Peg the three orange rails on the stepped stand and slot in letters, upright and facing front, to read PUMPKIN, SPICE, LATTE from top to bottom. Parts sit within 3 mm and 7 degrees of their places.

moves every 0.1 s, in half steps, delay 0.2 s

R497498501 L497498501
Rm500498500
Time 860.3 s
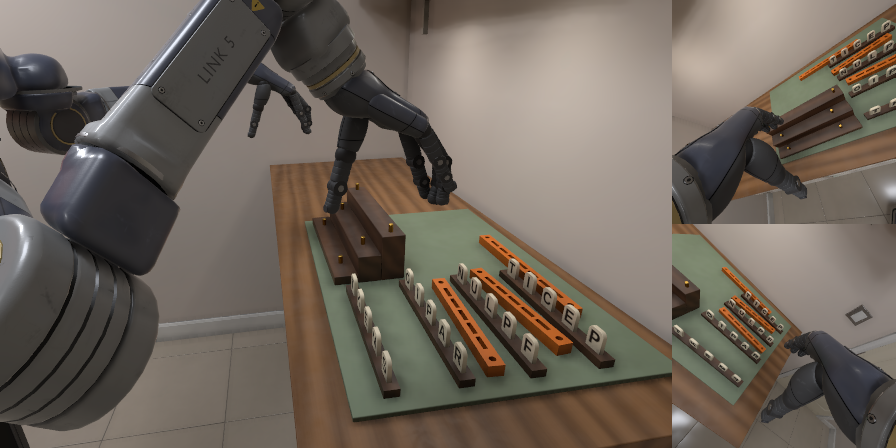C522 R517533362500600500594500533096t515488623i521606624m504606625r487607622l472604602e464528296 L474532472500600500406500467096t515512623i521394624m504394625r487393622l472396602e400516514

Ri498500500m500481499r500489501l500498501
Ri496500500m500456485r500458494l502476507
Ri495500500m502445462r502437467l506446496
Rm502459456r503449447l507439468 L496500498
Ri498500500m502482469r502476456l505461455
Rl501489465
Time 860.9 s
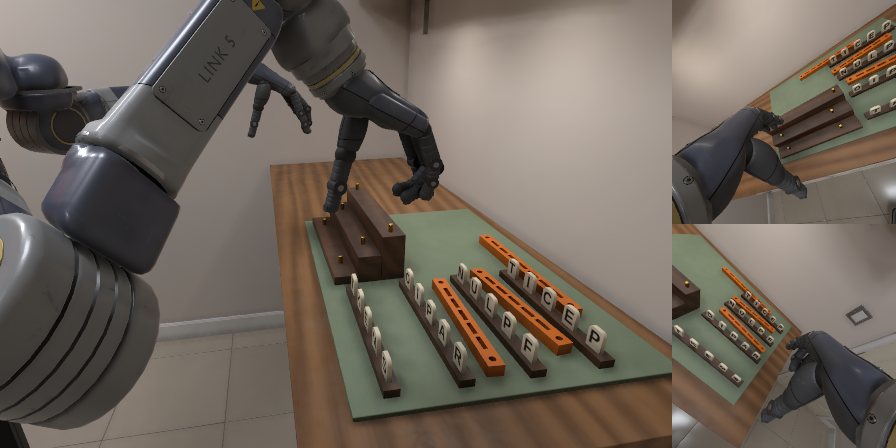C522 R517533362500600500594500533076t515488623i517605624m505553599r488550603l476563606e464528296 L474532472500600500406500467096t515512623i521394624m504394625r487393622l472396602e399516514

Rm500499494r500500496l500501484
Rm500500495r500500498l500501494
R498494499r500501496l501500497 L497494501
R496480498e502482501 L497480501e503482499
R496462500r500500498e502464501 L498462499e503464499
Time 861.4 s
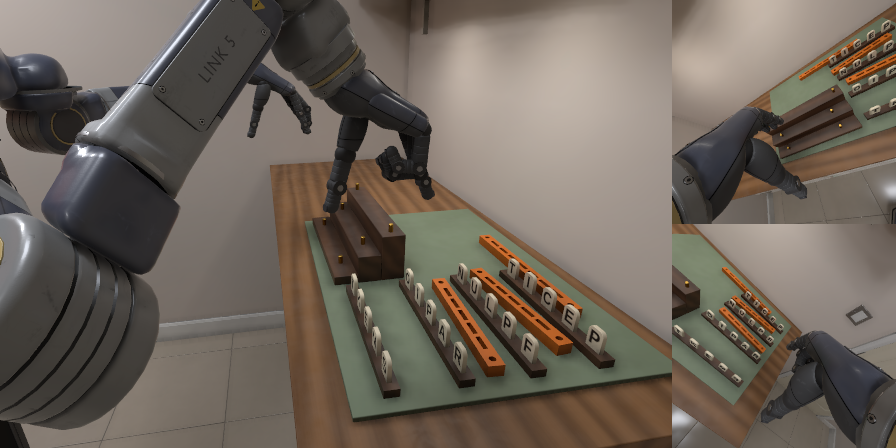C522 R517532362500600500594500533072t515488623i516605624m506544575r490539568l478539561e464528296 L474532472500600500406500467096t515512623i521394624m504394625r487393622l472396602e400516514

R496452500r500500499e502456501 L498452499e503456499
R498452499e503456504 L496452498e503458499
R498456499e501458503 L497456501e503458499
R498470499e498466499 L497470501e499466502
R497488501 L498488499
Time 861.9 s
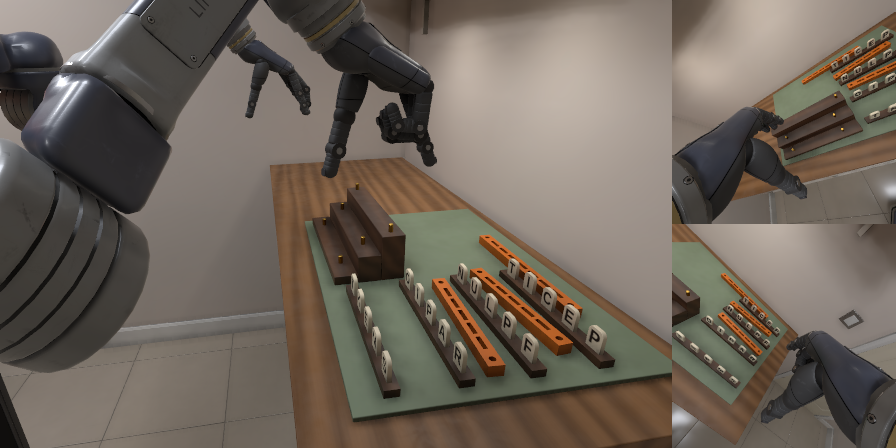C522 R516521362500600500594500533072t515488623i516605624m506544574r490540566l479539560e464516296 L474520472500600500406500467096t515512623i521394624m504394625r487393622l472396602e400504514

R497498501 L498498499
hold
hold
hold
B501500501
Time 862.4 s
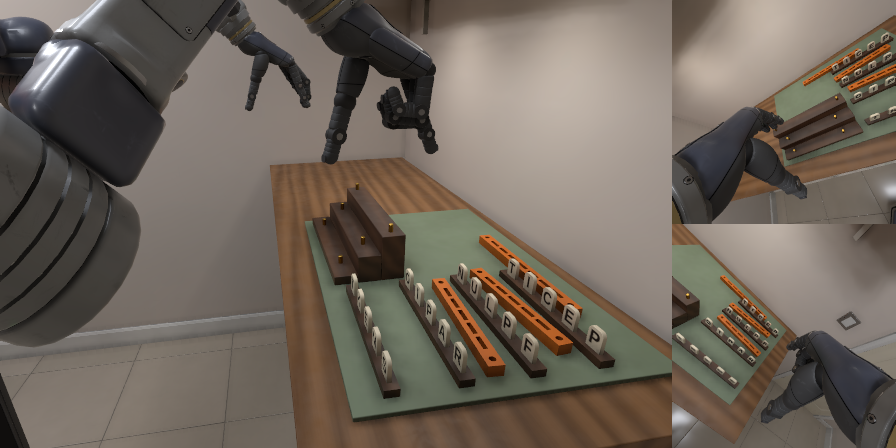C522 R517519362500600500594500533072t515488623i516605624m506544574r490540566l479539560e464515296 L474518472500600500406500467096t515512623i521394624m504394625r487393622l472396602e400502514

B506499509
B516498525
B528497541
B537496554
B542496562
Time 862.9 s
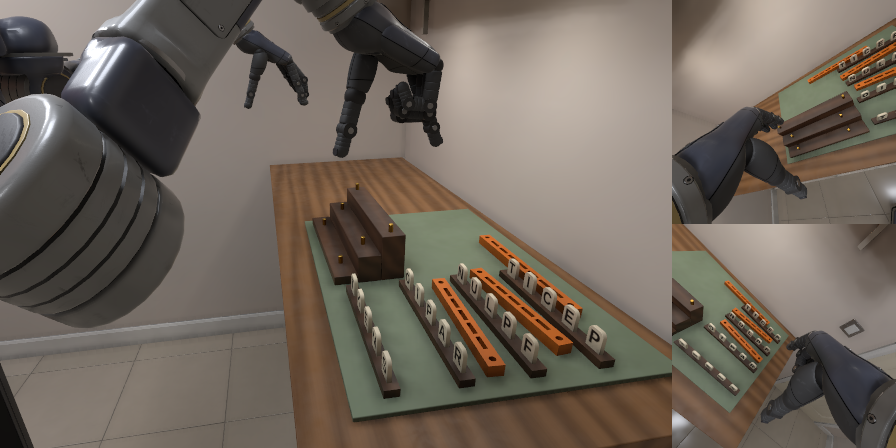C522 R523519373500600500592499540072t515488623i515605624m506544574r490540566l479539560e477515305 L473518480500600500408500460096t515512623i521394624m504394625r487393622l472396602e397502517

B543496564
B541497561
B535497554
B527497541
B516498525
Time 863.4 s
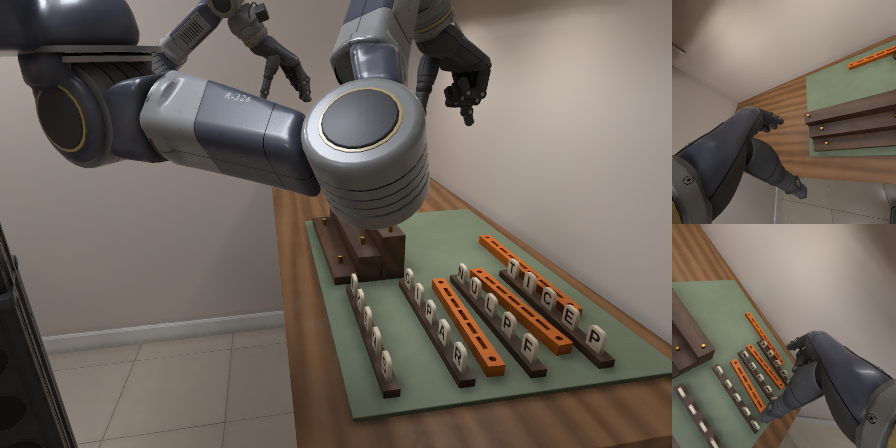C522 R546520417500600500580500560072t515488623i515605624m506544574r490540566l479539560e515514338 L472519509499600500420499440096t515512623i521394624m504394625r487393622l472396602e388502527

hold
hold
B500500500
E488504
E462514
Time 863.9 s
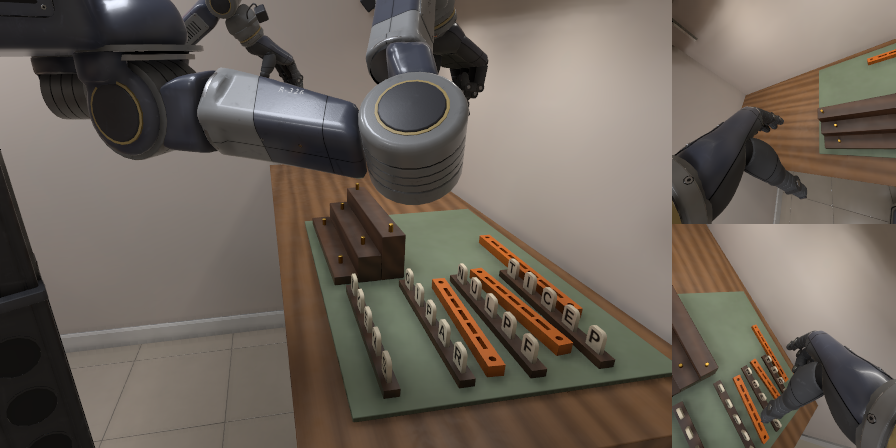C522 R547519424500600500577500563072t515488623i515605624m506544574r490540566l479539560e521514345 L470518514500600500423500437096t515512623i521394624m504394625r487393622l472396602e386502528

E429527
E403536
E392540
E401537
E428527
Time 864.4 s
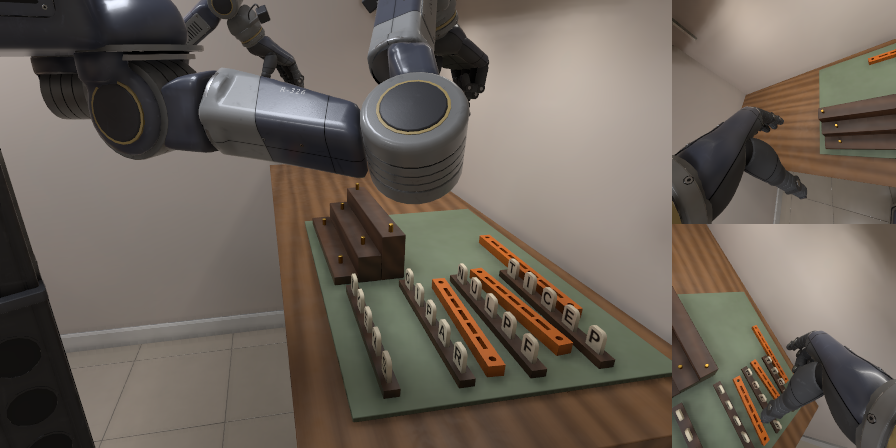C522 R548519426500600500577500564072t515488623i515605624m506544574r490540566l479539560e521515346 L470519515500600500423499436096t515512623i521394624m504394625r487393622l472396602e386502528

hold
hold
hold
hold
hold
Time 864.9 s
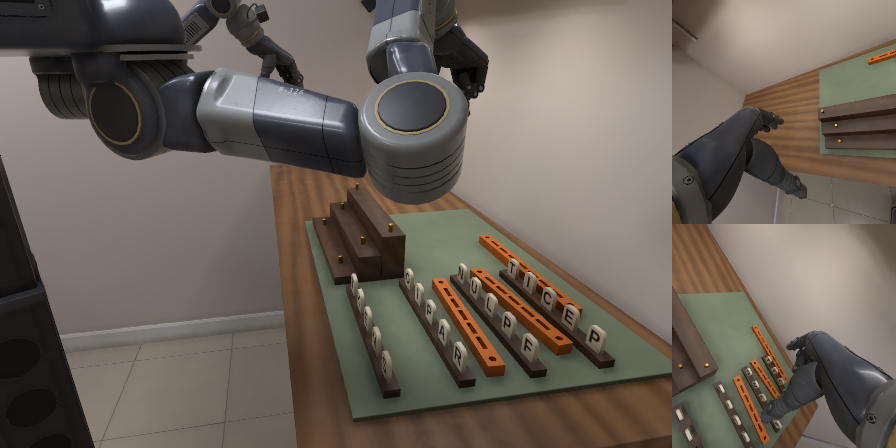C522 R548519425500600500577500564072t515488623i515605624m506544574r490540566l479539560e521515346 L470518515500600500423500436096t515512623i521394624m504394625r487393622l472396602e386502528

hold
hold
R502520490500502500500t500508501i500492501 L470500534500488500500
R506544481502506498500t500512501i500489501 L439500570500476500500
R508568475505512497500t500512501i500487501 L425498579500472500500e431512497
R507586471505520497500t500513500i500487500 L422498575500470500500e432506493
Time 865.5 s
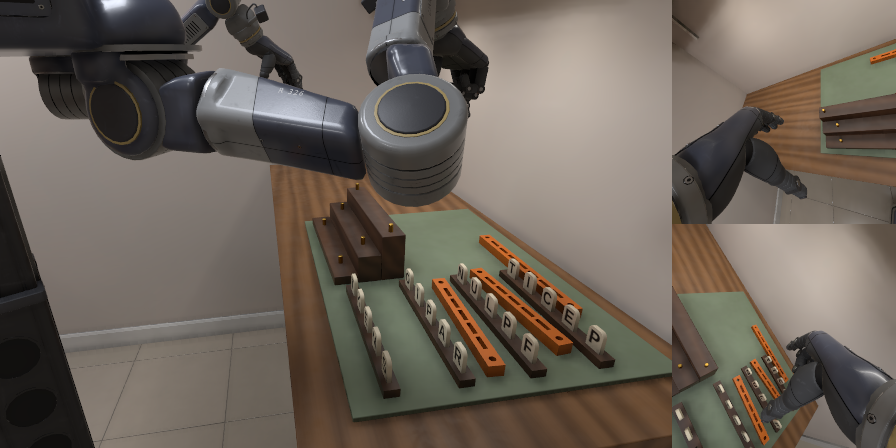C522 R549523424500600500578500563065t515492624i516600625m506544574r490540566l479539560e520519343 L466518520499600500427499432096t515512623i521394624m504394625r488393622l472396602e380504528

R509596469507526497500t500513500i500486500 L419498570500470500500e431504488
R511600470509526496500t500513500i500487500 L417498565500470500500e424486481
R511602470509526496500t500503500i500497500 L414500561502472500500e419486476
R511600470509528496500t500511499i500490499m500500498r500501498l500500498 L410500555502472500500e434496475
R511600470507528495500t500503500i500498500m501500500r500501500l500500499 L407498549500472500500e440506474
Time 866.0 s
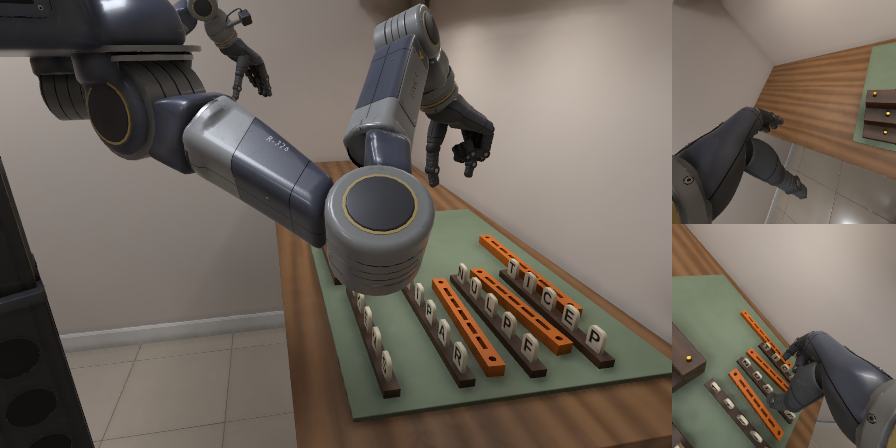C522 R552545417503600506588495547037t515511624i516581625m506544574r490540566l479539560e511536335 L446518538500600499447499415096t515512623i521394624m504394625r488393622l472396602e363504525

R511600470507528495500t500503500m500500501 L412498544500474500500e448512476
R511600472509526496500m500500501r500500501l500500501 L445500525500484500500e471508485
R509600471509526496500 Le493502496
R511596472507522497500 L498500498
R510586476505516497500e443544508
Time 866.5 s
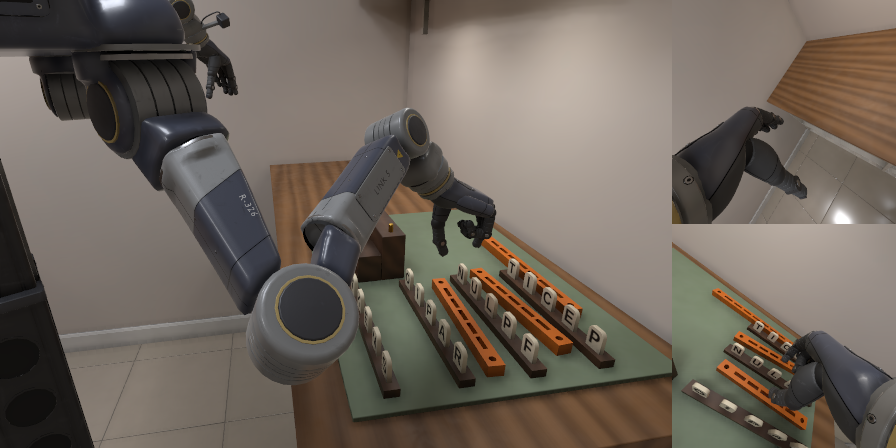C522 R556576409509599513597488519029t515516624i516577625m506544574r490540566l479539559e488560332 L424518551501600499468500405096t515512623i521394624m504394625r487393622l472396602e347505519

R506570483502510498500e460530505
R503548488e474516504
R499524494
hold
R498500498
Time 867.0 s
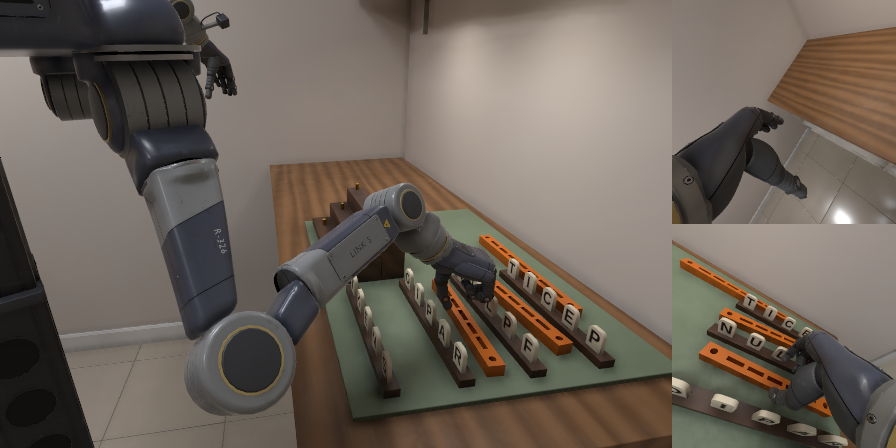C522 R558596404512598515599487508029t515516624i516577625m506544574r490540566l478539560e478567333 L424518551500600500468500405096t515512623i521394624m504394625r488393622l472396602e347505519

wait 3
R498498498 L498498498
R499496496 L497496497
hold
L498498498
hold
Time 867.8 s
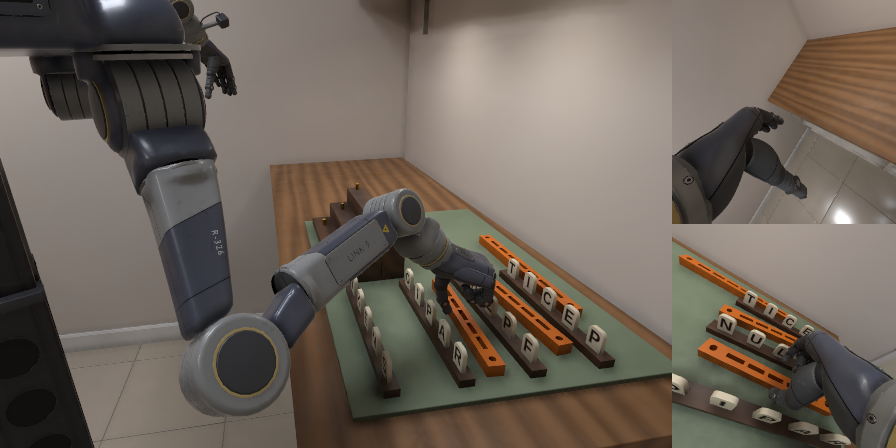C522 R558596404512598515599487508029t515516624i516577625m506544574r490540566l478539560e477567333 L424518551500600499468500405096t515512623i521394624m504394625r488393622l472396602e347505519

hold
R500514500500500498500t500505500i500496500
R502528500
R500526500t500505500i500496500
R498518498t500504500i500496500
R498508498t500504500i500496500
Rt500504500i500496500
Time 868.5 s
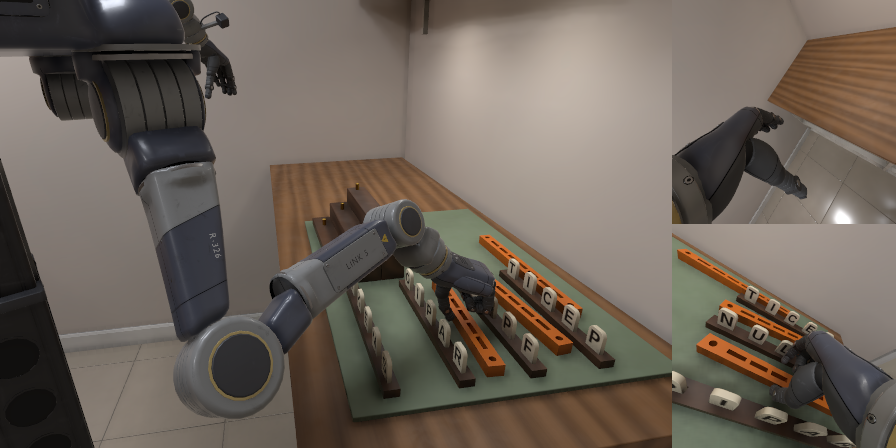C522 R558601404513598515599486508022t515521624i516573625m506544574r490540566l478539560e475569334 L424518551500600500468500405096t515512623i521394624m504394625r488393622l472396602e347505519

Rt499504500i499496500
Rt499504500i499496500
Rt500505500i500496500
Rt500505500i500495500
Rt500501500i500495500
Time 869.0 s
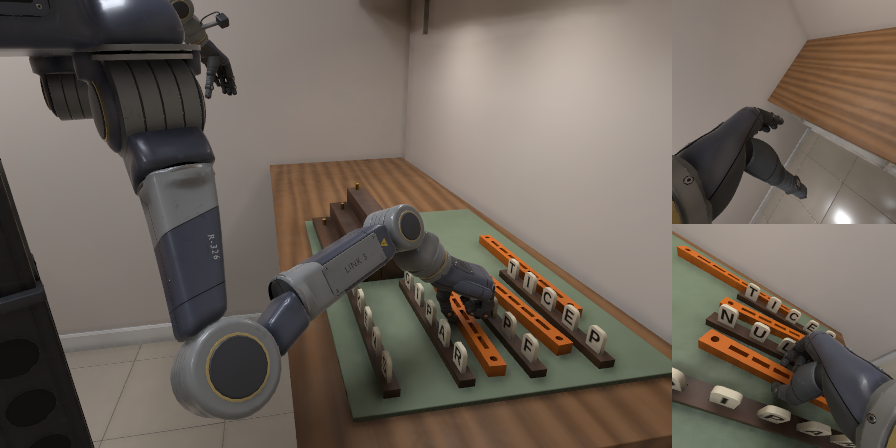C522 R558601404513598515599486508014t515526625i515567625m506544574r490540566l478539560e475569334 L424518551500600500468500405096t515512623i521394624m504394625r488393622l472396602e347505519

Rt501505499i501495499
Rt501515495i502486495m500500497r500500497l501501498
Rt503525491i504478491
Rt503526491i504477491m500500497r500500497l501500497
R498494498i504477491m500500497r500500497l501500498
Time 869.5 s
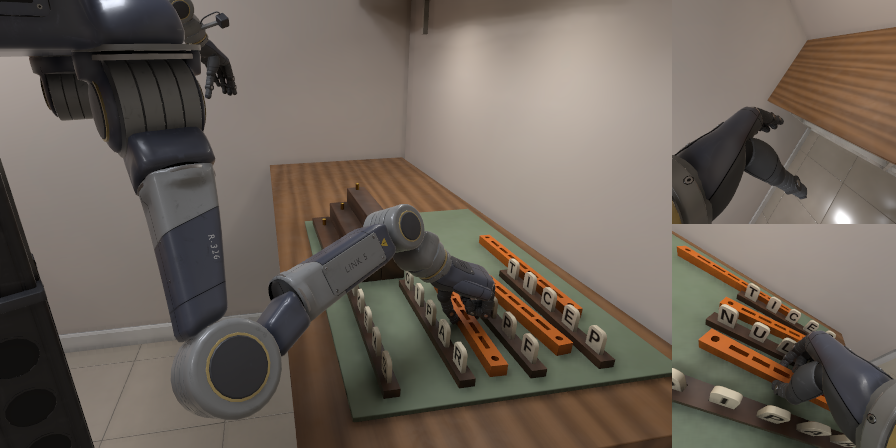C522 R558601404513598515599486508010t515529624i516564625m506544572r490540564l479540558e475569334 L424518551500600500468500405096t515512623i521394624m504394625r488393622l472396602e347505519

R498472498m500500497l500500498
R498446500t503525491m500500497r500500497l500500498e527484492
R495424503m500500497r500500497l500500498e539476490
R490410510e546472494
R480408524500498498500t504525491i501476491m500500497r500501497l500501498e550474505
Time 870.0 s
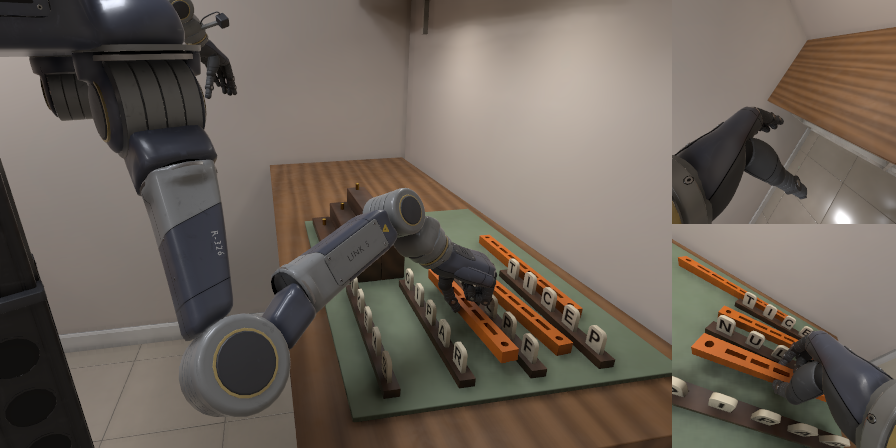C522 R558591404513598515599486508009t514529624i518564625m506544567r490540560l479540555e480566332 L424518551500600500468500405096t515512623i521394624m504394625r488393622l472396602e347505519

R468416540501498496500e554476516
R457428554501498496500t505525491m500500497l500501498e557480527
R449442564501498496500e558484542
R443458571499498496500i504477491m500501498r500501499l500501498e556488554
R440470577e553490563
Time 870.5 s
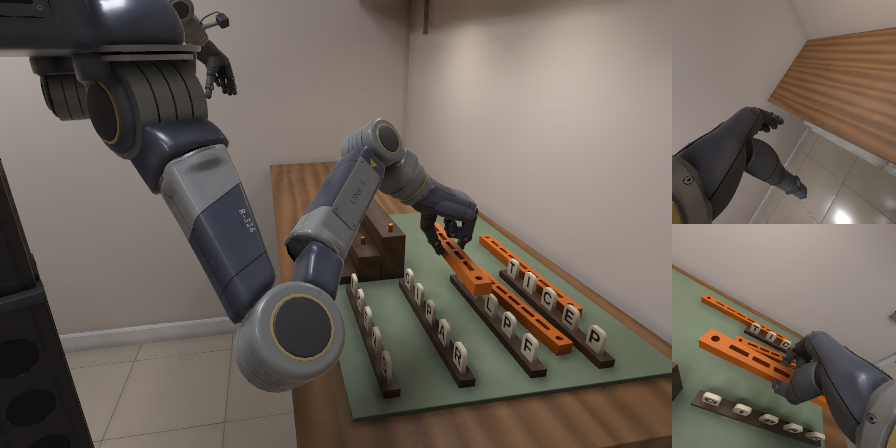C522 R550571415515597516598483510010t515529624i515564625m506544564r490541557l478541552e491561335 L424518551500600500468500405096t515512623i521394624m504394625r488393622l472396602e347505519

R439480578501498496500e547490572
R439488578501498496500r499501499e540492577
R437494580501498496500e534494584
R437500580501496496500e527494588
R437504580e520494591
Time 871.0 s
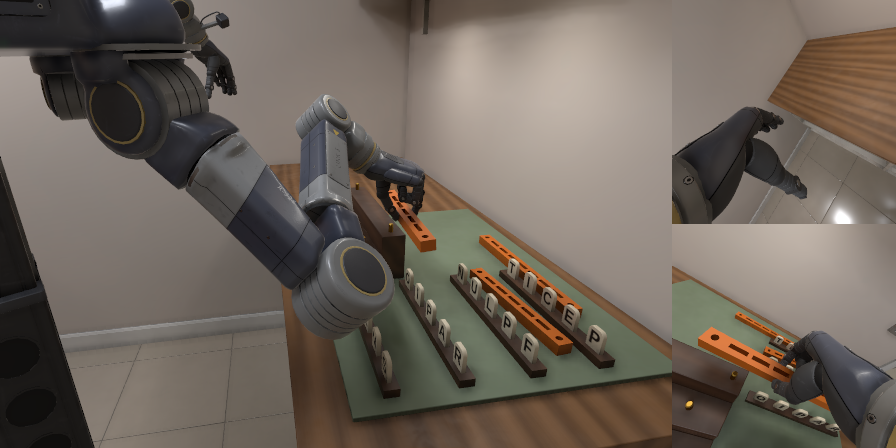C522 R532564439519597517597479511010t516529624i517564625m506545562r490542556l478542551e506558359 L424518551500600500468500405096t515512623i521394624m504394625r488393622l472396602e347505519

R437506578500498498500e510494592
R439510578501498496500e502494591
R439516578501498496500e494494589
R438520576501496496500e485496585
R440526575501496496500e478498577 L499498496
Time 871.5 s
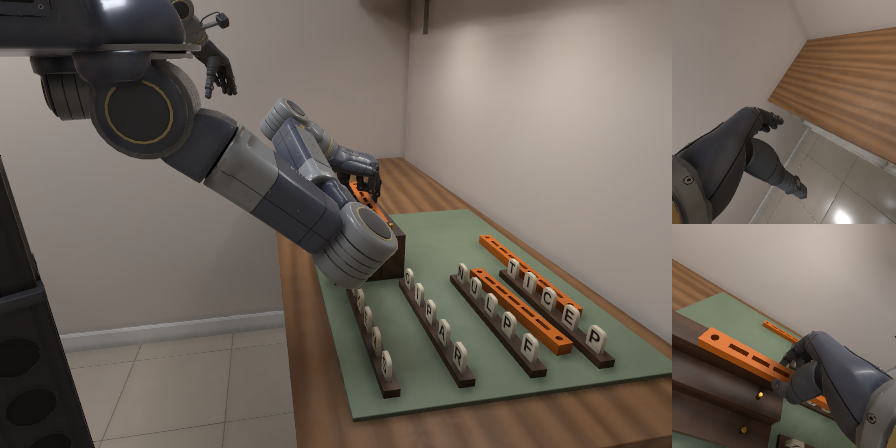C522 R516567460522596517596476513010t516529624i517564625m506545562r489543556l478542551e509556379 L424518551500600500468500405096t515512623i521394624m504394625r488393622l472396602e347505519

R443540571503498497500e472502570
R449550564503498497500
R461560546
R473566531
R487558513
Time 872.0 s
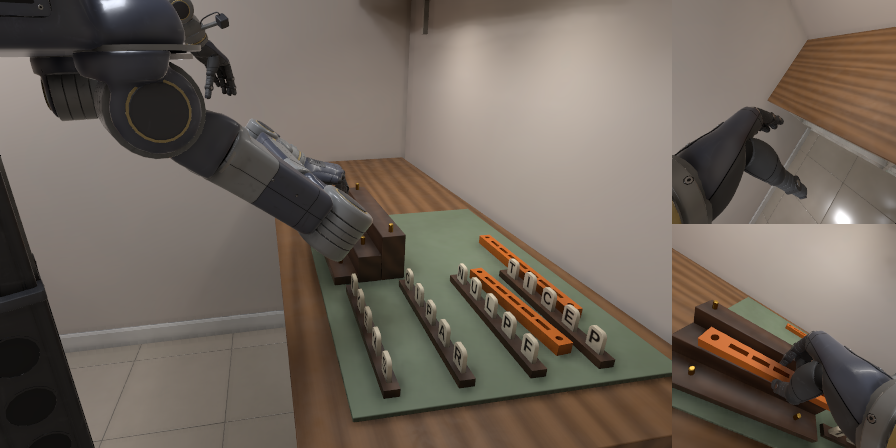C522 R500580481525595518595472515010t516529624i517564625m506545562r489543556l478542551e500557401 L424518551500600499468500405096t515512623i521394624m504394625r488393622l472396602e347505519

R495544503e493510496
R498524498
hold
hold
hold
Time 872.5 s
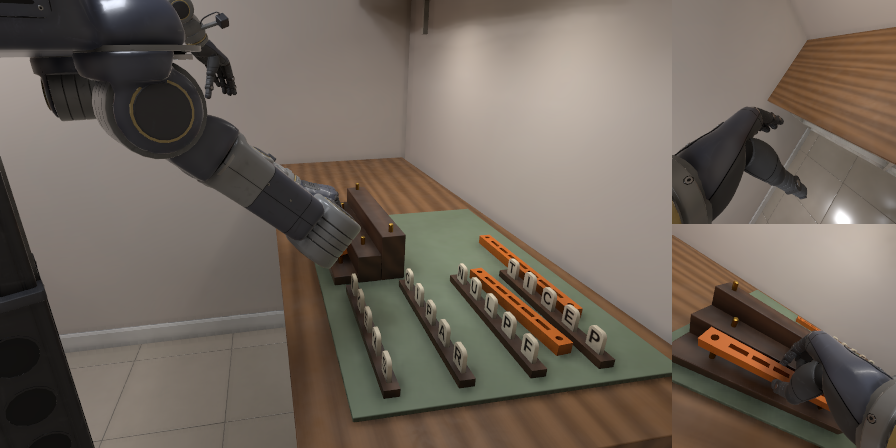C522 R498590483525595519595472515010t516529624i517564625m506545562r489543556l478542551e498560401 L424518551500600499468500405096t515512623i521394624m504394625r488393622l472396602e347505519

R499500496498500498500
R499504494497500497500
R499508494
R499510496
R500510498
R500508498
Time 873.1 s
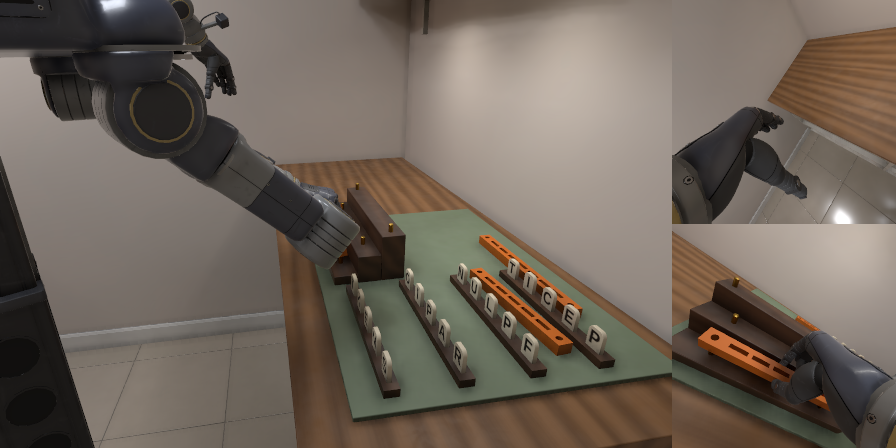C522 R498591483526595517595472516010t516529624i517564625m506545562r489543556l478542551e497560401 L424518551500600499468500405096t515512623i521394624m504394625r488393622l472396602e347505519

R499508496
hold
R500502498
hold
hold
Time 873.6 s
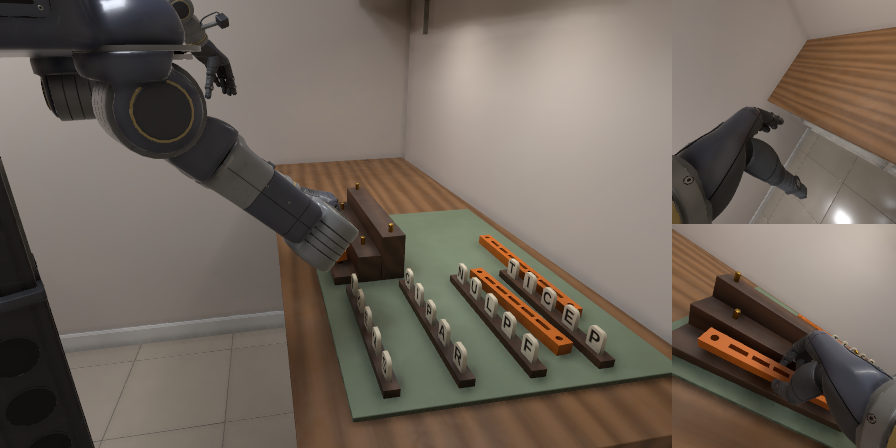C522 R499594483526595517595472516010t516529624i517564625m506545562r489543556l478542551e497561401 L424518551500600499468500405096t515512623i521394624m504394625r488393622l472396602e347505519

R498498498t502520493i502481493
R497498497t501508498i501492498
Rt500499500i500501500
R497496497t500498500i500502500
R493490496t500497500i500503500
R489486493i500501500
R485494493
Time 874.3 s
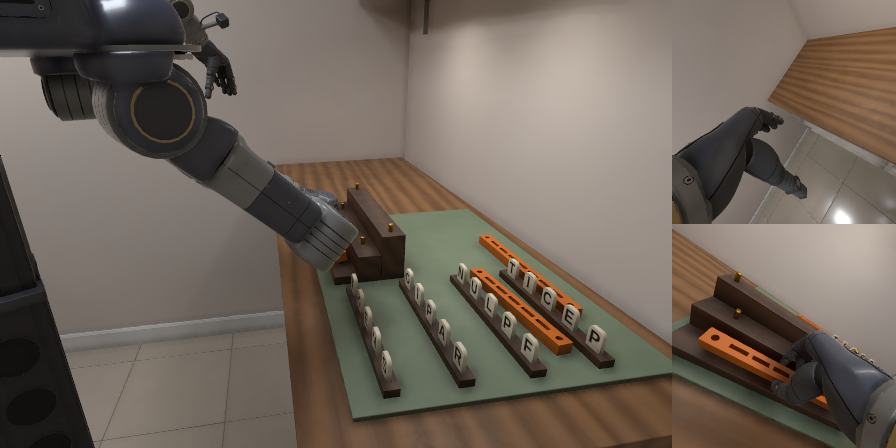C522 R498593483526595517595472516013t516527624i517567626m506545562r489543556l478542551e497561401 L424518551500600499468500405096t515512623i521394624m504394625r488393622l472396602e347505519

R485506495
R491514496
R498514498t500499500m500499505r500500503l500499504
R500510498i499500500m500499506r500499504l500499503
R500502498m500501507r500498507l501498506
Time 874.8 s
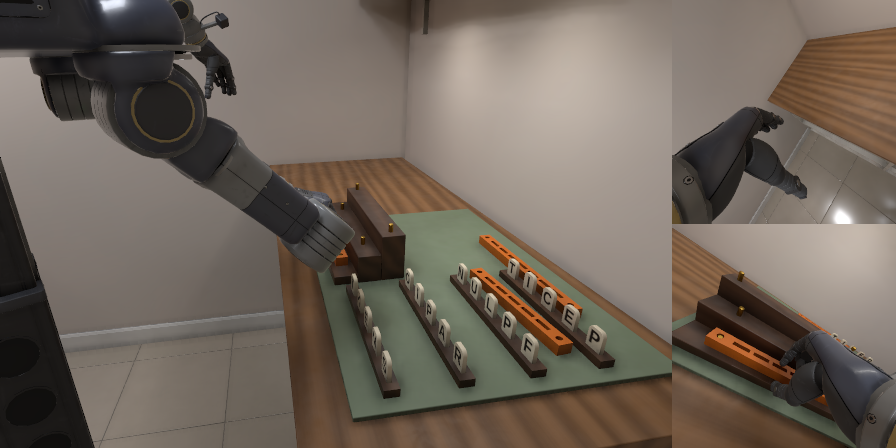C522 R495595482526595517595472516015t516526624i517568626m506544563r490542556l478541551e495562401 L424518551500600499468500405096t515512623i521394624m504394625r488393622l472396602e347505519

R501490496498500500500i499501500m500500506
R501478496t499500500m500499503r500499503l501499504e508488508
R498462498m500499503r500500502e512482511
R498454498r500500502l500500502
R498470498m500500502
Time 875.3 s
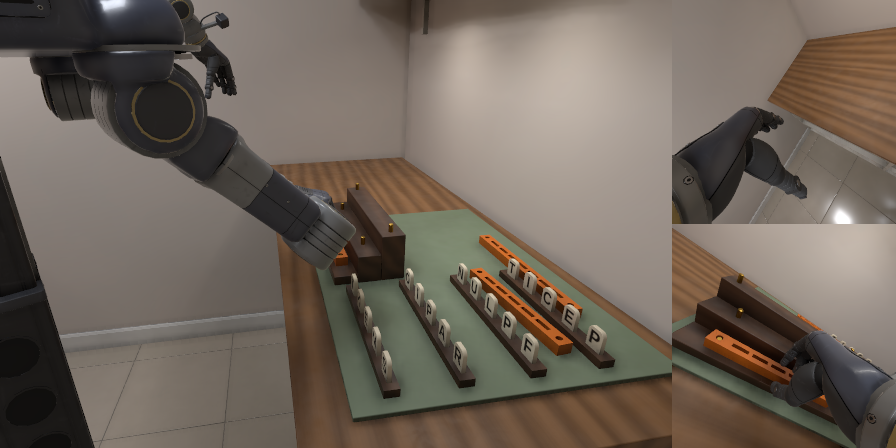C522 R495590482526595516594471516016t515525624i515569626m506543572r490540564l479539558e496560403 L424518551500600499468499405096t515512623i521394624m504394625r488393622l472396602e347505519

R499490496r500500502
R501498496m500500501
hold
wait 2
R503474495t500491500i500508500
R511448488
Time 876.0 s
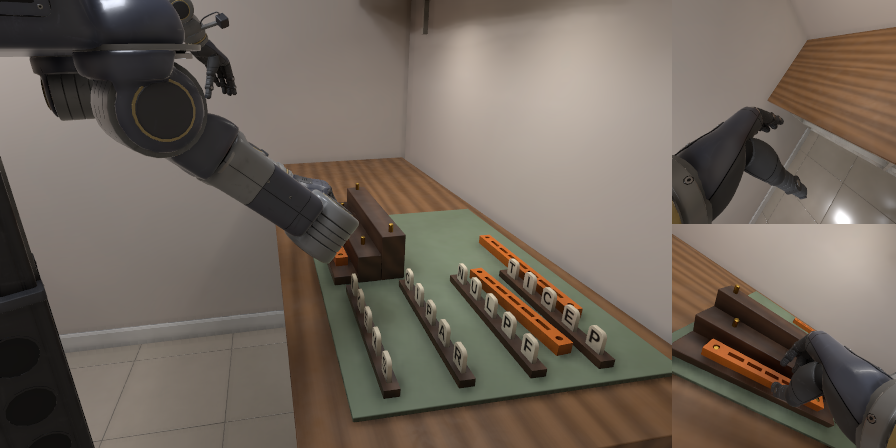C522 R495586482526595516594471516016t515525624i515569626m506543574r490540566l478539559e497559404 L424518551500600499468500405096t515512623i521394624m504394625r488393622l472396602e347505519

R530436476t500493500
R550438462502500502500e538480470
R565448449501498504500e543484448
R573460441499498504500e538492433
R577472440499498504500e529498425
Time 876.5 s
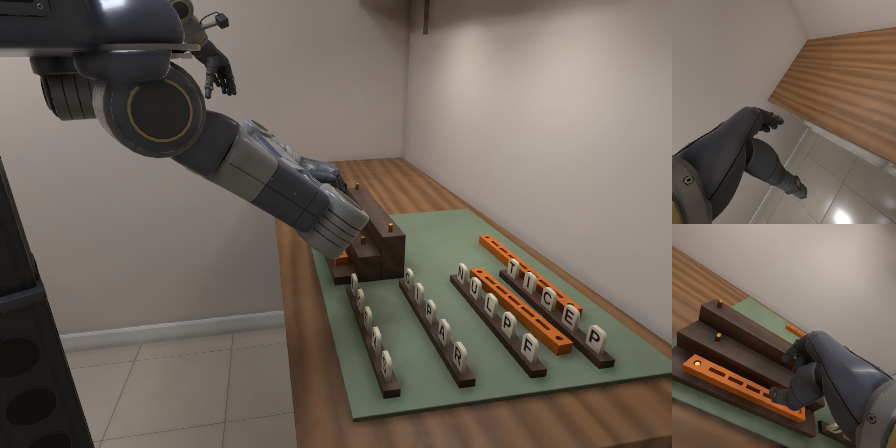C522 R503572476525595517595472516028t515517624i515577626m506543574r490540566l478539559e505555397 L424518551500600499468499405096t515512623i521394624m504394625r488393622l472396602e347505519

R580482438e522500419
R580488438501498504500e515502415
R580492438e507502415
R582496437499500504500e500502420
R582500437499498504500e495502423
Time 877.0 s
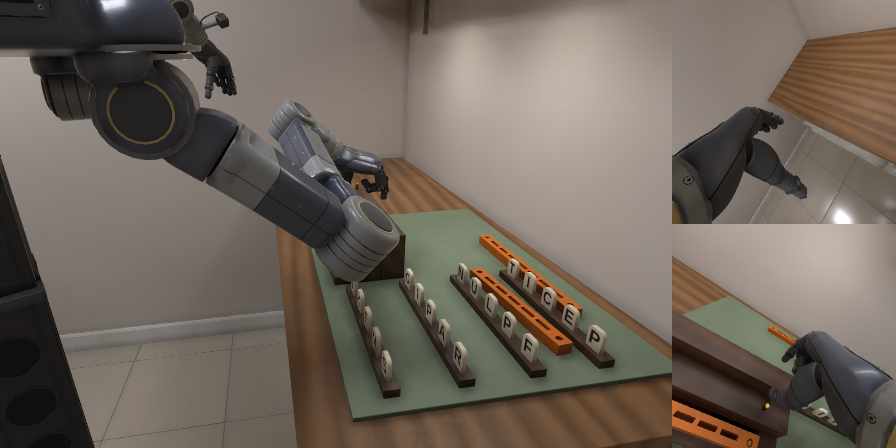C522 R523567461521596517595476518029t515516624i515577626m506543574r490540566l478539559e510555379 L424518551500600499468500405096t515512623i521394624m504394625r488393622l472396602e347505519

R582502437501498504500e490502426
R580504436e488500434
R580508438500500502500e487498442
R580512438499498504500e487496448
R580514438501498504500e486496454
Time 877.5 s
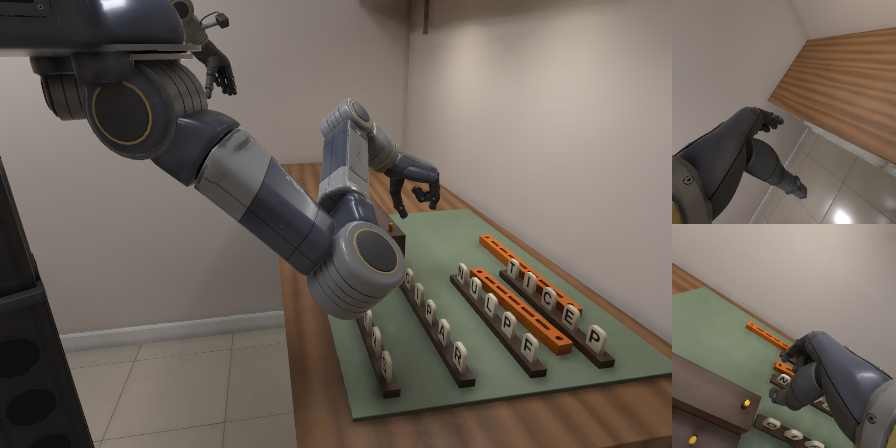C522 R548568443517597517596480519029t515516624i515577626m506543574r490540566l478539559e507555355 L424518551500600499468500405096t515512623i521394624m504394625r488393622l472396602e347505519

R580520438501500504500e487498460
R577528440e487498468
R572536443502498502500e487498475
R567548448501498504500e488502481
R560560452e488506489
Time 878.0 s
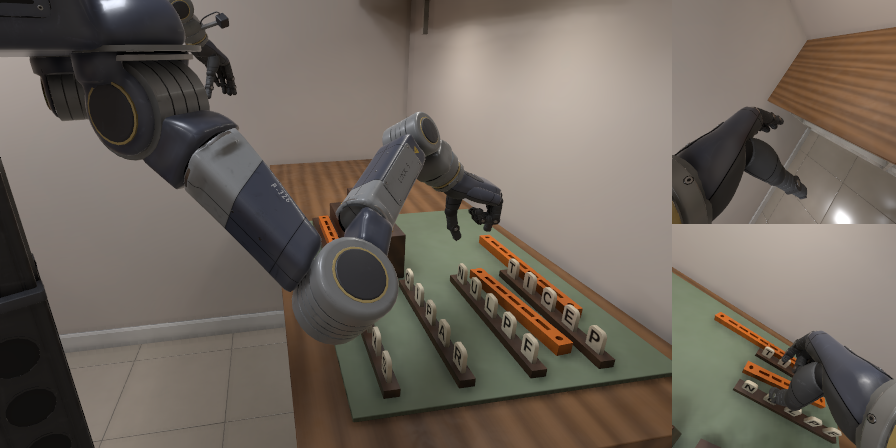C522 R570574426513598517596484521029t515516624i515577626m506543574r490540566l478539559e504554344 L424518551500600499468500405096t515512623i521394624m504394625r488393622l472396602e347505519

R543568465500500502500
R528570476
R513560489
R503546495
R498524498
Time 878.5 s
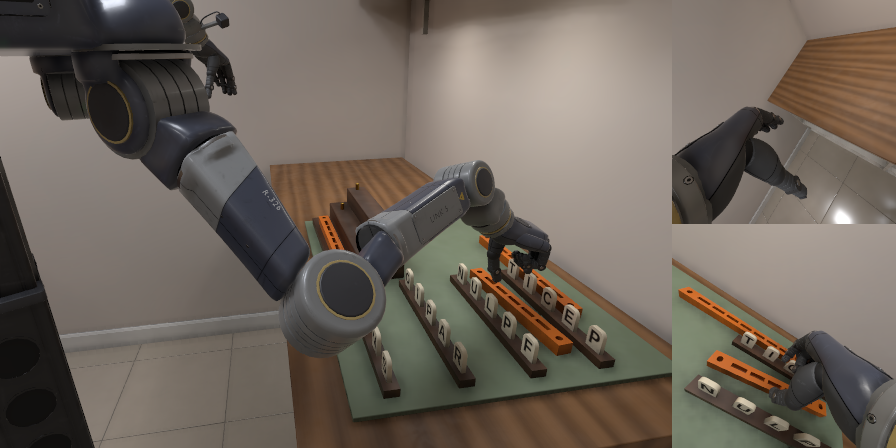C522 R583592416510598517597487522029t515516624i515577626m506543574r490540566l478539559e500558343 L424518551500600500468500405096t515512623i521394624m504394625r488393622l472396602e347505519

hold
R498500500
hold
hold
hold
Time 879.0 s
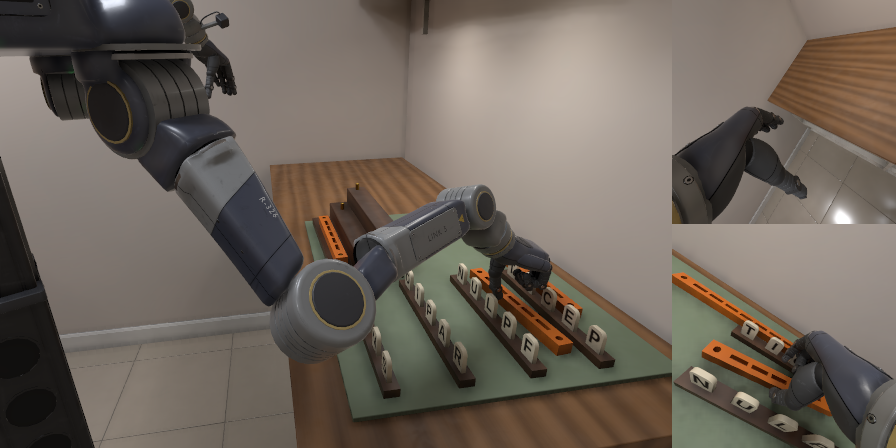C522 R583596416510598517597486521029t515516624i515577626m506543574r490540566l478539559e499559344 L424518551500600500468500405096t515512623i521394624m504394625r488393622l472396602e347505519

R498510500500498500500t500506500i499495500
R496522499
R496522499i500494500e500504502
R498516500t500504500i500494500e502500500
Rt500504500i500494500
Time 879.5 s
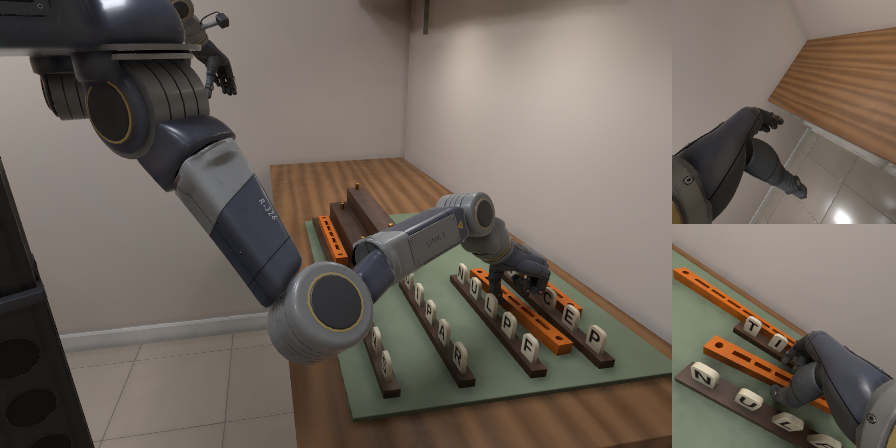C522 R583600417510598517596486522021t515522624i515572626m506543574r490540566l478539559e498560344 L424518551500600500468500405096t515512623i521394624m504394625r488393622l472396602e347505519

Rt500504500i500494500
Rt500504500i500494500
Rt500504500i501494500
Rt500502500i500498500
Rt501509498i502489497m500500499r500500499
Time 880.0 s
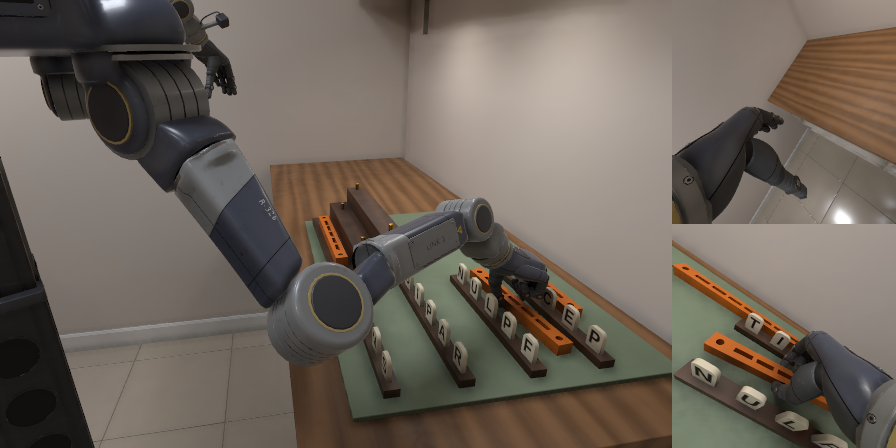C522 R583601417510598517596486522012t515526625i515565626m506543574r490540566l478539559e498560344 L424518551500600500468500405096t515512623i521394624m504394625r488393622l472396602e347505519

Rt502518495i503480493m500500497r500500497l501500497
Rt502526491i504474489
Rm500500497r500500497
Rt503527491i505475490m500500497r500500497l501501498
Rm500500497l501501498
R498494498m500500497r500500497l500501498
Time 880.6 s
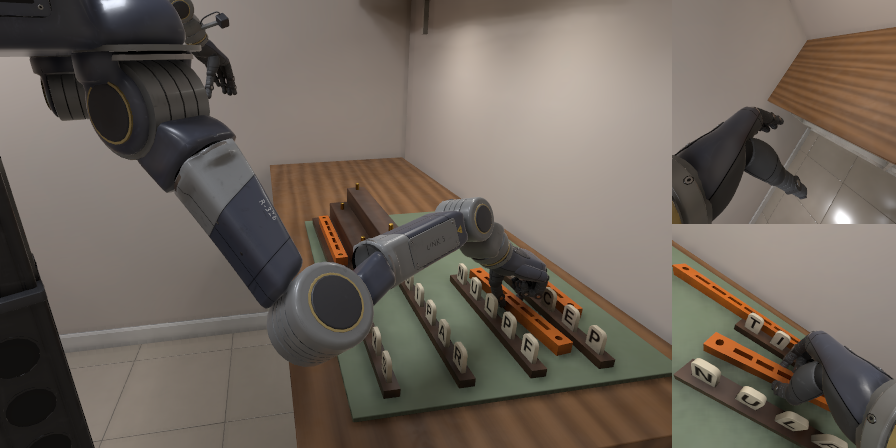C522 R583601417510598517596486522010t515528624i515562625m507543570r490540563l479539556e498560344 L424518551500600500468500405096t515512623i521394624m504394625r488393622l472396602e347505519

R498472498
R498446502m500500497r500501497l500500498
R485426511
R472418524500500498500m500500497r500501497l500501498e520478501
R454426541e521484509
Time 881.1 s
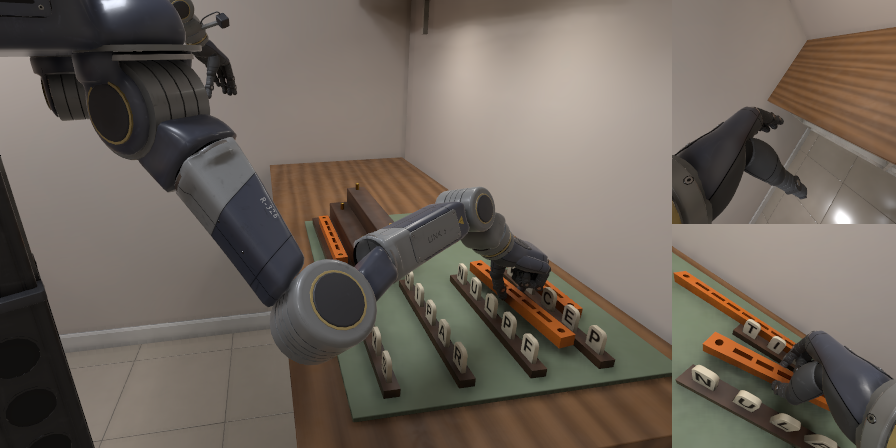C522 R583593417510598517597486522010t515528625i516562625m507544566r490541559l479540553e500558343 L424518551500600500468500405096t515512623i521394624m504394625r488393622l472396602e347505519

R440440556499502496500e520492521
R434454563m500501499r500501499l500501499e518498531
R430462566501502496500e518498537
R427468568501502496500e519498543
R427472568499502496500e521498552
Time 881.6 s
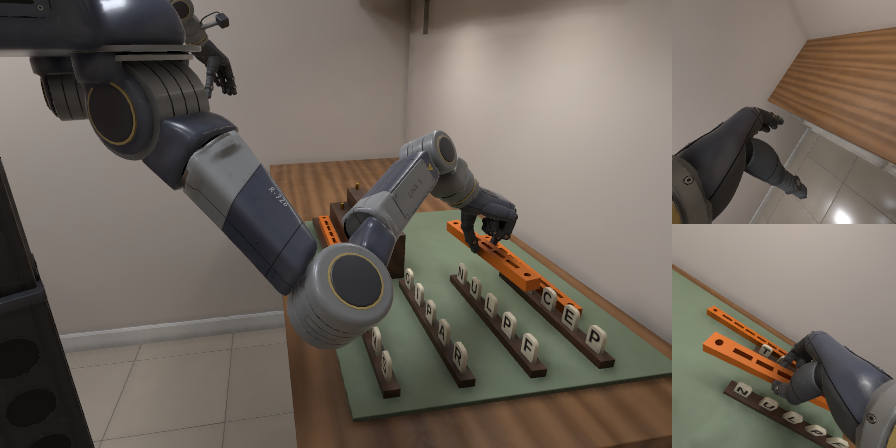C522 R568576431514598517596483521010t515528625i516562625m507544563r490542556l478542551e505556349 L424518551500600500468500405096t515512623i521394624m504394625r488393622l472396602e347505519

R427476570501502496500e522496558
R425480569501502496500e520494564
R425482569499502496500e519492570
R425482569499500496500e515490577
R425484569501500496500e511490580
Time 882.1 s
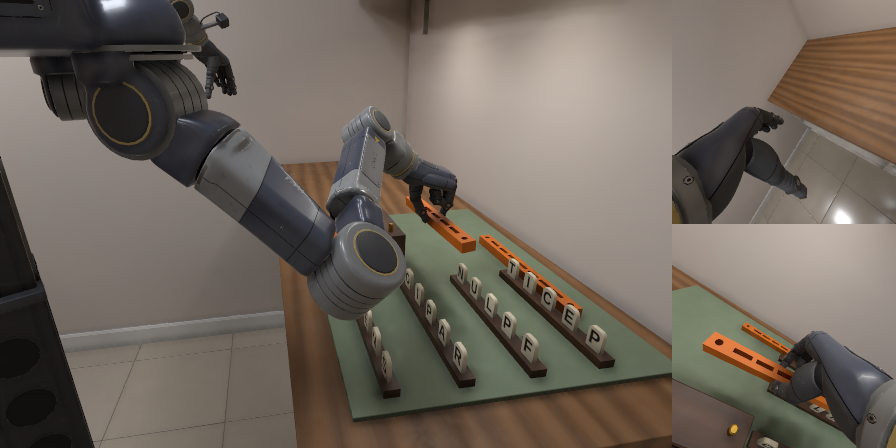C522 R548570451518597517596479519011t515528625i516562625m507545563r490542556l478542551e510555365 L424518551500600500468500405096t515512623i521394624m504394625r488393622l472396602e347505519

R427488570501502496500e505488585
R426494571501502496500e498486590
R424498571501502496500e490486590
R425504569501502496500e482490588
R428514566e475494583
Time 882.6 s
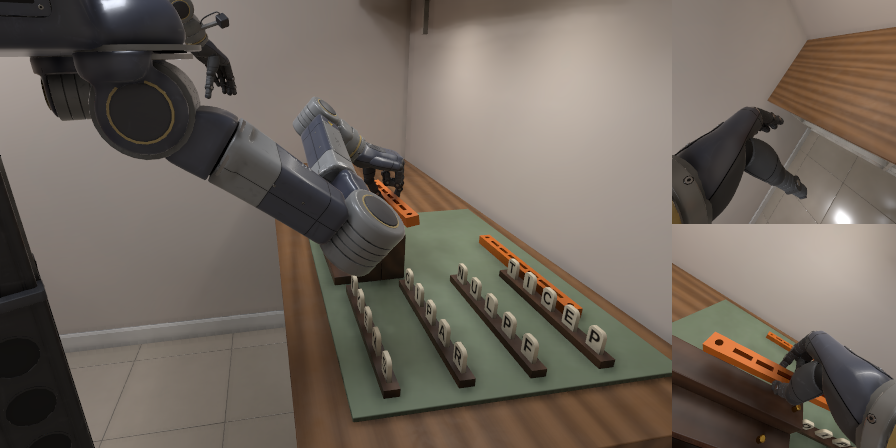C522 R527567471522596517595475517011t515528625i516562625m507545563r490542556l478542551e510551389 L424518551500600500468500405096t515512623i521394624m504394625r488393622l472396602e347505519

R438530556500500498500e471500563
R451544542500500498500
R472548522
R490542506
R498524498
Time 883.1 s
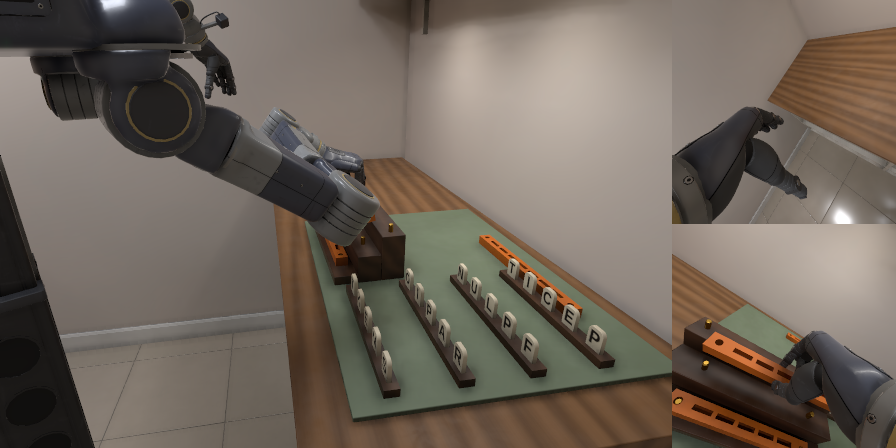C522 R511575487525595517595472516011t515528625i516562625m507545563r490542556l478542551e503553404 L424518551500600499468500405096t515512623i521394624m504394625r488393622l472396602e347505519

hold
hold
hold
R499500496
R499506496500502502500
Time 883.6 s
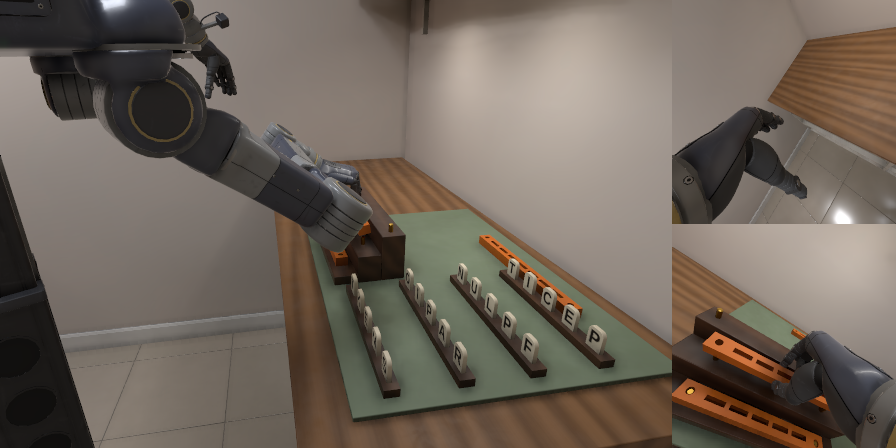C522 R510579488525595517595472516011t515528625i516562625m507545563r490542556l478542551e502554403 L424518551500600499468500405096t515512623i521394624m504394625r488393622l472396602e347505519

R501508496500504502500
R501508496
R501510496
R501510496t504527490r500501499
R498508498
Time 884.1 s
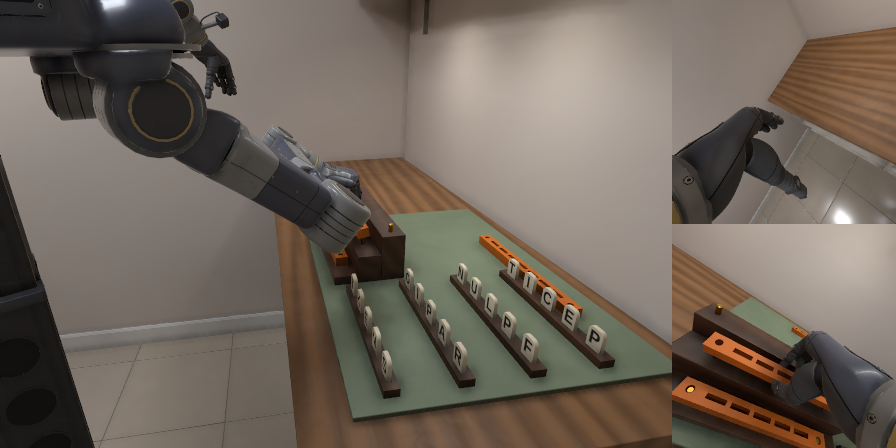C522 R511582487524596516595473515011t515528625i516562625m507545563r490542556l478542551e502555403 L424518551500600499468500405096t515512623i521394624m504394625r488393622l472396602e347505519

R498504498
hold
hold
Rt503522492i503478492
R497498495t501510498i501491498
Rt500499500i501500500
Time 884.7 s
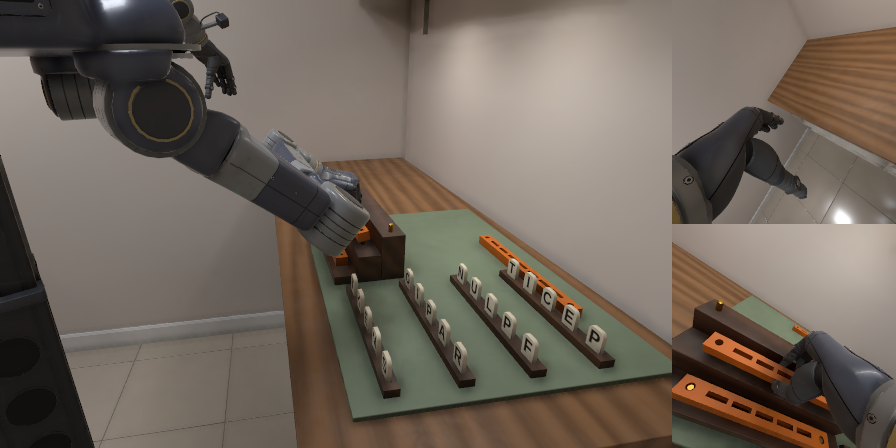C522 R511583487524596516595473515010t515528624i515563625m507545563r490543555l478542551e501556403 L424518551500600499468500405096t515512623i521394624m504394625r488393622l472396602e347505519

R495496497t500498500i500501500
R491490496t500497500i500502500
R489486495t500496500i500503499
R485496495t500497500
R483506494m500500501r500499501l500500501e500500502
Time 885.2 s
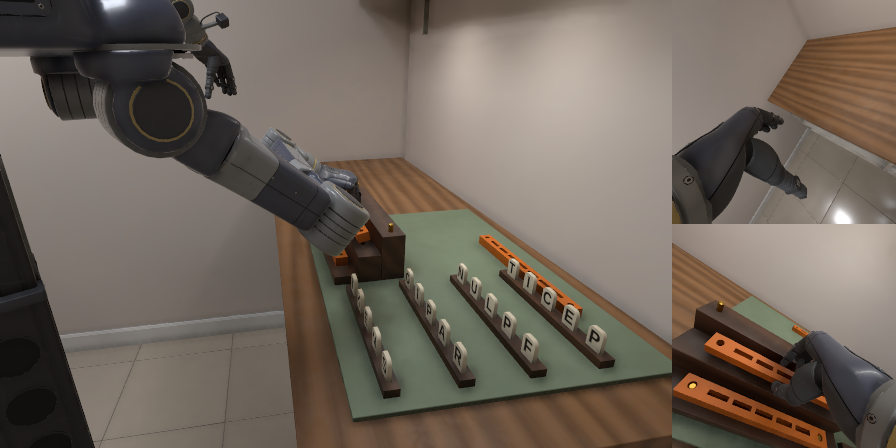C522 R509582487524596516595473515016t515525624i515568626m507545563r490543555l478542551e501555403 L424518551500600499468500405096t515512623i521394624m504394625r488393622l472396602e347505519

R491514496t500501500m500499505r500498504l501498503
R499516496m500500506r500497505l501498506
R501512496m499500506r500499506l500499503
R501502496m499500506l501498503
R498490498500500502500m500500502r500500502l501499503
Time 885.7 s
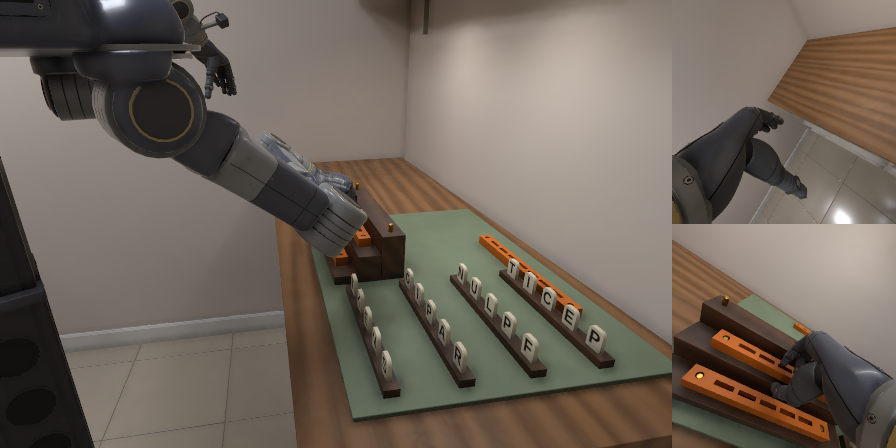C522 R507585487525596517595473515017t515524624i515568625m507544569r490540561l478540556e500556403 L424518551500600499468500405096t515512623i521394624m504394625r488393622l472396602e347505519

R500478498m500500502r500500502
R500462498m500500502r500500502l500500502
R499454496r500500502
R499468496r500500502l500500501
Rm500500501
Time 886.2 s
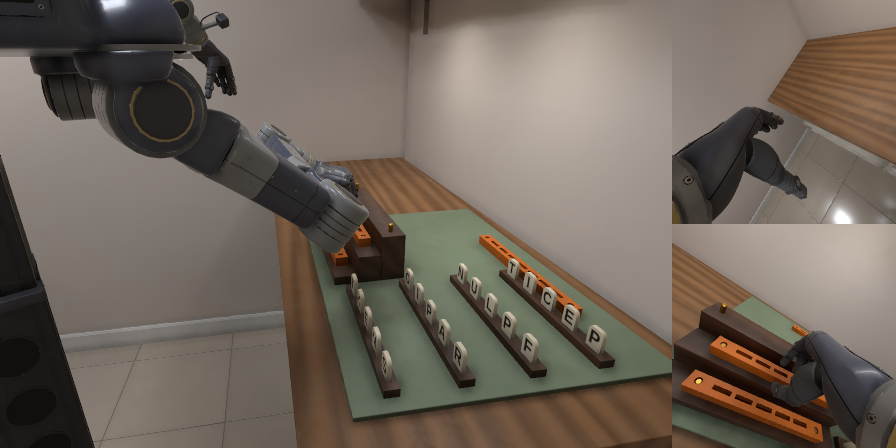C522 R507578486524596516595474515016t515525624i516569625m506544573r490540565l479539559e501554405 L424518551500600499468499405096t515512623i521394624m504394625r488393622l472396602e347505519

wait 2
Rt500499500i500502501m500500501
Rt500491502i501511503m499501512
Rt500478502i503524502m498513534
Rt500469499i503526499m499543547
Rt500473497i506524496m500557537
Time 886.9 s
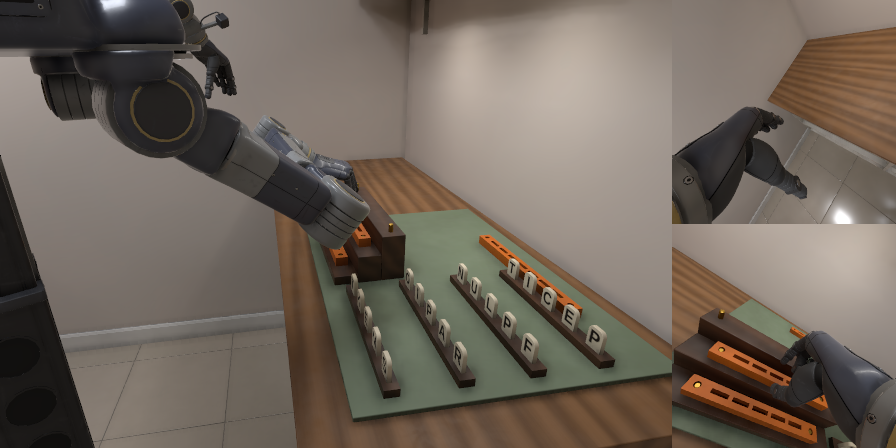C522 R507576486524596516595474515032t515515626i517581628m505544589r490540566l479539559e502554405 L424518551500600499468500405096t515512623i521394624m504394625r488393622l472396602e347505519

Rt500483497i506515497m502544516
Rm502525502
Rm501511499
hold
hold
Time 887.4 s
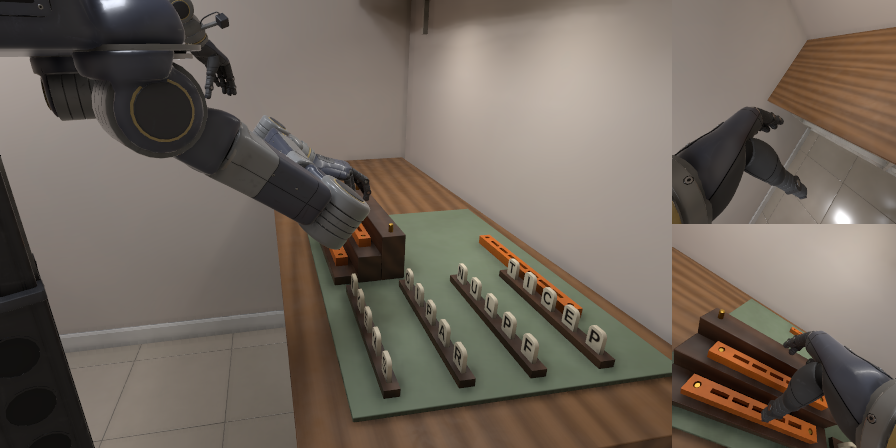C522 R507576486524596516595474515096t515488623i524606624m506602626r490540566l479539559e502554405 L424518551500600499468500405096t515512623i521394624m504394625r488393622l472396602e347505519

hold
R516478491t500512501i500489501m500492500
R538462484t500516501i500484501m500487500e523480487
R565470474501500504500t500515501i500486501m500487501e532484466
R588488465500500508500t500512500i500488500m500487500e532494448
R601500459500500508500t500514500i500488500m500488500e528500439
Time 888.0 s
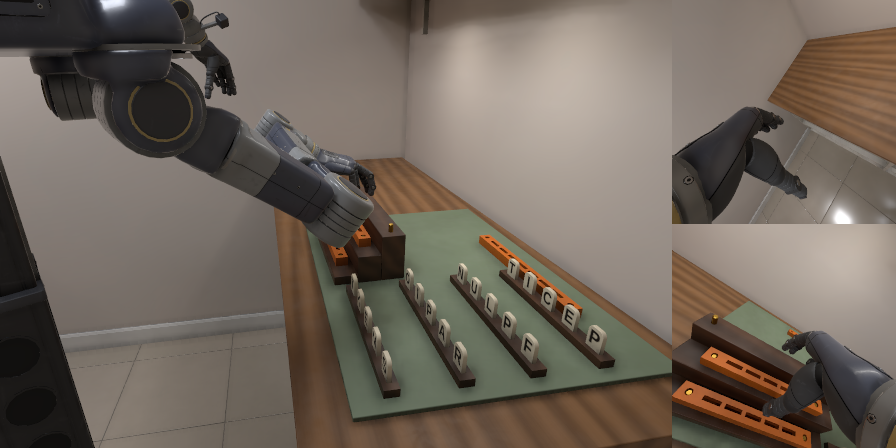C522 R512571485523596516595474515079t515501624i524593625m506597625r490540566l479539559e506551401 L424518551500600499468500405096t515512623i521394624m504394625r488393622l472396602e347505519

R603508460500500508500t500507500i500489500m500488500e522502439
R601516459500500508500t500505500i500495500m500494500e515502444
R601518459500500508500t500503500i500497500m500495500e511500449
R601522459500500508500t500502500m500499500e512496458
R601522461500500508500t501510499i500494499m500495499r500500498l500500499
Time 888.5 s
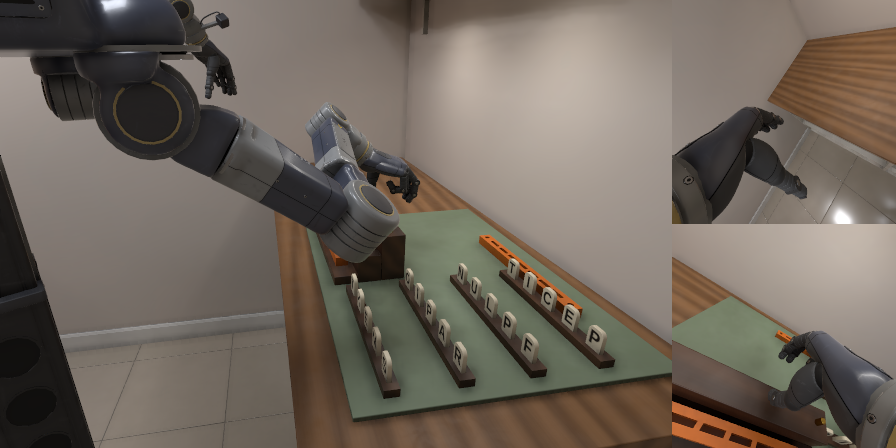C522 R540574474515598516597483515051t515514624i524579626m506581625r490540566l479539559e512551385 L424518551500600499468500405096t515512623i521394624m504394625r488393622l472396602e347505519

R599524461500500508500t500503500i500498500m500498500r499500500l501500500
R600526459498500508500t501512498i499494499m500493498r500500498l500500498
R600526459498500508500t499496500i500503500m500500501r500500501l500500501
R599528463500500508500e515476497
R599530463500500508500m500503501
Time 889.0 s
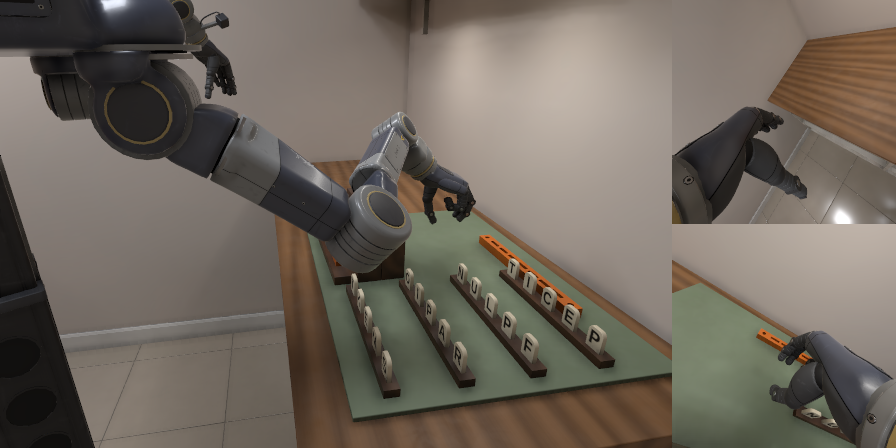C522 R568581464506599514598492515035t516523623i523573625m506575624r490540565l479539558e514549378 L424518551500600499468500405096t515512623i521394624m504394625r488393622l472396602e347505519

R597532462500500508500
R588534465501500506500
R576536470
R554536479500500500500
R529534488
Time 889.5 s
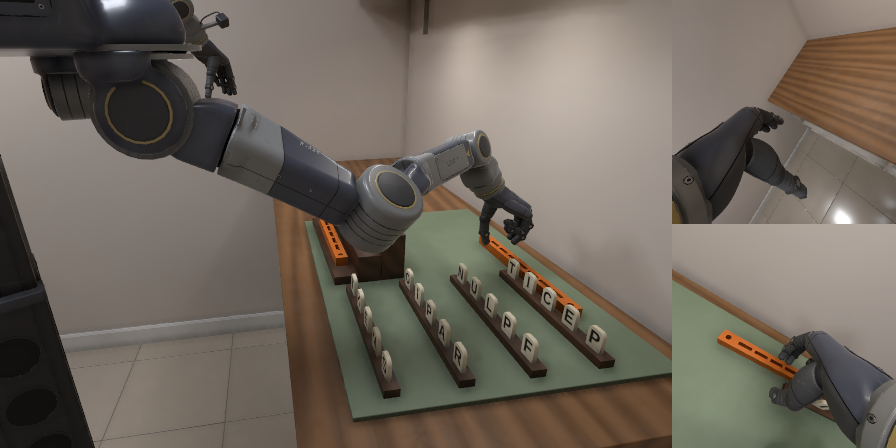C522 R595590454498599514599500516046t515517624i524577625m506577625r490540566l479539560e518542383 L424518551500600500468500405096t515512623i521394624m504394625r488393622l472396602e347505519

R510520494
R500506498
hold
hold
hold
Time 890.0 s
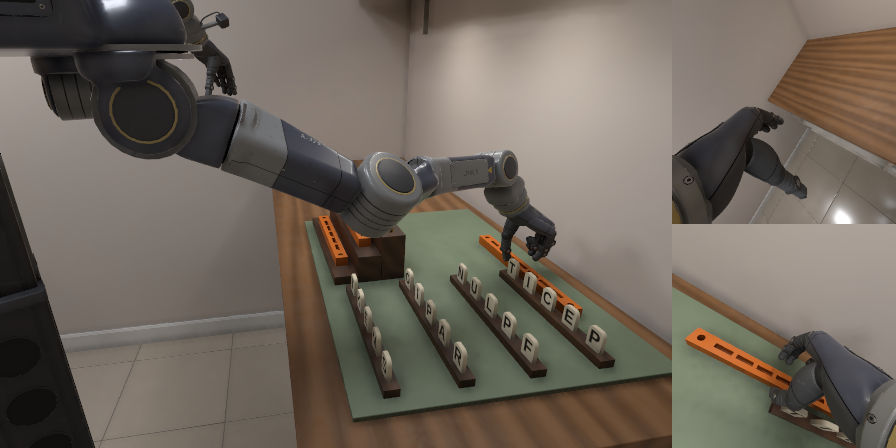C522 R601596452498599514599500516046t515516624i524577625m506577625r490540566l479539560e517541387 L424518551500600499468500405096t515512623i521394624m504394625r488393622l472396602e347505518

hold
R496498499
R496498499
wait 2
R498512498t500505500i500496500m500495500
R498524498
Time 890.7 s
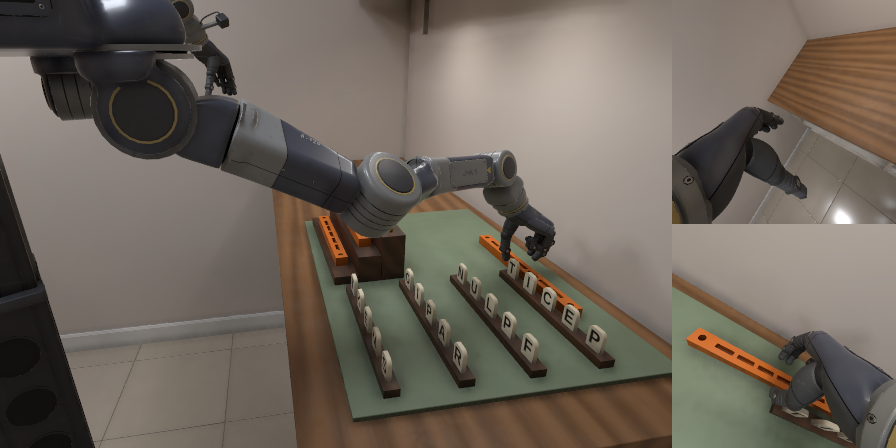C522 R601596452498599514599500516046t515516624i524577625m506577625r490540566l479539560e517541387 L424518551500600499468500405096t515512623i521394624m504394625r488393622l472396602e347505519

R496524499t500505500i500496500m500495500
R497516497t500504500i500496500m500495500
Rt500503500i500496500m500495500
R498500498t500503500i500496500m500495500
Rt500503500i500496500m500495500
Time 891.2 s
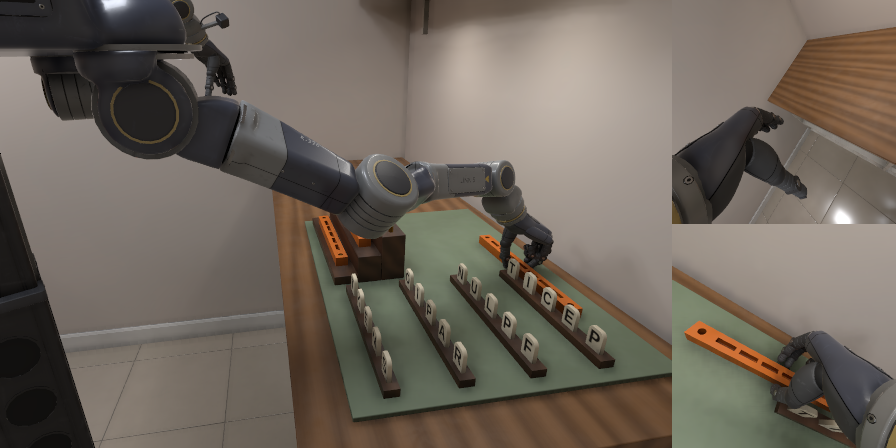C522 R600601452498599514599500516035t515522624i524573625m506571625r490540566l479539560e516542388 L424518551500600499468500405096t515512623i521394624m504394625r488393622l472396602e347505519

R498498498t500503500i500496500m500495500
Rt500503500i500496500m500495500
Rt500504500i500496500m500500499
R498498498500500502500t500499500i500496500m500501499
Ri500496500
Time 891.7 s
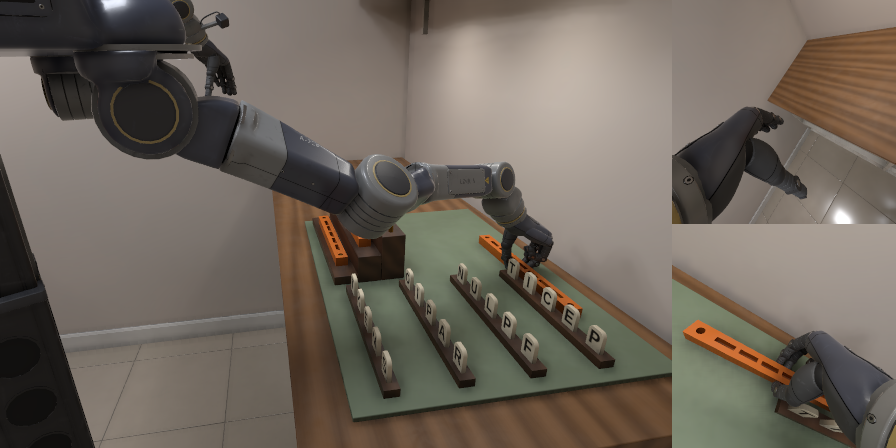C522 R601602452498599514599500516025t515526624i524566625m506565626r490540566l479539560e516542388 L424518551500600499468500405096t515512623i521394624m504394625r488393622l472396602e347505519

Rt500505499i500499500m500496500
Rt501515497i499497499m500493498r500500498l500500498
Rt502522494i499494498m500490497r500500497l501500497
R497494497i499492497
R497470497t502520494i499491497m499489496r500500497l501501497
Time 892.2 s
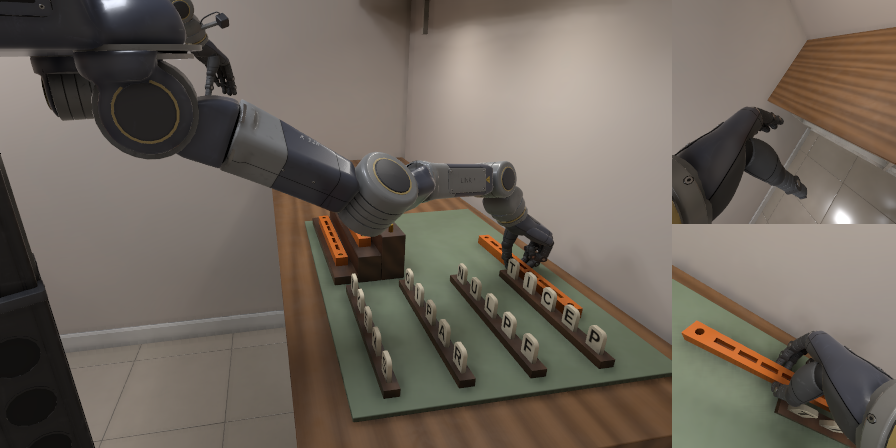C522 R601601452497599514599501516022t515527624i524564625m507564625r490540565l478539559e517541389 L424518551500600499468500405096t515512623i521394624m504394625r488393622l472396602e347505519

R496440499r500500497
R487416503l500500498e514478476
R471406512r500500497l500500498
R450412523
R431426534r500501497l500501498
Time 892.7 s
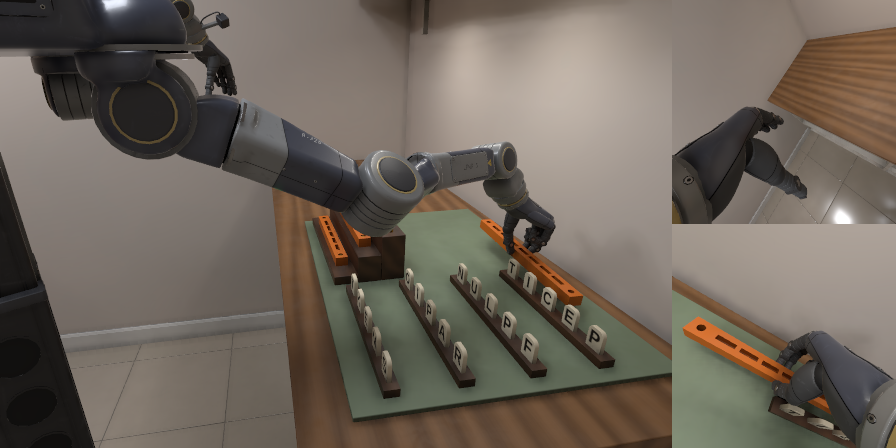C522 R599588453498599514599500516021t515528624i524564625m506563625r490540561l479540555e519538383 L424518551500600499468500405096t515512623i521394624m504394625r488393622l472396602e347505519

R417444541500498500500
R408458545e499502506
R403468546r499501498l500501498e498500516
R403474548e496500526
R403482550498498502500
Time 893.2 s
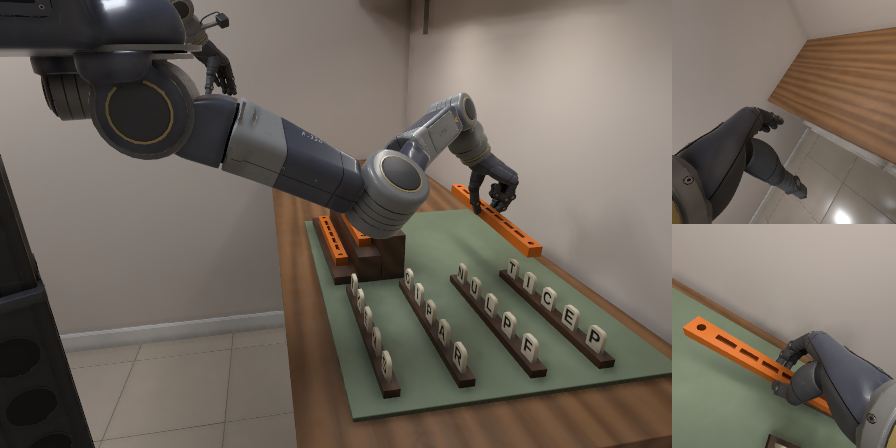C522 R580572463498599514599499516021t515528624i524564625m506563625r490541558l479541553e519539382 L424518551500600499468500405096t515512623i521394624m504394625r488393622l472396602e347505519

R401486549r500502499
R401486549
R401488549e489496547
R403490550e489492551
R403490546498498500500e484492554
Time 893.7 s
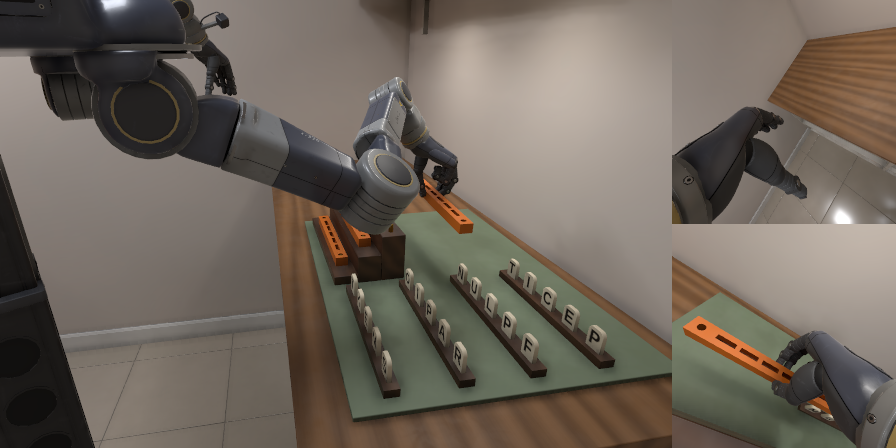C522 R551567478498599513599500517021t515528624i524564625m506563625r490543555l478542551e516540393 L424518551500600499468500405096t515512623i521394624m504394625r488393622l472396602e347505519

R410492543e480494553
R419498539e478496550
R442510528
R466518515
R485514503
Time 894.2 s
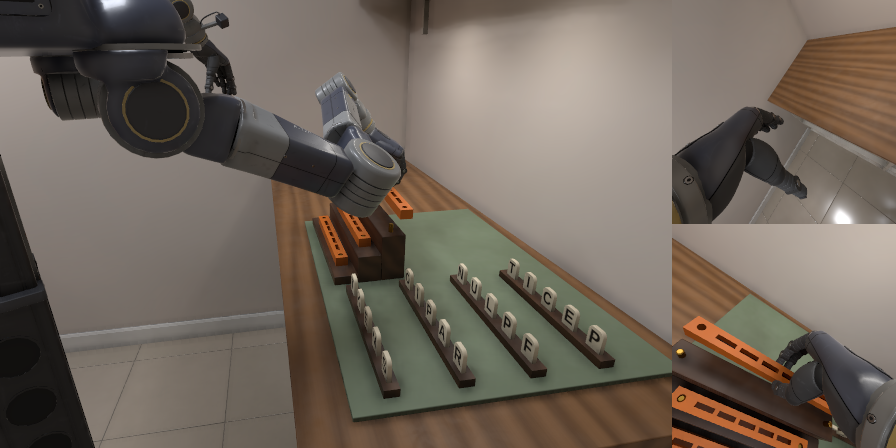C522 R526566491498599512598499518021t515528624i524564625m506563625r490543555l478542551e511539405 L424518551500600499468500405096t515512623i521394624m504394625r488393622l472396602e347505519

hold
hold
hold
hold
hold
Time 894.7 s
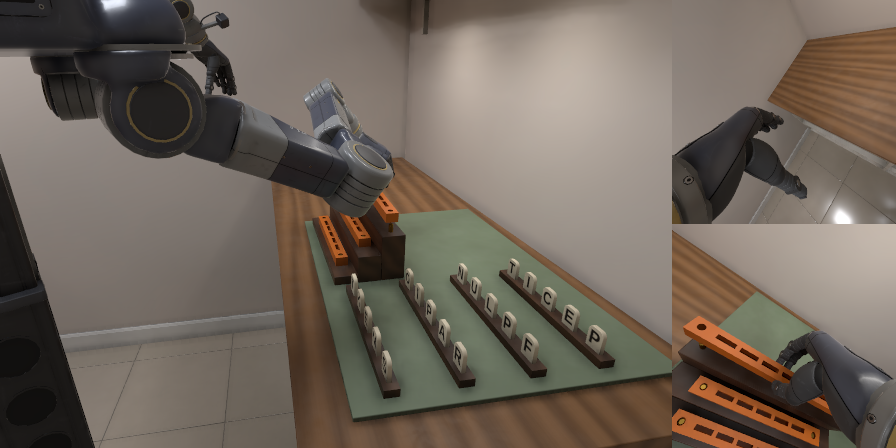C522 R524568492498599512598500518021t515528624i524564625m506563625r490543555l478542551e510540406 L424518551500600499468500405096t515512623i521394624m504394625r488393622l472396602e347505519

R501498496
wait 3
R499500496
R499504496498500500500
R499506496496500499500
R498508498496498499500
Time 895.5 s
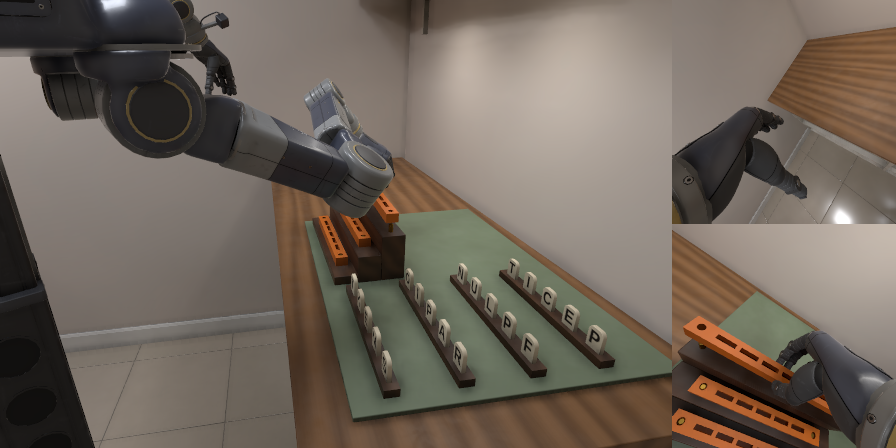C522 R524569492498599512598500518021t515528624i524564625m506563625r490543555l478542551e510541406 L424518551500600499468500405096t515512623i521394624m504394625r488393622l472396602e347505519

R498506498497498497500
R497504495
hold
R499500496t501519495m499489495
hold
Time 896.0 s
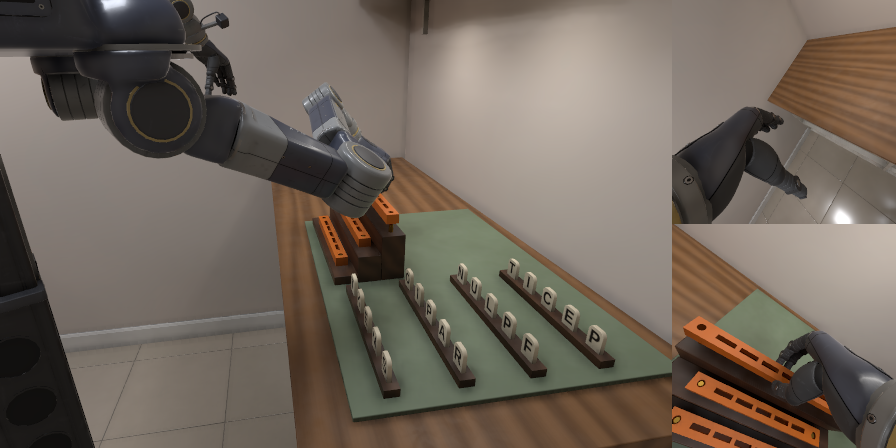C522 R523571491499600509598499519021t515528624i524564625m506563625r490543555l478542551e510541406 L424518551500600499468500405096t515512623i521394624m504394625r488393622l472396602e347505519

hold
R500498498
hold
R500498500500498502500
R498502498
R498506498
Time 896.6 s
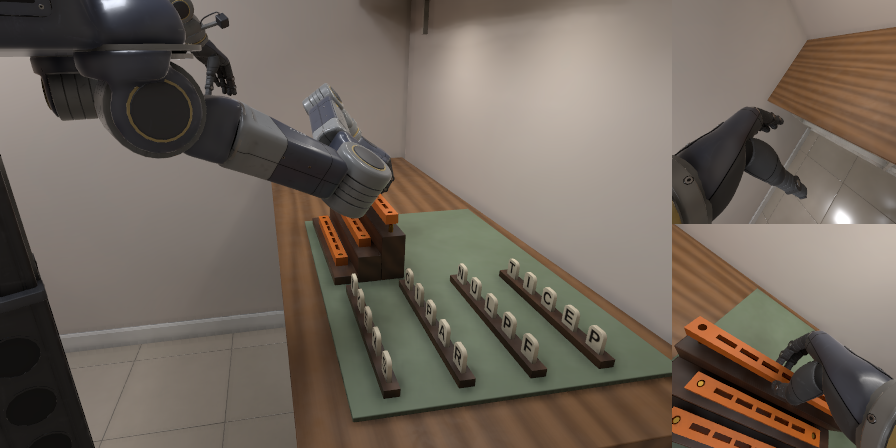C522 R524571492499600509598499519021t515528624i524564625m506563625r490543555l478542551e510541406 L424518551500600499468500405096t515512623i521394624m504394625r488393622l472396602e347505519

R501508496
R499508496
R499510496
R500510498
R500510498
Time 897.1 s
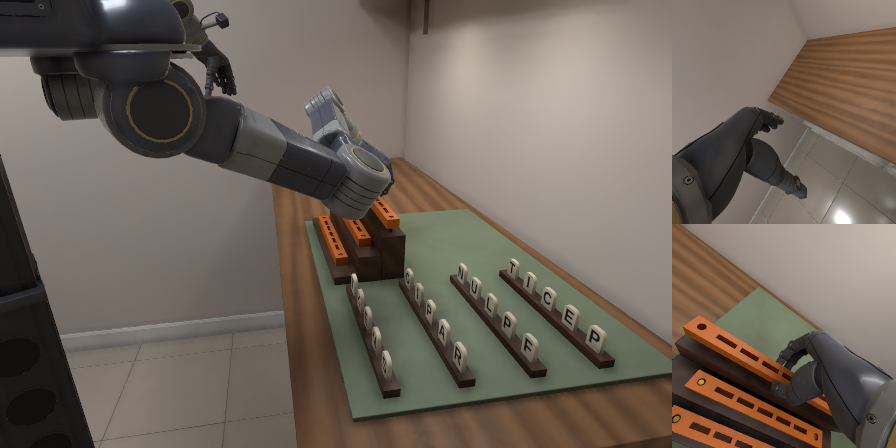C522 R523573492498600509598500519021t515528625i524563625m506563625r490543555l478542551e509542406 L424518551500600499468500405096t515512623i521394624m504394625r488393622l472396602e347505519

R498510498
R499510496
R499508496
hold
Rt500520494m500489495
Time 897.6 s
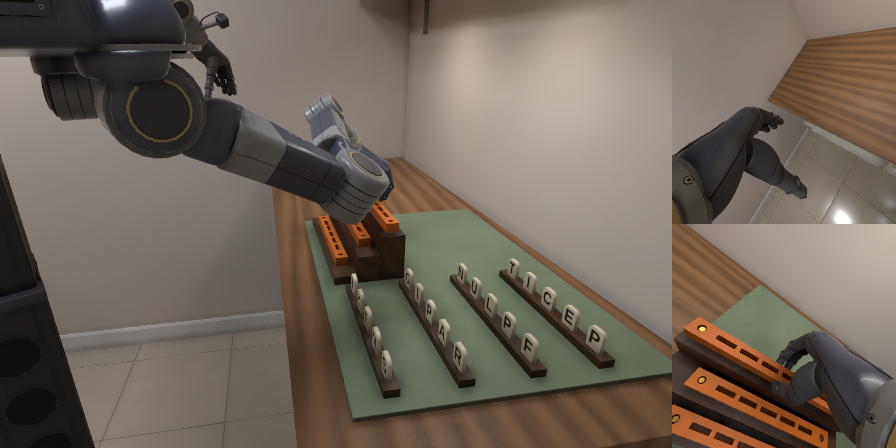C522 R524577492498600509598500519021t515528624i524563625m506563625r490543555l478542551e509544405 L424518551500600499468500405096t515512623i521394624m504394625r488393622l472396602e347505519

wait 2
Rt500514497i499494499m500492497
R500498498t500504499i500498499m500498499
Rt500499500i500501500m500501500
Rt500498500i500502500m500502500
Rt500497500i500504500m500503500
Rt500496500i500505500m500505500
Rt500496500i500505500m500506500r500499502l500499501
R499494496t500498500i500504500r500498506l501498505
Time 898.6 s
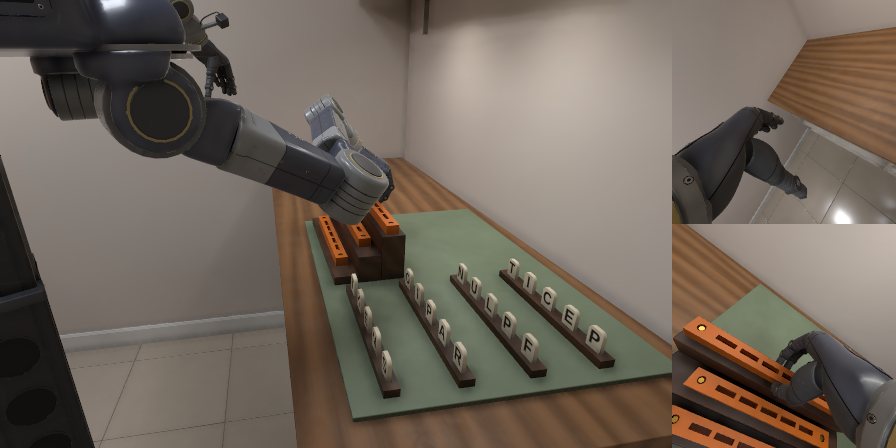C522 R524577492498600509598500519027t515524625i524567625m506566625r490543555l478542551e509544406 L424518551500600499468500405096t515512623i521394624m504394625r488393622l472396602e347505519

R499472496r500498504e508484502
R504450491m500501500r500498507l500499503e514474503
R515446469l501499503e518482484
R530456441r500499505e524494458
R540476421498500498500r500500502l501499502e524506438
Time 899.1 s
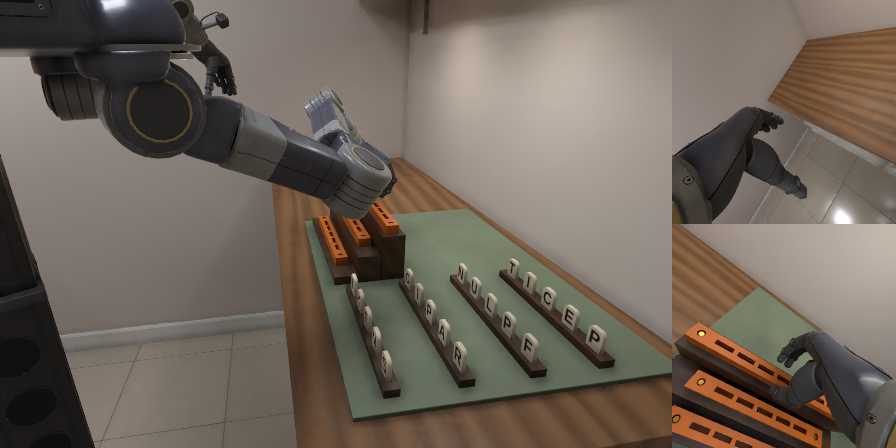C522 R524569491499600509598500519035t514521625i524572625m506572625r490540562l478539555e511540404 L424518551500600499468499405096t515512623i521394624m504394625r488393622l472396602e347505519

R547498412r500500501l500500502e521516425
R547512410498502498500
R547518410497502497500
R547520412
R547522412497502497500e496520419
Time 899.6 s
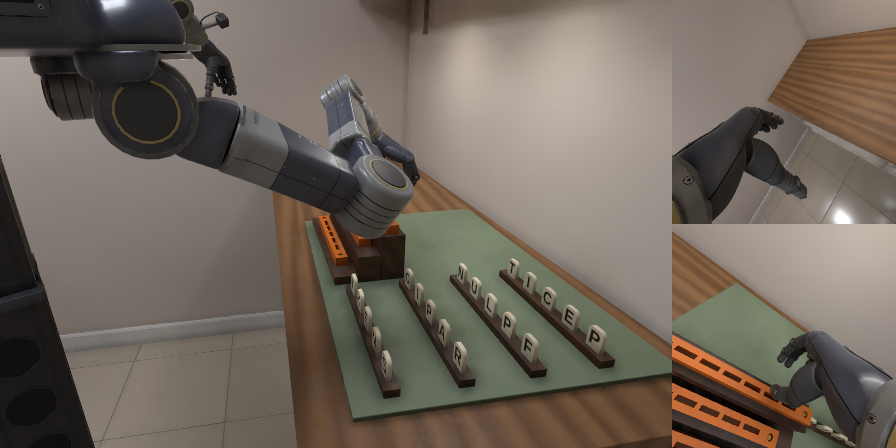C522 R536567469501600508598498519035t514521625i524572625m506572625r490540566l479538559e516545383 L424518551500600499468500405096t515512623i521394624m504394625r488393622l472396602e347505519

R547524412e491518420
R547524412498502498500e485520423
R545526412497502497500e478520425
R544528414e473518428
R544528414497500497500e470518432
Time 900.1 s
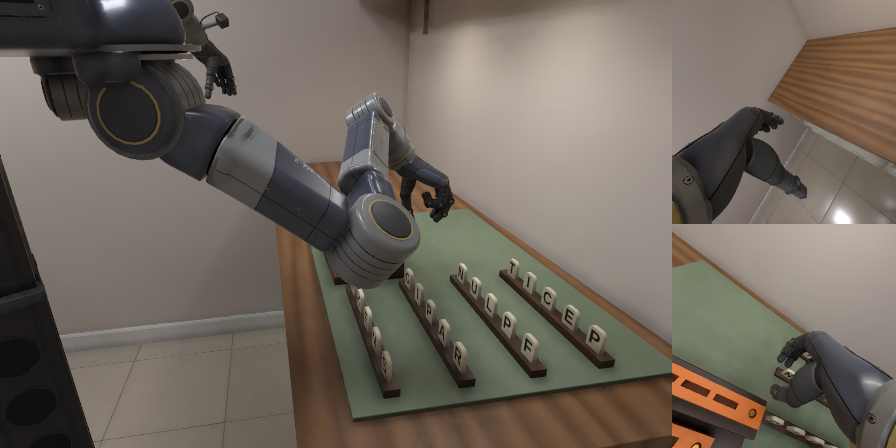C522 R550574444503600505598496517035t514521625i524572625m506572625r490540566l479539559e512551361 L424518551500600499468500405096t515512623i521394624m504394625r488393622l472396602e347505519

R546528414497502495500e467516437
R546528416e464514443
R544530416498502498500e465512447
R540530421e467510456
R536528430498500498500e471508465
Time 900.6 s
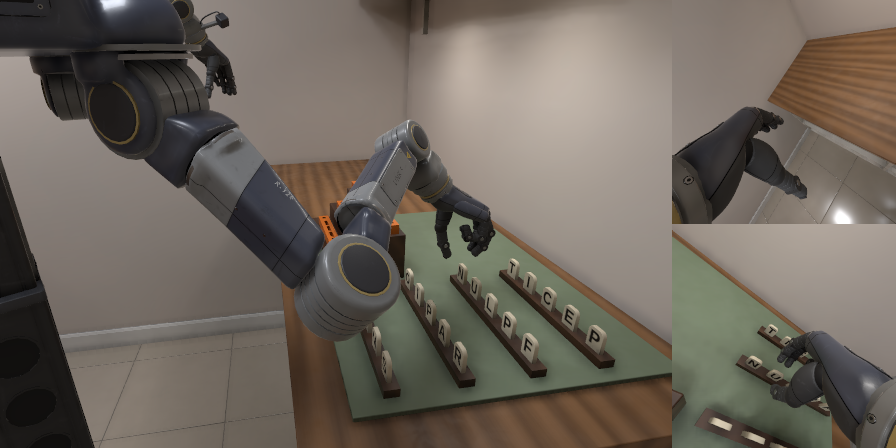C522 R561581423506600503598494516035t514521625i524572625m506572625r490540566l479539559e504555347 L424518551500600499468500405096t515512623i521394624m504394625r488393622l472396602e347505519

R524528450e477508476
R515526469
R507514485
hold
hold
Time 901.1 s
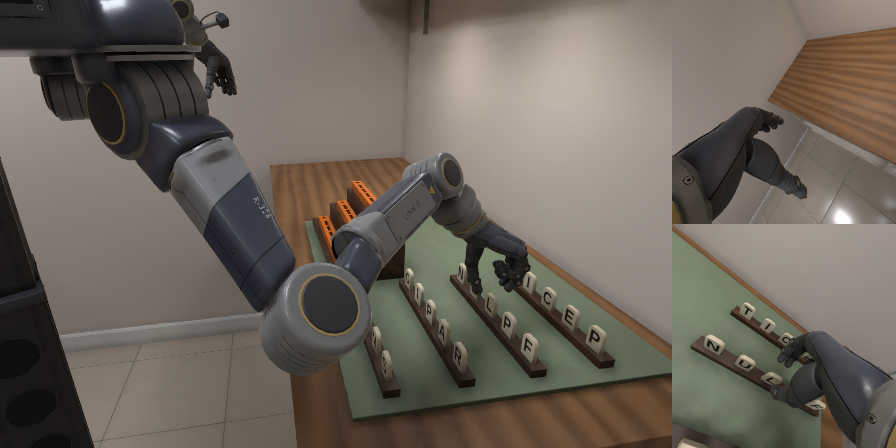C522 R570590407507600502598493516035t514521625i524572625m506572625r490540566l479539559e497558338 L424518550500600500468500405096t515512623i521394624m504394625r488393622l472396602e347505519

hold
hold
hold
R498500500
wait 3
R498512500t501506500i500496501m500495500
R496524501500502500500
R496524499t500506500i500495500m500495500
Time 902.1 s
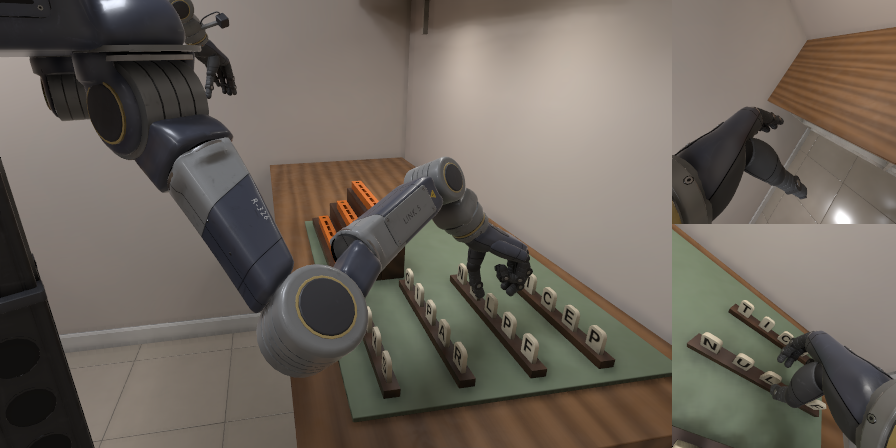C522 R570590407507600502598493516035t515522625i524572625m506572625r490540566l479539559e496558338 L424518551500600500468500405096t515512623i521394624m504394625r488393622l472396602e347505519

R498518498t500505500i500493500m500495500
Rt500505500i500493500m500495500
Rt500505500i500494500m500495500
Rt500505500i500493500m500495500
Rt500505500i500493500m500495500
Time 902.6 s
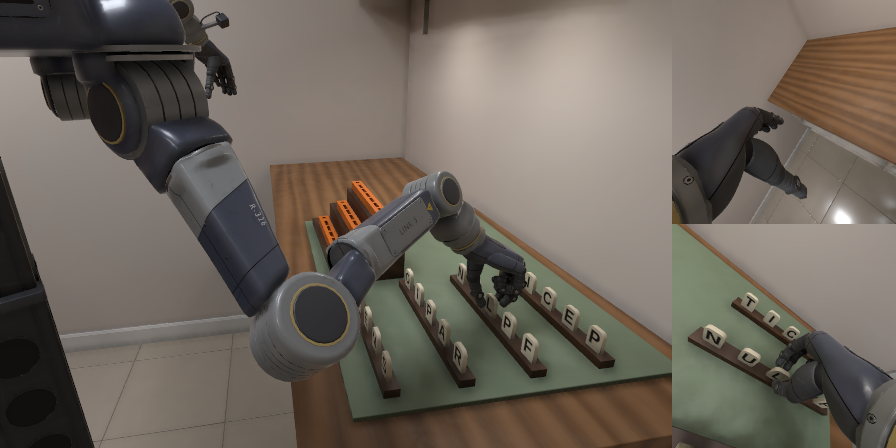C522 R570595407507600502599493515017t515531625i524562626m506563625r490540566l479539559e495560339 L424518551500600500468500405096t515512623i521394624m504394625r488393622l472396602e347505519

Rt500505500i500493500m500495500
Rt500505500i500493500m500495500
Rt500501500i500498499m500495500
Rm500494500
Rt500508498i499494498m500498499
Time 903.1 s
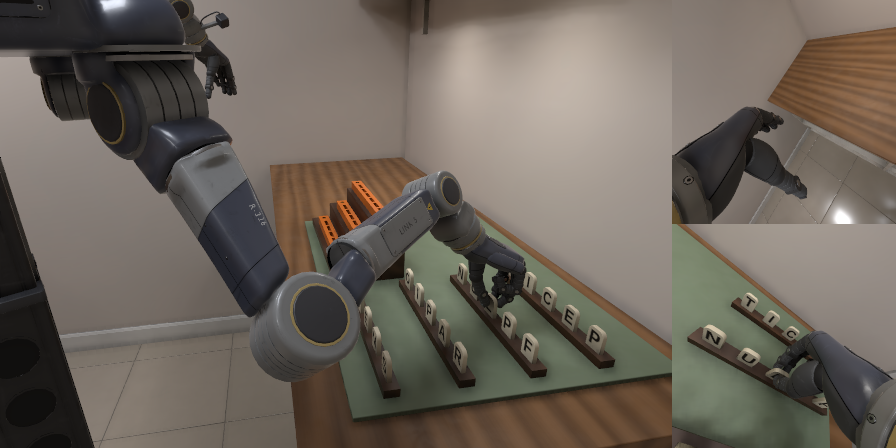C522 R570595407507600502599493515004t515536625i525554627m506556626r490540566l479539559e495560339 L424518551500600500468500405096t515512623i521394624m504394625r488393622l472396602e347505519

Rt501515495i498492498m500497497r500501498l500501498
Rt502521493i497490497m499495496r500500497l501500497
Ri497490496m499493496l501501497
Rt502518493i497489496r500500497l501501498
R498496498r500500497l501501498
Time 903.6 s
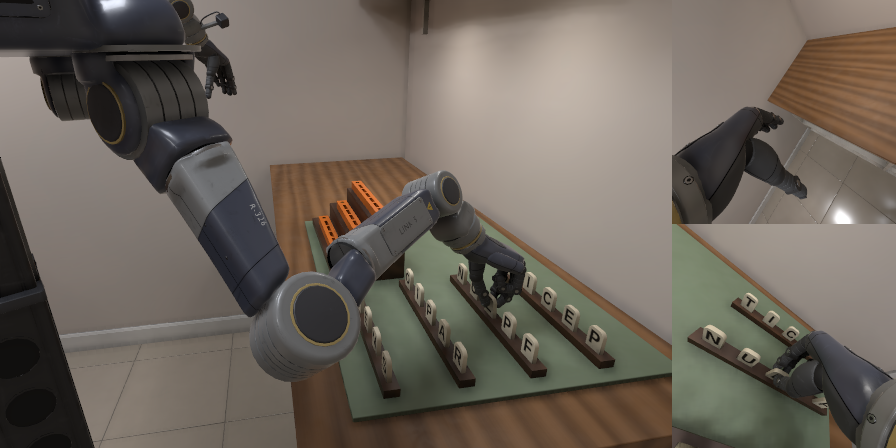C522 R570595407507600502599493515002t515537625i524554626m506555625r490540564l479539557e495560339 L424518551500600499468500405096t515512623i521394624m504394625r488393622l472396602e347505519

R498474500l500500498
R498444502r500500497l500500498e523476497
R489422512e535466500
R480412524t502518494r500501497l500501498e541464509
R466416540e544466522
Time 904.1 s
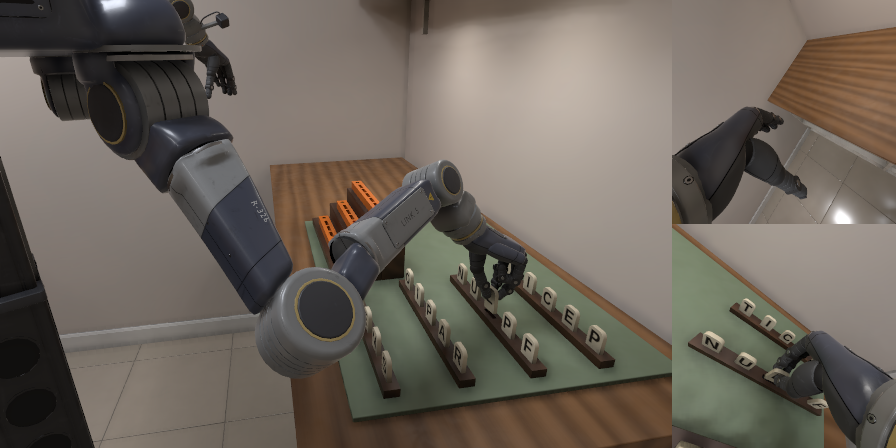C522 R570589407507600502599493515002t515537625i524553626m506555625r490540560l479540554e497558338 L424518551500600500468500405096t515512623i521394624m504394625r488393622l472396602e347505519

R455426553e545468535
R448442566r499501499l500501499e545474547
R442454573500498500500e542476559
R438464576e538478566
R438474576r500501499
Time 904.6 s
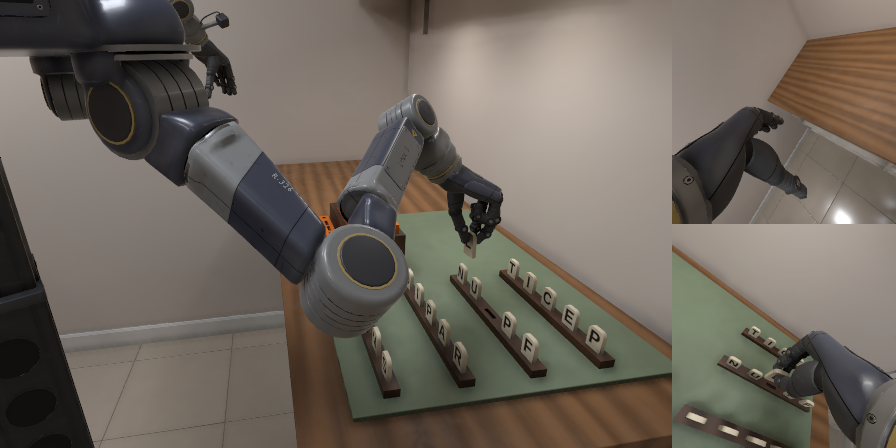C522 R559567422507600502599492515002t514537625i524553626m506555625r490541557l478541552e510548348 L424518551500600500468500405096t515512623i521394624m504394625r488393622l472396602e347505519

R437482578
R435488580500498502500
R434492582e517482586
R435494580e513480589
R435498580e504486591
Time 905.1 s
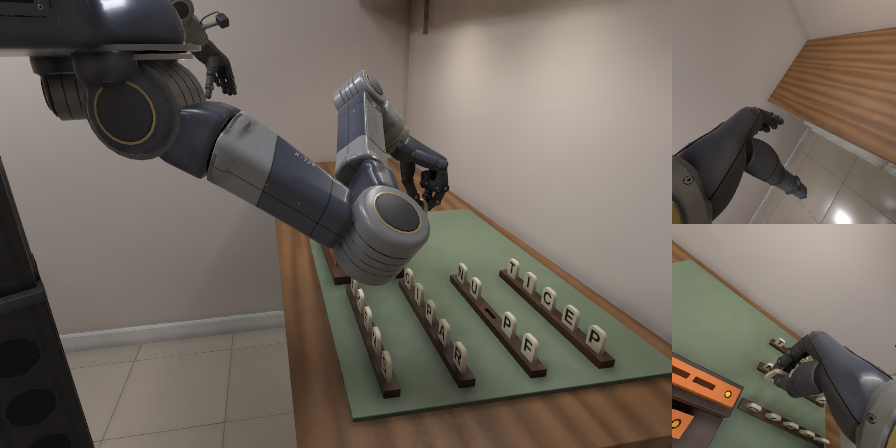C522 R541562445507600502598493517002t514537625i524553626m506555625r490542556l478542551e517544370 L424518551500600500468500405096t515512623i521394624m504394625r488393622l472396602e347505519

R435500580e493488593
R435504580e486488591
R435506580500498500500e480488590
R437510578e474490586
R437512578t504518493r500501499e467492583
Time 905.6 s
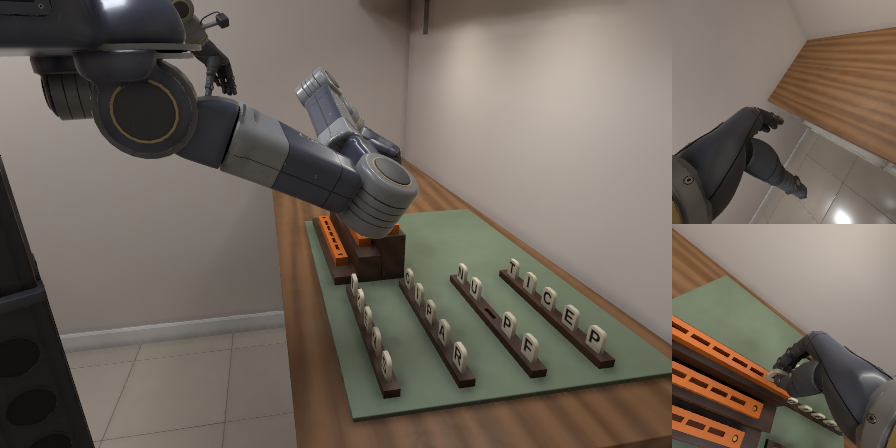C522 R525562465507600501598493517002t514537625i524553626m506555625r490542556l478542551e516541390 L424518551500600500468500405096t515512623i521394624m504394625r488393622l472396602e347505519

R437516578e461492579
R438522576e457492574
R440534573e452496567
R444544567e450500558
R453554555502498500500
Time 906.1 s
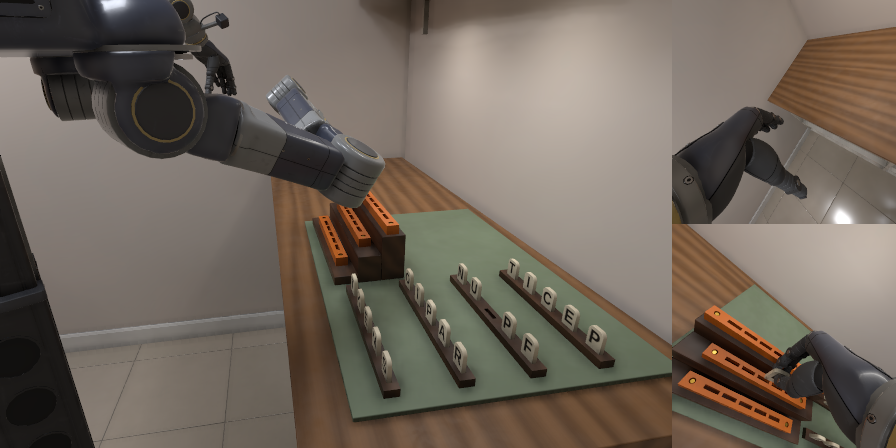C522 R505567490507600501598493517002t515537625i524553626m506555625r490543556l478542551e504538417 L424518551500600499468500405096t515512623i521394624m504394625r488393622l472396602e347505519

R466562540
R481558520
R493544505
R498524498
hold
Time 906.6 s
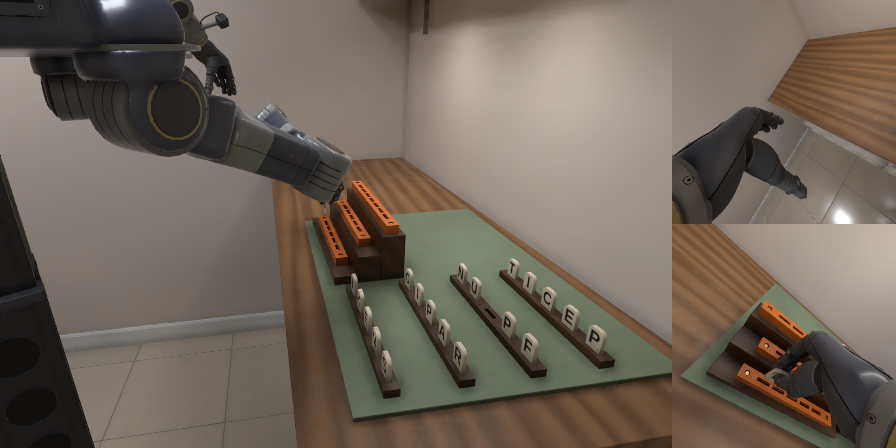C522 R496583502507600501598493518002t515537625i524553626m506555625r490543556l478542551e495542424 L424518551500600499468500405096t515512623i521394624m504394625r488393622l472396602e347505519

hold
hold
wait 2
R503498497
hold
R501498496
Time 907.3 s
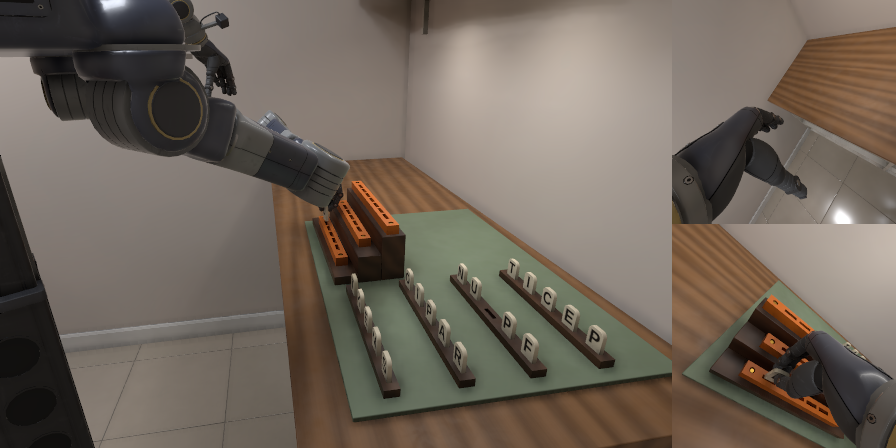C522 R496585502506600501598493518002t515537625i524553626m506555625r490543556l478542551e495543423 L424518551500600499468500405096t515512623i521394624m504394625r488393622l472396602e347505519

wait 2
R499500496500502500500
R499504494504510501500
R499508494508516500500
R499508494506512499500
R499506496
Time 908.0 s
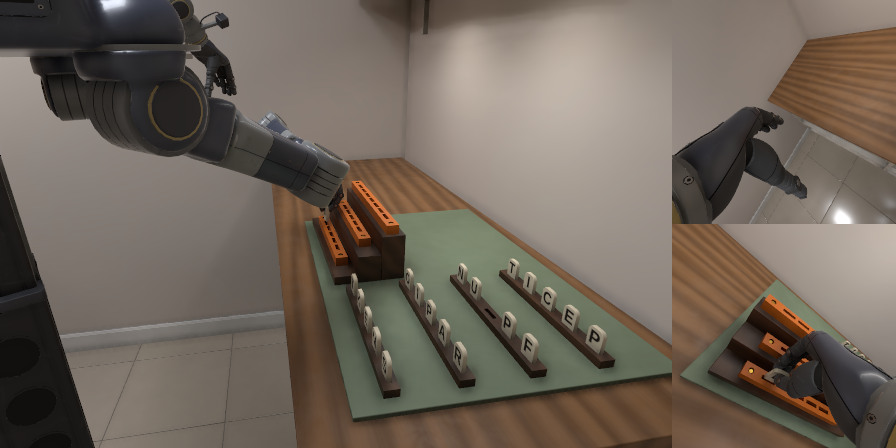C522 R496585502506600502599494515002t515537625i524553626m506555625r490543556l478542551e494543423 L424518551500600499468500405096t515512623i521394624m504394625r488393622l472396602e347505519

R501506496
R501508496
R501510496
R499512496
R501512496
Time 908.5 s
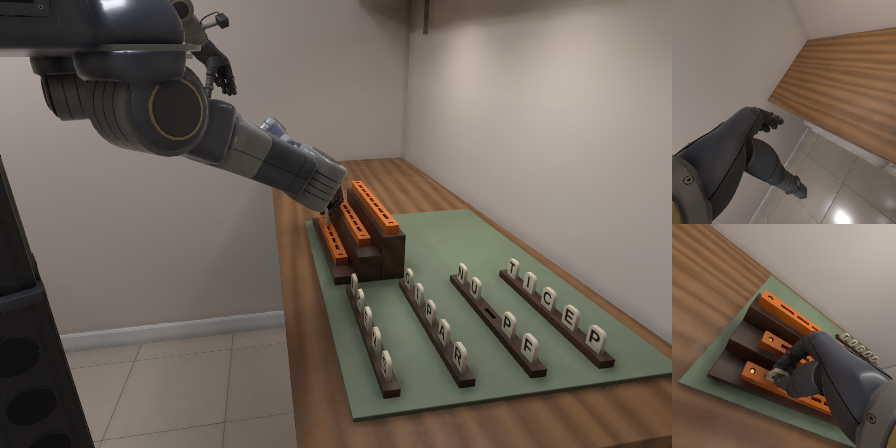C522 R496587502507600505599493509002t515537625i524553626m506555625r490543556l478542551e493545423 L424518551500600499468500405096t515512623i521394624m504394625r488393622l472396602e347505519

R500504498502500500500
hold
hold
Rt502513496i498492497m500494497
R501500496t501505499i499497499m500498499
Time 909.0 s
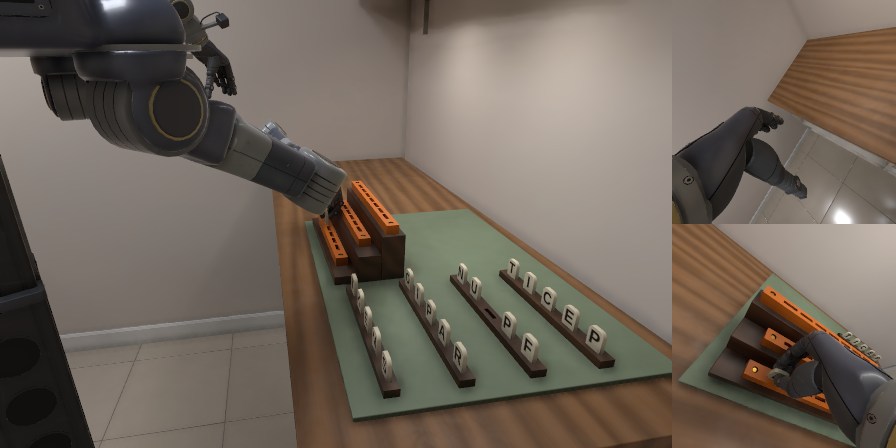C522 R496589502506600505599493509002t515537625i524553626m506555625r490543556l478542551e493546423 L424518551500600499468500405096t515512623i521394624m504394625r488393622l472396602e347505519

Rt500499500i500501500m500501500
Rt500498500i500503500m500502500
Rt500497500i500504500m500503500
Rt500496500i500504500m500504500
Rt500495500i499509500m500508500r500498504l500499501
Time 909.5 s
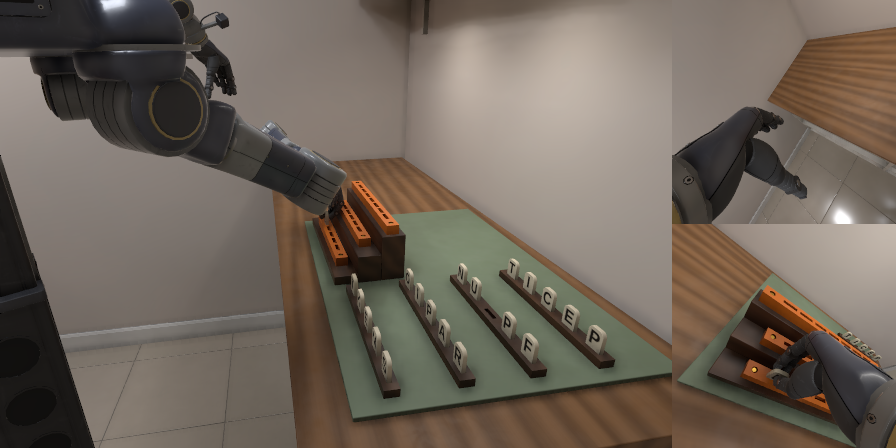C522 R496590502506600505599493509007t515534625i524556626m506557625r490543556l478542551e493546422 L424518551500600499468500405096t515512623i521394624m504394625r488393622l472396602e347505519

R500494498t500497499i499507499m500509500r500499504l501498505
R501472496t500499499i500504499m500509500r500498507l500499504e507484506
R507450487m500508501r500500504l500499503e516478502
R520450455r500500503l500500502e535494473
R532464421m500498500r500500502e548512443
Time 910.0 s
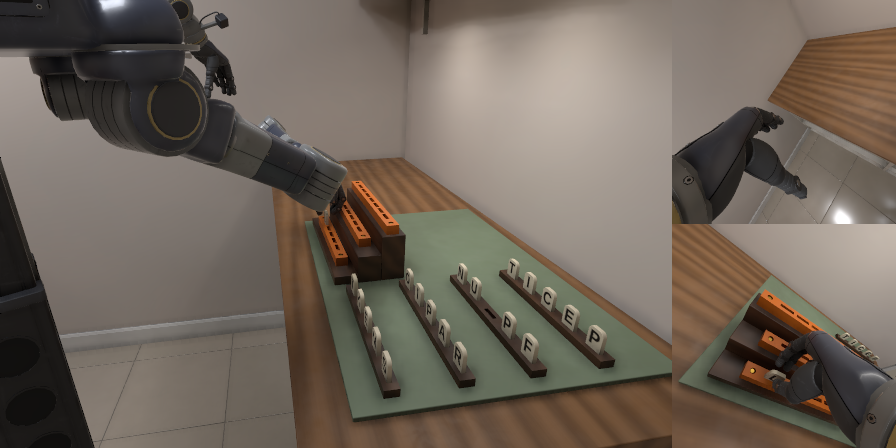C522 R496585502507600505599493509019t515530624i524563625m506565625r490541561l478540555e494544423 L424518551500600499468500405096t515512623i521394624m504394625r488393622l472396602e347505519

R541474403m500496500r500500502l500500502e552520426
R541478399498498500500r500500502e547518420
R541480399r500500502l500500502e539516417
R541482401m500499500r500499501e534514413
R541484401498498502500r500499501e529514410
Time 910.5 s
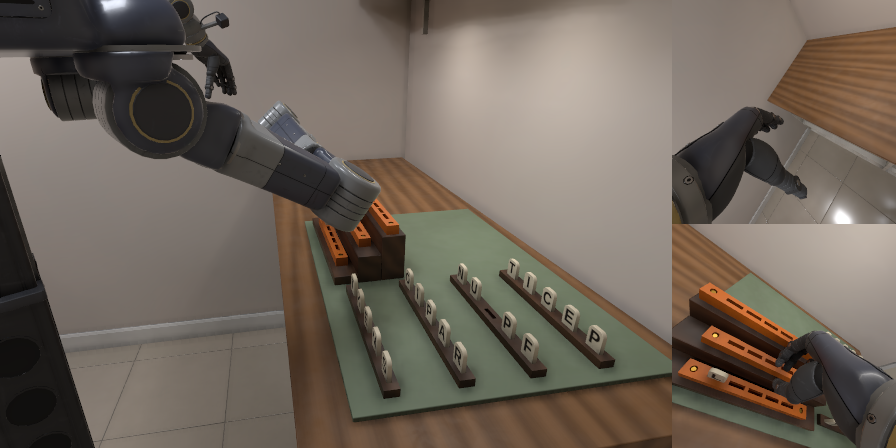C522 R507576476507600505599493510018t515530624i524563625m506564625r490541565l478540558e508548402 L424518551500600499468500405096t515512623i521394624m504394625r488393622l472396602e347505519

R541484399496498501500e521512406
R541482399l501499501e515508405
R541484399498498500500e508506401
R541486399e499506397
R543486401e491502395
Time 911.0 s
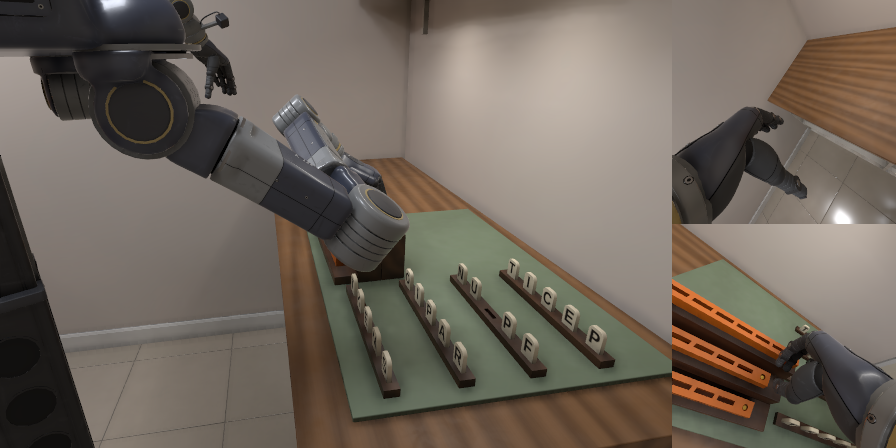C522 R519572449506600504599493512017t515530624i524563625m506563625r490540566l479539560e513551375 L424518551500600499468499405096t515512623i521394624m504394625r488393622l472396602e347505519

R543488401498498500500e483500396
R541490399e471500395
R541494399498500500500e458502396
R541500399498500500500e447500400
R543506399498498500500e434502403
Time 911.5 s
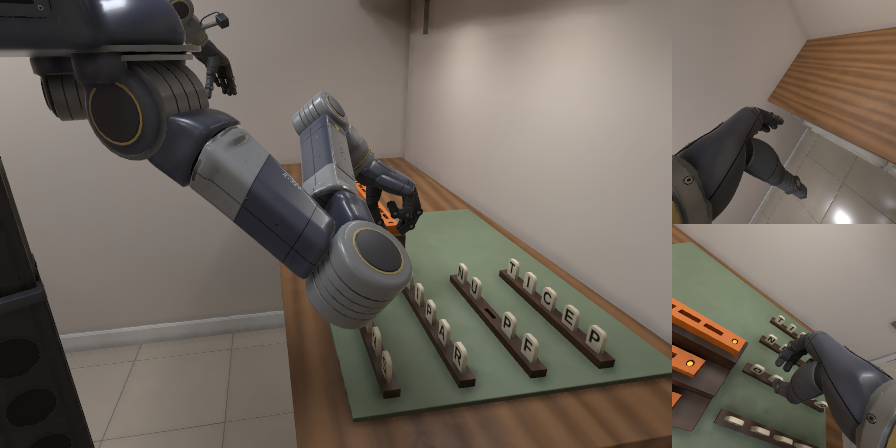C522 R530569424507600503599493513017t515530624i524563625m506563625r490540566l479539560e509552350 L424518551500600499468499405096t515512623i521394624m504394625r488393622l472396602e347505519

R543512401e425502413
R540526405e417506424
R537540410498500500500e413508439
R529556429e421514460
R520568449e434518477
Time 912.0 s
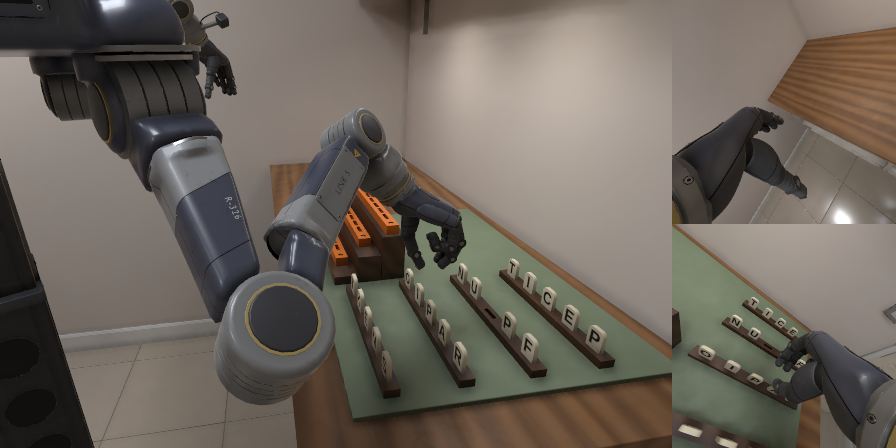C522 R543575395507600501599493515017t515530624i524563625m506563625r490540566l479539560e484553322 L424518550500600499468500405096t515512623i521394624m504394625r488393622l472396602e347505519

R511562472
R503548488
R501526496
hold
R498500498500498500500
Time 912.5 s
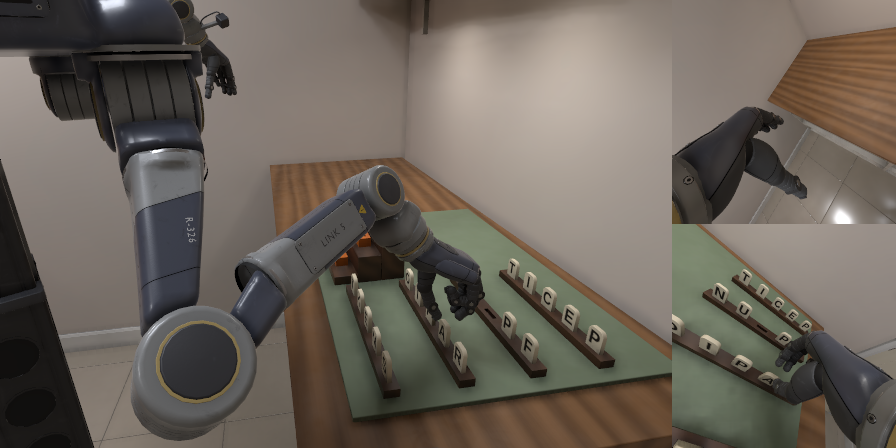C522 R546589388507600501599493515017t515530624i524563625m506563625r490540566l479539560e473557319 L424518551500600499468500405096t515512623i521394624m504394625r488393622l472396602e347505519

hold
R498498498500500500500
hold
Re513476487
Re527452473
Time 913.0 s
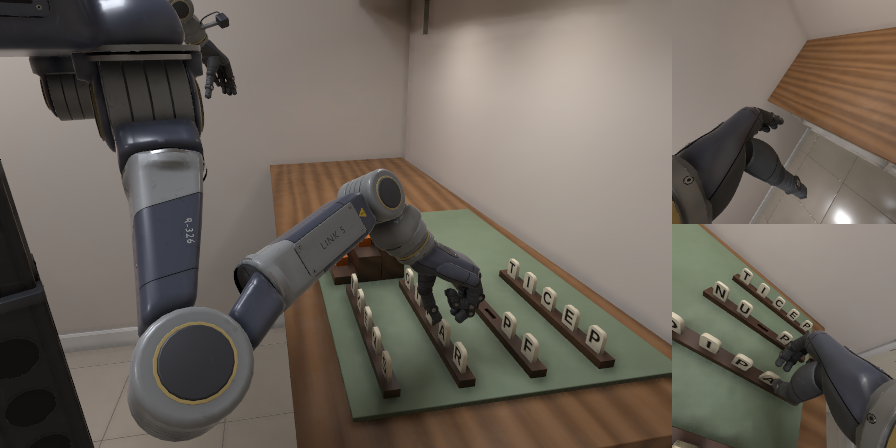C522 R546589388507600501599493515017t515530624i524563625m506563625r490540566l479539560e473557319 L424518550500600500468500405096t515512623i521394624m504394625r488393622l472396602e347505519

Re531444470
Re532444475
Re533442481
Re528448486
hold
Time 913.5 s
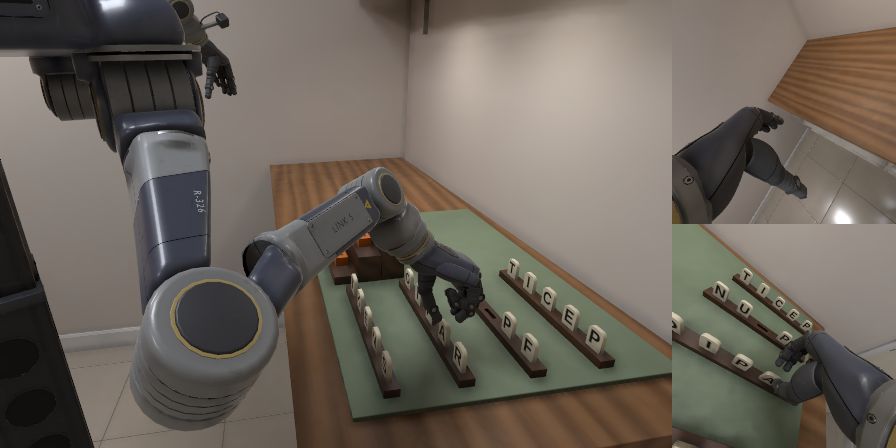C522 R546589388507600501599493515017t515530624i524563625m506563625r490540566l479539560e479546313 L424518550500600500468500405096t515512623i521394624m504394625r488393622l472396602e347505519

hold
hold
R498502498i500499500
R498516500t500504500i500495500m500496500
R496528501
R496526501i499495500m500496500e497510503
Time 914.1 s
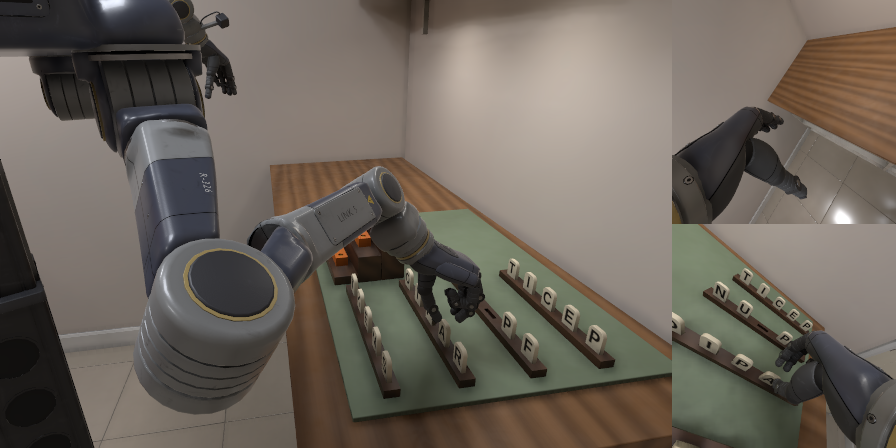C522 R546590388507600501599493515017t515530624i524563625m506563625r490540566l479539560e482540311 L424518551500600500468500405096t515512623i521394624m504394625r488393622l472396602e347505519

R498518500t500503500i499495500m500496500e498506502
R498510498t500503500i500495500m500496500e498504502
Rt500503500i500494500m500495500e500502500
Rt500499500i500499499m500495500
Rt500501500i499498499m500500499
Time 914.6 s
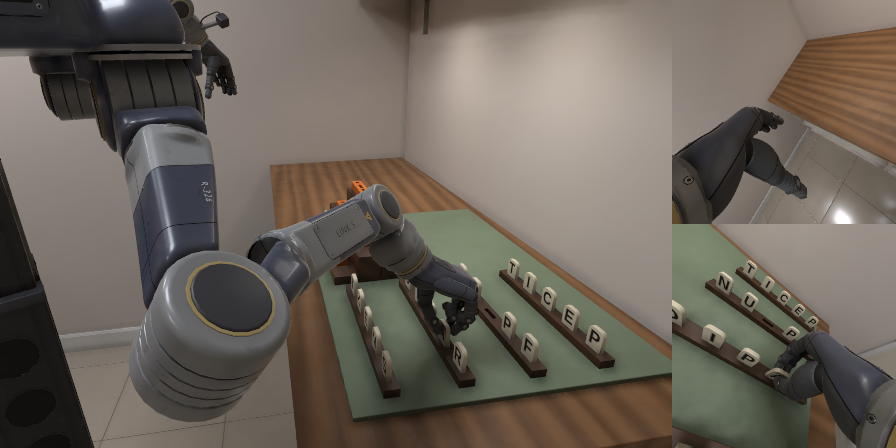C522 R545595388507600501599493515005t515535624i524555626m506556625r490540566l479539560e481542312 L424518551500600500468500405096t515512623i521394624m504394625r488393622l472396602e347505519

Rt501508498i499496499m500499499r500500499l500500499
Rt502515495i499494498m500497498r500500497l500500497
Rt502517494i498492497m500494497l501500497
R498496500t501515495m499493497r500500497
R498470502i498490496r500500497l501501497
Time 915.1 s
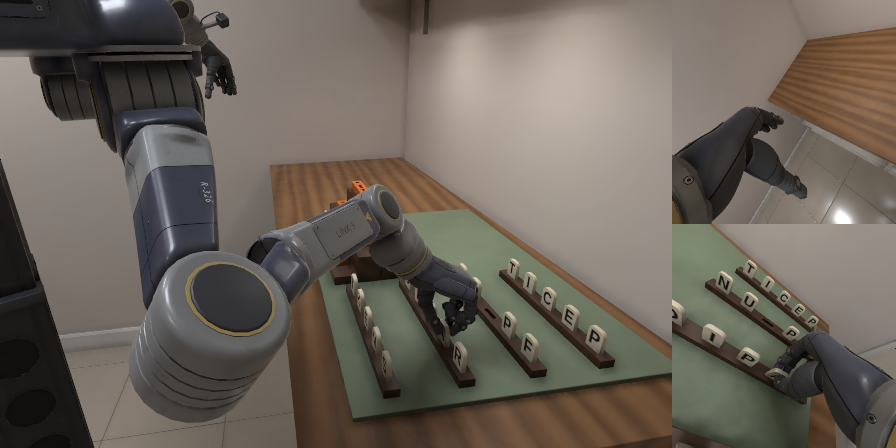C522 R545595388507600501599493515002t515537624i524554626m506555625r490540564l479539558e481542312 L424518551500600500468500405096t515512623i521394624m504394625r488393622l472396602e347505519

R496442507
R486428526r500500497l500500498e537476508
R474426550t502515495i498492497r500500497l500500498e556480523
R465438572e575492548
R460454587e585502568
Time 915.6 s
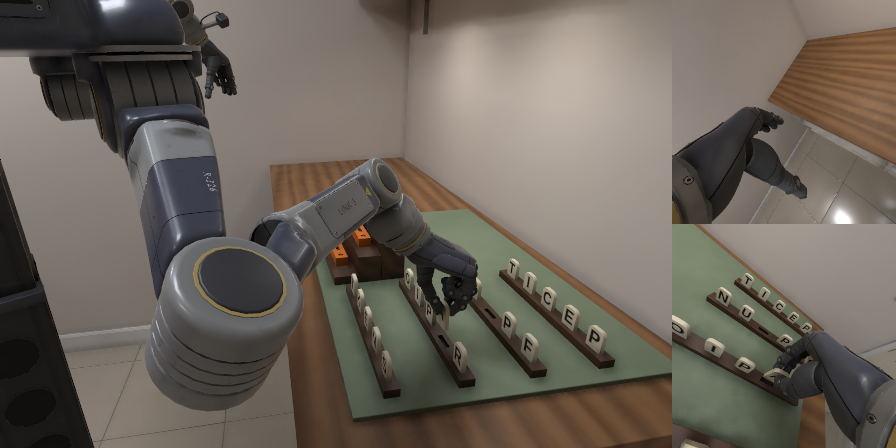C522 R543583392507600501599493515002t515537624i524553625m506555625r490540560l479539554e489537314 L424518550500600500468500405096t515512623i521394624m504394625r488393622l472396602e347505519

R456468593r500501498l500501498e587506585
R456478597500498500500e582506601
R454484596e573508611
R454488596r499501499l500501499e561508620
R453494598e549504626
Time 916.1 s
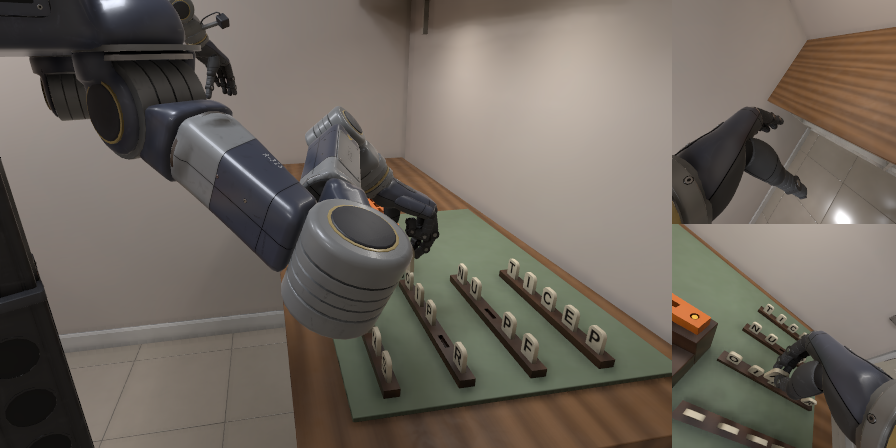C522 R532572418507600501598493516002t515537624i524553626m506555625r491541557l479541551e511539338 L424518551500600500468500405096t515512623i521394624m504394625r488393622l472396602e347505519

R453498598e535502627
R453498598500498500500r500502499e521502624
R453500598e509500621
R454502596e498500618
R454504596e489496612
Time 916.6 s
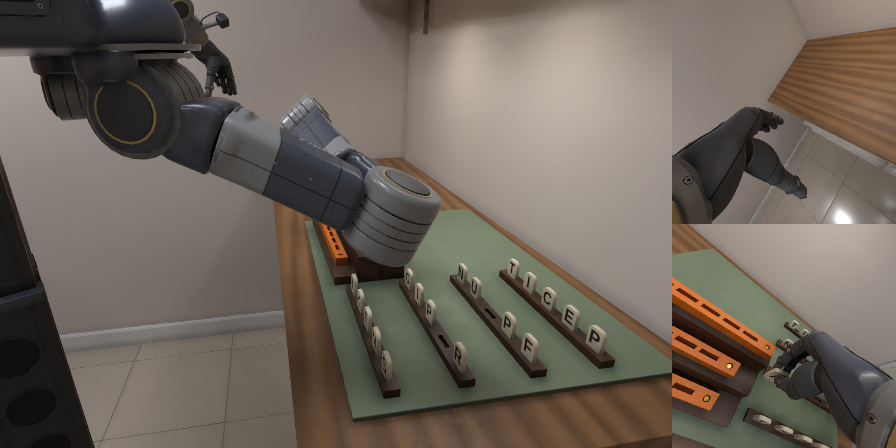C522 R519571445507600501598493517002t515537624i524553626m506555625r490542556l478541551e520539373 L424518551500600500468500405096t515512623i521394624m504394625r488393622l472396602e347505519

R454506596502498500500e480494606
R454510596e473492601
R454514594e466492597
R456516593e459492589
R460526585
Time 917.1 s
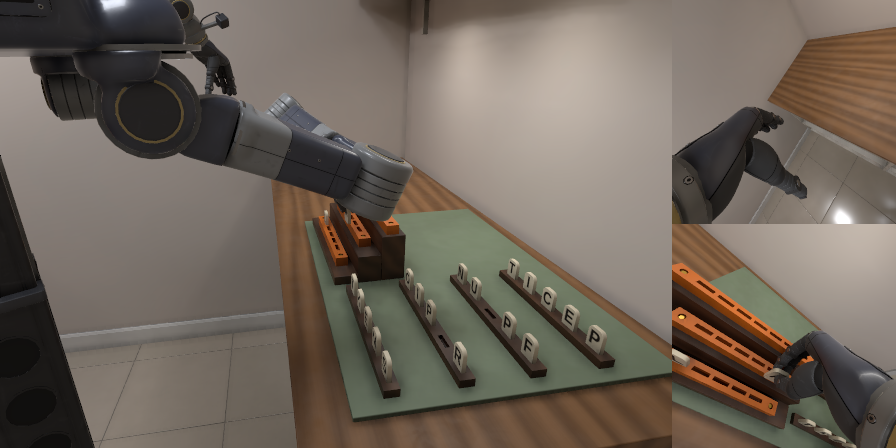C522 R507574473506600501598494517002t515537624i524553626m506555625r490543556l478541551e513538403 L424518551500600500468500405096t515512623i521394624m504394625r488393622l472396602e347505519

R465534572
R478540544
R490540518
R497524503
hold
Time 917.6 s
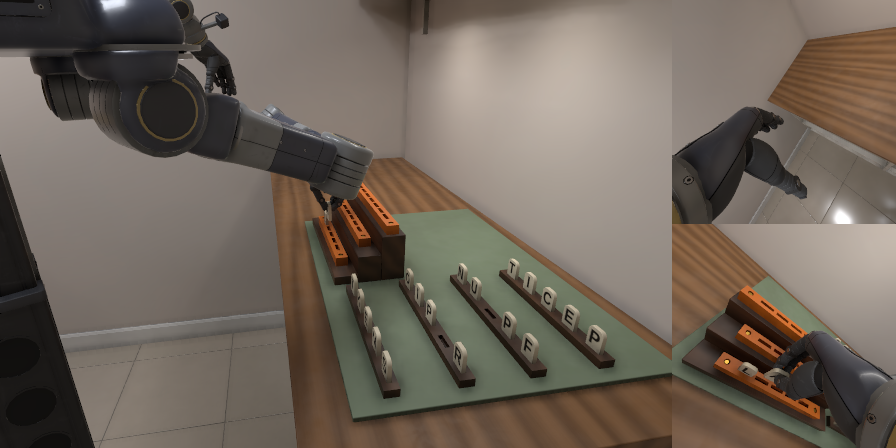C522 R498583492506600501598494517002t515537624i524553626m506555625r490543556l478541551e503539417 L424518551500600499468499405096t515512623i521394624m504394625r488393622l472396602e347505519

R501500496
R501500496500498500500
hold
hold
R498498498500502500500
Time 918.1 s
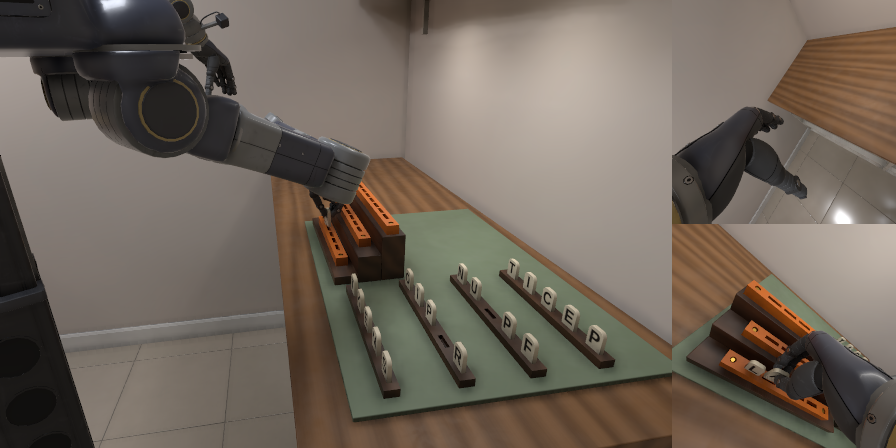C522 R498585493506600501598493518002t515537624i524553626m506555625r490543556l478541551e503540417 L424518551500600499468500405096t515512623i521394624m504394625r488393622l472396602e347505519

R501502496496508499500
R501506496494514501500
R501506496496510501500
R500506498498504500500
R501506496
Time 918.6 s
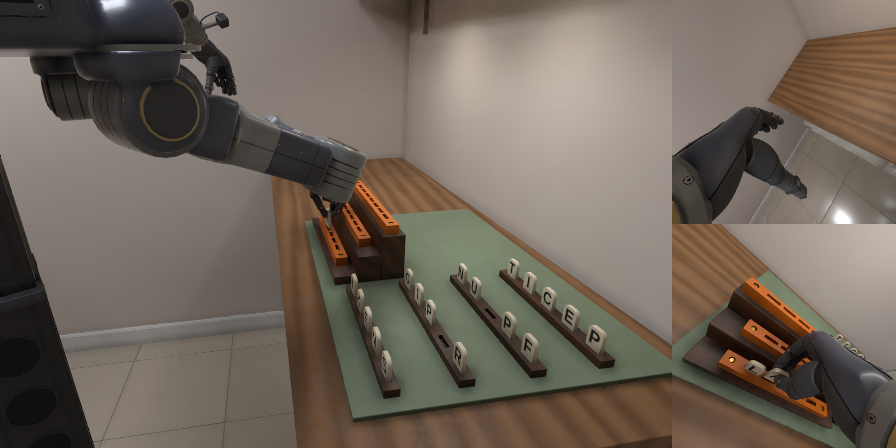C522 R498586493506600498599494512002t515537624i524553626m506555625r490543556l478541551e501540419 L424518551500600499468500405096t515512623i521394624m504394625r488393622l472396602e347505519

R499508496e500496502
R498510498
R500510498
R501508496
hold
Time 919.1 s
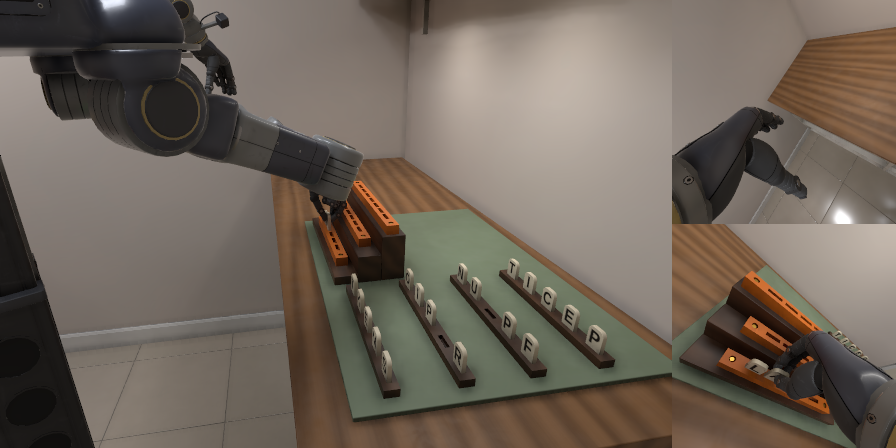C522 R498588493506600497599494511002t515537624i524553626m506555625r490543556l478541551e500540419 L424518551500600499468500405096t515512623i521394624m504394625r488393622l472396602e347505519

hold
R498498498
R498500498t501507498i499496499m500497499
R500504498t500499500i500501500m500501500
Rt500498500i500502500m500502500
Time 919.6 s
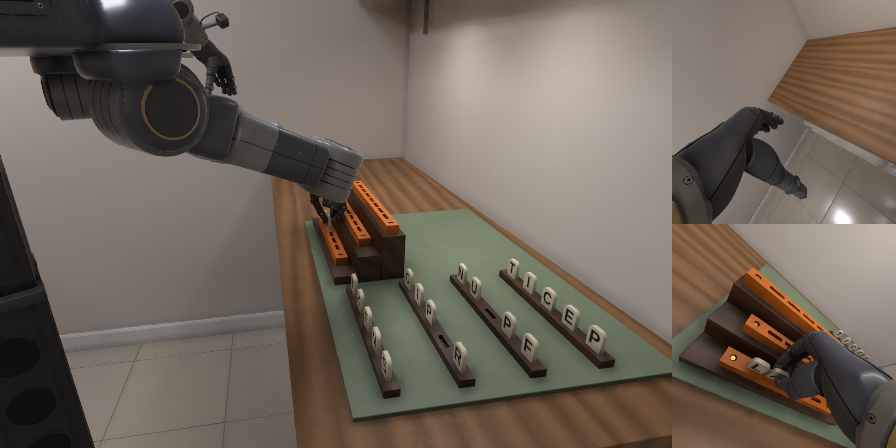C522 R498589493506600497599494511002t515537624i524553626m506555625r490543556l478541551e500540419 L424518551500600499468500405096t515512623i521394624m504394625r488393622l472396602e347505519

Rt500497500i500503500m500503500
Rt500497500i500504500m500504500
Rt500495500i500508500m500507500r500498502l500499502
Rt500497500m500508500r500499504l500499503
R501494496t501499500m501509501r500497505l501498506
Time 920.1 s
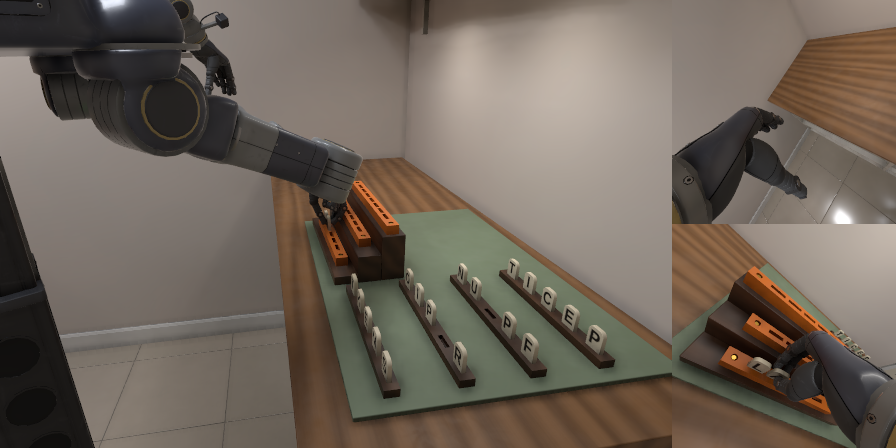C522 R498590493506600497599494511009t514533624i524557626m506557625r490543556l478541551e500540419 L424518551500600499468500405096t515512623i521394624m504394625r488393622l472396602e347505519

R503472497i499501500m501509502r500499506l500500504
R507444495m501508502r500500504l500500502
R517422489r500500504l500500502
R527412481m500498500r500500502e529460490
R550426468500498500500m500496500r500500502e541464472
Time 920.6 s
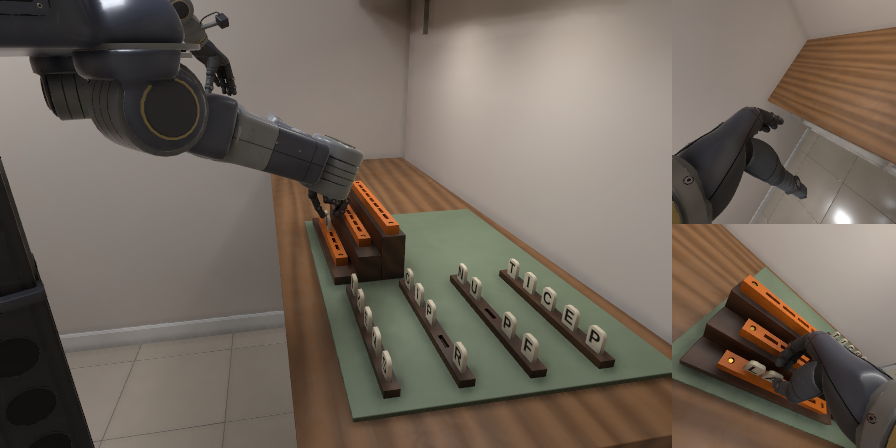C522 R498582492506600497599494511019t515531624i524563626m507567626r490541563l478540556e502537419 L424518551500600499468499405096t515512623i521394624m504394625r488393622l472396602e347505519

R574448455l500500502e548478451
R586470448m500498500r500500501e547490437
R592486447502498500500e543496430
R592500445l501499501e535504426
R590510445e529508427
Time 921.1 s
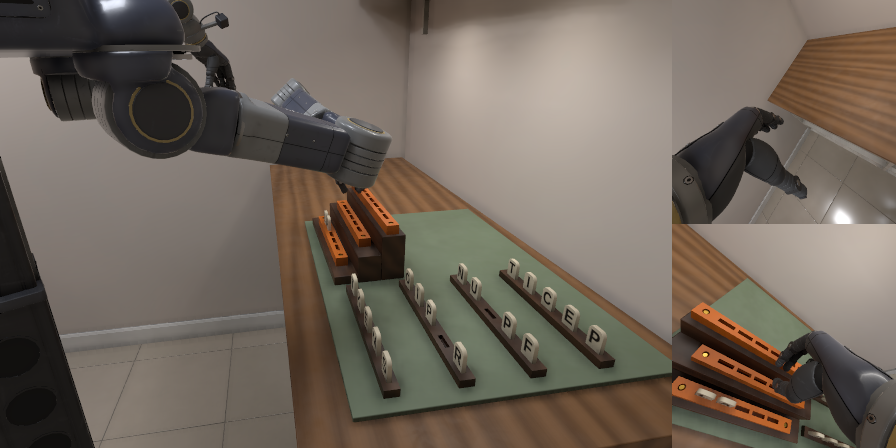C522 R517567482506600498599494512017t515531624i523563626m507563626r490540566l478540559e515531405 L424518551500600499468500405096t515512623i521394624m504394625r488393622l472396602e347505519

R590516447502498498500e522510429
R590518447e518510430
R590522447e513508435
R588526446e507510440
R588526446502498498500e503512443
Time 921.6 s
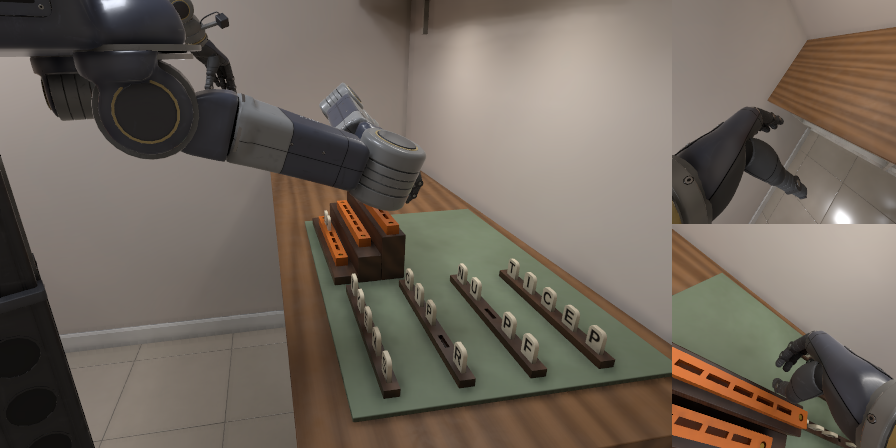C522 R542570468507600499599494514017t515531624i523563626m507563626r490540566l479539560e521533385 L424518551500600499468500405096t515512623i521394624m504394625r488393622l472396602e347505519

R590526447e502508447
R588526448e500506455
R588528448502498500500e498506463
R588528448e497506469
R588528448502500498500e497504477
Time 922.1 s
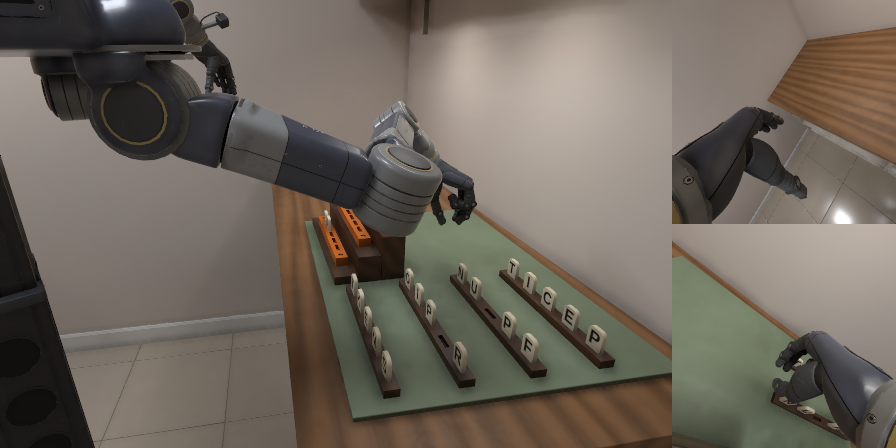C522 R567578454507600500599493515017t515531624i523563626m507563626r490540566l479539560e521536371 L424518551500600499468500405096t515512623i521394624m504394625r488393622l472396602e347505519

R580528453e497504485
R571528459e497504493
R552528469e496506499
R532524478e497506503
R512514491
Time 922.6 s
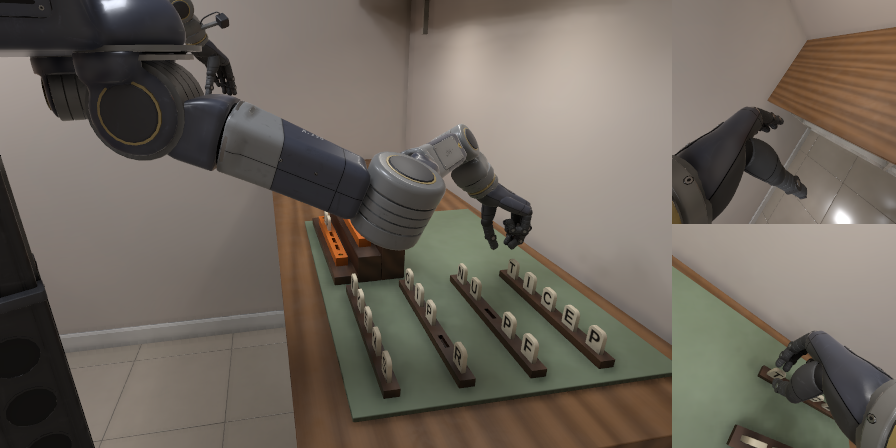C522 R590587441507600501599493515017t515531624i523563626m507563626r490540566l479539560e521537367 L424518551500600500468500405096t515512623i521394624m504394625r488393622l472396602e347505519

hold
R498498500
hold
hold
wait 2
R498500500
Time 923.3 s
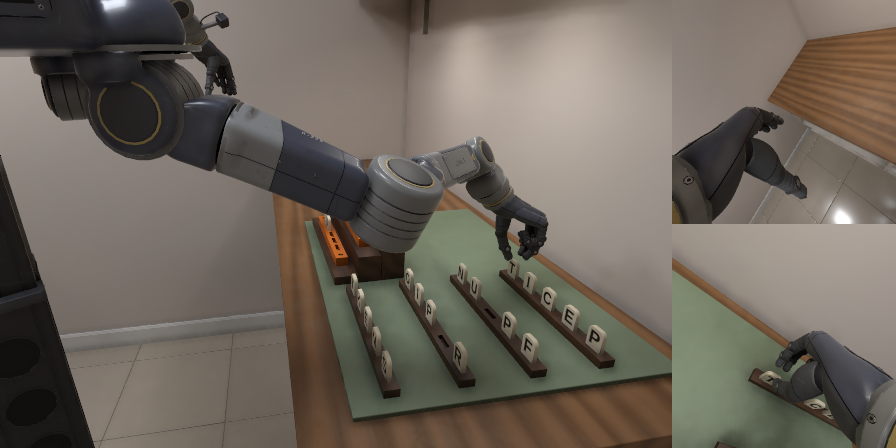C522 R593589440507600501599493515017t515531624i523563626m507563626r490540566l479539560e520537368 L424518551500600499468500405096t515512623i521394624m504394625r488393622l472396602e347505519

hold
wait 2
R498512498500498500500t500504500i500494500m500494500
R498526500
R498526500t500504500i500494500m500494500
R498518498t500504500i500494499m500494499
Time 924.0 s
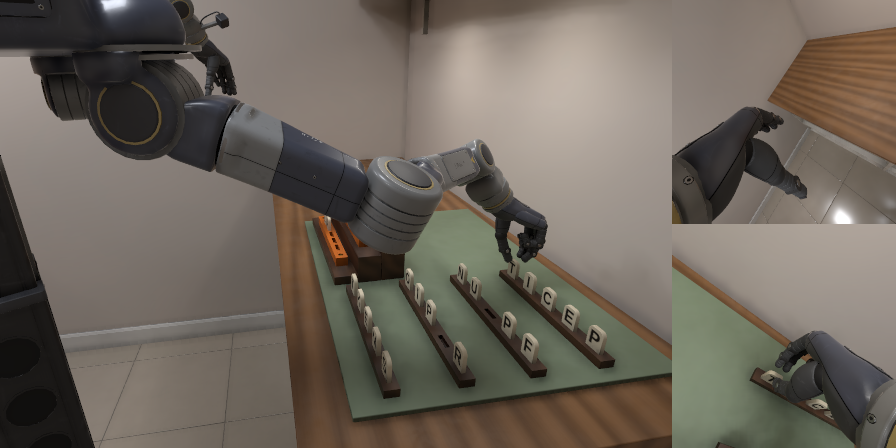C522 R593593440507600501598493516010t515534624i524559626m507559626r490540566l479539560e520539368 L424518551500600500468500405096t515512623i521394624m504394625r488393622l472396602e347505519

Rt500504500i500494500m500494500
Rt500501500m500497500
Rt500506498i499498499m499498499r500500499l500500499
Rt501513495i499496497m499496497r500500497l500500497
Rt502517493i498494496m499494496l501500497
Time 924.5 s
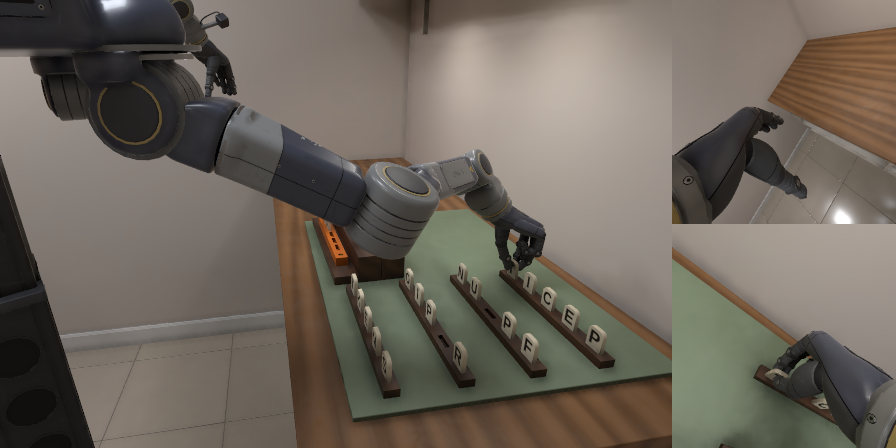C522 R593595440507600501598493516004t515535625i524553626m507554626r490540566l479539560e519540368 L424518551500600500468500405096t515512623i521394624m504394625r488393622l472396602e347505519

R498500500t502515494r500500497
Rt501515495i498491497m500492496r500500497l501501497
R498494500
R494472501r500500497l500500498
R487446503r500500497l500500498
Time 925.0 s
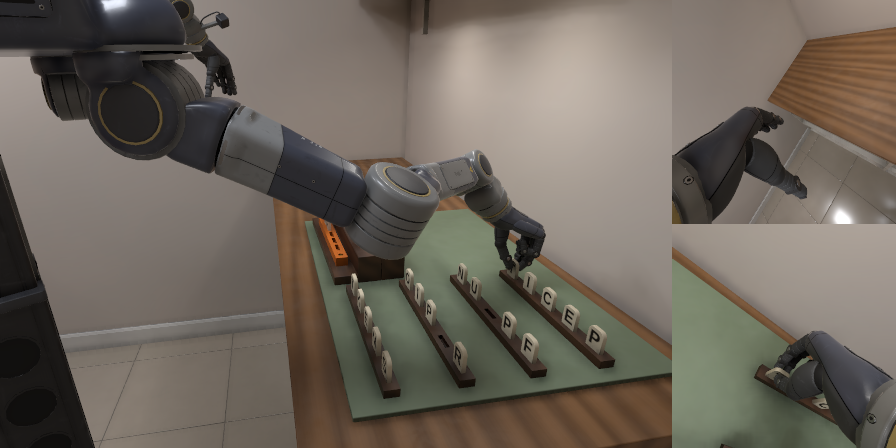C522 R593595440507600501598493516002t515537624i523554625m507554625r490540561l479539556e519540369 L424518551500600499468500405096t515512623i521394624m504394625r488393622l472396602e347505519

R464436514e508476492
R439436525e508478494
R421444533t502515495r499501498l500501498e505486503
R413450540e504492511
R409458541500498500500e506490520
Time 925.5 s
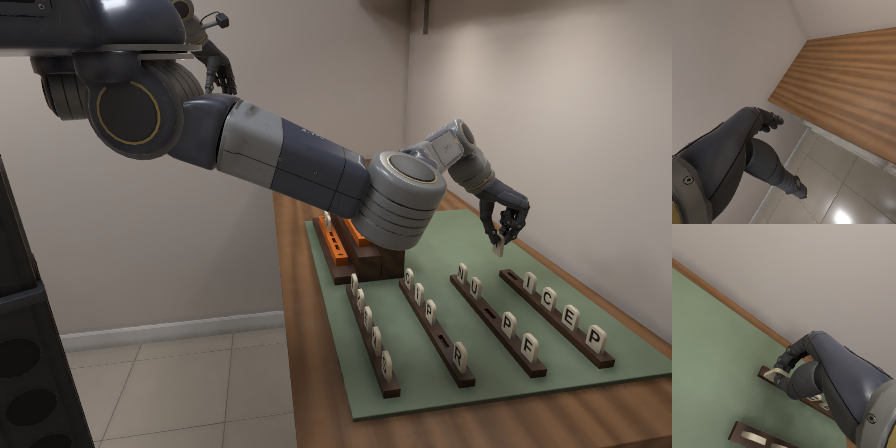C522 R580579446508600501598492516002t515537624i524554625m507554625r490540558l479540553e521535366 L424518550500600500468500405096t515512623i521394624m504394625r488393622l472396602e347505519

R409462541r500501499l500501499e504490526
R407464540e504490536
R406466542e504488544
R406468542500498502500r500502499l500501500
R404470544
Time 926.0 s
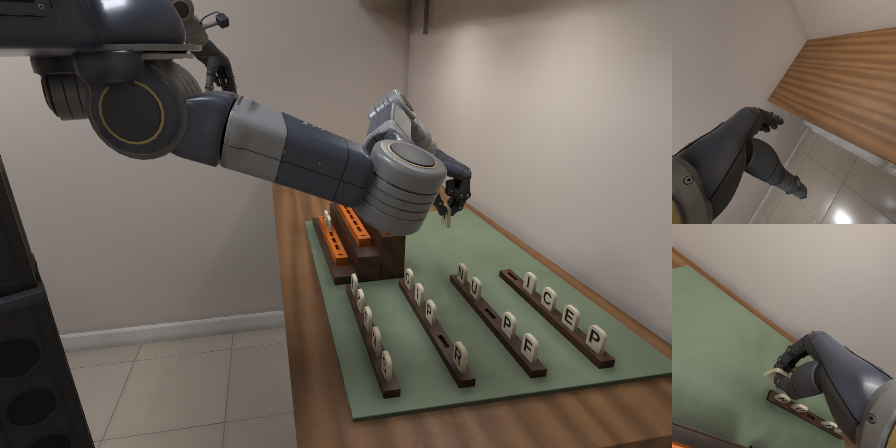C522 R558570456508600502598492517002t515537624i524554626m507554625r490541556l478541551e522533371 L424518551500600500468500405096t515512623i521394624m504394625r488393622l472396602e347505519

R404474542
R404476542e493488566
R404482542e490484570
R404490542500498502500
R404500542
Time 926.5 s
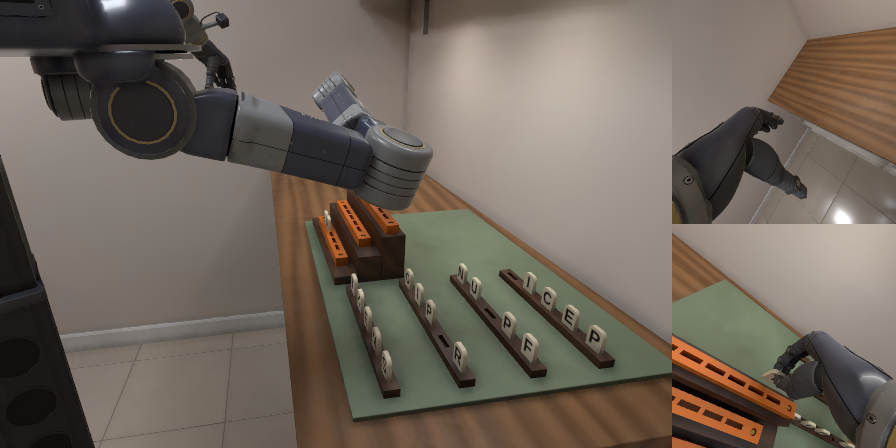C522 R529562470507600502598492518002t515537624i524554625m507554625r490543556l478542551e521530390 L424518551500600499468500405096t515512623i521394624m504394625r488393622l472396602e347505519

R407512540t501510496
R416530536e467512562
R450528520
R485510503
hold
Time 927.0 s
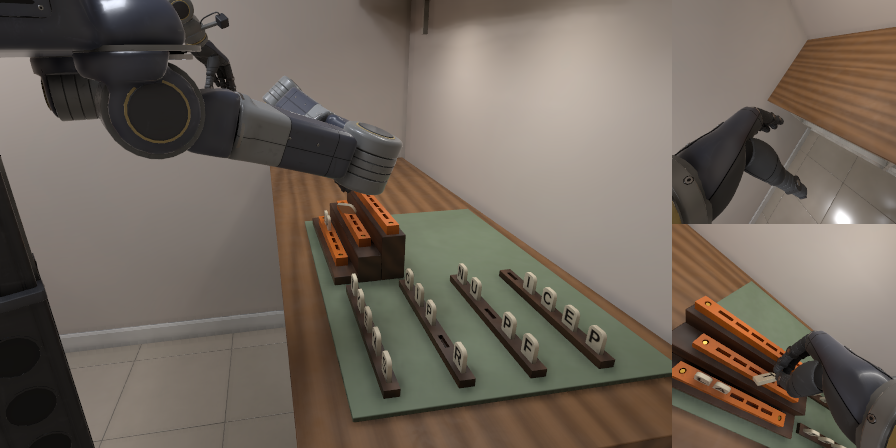C522 R507566480507600501598493519000t516543622i523551624m507550623r490543556l478542551e514532406 L424518551500600499468500405096t515512623i521394624m504394625r488393622l472396602e347505519

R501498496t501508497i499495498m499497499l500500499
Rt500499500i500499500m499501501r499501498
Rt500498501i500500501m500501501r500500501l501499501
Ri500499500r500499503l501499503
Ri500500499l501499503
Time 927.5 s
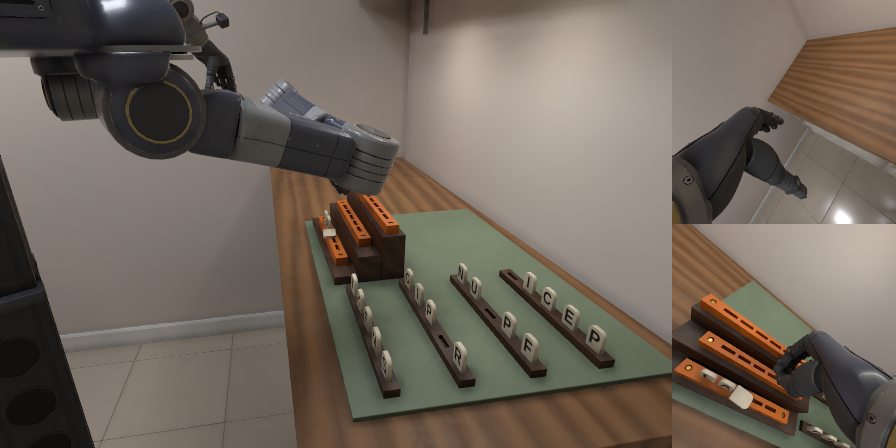C522 R506567480507600501598493518000t515542623i523551625m506551624r490544555l478542550e513533407 L424518551500600500468500405096t515512623i521394624m504394625r488393622l472396602e347505519

Rt500494502i501509502m500499499
Rt499478504i501525505m498490484r500500502
Rt499465503i496540503m499488464r500498504l501499502
Rt500456498i494539498m499494459r500500504l501498503
Rt501467496m501503469r500498506l500499502
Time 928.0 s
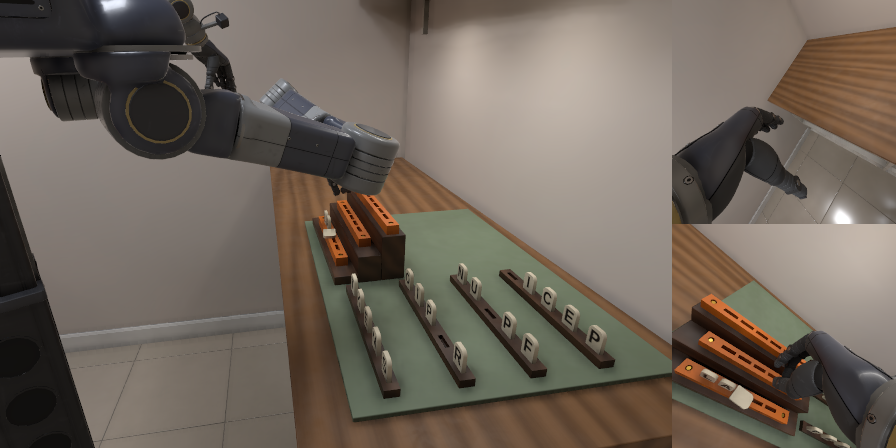C522 R506567480507600501598493519022t515521627i524576630m504540606r490542560l479541554e513533407 L424518551500600499468500405096t515512623i521394624m504394625r488393622l472396602e347505519

Ri494516495m501503488l500500502
Rt500493498i496508497m501501496l500500502
Rm501501497r500500501
Rl500500502
Rl500500502
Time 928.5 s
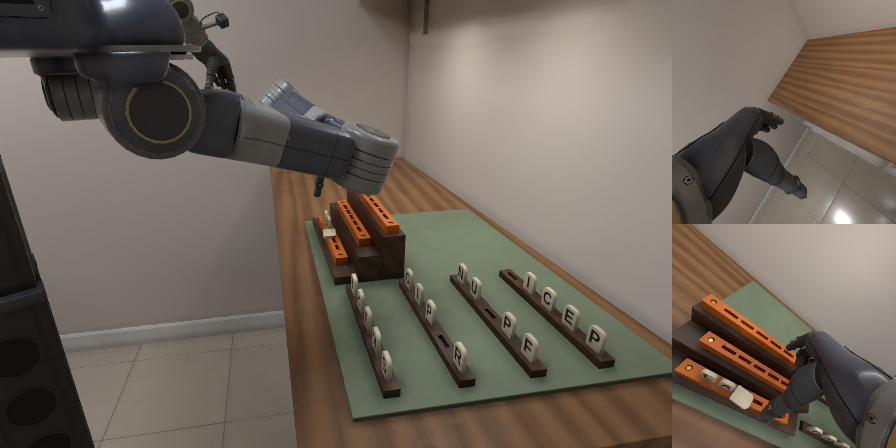C522 R506567480507600501598493519070t515488623i516605624m506542577r490540566l479539557e513533407 L424518551500600499468500405096t515512623i521394624m504394625r488393622l472396602e347505519

R499500496t500502501i500494502
R491508496503502495500t500510502i500483502
R480520496506504491500t500512501
R470540495511508486500t500513501i500489500
R466558494517510479500i500491499
R468566495517510477500i500490500e475538511
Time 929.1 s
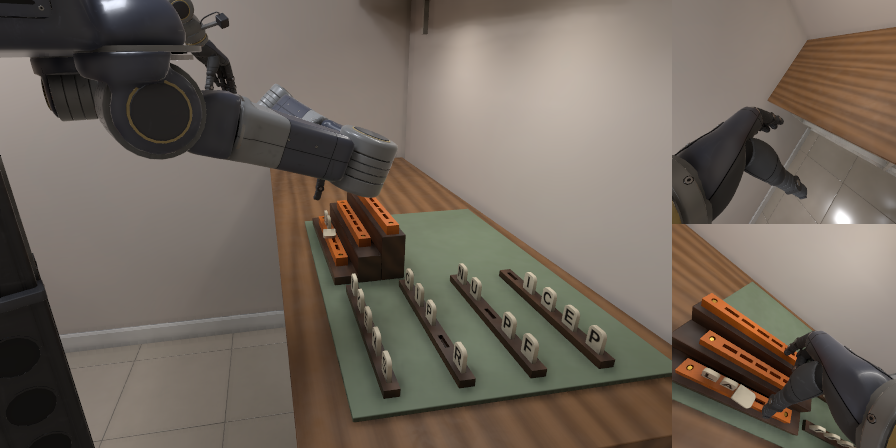C522 R504570480511599505598488516054t515497625i515589626m506544574r490540566l478539559e511536408 L424518551500600499468500405096t515512623i521394624m504394625r488393622l472396602e347505519

R472564496517510479500t500502498i500489500e473534512
R482556496511508488500t500507499e478528507
R491544496t500510500i500495500
R497524497500500498500t500511500i500496500
R499508496t500511500
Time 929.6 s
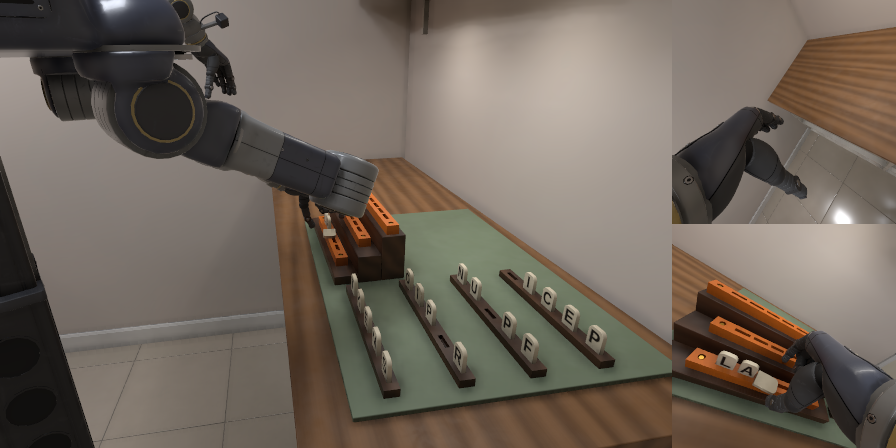C522 R497587480528595515596471505037t515508624i515576626m506544574r490540566l478539559e505545410 L424518551500600499468500405096t515512623i521394624m504394625r488393622l472396602e347505519

Rt499500500i500496500
Rt500504499i500492498m500500498r500500498l501500499
Rt500504500i499500500m500500501r499500500l501500500
Rt500505499i500498499m499500500r500501500
Rt500501500i500504501m500500501r500500501l500500501
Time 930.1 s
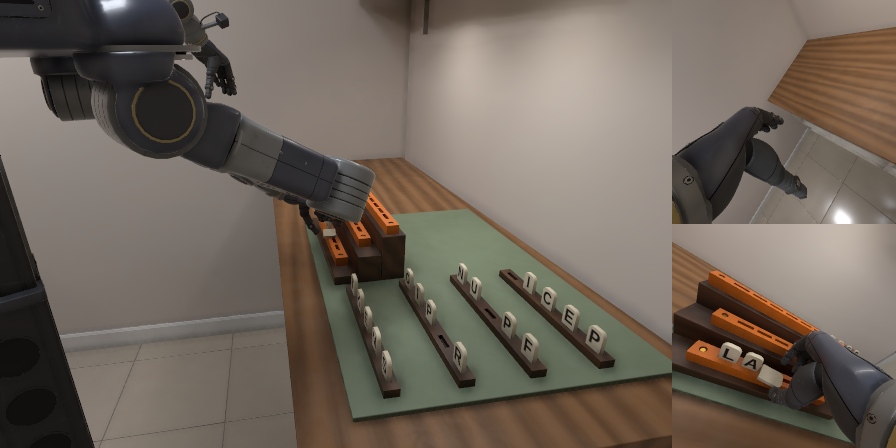C522 R497589480529595515595470505023t515518624i515568625m506543573r490540565l479539559e505546410 L424518551500600499468500405096t515512623i521394624m504394625r488393622l472396602e347505519

R501498496t500501500
hold
hold
hold
R500500498
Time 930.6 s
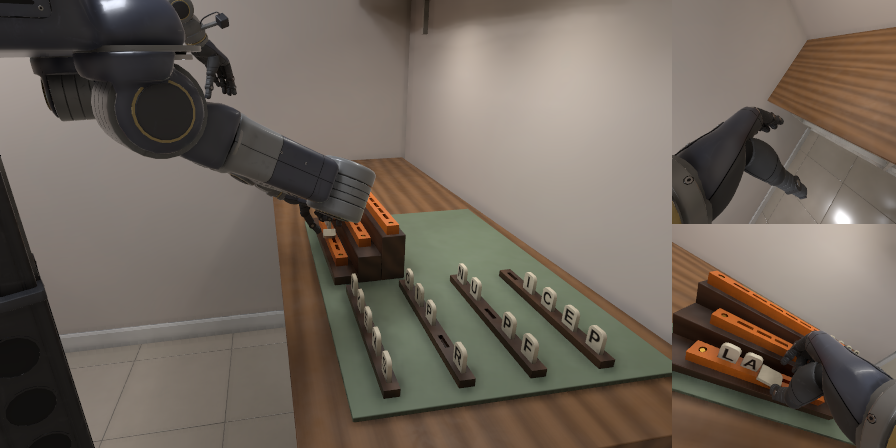C522 R497589480529595515595470505021t515522624i515572626m506543574r490540566l479539560e505546409 L424518551500600499468500405096t515512623i521394624m504394625r488393622l472396602e347505519

R500506498
R501510496
R501510496502502500500
R500510498
R498510498
R498510498
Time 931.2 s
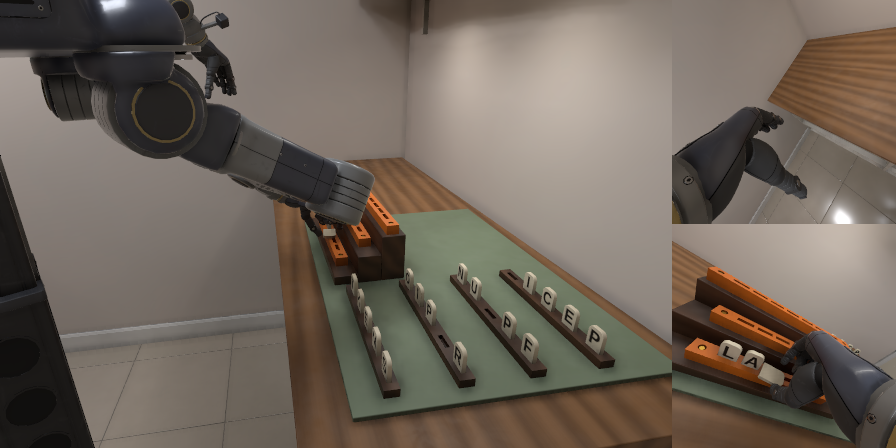C522 R498591480529595516595470504021t515522624i515572626m506543574r490540566l479539560e504547409 L424518551500600499468500405096t515512623i521394624m504394625r488393622l472396602e347505519

R501510496
R501508496499500506500
R500504498500500510500
R500500498500500516500
R503498497499500520500
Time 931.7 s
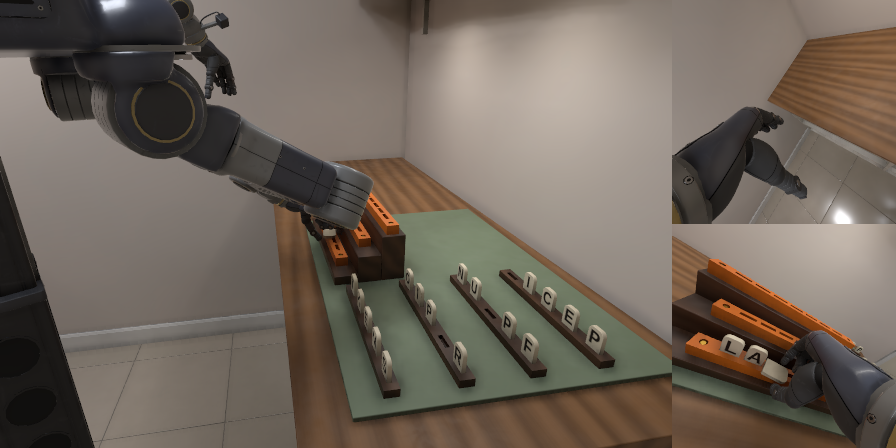C522 R498594480526595515596473504021t515522624i515572626m506543574r490540566l479539560e504548408 L424518551500600499468500405096t515512623i521394624m504394625r488393622l472396602e347505519

R501498496499500514500
hold
R502502498500500502500i499501499
hold
Rt499502500i499498500
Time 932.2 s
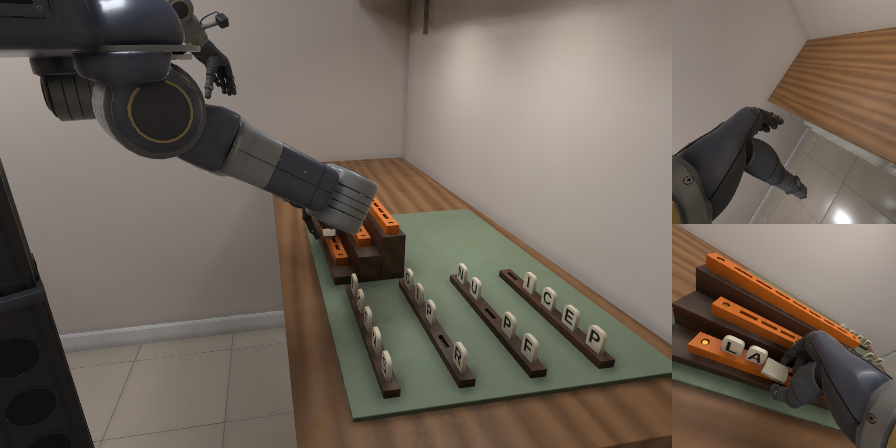C522 R497593480515598515599484504021t515522624i515571625m506543574r490540566l479539560e505549406 L424518551500600499468500405096t515512623i521394624m504394625r488393622l472396602e347505519

R501502496t500505500i500498501
Ri500497501
Rt500504500i500495500
Rt500501500i500494500
Rt500503499i501496499
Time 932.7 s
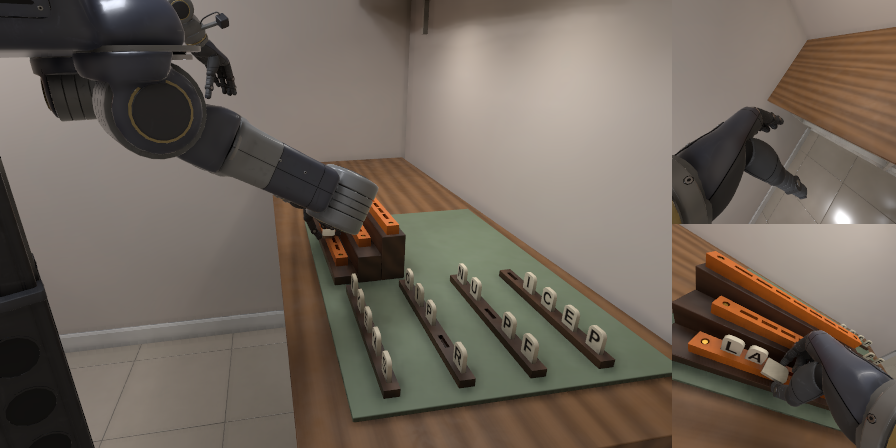C522 R497594480515598515599484504015t515525624i515568626m506543574r490540566l479539560e505549406 L424518551500600499468499405096t515512623i521394624m504394625r488393622l472396602e347505519

Rt500507498i501492498m500500498r500500497l500500498
Rt500509498i501491497m500500497
Rm500500497r500500497l501500497
Rm500500497r500500497
Rm500500497r500500497l501501498
Rt501508498m500500497r500500497l501500498
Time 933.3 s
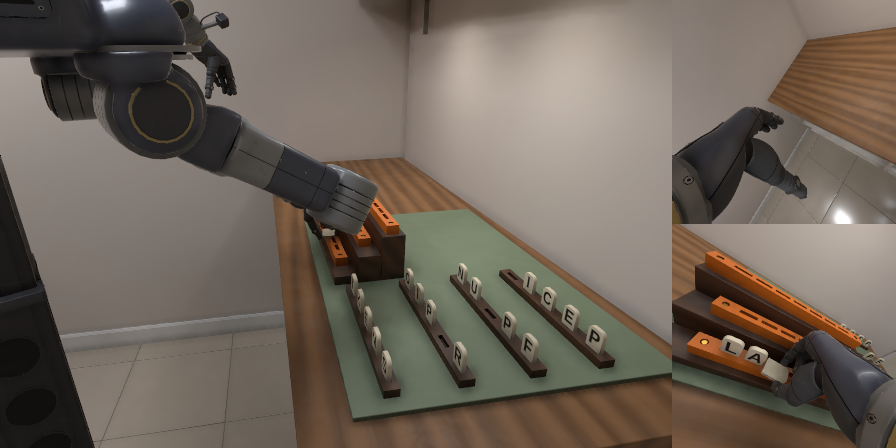C522 R497594480515598515599484504014t515526624i515567625m507543571r490540563l479539557e505549406 L424518551500600499468500405096t515512623i521394624m504394625r488393622l472396602e347505519

Rm500500497r500500497l500500498
hold
Rt501507499m500500497r500501497l500500498
hold
hold
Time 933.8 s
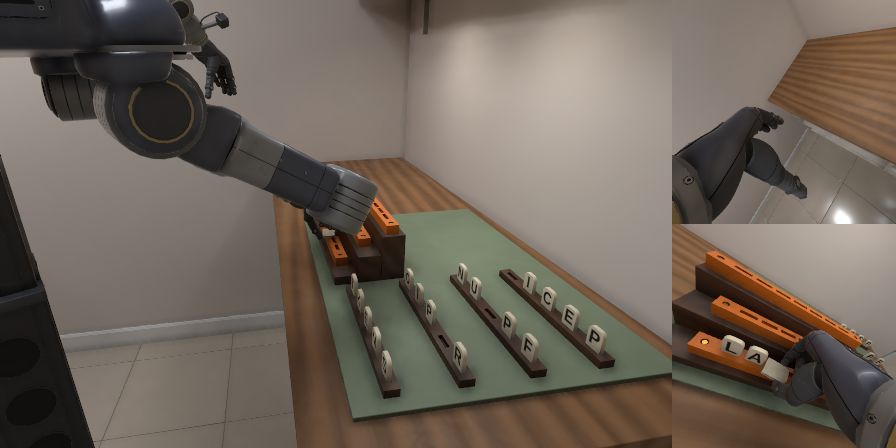C522 R497594480515598515599484504014t515527624i515568625m507544567r490540559l479540554e505549406 L424518551500600499468500405096t515512623i521394624m504394625r488393622l472396602e347505519

R499494496m500501498r499501499l500501498
R499488496
R501484496e507488504
R501482494t501508498m500501499r500502499l500501499
R502478492
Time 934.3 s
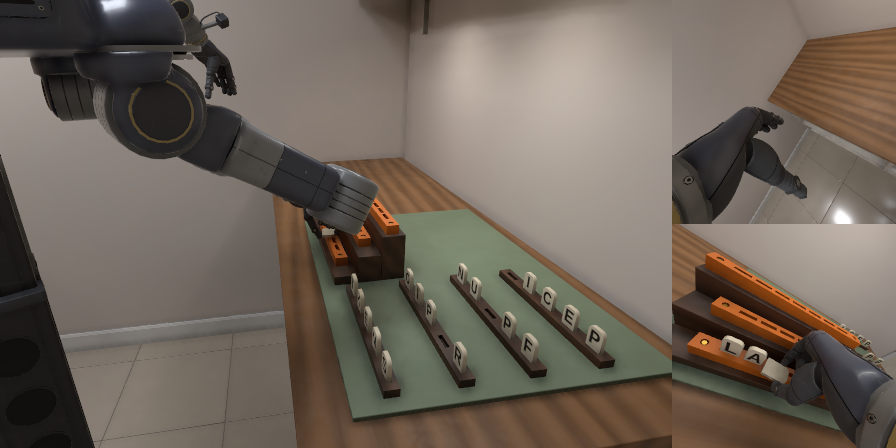C522 R497593480515598515599484504014t515526624i515567625m507544563r490541557l478541552e506548406 L424518551500600499468500405096t515512623i521394624m504394625r488393622l472396602e347505519

R502474490
R500472490
R500472490
R502482492
R501494496
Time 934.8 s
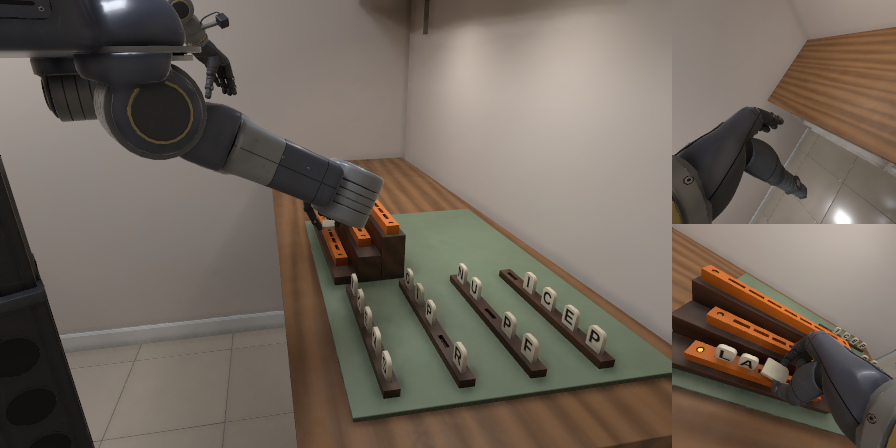C522 R498587478515598515599484504015t515526624i515567625m507545562r490543556l478541551e508546405 L424518551500600499468500405096t515512623i521394624m504394625r488393622l472396602e347505519

hold
hold
R504474491500502500500
R513448480500506500500e513480497
R529442463502514502500e524472485
R543448446501524504500e542438477
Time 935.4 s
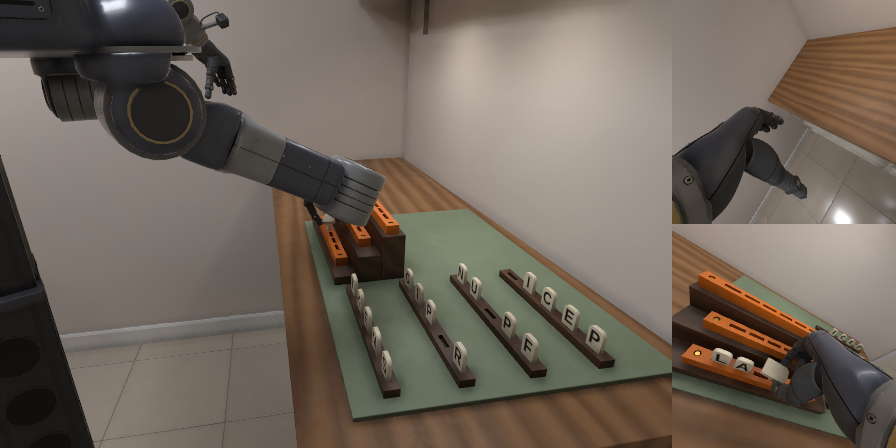C522 R499581477515598514599484503015t515526624i515567625m507545562r490543556l478541551e509543405 L424518551500600499468499405096t515512623i521394624m504394625r488393622l472396602e347505519

R551460436501530504500e551406473
R554470432502534502500e547406465
R554480432501536504500e533428462
R552486432501536504500e527446455
R552490432501536504500e521456451
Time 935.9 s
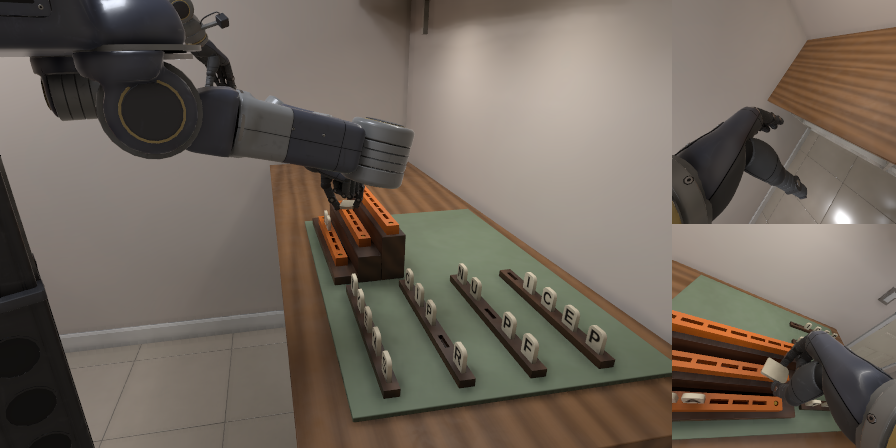C522 R511569461516598512597487478015t515526624i515567625m507545562r490543556l478541551e521523396 L424518551500600499468500405096t515512623i521394624m504394625r488393622l472396602e347505519

R555492430501536504500e518456449
R557494431501536504500e513450450
R557498431501536504500e511440451
R555500430501536504500e504432454
R554502432501536504500e499432459
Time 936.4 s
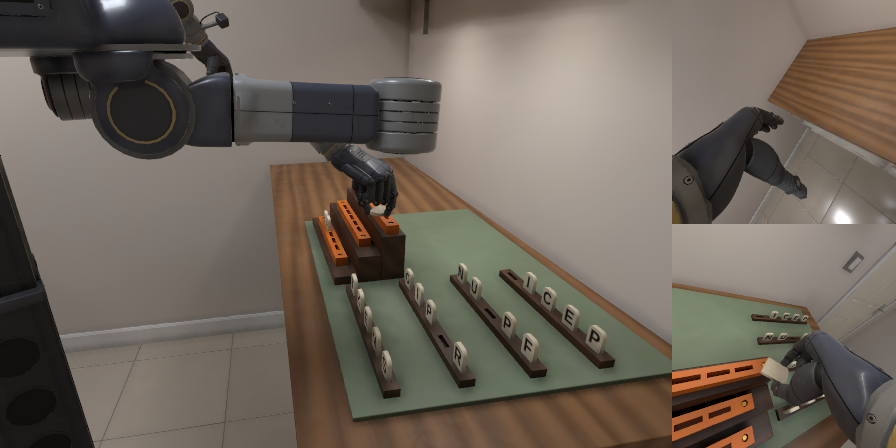C522 R525567445515598509585491449015t515526624i515567625m507545562r490543556l478541551e525513384 L424518551500600499468500405096t515512623i521394624m504394625r488393622l472396602e347505519

R554504432501536504500e497448458
R554510432501536504500e500480455
R552520432501534504500e501512457
R552526434501534504500t500508498e501518461
R551534440501536504500e500520465
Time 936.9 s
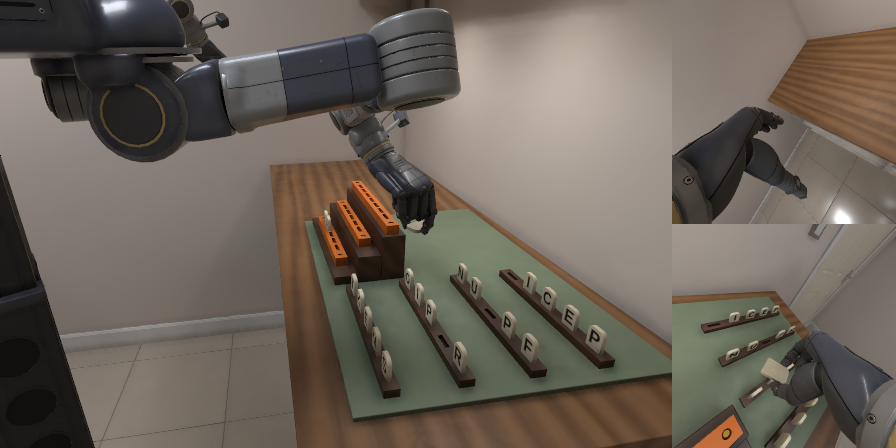C522 R541569426514599505563495422015t515526624i515567625m507545562r490543556l478541551e525499371 L424518551500600499468499405096t515512623i521394624m504394625r488393622l472396602e347506519

R546544443501536504500
R541558448502534502500
R533570456502532502500
R524576468502524502500e501544506
R515576481502516500500
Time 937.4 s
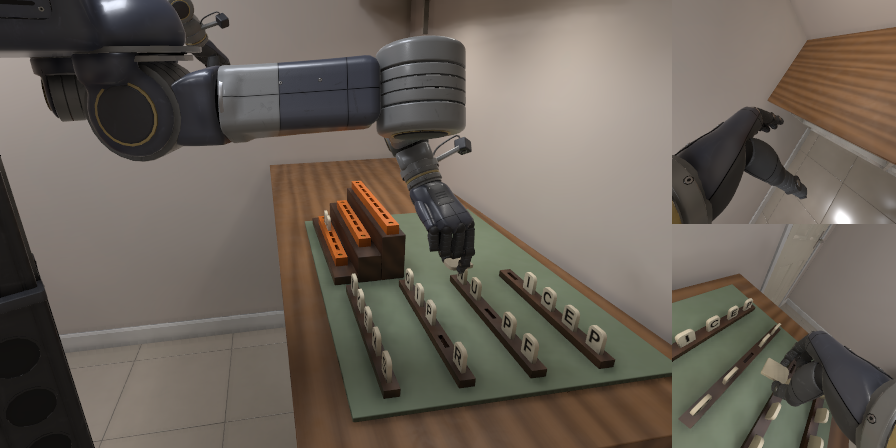C522 R555583409510599503531499405015t515526624i515567625m507545562r490543556l478541551e525510362 L424518551500600499468500405096t515512623i521394624m504394625r488393622l472396602e347505519

R507564489
R501546494
R498524498
R496506499500500500500
hold
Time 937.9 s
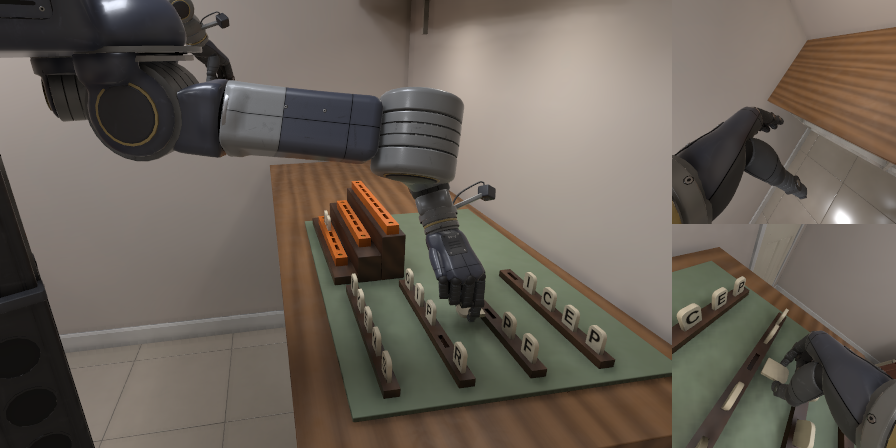C522 R558600405510599502521500402015t515526624i515567625m507545562r490543556l478541551e525519364 L424518551500600500468500405096t515512623i521394624m504394625r488393622l472396602e347505519

hold
R500504498
R500510500500502500500
R500510500
R498508500
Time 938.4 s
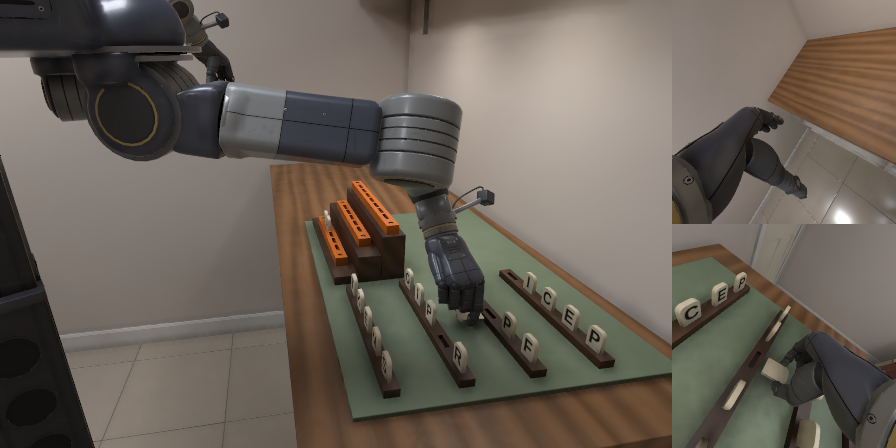C522 R558602405510600502520500402015t515526624i515567625m507545562r490543556l478541551e525520364 L424518551500600500468500405096t515512623i521394624m504394625r488393622l472396602e347505519

hold
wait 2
Rt500504499i501496499
Rt501500500i500499500
Rt500499500i500502500
Rt500497500i500503500
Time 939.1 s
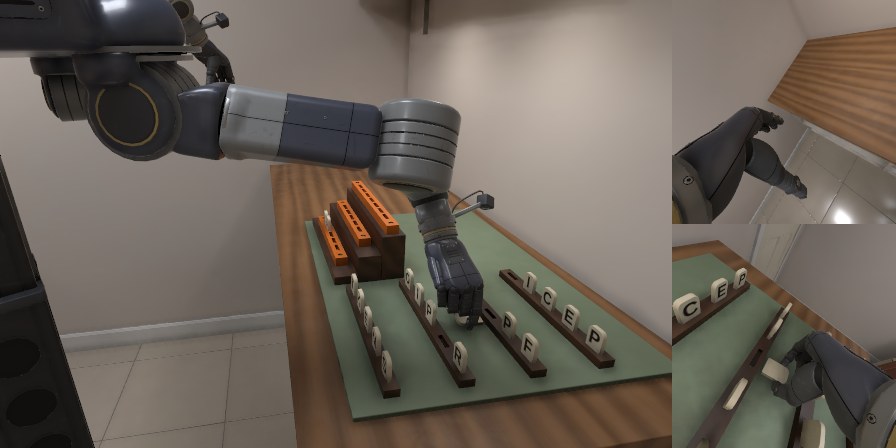C522 R558603405510600502520500402015t515526624i515567625m507545562r490543556l478541551e525520365 L424518551500600500468500405096t515512623i521394624m504394625r488393622l472396602e347505519

Rt500496500i500504500
Rt500493500i500507500m500499503r500499502l500499501
Rm500499506r500500504l501498505
Rt500496500r500499504l500499504
Rm500500506r500498506l501498504
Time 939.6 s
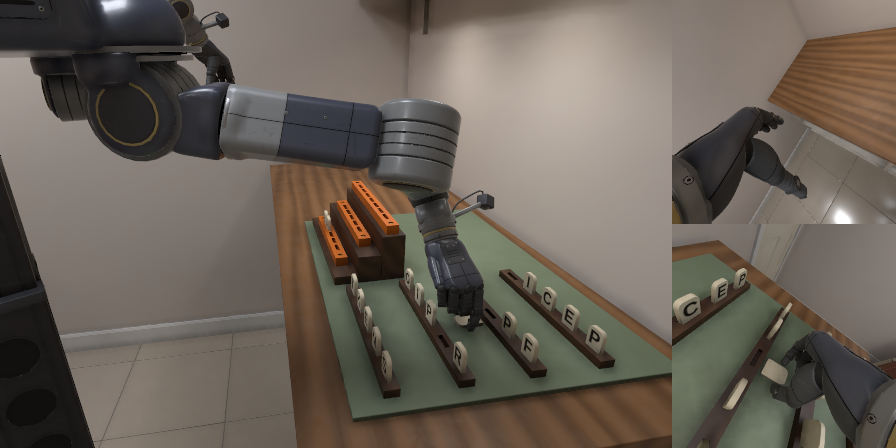C522 R558603405510600502520500402024t515520624i515574625m507545564r490542557l478541551e525520365 L424518551500600499468500405096t515512623i521394624m504394625r488393622l472396602e347505519

Rm500500505r500498505l501499504
Rm500499505r500499504l501500504
hold
R498494498r500500502l500500502
R498484498
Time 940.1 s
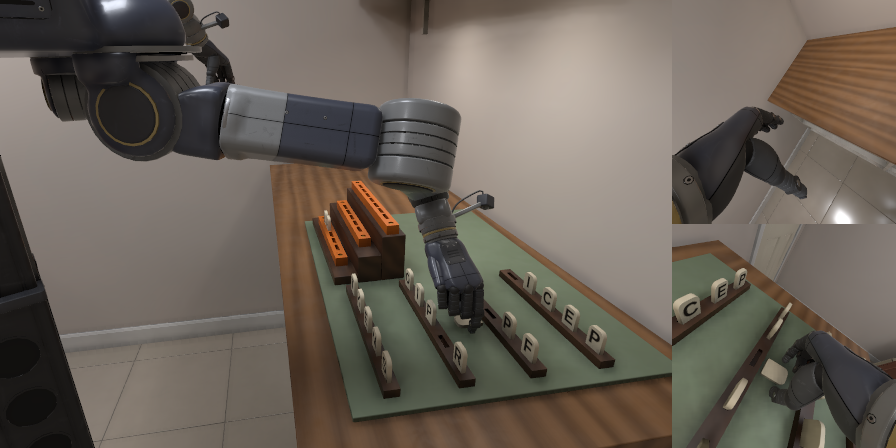C522 R558603405510600502520500402027t515517624i515576625m507544573r490540565l479539558e525520365 L424518551500600500468500405096t515512623i521394624m504394625r488393622l472396602e347505519

R500484498
R498492498
hold
hold
hold
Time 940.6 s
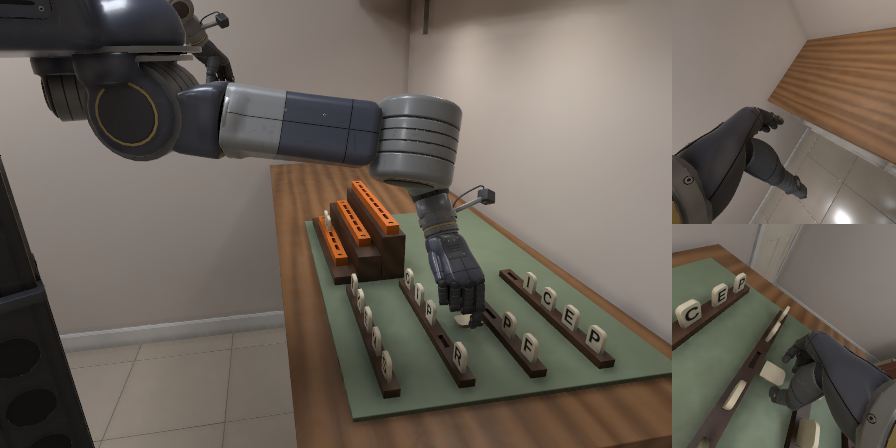C522 R558600405510600502520500402027t515517624i515576625m507543574r490540566l479539560e525519364 L424518551500600500468500405096t515512623i521394624m504394625r488393622l472396602e347505519

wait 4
Rt500499500i501502500m499500501
Rt500493501i502509502m499501512
Rt500482501i504516502m498514535
Rt500475499i505524499m499537546
Rt500478498i506520497m501558537
Ri505513498m502543518
Rm501527502
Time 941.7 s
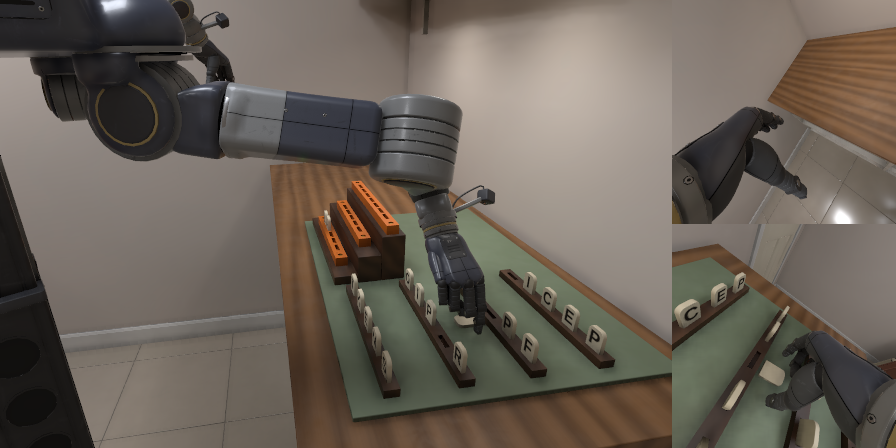C522 R558600405510600502520500402070t515497625i519598626m504566617r490540566l479539560e525519364 L424518551500600500468500405096t515512623i521394624m504394625r488393622l472396602e347505519

Rm500511499
Rm500507499
R498500500
Re494534492
Re487560485
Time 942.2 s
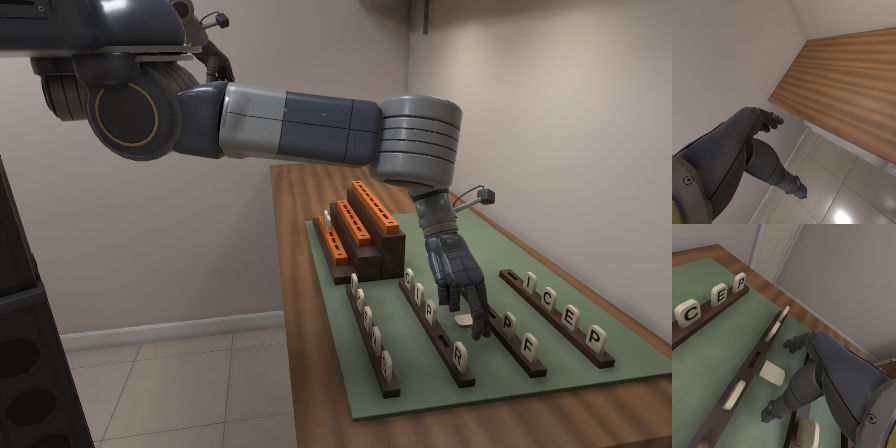C522 R558600405510600502520500402096t515488623i523605625m506606625r490540566l479539560e525519364 L424518551500600499468500405096t515512623i521394624m504394625r488393622l472396602e347505519

Re483564486
Re480562489
Re479560495
Re478556499
hold
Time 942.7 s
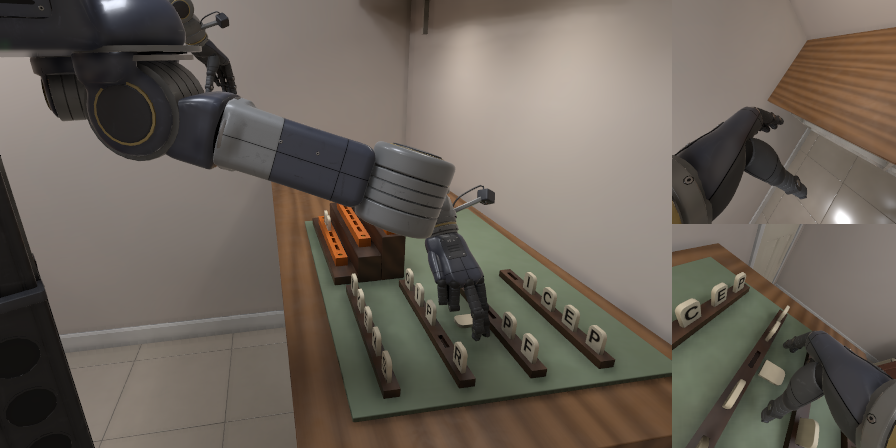C522 R558600405509600502520500402096t515488623i523605625m506606625r490540566l479539560e521533361 L424518551500600500468500405096t515512623i521394624m504394625r488393622l472396602e347505519

hold
R500496498500498500500i500499500m500499500
R498482498498488500500t500508501i500490501m500491500
R498470498496476499500t500511501i500488500m500488500
R496472499496470501500t500514501m500488500
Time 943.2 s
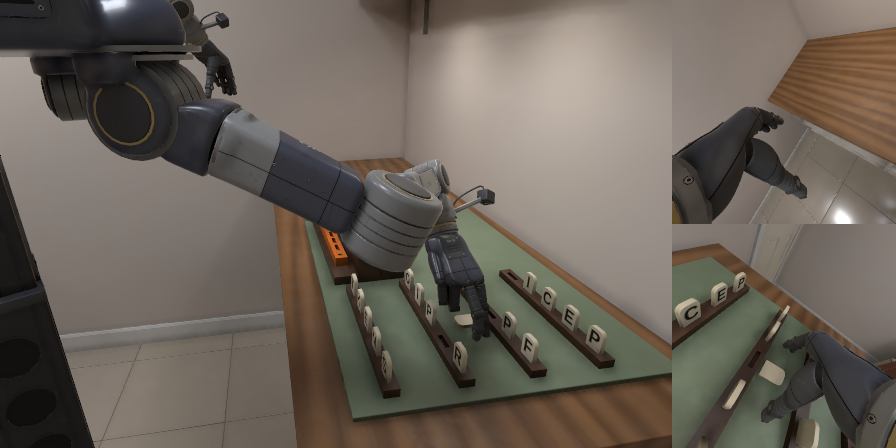C522 R558600405509600502520500402096t515488623i523604625m506606625r490540566l479539560e519540360 L424518551500600499468500405096t515512623i521394624m504394625r488393622l472396602e347505519

R496478499495466503500t500512500i501491499m500488500
R498480498495464503500t500512500i501488500m500488500
R497480497496464501500t500513500i500487500m500488500
R496480499496466501500t500512500i500488500m500488500
R494482499496466501500t500511500i500488500m500488500
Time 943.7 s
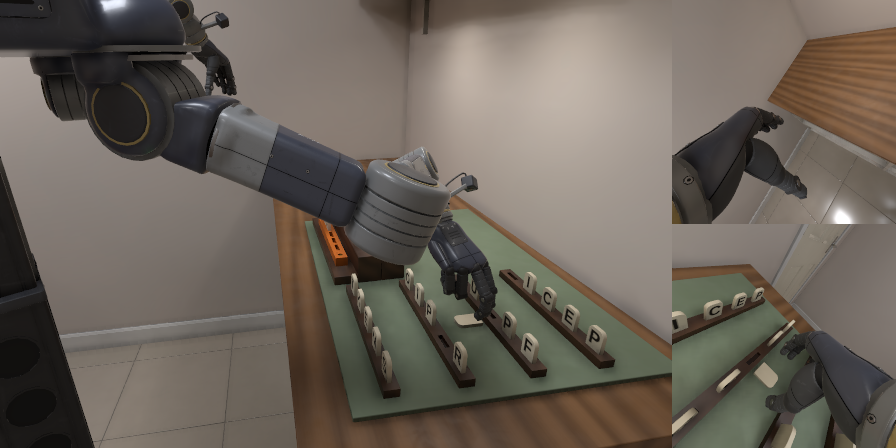C522 R558594405508600500548497412065t515506624i524586625m506587625r490540566l479539560e519535355 L424518551500600499468500405096t515512623i521394624m504394625r488393622l472396602e347505519

R495482497494464501500t500509500i500488500m500488500
R492482498494464501500t500509500i500489500m500488500e501472476
R490482498496466501500t500510500i500495500m500495500e499472475
R488484497495466503500t500505500i500496500m500495500e496476472
R488484497495464503500t500504500m500497500e494478472
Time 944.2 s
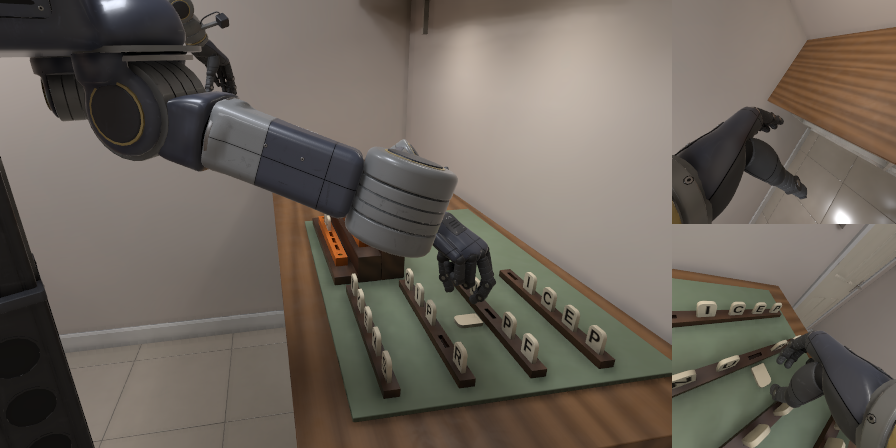C522 R556589405507600497574493434030t515523625i524567625m506568626r490540566l479539560e519529348 L424518551500600499468500405096t515512623i521394624m504394625r488393622l472396602e347506519

R484488496496464501500t500502499m500497499e492480472
R482490496496466501500t501508498i499496499m500496498r500500498l500501498e492478472
R482494496496466501500t500503499i500499499m500498499r500499500l500501500
R482496496496466501500t500507498i499497499m500497499r500500499l500500499
R480500496496464501500t501510497i499495499m500495499r500500497l501500497
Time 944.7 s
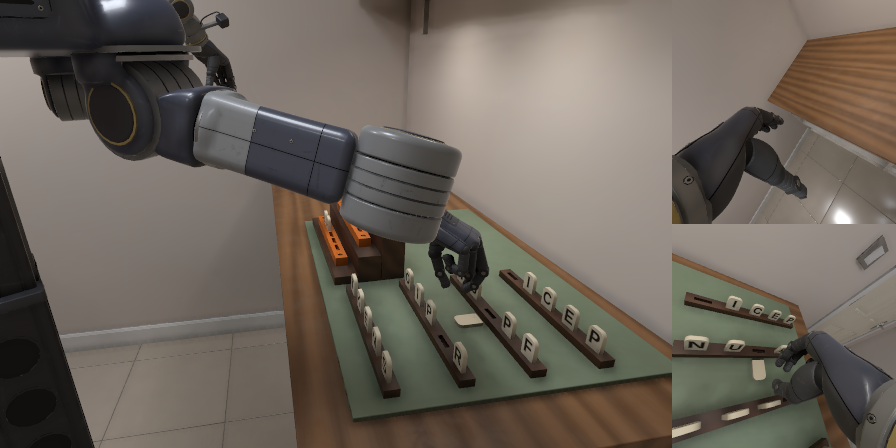C522 R552585404507600495594492466014t516533623i523561625m506562624r490540565l479539559e517522338 L424518551500600499468500405096t515512623i521394624m504394625r488393622l472396602e347506519

R480502496496464501500t501511497i499494499m500495499r500500497l501500497
R479504495495466503500t499494502i501504501m500504501r500500502l500500502e487478475
R479504495496466501500m500506502r500500502l500500502e487476477
R479506495496466501500r500500502
R479518495496474501500r500500501l500500501
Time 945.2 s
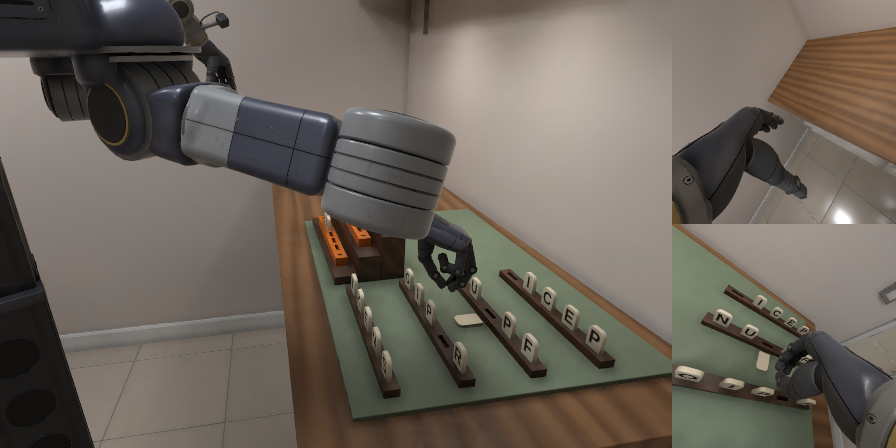C522 R548585404507599492600492496001t516541621i523557624m506558623r490540563l479539557e514518332 L424518550500600500468500405096t515512623i521394624m504394625r488393622l472396602e347505519

R482524496498484502500
R488516497
hold
R498500498
hold
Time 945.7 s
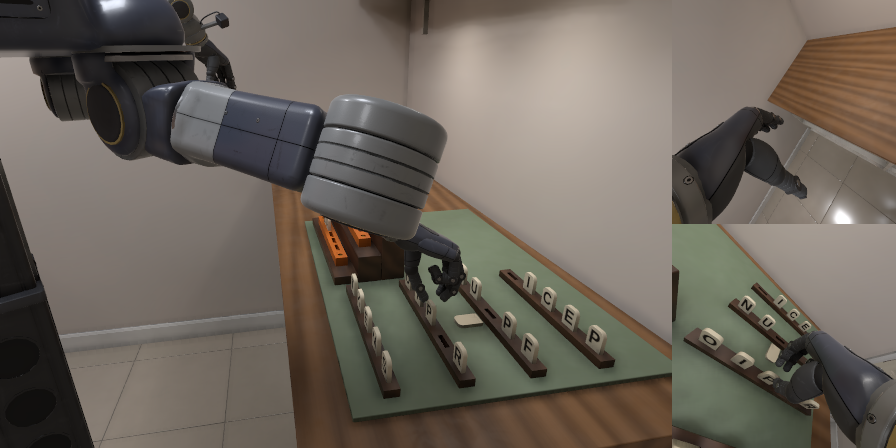C522 R543590403508599491598494517016t515531624i524563625m506563625r490540566l478539560e511517327 L424518551500600500468500405096t515512623i521394624m504394625r488393622l472396602e347505519

R498502498t500504500i500497500m500496500
R498514498500500498500i500496500m500495500
R500526498501500496500t500504500i500496500m500495500
R500526498t500504500i500495500m500495500
R498518500i500496500m500495500e503510507
R498510500t500504500i500495500m500495500e505500507
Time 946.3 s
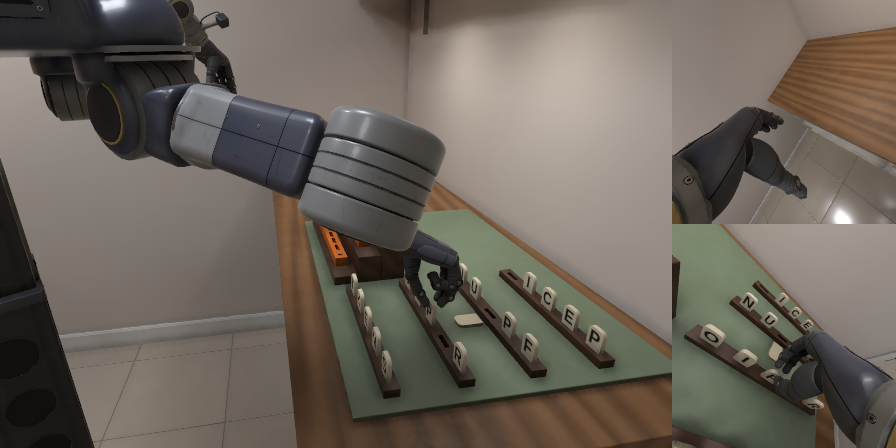C522 R543593403509599491598492517009t515535624i524559625m506558625r490540566l478539560e510519327 L424518551500600500468500405096t515512623i521394624m504394625r488393622l472396602e347505519

Rt500499500i500495500m500500499e503500505
Rt501503499i499499500m500498499
Rt501509497i499497499m500496498r500500498l501500499
Rt502516495i498496497m500493497r500500497l501500497
Rt502517494i498493496m499492496
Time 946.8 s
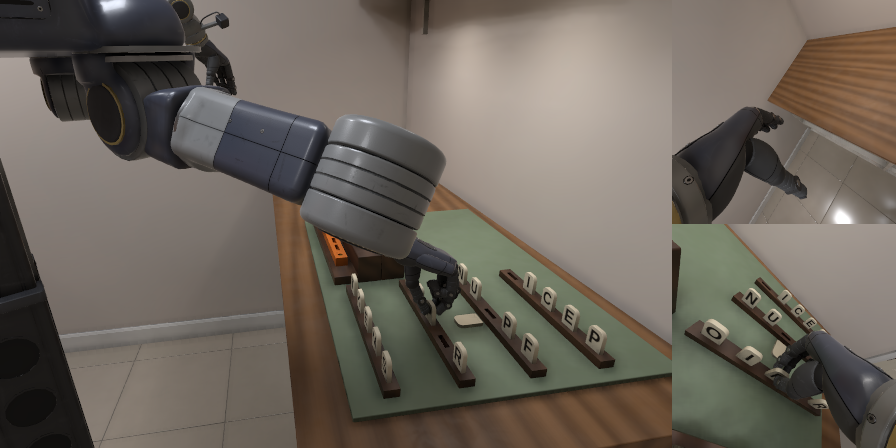C522 R543596403510599491598492517004t515536624i524555626m506555625r490540566l478539560e511520328 L424518551500600500468500405096t515512623i521394624m504394625r488393622l472396602e347505519

Ri498493497r500500497l501500497
R498494498r500500497l501500498
R498472500l500500498
R498446502r500500497l500500498
R496424507e506456501
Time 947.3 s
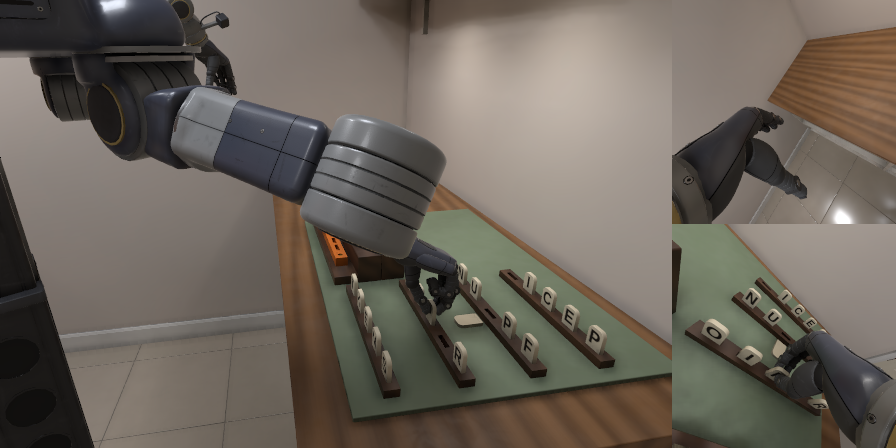C522 R543595403510599491598492517002t515538624i523555625m506555625r490540561l479539556e511519328 L424518551500600500468500405096t515512623i521394624m504394625r488393622l472396602e347505519

R493412515i499492497r500501497l500501498e511448513
R486412534e523456526
R480418551e531464546 Le502498500
R475434566t501515495r499501498l500501498e540470569
R470448577
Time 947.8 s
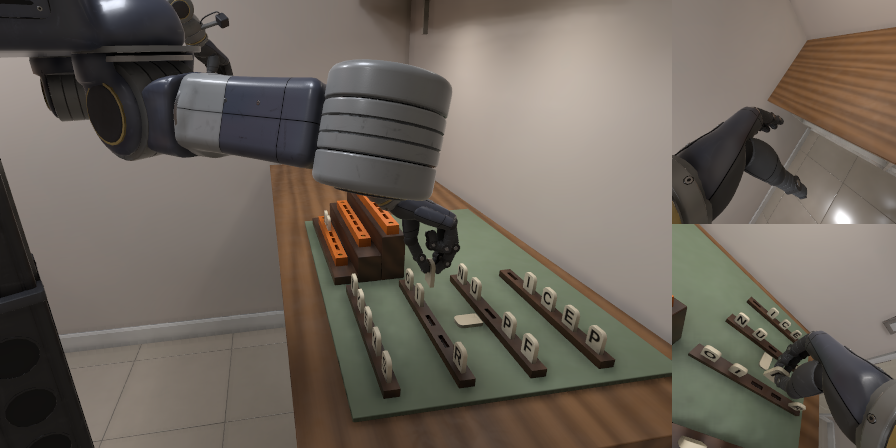C522 R541573409510599491598492517002t515538624i523555625m506555625r491541558l479540553e515507333 L424518550500600500468500405096t515512623i521394624m504394625r488393622l472396602e347505519

R468464587
R467480591500498500500r500502499l500501499e535500606
R465490592e526498612
R464498594e517502617
R464504594
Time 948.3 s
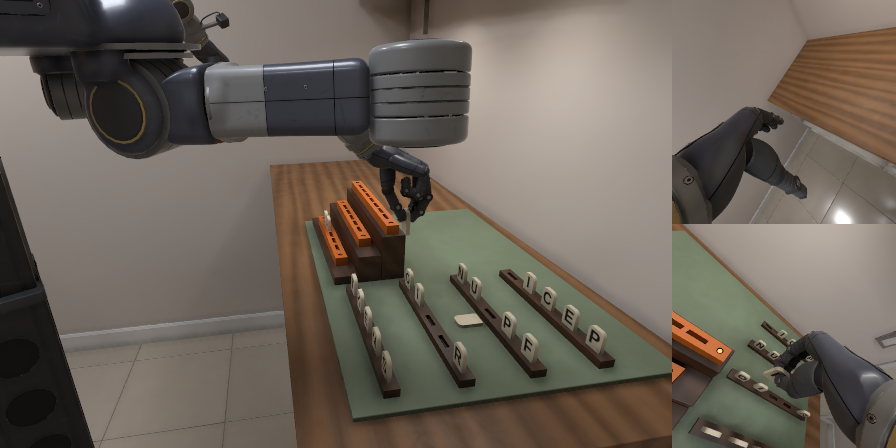C522 R533562432510599491598492517002t514538624i523555625m506555625r490542556l478542551e525505360 L424518551500600499468500405096t515512623i521394624m504394625r488393622l472396602e347506519

R465510592
R465514591e490512606
R465514591500498500500e483510601
R465514592e476514597
R465516591502498500500e471514594
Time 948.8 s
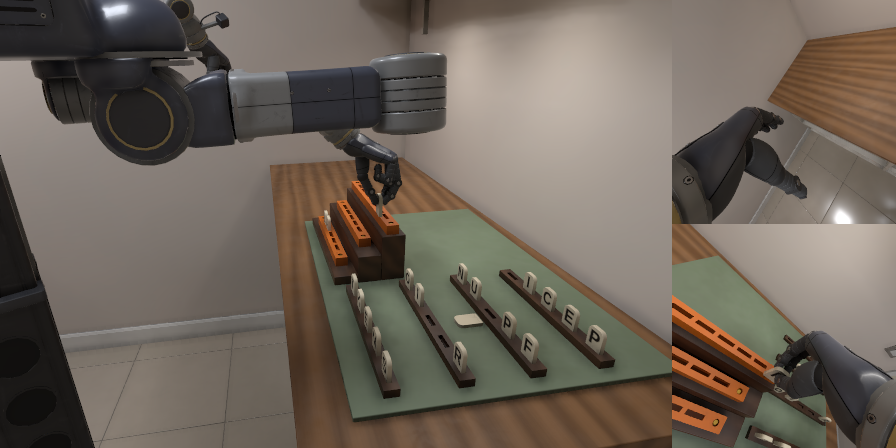C522 R523564459510599491598492518002t514538624i523555625m506555625r490543556l478542550e524508390 L424518551500600500468500405096t515512623i521394624m504394625r488393622l472396602e347505519

R467518591e461514590
R468518589e456514586
R469518581
R472520570
R481522549
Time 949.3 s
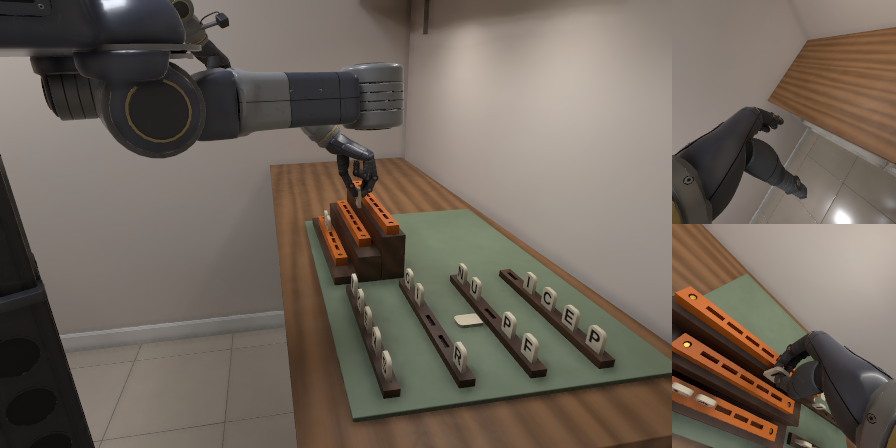C522 R515569483509599491598493518002t514538624i523555625m506555625r490543556l478542550e515511411 L424518551500600500468500405096t515512623i521394624m504394625r488393622l472396602e347505519

R489522528
R496514509
hold
hold
hold
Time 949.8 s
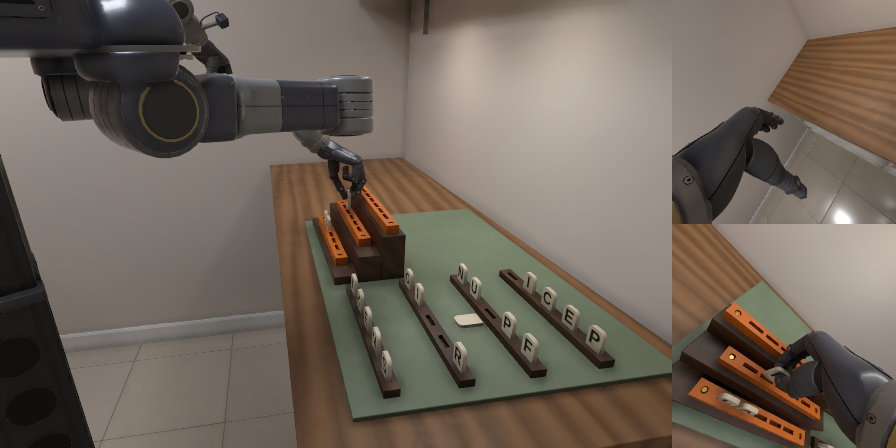C522 R510575495509599491598493519002t514538624i523555625m506555625r490543556l478542550e507515421 L424518551500600499468500405096t515512623i521394624m504394625r488393622l472396602e347505519

hold
hold
R498502498500498500500
R498506498497492497500
R498508498497492497500
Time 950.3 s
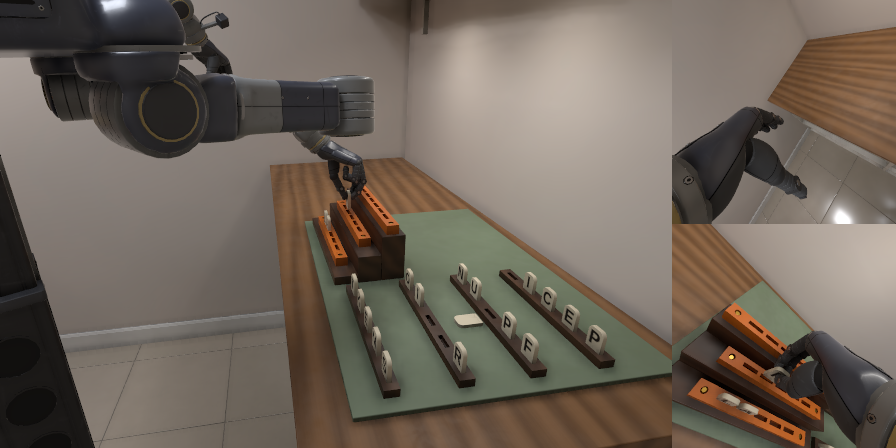C522 R510575495509599491598492519002t514538624i523555625m506555625r490543556l478542550e507515421 L424518551500600499468500405096t515512623i521394624m504394625r488393622l472396602e347505519

R497506497
R498506498500498500500
R498508498
R499510496
R501510496
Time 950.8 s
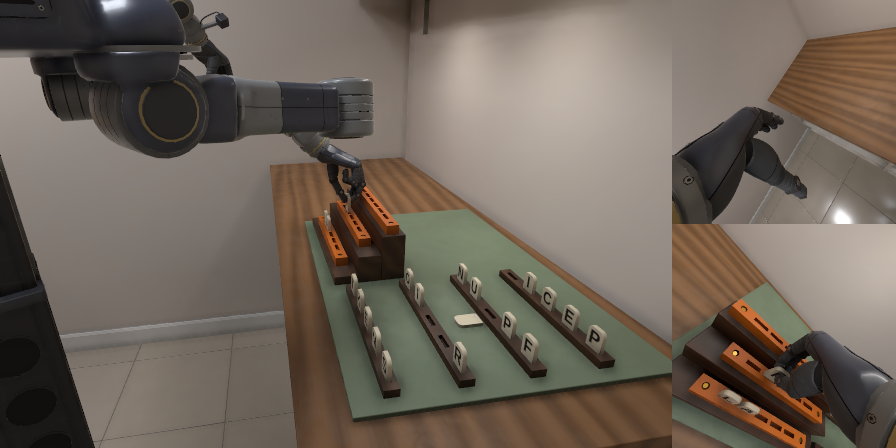C522 R510577495511599490597492524002t514538624i523555625m506555625r490543556l478542550e507516422 L424518551500600499468500405096t515512623i521394624m504394625r488393622l472396602e347505519

R500512498e497500503
R500500498e500500500
hold
hold
hold
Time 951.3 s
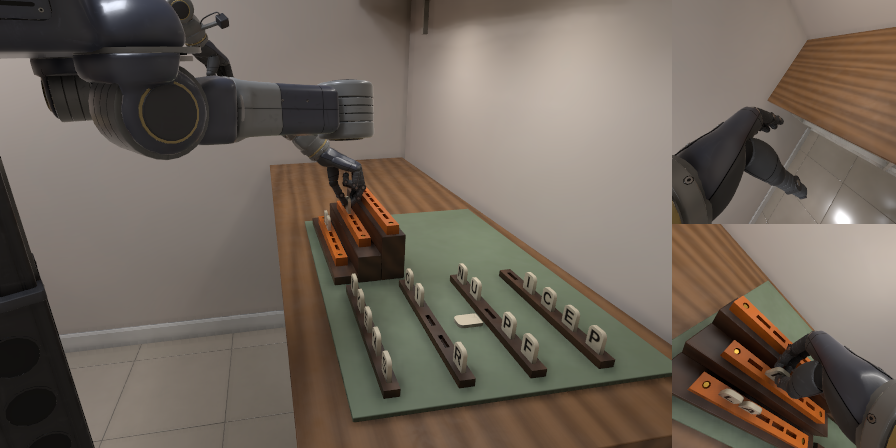C522 R510578495511599490597492524002t514538624i523555625m506555625r490543556l478542550e507517422 L424518551500600499468499405096t515512623i521394624m504394625r488393622l472396602e347505519

hold
R498498498
hold
R498502498
R498506498
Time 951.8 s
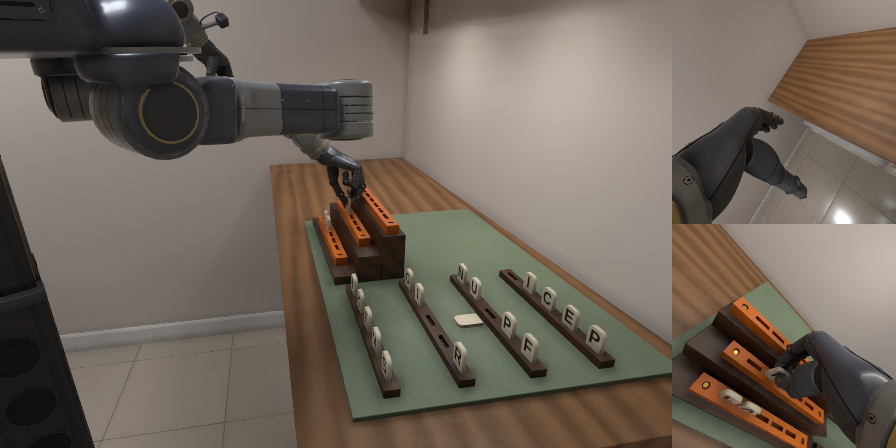C522 R510578495511599490597492524002t514538624i523555625m506555625r490543556l478542550e507517421 L424518551500600500468500405096t515512623i521394624m504394625r488393622l472396602e347505519

R498508498
hold
hold
hold
R501502496t501509497i499495498m500496498
R501504496t500502500i500499500m500499500
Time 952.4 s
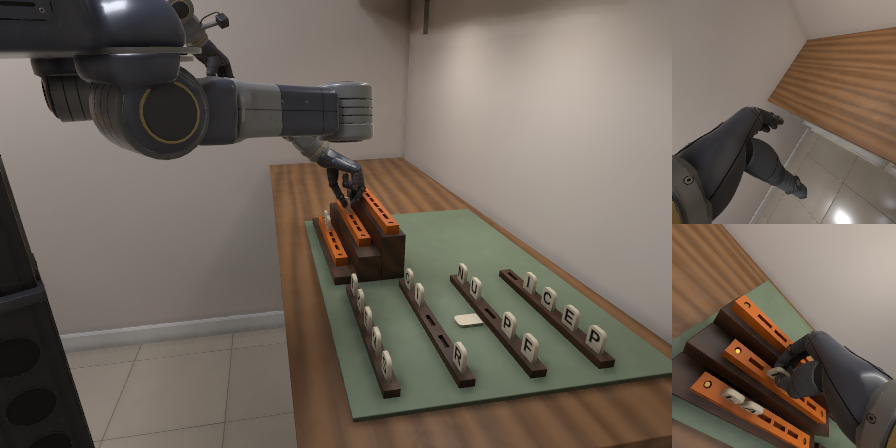C522 R510579495511599490597492523002t514538624i523555625m506555625r490543556l478542550e507518422 L424518551500600499468500405096t515512623i521394624m504394625r488393622l472396602e347505519

Rt500499500i500501500m500501500
Rt500498500i500503500m500502500
Rt500497500i500504500m500504500
Rt500494500i500506500m500507500r500499502l500499501
Rt501494500i500506500m500509500l501497503
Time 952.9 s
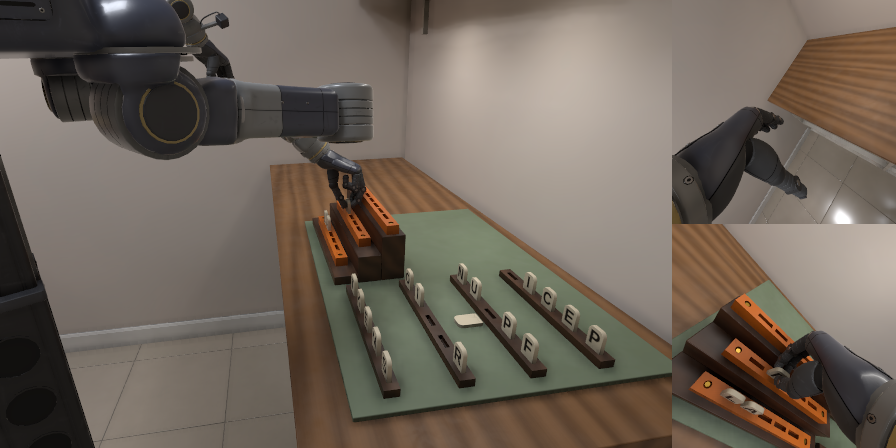C522 R510580495511599490597492523006t514536625i524557625m506556626r490543556l478542550e507518422 L424518551500600499468500405096t515512623i521394624m504394625r488393622l472396602e347505519

R500494498m500508500r500499505l500499504
R503470497m501508501r500499503l501498504
R508446494500498500500m501507501r500499506l501499505
R522444474498488502500m501505501r500499505
R535454455496478501500m500499500r500499505e543470446
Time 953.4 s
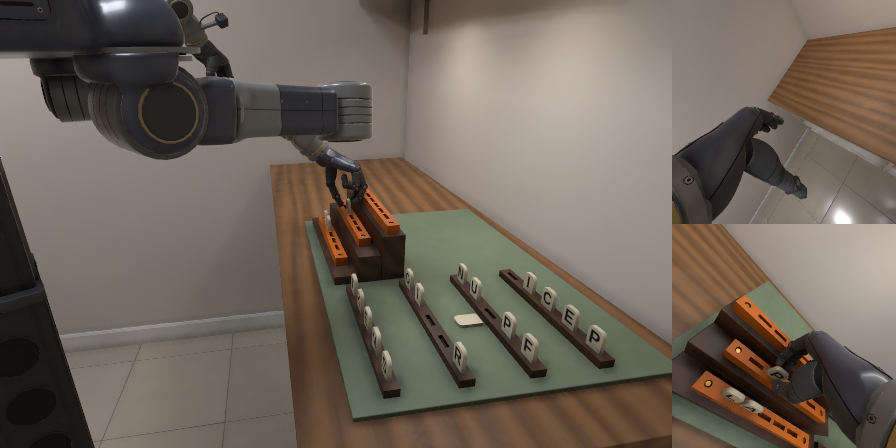C522 R510576495511599490597491524020t515529624i524564625m506566625r490541560l478539555e508515421 L424518551500600499468500405096t515512623i521394624m504394625r488393622l472396602e347505519

R540472452494470501500m500497500r500500502l500500502e546476433
R537490455492466500500r500500501e540484433
R530500460492464500500m500498500e533492438
R524502465494464501500e528494439
R522502464493464503500e526496438
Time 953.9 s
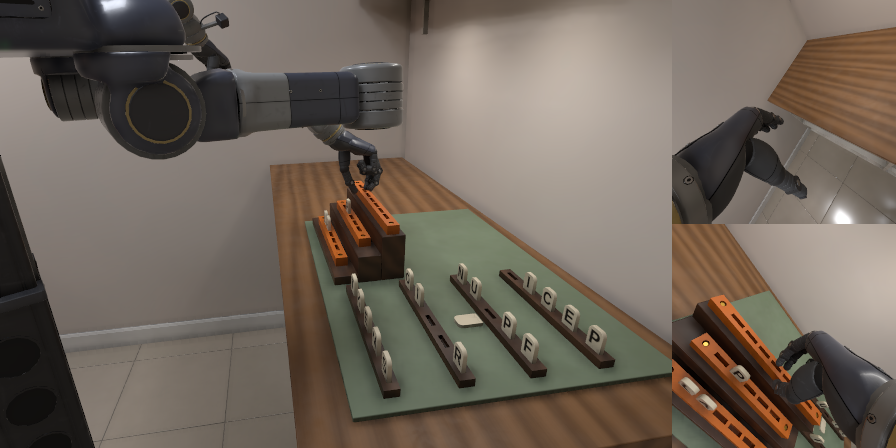C522 R518568486513598488589493545020t515529624i524564625m506565625r490540566l479539559e518510407 L424518550500600500468500405096t515512623i521394624m504394625r488393622l472396602e347505519

R521500462491464502500e520492437
R519498461494464501500
R519500459494466501500
R519500459493466503500
R517500461493464503500
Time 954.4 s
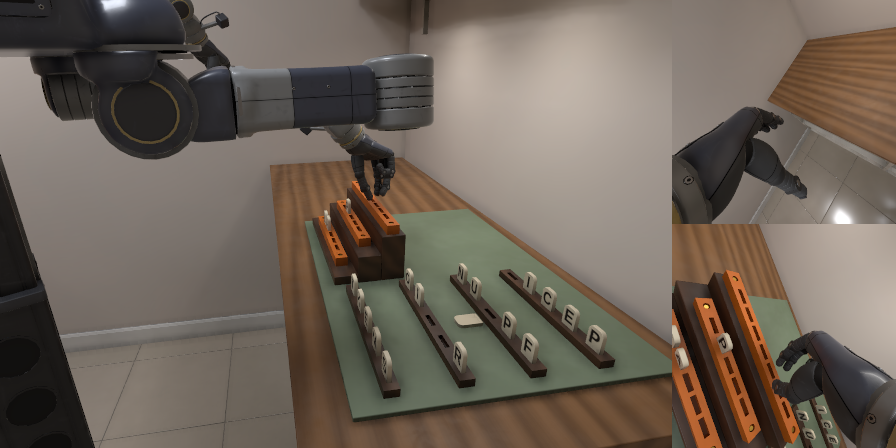C522 R525568476517597486568498573020t515529624i524564625m506564625r490540566l479539559e524508389 L424518551500600499468500405096t515512623i521394624m504394625r488393622l472396602e347505519

R517500461494464501500e505492442 Le504498501
R518500459492464500500e502492447
R518500459492464500500e498492446
R516500458494464501500
R516500458493464503500
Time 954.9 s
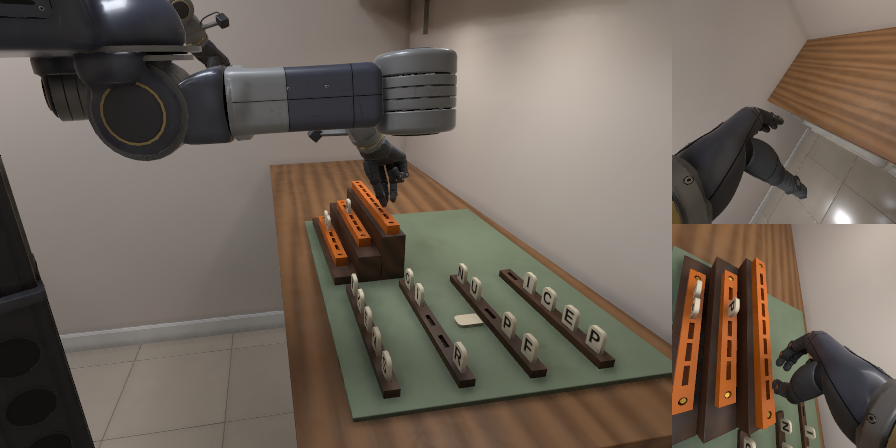C522 R531568464522596485536506593020t515529624i524564625m506564625r490540566l479539559e526506369 L424518551500600500468500405096t515512623i521394624m504394625r488393622l472396602e347505518

R517498461493464503500
R515500460492464500500
R516500458492464500500
R516500458492464500500e493502468
R516500458492464500500
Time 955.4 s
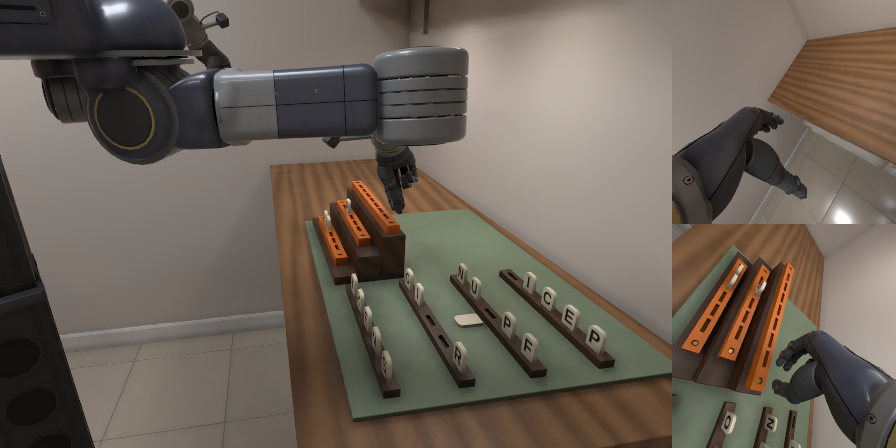C522 R535569454526596487503513599020t515529624i524564625m506564625r490540566l479539559e524507356 L424518551500600499468500405096t515512623i521394624m504394625r488393622l472396602e347505519

R514500458493464503500
R514502458493464503500
R516500458492464500500
R515500460492464500500
R513500460492464500500e497506493
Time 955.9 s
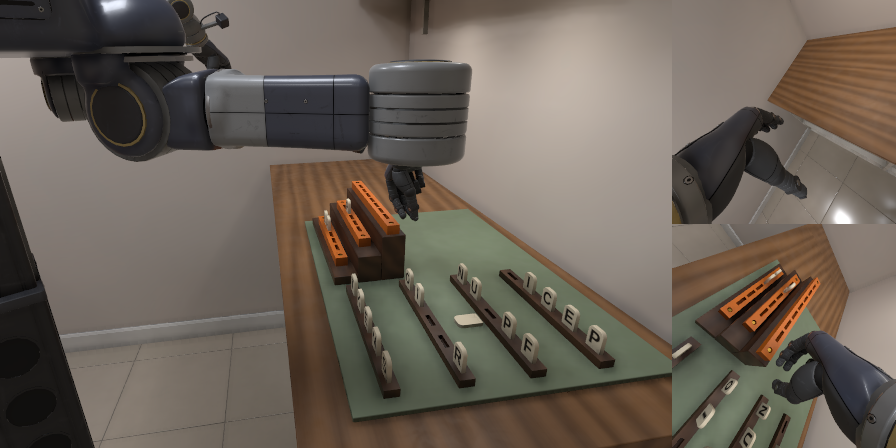C522 R540569444528595489472519594020t515529624i524564625m506564625r490540566l479539559e522510349 L424518551500600499468500405096t515512623i521394624m504394625r488393622l472396602e347505518

R514502458492464500500e497502493
R514504458492464500500e497504493
R514504458492464500500
R516504458492464500500
R515506460491464502500
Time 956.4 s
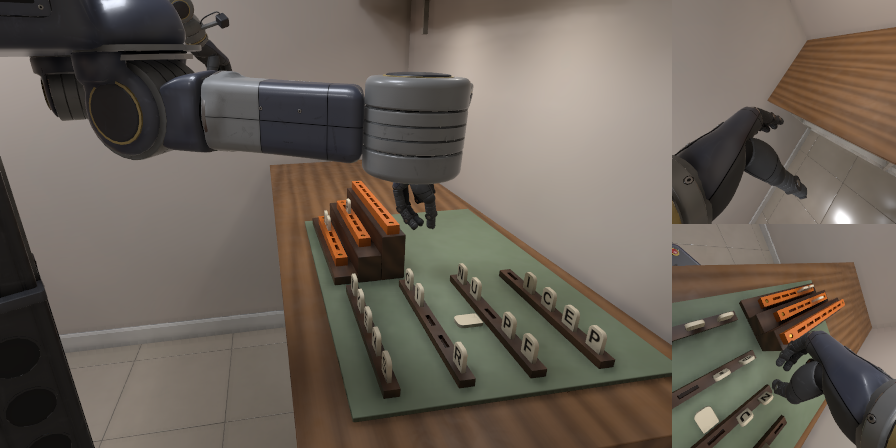C522 R544570432532595493439526575020t515529624i524564625m506564625r490540566l479539559e521512345 L424518551500600499468500405096t515512623i521394624m504394625r488393622l472396602e347505518

R515508460491464502500
R513510460492464500500e503498507
R513512462492464500500e503496507
R513514462492464500500e501500504
R513516462492466500500e501502504
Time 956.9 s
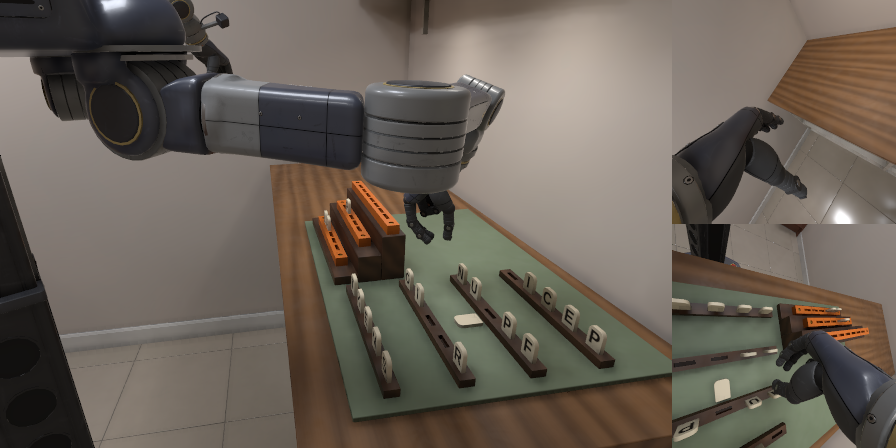C522 R548572422532595497419529551020t515529624i524564625m506564625r490540566l479539559e521513345 L424518551500600499468500405096t515512623i521394624m504394625r488393622l472396602e347505518

R512518464492466500500e504504511
R512524466492464500500e504502511
R509528467493464503500
R511532468491464502500
R511540470492466500500
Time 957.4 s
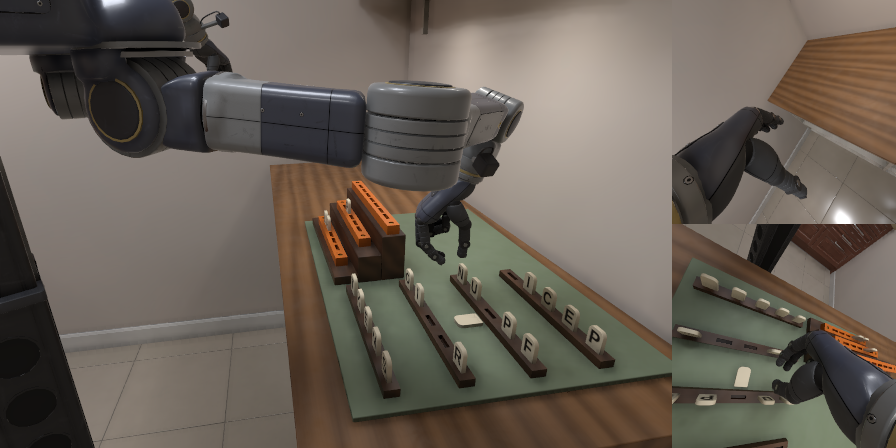C522 R553578411532595502406532515020t515529624i524564625m506564625r490540566l479539559e522514347 L424518551500600500468500405096t515512623i521394624m504394625r488393622l472396602e347505518

R508556473494470499500
R505568477494474499500e503524515
R503562486e503520515
R501548494500496500500
R498526498
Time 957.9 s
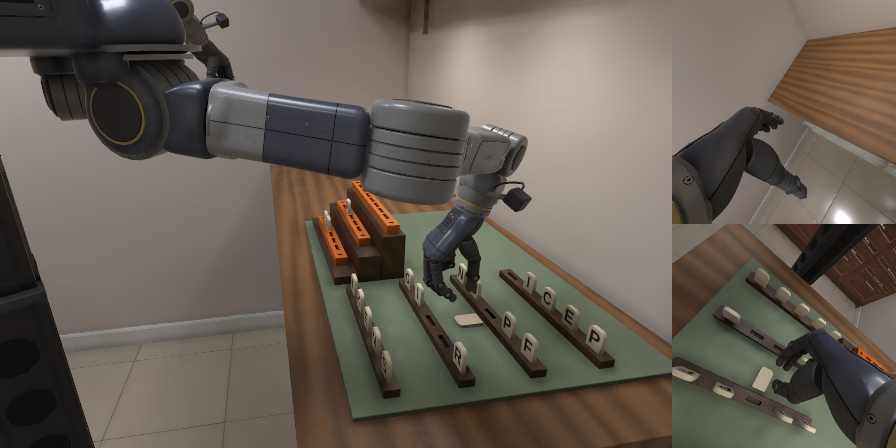C522 R555593405531595504406531486020t515529624i524564625m506564625r490540566l479539559e522519350 L424518550500600500468500405096t515512623i521394624m504394625r488393622l472396602e347505518

R497508497500500500500
R498498498
hold
hold
hold
hold
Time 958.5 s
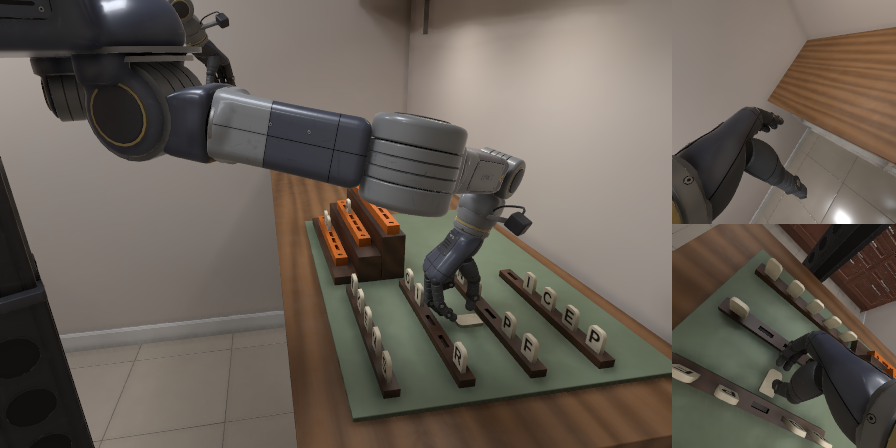C522 R555598404530595505406531485020t515529624i524564625m506564625r490540566l479539559e522521351 L424518551500600500468500405096t515512623i521394624m504394625r488393622l472396602e347505518

R498498500
hold
R498498500
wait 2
R498502500
R498506500
R498510500
R498510500
R496510499
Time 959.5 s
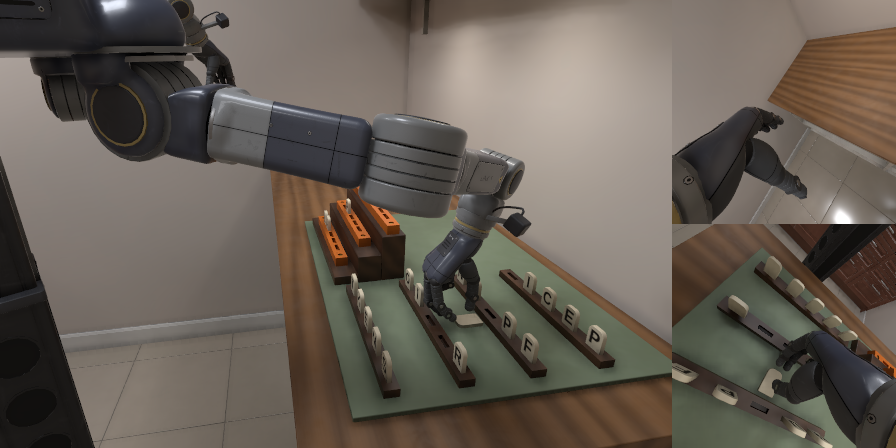C522 R555599405530595505406531485020t515529624i524564625m506564625r490540566l479539559e522522351 L424518551500600500468500405096t515512623i521394624m504394625r488393622l472396602e347505518

R497510497
R498508498
R498510498
R498512500m500503501
R498496500m500505501
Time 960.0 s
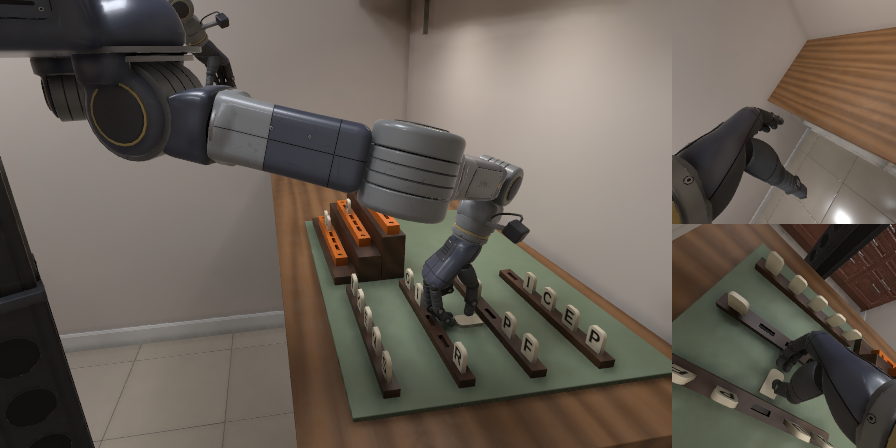C522 R555601405530595505406531485018t515529624i524564625m506561624r490540566l479539559e522523352 L424518551500600500468500405096t515512623i521394624m504394625r488393622l472396602e347505518

Rm500507502
Rm500506502
hold
R497500497m500505501
Rm500505501
R498500498
R504498499500498498500
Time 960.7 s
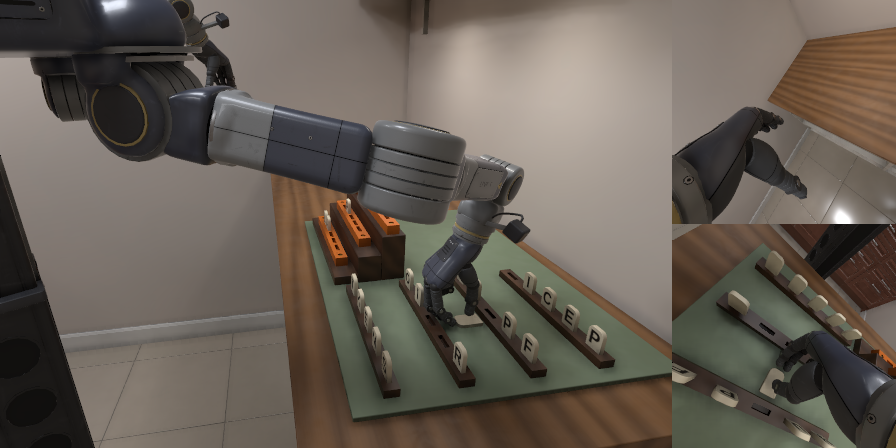C522 R555601405530595505406531485019t515529624i524564625m506563625r490540566l479539559e522523352 L424518551500600500468500405096t515512623i521394624m504394625r488393622l472396602e347505518

R508498500m501505501
R511500498m501504501
R508500500m500499500
Rm500497499
Rm500496499
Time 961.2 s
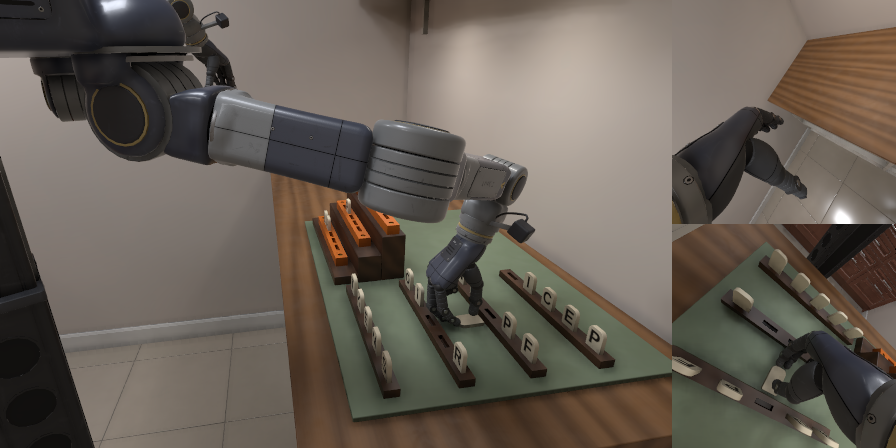C522 R558601405531595505406531485022t515529624i524564625m507568626r490540566l479539559e522523353 L424518551500600500468500405096t515512623i521394624m504394625r488393622l472396602e347505518

hold
hold
R500498498
R502498498
hold
hold
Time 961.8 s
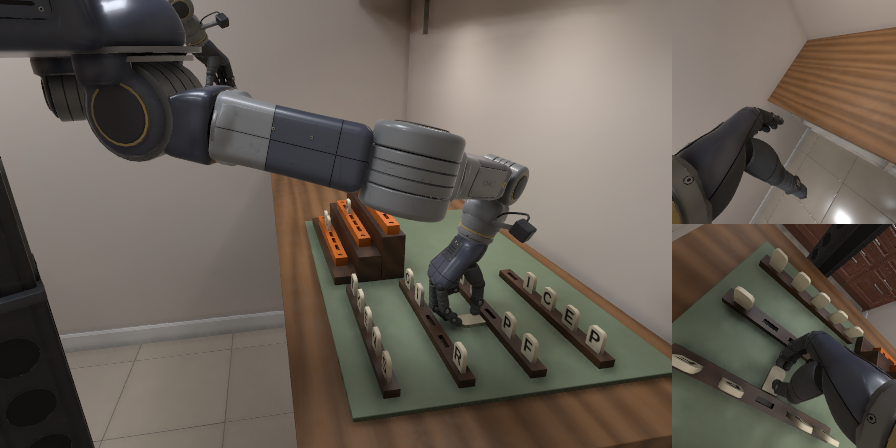C522 R558601405531595505406532485020t515529624i524564625m507564625r490540566l479539559e522523353 L424518551500600500468500405096t515512623i521394624m504394625r488393622l472396602e347505518

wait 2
R500500498
hold
R500500500
hold
Rm499500500
hold
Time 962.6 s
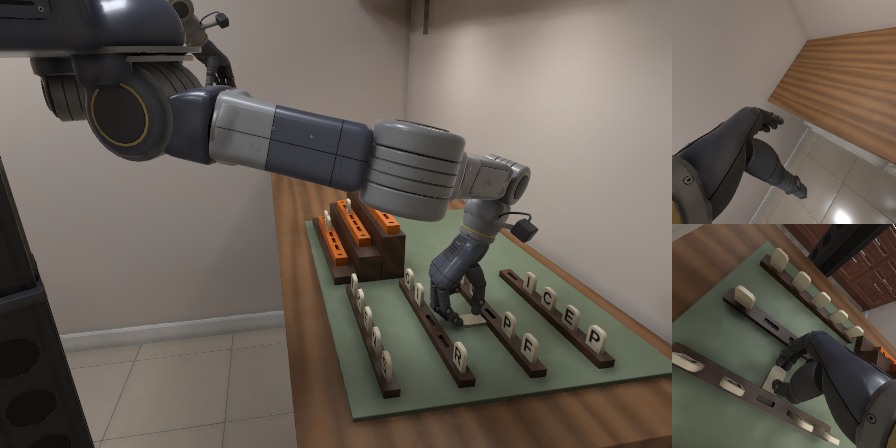C522 R559601405531595505406531484020t515529624i524564625m507565625r490540566l479539559e522524354 L424518551500600500468500405096t515512623i521394624m504394625r488393622l472396602e347505518

hold
hold
R498500498
hold
Rm500499500
hold
Rm501499501
R500500498
R502500498
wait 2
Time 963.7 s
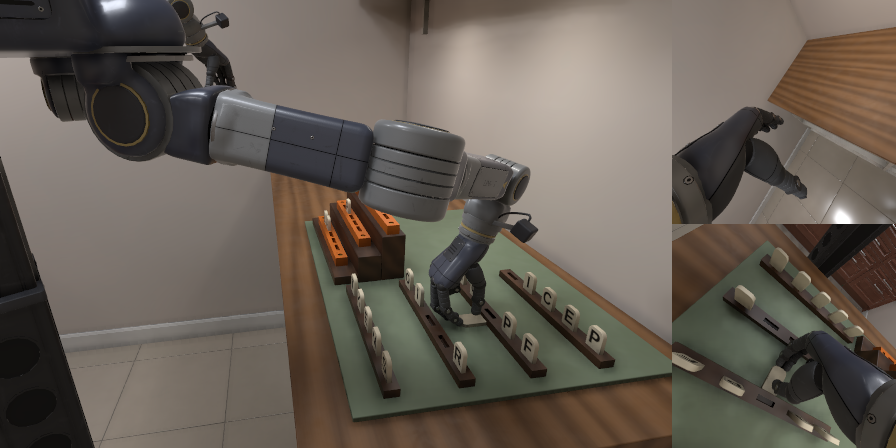C522 R559601405531595505406531484020t515529625i524564625m507564626r490540566l479539559e522524354 L424518551500600500468500405096t515512623i521394624m504394625r488393622l472396602e347505518

Rm500500499
hold
R502500498
R502496498
R502492498
R502488498m499498500
R502486498
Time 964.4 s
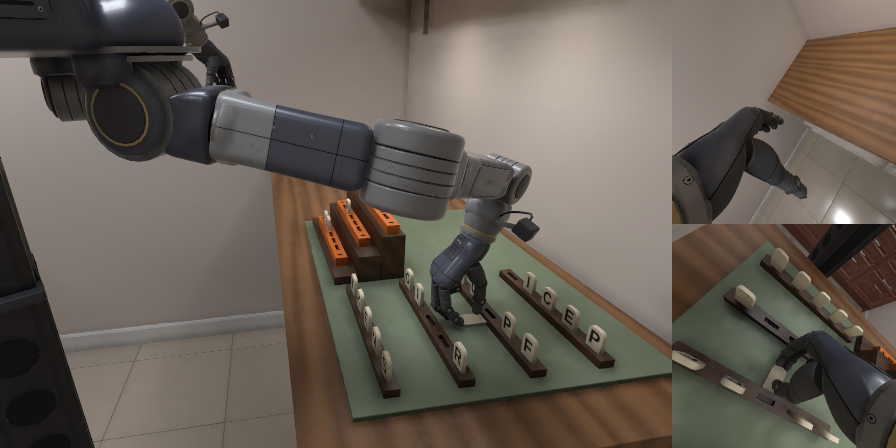C522 R559600405531595505406531484021t515529625i524564625m507566626r490540566l479539559e522523354 L424518551500600499468500405096t515512623i521394624m504394625r488393622l472396602e347505519

R502486498
R502486500m500495499
R504486501m500495498
R506486499m500495498
R508486500m500495498
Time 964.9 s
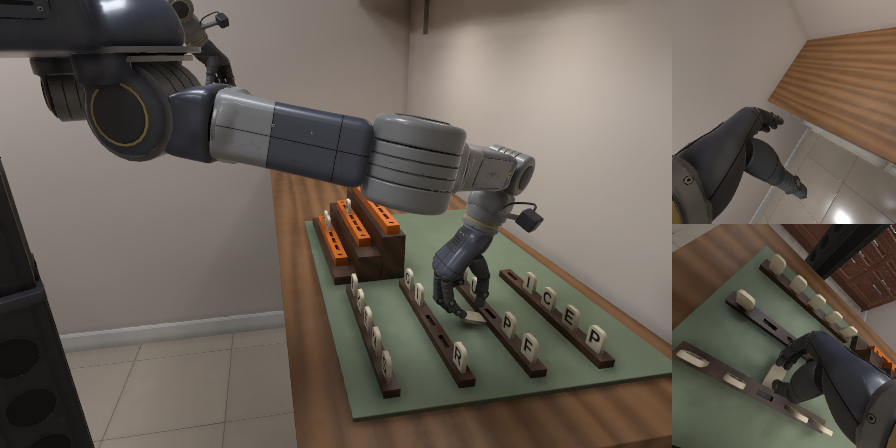C522 R560597405531595505406531484021t515529624i524564625m506566626r490540566l479539559e523522354 L424518550500600500468500405096t515512623i521394624m504394625r488393622l472396602e347505519

R510488500
R510490500
R510492500
R512492501
R512492501m500501501
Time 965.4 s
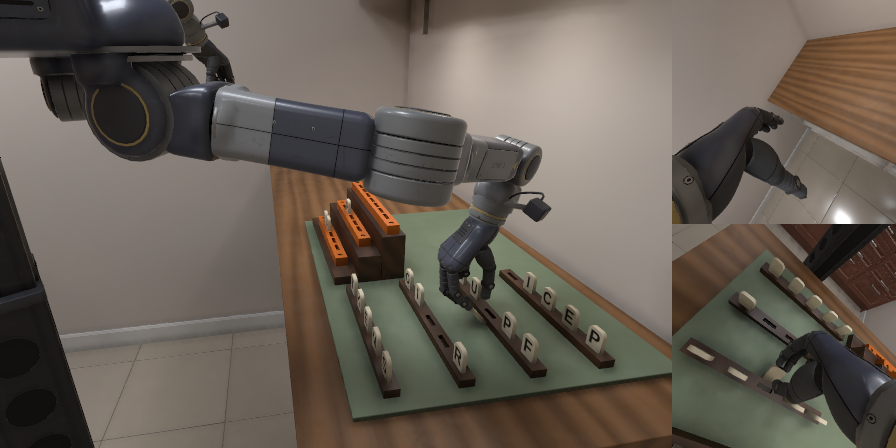C522 R562593406531595505406531485019t515529624i524564625m506561624r490540566l479539559e523520355 L424518551500600500468500405096t515512623i521394624m504394625r488393622l472396602e347505519

R512494501m500502501
R512494501e506488518
R512496501m500503502e504492517
R514496501
R512498501m500502501
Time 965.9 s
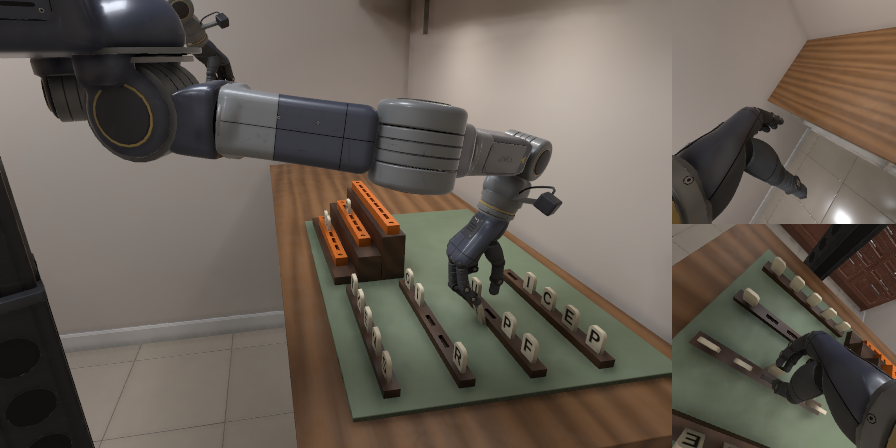C522 R566591406531595505406532484019t515529624i524564625m506562625r490540566l479539559e524518359 L424518551500600500468500405096t515512623i521394624m504394625r488393622l472396602e347505518

R506500499
Rm500502500
R498496498m500503500
R495490497
R488484497m500501500
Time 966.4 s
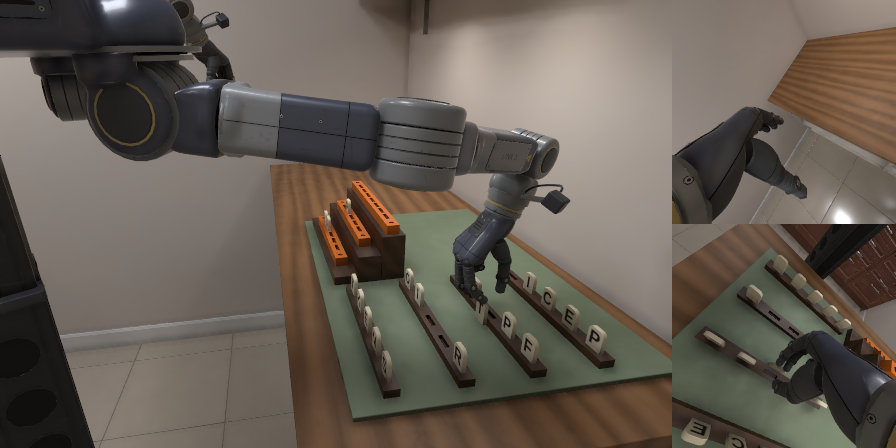C522 R568591407531595505406531484020t515529624i524564625m506564625r490540566l479539559e525518360 L424518551500600500468500405096t515512623i521394624m504394625r488393622l472396602e347505518

R482482496m500499500
hold
R495496497
hold
hold
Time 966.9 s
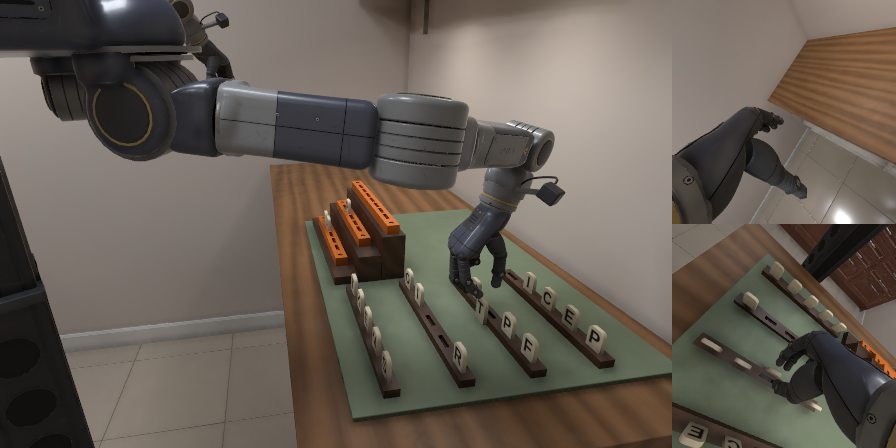C522 R566588406531595505406532484020t515529624i524564625m506565625r490540566l479539559e524517357 L424518550500600500468500405096t515512623i521394624m504394625r488393622l472396602e347505518

R495490511502512500500t500501500
R491480523504524501500t501506498i500498499m500498499
R491484523506532501500t500501500i501500500m501500500
R492492519508536502500t500506498i500498499m500497499e497504493
R492496517508536502500t501509497i499496499m500495498r500500497l500501498e499502494
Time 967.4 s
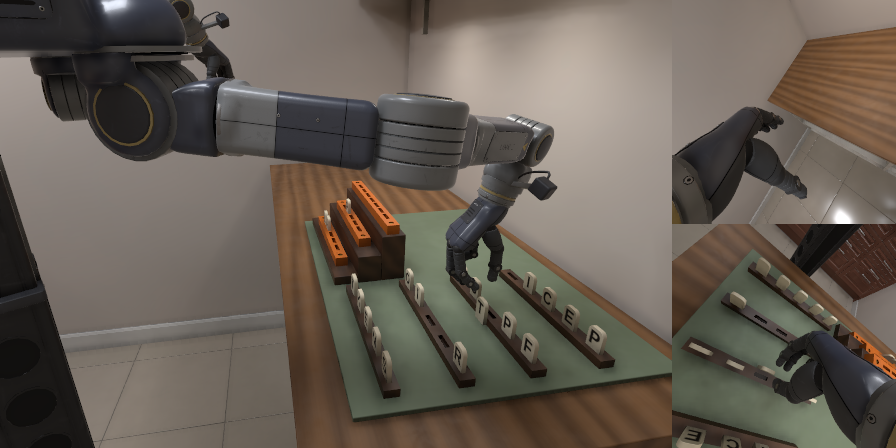C522 R565585409531595503405531497016t515532624i524563625m506564625r490540566l479539559e524517358 L424518551500600500468500405096t515512623i521394624m504394625r488393622l472396602e347505518

R493498515508536500500t501514496i499493499m499494498l501500497
R493498513508536500500t501510497i499495499r500500497l501501497
R493498513508534502500i500497499m500497499r500500497l501501497
R495500513508534502500t499487504i501505501m501505502r500500502l500500502
R495500513508536502500i501506502r500501503l500500503e493508484
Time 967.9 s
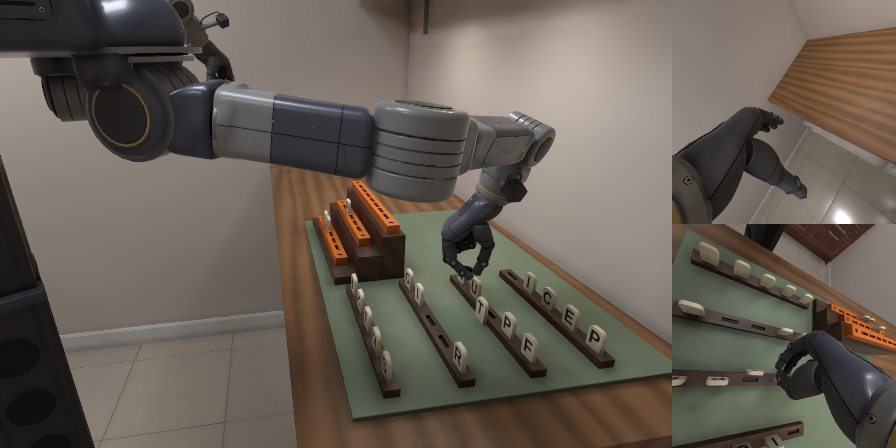C522 R563585414530595499411529535000t516545620i523557623m506557623r490540562l479540556e523519353 L424518550500600500468500405096t515512623i521394624m504394625r488393622l472396602e347505518

R493498513508536502500e494504482
R493498513506536499500r500500502l500500502e494506482
R493500515506536499500e493510484
R495500513508536502500e493506484
R495500513508536502500
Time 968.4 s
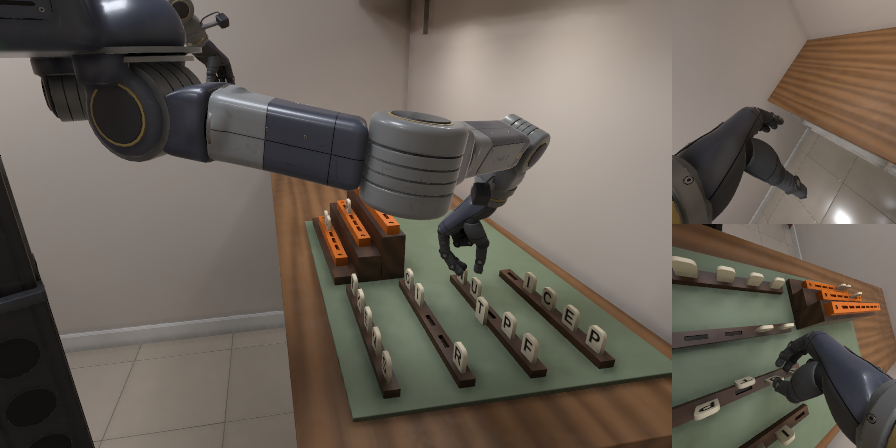C522 R562585418529596495426526562016t515531624i524563625m507563625r490541566l479539559e522521349 L424518551500600499468500405096t515512623i521394624m504394625r488393622l472396602e347505518

R493498513508536500500
R493498515508534500500
R495500513508534500500
R495500513508536502500
R493500513508536502500e495496487
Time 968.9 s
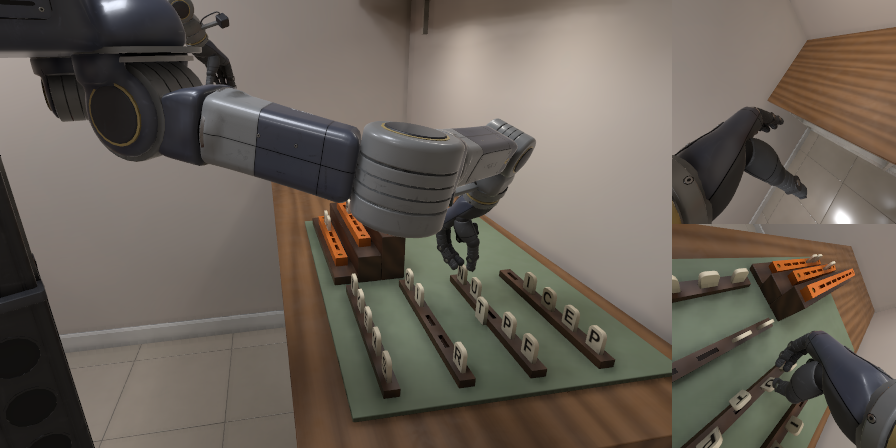C522 R561585423525597492455519587016t515531624i524563625m507563625r490540566l479539560e519523343 L424518550500600500468500405096t515512623i521394624m504394625r488393622l472396602e347505518

R493500513508536500500e495494487
R495500511506536499500
R496502509508536502500
R497502505508536502500
R501502496508536502500
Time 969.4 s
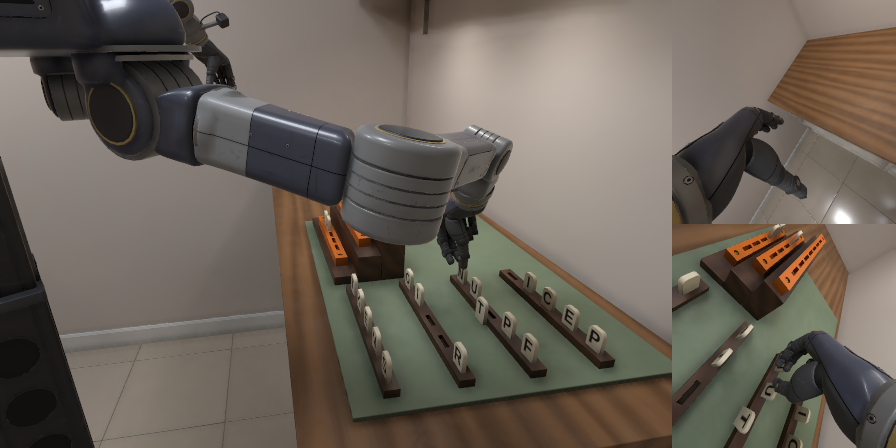C522 R559586426521597491487512599016t515531624i524563625m507563625r490540566l479539560e517523339 L424518551500600500468500405096t515512623i521394624m504394625r488393622l472396602e347505518

R503500488508536502500e492492482
R504500484506536499500e492490482
R504500484506536499500e493488484
R504500484508536502500
R506498483508536502500
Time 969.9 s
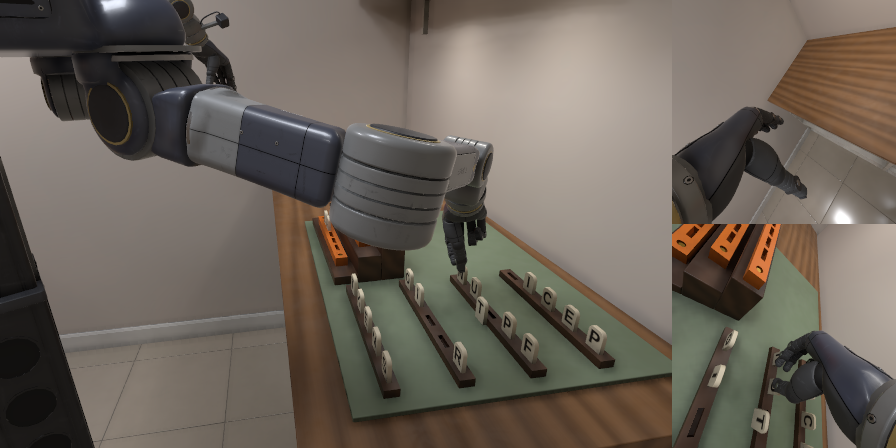C522 R560586424517598491522505597016t515531624i524563625m507563625r490540566l479539560e514521334 L424518550500600500468500405096t515512623i521394624m504394625r488393622l472396602e347505518

R505498485508536502500
R504500484506536501500
R504502484506536499500
R504500482508536500500
R504500482508536502500
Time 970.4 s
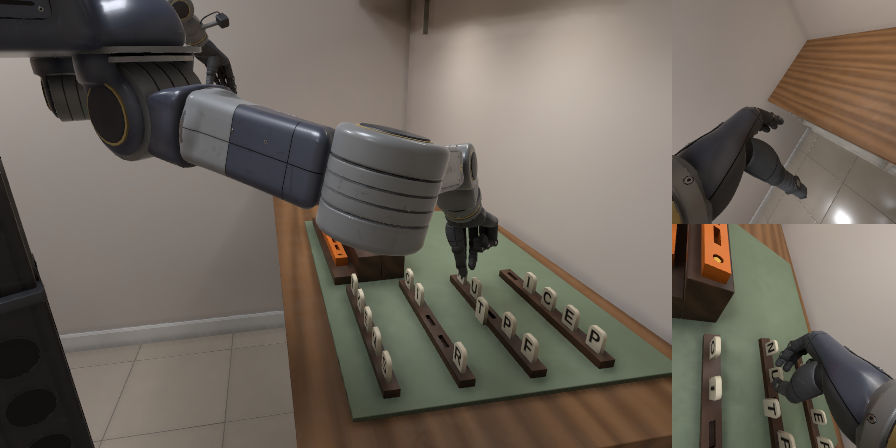C522 R562587420513599493554499584016t515531624i524563625m507563625r490540566l479539560e512522330 L424518551500600500468500405096t515512623i521394624m504394625r488393622l472396602e347505519

R504500484506536501500e495514497
R504500484506536501500
R504500484508536502500
R504500484508536502500
R504500482506536501500
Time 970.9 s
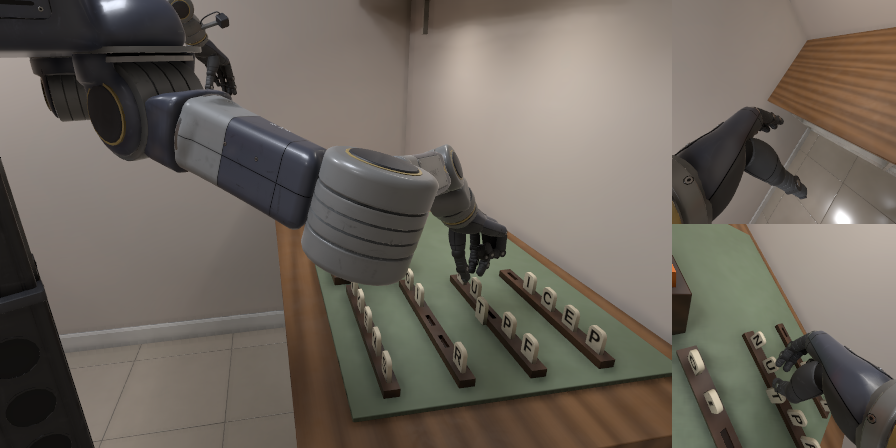C522 R563587416509600496579495561016t515531624i524563625m507563625r490540566l479539560e509527328 L424518551500600500468500405096t515512623i521394624m504394625r488393622l472396602e347505519

R504500482506536501500
R504502482506536499500e498520508
R504504480506536499500e498518508
R505506477506534501500
R508514475504524501500
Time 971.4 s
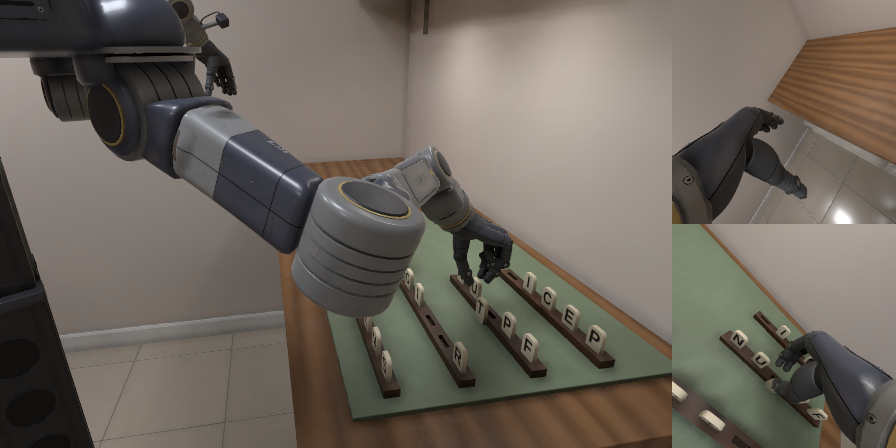C522 R565587412508600499594493532016t515531624i524563625m507563625r490540566l479539560e508533329 L424518551500600500468500405096t515512623i521394624m504394625r488393622l472396602e347505519

R508522475502514500500
R504516484502508500500
hold
hold
hold
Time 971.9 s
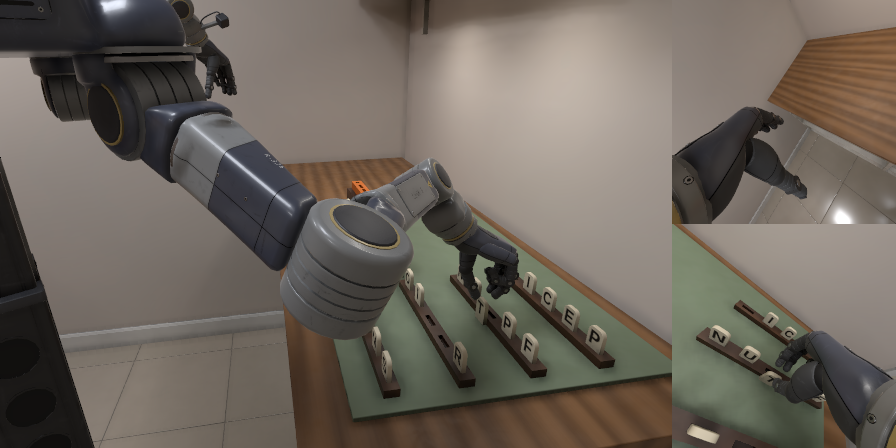C522 R566591407507600502599493515016t515531624i524563625m507563625r490540566l479539560e505538329 L424518550500600500468500405096t515512623i521394624m504394625r488393622l472396602e347505519

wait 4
R498512498t500505500i500495500m500496500
R498526498498500500500
R498526498t500505500i500495500m500496500
R498518500t500504500i500494500m500496500
R498508498t500504500i500495500m500496500
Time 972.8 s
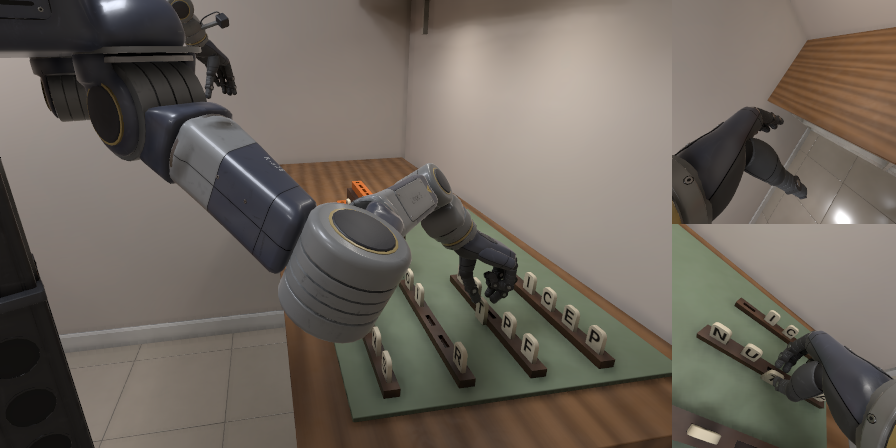C522 R566595407507600501598493516009t515535624i524559625m507559625r490540566l479539560e505540329 L424518551500600500468500405096t515512623i521394624m504394625r488393622l472396602e347505519

Rt499500500m500496500
Rt500499500i499500499m500495500
Rt500507498i499496499m499498499
Rt501514496i499494498m499497498r500500497l500500497
Rt502519493i498491497m499496497
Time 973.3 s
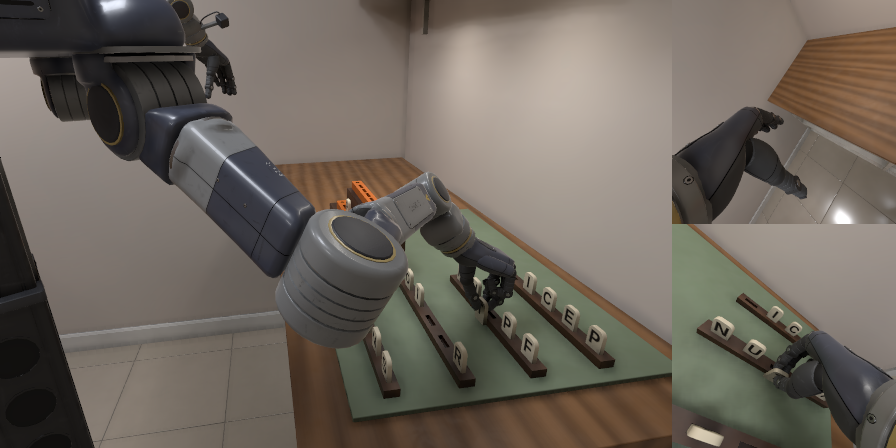C522 R566596407507600501598493516005t515535625i524555625m507554626r490540566l479539560e504541329 L424518551500600500468500405096t515512623i521394624m504394625r488393622l472396602e347505519

Rt502517494m500494497l501500497
R498496500m500493496r500500497l501501498
R498470500i498490496l501501498e509482498
R498440502r500500497l500500498e513466495
R490418510i498491497m499493497r500500497l500500498e519460498
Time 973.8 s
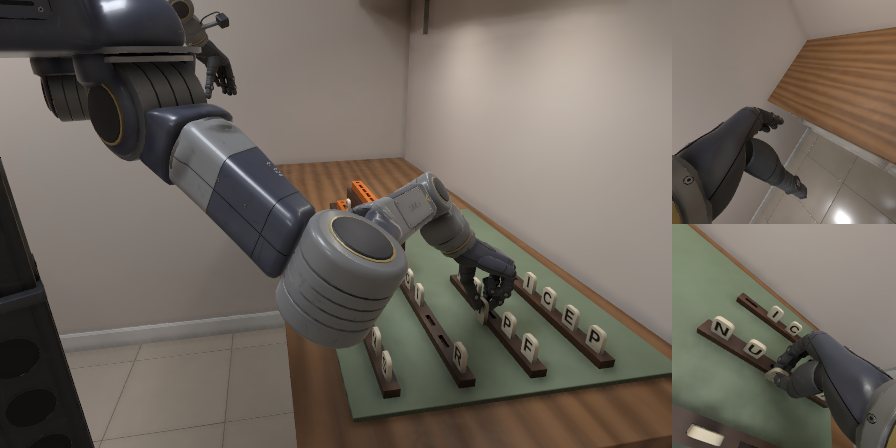C522 R566596407507600501599493516002t515538624i524555626m507556625r491540562l479540556e505539329 L424518551500600500468500405096t515512623i521394624m504394625r488393622l472396602e347505519

R479408522e525458508
R464412539r499501497l500501498e532462522
R451422554e539464537
R440438564e540474550
R435452571500498500500r500501499l500501498e541480565
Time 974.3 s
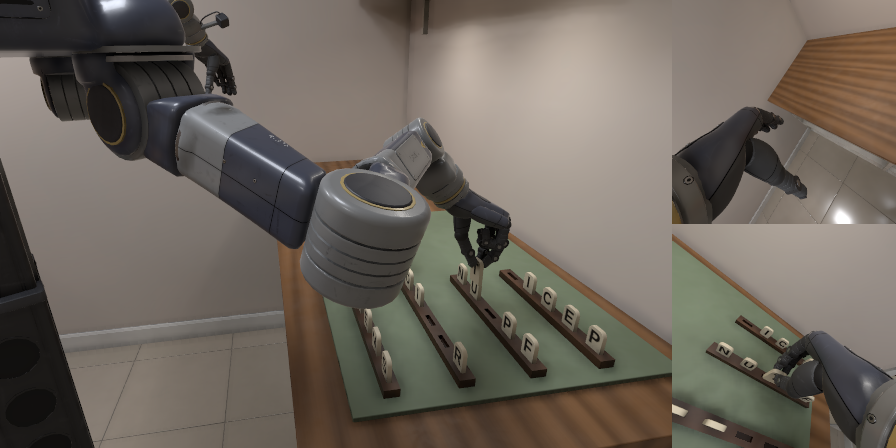C522 R560573414507600501598493516002t515538624i524554626m507556625r490541558l479541553e512528333 L424518550500600500468500405096t515512623i521394624m504394625r488393622l472396602e347505519

R431466577e540486577
R429474578e538490587
R428484580r500501499e532494593
R427490580500498502500e524496602
R427496580e517494604
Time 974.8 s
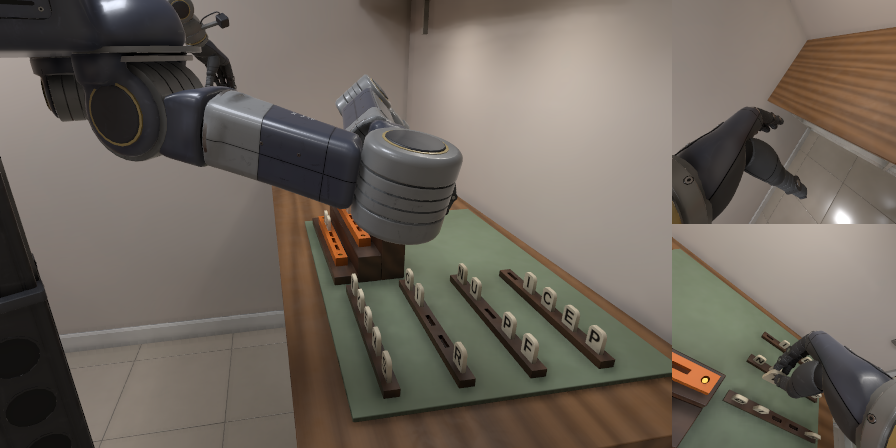C522 R544563432508600501598492517002t515538624i524554626m507556625r490542557l478542551e521525349 L424518551500600500468500405096t515512623i521394624m504394625r488393622l472396602e347505519

R429500580e508498609
R429504580e497504612
R427508580e490504606
R427514578e480504604
R429520576500498500500e471508600
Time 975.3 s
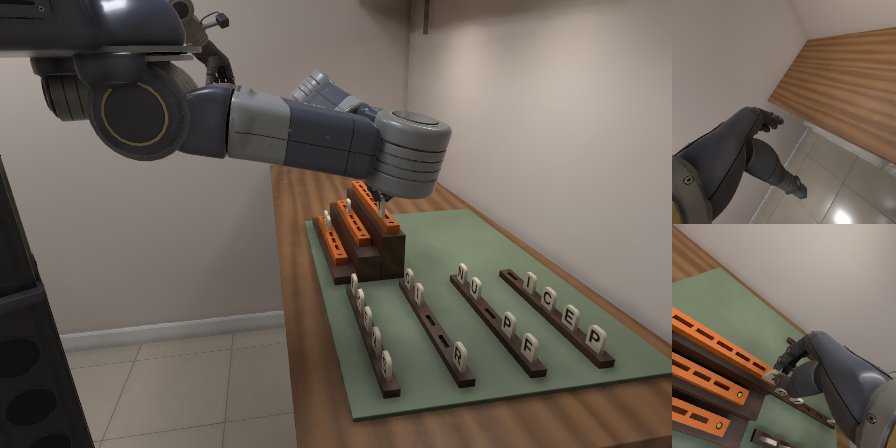C522 R522563458507600501598493517002t515538624i524554626m507556625r490542556l478542551e523524385 L424518551500600500468500405096t515512623i521394624m504394625r488393622l472396602e347505518

R432530575e465514592
R435542569502498500500e461518581
R448558556e462526561
R463566539e469530538
R480562518e480528518
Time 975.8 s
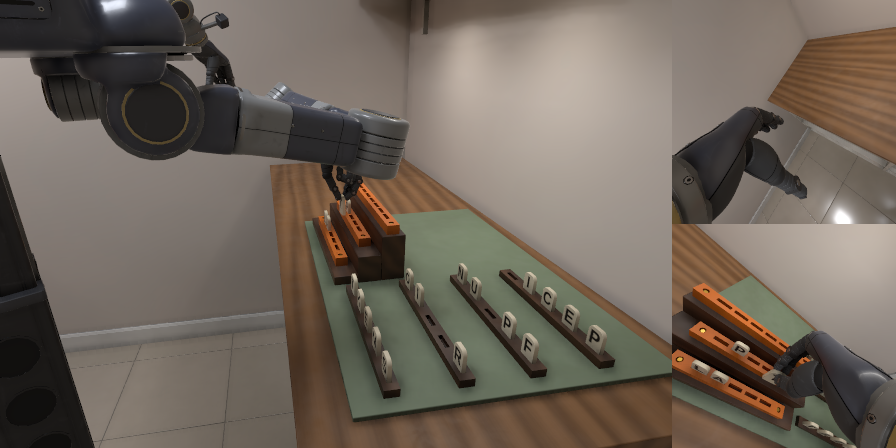C522 R504570477507600501598493518002t515538624i524554626m507556625r490542556l478542550e516527406 L424518551500600499468500405096t515512623i521394624m504394625r487393622l472396602e347505518

R493550505e488522506
R498526500
hold
hold
hold
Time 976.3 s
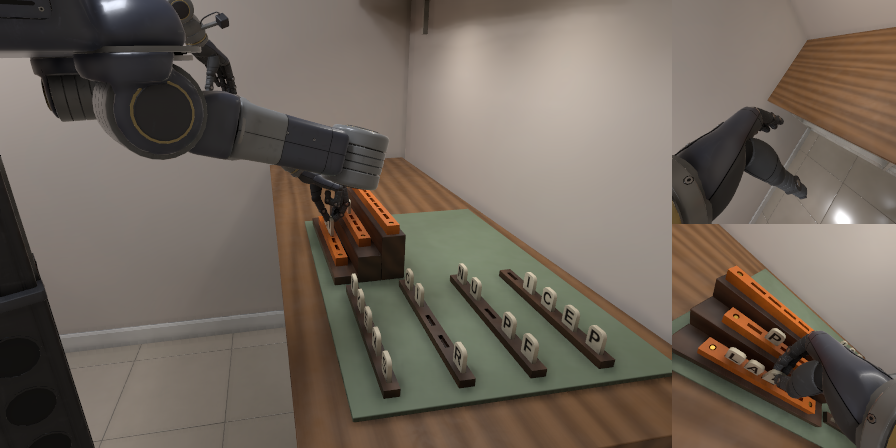C522 R499584483507600501598493519002t515538624i524554626m507556625r490542556l478542550e511533411 L424518551500600500468500405096t515512623i521394624m504394625r488393622l472396602e347505519

hold
R501498496
R501498494
hold
R501500496
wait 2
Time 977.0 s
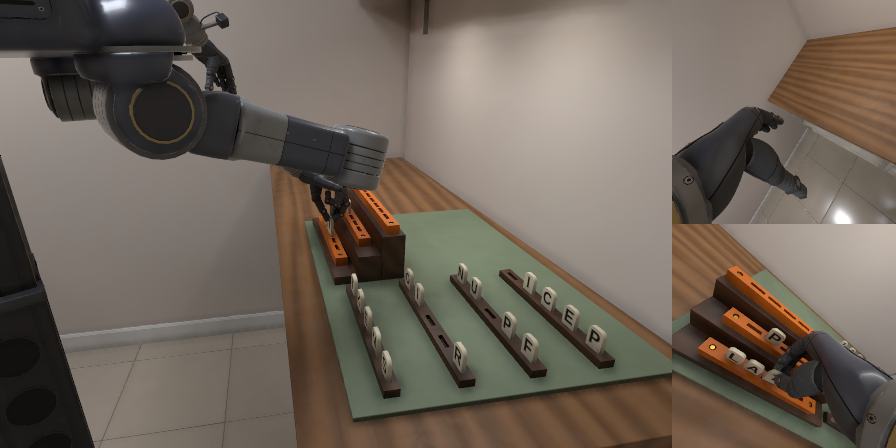C522 R499584483507600501598493519002t515538624i524554626m507556625r490542556l478542550e511533411 L424518551500600499468500405096t515512623i521394624m504394625r488393622l472396602e347505519

R503500497500502502500
R505504495502508502500
R508506494505510505500
R506508493503508505500
R501510494
R498498498500500500500
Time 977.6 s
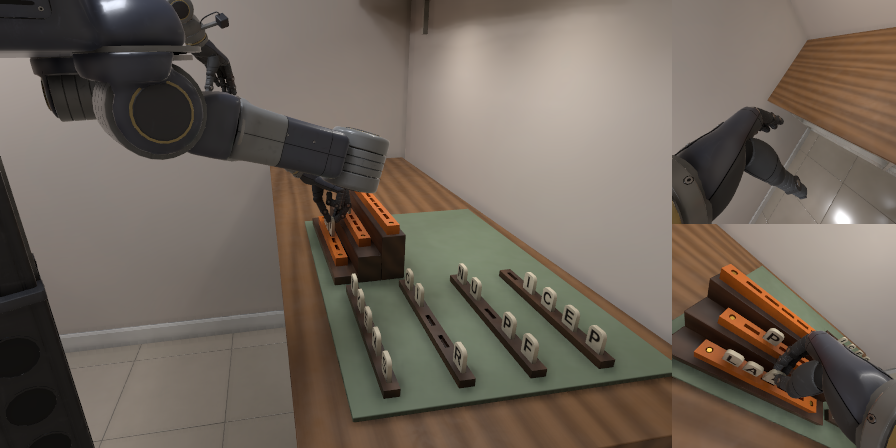C522 R500585483504600503599496513002t515538624i524554626m507556625r490542556l478542550e511535410 L424518551500600499468500405096t515512623i521394624m504394625r488393622l472396602e347505519

hold
Rt503515495m499492496r500501500
R499500496
hold
hold
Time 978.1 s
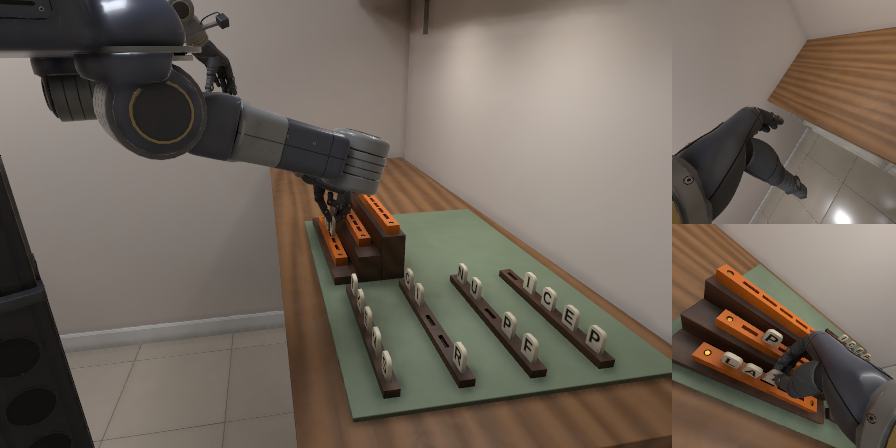C522 R501585483504600503599496513002t515538624i524554626m507556625r490543556l478542550e511535410 L424518551500600499468499405096t515512623i521394624m504394625r488393622l472396602e347505519

R499502496
R499504494500500498500
R499506494503500497500
R499510494
R501498496
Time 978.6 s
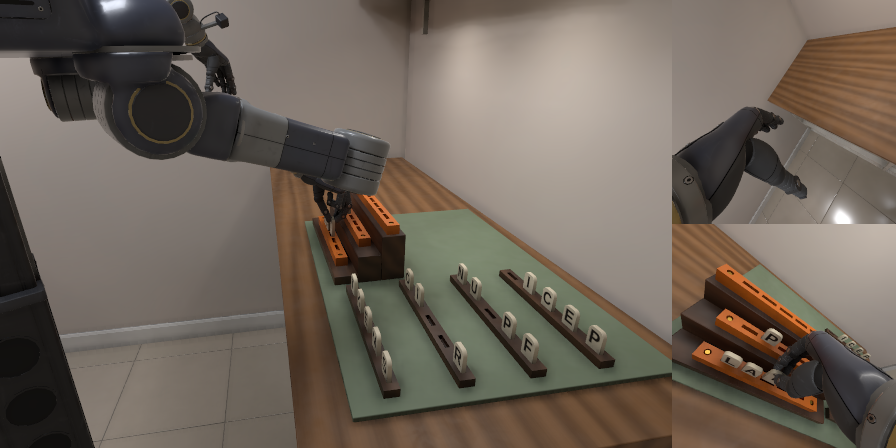C522 R500585483505600503599495513002t515538624i524554626m506555625r490543556l478542551e511535410 L424518551500600499468500405096t515512623i521394624m504394625r488393622l472396602e347505519

R501498496
hold
hold
hold
hold
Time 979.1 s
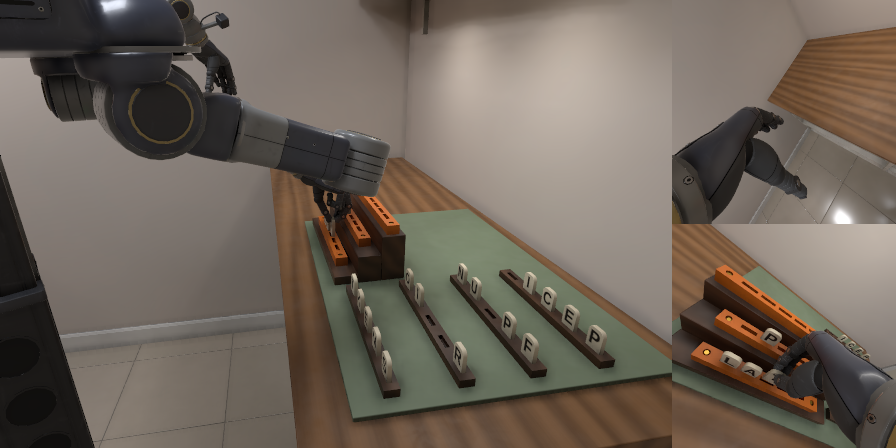C522 R500585483505600504599494513002t515538624i524554626m506555625r490543556l478542551e511535409 L424518551500600499468499405096t515512623i521394624m504394625r488393622l472396602e347505519

hold
R499502496500498500500
R499504494502496502500
R501506494503496503500
R501508496
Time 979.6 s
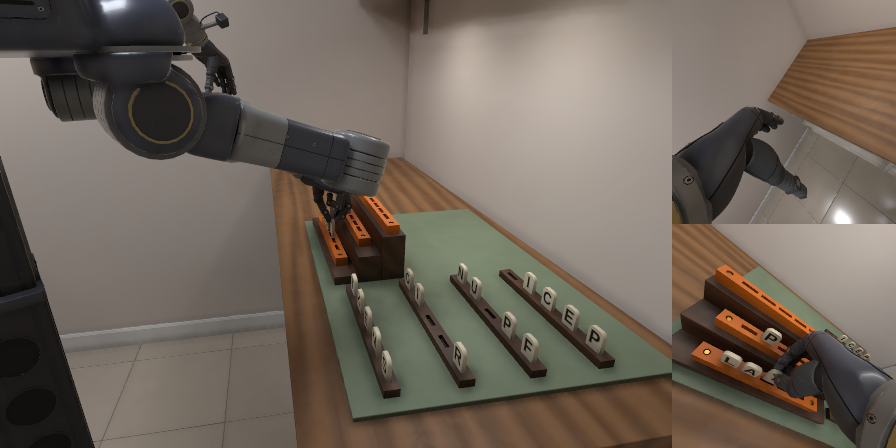C522 R500585482505600505599494514002t515538624i524554626m506555625r490543556l478542551e511535409 L424518551500600499468500405096t515512623i521394624m504394625r488393622l472396602e347505519

R499512496
R500500498500500500500
Rt501516494m499494497
R500496498
hold
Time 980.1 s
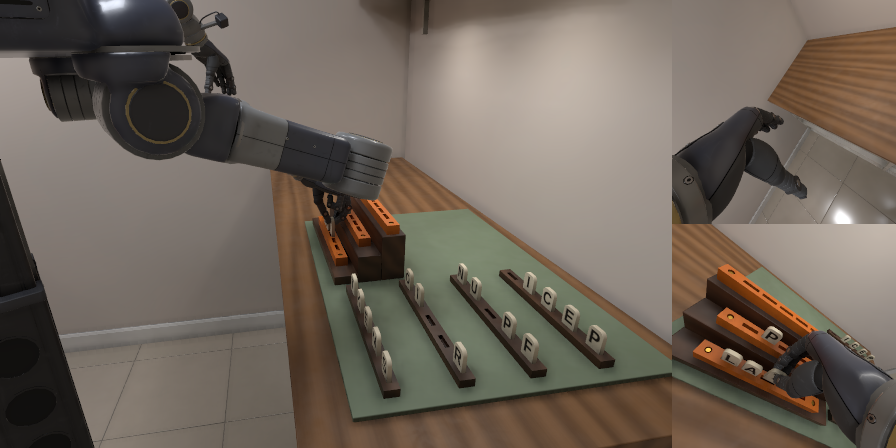C522 R500585482504600506599495515002t516538624i524554626m506555624r490543556l478542550e512536408 L424518551500600499468500405096t515512623i521394624m504394625r488393622l472396602e347505519

hold
hold
hold
R498502498
R498504498500500502500
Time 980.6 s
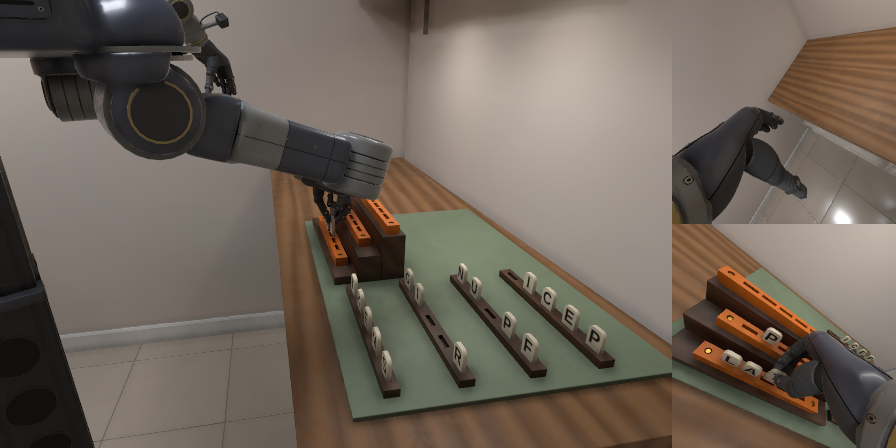C522 R500585482504600506599495515002t515538624i523554626m506555624r490543556l478542551e512536408 L424518551500600499468500405096t515512623i521394624m504394625r488393622l472396602e347505518

R498504498
R498506498
R498508498t500515494
R498514498
R500500498
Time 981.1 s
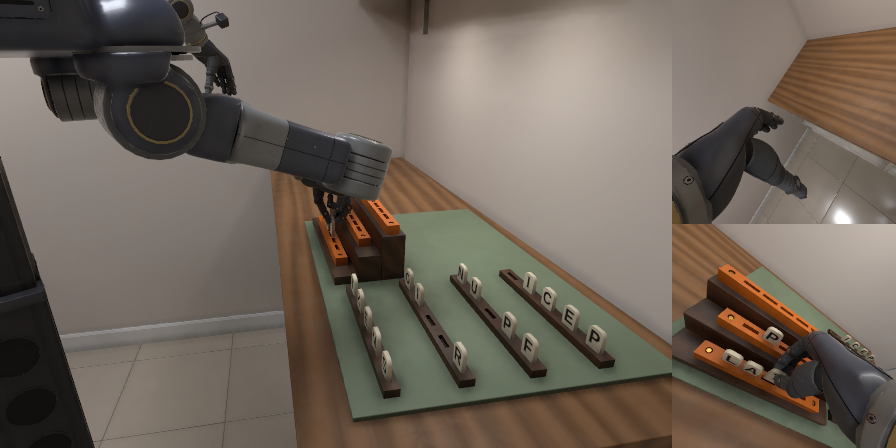C522 R500585483504600506599495515002t515538624i523554626m506555624r490543556l478542551e511536408 L424518551500600500468500405096t515512623i521394624m504394625r488393622l472396602e347505519

hold
hold
R499498496
hold
hold
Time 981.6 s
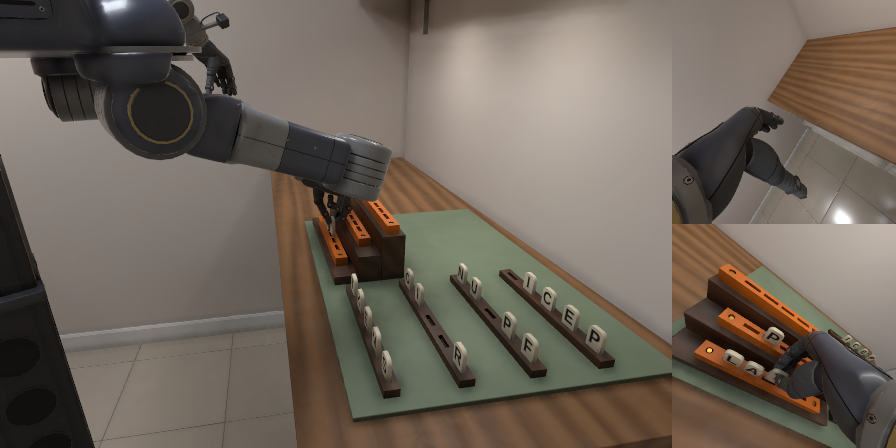C522 R500586483504600506599496515002t514538624i523554626m506555624r490543556l478542551e511536408 L424518551500600499468499405096t515512623i521394624m504394625r488393622l472396602e347505519

hold
R498500498500502500500
R497502497
R497504497
R498506498
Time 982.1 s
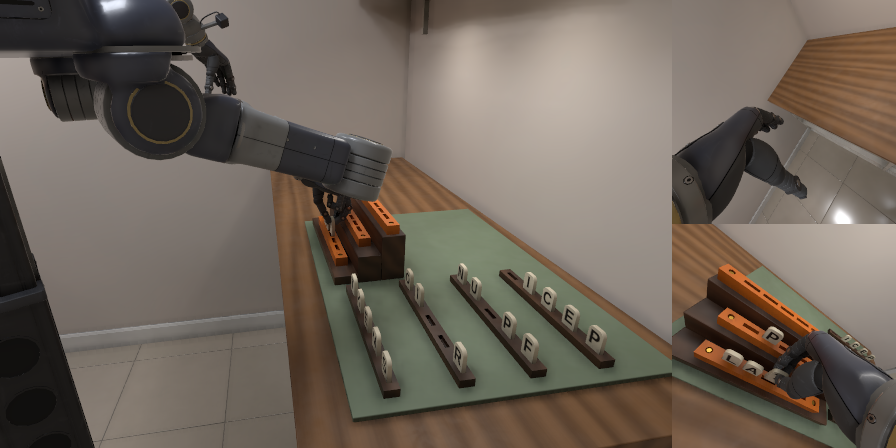C522 R500586483504600506599496514002t514538624i523554626m506555624r490543556l478542551e511537408 L424518551500600499468500405096t515512623i521394624m504394625r488393622l472396602e347505519

R500508498
R501512496
R499516496
R501498496
hold
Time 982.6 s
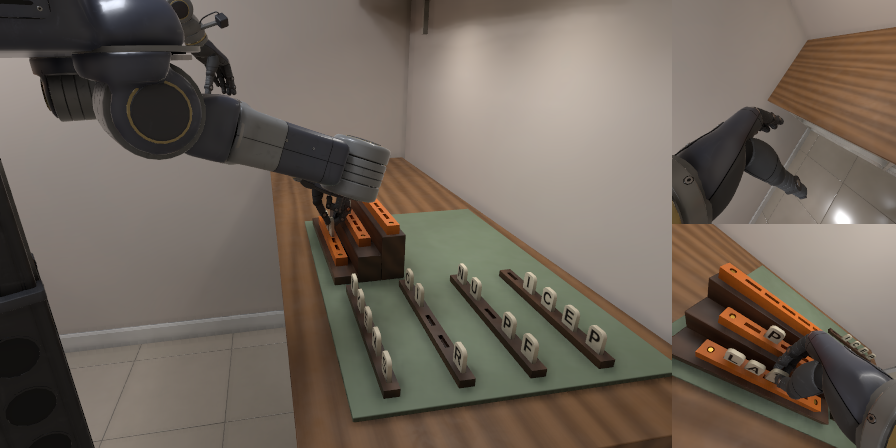C522 R500586483504600506599495514002t514538624i523554626m506555624r490543556l478542551e511537408 L424518551500600500468500405096t515512623i521394624m504394625r488393622l472396602e347505519

hold
hold
hold
Rt503515495i498490496m500494498
R501494496
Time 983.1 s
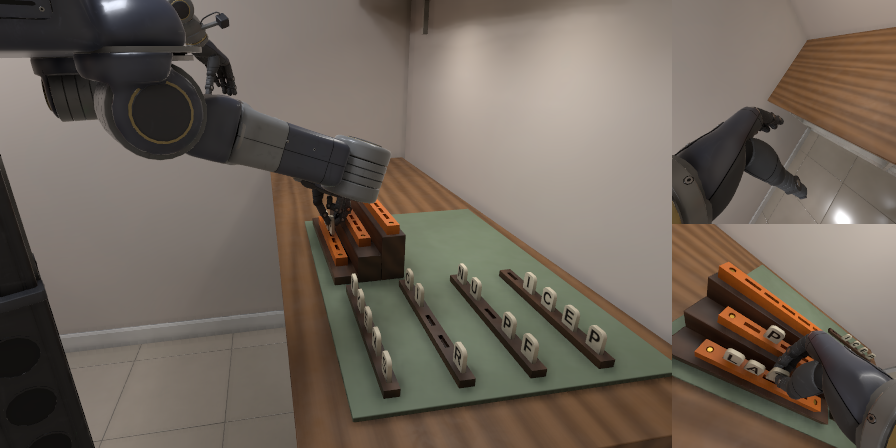C522 R500586483504600506599496514002t514538624i523554626m506556624r490543556l478542551e511537408 L424518551500600499468500405096t515512623i521394624m504394625r488393622l472396602e347505518

R501482496
R499478496
R498488498
hold
hold
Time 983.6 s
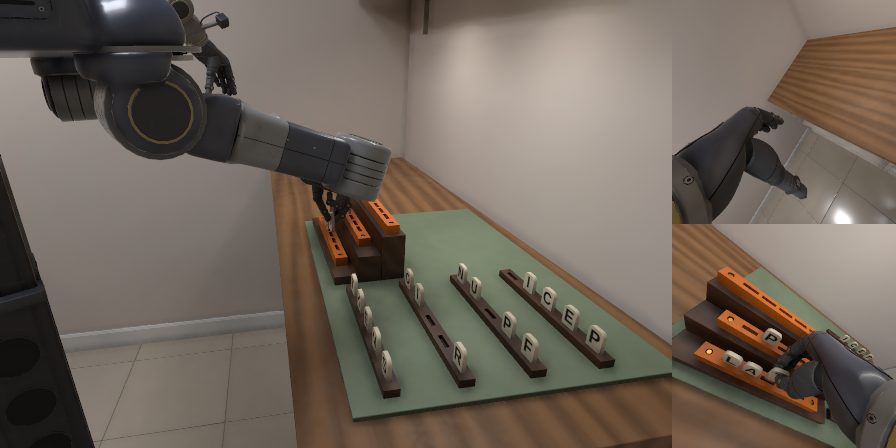C522 R500583483504600506599496514002t514538624i524554626m506556625r490543556l478542551e511536408 L424518551500600499468500405096t515512623i521394624m504394625r488393622l472396602e347505518

R500474498
R505446497
R518430500502500500500m500493496e515464499
R536428502e517458496
R561438504502500500500e520464486
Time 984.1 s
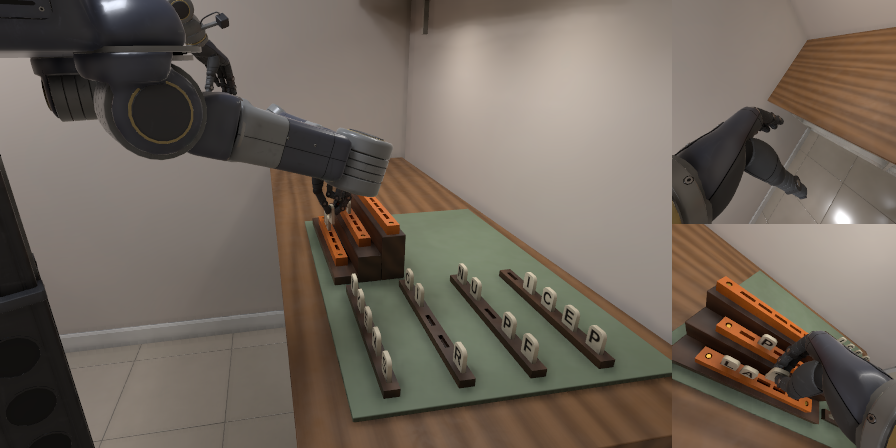C522 R501576483504600506599496514002t514538624i524554626m506556625r490543556l478542551e513532409 L424518551500600499468500405096t515512623i521394624m504394625r488393622l472396602e347505518

R581456506e519474478
R592474509504500499500e518480473
R596486510e516484475
R596500510504500499500e511494480
R592516509e506506483
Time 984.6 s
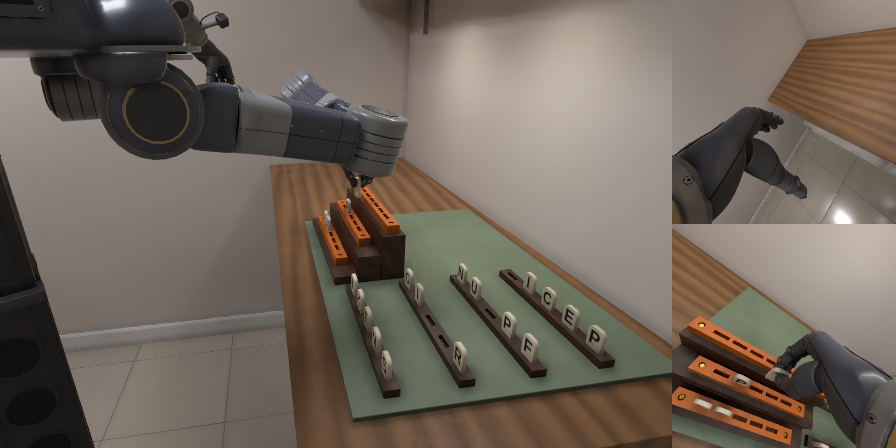C522 R521563486504600508599495514002t514538624i524554626m507556625r490543556l478542550e518524403 L424518551500600499468500405096t515512623i521394624m504394625r488393622l472396602e347505519

R585536507504500499500e503512488
R574556507504500499500
R557574503504500499500
R539586501504500499500t504515495m499493497
R523586499504500499500e488538497
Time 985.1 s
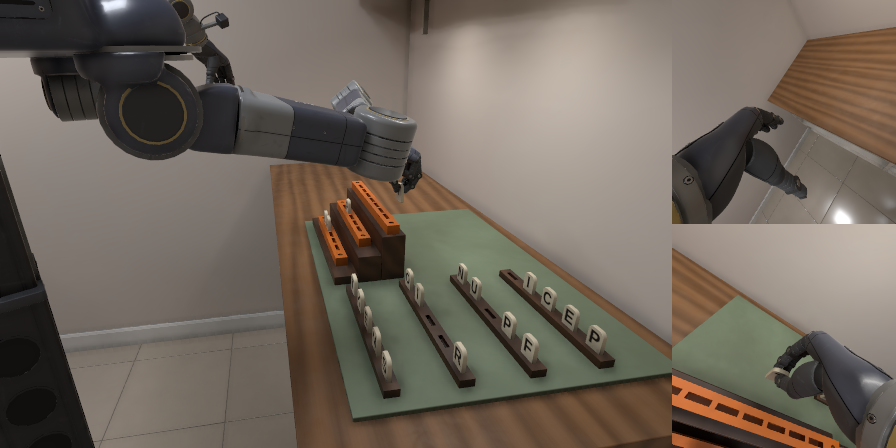C522 R544572489503599511599495514002t514538624i524554626m507556625r490543556l478542551e518529400 L424518551500600499468500405096t515512623i521394624m504394625r488393622l472396602e347505518

R511580498e489528504
R502564498e488526506
R500546498e488522506
R498524498
hold
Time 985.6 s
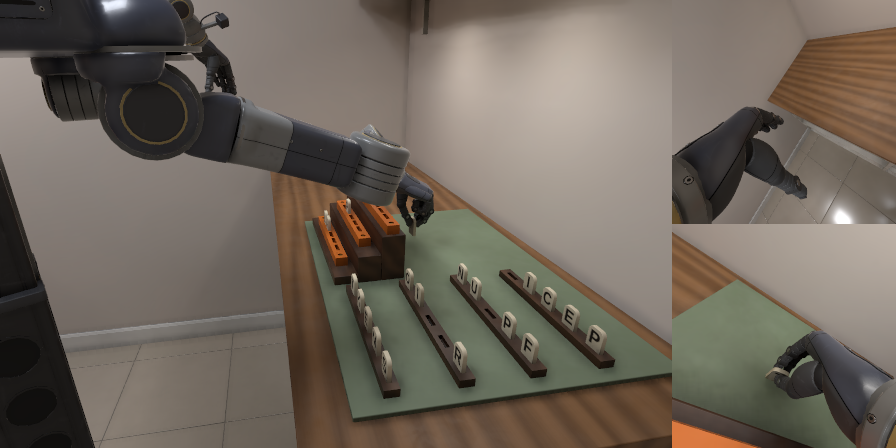C522 R549592489503599512599495514002t514537624i524554626m506555625r490543556l478542551e516535400 L424518551500600499468500405096t515512623i521394624m504394625r488393622l472396602e347505518

hold
hold
R499502496
R499506496502496498500
R499508496502494498500
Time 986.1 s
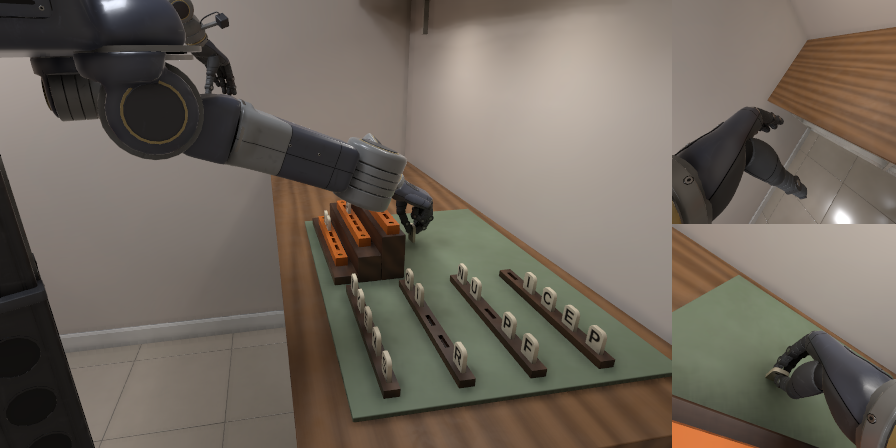C522 R549595489504599513599495514002t514537624i524554626m506555625r490543556l478542551e515537400 L424518551500600499468500405096t515512623i521394624m504394625r488393622l472396602e347505518

R499508496
R500506498
hold
R498500498
hold
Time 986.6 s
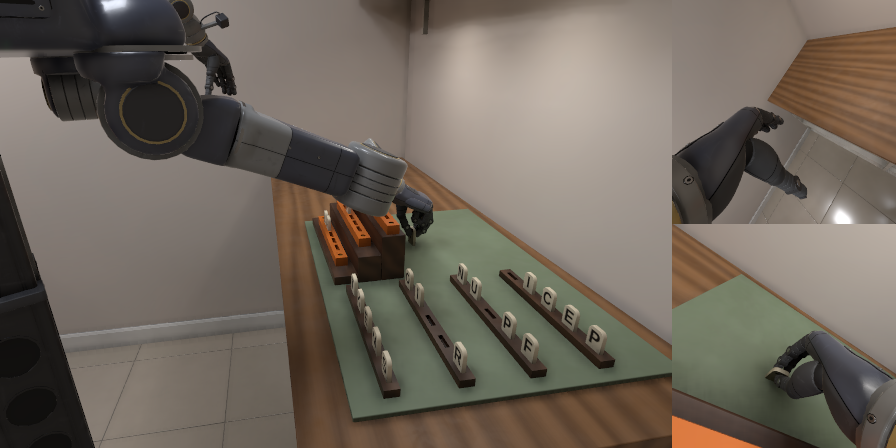C522 R549597489504599514598494516002t514537624i524554626m506555625r490543556l478542551e515538399 L424518551500600499468500405096t515512623i521394624m504394625r488393622l472396602e347505518

hold
R498502498
R498506500500498502500
R498508500
hold
R500500498500500500500
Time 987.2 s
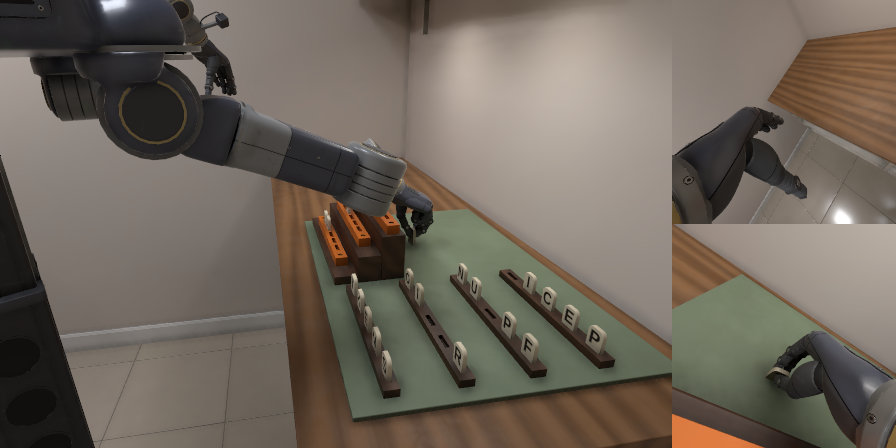C522 R549597489503599514598494517002t514538624i524554626m506555625r490543556l478542551e515538399 L424518551500600500468500405096t515512623i521394624m504394625r488393622l472396602e347505518

hold
hold
hold
hold
hold
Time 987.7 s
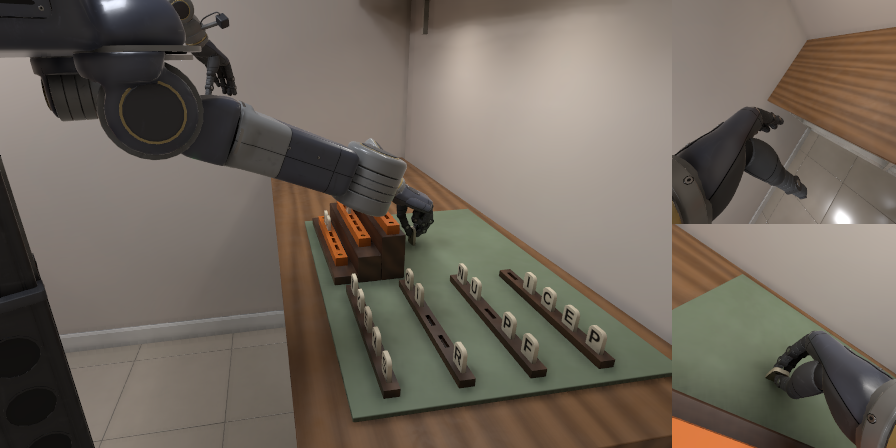C522 R550597489503599514598494517002t514537624i524554626m506555625r490543556l478542551e515538399 L424518551500600499468499405096t515512623i521394624m504394625r488393622l472396602e347505518

R499500496t503510497i499494498m500495498
Rt501502500i500499500m500499500
Rt500499500i500501500m500501500
R498500498t500498500i499502500m500502500
Rt500497500i500503500m500504500
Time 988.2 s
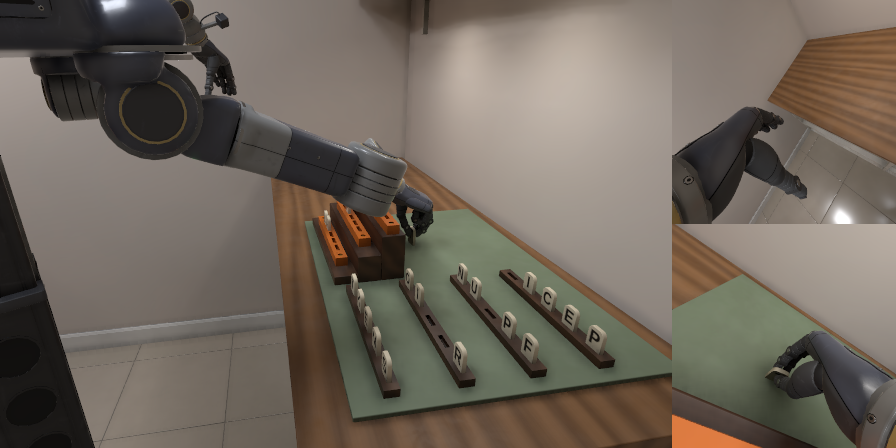C522 R549597489503599514598494517004t515536625i524555626m506556625r490543556l478542551e515538399 L424518551500600499468500405096t515512623i521394624m504394625r488393622l472396602e347505518

Rt500495500i500507500m500506500r500499501l500500501
Rt500493500i500509500m500507500r500497503l500498503
Rt500495500i500507499r500498506l501497504
Rr500500505l500499504
Rt501500500r500500503l500500503
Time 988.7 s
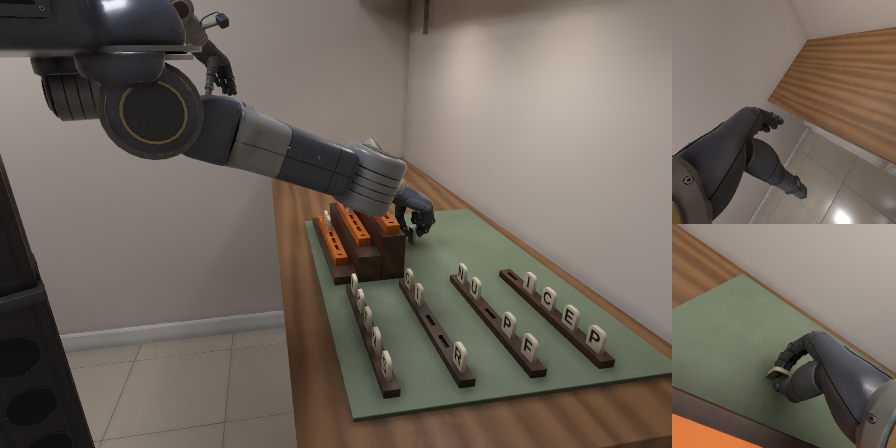C522 R549598489503599513598494517019t514529625i524564626m506564625r490541559l478540553e515539399 L424518551500600499468500405096t515512623i521394624m504394625r488393622l472396602e347505518

Rr500500502l500500502
Rr500500502l500500502
Rr500500502
Rr500500502l500500502
hold
Rr500500502
R499496496r500499501l501500501
R499490496
R500480498
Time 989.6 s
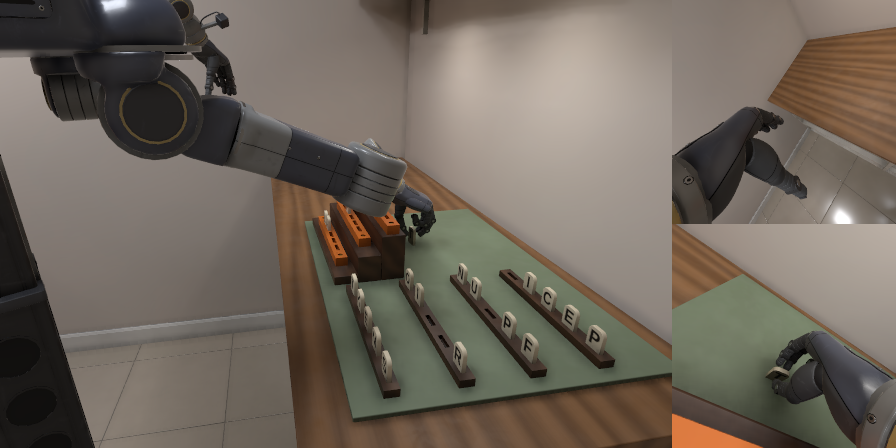C522 R549597489503599513598494517021t515529624i524565625m506565625r490541565l478539558e515538399 L424518551500600499468500405096t515512623i521394624m504394625r488393622l472396602e347505518

R500464498
R498460498
R499476496
hold
R501498496
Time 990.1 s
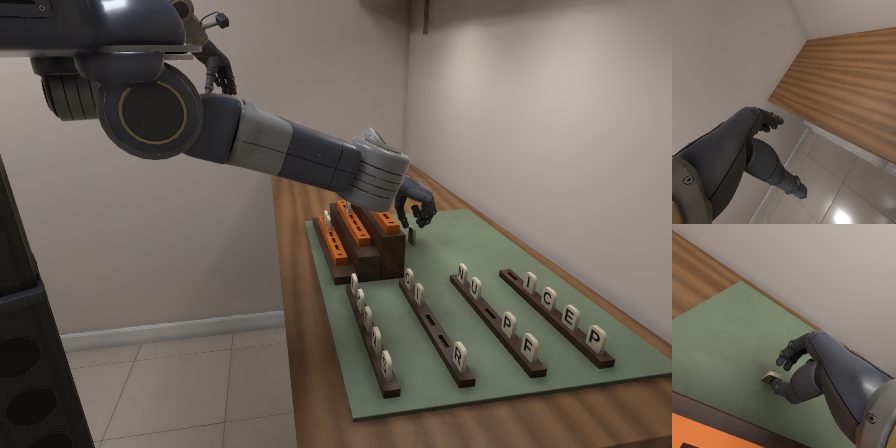C522 R549590489503599514598494517021t515529624i524565625m506565625r490540566l479539559e516536398 L424518551500600499468500405096t515512623i521394624m504394625r488393622l472396602e347505518

hold
R500496498498500498500t500501500
R500486502491496496500t500506499i500498500m500498500
R499484504483490494500t500501500i500500501m499500500
R498504502485490495500t500506498i499498499m500497499
R500522500490494498500t500498500i500499500m500499500
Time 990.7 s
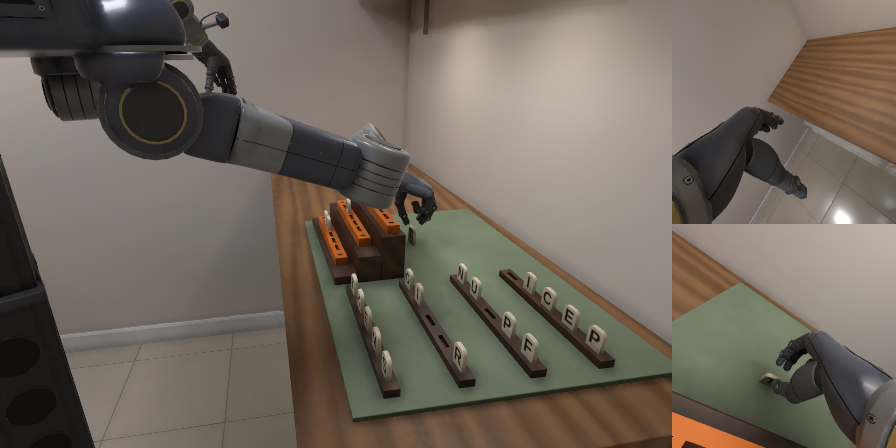C522 R550588490505599509598493520017t515532624i524564625m506564625r490540566l479539559e516534401 L424518551500600499468500405096t515512623i521394624m504394625r488393622l472396602e347505518

R500516498496498499500
Rt500497501
R499498496
hold
R498504498t500504500i500495500m500496500
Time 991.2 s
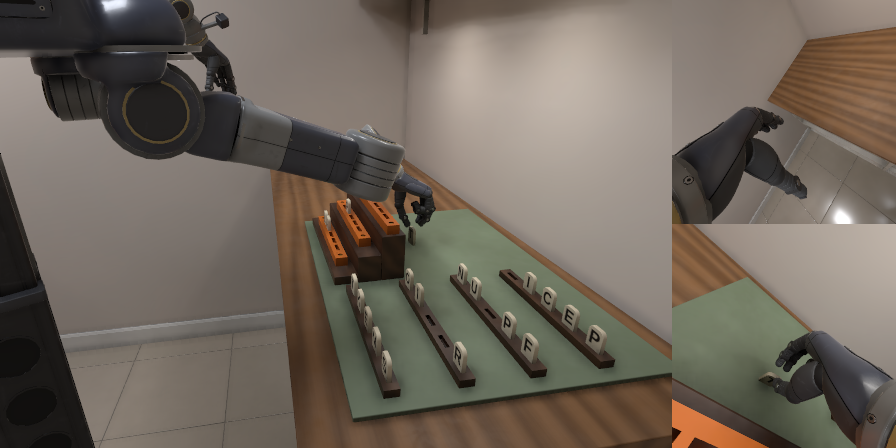C522 R550591490507600502597493524017t515531624i524563625m506563625r490540566l479539559e515534403 L424518551500600499468500405096t515512623i521394624m504394625r488393622l472396602e347505518

R498516498500498500500t500505500
R497526497500496500500i500495500m500495500e498504502
R499524496t500504500i500495500m500495500
R501516496t500504500i500495500m500495500
Rt500504500i500494500m500495500
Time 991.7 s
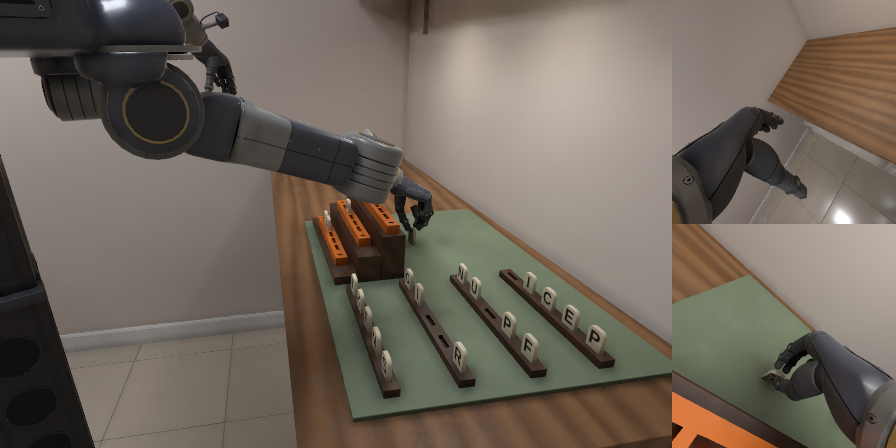C522 R549595490507600502596493525008t515535624i524558625m506559625r490540566l479539559e515535403 L424518551500600499468500405096t515512623i521394624m504394625r488393622l472396602e347505518

Rt500502499i499498499m500499499
R499500496t501508497i499496498m500497498r500500499l500500499
Rt502515495i498495497m499495497r500500497l500500497
Rt502516494i498493497m499494497
Ri498492497m499493497r500500497
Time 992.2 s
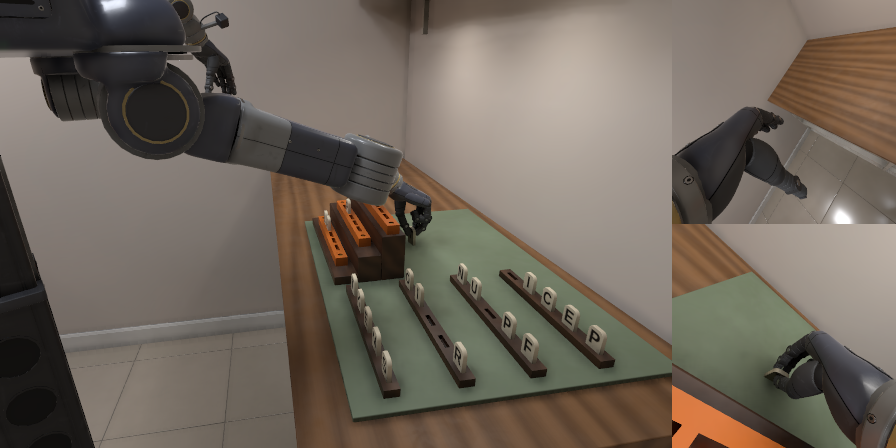C522 R549597490507600502596493526004t515536624i524555626m506555625r490540566l479539559e514536403 L424518551500600499468500405096t515512623i521394624m504394625r488393622l472396602e347505518

R498498498r500500497l501501498
R498490498l501501498
R498466498r500500497l501501498
R498440498r500500497l500500498
R493420496500502502500
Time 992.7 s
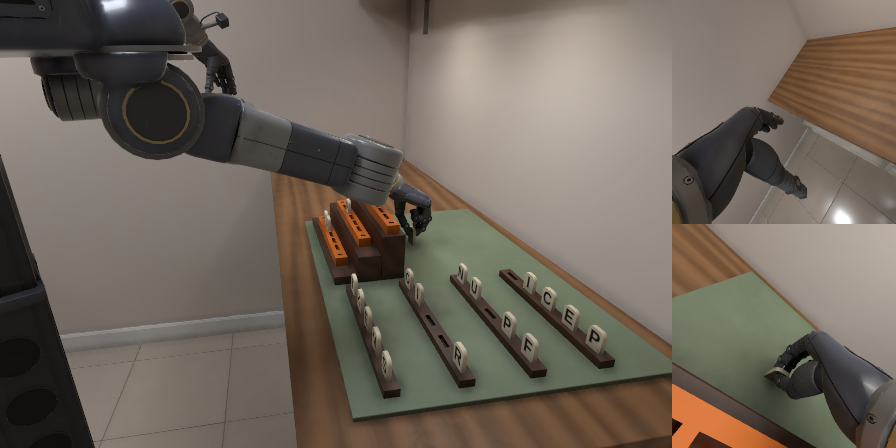C522 R549595490507600502596493525002t515538624i524555625m506555625r491540561l479540555e515535402 L424518551500600499468500405096t515512623i521394624m504394625r488393622l472396602e347505518

R483410494r499501498l500500498e514458501
R469406493500502500500
R453412491500504500500
R435428489r500501499l500501499
R419446488498502500500e499476512
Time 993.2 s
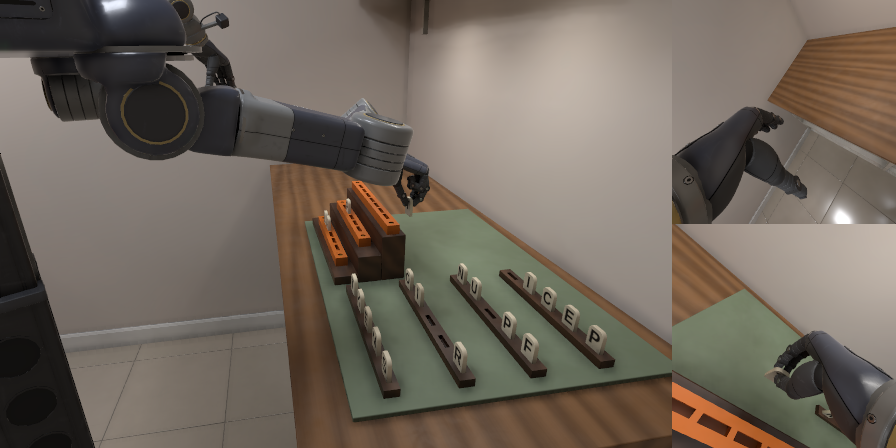C522 R544572489507600503597493524002t515538624i524555625m506555625r490541558l479541552e518525402 L424518551500600499468500405096t515512623i521394624m504394625r488393622l472396602e347505518

R407466485498504500500
R401486486500504502500t501515495r500501499
R399506485
R401522484500504502500e481518529
R409542486e477524530
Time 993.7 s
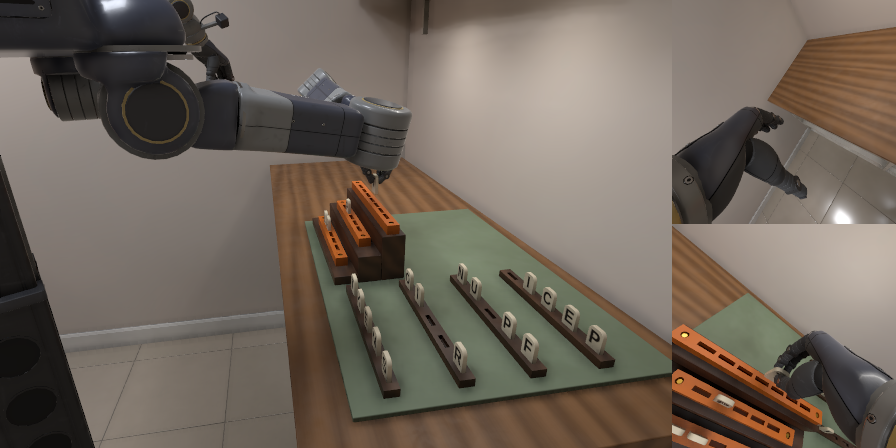C522 R520562486507600502598493521002t515538624i524555625m506555625r490542556l478542551e516524406 L424518551500600499468500405096t515512623i521394624m504394625r488393622l472396602e347505518

R425558489e476534523
R447570490500502500500e478540516
R469572493e482538506
R487560495500502502500e487528501
R497542495
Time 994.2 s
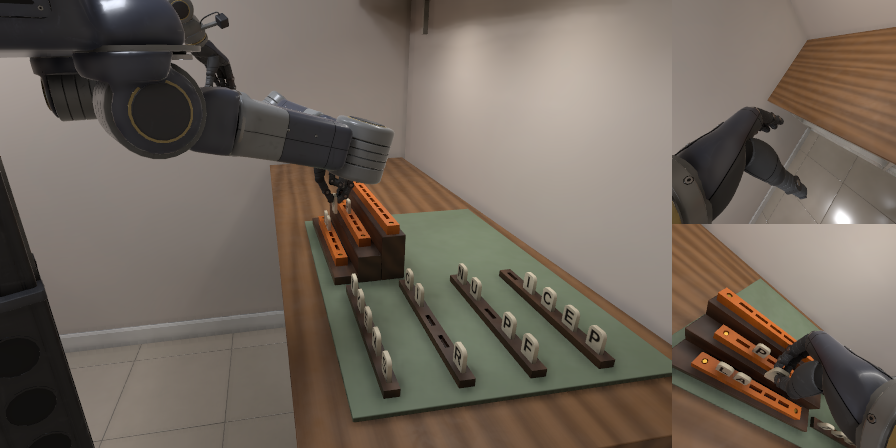C522 R500577483507600502598493519002t515538624i524555625m506555625r490542556l478542551e511533411 L424518551500600499468500405096t515512623i521394624m504394625r488393622l472396602e347505519

R499520496
hold
hold
R500500498
R502504500498500498500
R502508500497502495500
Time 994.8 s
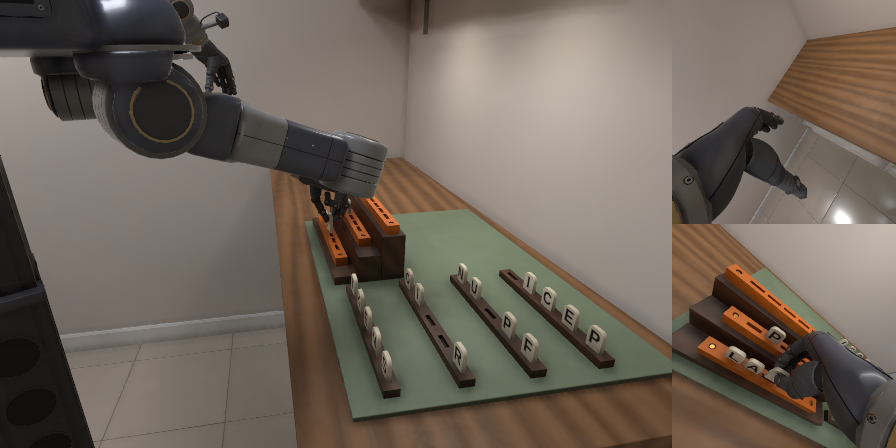C522 R499585483506600502598494518002t515538624i524555625m506555625r490542556l478542551e510536410 L424518551500600499468500405096t515512623i521394624m504394625r488393622l472396602e347505518

R500506498
R498506498
R498508498
R499508496
R499510496
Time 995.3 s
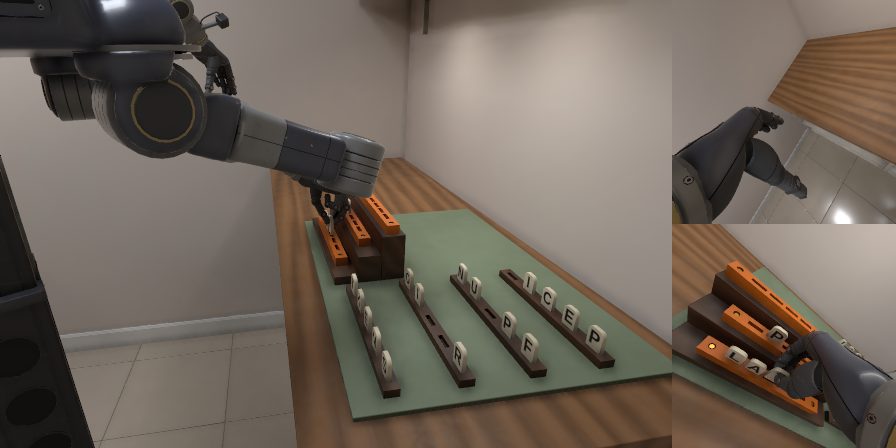C522 R499586483508600500598492517002t515538624i524555625m506555625r490542556l478542551e509536411 L424518551500600499468499405096t515512623i521394624m504394625r488393622l472396602e347505518

R500510498
R500506498
hold
hold
R498500498t501512496i499493498m500494497r500501500
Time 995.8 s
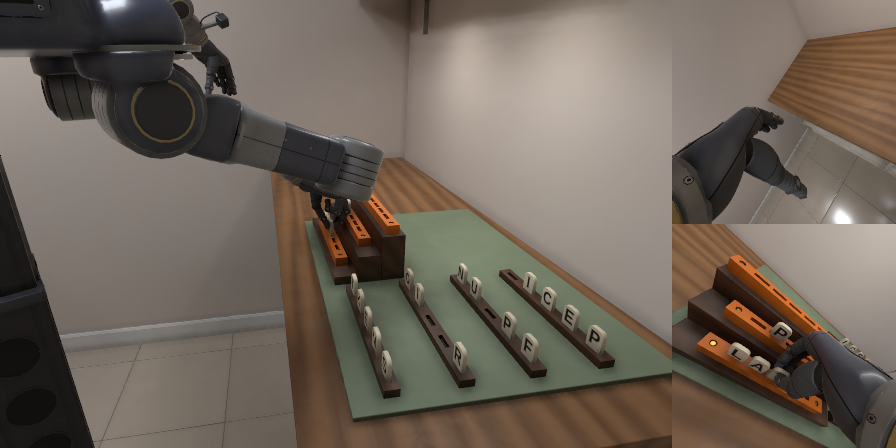C522 R499589483508600500598492517002t515538624i524555625m506555625r490542556l478542551e509538411 L424518551500600499468500405096t515512623i521394624m504394625r488393622l472396602e347505518

R498502498t501505499i499497499m500497499
Rt500499500i500501500m500501500r500499500
Rt500498500i500502500m500502500r500499500
Rt500498500i500503500m500503500
Rt500497500i500504500m500504500
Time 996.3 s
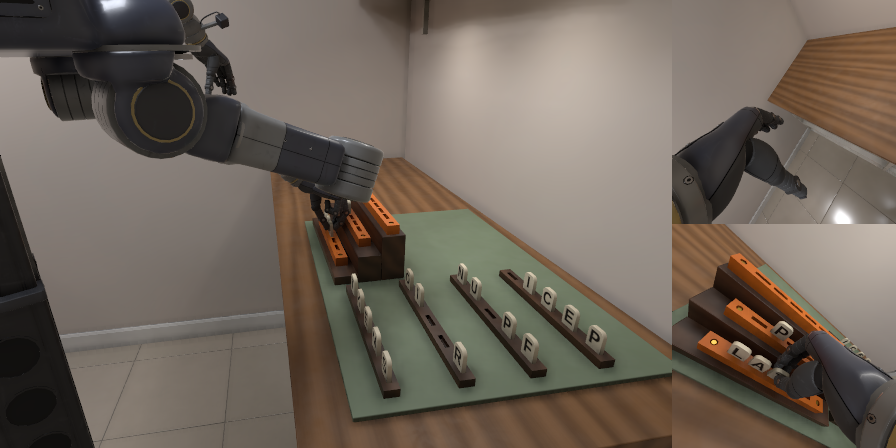C522 R499590483508600500598492517005t515536624i524556626m506556625r490542556l478542551e508538411 L424518551500600499468500405096t515512623i521394624m504394625r488393622l472396602e347505518

Rt500496500i500506500m500505500r500500503l500500502
R501494496m500504500r500499504l500499503
R501474496m500504500l501497504
R501456496m501504501r500499506l501498505
R500466498m501501500l500500503
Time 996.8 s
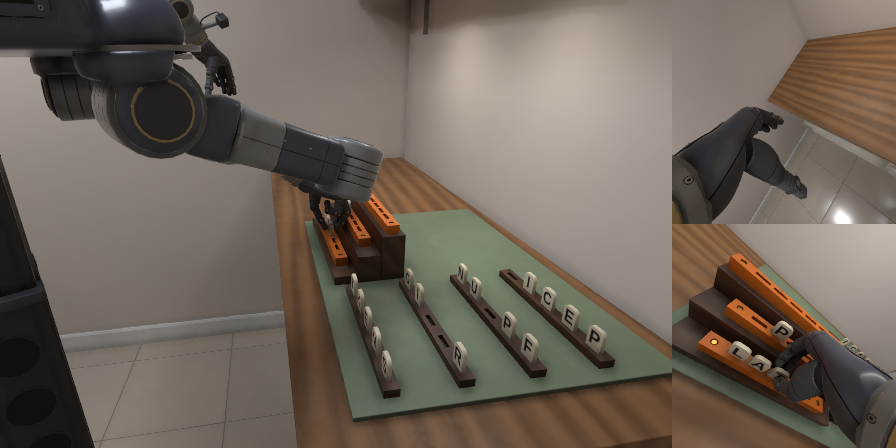C522 R499589483508600500598492517015t514532624i524562626m506561625r490541559l478541553e509537411 L424518551500600499468500405096t515512623i521394624m504394625r488393622l472396602e347505518

Rr500500504l500500503
hold
R499500496r500500502l500500502
R499498496l500500501e502492502
R501490496e502484502 L499488496e502490500
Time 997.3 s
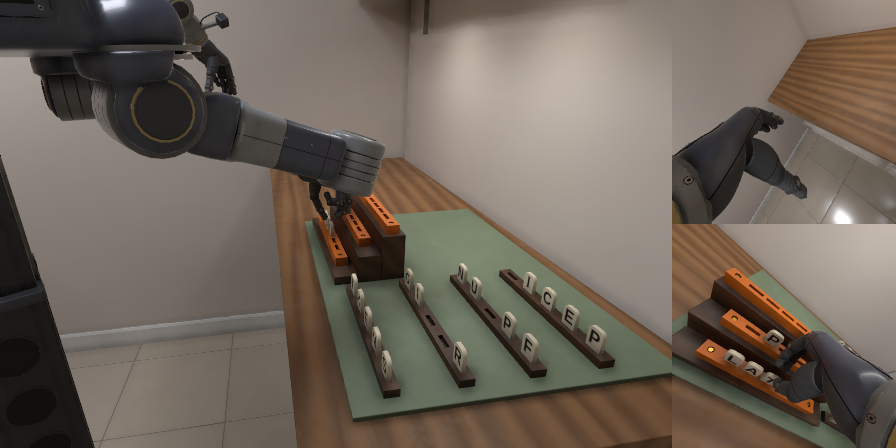C522 R499583484508600500598492517016t515531624i524563626m507563625r490540565l479539558e509536411 L424518551500600499468500405096t515512623i521394624m504394625r488393622l472396602e347505518

R500474498e500472502 L499472496e502474500
R498458498e500460502 L499456496e503460503
R499448496e500456502 L499448496e505454503
R499448496e500456502 L501448496e505454503
R498454498e500456502 L501454496e503456503
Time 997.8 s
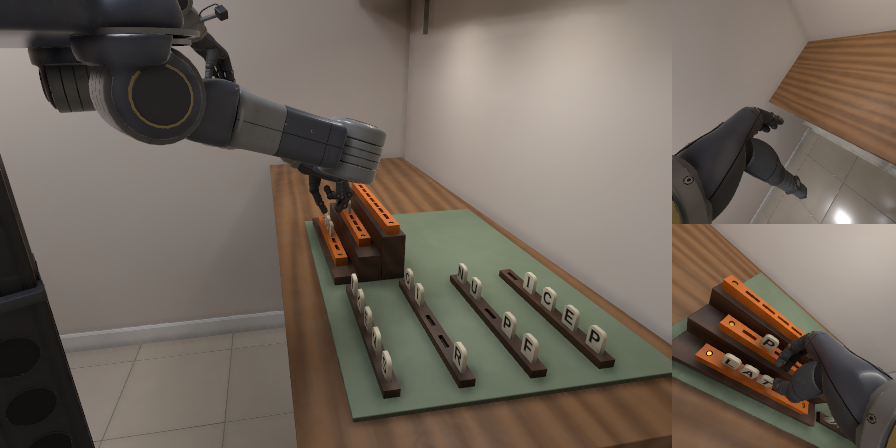C522 R499576483508600500598492517016t515531624i524563626m507563625r490540566l479539559e510527412 L424511551500600499468500405096t515512623i521394624m504394625r488393622l472396602e347497519

R498462498e500460502 L500460498e502460500
R500472498e498468500 L498472498e500470500
Re498482500 L499486496e498484500
hold
R499500496
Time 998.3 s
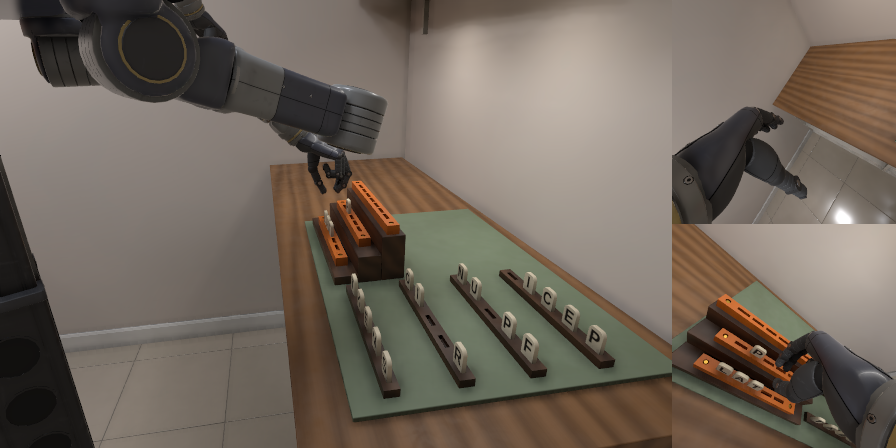C522 R499566483508600500598492517016t515531624i524563626m507563625r490540566l479539559e510518412 L424501551500600499468499405096t515512623i521394624m504394625r488393622l472396602e347488519

hold
hold
B500500498
B501502489
B503506474
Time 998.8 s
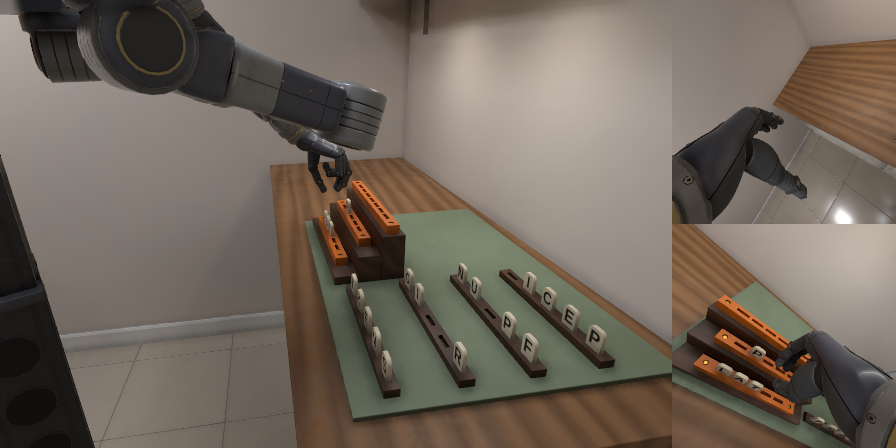C522 R499566483508600500598492517016t515531624i524563626m507563625r490540566l479539559e510518411 L424501551500600499468499405096t515512623i521394624m504394625r488393622l472396602e347488519

B506510457
B508512445
B508513438
B508513436
B508512440
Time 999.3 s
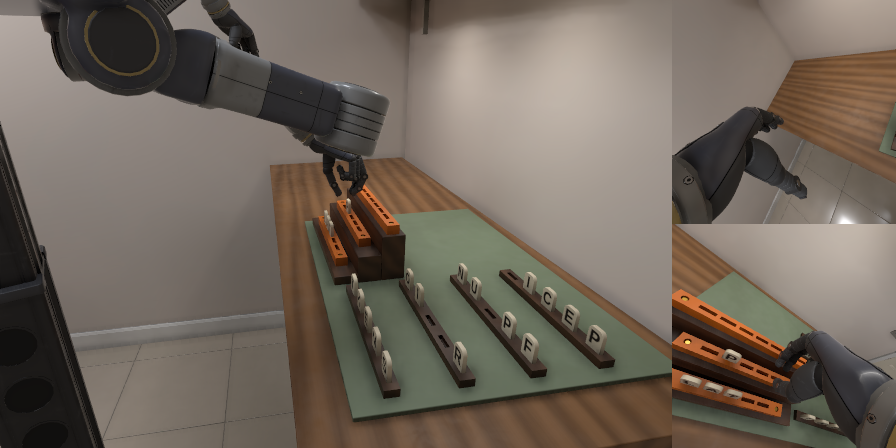C522 R511566472508600499600492500016t515531624i524563626m507563625r490540566l479539559e509518399 L449501551500600499452499412096t515512623i521394624m504394625r487393622l472396602e368488532

B507511449
B505508463
B502504480
hold
hold
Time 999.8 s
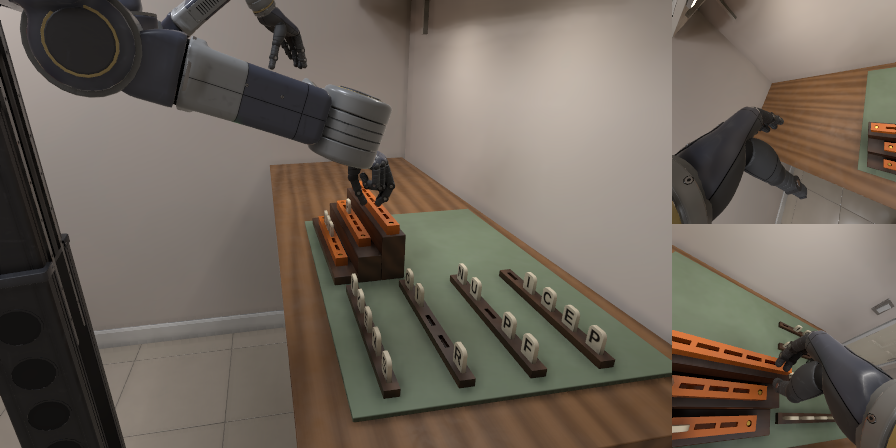C522 R522566458508600497598492483016t515531624i524563626m507563625r490540566l479539559e507518387 L473501547500600499438499422096t515512623i521394624m504394625r488393622l472396602e389488542

hold
hold
hold
R493504479500496500500
R485510455500492500500
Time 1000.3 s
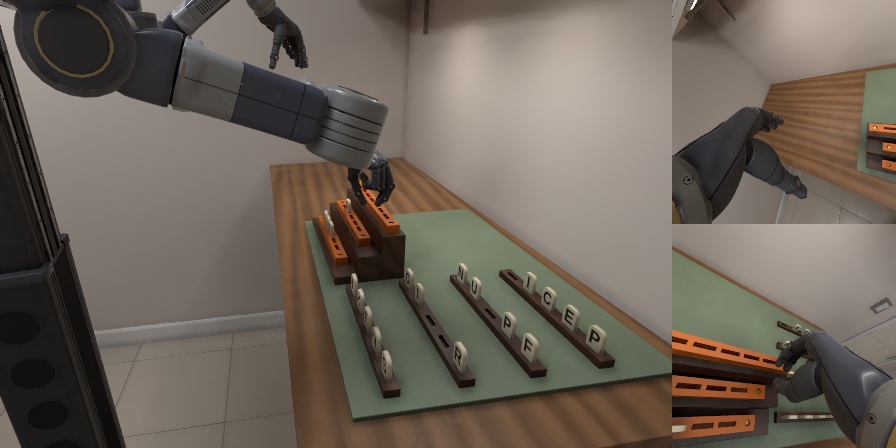C522 R521566458508600497598492483016t515531624i524563626m507563625r490540566l479539559e507518387 L473501547500600499438500422096t515512623i521394624m504394625r488393622l472396602e389488542

R480526434502484500500
R479542422502478500500e501520407
R476554418500474502500e496516400 L497496494
R475558420500472502500e488512399
R477556428502476502500e483508405
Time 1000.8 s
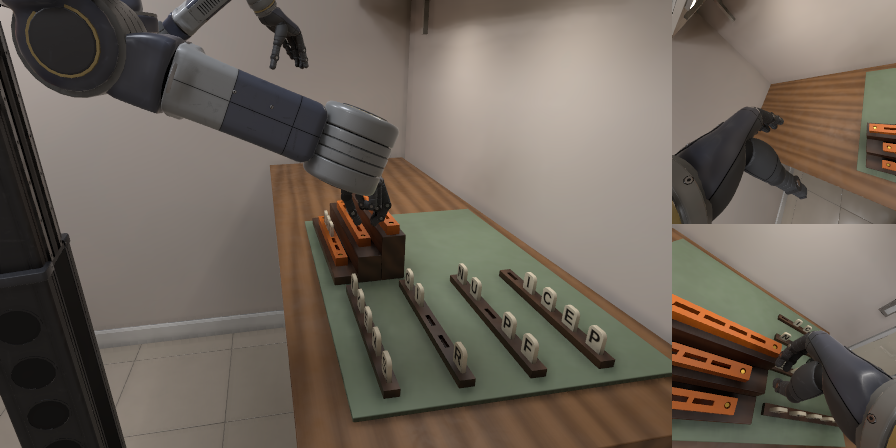C522 R516575441508600499600492500016t515531624i524563626m507563625r490540566l479539559e507523366 L473501546500600499438500422096t515512623i521394624m504394625r488393622l472396602e389488542

R479552440502480502500e481502422
R485546457500488502500
R491536473
R494520487500498500500
R498506496
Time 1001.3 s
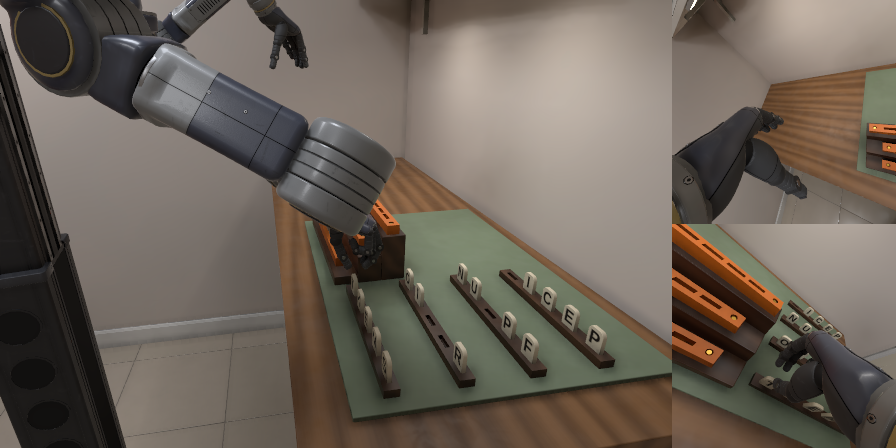C522 R512588428506600501599493515016t515531624i524563626m507563625r490540566l479539559e503524349 L473501546500600499438500422096t515512623i521394624m504394625r488393622l472396602e389488542

hold
hold
R500512498500502498500t500504500i500495500m500496500
R498526496t500505500i500494500m500495500
R498526496i500494500m500495500
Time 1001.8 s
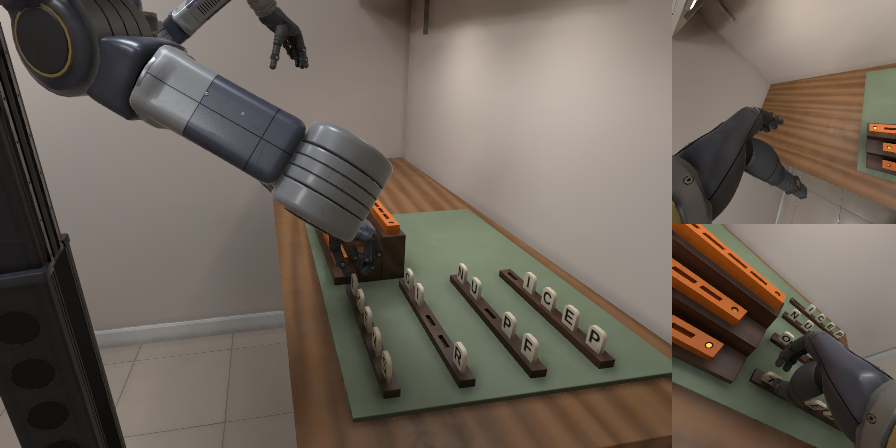C522 R512591427507600501599493515015t515532624i524562626m507562625r490540566l479539559e502525348 L473501547500600499438500422096t515512623i521394624m504394625r488393622l472396602e389488542

R500518498t500505500i500494500m500495500
R500508498t500504500i500494500m500495500
R498502498t501500500m500495500
Rt501504498i499496498m499499499
Rt501511496i498495497m499497498r500500498l500500499
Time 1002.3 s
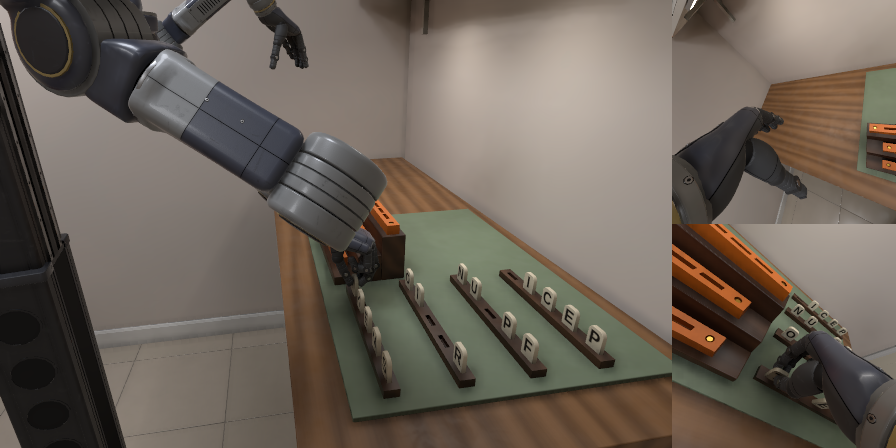C522 R511595427507600501599493515004t515536625i525554627m507555626r490540566l479539559e501527348 L473501547500600499438500422096t515512623i521394624m504394625r488393622l472396602e389488542

Rt502518494i498493497m499496497r500500497l501500497
Rt502518494i498492497m500494497
Rr500500497l501501497
R498494498t502515495m499493497r500500497
R498474504i498491497l500500498e511486509
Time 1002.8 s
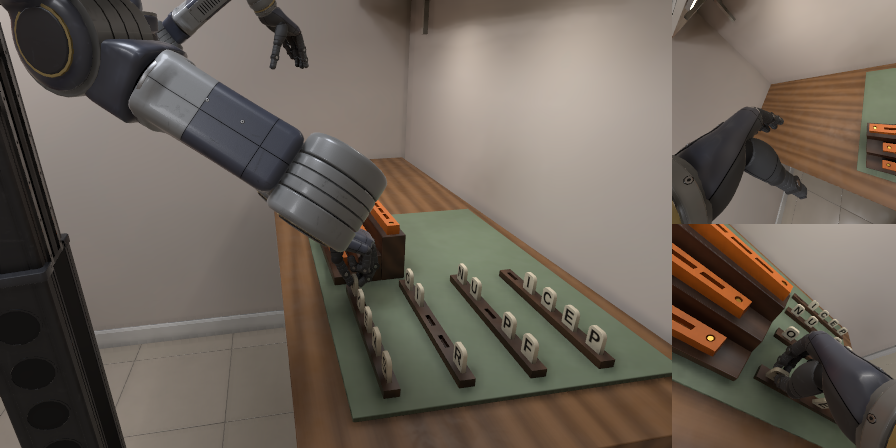C522 R511595427507600501599493515002t515538624i524554626m507555625r491540563l479539556e501528348 L473501547500600499438500422096t515512623i521394624m504394625r488393622l472396602e389488542

R496452517r499500497l500500498
R489450546
R483460575r500500497l500501498e516506581
R478472591498498500500e512506601
R475480600e504506604
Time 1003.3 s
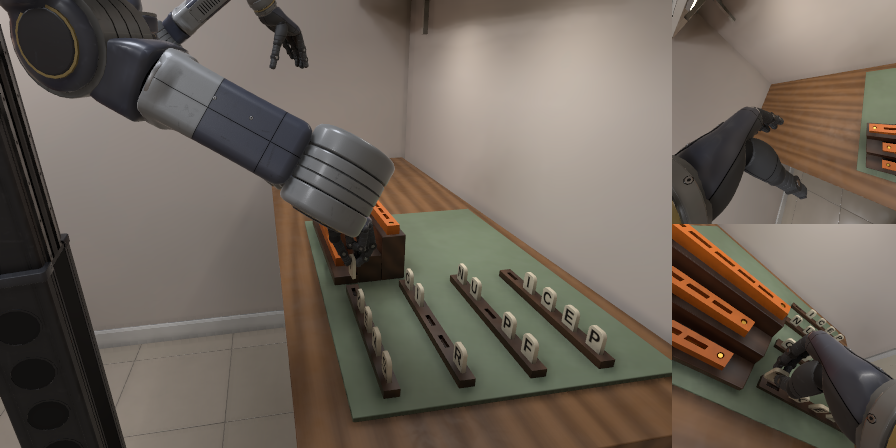C522 R509585437507600501599493515002t514538624i524554626m506555625r490540559l479540553e505526358 L473501546500600500438500421096t515512623i521394624m504394625r488393622l472396602e389488542

R475486600500498500500i497491496r500501498l500501498e496502605
R477488597502498500500e490498600
R478492591502498500500e485496592
R481498581r499502499e481494581
R486508556
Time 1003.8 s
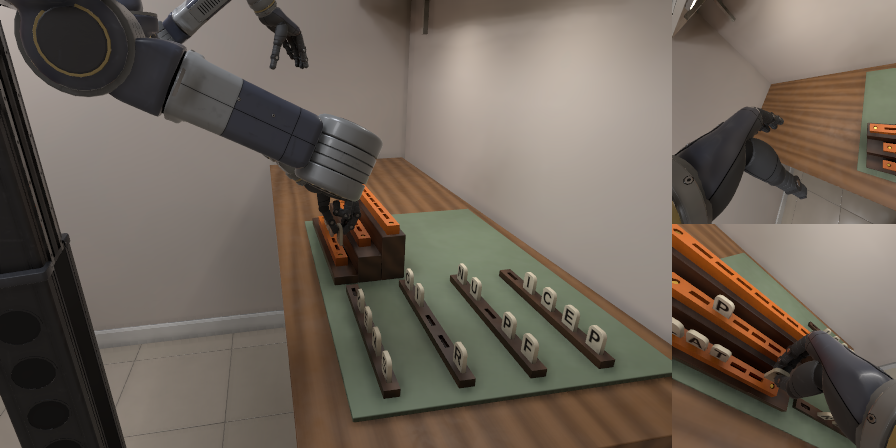C522 R504582462507600501598493517002t514537624i524554626m506555625r490541556l478542551e504527382 L473501547500600499438500422096t515512623i521394624m504394625r488393622l472396602e389488542

R492518531
R495514513
hold
hold
hold
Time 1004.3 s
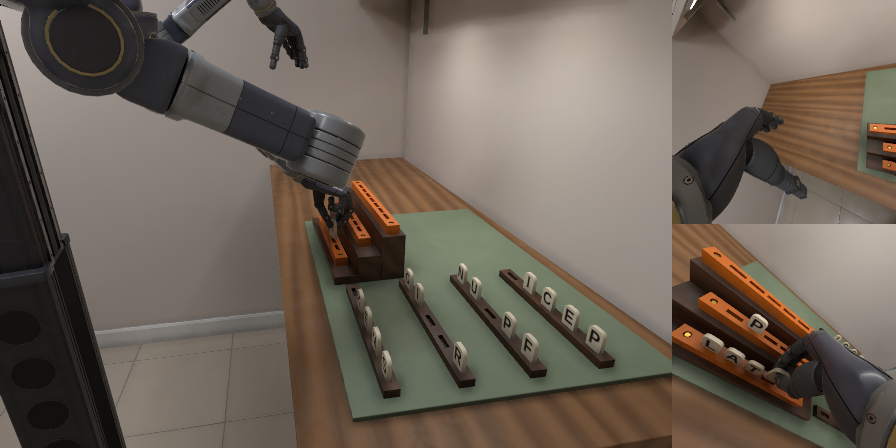C522 R501585474507600501598493517002t514538624i523554626m506555625r490542556l478542551e500527396 L473501547500600499438500422096t515512623i521394624m504394625r488393622l472396602e389488542

R498500498
R496504498498504498500
R496508498498508498500
R498506498
R498506498
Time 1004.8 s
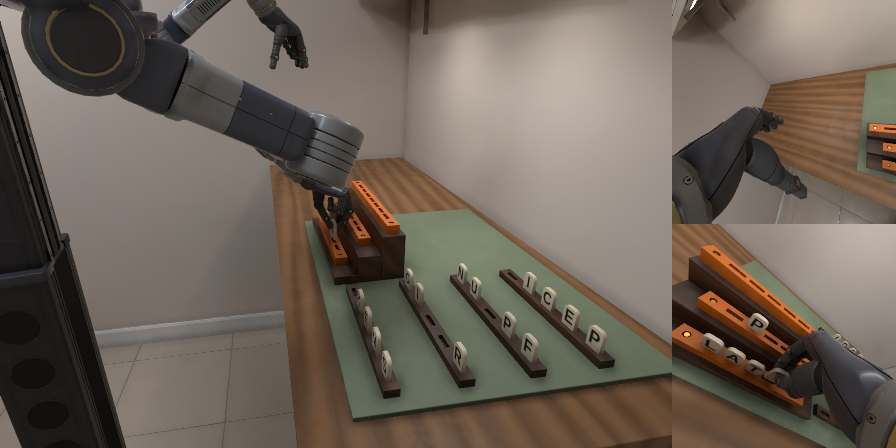C522 R501586474508600500599493514002t514538624i523554626m506555625r490542556l478542551e499527397 L473501547500600499438500422096t515512623i521394624m504394625r488393622l472396602e389488542

R498508496
R500508496
R500508496
R498510498
R498508498
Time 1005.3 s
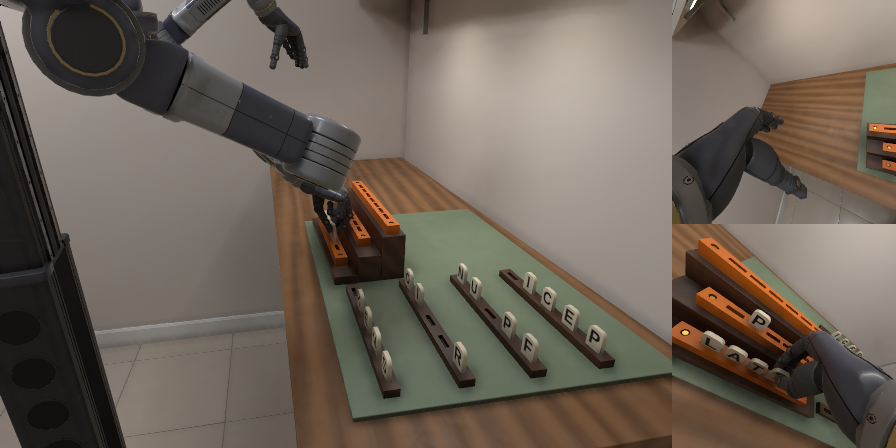C522 R501588474507600500599493514002t514538624i523554626m506555625r490542556l478542551e498529397 L473501547500600499438500422096t515512623i521394624m504394625r488393622l472396602e389488542

hold
hold
hold
R500500496t501508497i499496498m500496498
R500502498t499500500i500499500m500499500
Rt500498500i500501500m500502500
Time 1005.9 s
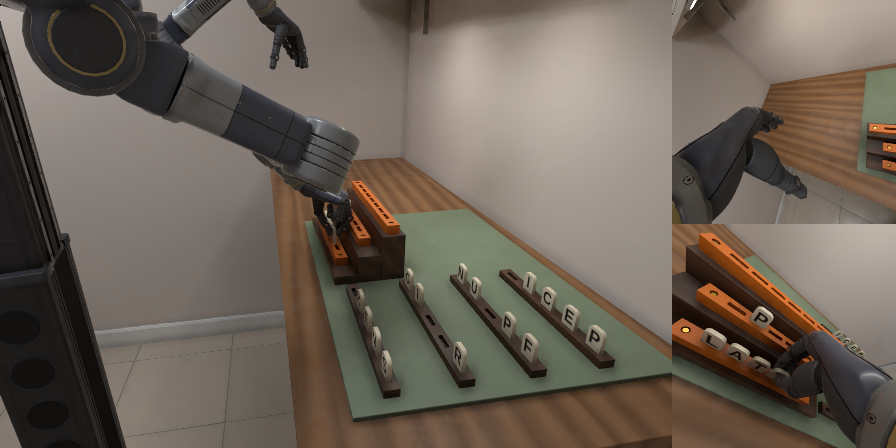C522 R501589474508600500599493514002t514537624i523554626m506555625r490542556l478542551e498529397 L473501547500600499438500422096t515512623i521394624m504394625r488393622l472396602e389488542

R498500498t500498500i500503500m500503500
Rt500497500i500504500m500504500
Rt501495500i500508500m500506500r500499502l500499501
Rt501496500i500506500r501497503l501497503
R500494496t501498500r500498506l501498505
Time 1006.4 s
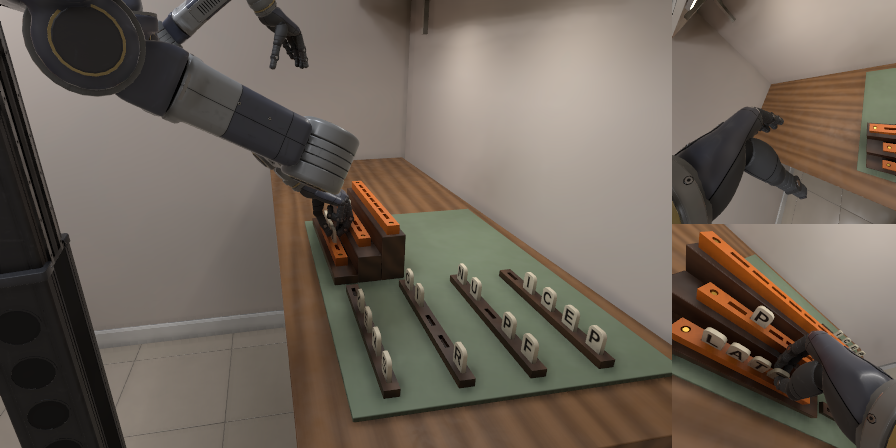C522 R501590474508600500599493514009t514534624i524558626m506559625r490542556l478542551e498529397 L473501547500600499438500422096t515512623i521394624m504394625r488393622l472396602e389488542

R502474496m501504501r500499504
R503454492m501503501r500500503l500500502e514478500
R507460461498500498500m501501500r500500502l500500503e523480475
R511478426496500498500r500500502e525494443
R515492406494500501500m500499500r500500502l500500503e523502425
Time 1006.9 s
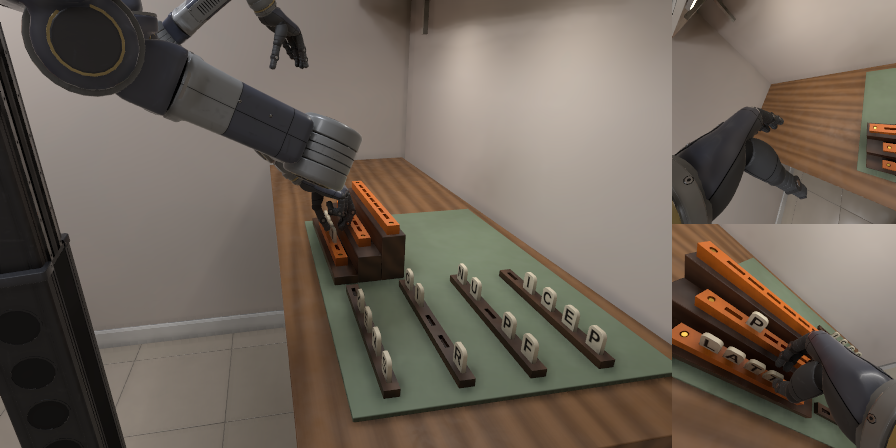C522 R501585473508600500599492514017t515531624i524563626m506563626r490540562l479539556e499527397 L473501547500600499438500421096t515512623i521394624m504394625r488393622l472396602e389488542

R517500401492500499500r500500502e519500421
R519502401490500499500r500500502e515496422
R519504403490498499500r500500502e511494420
R517506403490498499500e507492419
R517506403490500499500e502486417
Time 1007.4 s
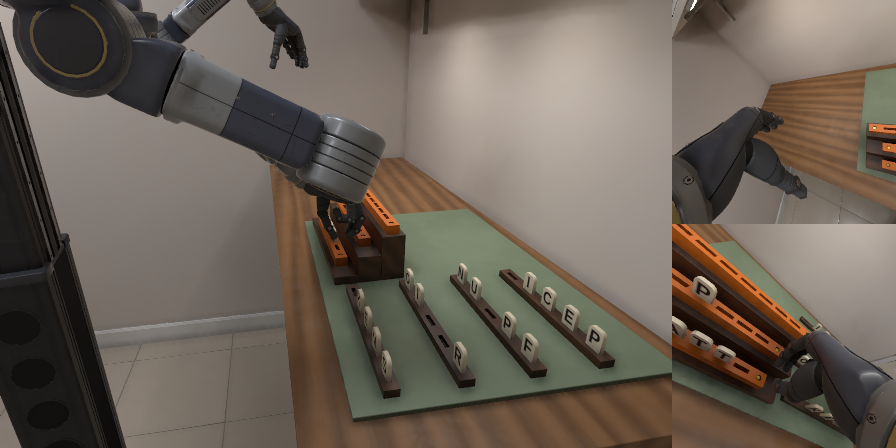C522 R506582447509599493599492515017t515531624i524563626m507563626r490540565l478539559e506526372 L473501546500600499438500422096t515512623i521394624m504394625r488393622l472396602e389488542

R519506403490500499500e498482418
R519508401490500497500e496476418
R517510401490500497500e492472418
R517510405490500499500e486472419
R516510414e483468423
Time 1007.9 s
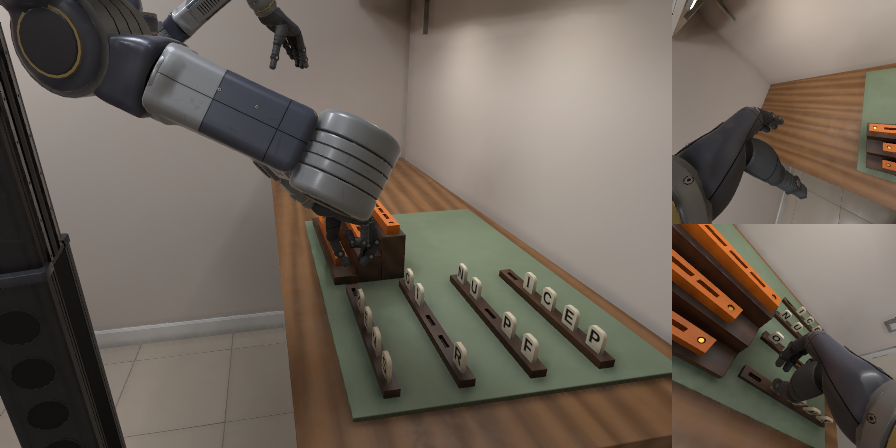C522 R511584422511598485598492516017t515531624i524563626m507563626r490540566l478539559e506522353 L473501547500600499438500422096t515512623i521394624m504394625r488393622l472396602e389488542

R513514422496500500500
R509518443
R506520463498500500500
R502512482
hold
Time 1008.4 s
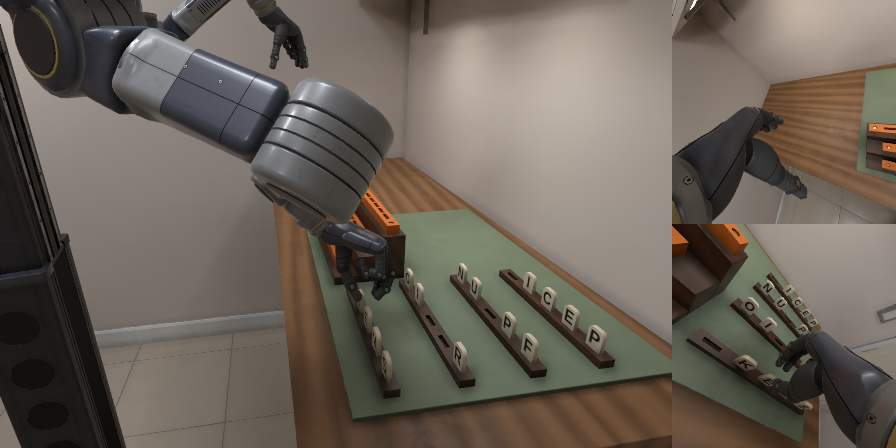C522 R516589399511597479598493517017t515531624i524563626m507563626r490540566l478539559e500515332 L473501546500600499438500422096t515512623i521394624m504394625r488393622l472396602e389488542

hold
hold
hold
hold
R498514500500500498500t500505500i500494500m500494500
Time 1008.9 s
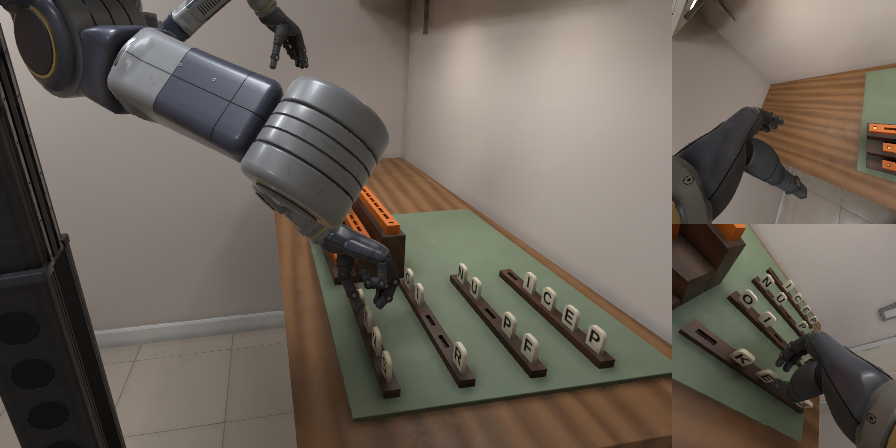C522 R516590398511597479598493517017t515531624i524563626m507563626r490540566l478539559e500514332 L473501547500600499438500422096t515512623i521394624m504394625r488393622l472396602e389488542

R498528502
R500528500t500505500i500494500m500494500
R500520498t500505500i500493500m500494500e501506506
Rt500505500i500494500m500494500
Rt501503499i500497499m500498499
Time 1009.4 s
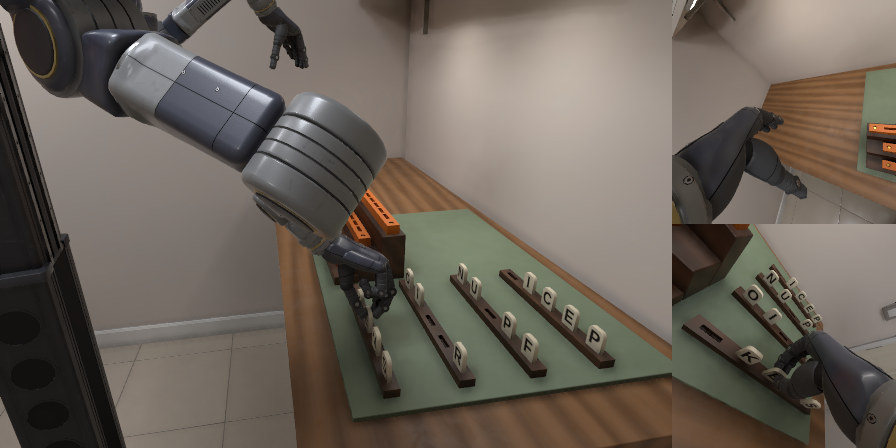C522 R516595399511597479598492517005t515536625i524556626m507556626r490540566l478539559e499518333 L473501547500600499438500422096t515512623i521394624m504394625r488393622l472396602e389488542

R498500498t501509496i499496497m499497497r500501498l501500499
Rt502516494i498494497m499495496r500500497l501500497
Rt502517494i498493497m499493496
Rr500500497
Rt502515495i498492497r500500497l501500498
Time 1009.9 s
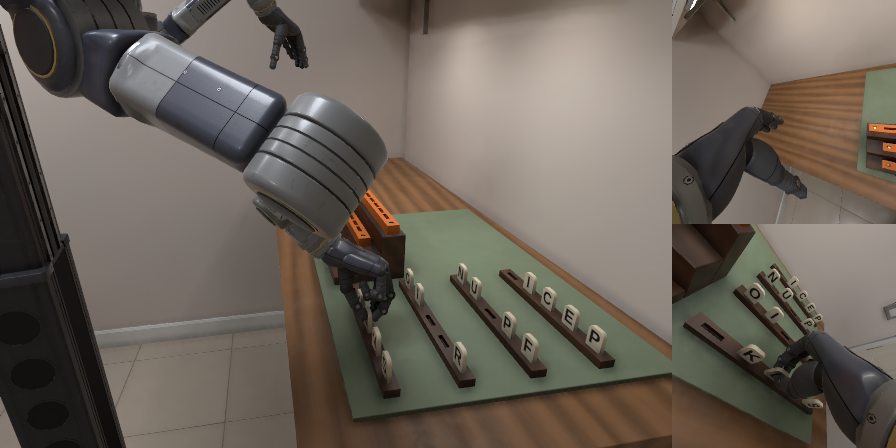C522 R516596399511597479598492517002t515538624i524555626m506555625r490540563l479539557e500518334 L473501547500600499438500422096t515512623i521394624m504394625r488393622l472396602e389488542

R498494498l501501498
R498472500r500500497l500501498
R499446506l500500498
R493434529500498500500e518480520
R486434556r500501498l500501498e530492549
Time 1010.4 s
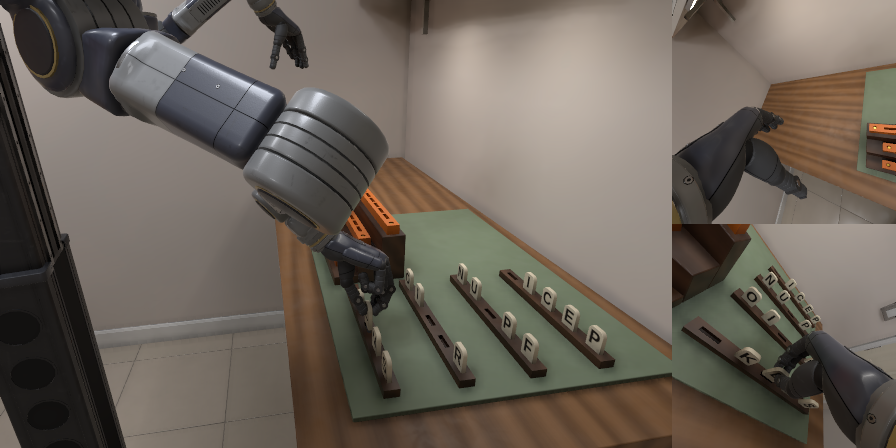C522 R516591399512597479598492517002t515538624i523555626m506555625r490540560l479540554e500517333 L473501547500600499438500422096t515512623i521394624m504394625r488393622l472396602e389488542

R481450581e533512577
R479470595e530524599
R478486601500498500500r499501498l500501499e521528610
R478496601e513524609
R478502601e505520608
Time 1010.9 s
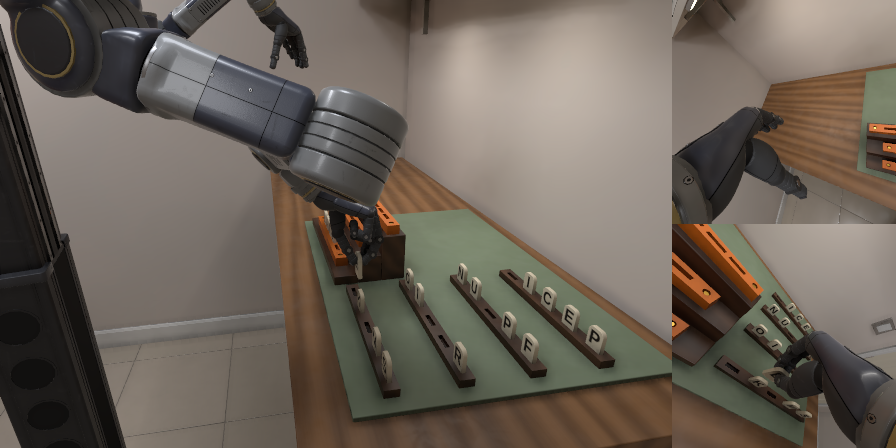C522 R512578419512597479598492518002t515538624i523555626m506555625r491541558l479541552e507517349 L473501547500600500438500422096t515512623i521394624m504394625r488393622l472396602e389488542

R480504601500498500500r500502499e496516607
R477508599e488512602
R477510597e481508597
R481510593502498500500e476504589
R484514582e475502577
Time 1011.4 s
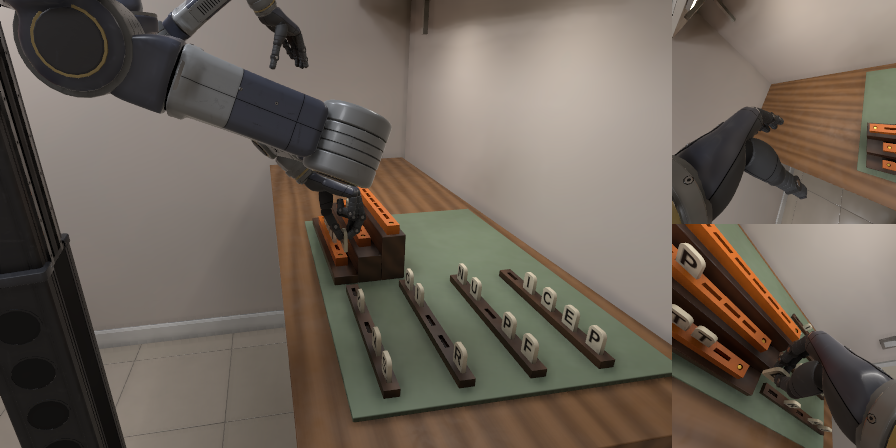C522 R506580451511597478598493519002t515538624i523555626m506555625r490543556l478542551e505522385 L473501547500600500438500421096t515512623i521394624m504394625r488393622l472396602e389488542

R486520556
R492522531
R497514512
hold
hold
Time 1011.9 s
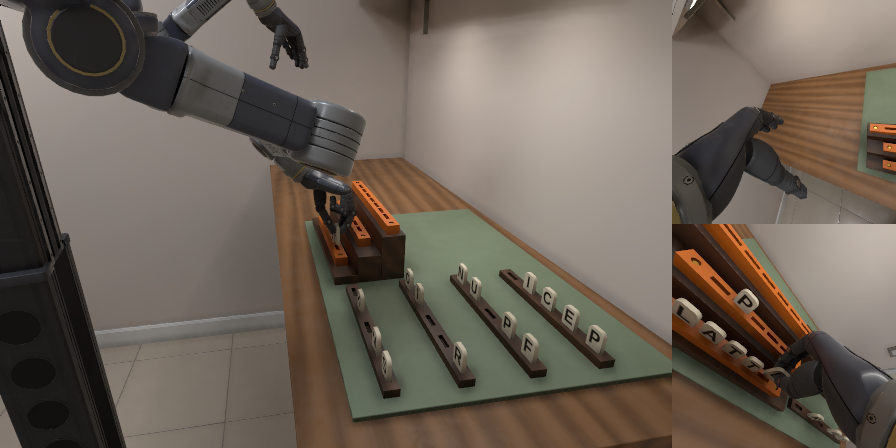C522 R503585465511597479598493520002t515538624i523555626m506555625r490543556l478542551e500524398 L473501547500600499438500421096t515512623i521394624m504394625r488393622l472396602e389488542

hold
hold
R496504498498500500500
R496508496496502500500
R498506496496502500500
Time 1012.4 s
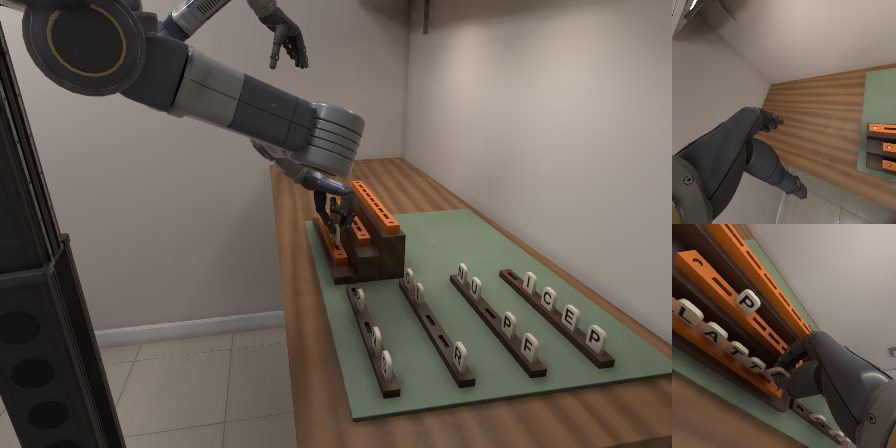C522 R503585465512597479598493520002t515538624i523555626m506555625r490543556l478542551e500524398 L473501547500600499438500422096t515512623i521394624m504394625r488393622l472396602e389488542

R500504498
R498506498
R498510496
R498510496
R500510498
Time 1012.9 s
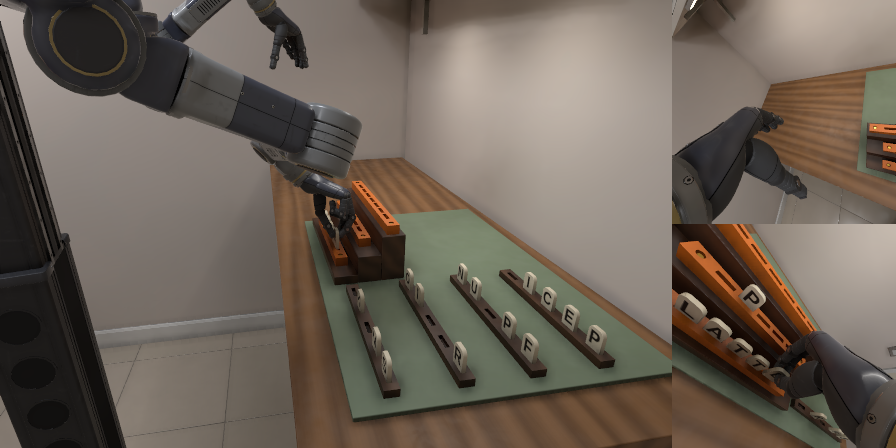C522 R502587465511597476598494519002t515538624i523555626m506555625r490543556l478542551e499525400 L473501547500600499438500422096t515512623i521394624m504394625r488393622l472396602e389488542

R498508498
hold
hold
hold
Re496510496
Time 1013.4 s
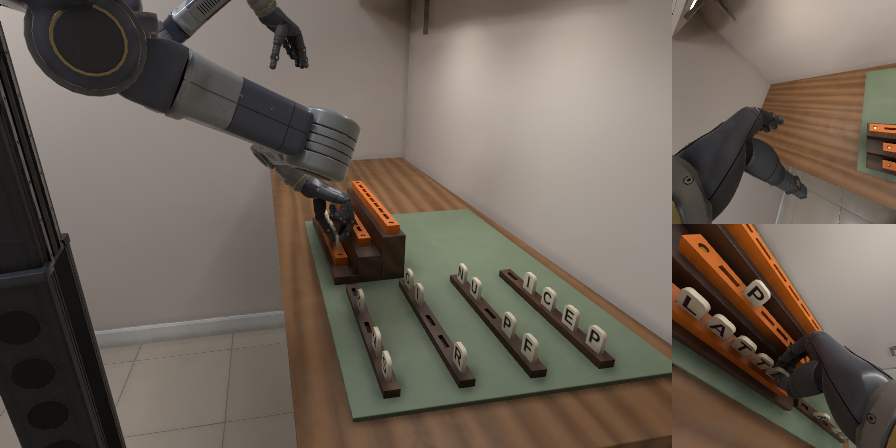C522 R502589465511597476598494520002t515538624i523555626m506555625r490543556l478542551e498526400 L473501547500600499438500422096t515512623i521394624m504394625r488393622l472396602e389488542

Re485534490
Re476550485
Re470554483
Re464554486
Re460550489
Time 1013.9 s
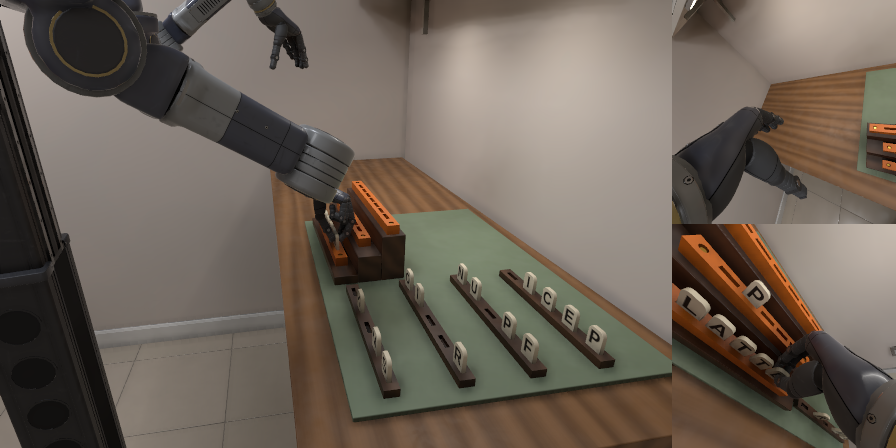C522 R502589465511597477598494519002t515538624i523555626m506555625r490543556l478542551e496532397 L473501547500600499438500422096t515512623i521394624m504394625r488393622l472396602e389488542

Re459546491
Re463540492
hold
hold
hold
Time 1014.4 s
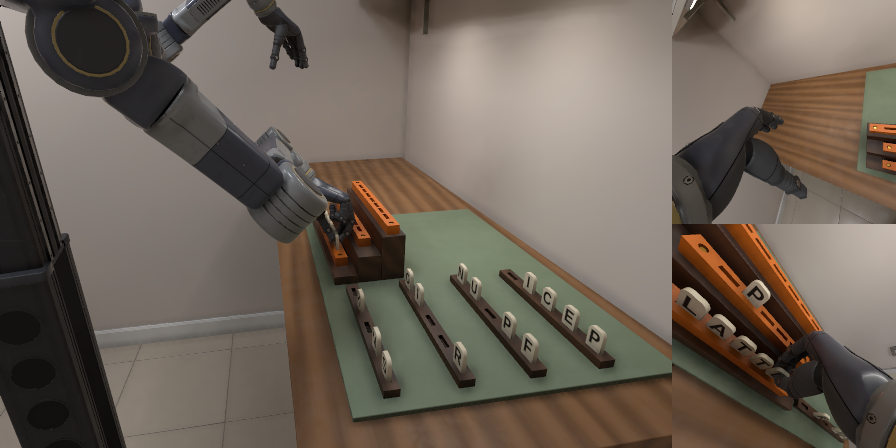C522 R502589465511597476598494520002t515538624i523555626m506555625r490543556l478542551e485546394 L473501547500600499438500421096t515512623i521394624m504394625r488393622l472396602e389488542

R500502498t501512495i499493497m500494497
Rt500505498i500497499m500497499
Rt500499500i500501500m500501500
R498500496t500499500i500502500m500502500
Rt500498500i500504500m500503500
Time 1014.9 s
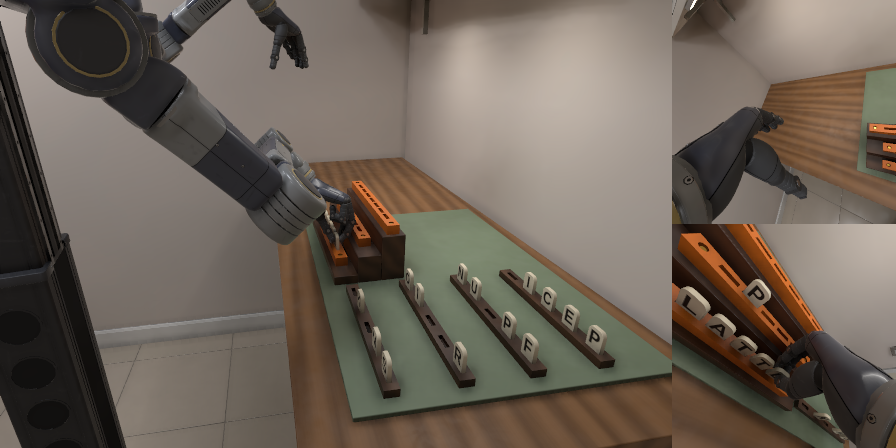C522 R503590465511597476598494519004t514536624i524555626m506555625r490543556l478542551e485546394 L473501547500600499438500422096t515512623i521394624m504394625r488393622l472396602e389488542

Rt500496500i500504500m500504500
Rt500495500i500506500m500506500r500498504l500499501
R500494498l501498505
R500472496t501498500r500498507l500499504
R503450488m500503501l500499503
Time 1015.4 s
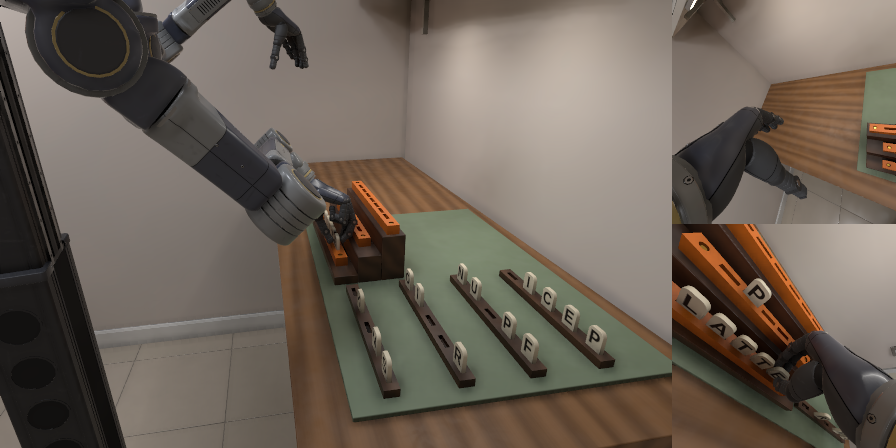C522 R502590465511597477598494520015t514531624i524562625m506561625r490541559l478540553e485546394 L473501547500600499438500422096t515512623i521394624m504394625r488393622l472396602e389488542

R509460453m500501500r500500504l500500502
R514480414502500500500r500500502
R518494393504500500500r500500502l500500502
R519500389504500502500e481530389
R519502391504500502500r500500502l500500502e473524388
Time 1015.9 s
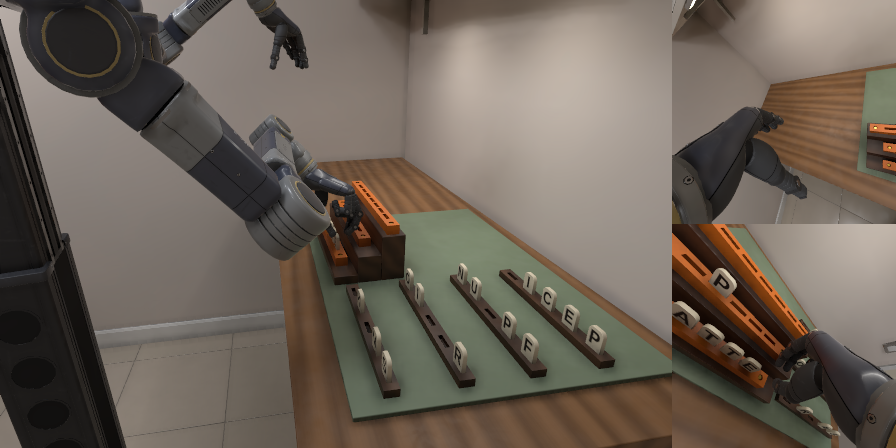C522 R506582449511597479598493519017t515531624i524563626m506563625r490541564l478540557e485550379 L473501547500600499438499422096t515512623i521394624m504394625r488393622l472396602e389488542

R518502393504500500500e461520390
R518502397506502499500e469502389
R520504397e483480387
R522506393504502502500l501499501e476470384
R519506391506502501500e464462383
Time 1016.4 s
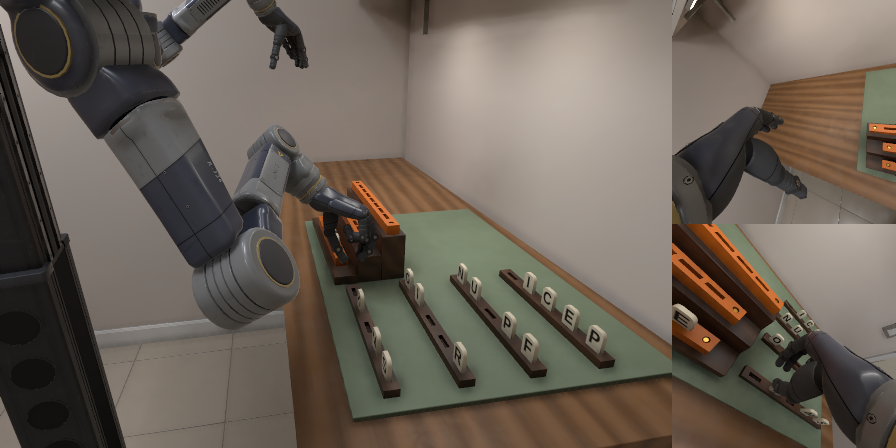C522 R511583421511598484598492519017t515531624i524563626m506563625r490541566l478540559e477552347 L473501547500600499438499422096t515512623i521394624m504394625r488393622l472396602e389488542

R519506389504502502500
R519506389504502502500
R519508391504502502500
R518510393504500502500
R516510399504500502500e439430427
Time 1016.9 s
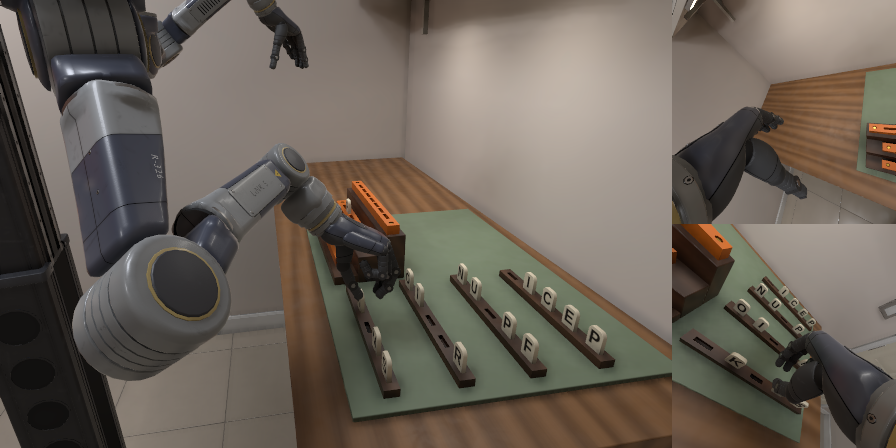C522 R517585391510599489598492518017t515531624i524563626m506563625r490541566l479539560e463539316 L473501546500600499438500422096t515512623i521394624m504394625r488393622l472396602e389488542

R516510410504502500500e447436444
R512516432e462456466
R507520455e474478483
R503514477e485494494
R499504492500500500500e496498498
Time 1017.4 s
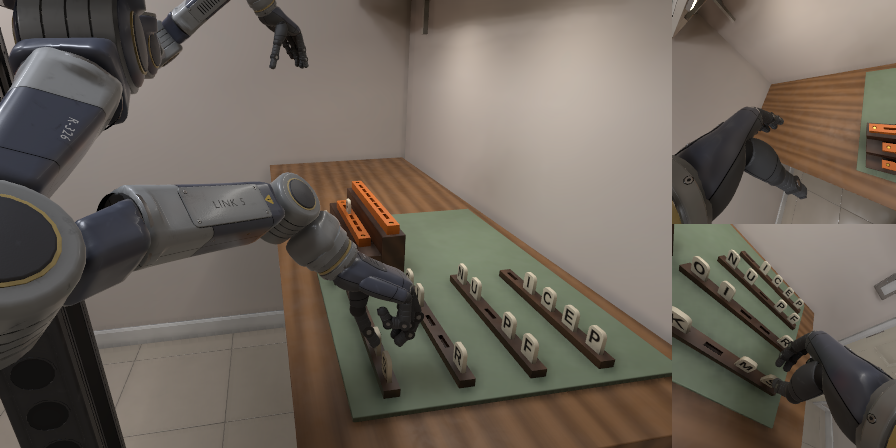C522 R520589370510599491598492517017t515531624i524563626m506563625r490541566l479539560e450525303 L473501546500600500438500422096t515512623i521394624m504394625r488393622l472396602e389488542

hold
hold
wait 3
R500500500
hold
R498500500
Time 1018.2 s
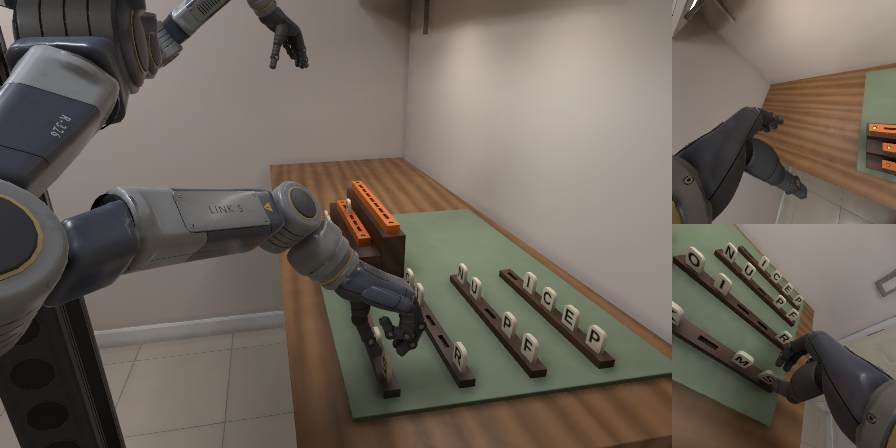C522 R521590369510599491598492517017t515531624i524563626m506563625r490541566l479539560e450524303 L473501546500600500438500422096t515512623i521394624m504394625r488393622l472396602e389488542

hold
hold
R498512500t500504500i500494500m500495500
R496526500500500502500
R496526500t500504500i500494500m500495500
R498518498t500504500i500494500m500495500
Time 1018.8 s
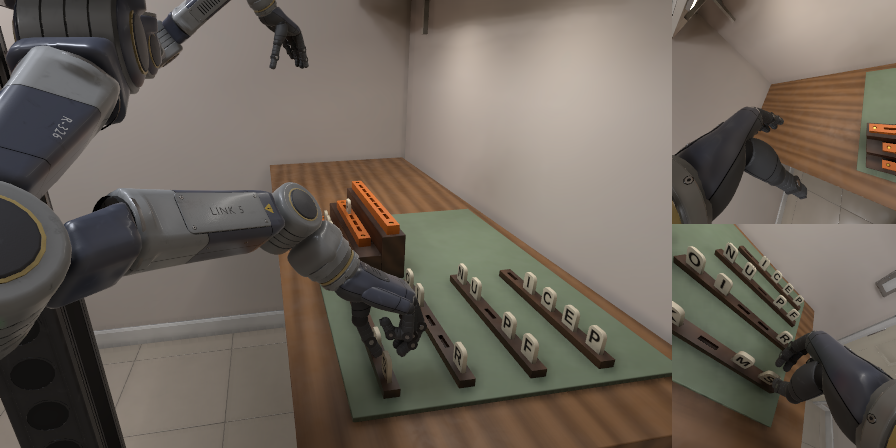C522 R521592370509599491598492517013t515532624i524560626m507561625r490541566l479539560e450526303 L473501546500600500438500422096t515512623i521394624m504394625r488393622l472396602e389488542

R498510498t500504500i500494500m500495500
Rt500504500i500494499m500495500
Rt500501500i499497499m500499500
Rt501507497i498495498m500498498r500500499l500500499
Rt501514495i498493497m499496497r500500497l500500497
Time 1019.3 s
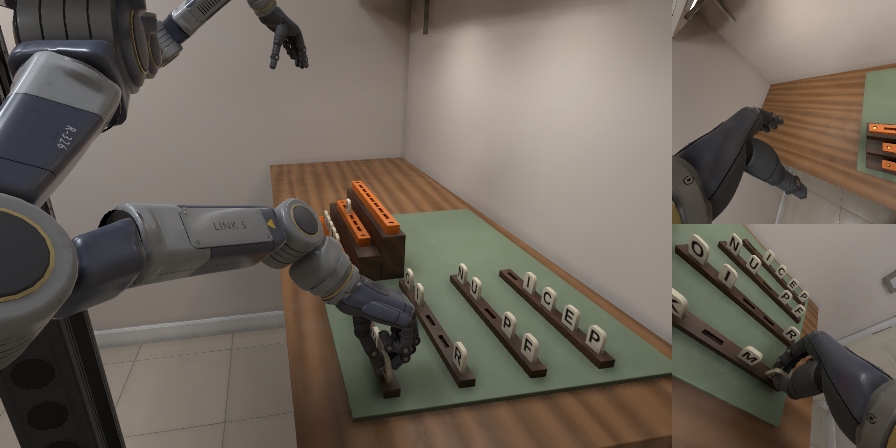C522 R520595370509599491598493517004t515535625i525554626m507555626r490541566l479539560e449527304 L473501546500600500438500422096t515512623i521394624m504394625r488393622l472396602e389488542

Rt502517494i498491497m499494497l501500497
Rr500500497
R498494498i498491496r500500497l501501497
R498470500r500500497
R499444508m500494497r500500497l500500498
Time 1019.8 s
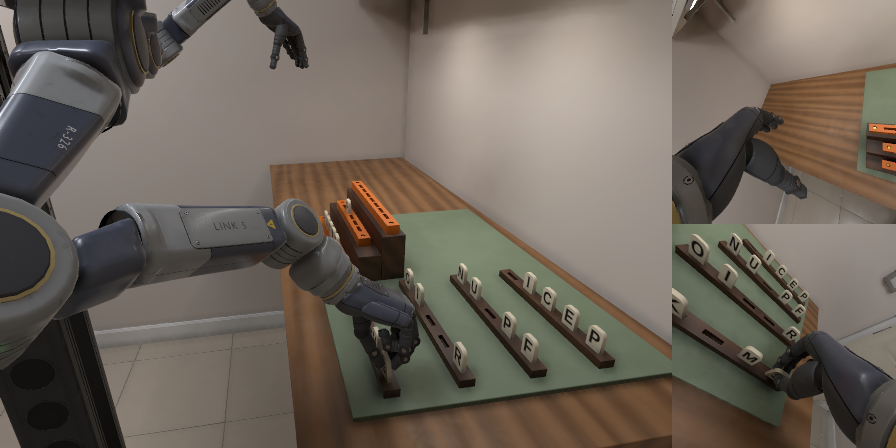C522 R520595370509599491598493517002t515537624i524554626m506554625r490540563l479539557e449527304 L473501546500600499438500422096t515512623i521394624m504394625r488393622l472396602e389488542

R496428531r500500497l500500498
R493426557
R491436580i497492497r500501497l500501498e577528537
R491448594e594540559
R490460600e598546579
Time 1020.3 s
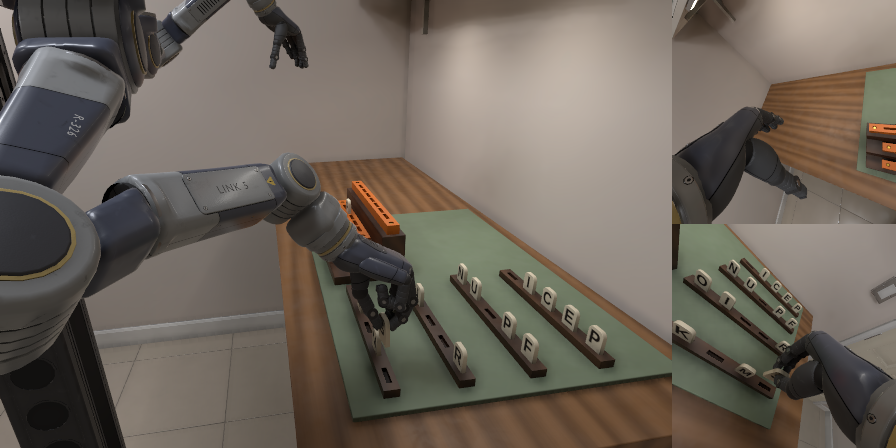C522 R520579379509599491598493517002t515537624i525553625m507555625r490540559l479540553e461528307 L473501546500600500438500422096t515512623i521394624m504394625r488393622l472396602e389488542

R490470604i498491497r499501499l500501499e594546594
R490476604e587540607
R486480606e578530614
R486484606500498500500m499493497r500501499e570518617
R486486606e560508618
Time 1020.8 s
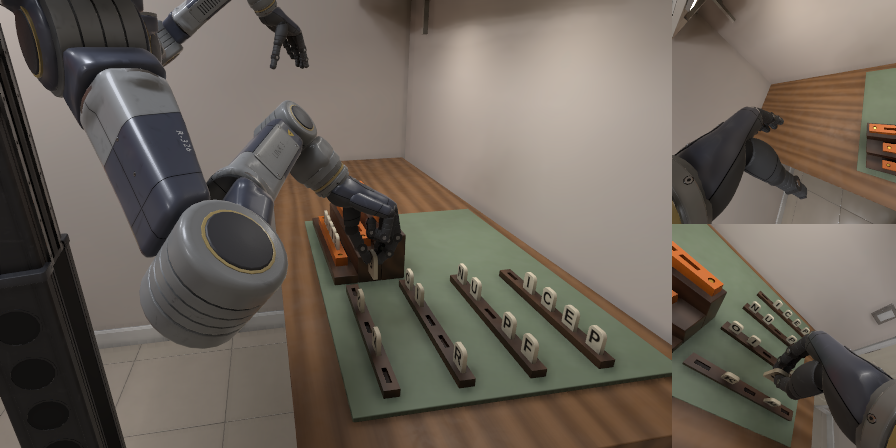C522 R518570405509599491598493517002t515537624i524553626m507554625r490542557l478541551e481537327 L473501547500600500438500422096t515512623i521394624m504394625r488393622l472396602e389488542

R487488608e548500619
R489488608e538490616
R489490608e529484613
R486492606e519482611
R486492606e510478606
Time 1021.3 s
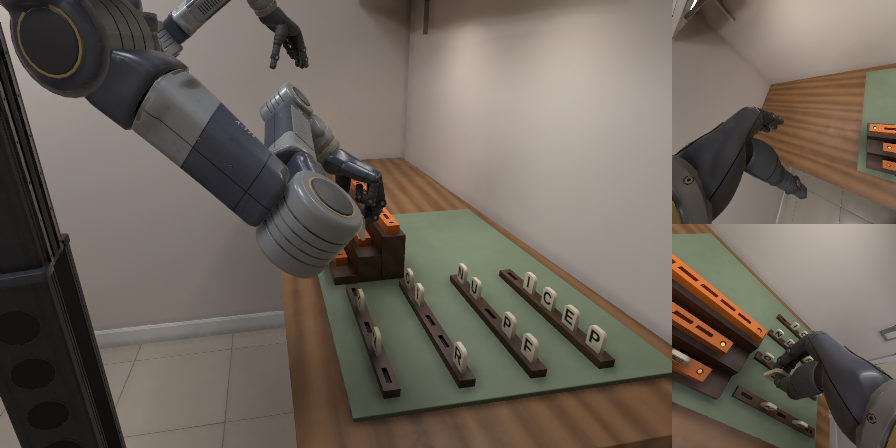C522 R514566438508599491598494517002t515537624i524553626m506554625r490543556l478541551e498538367 L473501547500600500438500422096t515512623i521394624m504394625r488393622l472396602e389488542

R488492606502498500500e502474602
R488494606e494472599
R488494606e487468598
R490494606e479464597
R490496606502498498500e469464594
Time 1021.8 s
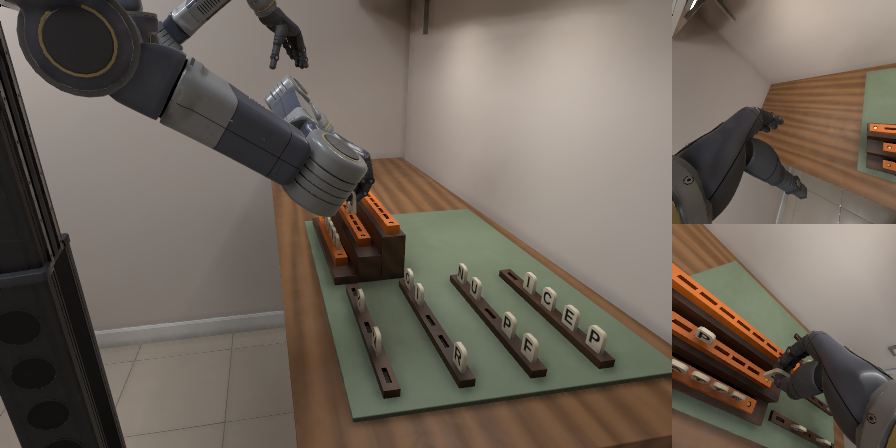C522 R511565469508599491598494518002t515537624i524553626m506554625r490543556l478541551e498530396 L473501547500600500438500421096t515512623i521394624m504394625r488393622l472396602e389488542

R488498606e461460593
R490502602502498500500
R492516588
R494534565
R498542532
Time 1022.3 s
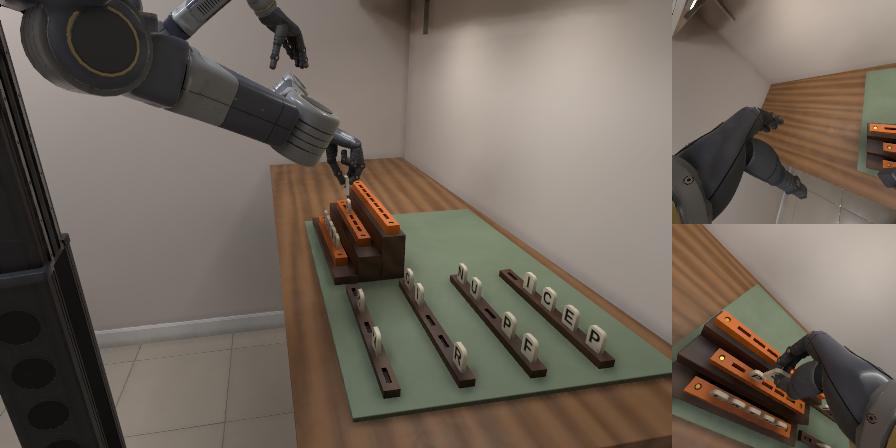C522 R508565498508599491598494519002t515537624i524553626m506554625r490543556l478541551e486520421 L473501547500600500438500421096t515512623i521394624m504394625r488393622l472396602e389488542

R503542506
R504528496
hold
hold
hold
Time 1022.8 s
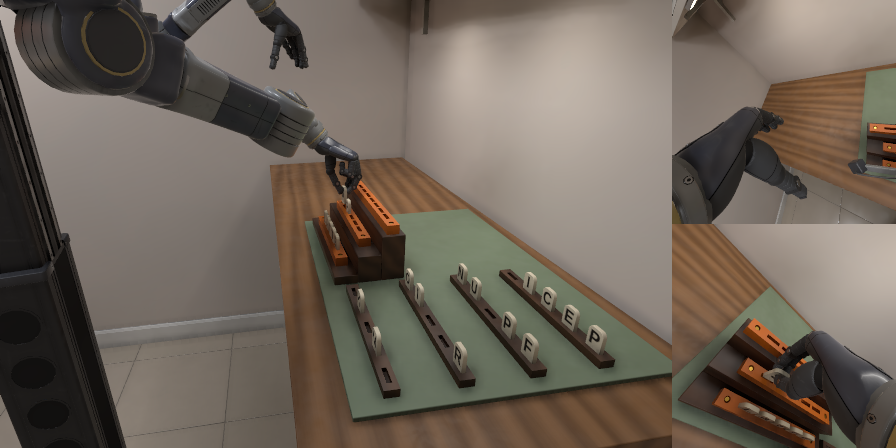C522 R508575505508599491598494519002t515537624i524553626m506554625r490543556l478541551e480521425 L473501547500600500438500422096t515512623i521394624m504394625r488393622l472396602e390487542

hold
hold
hold
R499498494
R499498494
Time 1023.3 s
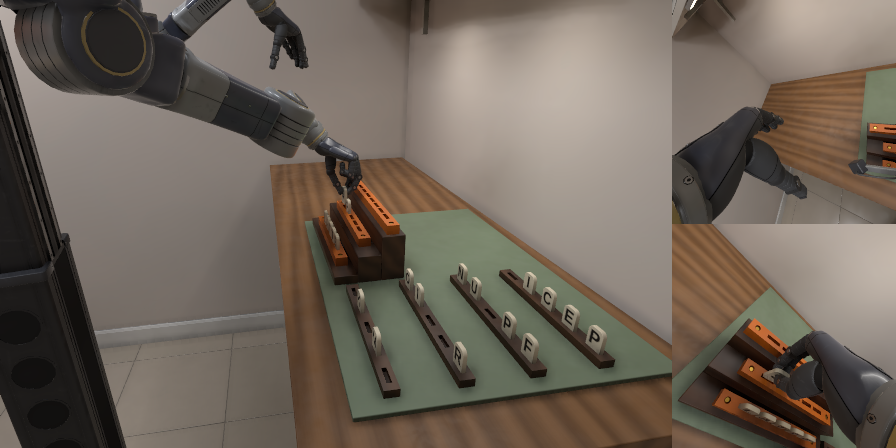C522 R508575505508599491598494519002t515537624i524553626m506554625r490543556l478541551e480521425 L473501547500600499438500421096t515512623i521394624m504394625r488393622l472396602e389488542

hold
hold
R500500496
R500504496500508498500
R502506496500514498500
R500504498
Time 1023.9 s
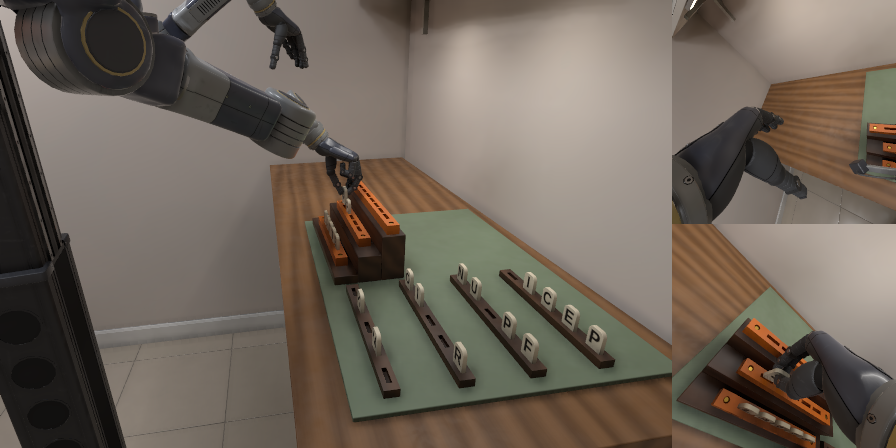C522 R508575505508599491598493517002t515537624i524553626m506554625r490543556l478541551e480521425 L473501547500600499438500422096t515512623i521394624m504394625r488393622l472396602e389488542

R498504498
R498506496
R500508496500502500500
R500510496
R498510496
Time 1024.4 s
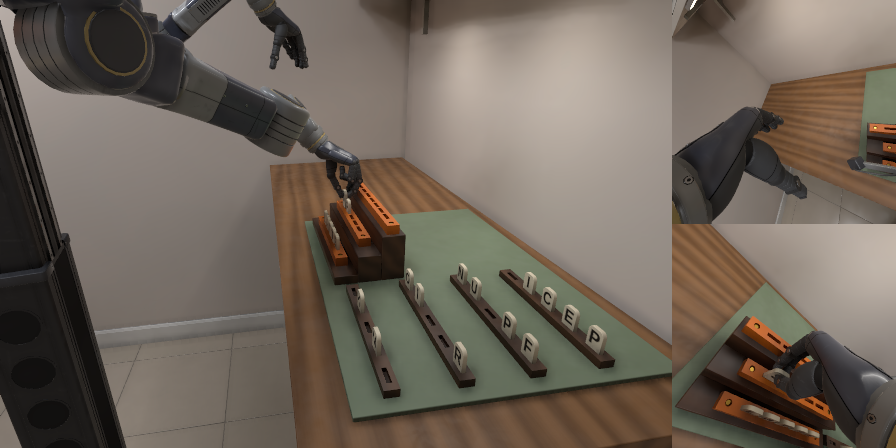C522 R509578505508599490599493512002t515537624i524553626m506554625r490543556l478541551e478521427 L473501547500600499438500422096t515512623i521394624m504394625r488393622l472396602e389488542

R498506496t503515494
hold
hold
R500500496t503515495
Rt501507498i499496498m500497498
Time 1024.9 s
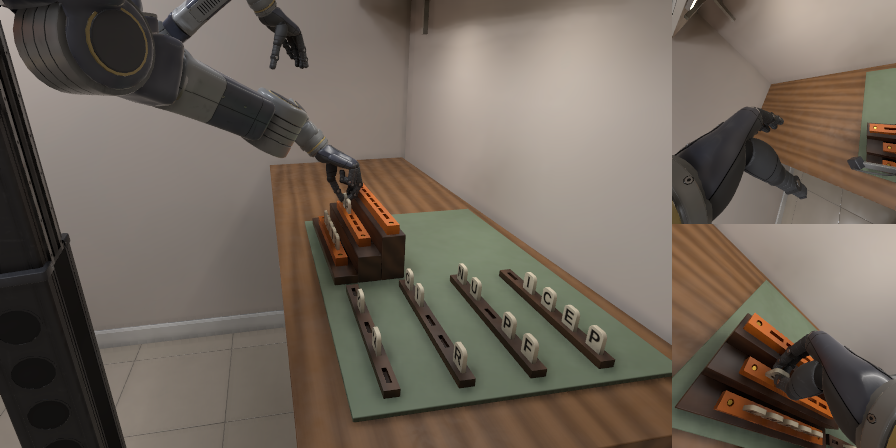C522 R508579505508599490599493512002t515537624i524553626m506554625r490543556l478541551e477522427 L473501547500600499438500422096t515512623i521394624m504394625r488393622l472396602e389488542

R498502496t500499500i500501500m500501500
Rt500499500i500502500m500502500
Rt500497500i500503500m500503500
Rt500497500i500504500m500504500
Rt500494500i500509500m500507500r500499502l500499502
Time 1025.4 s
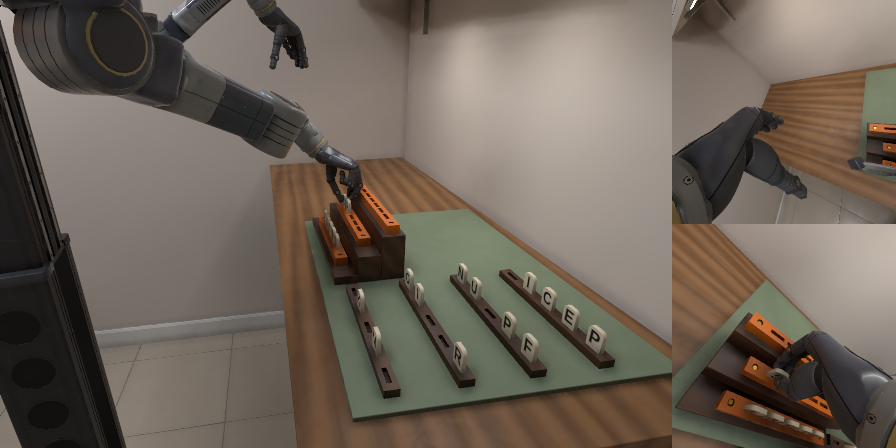C522 R508580505508599490599493512006t515534624i524555626m506557625r490543556l478541551e477522427 L473501547500600499438500422096t515512623i521394624m504394625r488393622l472396602e389488542

Rt500497500i499507499m500507500r500497503l500499503
R502494496i499504500m500508501r500498506l501497504
R504472496t500501500r500499504l501499505
R507452489m500507501r500500503
R515456458m500504501r500500502l500500503e548500464
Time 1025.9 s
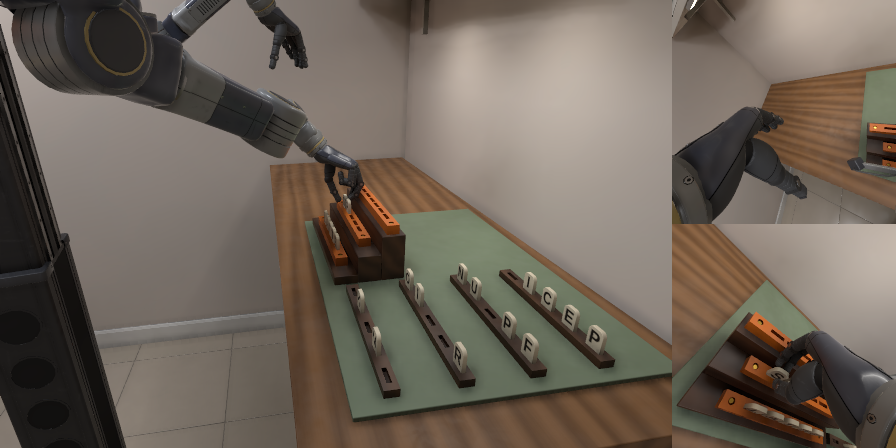C522 R508577505509599490599493512017t515530624i524563626m506563625r490540562l479539556e478521427 L473501547500600499438500421096t515512623i521394624m504394625r488393622l472396602e390488542

R525470425500498500500m500499500r500500502e566518432
R531484406502498500500m500497500r500500502l500500502e564532414
R532490400r500500502e556534407
R532494400502498502500m500498500r500500502e545532406
R533494402502498502500e535528403
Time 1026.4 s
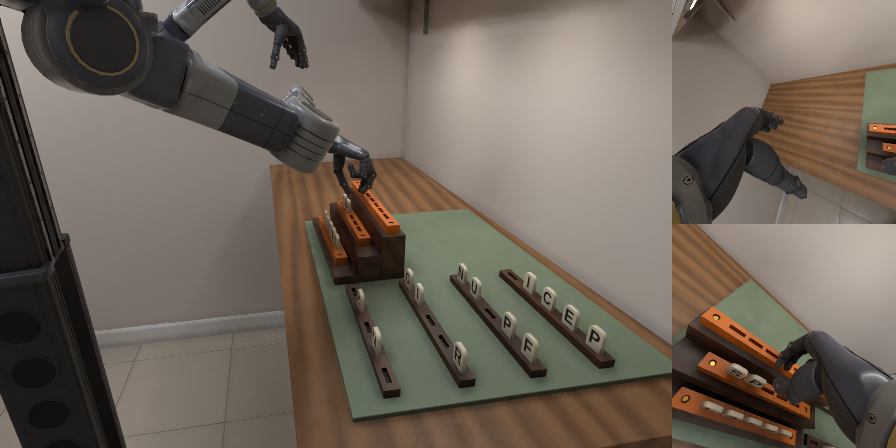C522 R516570486509599492599492513017t515531624i524563626m506564625r490540565l479539559e493527408 L473501546500600499438500422096t515512623i521394624m504394625r488393622l472396602e390488542

R533496402502500502500e525526404
R533496402502500502500e517526403
R533496402502498502500e511522402
R535498401504498500500e502520401
R535502401e493520402
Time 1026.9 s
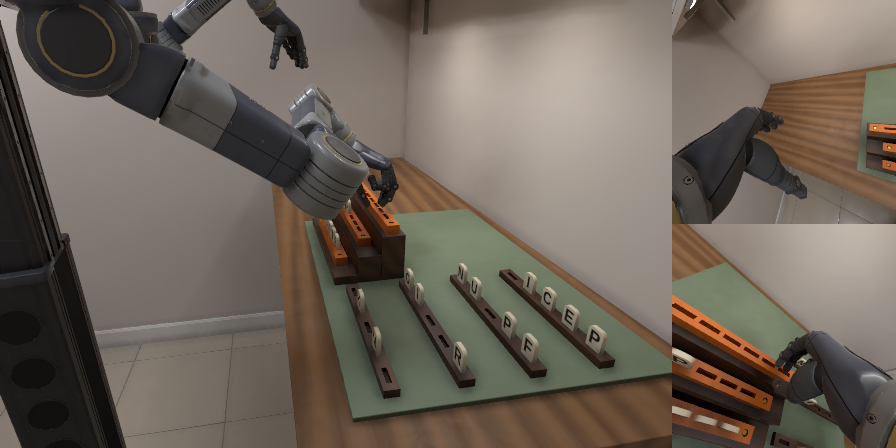C522 R525569459508600495599493514017t515531624i524563626m506563625r490540566l479539560e500535380 L473501547500600499438499422096t515512623i521394624m504394625r488393622l472396602e389488542

R533506402502498502500e483520403
R533512403502498502500e473518405
R533520405504500502500e465518407
R532532410e458518414
R528542414502498500500e451518423
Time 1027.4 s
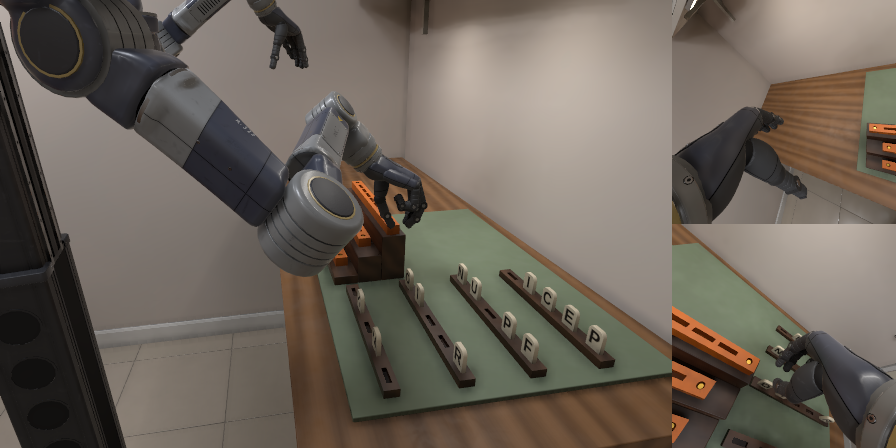C522 R535572433507600499599493515017t515531624i524563626m506563625r490540566l479539560e494540352 L473501547500600499438500422096t515512623i521394624m504394625r488393622l472396602e389488542

R522554433502498500500e451520441
R514562452e458520465
R507556473e470516483
R503544488e481512494
R500524496e492506499
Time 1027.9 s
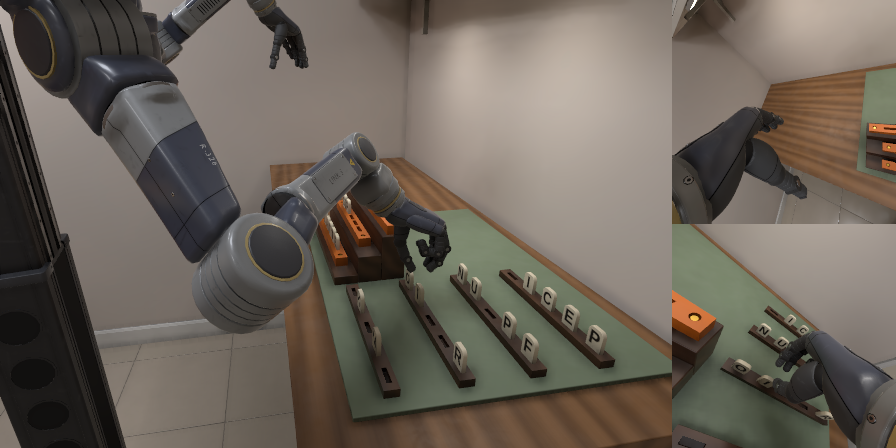C522 R541586417507600501598493516017t515531624i524563626m506563625r490540566l479539560e482545339 L473501546500600500438500422096t515512623i521394624m504394625r488393622l472396602e389488542

hold
hold
R500514500502500500500t500503500i500494499m500496500
R500528500t500504500m500495500
R498526498i500494500m500495500
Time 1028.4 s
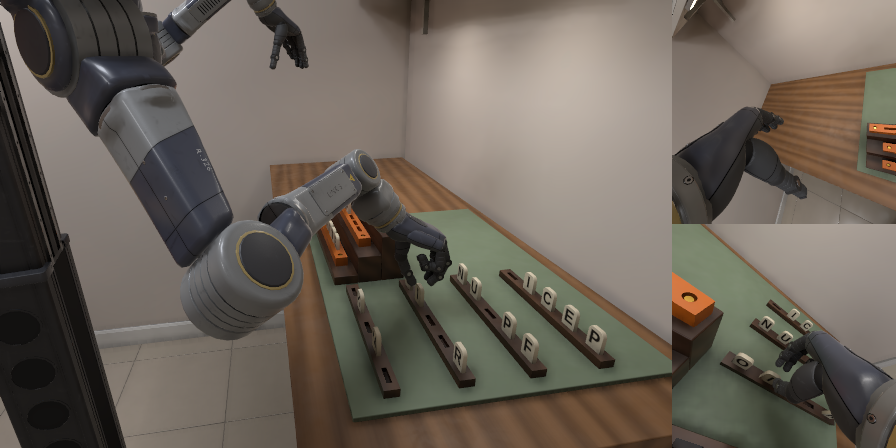C522 R541591417507600501598493516015t515532624i524562626m506562625r490540566l479539560e480547339 L473501547500600499438500422096t515512623i521394624m504394625r488393622l472396602e389488542

R498518498t500504500i500496500m500495500
R500510498t500503500i500496500m500495500
Rt500504500i500495500m500495500
Rt500501500i500499500m500499500
Rt501507498i499497499m500497498r500500499l500500499
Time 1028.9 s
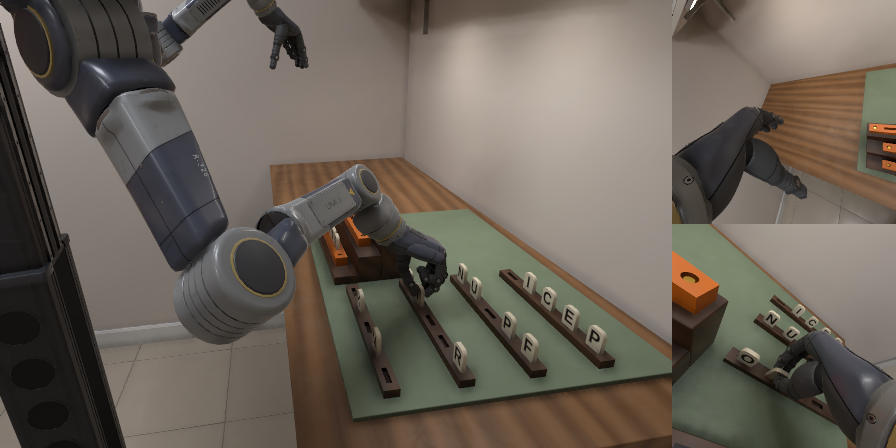C522 R541595417507600501598493516005t515535624i524555626m506555626r490540566l479539560e478548339 L473501547500600499438500422096t515512623i521394624m504394625r488393622l472396602e389488542

R498500498t502513495i498495497m499495496r500500497l501500497
Rt502516494i498493497m499493496
Rr500500497
R498494498i499491497m500493497r500500497l501500497
R498472498
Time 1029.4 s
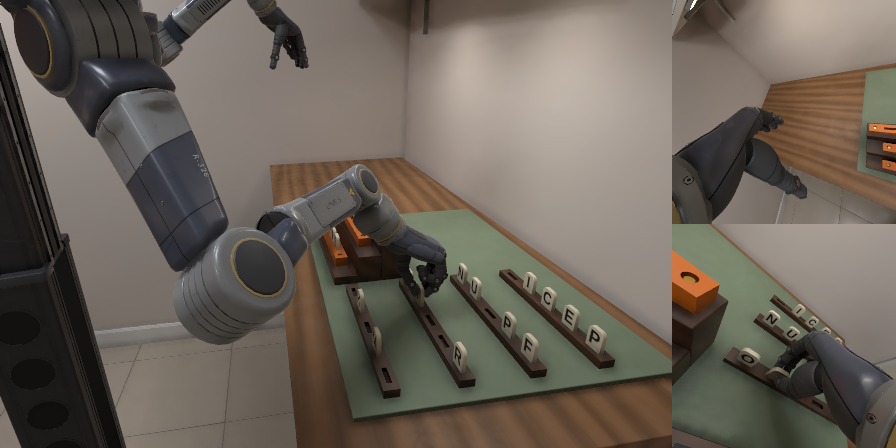C522 R541596417507600501598493516002t515537624i523555625m506555625r490540563l479539557e478548339 L473501547500600499438500422096t515512623i521394624m504394625r488393622l472396602e389488542

R498446500r500500497e520484498
R497424506m499492497r500500497l500500498e532476500
R493410513e539472509
R487406528e547470523
R481412543r500501498l500501499e553470538
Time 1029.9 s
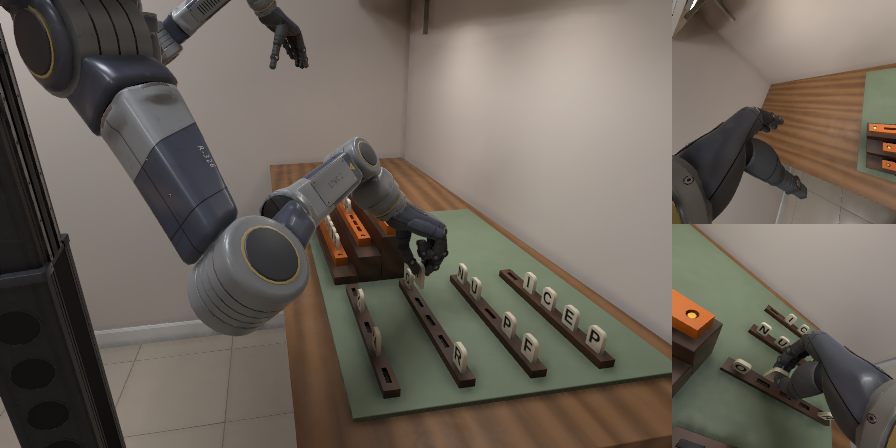C522 R540580419507600501598492516002t515537624i524554625m506554626r490540559l479539553e484544339 L473501547500600500438500422096t515512623i521394624m504394625r488393622l472396602e389488542

R473430562500498500500e553472556
R465448577e549476571
R462468585r499501499l500501499e542480582
R460486589e530486587
R458500591e520490588
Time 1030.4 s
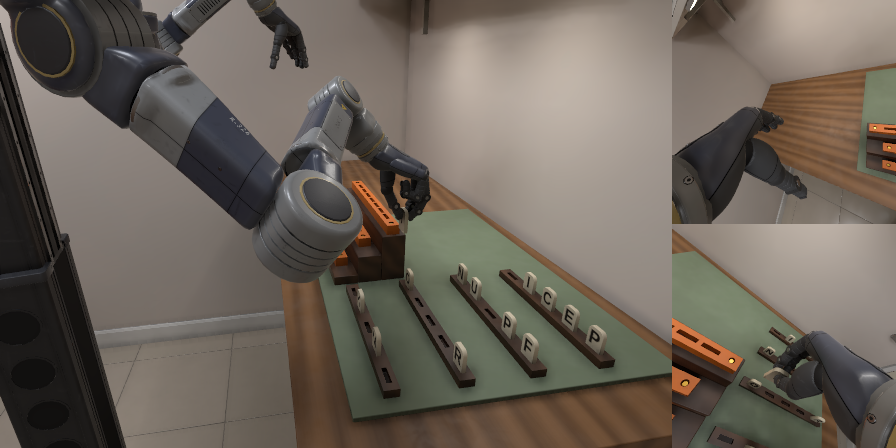C522 R533563437507600501598492517002t515537624i524554625m506554626r490541557l479540552e498537356 L473501547500600500438500422096t515512623i521394624m504394625r488393622l472396602e389488542

R458510591500498500500r500502499l500501499e512490587
R460516589e502492586
R460518589502498500500e496492585
R460520589e490492586
R460522587e484490584
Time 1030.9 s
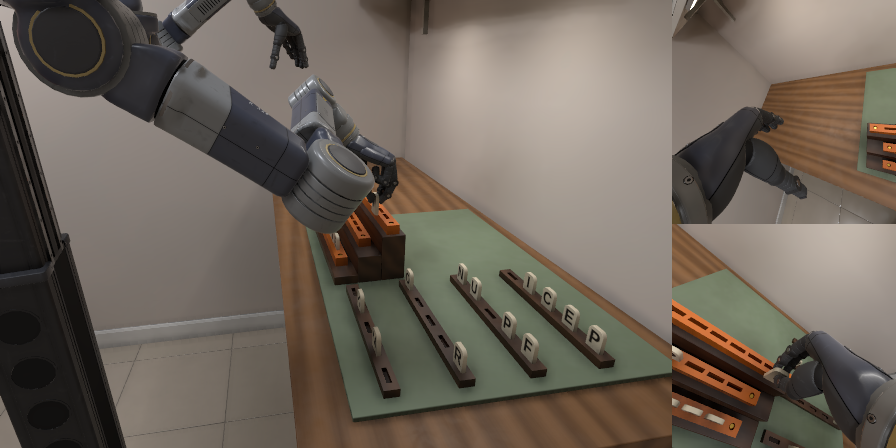C522 R521565463507600501598493518002t515537624i524554625m506554626r490543556l478542551e500534381 L473501547500600500438500421096t515512623i521394624m504394625r488393622l472396602e389488542

R463522581e479488579
R468522570e478490567
R477526547
R485526526
R493516509
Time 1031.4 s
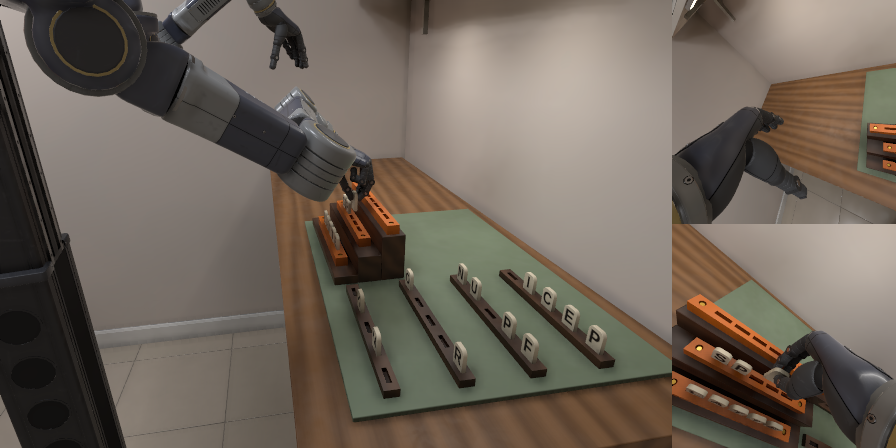C522 R513572483507600501598493518002t515537624i524554625m506554626r490543556l478542551e496531398 L473501547500600499438500421096t515512623i521394624m504394625r488393622l472396602e389488542

hold
hold
hold
R498500498
R498502498500502496500
R498506496499506492500
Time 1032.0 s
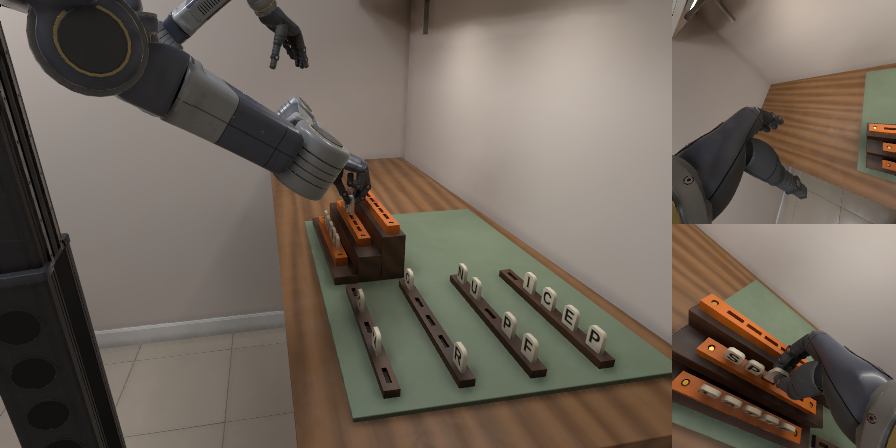C522 R512575486507600502598493518002t515537624i524554625m506554626r490543556l478542551e494532402 L473501547500600499438500422096t515512623i521394624m504394625r488393622l472396602e389488542

R498506496
R498506498498502498500
R500506498
R500508496
R500510496
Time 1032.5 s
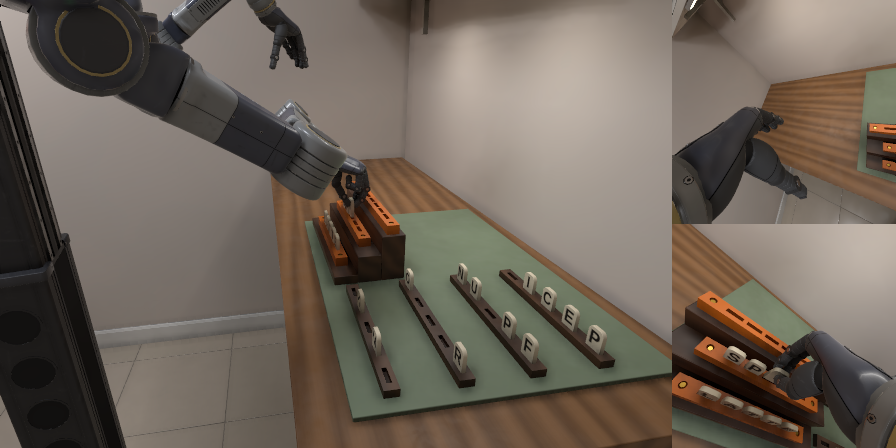C522 R512576486511599500598490515002t515537624i524554625m506554626r490543556l478542551e492532403 L473501547500600499438500421096t515512623i521394624m504394625r488393622l472396602e389488542

R498510498
R498506498
hold
hold
R498502496t501510497i498494498m500495498
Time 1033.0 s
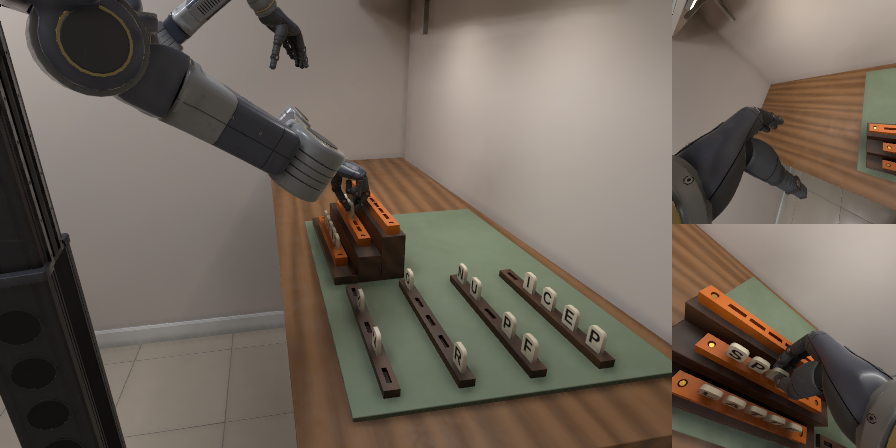C522 R512579486511599500598489515002t515537624i524554625m506554626r490543556l478542551e492533403 L473501547500600499438500422096t515512623i521394624m504394625r488393622l472396602e389488542

R498504496t500503499i499498499m500498499
Rt500499500i500501500m500501500
Rt500498500i500502500m500502500
Rt500497500i500504500m500504500
Rt500496500i500505500m500505500
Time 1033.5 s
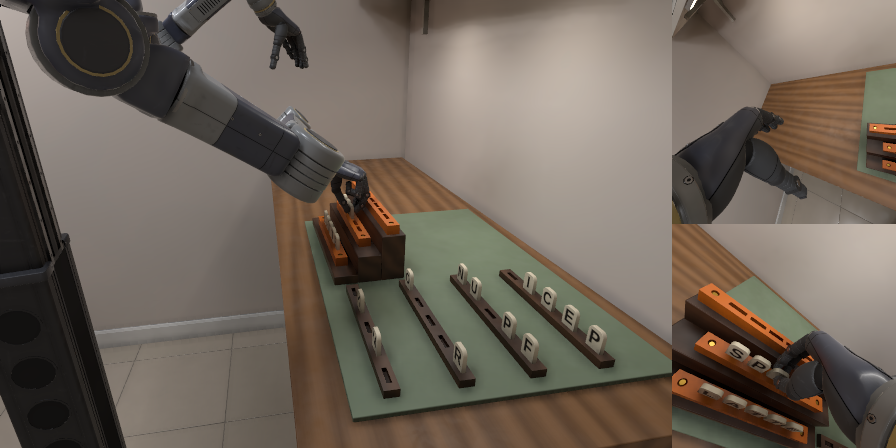C522 R512580486511599500598489515005t515535624i524555626m506556626r490543556l478542551e492534403 L473501547500600499438500422096t515512623i521394624m504394625r488393622l472396602e389488542

Rt500496500i500507500m500506500r500497503l500499501
R500494498t500498500r500498506l501498505
R502472496m500505500r500499504l500498504
R505448493r500500507l501499506
R527444475e526480481
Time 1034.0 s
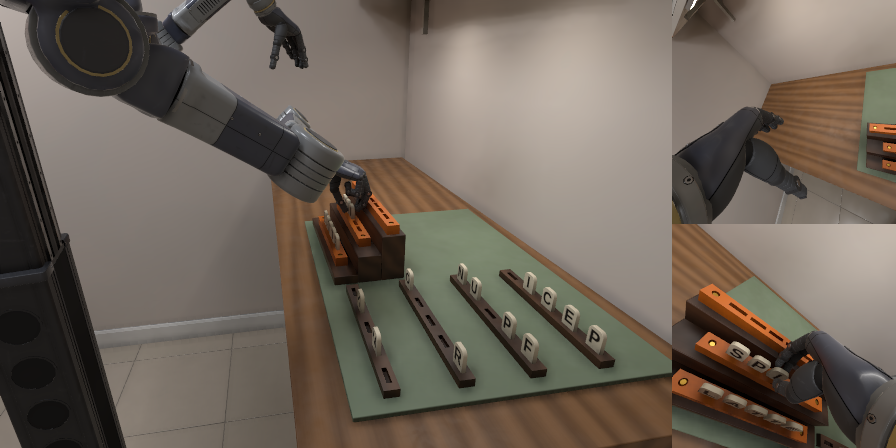C522 R512577486511599500598489515016t515531624i524563626m506562625r490541560l478540554e492533403 L473501547500600499438500422096t515512623i521394624m504394625r488393622l472396602e389488542

R551454452m500499500l501499504e535484456
R567472436m500499500r500500502l500500502e531496438
R574490431l500500501e524504431
R578502428502500502500e520508429
R578506428e514508430
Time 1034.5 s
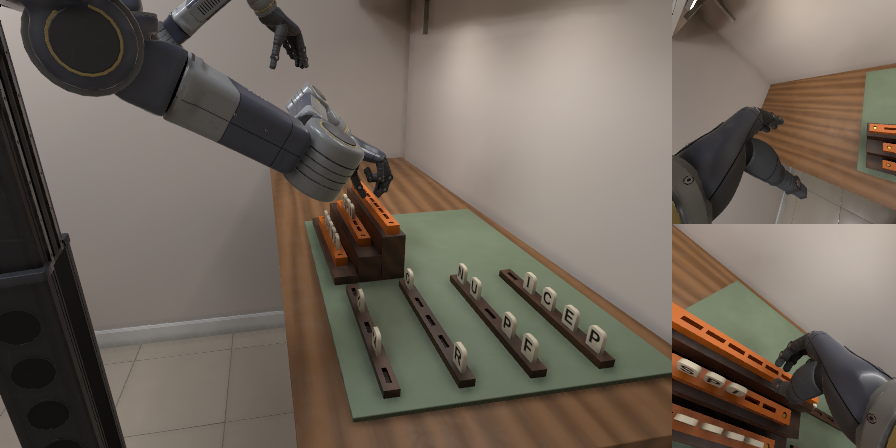C522 R526568473511599500598489515017t515531624i524563626m506563625r490540566l479539559e500531390 L473501547500600499438500422096t515512623i521394624m504394625r488393622l472396602e389487542

R576510429e508506435
R574514429e505506437
R576514429e501506441
R578514430e500502448
R576516431e500498452
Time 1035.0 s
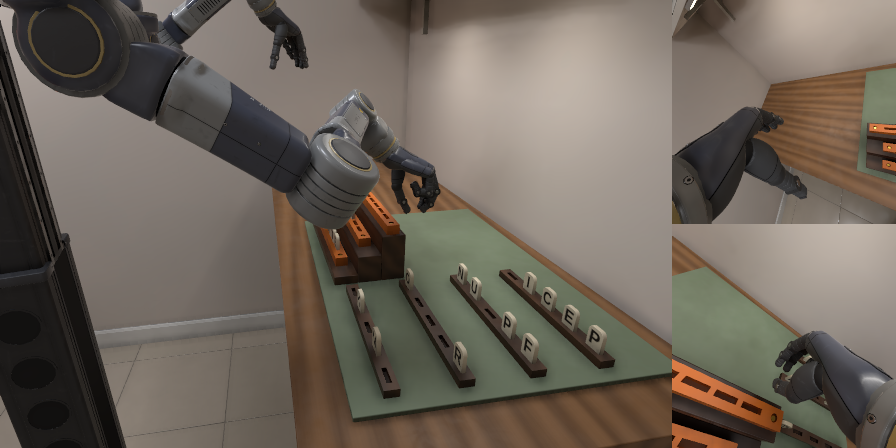C522 R546571456510600501598490515017t515531624i524563626m506563625r490540566l479539559e502532375 L473501547500600499438500422096t515512623i521394624m504394625r488393622l472396602e389488542

R574518429
R576518429500500502500
R576520431
R576520431502500500500
R574520431e503488477
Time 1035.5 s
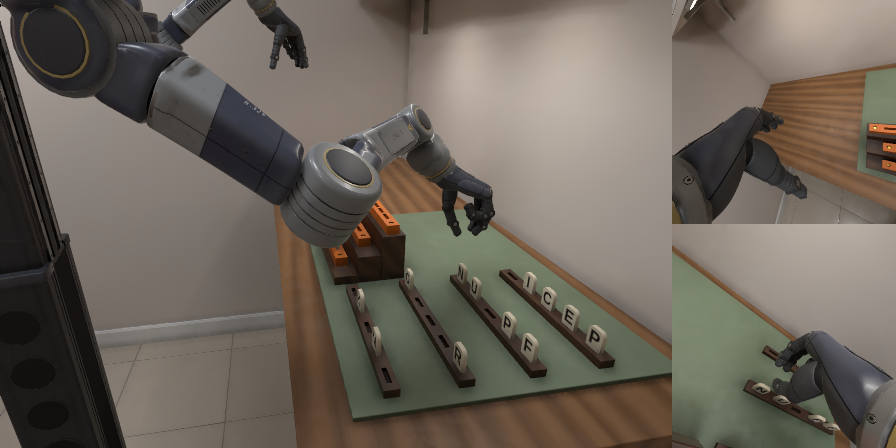C522 R570576435508600501598492516017t515531624i524563626m506563625r490540566l479539559e501532360 L473501547500600499438500422096t515512623i521394624m504394625r488393622l472396602e389488542

R574522431
R574526431
R567528436
R558530445
R540532463
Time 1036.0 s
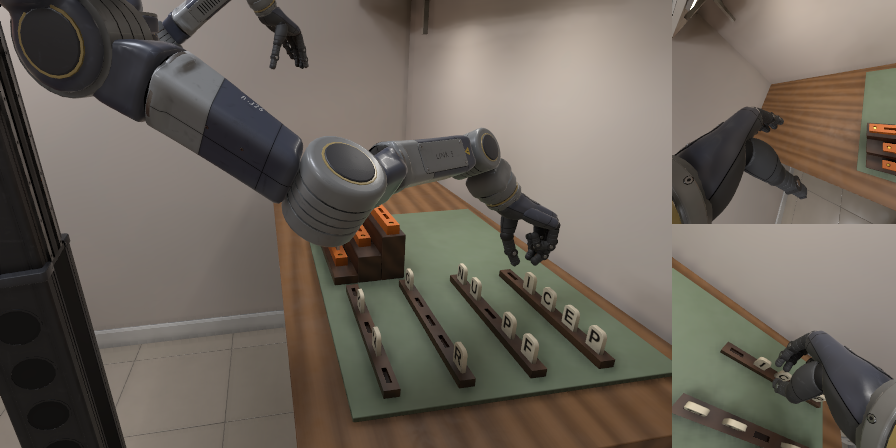C522 R589583418508600502598492516017t515531624i524563626m506563625r490540566l479539559e502530357 L473501547500600499438500422096t515512623i521394624m504394625r488393622l472396602e389488542

R522530479
R507518491
hold
hold
hold
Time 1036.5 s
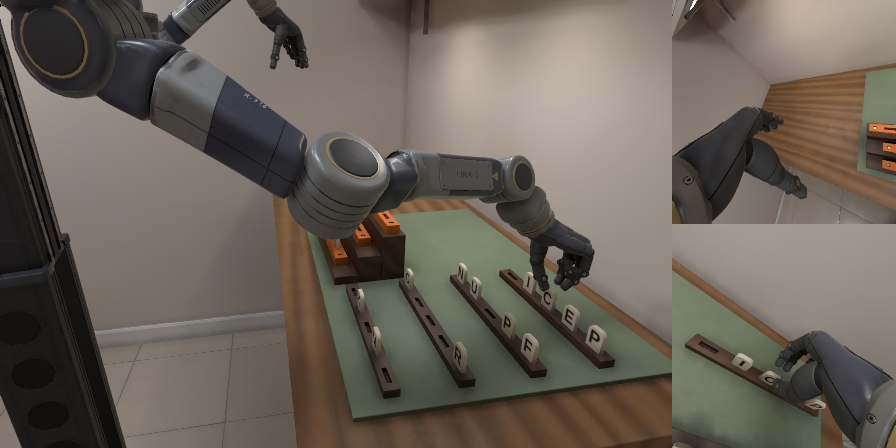C522 R598590411508600502598491515017t515531624i524563626m506563625r490540566l479539559e503529360 L473501547500600499438500422096t515512623i521394624m504394625r488393622l472396602e389488542

hold
hold
R496500500
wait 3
R498510498500500502500t500504500i500494500m500495500
R498522498
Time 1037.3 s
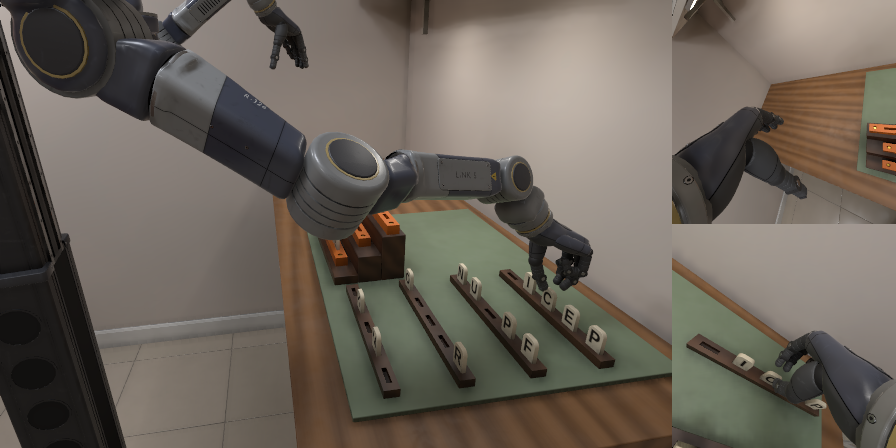C522 R597590411509600502598491515017t515531624i524563626m506563625r490540566l479539559e503530360 L473501547500600499438500422096t515512623i521394624m504394625r488393622l472396602e389488542

R498524500t500504500i500494500m500495500
R498518498t500504500i499494500m500495500
R498508498t500504500i500494500m500495500
R498502498t500504500i500494500m500495500
Rt500503499i499497499m500498499
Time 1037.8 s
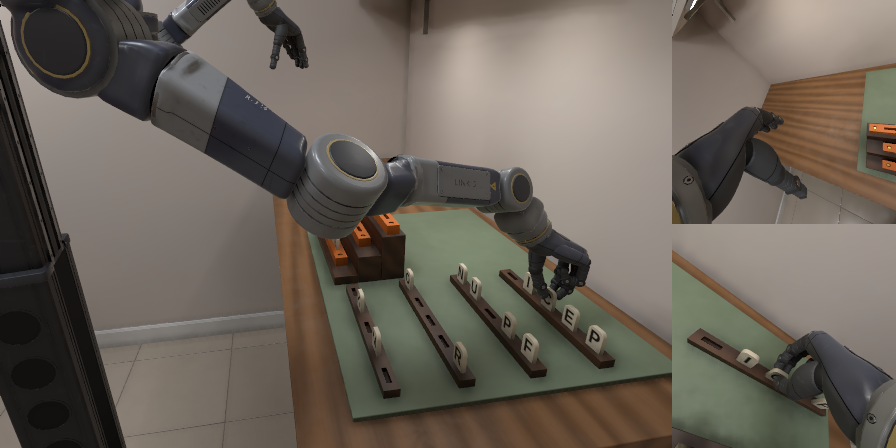C522 R597595412508600502598492515005t515536624i524555626m506556626r490540566l479539559e503531363 L473501547500600499438500422096t515512623i521394624m504394625r488393622l472396602e389488542

Rt501509497i498495498m500497498r500500498l500500499
Rt502516494i498493496m500494496r500500497l501500497
Rt502517494i498492496
Ri498490496m499492496r500500497l501501497
R496494498r500500497l500500498
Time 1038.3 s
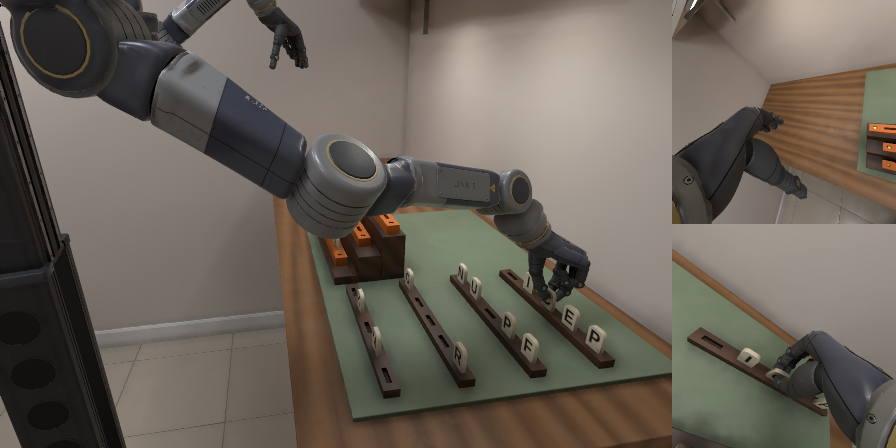C522 R597595412508600502598492515002t515537624i524554626m507555625r490540564l479539558e503531363 L473501547500600499438500422096t515512623i521394624m504394625r488393622l472396602e389488542

R490476503l500500498e503492488
R479458512r500500497l500500498e503490477
R457452529
R437456546i497491497r500501497l500501498
R426460553500498502500
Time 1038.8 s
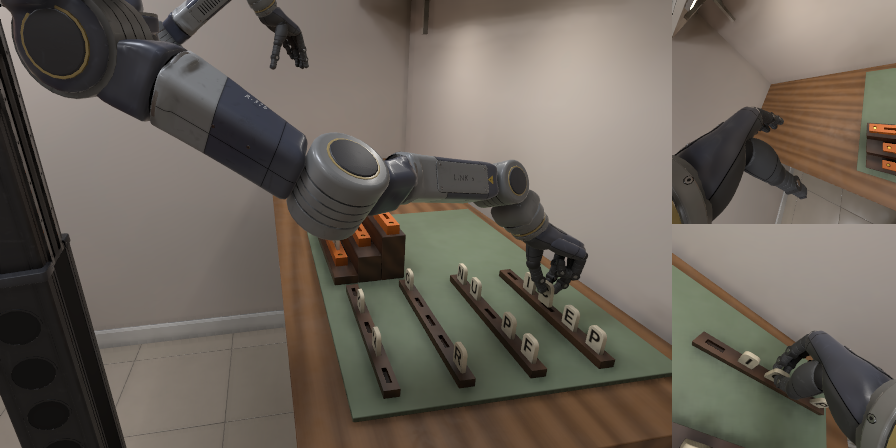C522 R594589414508600502598492515002t515537624i525553626m506554625r490540560l479540554e503530358 L473501547500600499438500422096t515512623i521394624m504394625r488393622l472396602e389488542

R424462555
R422464557r499501498l500501498
R422464559e501500512
R422464559e504496518
R422464557t503516494m500493497r500502499e505496526
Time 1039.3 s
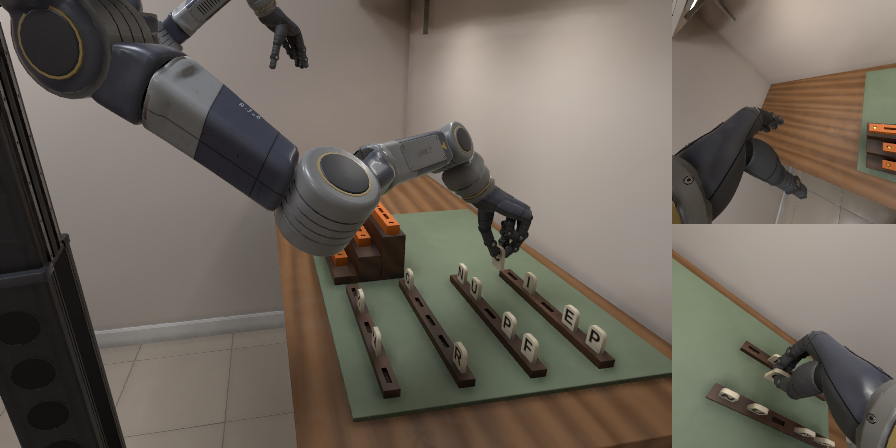C522 R574579429508600502598492516002t515537624i524553626m506554625r490541557l478541551e501533357 L473501547500600499438500422096t515512623i521394624m504394625r488393622l472396602e389488542

R422466557500498502500e506498532
R422466557e508496537
R422468557e509494543
R422468557e508492549
R422470559498498502500e506490554
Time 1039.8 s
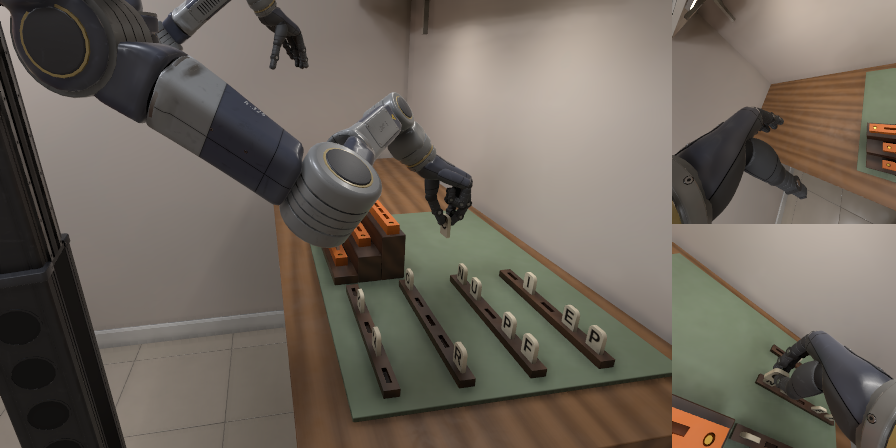C522 R553569446507600502598492517002t515537624i524553626m507555625r490543556l478542551e502532365 L473501547500600499438500421096t515512623i521394624m504394625r488393622l472396602e389488542

R422474559e503490558
R420480558e499492561
R418484558e495492563
R418494560e490496566
R422508557e483500564
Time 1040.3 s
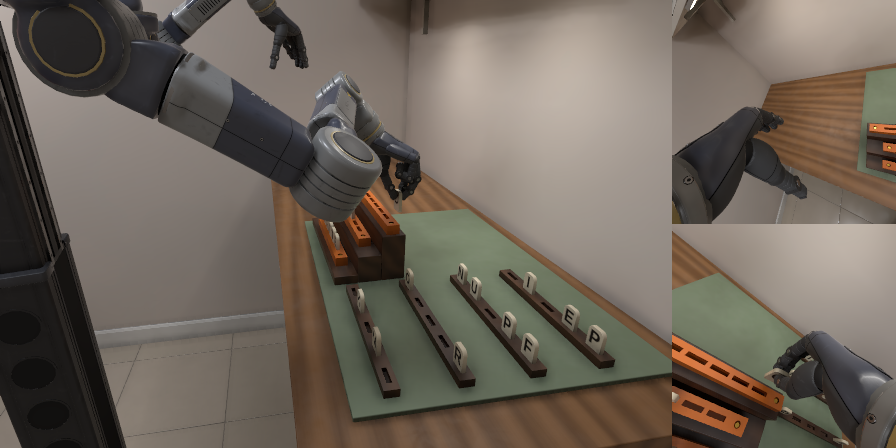C522 R531562463506600501598493518002t515537624i524553626m507555625r490543556l478542551e502530382 L473501547500600499438500422096t515512623i521394624m504394625r488393622l472396602e389488542

R435532546500498500500e480508549
R453550532e480516533
R474550517
R489542505502500502500
R498524498
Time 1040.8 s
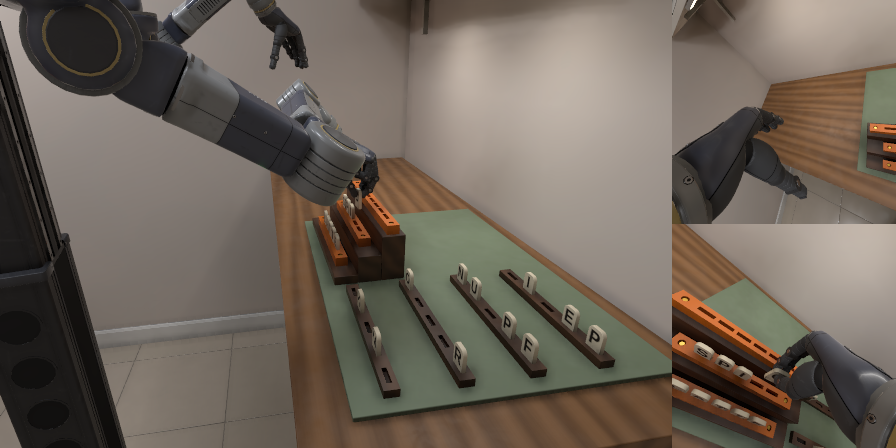C522 R514570476506600501598493519002t515537624i524553626m507555625r490543556l478542551e497533393 L473501547500600499438500422096t515512623i521394624m504394625r488393622l472396602e389488542

hold
hold
hold
hold
hold
R502498496
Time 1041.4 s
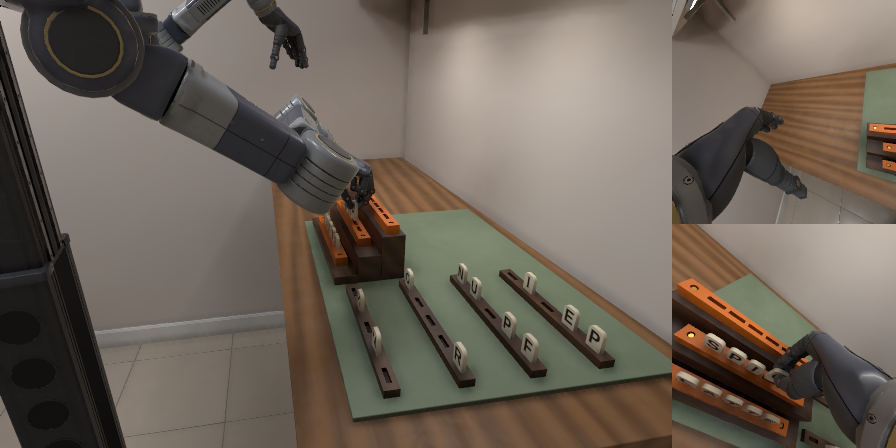C522 R513574477506600502598494518002t515537624i524553626m507555625r490543556l478542551e496534393 L473501547500600499438500422096t515512623i521394624m504394625r488393622l472396602e389488542

hold
R500498496
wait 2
R498500496500504498500
R498506496500510496500
R498508496499512494500
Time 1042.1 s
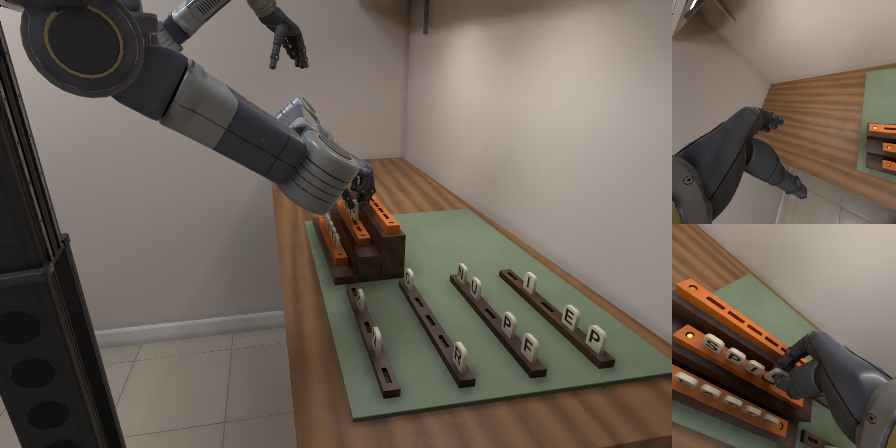C522 R514574477506600502598494518002t515537624i524553626m507555625r490543556l478542551e496534393 L473501547500600499438500422096t515512623i521394624m504394625r488393622l472396602e389488542

R498506498
R498506498
R500508496t504516494
R500510496
R500510496
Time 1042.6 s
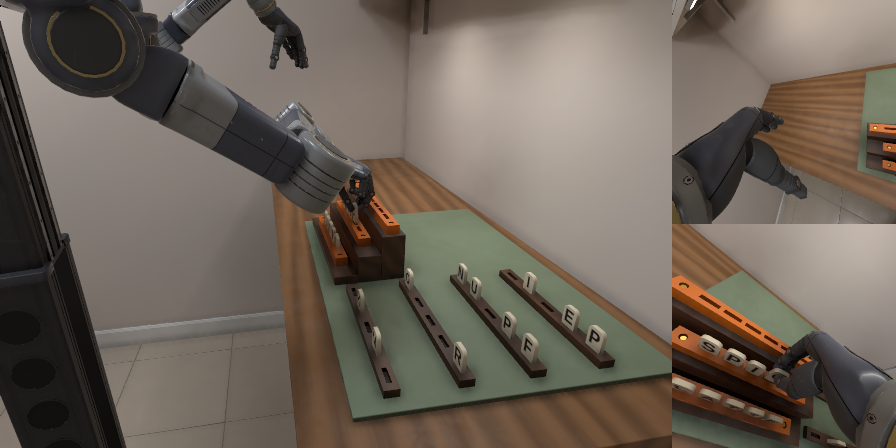C522 R514577477509600501599491512002t515537624i524553626m507555625r490543556l478542551e495535395 L473501547500600499438500422096t515512623i521394624m504394625r488393622l472396602e389488542

R498510496
R498506498
hold
hold
hold
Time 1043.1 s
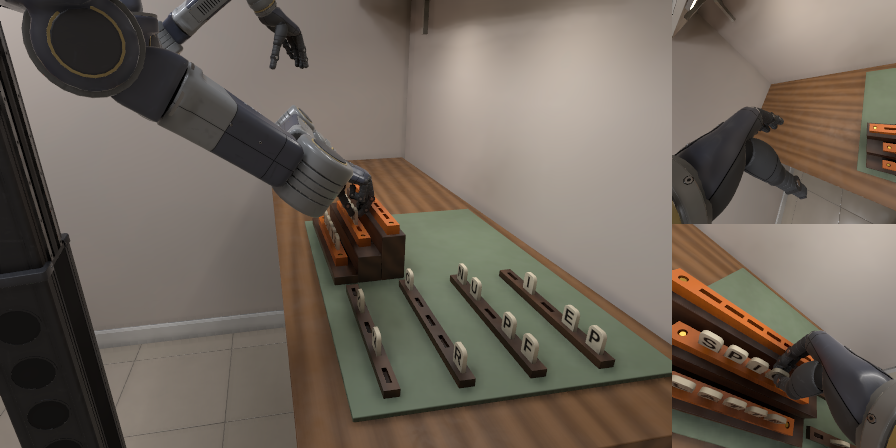C522 R514579476509600501599491512002t516537624i524553626m507555625r490543556l478542551e494536394 L473501547500600499438500422096t515512623i521394624m504394625r488393622l472396602e389488542

R498484496
R500470496
R500478498
hold
R498498498
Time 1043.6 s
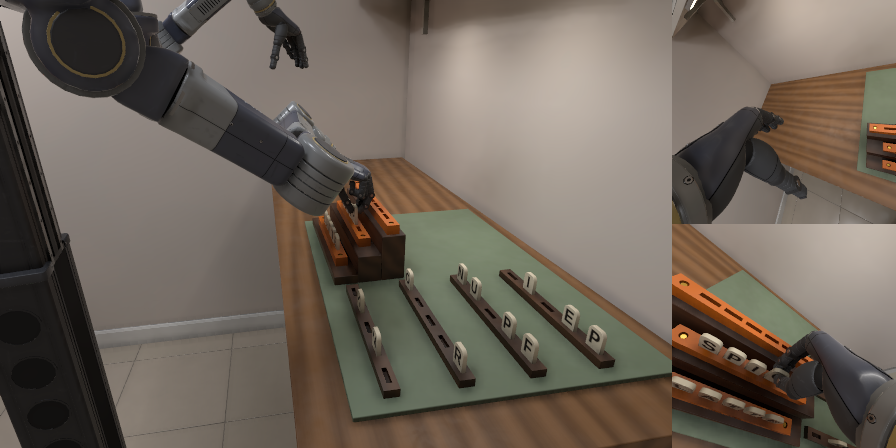C522 R514575476509600501599491512002t516537624i524553626m507555625r490543556l478542551e495535395 L473501547500600499438500422096t515512623i521394624m504394625r488393622l472396602e389488542

hold
R500494496
R502470496e511482505
R508448499500498500500
R533442504498490500500
R563452507498480500500
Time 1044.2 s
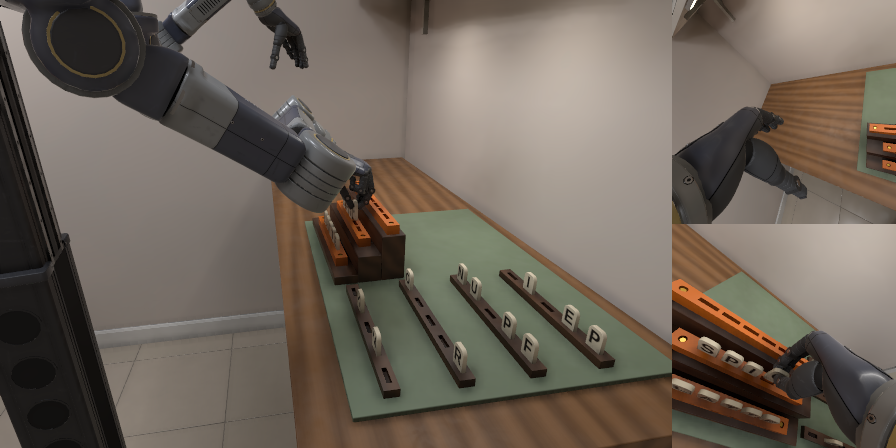C522 R514571477509600501599491512002t516537624i524553626m507555625r490543556l478542551e497532395 L473501547500600499438500422096t515512623i521394624m504394625r488393622l472396602e389488542

R588476510500474500500
R596502511500470500500e521478475
R594526511500470500500e514486478
R586546510502470498500e506498485
R567568508502470498500
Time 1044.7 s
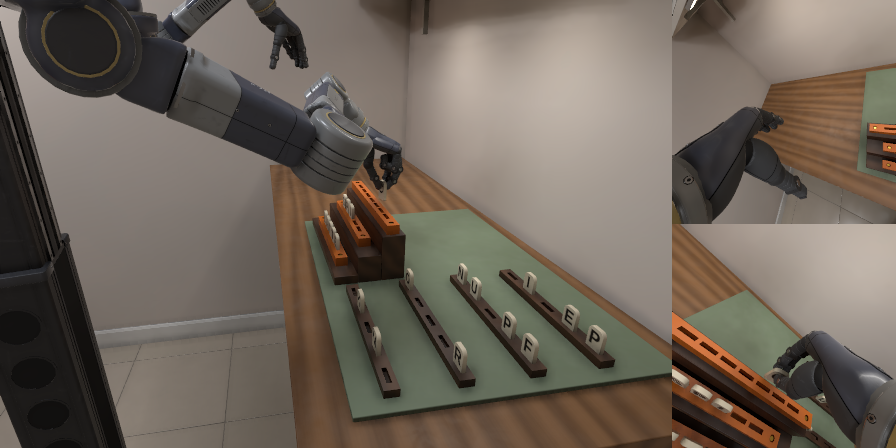C522 R535565480508600501594492534002t516537624i524553626m507555625r490543556l478542551e502525391 L473501547500600499438500422096t515512623i521394624m504394625r488393622l472396602e389488542

R549584506502470498500
R530590502502474498500
R514586498502480500500
R504570498502488500500
R500550496
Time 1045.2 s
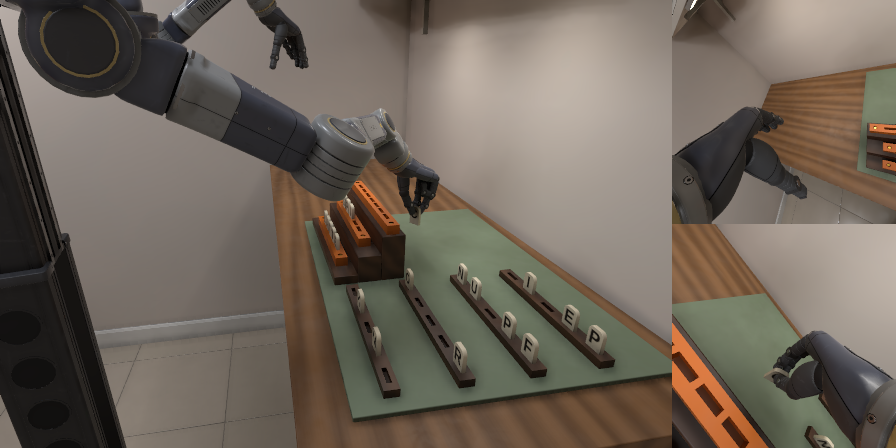C522 R550585482508600503582491557002t516537624i524553626m507554625r490543556l478542551e500530390 L473501547500600499438500421096t515512623i521394624m504394625r488393622l472396602e389488542

R498526496
R496508498
hold
hold
R498500496
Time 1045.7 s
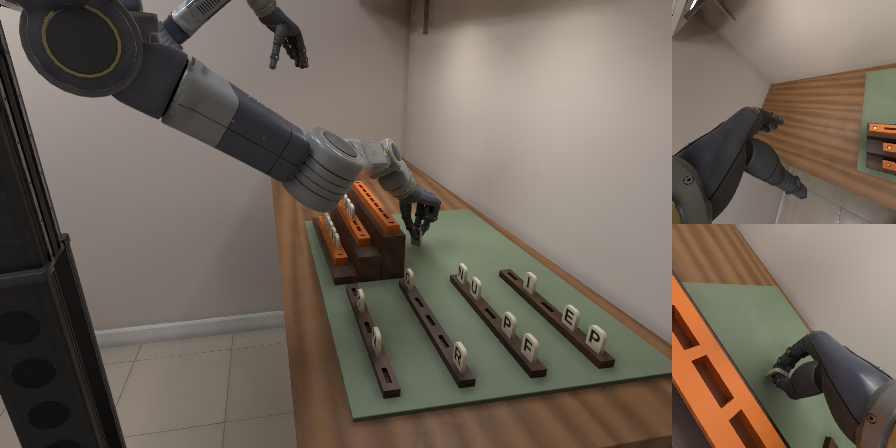C522 R551594482508600504580491560002t516537624i524553626m507554625r490543556l478542551e498533391 L473501547500600499438500422096t515512623i521394624m504394625r488393622l472396602e389488542

R498504496500498500500
R500508496502498500500
R498510498
R498508496
R498506498
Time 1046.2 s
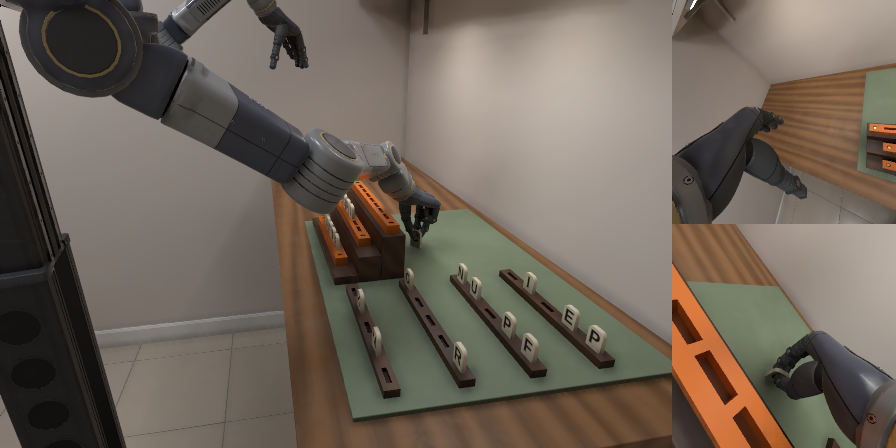C522 R551596482508600505579490560002t516537624i524553626m507554625r490543556l478542551e498533391 L473501547500600499438500422096t515512623i521394624m504394625r488393622l472396602e389488542

Re502492504
hold
hold
Rt502512496i498492497m499494497
Rt501505499i499497499m499498499
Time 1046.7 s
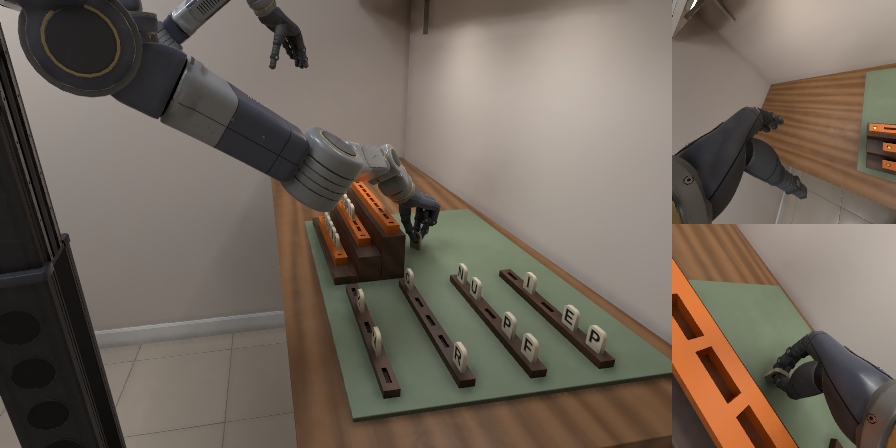C522 R550597483508600505579490560002t515537624i524553626m507555625r490543556l478542551e498533391 L473501547500600499438500422096t515512623i521394624m504394625r488393622l472396602e389488542

Rt500499500i500501500m500501500
Rt500498500i500502500m500502500
Rt500497500i500503500m501503500
Rt500496500i500504500m500504500
R498498496500498500500t500492500i500511500m500509500r500499502l500499501
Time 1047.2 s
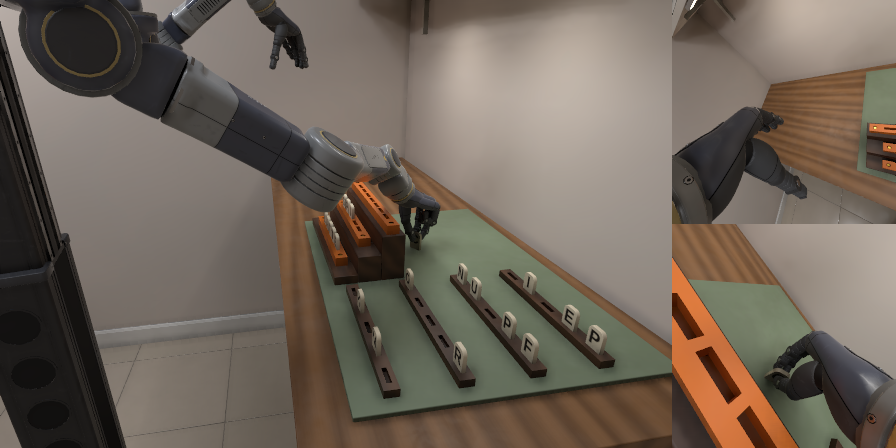C522 R550597483508600505579490560007t515534624i524556626m507557626r490543556l478542551e498533391 L473501547500600499438499422096t515512623i521394624m504394625r488393622l472396602e389488542

Rt500495500i500509499m499507500r500498506l500498505
R500496496500500500500t500498500r500498504l500499504
Ri500501500r500497504l500500505
R498498498r500499505l501499504
Rl501499504
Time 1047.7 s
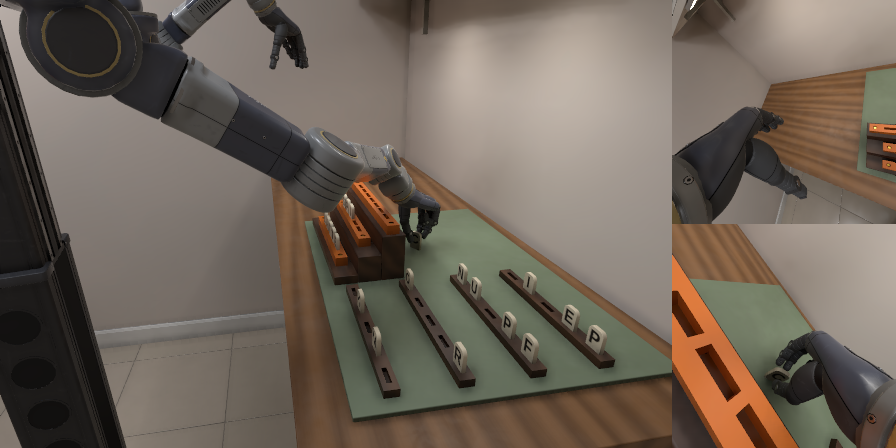C522 R550597482508600505579491561021t515529624i524565625m506565626r490541561l478540555e498533391 L473501547500600499438500422096t515512623i521394624m504394625r488393622l472396602e389488542

hold
Rr500500502
Rr500500501
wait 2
R500492496
R500482496
R498466498
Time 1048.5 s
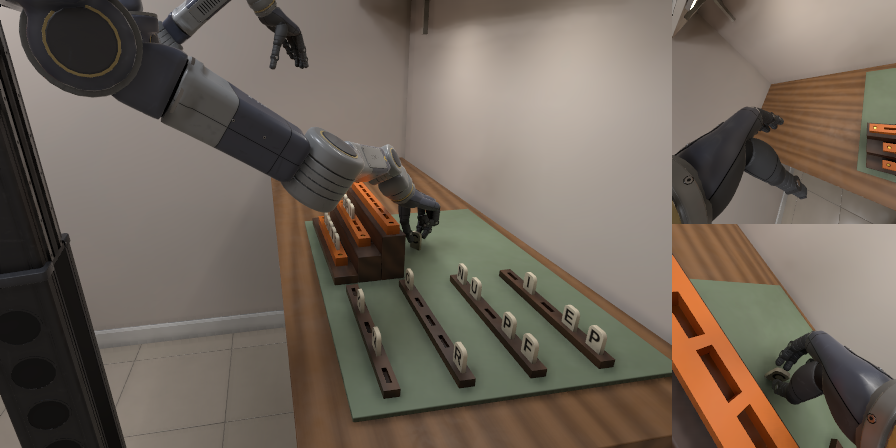C522 R550597482508600505579491561021t515529624i524565626m506565626r490540566l479539559e498533391 L473501547500600499438500422096t515512623i521394624m504394625r488393622l472396602e389488542

R498456498
R498468496
hold
hold
hold
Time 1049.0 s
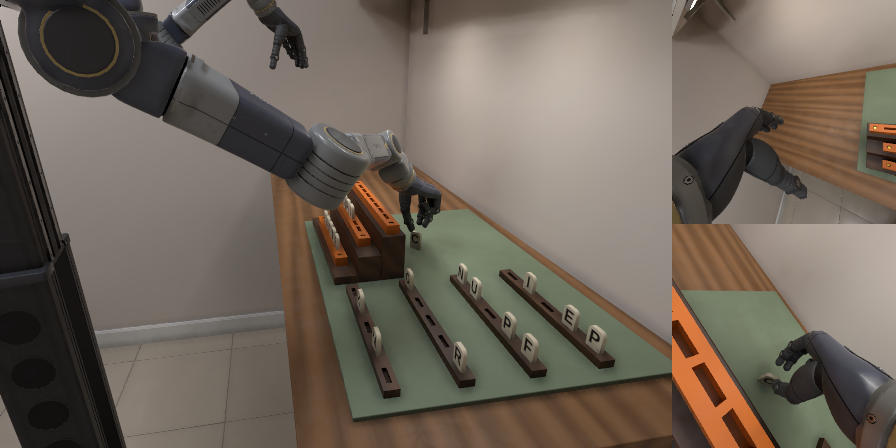C522 R550590482508600505579490561021t515529624i524565626m506565626r490540566l479539559e500531389 L473501547500600499438500422096t515512623i521394624m504394625r488393622l472396602e389488542

hold
R500492498500496502500t500502500i500498500m500498500
R500488498500492504500t500505499i499496499m500497499
R500500498t500501500i500498499m500498500
R500516498500498500500
R498516498500498500500i500501500
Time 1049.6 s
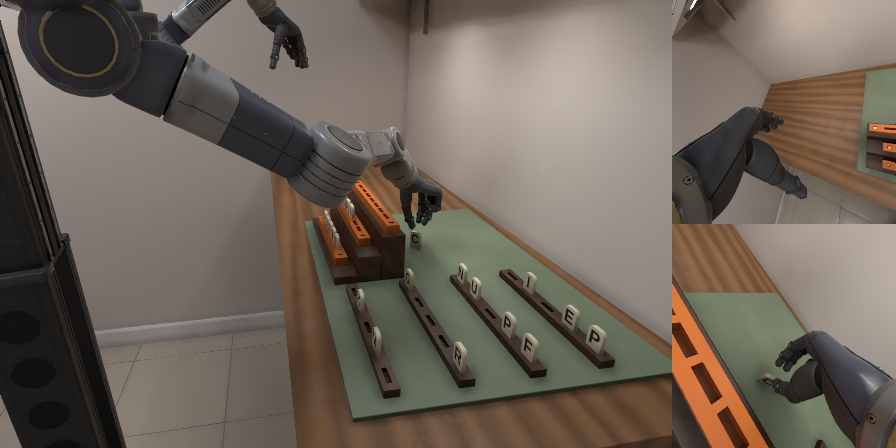C522 R551589483506600505577492563015t515532624i524562625m506563625r490540566l479539559e500531389 L473501547500600499438500422096t515512623i521394624m504394625r488393622l472396602e389488542

R498504496
hold
hold
hold
hold
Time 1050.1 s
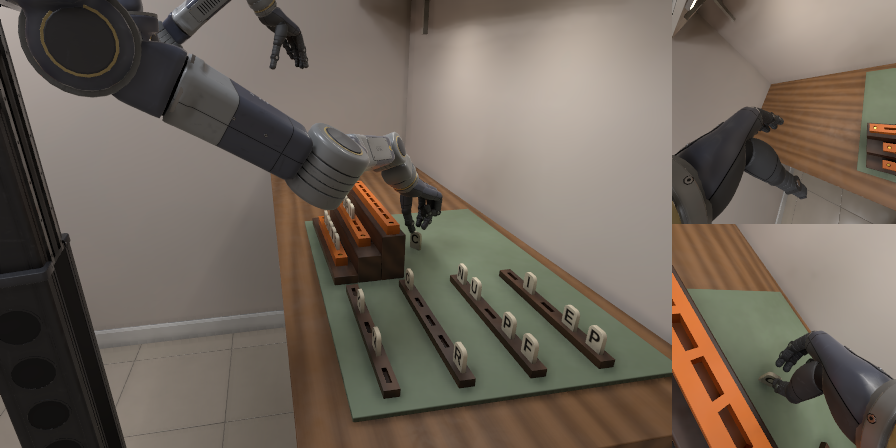C522 R551591482506600505576492564017t515530624i524563625m506563626r490540566l479539559e500531389 L473501547500600499438500422096t515512623i521394624m504394625r488393622l472396602e389488542

R498514498t500505500i500496500m500494500
R498526496
R498526496t500505500i500496500m500494500
R500518496t500505500i500495500m500494500
R500508496t500504500m500494500
Rt500501500i500495500
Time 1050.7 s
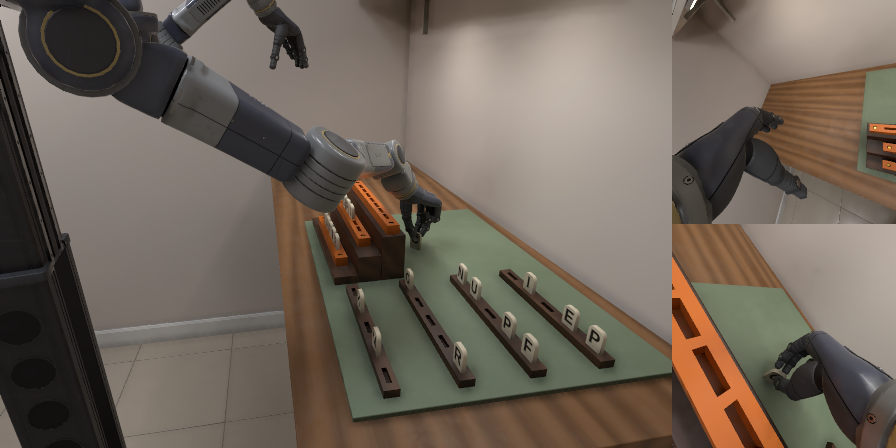C522 R550596482506600505576492564008t515535624i524559625m506557626r490540566l479539559e498533390 L473501547500600499438500422096t515512623i521394624m504394625r488393622l472396602e389488542

Rt500504498i500499499m500498498
R498500498t501511496i499497498m499496497r500501498l500500498
Rt502518494i498495498m499494496r500500497l501500497
Ri498494498m499492496r500500497
Ri499493498r500500497l501501497
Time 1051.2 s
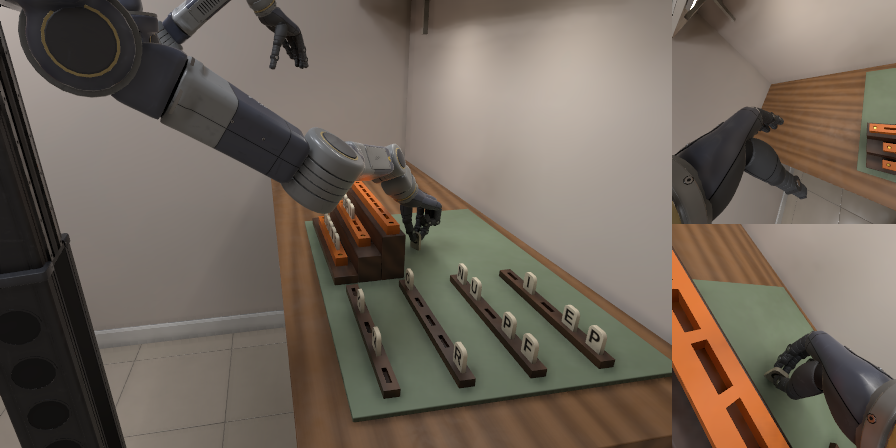C522 R551597482506600505576492564003t515537624i524556625m506554626r490540565l478539558e498533390 L473501547500600499438500422096t515512623i521394624m504394625r488393622l472396602e389488542

R498494496t501514495i499492497r500500497
R498470496r500500497l500500498
R498442496500504500500r500500497l500500498e517478492
R494416497500512502500
R485402496500520502500i499493497r500501497l500501498
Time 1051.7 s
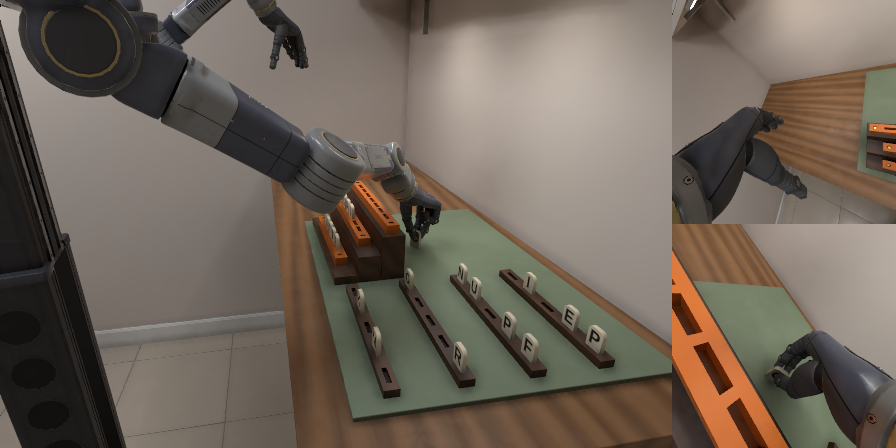C522 R550593482506600505577492564002t515538624i524556625m506554626r490540560l479540554e500531389 L473501547500600499438499422096t515512623i521394624m504394625r488393622l472396602e389488542

R471398493500526500500
R457404491498528500500e513472507
R434422488498530502500r499501499l500501499e507480511
R412446486498530502500e500492514
R399476484498530500500e490508519
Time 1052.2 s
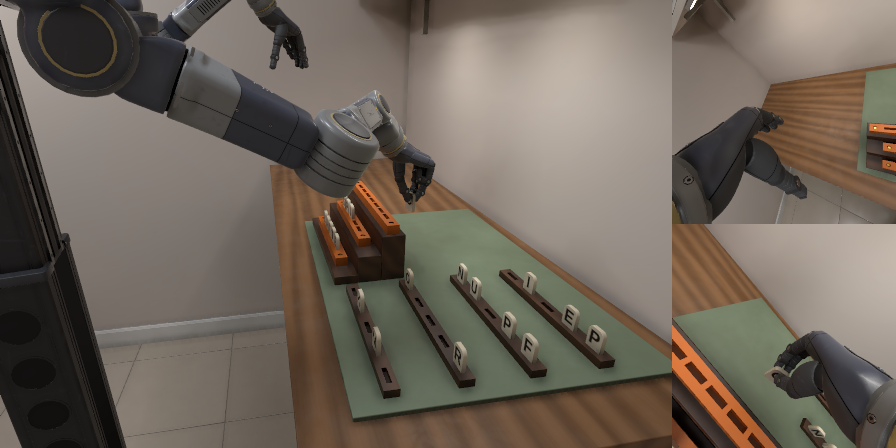C522 R543567481507600504589492546002t515538624i524556625m506554626r490541557l478541552e504525388 L473501547500600499438499422096t515512623i521394624m504394625r488393622l472396602e389488542

R397502482498528500500r500502499e483518524
R405528483498524502500e477528523
R426546487498520502500e474532519
R455552491500512500500e479526511
R481546494500504500500
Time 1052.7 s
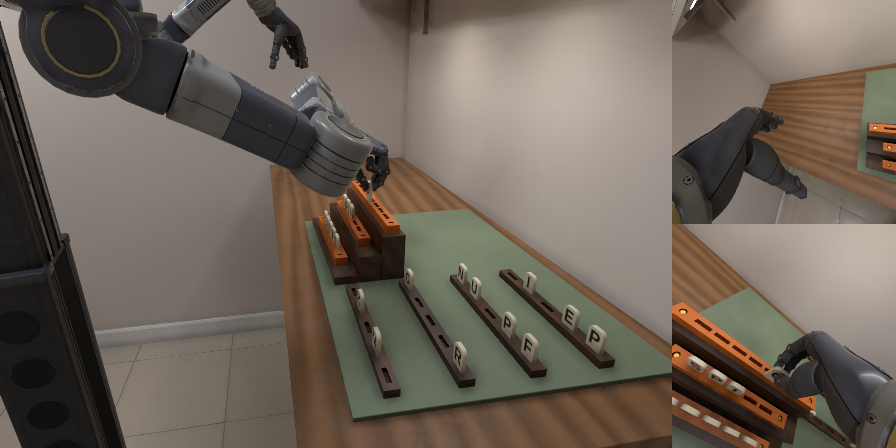C522 R517566477507600502597493522002t515538624i524556625m506554626r490543556l478542551e499531393 L473501547500600499438500422096t515512623i521394624m504394625r488393622l472396602e389488542

R495528495
hold
R498500498
hold
hold
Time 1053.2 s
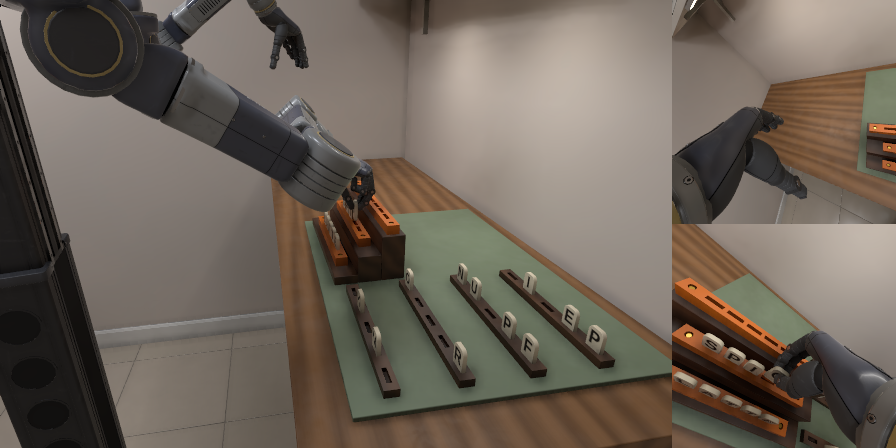C522 R514575476507600502598493518002t515538624i524556625m506554626r490543556l478542551e497533393 L473501547500600499438500422096t515512623i521394624m504394625r488393622l472396602e389488542

R498504496498492498500
R496508496495486495500
R496508496498490496500
R498506496500496498500
R498506496
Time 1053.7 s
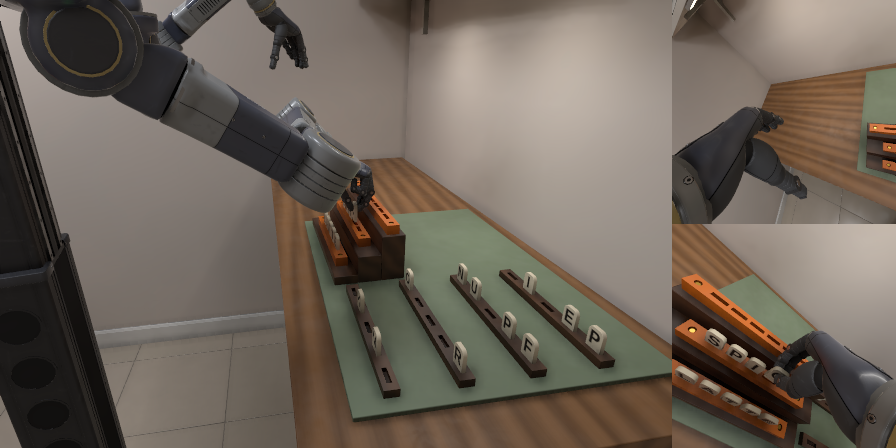C522 R513576476509600500597492524002t515538624i524556625m506554626r490543556l478542551e497534392 L473501547500600499438500422096t515512623i521394624m504394625r488393622l472396602e389488542

R498508498
R500508498
R500498498
R500494498
hold
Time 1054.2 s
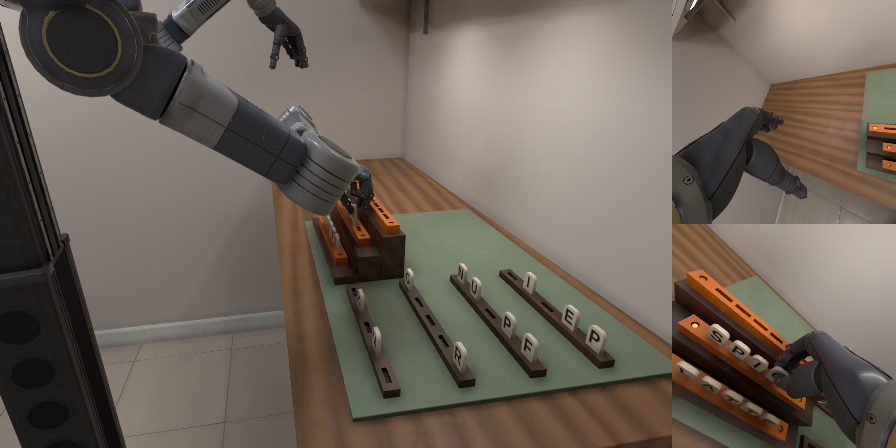C522 R513578476509600500596491525002t515538624i524556625m506554626r490543556l478542551e497534392 L473501547500600499438500422096t515512623i521394624m504394625r488393622l472396602e389488542

hold
hold
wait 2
R498496496
R498490496
R500488498
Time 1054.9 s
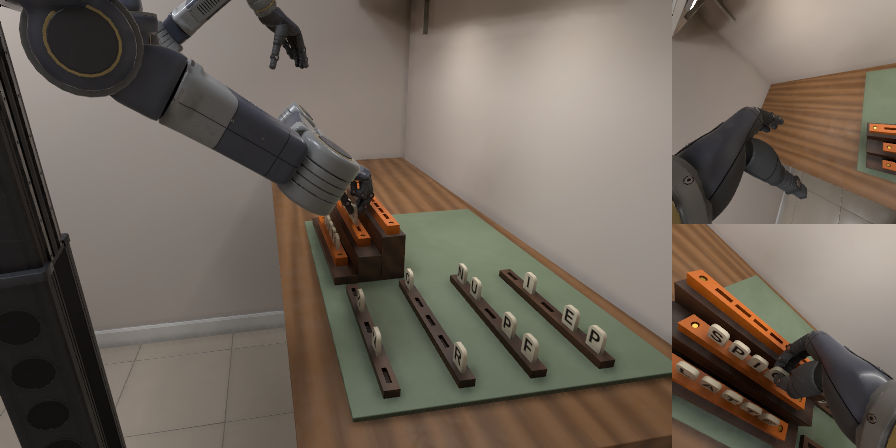C522 R513577476509600500596491525002t515538624i524556625m506554626r490543556l478542551e497534392 L473501547500600499438500422096t515512623i521394624m504394625r488393622l472396602e389488542

R500492498502498502500
R500498496504496504500
R499502494504498504500
R500504496
R500506498
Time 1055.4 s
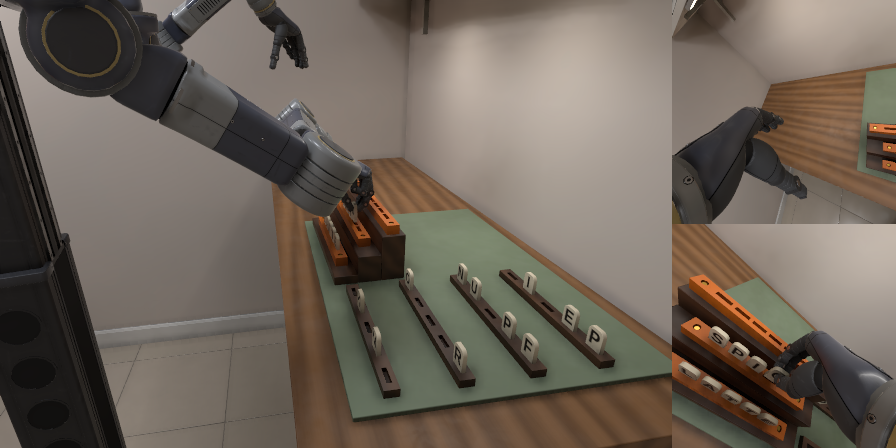C522 R513576476507600502596492527002t515538624i524556625m506554626r490543556l478542551e497534390 L473501547500600499438500422096t515512623i521394624m504394625r488393622l472396602e389488542

R498508498
R498510496
R500510496
R498510496
R498506498
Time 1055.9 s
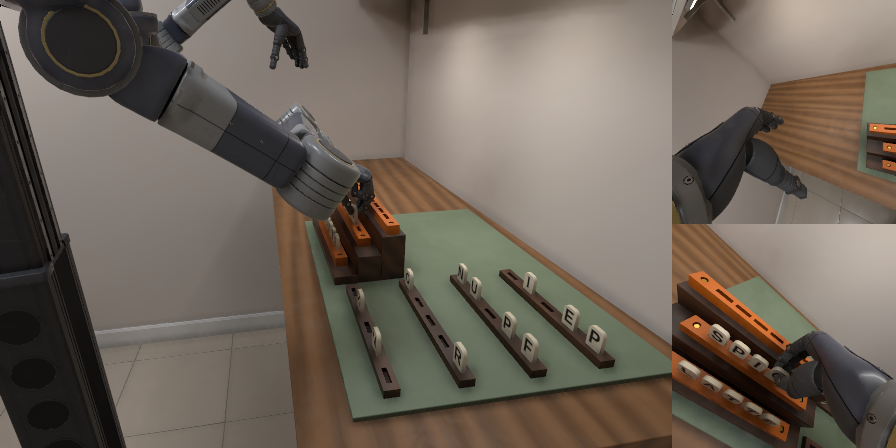C522 R513578476507600503596493526002t515538624i524555625m506554626r490543556l478542551e497536389 L473501547500600499438500422096t515512623i521394624m504394625r488393622l472396602e389488542

hold
hold
Rt501514495i498494498m500493496
R500500496t500506498i499497499m500497498
Rt500499500i500501500m500501500
Rt500498500i501502500m499502500
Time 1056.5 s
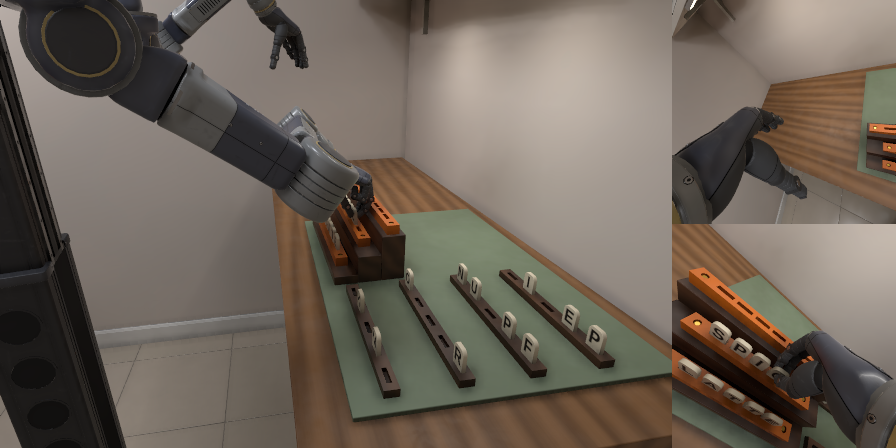C522 R513579476507600503596493526002t515538624i524556625m506554625r490543556l478542551e496536389 L473501547500600499438500422096t515512623i521394624m504394625r488393622l472396602e389488542

R498500498t500497500i500503500m500503500
Rt500497500i500504500m500504500
Rt500495500i500505500m500507500r500499502l500499502
R500494496t500497500i500503500m500505500r500498506l500499503
R502470496m500505500r500499504l501497504
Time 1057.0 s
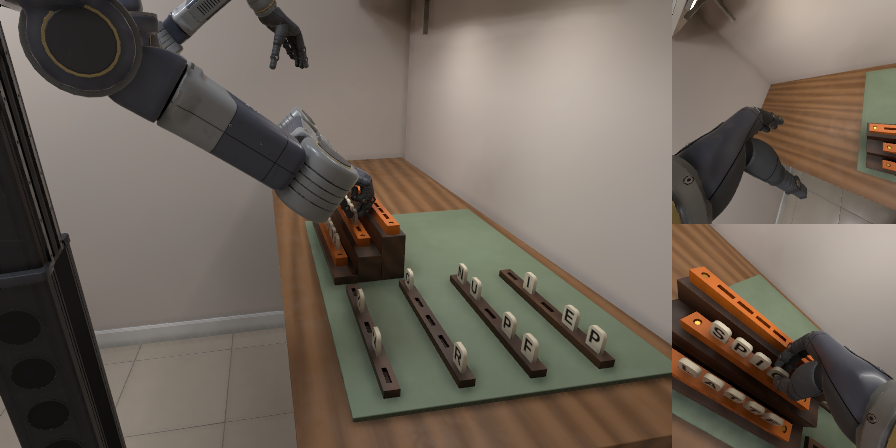C522 R513580476507600503596493526010t515534624i524560625m506558625r490543556l478542551e496536389 L473501547500600499438500422096t515512623i521394624m504394625r488393622l472396602e389488542

R507446493i500501500m501504500r500497504l501499505
R527444473r500498504e522478479
R552454448m500500501l500500503e525482453
R568474432500502500500m500499500e519494435
R576492425r500500502l500500502e512500430
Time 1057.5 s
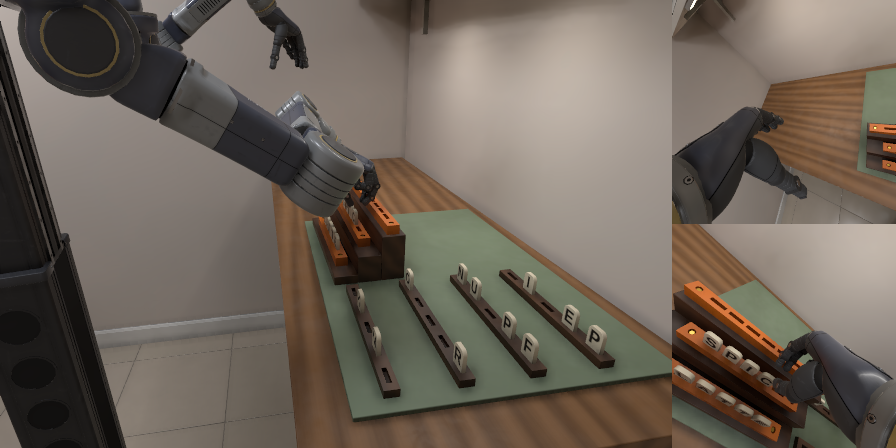C522 R518569472507600503596492526017t515531624i524563625m507564625r490539563l479539557e500532384 L473501547500600499438499422096t515512623i521394624m504394625r488393622l472396602e389488542

R576502425500504500500e506502431
R578506426r500501501e500502436
R576510427500504500500r500501501e497504438
R576512425e495502442
R578514424500502500500e494500446
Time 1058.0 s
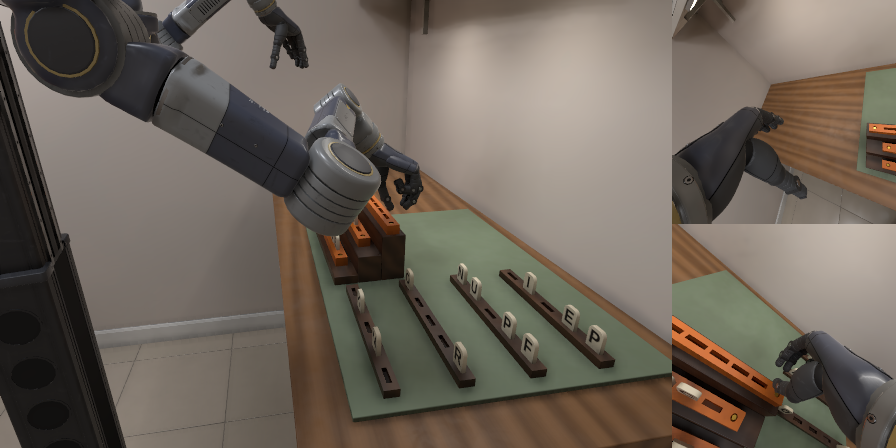C522 R537568455507600502597493524016t515531624i524563625m507563625r490540566l478539560e502533369 L473501547500600499438500422096t515512623i521394624m504394625r488393622l472396602e389488542

R578516426500504500500e492498453
R578516426e493498459
R576516427502504498500e494496464
R576518425e495496470
R576520427500504500500e497492478
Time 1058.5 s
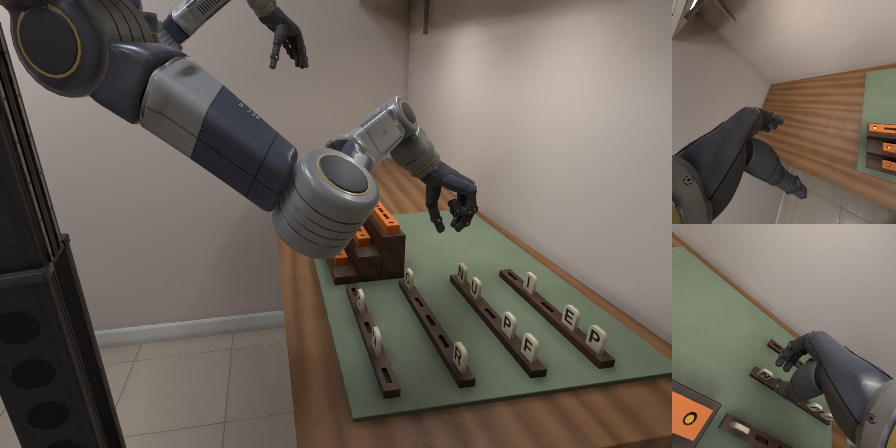C522 R561573432507600502598493521016t515531624i524563625m507563625r490540566l478539560e500533352 L473501547500600499438500421096t515512623i521394624m504394625r488393622l472396602e389488542

R576520427500504500500e502490486
R576520427500504498500e503490490
R574524427e505490495
R572524429500504498500e510486503
R569526434
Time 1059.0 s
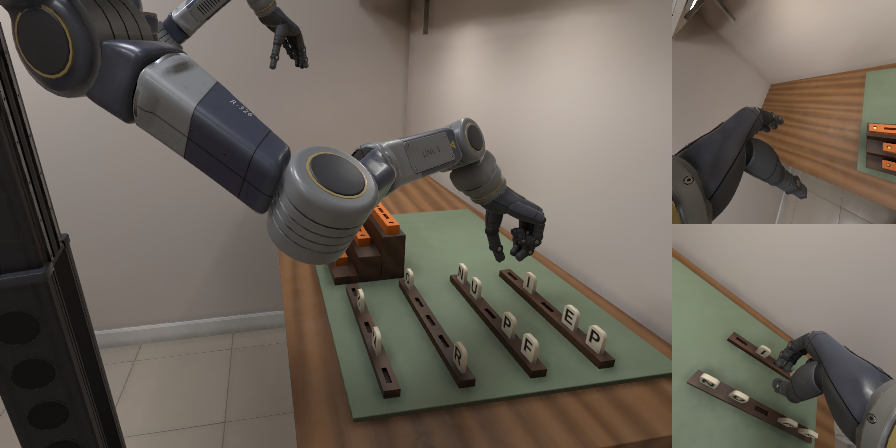C522 R583579412507600502598493518016t515531624i524563625m507563625r490540566l478539560e500530348 L473501547500600499438500422096t515512623i521394624m504394625r488393622l472396602e389488542

R560530443
R541532459
R521530475
R507518491
R500506496
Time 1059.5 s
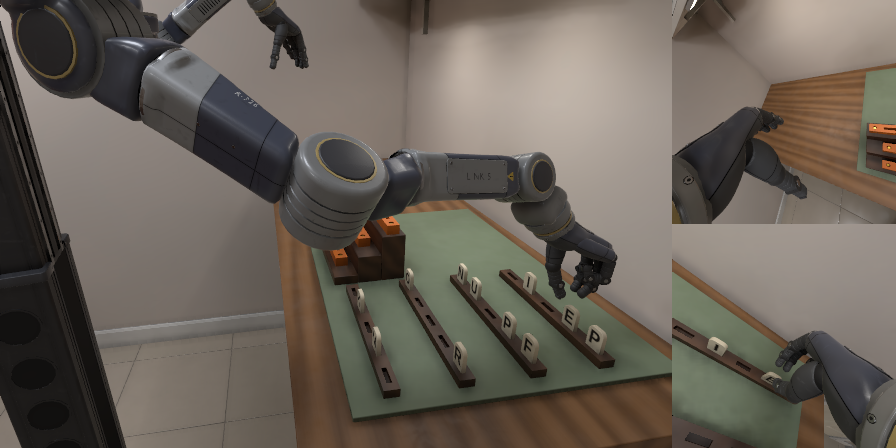C522 R599588397507600502598493516016t515531624i524563625m507563625r490540566l478539560e502528352 L473501546500600500438500422096t515512623i521394624m504394625r488393622l472396602e389488542

hold
hold
hold
hold
R498500502
R496500502
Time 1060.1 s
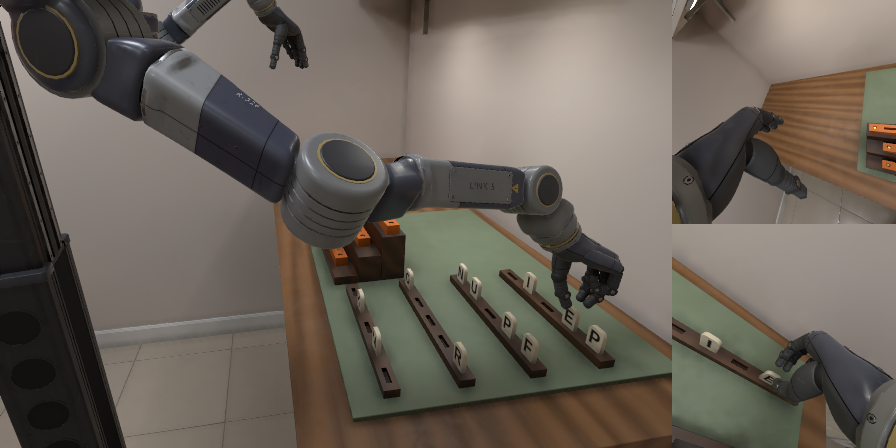C522 R600590397508600502598492516016t515531624i524563625m507563625r490540566l478539560e502528352 L473501547500600500438500422096t515512623i521394624m504394625r488393622l472396602e389488542

hold
hold
hold
R498512498t500505500i500496500m500496500
R500524498
R498524498i500496500m500495500
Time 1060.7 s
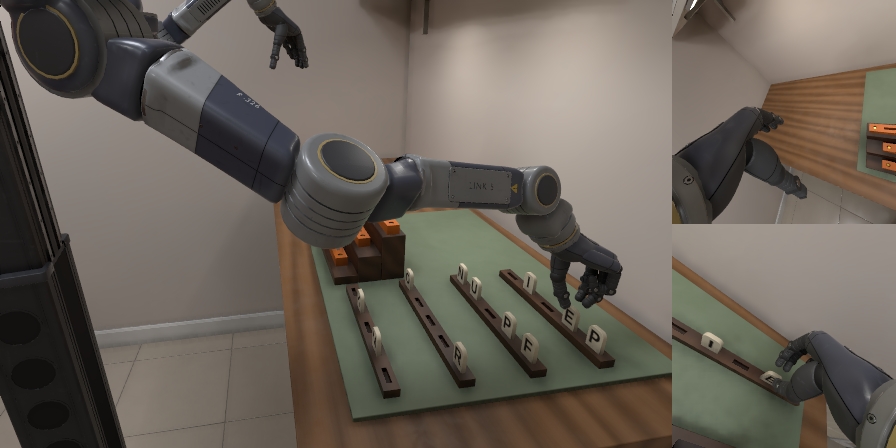C522 R600590397508600502598492516016t515531624i524563625m507563625r490540566l478539560e502529353 L473501547500600499438500422096t515512623i521394624m504394625r488393622l472396602e389488542

R498516498t500504500i500496500m500495500
R498508498t500504500i500496500m500495500
Rt500504500i500496500m500495500
R496500498t500499500m499500500
Rt501507497i499498499m499497498r500500499l501500499
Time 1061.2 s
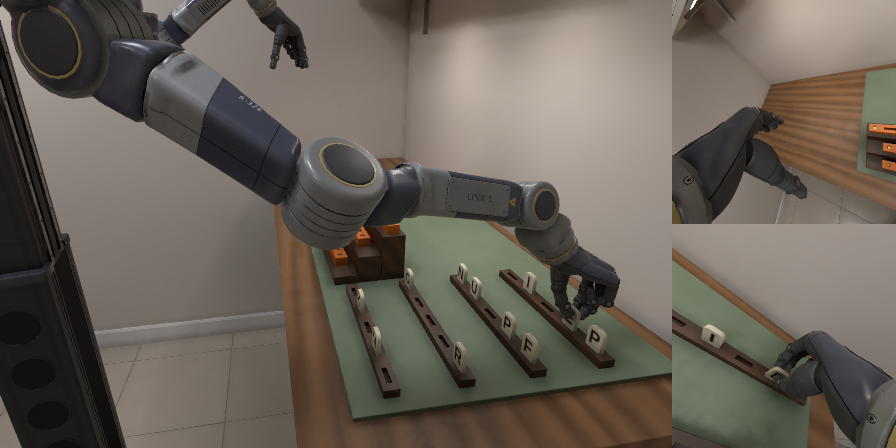C522 R600595397508600501598492516005t515537625i524557625m507556625r490540566l478539560e502530355 L473501547500600499438500422096t515512623i521394624m504394625r488393622l472396602e389488542

Rt501513495i498496498m499495497r500500497l501500497
Rt502518493i498494497m500493496
Rt502516495r500500497
R496494500r500500497l500500498
R491476507m499493497l501500498
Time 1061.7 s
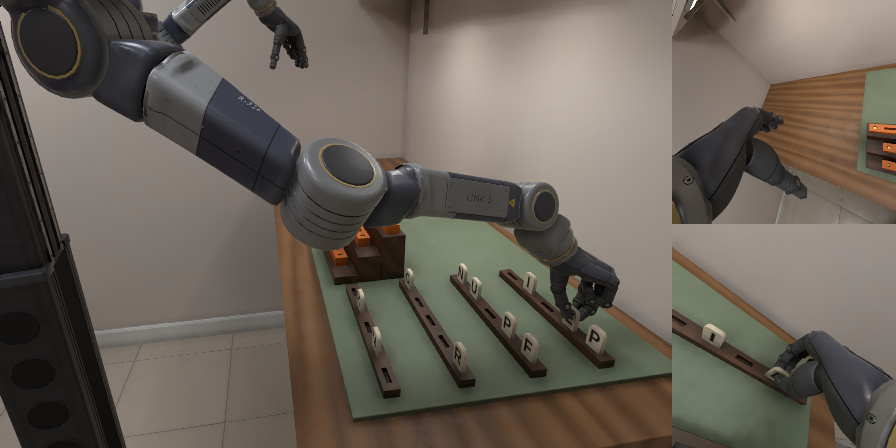C522 R600595397508600502598492516002t515538624i523556625m506555625r490540564l479539557e502530355 L473501547500600499438500422096t515512623i521394624m504394625r488393622l472396602e389488542

R480458514t501514495r500500497l501501498
R456452533r500500497l500501498e495496472
R435456548
R426460557500500502500r500501497l500500498
R423462561
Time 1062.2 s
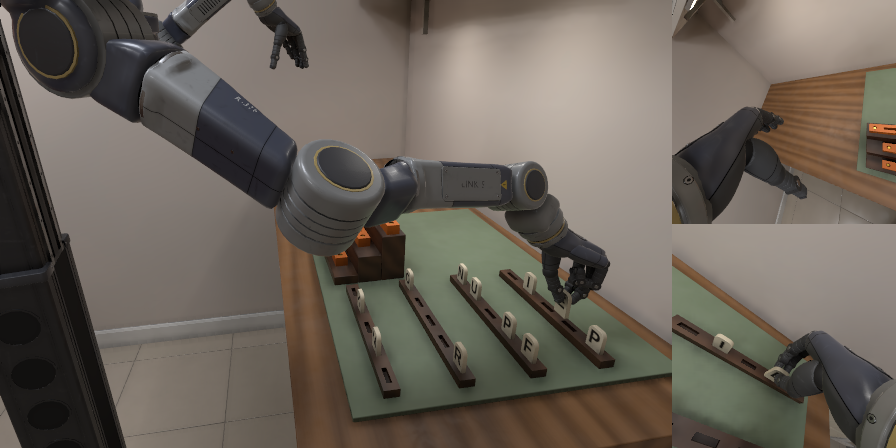C522 R593587403508600502598492516002t515539624i524556625m506556625r490540559l479540554e500530349 L473501546500600499438500422096t515512623i521394624m504394625r488393622l472396602e389488542

R423464561l500501498e496506500
R423466561e501502506
R423464561r499501499e504502516
R421464564e507502521
R421466564e509500527
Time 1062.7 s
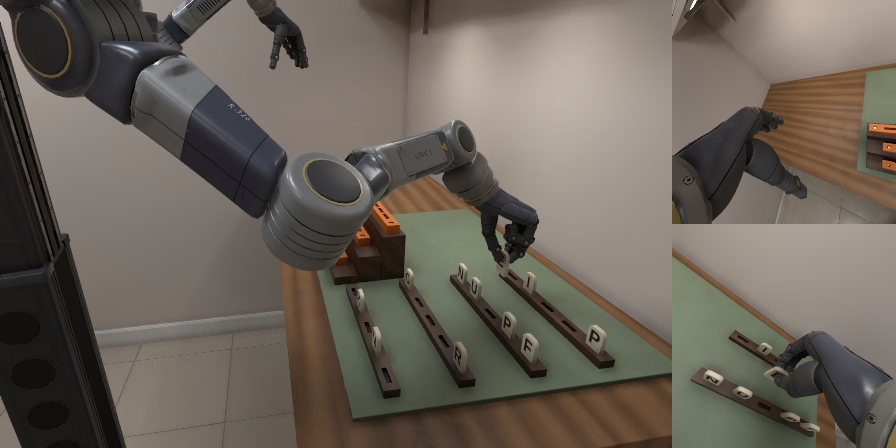C522 R574578418508600502598492516002t515539624i524556625m506556625r490541557l478541552e498532348 L473501547500600499438500422096t515512623i521394624m504394625r488393622l472396602e389488542

R421466564500498502500r500502499e512498535
R423468561e513496539
R423468561e514494547
R423470563e512494553
R421474564e511494559
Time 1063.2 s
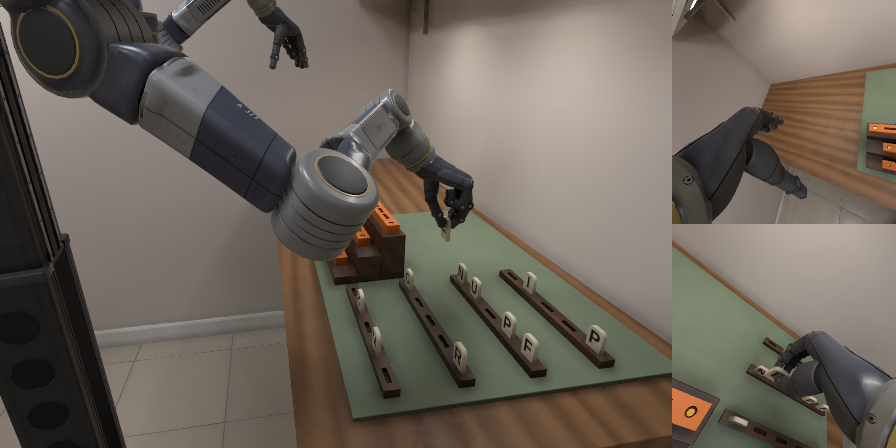C522 R550567438507600502598493517002t515539624i524556625m506556625r490543556l478542551e501532358 L473501547500600499438500422096t515512623i521394624m504394625r488393622l472396602e389488542

R419480564e509494563
R419484564e506494568
R419494564500498502500e498498571
R423508561e492502567
R435530550e486508556
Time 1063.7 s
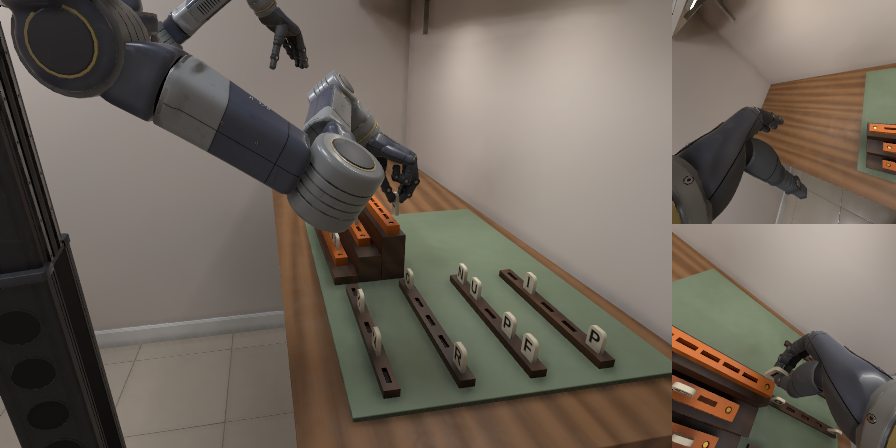C522 R528562456507600502598493517002t515539624i524556625m506556625r490543556l478542551e503531376 L473501547500600499438500421096t515512623i521394624m504394625r488393622l472396602e389488542

R450548536
R470552520
R489544505
R498526498
R500508496
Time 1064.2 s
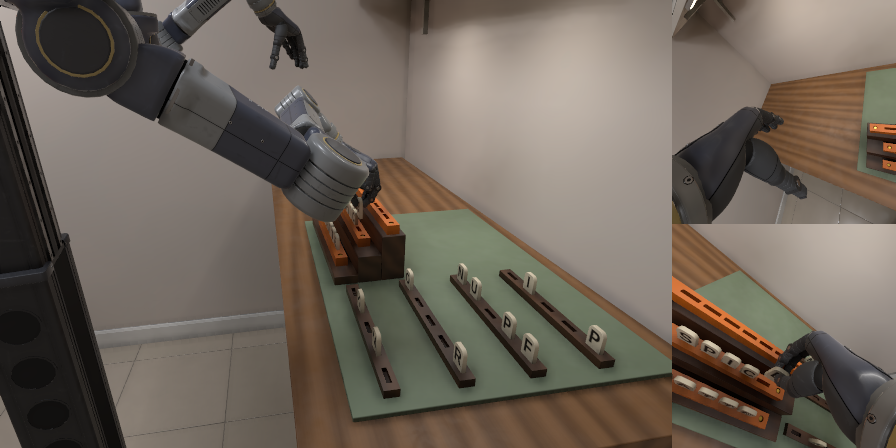C522 R515572467506600502598494517002t515539624i524556625m506556625r490543556l478542551e498535384 L473501547500600499438500422096t515512623i521394624m504394625r488393622l472396602e389488542

hold
Rt500514495
hold
hold
R500498496
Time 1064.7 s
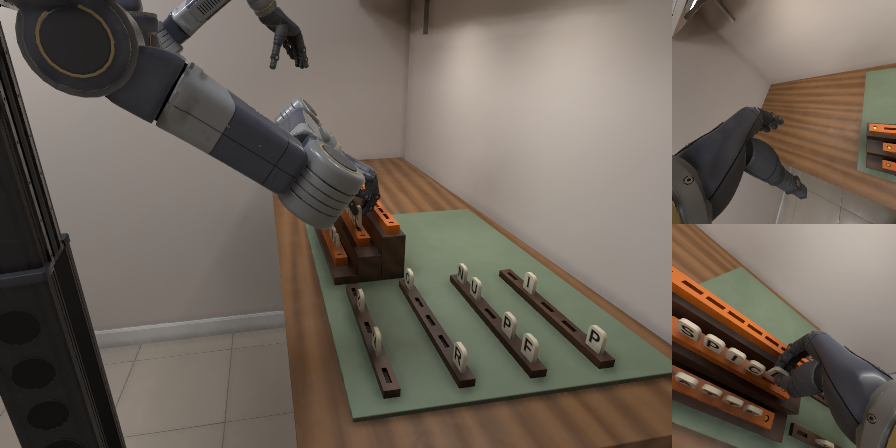C522 R515574467506600502598494517002t514539624i524556625m506556625r490543556l478542551e498536384 L473501547500600499438500422096t515512623i521394624m504394625r488393622l472396602e389488542

R499496494
hold
hold
R500500498
hold
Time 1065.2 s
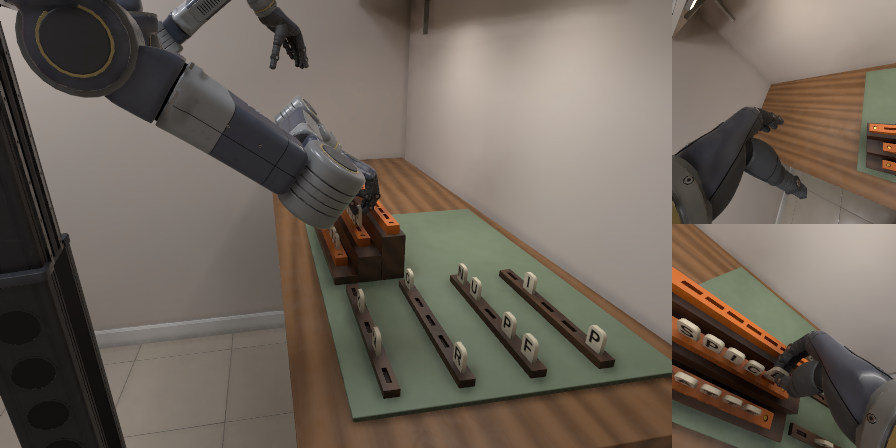C522 R515574467506600502598494517002t514539624i524556625m506556625r490543556l478542551e498536384 L473501547500600499438500422096t515512623i521394624m504394625r488393622l472396602e389488542

R498502498498498500500
R498506496498498498500
R498508496498498498500
R498508496498498500500
R498506498
R498506498
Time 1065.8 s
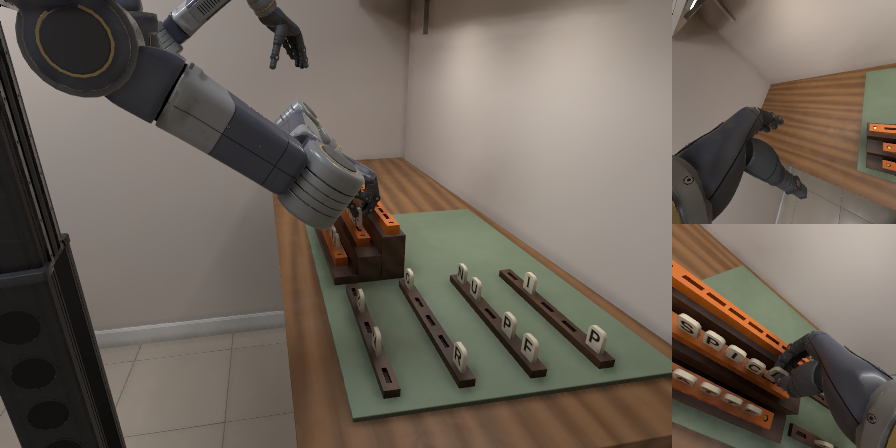C522 R515576467506600500598494519002t514539624i524556625m506556625r490543556l478542551e498536384 L473501547500600499438500422096t515512623i521394624m504394625r488393622l472396602e389488542

R498508498
R500510496
R500512496
R500510496
hold
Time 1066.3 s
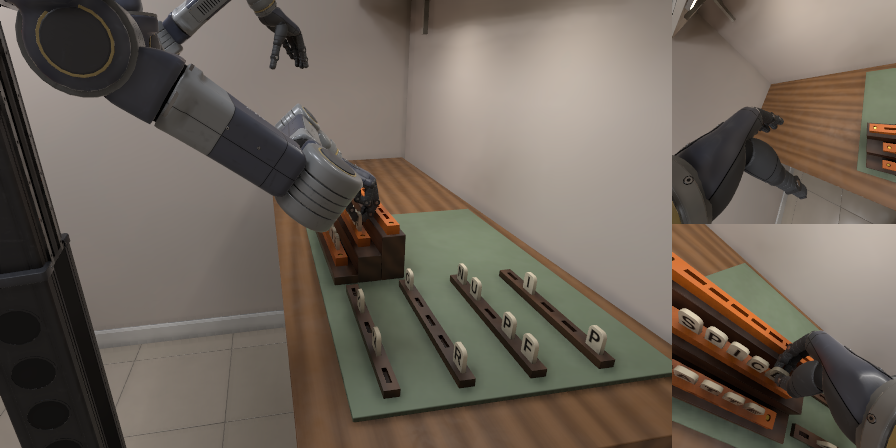C522 R515578467506600500598494519002t514539624i524556625m506556625r490543556l478542551e497537384 L473501547500600499438500422096t515512623i521394624m504394625r488393622l472396602e389488542

hold
R498500498t500512496i499495499
Rt500505498i500498499m500497498
Rt500499500i500501500m500501500
Rt500498500i500502500m500502500
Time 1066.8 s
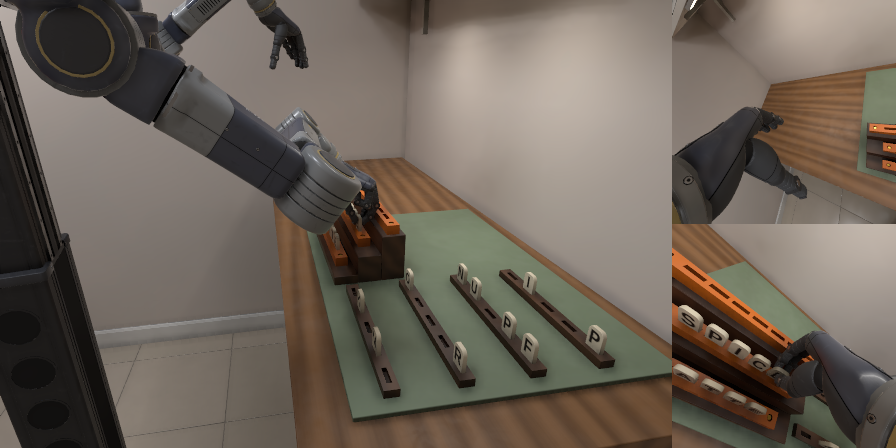C522 R515580467506600500598494519002t514538624i524556625m506556625r490543556l478542551e497538383 L473501547500600499438500422096t515512623i521394624m504394625r488393622l472396602e389488542

Rt500497500i500503500m500503500
Rt500496500i500504500m500504500
Rt500495500i500505500m500505500r500498504l500499502
R500494498t501496500i500503500m500506500l501497503
R502470496m500506501r500498507l501498505e511484505
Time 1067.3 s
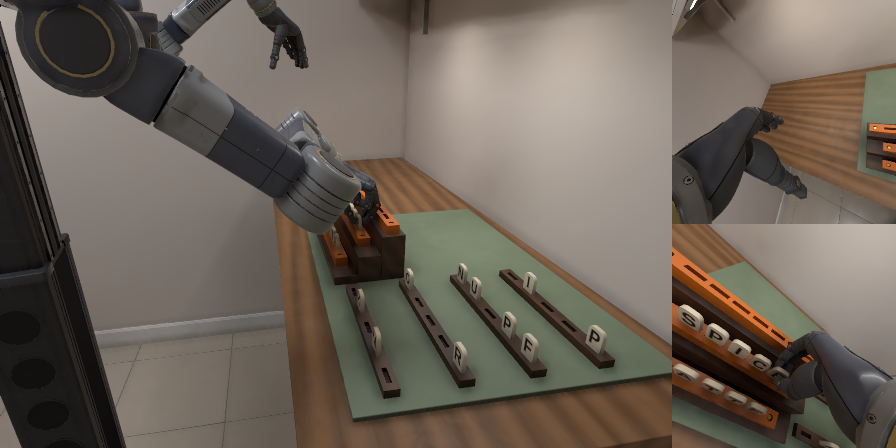C522 R515580467506600500598494519011t514533624i524561625m506559625r490543556l478541552e497538383 L473501547500600499438500422096t515512623i521394624m504394625r488393622l472396602e389488542

R505446491r500500504e518476502
R522446467r500500504l500499503e517484474
R543458439504500500500m500499500l500500502e515492440
R557478419506502501500r500500502l500500502
R562498410508502501500r500500502
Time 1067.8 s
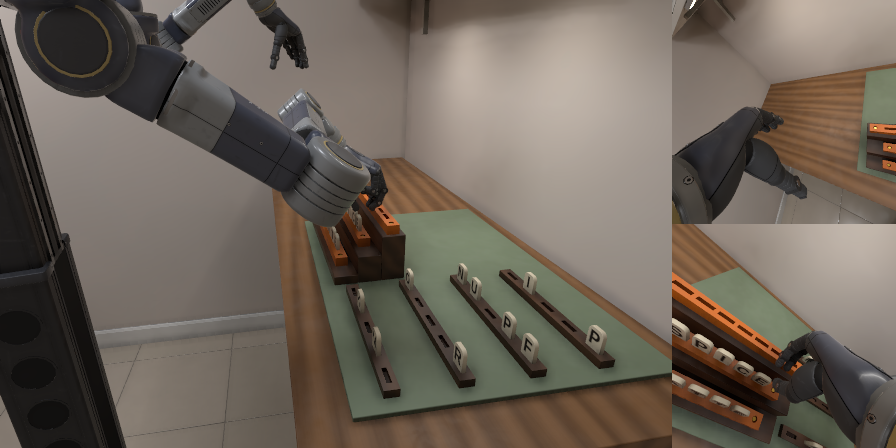C522 R520569461507600501598493519017t515531624i524562625m506564626r490541564l479538558e500534377 L473501547500600499438499422096t515512623i521394624m504394625r488393622l472396602e389488542

R564512410510500501500l500500502e482516401
R564518414508500501500r500499501e475512406
R564520414508502501500e468512415
R562522414510502501500e463512422
R562524412510502501500e461510428
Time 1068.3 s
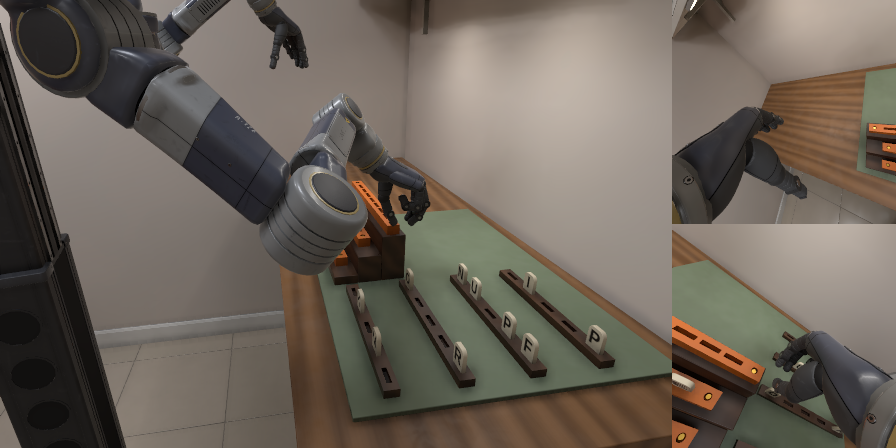C522 R538572437505599509598493517017t515531624i524562625m506563625r490540566l478539560e495538351 L473501547500600499438500422096t515512623i521394624m504394625r488393622l472396602e389488542

R562526412508502501500e463506438
R562526412508502501500e466502448
R562526414510500501500e471498455
R562528414510500501500e475496461
R562528414508502499500e482492470
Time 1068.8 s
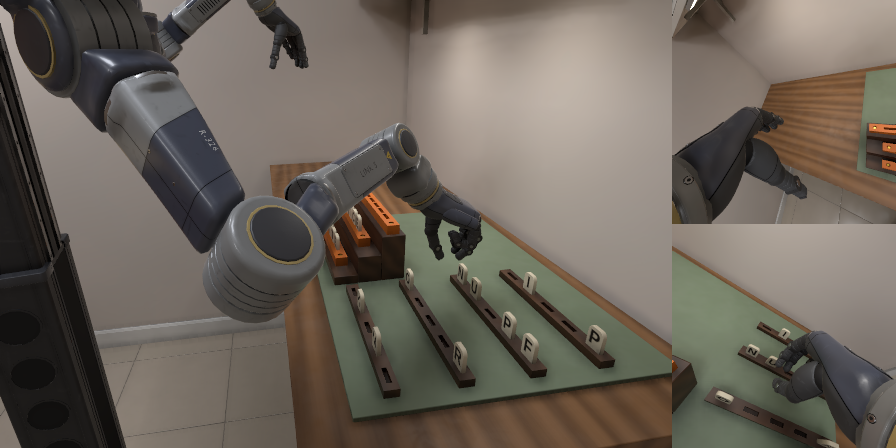C522 R556579413504598518598493516017t515531624i524562625m506563625r490540566l478539560e485539334 L473501547500600499438500422096t515512623i521394624m504394625r488393622l472396602e389488542

R559528421506502499500e491488479
R550528430504502500500e498488486
R536528449
R522526467502500500500
R510514485
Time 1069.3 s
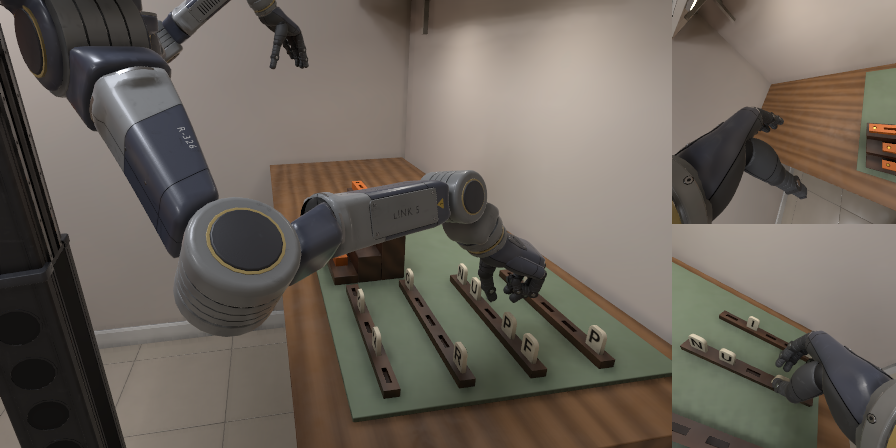C522 R570587395504597523599493514017t515531624i524562625m506563625r490540566l478539560e482537328 L473501546500600500438500422096t515512623i521394624m504394625r488393622l472396602e389488542

R501504494
hold
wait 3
R498498500
R496500502
hold
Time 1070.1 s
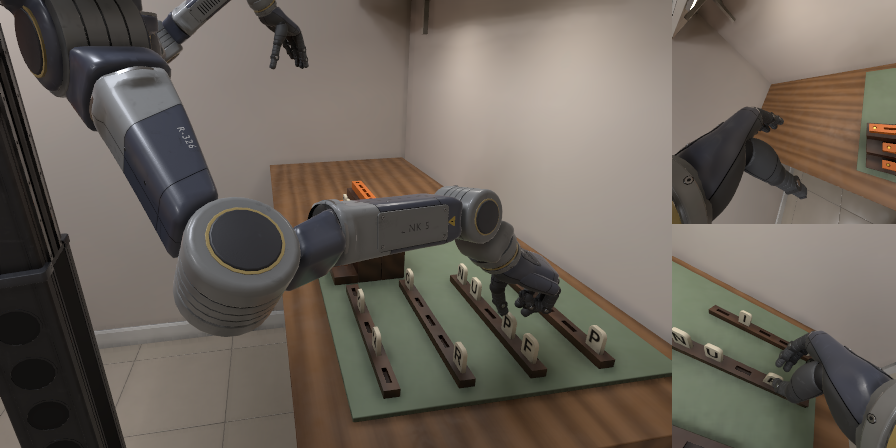C522 R573590392504597524599493514017t515531624i524562625m506563625r490540566l478539560e482537328 L473501546500600500438500422096t515512623i521394624m504394625r488393622l472396602e389488542

hold
hold
R498510498t500505500i500496500m500495500
R500524498
R498526498m500495500
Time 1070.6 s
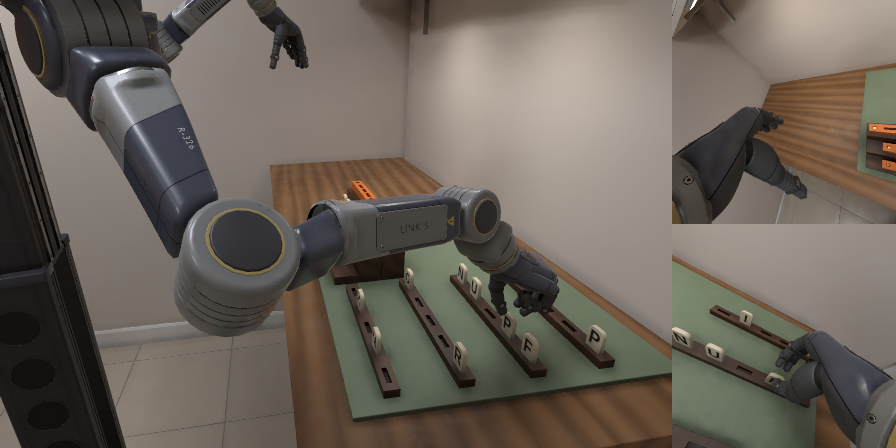C522 R573590392504597524599492514016t515531624i524562625m506563625r490540566l478539560e482537328 L473501546500600500438500422096t515512623i521394624m504394625r488393622l472396602e389488542

R498518498t500504500i500496500m500495500
R498508498t500504500i500496500m500495500
Rt500504500i500496500m500495500
Rt500501499i499500500m500499499
R498500498t501508497i499498499m500497498r500500499l501500499
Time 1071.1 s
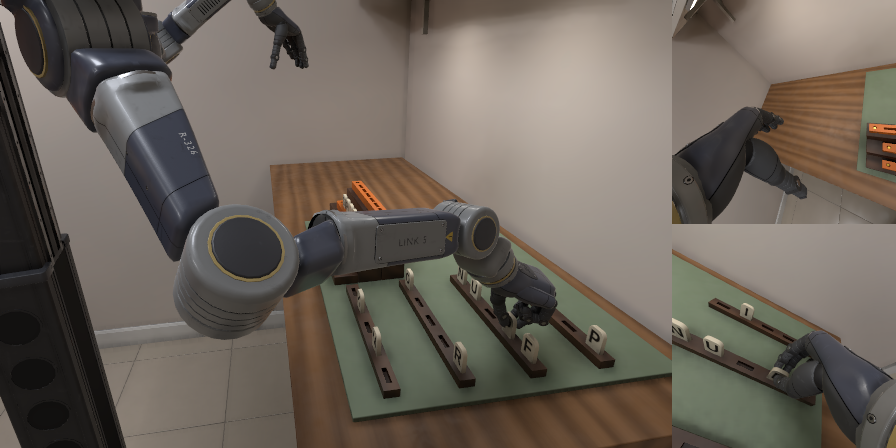C522 R573595392504597524599493515004t515536625i524556625m506556626r490540566l478539560e481539330 L473501546500600499438500422096t515512623i521394624m504394625r488393622l472396602e389488542

Rt501514495i499495498m500494496r500500497l501500497
Rt501516494i499493497m500492496
Rr500500497l501500497
R498494500r500500497l501501497
R493478511t501514495
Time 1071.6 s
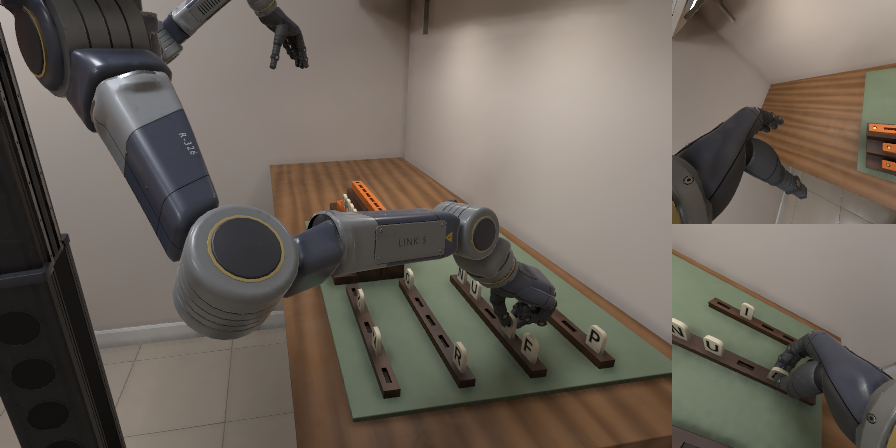C522 R573595392504597523599493514002t515538624i524556625m507555625r490540563l479539557e481539329 L473501546500600499438500422096t515512623i521394624m504394625r488393622l472396602e389488542

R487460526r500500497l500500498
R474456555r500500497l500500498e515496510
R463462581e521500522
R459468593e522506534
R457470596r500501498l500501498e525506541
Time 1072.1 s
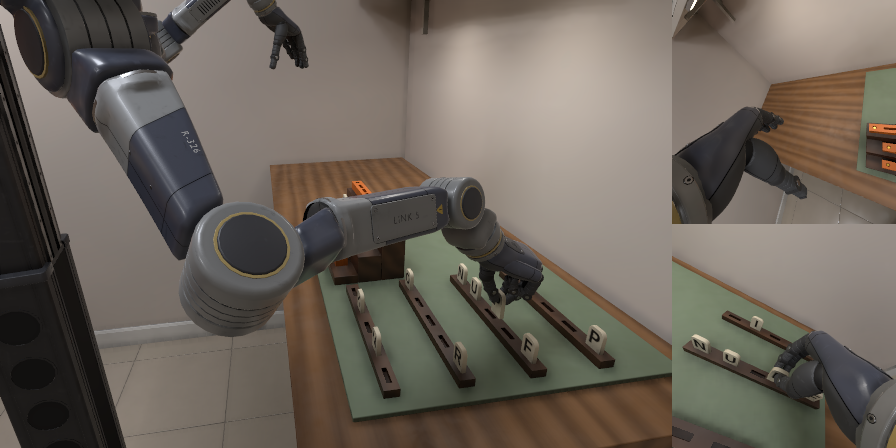C522 R569587401504597524599492515002t515538624i524556625m507555625r490540559l479539554e482539330 L473501546500600500438500421096t515512623i521394624m504394625r488393622l472396602e389488542

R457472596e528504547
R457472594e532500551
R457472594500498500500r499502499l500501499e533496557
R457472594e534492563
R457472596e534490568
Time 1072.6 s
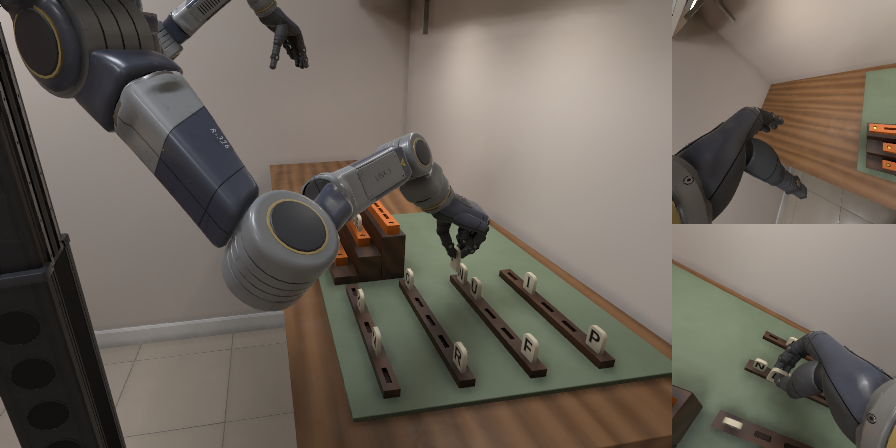C522 R556579431504597523599493515002t515538624i524556625m507555625r490541556l479541551e491540345 L473501547500600500438500422096t515512623i521394624m504394625r488393622l472396602e389488542

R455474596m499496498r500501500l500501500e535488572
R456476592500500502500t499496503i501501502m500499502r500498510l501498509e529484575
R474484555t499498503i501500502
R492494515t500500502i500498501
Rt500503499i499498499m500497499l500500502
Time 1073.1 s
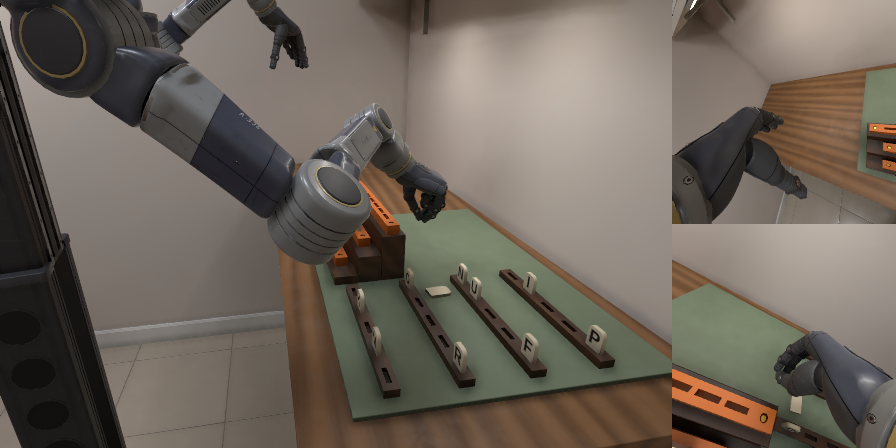C522 R546573455503597523599493515000t515541624i524554626m507551626r490540564l479539558e499536362 L473501547500600499438500422096t515512623i521394624m504394625r488393622l472396602e389488542

R499498494t501509496i499495498m499495497r500500499l500500498
Rt500505498i500497499m499497498r500500497
R498500498500498500500t500504499i500498500r500500498
R503500488498488498500t500497500i500504500m500504500
R505502473498478496500t500486501i500512501m501515501r500500501l500500501
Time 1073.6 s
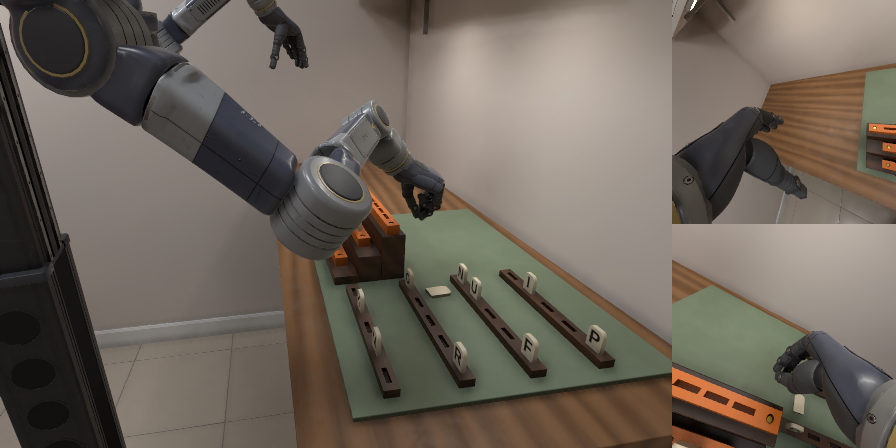C522 R546572455503597523599493516000t516543624i524552625m506550625r490540564l479539558e499536362 L473501547500600500438500422096t515512623i521394624m504394625r488393622l472396602e389488542

R507506471498470496500t499479500i501519500m500518500r500500502l500500502
R505512475496466498500t499481500i500517500m500518500r500500502
R506512479496464496500
R504512483498464496500e504482469
R504512483498464496500
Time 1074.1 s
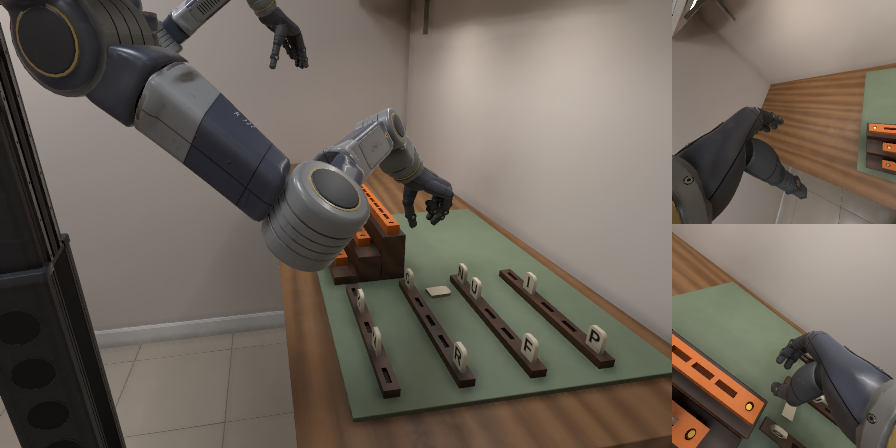C522 R547575449500598520591492540032t515523625i524571625m506570625r490540565l478539559e497536354 L473501546500600499438500422096t515512623i521394624m504394625r488393622l472396602e389488542

R504512481496466496500
R504512481496466496500
R502514482496464496500
R504514481496464496500
R504514481496464496500
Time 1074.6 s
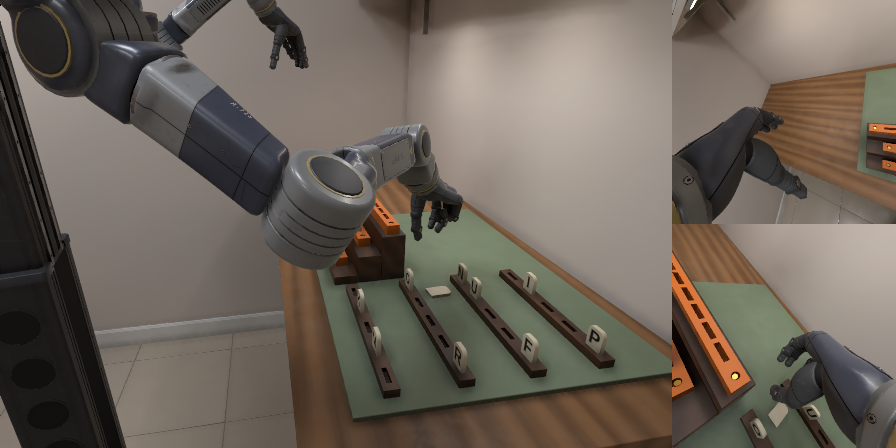C522 R549579444497599515570491571038t515520624i524573625m506573625r490540566l478539559e499530346 L473501547500600499438500422096t515512623i521394624m504394625r488393622l472396602e389488542

R502514484498464496500
R502514484498464496500
R502514484496464496500
R502514484496464496500
R502514484495464495500e508496515
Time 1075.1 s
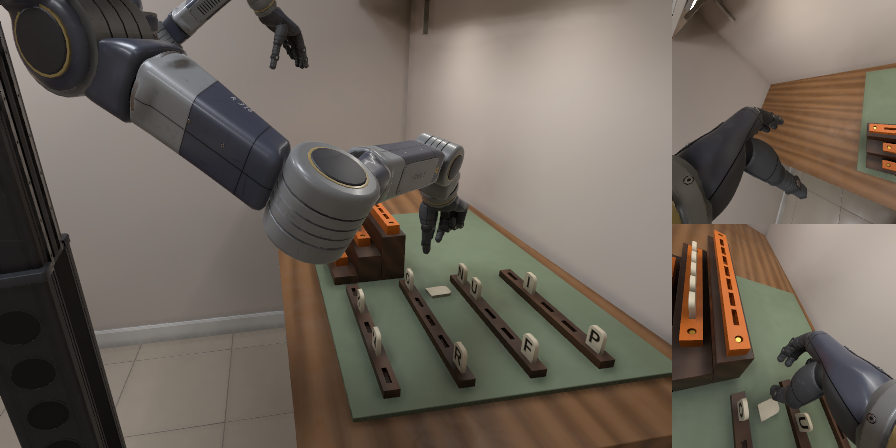C522 R550583440496599510542493591038t515520624i524573625m506573625r490540566l478539559e500529346 L473501547500600499438500422096t515512623i521394624m504394625r488393622l472396602e389488542

R502514484495464495500
R504514483496464496500
R502514484496464496500
R502516484496464496500
R502516484496464496500
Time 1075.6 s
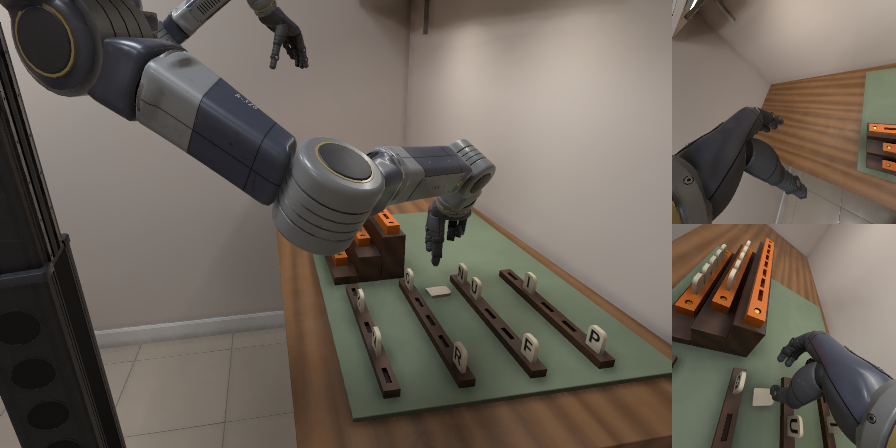C522 R551588436497600504508496600038t515520624i524573625m506573625r490540566l478539559e501529351 L473501547500600499438500422096t515512623i521394624m504394625r488393622l472396602e389488542

R502518482496464496500
R502522480496466496500
R502530484498476496500
R502536486
R499524490500496500500
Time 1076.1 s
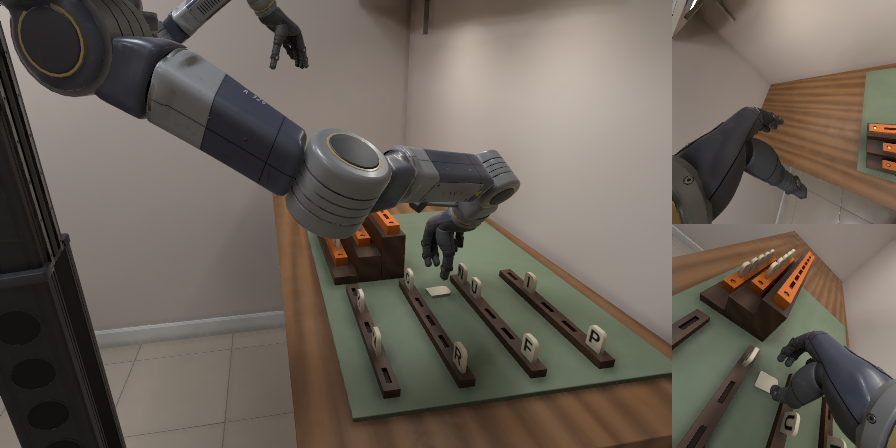C522 R552594431500600500477500597038t515520624i524573625m506573625r490540566l478539559e503528359 L473501547500600499438500422096t515512623i521394624m504394625r488393622l472396602e389488542

hold
hold
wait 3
R500498498
hold
hold
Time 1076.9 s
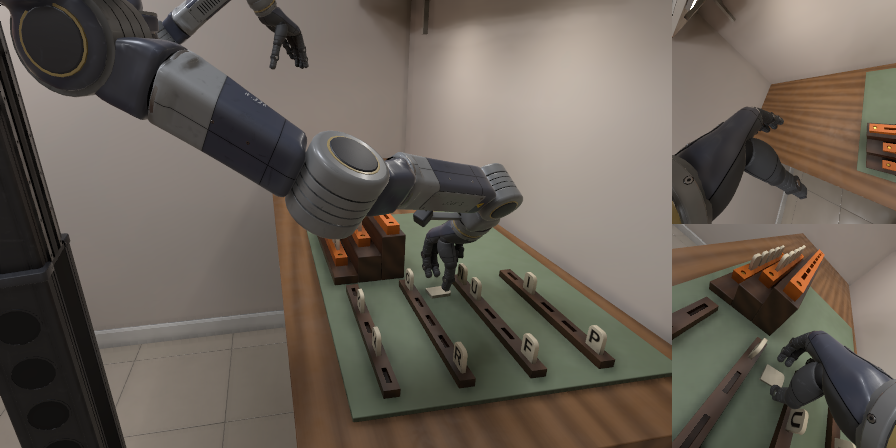C522 R553597430499600500476500597038t515520624i524573625m506573625r490540566l478539559e503529360 L473501547500600499438500422096t515512623i521394624m504394625r488393622l472396602e389488542

hold
R498502498
R498506498500502500500
R498510498
R498510496
R498510498e503496506
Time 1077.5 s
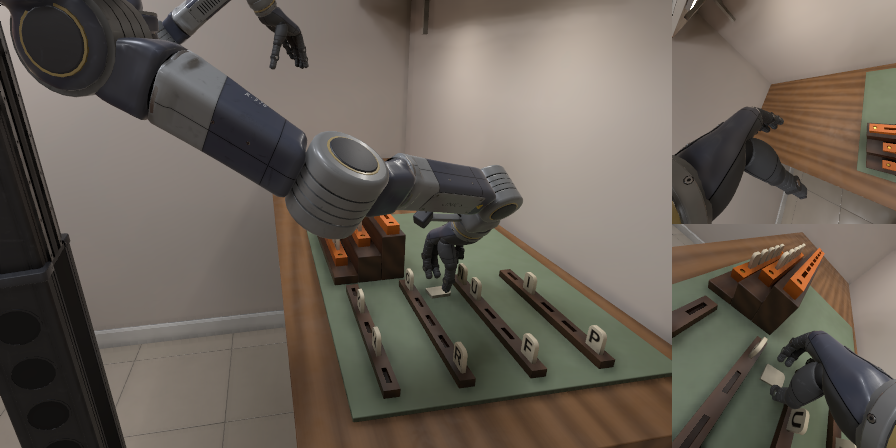C522 R553599430499600500476500597038t515520624i524573625m506573625r490540566l478539559e503530361 L473501547500600499438500422096t515512623i521394624m504394625r488393622l472396602e389488542

R498510498
R500508498
R498510498
R498510496
R498510496
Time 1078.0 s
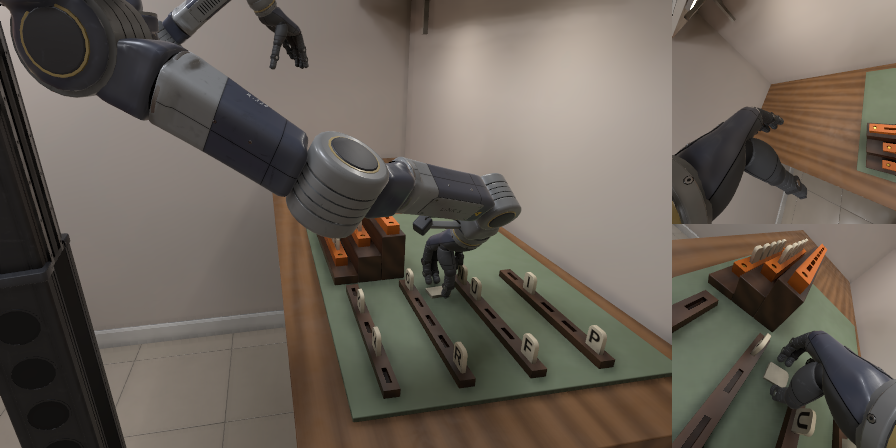C522 R553602430499600500477500597038t515520624i524573625m506573625r490540566l478539559e503530362 L473501547500600499438500422096t515512623i521394624m504394625r488393622l472396602e389488542

R498508498
R498498498
hold
hold
hold
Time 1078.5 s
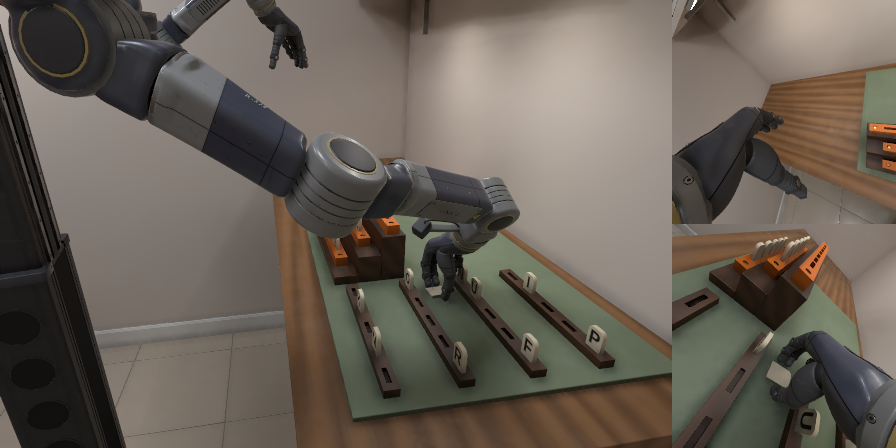C522 R553603430499600500476500597038t515520624i524573625m506573625r490540566l478539559e503530363 L473501547500600499438500422096t515512623i521394624m504394625r488393622l472396602e389488542

hold
hold
Rt500505500i500495500m500495500
hold
Rt500505500i500495500m500495500
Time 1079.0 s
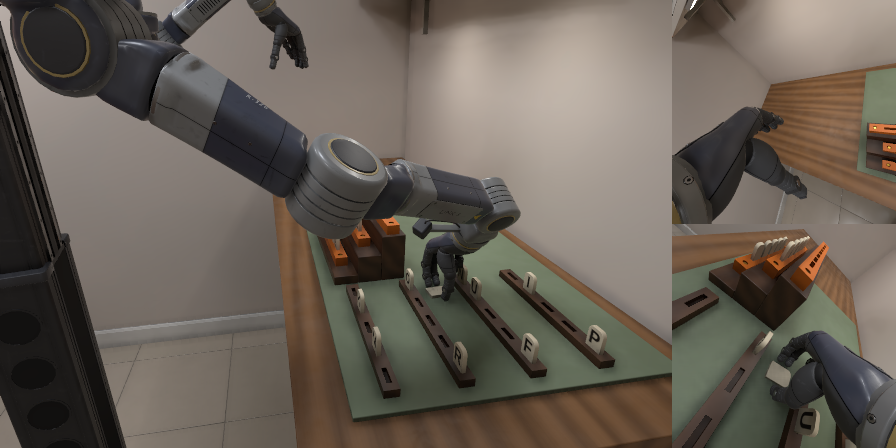C522 R553603430499600500477500597037t515520624i524573625m506573625r490540566l478539559e503530363 L473501547500600499438500422096t515512623i521394624m504394625r488393622l472396602e389488542

Rt500504500i500495500m500495500
Rt500504500i500495500m500495500
Rt500501500i500499500m500499500
Rt501506499i499498499m500499499r500500499l501500499
Rt501507498r500500497l501500497
Rt501508498i499496499m500496499
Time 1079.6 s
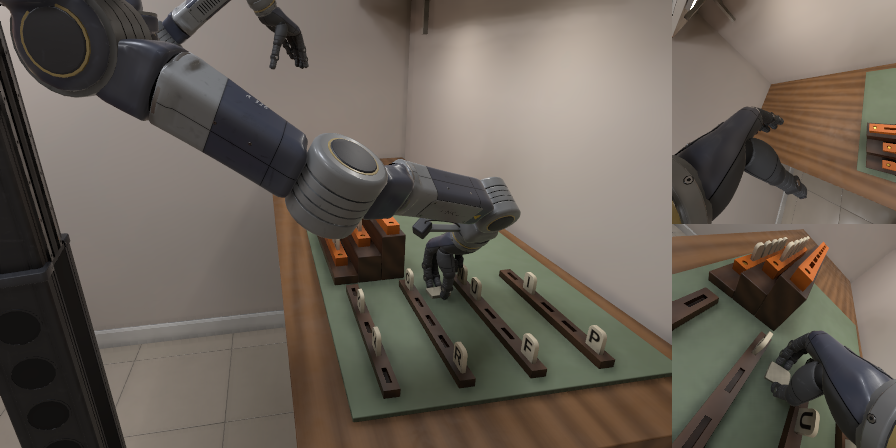C522 R553603430499600500477500597027t515524625i524567626m506567626r490540566l478539559e503530363 L473501547500600499438500422096t515512623i521394624m504394625r488393622l472396602e389488542

Rr500500497
Rr500500497l500500498
hold
R497500494500502500500r500501498l500501498
R498500482
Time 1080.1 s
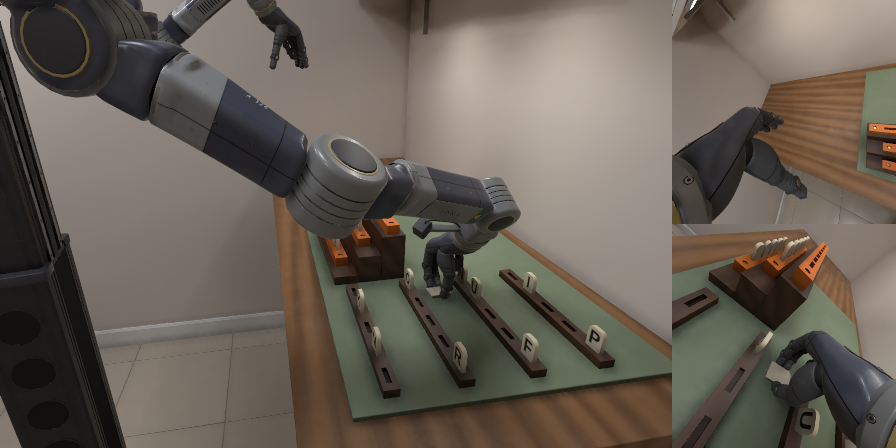C522 R553603430499600500477500597025t515526624i523566625m506566626r490540561l479539555e503530363 L473501547500600499438500422096t515512623i521394624m504394625r488393622l472396602e389488542

R497500470500502500500
R496500464500504500500
R498500462t500507499r500501499l500500499
R498500464500502500500
R498500466500502500500
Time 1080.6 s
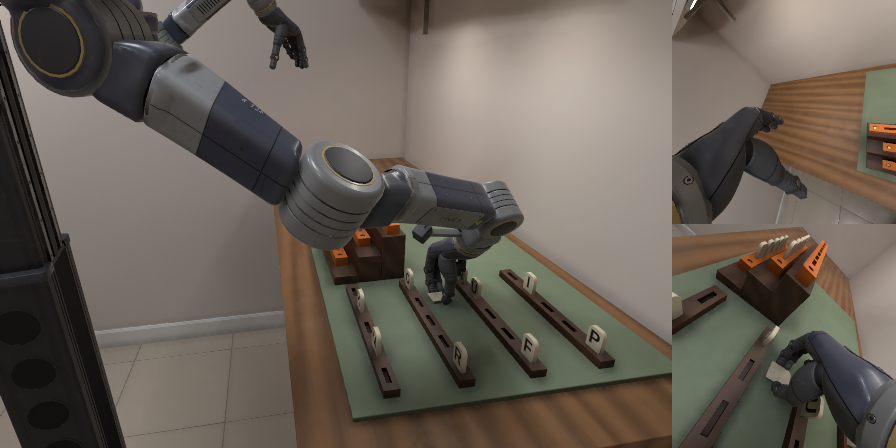C522 R553603424499600500479500598025t515526624i523566625m506566626r490541560l479540554e502531358 L473501547500600499438500422096t515512623i521394624m504394625r488393622l472396602e389488542

R498500466500502500500
R498500464500504498500
R498500464
R498500464500502500500
R496500466500502500500e496496480
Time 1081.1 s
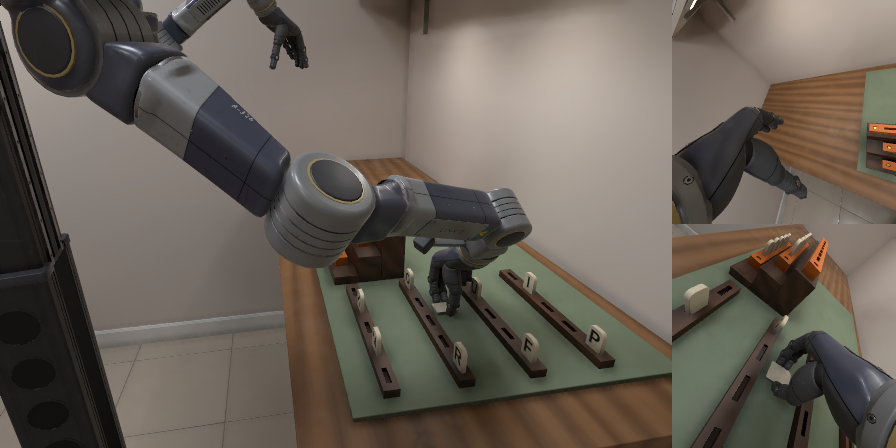C522 R552603415500600500482500598025t515526624i523566625m506567626r490542559l478540553e499533350 L473501547500600499438500422096t515512623i521394624m504394625r488393622l472396602e389488542

R498500466500504500500
R498500466
R496500468500502500500
R498500480
hold
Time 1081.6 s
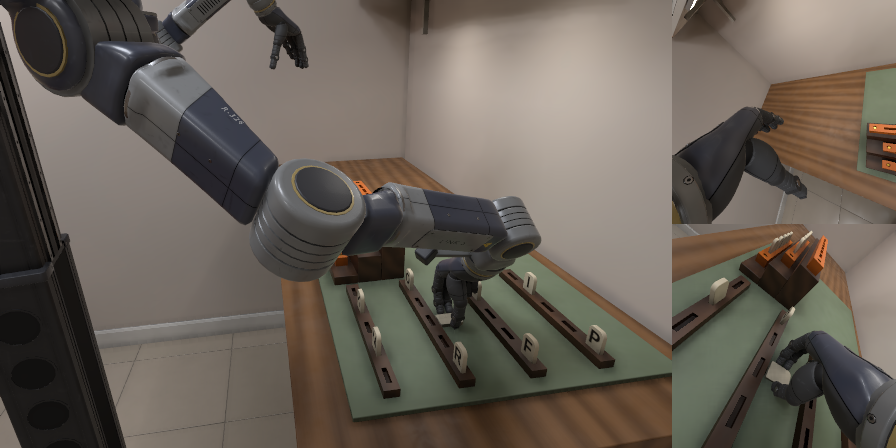C522 R552603405501600500484500599025t515526624i523566625m506567626r490542559l478540553e495533343 L473501547500600499438500422096t515512623i521394624m504394625r488393622l472396602e389488542

hold
Rt501505499i500497500m500497499
Rt500501500i500499500m500499500
Rt500499500i500501500m500501500
Rt500498500i500503500m500503500
Rt500497500i500504500m500504500
Rt500496500i500505500m500506500
Rt500495500i500506500m500506500r500500502l500499502
Rt500497500i500506500m500505500l500499504
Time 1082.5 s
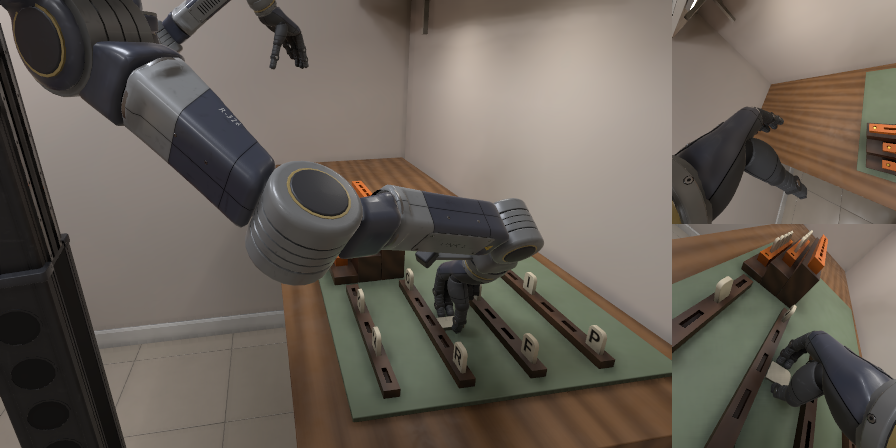C522 R552603404500600500484501599030t515523625i524568626m506569625r490542559l478540553e495533342 L473501547500600499438500422096t515512623i521394624m504394625r488393622l472396602e389488542

hold
Ri500503500r500500502l501500504
R498498498l501500502
R498490498r500500502
R498482498t501501500i500499500m500499500r500500502l500500501
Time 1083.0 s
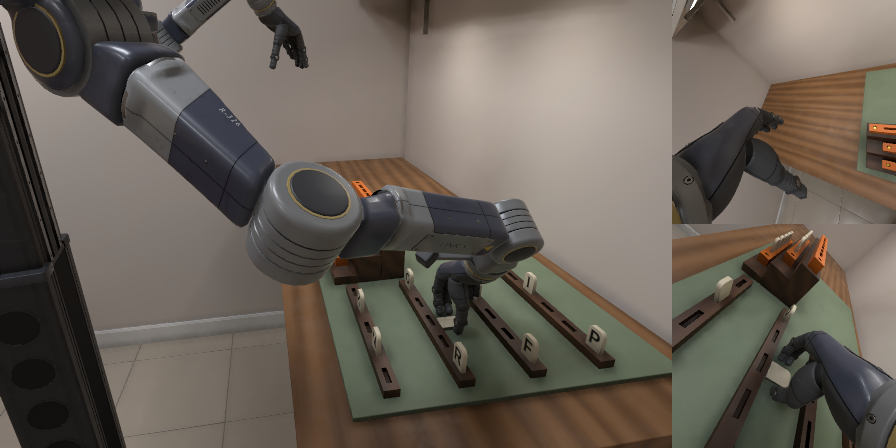C522 R552603404500600500484500599040t514519625i524575625m506575625r490542562l479539558e495533342 L473501547500600499438500422096t515512623i521394624m504394625r488393622l472396602e389488542

R500470498i500498500
R500466498r500500502
R498478498m500499500r500499501
Ri500499500
Rr500499501
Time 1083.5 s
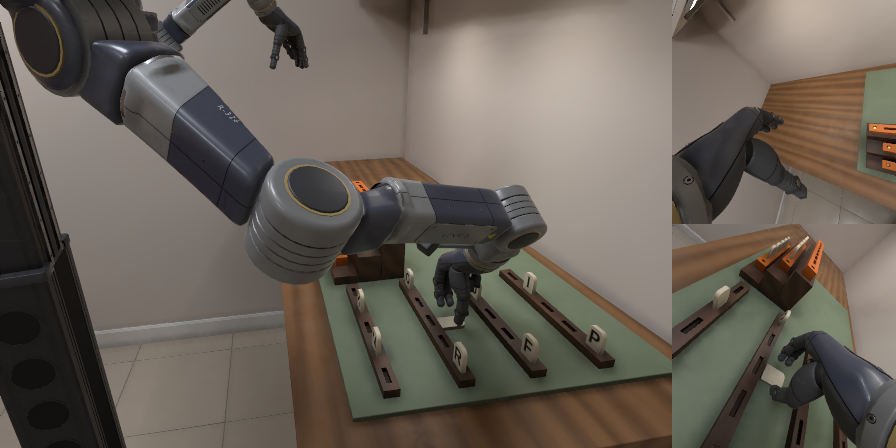C522 R552597404501600500484500599039t515520625i524574625m506574625r490542565l479539559e495531340 L473501547500600499438500422096t515512623i521394624m504394625r488393622l472396602e389488542

hold
R498498500500504500500t500505500i500495500m500495500
R500492500498516502500
R500488498494526503500t500505500i500495500m500495500e496494484
R500488500495532505500t500505500i500495500m500495500e496492482
R500492500495536505500t500501500i500499500m500499500
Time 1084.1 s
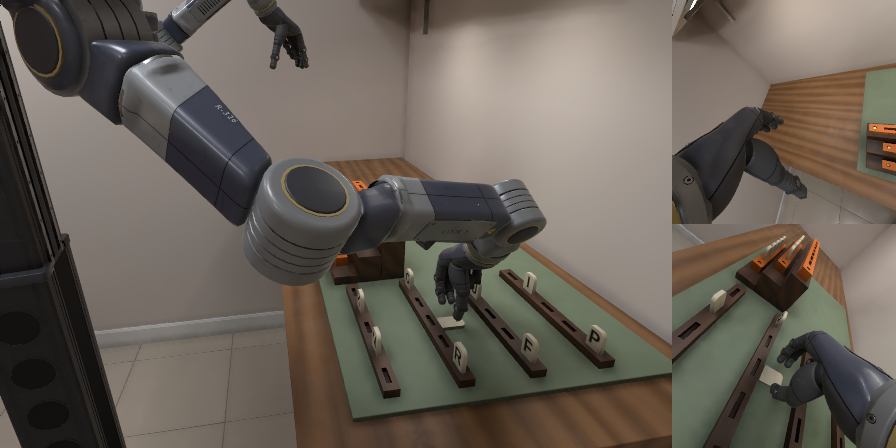C522 R552596404499600498493502600030t515524625i524569625m506569625r490540566l479539559e494531338 L473501547500600499438500422096t515512623i521394624m504394625r488393622l472396602e389488542

R500494500495536505500t500506498i500497499m500497499r500500499l500500499
R502494500495536505500t500501500i500499500m500499500r499500500l501500500
R502496500493536505500t500504499i500497499m500497499
R502496500493536505500t500507499i500496500m500496499r500500497l500500498
R504494502494536503500i500496499l500500497e505488493
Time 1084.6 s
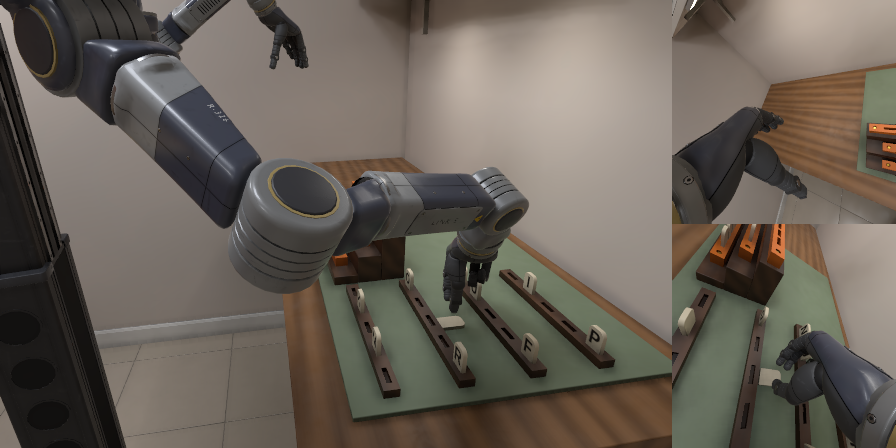C522 R553594404493600494526508596021t515529624i524565625m506565625r490540565l479539559e493530334 L473501546500600499438500422096t515512623i521394624m504394625r488393622l472396602e389488542

R504496500494536503500l501500497
R504496500493536505500t499495501i500502500m500502501r500500502l500500502
R504498500493536505500i500503501r500500502l500500502
R504498500495536505500i500503501r500500502
R504498500495536505500r500500502l500500501
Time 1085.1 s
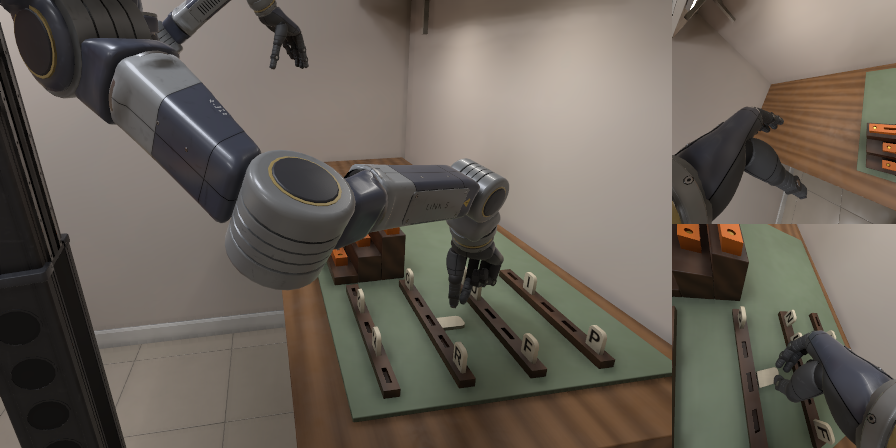C522 R554593405486599490557516581014t515533623i524562624m506563625r490540564l479539558e494528333 L473501546500600500438500422096t515512623i521394624m504394625r488393622l472396602e389488542

R506498501493536505500e513488511
R506500501493536505500
R504500500495536505500
R504502500495536505500
R504502498492536503500
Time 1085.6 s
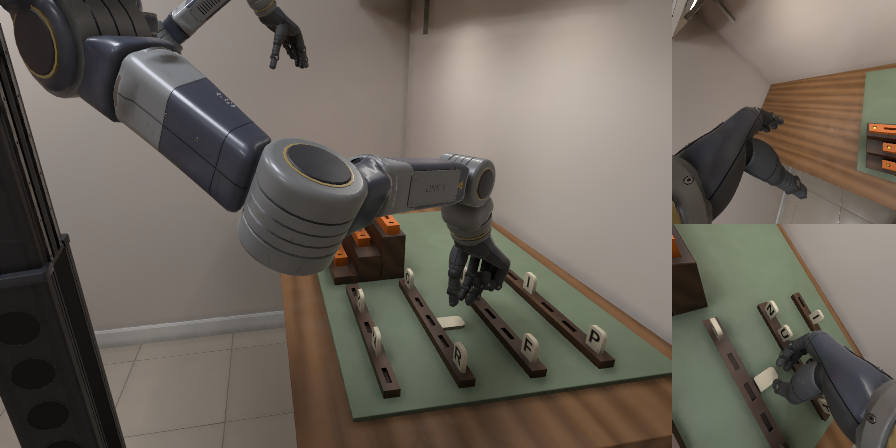C522 R556593405478597491580524555019t515530624i524564625m506564625r490540566l478539559e496526335 L473501547500600500438500422096t515512623i521394624m504394625r488393622l472396602e389488542

R504502498492536503500e514492518
R502502500495536505500
R502506500495532505500
R502518498494524503500
R502524498498514502500
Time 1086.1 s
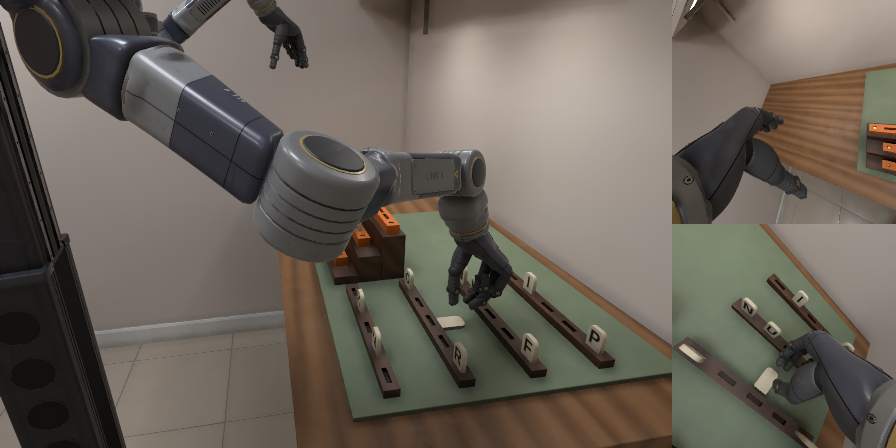C522 R557594405471596494593530524019t515530624i524564625m506564625r490540566l478539559e499525340 L473501547500600500438500422096t515512623i521394624m504394625r488393622l472396602e389488542

R500516498
R498504500500500500500
hold
hold
R498500498
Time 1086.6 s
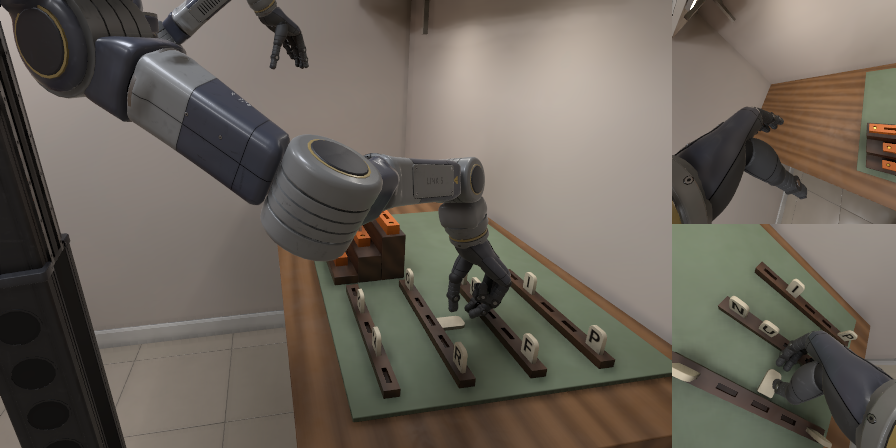C522 R557598405469595495594531515019t515530624i524564625m506564625r490540566l478539559e500527342 L473501547500600499438500422096t515512623i521394624m504394625r488393622l472396602e389488542

R498504496
R498508496
R498510496500500498500
R498510498
R498508498
R498508498
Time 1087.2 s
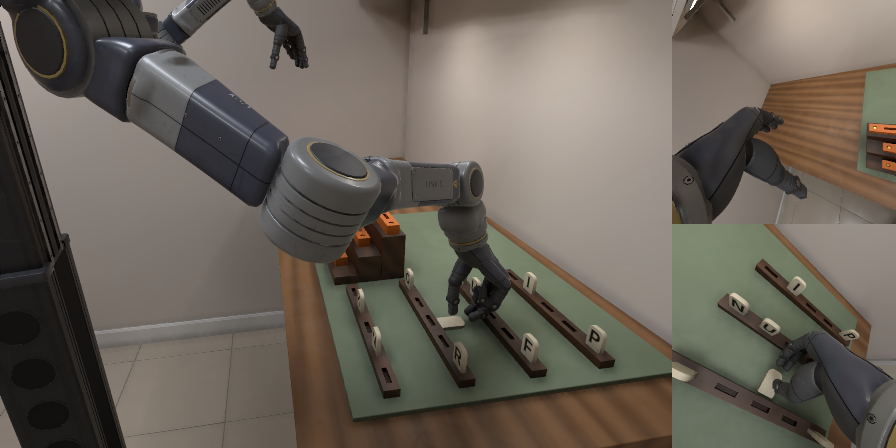C522 R557600405470595495594531515019t515530624i524564625m506564625r490540566l478539559e499528343 L473501547500600499438500422096t515512623i521394624m504394625r488393622l472396602e389488542

R498510498
R498510498
R500500498m500503501
R500498498
Rm500504501
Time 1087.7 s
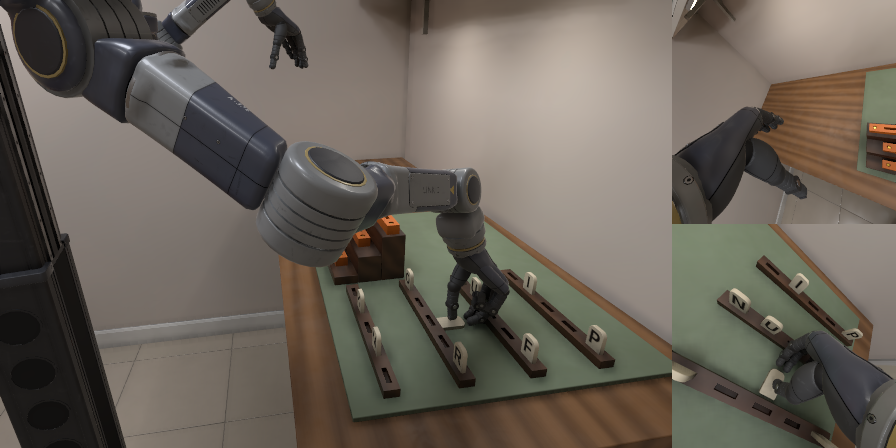C522 R557602405470595495594530515018t515530624i524564625m506561624r490540566l478539559e499529343 L472501547500600500438500422096t515512623i521394624m504394625r488393622l472396602e389488542

hold
Rm500505501
hold
Rm500505502
R496498498m501506502
R492498497502500502500
R490500497
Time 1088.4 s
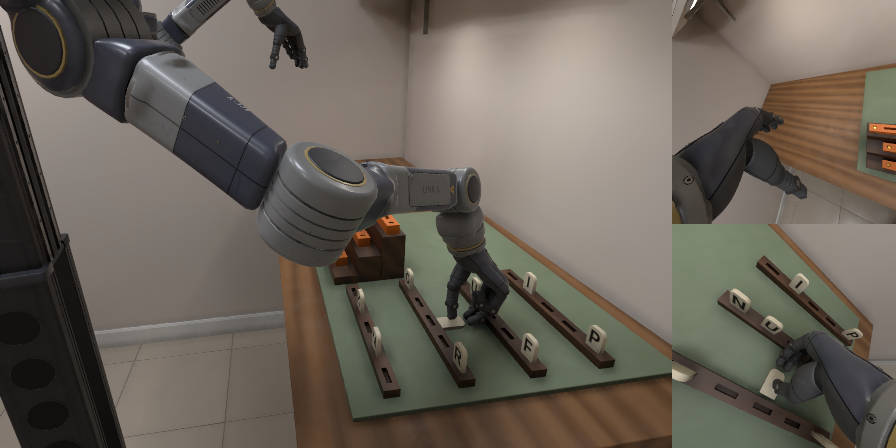C522 R557601405470595495594530515019t515530624i524564625m506564625r490540566l478539559e499529343 L473501547500600499438500422096t515512623i521394624m504394625r488393622l472396602e389488542

R488500497
R490500497m500501500
Rm500499500
hold
Rm499498500
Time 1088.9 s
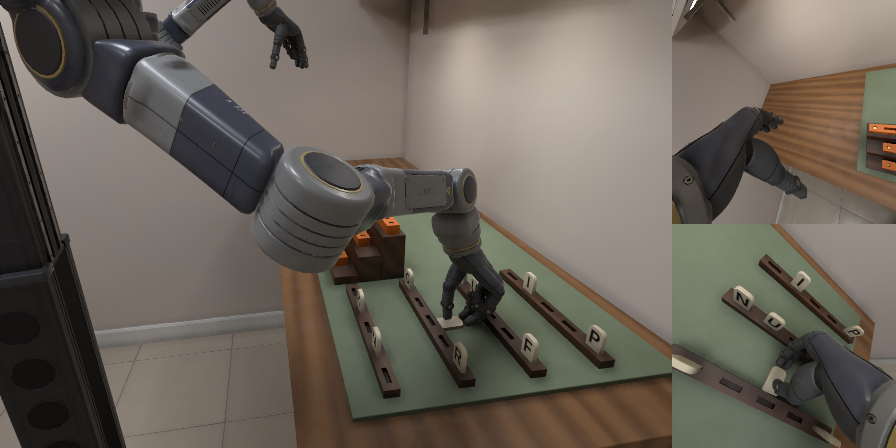C522 R555601405469595495594531515021t514530624i524564625m507567626r490540566l478539559e498529341 L473501547500600499438500421096t515512623i521394624m504394625r488393622l472396602e389488542

R498498498
Rm499499500
R496498498m500499499
hold
Rm500498499
Rm500498500
R498500498i500499500
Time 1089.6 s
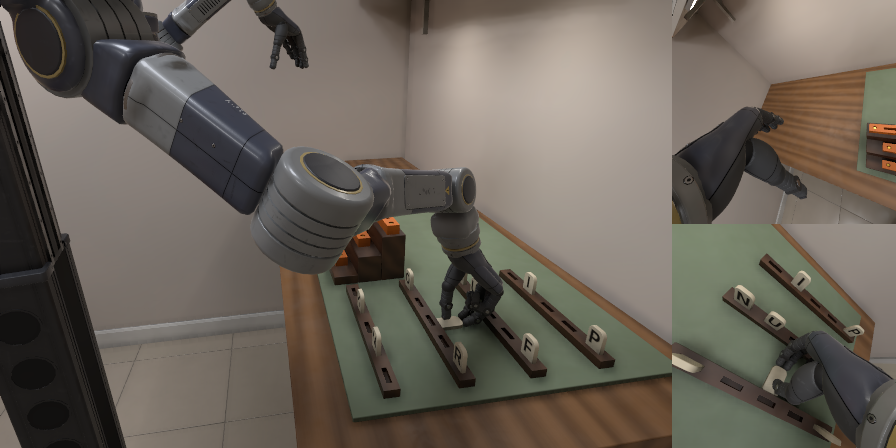C522 R555601405469595495594531515021t514530624i524565625m506566625r490540566l478539559e497529341 L473501547500600499438500422096t515512623i521394624m504394625r488393622l472396602e389488542

hold
hold
Rm501498499
R496498498
hold
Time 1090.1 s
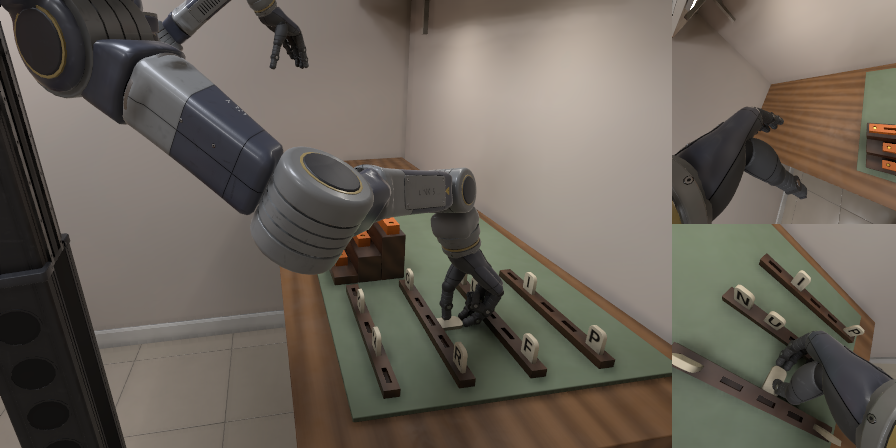C522 R555601405469595495594531515020t514530624i524565625m506565626r490540566l478539559e497529341 L473501547500600499438500422096t515512623i521394624m504394625r488393622l472396602e389488542

R496496498m500498499
R494492499
R494488499m499497499
R494486499i500498500
R494486499
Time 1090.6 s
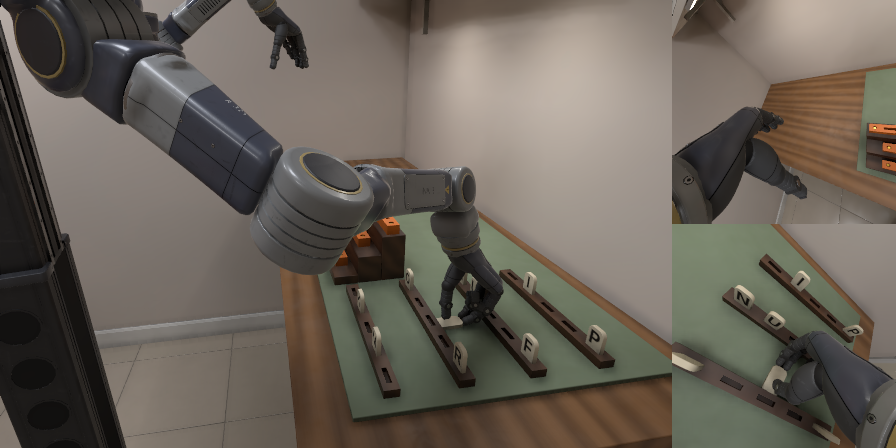C522 R554600404469595495594531515020t514530624i524565626m507565625r490540566l478539559e497529340 L473501547500600499438500422096t515512623i521394624m504394625r488393622l472396602e389488542

R492486497
R489484495
R489486495i500498499
R487488495m500496499
R487488495i500500499
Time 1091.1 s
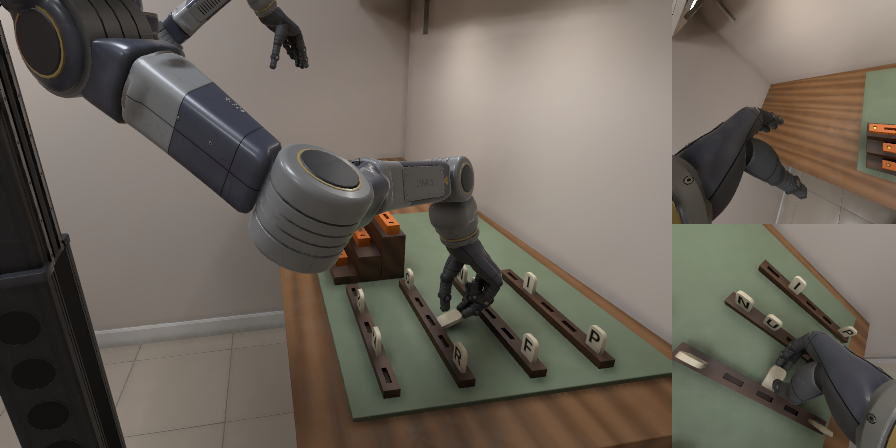C522 R553596404470595496594530515020t514530624i524564626m506565625r490540566l478539559e497528339 L473501547500600499438500422096t515512623i521394624m504394625r488393622l472396602e389488542

R487490495i500501500m500497500
R486490498
R485492496
R483494496m500499500
R483494496m500501500e499494492
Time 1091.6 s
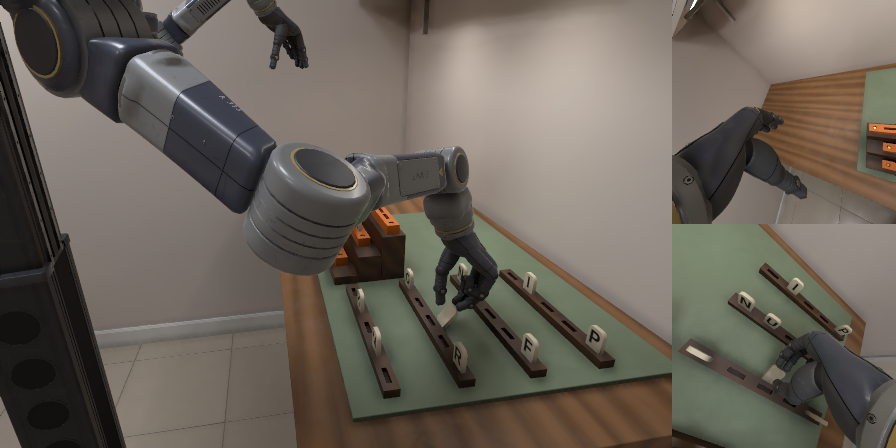C522 R551593404470595496594531515018t514530624i524564625m506562625r490540566l478539559e496527337 L473501547500600499438500422096t515512623i521394624m504394625r488393622l472396602e389488542

R483496496m500502501
R483496494
R481498496m500503501
R483500496m500503501
R487500495
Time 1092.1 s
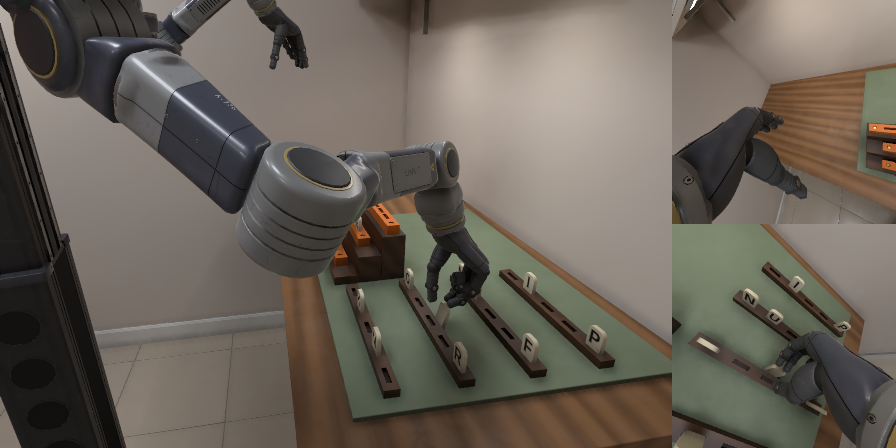C522 R547591403470595495594531515018t514530624i524564625m506562625r490540566l478539559e495527334 L473501547500600499438500422096t515512623i521394624m504394625r488393622l472396602e389488542

Rm500504502
R500496498
R502492500m500504502
R508488501
R514482500m500501500
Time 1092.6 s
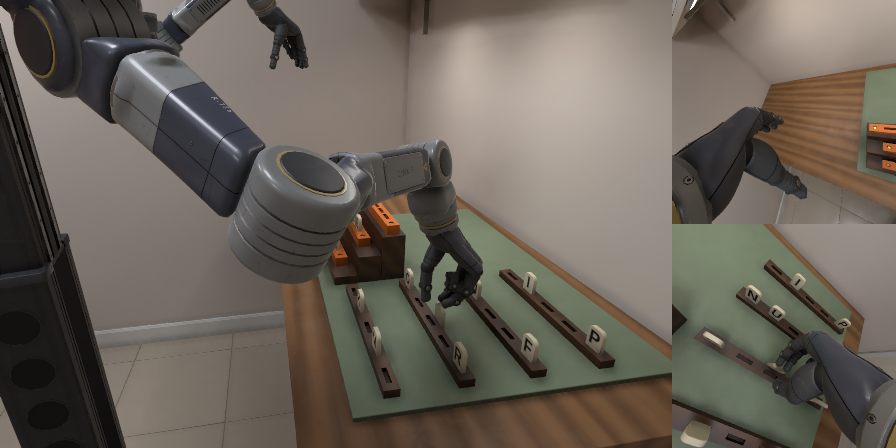C522 R545591403469595495594531515019t514530624i524564625m506564626r490540566l478539559e495527334 L473501547500600499438500422096t515512623i521394624m504394625r488393622l472396602e389488542

R510486501m500499499
R502494500m500498499
hold
hold
R500474498t501501500i500499500m500498500
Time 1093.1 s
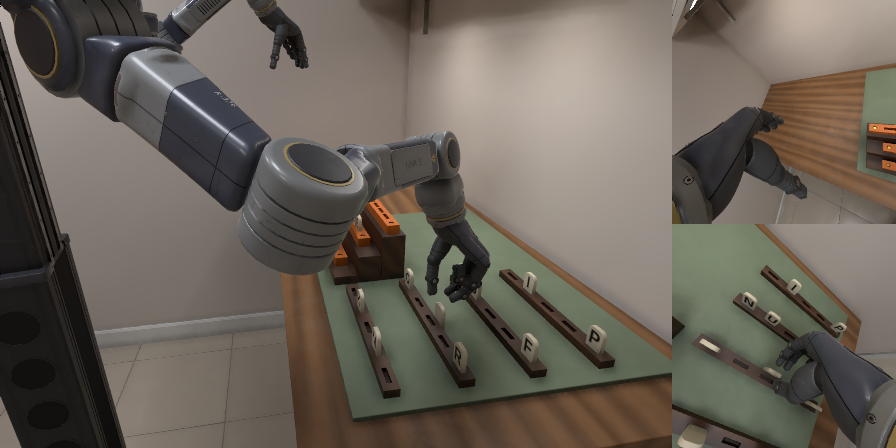C522 R547588403469595495594531515020t514530624i524564625m506565625r490540566l478539559e496526334 L473501547500600499438500422096t515512623i521394624m504394625r488393622l472396602e389488542

R500448498t501503499m500498499r500500499e511474495
R498428498t500501500m500499500r500500499e513464490
R498416498t500504499i499498500m500498499e516462496
R498414498t501509498i499496499m500495499r500500497l501500498e516462498
R498424500t500499500i500500501m500500501r500500501l501500500e514466500
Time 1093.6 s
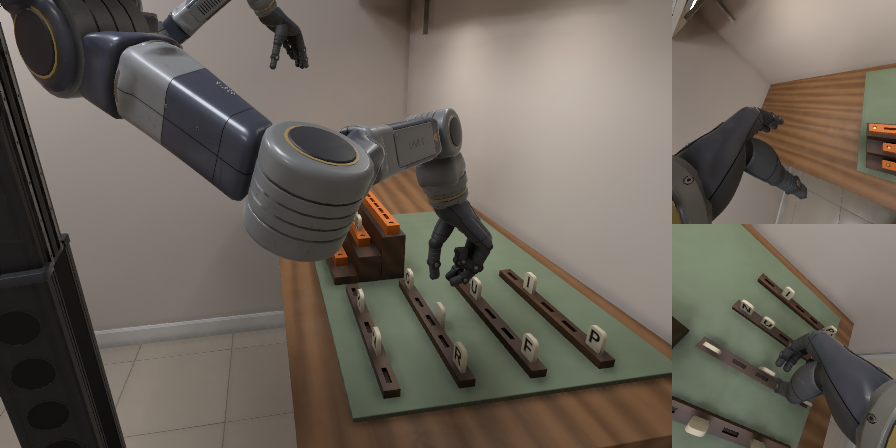C522 R547576403470595495594531515016t515531624i524563625m506563625r490540566l478539559e498519333 L473501547500600499438500422096t515512623i521394624m504394625r488393622l472396602e389488542

R498456500t500496502i501501501m500502501r500500501e508480501
R498486498t499494502
Rm500501500
hold
B500500501
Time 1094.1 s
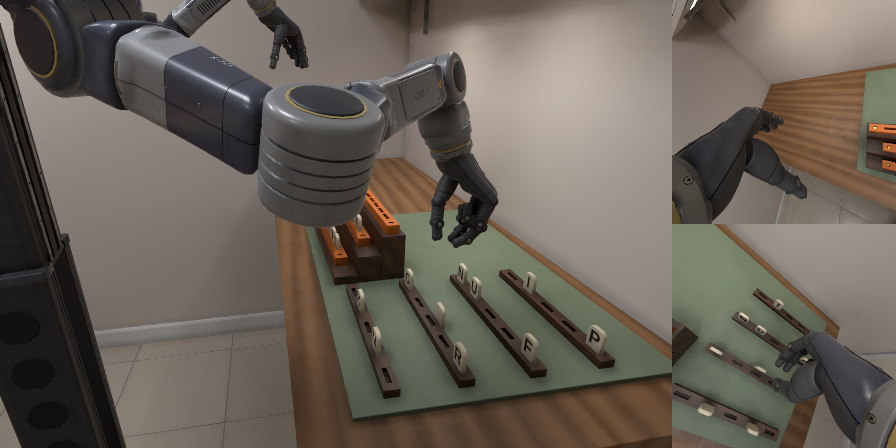C522 R547563403469595495594531515017t515531625i524562626m506563625r490540566l479539559e500514332 L473501547500600499438500422096t515512623i521394624m504394625r488393622l472396602e389488542

B500500509
B499501525
B499501541
R496498502 B498501554
B498501561
B498502564
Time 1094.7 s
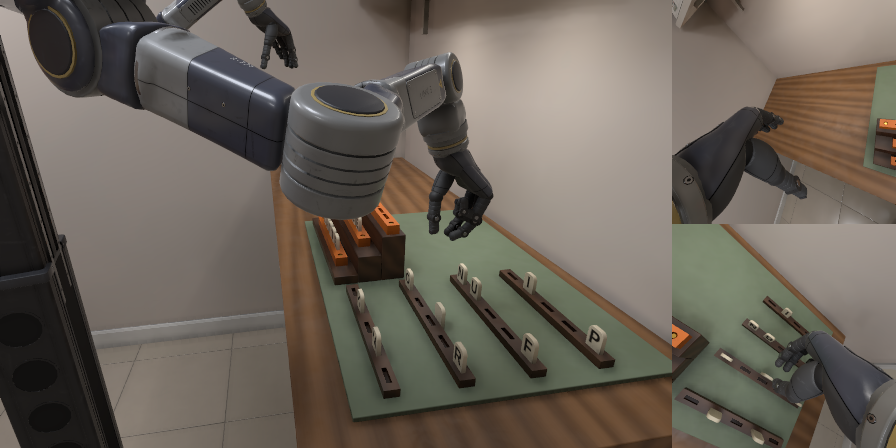C522 R547563417470595493592531524017t515531625i524562626m506563625r490540566l479539559e508514344 L460501552500600500446500416096t515512623i521394624m504394625r488393622l472396602e374488540

B498502561
B498501552
B499500539
B499500524
hold
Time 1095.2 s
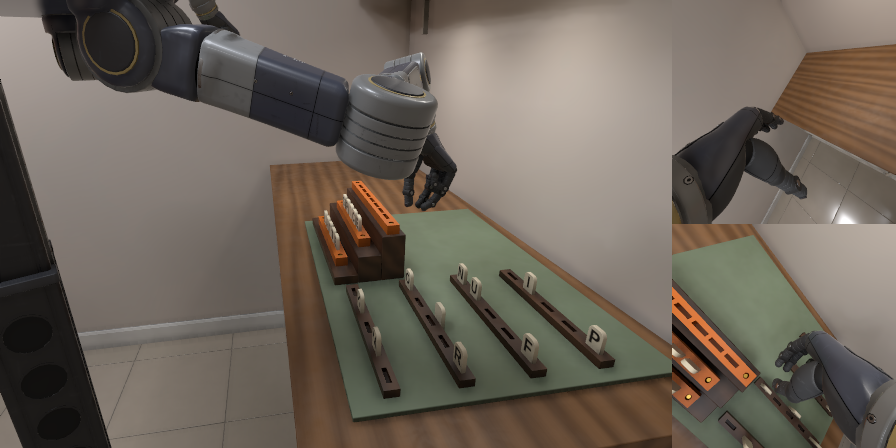C522 R542563448472595486585531542017t515531625i524562626m506563625r490540566l479539559e518514365 L428501562500600499464500407096t515512623i521394624m504394625r488393622l472396602e350488533

hold
hold
hold
hold
R513496480
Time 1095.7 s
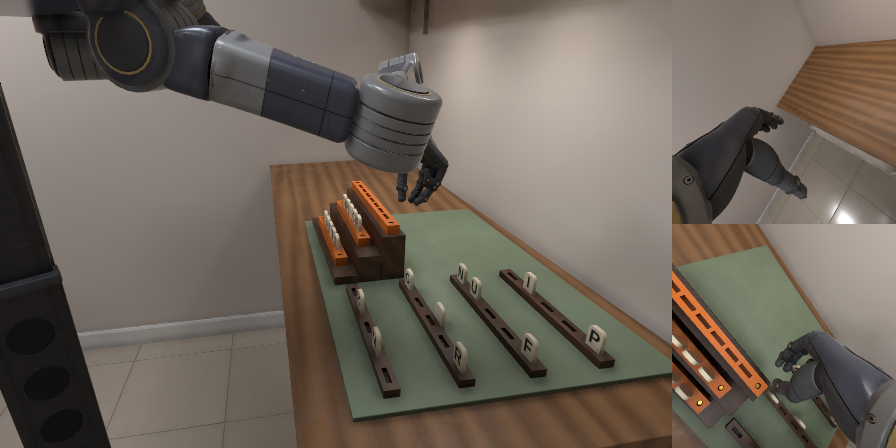C522 R540563453473595485583531546017t515531625i524562626m506563625r490540566l479539559e519514370 L422501563500600500468500405096t515512623i521394624m504394625r488393622l472396602e344488530

R532496460500502498500
R546504443501506494500
R555514431504508491500e481506447
R561520424505510489500e478508444
R563522424505512487500e475514449
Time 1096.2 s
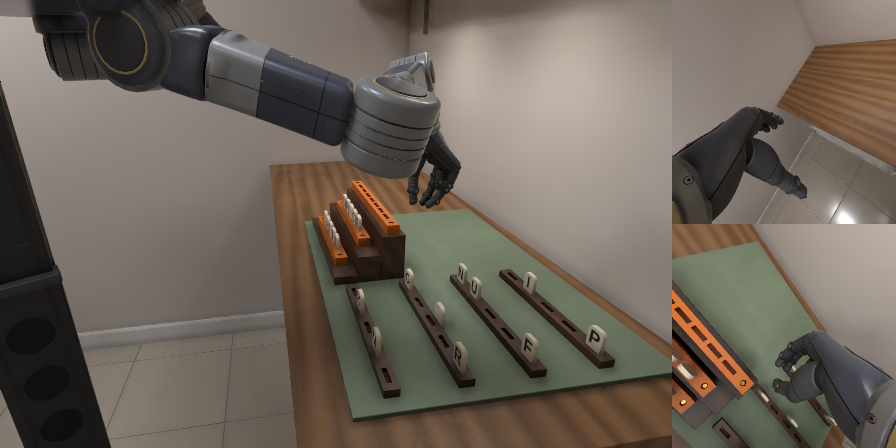C522 R548564444475596487586528544017t515531625i524562626m506563625r490540566l479539559e516515361 L422501563500600499468500405096t515512623i521394624m504394625r488393622l472396602e344488530

R563524424505512487500e471518454
R561524424503512486500e471516458
R560524426503512486500e472516463
R560526426505512487500e473516467
R561526424506512485500e474516471
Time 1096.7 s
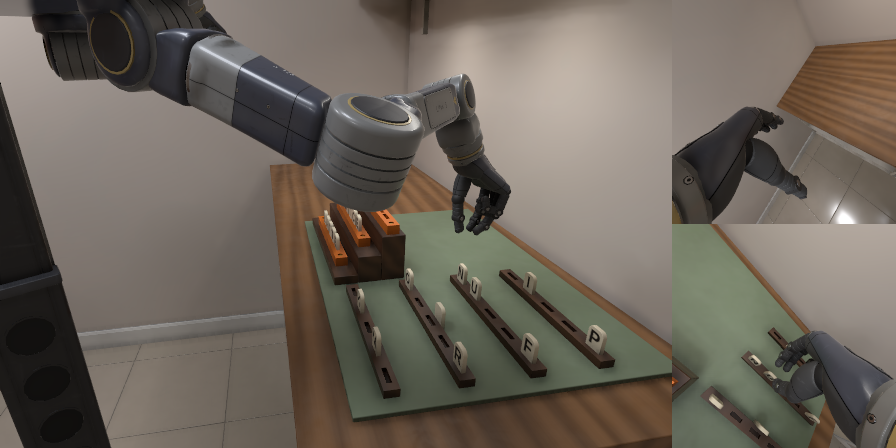C522 R564570425484599493592517536017t515531625i524562626m506563625r490540566l479539559e510518350 L422501563500600500468500405096t515512623i521394624m504394625r488393622l472396602e344488530

R561526424504512484500e476516478
R560526426503512486500e481516485
R560528428505512487500e484516490
R560528426505512487500e487514495
R560528428503512486500e492512500
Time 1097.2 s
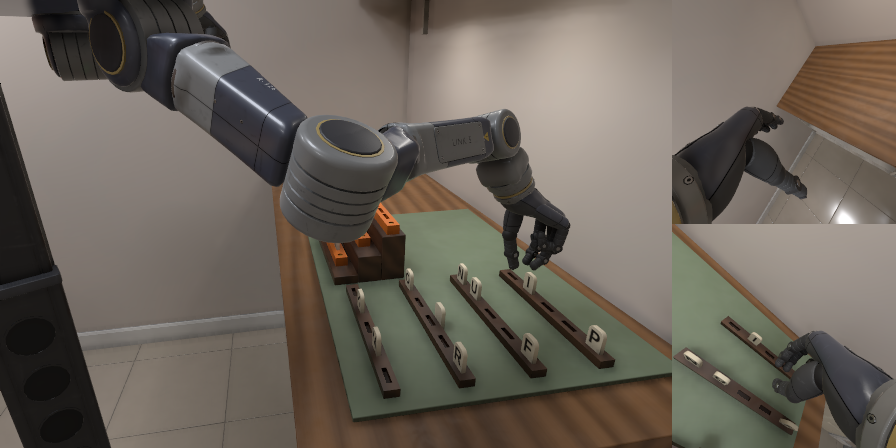C522 R584579403498600498597503524017t515531625i524562626m506563625r490540566l479539559e502524342 L422501562500600500468500405096t515512623i521394624m504394625r488393622l472396602e345488530

R554528432503508488500e499510506
R548528441502506492500e504506509
R534528459
R520524476
R509514488500500498500
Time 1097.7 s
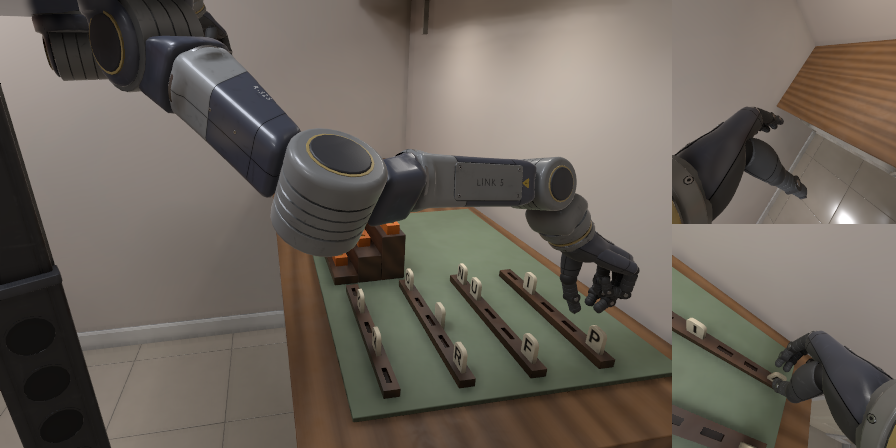C522 R600587385506600501599494516017t515531625i524562626m506563625r490540566l479539559e502526344 L422501562500600500468500405096t515512623i521394624m504394625r488393622l472396602e345488530

hold
hold
hold
hold
hold
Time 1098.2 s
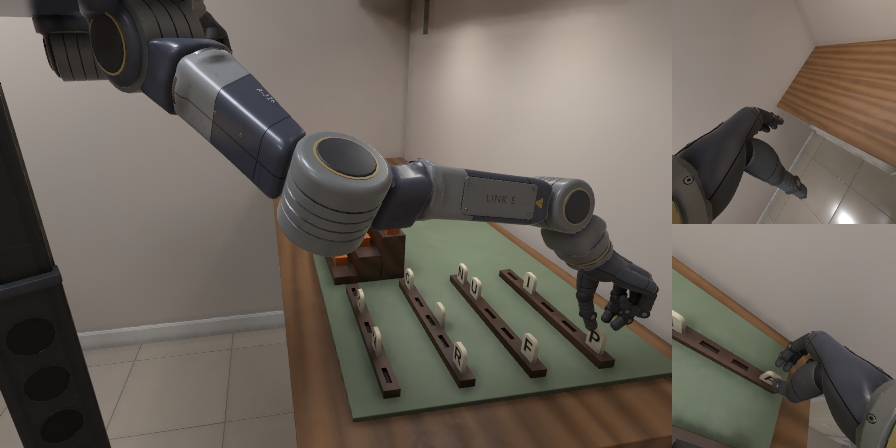C522 R602590383507600501598493516017t515531625i524562626m506563625r490540566l479539559e502527344 L422501563500600500468500405096t515512623i521394624m504394625r488393622l472396602e345488530

R498498502
R497498503
hold
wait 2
R498512498t500506500i500493500m500495500
R499526496
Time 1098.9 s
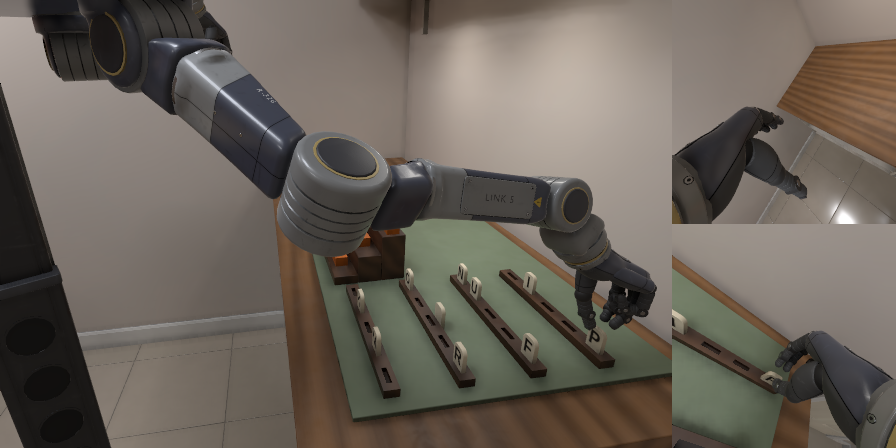C522 R602590383507600501598493516017t515531625i524562626m506563625r490540566l479539559e502527345 L422501563500600500468500405096t515512623i521394624m504394625r488393622l472396602e345488530

R498526498t500506500i499493500m500495500
R498516498t500505500i499493499m500494500
R498508500t500501500i500495499m500495500
Ri500498499m500494499
Rt501507498i499496499m500499499
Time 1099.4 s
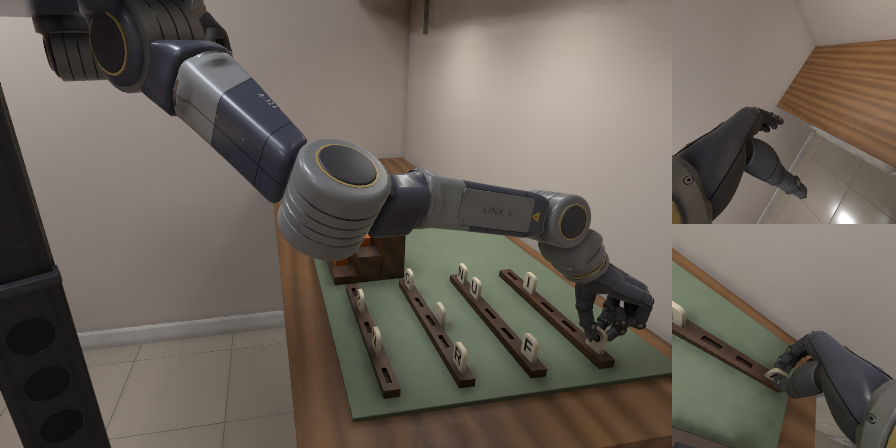C522 R602595383507600501598493516005t515536625i524555626m506557626r490540566l479539559e502529346 L422501563500600500468500405096t515512623i521394624m504394625r488393622l472396602e345488530

Rt501514496i498494498m500498498r500500498l500500498
Rt502520493i498491497m500495497r500500497
Rm499493496l501500497
Ri498490496r500500497
R496496501t502517494i497490496r500500497l501500497
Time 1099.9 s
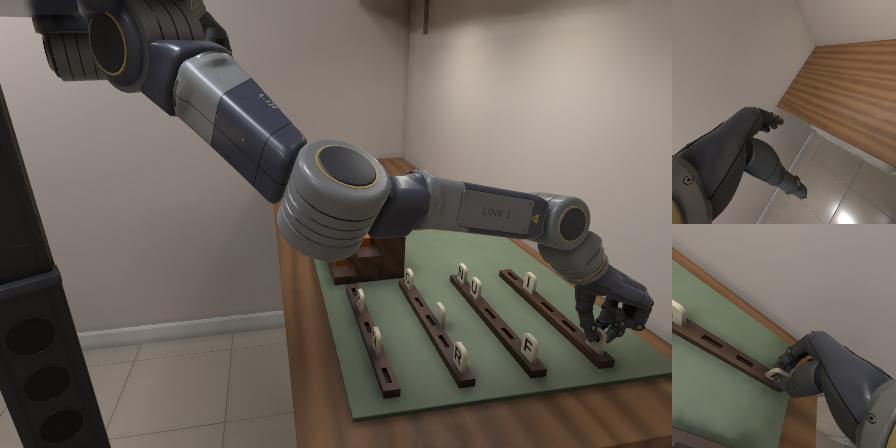C522 R602595383507600501598493516002t515537625i524554626m507555625r490540564l479539558e502529347 L422501563500600500468500405096t515512623i521394624m504394625r488393622l472396602e345488530

R492480508
R482462523r500500497l500500498
R466458550m500494497l500500498e496492489
R452466573r500501497e497498495
R446472584e499506504
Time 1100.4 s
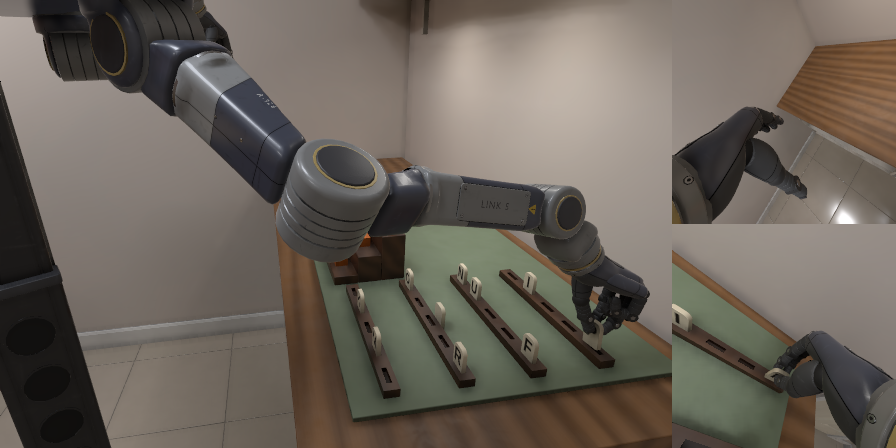C522 R600591385507600501598493516002t514537625i524554626m506555625r491540560l479539554e502528345 L422501562500600500468500405096t515512623i521394624m504394625r488393622l472396602e345488530

R443476587l500501499e502510511
R445476588e508508518
R445478588r499501499l500501499e511508525
R443478587e515508532
R443478587e519506535
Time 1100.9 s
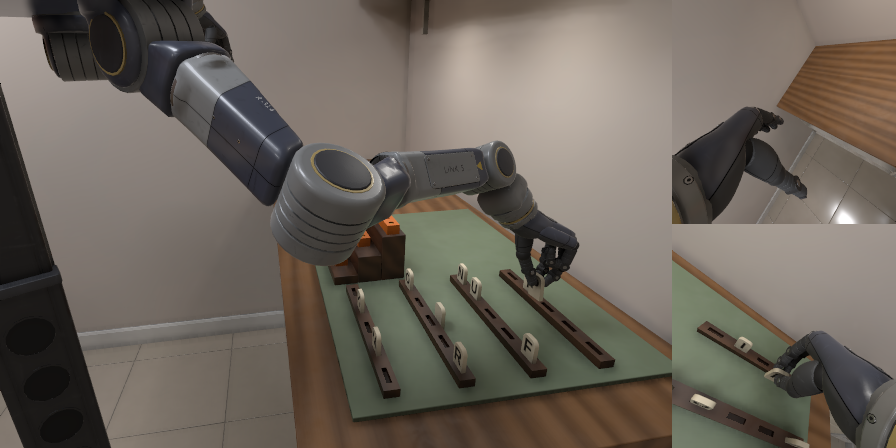C522 R585583411508600501598492516002t514537625i524554626m506555625r491541557l479540552e502530347 L422501563500600499468500405096t515512623i521394624m504394625r488393622l472396602e345488530

R443480589r500501499l500501499e521504542
R443480589500498502500e524502547
R443478587e525500553
R445478586e526498557
R443480587e525496563
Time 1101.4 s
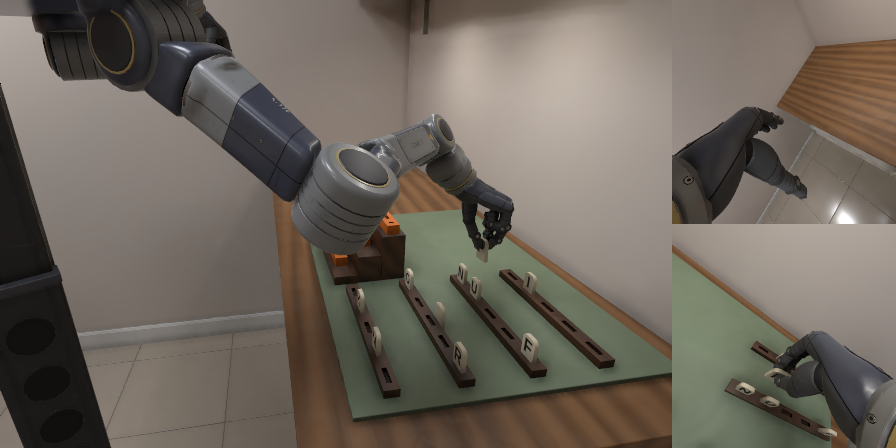C522 R569577436507600501598493517002t514537625i524554626m506555625r490542556l478541551e508531359 L422501563500600500468500405096t515512623i521394624m504394625r488393622l472396602e344488530

R443480587e523496569
R443480587e520494574
R443480587500498500500e517492580
R443480587e514488583
R443480587e509486586
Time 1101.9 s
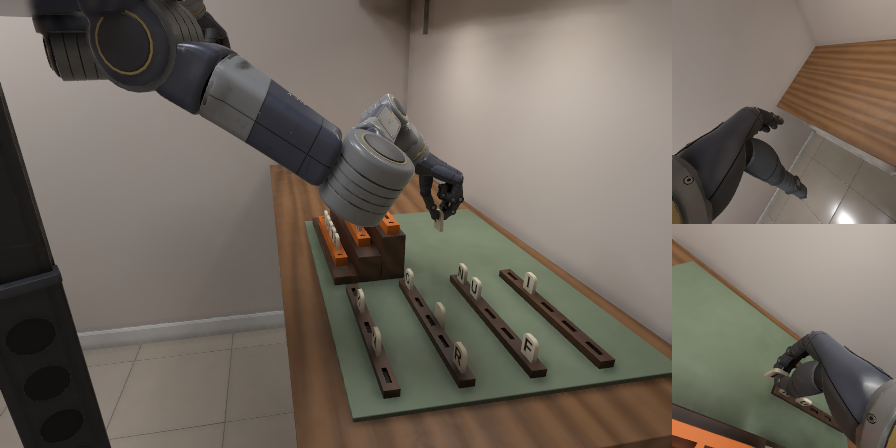C522 R555572458507600501598493517002t514537625i524554626m506555625r490542556l478541551e513531375 L422501563500600500468500405096t515512623i521394624m504394625r488393622l472396602e344488530

R445482586e502484589
R445482586e495482591
R443480587502498500500e489480592
R443480587e481480592
R443482586e475478593
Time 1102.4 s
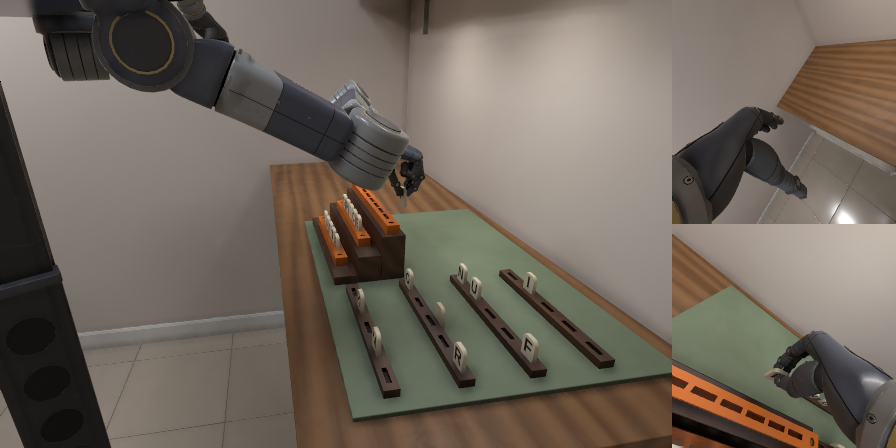C522 R538567486507600501598493518002t514537625i524554626m506555625r490542556l478541551e513525404 L422501563500600500468500405096t515512623i521394624m504394625r488393622l472396602e344488530

R444484584e467478591
R447486580e462476586
R453490571e460476577
R466502550
R479510530
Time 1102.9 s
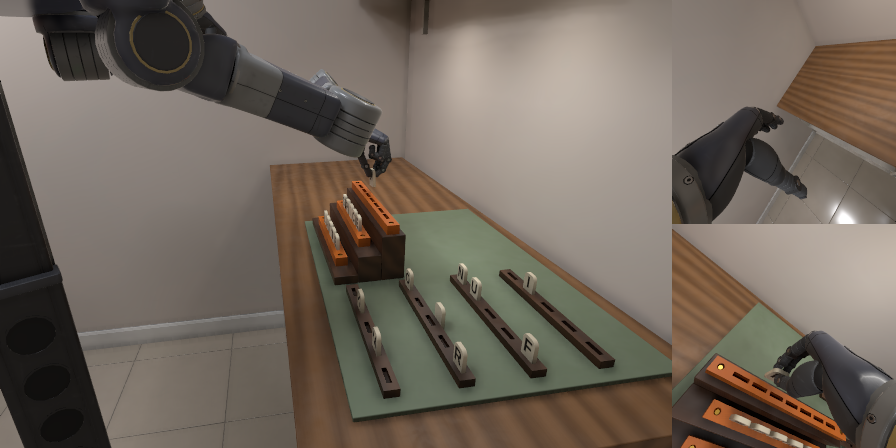C522 R523563510506600501598493518002t514537625i524554626m506555625r490542556l478541551e504519428 L421501563500600499468500405096t515512623i521394624m504394625r488393622l472396602e344488530

R491508512
R498502500
hold
hold
hold
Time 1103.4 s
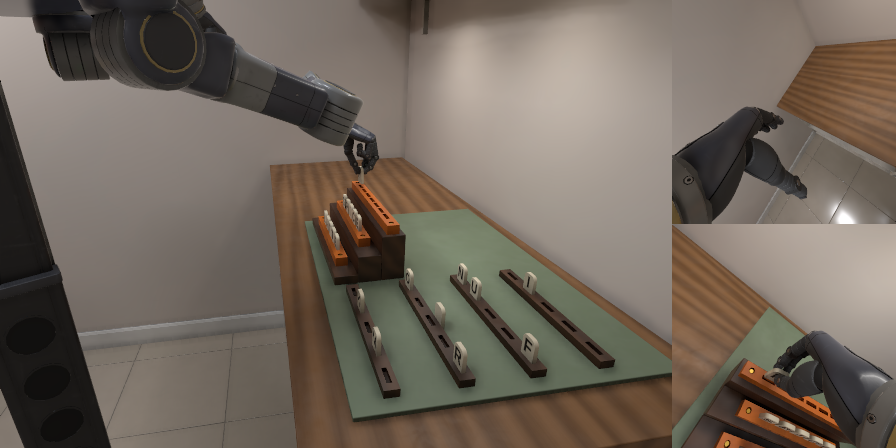C522 R519564516506600502598493518002t514537625i524554626m506555625r490542556l478541551e501519432 L422501563500600499468500405096t515512623i521394624m504394625r488393622l472396602e344488530

hold
R499498496
R499498494
hold
Rt504517494i498490496m500494498r500501500
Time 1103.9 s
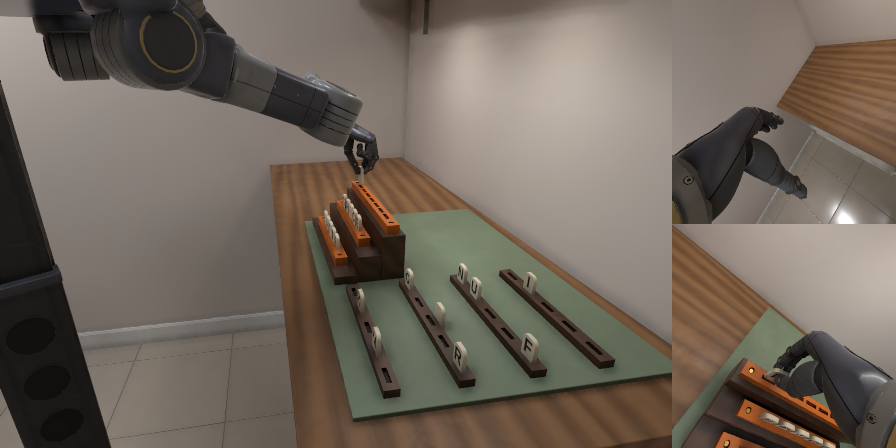C522 R519564516507600502598493518002t514537625i524554626m506555625r490542556l478541551e501519431 L421501563500600499468500405096t515512623i521394624m504394625r488393622l472396602e344488530

hold
hold
R501502496500504502500
R501506496501510506500
R501506496503510507500
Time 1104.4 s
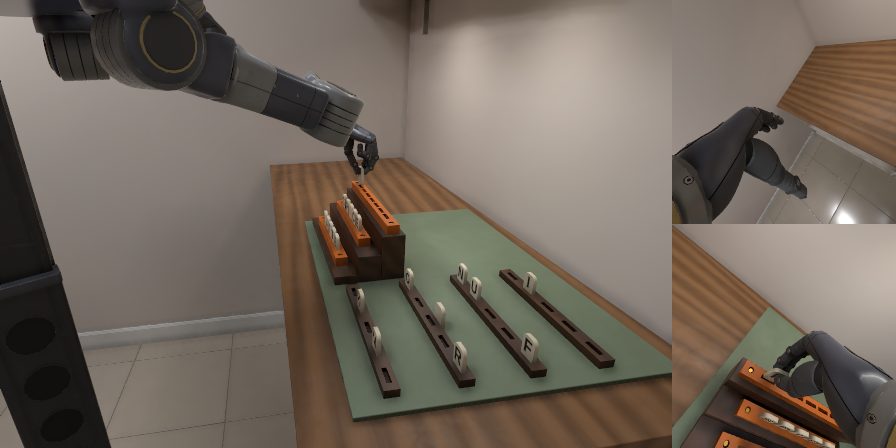C522 R519565516506600501598494517002t515537625i524553626m507555626r490543556l478541551e501519432 L422501563500600499468500405096t515512623i521394624m504394625r488393622l472396602e344488530

R500506498502506502500
R500506498
R499506496
R499508496
R501510496
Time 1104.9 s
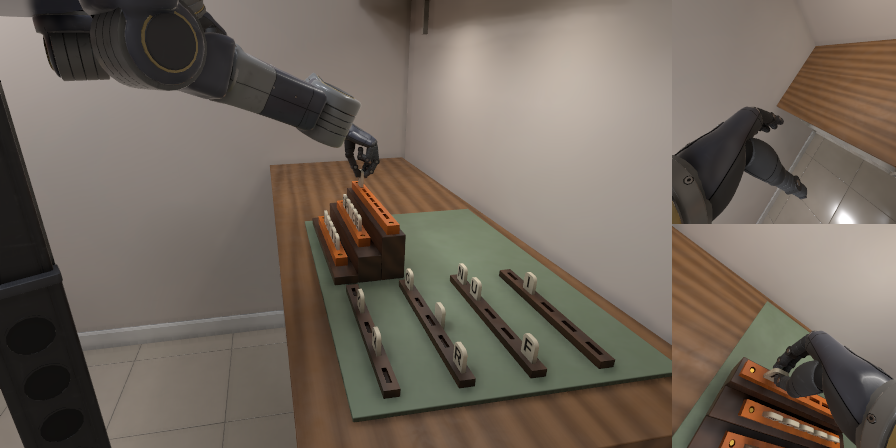C522 R519567516503600502599496512002t515537625i524553626m507555626r490543556l478541551e500520432 L422501563500600499468500405096t515512623i521394624m504394625r488393622l472396602e344488530

R498512498
hold
hold
hold
R499498496
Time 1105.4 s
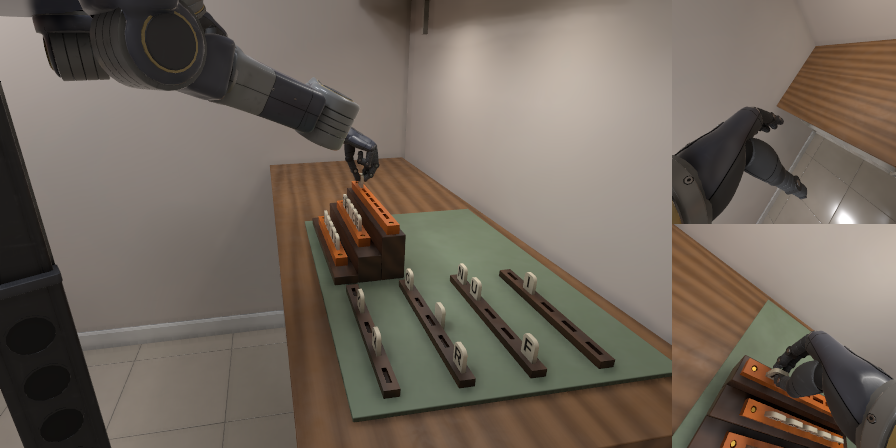C522 R519569516503600502599496512002t515537625i524553626m507555626r490543556l478541551e499520432 L422501563500600499468499405096t515512623i521394624m504394625r488393622l472396602e344488530

Rt503512496i498493498m499495498
R501500496t501504499i499498499m500499499
R501502496t500499500i500501500m500501500
Rt500498500i500502500m500502500
Rt500497500i500503500m500503500
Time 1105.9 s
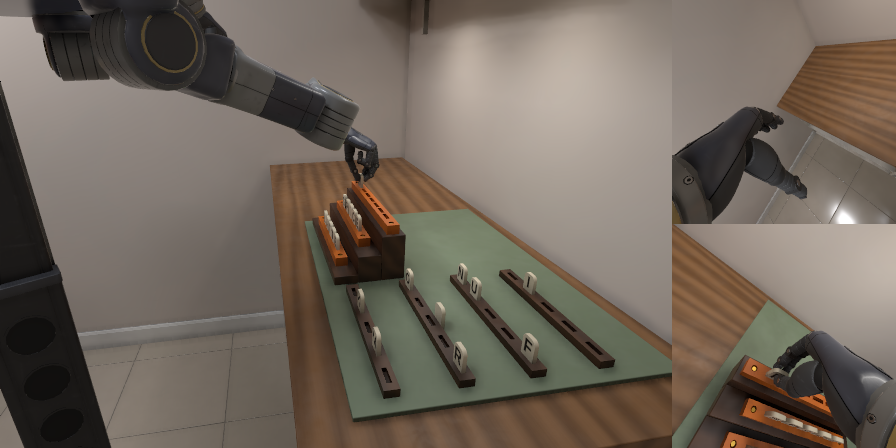C522 R519569516503600502599496512004t515536625i524555626m507556626r490543556l478541551e499521432 L421501563500600499468500405096t515512623i521394624m504394625r488393622l472396602e344488530

Rt500496500i500505500m500504500
Rt500495500i500508500m500506500r500498504l501498503
Rt500497500i500506500r500499504l500498505
R498492498i499503499r500498507l500499504
R501470496l500500502
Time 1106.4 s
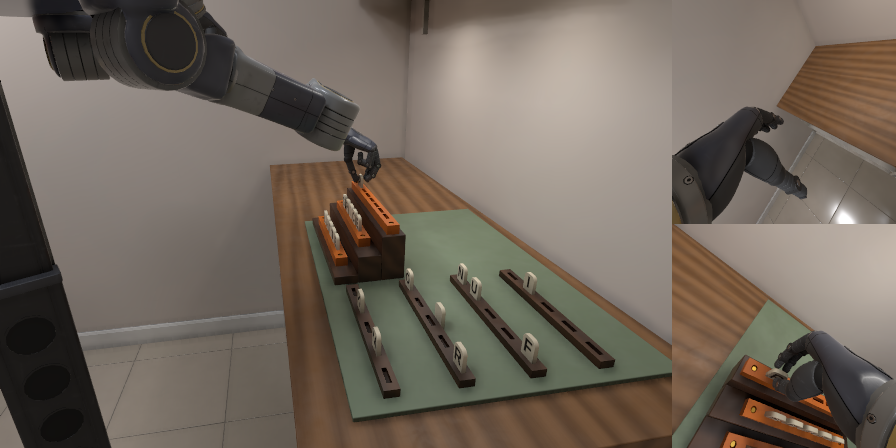C522 R519569516503600502599496512017t515531625i524562626m507563626r490541559l479540554e499521432 L422501563500600499468500405096t515512623i521394624m504394625r488393622l472396602e344488530

R506452485r500499505l500500502
R524468450m500499499r500500502e536498459
R540496417r500500502e548516427
R549512402l501500502e545528412
R549516401500498500500e536530408
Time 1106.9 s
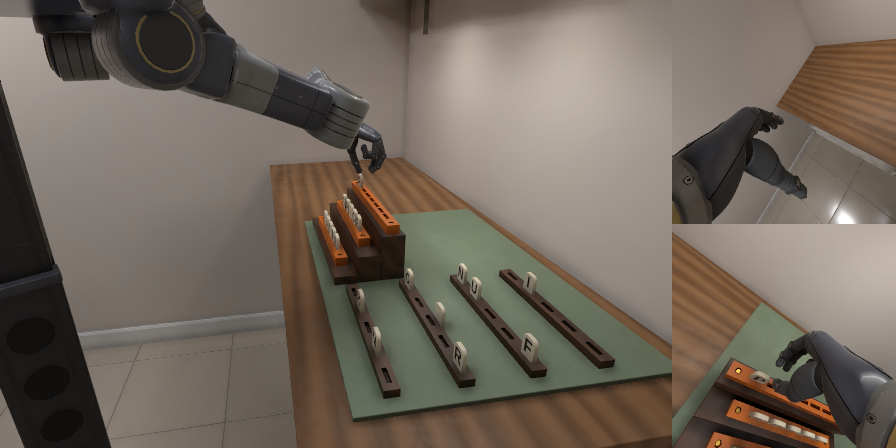C522 R523563509504600502599496512017t515530625i523563625m507563625r490540565l478539557e504519428 L421501563500600499468499405096t515512623i521394624m504394625r488393622l472396602e344488530

R547520402e527528408
R546520406498498498500l500500501e519524408
R546520406e511524408
R547520404e505520407
R549520402e499518405
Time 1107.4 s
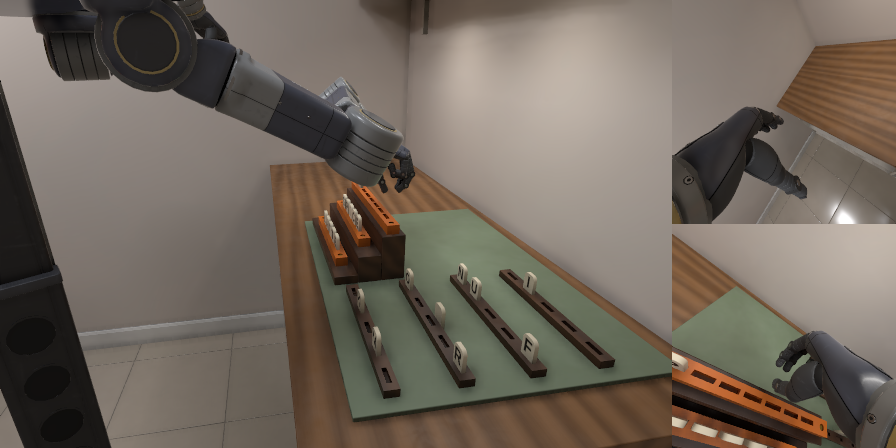C522 R538569480505600502599495514017t515530625i523563625m507562625r490540566l479539559e513529396 L422501563500600499468499405096t515512623i521394624m504394625r488393622l472396602e344488530

R549522403500498498500e490516408
R547522404e484514410
R547524404e480510415
R546524406498500500500
R546524406498498500500
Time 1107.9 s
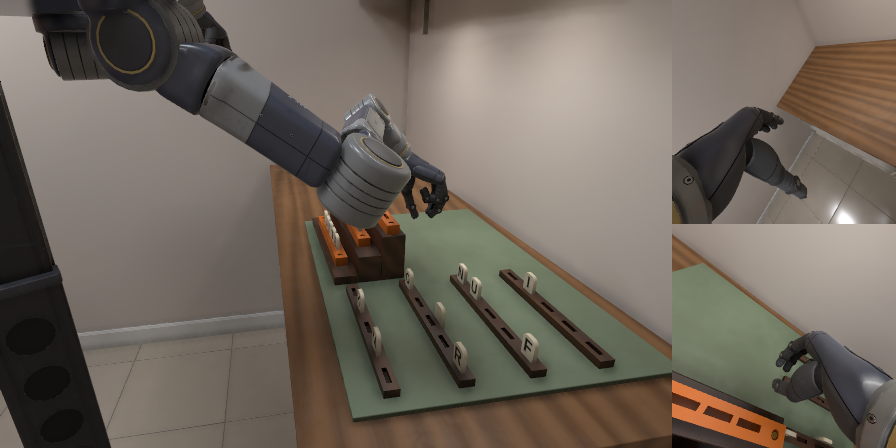C522 R551575453506600502599494514017t515530625i523563625m507562625r490540566l479539559e510533370 L422501563500600499468500405096t515512623i521394624m504394625r488393622l472396602e344488530

R546526406e467506429
R546530408500500498500e468502435
R542532415500500498500e469500446
R535534426e473502459
R524536448
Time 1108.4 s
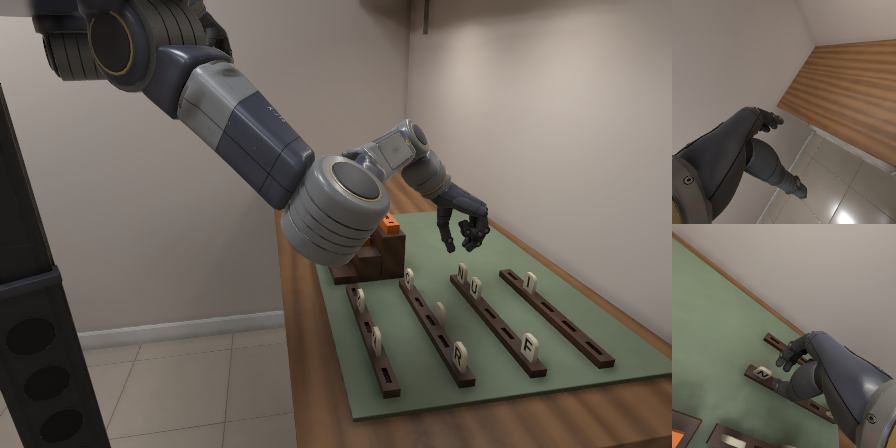C522 R564583429507600502599493516017t515530625i523563625m507562625r490540566l479539559e501534351 L422501563500600499468500405096t515512623i521394624m504394625r488393622l472396602e344488530

R513532470
R505518487
hold
hold
hold
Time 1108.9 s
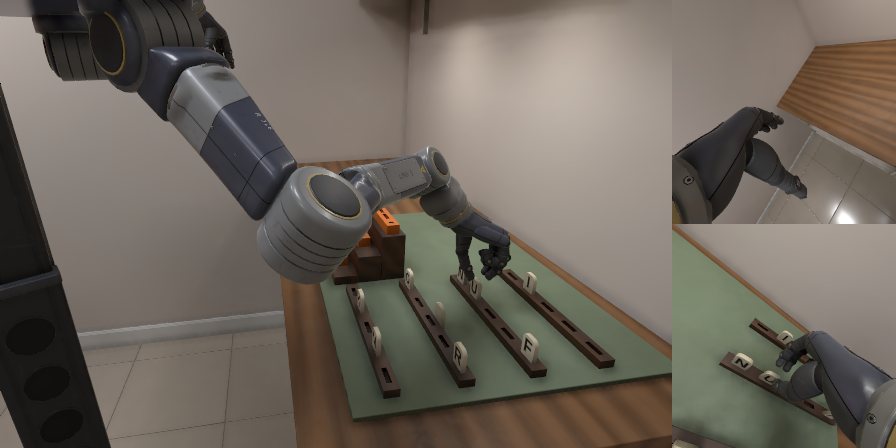C522 R568590421507600501599493516017t515530625i523563625m507562625r490540566l479539559e498536348 L422501563500600499468500405096t515512623i521394624m504394625r488393622l472396602e345488530

hold
hold
R498498500
R498498502
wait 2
R500502498t500503499
R500514498t500507499i500496500m500496500
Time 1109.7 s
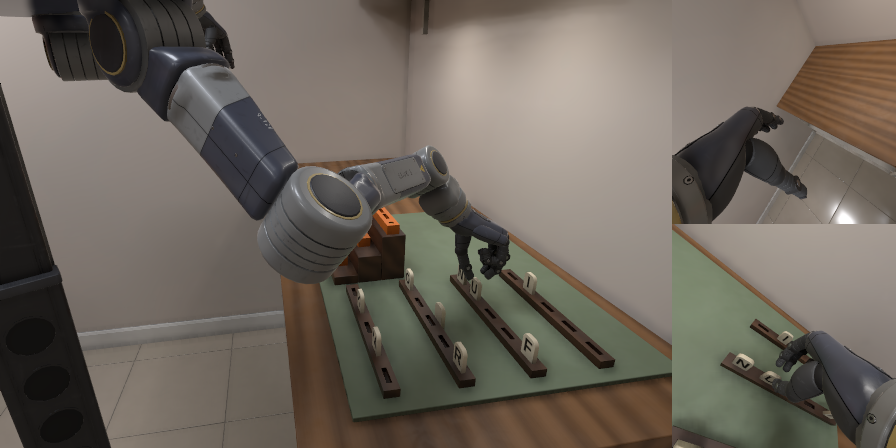C522 R568590421507600501599493516017t515530625i523563625m507562625r490540566l479539559e498536348 L422501563500600500468500405096t515512623i521394624m504394625r488393622l472396602e345488530

R498524500
R498524500498498498500t500504500i500496500m500496500
R498518498t500503500i500495500m500496500
R498510498500500500500t500503500m500496500
Rt500500501i500495500m500495500
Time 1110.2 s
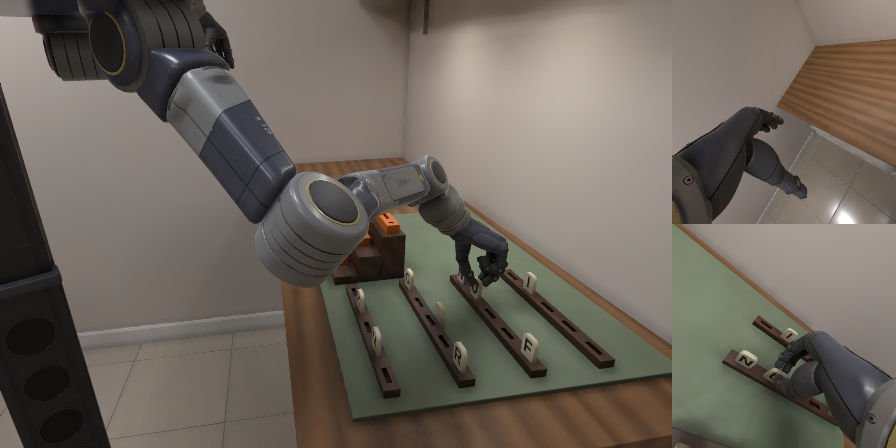C522 R568594421507600501598493516007t515537624i523559625m507559625r490540566l479539559e497538349 L422501563500600500468500405096t515512623i521394624m504394625r488393622l472396602e345488530

Rt500503499i500499499m499499499
Rt501510496i499497498m499498498r500500498l500500499
Rt502517493i499496497m499496497r500500497l501500497
R498500500i499494498m500494497
Rt502513495i499493498r500500497
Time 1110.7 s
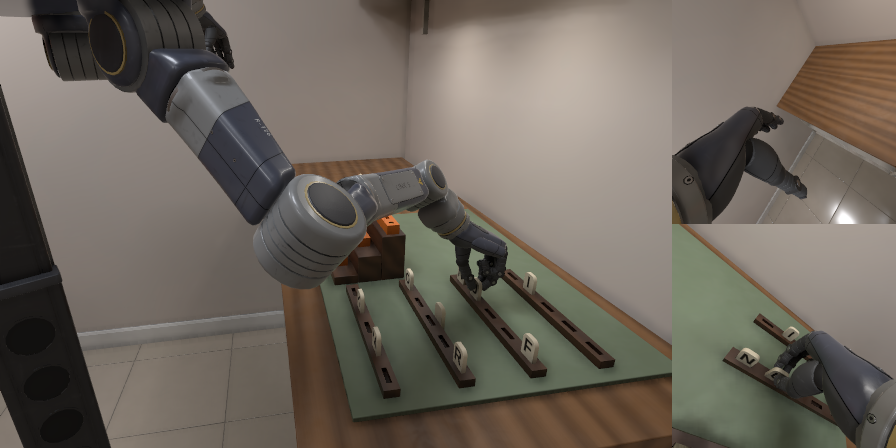C522 R568595421507600501598493516003t515538624i524556625m506557625r490540565l479539559e496538349 L422501563500600500468500405096t515512623i521394624m504394625r488393622l472396602e345488530

R498494500r500500497l500500498
R498472500m499493497l500500498e509486496
R495448505r500500497l500500498e516476493
R484434523l500501498e523478505
R473430547r500501497l500501498e530482519
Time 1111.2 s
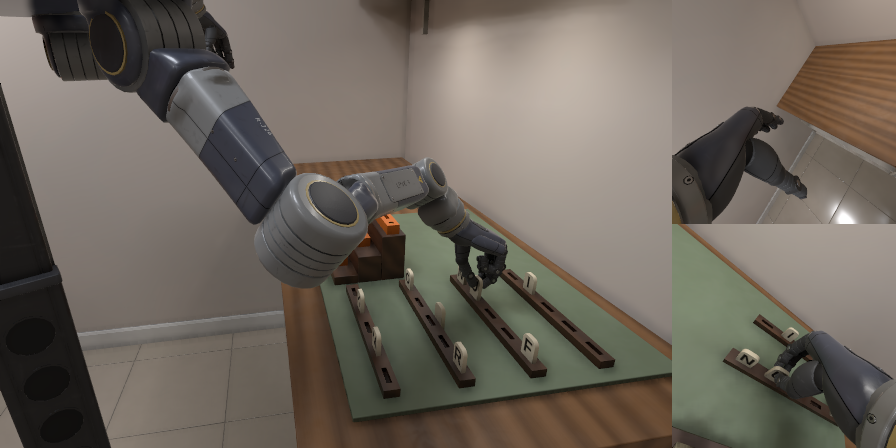C522 R568591422507600501598493516002t515539624i524556625m506556625r491540561l479539555e498536348 L422501563500600500468500405096t515512623i521394624m504394625r488393622l472396602e345488530

R462438565e535486537
R456448576e536488549
R453458581500498500500r499501499l500501499e536490559
R452466583e534492565
R452472583e532492573
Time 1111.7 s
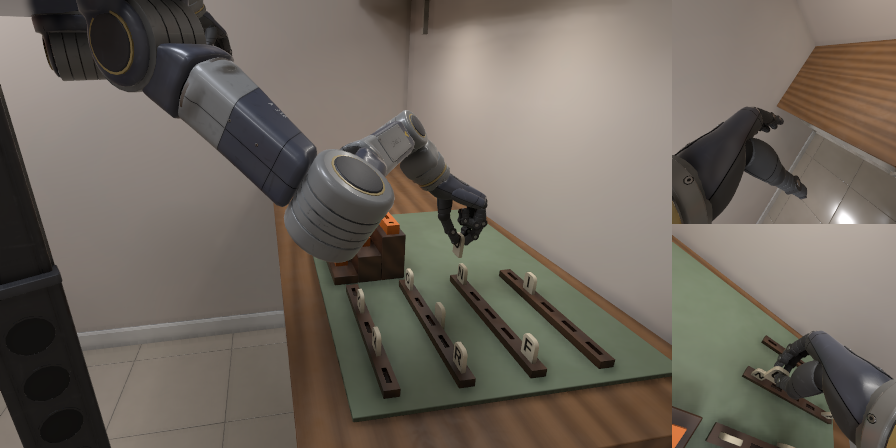C522 R560576435507600501598493516002t515539624i524556625m506556625r491541558l479540552e505532355 L422501563500600500468500405096t515512623i521394624m504394625r488393622l472396602e345488530

R450476585i498493497r500501499l500501499e529492580
R450480585500498502500e522490583
R450482585e517488586
R451482587e512488589
R451482587e506486592
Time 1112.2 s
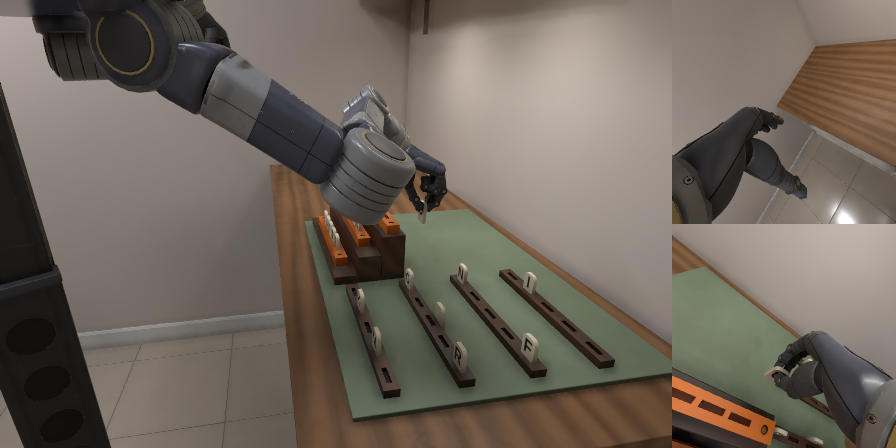C522 R547569459507600501598493517002t515539624i523556625m506556625r490542556l478542551e513530376 L422501563500600500468500405096t515512623i521394624m504394625r488393622l472396602e344488530

R450484585e499484592
R450484585502498498500e494482591
R450486585e485482591
R452486585e479480592
R453490578e474480584
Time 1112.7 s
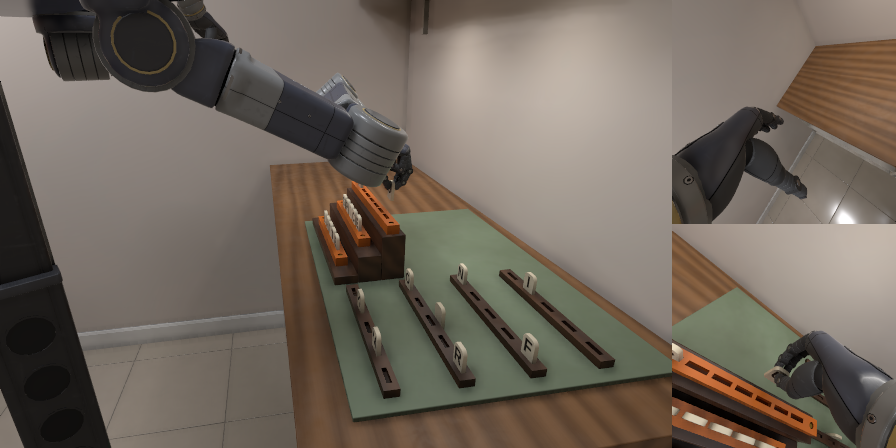C522 R532564487507600501598493518002t515539624i523556625m506556625r490542556l478542551e513525406 L422501563500600499468500405096t515512623i521394624m504394625r488393622l472396602e344488530

R460494569e471482573
R470504549
R482512527
R491510510
Rt501513495r500501499
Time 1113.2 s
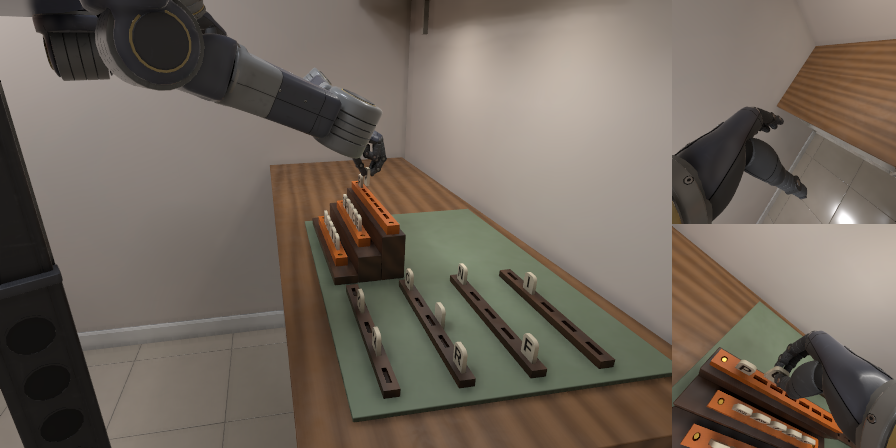C522 R521563506507600501598493519002t515539624i523556625m506556625r490542556l478542551e506522423 L421501563500600499468500405096t515512623i521394624m504394625r488393622l472396602e344488530

R501500496
hold
hold
hold
R499498496
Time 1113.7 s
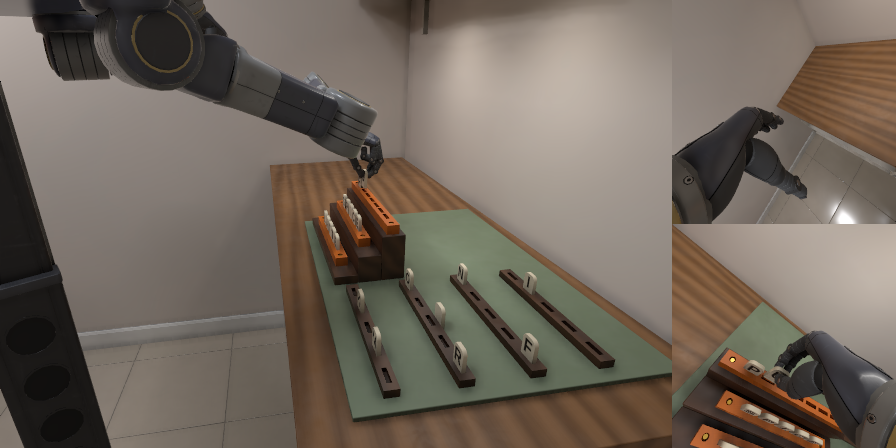C522 R521565507507600502598493519002t515539624i523556625m506556625r490543556l478542551e506522423 L422501563500600500468500405096t515512623i521394624m504394625r488393622l472396602e344488530

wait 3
R499502496498500498500
R497506495500500492500
R495508495500500490500
R497506495
R498506498
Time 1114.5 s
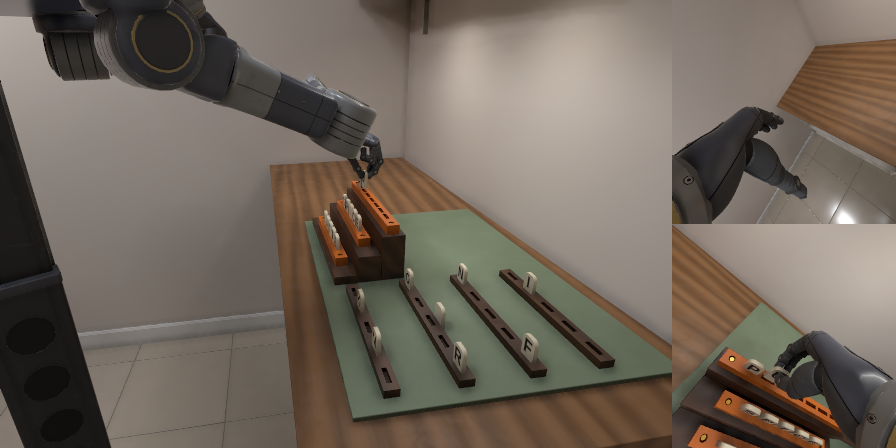C522 R520565506510600501598490519002t515539624i523556625m506556625r490543556l478542551e506522423 L422501563500600499468500405096t515512623i521394624m504394625r488393622l472396602e344488530

R500508498
R501510496
R501510496
R501508496
hold
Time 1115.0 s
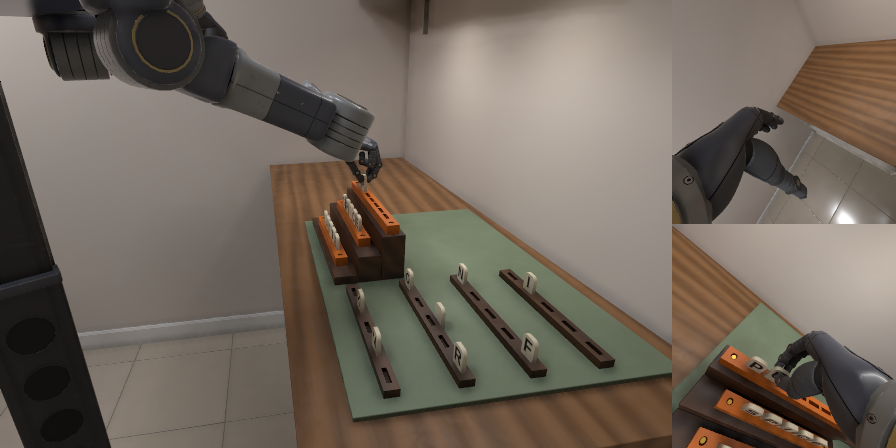C522 R520568506512599501597488519002t515539624i523556625m506556625r490543556l478542551e505524423 L422501563500600499468500405096t515512623i521394624m504394625r488393622l472396602e344488530

R499500496
hold
hold
R498500498t500510497i499495499m500495498
R498502498t500503499i500498499m500498499
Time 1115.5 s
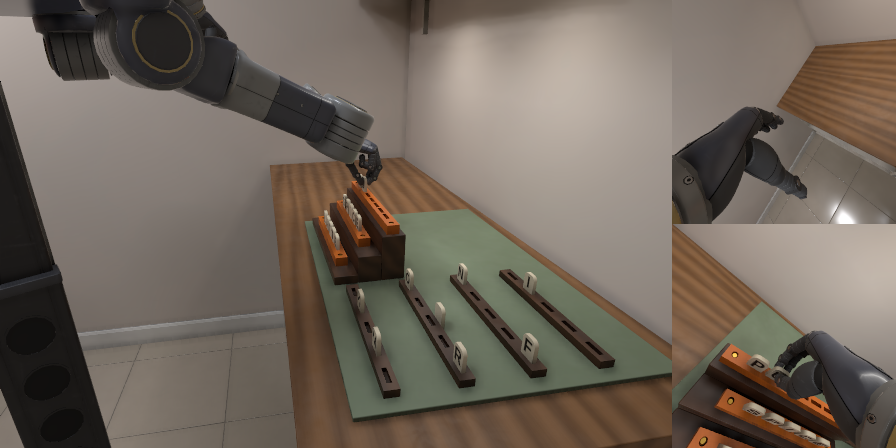C522 R520569506512599501597488519002t515539624i523556625m506556625r490543556l478542551e505524423 L421501563500600499468500405096t515512623i521394624m504394625r488393622l472396602e344488530

Rt500499500i500501500m500501500
R501500496t500498500i500502500m500502500
Rt500497500i500504500m500504500
Rt500497500i500504500m500504500
Rt500497500r500499501l500499501
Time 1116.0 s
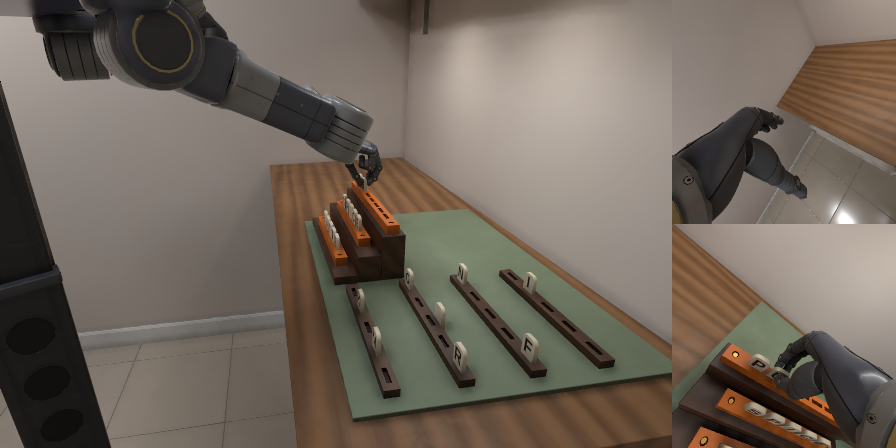C522 R520570506512599501598488519006t514536624i523558625m506558625r490543556l478542551e505524423 L422501563500600499468500405096t515512623i521394624m504394625r488393622l472396602e344488530

R499494496t501497500i500502500m500502500r500499502l501498504
R499472494i500502500r500499505l500499503
R499452485m500501500r500499504l501498506
R498468448498500500500t500499500r500499506l500499503e524494467
R498496409494500501500r500499505l500500503e531512435
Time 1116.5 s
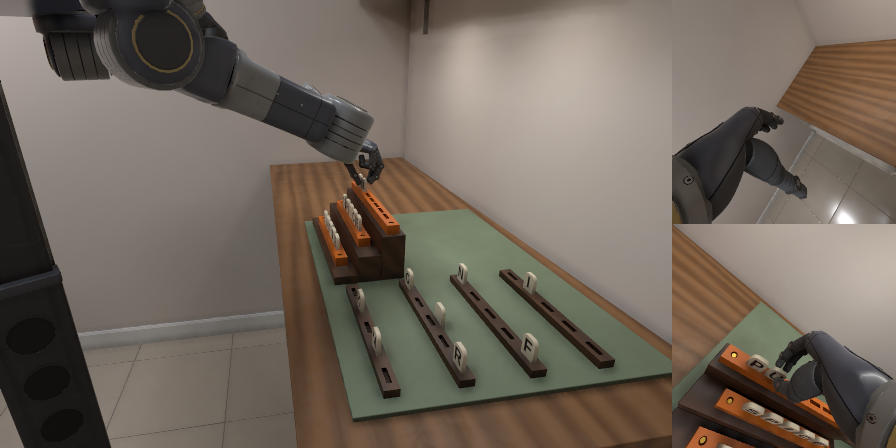C522 R520566506512599501598488519015t515532624i523562625m506562625r490542559l478541554e506523422 L422501563500600499468499405096t515512623i521394624m504394625r488393622l472396602e344488530

R498512391490500500500r500499505l500500502e526524424
R499516389488500499500r500500502l501499502e519524426
R498520391486502499500r500500501l501500501e514520429
R496522392484502498500l500500501e510516428
R496522392482502500500l500500501
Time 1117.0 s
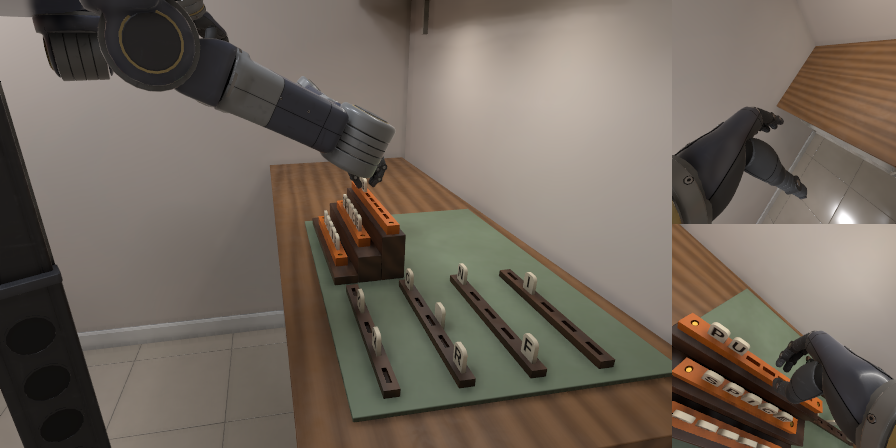C522 R520566481513599494597488519016t515531624i523563625m506562625r490540566l479539559e513528402 L422501563500600499468500405096t515512623i521394624m504394625r488393622l472396602e344488530

R496522390482502500500
R498522391484502498500
R498522391484502498500e498504421
R498522393484502500500e496498421
R496524392484502500500e492494420
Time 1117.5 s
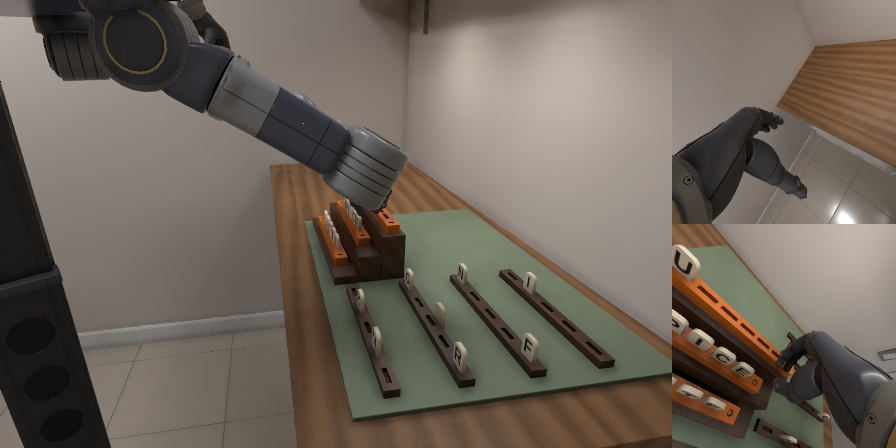C522 R519571454514597481598490519016t515531624i523563625m506562625r490540566l479539560e513532385 L421501563500600499468499405096t515512623i521394624m504394625r488393622l472396602e344488530

R496524392484502498500
R497522395484502498500
R497524395484502500500
R498524393484500500500e483466422
R497524395484500498500e482460426
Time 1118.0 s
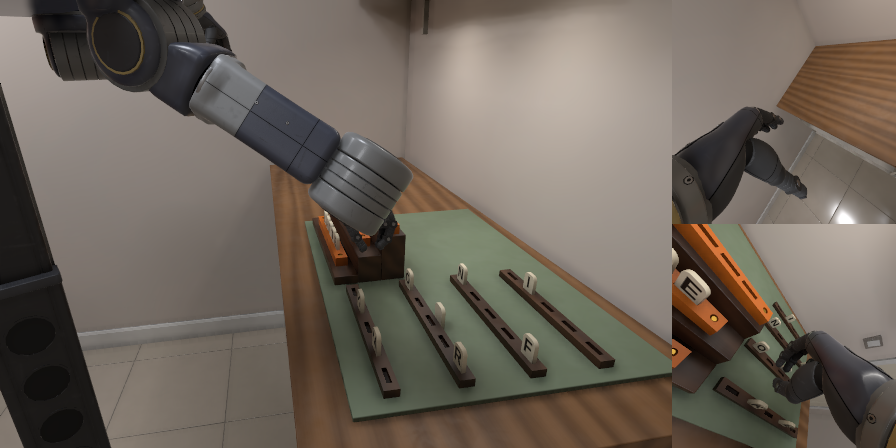C522 R519578421515592465598492519016t515531624i523563625m506562625r490540566l479539560e508528356 L422501563500600499468499405096t515512623i521394624m504394625r488393622l472396602e344488530

R497526397486502499500e477458431
R498526401490502500500e474454435
R498526411492502500500
R497526434
R498524456
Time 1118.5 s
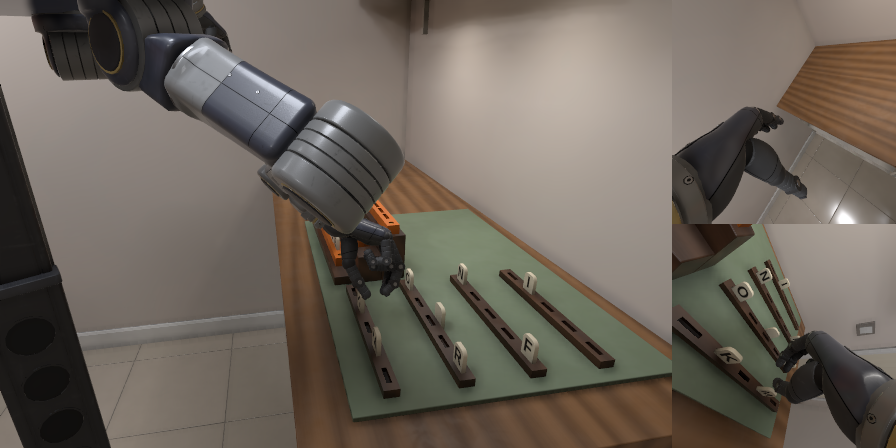C522 R518586392515587453598493519016t515531624i523563625m506562625r490540566l479539560e502516337 L422501563500600499468500405096t515512623i521394624m504394625r488393622l472396602e345488530

R499516477
hold
hold
hold
hold
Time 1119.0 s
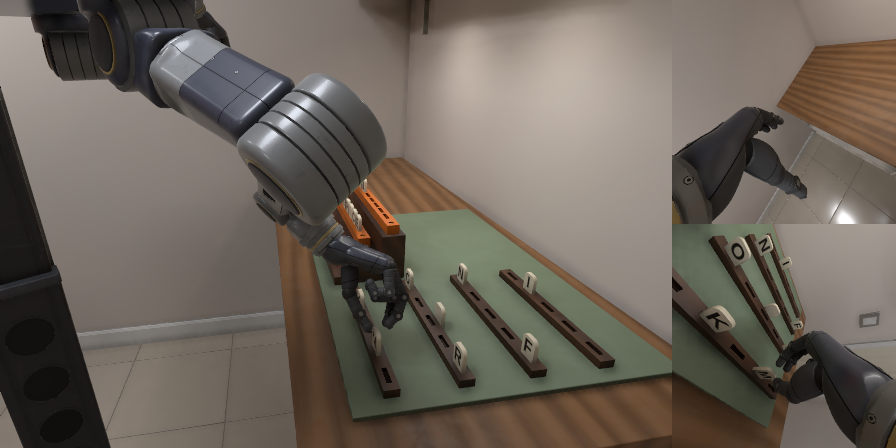C522 R518590384515587452598494519016t515531624i523563625m506562625r490540566l479539560e499514333 L422501563500600499468500405096t515512623i521394624m504394625r488393622l472396602e345488531

hold
R498500500
R500500502
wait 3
Re489510493
Re466528480
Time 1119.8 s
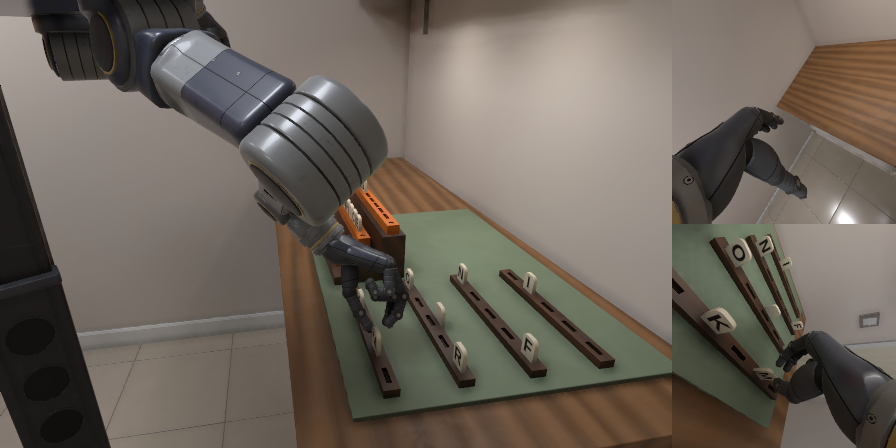C522 R518590385515587452598494519016t515531624i523563625m506562625r490540566l479539560e499514334 L422501563500600500468500405096t515512623i521394624m504394625r488393622l472396602e345488530

Re447542473
Re440546476
Re439546482
Re453534489
hold
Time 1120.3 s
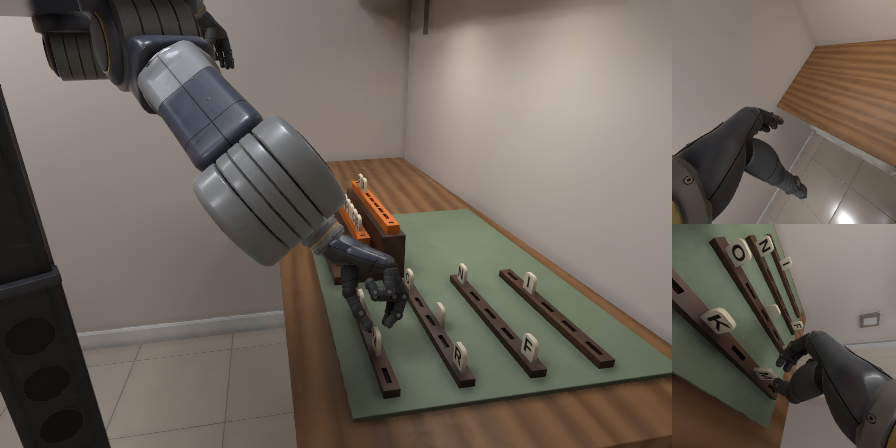C522 R518590385514587452598494519016t515531624i523563625m506562625r490540566l479539560e486525328 L422501563500600500468500405096t515512623i521394624m504394625r488393622l472396602e345488530

hold
hold
Re512492501
Re535476508
Re552462514
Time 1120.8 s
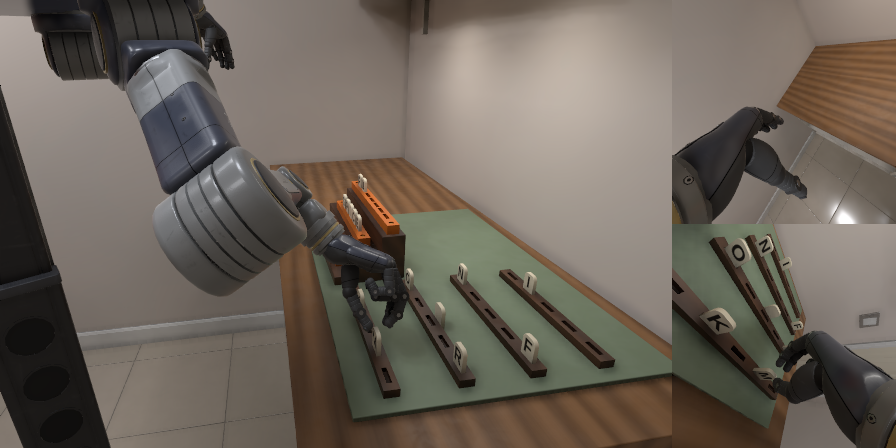C522 R518590385515587452598494519016t515531624i523563625m506562625r490540566l479539560e483527327 L422501563500600499468500405096t515512623i521394624m504394625r488393622l472396602e345488530

Re557458519
Re550462522
hold
hold
hold
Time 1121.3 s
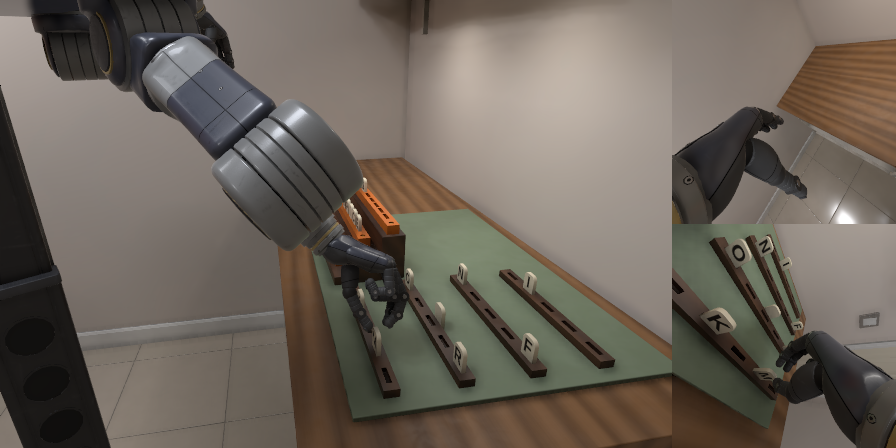C522 R518590385515587452598494519016t515531624i523563625m506562625r490540566l479539560e496517332 L422501563500600500468500405096t515512623i521394624m504394625r488393622l472396602e345488530

hold
hold
R498514500500500498500t500503500i500497500m500496500
R498528500
R498526500t500503500i500496500m500496500
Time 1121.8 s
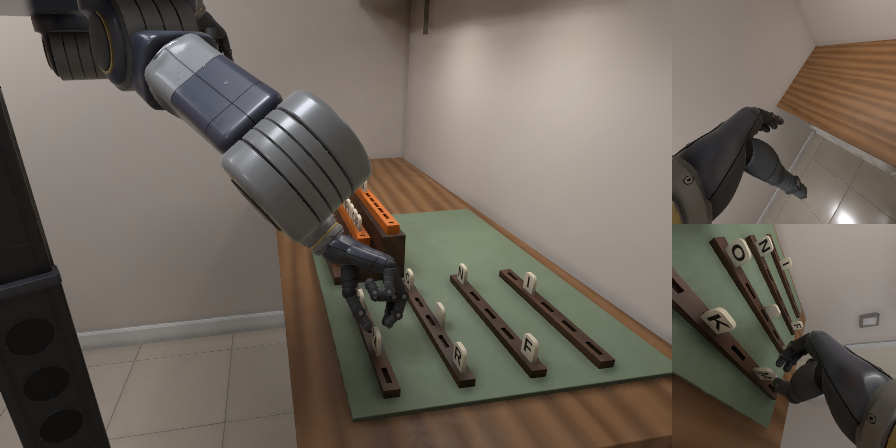C522 R518590385515587452598494519016t515531624i523563625m506562625r490540566l479539560e496518332 L422501563500600500468500405096t515512623i521394624m504394625r488393622l472396602e345488530

R498518500500498500500t500503500i500496500m500496500
R498510498i500496500m500496500
Rt500503500i500496500m500496500
Rt500501500i500496500m500495500
Rt500498500i500496500m500501500
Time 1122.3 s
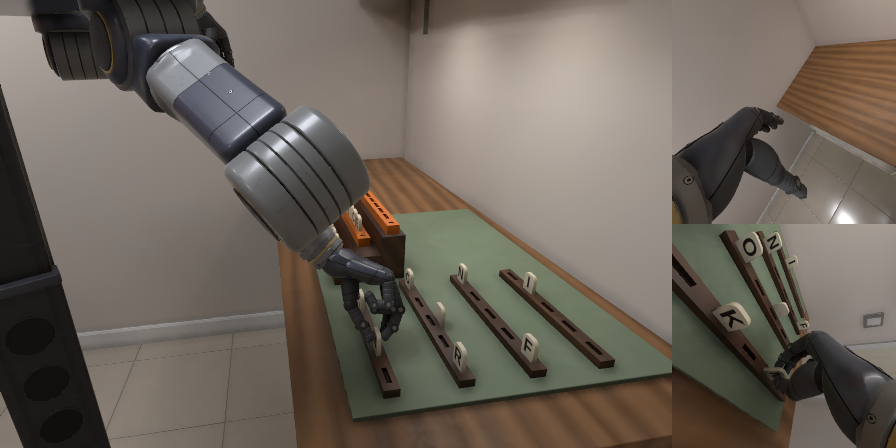C522 R518596385516586452598493520005t515536624i523557625m506556625r490540566l479539560e496520333 L422501563500600500468500405096t515512623i521394624m504394625r488393622l472396602e345488530

Rt500504499i500499499m500499499
Rt501511497i499498499m500497498r500500498l500500498
Rt502517495i499495498m499493497r500500497l501500497
R500496500i498494498
R500476508t501514495i498492497m499492496r500500497l501501497
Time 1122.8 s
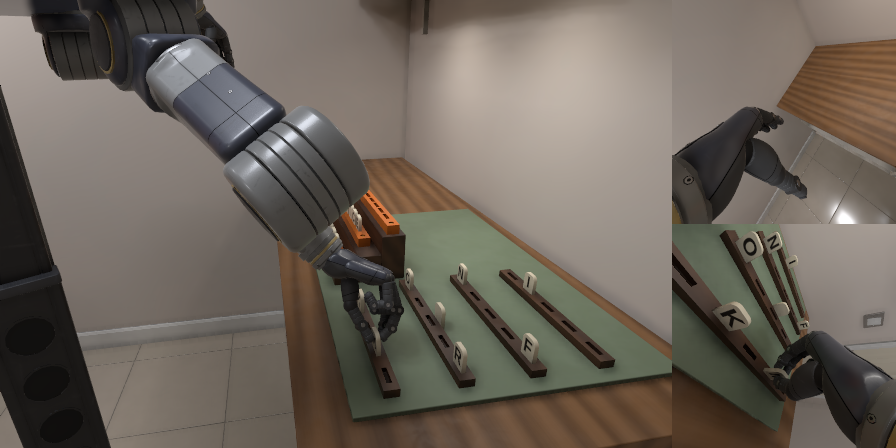C522 R518596385516586452598493520003t515537624i524555625m507555625r490540565l479539559e496520333 L422501563500600500468500405096t515512623i521394624m504394625r488393622l472396602e345488530

R499454520r500500497e514494509
R501450548m500492496l500500498e525514532
R503456575r500500497l500500498e532538559
R502460589e534550577
R503464595r500501497l500501498e535548590
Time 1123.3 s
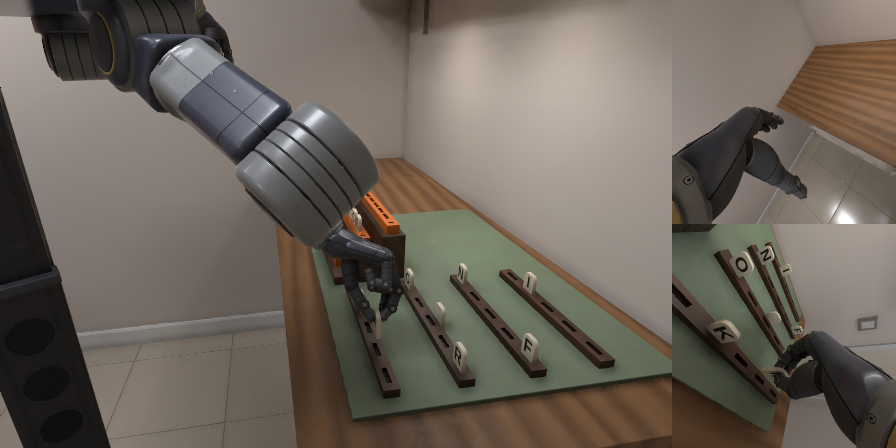C522 R519587393516587453598493520002t515538624i523555625m506554625r491540560l479540555e501523340 L422501562500600500468500405096t515512623i521394624m504394625r488393622l472396602e345488531

R502468597e533542600
R501470595e534526604
R501472595500498500500r499501499l500501498e559472618
R502472597e569432627
R504472599e548434624
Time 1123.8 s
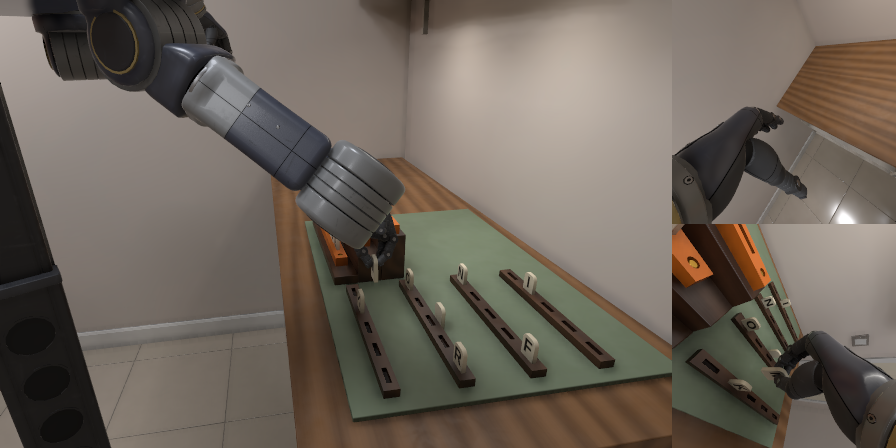C522 R519578417515586452598494520002t515538624i523555625m506554625r491541557l479541552e508532361 L422501563500600500468500405096t515512623i521394624m504394625r488393622l472396602e345488530

R501472601r500501499e524454612
R502474599502498500500e511456603
R500474597e505442602
R503474595500498500500e497430602
R504476597e485428601
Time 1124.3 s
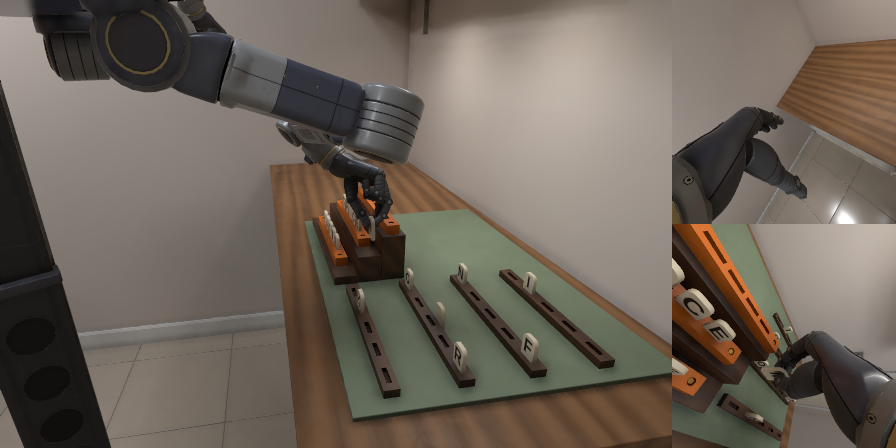C522 R520571445516586452598494521002t515538624i523555625m506554625r490542556l478542551e519517394 L422501563500600499468500405096t515512623i521394624m504394625r488393622l472396602e344488530

R504476597e475440593
R502476597502498500500e467464581
R502478599
R504482597
R504488589
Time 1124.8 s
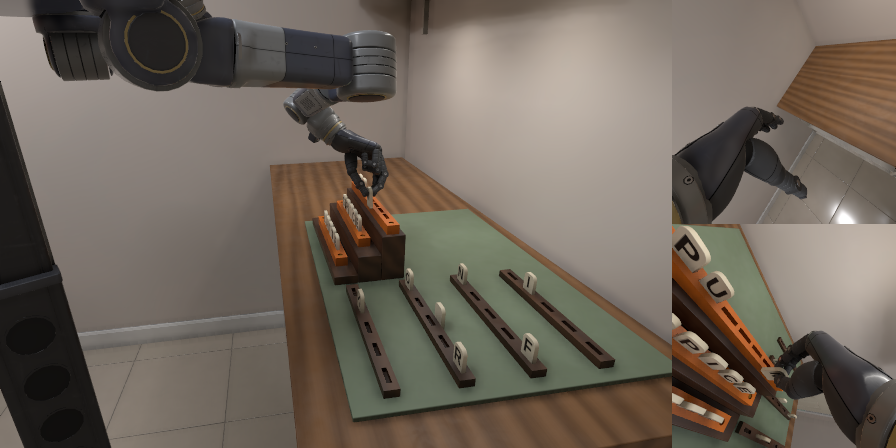C522 R521564476516586452597494522002t515538624i523555625m506554625r490542556l478542551e511500425 L421501563500600499468500405096t515512623i521394624m504394625r488393622l472396602e344488530

R502496579
R502510554
R502522527
R504516509
R502504498
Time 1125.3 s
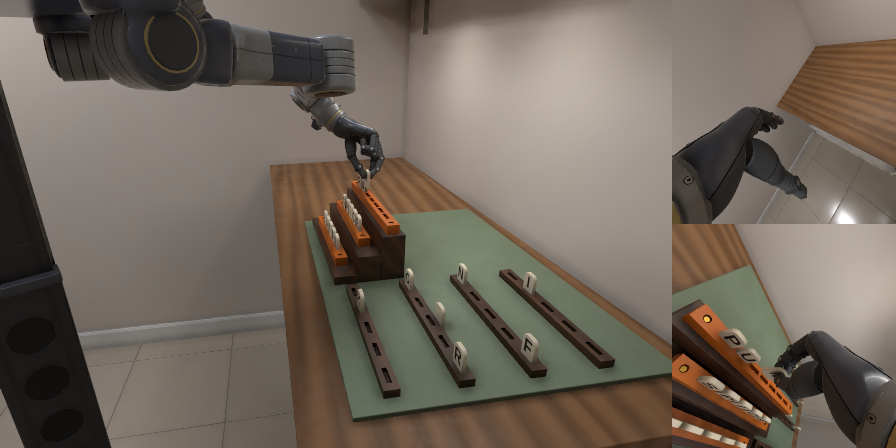C522 R522563498516586452597495522002t515538624i523555625m506554625r490542556l478542551e498502440 L421501563500600499468500405096t515512623i521394624m504394625r488393622l472396602e344488530

R501500494502498498500
hold
hold
hold
hold
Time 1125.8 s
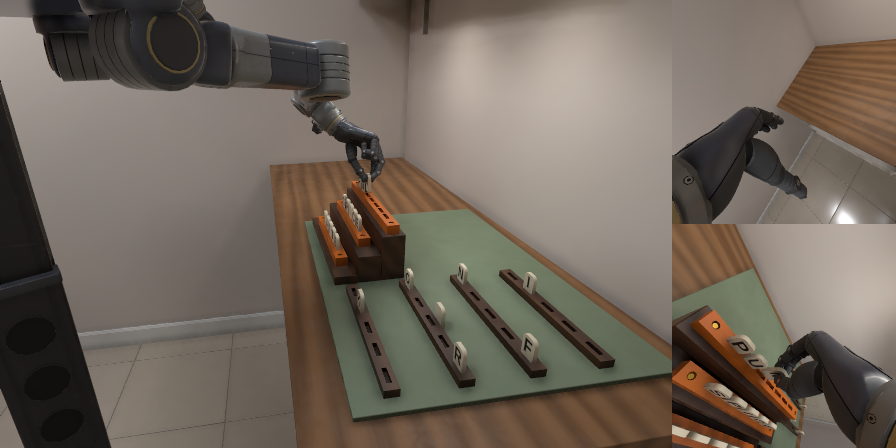C522 R522565498517587453597494523002t515538624i523555625m506554625r490542556l478542551e498503440 L422501563500600500468500405096t515512623i521394624m504394625r488393622l472396602e344488530

hold
hold
R499498494
hold
hold
hold
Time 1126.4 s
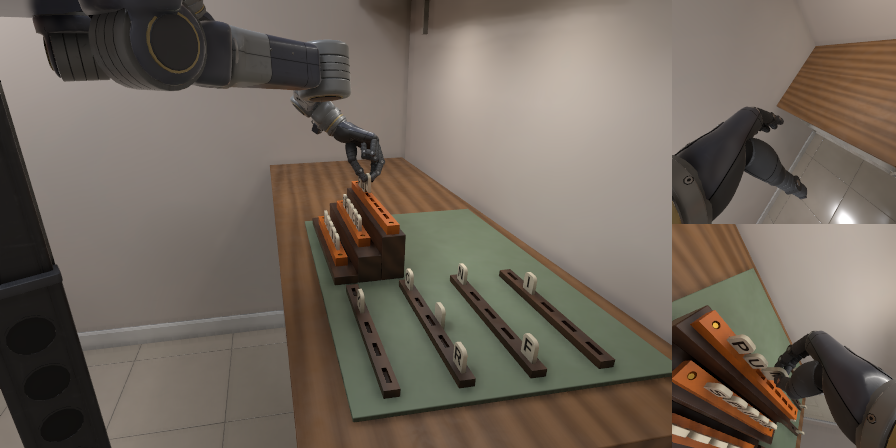C522 R522565498517587453597494523002t515538624i523555625m506554625r490542556l478542551e499503440 L422501563500600499468500405096t515512623i521394624m504394625r488393622l472396602e344488530

R498502498500498502500
R498506498499496506500
R499508496499494506500
R499506496
R499506496
R500508498e495498503
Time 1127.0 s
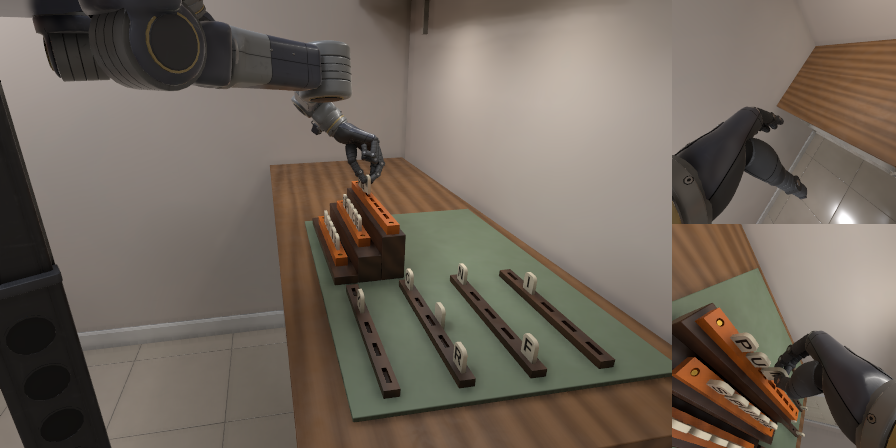C522 R522566498515587453597497526002t515538624i523555625m506554625r490542556l478542551e499503439 L422501563500600499468500405096t515512623i521394624m504394625r488393622l472396602e344488530

R500510498
R498508498
R499508496
hold
hold
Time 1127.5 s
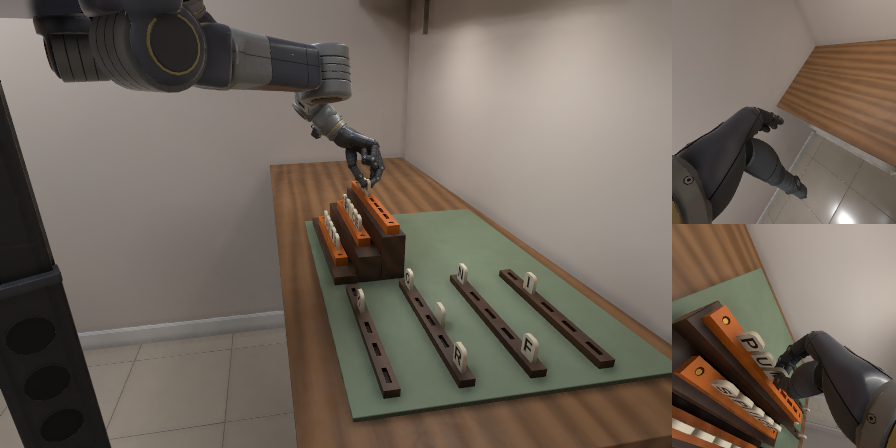C522 R522569498516587453597497526002t515538624i523555625m506554625r490542556l478542551e499504440 L421501563500600499468500405096t515512623i521394624m504394625r488393622l472396602e345488530

R499500496t500513496
R498502498t500506498i500497499m500496499
R498502498t500499500i500501500m500501500
Rt500499500i500502500m500502500
R499500496t500498500i500503500m500503500
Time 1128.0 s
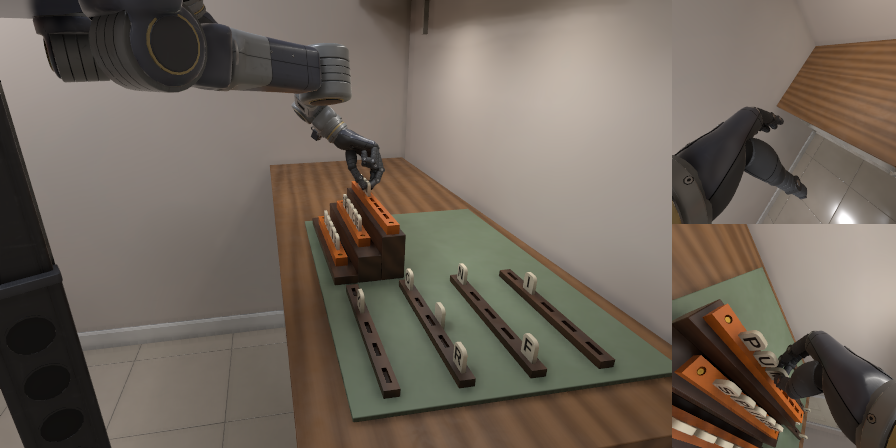C522 R522570498516587453597497526002t515537624i523555625m507554625r490542556l478542551e498504440 L422501563500600499468500405096t515512623i521394624m504394625r488393622l472396602e345488530

Rt500497500i500504500m500504500
Rt500495500i500505500m500506500r500499502l500499502
Rt500497500i500504500r500499504l500499503
R500494498t500498500r500497505l501498506
R501472496r500499506l500500504
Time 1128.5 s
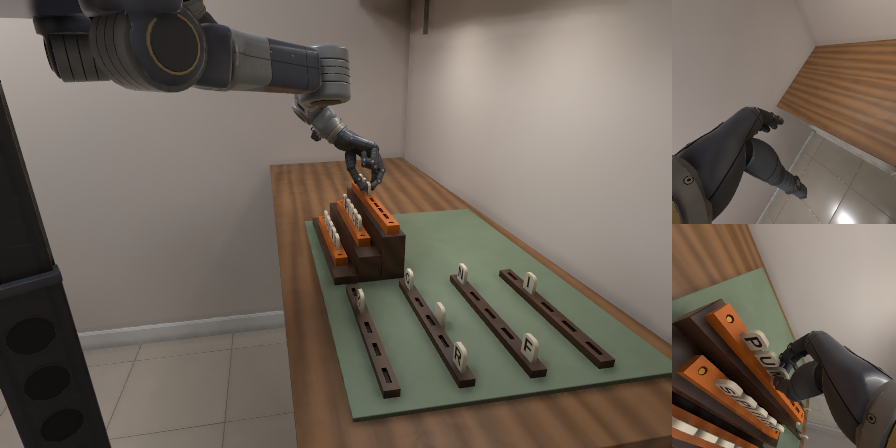C522 R522570498516587453597497526012t515533624i523560625m507559625r490542556l478541551e498504440 L422501563500600499468500405096t515512623i521394624m504394625r488393622l472396602e345488530

R501450488l500500502
R510458455r500501503l500500502
R520476422500502500500r500500502e557482439
R524496403r500500502e561488424
R526508397500502500500l500500502e556496416
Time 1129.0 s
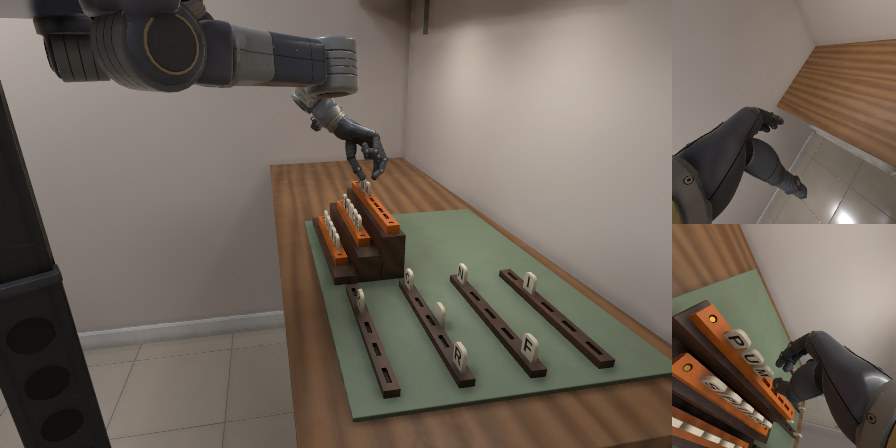C522 R523562492516587453596497526016t515531624i523562625m507562625r490541564l478540557e507500431 L421501563500600499468499405096t515512623i521394624m504394625r488393622l472396602e345488530

R526514397500504500500e548502415
R525516399e540504417
R525518399l501499501e531506417
R525520399500504500500e525506418
R525522399500504498500e520504414
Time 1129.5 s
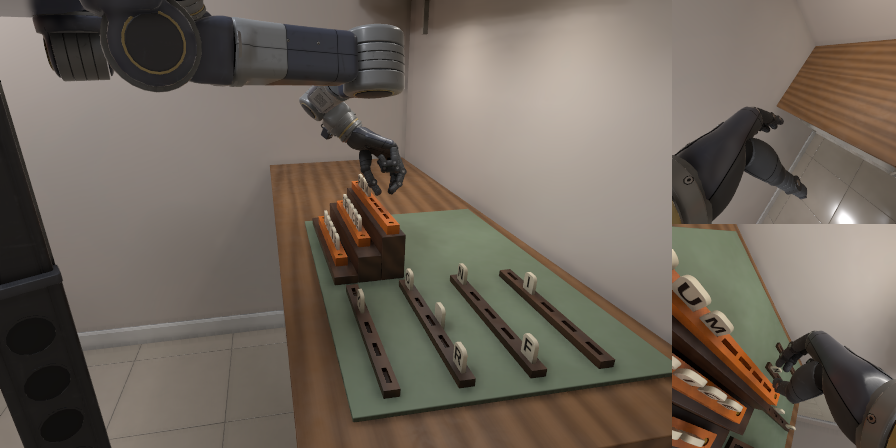C522 R530565467515587453597496524016t515531624i523562625m507562625r490540566l478540559e518499412 L422501563500600499468500405096t515512623i521394624m504394625r488393622l472396602e344488530

R525524399e515498415
R525524401500502500500
R525524401500504500500
R525526401
R524530403498502500500e492496420
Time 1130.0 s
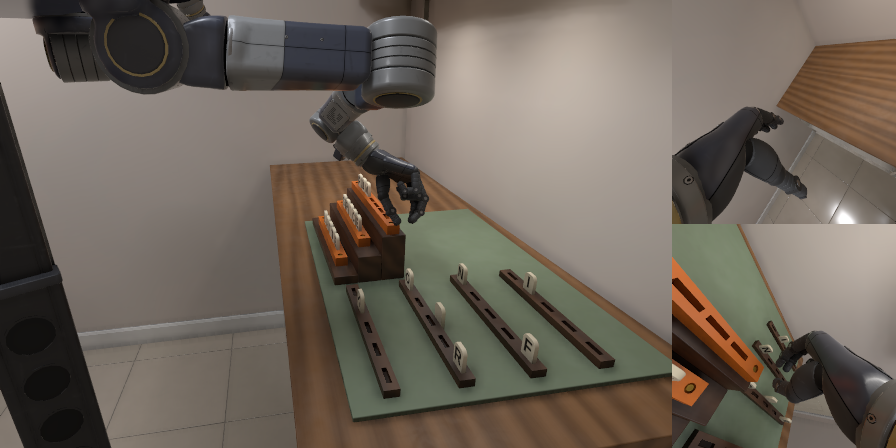C522 R538572437515587453598495521016t515531624i523562625m507562625r490540566l479539560e524500382 L422501563500600499468500405096t515512623i521394624m504394625r488393622l472396602e345488530

R524534405498502498500e488492426
R523538407500502498500e484494427
R519546418e483502439
R515548434500502500500
R510546457
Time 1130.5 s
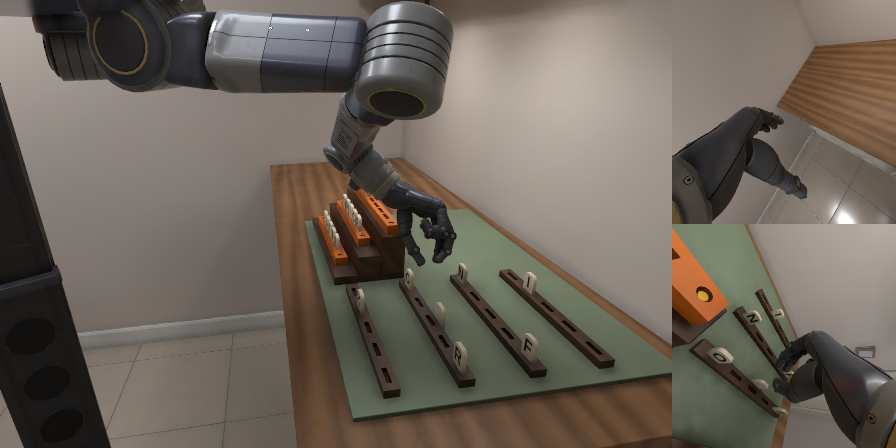C522 R545581411515587452598494520016t515531624i523562625m507562625r490540566l479539560e520499361 L422501563500600499468500405096t515512623i521394624m504394625r488393622l472396602e344488530

R505540479
R502524490
hold
hold
hold
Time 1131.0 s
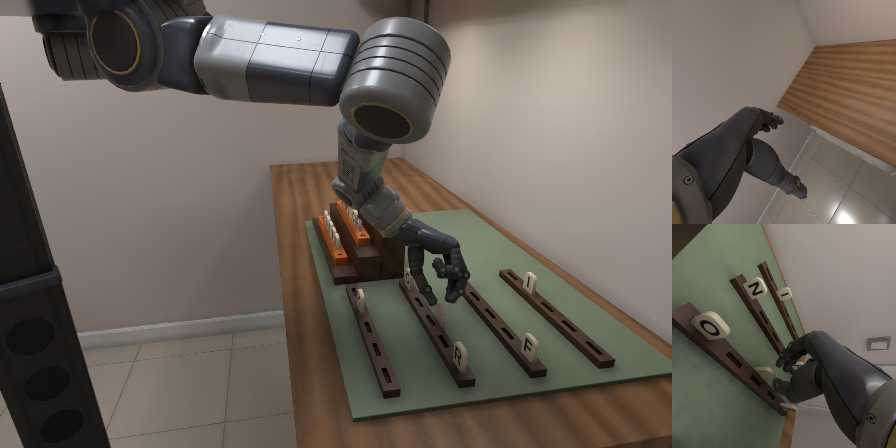C522 R547592403514587452598494519016t515531624i523562625m507562625r490540566l479539560e518503358 L422501563500600499468500405096t515512623i521394624m504394625r488393622l472396602e345488530

hold
R498498500
hold
hold
R500498500
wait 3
Re492520490
R498500500e480546473
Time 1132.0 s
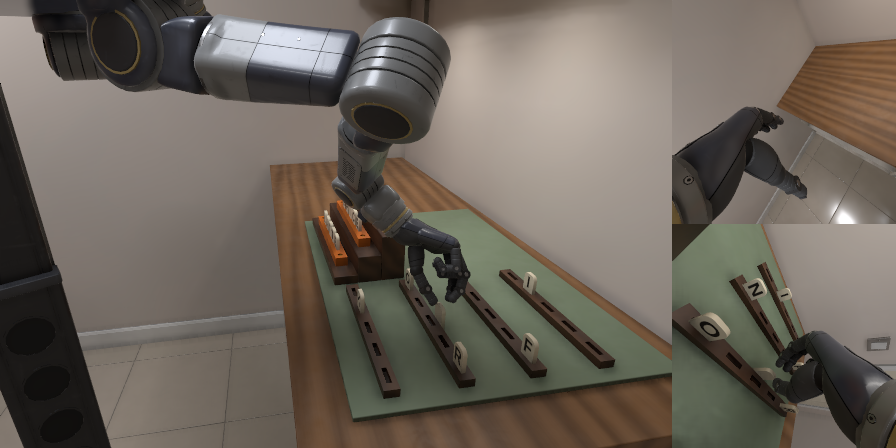C522 R547591404514587452598494519016t515531624i523562625m507562625r490540566l479539560e518503358 L422501563500600500468500405096t515512623i521394624m504394625r488393622l472396602e344488530

Re473554467
Re471554473
Re479536483
R498500498
hold
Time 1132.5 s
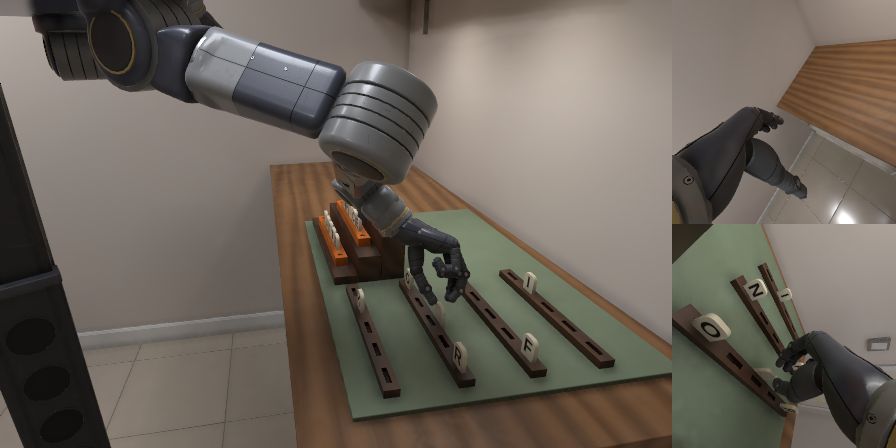C522 R547591404514587452598494519016t515531624i523562625m507562625r490540566l479539560e513514352 L422501563500600500468500405096t515512623i521394624m504394625r488393622l472396602e344488530

hold
hold
R498512500t500501500i500498500m500498500
R496526499t500505500i500495500m500495500
R496528499500498498500
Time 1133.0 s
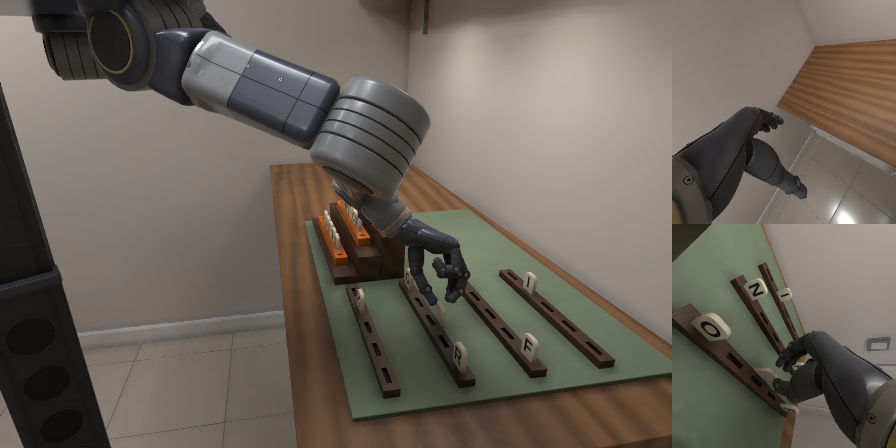C522 R547592404514587452598494519016t515531624i523562625m507562625r490540566l479539560e512516351 L422501563500600499468500405096t515512623i521394624m504394625r488393622l472396602e344488530

R498520498t500504500i500495500m500495500
R500508498t500504500i500495500m500495500
Rt500504500i500495500m500495500
R498500500t500499500m500499500
Rt501506498i500497499m499498499l500500499
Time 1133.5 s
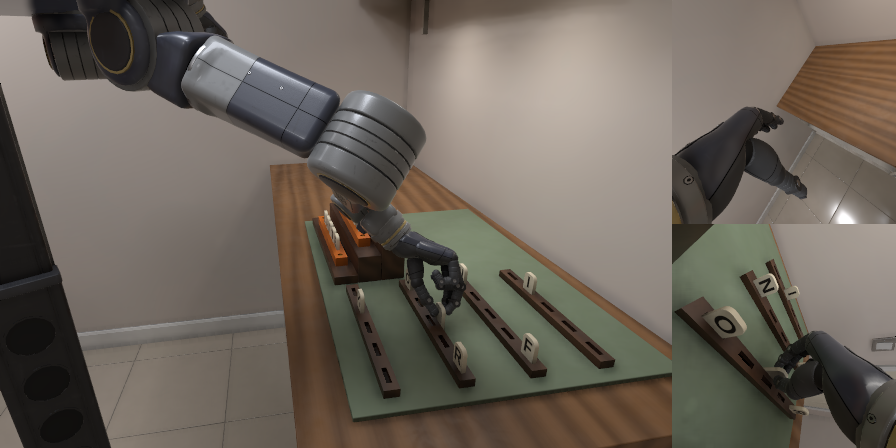C522 R547597404515587452598493520005t515536625i524556626m507556626r490540566l479539560e511519352 L422501563500600500468500405096t515512623i521394624m504394625r488393622l472396602e344488530

Rt501513495i499495497m499495497r500500497l500500497
Rt502518494i498493497m499493496l501500497
Rt502516494i498493497r500500497
R498494500i498492497r500500497l501501497
R499474506500498500500t502515495
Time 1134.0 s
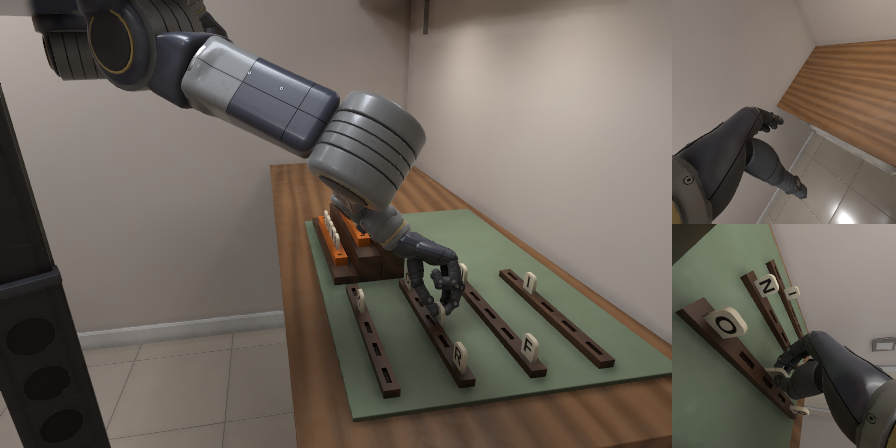C522 R547597404515587452598494520002t515537624i524555626m506555625r490540563l479539557e511519352 L422501563500600500468500405096t515512623i521394624m504394625r488393622l472396602e344488530

R498452516500494500500r500500497l500500498
R497452532500482500500m500493497r500500497l500500498e515470506
R496466544500470500500e517468508
R496478542500464500500e511472505
R496484536500462500500r500501498l500501498e507472497
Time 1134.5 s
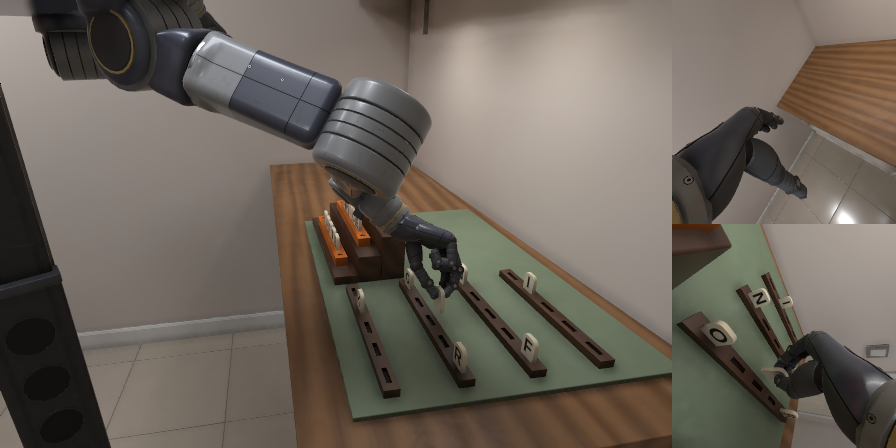C522 R547589409520587454595494529002t515538624i523555626m506555625r490540559l479540554e514513353 L422501563500600500468500405096t515512623i521394624m504394625r488393622l472396602e344488530

R495486530500462500500e505470495
R496488528500462500500
R498490528500464500500m499492496r499501499l500501499
R496492528502464500500
R496490528502462500500
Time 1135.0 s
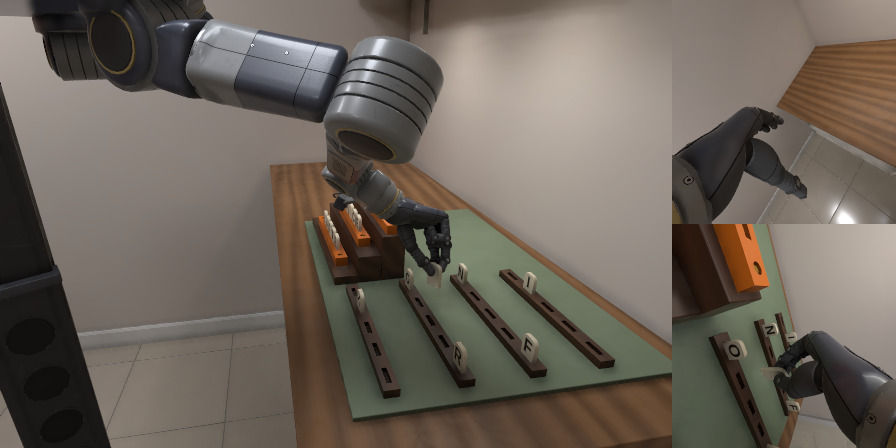C522 R547585419534586462581494559002t515538624i523555626m507555625r491541557l479541552e515506352 L422501563500600500468500405096t515512623i521394624m504394625r488393622l472396602e344488530

R498490528500462500500r500502499e503466495
R498492528500464500500e505468503
R497492530500464500500
R497490530502464500500
R498490528502462500500
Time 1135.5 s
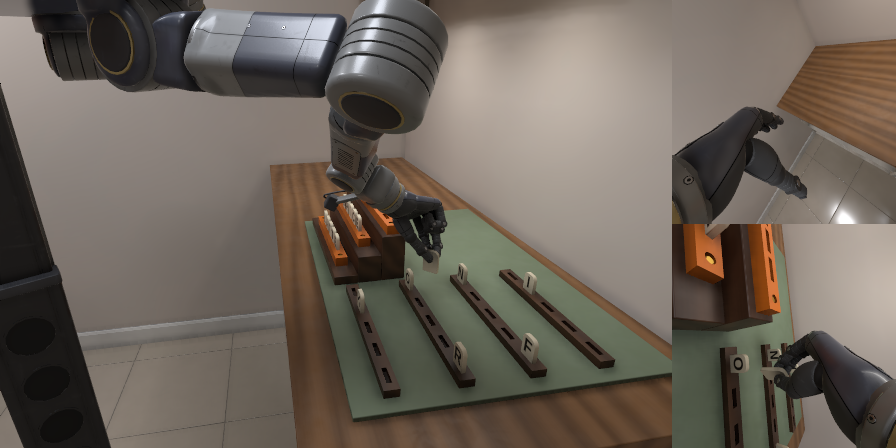C522 R546582429545586478552494585002t515538624i523555626m506555625r490543556l478541551e516497350 L422501563500600500468500405096t515512623i521394624m504394625r488393622l472396602e345488530

R498492526500462500500
R498492526500464500500
R498492528502464500500
R498492528502464500500
R498492528500462500500
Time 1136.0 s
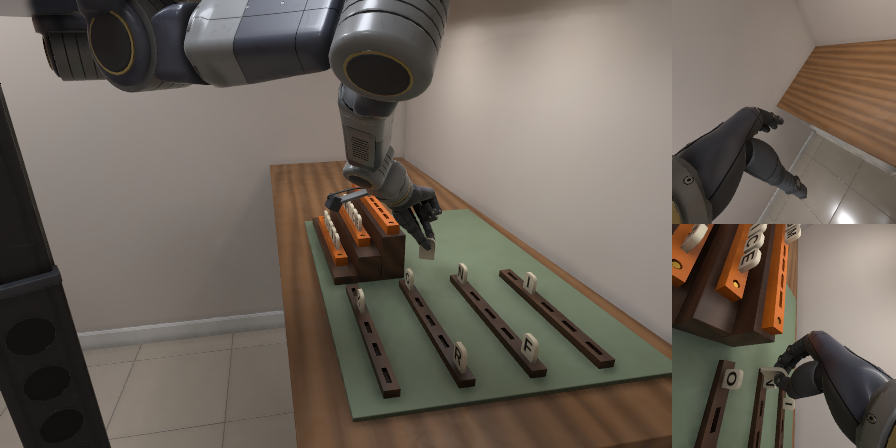C522 R546580438550586495519495598002t515538624i523555626m506555625r490543556l478541551e516490351 L422501563500600500468500405096t515512623i521394624m504394625r488393622l472396602e345488530

R498492528500462500500
R498490528502464500500
R496490528502464500500
R498492528500462500500
R498492528500462500500
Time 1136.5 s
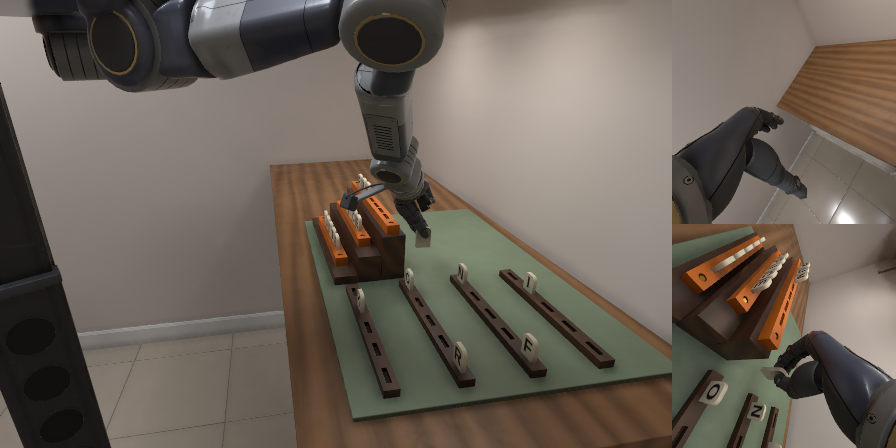C522 R546578447549586513484494598002t515538624i523555626m506555625r490543556l478541551e518484356 L422501563500600500468500405096t515512623i521394624m504394625r488393622l472396602e345488530

R496490528500464500500
R496490528500464500500
R495490530500464500500e509502531
R494490527500464500500e509508531
R494490527500464500500
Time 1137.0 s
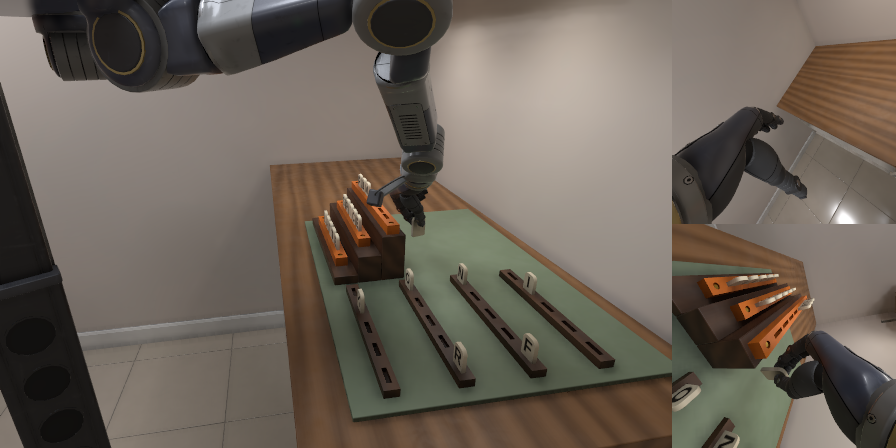C522 R545576456541586529450495586002t515538624i523555626m506555625r490543556l478541551e521482365 L422501563500600500468500405096t515512623i521394624m504394625r488393622l472396602e344488530

R494488527502462500500
R491488529500462500500
R491490529500464500500
R492488527500464500500
R490488526500464500500
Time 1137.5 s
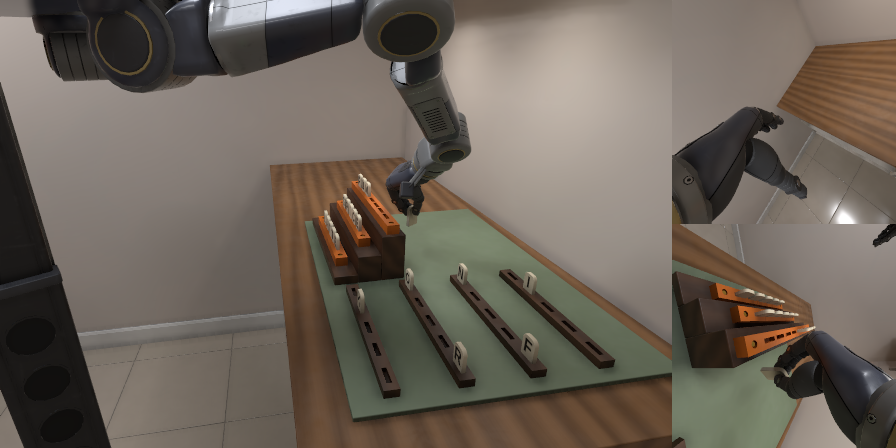C522 R543573464529586541425495566002t515538624i523555626m506555625r490543556l478541551e523484372 L422501563500600500468500405096t515512623i521394624m504394625r488393622l472396602e344488530

R488488526500464500500
R488486526500464500500
R486486526500462500500e500524553
R482486523500462500500e500528555
R483486521500464500500
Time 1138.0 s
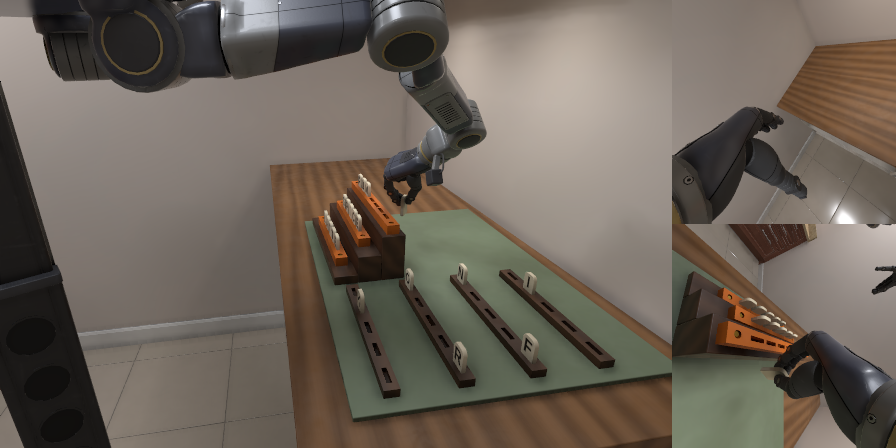C522 R539570473512586549405495532002t515538624i523555626m506555625r490543556l478541551e524489388 L422501563500600500468500405096t515512623i521394624m504394625r488393622l472396602e344488530

R481486520500464500500
R477484521500464500500
R472482524498464500500
R462480530498466500500
R457480535500470500500
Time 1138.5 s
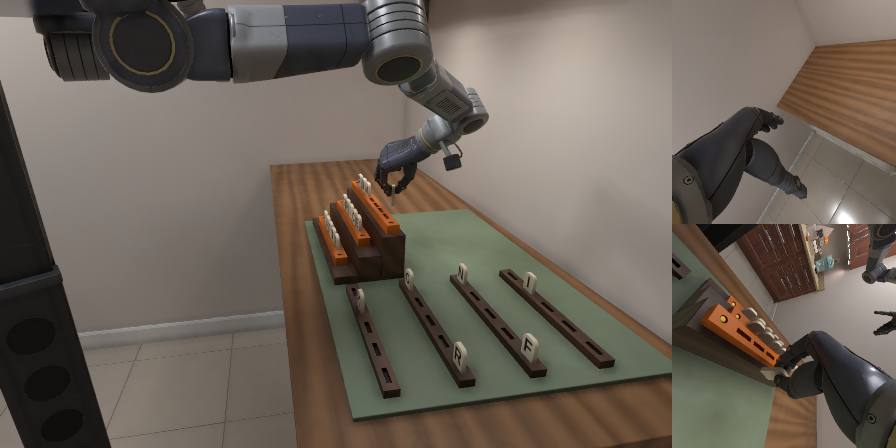C522 R533566480494586550400494497002t515538624i523555626m506555625r490543556l478541551e521492404 L422501563500600500468500405096t515512623i521394624m504394625r488393622l472396602e344488530

R462494530500482500500
R473510518500492500500
R486510507
hold
hold
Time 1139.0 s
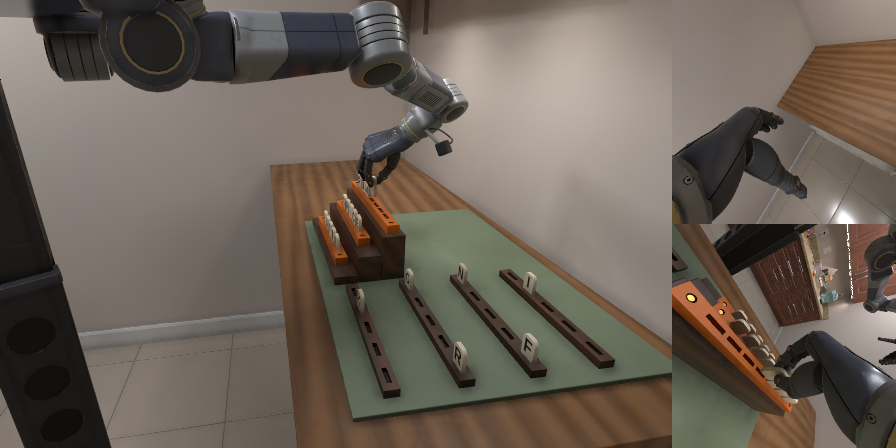C522 R524565488484587547403494478002t515538624i523555626m506555625r490543556l478541551e518494414 L421501563500600499468500405096t515512623i521394624m504394625r488393622l472396602e344488530

hold
hold
hold
R497498495
hold
hold
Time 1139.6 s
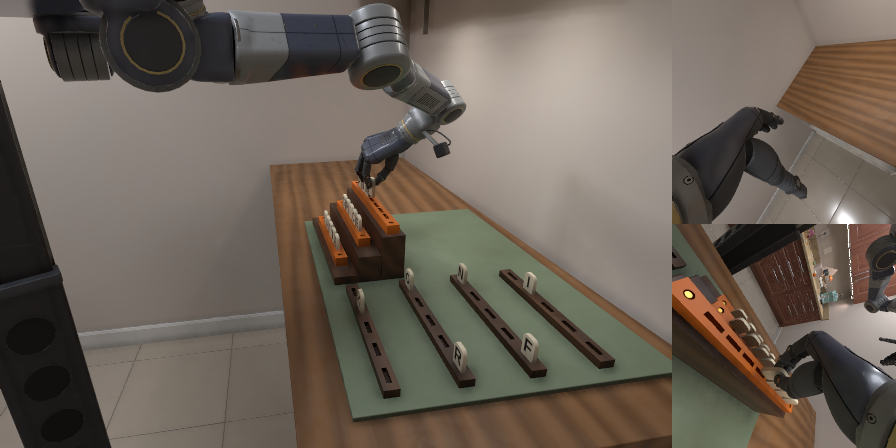C522 R524565488484587547403494478002t515538624i523555626m506555625r490543556l478541551e518494414 L422501563500600499468500405096t515512623i521394624m504394625r488393622l472396602e344488530

R499500496
R499504494500498498500
R499506494500496498500
R499506494
R499506496
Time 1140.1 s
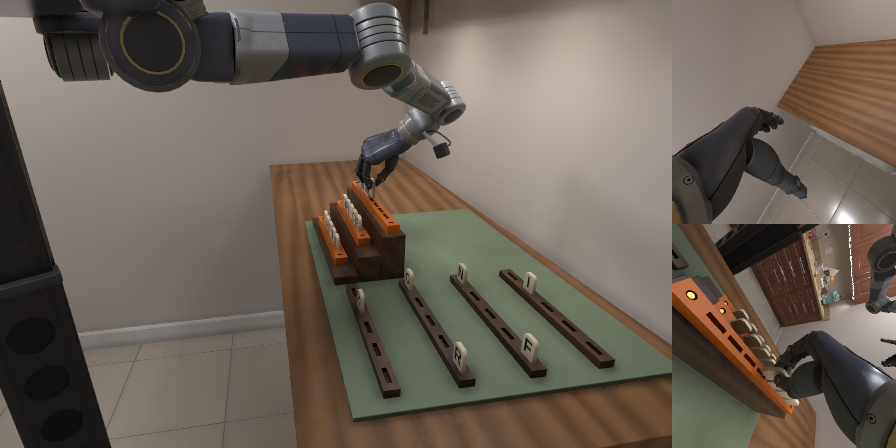C522 R524566487484587547403495477002t515538624i523555626m506555625r490543556l478541551e518494414 L422501563500600499468500405096t515512623i521394624m504394625r488393622l472396602e344488530

R499508496500500498500
R497508497
R498508498
R499512496
R499510496
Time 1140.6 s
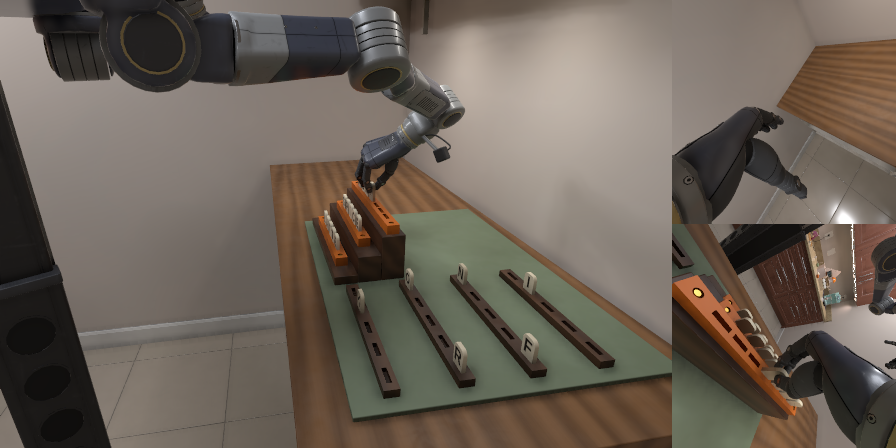C522 R524568487485587547403496476002t515538624i523555625m506555625r490543556l478541551e518496414 L421501563500600499468500405096t515512623i521394624m504394625r488393622l472396602e344488530

hold
hold
hold
R499500496t500507498i499496499m500496499
R499502496t500501500i500500501m500499500
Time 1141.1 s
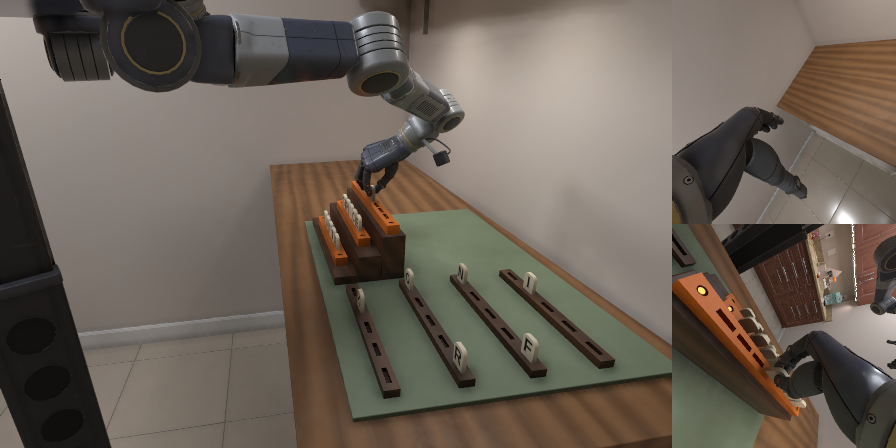C522 R524569487485587547403496476002t515538624i523555625m506554625r490543556l478541551e518497415 L422501563500600499468500405096t515512623i521394624m504394625r488393622l472396602e344488530

Rt500499500i500501500m500501500
Rt500498499i500503499m500503499
Rt500497499i500504499m500504499
Rt500494500i500507500m500507500r500499502l500499501
Rt500496500i500505500r500496503l501497503
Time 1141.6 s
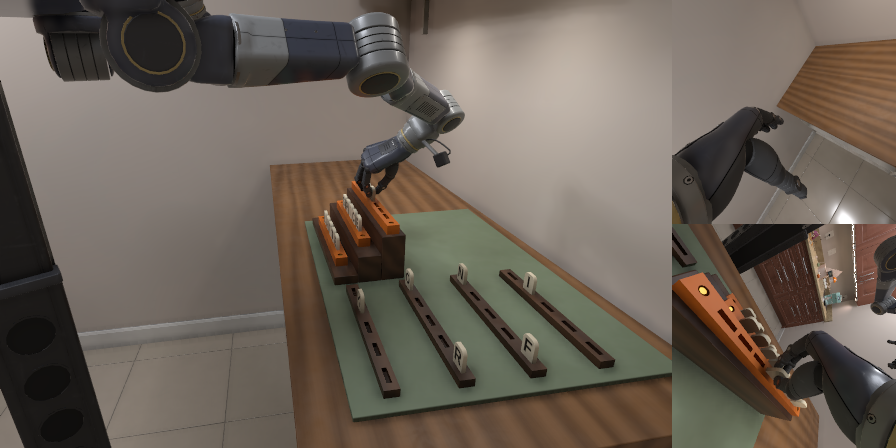C522 R524570487485587547403496476008t515535624i523558625m507557625r490543556l478541551e517497415 L422501563500600499468500405096t515512623i521394624m504394625r488393622l472396602e344488530

R498494498r500499505l500498505
R498474498r500499503
R497452495r500501505l500500503
R499438496t500500501r500499505l500501503
R499436496r500499505
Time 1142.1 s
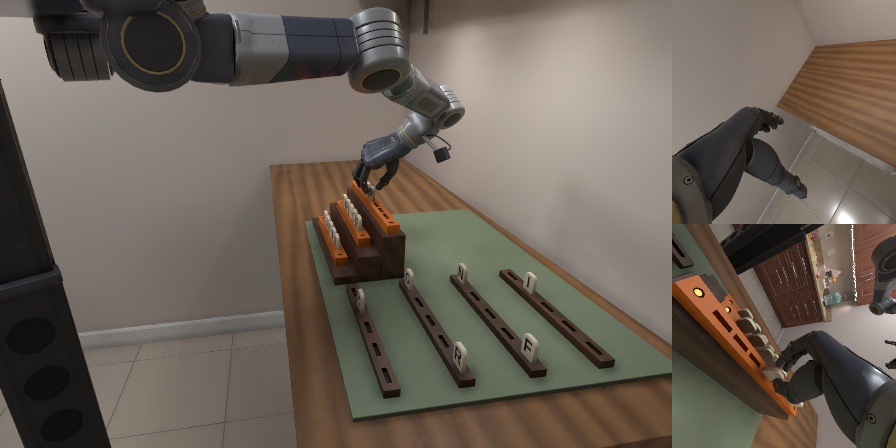C522 R524566487485587547403496476017t515531624i523563625m507563625r490541561l478539556e518495414 L422501563500600499468500405096t515512623i521394624m504394625r488393622l472396602e344488530

R497458497r500500502l501500502
Rr500500501
hold
Rl500500501
hold
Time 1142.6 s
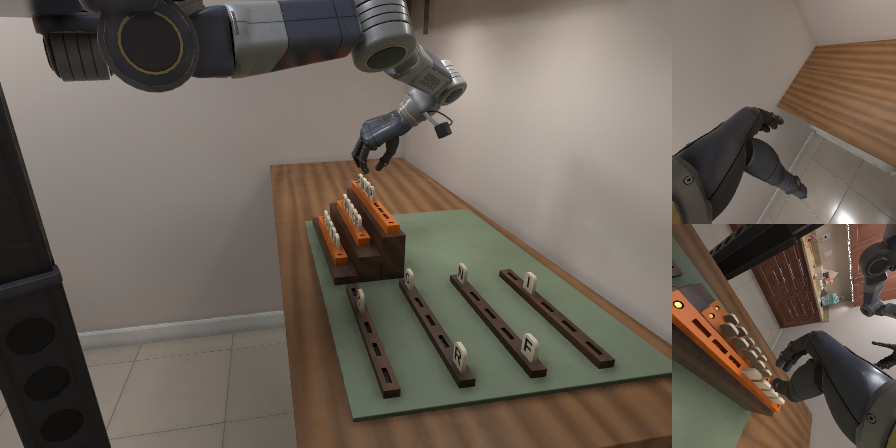C522 R524556487485587547403496476017t515531625i523563625m507563625r490540566l479539559e519488411 L421501563500600499468500405096t515512623i521394624m504394625r488393622l472396602e344488530

R498498498502500500500
R498500500504500499500
R499504504509500498500
R500506508515498499500
R501506515519498498500e500508502
R502506519524498495500
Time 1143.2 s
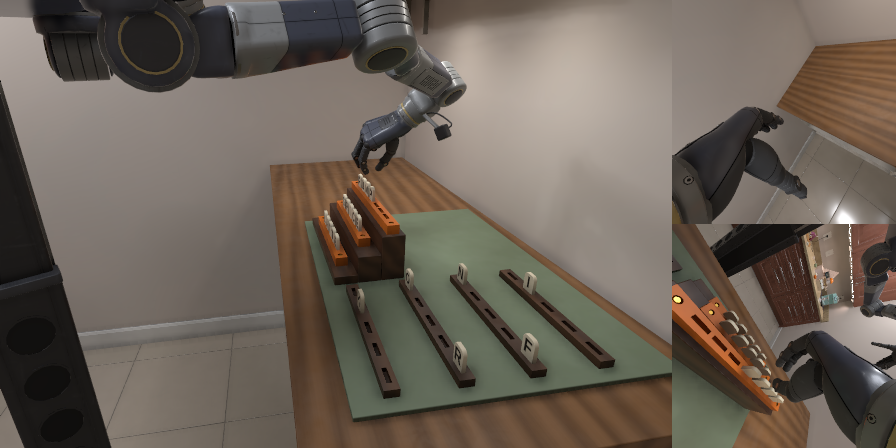C522 R524556488485585550403497476017t515531625i523563625m507563625r490540566l479539560e519489411 L421501563500600499468500405096t515512623i521394624m504394625r488393622l472396602e344488530

R499508522526498494500
R500508527530500493500
R502506529533502489500
R503506531536504488500
R504506536536506488500
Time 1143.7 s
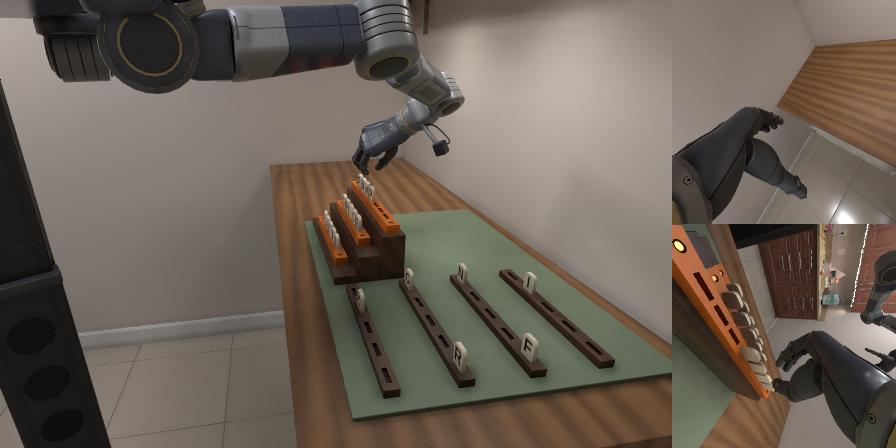C522 R525558496489570570403509475017t515531625i523563625m507563625r490540566l479539560e521492407 L422501563500600499468500405096t515512623i521394624m504394625r488393622l472396602e344488530

R508506537533510489500
R510506535531514489500
R511506533529520488500
R509506533527524490500
R512506529523526491500
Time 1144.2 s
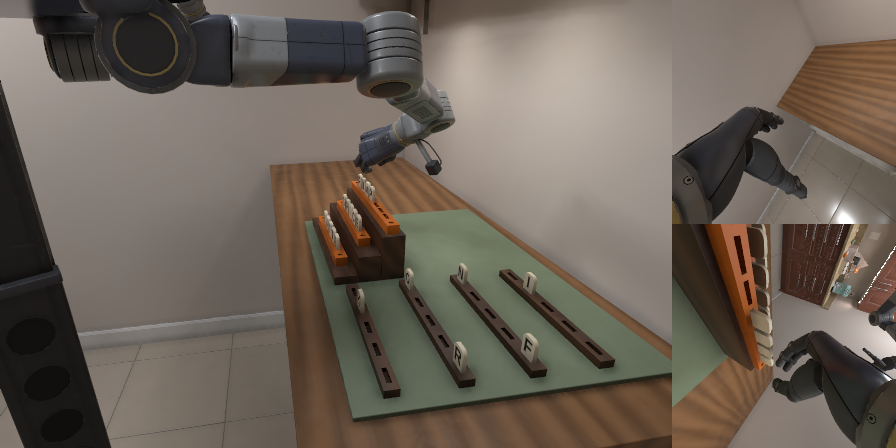C522 R527559507501548588404525488017t515531625i523563625m507563625r490540566l479539560e522498402 L422501563500600499468500405096t515512623i521394624m504394625r488393622l472396602e344488530

R517506526520530492500
R519506523518534494500
R521506517517536496500
R524504512515540497500
R526504504513542499500
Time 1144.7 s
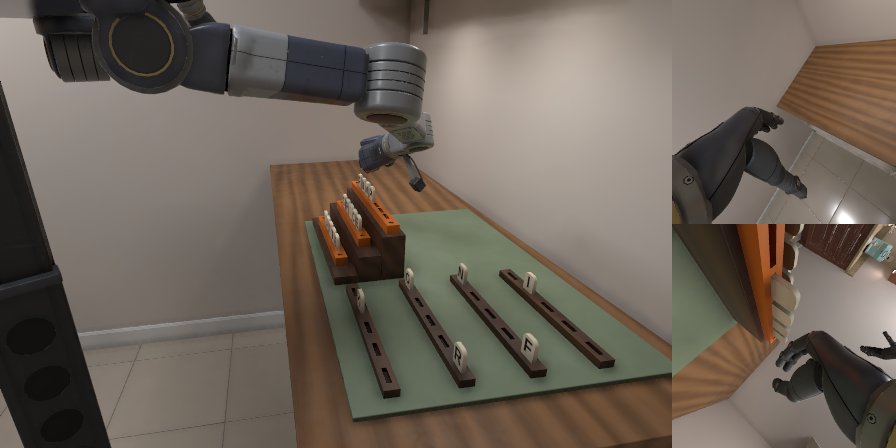C522 R533561516532526591408532523017t515531625i523563625m507563625r490540566l479539560e521509395 L422501563500600499468500405096t515512623i521394624m504394625r488393622l472396602e344488530

R528504494511544498500
R530504484509546498500
R532502477504546499500
R534502467502548500500e487530487
R536502459498550500500e484534488
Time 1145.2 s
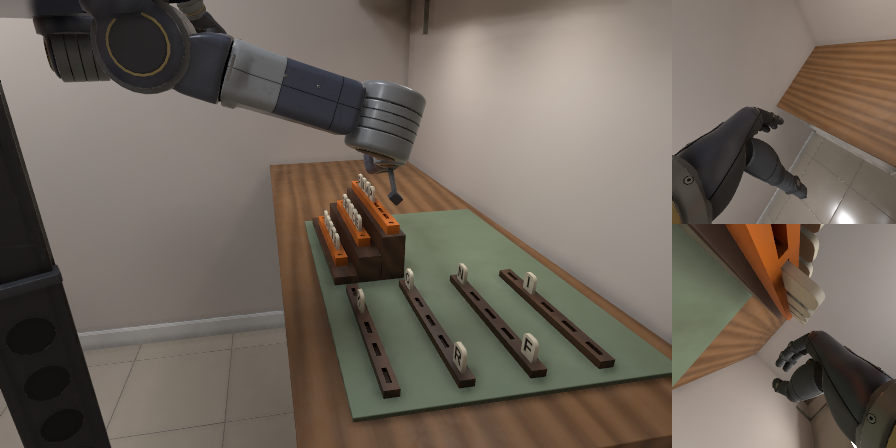C522 R542562516564517575424530558017t515531625i523563625m507563625r490540566l479539560e519518390 L422501563500600499468500405096t515512623i521394624m504394625r488393622l472396602e344488530

R537504455494548499500e487530495
R536506451488548499500e491520504
R534504450482548498500e494508515
R530504451476546497500e500496529
R527500455468544495500e504482544
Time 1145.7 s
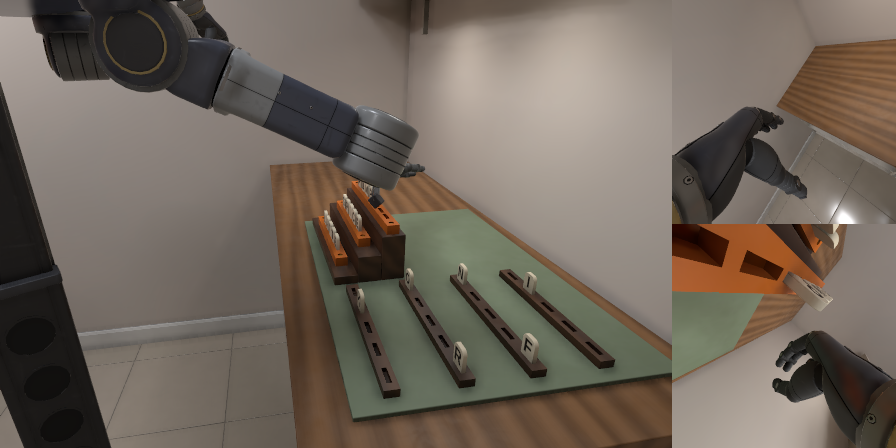C522 R554563502592519533462535586017t515531625i523563625m507563625r490540566l479539560e516526389 L422501563500600499468500405096t515512623i521394624m504394625r488393622l472396602e344488530

R526490459463542493500e507466559
R521478462456540494500e507454569
R515468460447538500500
R504466456442532511500
R490476453440522527500
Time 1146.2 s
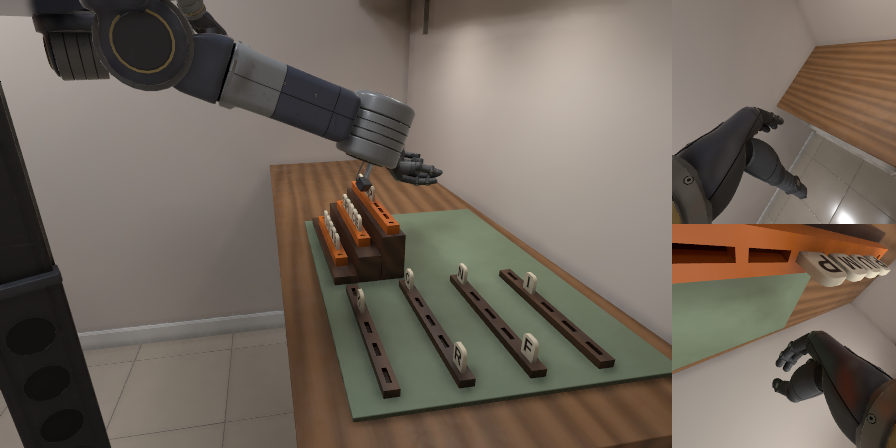C522 R561561489598518488498565576017t515531625i523563625m507563625r490540566l479539560e517516404 L422501563500600499468500405096t515512623i521394624m504394625r488393622l472396602e344488530

R480492454445512543500
R472506461453500555500
R466514468463488561500
R460516477475480566500
R458514484487476567500
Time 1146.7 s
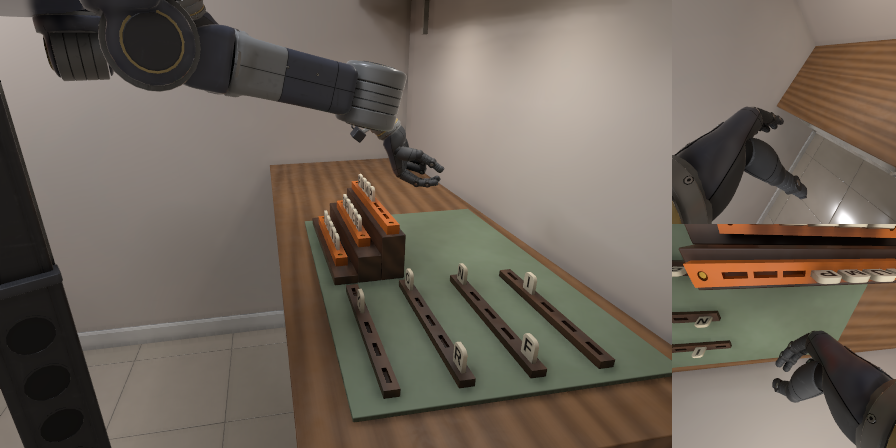C522 R556560477586537465474590534017t515531625i523563625m507563625r490540566l479539560e516510413 L421501563500600499468500405096t515512623i521394624m504394625r488393622l472396602e344488530

R457510492496472563500
R457504498503470560500
R458500505511470558500e500500502
R459494509518470555500
R462488512521470550500
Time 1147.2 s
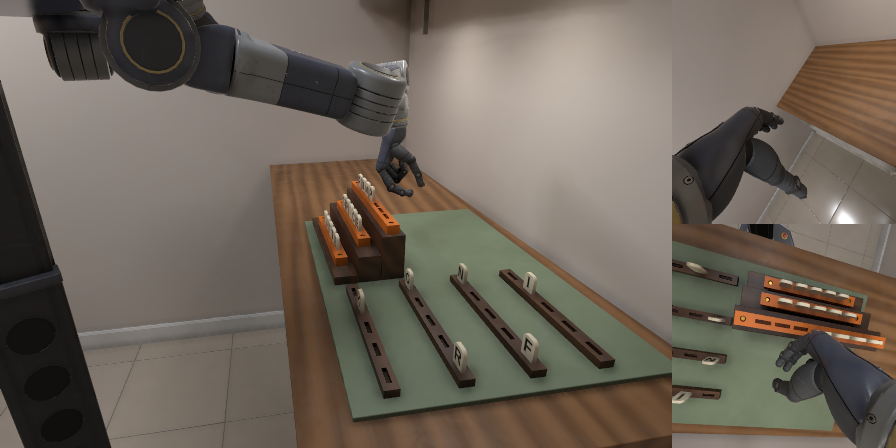C522 R543565475558579481421560512017t515531625i523563625m507563625r490540566l479539560e516512412 L422501563500600499468500405096t515512623i521394624m504394625r488393622l472396602e344488530

R464484512525470545500
R466480515528472539500e500500498
R470476514529476535500e502496498
R475474513530478531500
R479474512529480527500
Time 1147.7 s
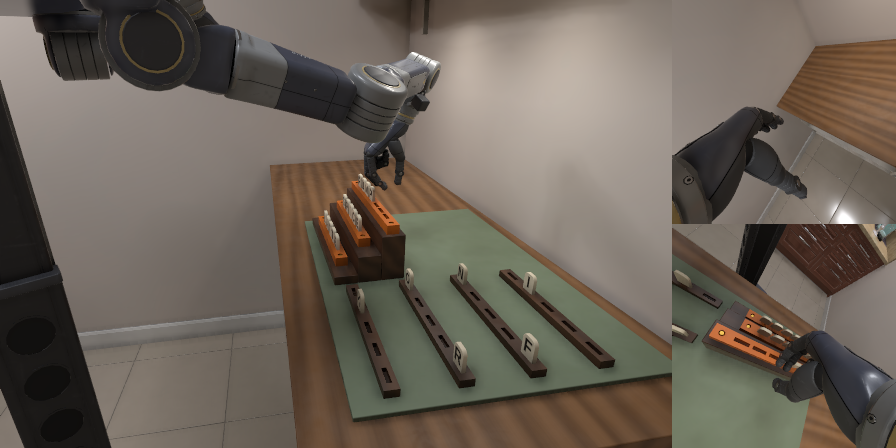C522 R531562481519597513402520495017t515531625i523563625m507563625r490540566l479539560e516513411 L422501563500600499468500405096t515512623i521394624m504394625r488393622l472396602e344488530

R481474510528484523500
R486476509525486518500e500498500
R488478506521488515500e502494502
R491480504518492512500
R493486503514494509500
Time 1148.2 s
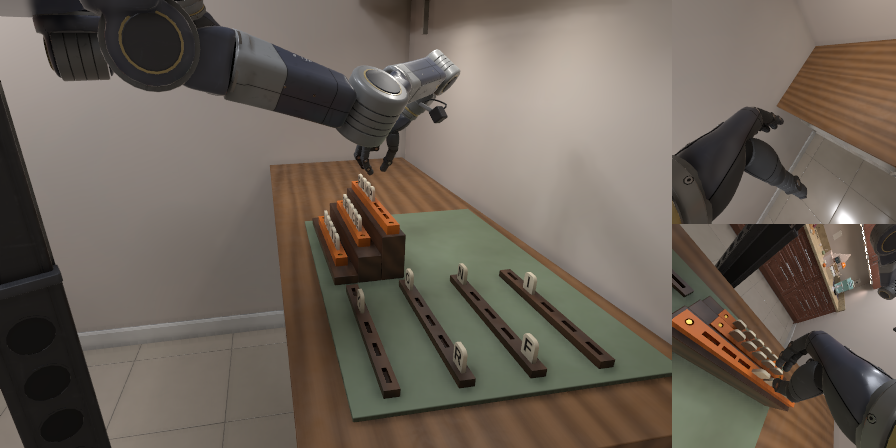C522 R525554485493592538402501481017t515531625i523563625m507563625r490540566l479539560e516513410 L422501563500600499468500405096t515512623i521394624m504394625r488393622l472396602e344488530

R496490501511496507500
R496492499505498503500
hold
hold
hold
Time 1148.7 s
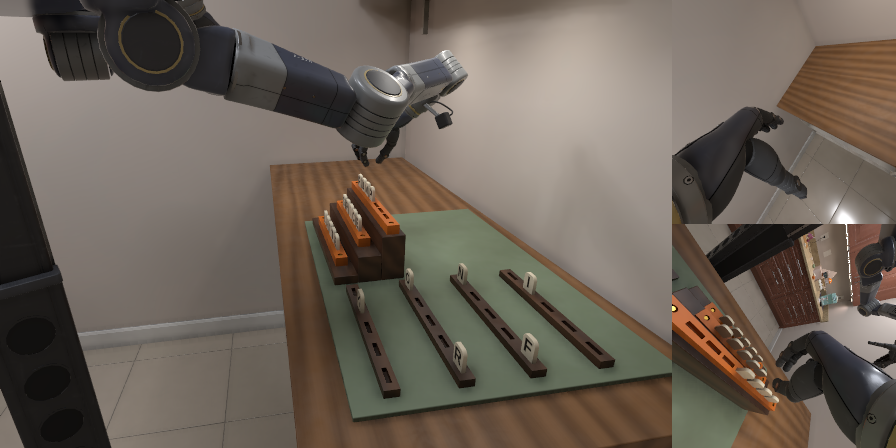C522 R524551487485587547403496476017t515531625i523563625m507563625r490540566l479539560e516514410 L422501563500600499468500405096t515512623i521394624m504394625r488393622l472396602e344488530

Re502490500
Re507482497
R499500496502500500500e509480496
Re510476494
Re509474498
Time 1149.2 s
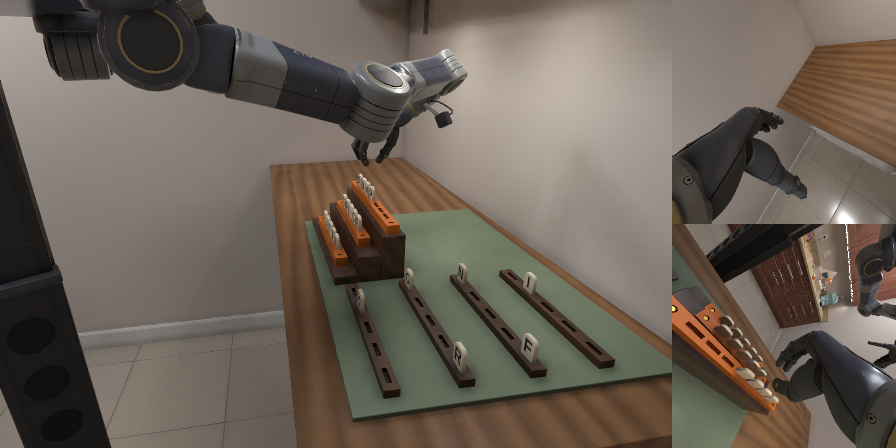C522 R524551487485587547403496476017t515531625i523563625m507563625r490540566l479539560e517512409 L422501563500600499468500405096t515512623i521394624m504394625r488393622l472396602e344488530

hold
R498498498500500500500
R498498498
hold
hold
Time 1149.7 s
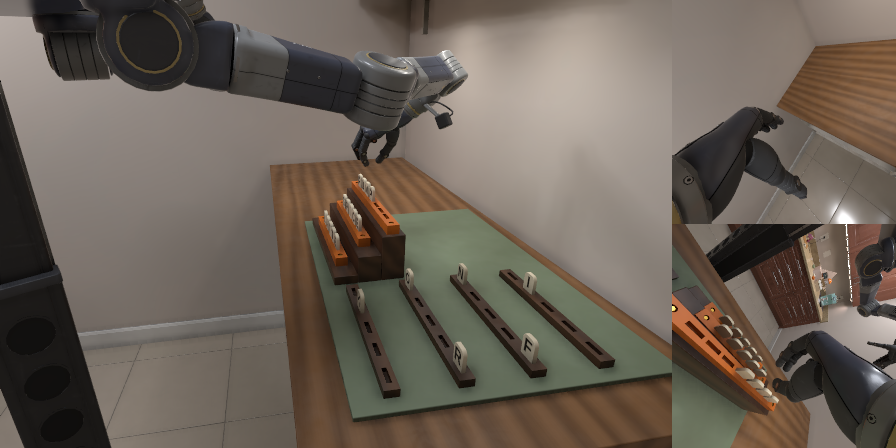C522 R524551487485587547403496476017t515531625i523563625m507563625r490540566l479539560e518508408 L422501563500600499468500405096t515512623i521394624m504394625r488393622l472396602e344488530

R503506478500508500500
R505516462500518502500
R503524460502526502500
R502528466502532502500e502536429
R498524471499536504500e497532432
R498520475499536504500e492532437
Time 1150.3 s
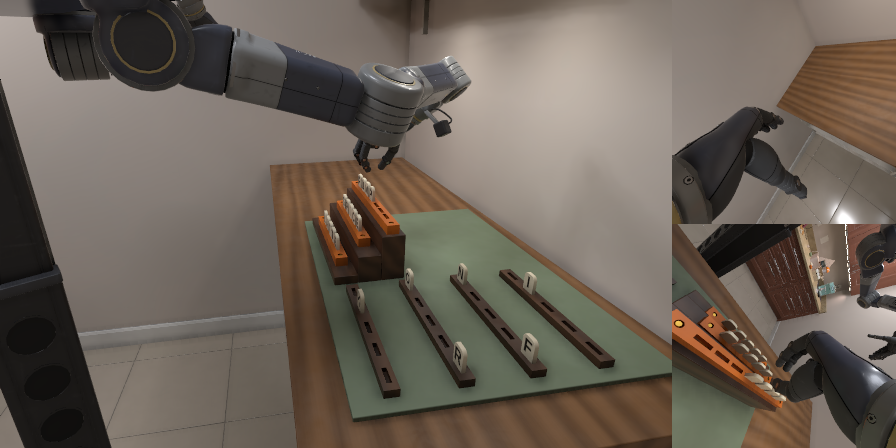C522 R525555481492587549400495492017t515531625i523563625m507563625r490540566l479539560e520516393 L422501563500600499468499405096t515512623i521394624m504394625r488393622l472396602e344488530

R497520477501536504500e488534438
R496518474502536502500
R494514472500536502500
R494512472499536504500
R494512474501536504500
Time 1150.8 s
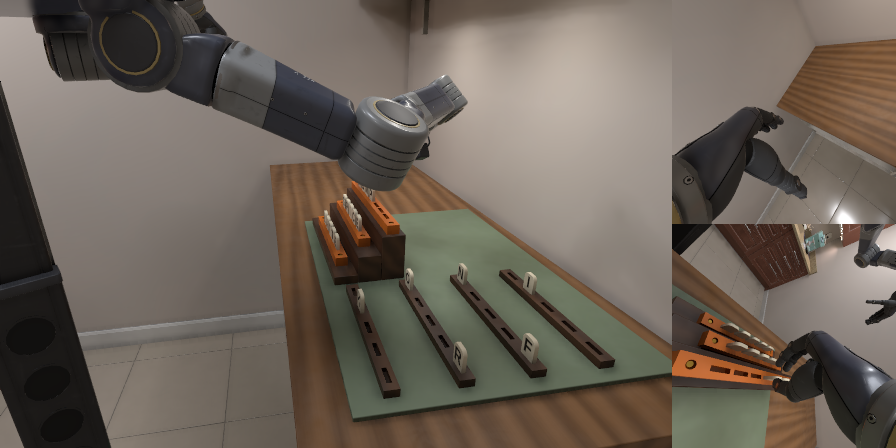C522 R525561475505587549403492523017t515531625i523563625m507563625r490540566l479539560e517523378 L422501563500600499468499405096t515512623i521394624m504394625r488393622l472396602e344488530

R494514474502536502500e473524447
R494514474500536502500e473518449
R494510472499536504500e470518452
R492510472501536504500e467520456
R492512472500536502500
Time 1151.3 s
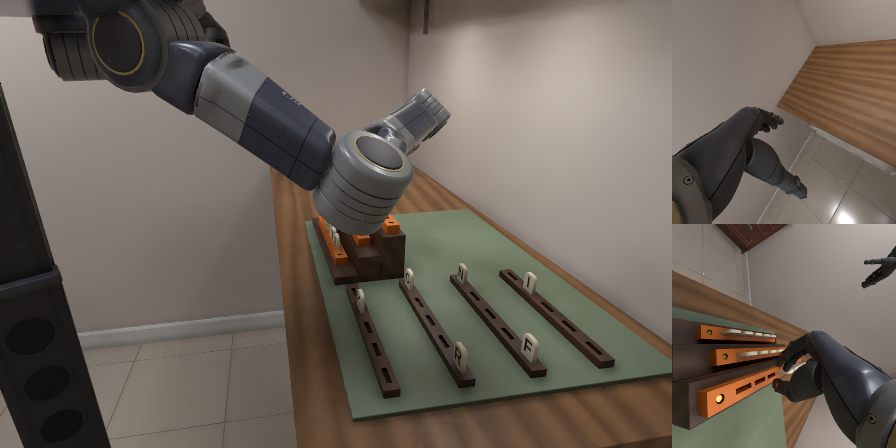C522 R524565467520587544419490558017t515531625i523563625m507563625r490540566l479539560e508531360 L422501563500600499468500405096t515512623i521394624m504394625r488393622l472396602e344488530

R494510474500536502500
R494508474500536502500
R492510473500536502500
R492510473499536504500
R492508473501536504500
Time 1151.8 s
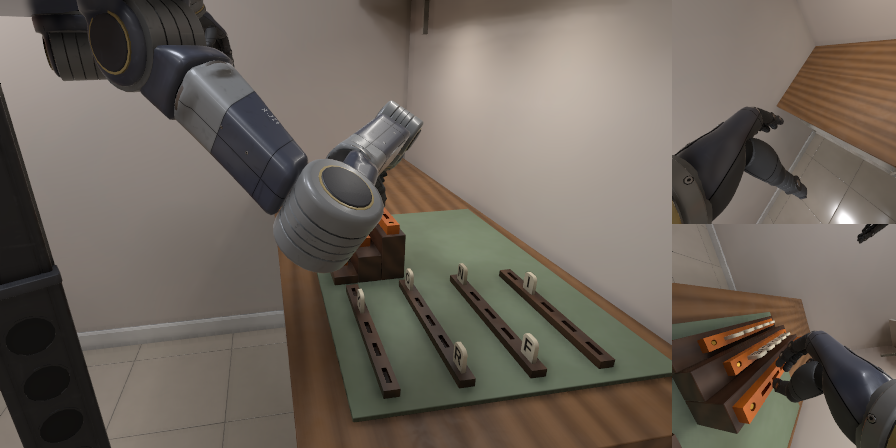C522 R523568459532588534445488583017t515531625i523563625m507563625r490540566l479539560e498536349 L422501563500600499468500405096t515512623i521394624m504394625r488393622l472396602e345488530

R492508472500536502500
R492508472500536502500
R492508473499536504500
R492508473499536504500
R494508474500536502500
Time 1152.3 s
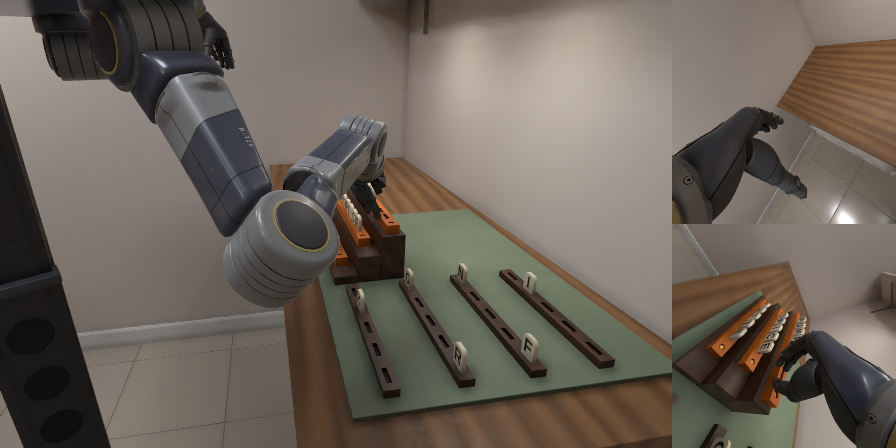C522 R522571452540589522477486596017t515531625i523563625m507563625r490540566l479539560e485544344 L422501563500600499468500405096t515512623i521394624m504394625r488393622l472396602e345488530

R494508474500536502500
R492508473499536504500
R494508472499536504500e455524510
R494506472500536502500e475510500
R494506474500536502500e491500494
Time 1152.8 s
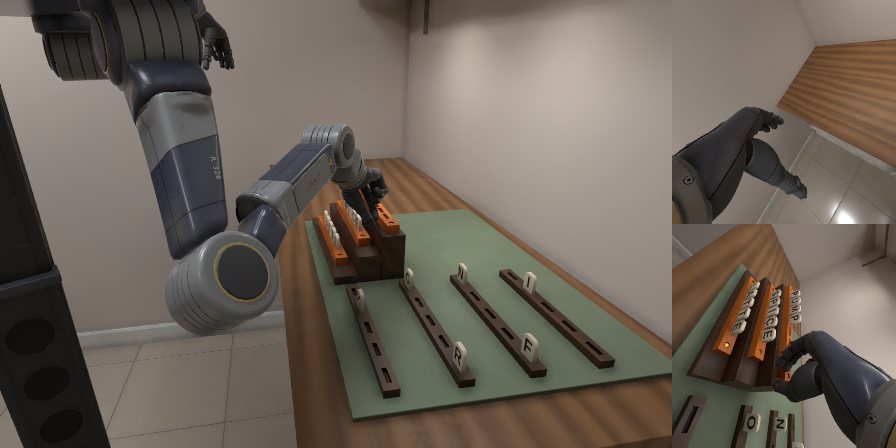C522 R520573445541591508512486598017t515531625i523563625m507563625r490540566l479539560e470553346 L422501563500600499468500405096t515512623i521394624m504394625r488393622l472396602e345488530

R494508474499536504500e499496496
R494508472499536504500e505494497
R494508472500536502500e509494498
R494508472500538502500e516496502
R494508474499538504500e521496505
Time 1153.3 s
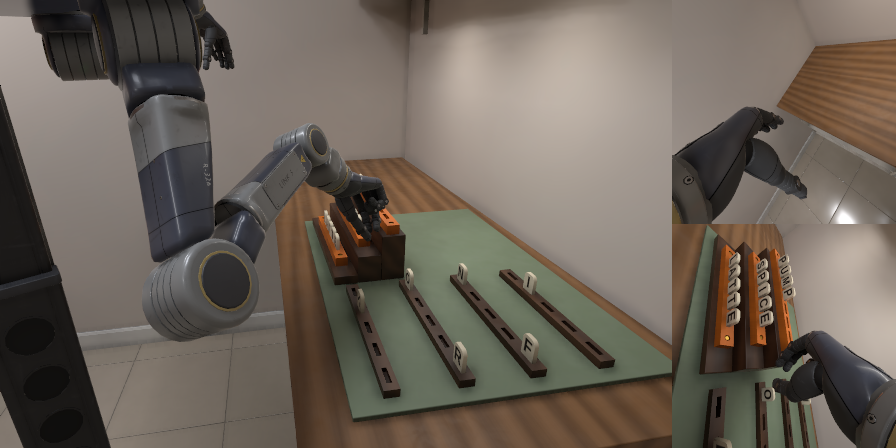C522 R518576437539592493545487588017t515531625i523563625m507563625r490540566l479539560e469552344 L422501563500600499468500405096t515512623i521394624m504394625r488393622l472396602e345488530

R494508474499536504500e525496508
R494508472500536502500e522498509
R494510472499536504500e515504516
R496510474499536504500e514506520
R496510474500536502500e503512523
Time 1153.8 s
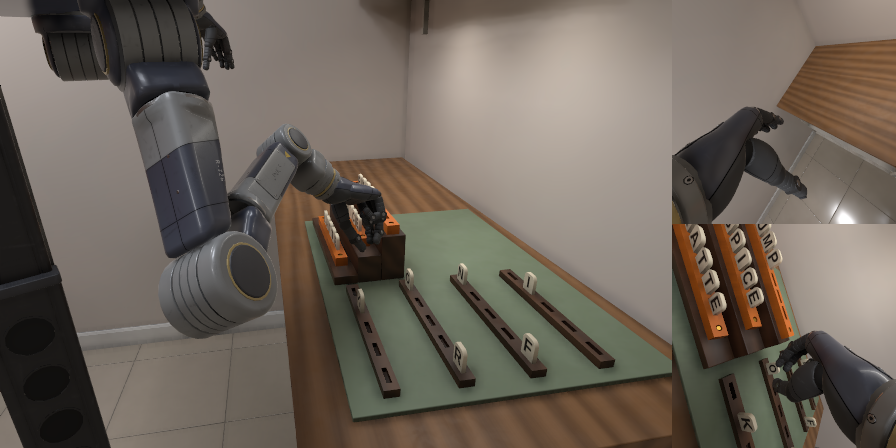C522 R517578429532593480573489567017t515531625i523563625m507563625r490540566l479539560e474551346 L422501563500600499468500405096t515512623i521394624m504394625r488393622l472396602e345488531

R494510472500536502500
R495512470499536504500
R495514468499536504500
R492520461499536504500
R491528457500532502500e495498493
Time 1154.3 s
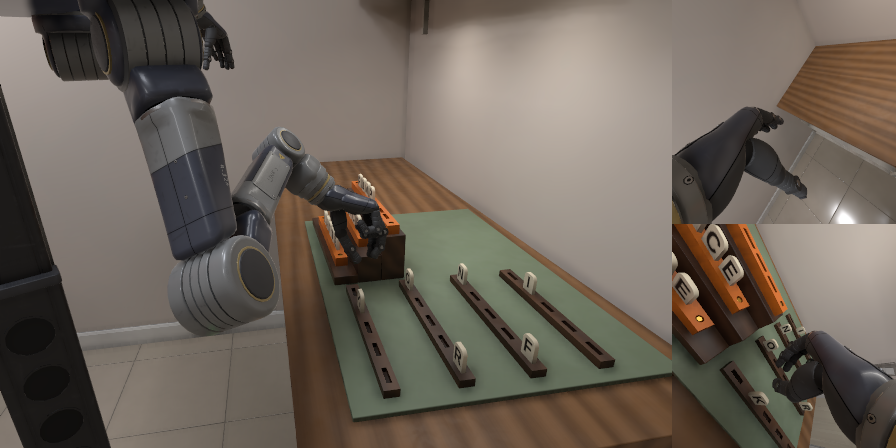C522 R515581422520594471592492538017t515531625i523563625m507563625r490540566l479539560e471556351 L422501563500600499468500405096t515512623i521394624m504394625r488393622l472396602e345488530

R494534464500520502500e516482477
R496534472498508502500e524474475
R495522485e518484486
R497508493500500500500e507496495
hold
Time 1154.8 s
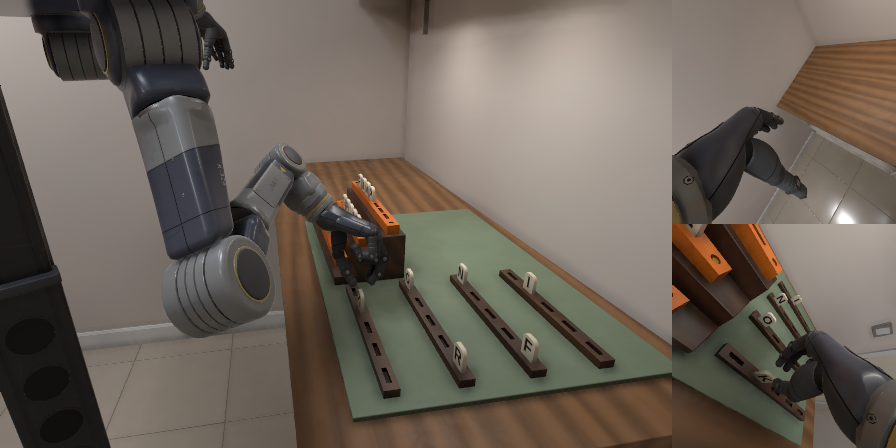C522 R513589413512593467598494518017t515531625i523563625m507563625r490540566l479539560e474552347 L422501563500600500468500405096t515512623i521394624m504394625r488393622l472396602e345488530

hold
hold
hold
R500500500
hold
hold
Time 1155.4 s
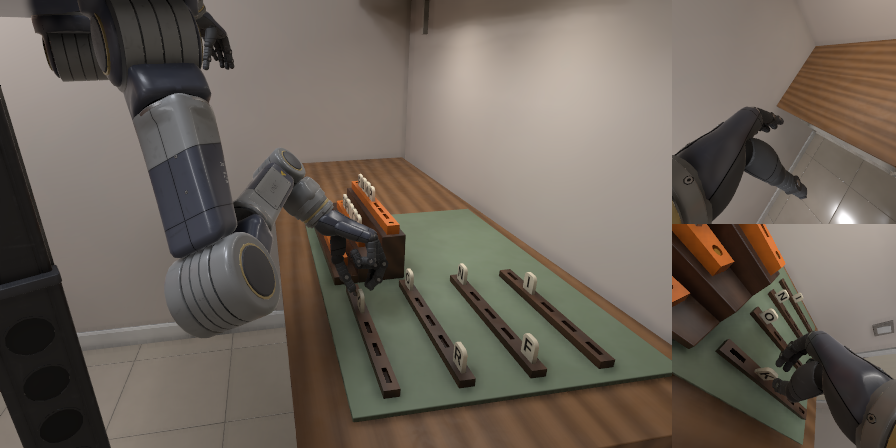C522 R513590413512594467598494519017t515531625i523563625m507563625r490540566l479539560e474552346 L422501563500600500468500405096t515512623i521394624m504394625r488393622l472396602e345488531

R500498498
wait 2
R500516498t500506500i500495500m500495500
R500528498502502498500e512490494
R500526498t500506500i500495500m500494500e520486494
R500520498t500506500i500495500m500494500e517490496
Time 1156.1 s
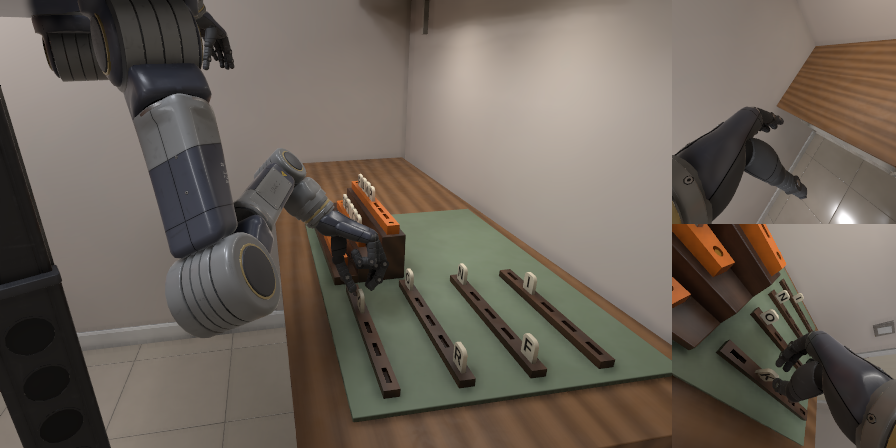C522 R514592413512594467598493518012t515534625i523560625m507561626r490540566l479539560e475551346 L422501563500600499468500405096t515512623i521394624m504394625r488393622l472396602e345488531

Rt500506500i500495500m500494500e509496498
R498502498t500501499i500494500m500499499
Rt501508497i500498499m499497498
Rt502514495i499496498m499495497r500500498l500500498
Rt502520493i498494497m499492497r500500497l501500497
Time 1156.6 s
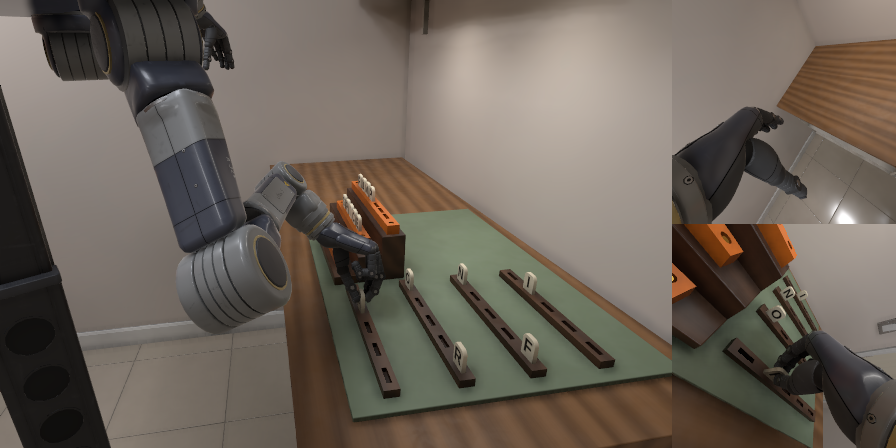C522 R514595413513594468598493518004t515537626i524555626m507556626r490540566l479539560e477550346 L422501563500600499468500405096t515512623i521394624m504394625r488393622l472396602e345488530

Rm499492496
Ri498492497m499491496r500500497l501501497
R500494498r500500497
R500470500l500500498
R502446509r500500497l500500498
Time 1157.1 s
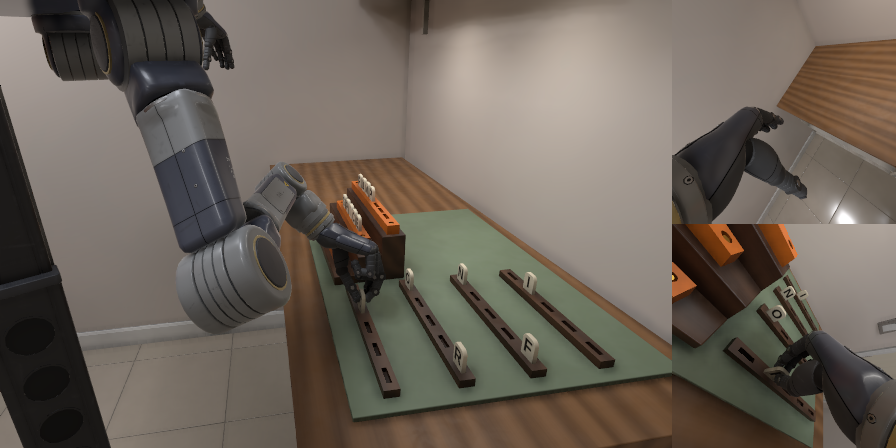C522 R514596413513594468598493518002t514539625i523556626m506556626r490540562l479540556e477550346 L422501563500600499468500405096t515512623i521394624m504394625r488393622l472396602e345488530

R506432536
R511430560500498500500r500501497l500501498
R513442571
R512454573
R512462574r499501498l500501498
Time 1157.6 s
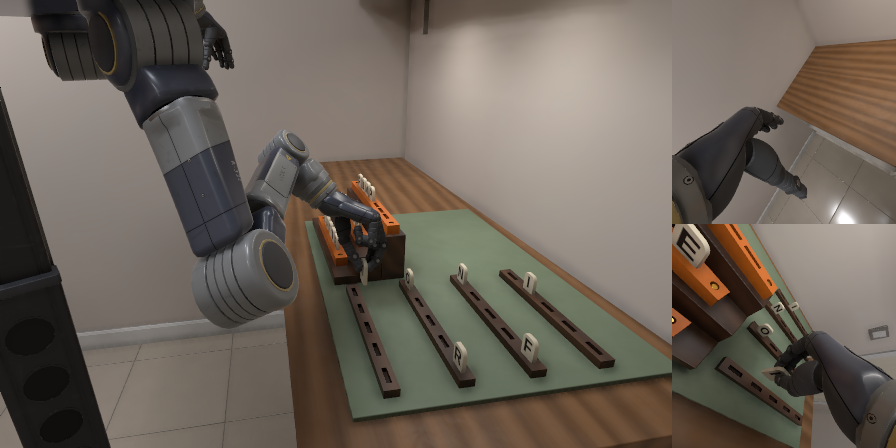C522 R516580423513594468598493518002t514539625i523556626m506556626r490541558l479541553e479557362 L422501563500600500468500405096t515512623i521394624m504394625r488393622l472396602e345488531

R515464579500498500500
R517464586
R518462592r500502499e534480602
R516464598e511484605
R516468600502496500500e516470598
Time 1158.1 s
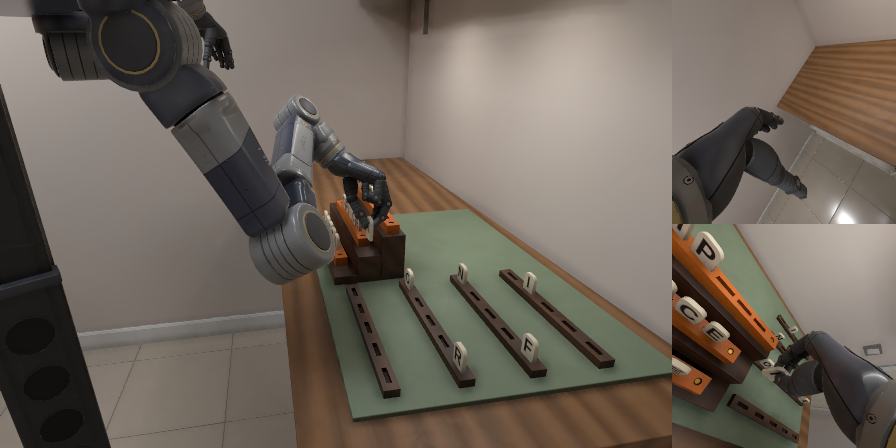C522 R520569446512594467598494519002t514539625i523556626m506556626r490542556l478542551e491554389 L422501563500600500468500405096t515512623i521394624m504394625r488393622l472396602e345488530

R516470598
R517476594
R515490579
R511510552
R506522526
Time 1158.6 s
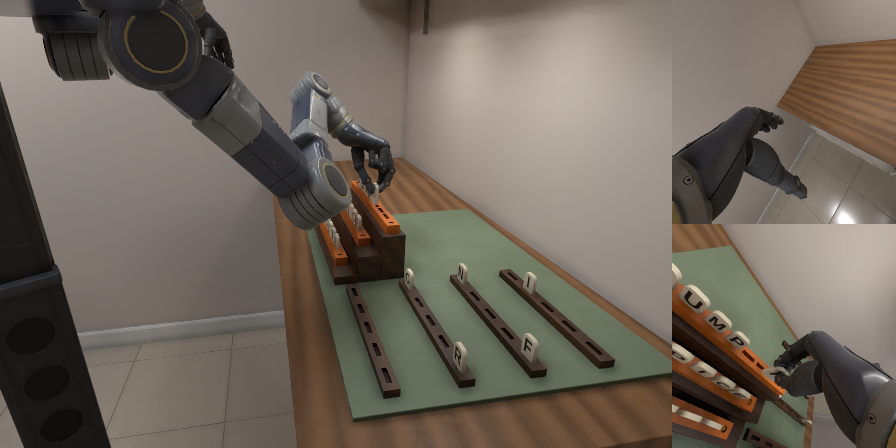C522 R525562473512594467598495520002t514539625i523556626m506556626r490543555l478542551e495544413 L421501563500600499468500405096t515512623i521394624m504394625r488393622l472396602e344488530

R502514509
R500504498
hold
Rt502517494i498491496m500492496
hold
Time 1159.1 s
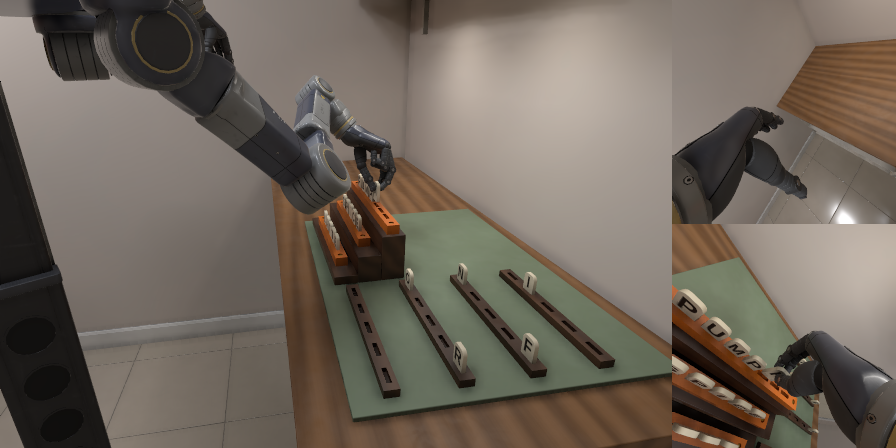C522 R526565479512594468598494520002t514539625i523556626m506556626r490543555l478542551e494543415 L421501563500600499468500405096t515512623i521394624m504394625r488393622l472396602e344488530

hold
R498502498498498498500
R497506497497498495500
R497508497497498495500
R498506498
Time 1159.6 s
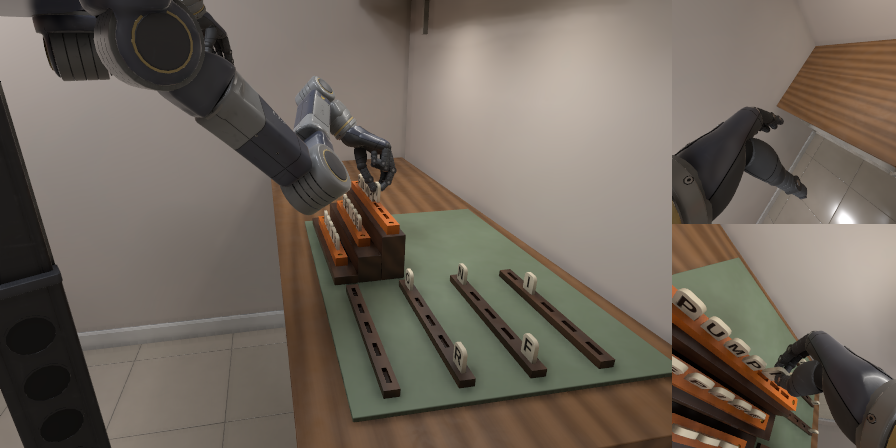C522 R526565479514594468597493521002t514539625i523555625m506556626r490543555l478542551e494543415 L422501563500600499468500405096t515512623i521394624m504394625r488393622l472396602e344488530

R498506498
R498510498
R499510496
R499510496
R500508498
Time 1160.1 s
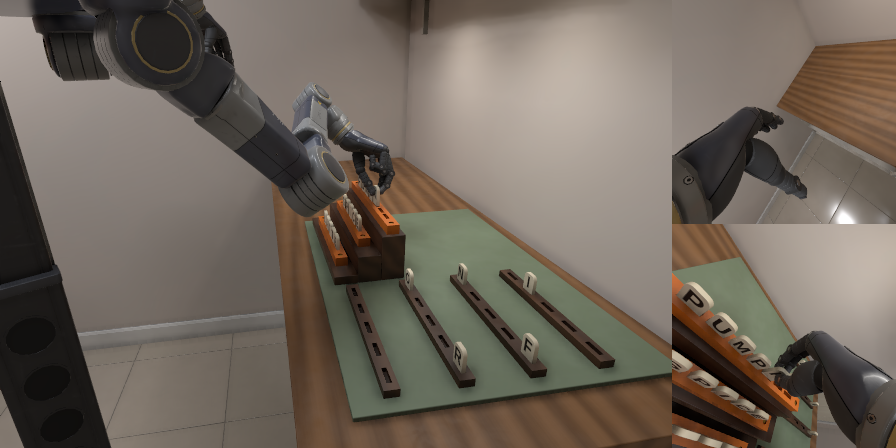C522 R525568479516593467597492522002t514539625i523555625m506556626r490543555l478542551e494544415 L422501563500600499468500405096t515512623i521394624m504394625r488393622l472396602e344488530

R500504498
hold
hold
R501500496t502516495i499492497m500493497
R501502496t501507498i500497499m500497499
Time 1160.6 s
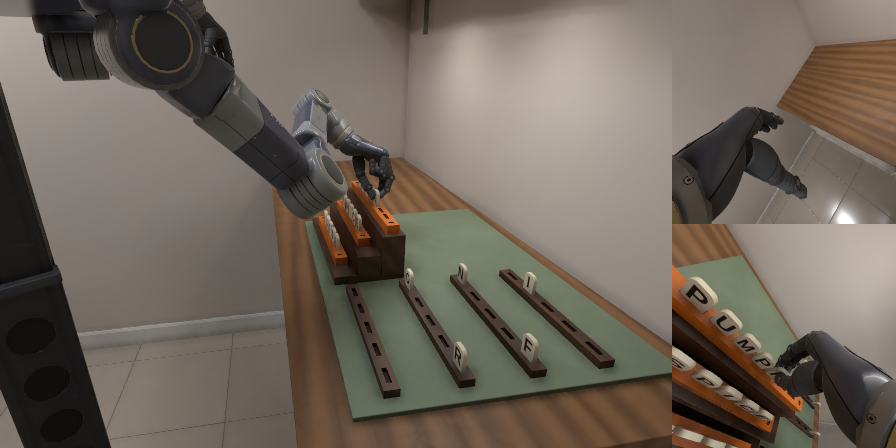C522 R525569479516593467597492522002t514539625i523555625m506556625r490543555l478542551e493545415 L422501563500600499468500405096t515512623i521394624m504394625r488393622l472396602e344488530

Rt500499500i500501500m500501500
R498500498t500498500i499502500m500502500
Rt500497500i499503500m500503500
Rt500497500i500504500m500504500
Rt500494500i500506500m500505500r500499502l500499501
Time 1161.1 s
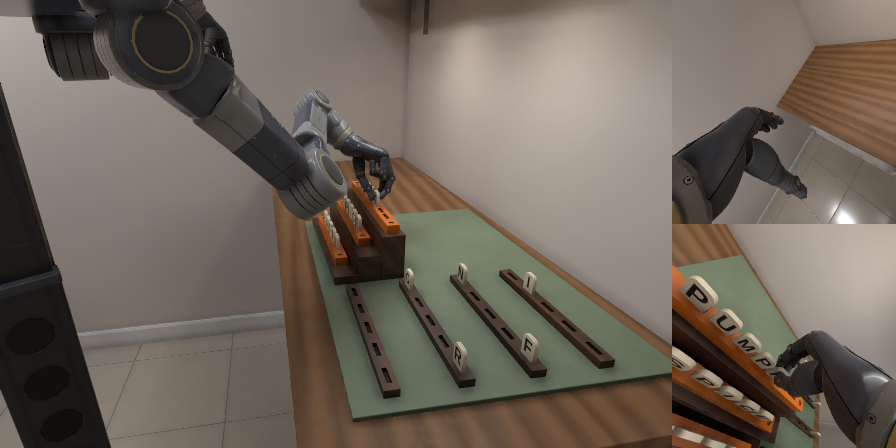C522 R525570479516593467597492522006t514536625i523557625m506558626r490543555l478542551e493545414 L422501563500600499468500405096t515512623i521394624m504394625r488393622l472396602e344488530

R501494496i501504500r500498506l500498505
R501472496t501497499r500499505l500498504
R506452493r500497504l500500504
R531462472502500500500r500498504l501499504e522488485
R559484450504502501500l501499504e524502456
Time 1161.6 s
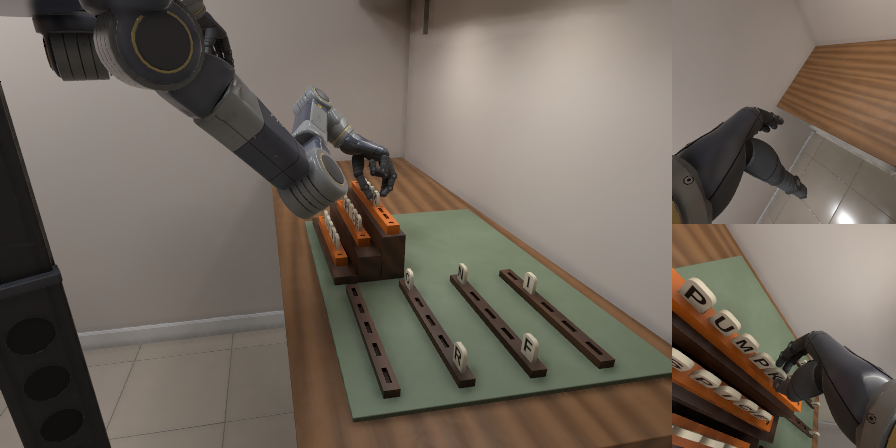C522 R526567479516593467597492522017t514531625i523563625m506563626r490541560l478540554e493544415 L422501563500600499468500405096t515512623i521394624m504394625r488393622l472396602e344488530

R574504437508502502500e517514442
R579516434510502502500r500500502l500500502e508520436
R579522434510500502500e502518437
R578526436510500502500r500501501e499516442
R576528437510502500500r500501501e496516448
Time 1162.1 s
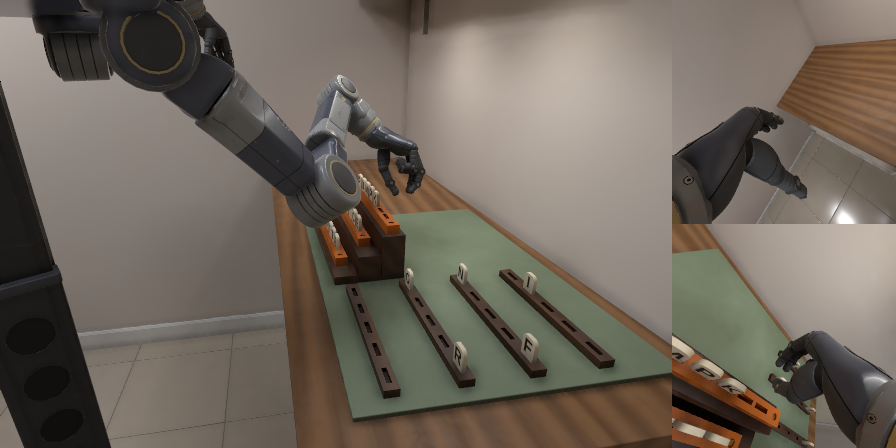C522 R544565465514595472598492520017t515531624i524563625m506563626r490539565l479539559e498547400 L422501563500600499468500405096t515512623i521394624m504394625r488393622l472396602e344488530

R576530437510502500500e495514452
R578530436510502500500e496508456
R576530435510502502500
R576530435510500502500
R576532437510500500500
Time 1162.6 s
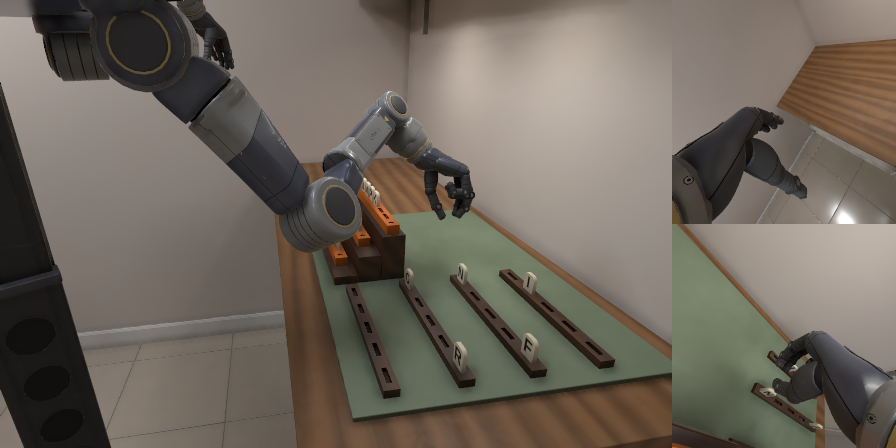C522 R565573449511597481598492518017t515531624i524563625m506563626r490540566l478539560e497550387 L422501563500600499468500405096t515512623i521394624m504394625r488393622l472396602e344488530

R576532437510502500500
R575532439510502500500
R568532444508500500500
R559532450506500499500
R543530465e516486491
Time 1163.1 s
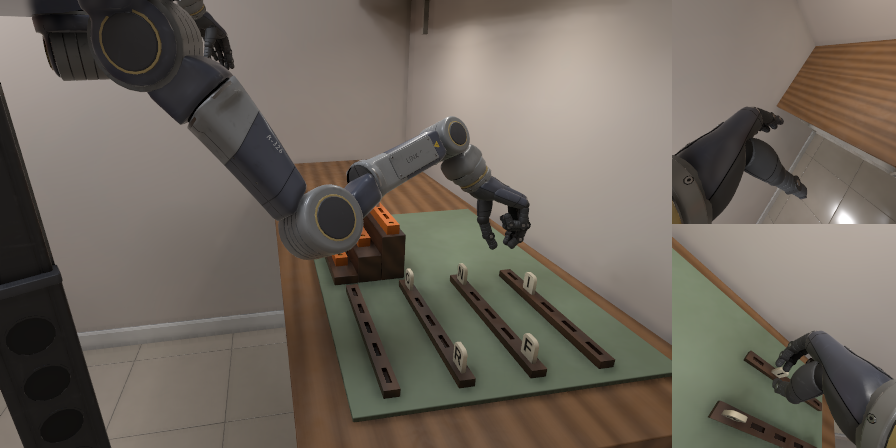C522 R585582434509599489598493516017t515531624i524563625m506563626r490540566l478539560e498549381 L422501563500600499468500405096t515512623i521394624m504394625r488393622l472396602e344488530

R526526477
R511514488
hold
hold
R498500500
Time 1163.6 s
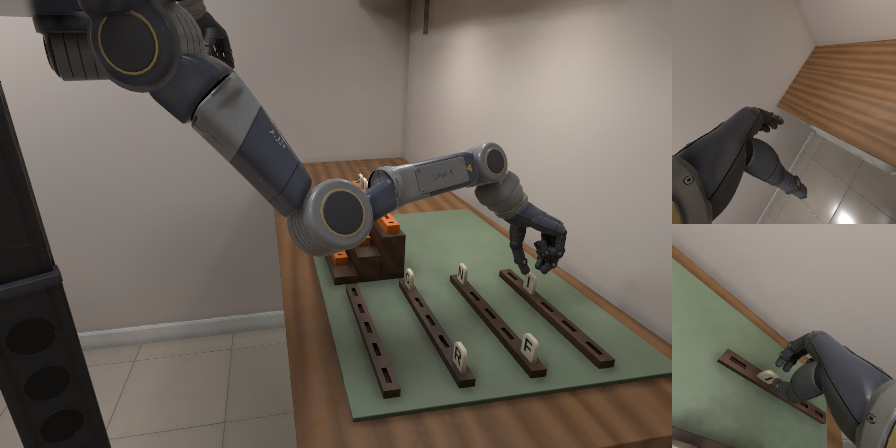C522 R595590425509599491598492516017t515531624i524563625m506563626r490540566l478539560e500546379 L422501563500600500468500405096t515512623i521394624m504394625r488393622l472396602e344488530

hold
R498506500t500504500i500495500m500494499
R498520502500500502500
R497528503i500495500m500494500
R498522500t500504500i500494500m500495500
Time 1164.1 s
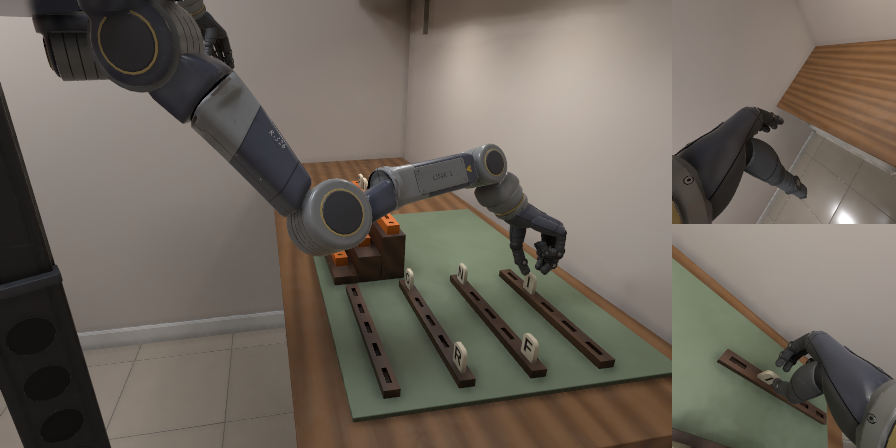C522 R595591426509599491598492516013t515532624i524561626m506560625r490540566l478539560e500547380 L422501563500600500468500405096t515512623i521394624m504394625r488393622l472396602e344488530

R498514498i500495500m500495500
Rt500504501i500494500m500494500
Rt500503499i499498499m500498499
Rt501510497i499496498m499497498r500500498l501500498
Rt502516494i498495497m499495496r500500497
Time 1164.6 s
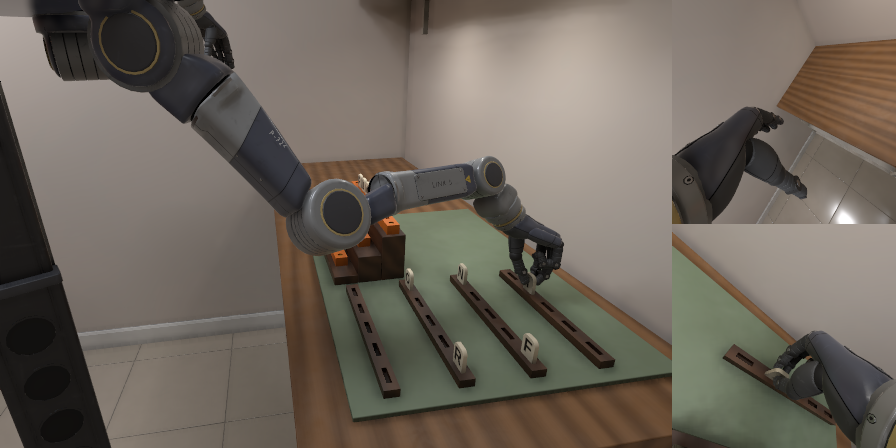C522 R595595426509599491598493516004t515535625i524554626m507553626r490540566l478539560e500547381 L422501563500600500468500405096t515512623i521394624m504394625r488393622l472396602e344488530

Rt502516494i499494497m499494496l501500497
Rt502516494i498491497m499492496r500500497l501500497
Rr500500497
R493486503r500500497l500500498
R486464507r500500497l500500498
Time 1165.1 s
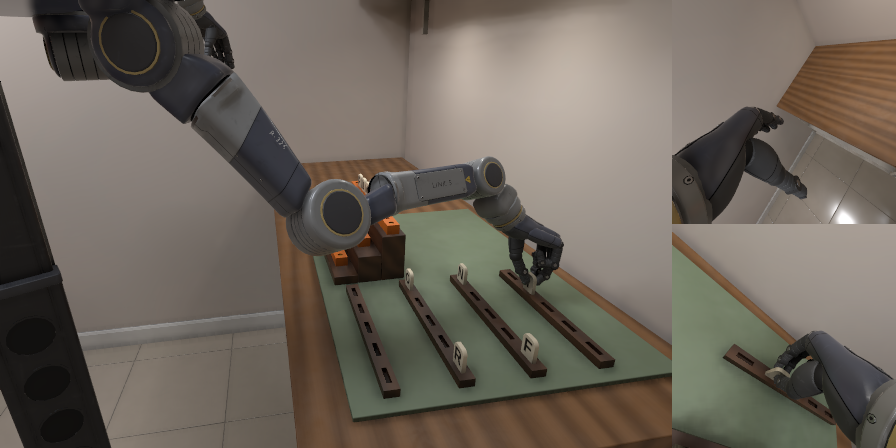C522 R595596426509599491598493516002t515537624i524554626m506554625r490540562l479539556e500547381 L422501563500600499468500405096t515512623i521394624m504394625r488393622l472396602e344488530

R467452517
R443454534t501515495r500501497l500501498
R426458545
R419458551500498502500
R416462553r499501498l500501498e486510509
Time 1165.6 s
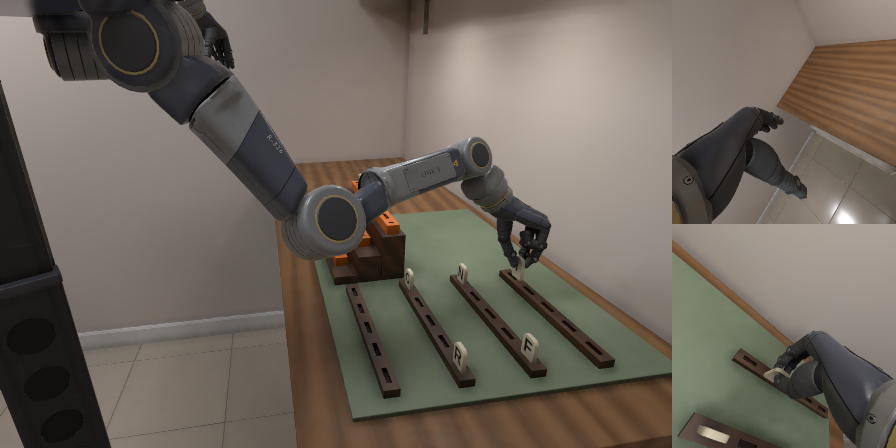C522 R586586432509599491598492516002t515537624i524554626m505554625r491540558l479540553e496551381 L422501563500600500468500405096t515512623i521394624m504394625r488393622l472396602e344488530

R416464553e491508512
R416464553500498502500e492506519
R416464553t501516494r500502499l500501499e495504523
R416464553e500500527
R416466553
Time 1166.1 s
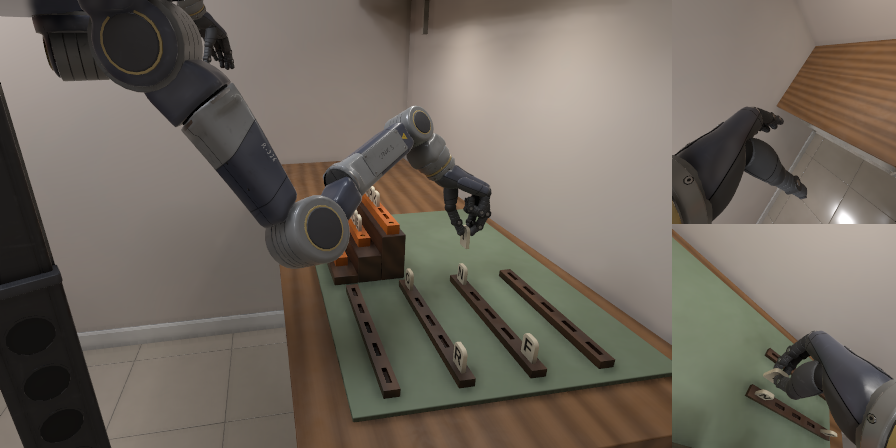C522 R563575447509599491598493518002t515537624i523554626m505553625r490541556l478541551e492553384 L422501563500600499468500405096t515512623i521394624m504394625r488393622l472396602e344488530

R416466553500498502500
R416466555
R419470551
R424474546
R438486537e506488534
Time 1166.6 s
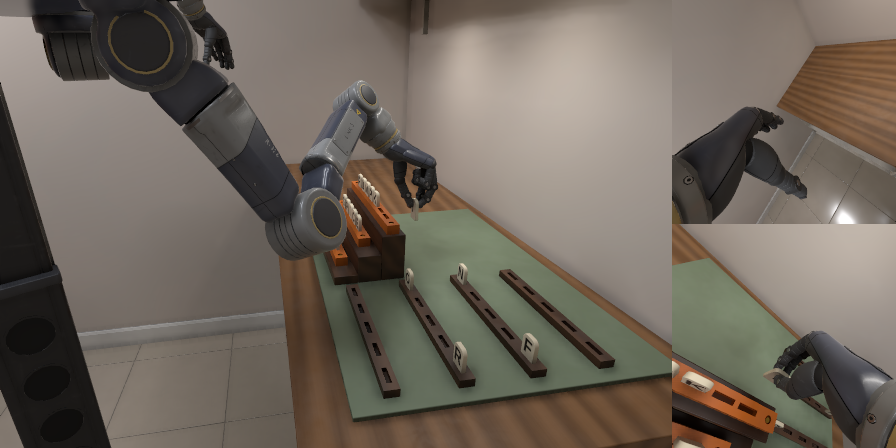C522 R540566462508599491598494519002t515537624i523554626m505554625r490543555l478542550e492553394 L422501563500600499468500405096t515512623i521394624m504394625r488393622l472396602e344488530

R460502524
R479508510
R491506502
hold
hold
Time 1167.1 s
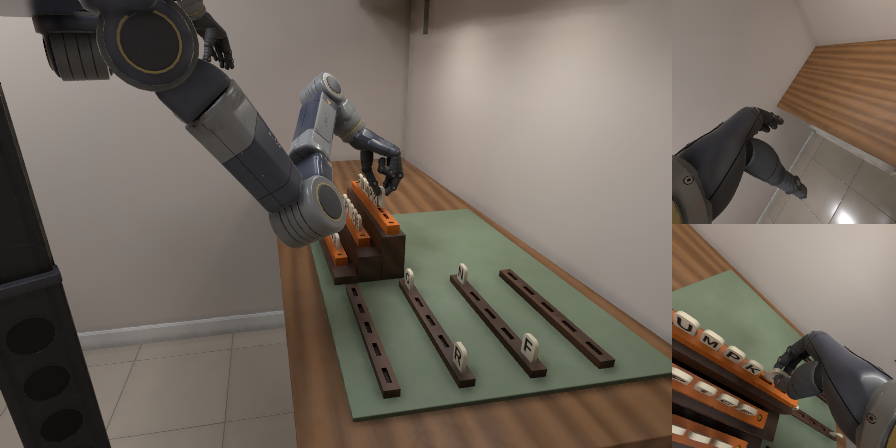C522 R528564470508599491598494519002t515537624i523554626m505554625r490543555l478542550e492552400 L421501563500600499468500405096t515512623i521394624m504394625r488393622l472396602e344488530

hold
R501500496t500516494m501493497
R501504494
R502506492
R501506494
R500506498
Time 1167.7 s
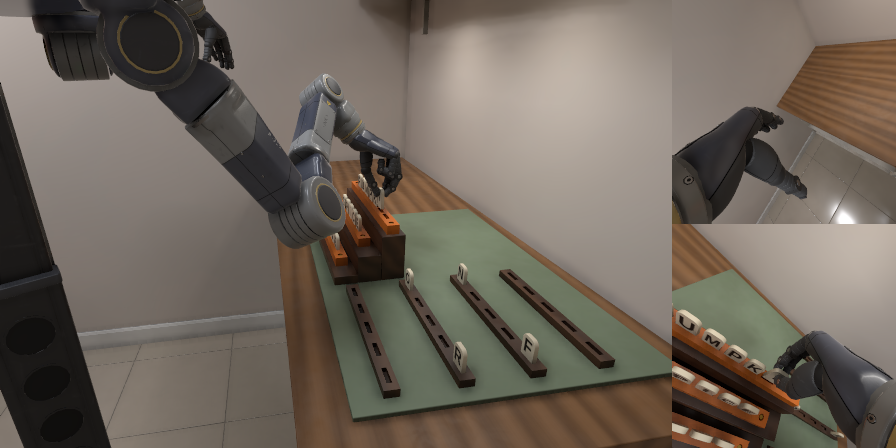C522 R528565470508599491598494519002t515537624i523554626m507554625r490543555l478542550e492552399 L421501563500600499468500405096t515512623i521394624m504394625r488393622l472396602e344488530

R500508498
R500510498
R499510496
R499508496
R499504496500500500500
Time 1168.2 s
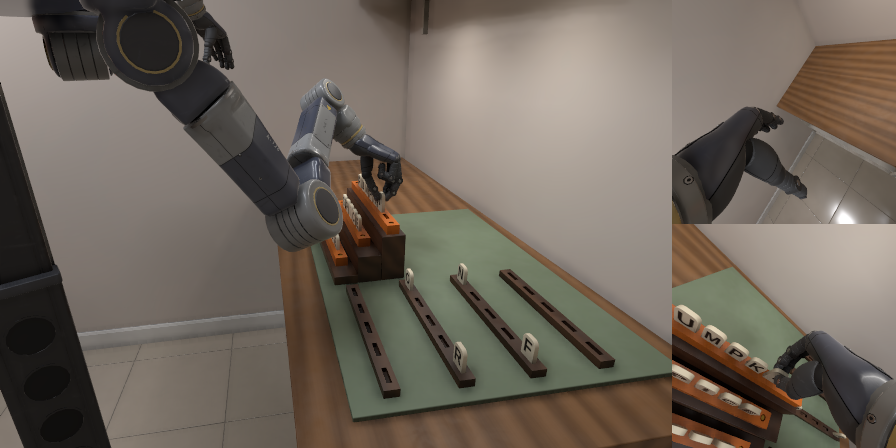C522 R528568470508599491598494519002t515537624i523554626m507554626r490543555l478542550e491553398 L422501563500600499468500405096t515512623i521394624m504394625r488393622l472396602e344488530

hold
hold
R500500498
Rt500515495i499493497
R498500498t500507498i499496499m499496499
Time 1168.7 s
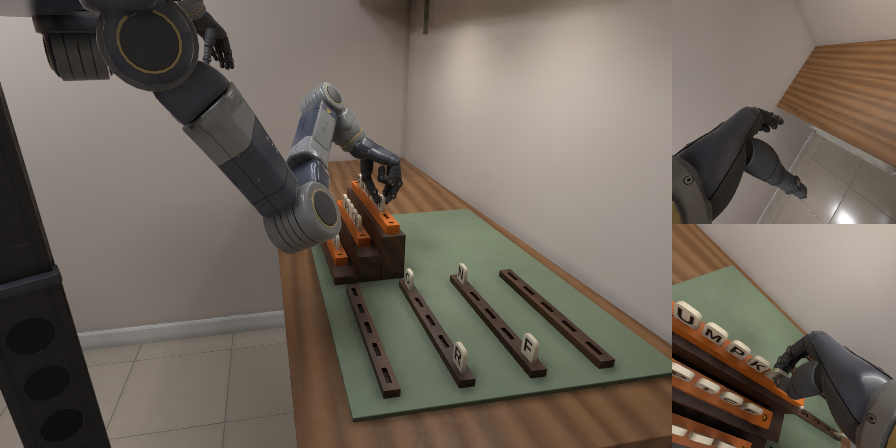C522 R528569469508599491598494519002t515537624i523554626m507554626r490543555l478542550e490553398 L422501563500600499468500405096t515512623i521394624m504394625r488393622l472396602e344488530

R499504496t500499500i499500500m500501500
Rt500499500i499502500m500502500
Rt500498500i500503500m500503500
Rt500497500i500504500m500504500
Rt500494500i500508500m500507500r500498502l500499502
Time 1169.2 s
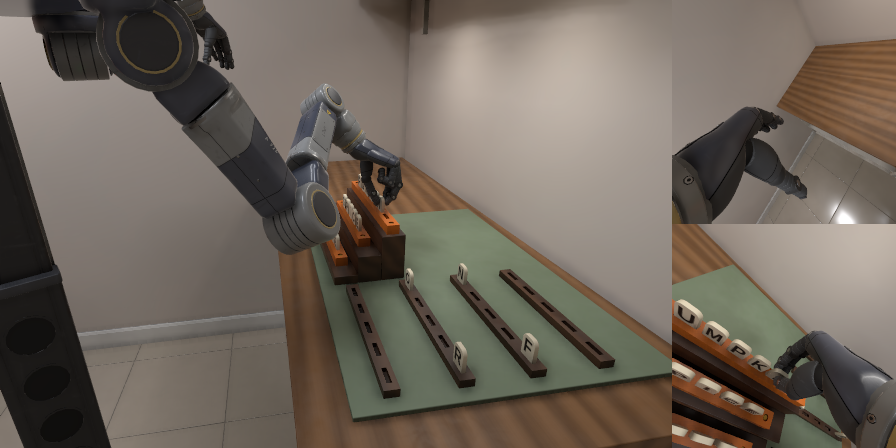C522 R528570469508599491598494519005t515535624i523555626m507556626r490543555l478542550e490554398 L422501563500600499468500405096t515512623i521394624m504394625r488393622l472396602e344488530

Rt500496500i500506500r500499503l500499503
Rt500499500m499504500r500498507l501498506
R500482498l501499503
R500456498r500499503
R517458481r500500502l500500502
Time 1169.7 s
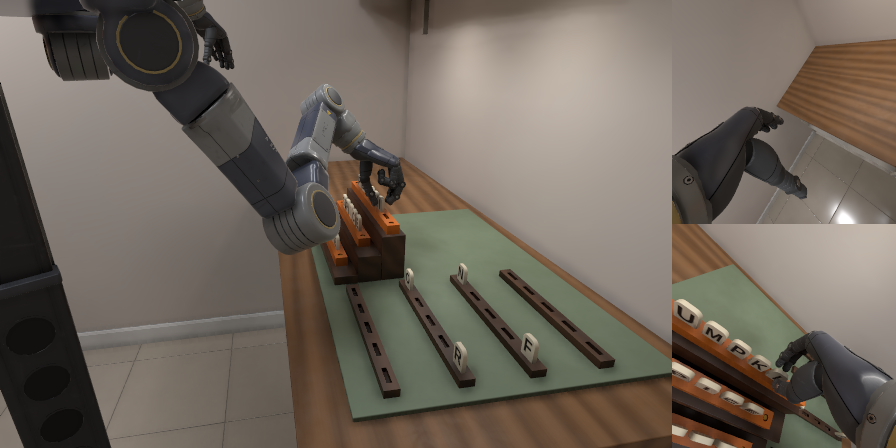C522 R528569469508599491598494519017t515530624i523563626m507563626r490541561l478540555e490553398 L422501563500600499468500405096t515512623i521394624m504394625r488393622l472396602e344488530

R545484455502500500500r500500502
R563512439504502501500
R569534434506502501500r500500502l500500502e484518443
R569546434506500499500r500500502e478520444
R568548436506500499500
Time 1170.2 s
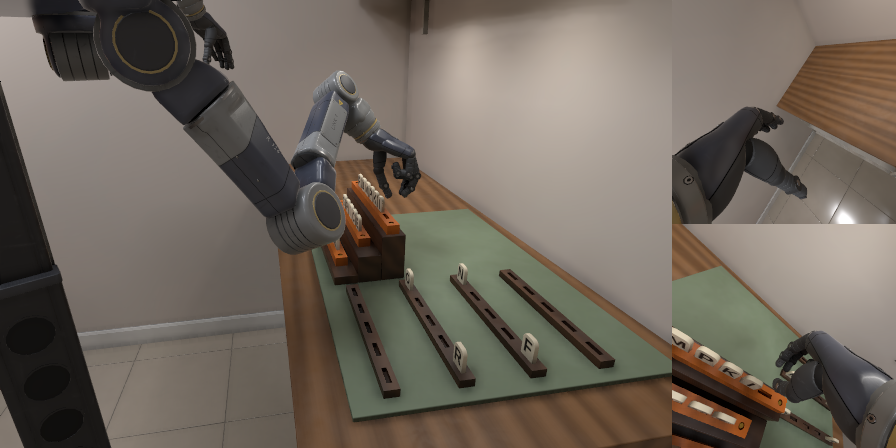C522 R538565460507599493598494518017t515531624i523563626m506563626r490541564l478540557e490554390 L422501563500600499468499405096t515512623i521394624m504394625r488393622l472396602e344488530

R566550437506502499500
R563552439506502499500l501499501
R560552442506502499500
R556548445506502499500
R543544456
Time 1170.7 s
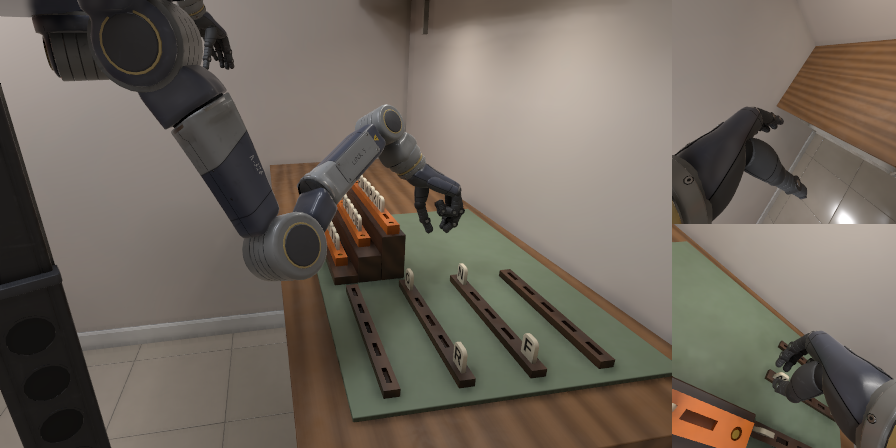C522 R555578445507600498598494517017t515531624i523563626m506563626r490541566l478539559e484558381 L422501563500600499468500405096t515512623i521394624m504394625r488393622l472396602e344488530

R527538471
R511526486e498500491
R503510495
hold
hold
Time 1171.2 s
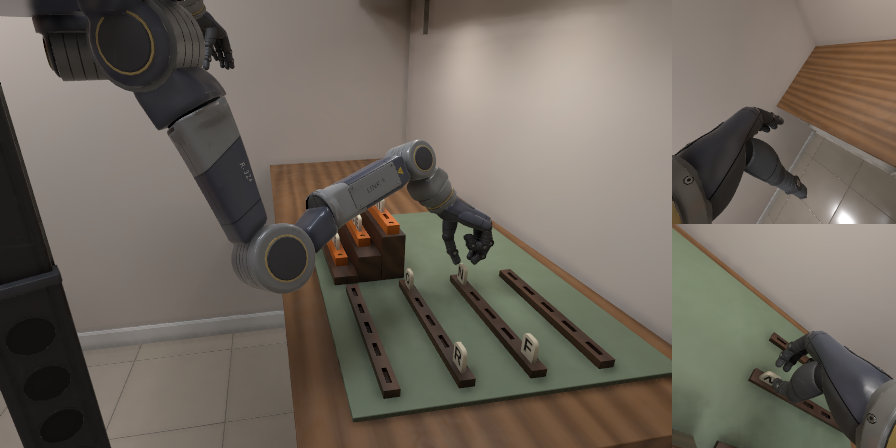C522 R566590435506600500598494516017t515531624i523563626m506563626r490540566l479539560e481559377 L422501563500600499468500405096t515512623i521394624m504394625r488393622l472396602e345488530

hold
R498502500t500501500i500498500m500498500
R496514499502500498500t500505500i500494500m500494500
R496524499t500505500i500494500
R498524500t500505500i500493499m500494499
R498518498t500505500i500493499m500494499
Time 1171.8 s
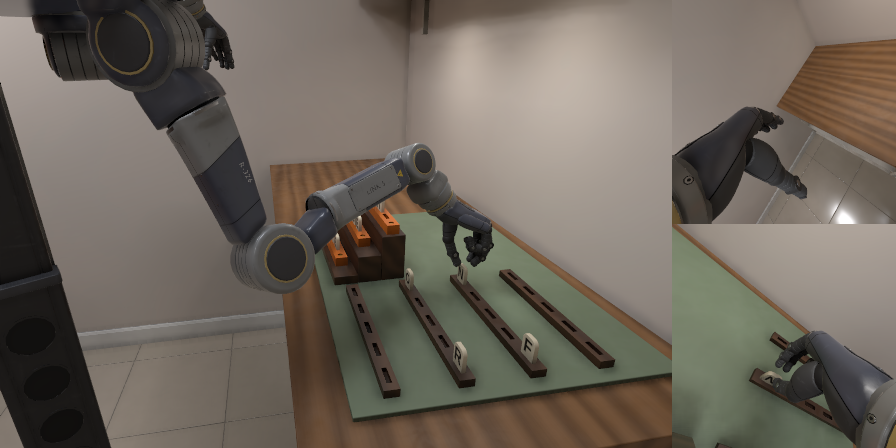C522 R566592436507600501598493516011t515534625i523559626m506560626r490540566l479539560e480560377 L422501563500600499468500405096t515512623i521394624m504394625r488393622l472396602e345488530

R498510498t500505500i500494500m500494500
Rt500503499i500499500m500499500
Rt501510497i499497498m500498498r500500498l500500498
R498502498t502516494i498494496m499495496r500500497
Rt502517494i498492496m499493496l501500497
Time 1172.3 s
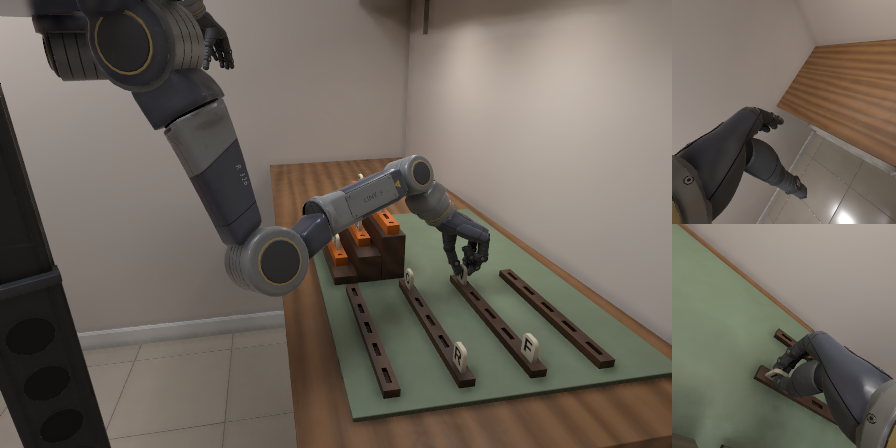C522 R566595436508600501598492516004t515536625i524554627m506555626r490540566l479539560e479561377 L422501563500600499468500405096t515512623i521394624m504394625r488393622l472396602e345488530

Ri498491497m499491496r500500497l501501497
Rr500500497
R498496498r500500497l500500498
R496476501m500492496r500500497l500500498
R488456506
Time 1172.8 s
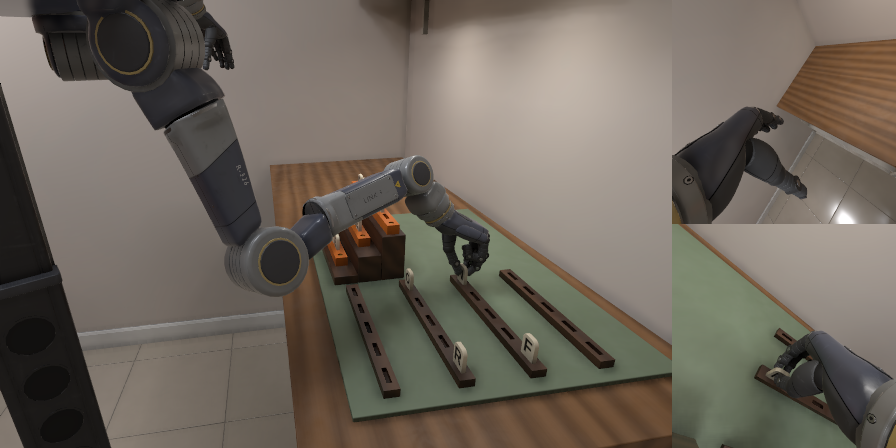C522 R565595436507600501598493516002t515538624i524555626m506555625r490540561l479540555e479561377 L422501563500600499468500405096t515512623i521394624m504394625r488393622l472396602e345488530

R469444518i498491496r500501497l500501498
R452440530
R442440536
R438442539500498502500r499501498l500501498e516494512
R437444541e521490515
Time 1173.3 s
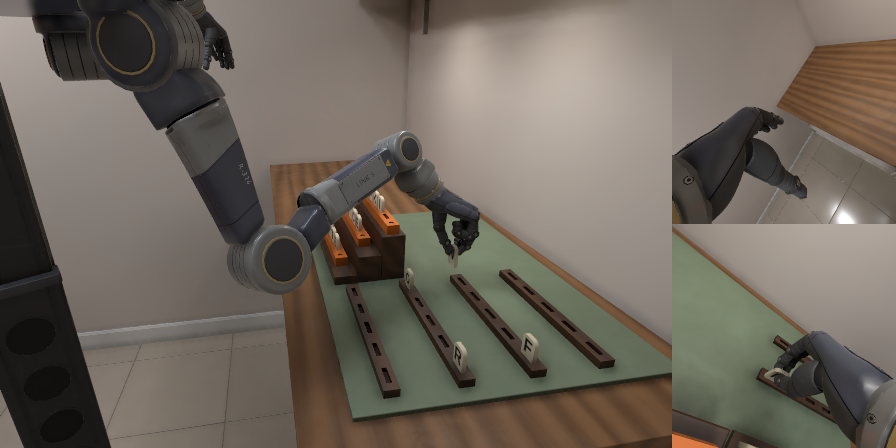C522 R558582441508600502598492516002t515538624i523554625m507555625r490541558l479540553e480560380 L422501563500600500468500405096t515512623i521394624m504394625r488393622l472396602e344488530

R437444541500498502500e524488522
R435444543e525488526
R435448541500498502500e526486531
R440458540e523486532
R445472535500498500500e518490529
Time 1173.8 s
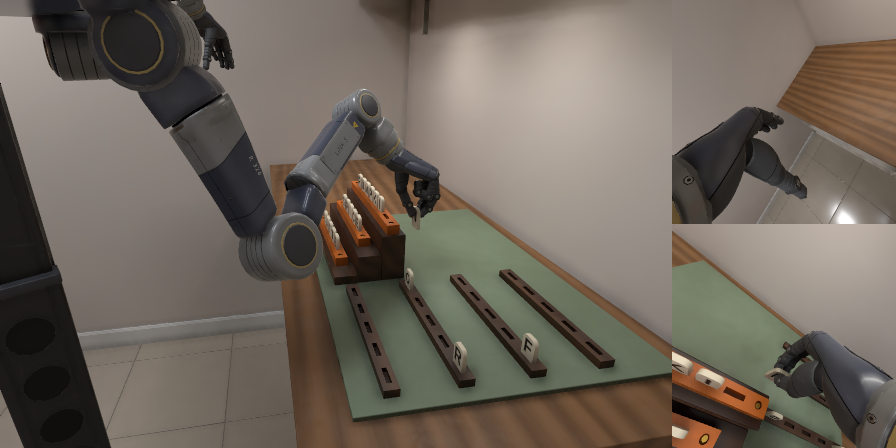C522 R540567453507600502598493517002t515538624i523554625m507555625r490542556l478541551e485558386 L422501563500600499468500405096t515512623i521394624m504394625r488393622l472396602e345488530

R462496522
R481516512
R491516504
hold
hold
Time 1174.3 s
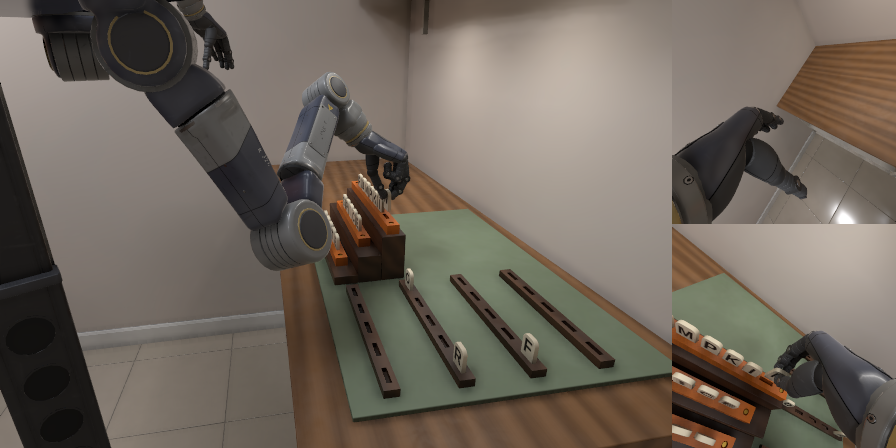C522 R530564460507600501598493518002t515538624i523554625m507555625r490542556l478541551e486557389 L421501563500600499468499405096t515512623i521394624m504394625r488393622l472396602e345488530

hold
R501500496500502502500
R503504495497506503500
R503508495495506503500
R501508496
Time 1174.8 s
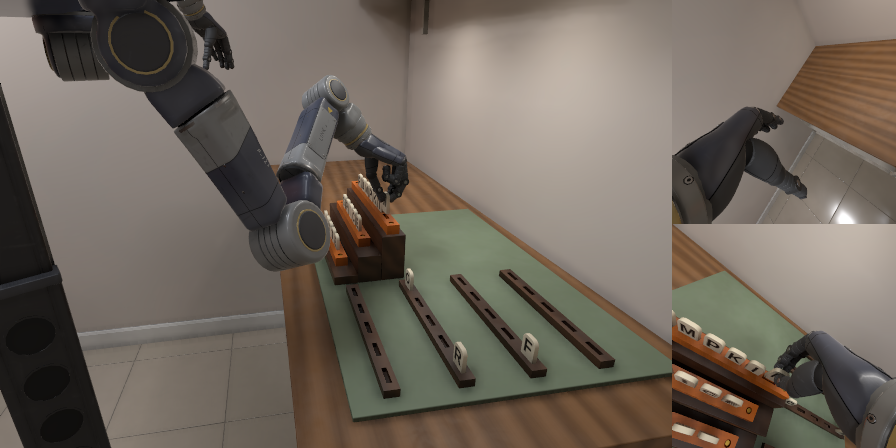C522 R529565460505600500599495516002t515538624i523554625m507555625r490542556l478541551e486557390 L422501563500600499468500405096t515512623i521394624m504394625r488393622l472396602e345488530

R498506498
R498508498
R499510496
R499510496
R500510498
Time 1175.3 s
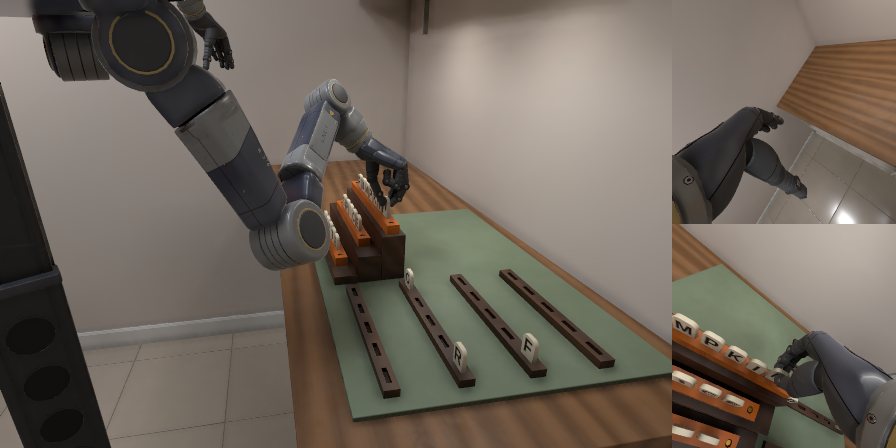C522 R530567460505600499599495515002t515538624i523554625m507555625r490542556l478541551e486557390 L422501563500600499468500405096t515512623i521394624m504394625r488393622l472396602e345488530

R500506498
hold
hold
R499500496t502512496i499494498m499494498r500501500
R499502496t501504499i500498499m500498499
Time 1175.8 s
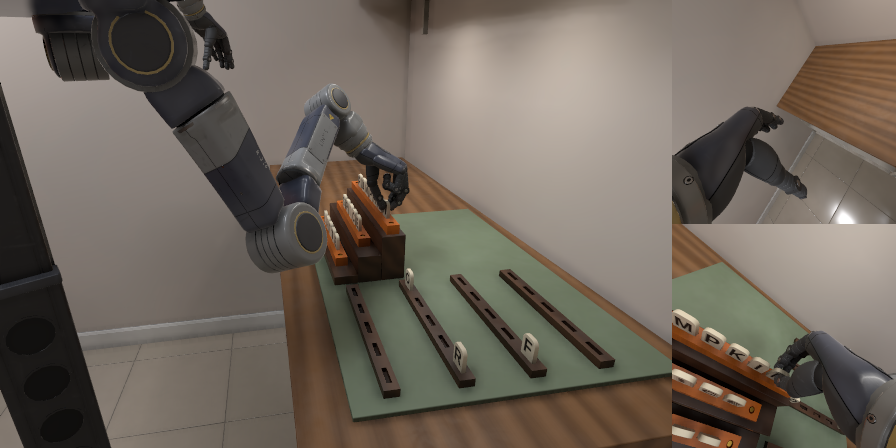C522 R530569460505600499599495515002t515538624i523554625m507555625r490542556l478541551e485558390 L422501563500600499468500405096t515512623i521394624m504394625r488393622l472396602e345488530

Rt500499500i500501500m500501500r500499500
Rt500498500i500502500m500502500r500499500
R500500498t500497500i500503500m500503500
Rt500496500i500504500m500504500
Rt500489500i500512500m500511500r500498502l500500503
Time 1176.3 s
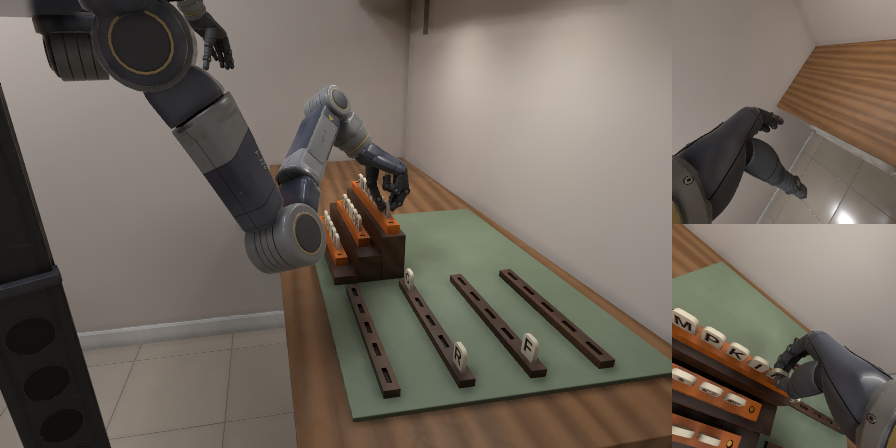C522 R530570460505600499599495515007t515535625i524557625m507557626r490541556l478541551e485558389 L422501563500600499468500405096t515512623i521394624m504394625r488393622l472396602e345488530

R498494498t500482500i500519500m500519500r500499506l500499503
R498472498t500477500i500524500m500524500l501498506
R501446494t500479500i500522500m500522500r500500504l500499504
R516432477r500500502l500500503
R532434458r500500502l500500502
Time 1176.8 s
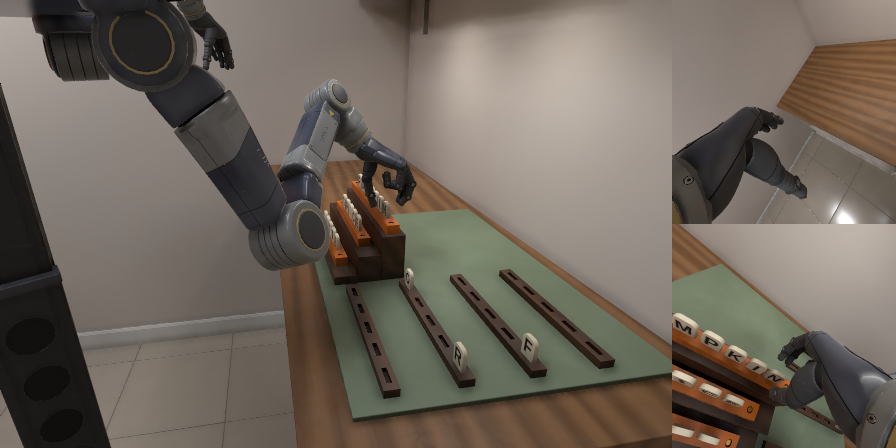C522 R530565460505600499599495515051t515514625i524580626m507580626r490540562l479540556e486557390 L422501563500600499468500405096t515512623i521394624m504394625r488393622l472396602e345488530

R549460437r500500502e520488474
R558488425r500500502e505498458
R555498431r500500502l501500501
R541500446
R521500470
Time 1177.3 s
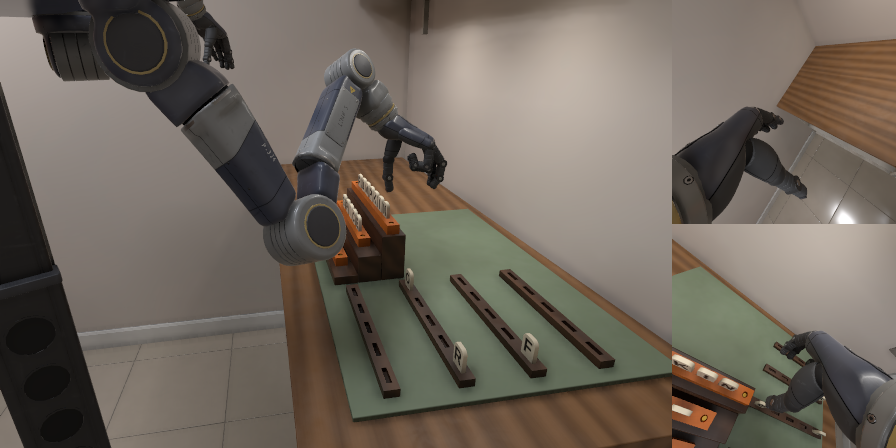C522 R543555444505600499599496515070t515504625i524589626m507590626r490540565l478539558e491554384 L422501563500600499468500405096t515512623i521394624m504394625r488393622l472396602e344488530

R507500489l500500501
hold
hold
hold
hold
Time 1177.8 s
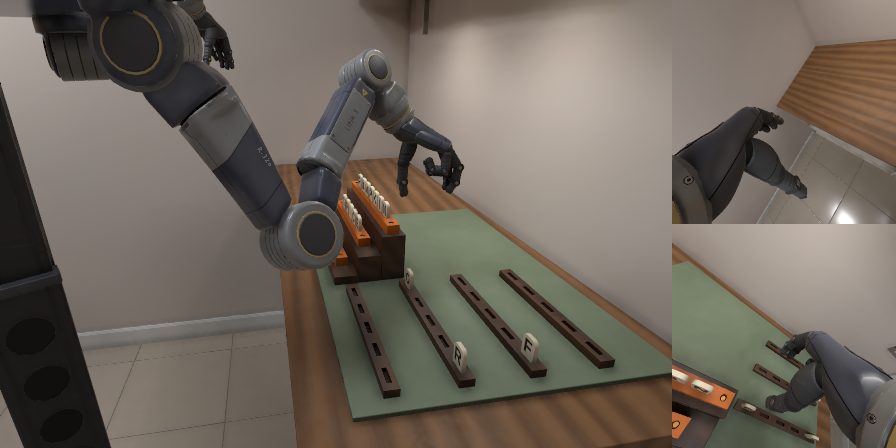C522 R546555441505600499599496515070t515504625i524589626m507590626r490540566l479539560e491554383 L422501563500600499468500405096t515512623i521394624m504394625r488393622l472396602e345488530

R498498498
hold
hold
hold
hold
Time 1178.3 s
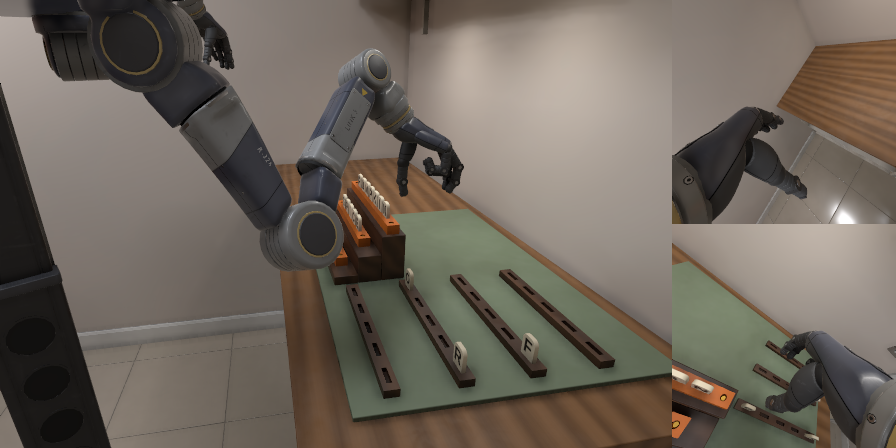C522 R546555441505600499599496515070t515504625i524589626m507590626r490540566l479539560e491554383 L422501563500600499468500405096t515512623i521394624m504394625r488393622l472396602e345488530

hold
hold
hold
hold
hold
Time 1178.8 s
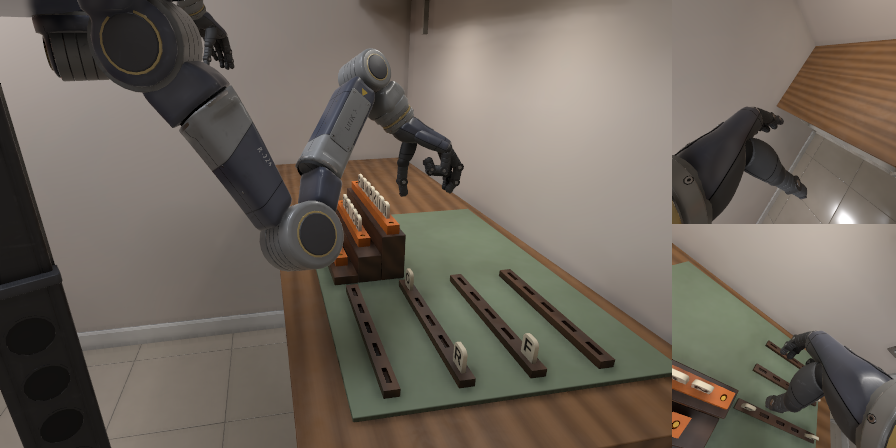C522 R546555441505600499599496515070t515504625i524589626m507590626r490540566l479539560e491554383 L422501563500600499468500405096t515512623i521394624m504394625r488393622l472396602e345488530

done
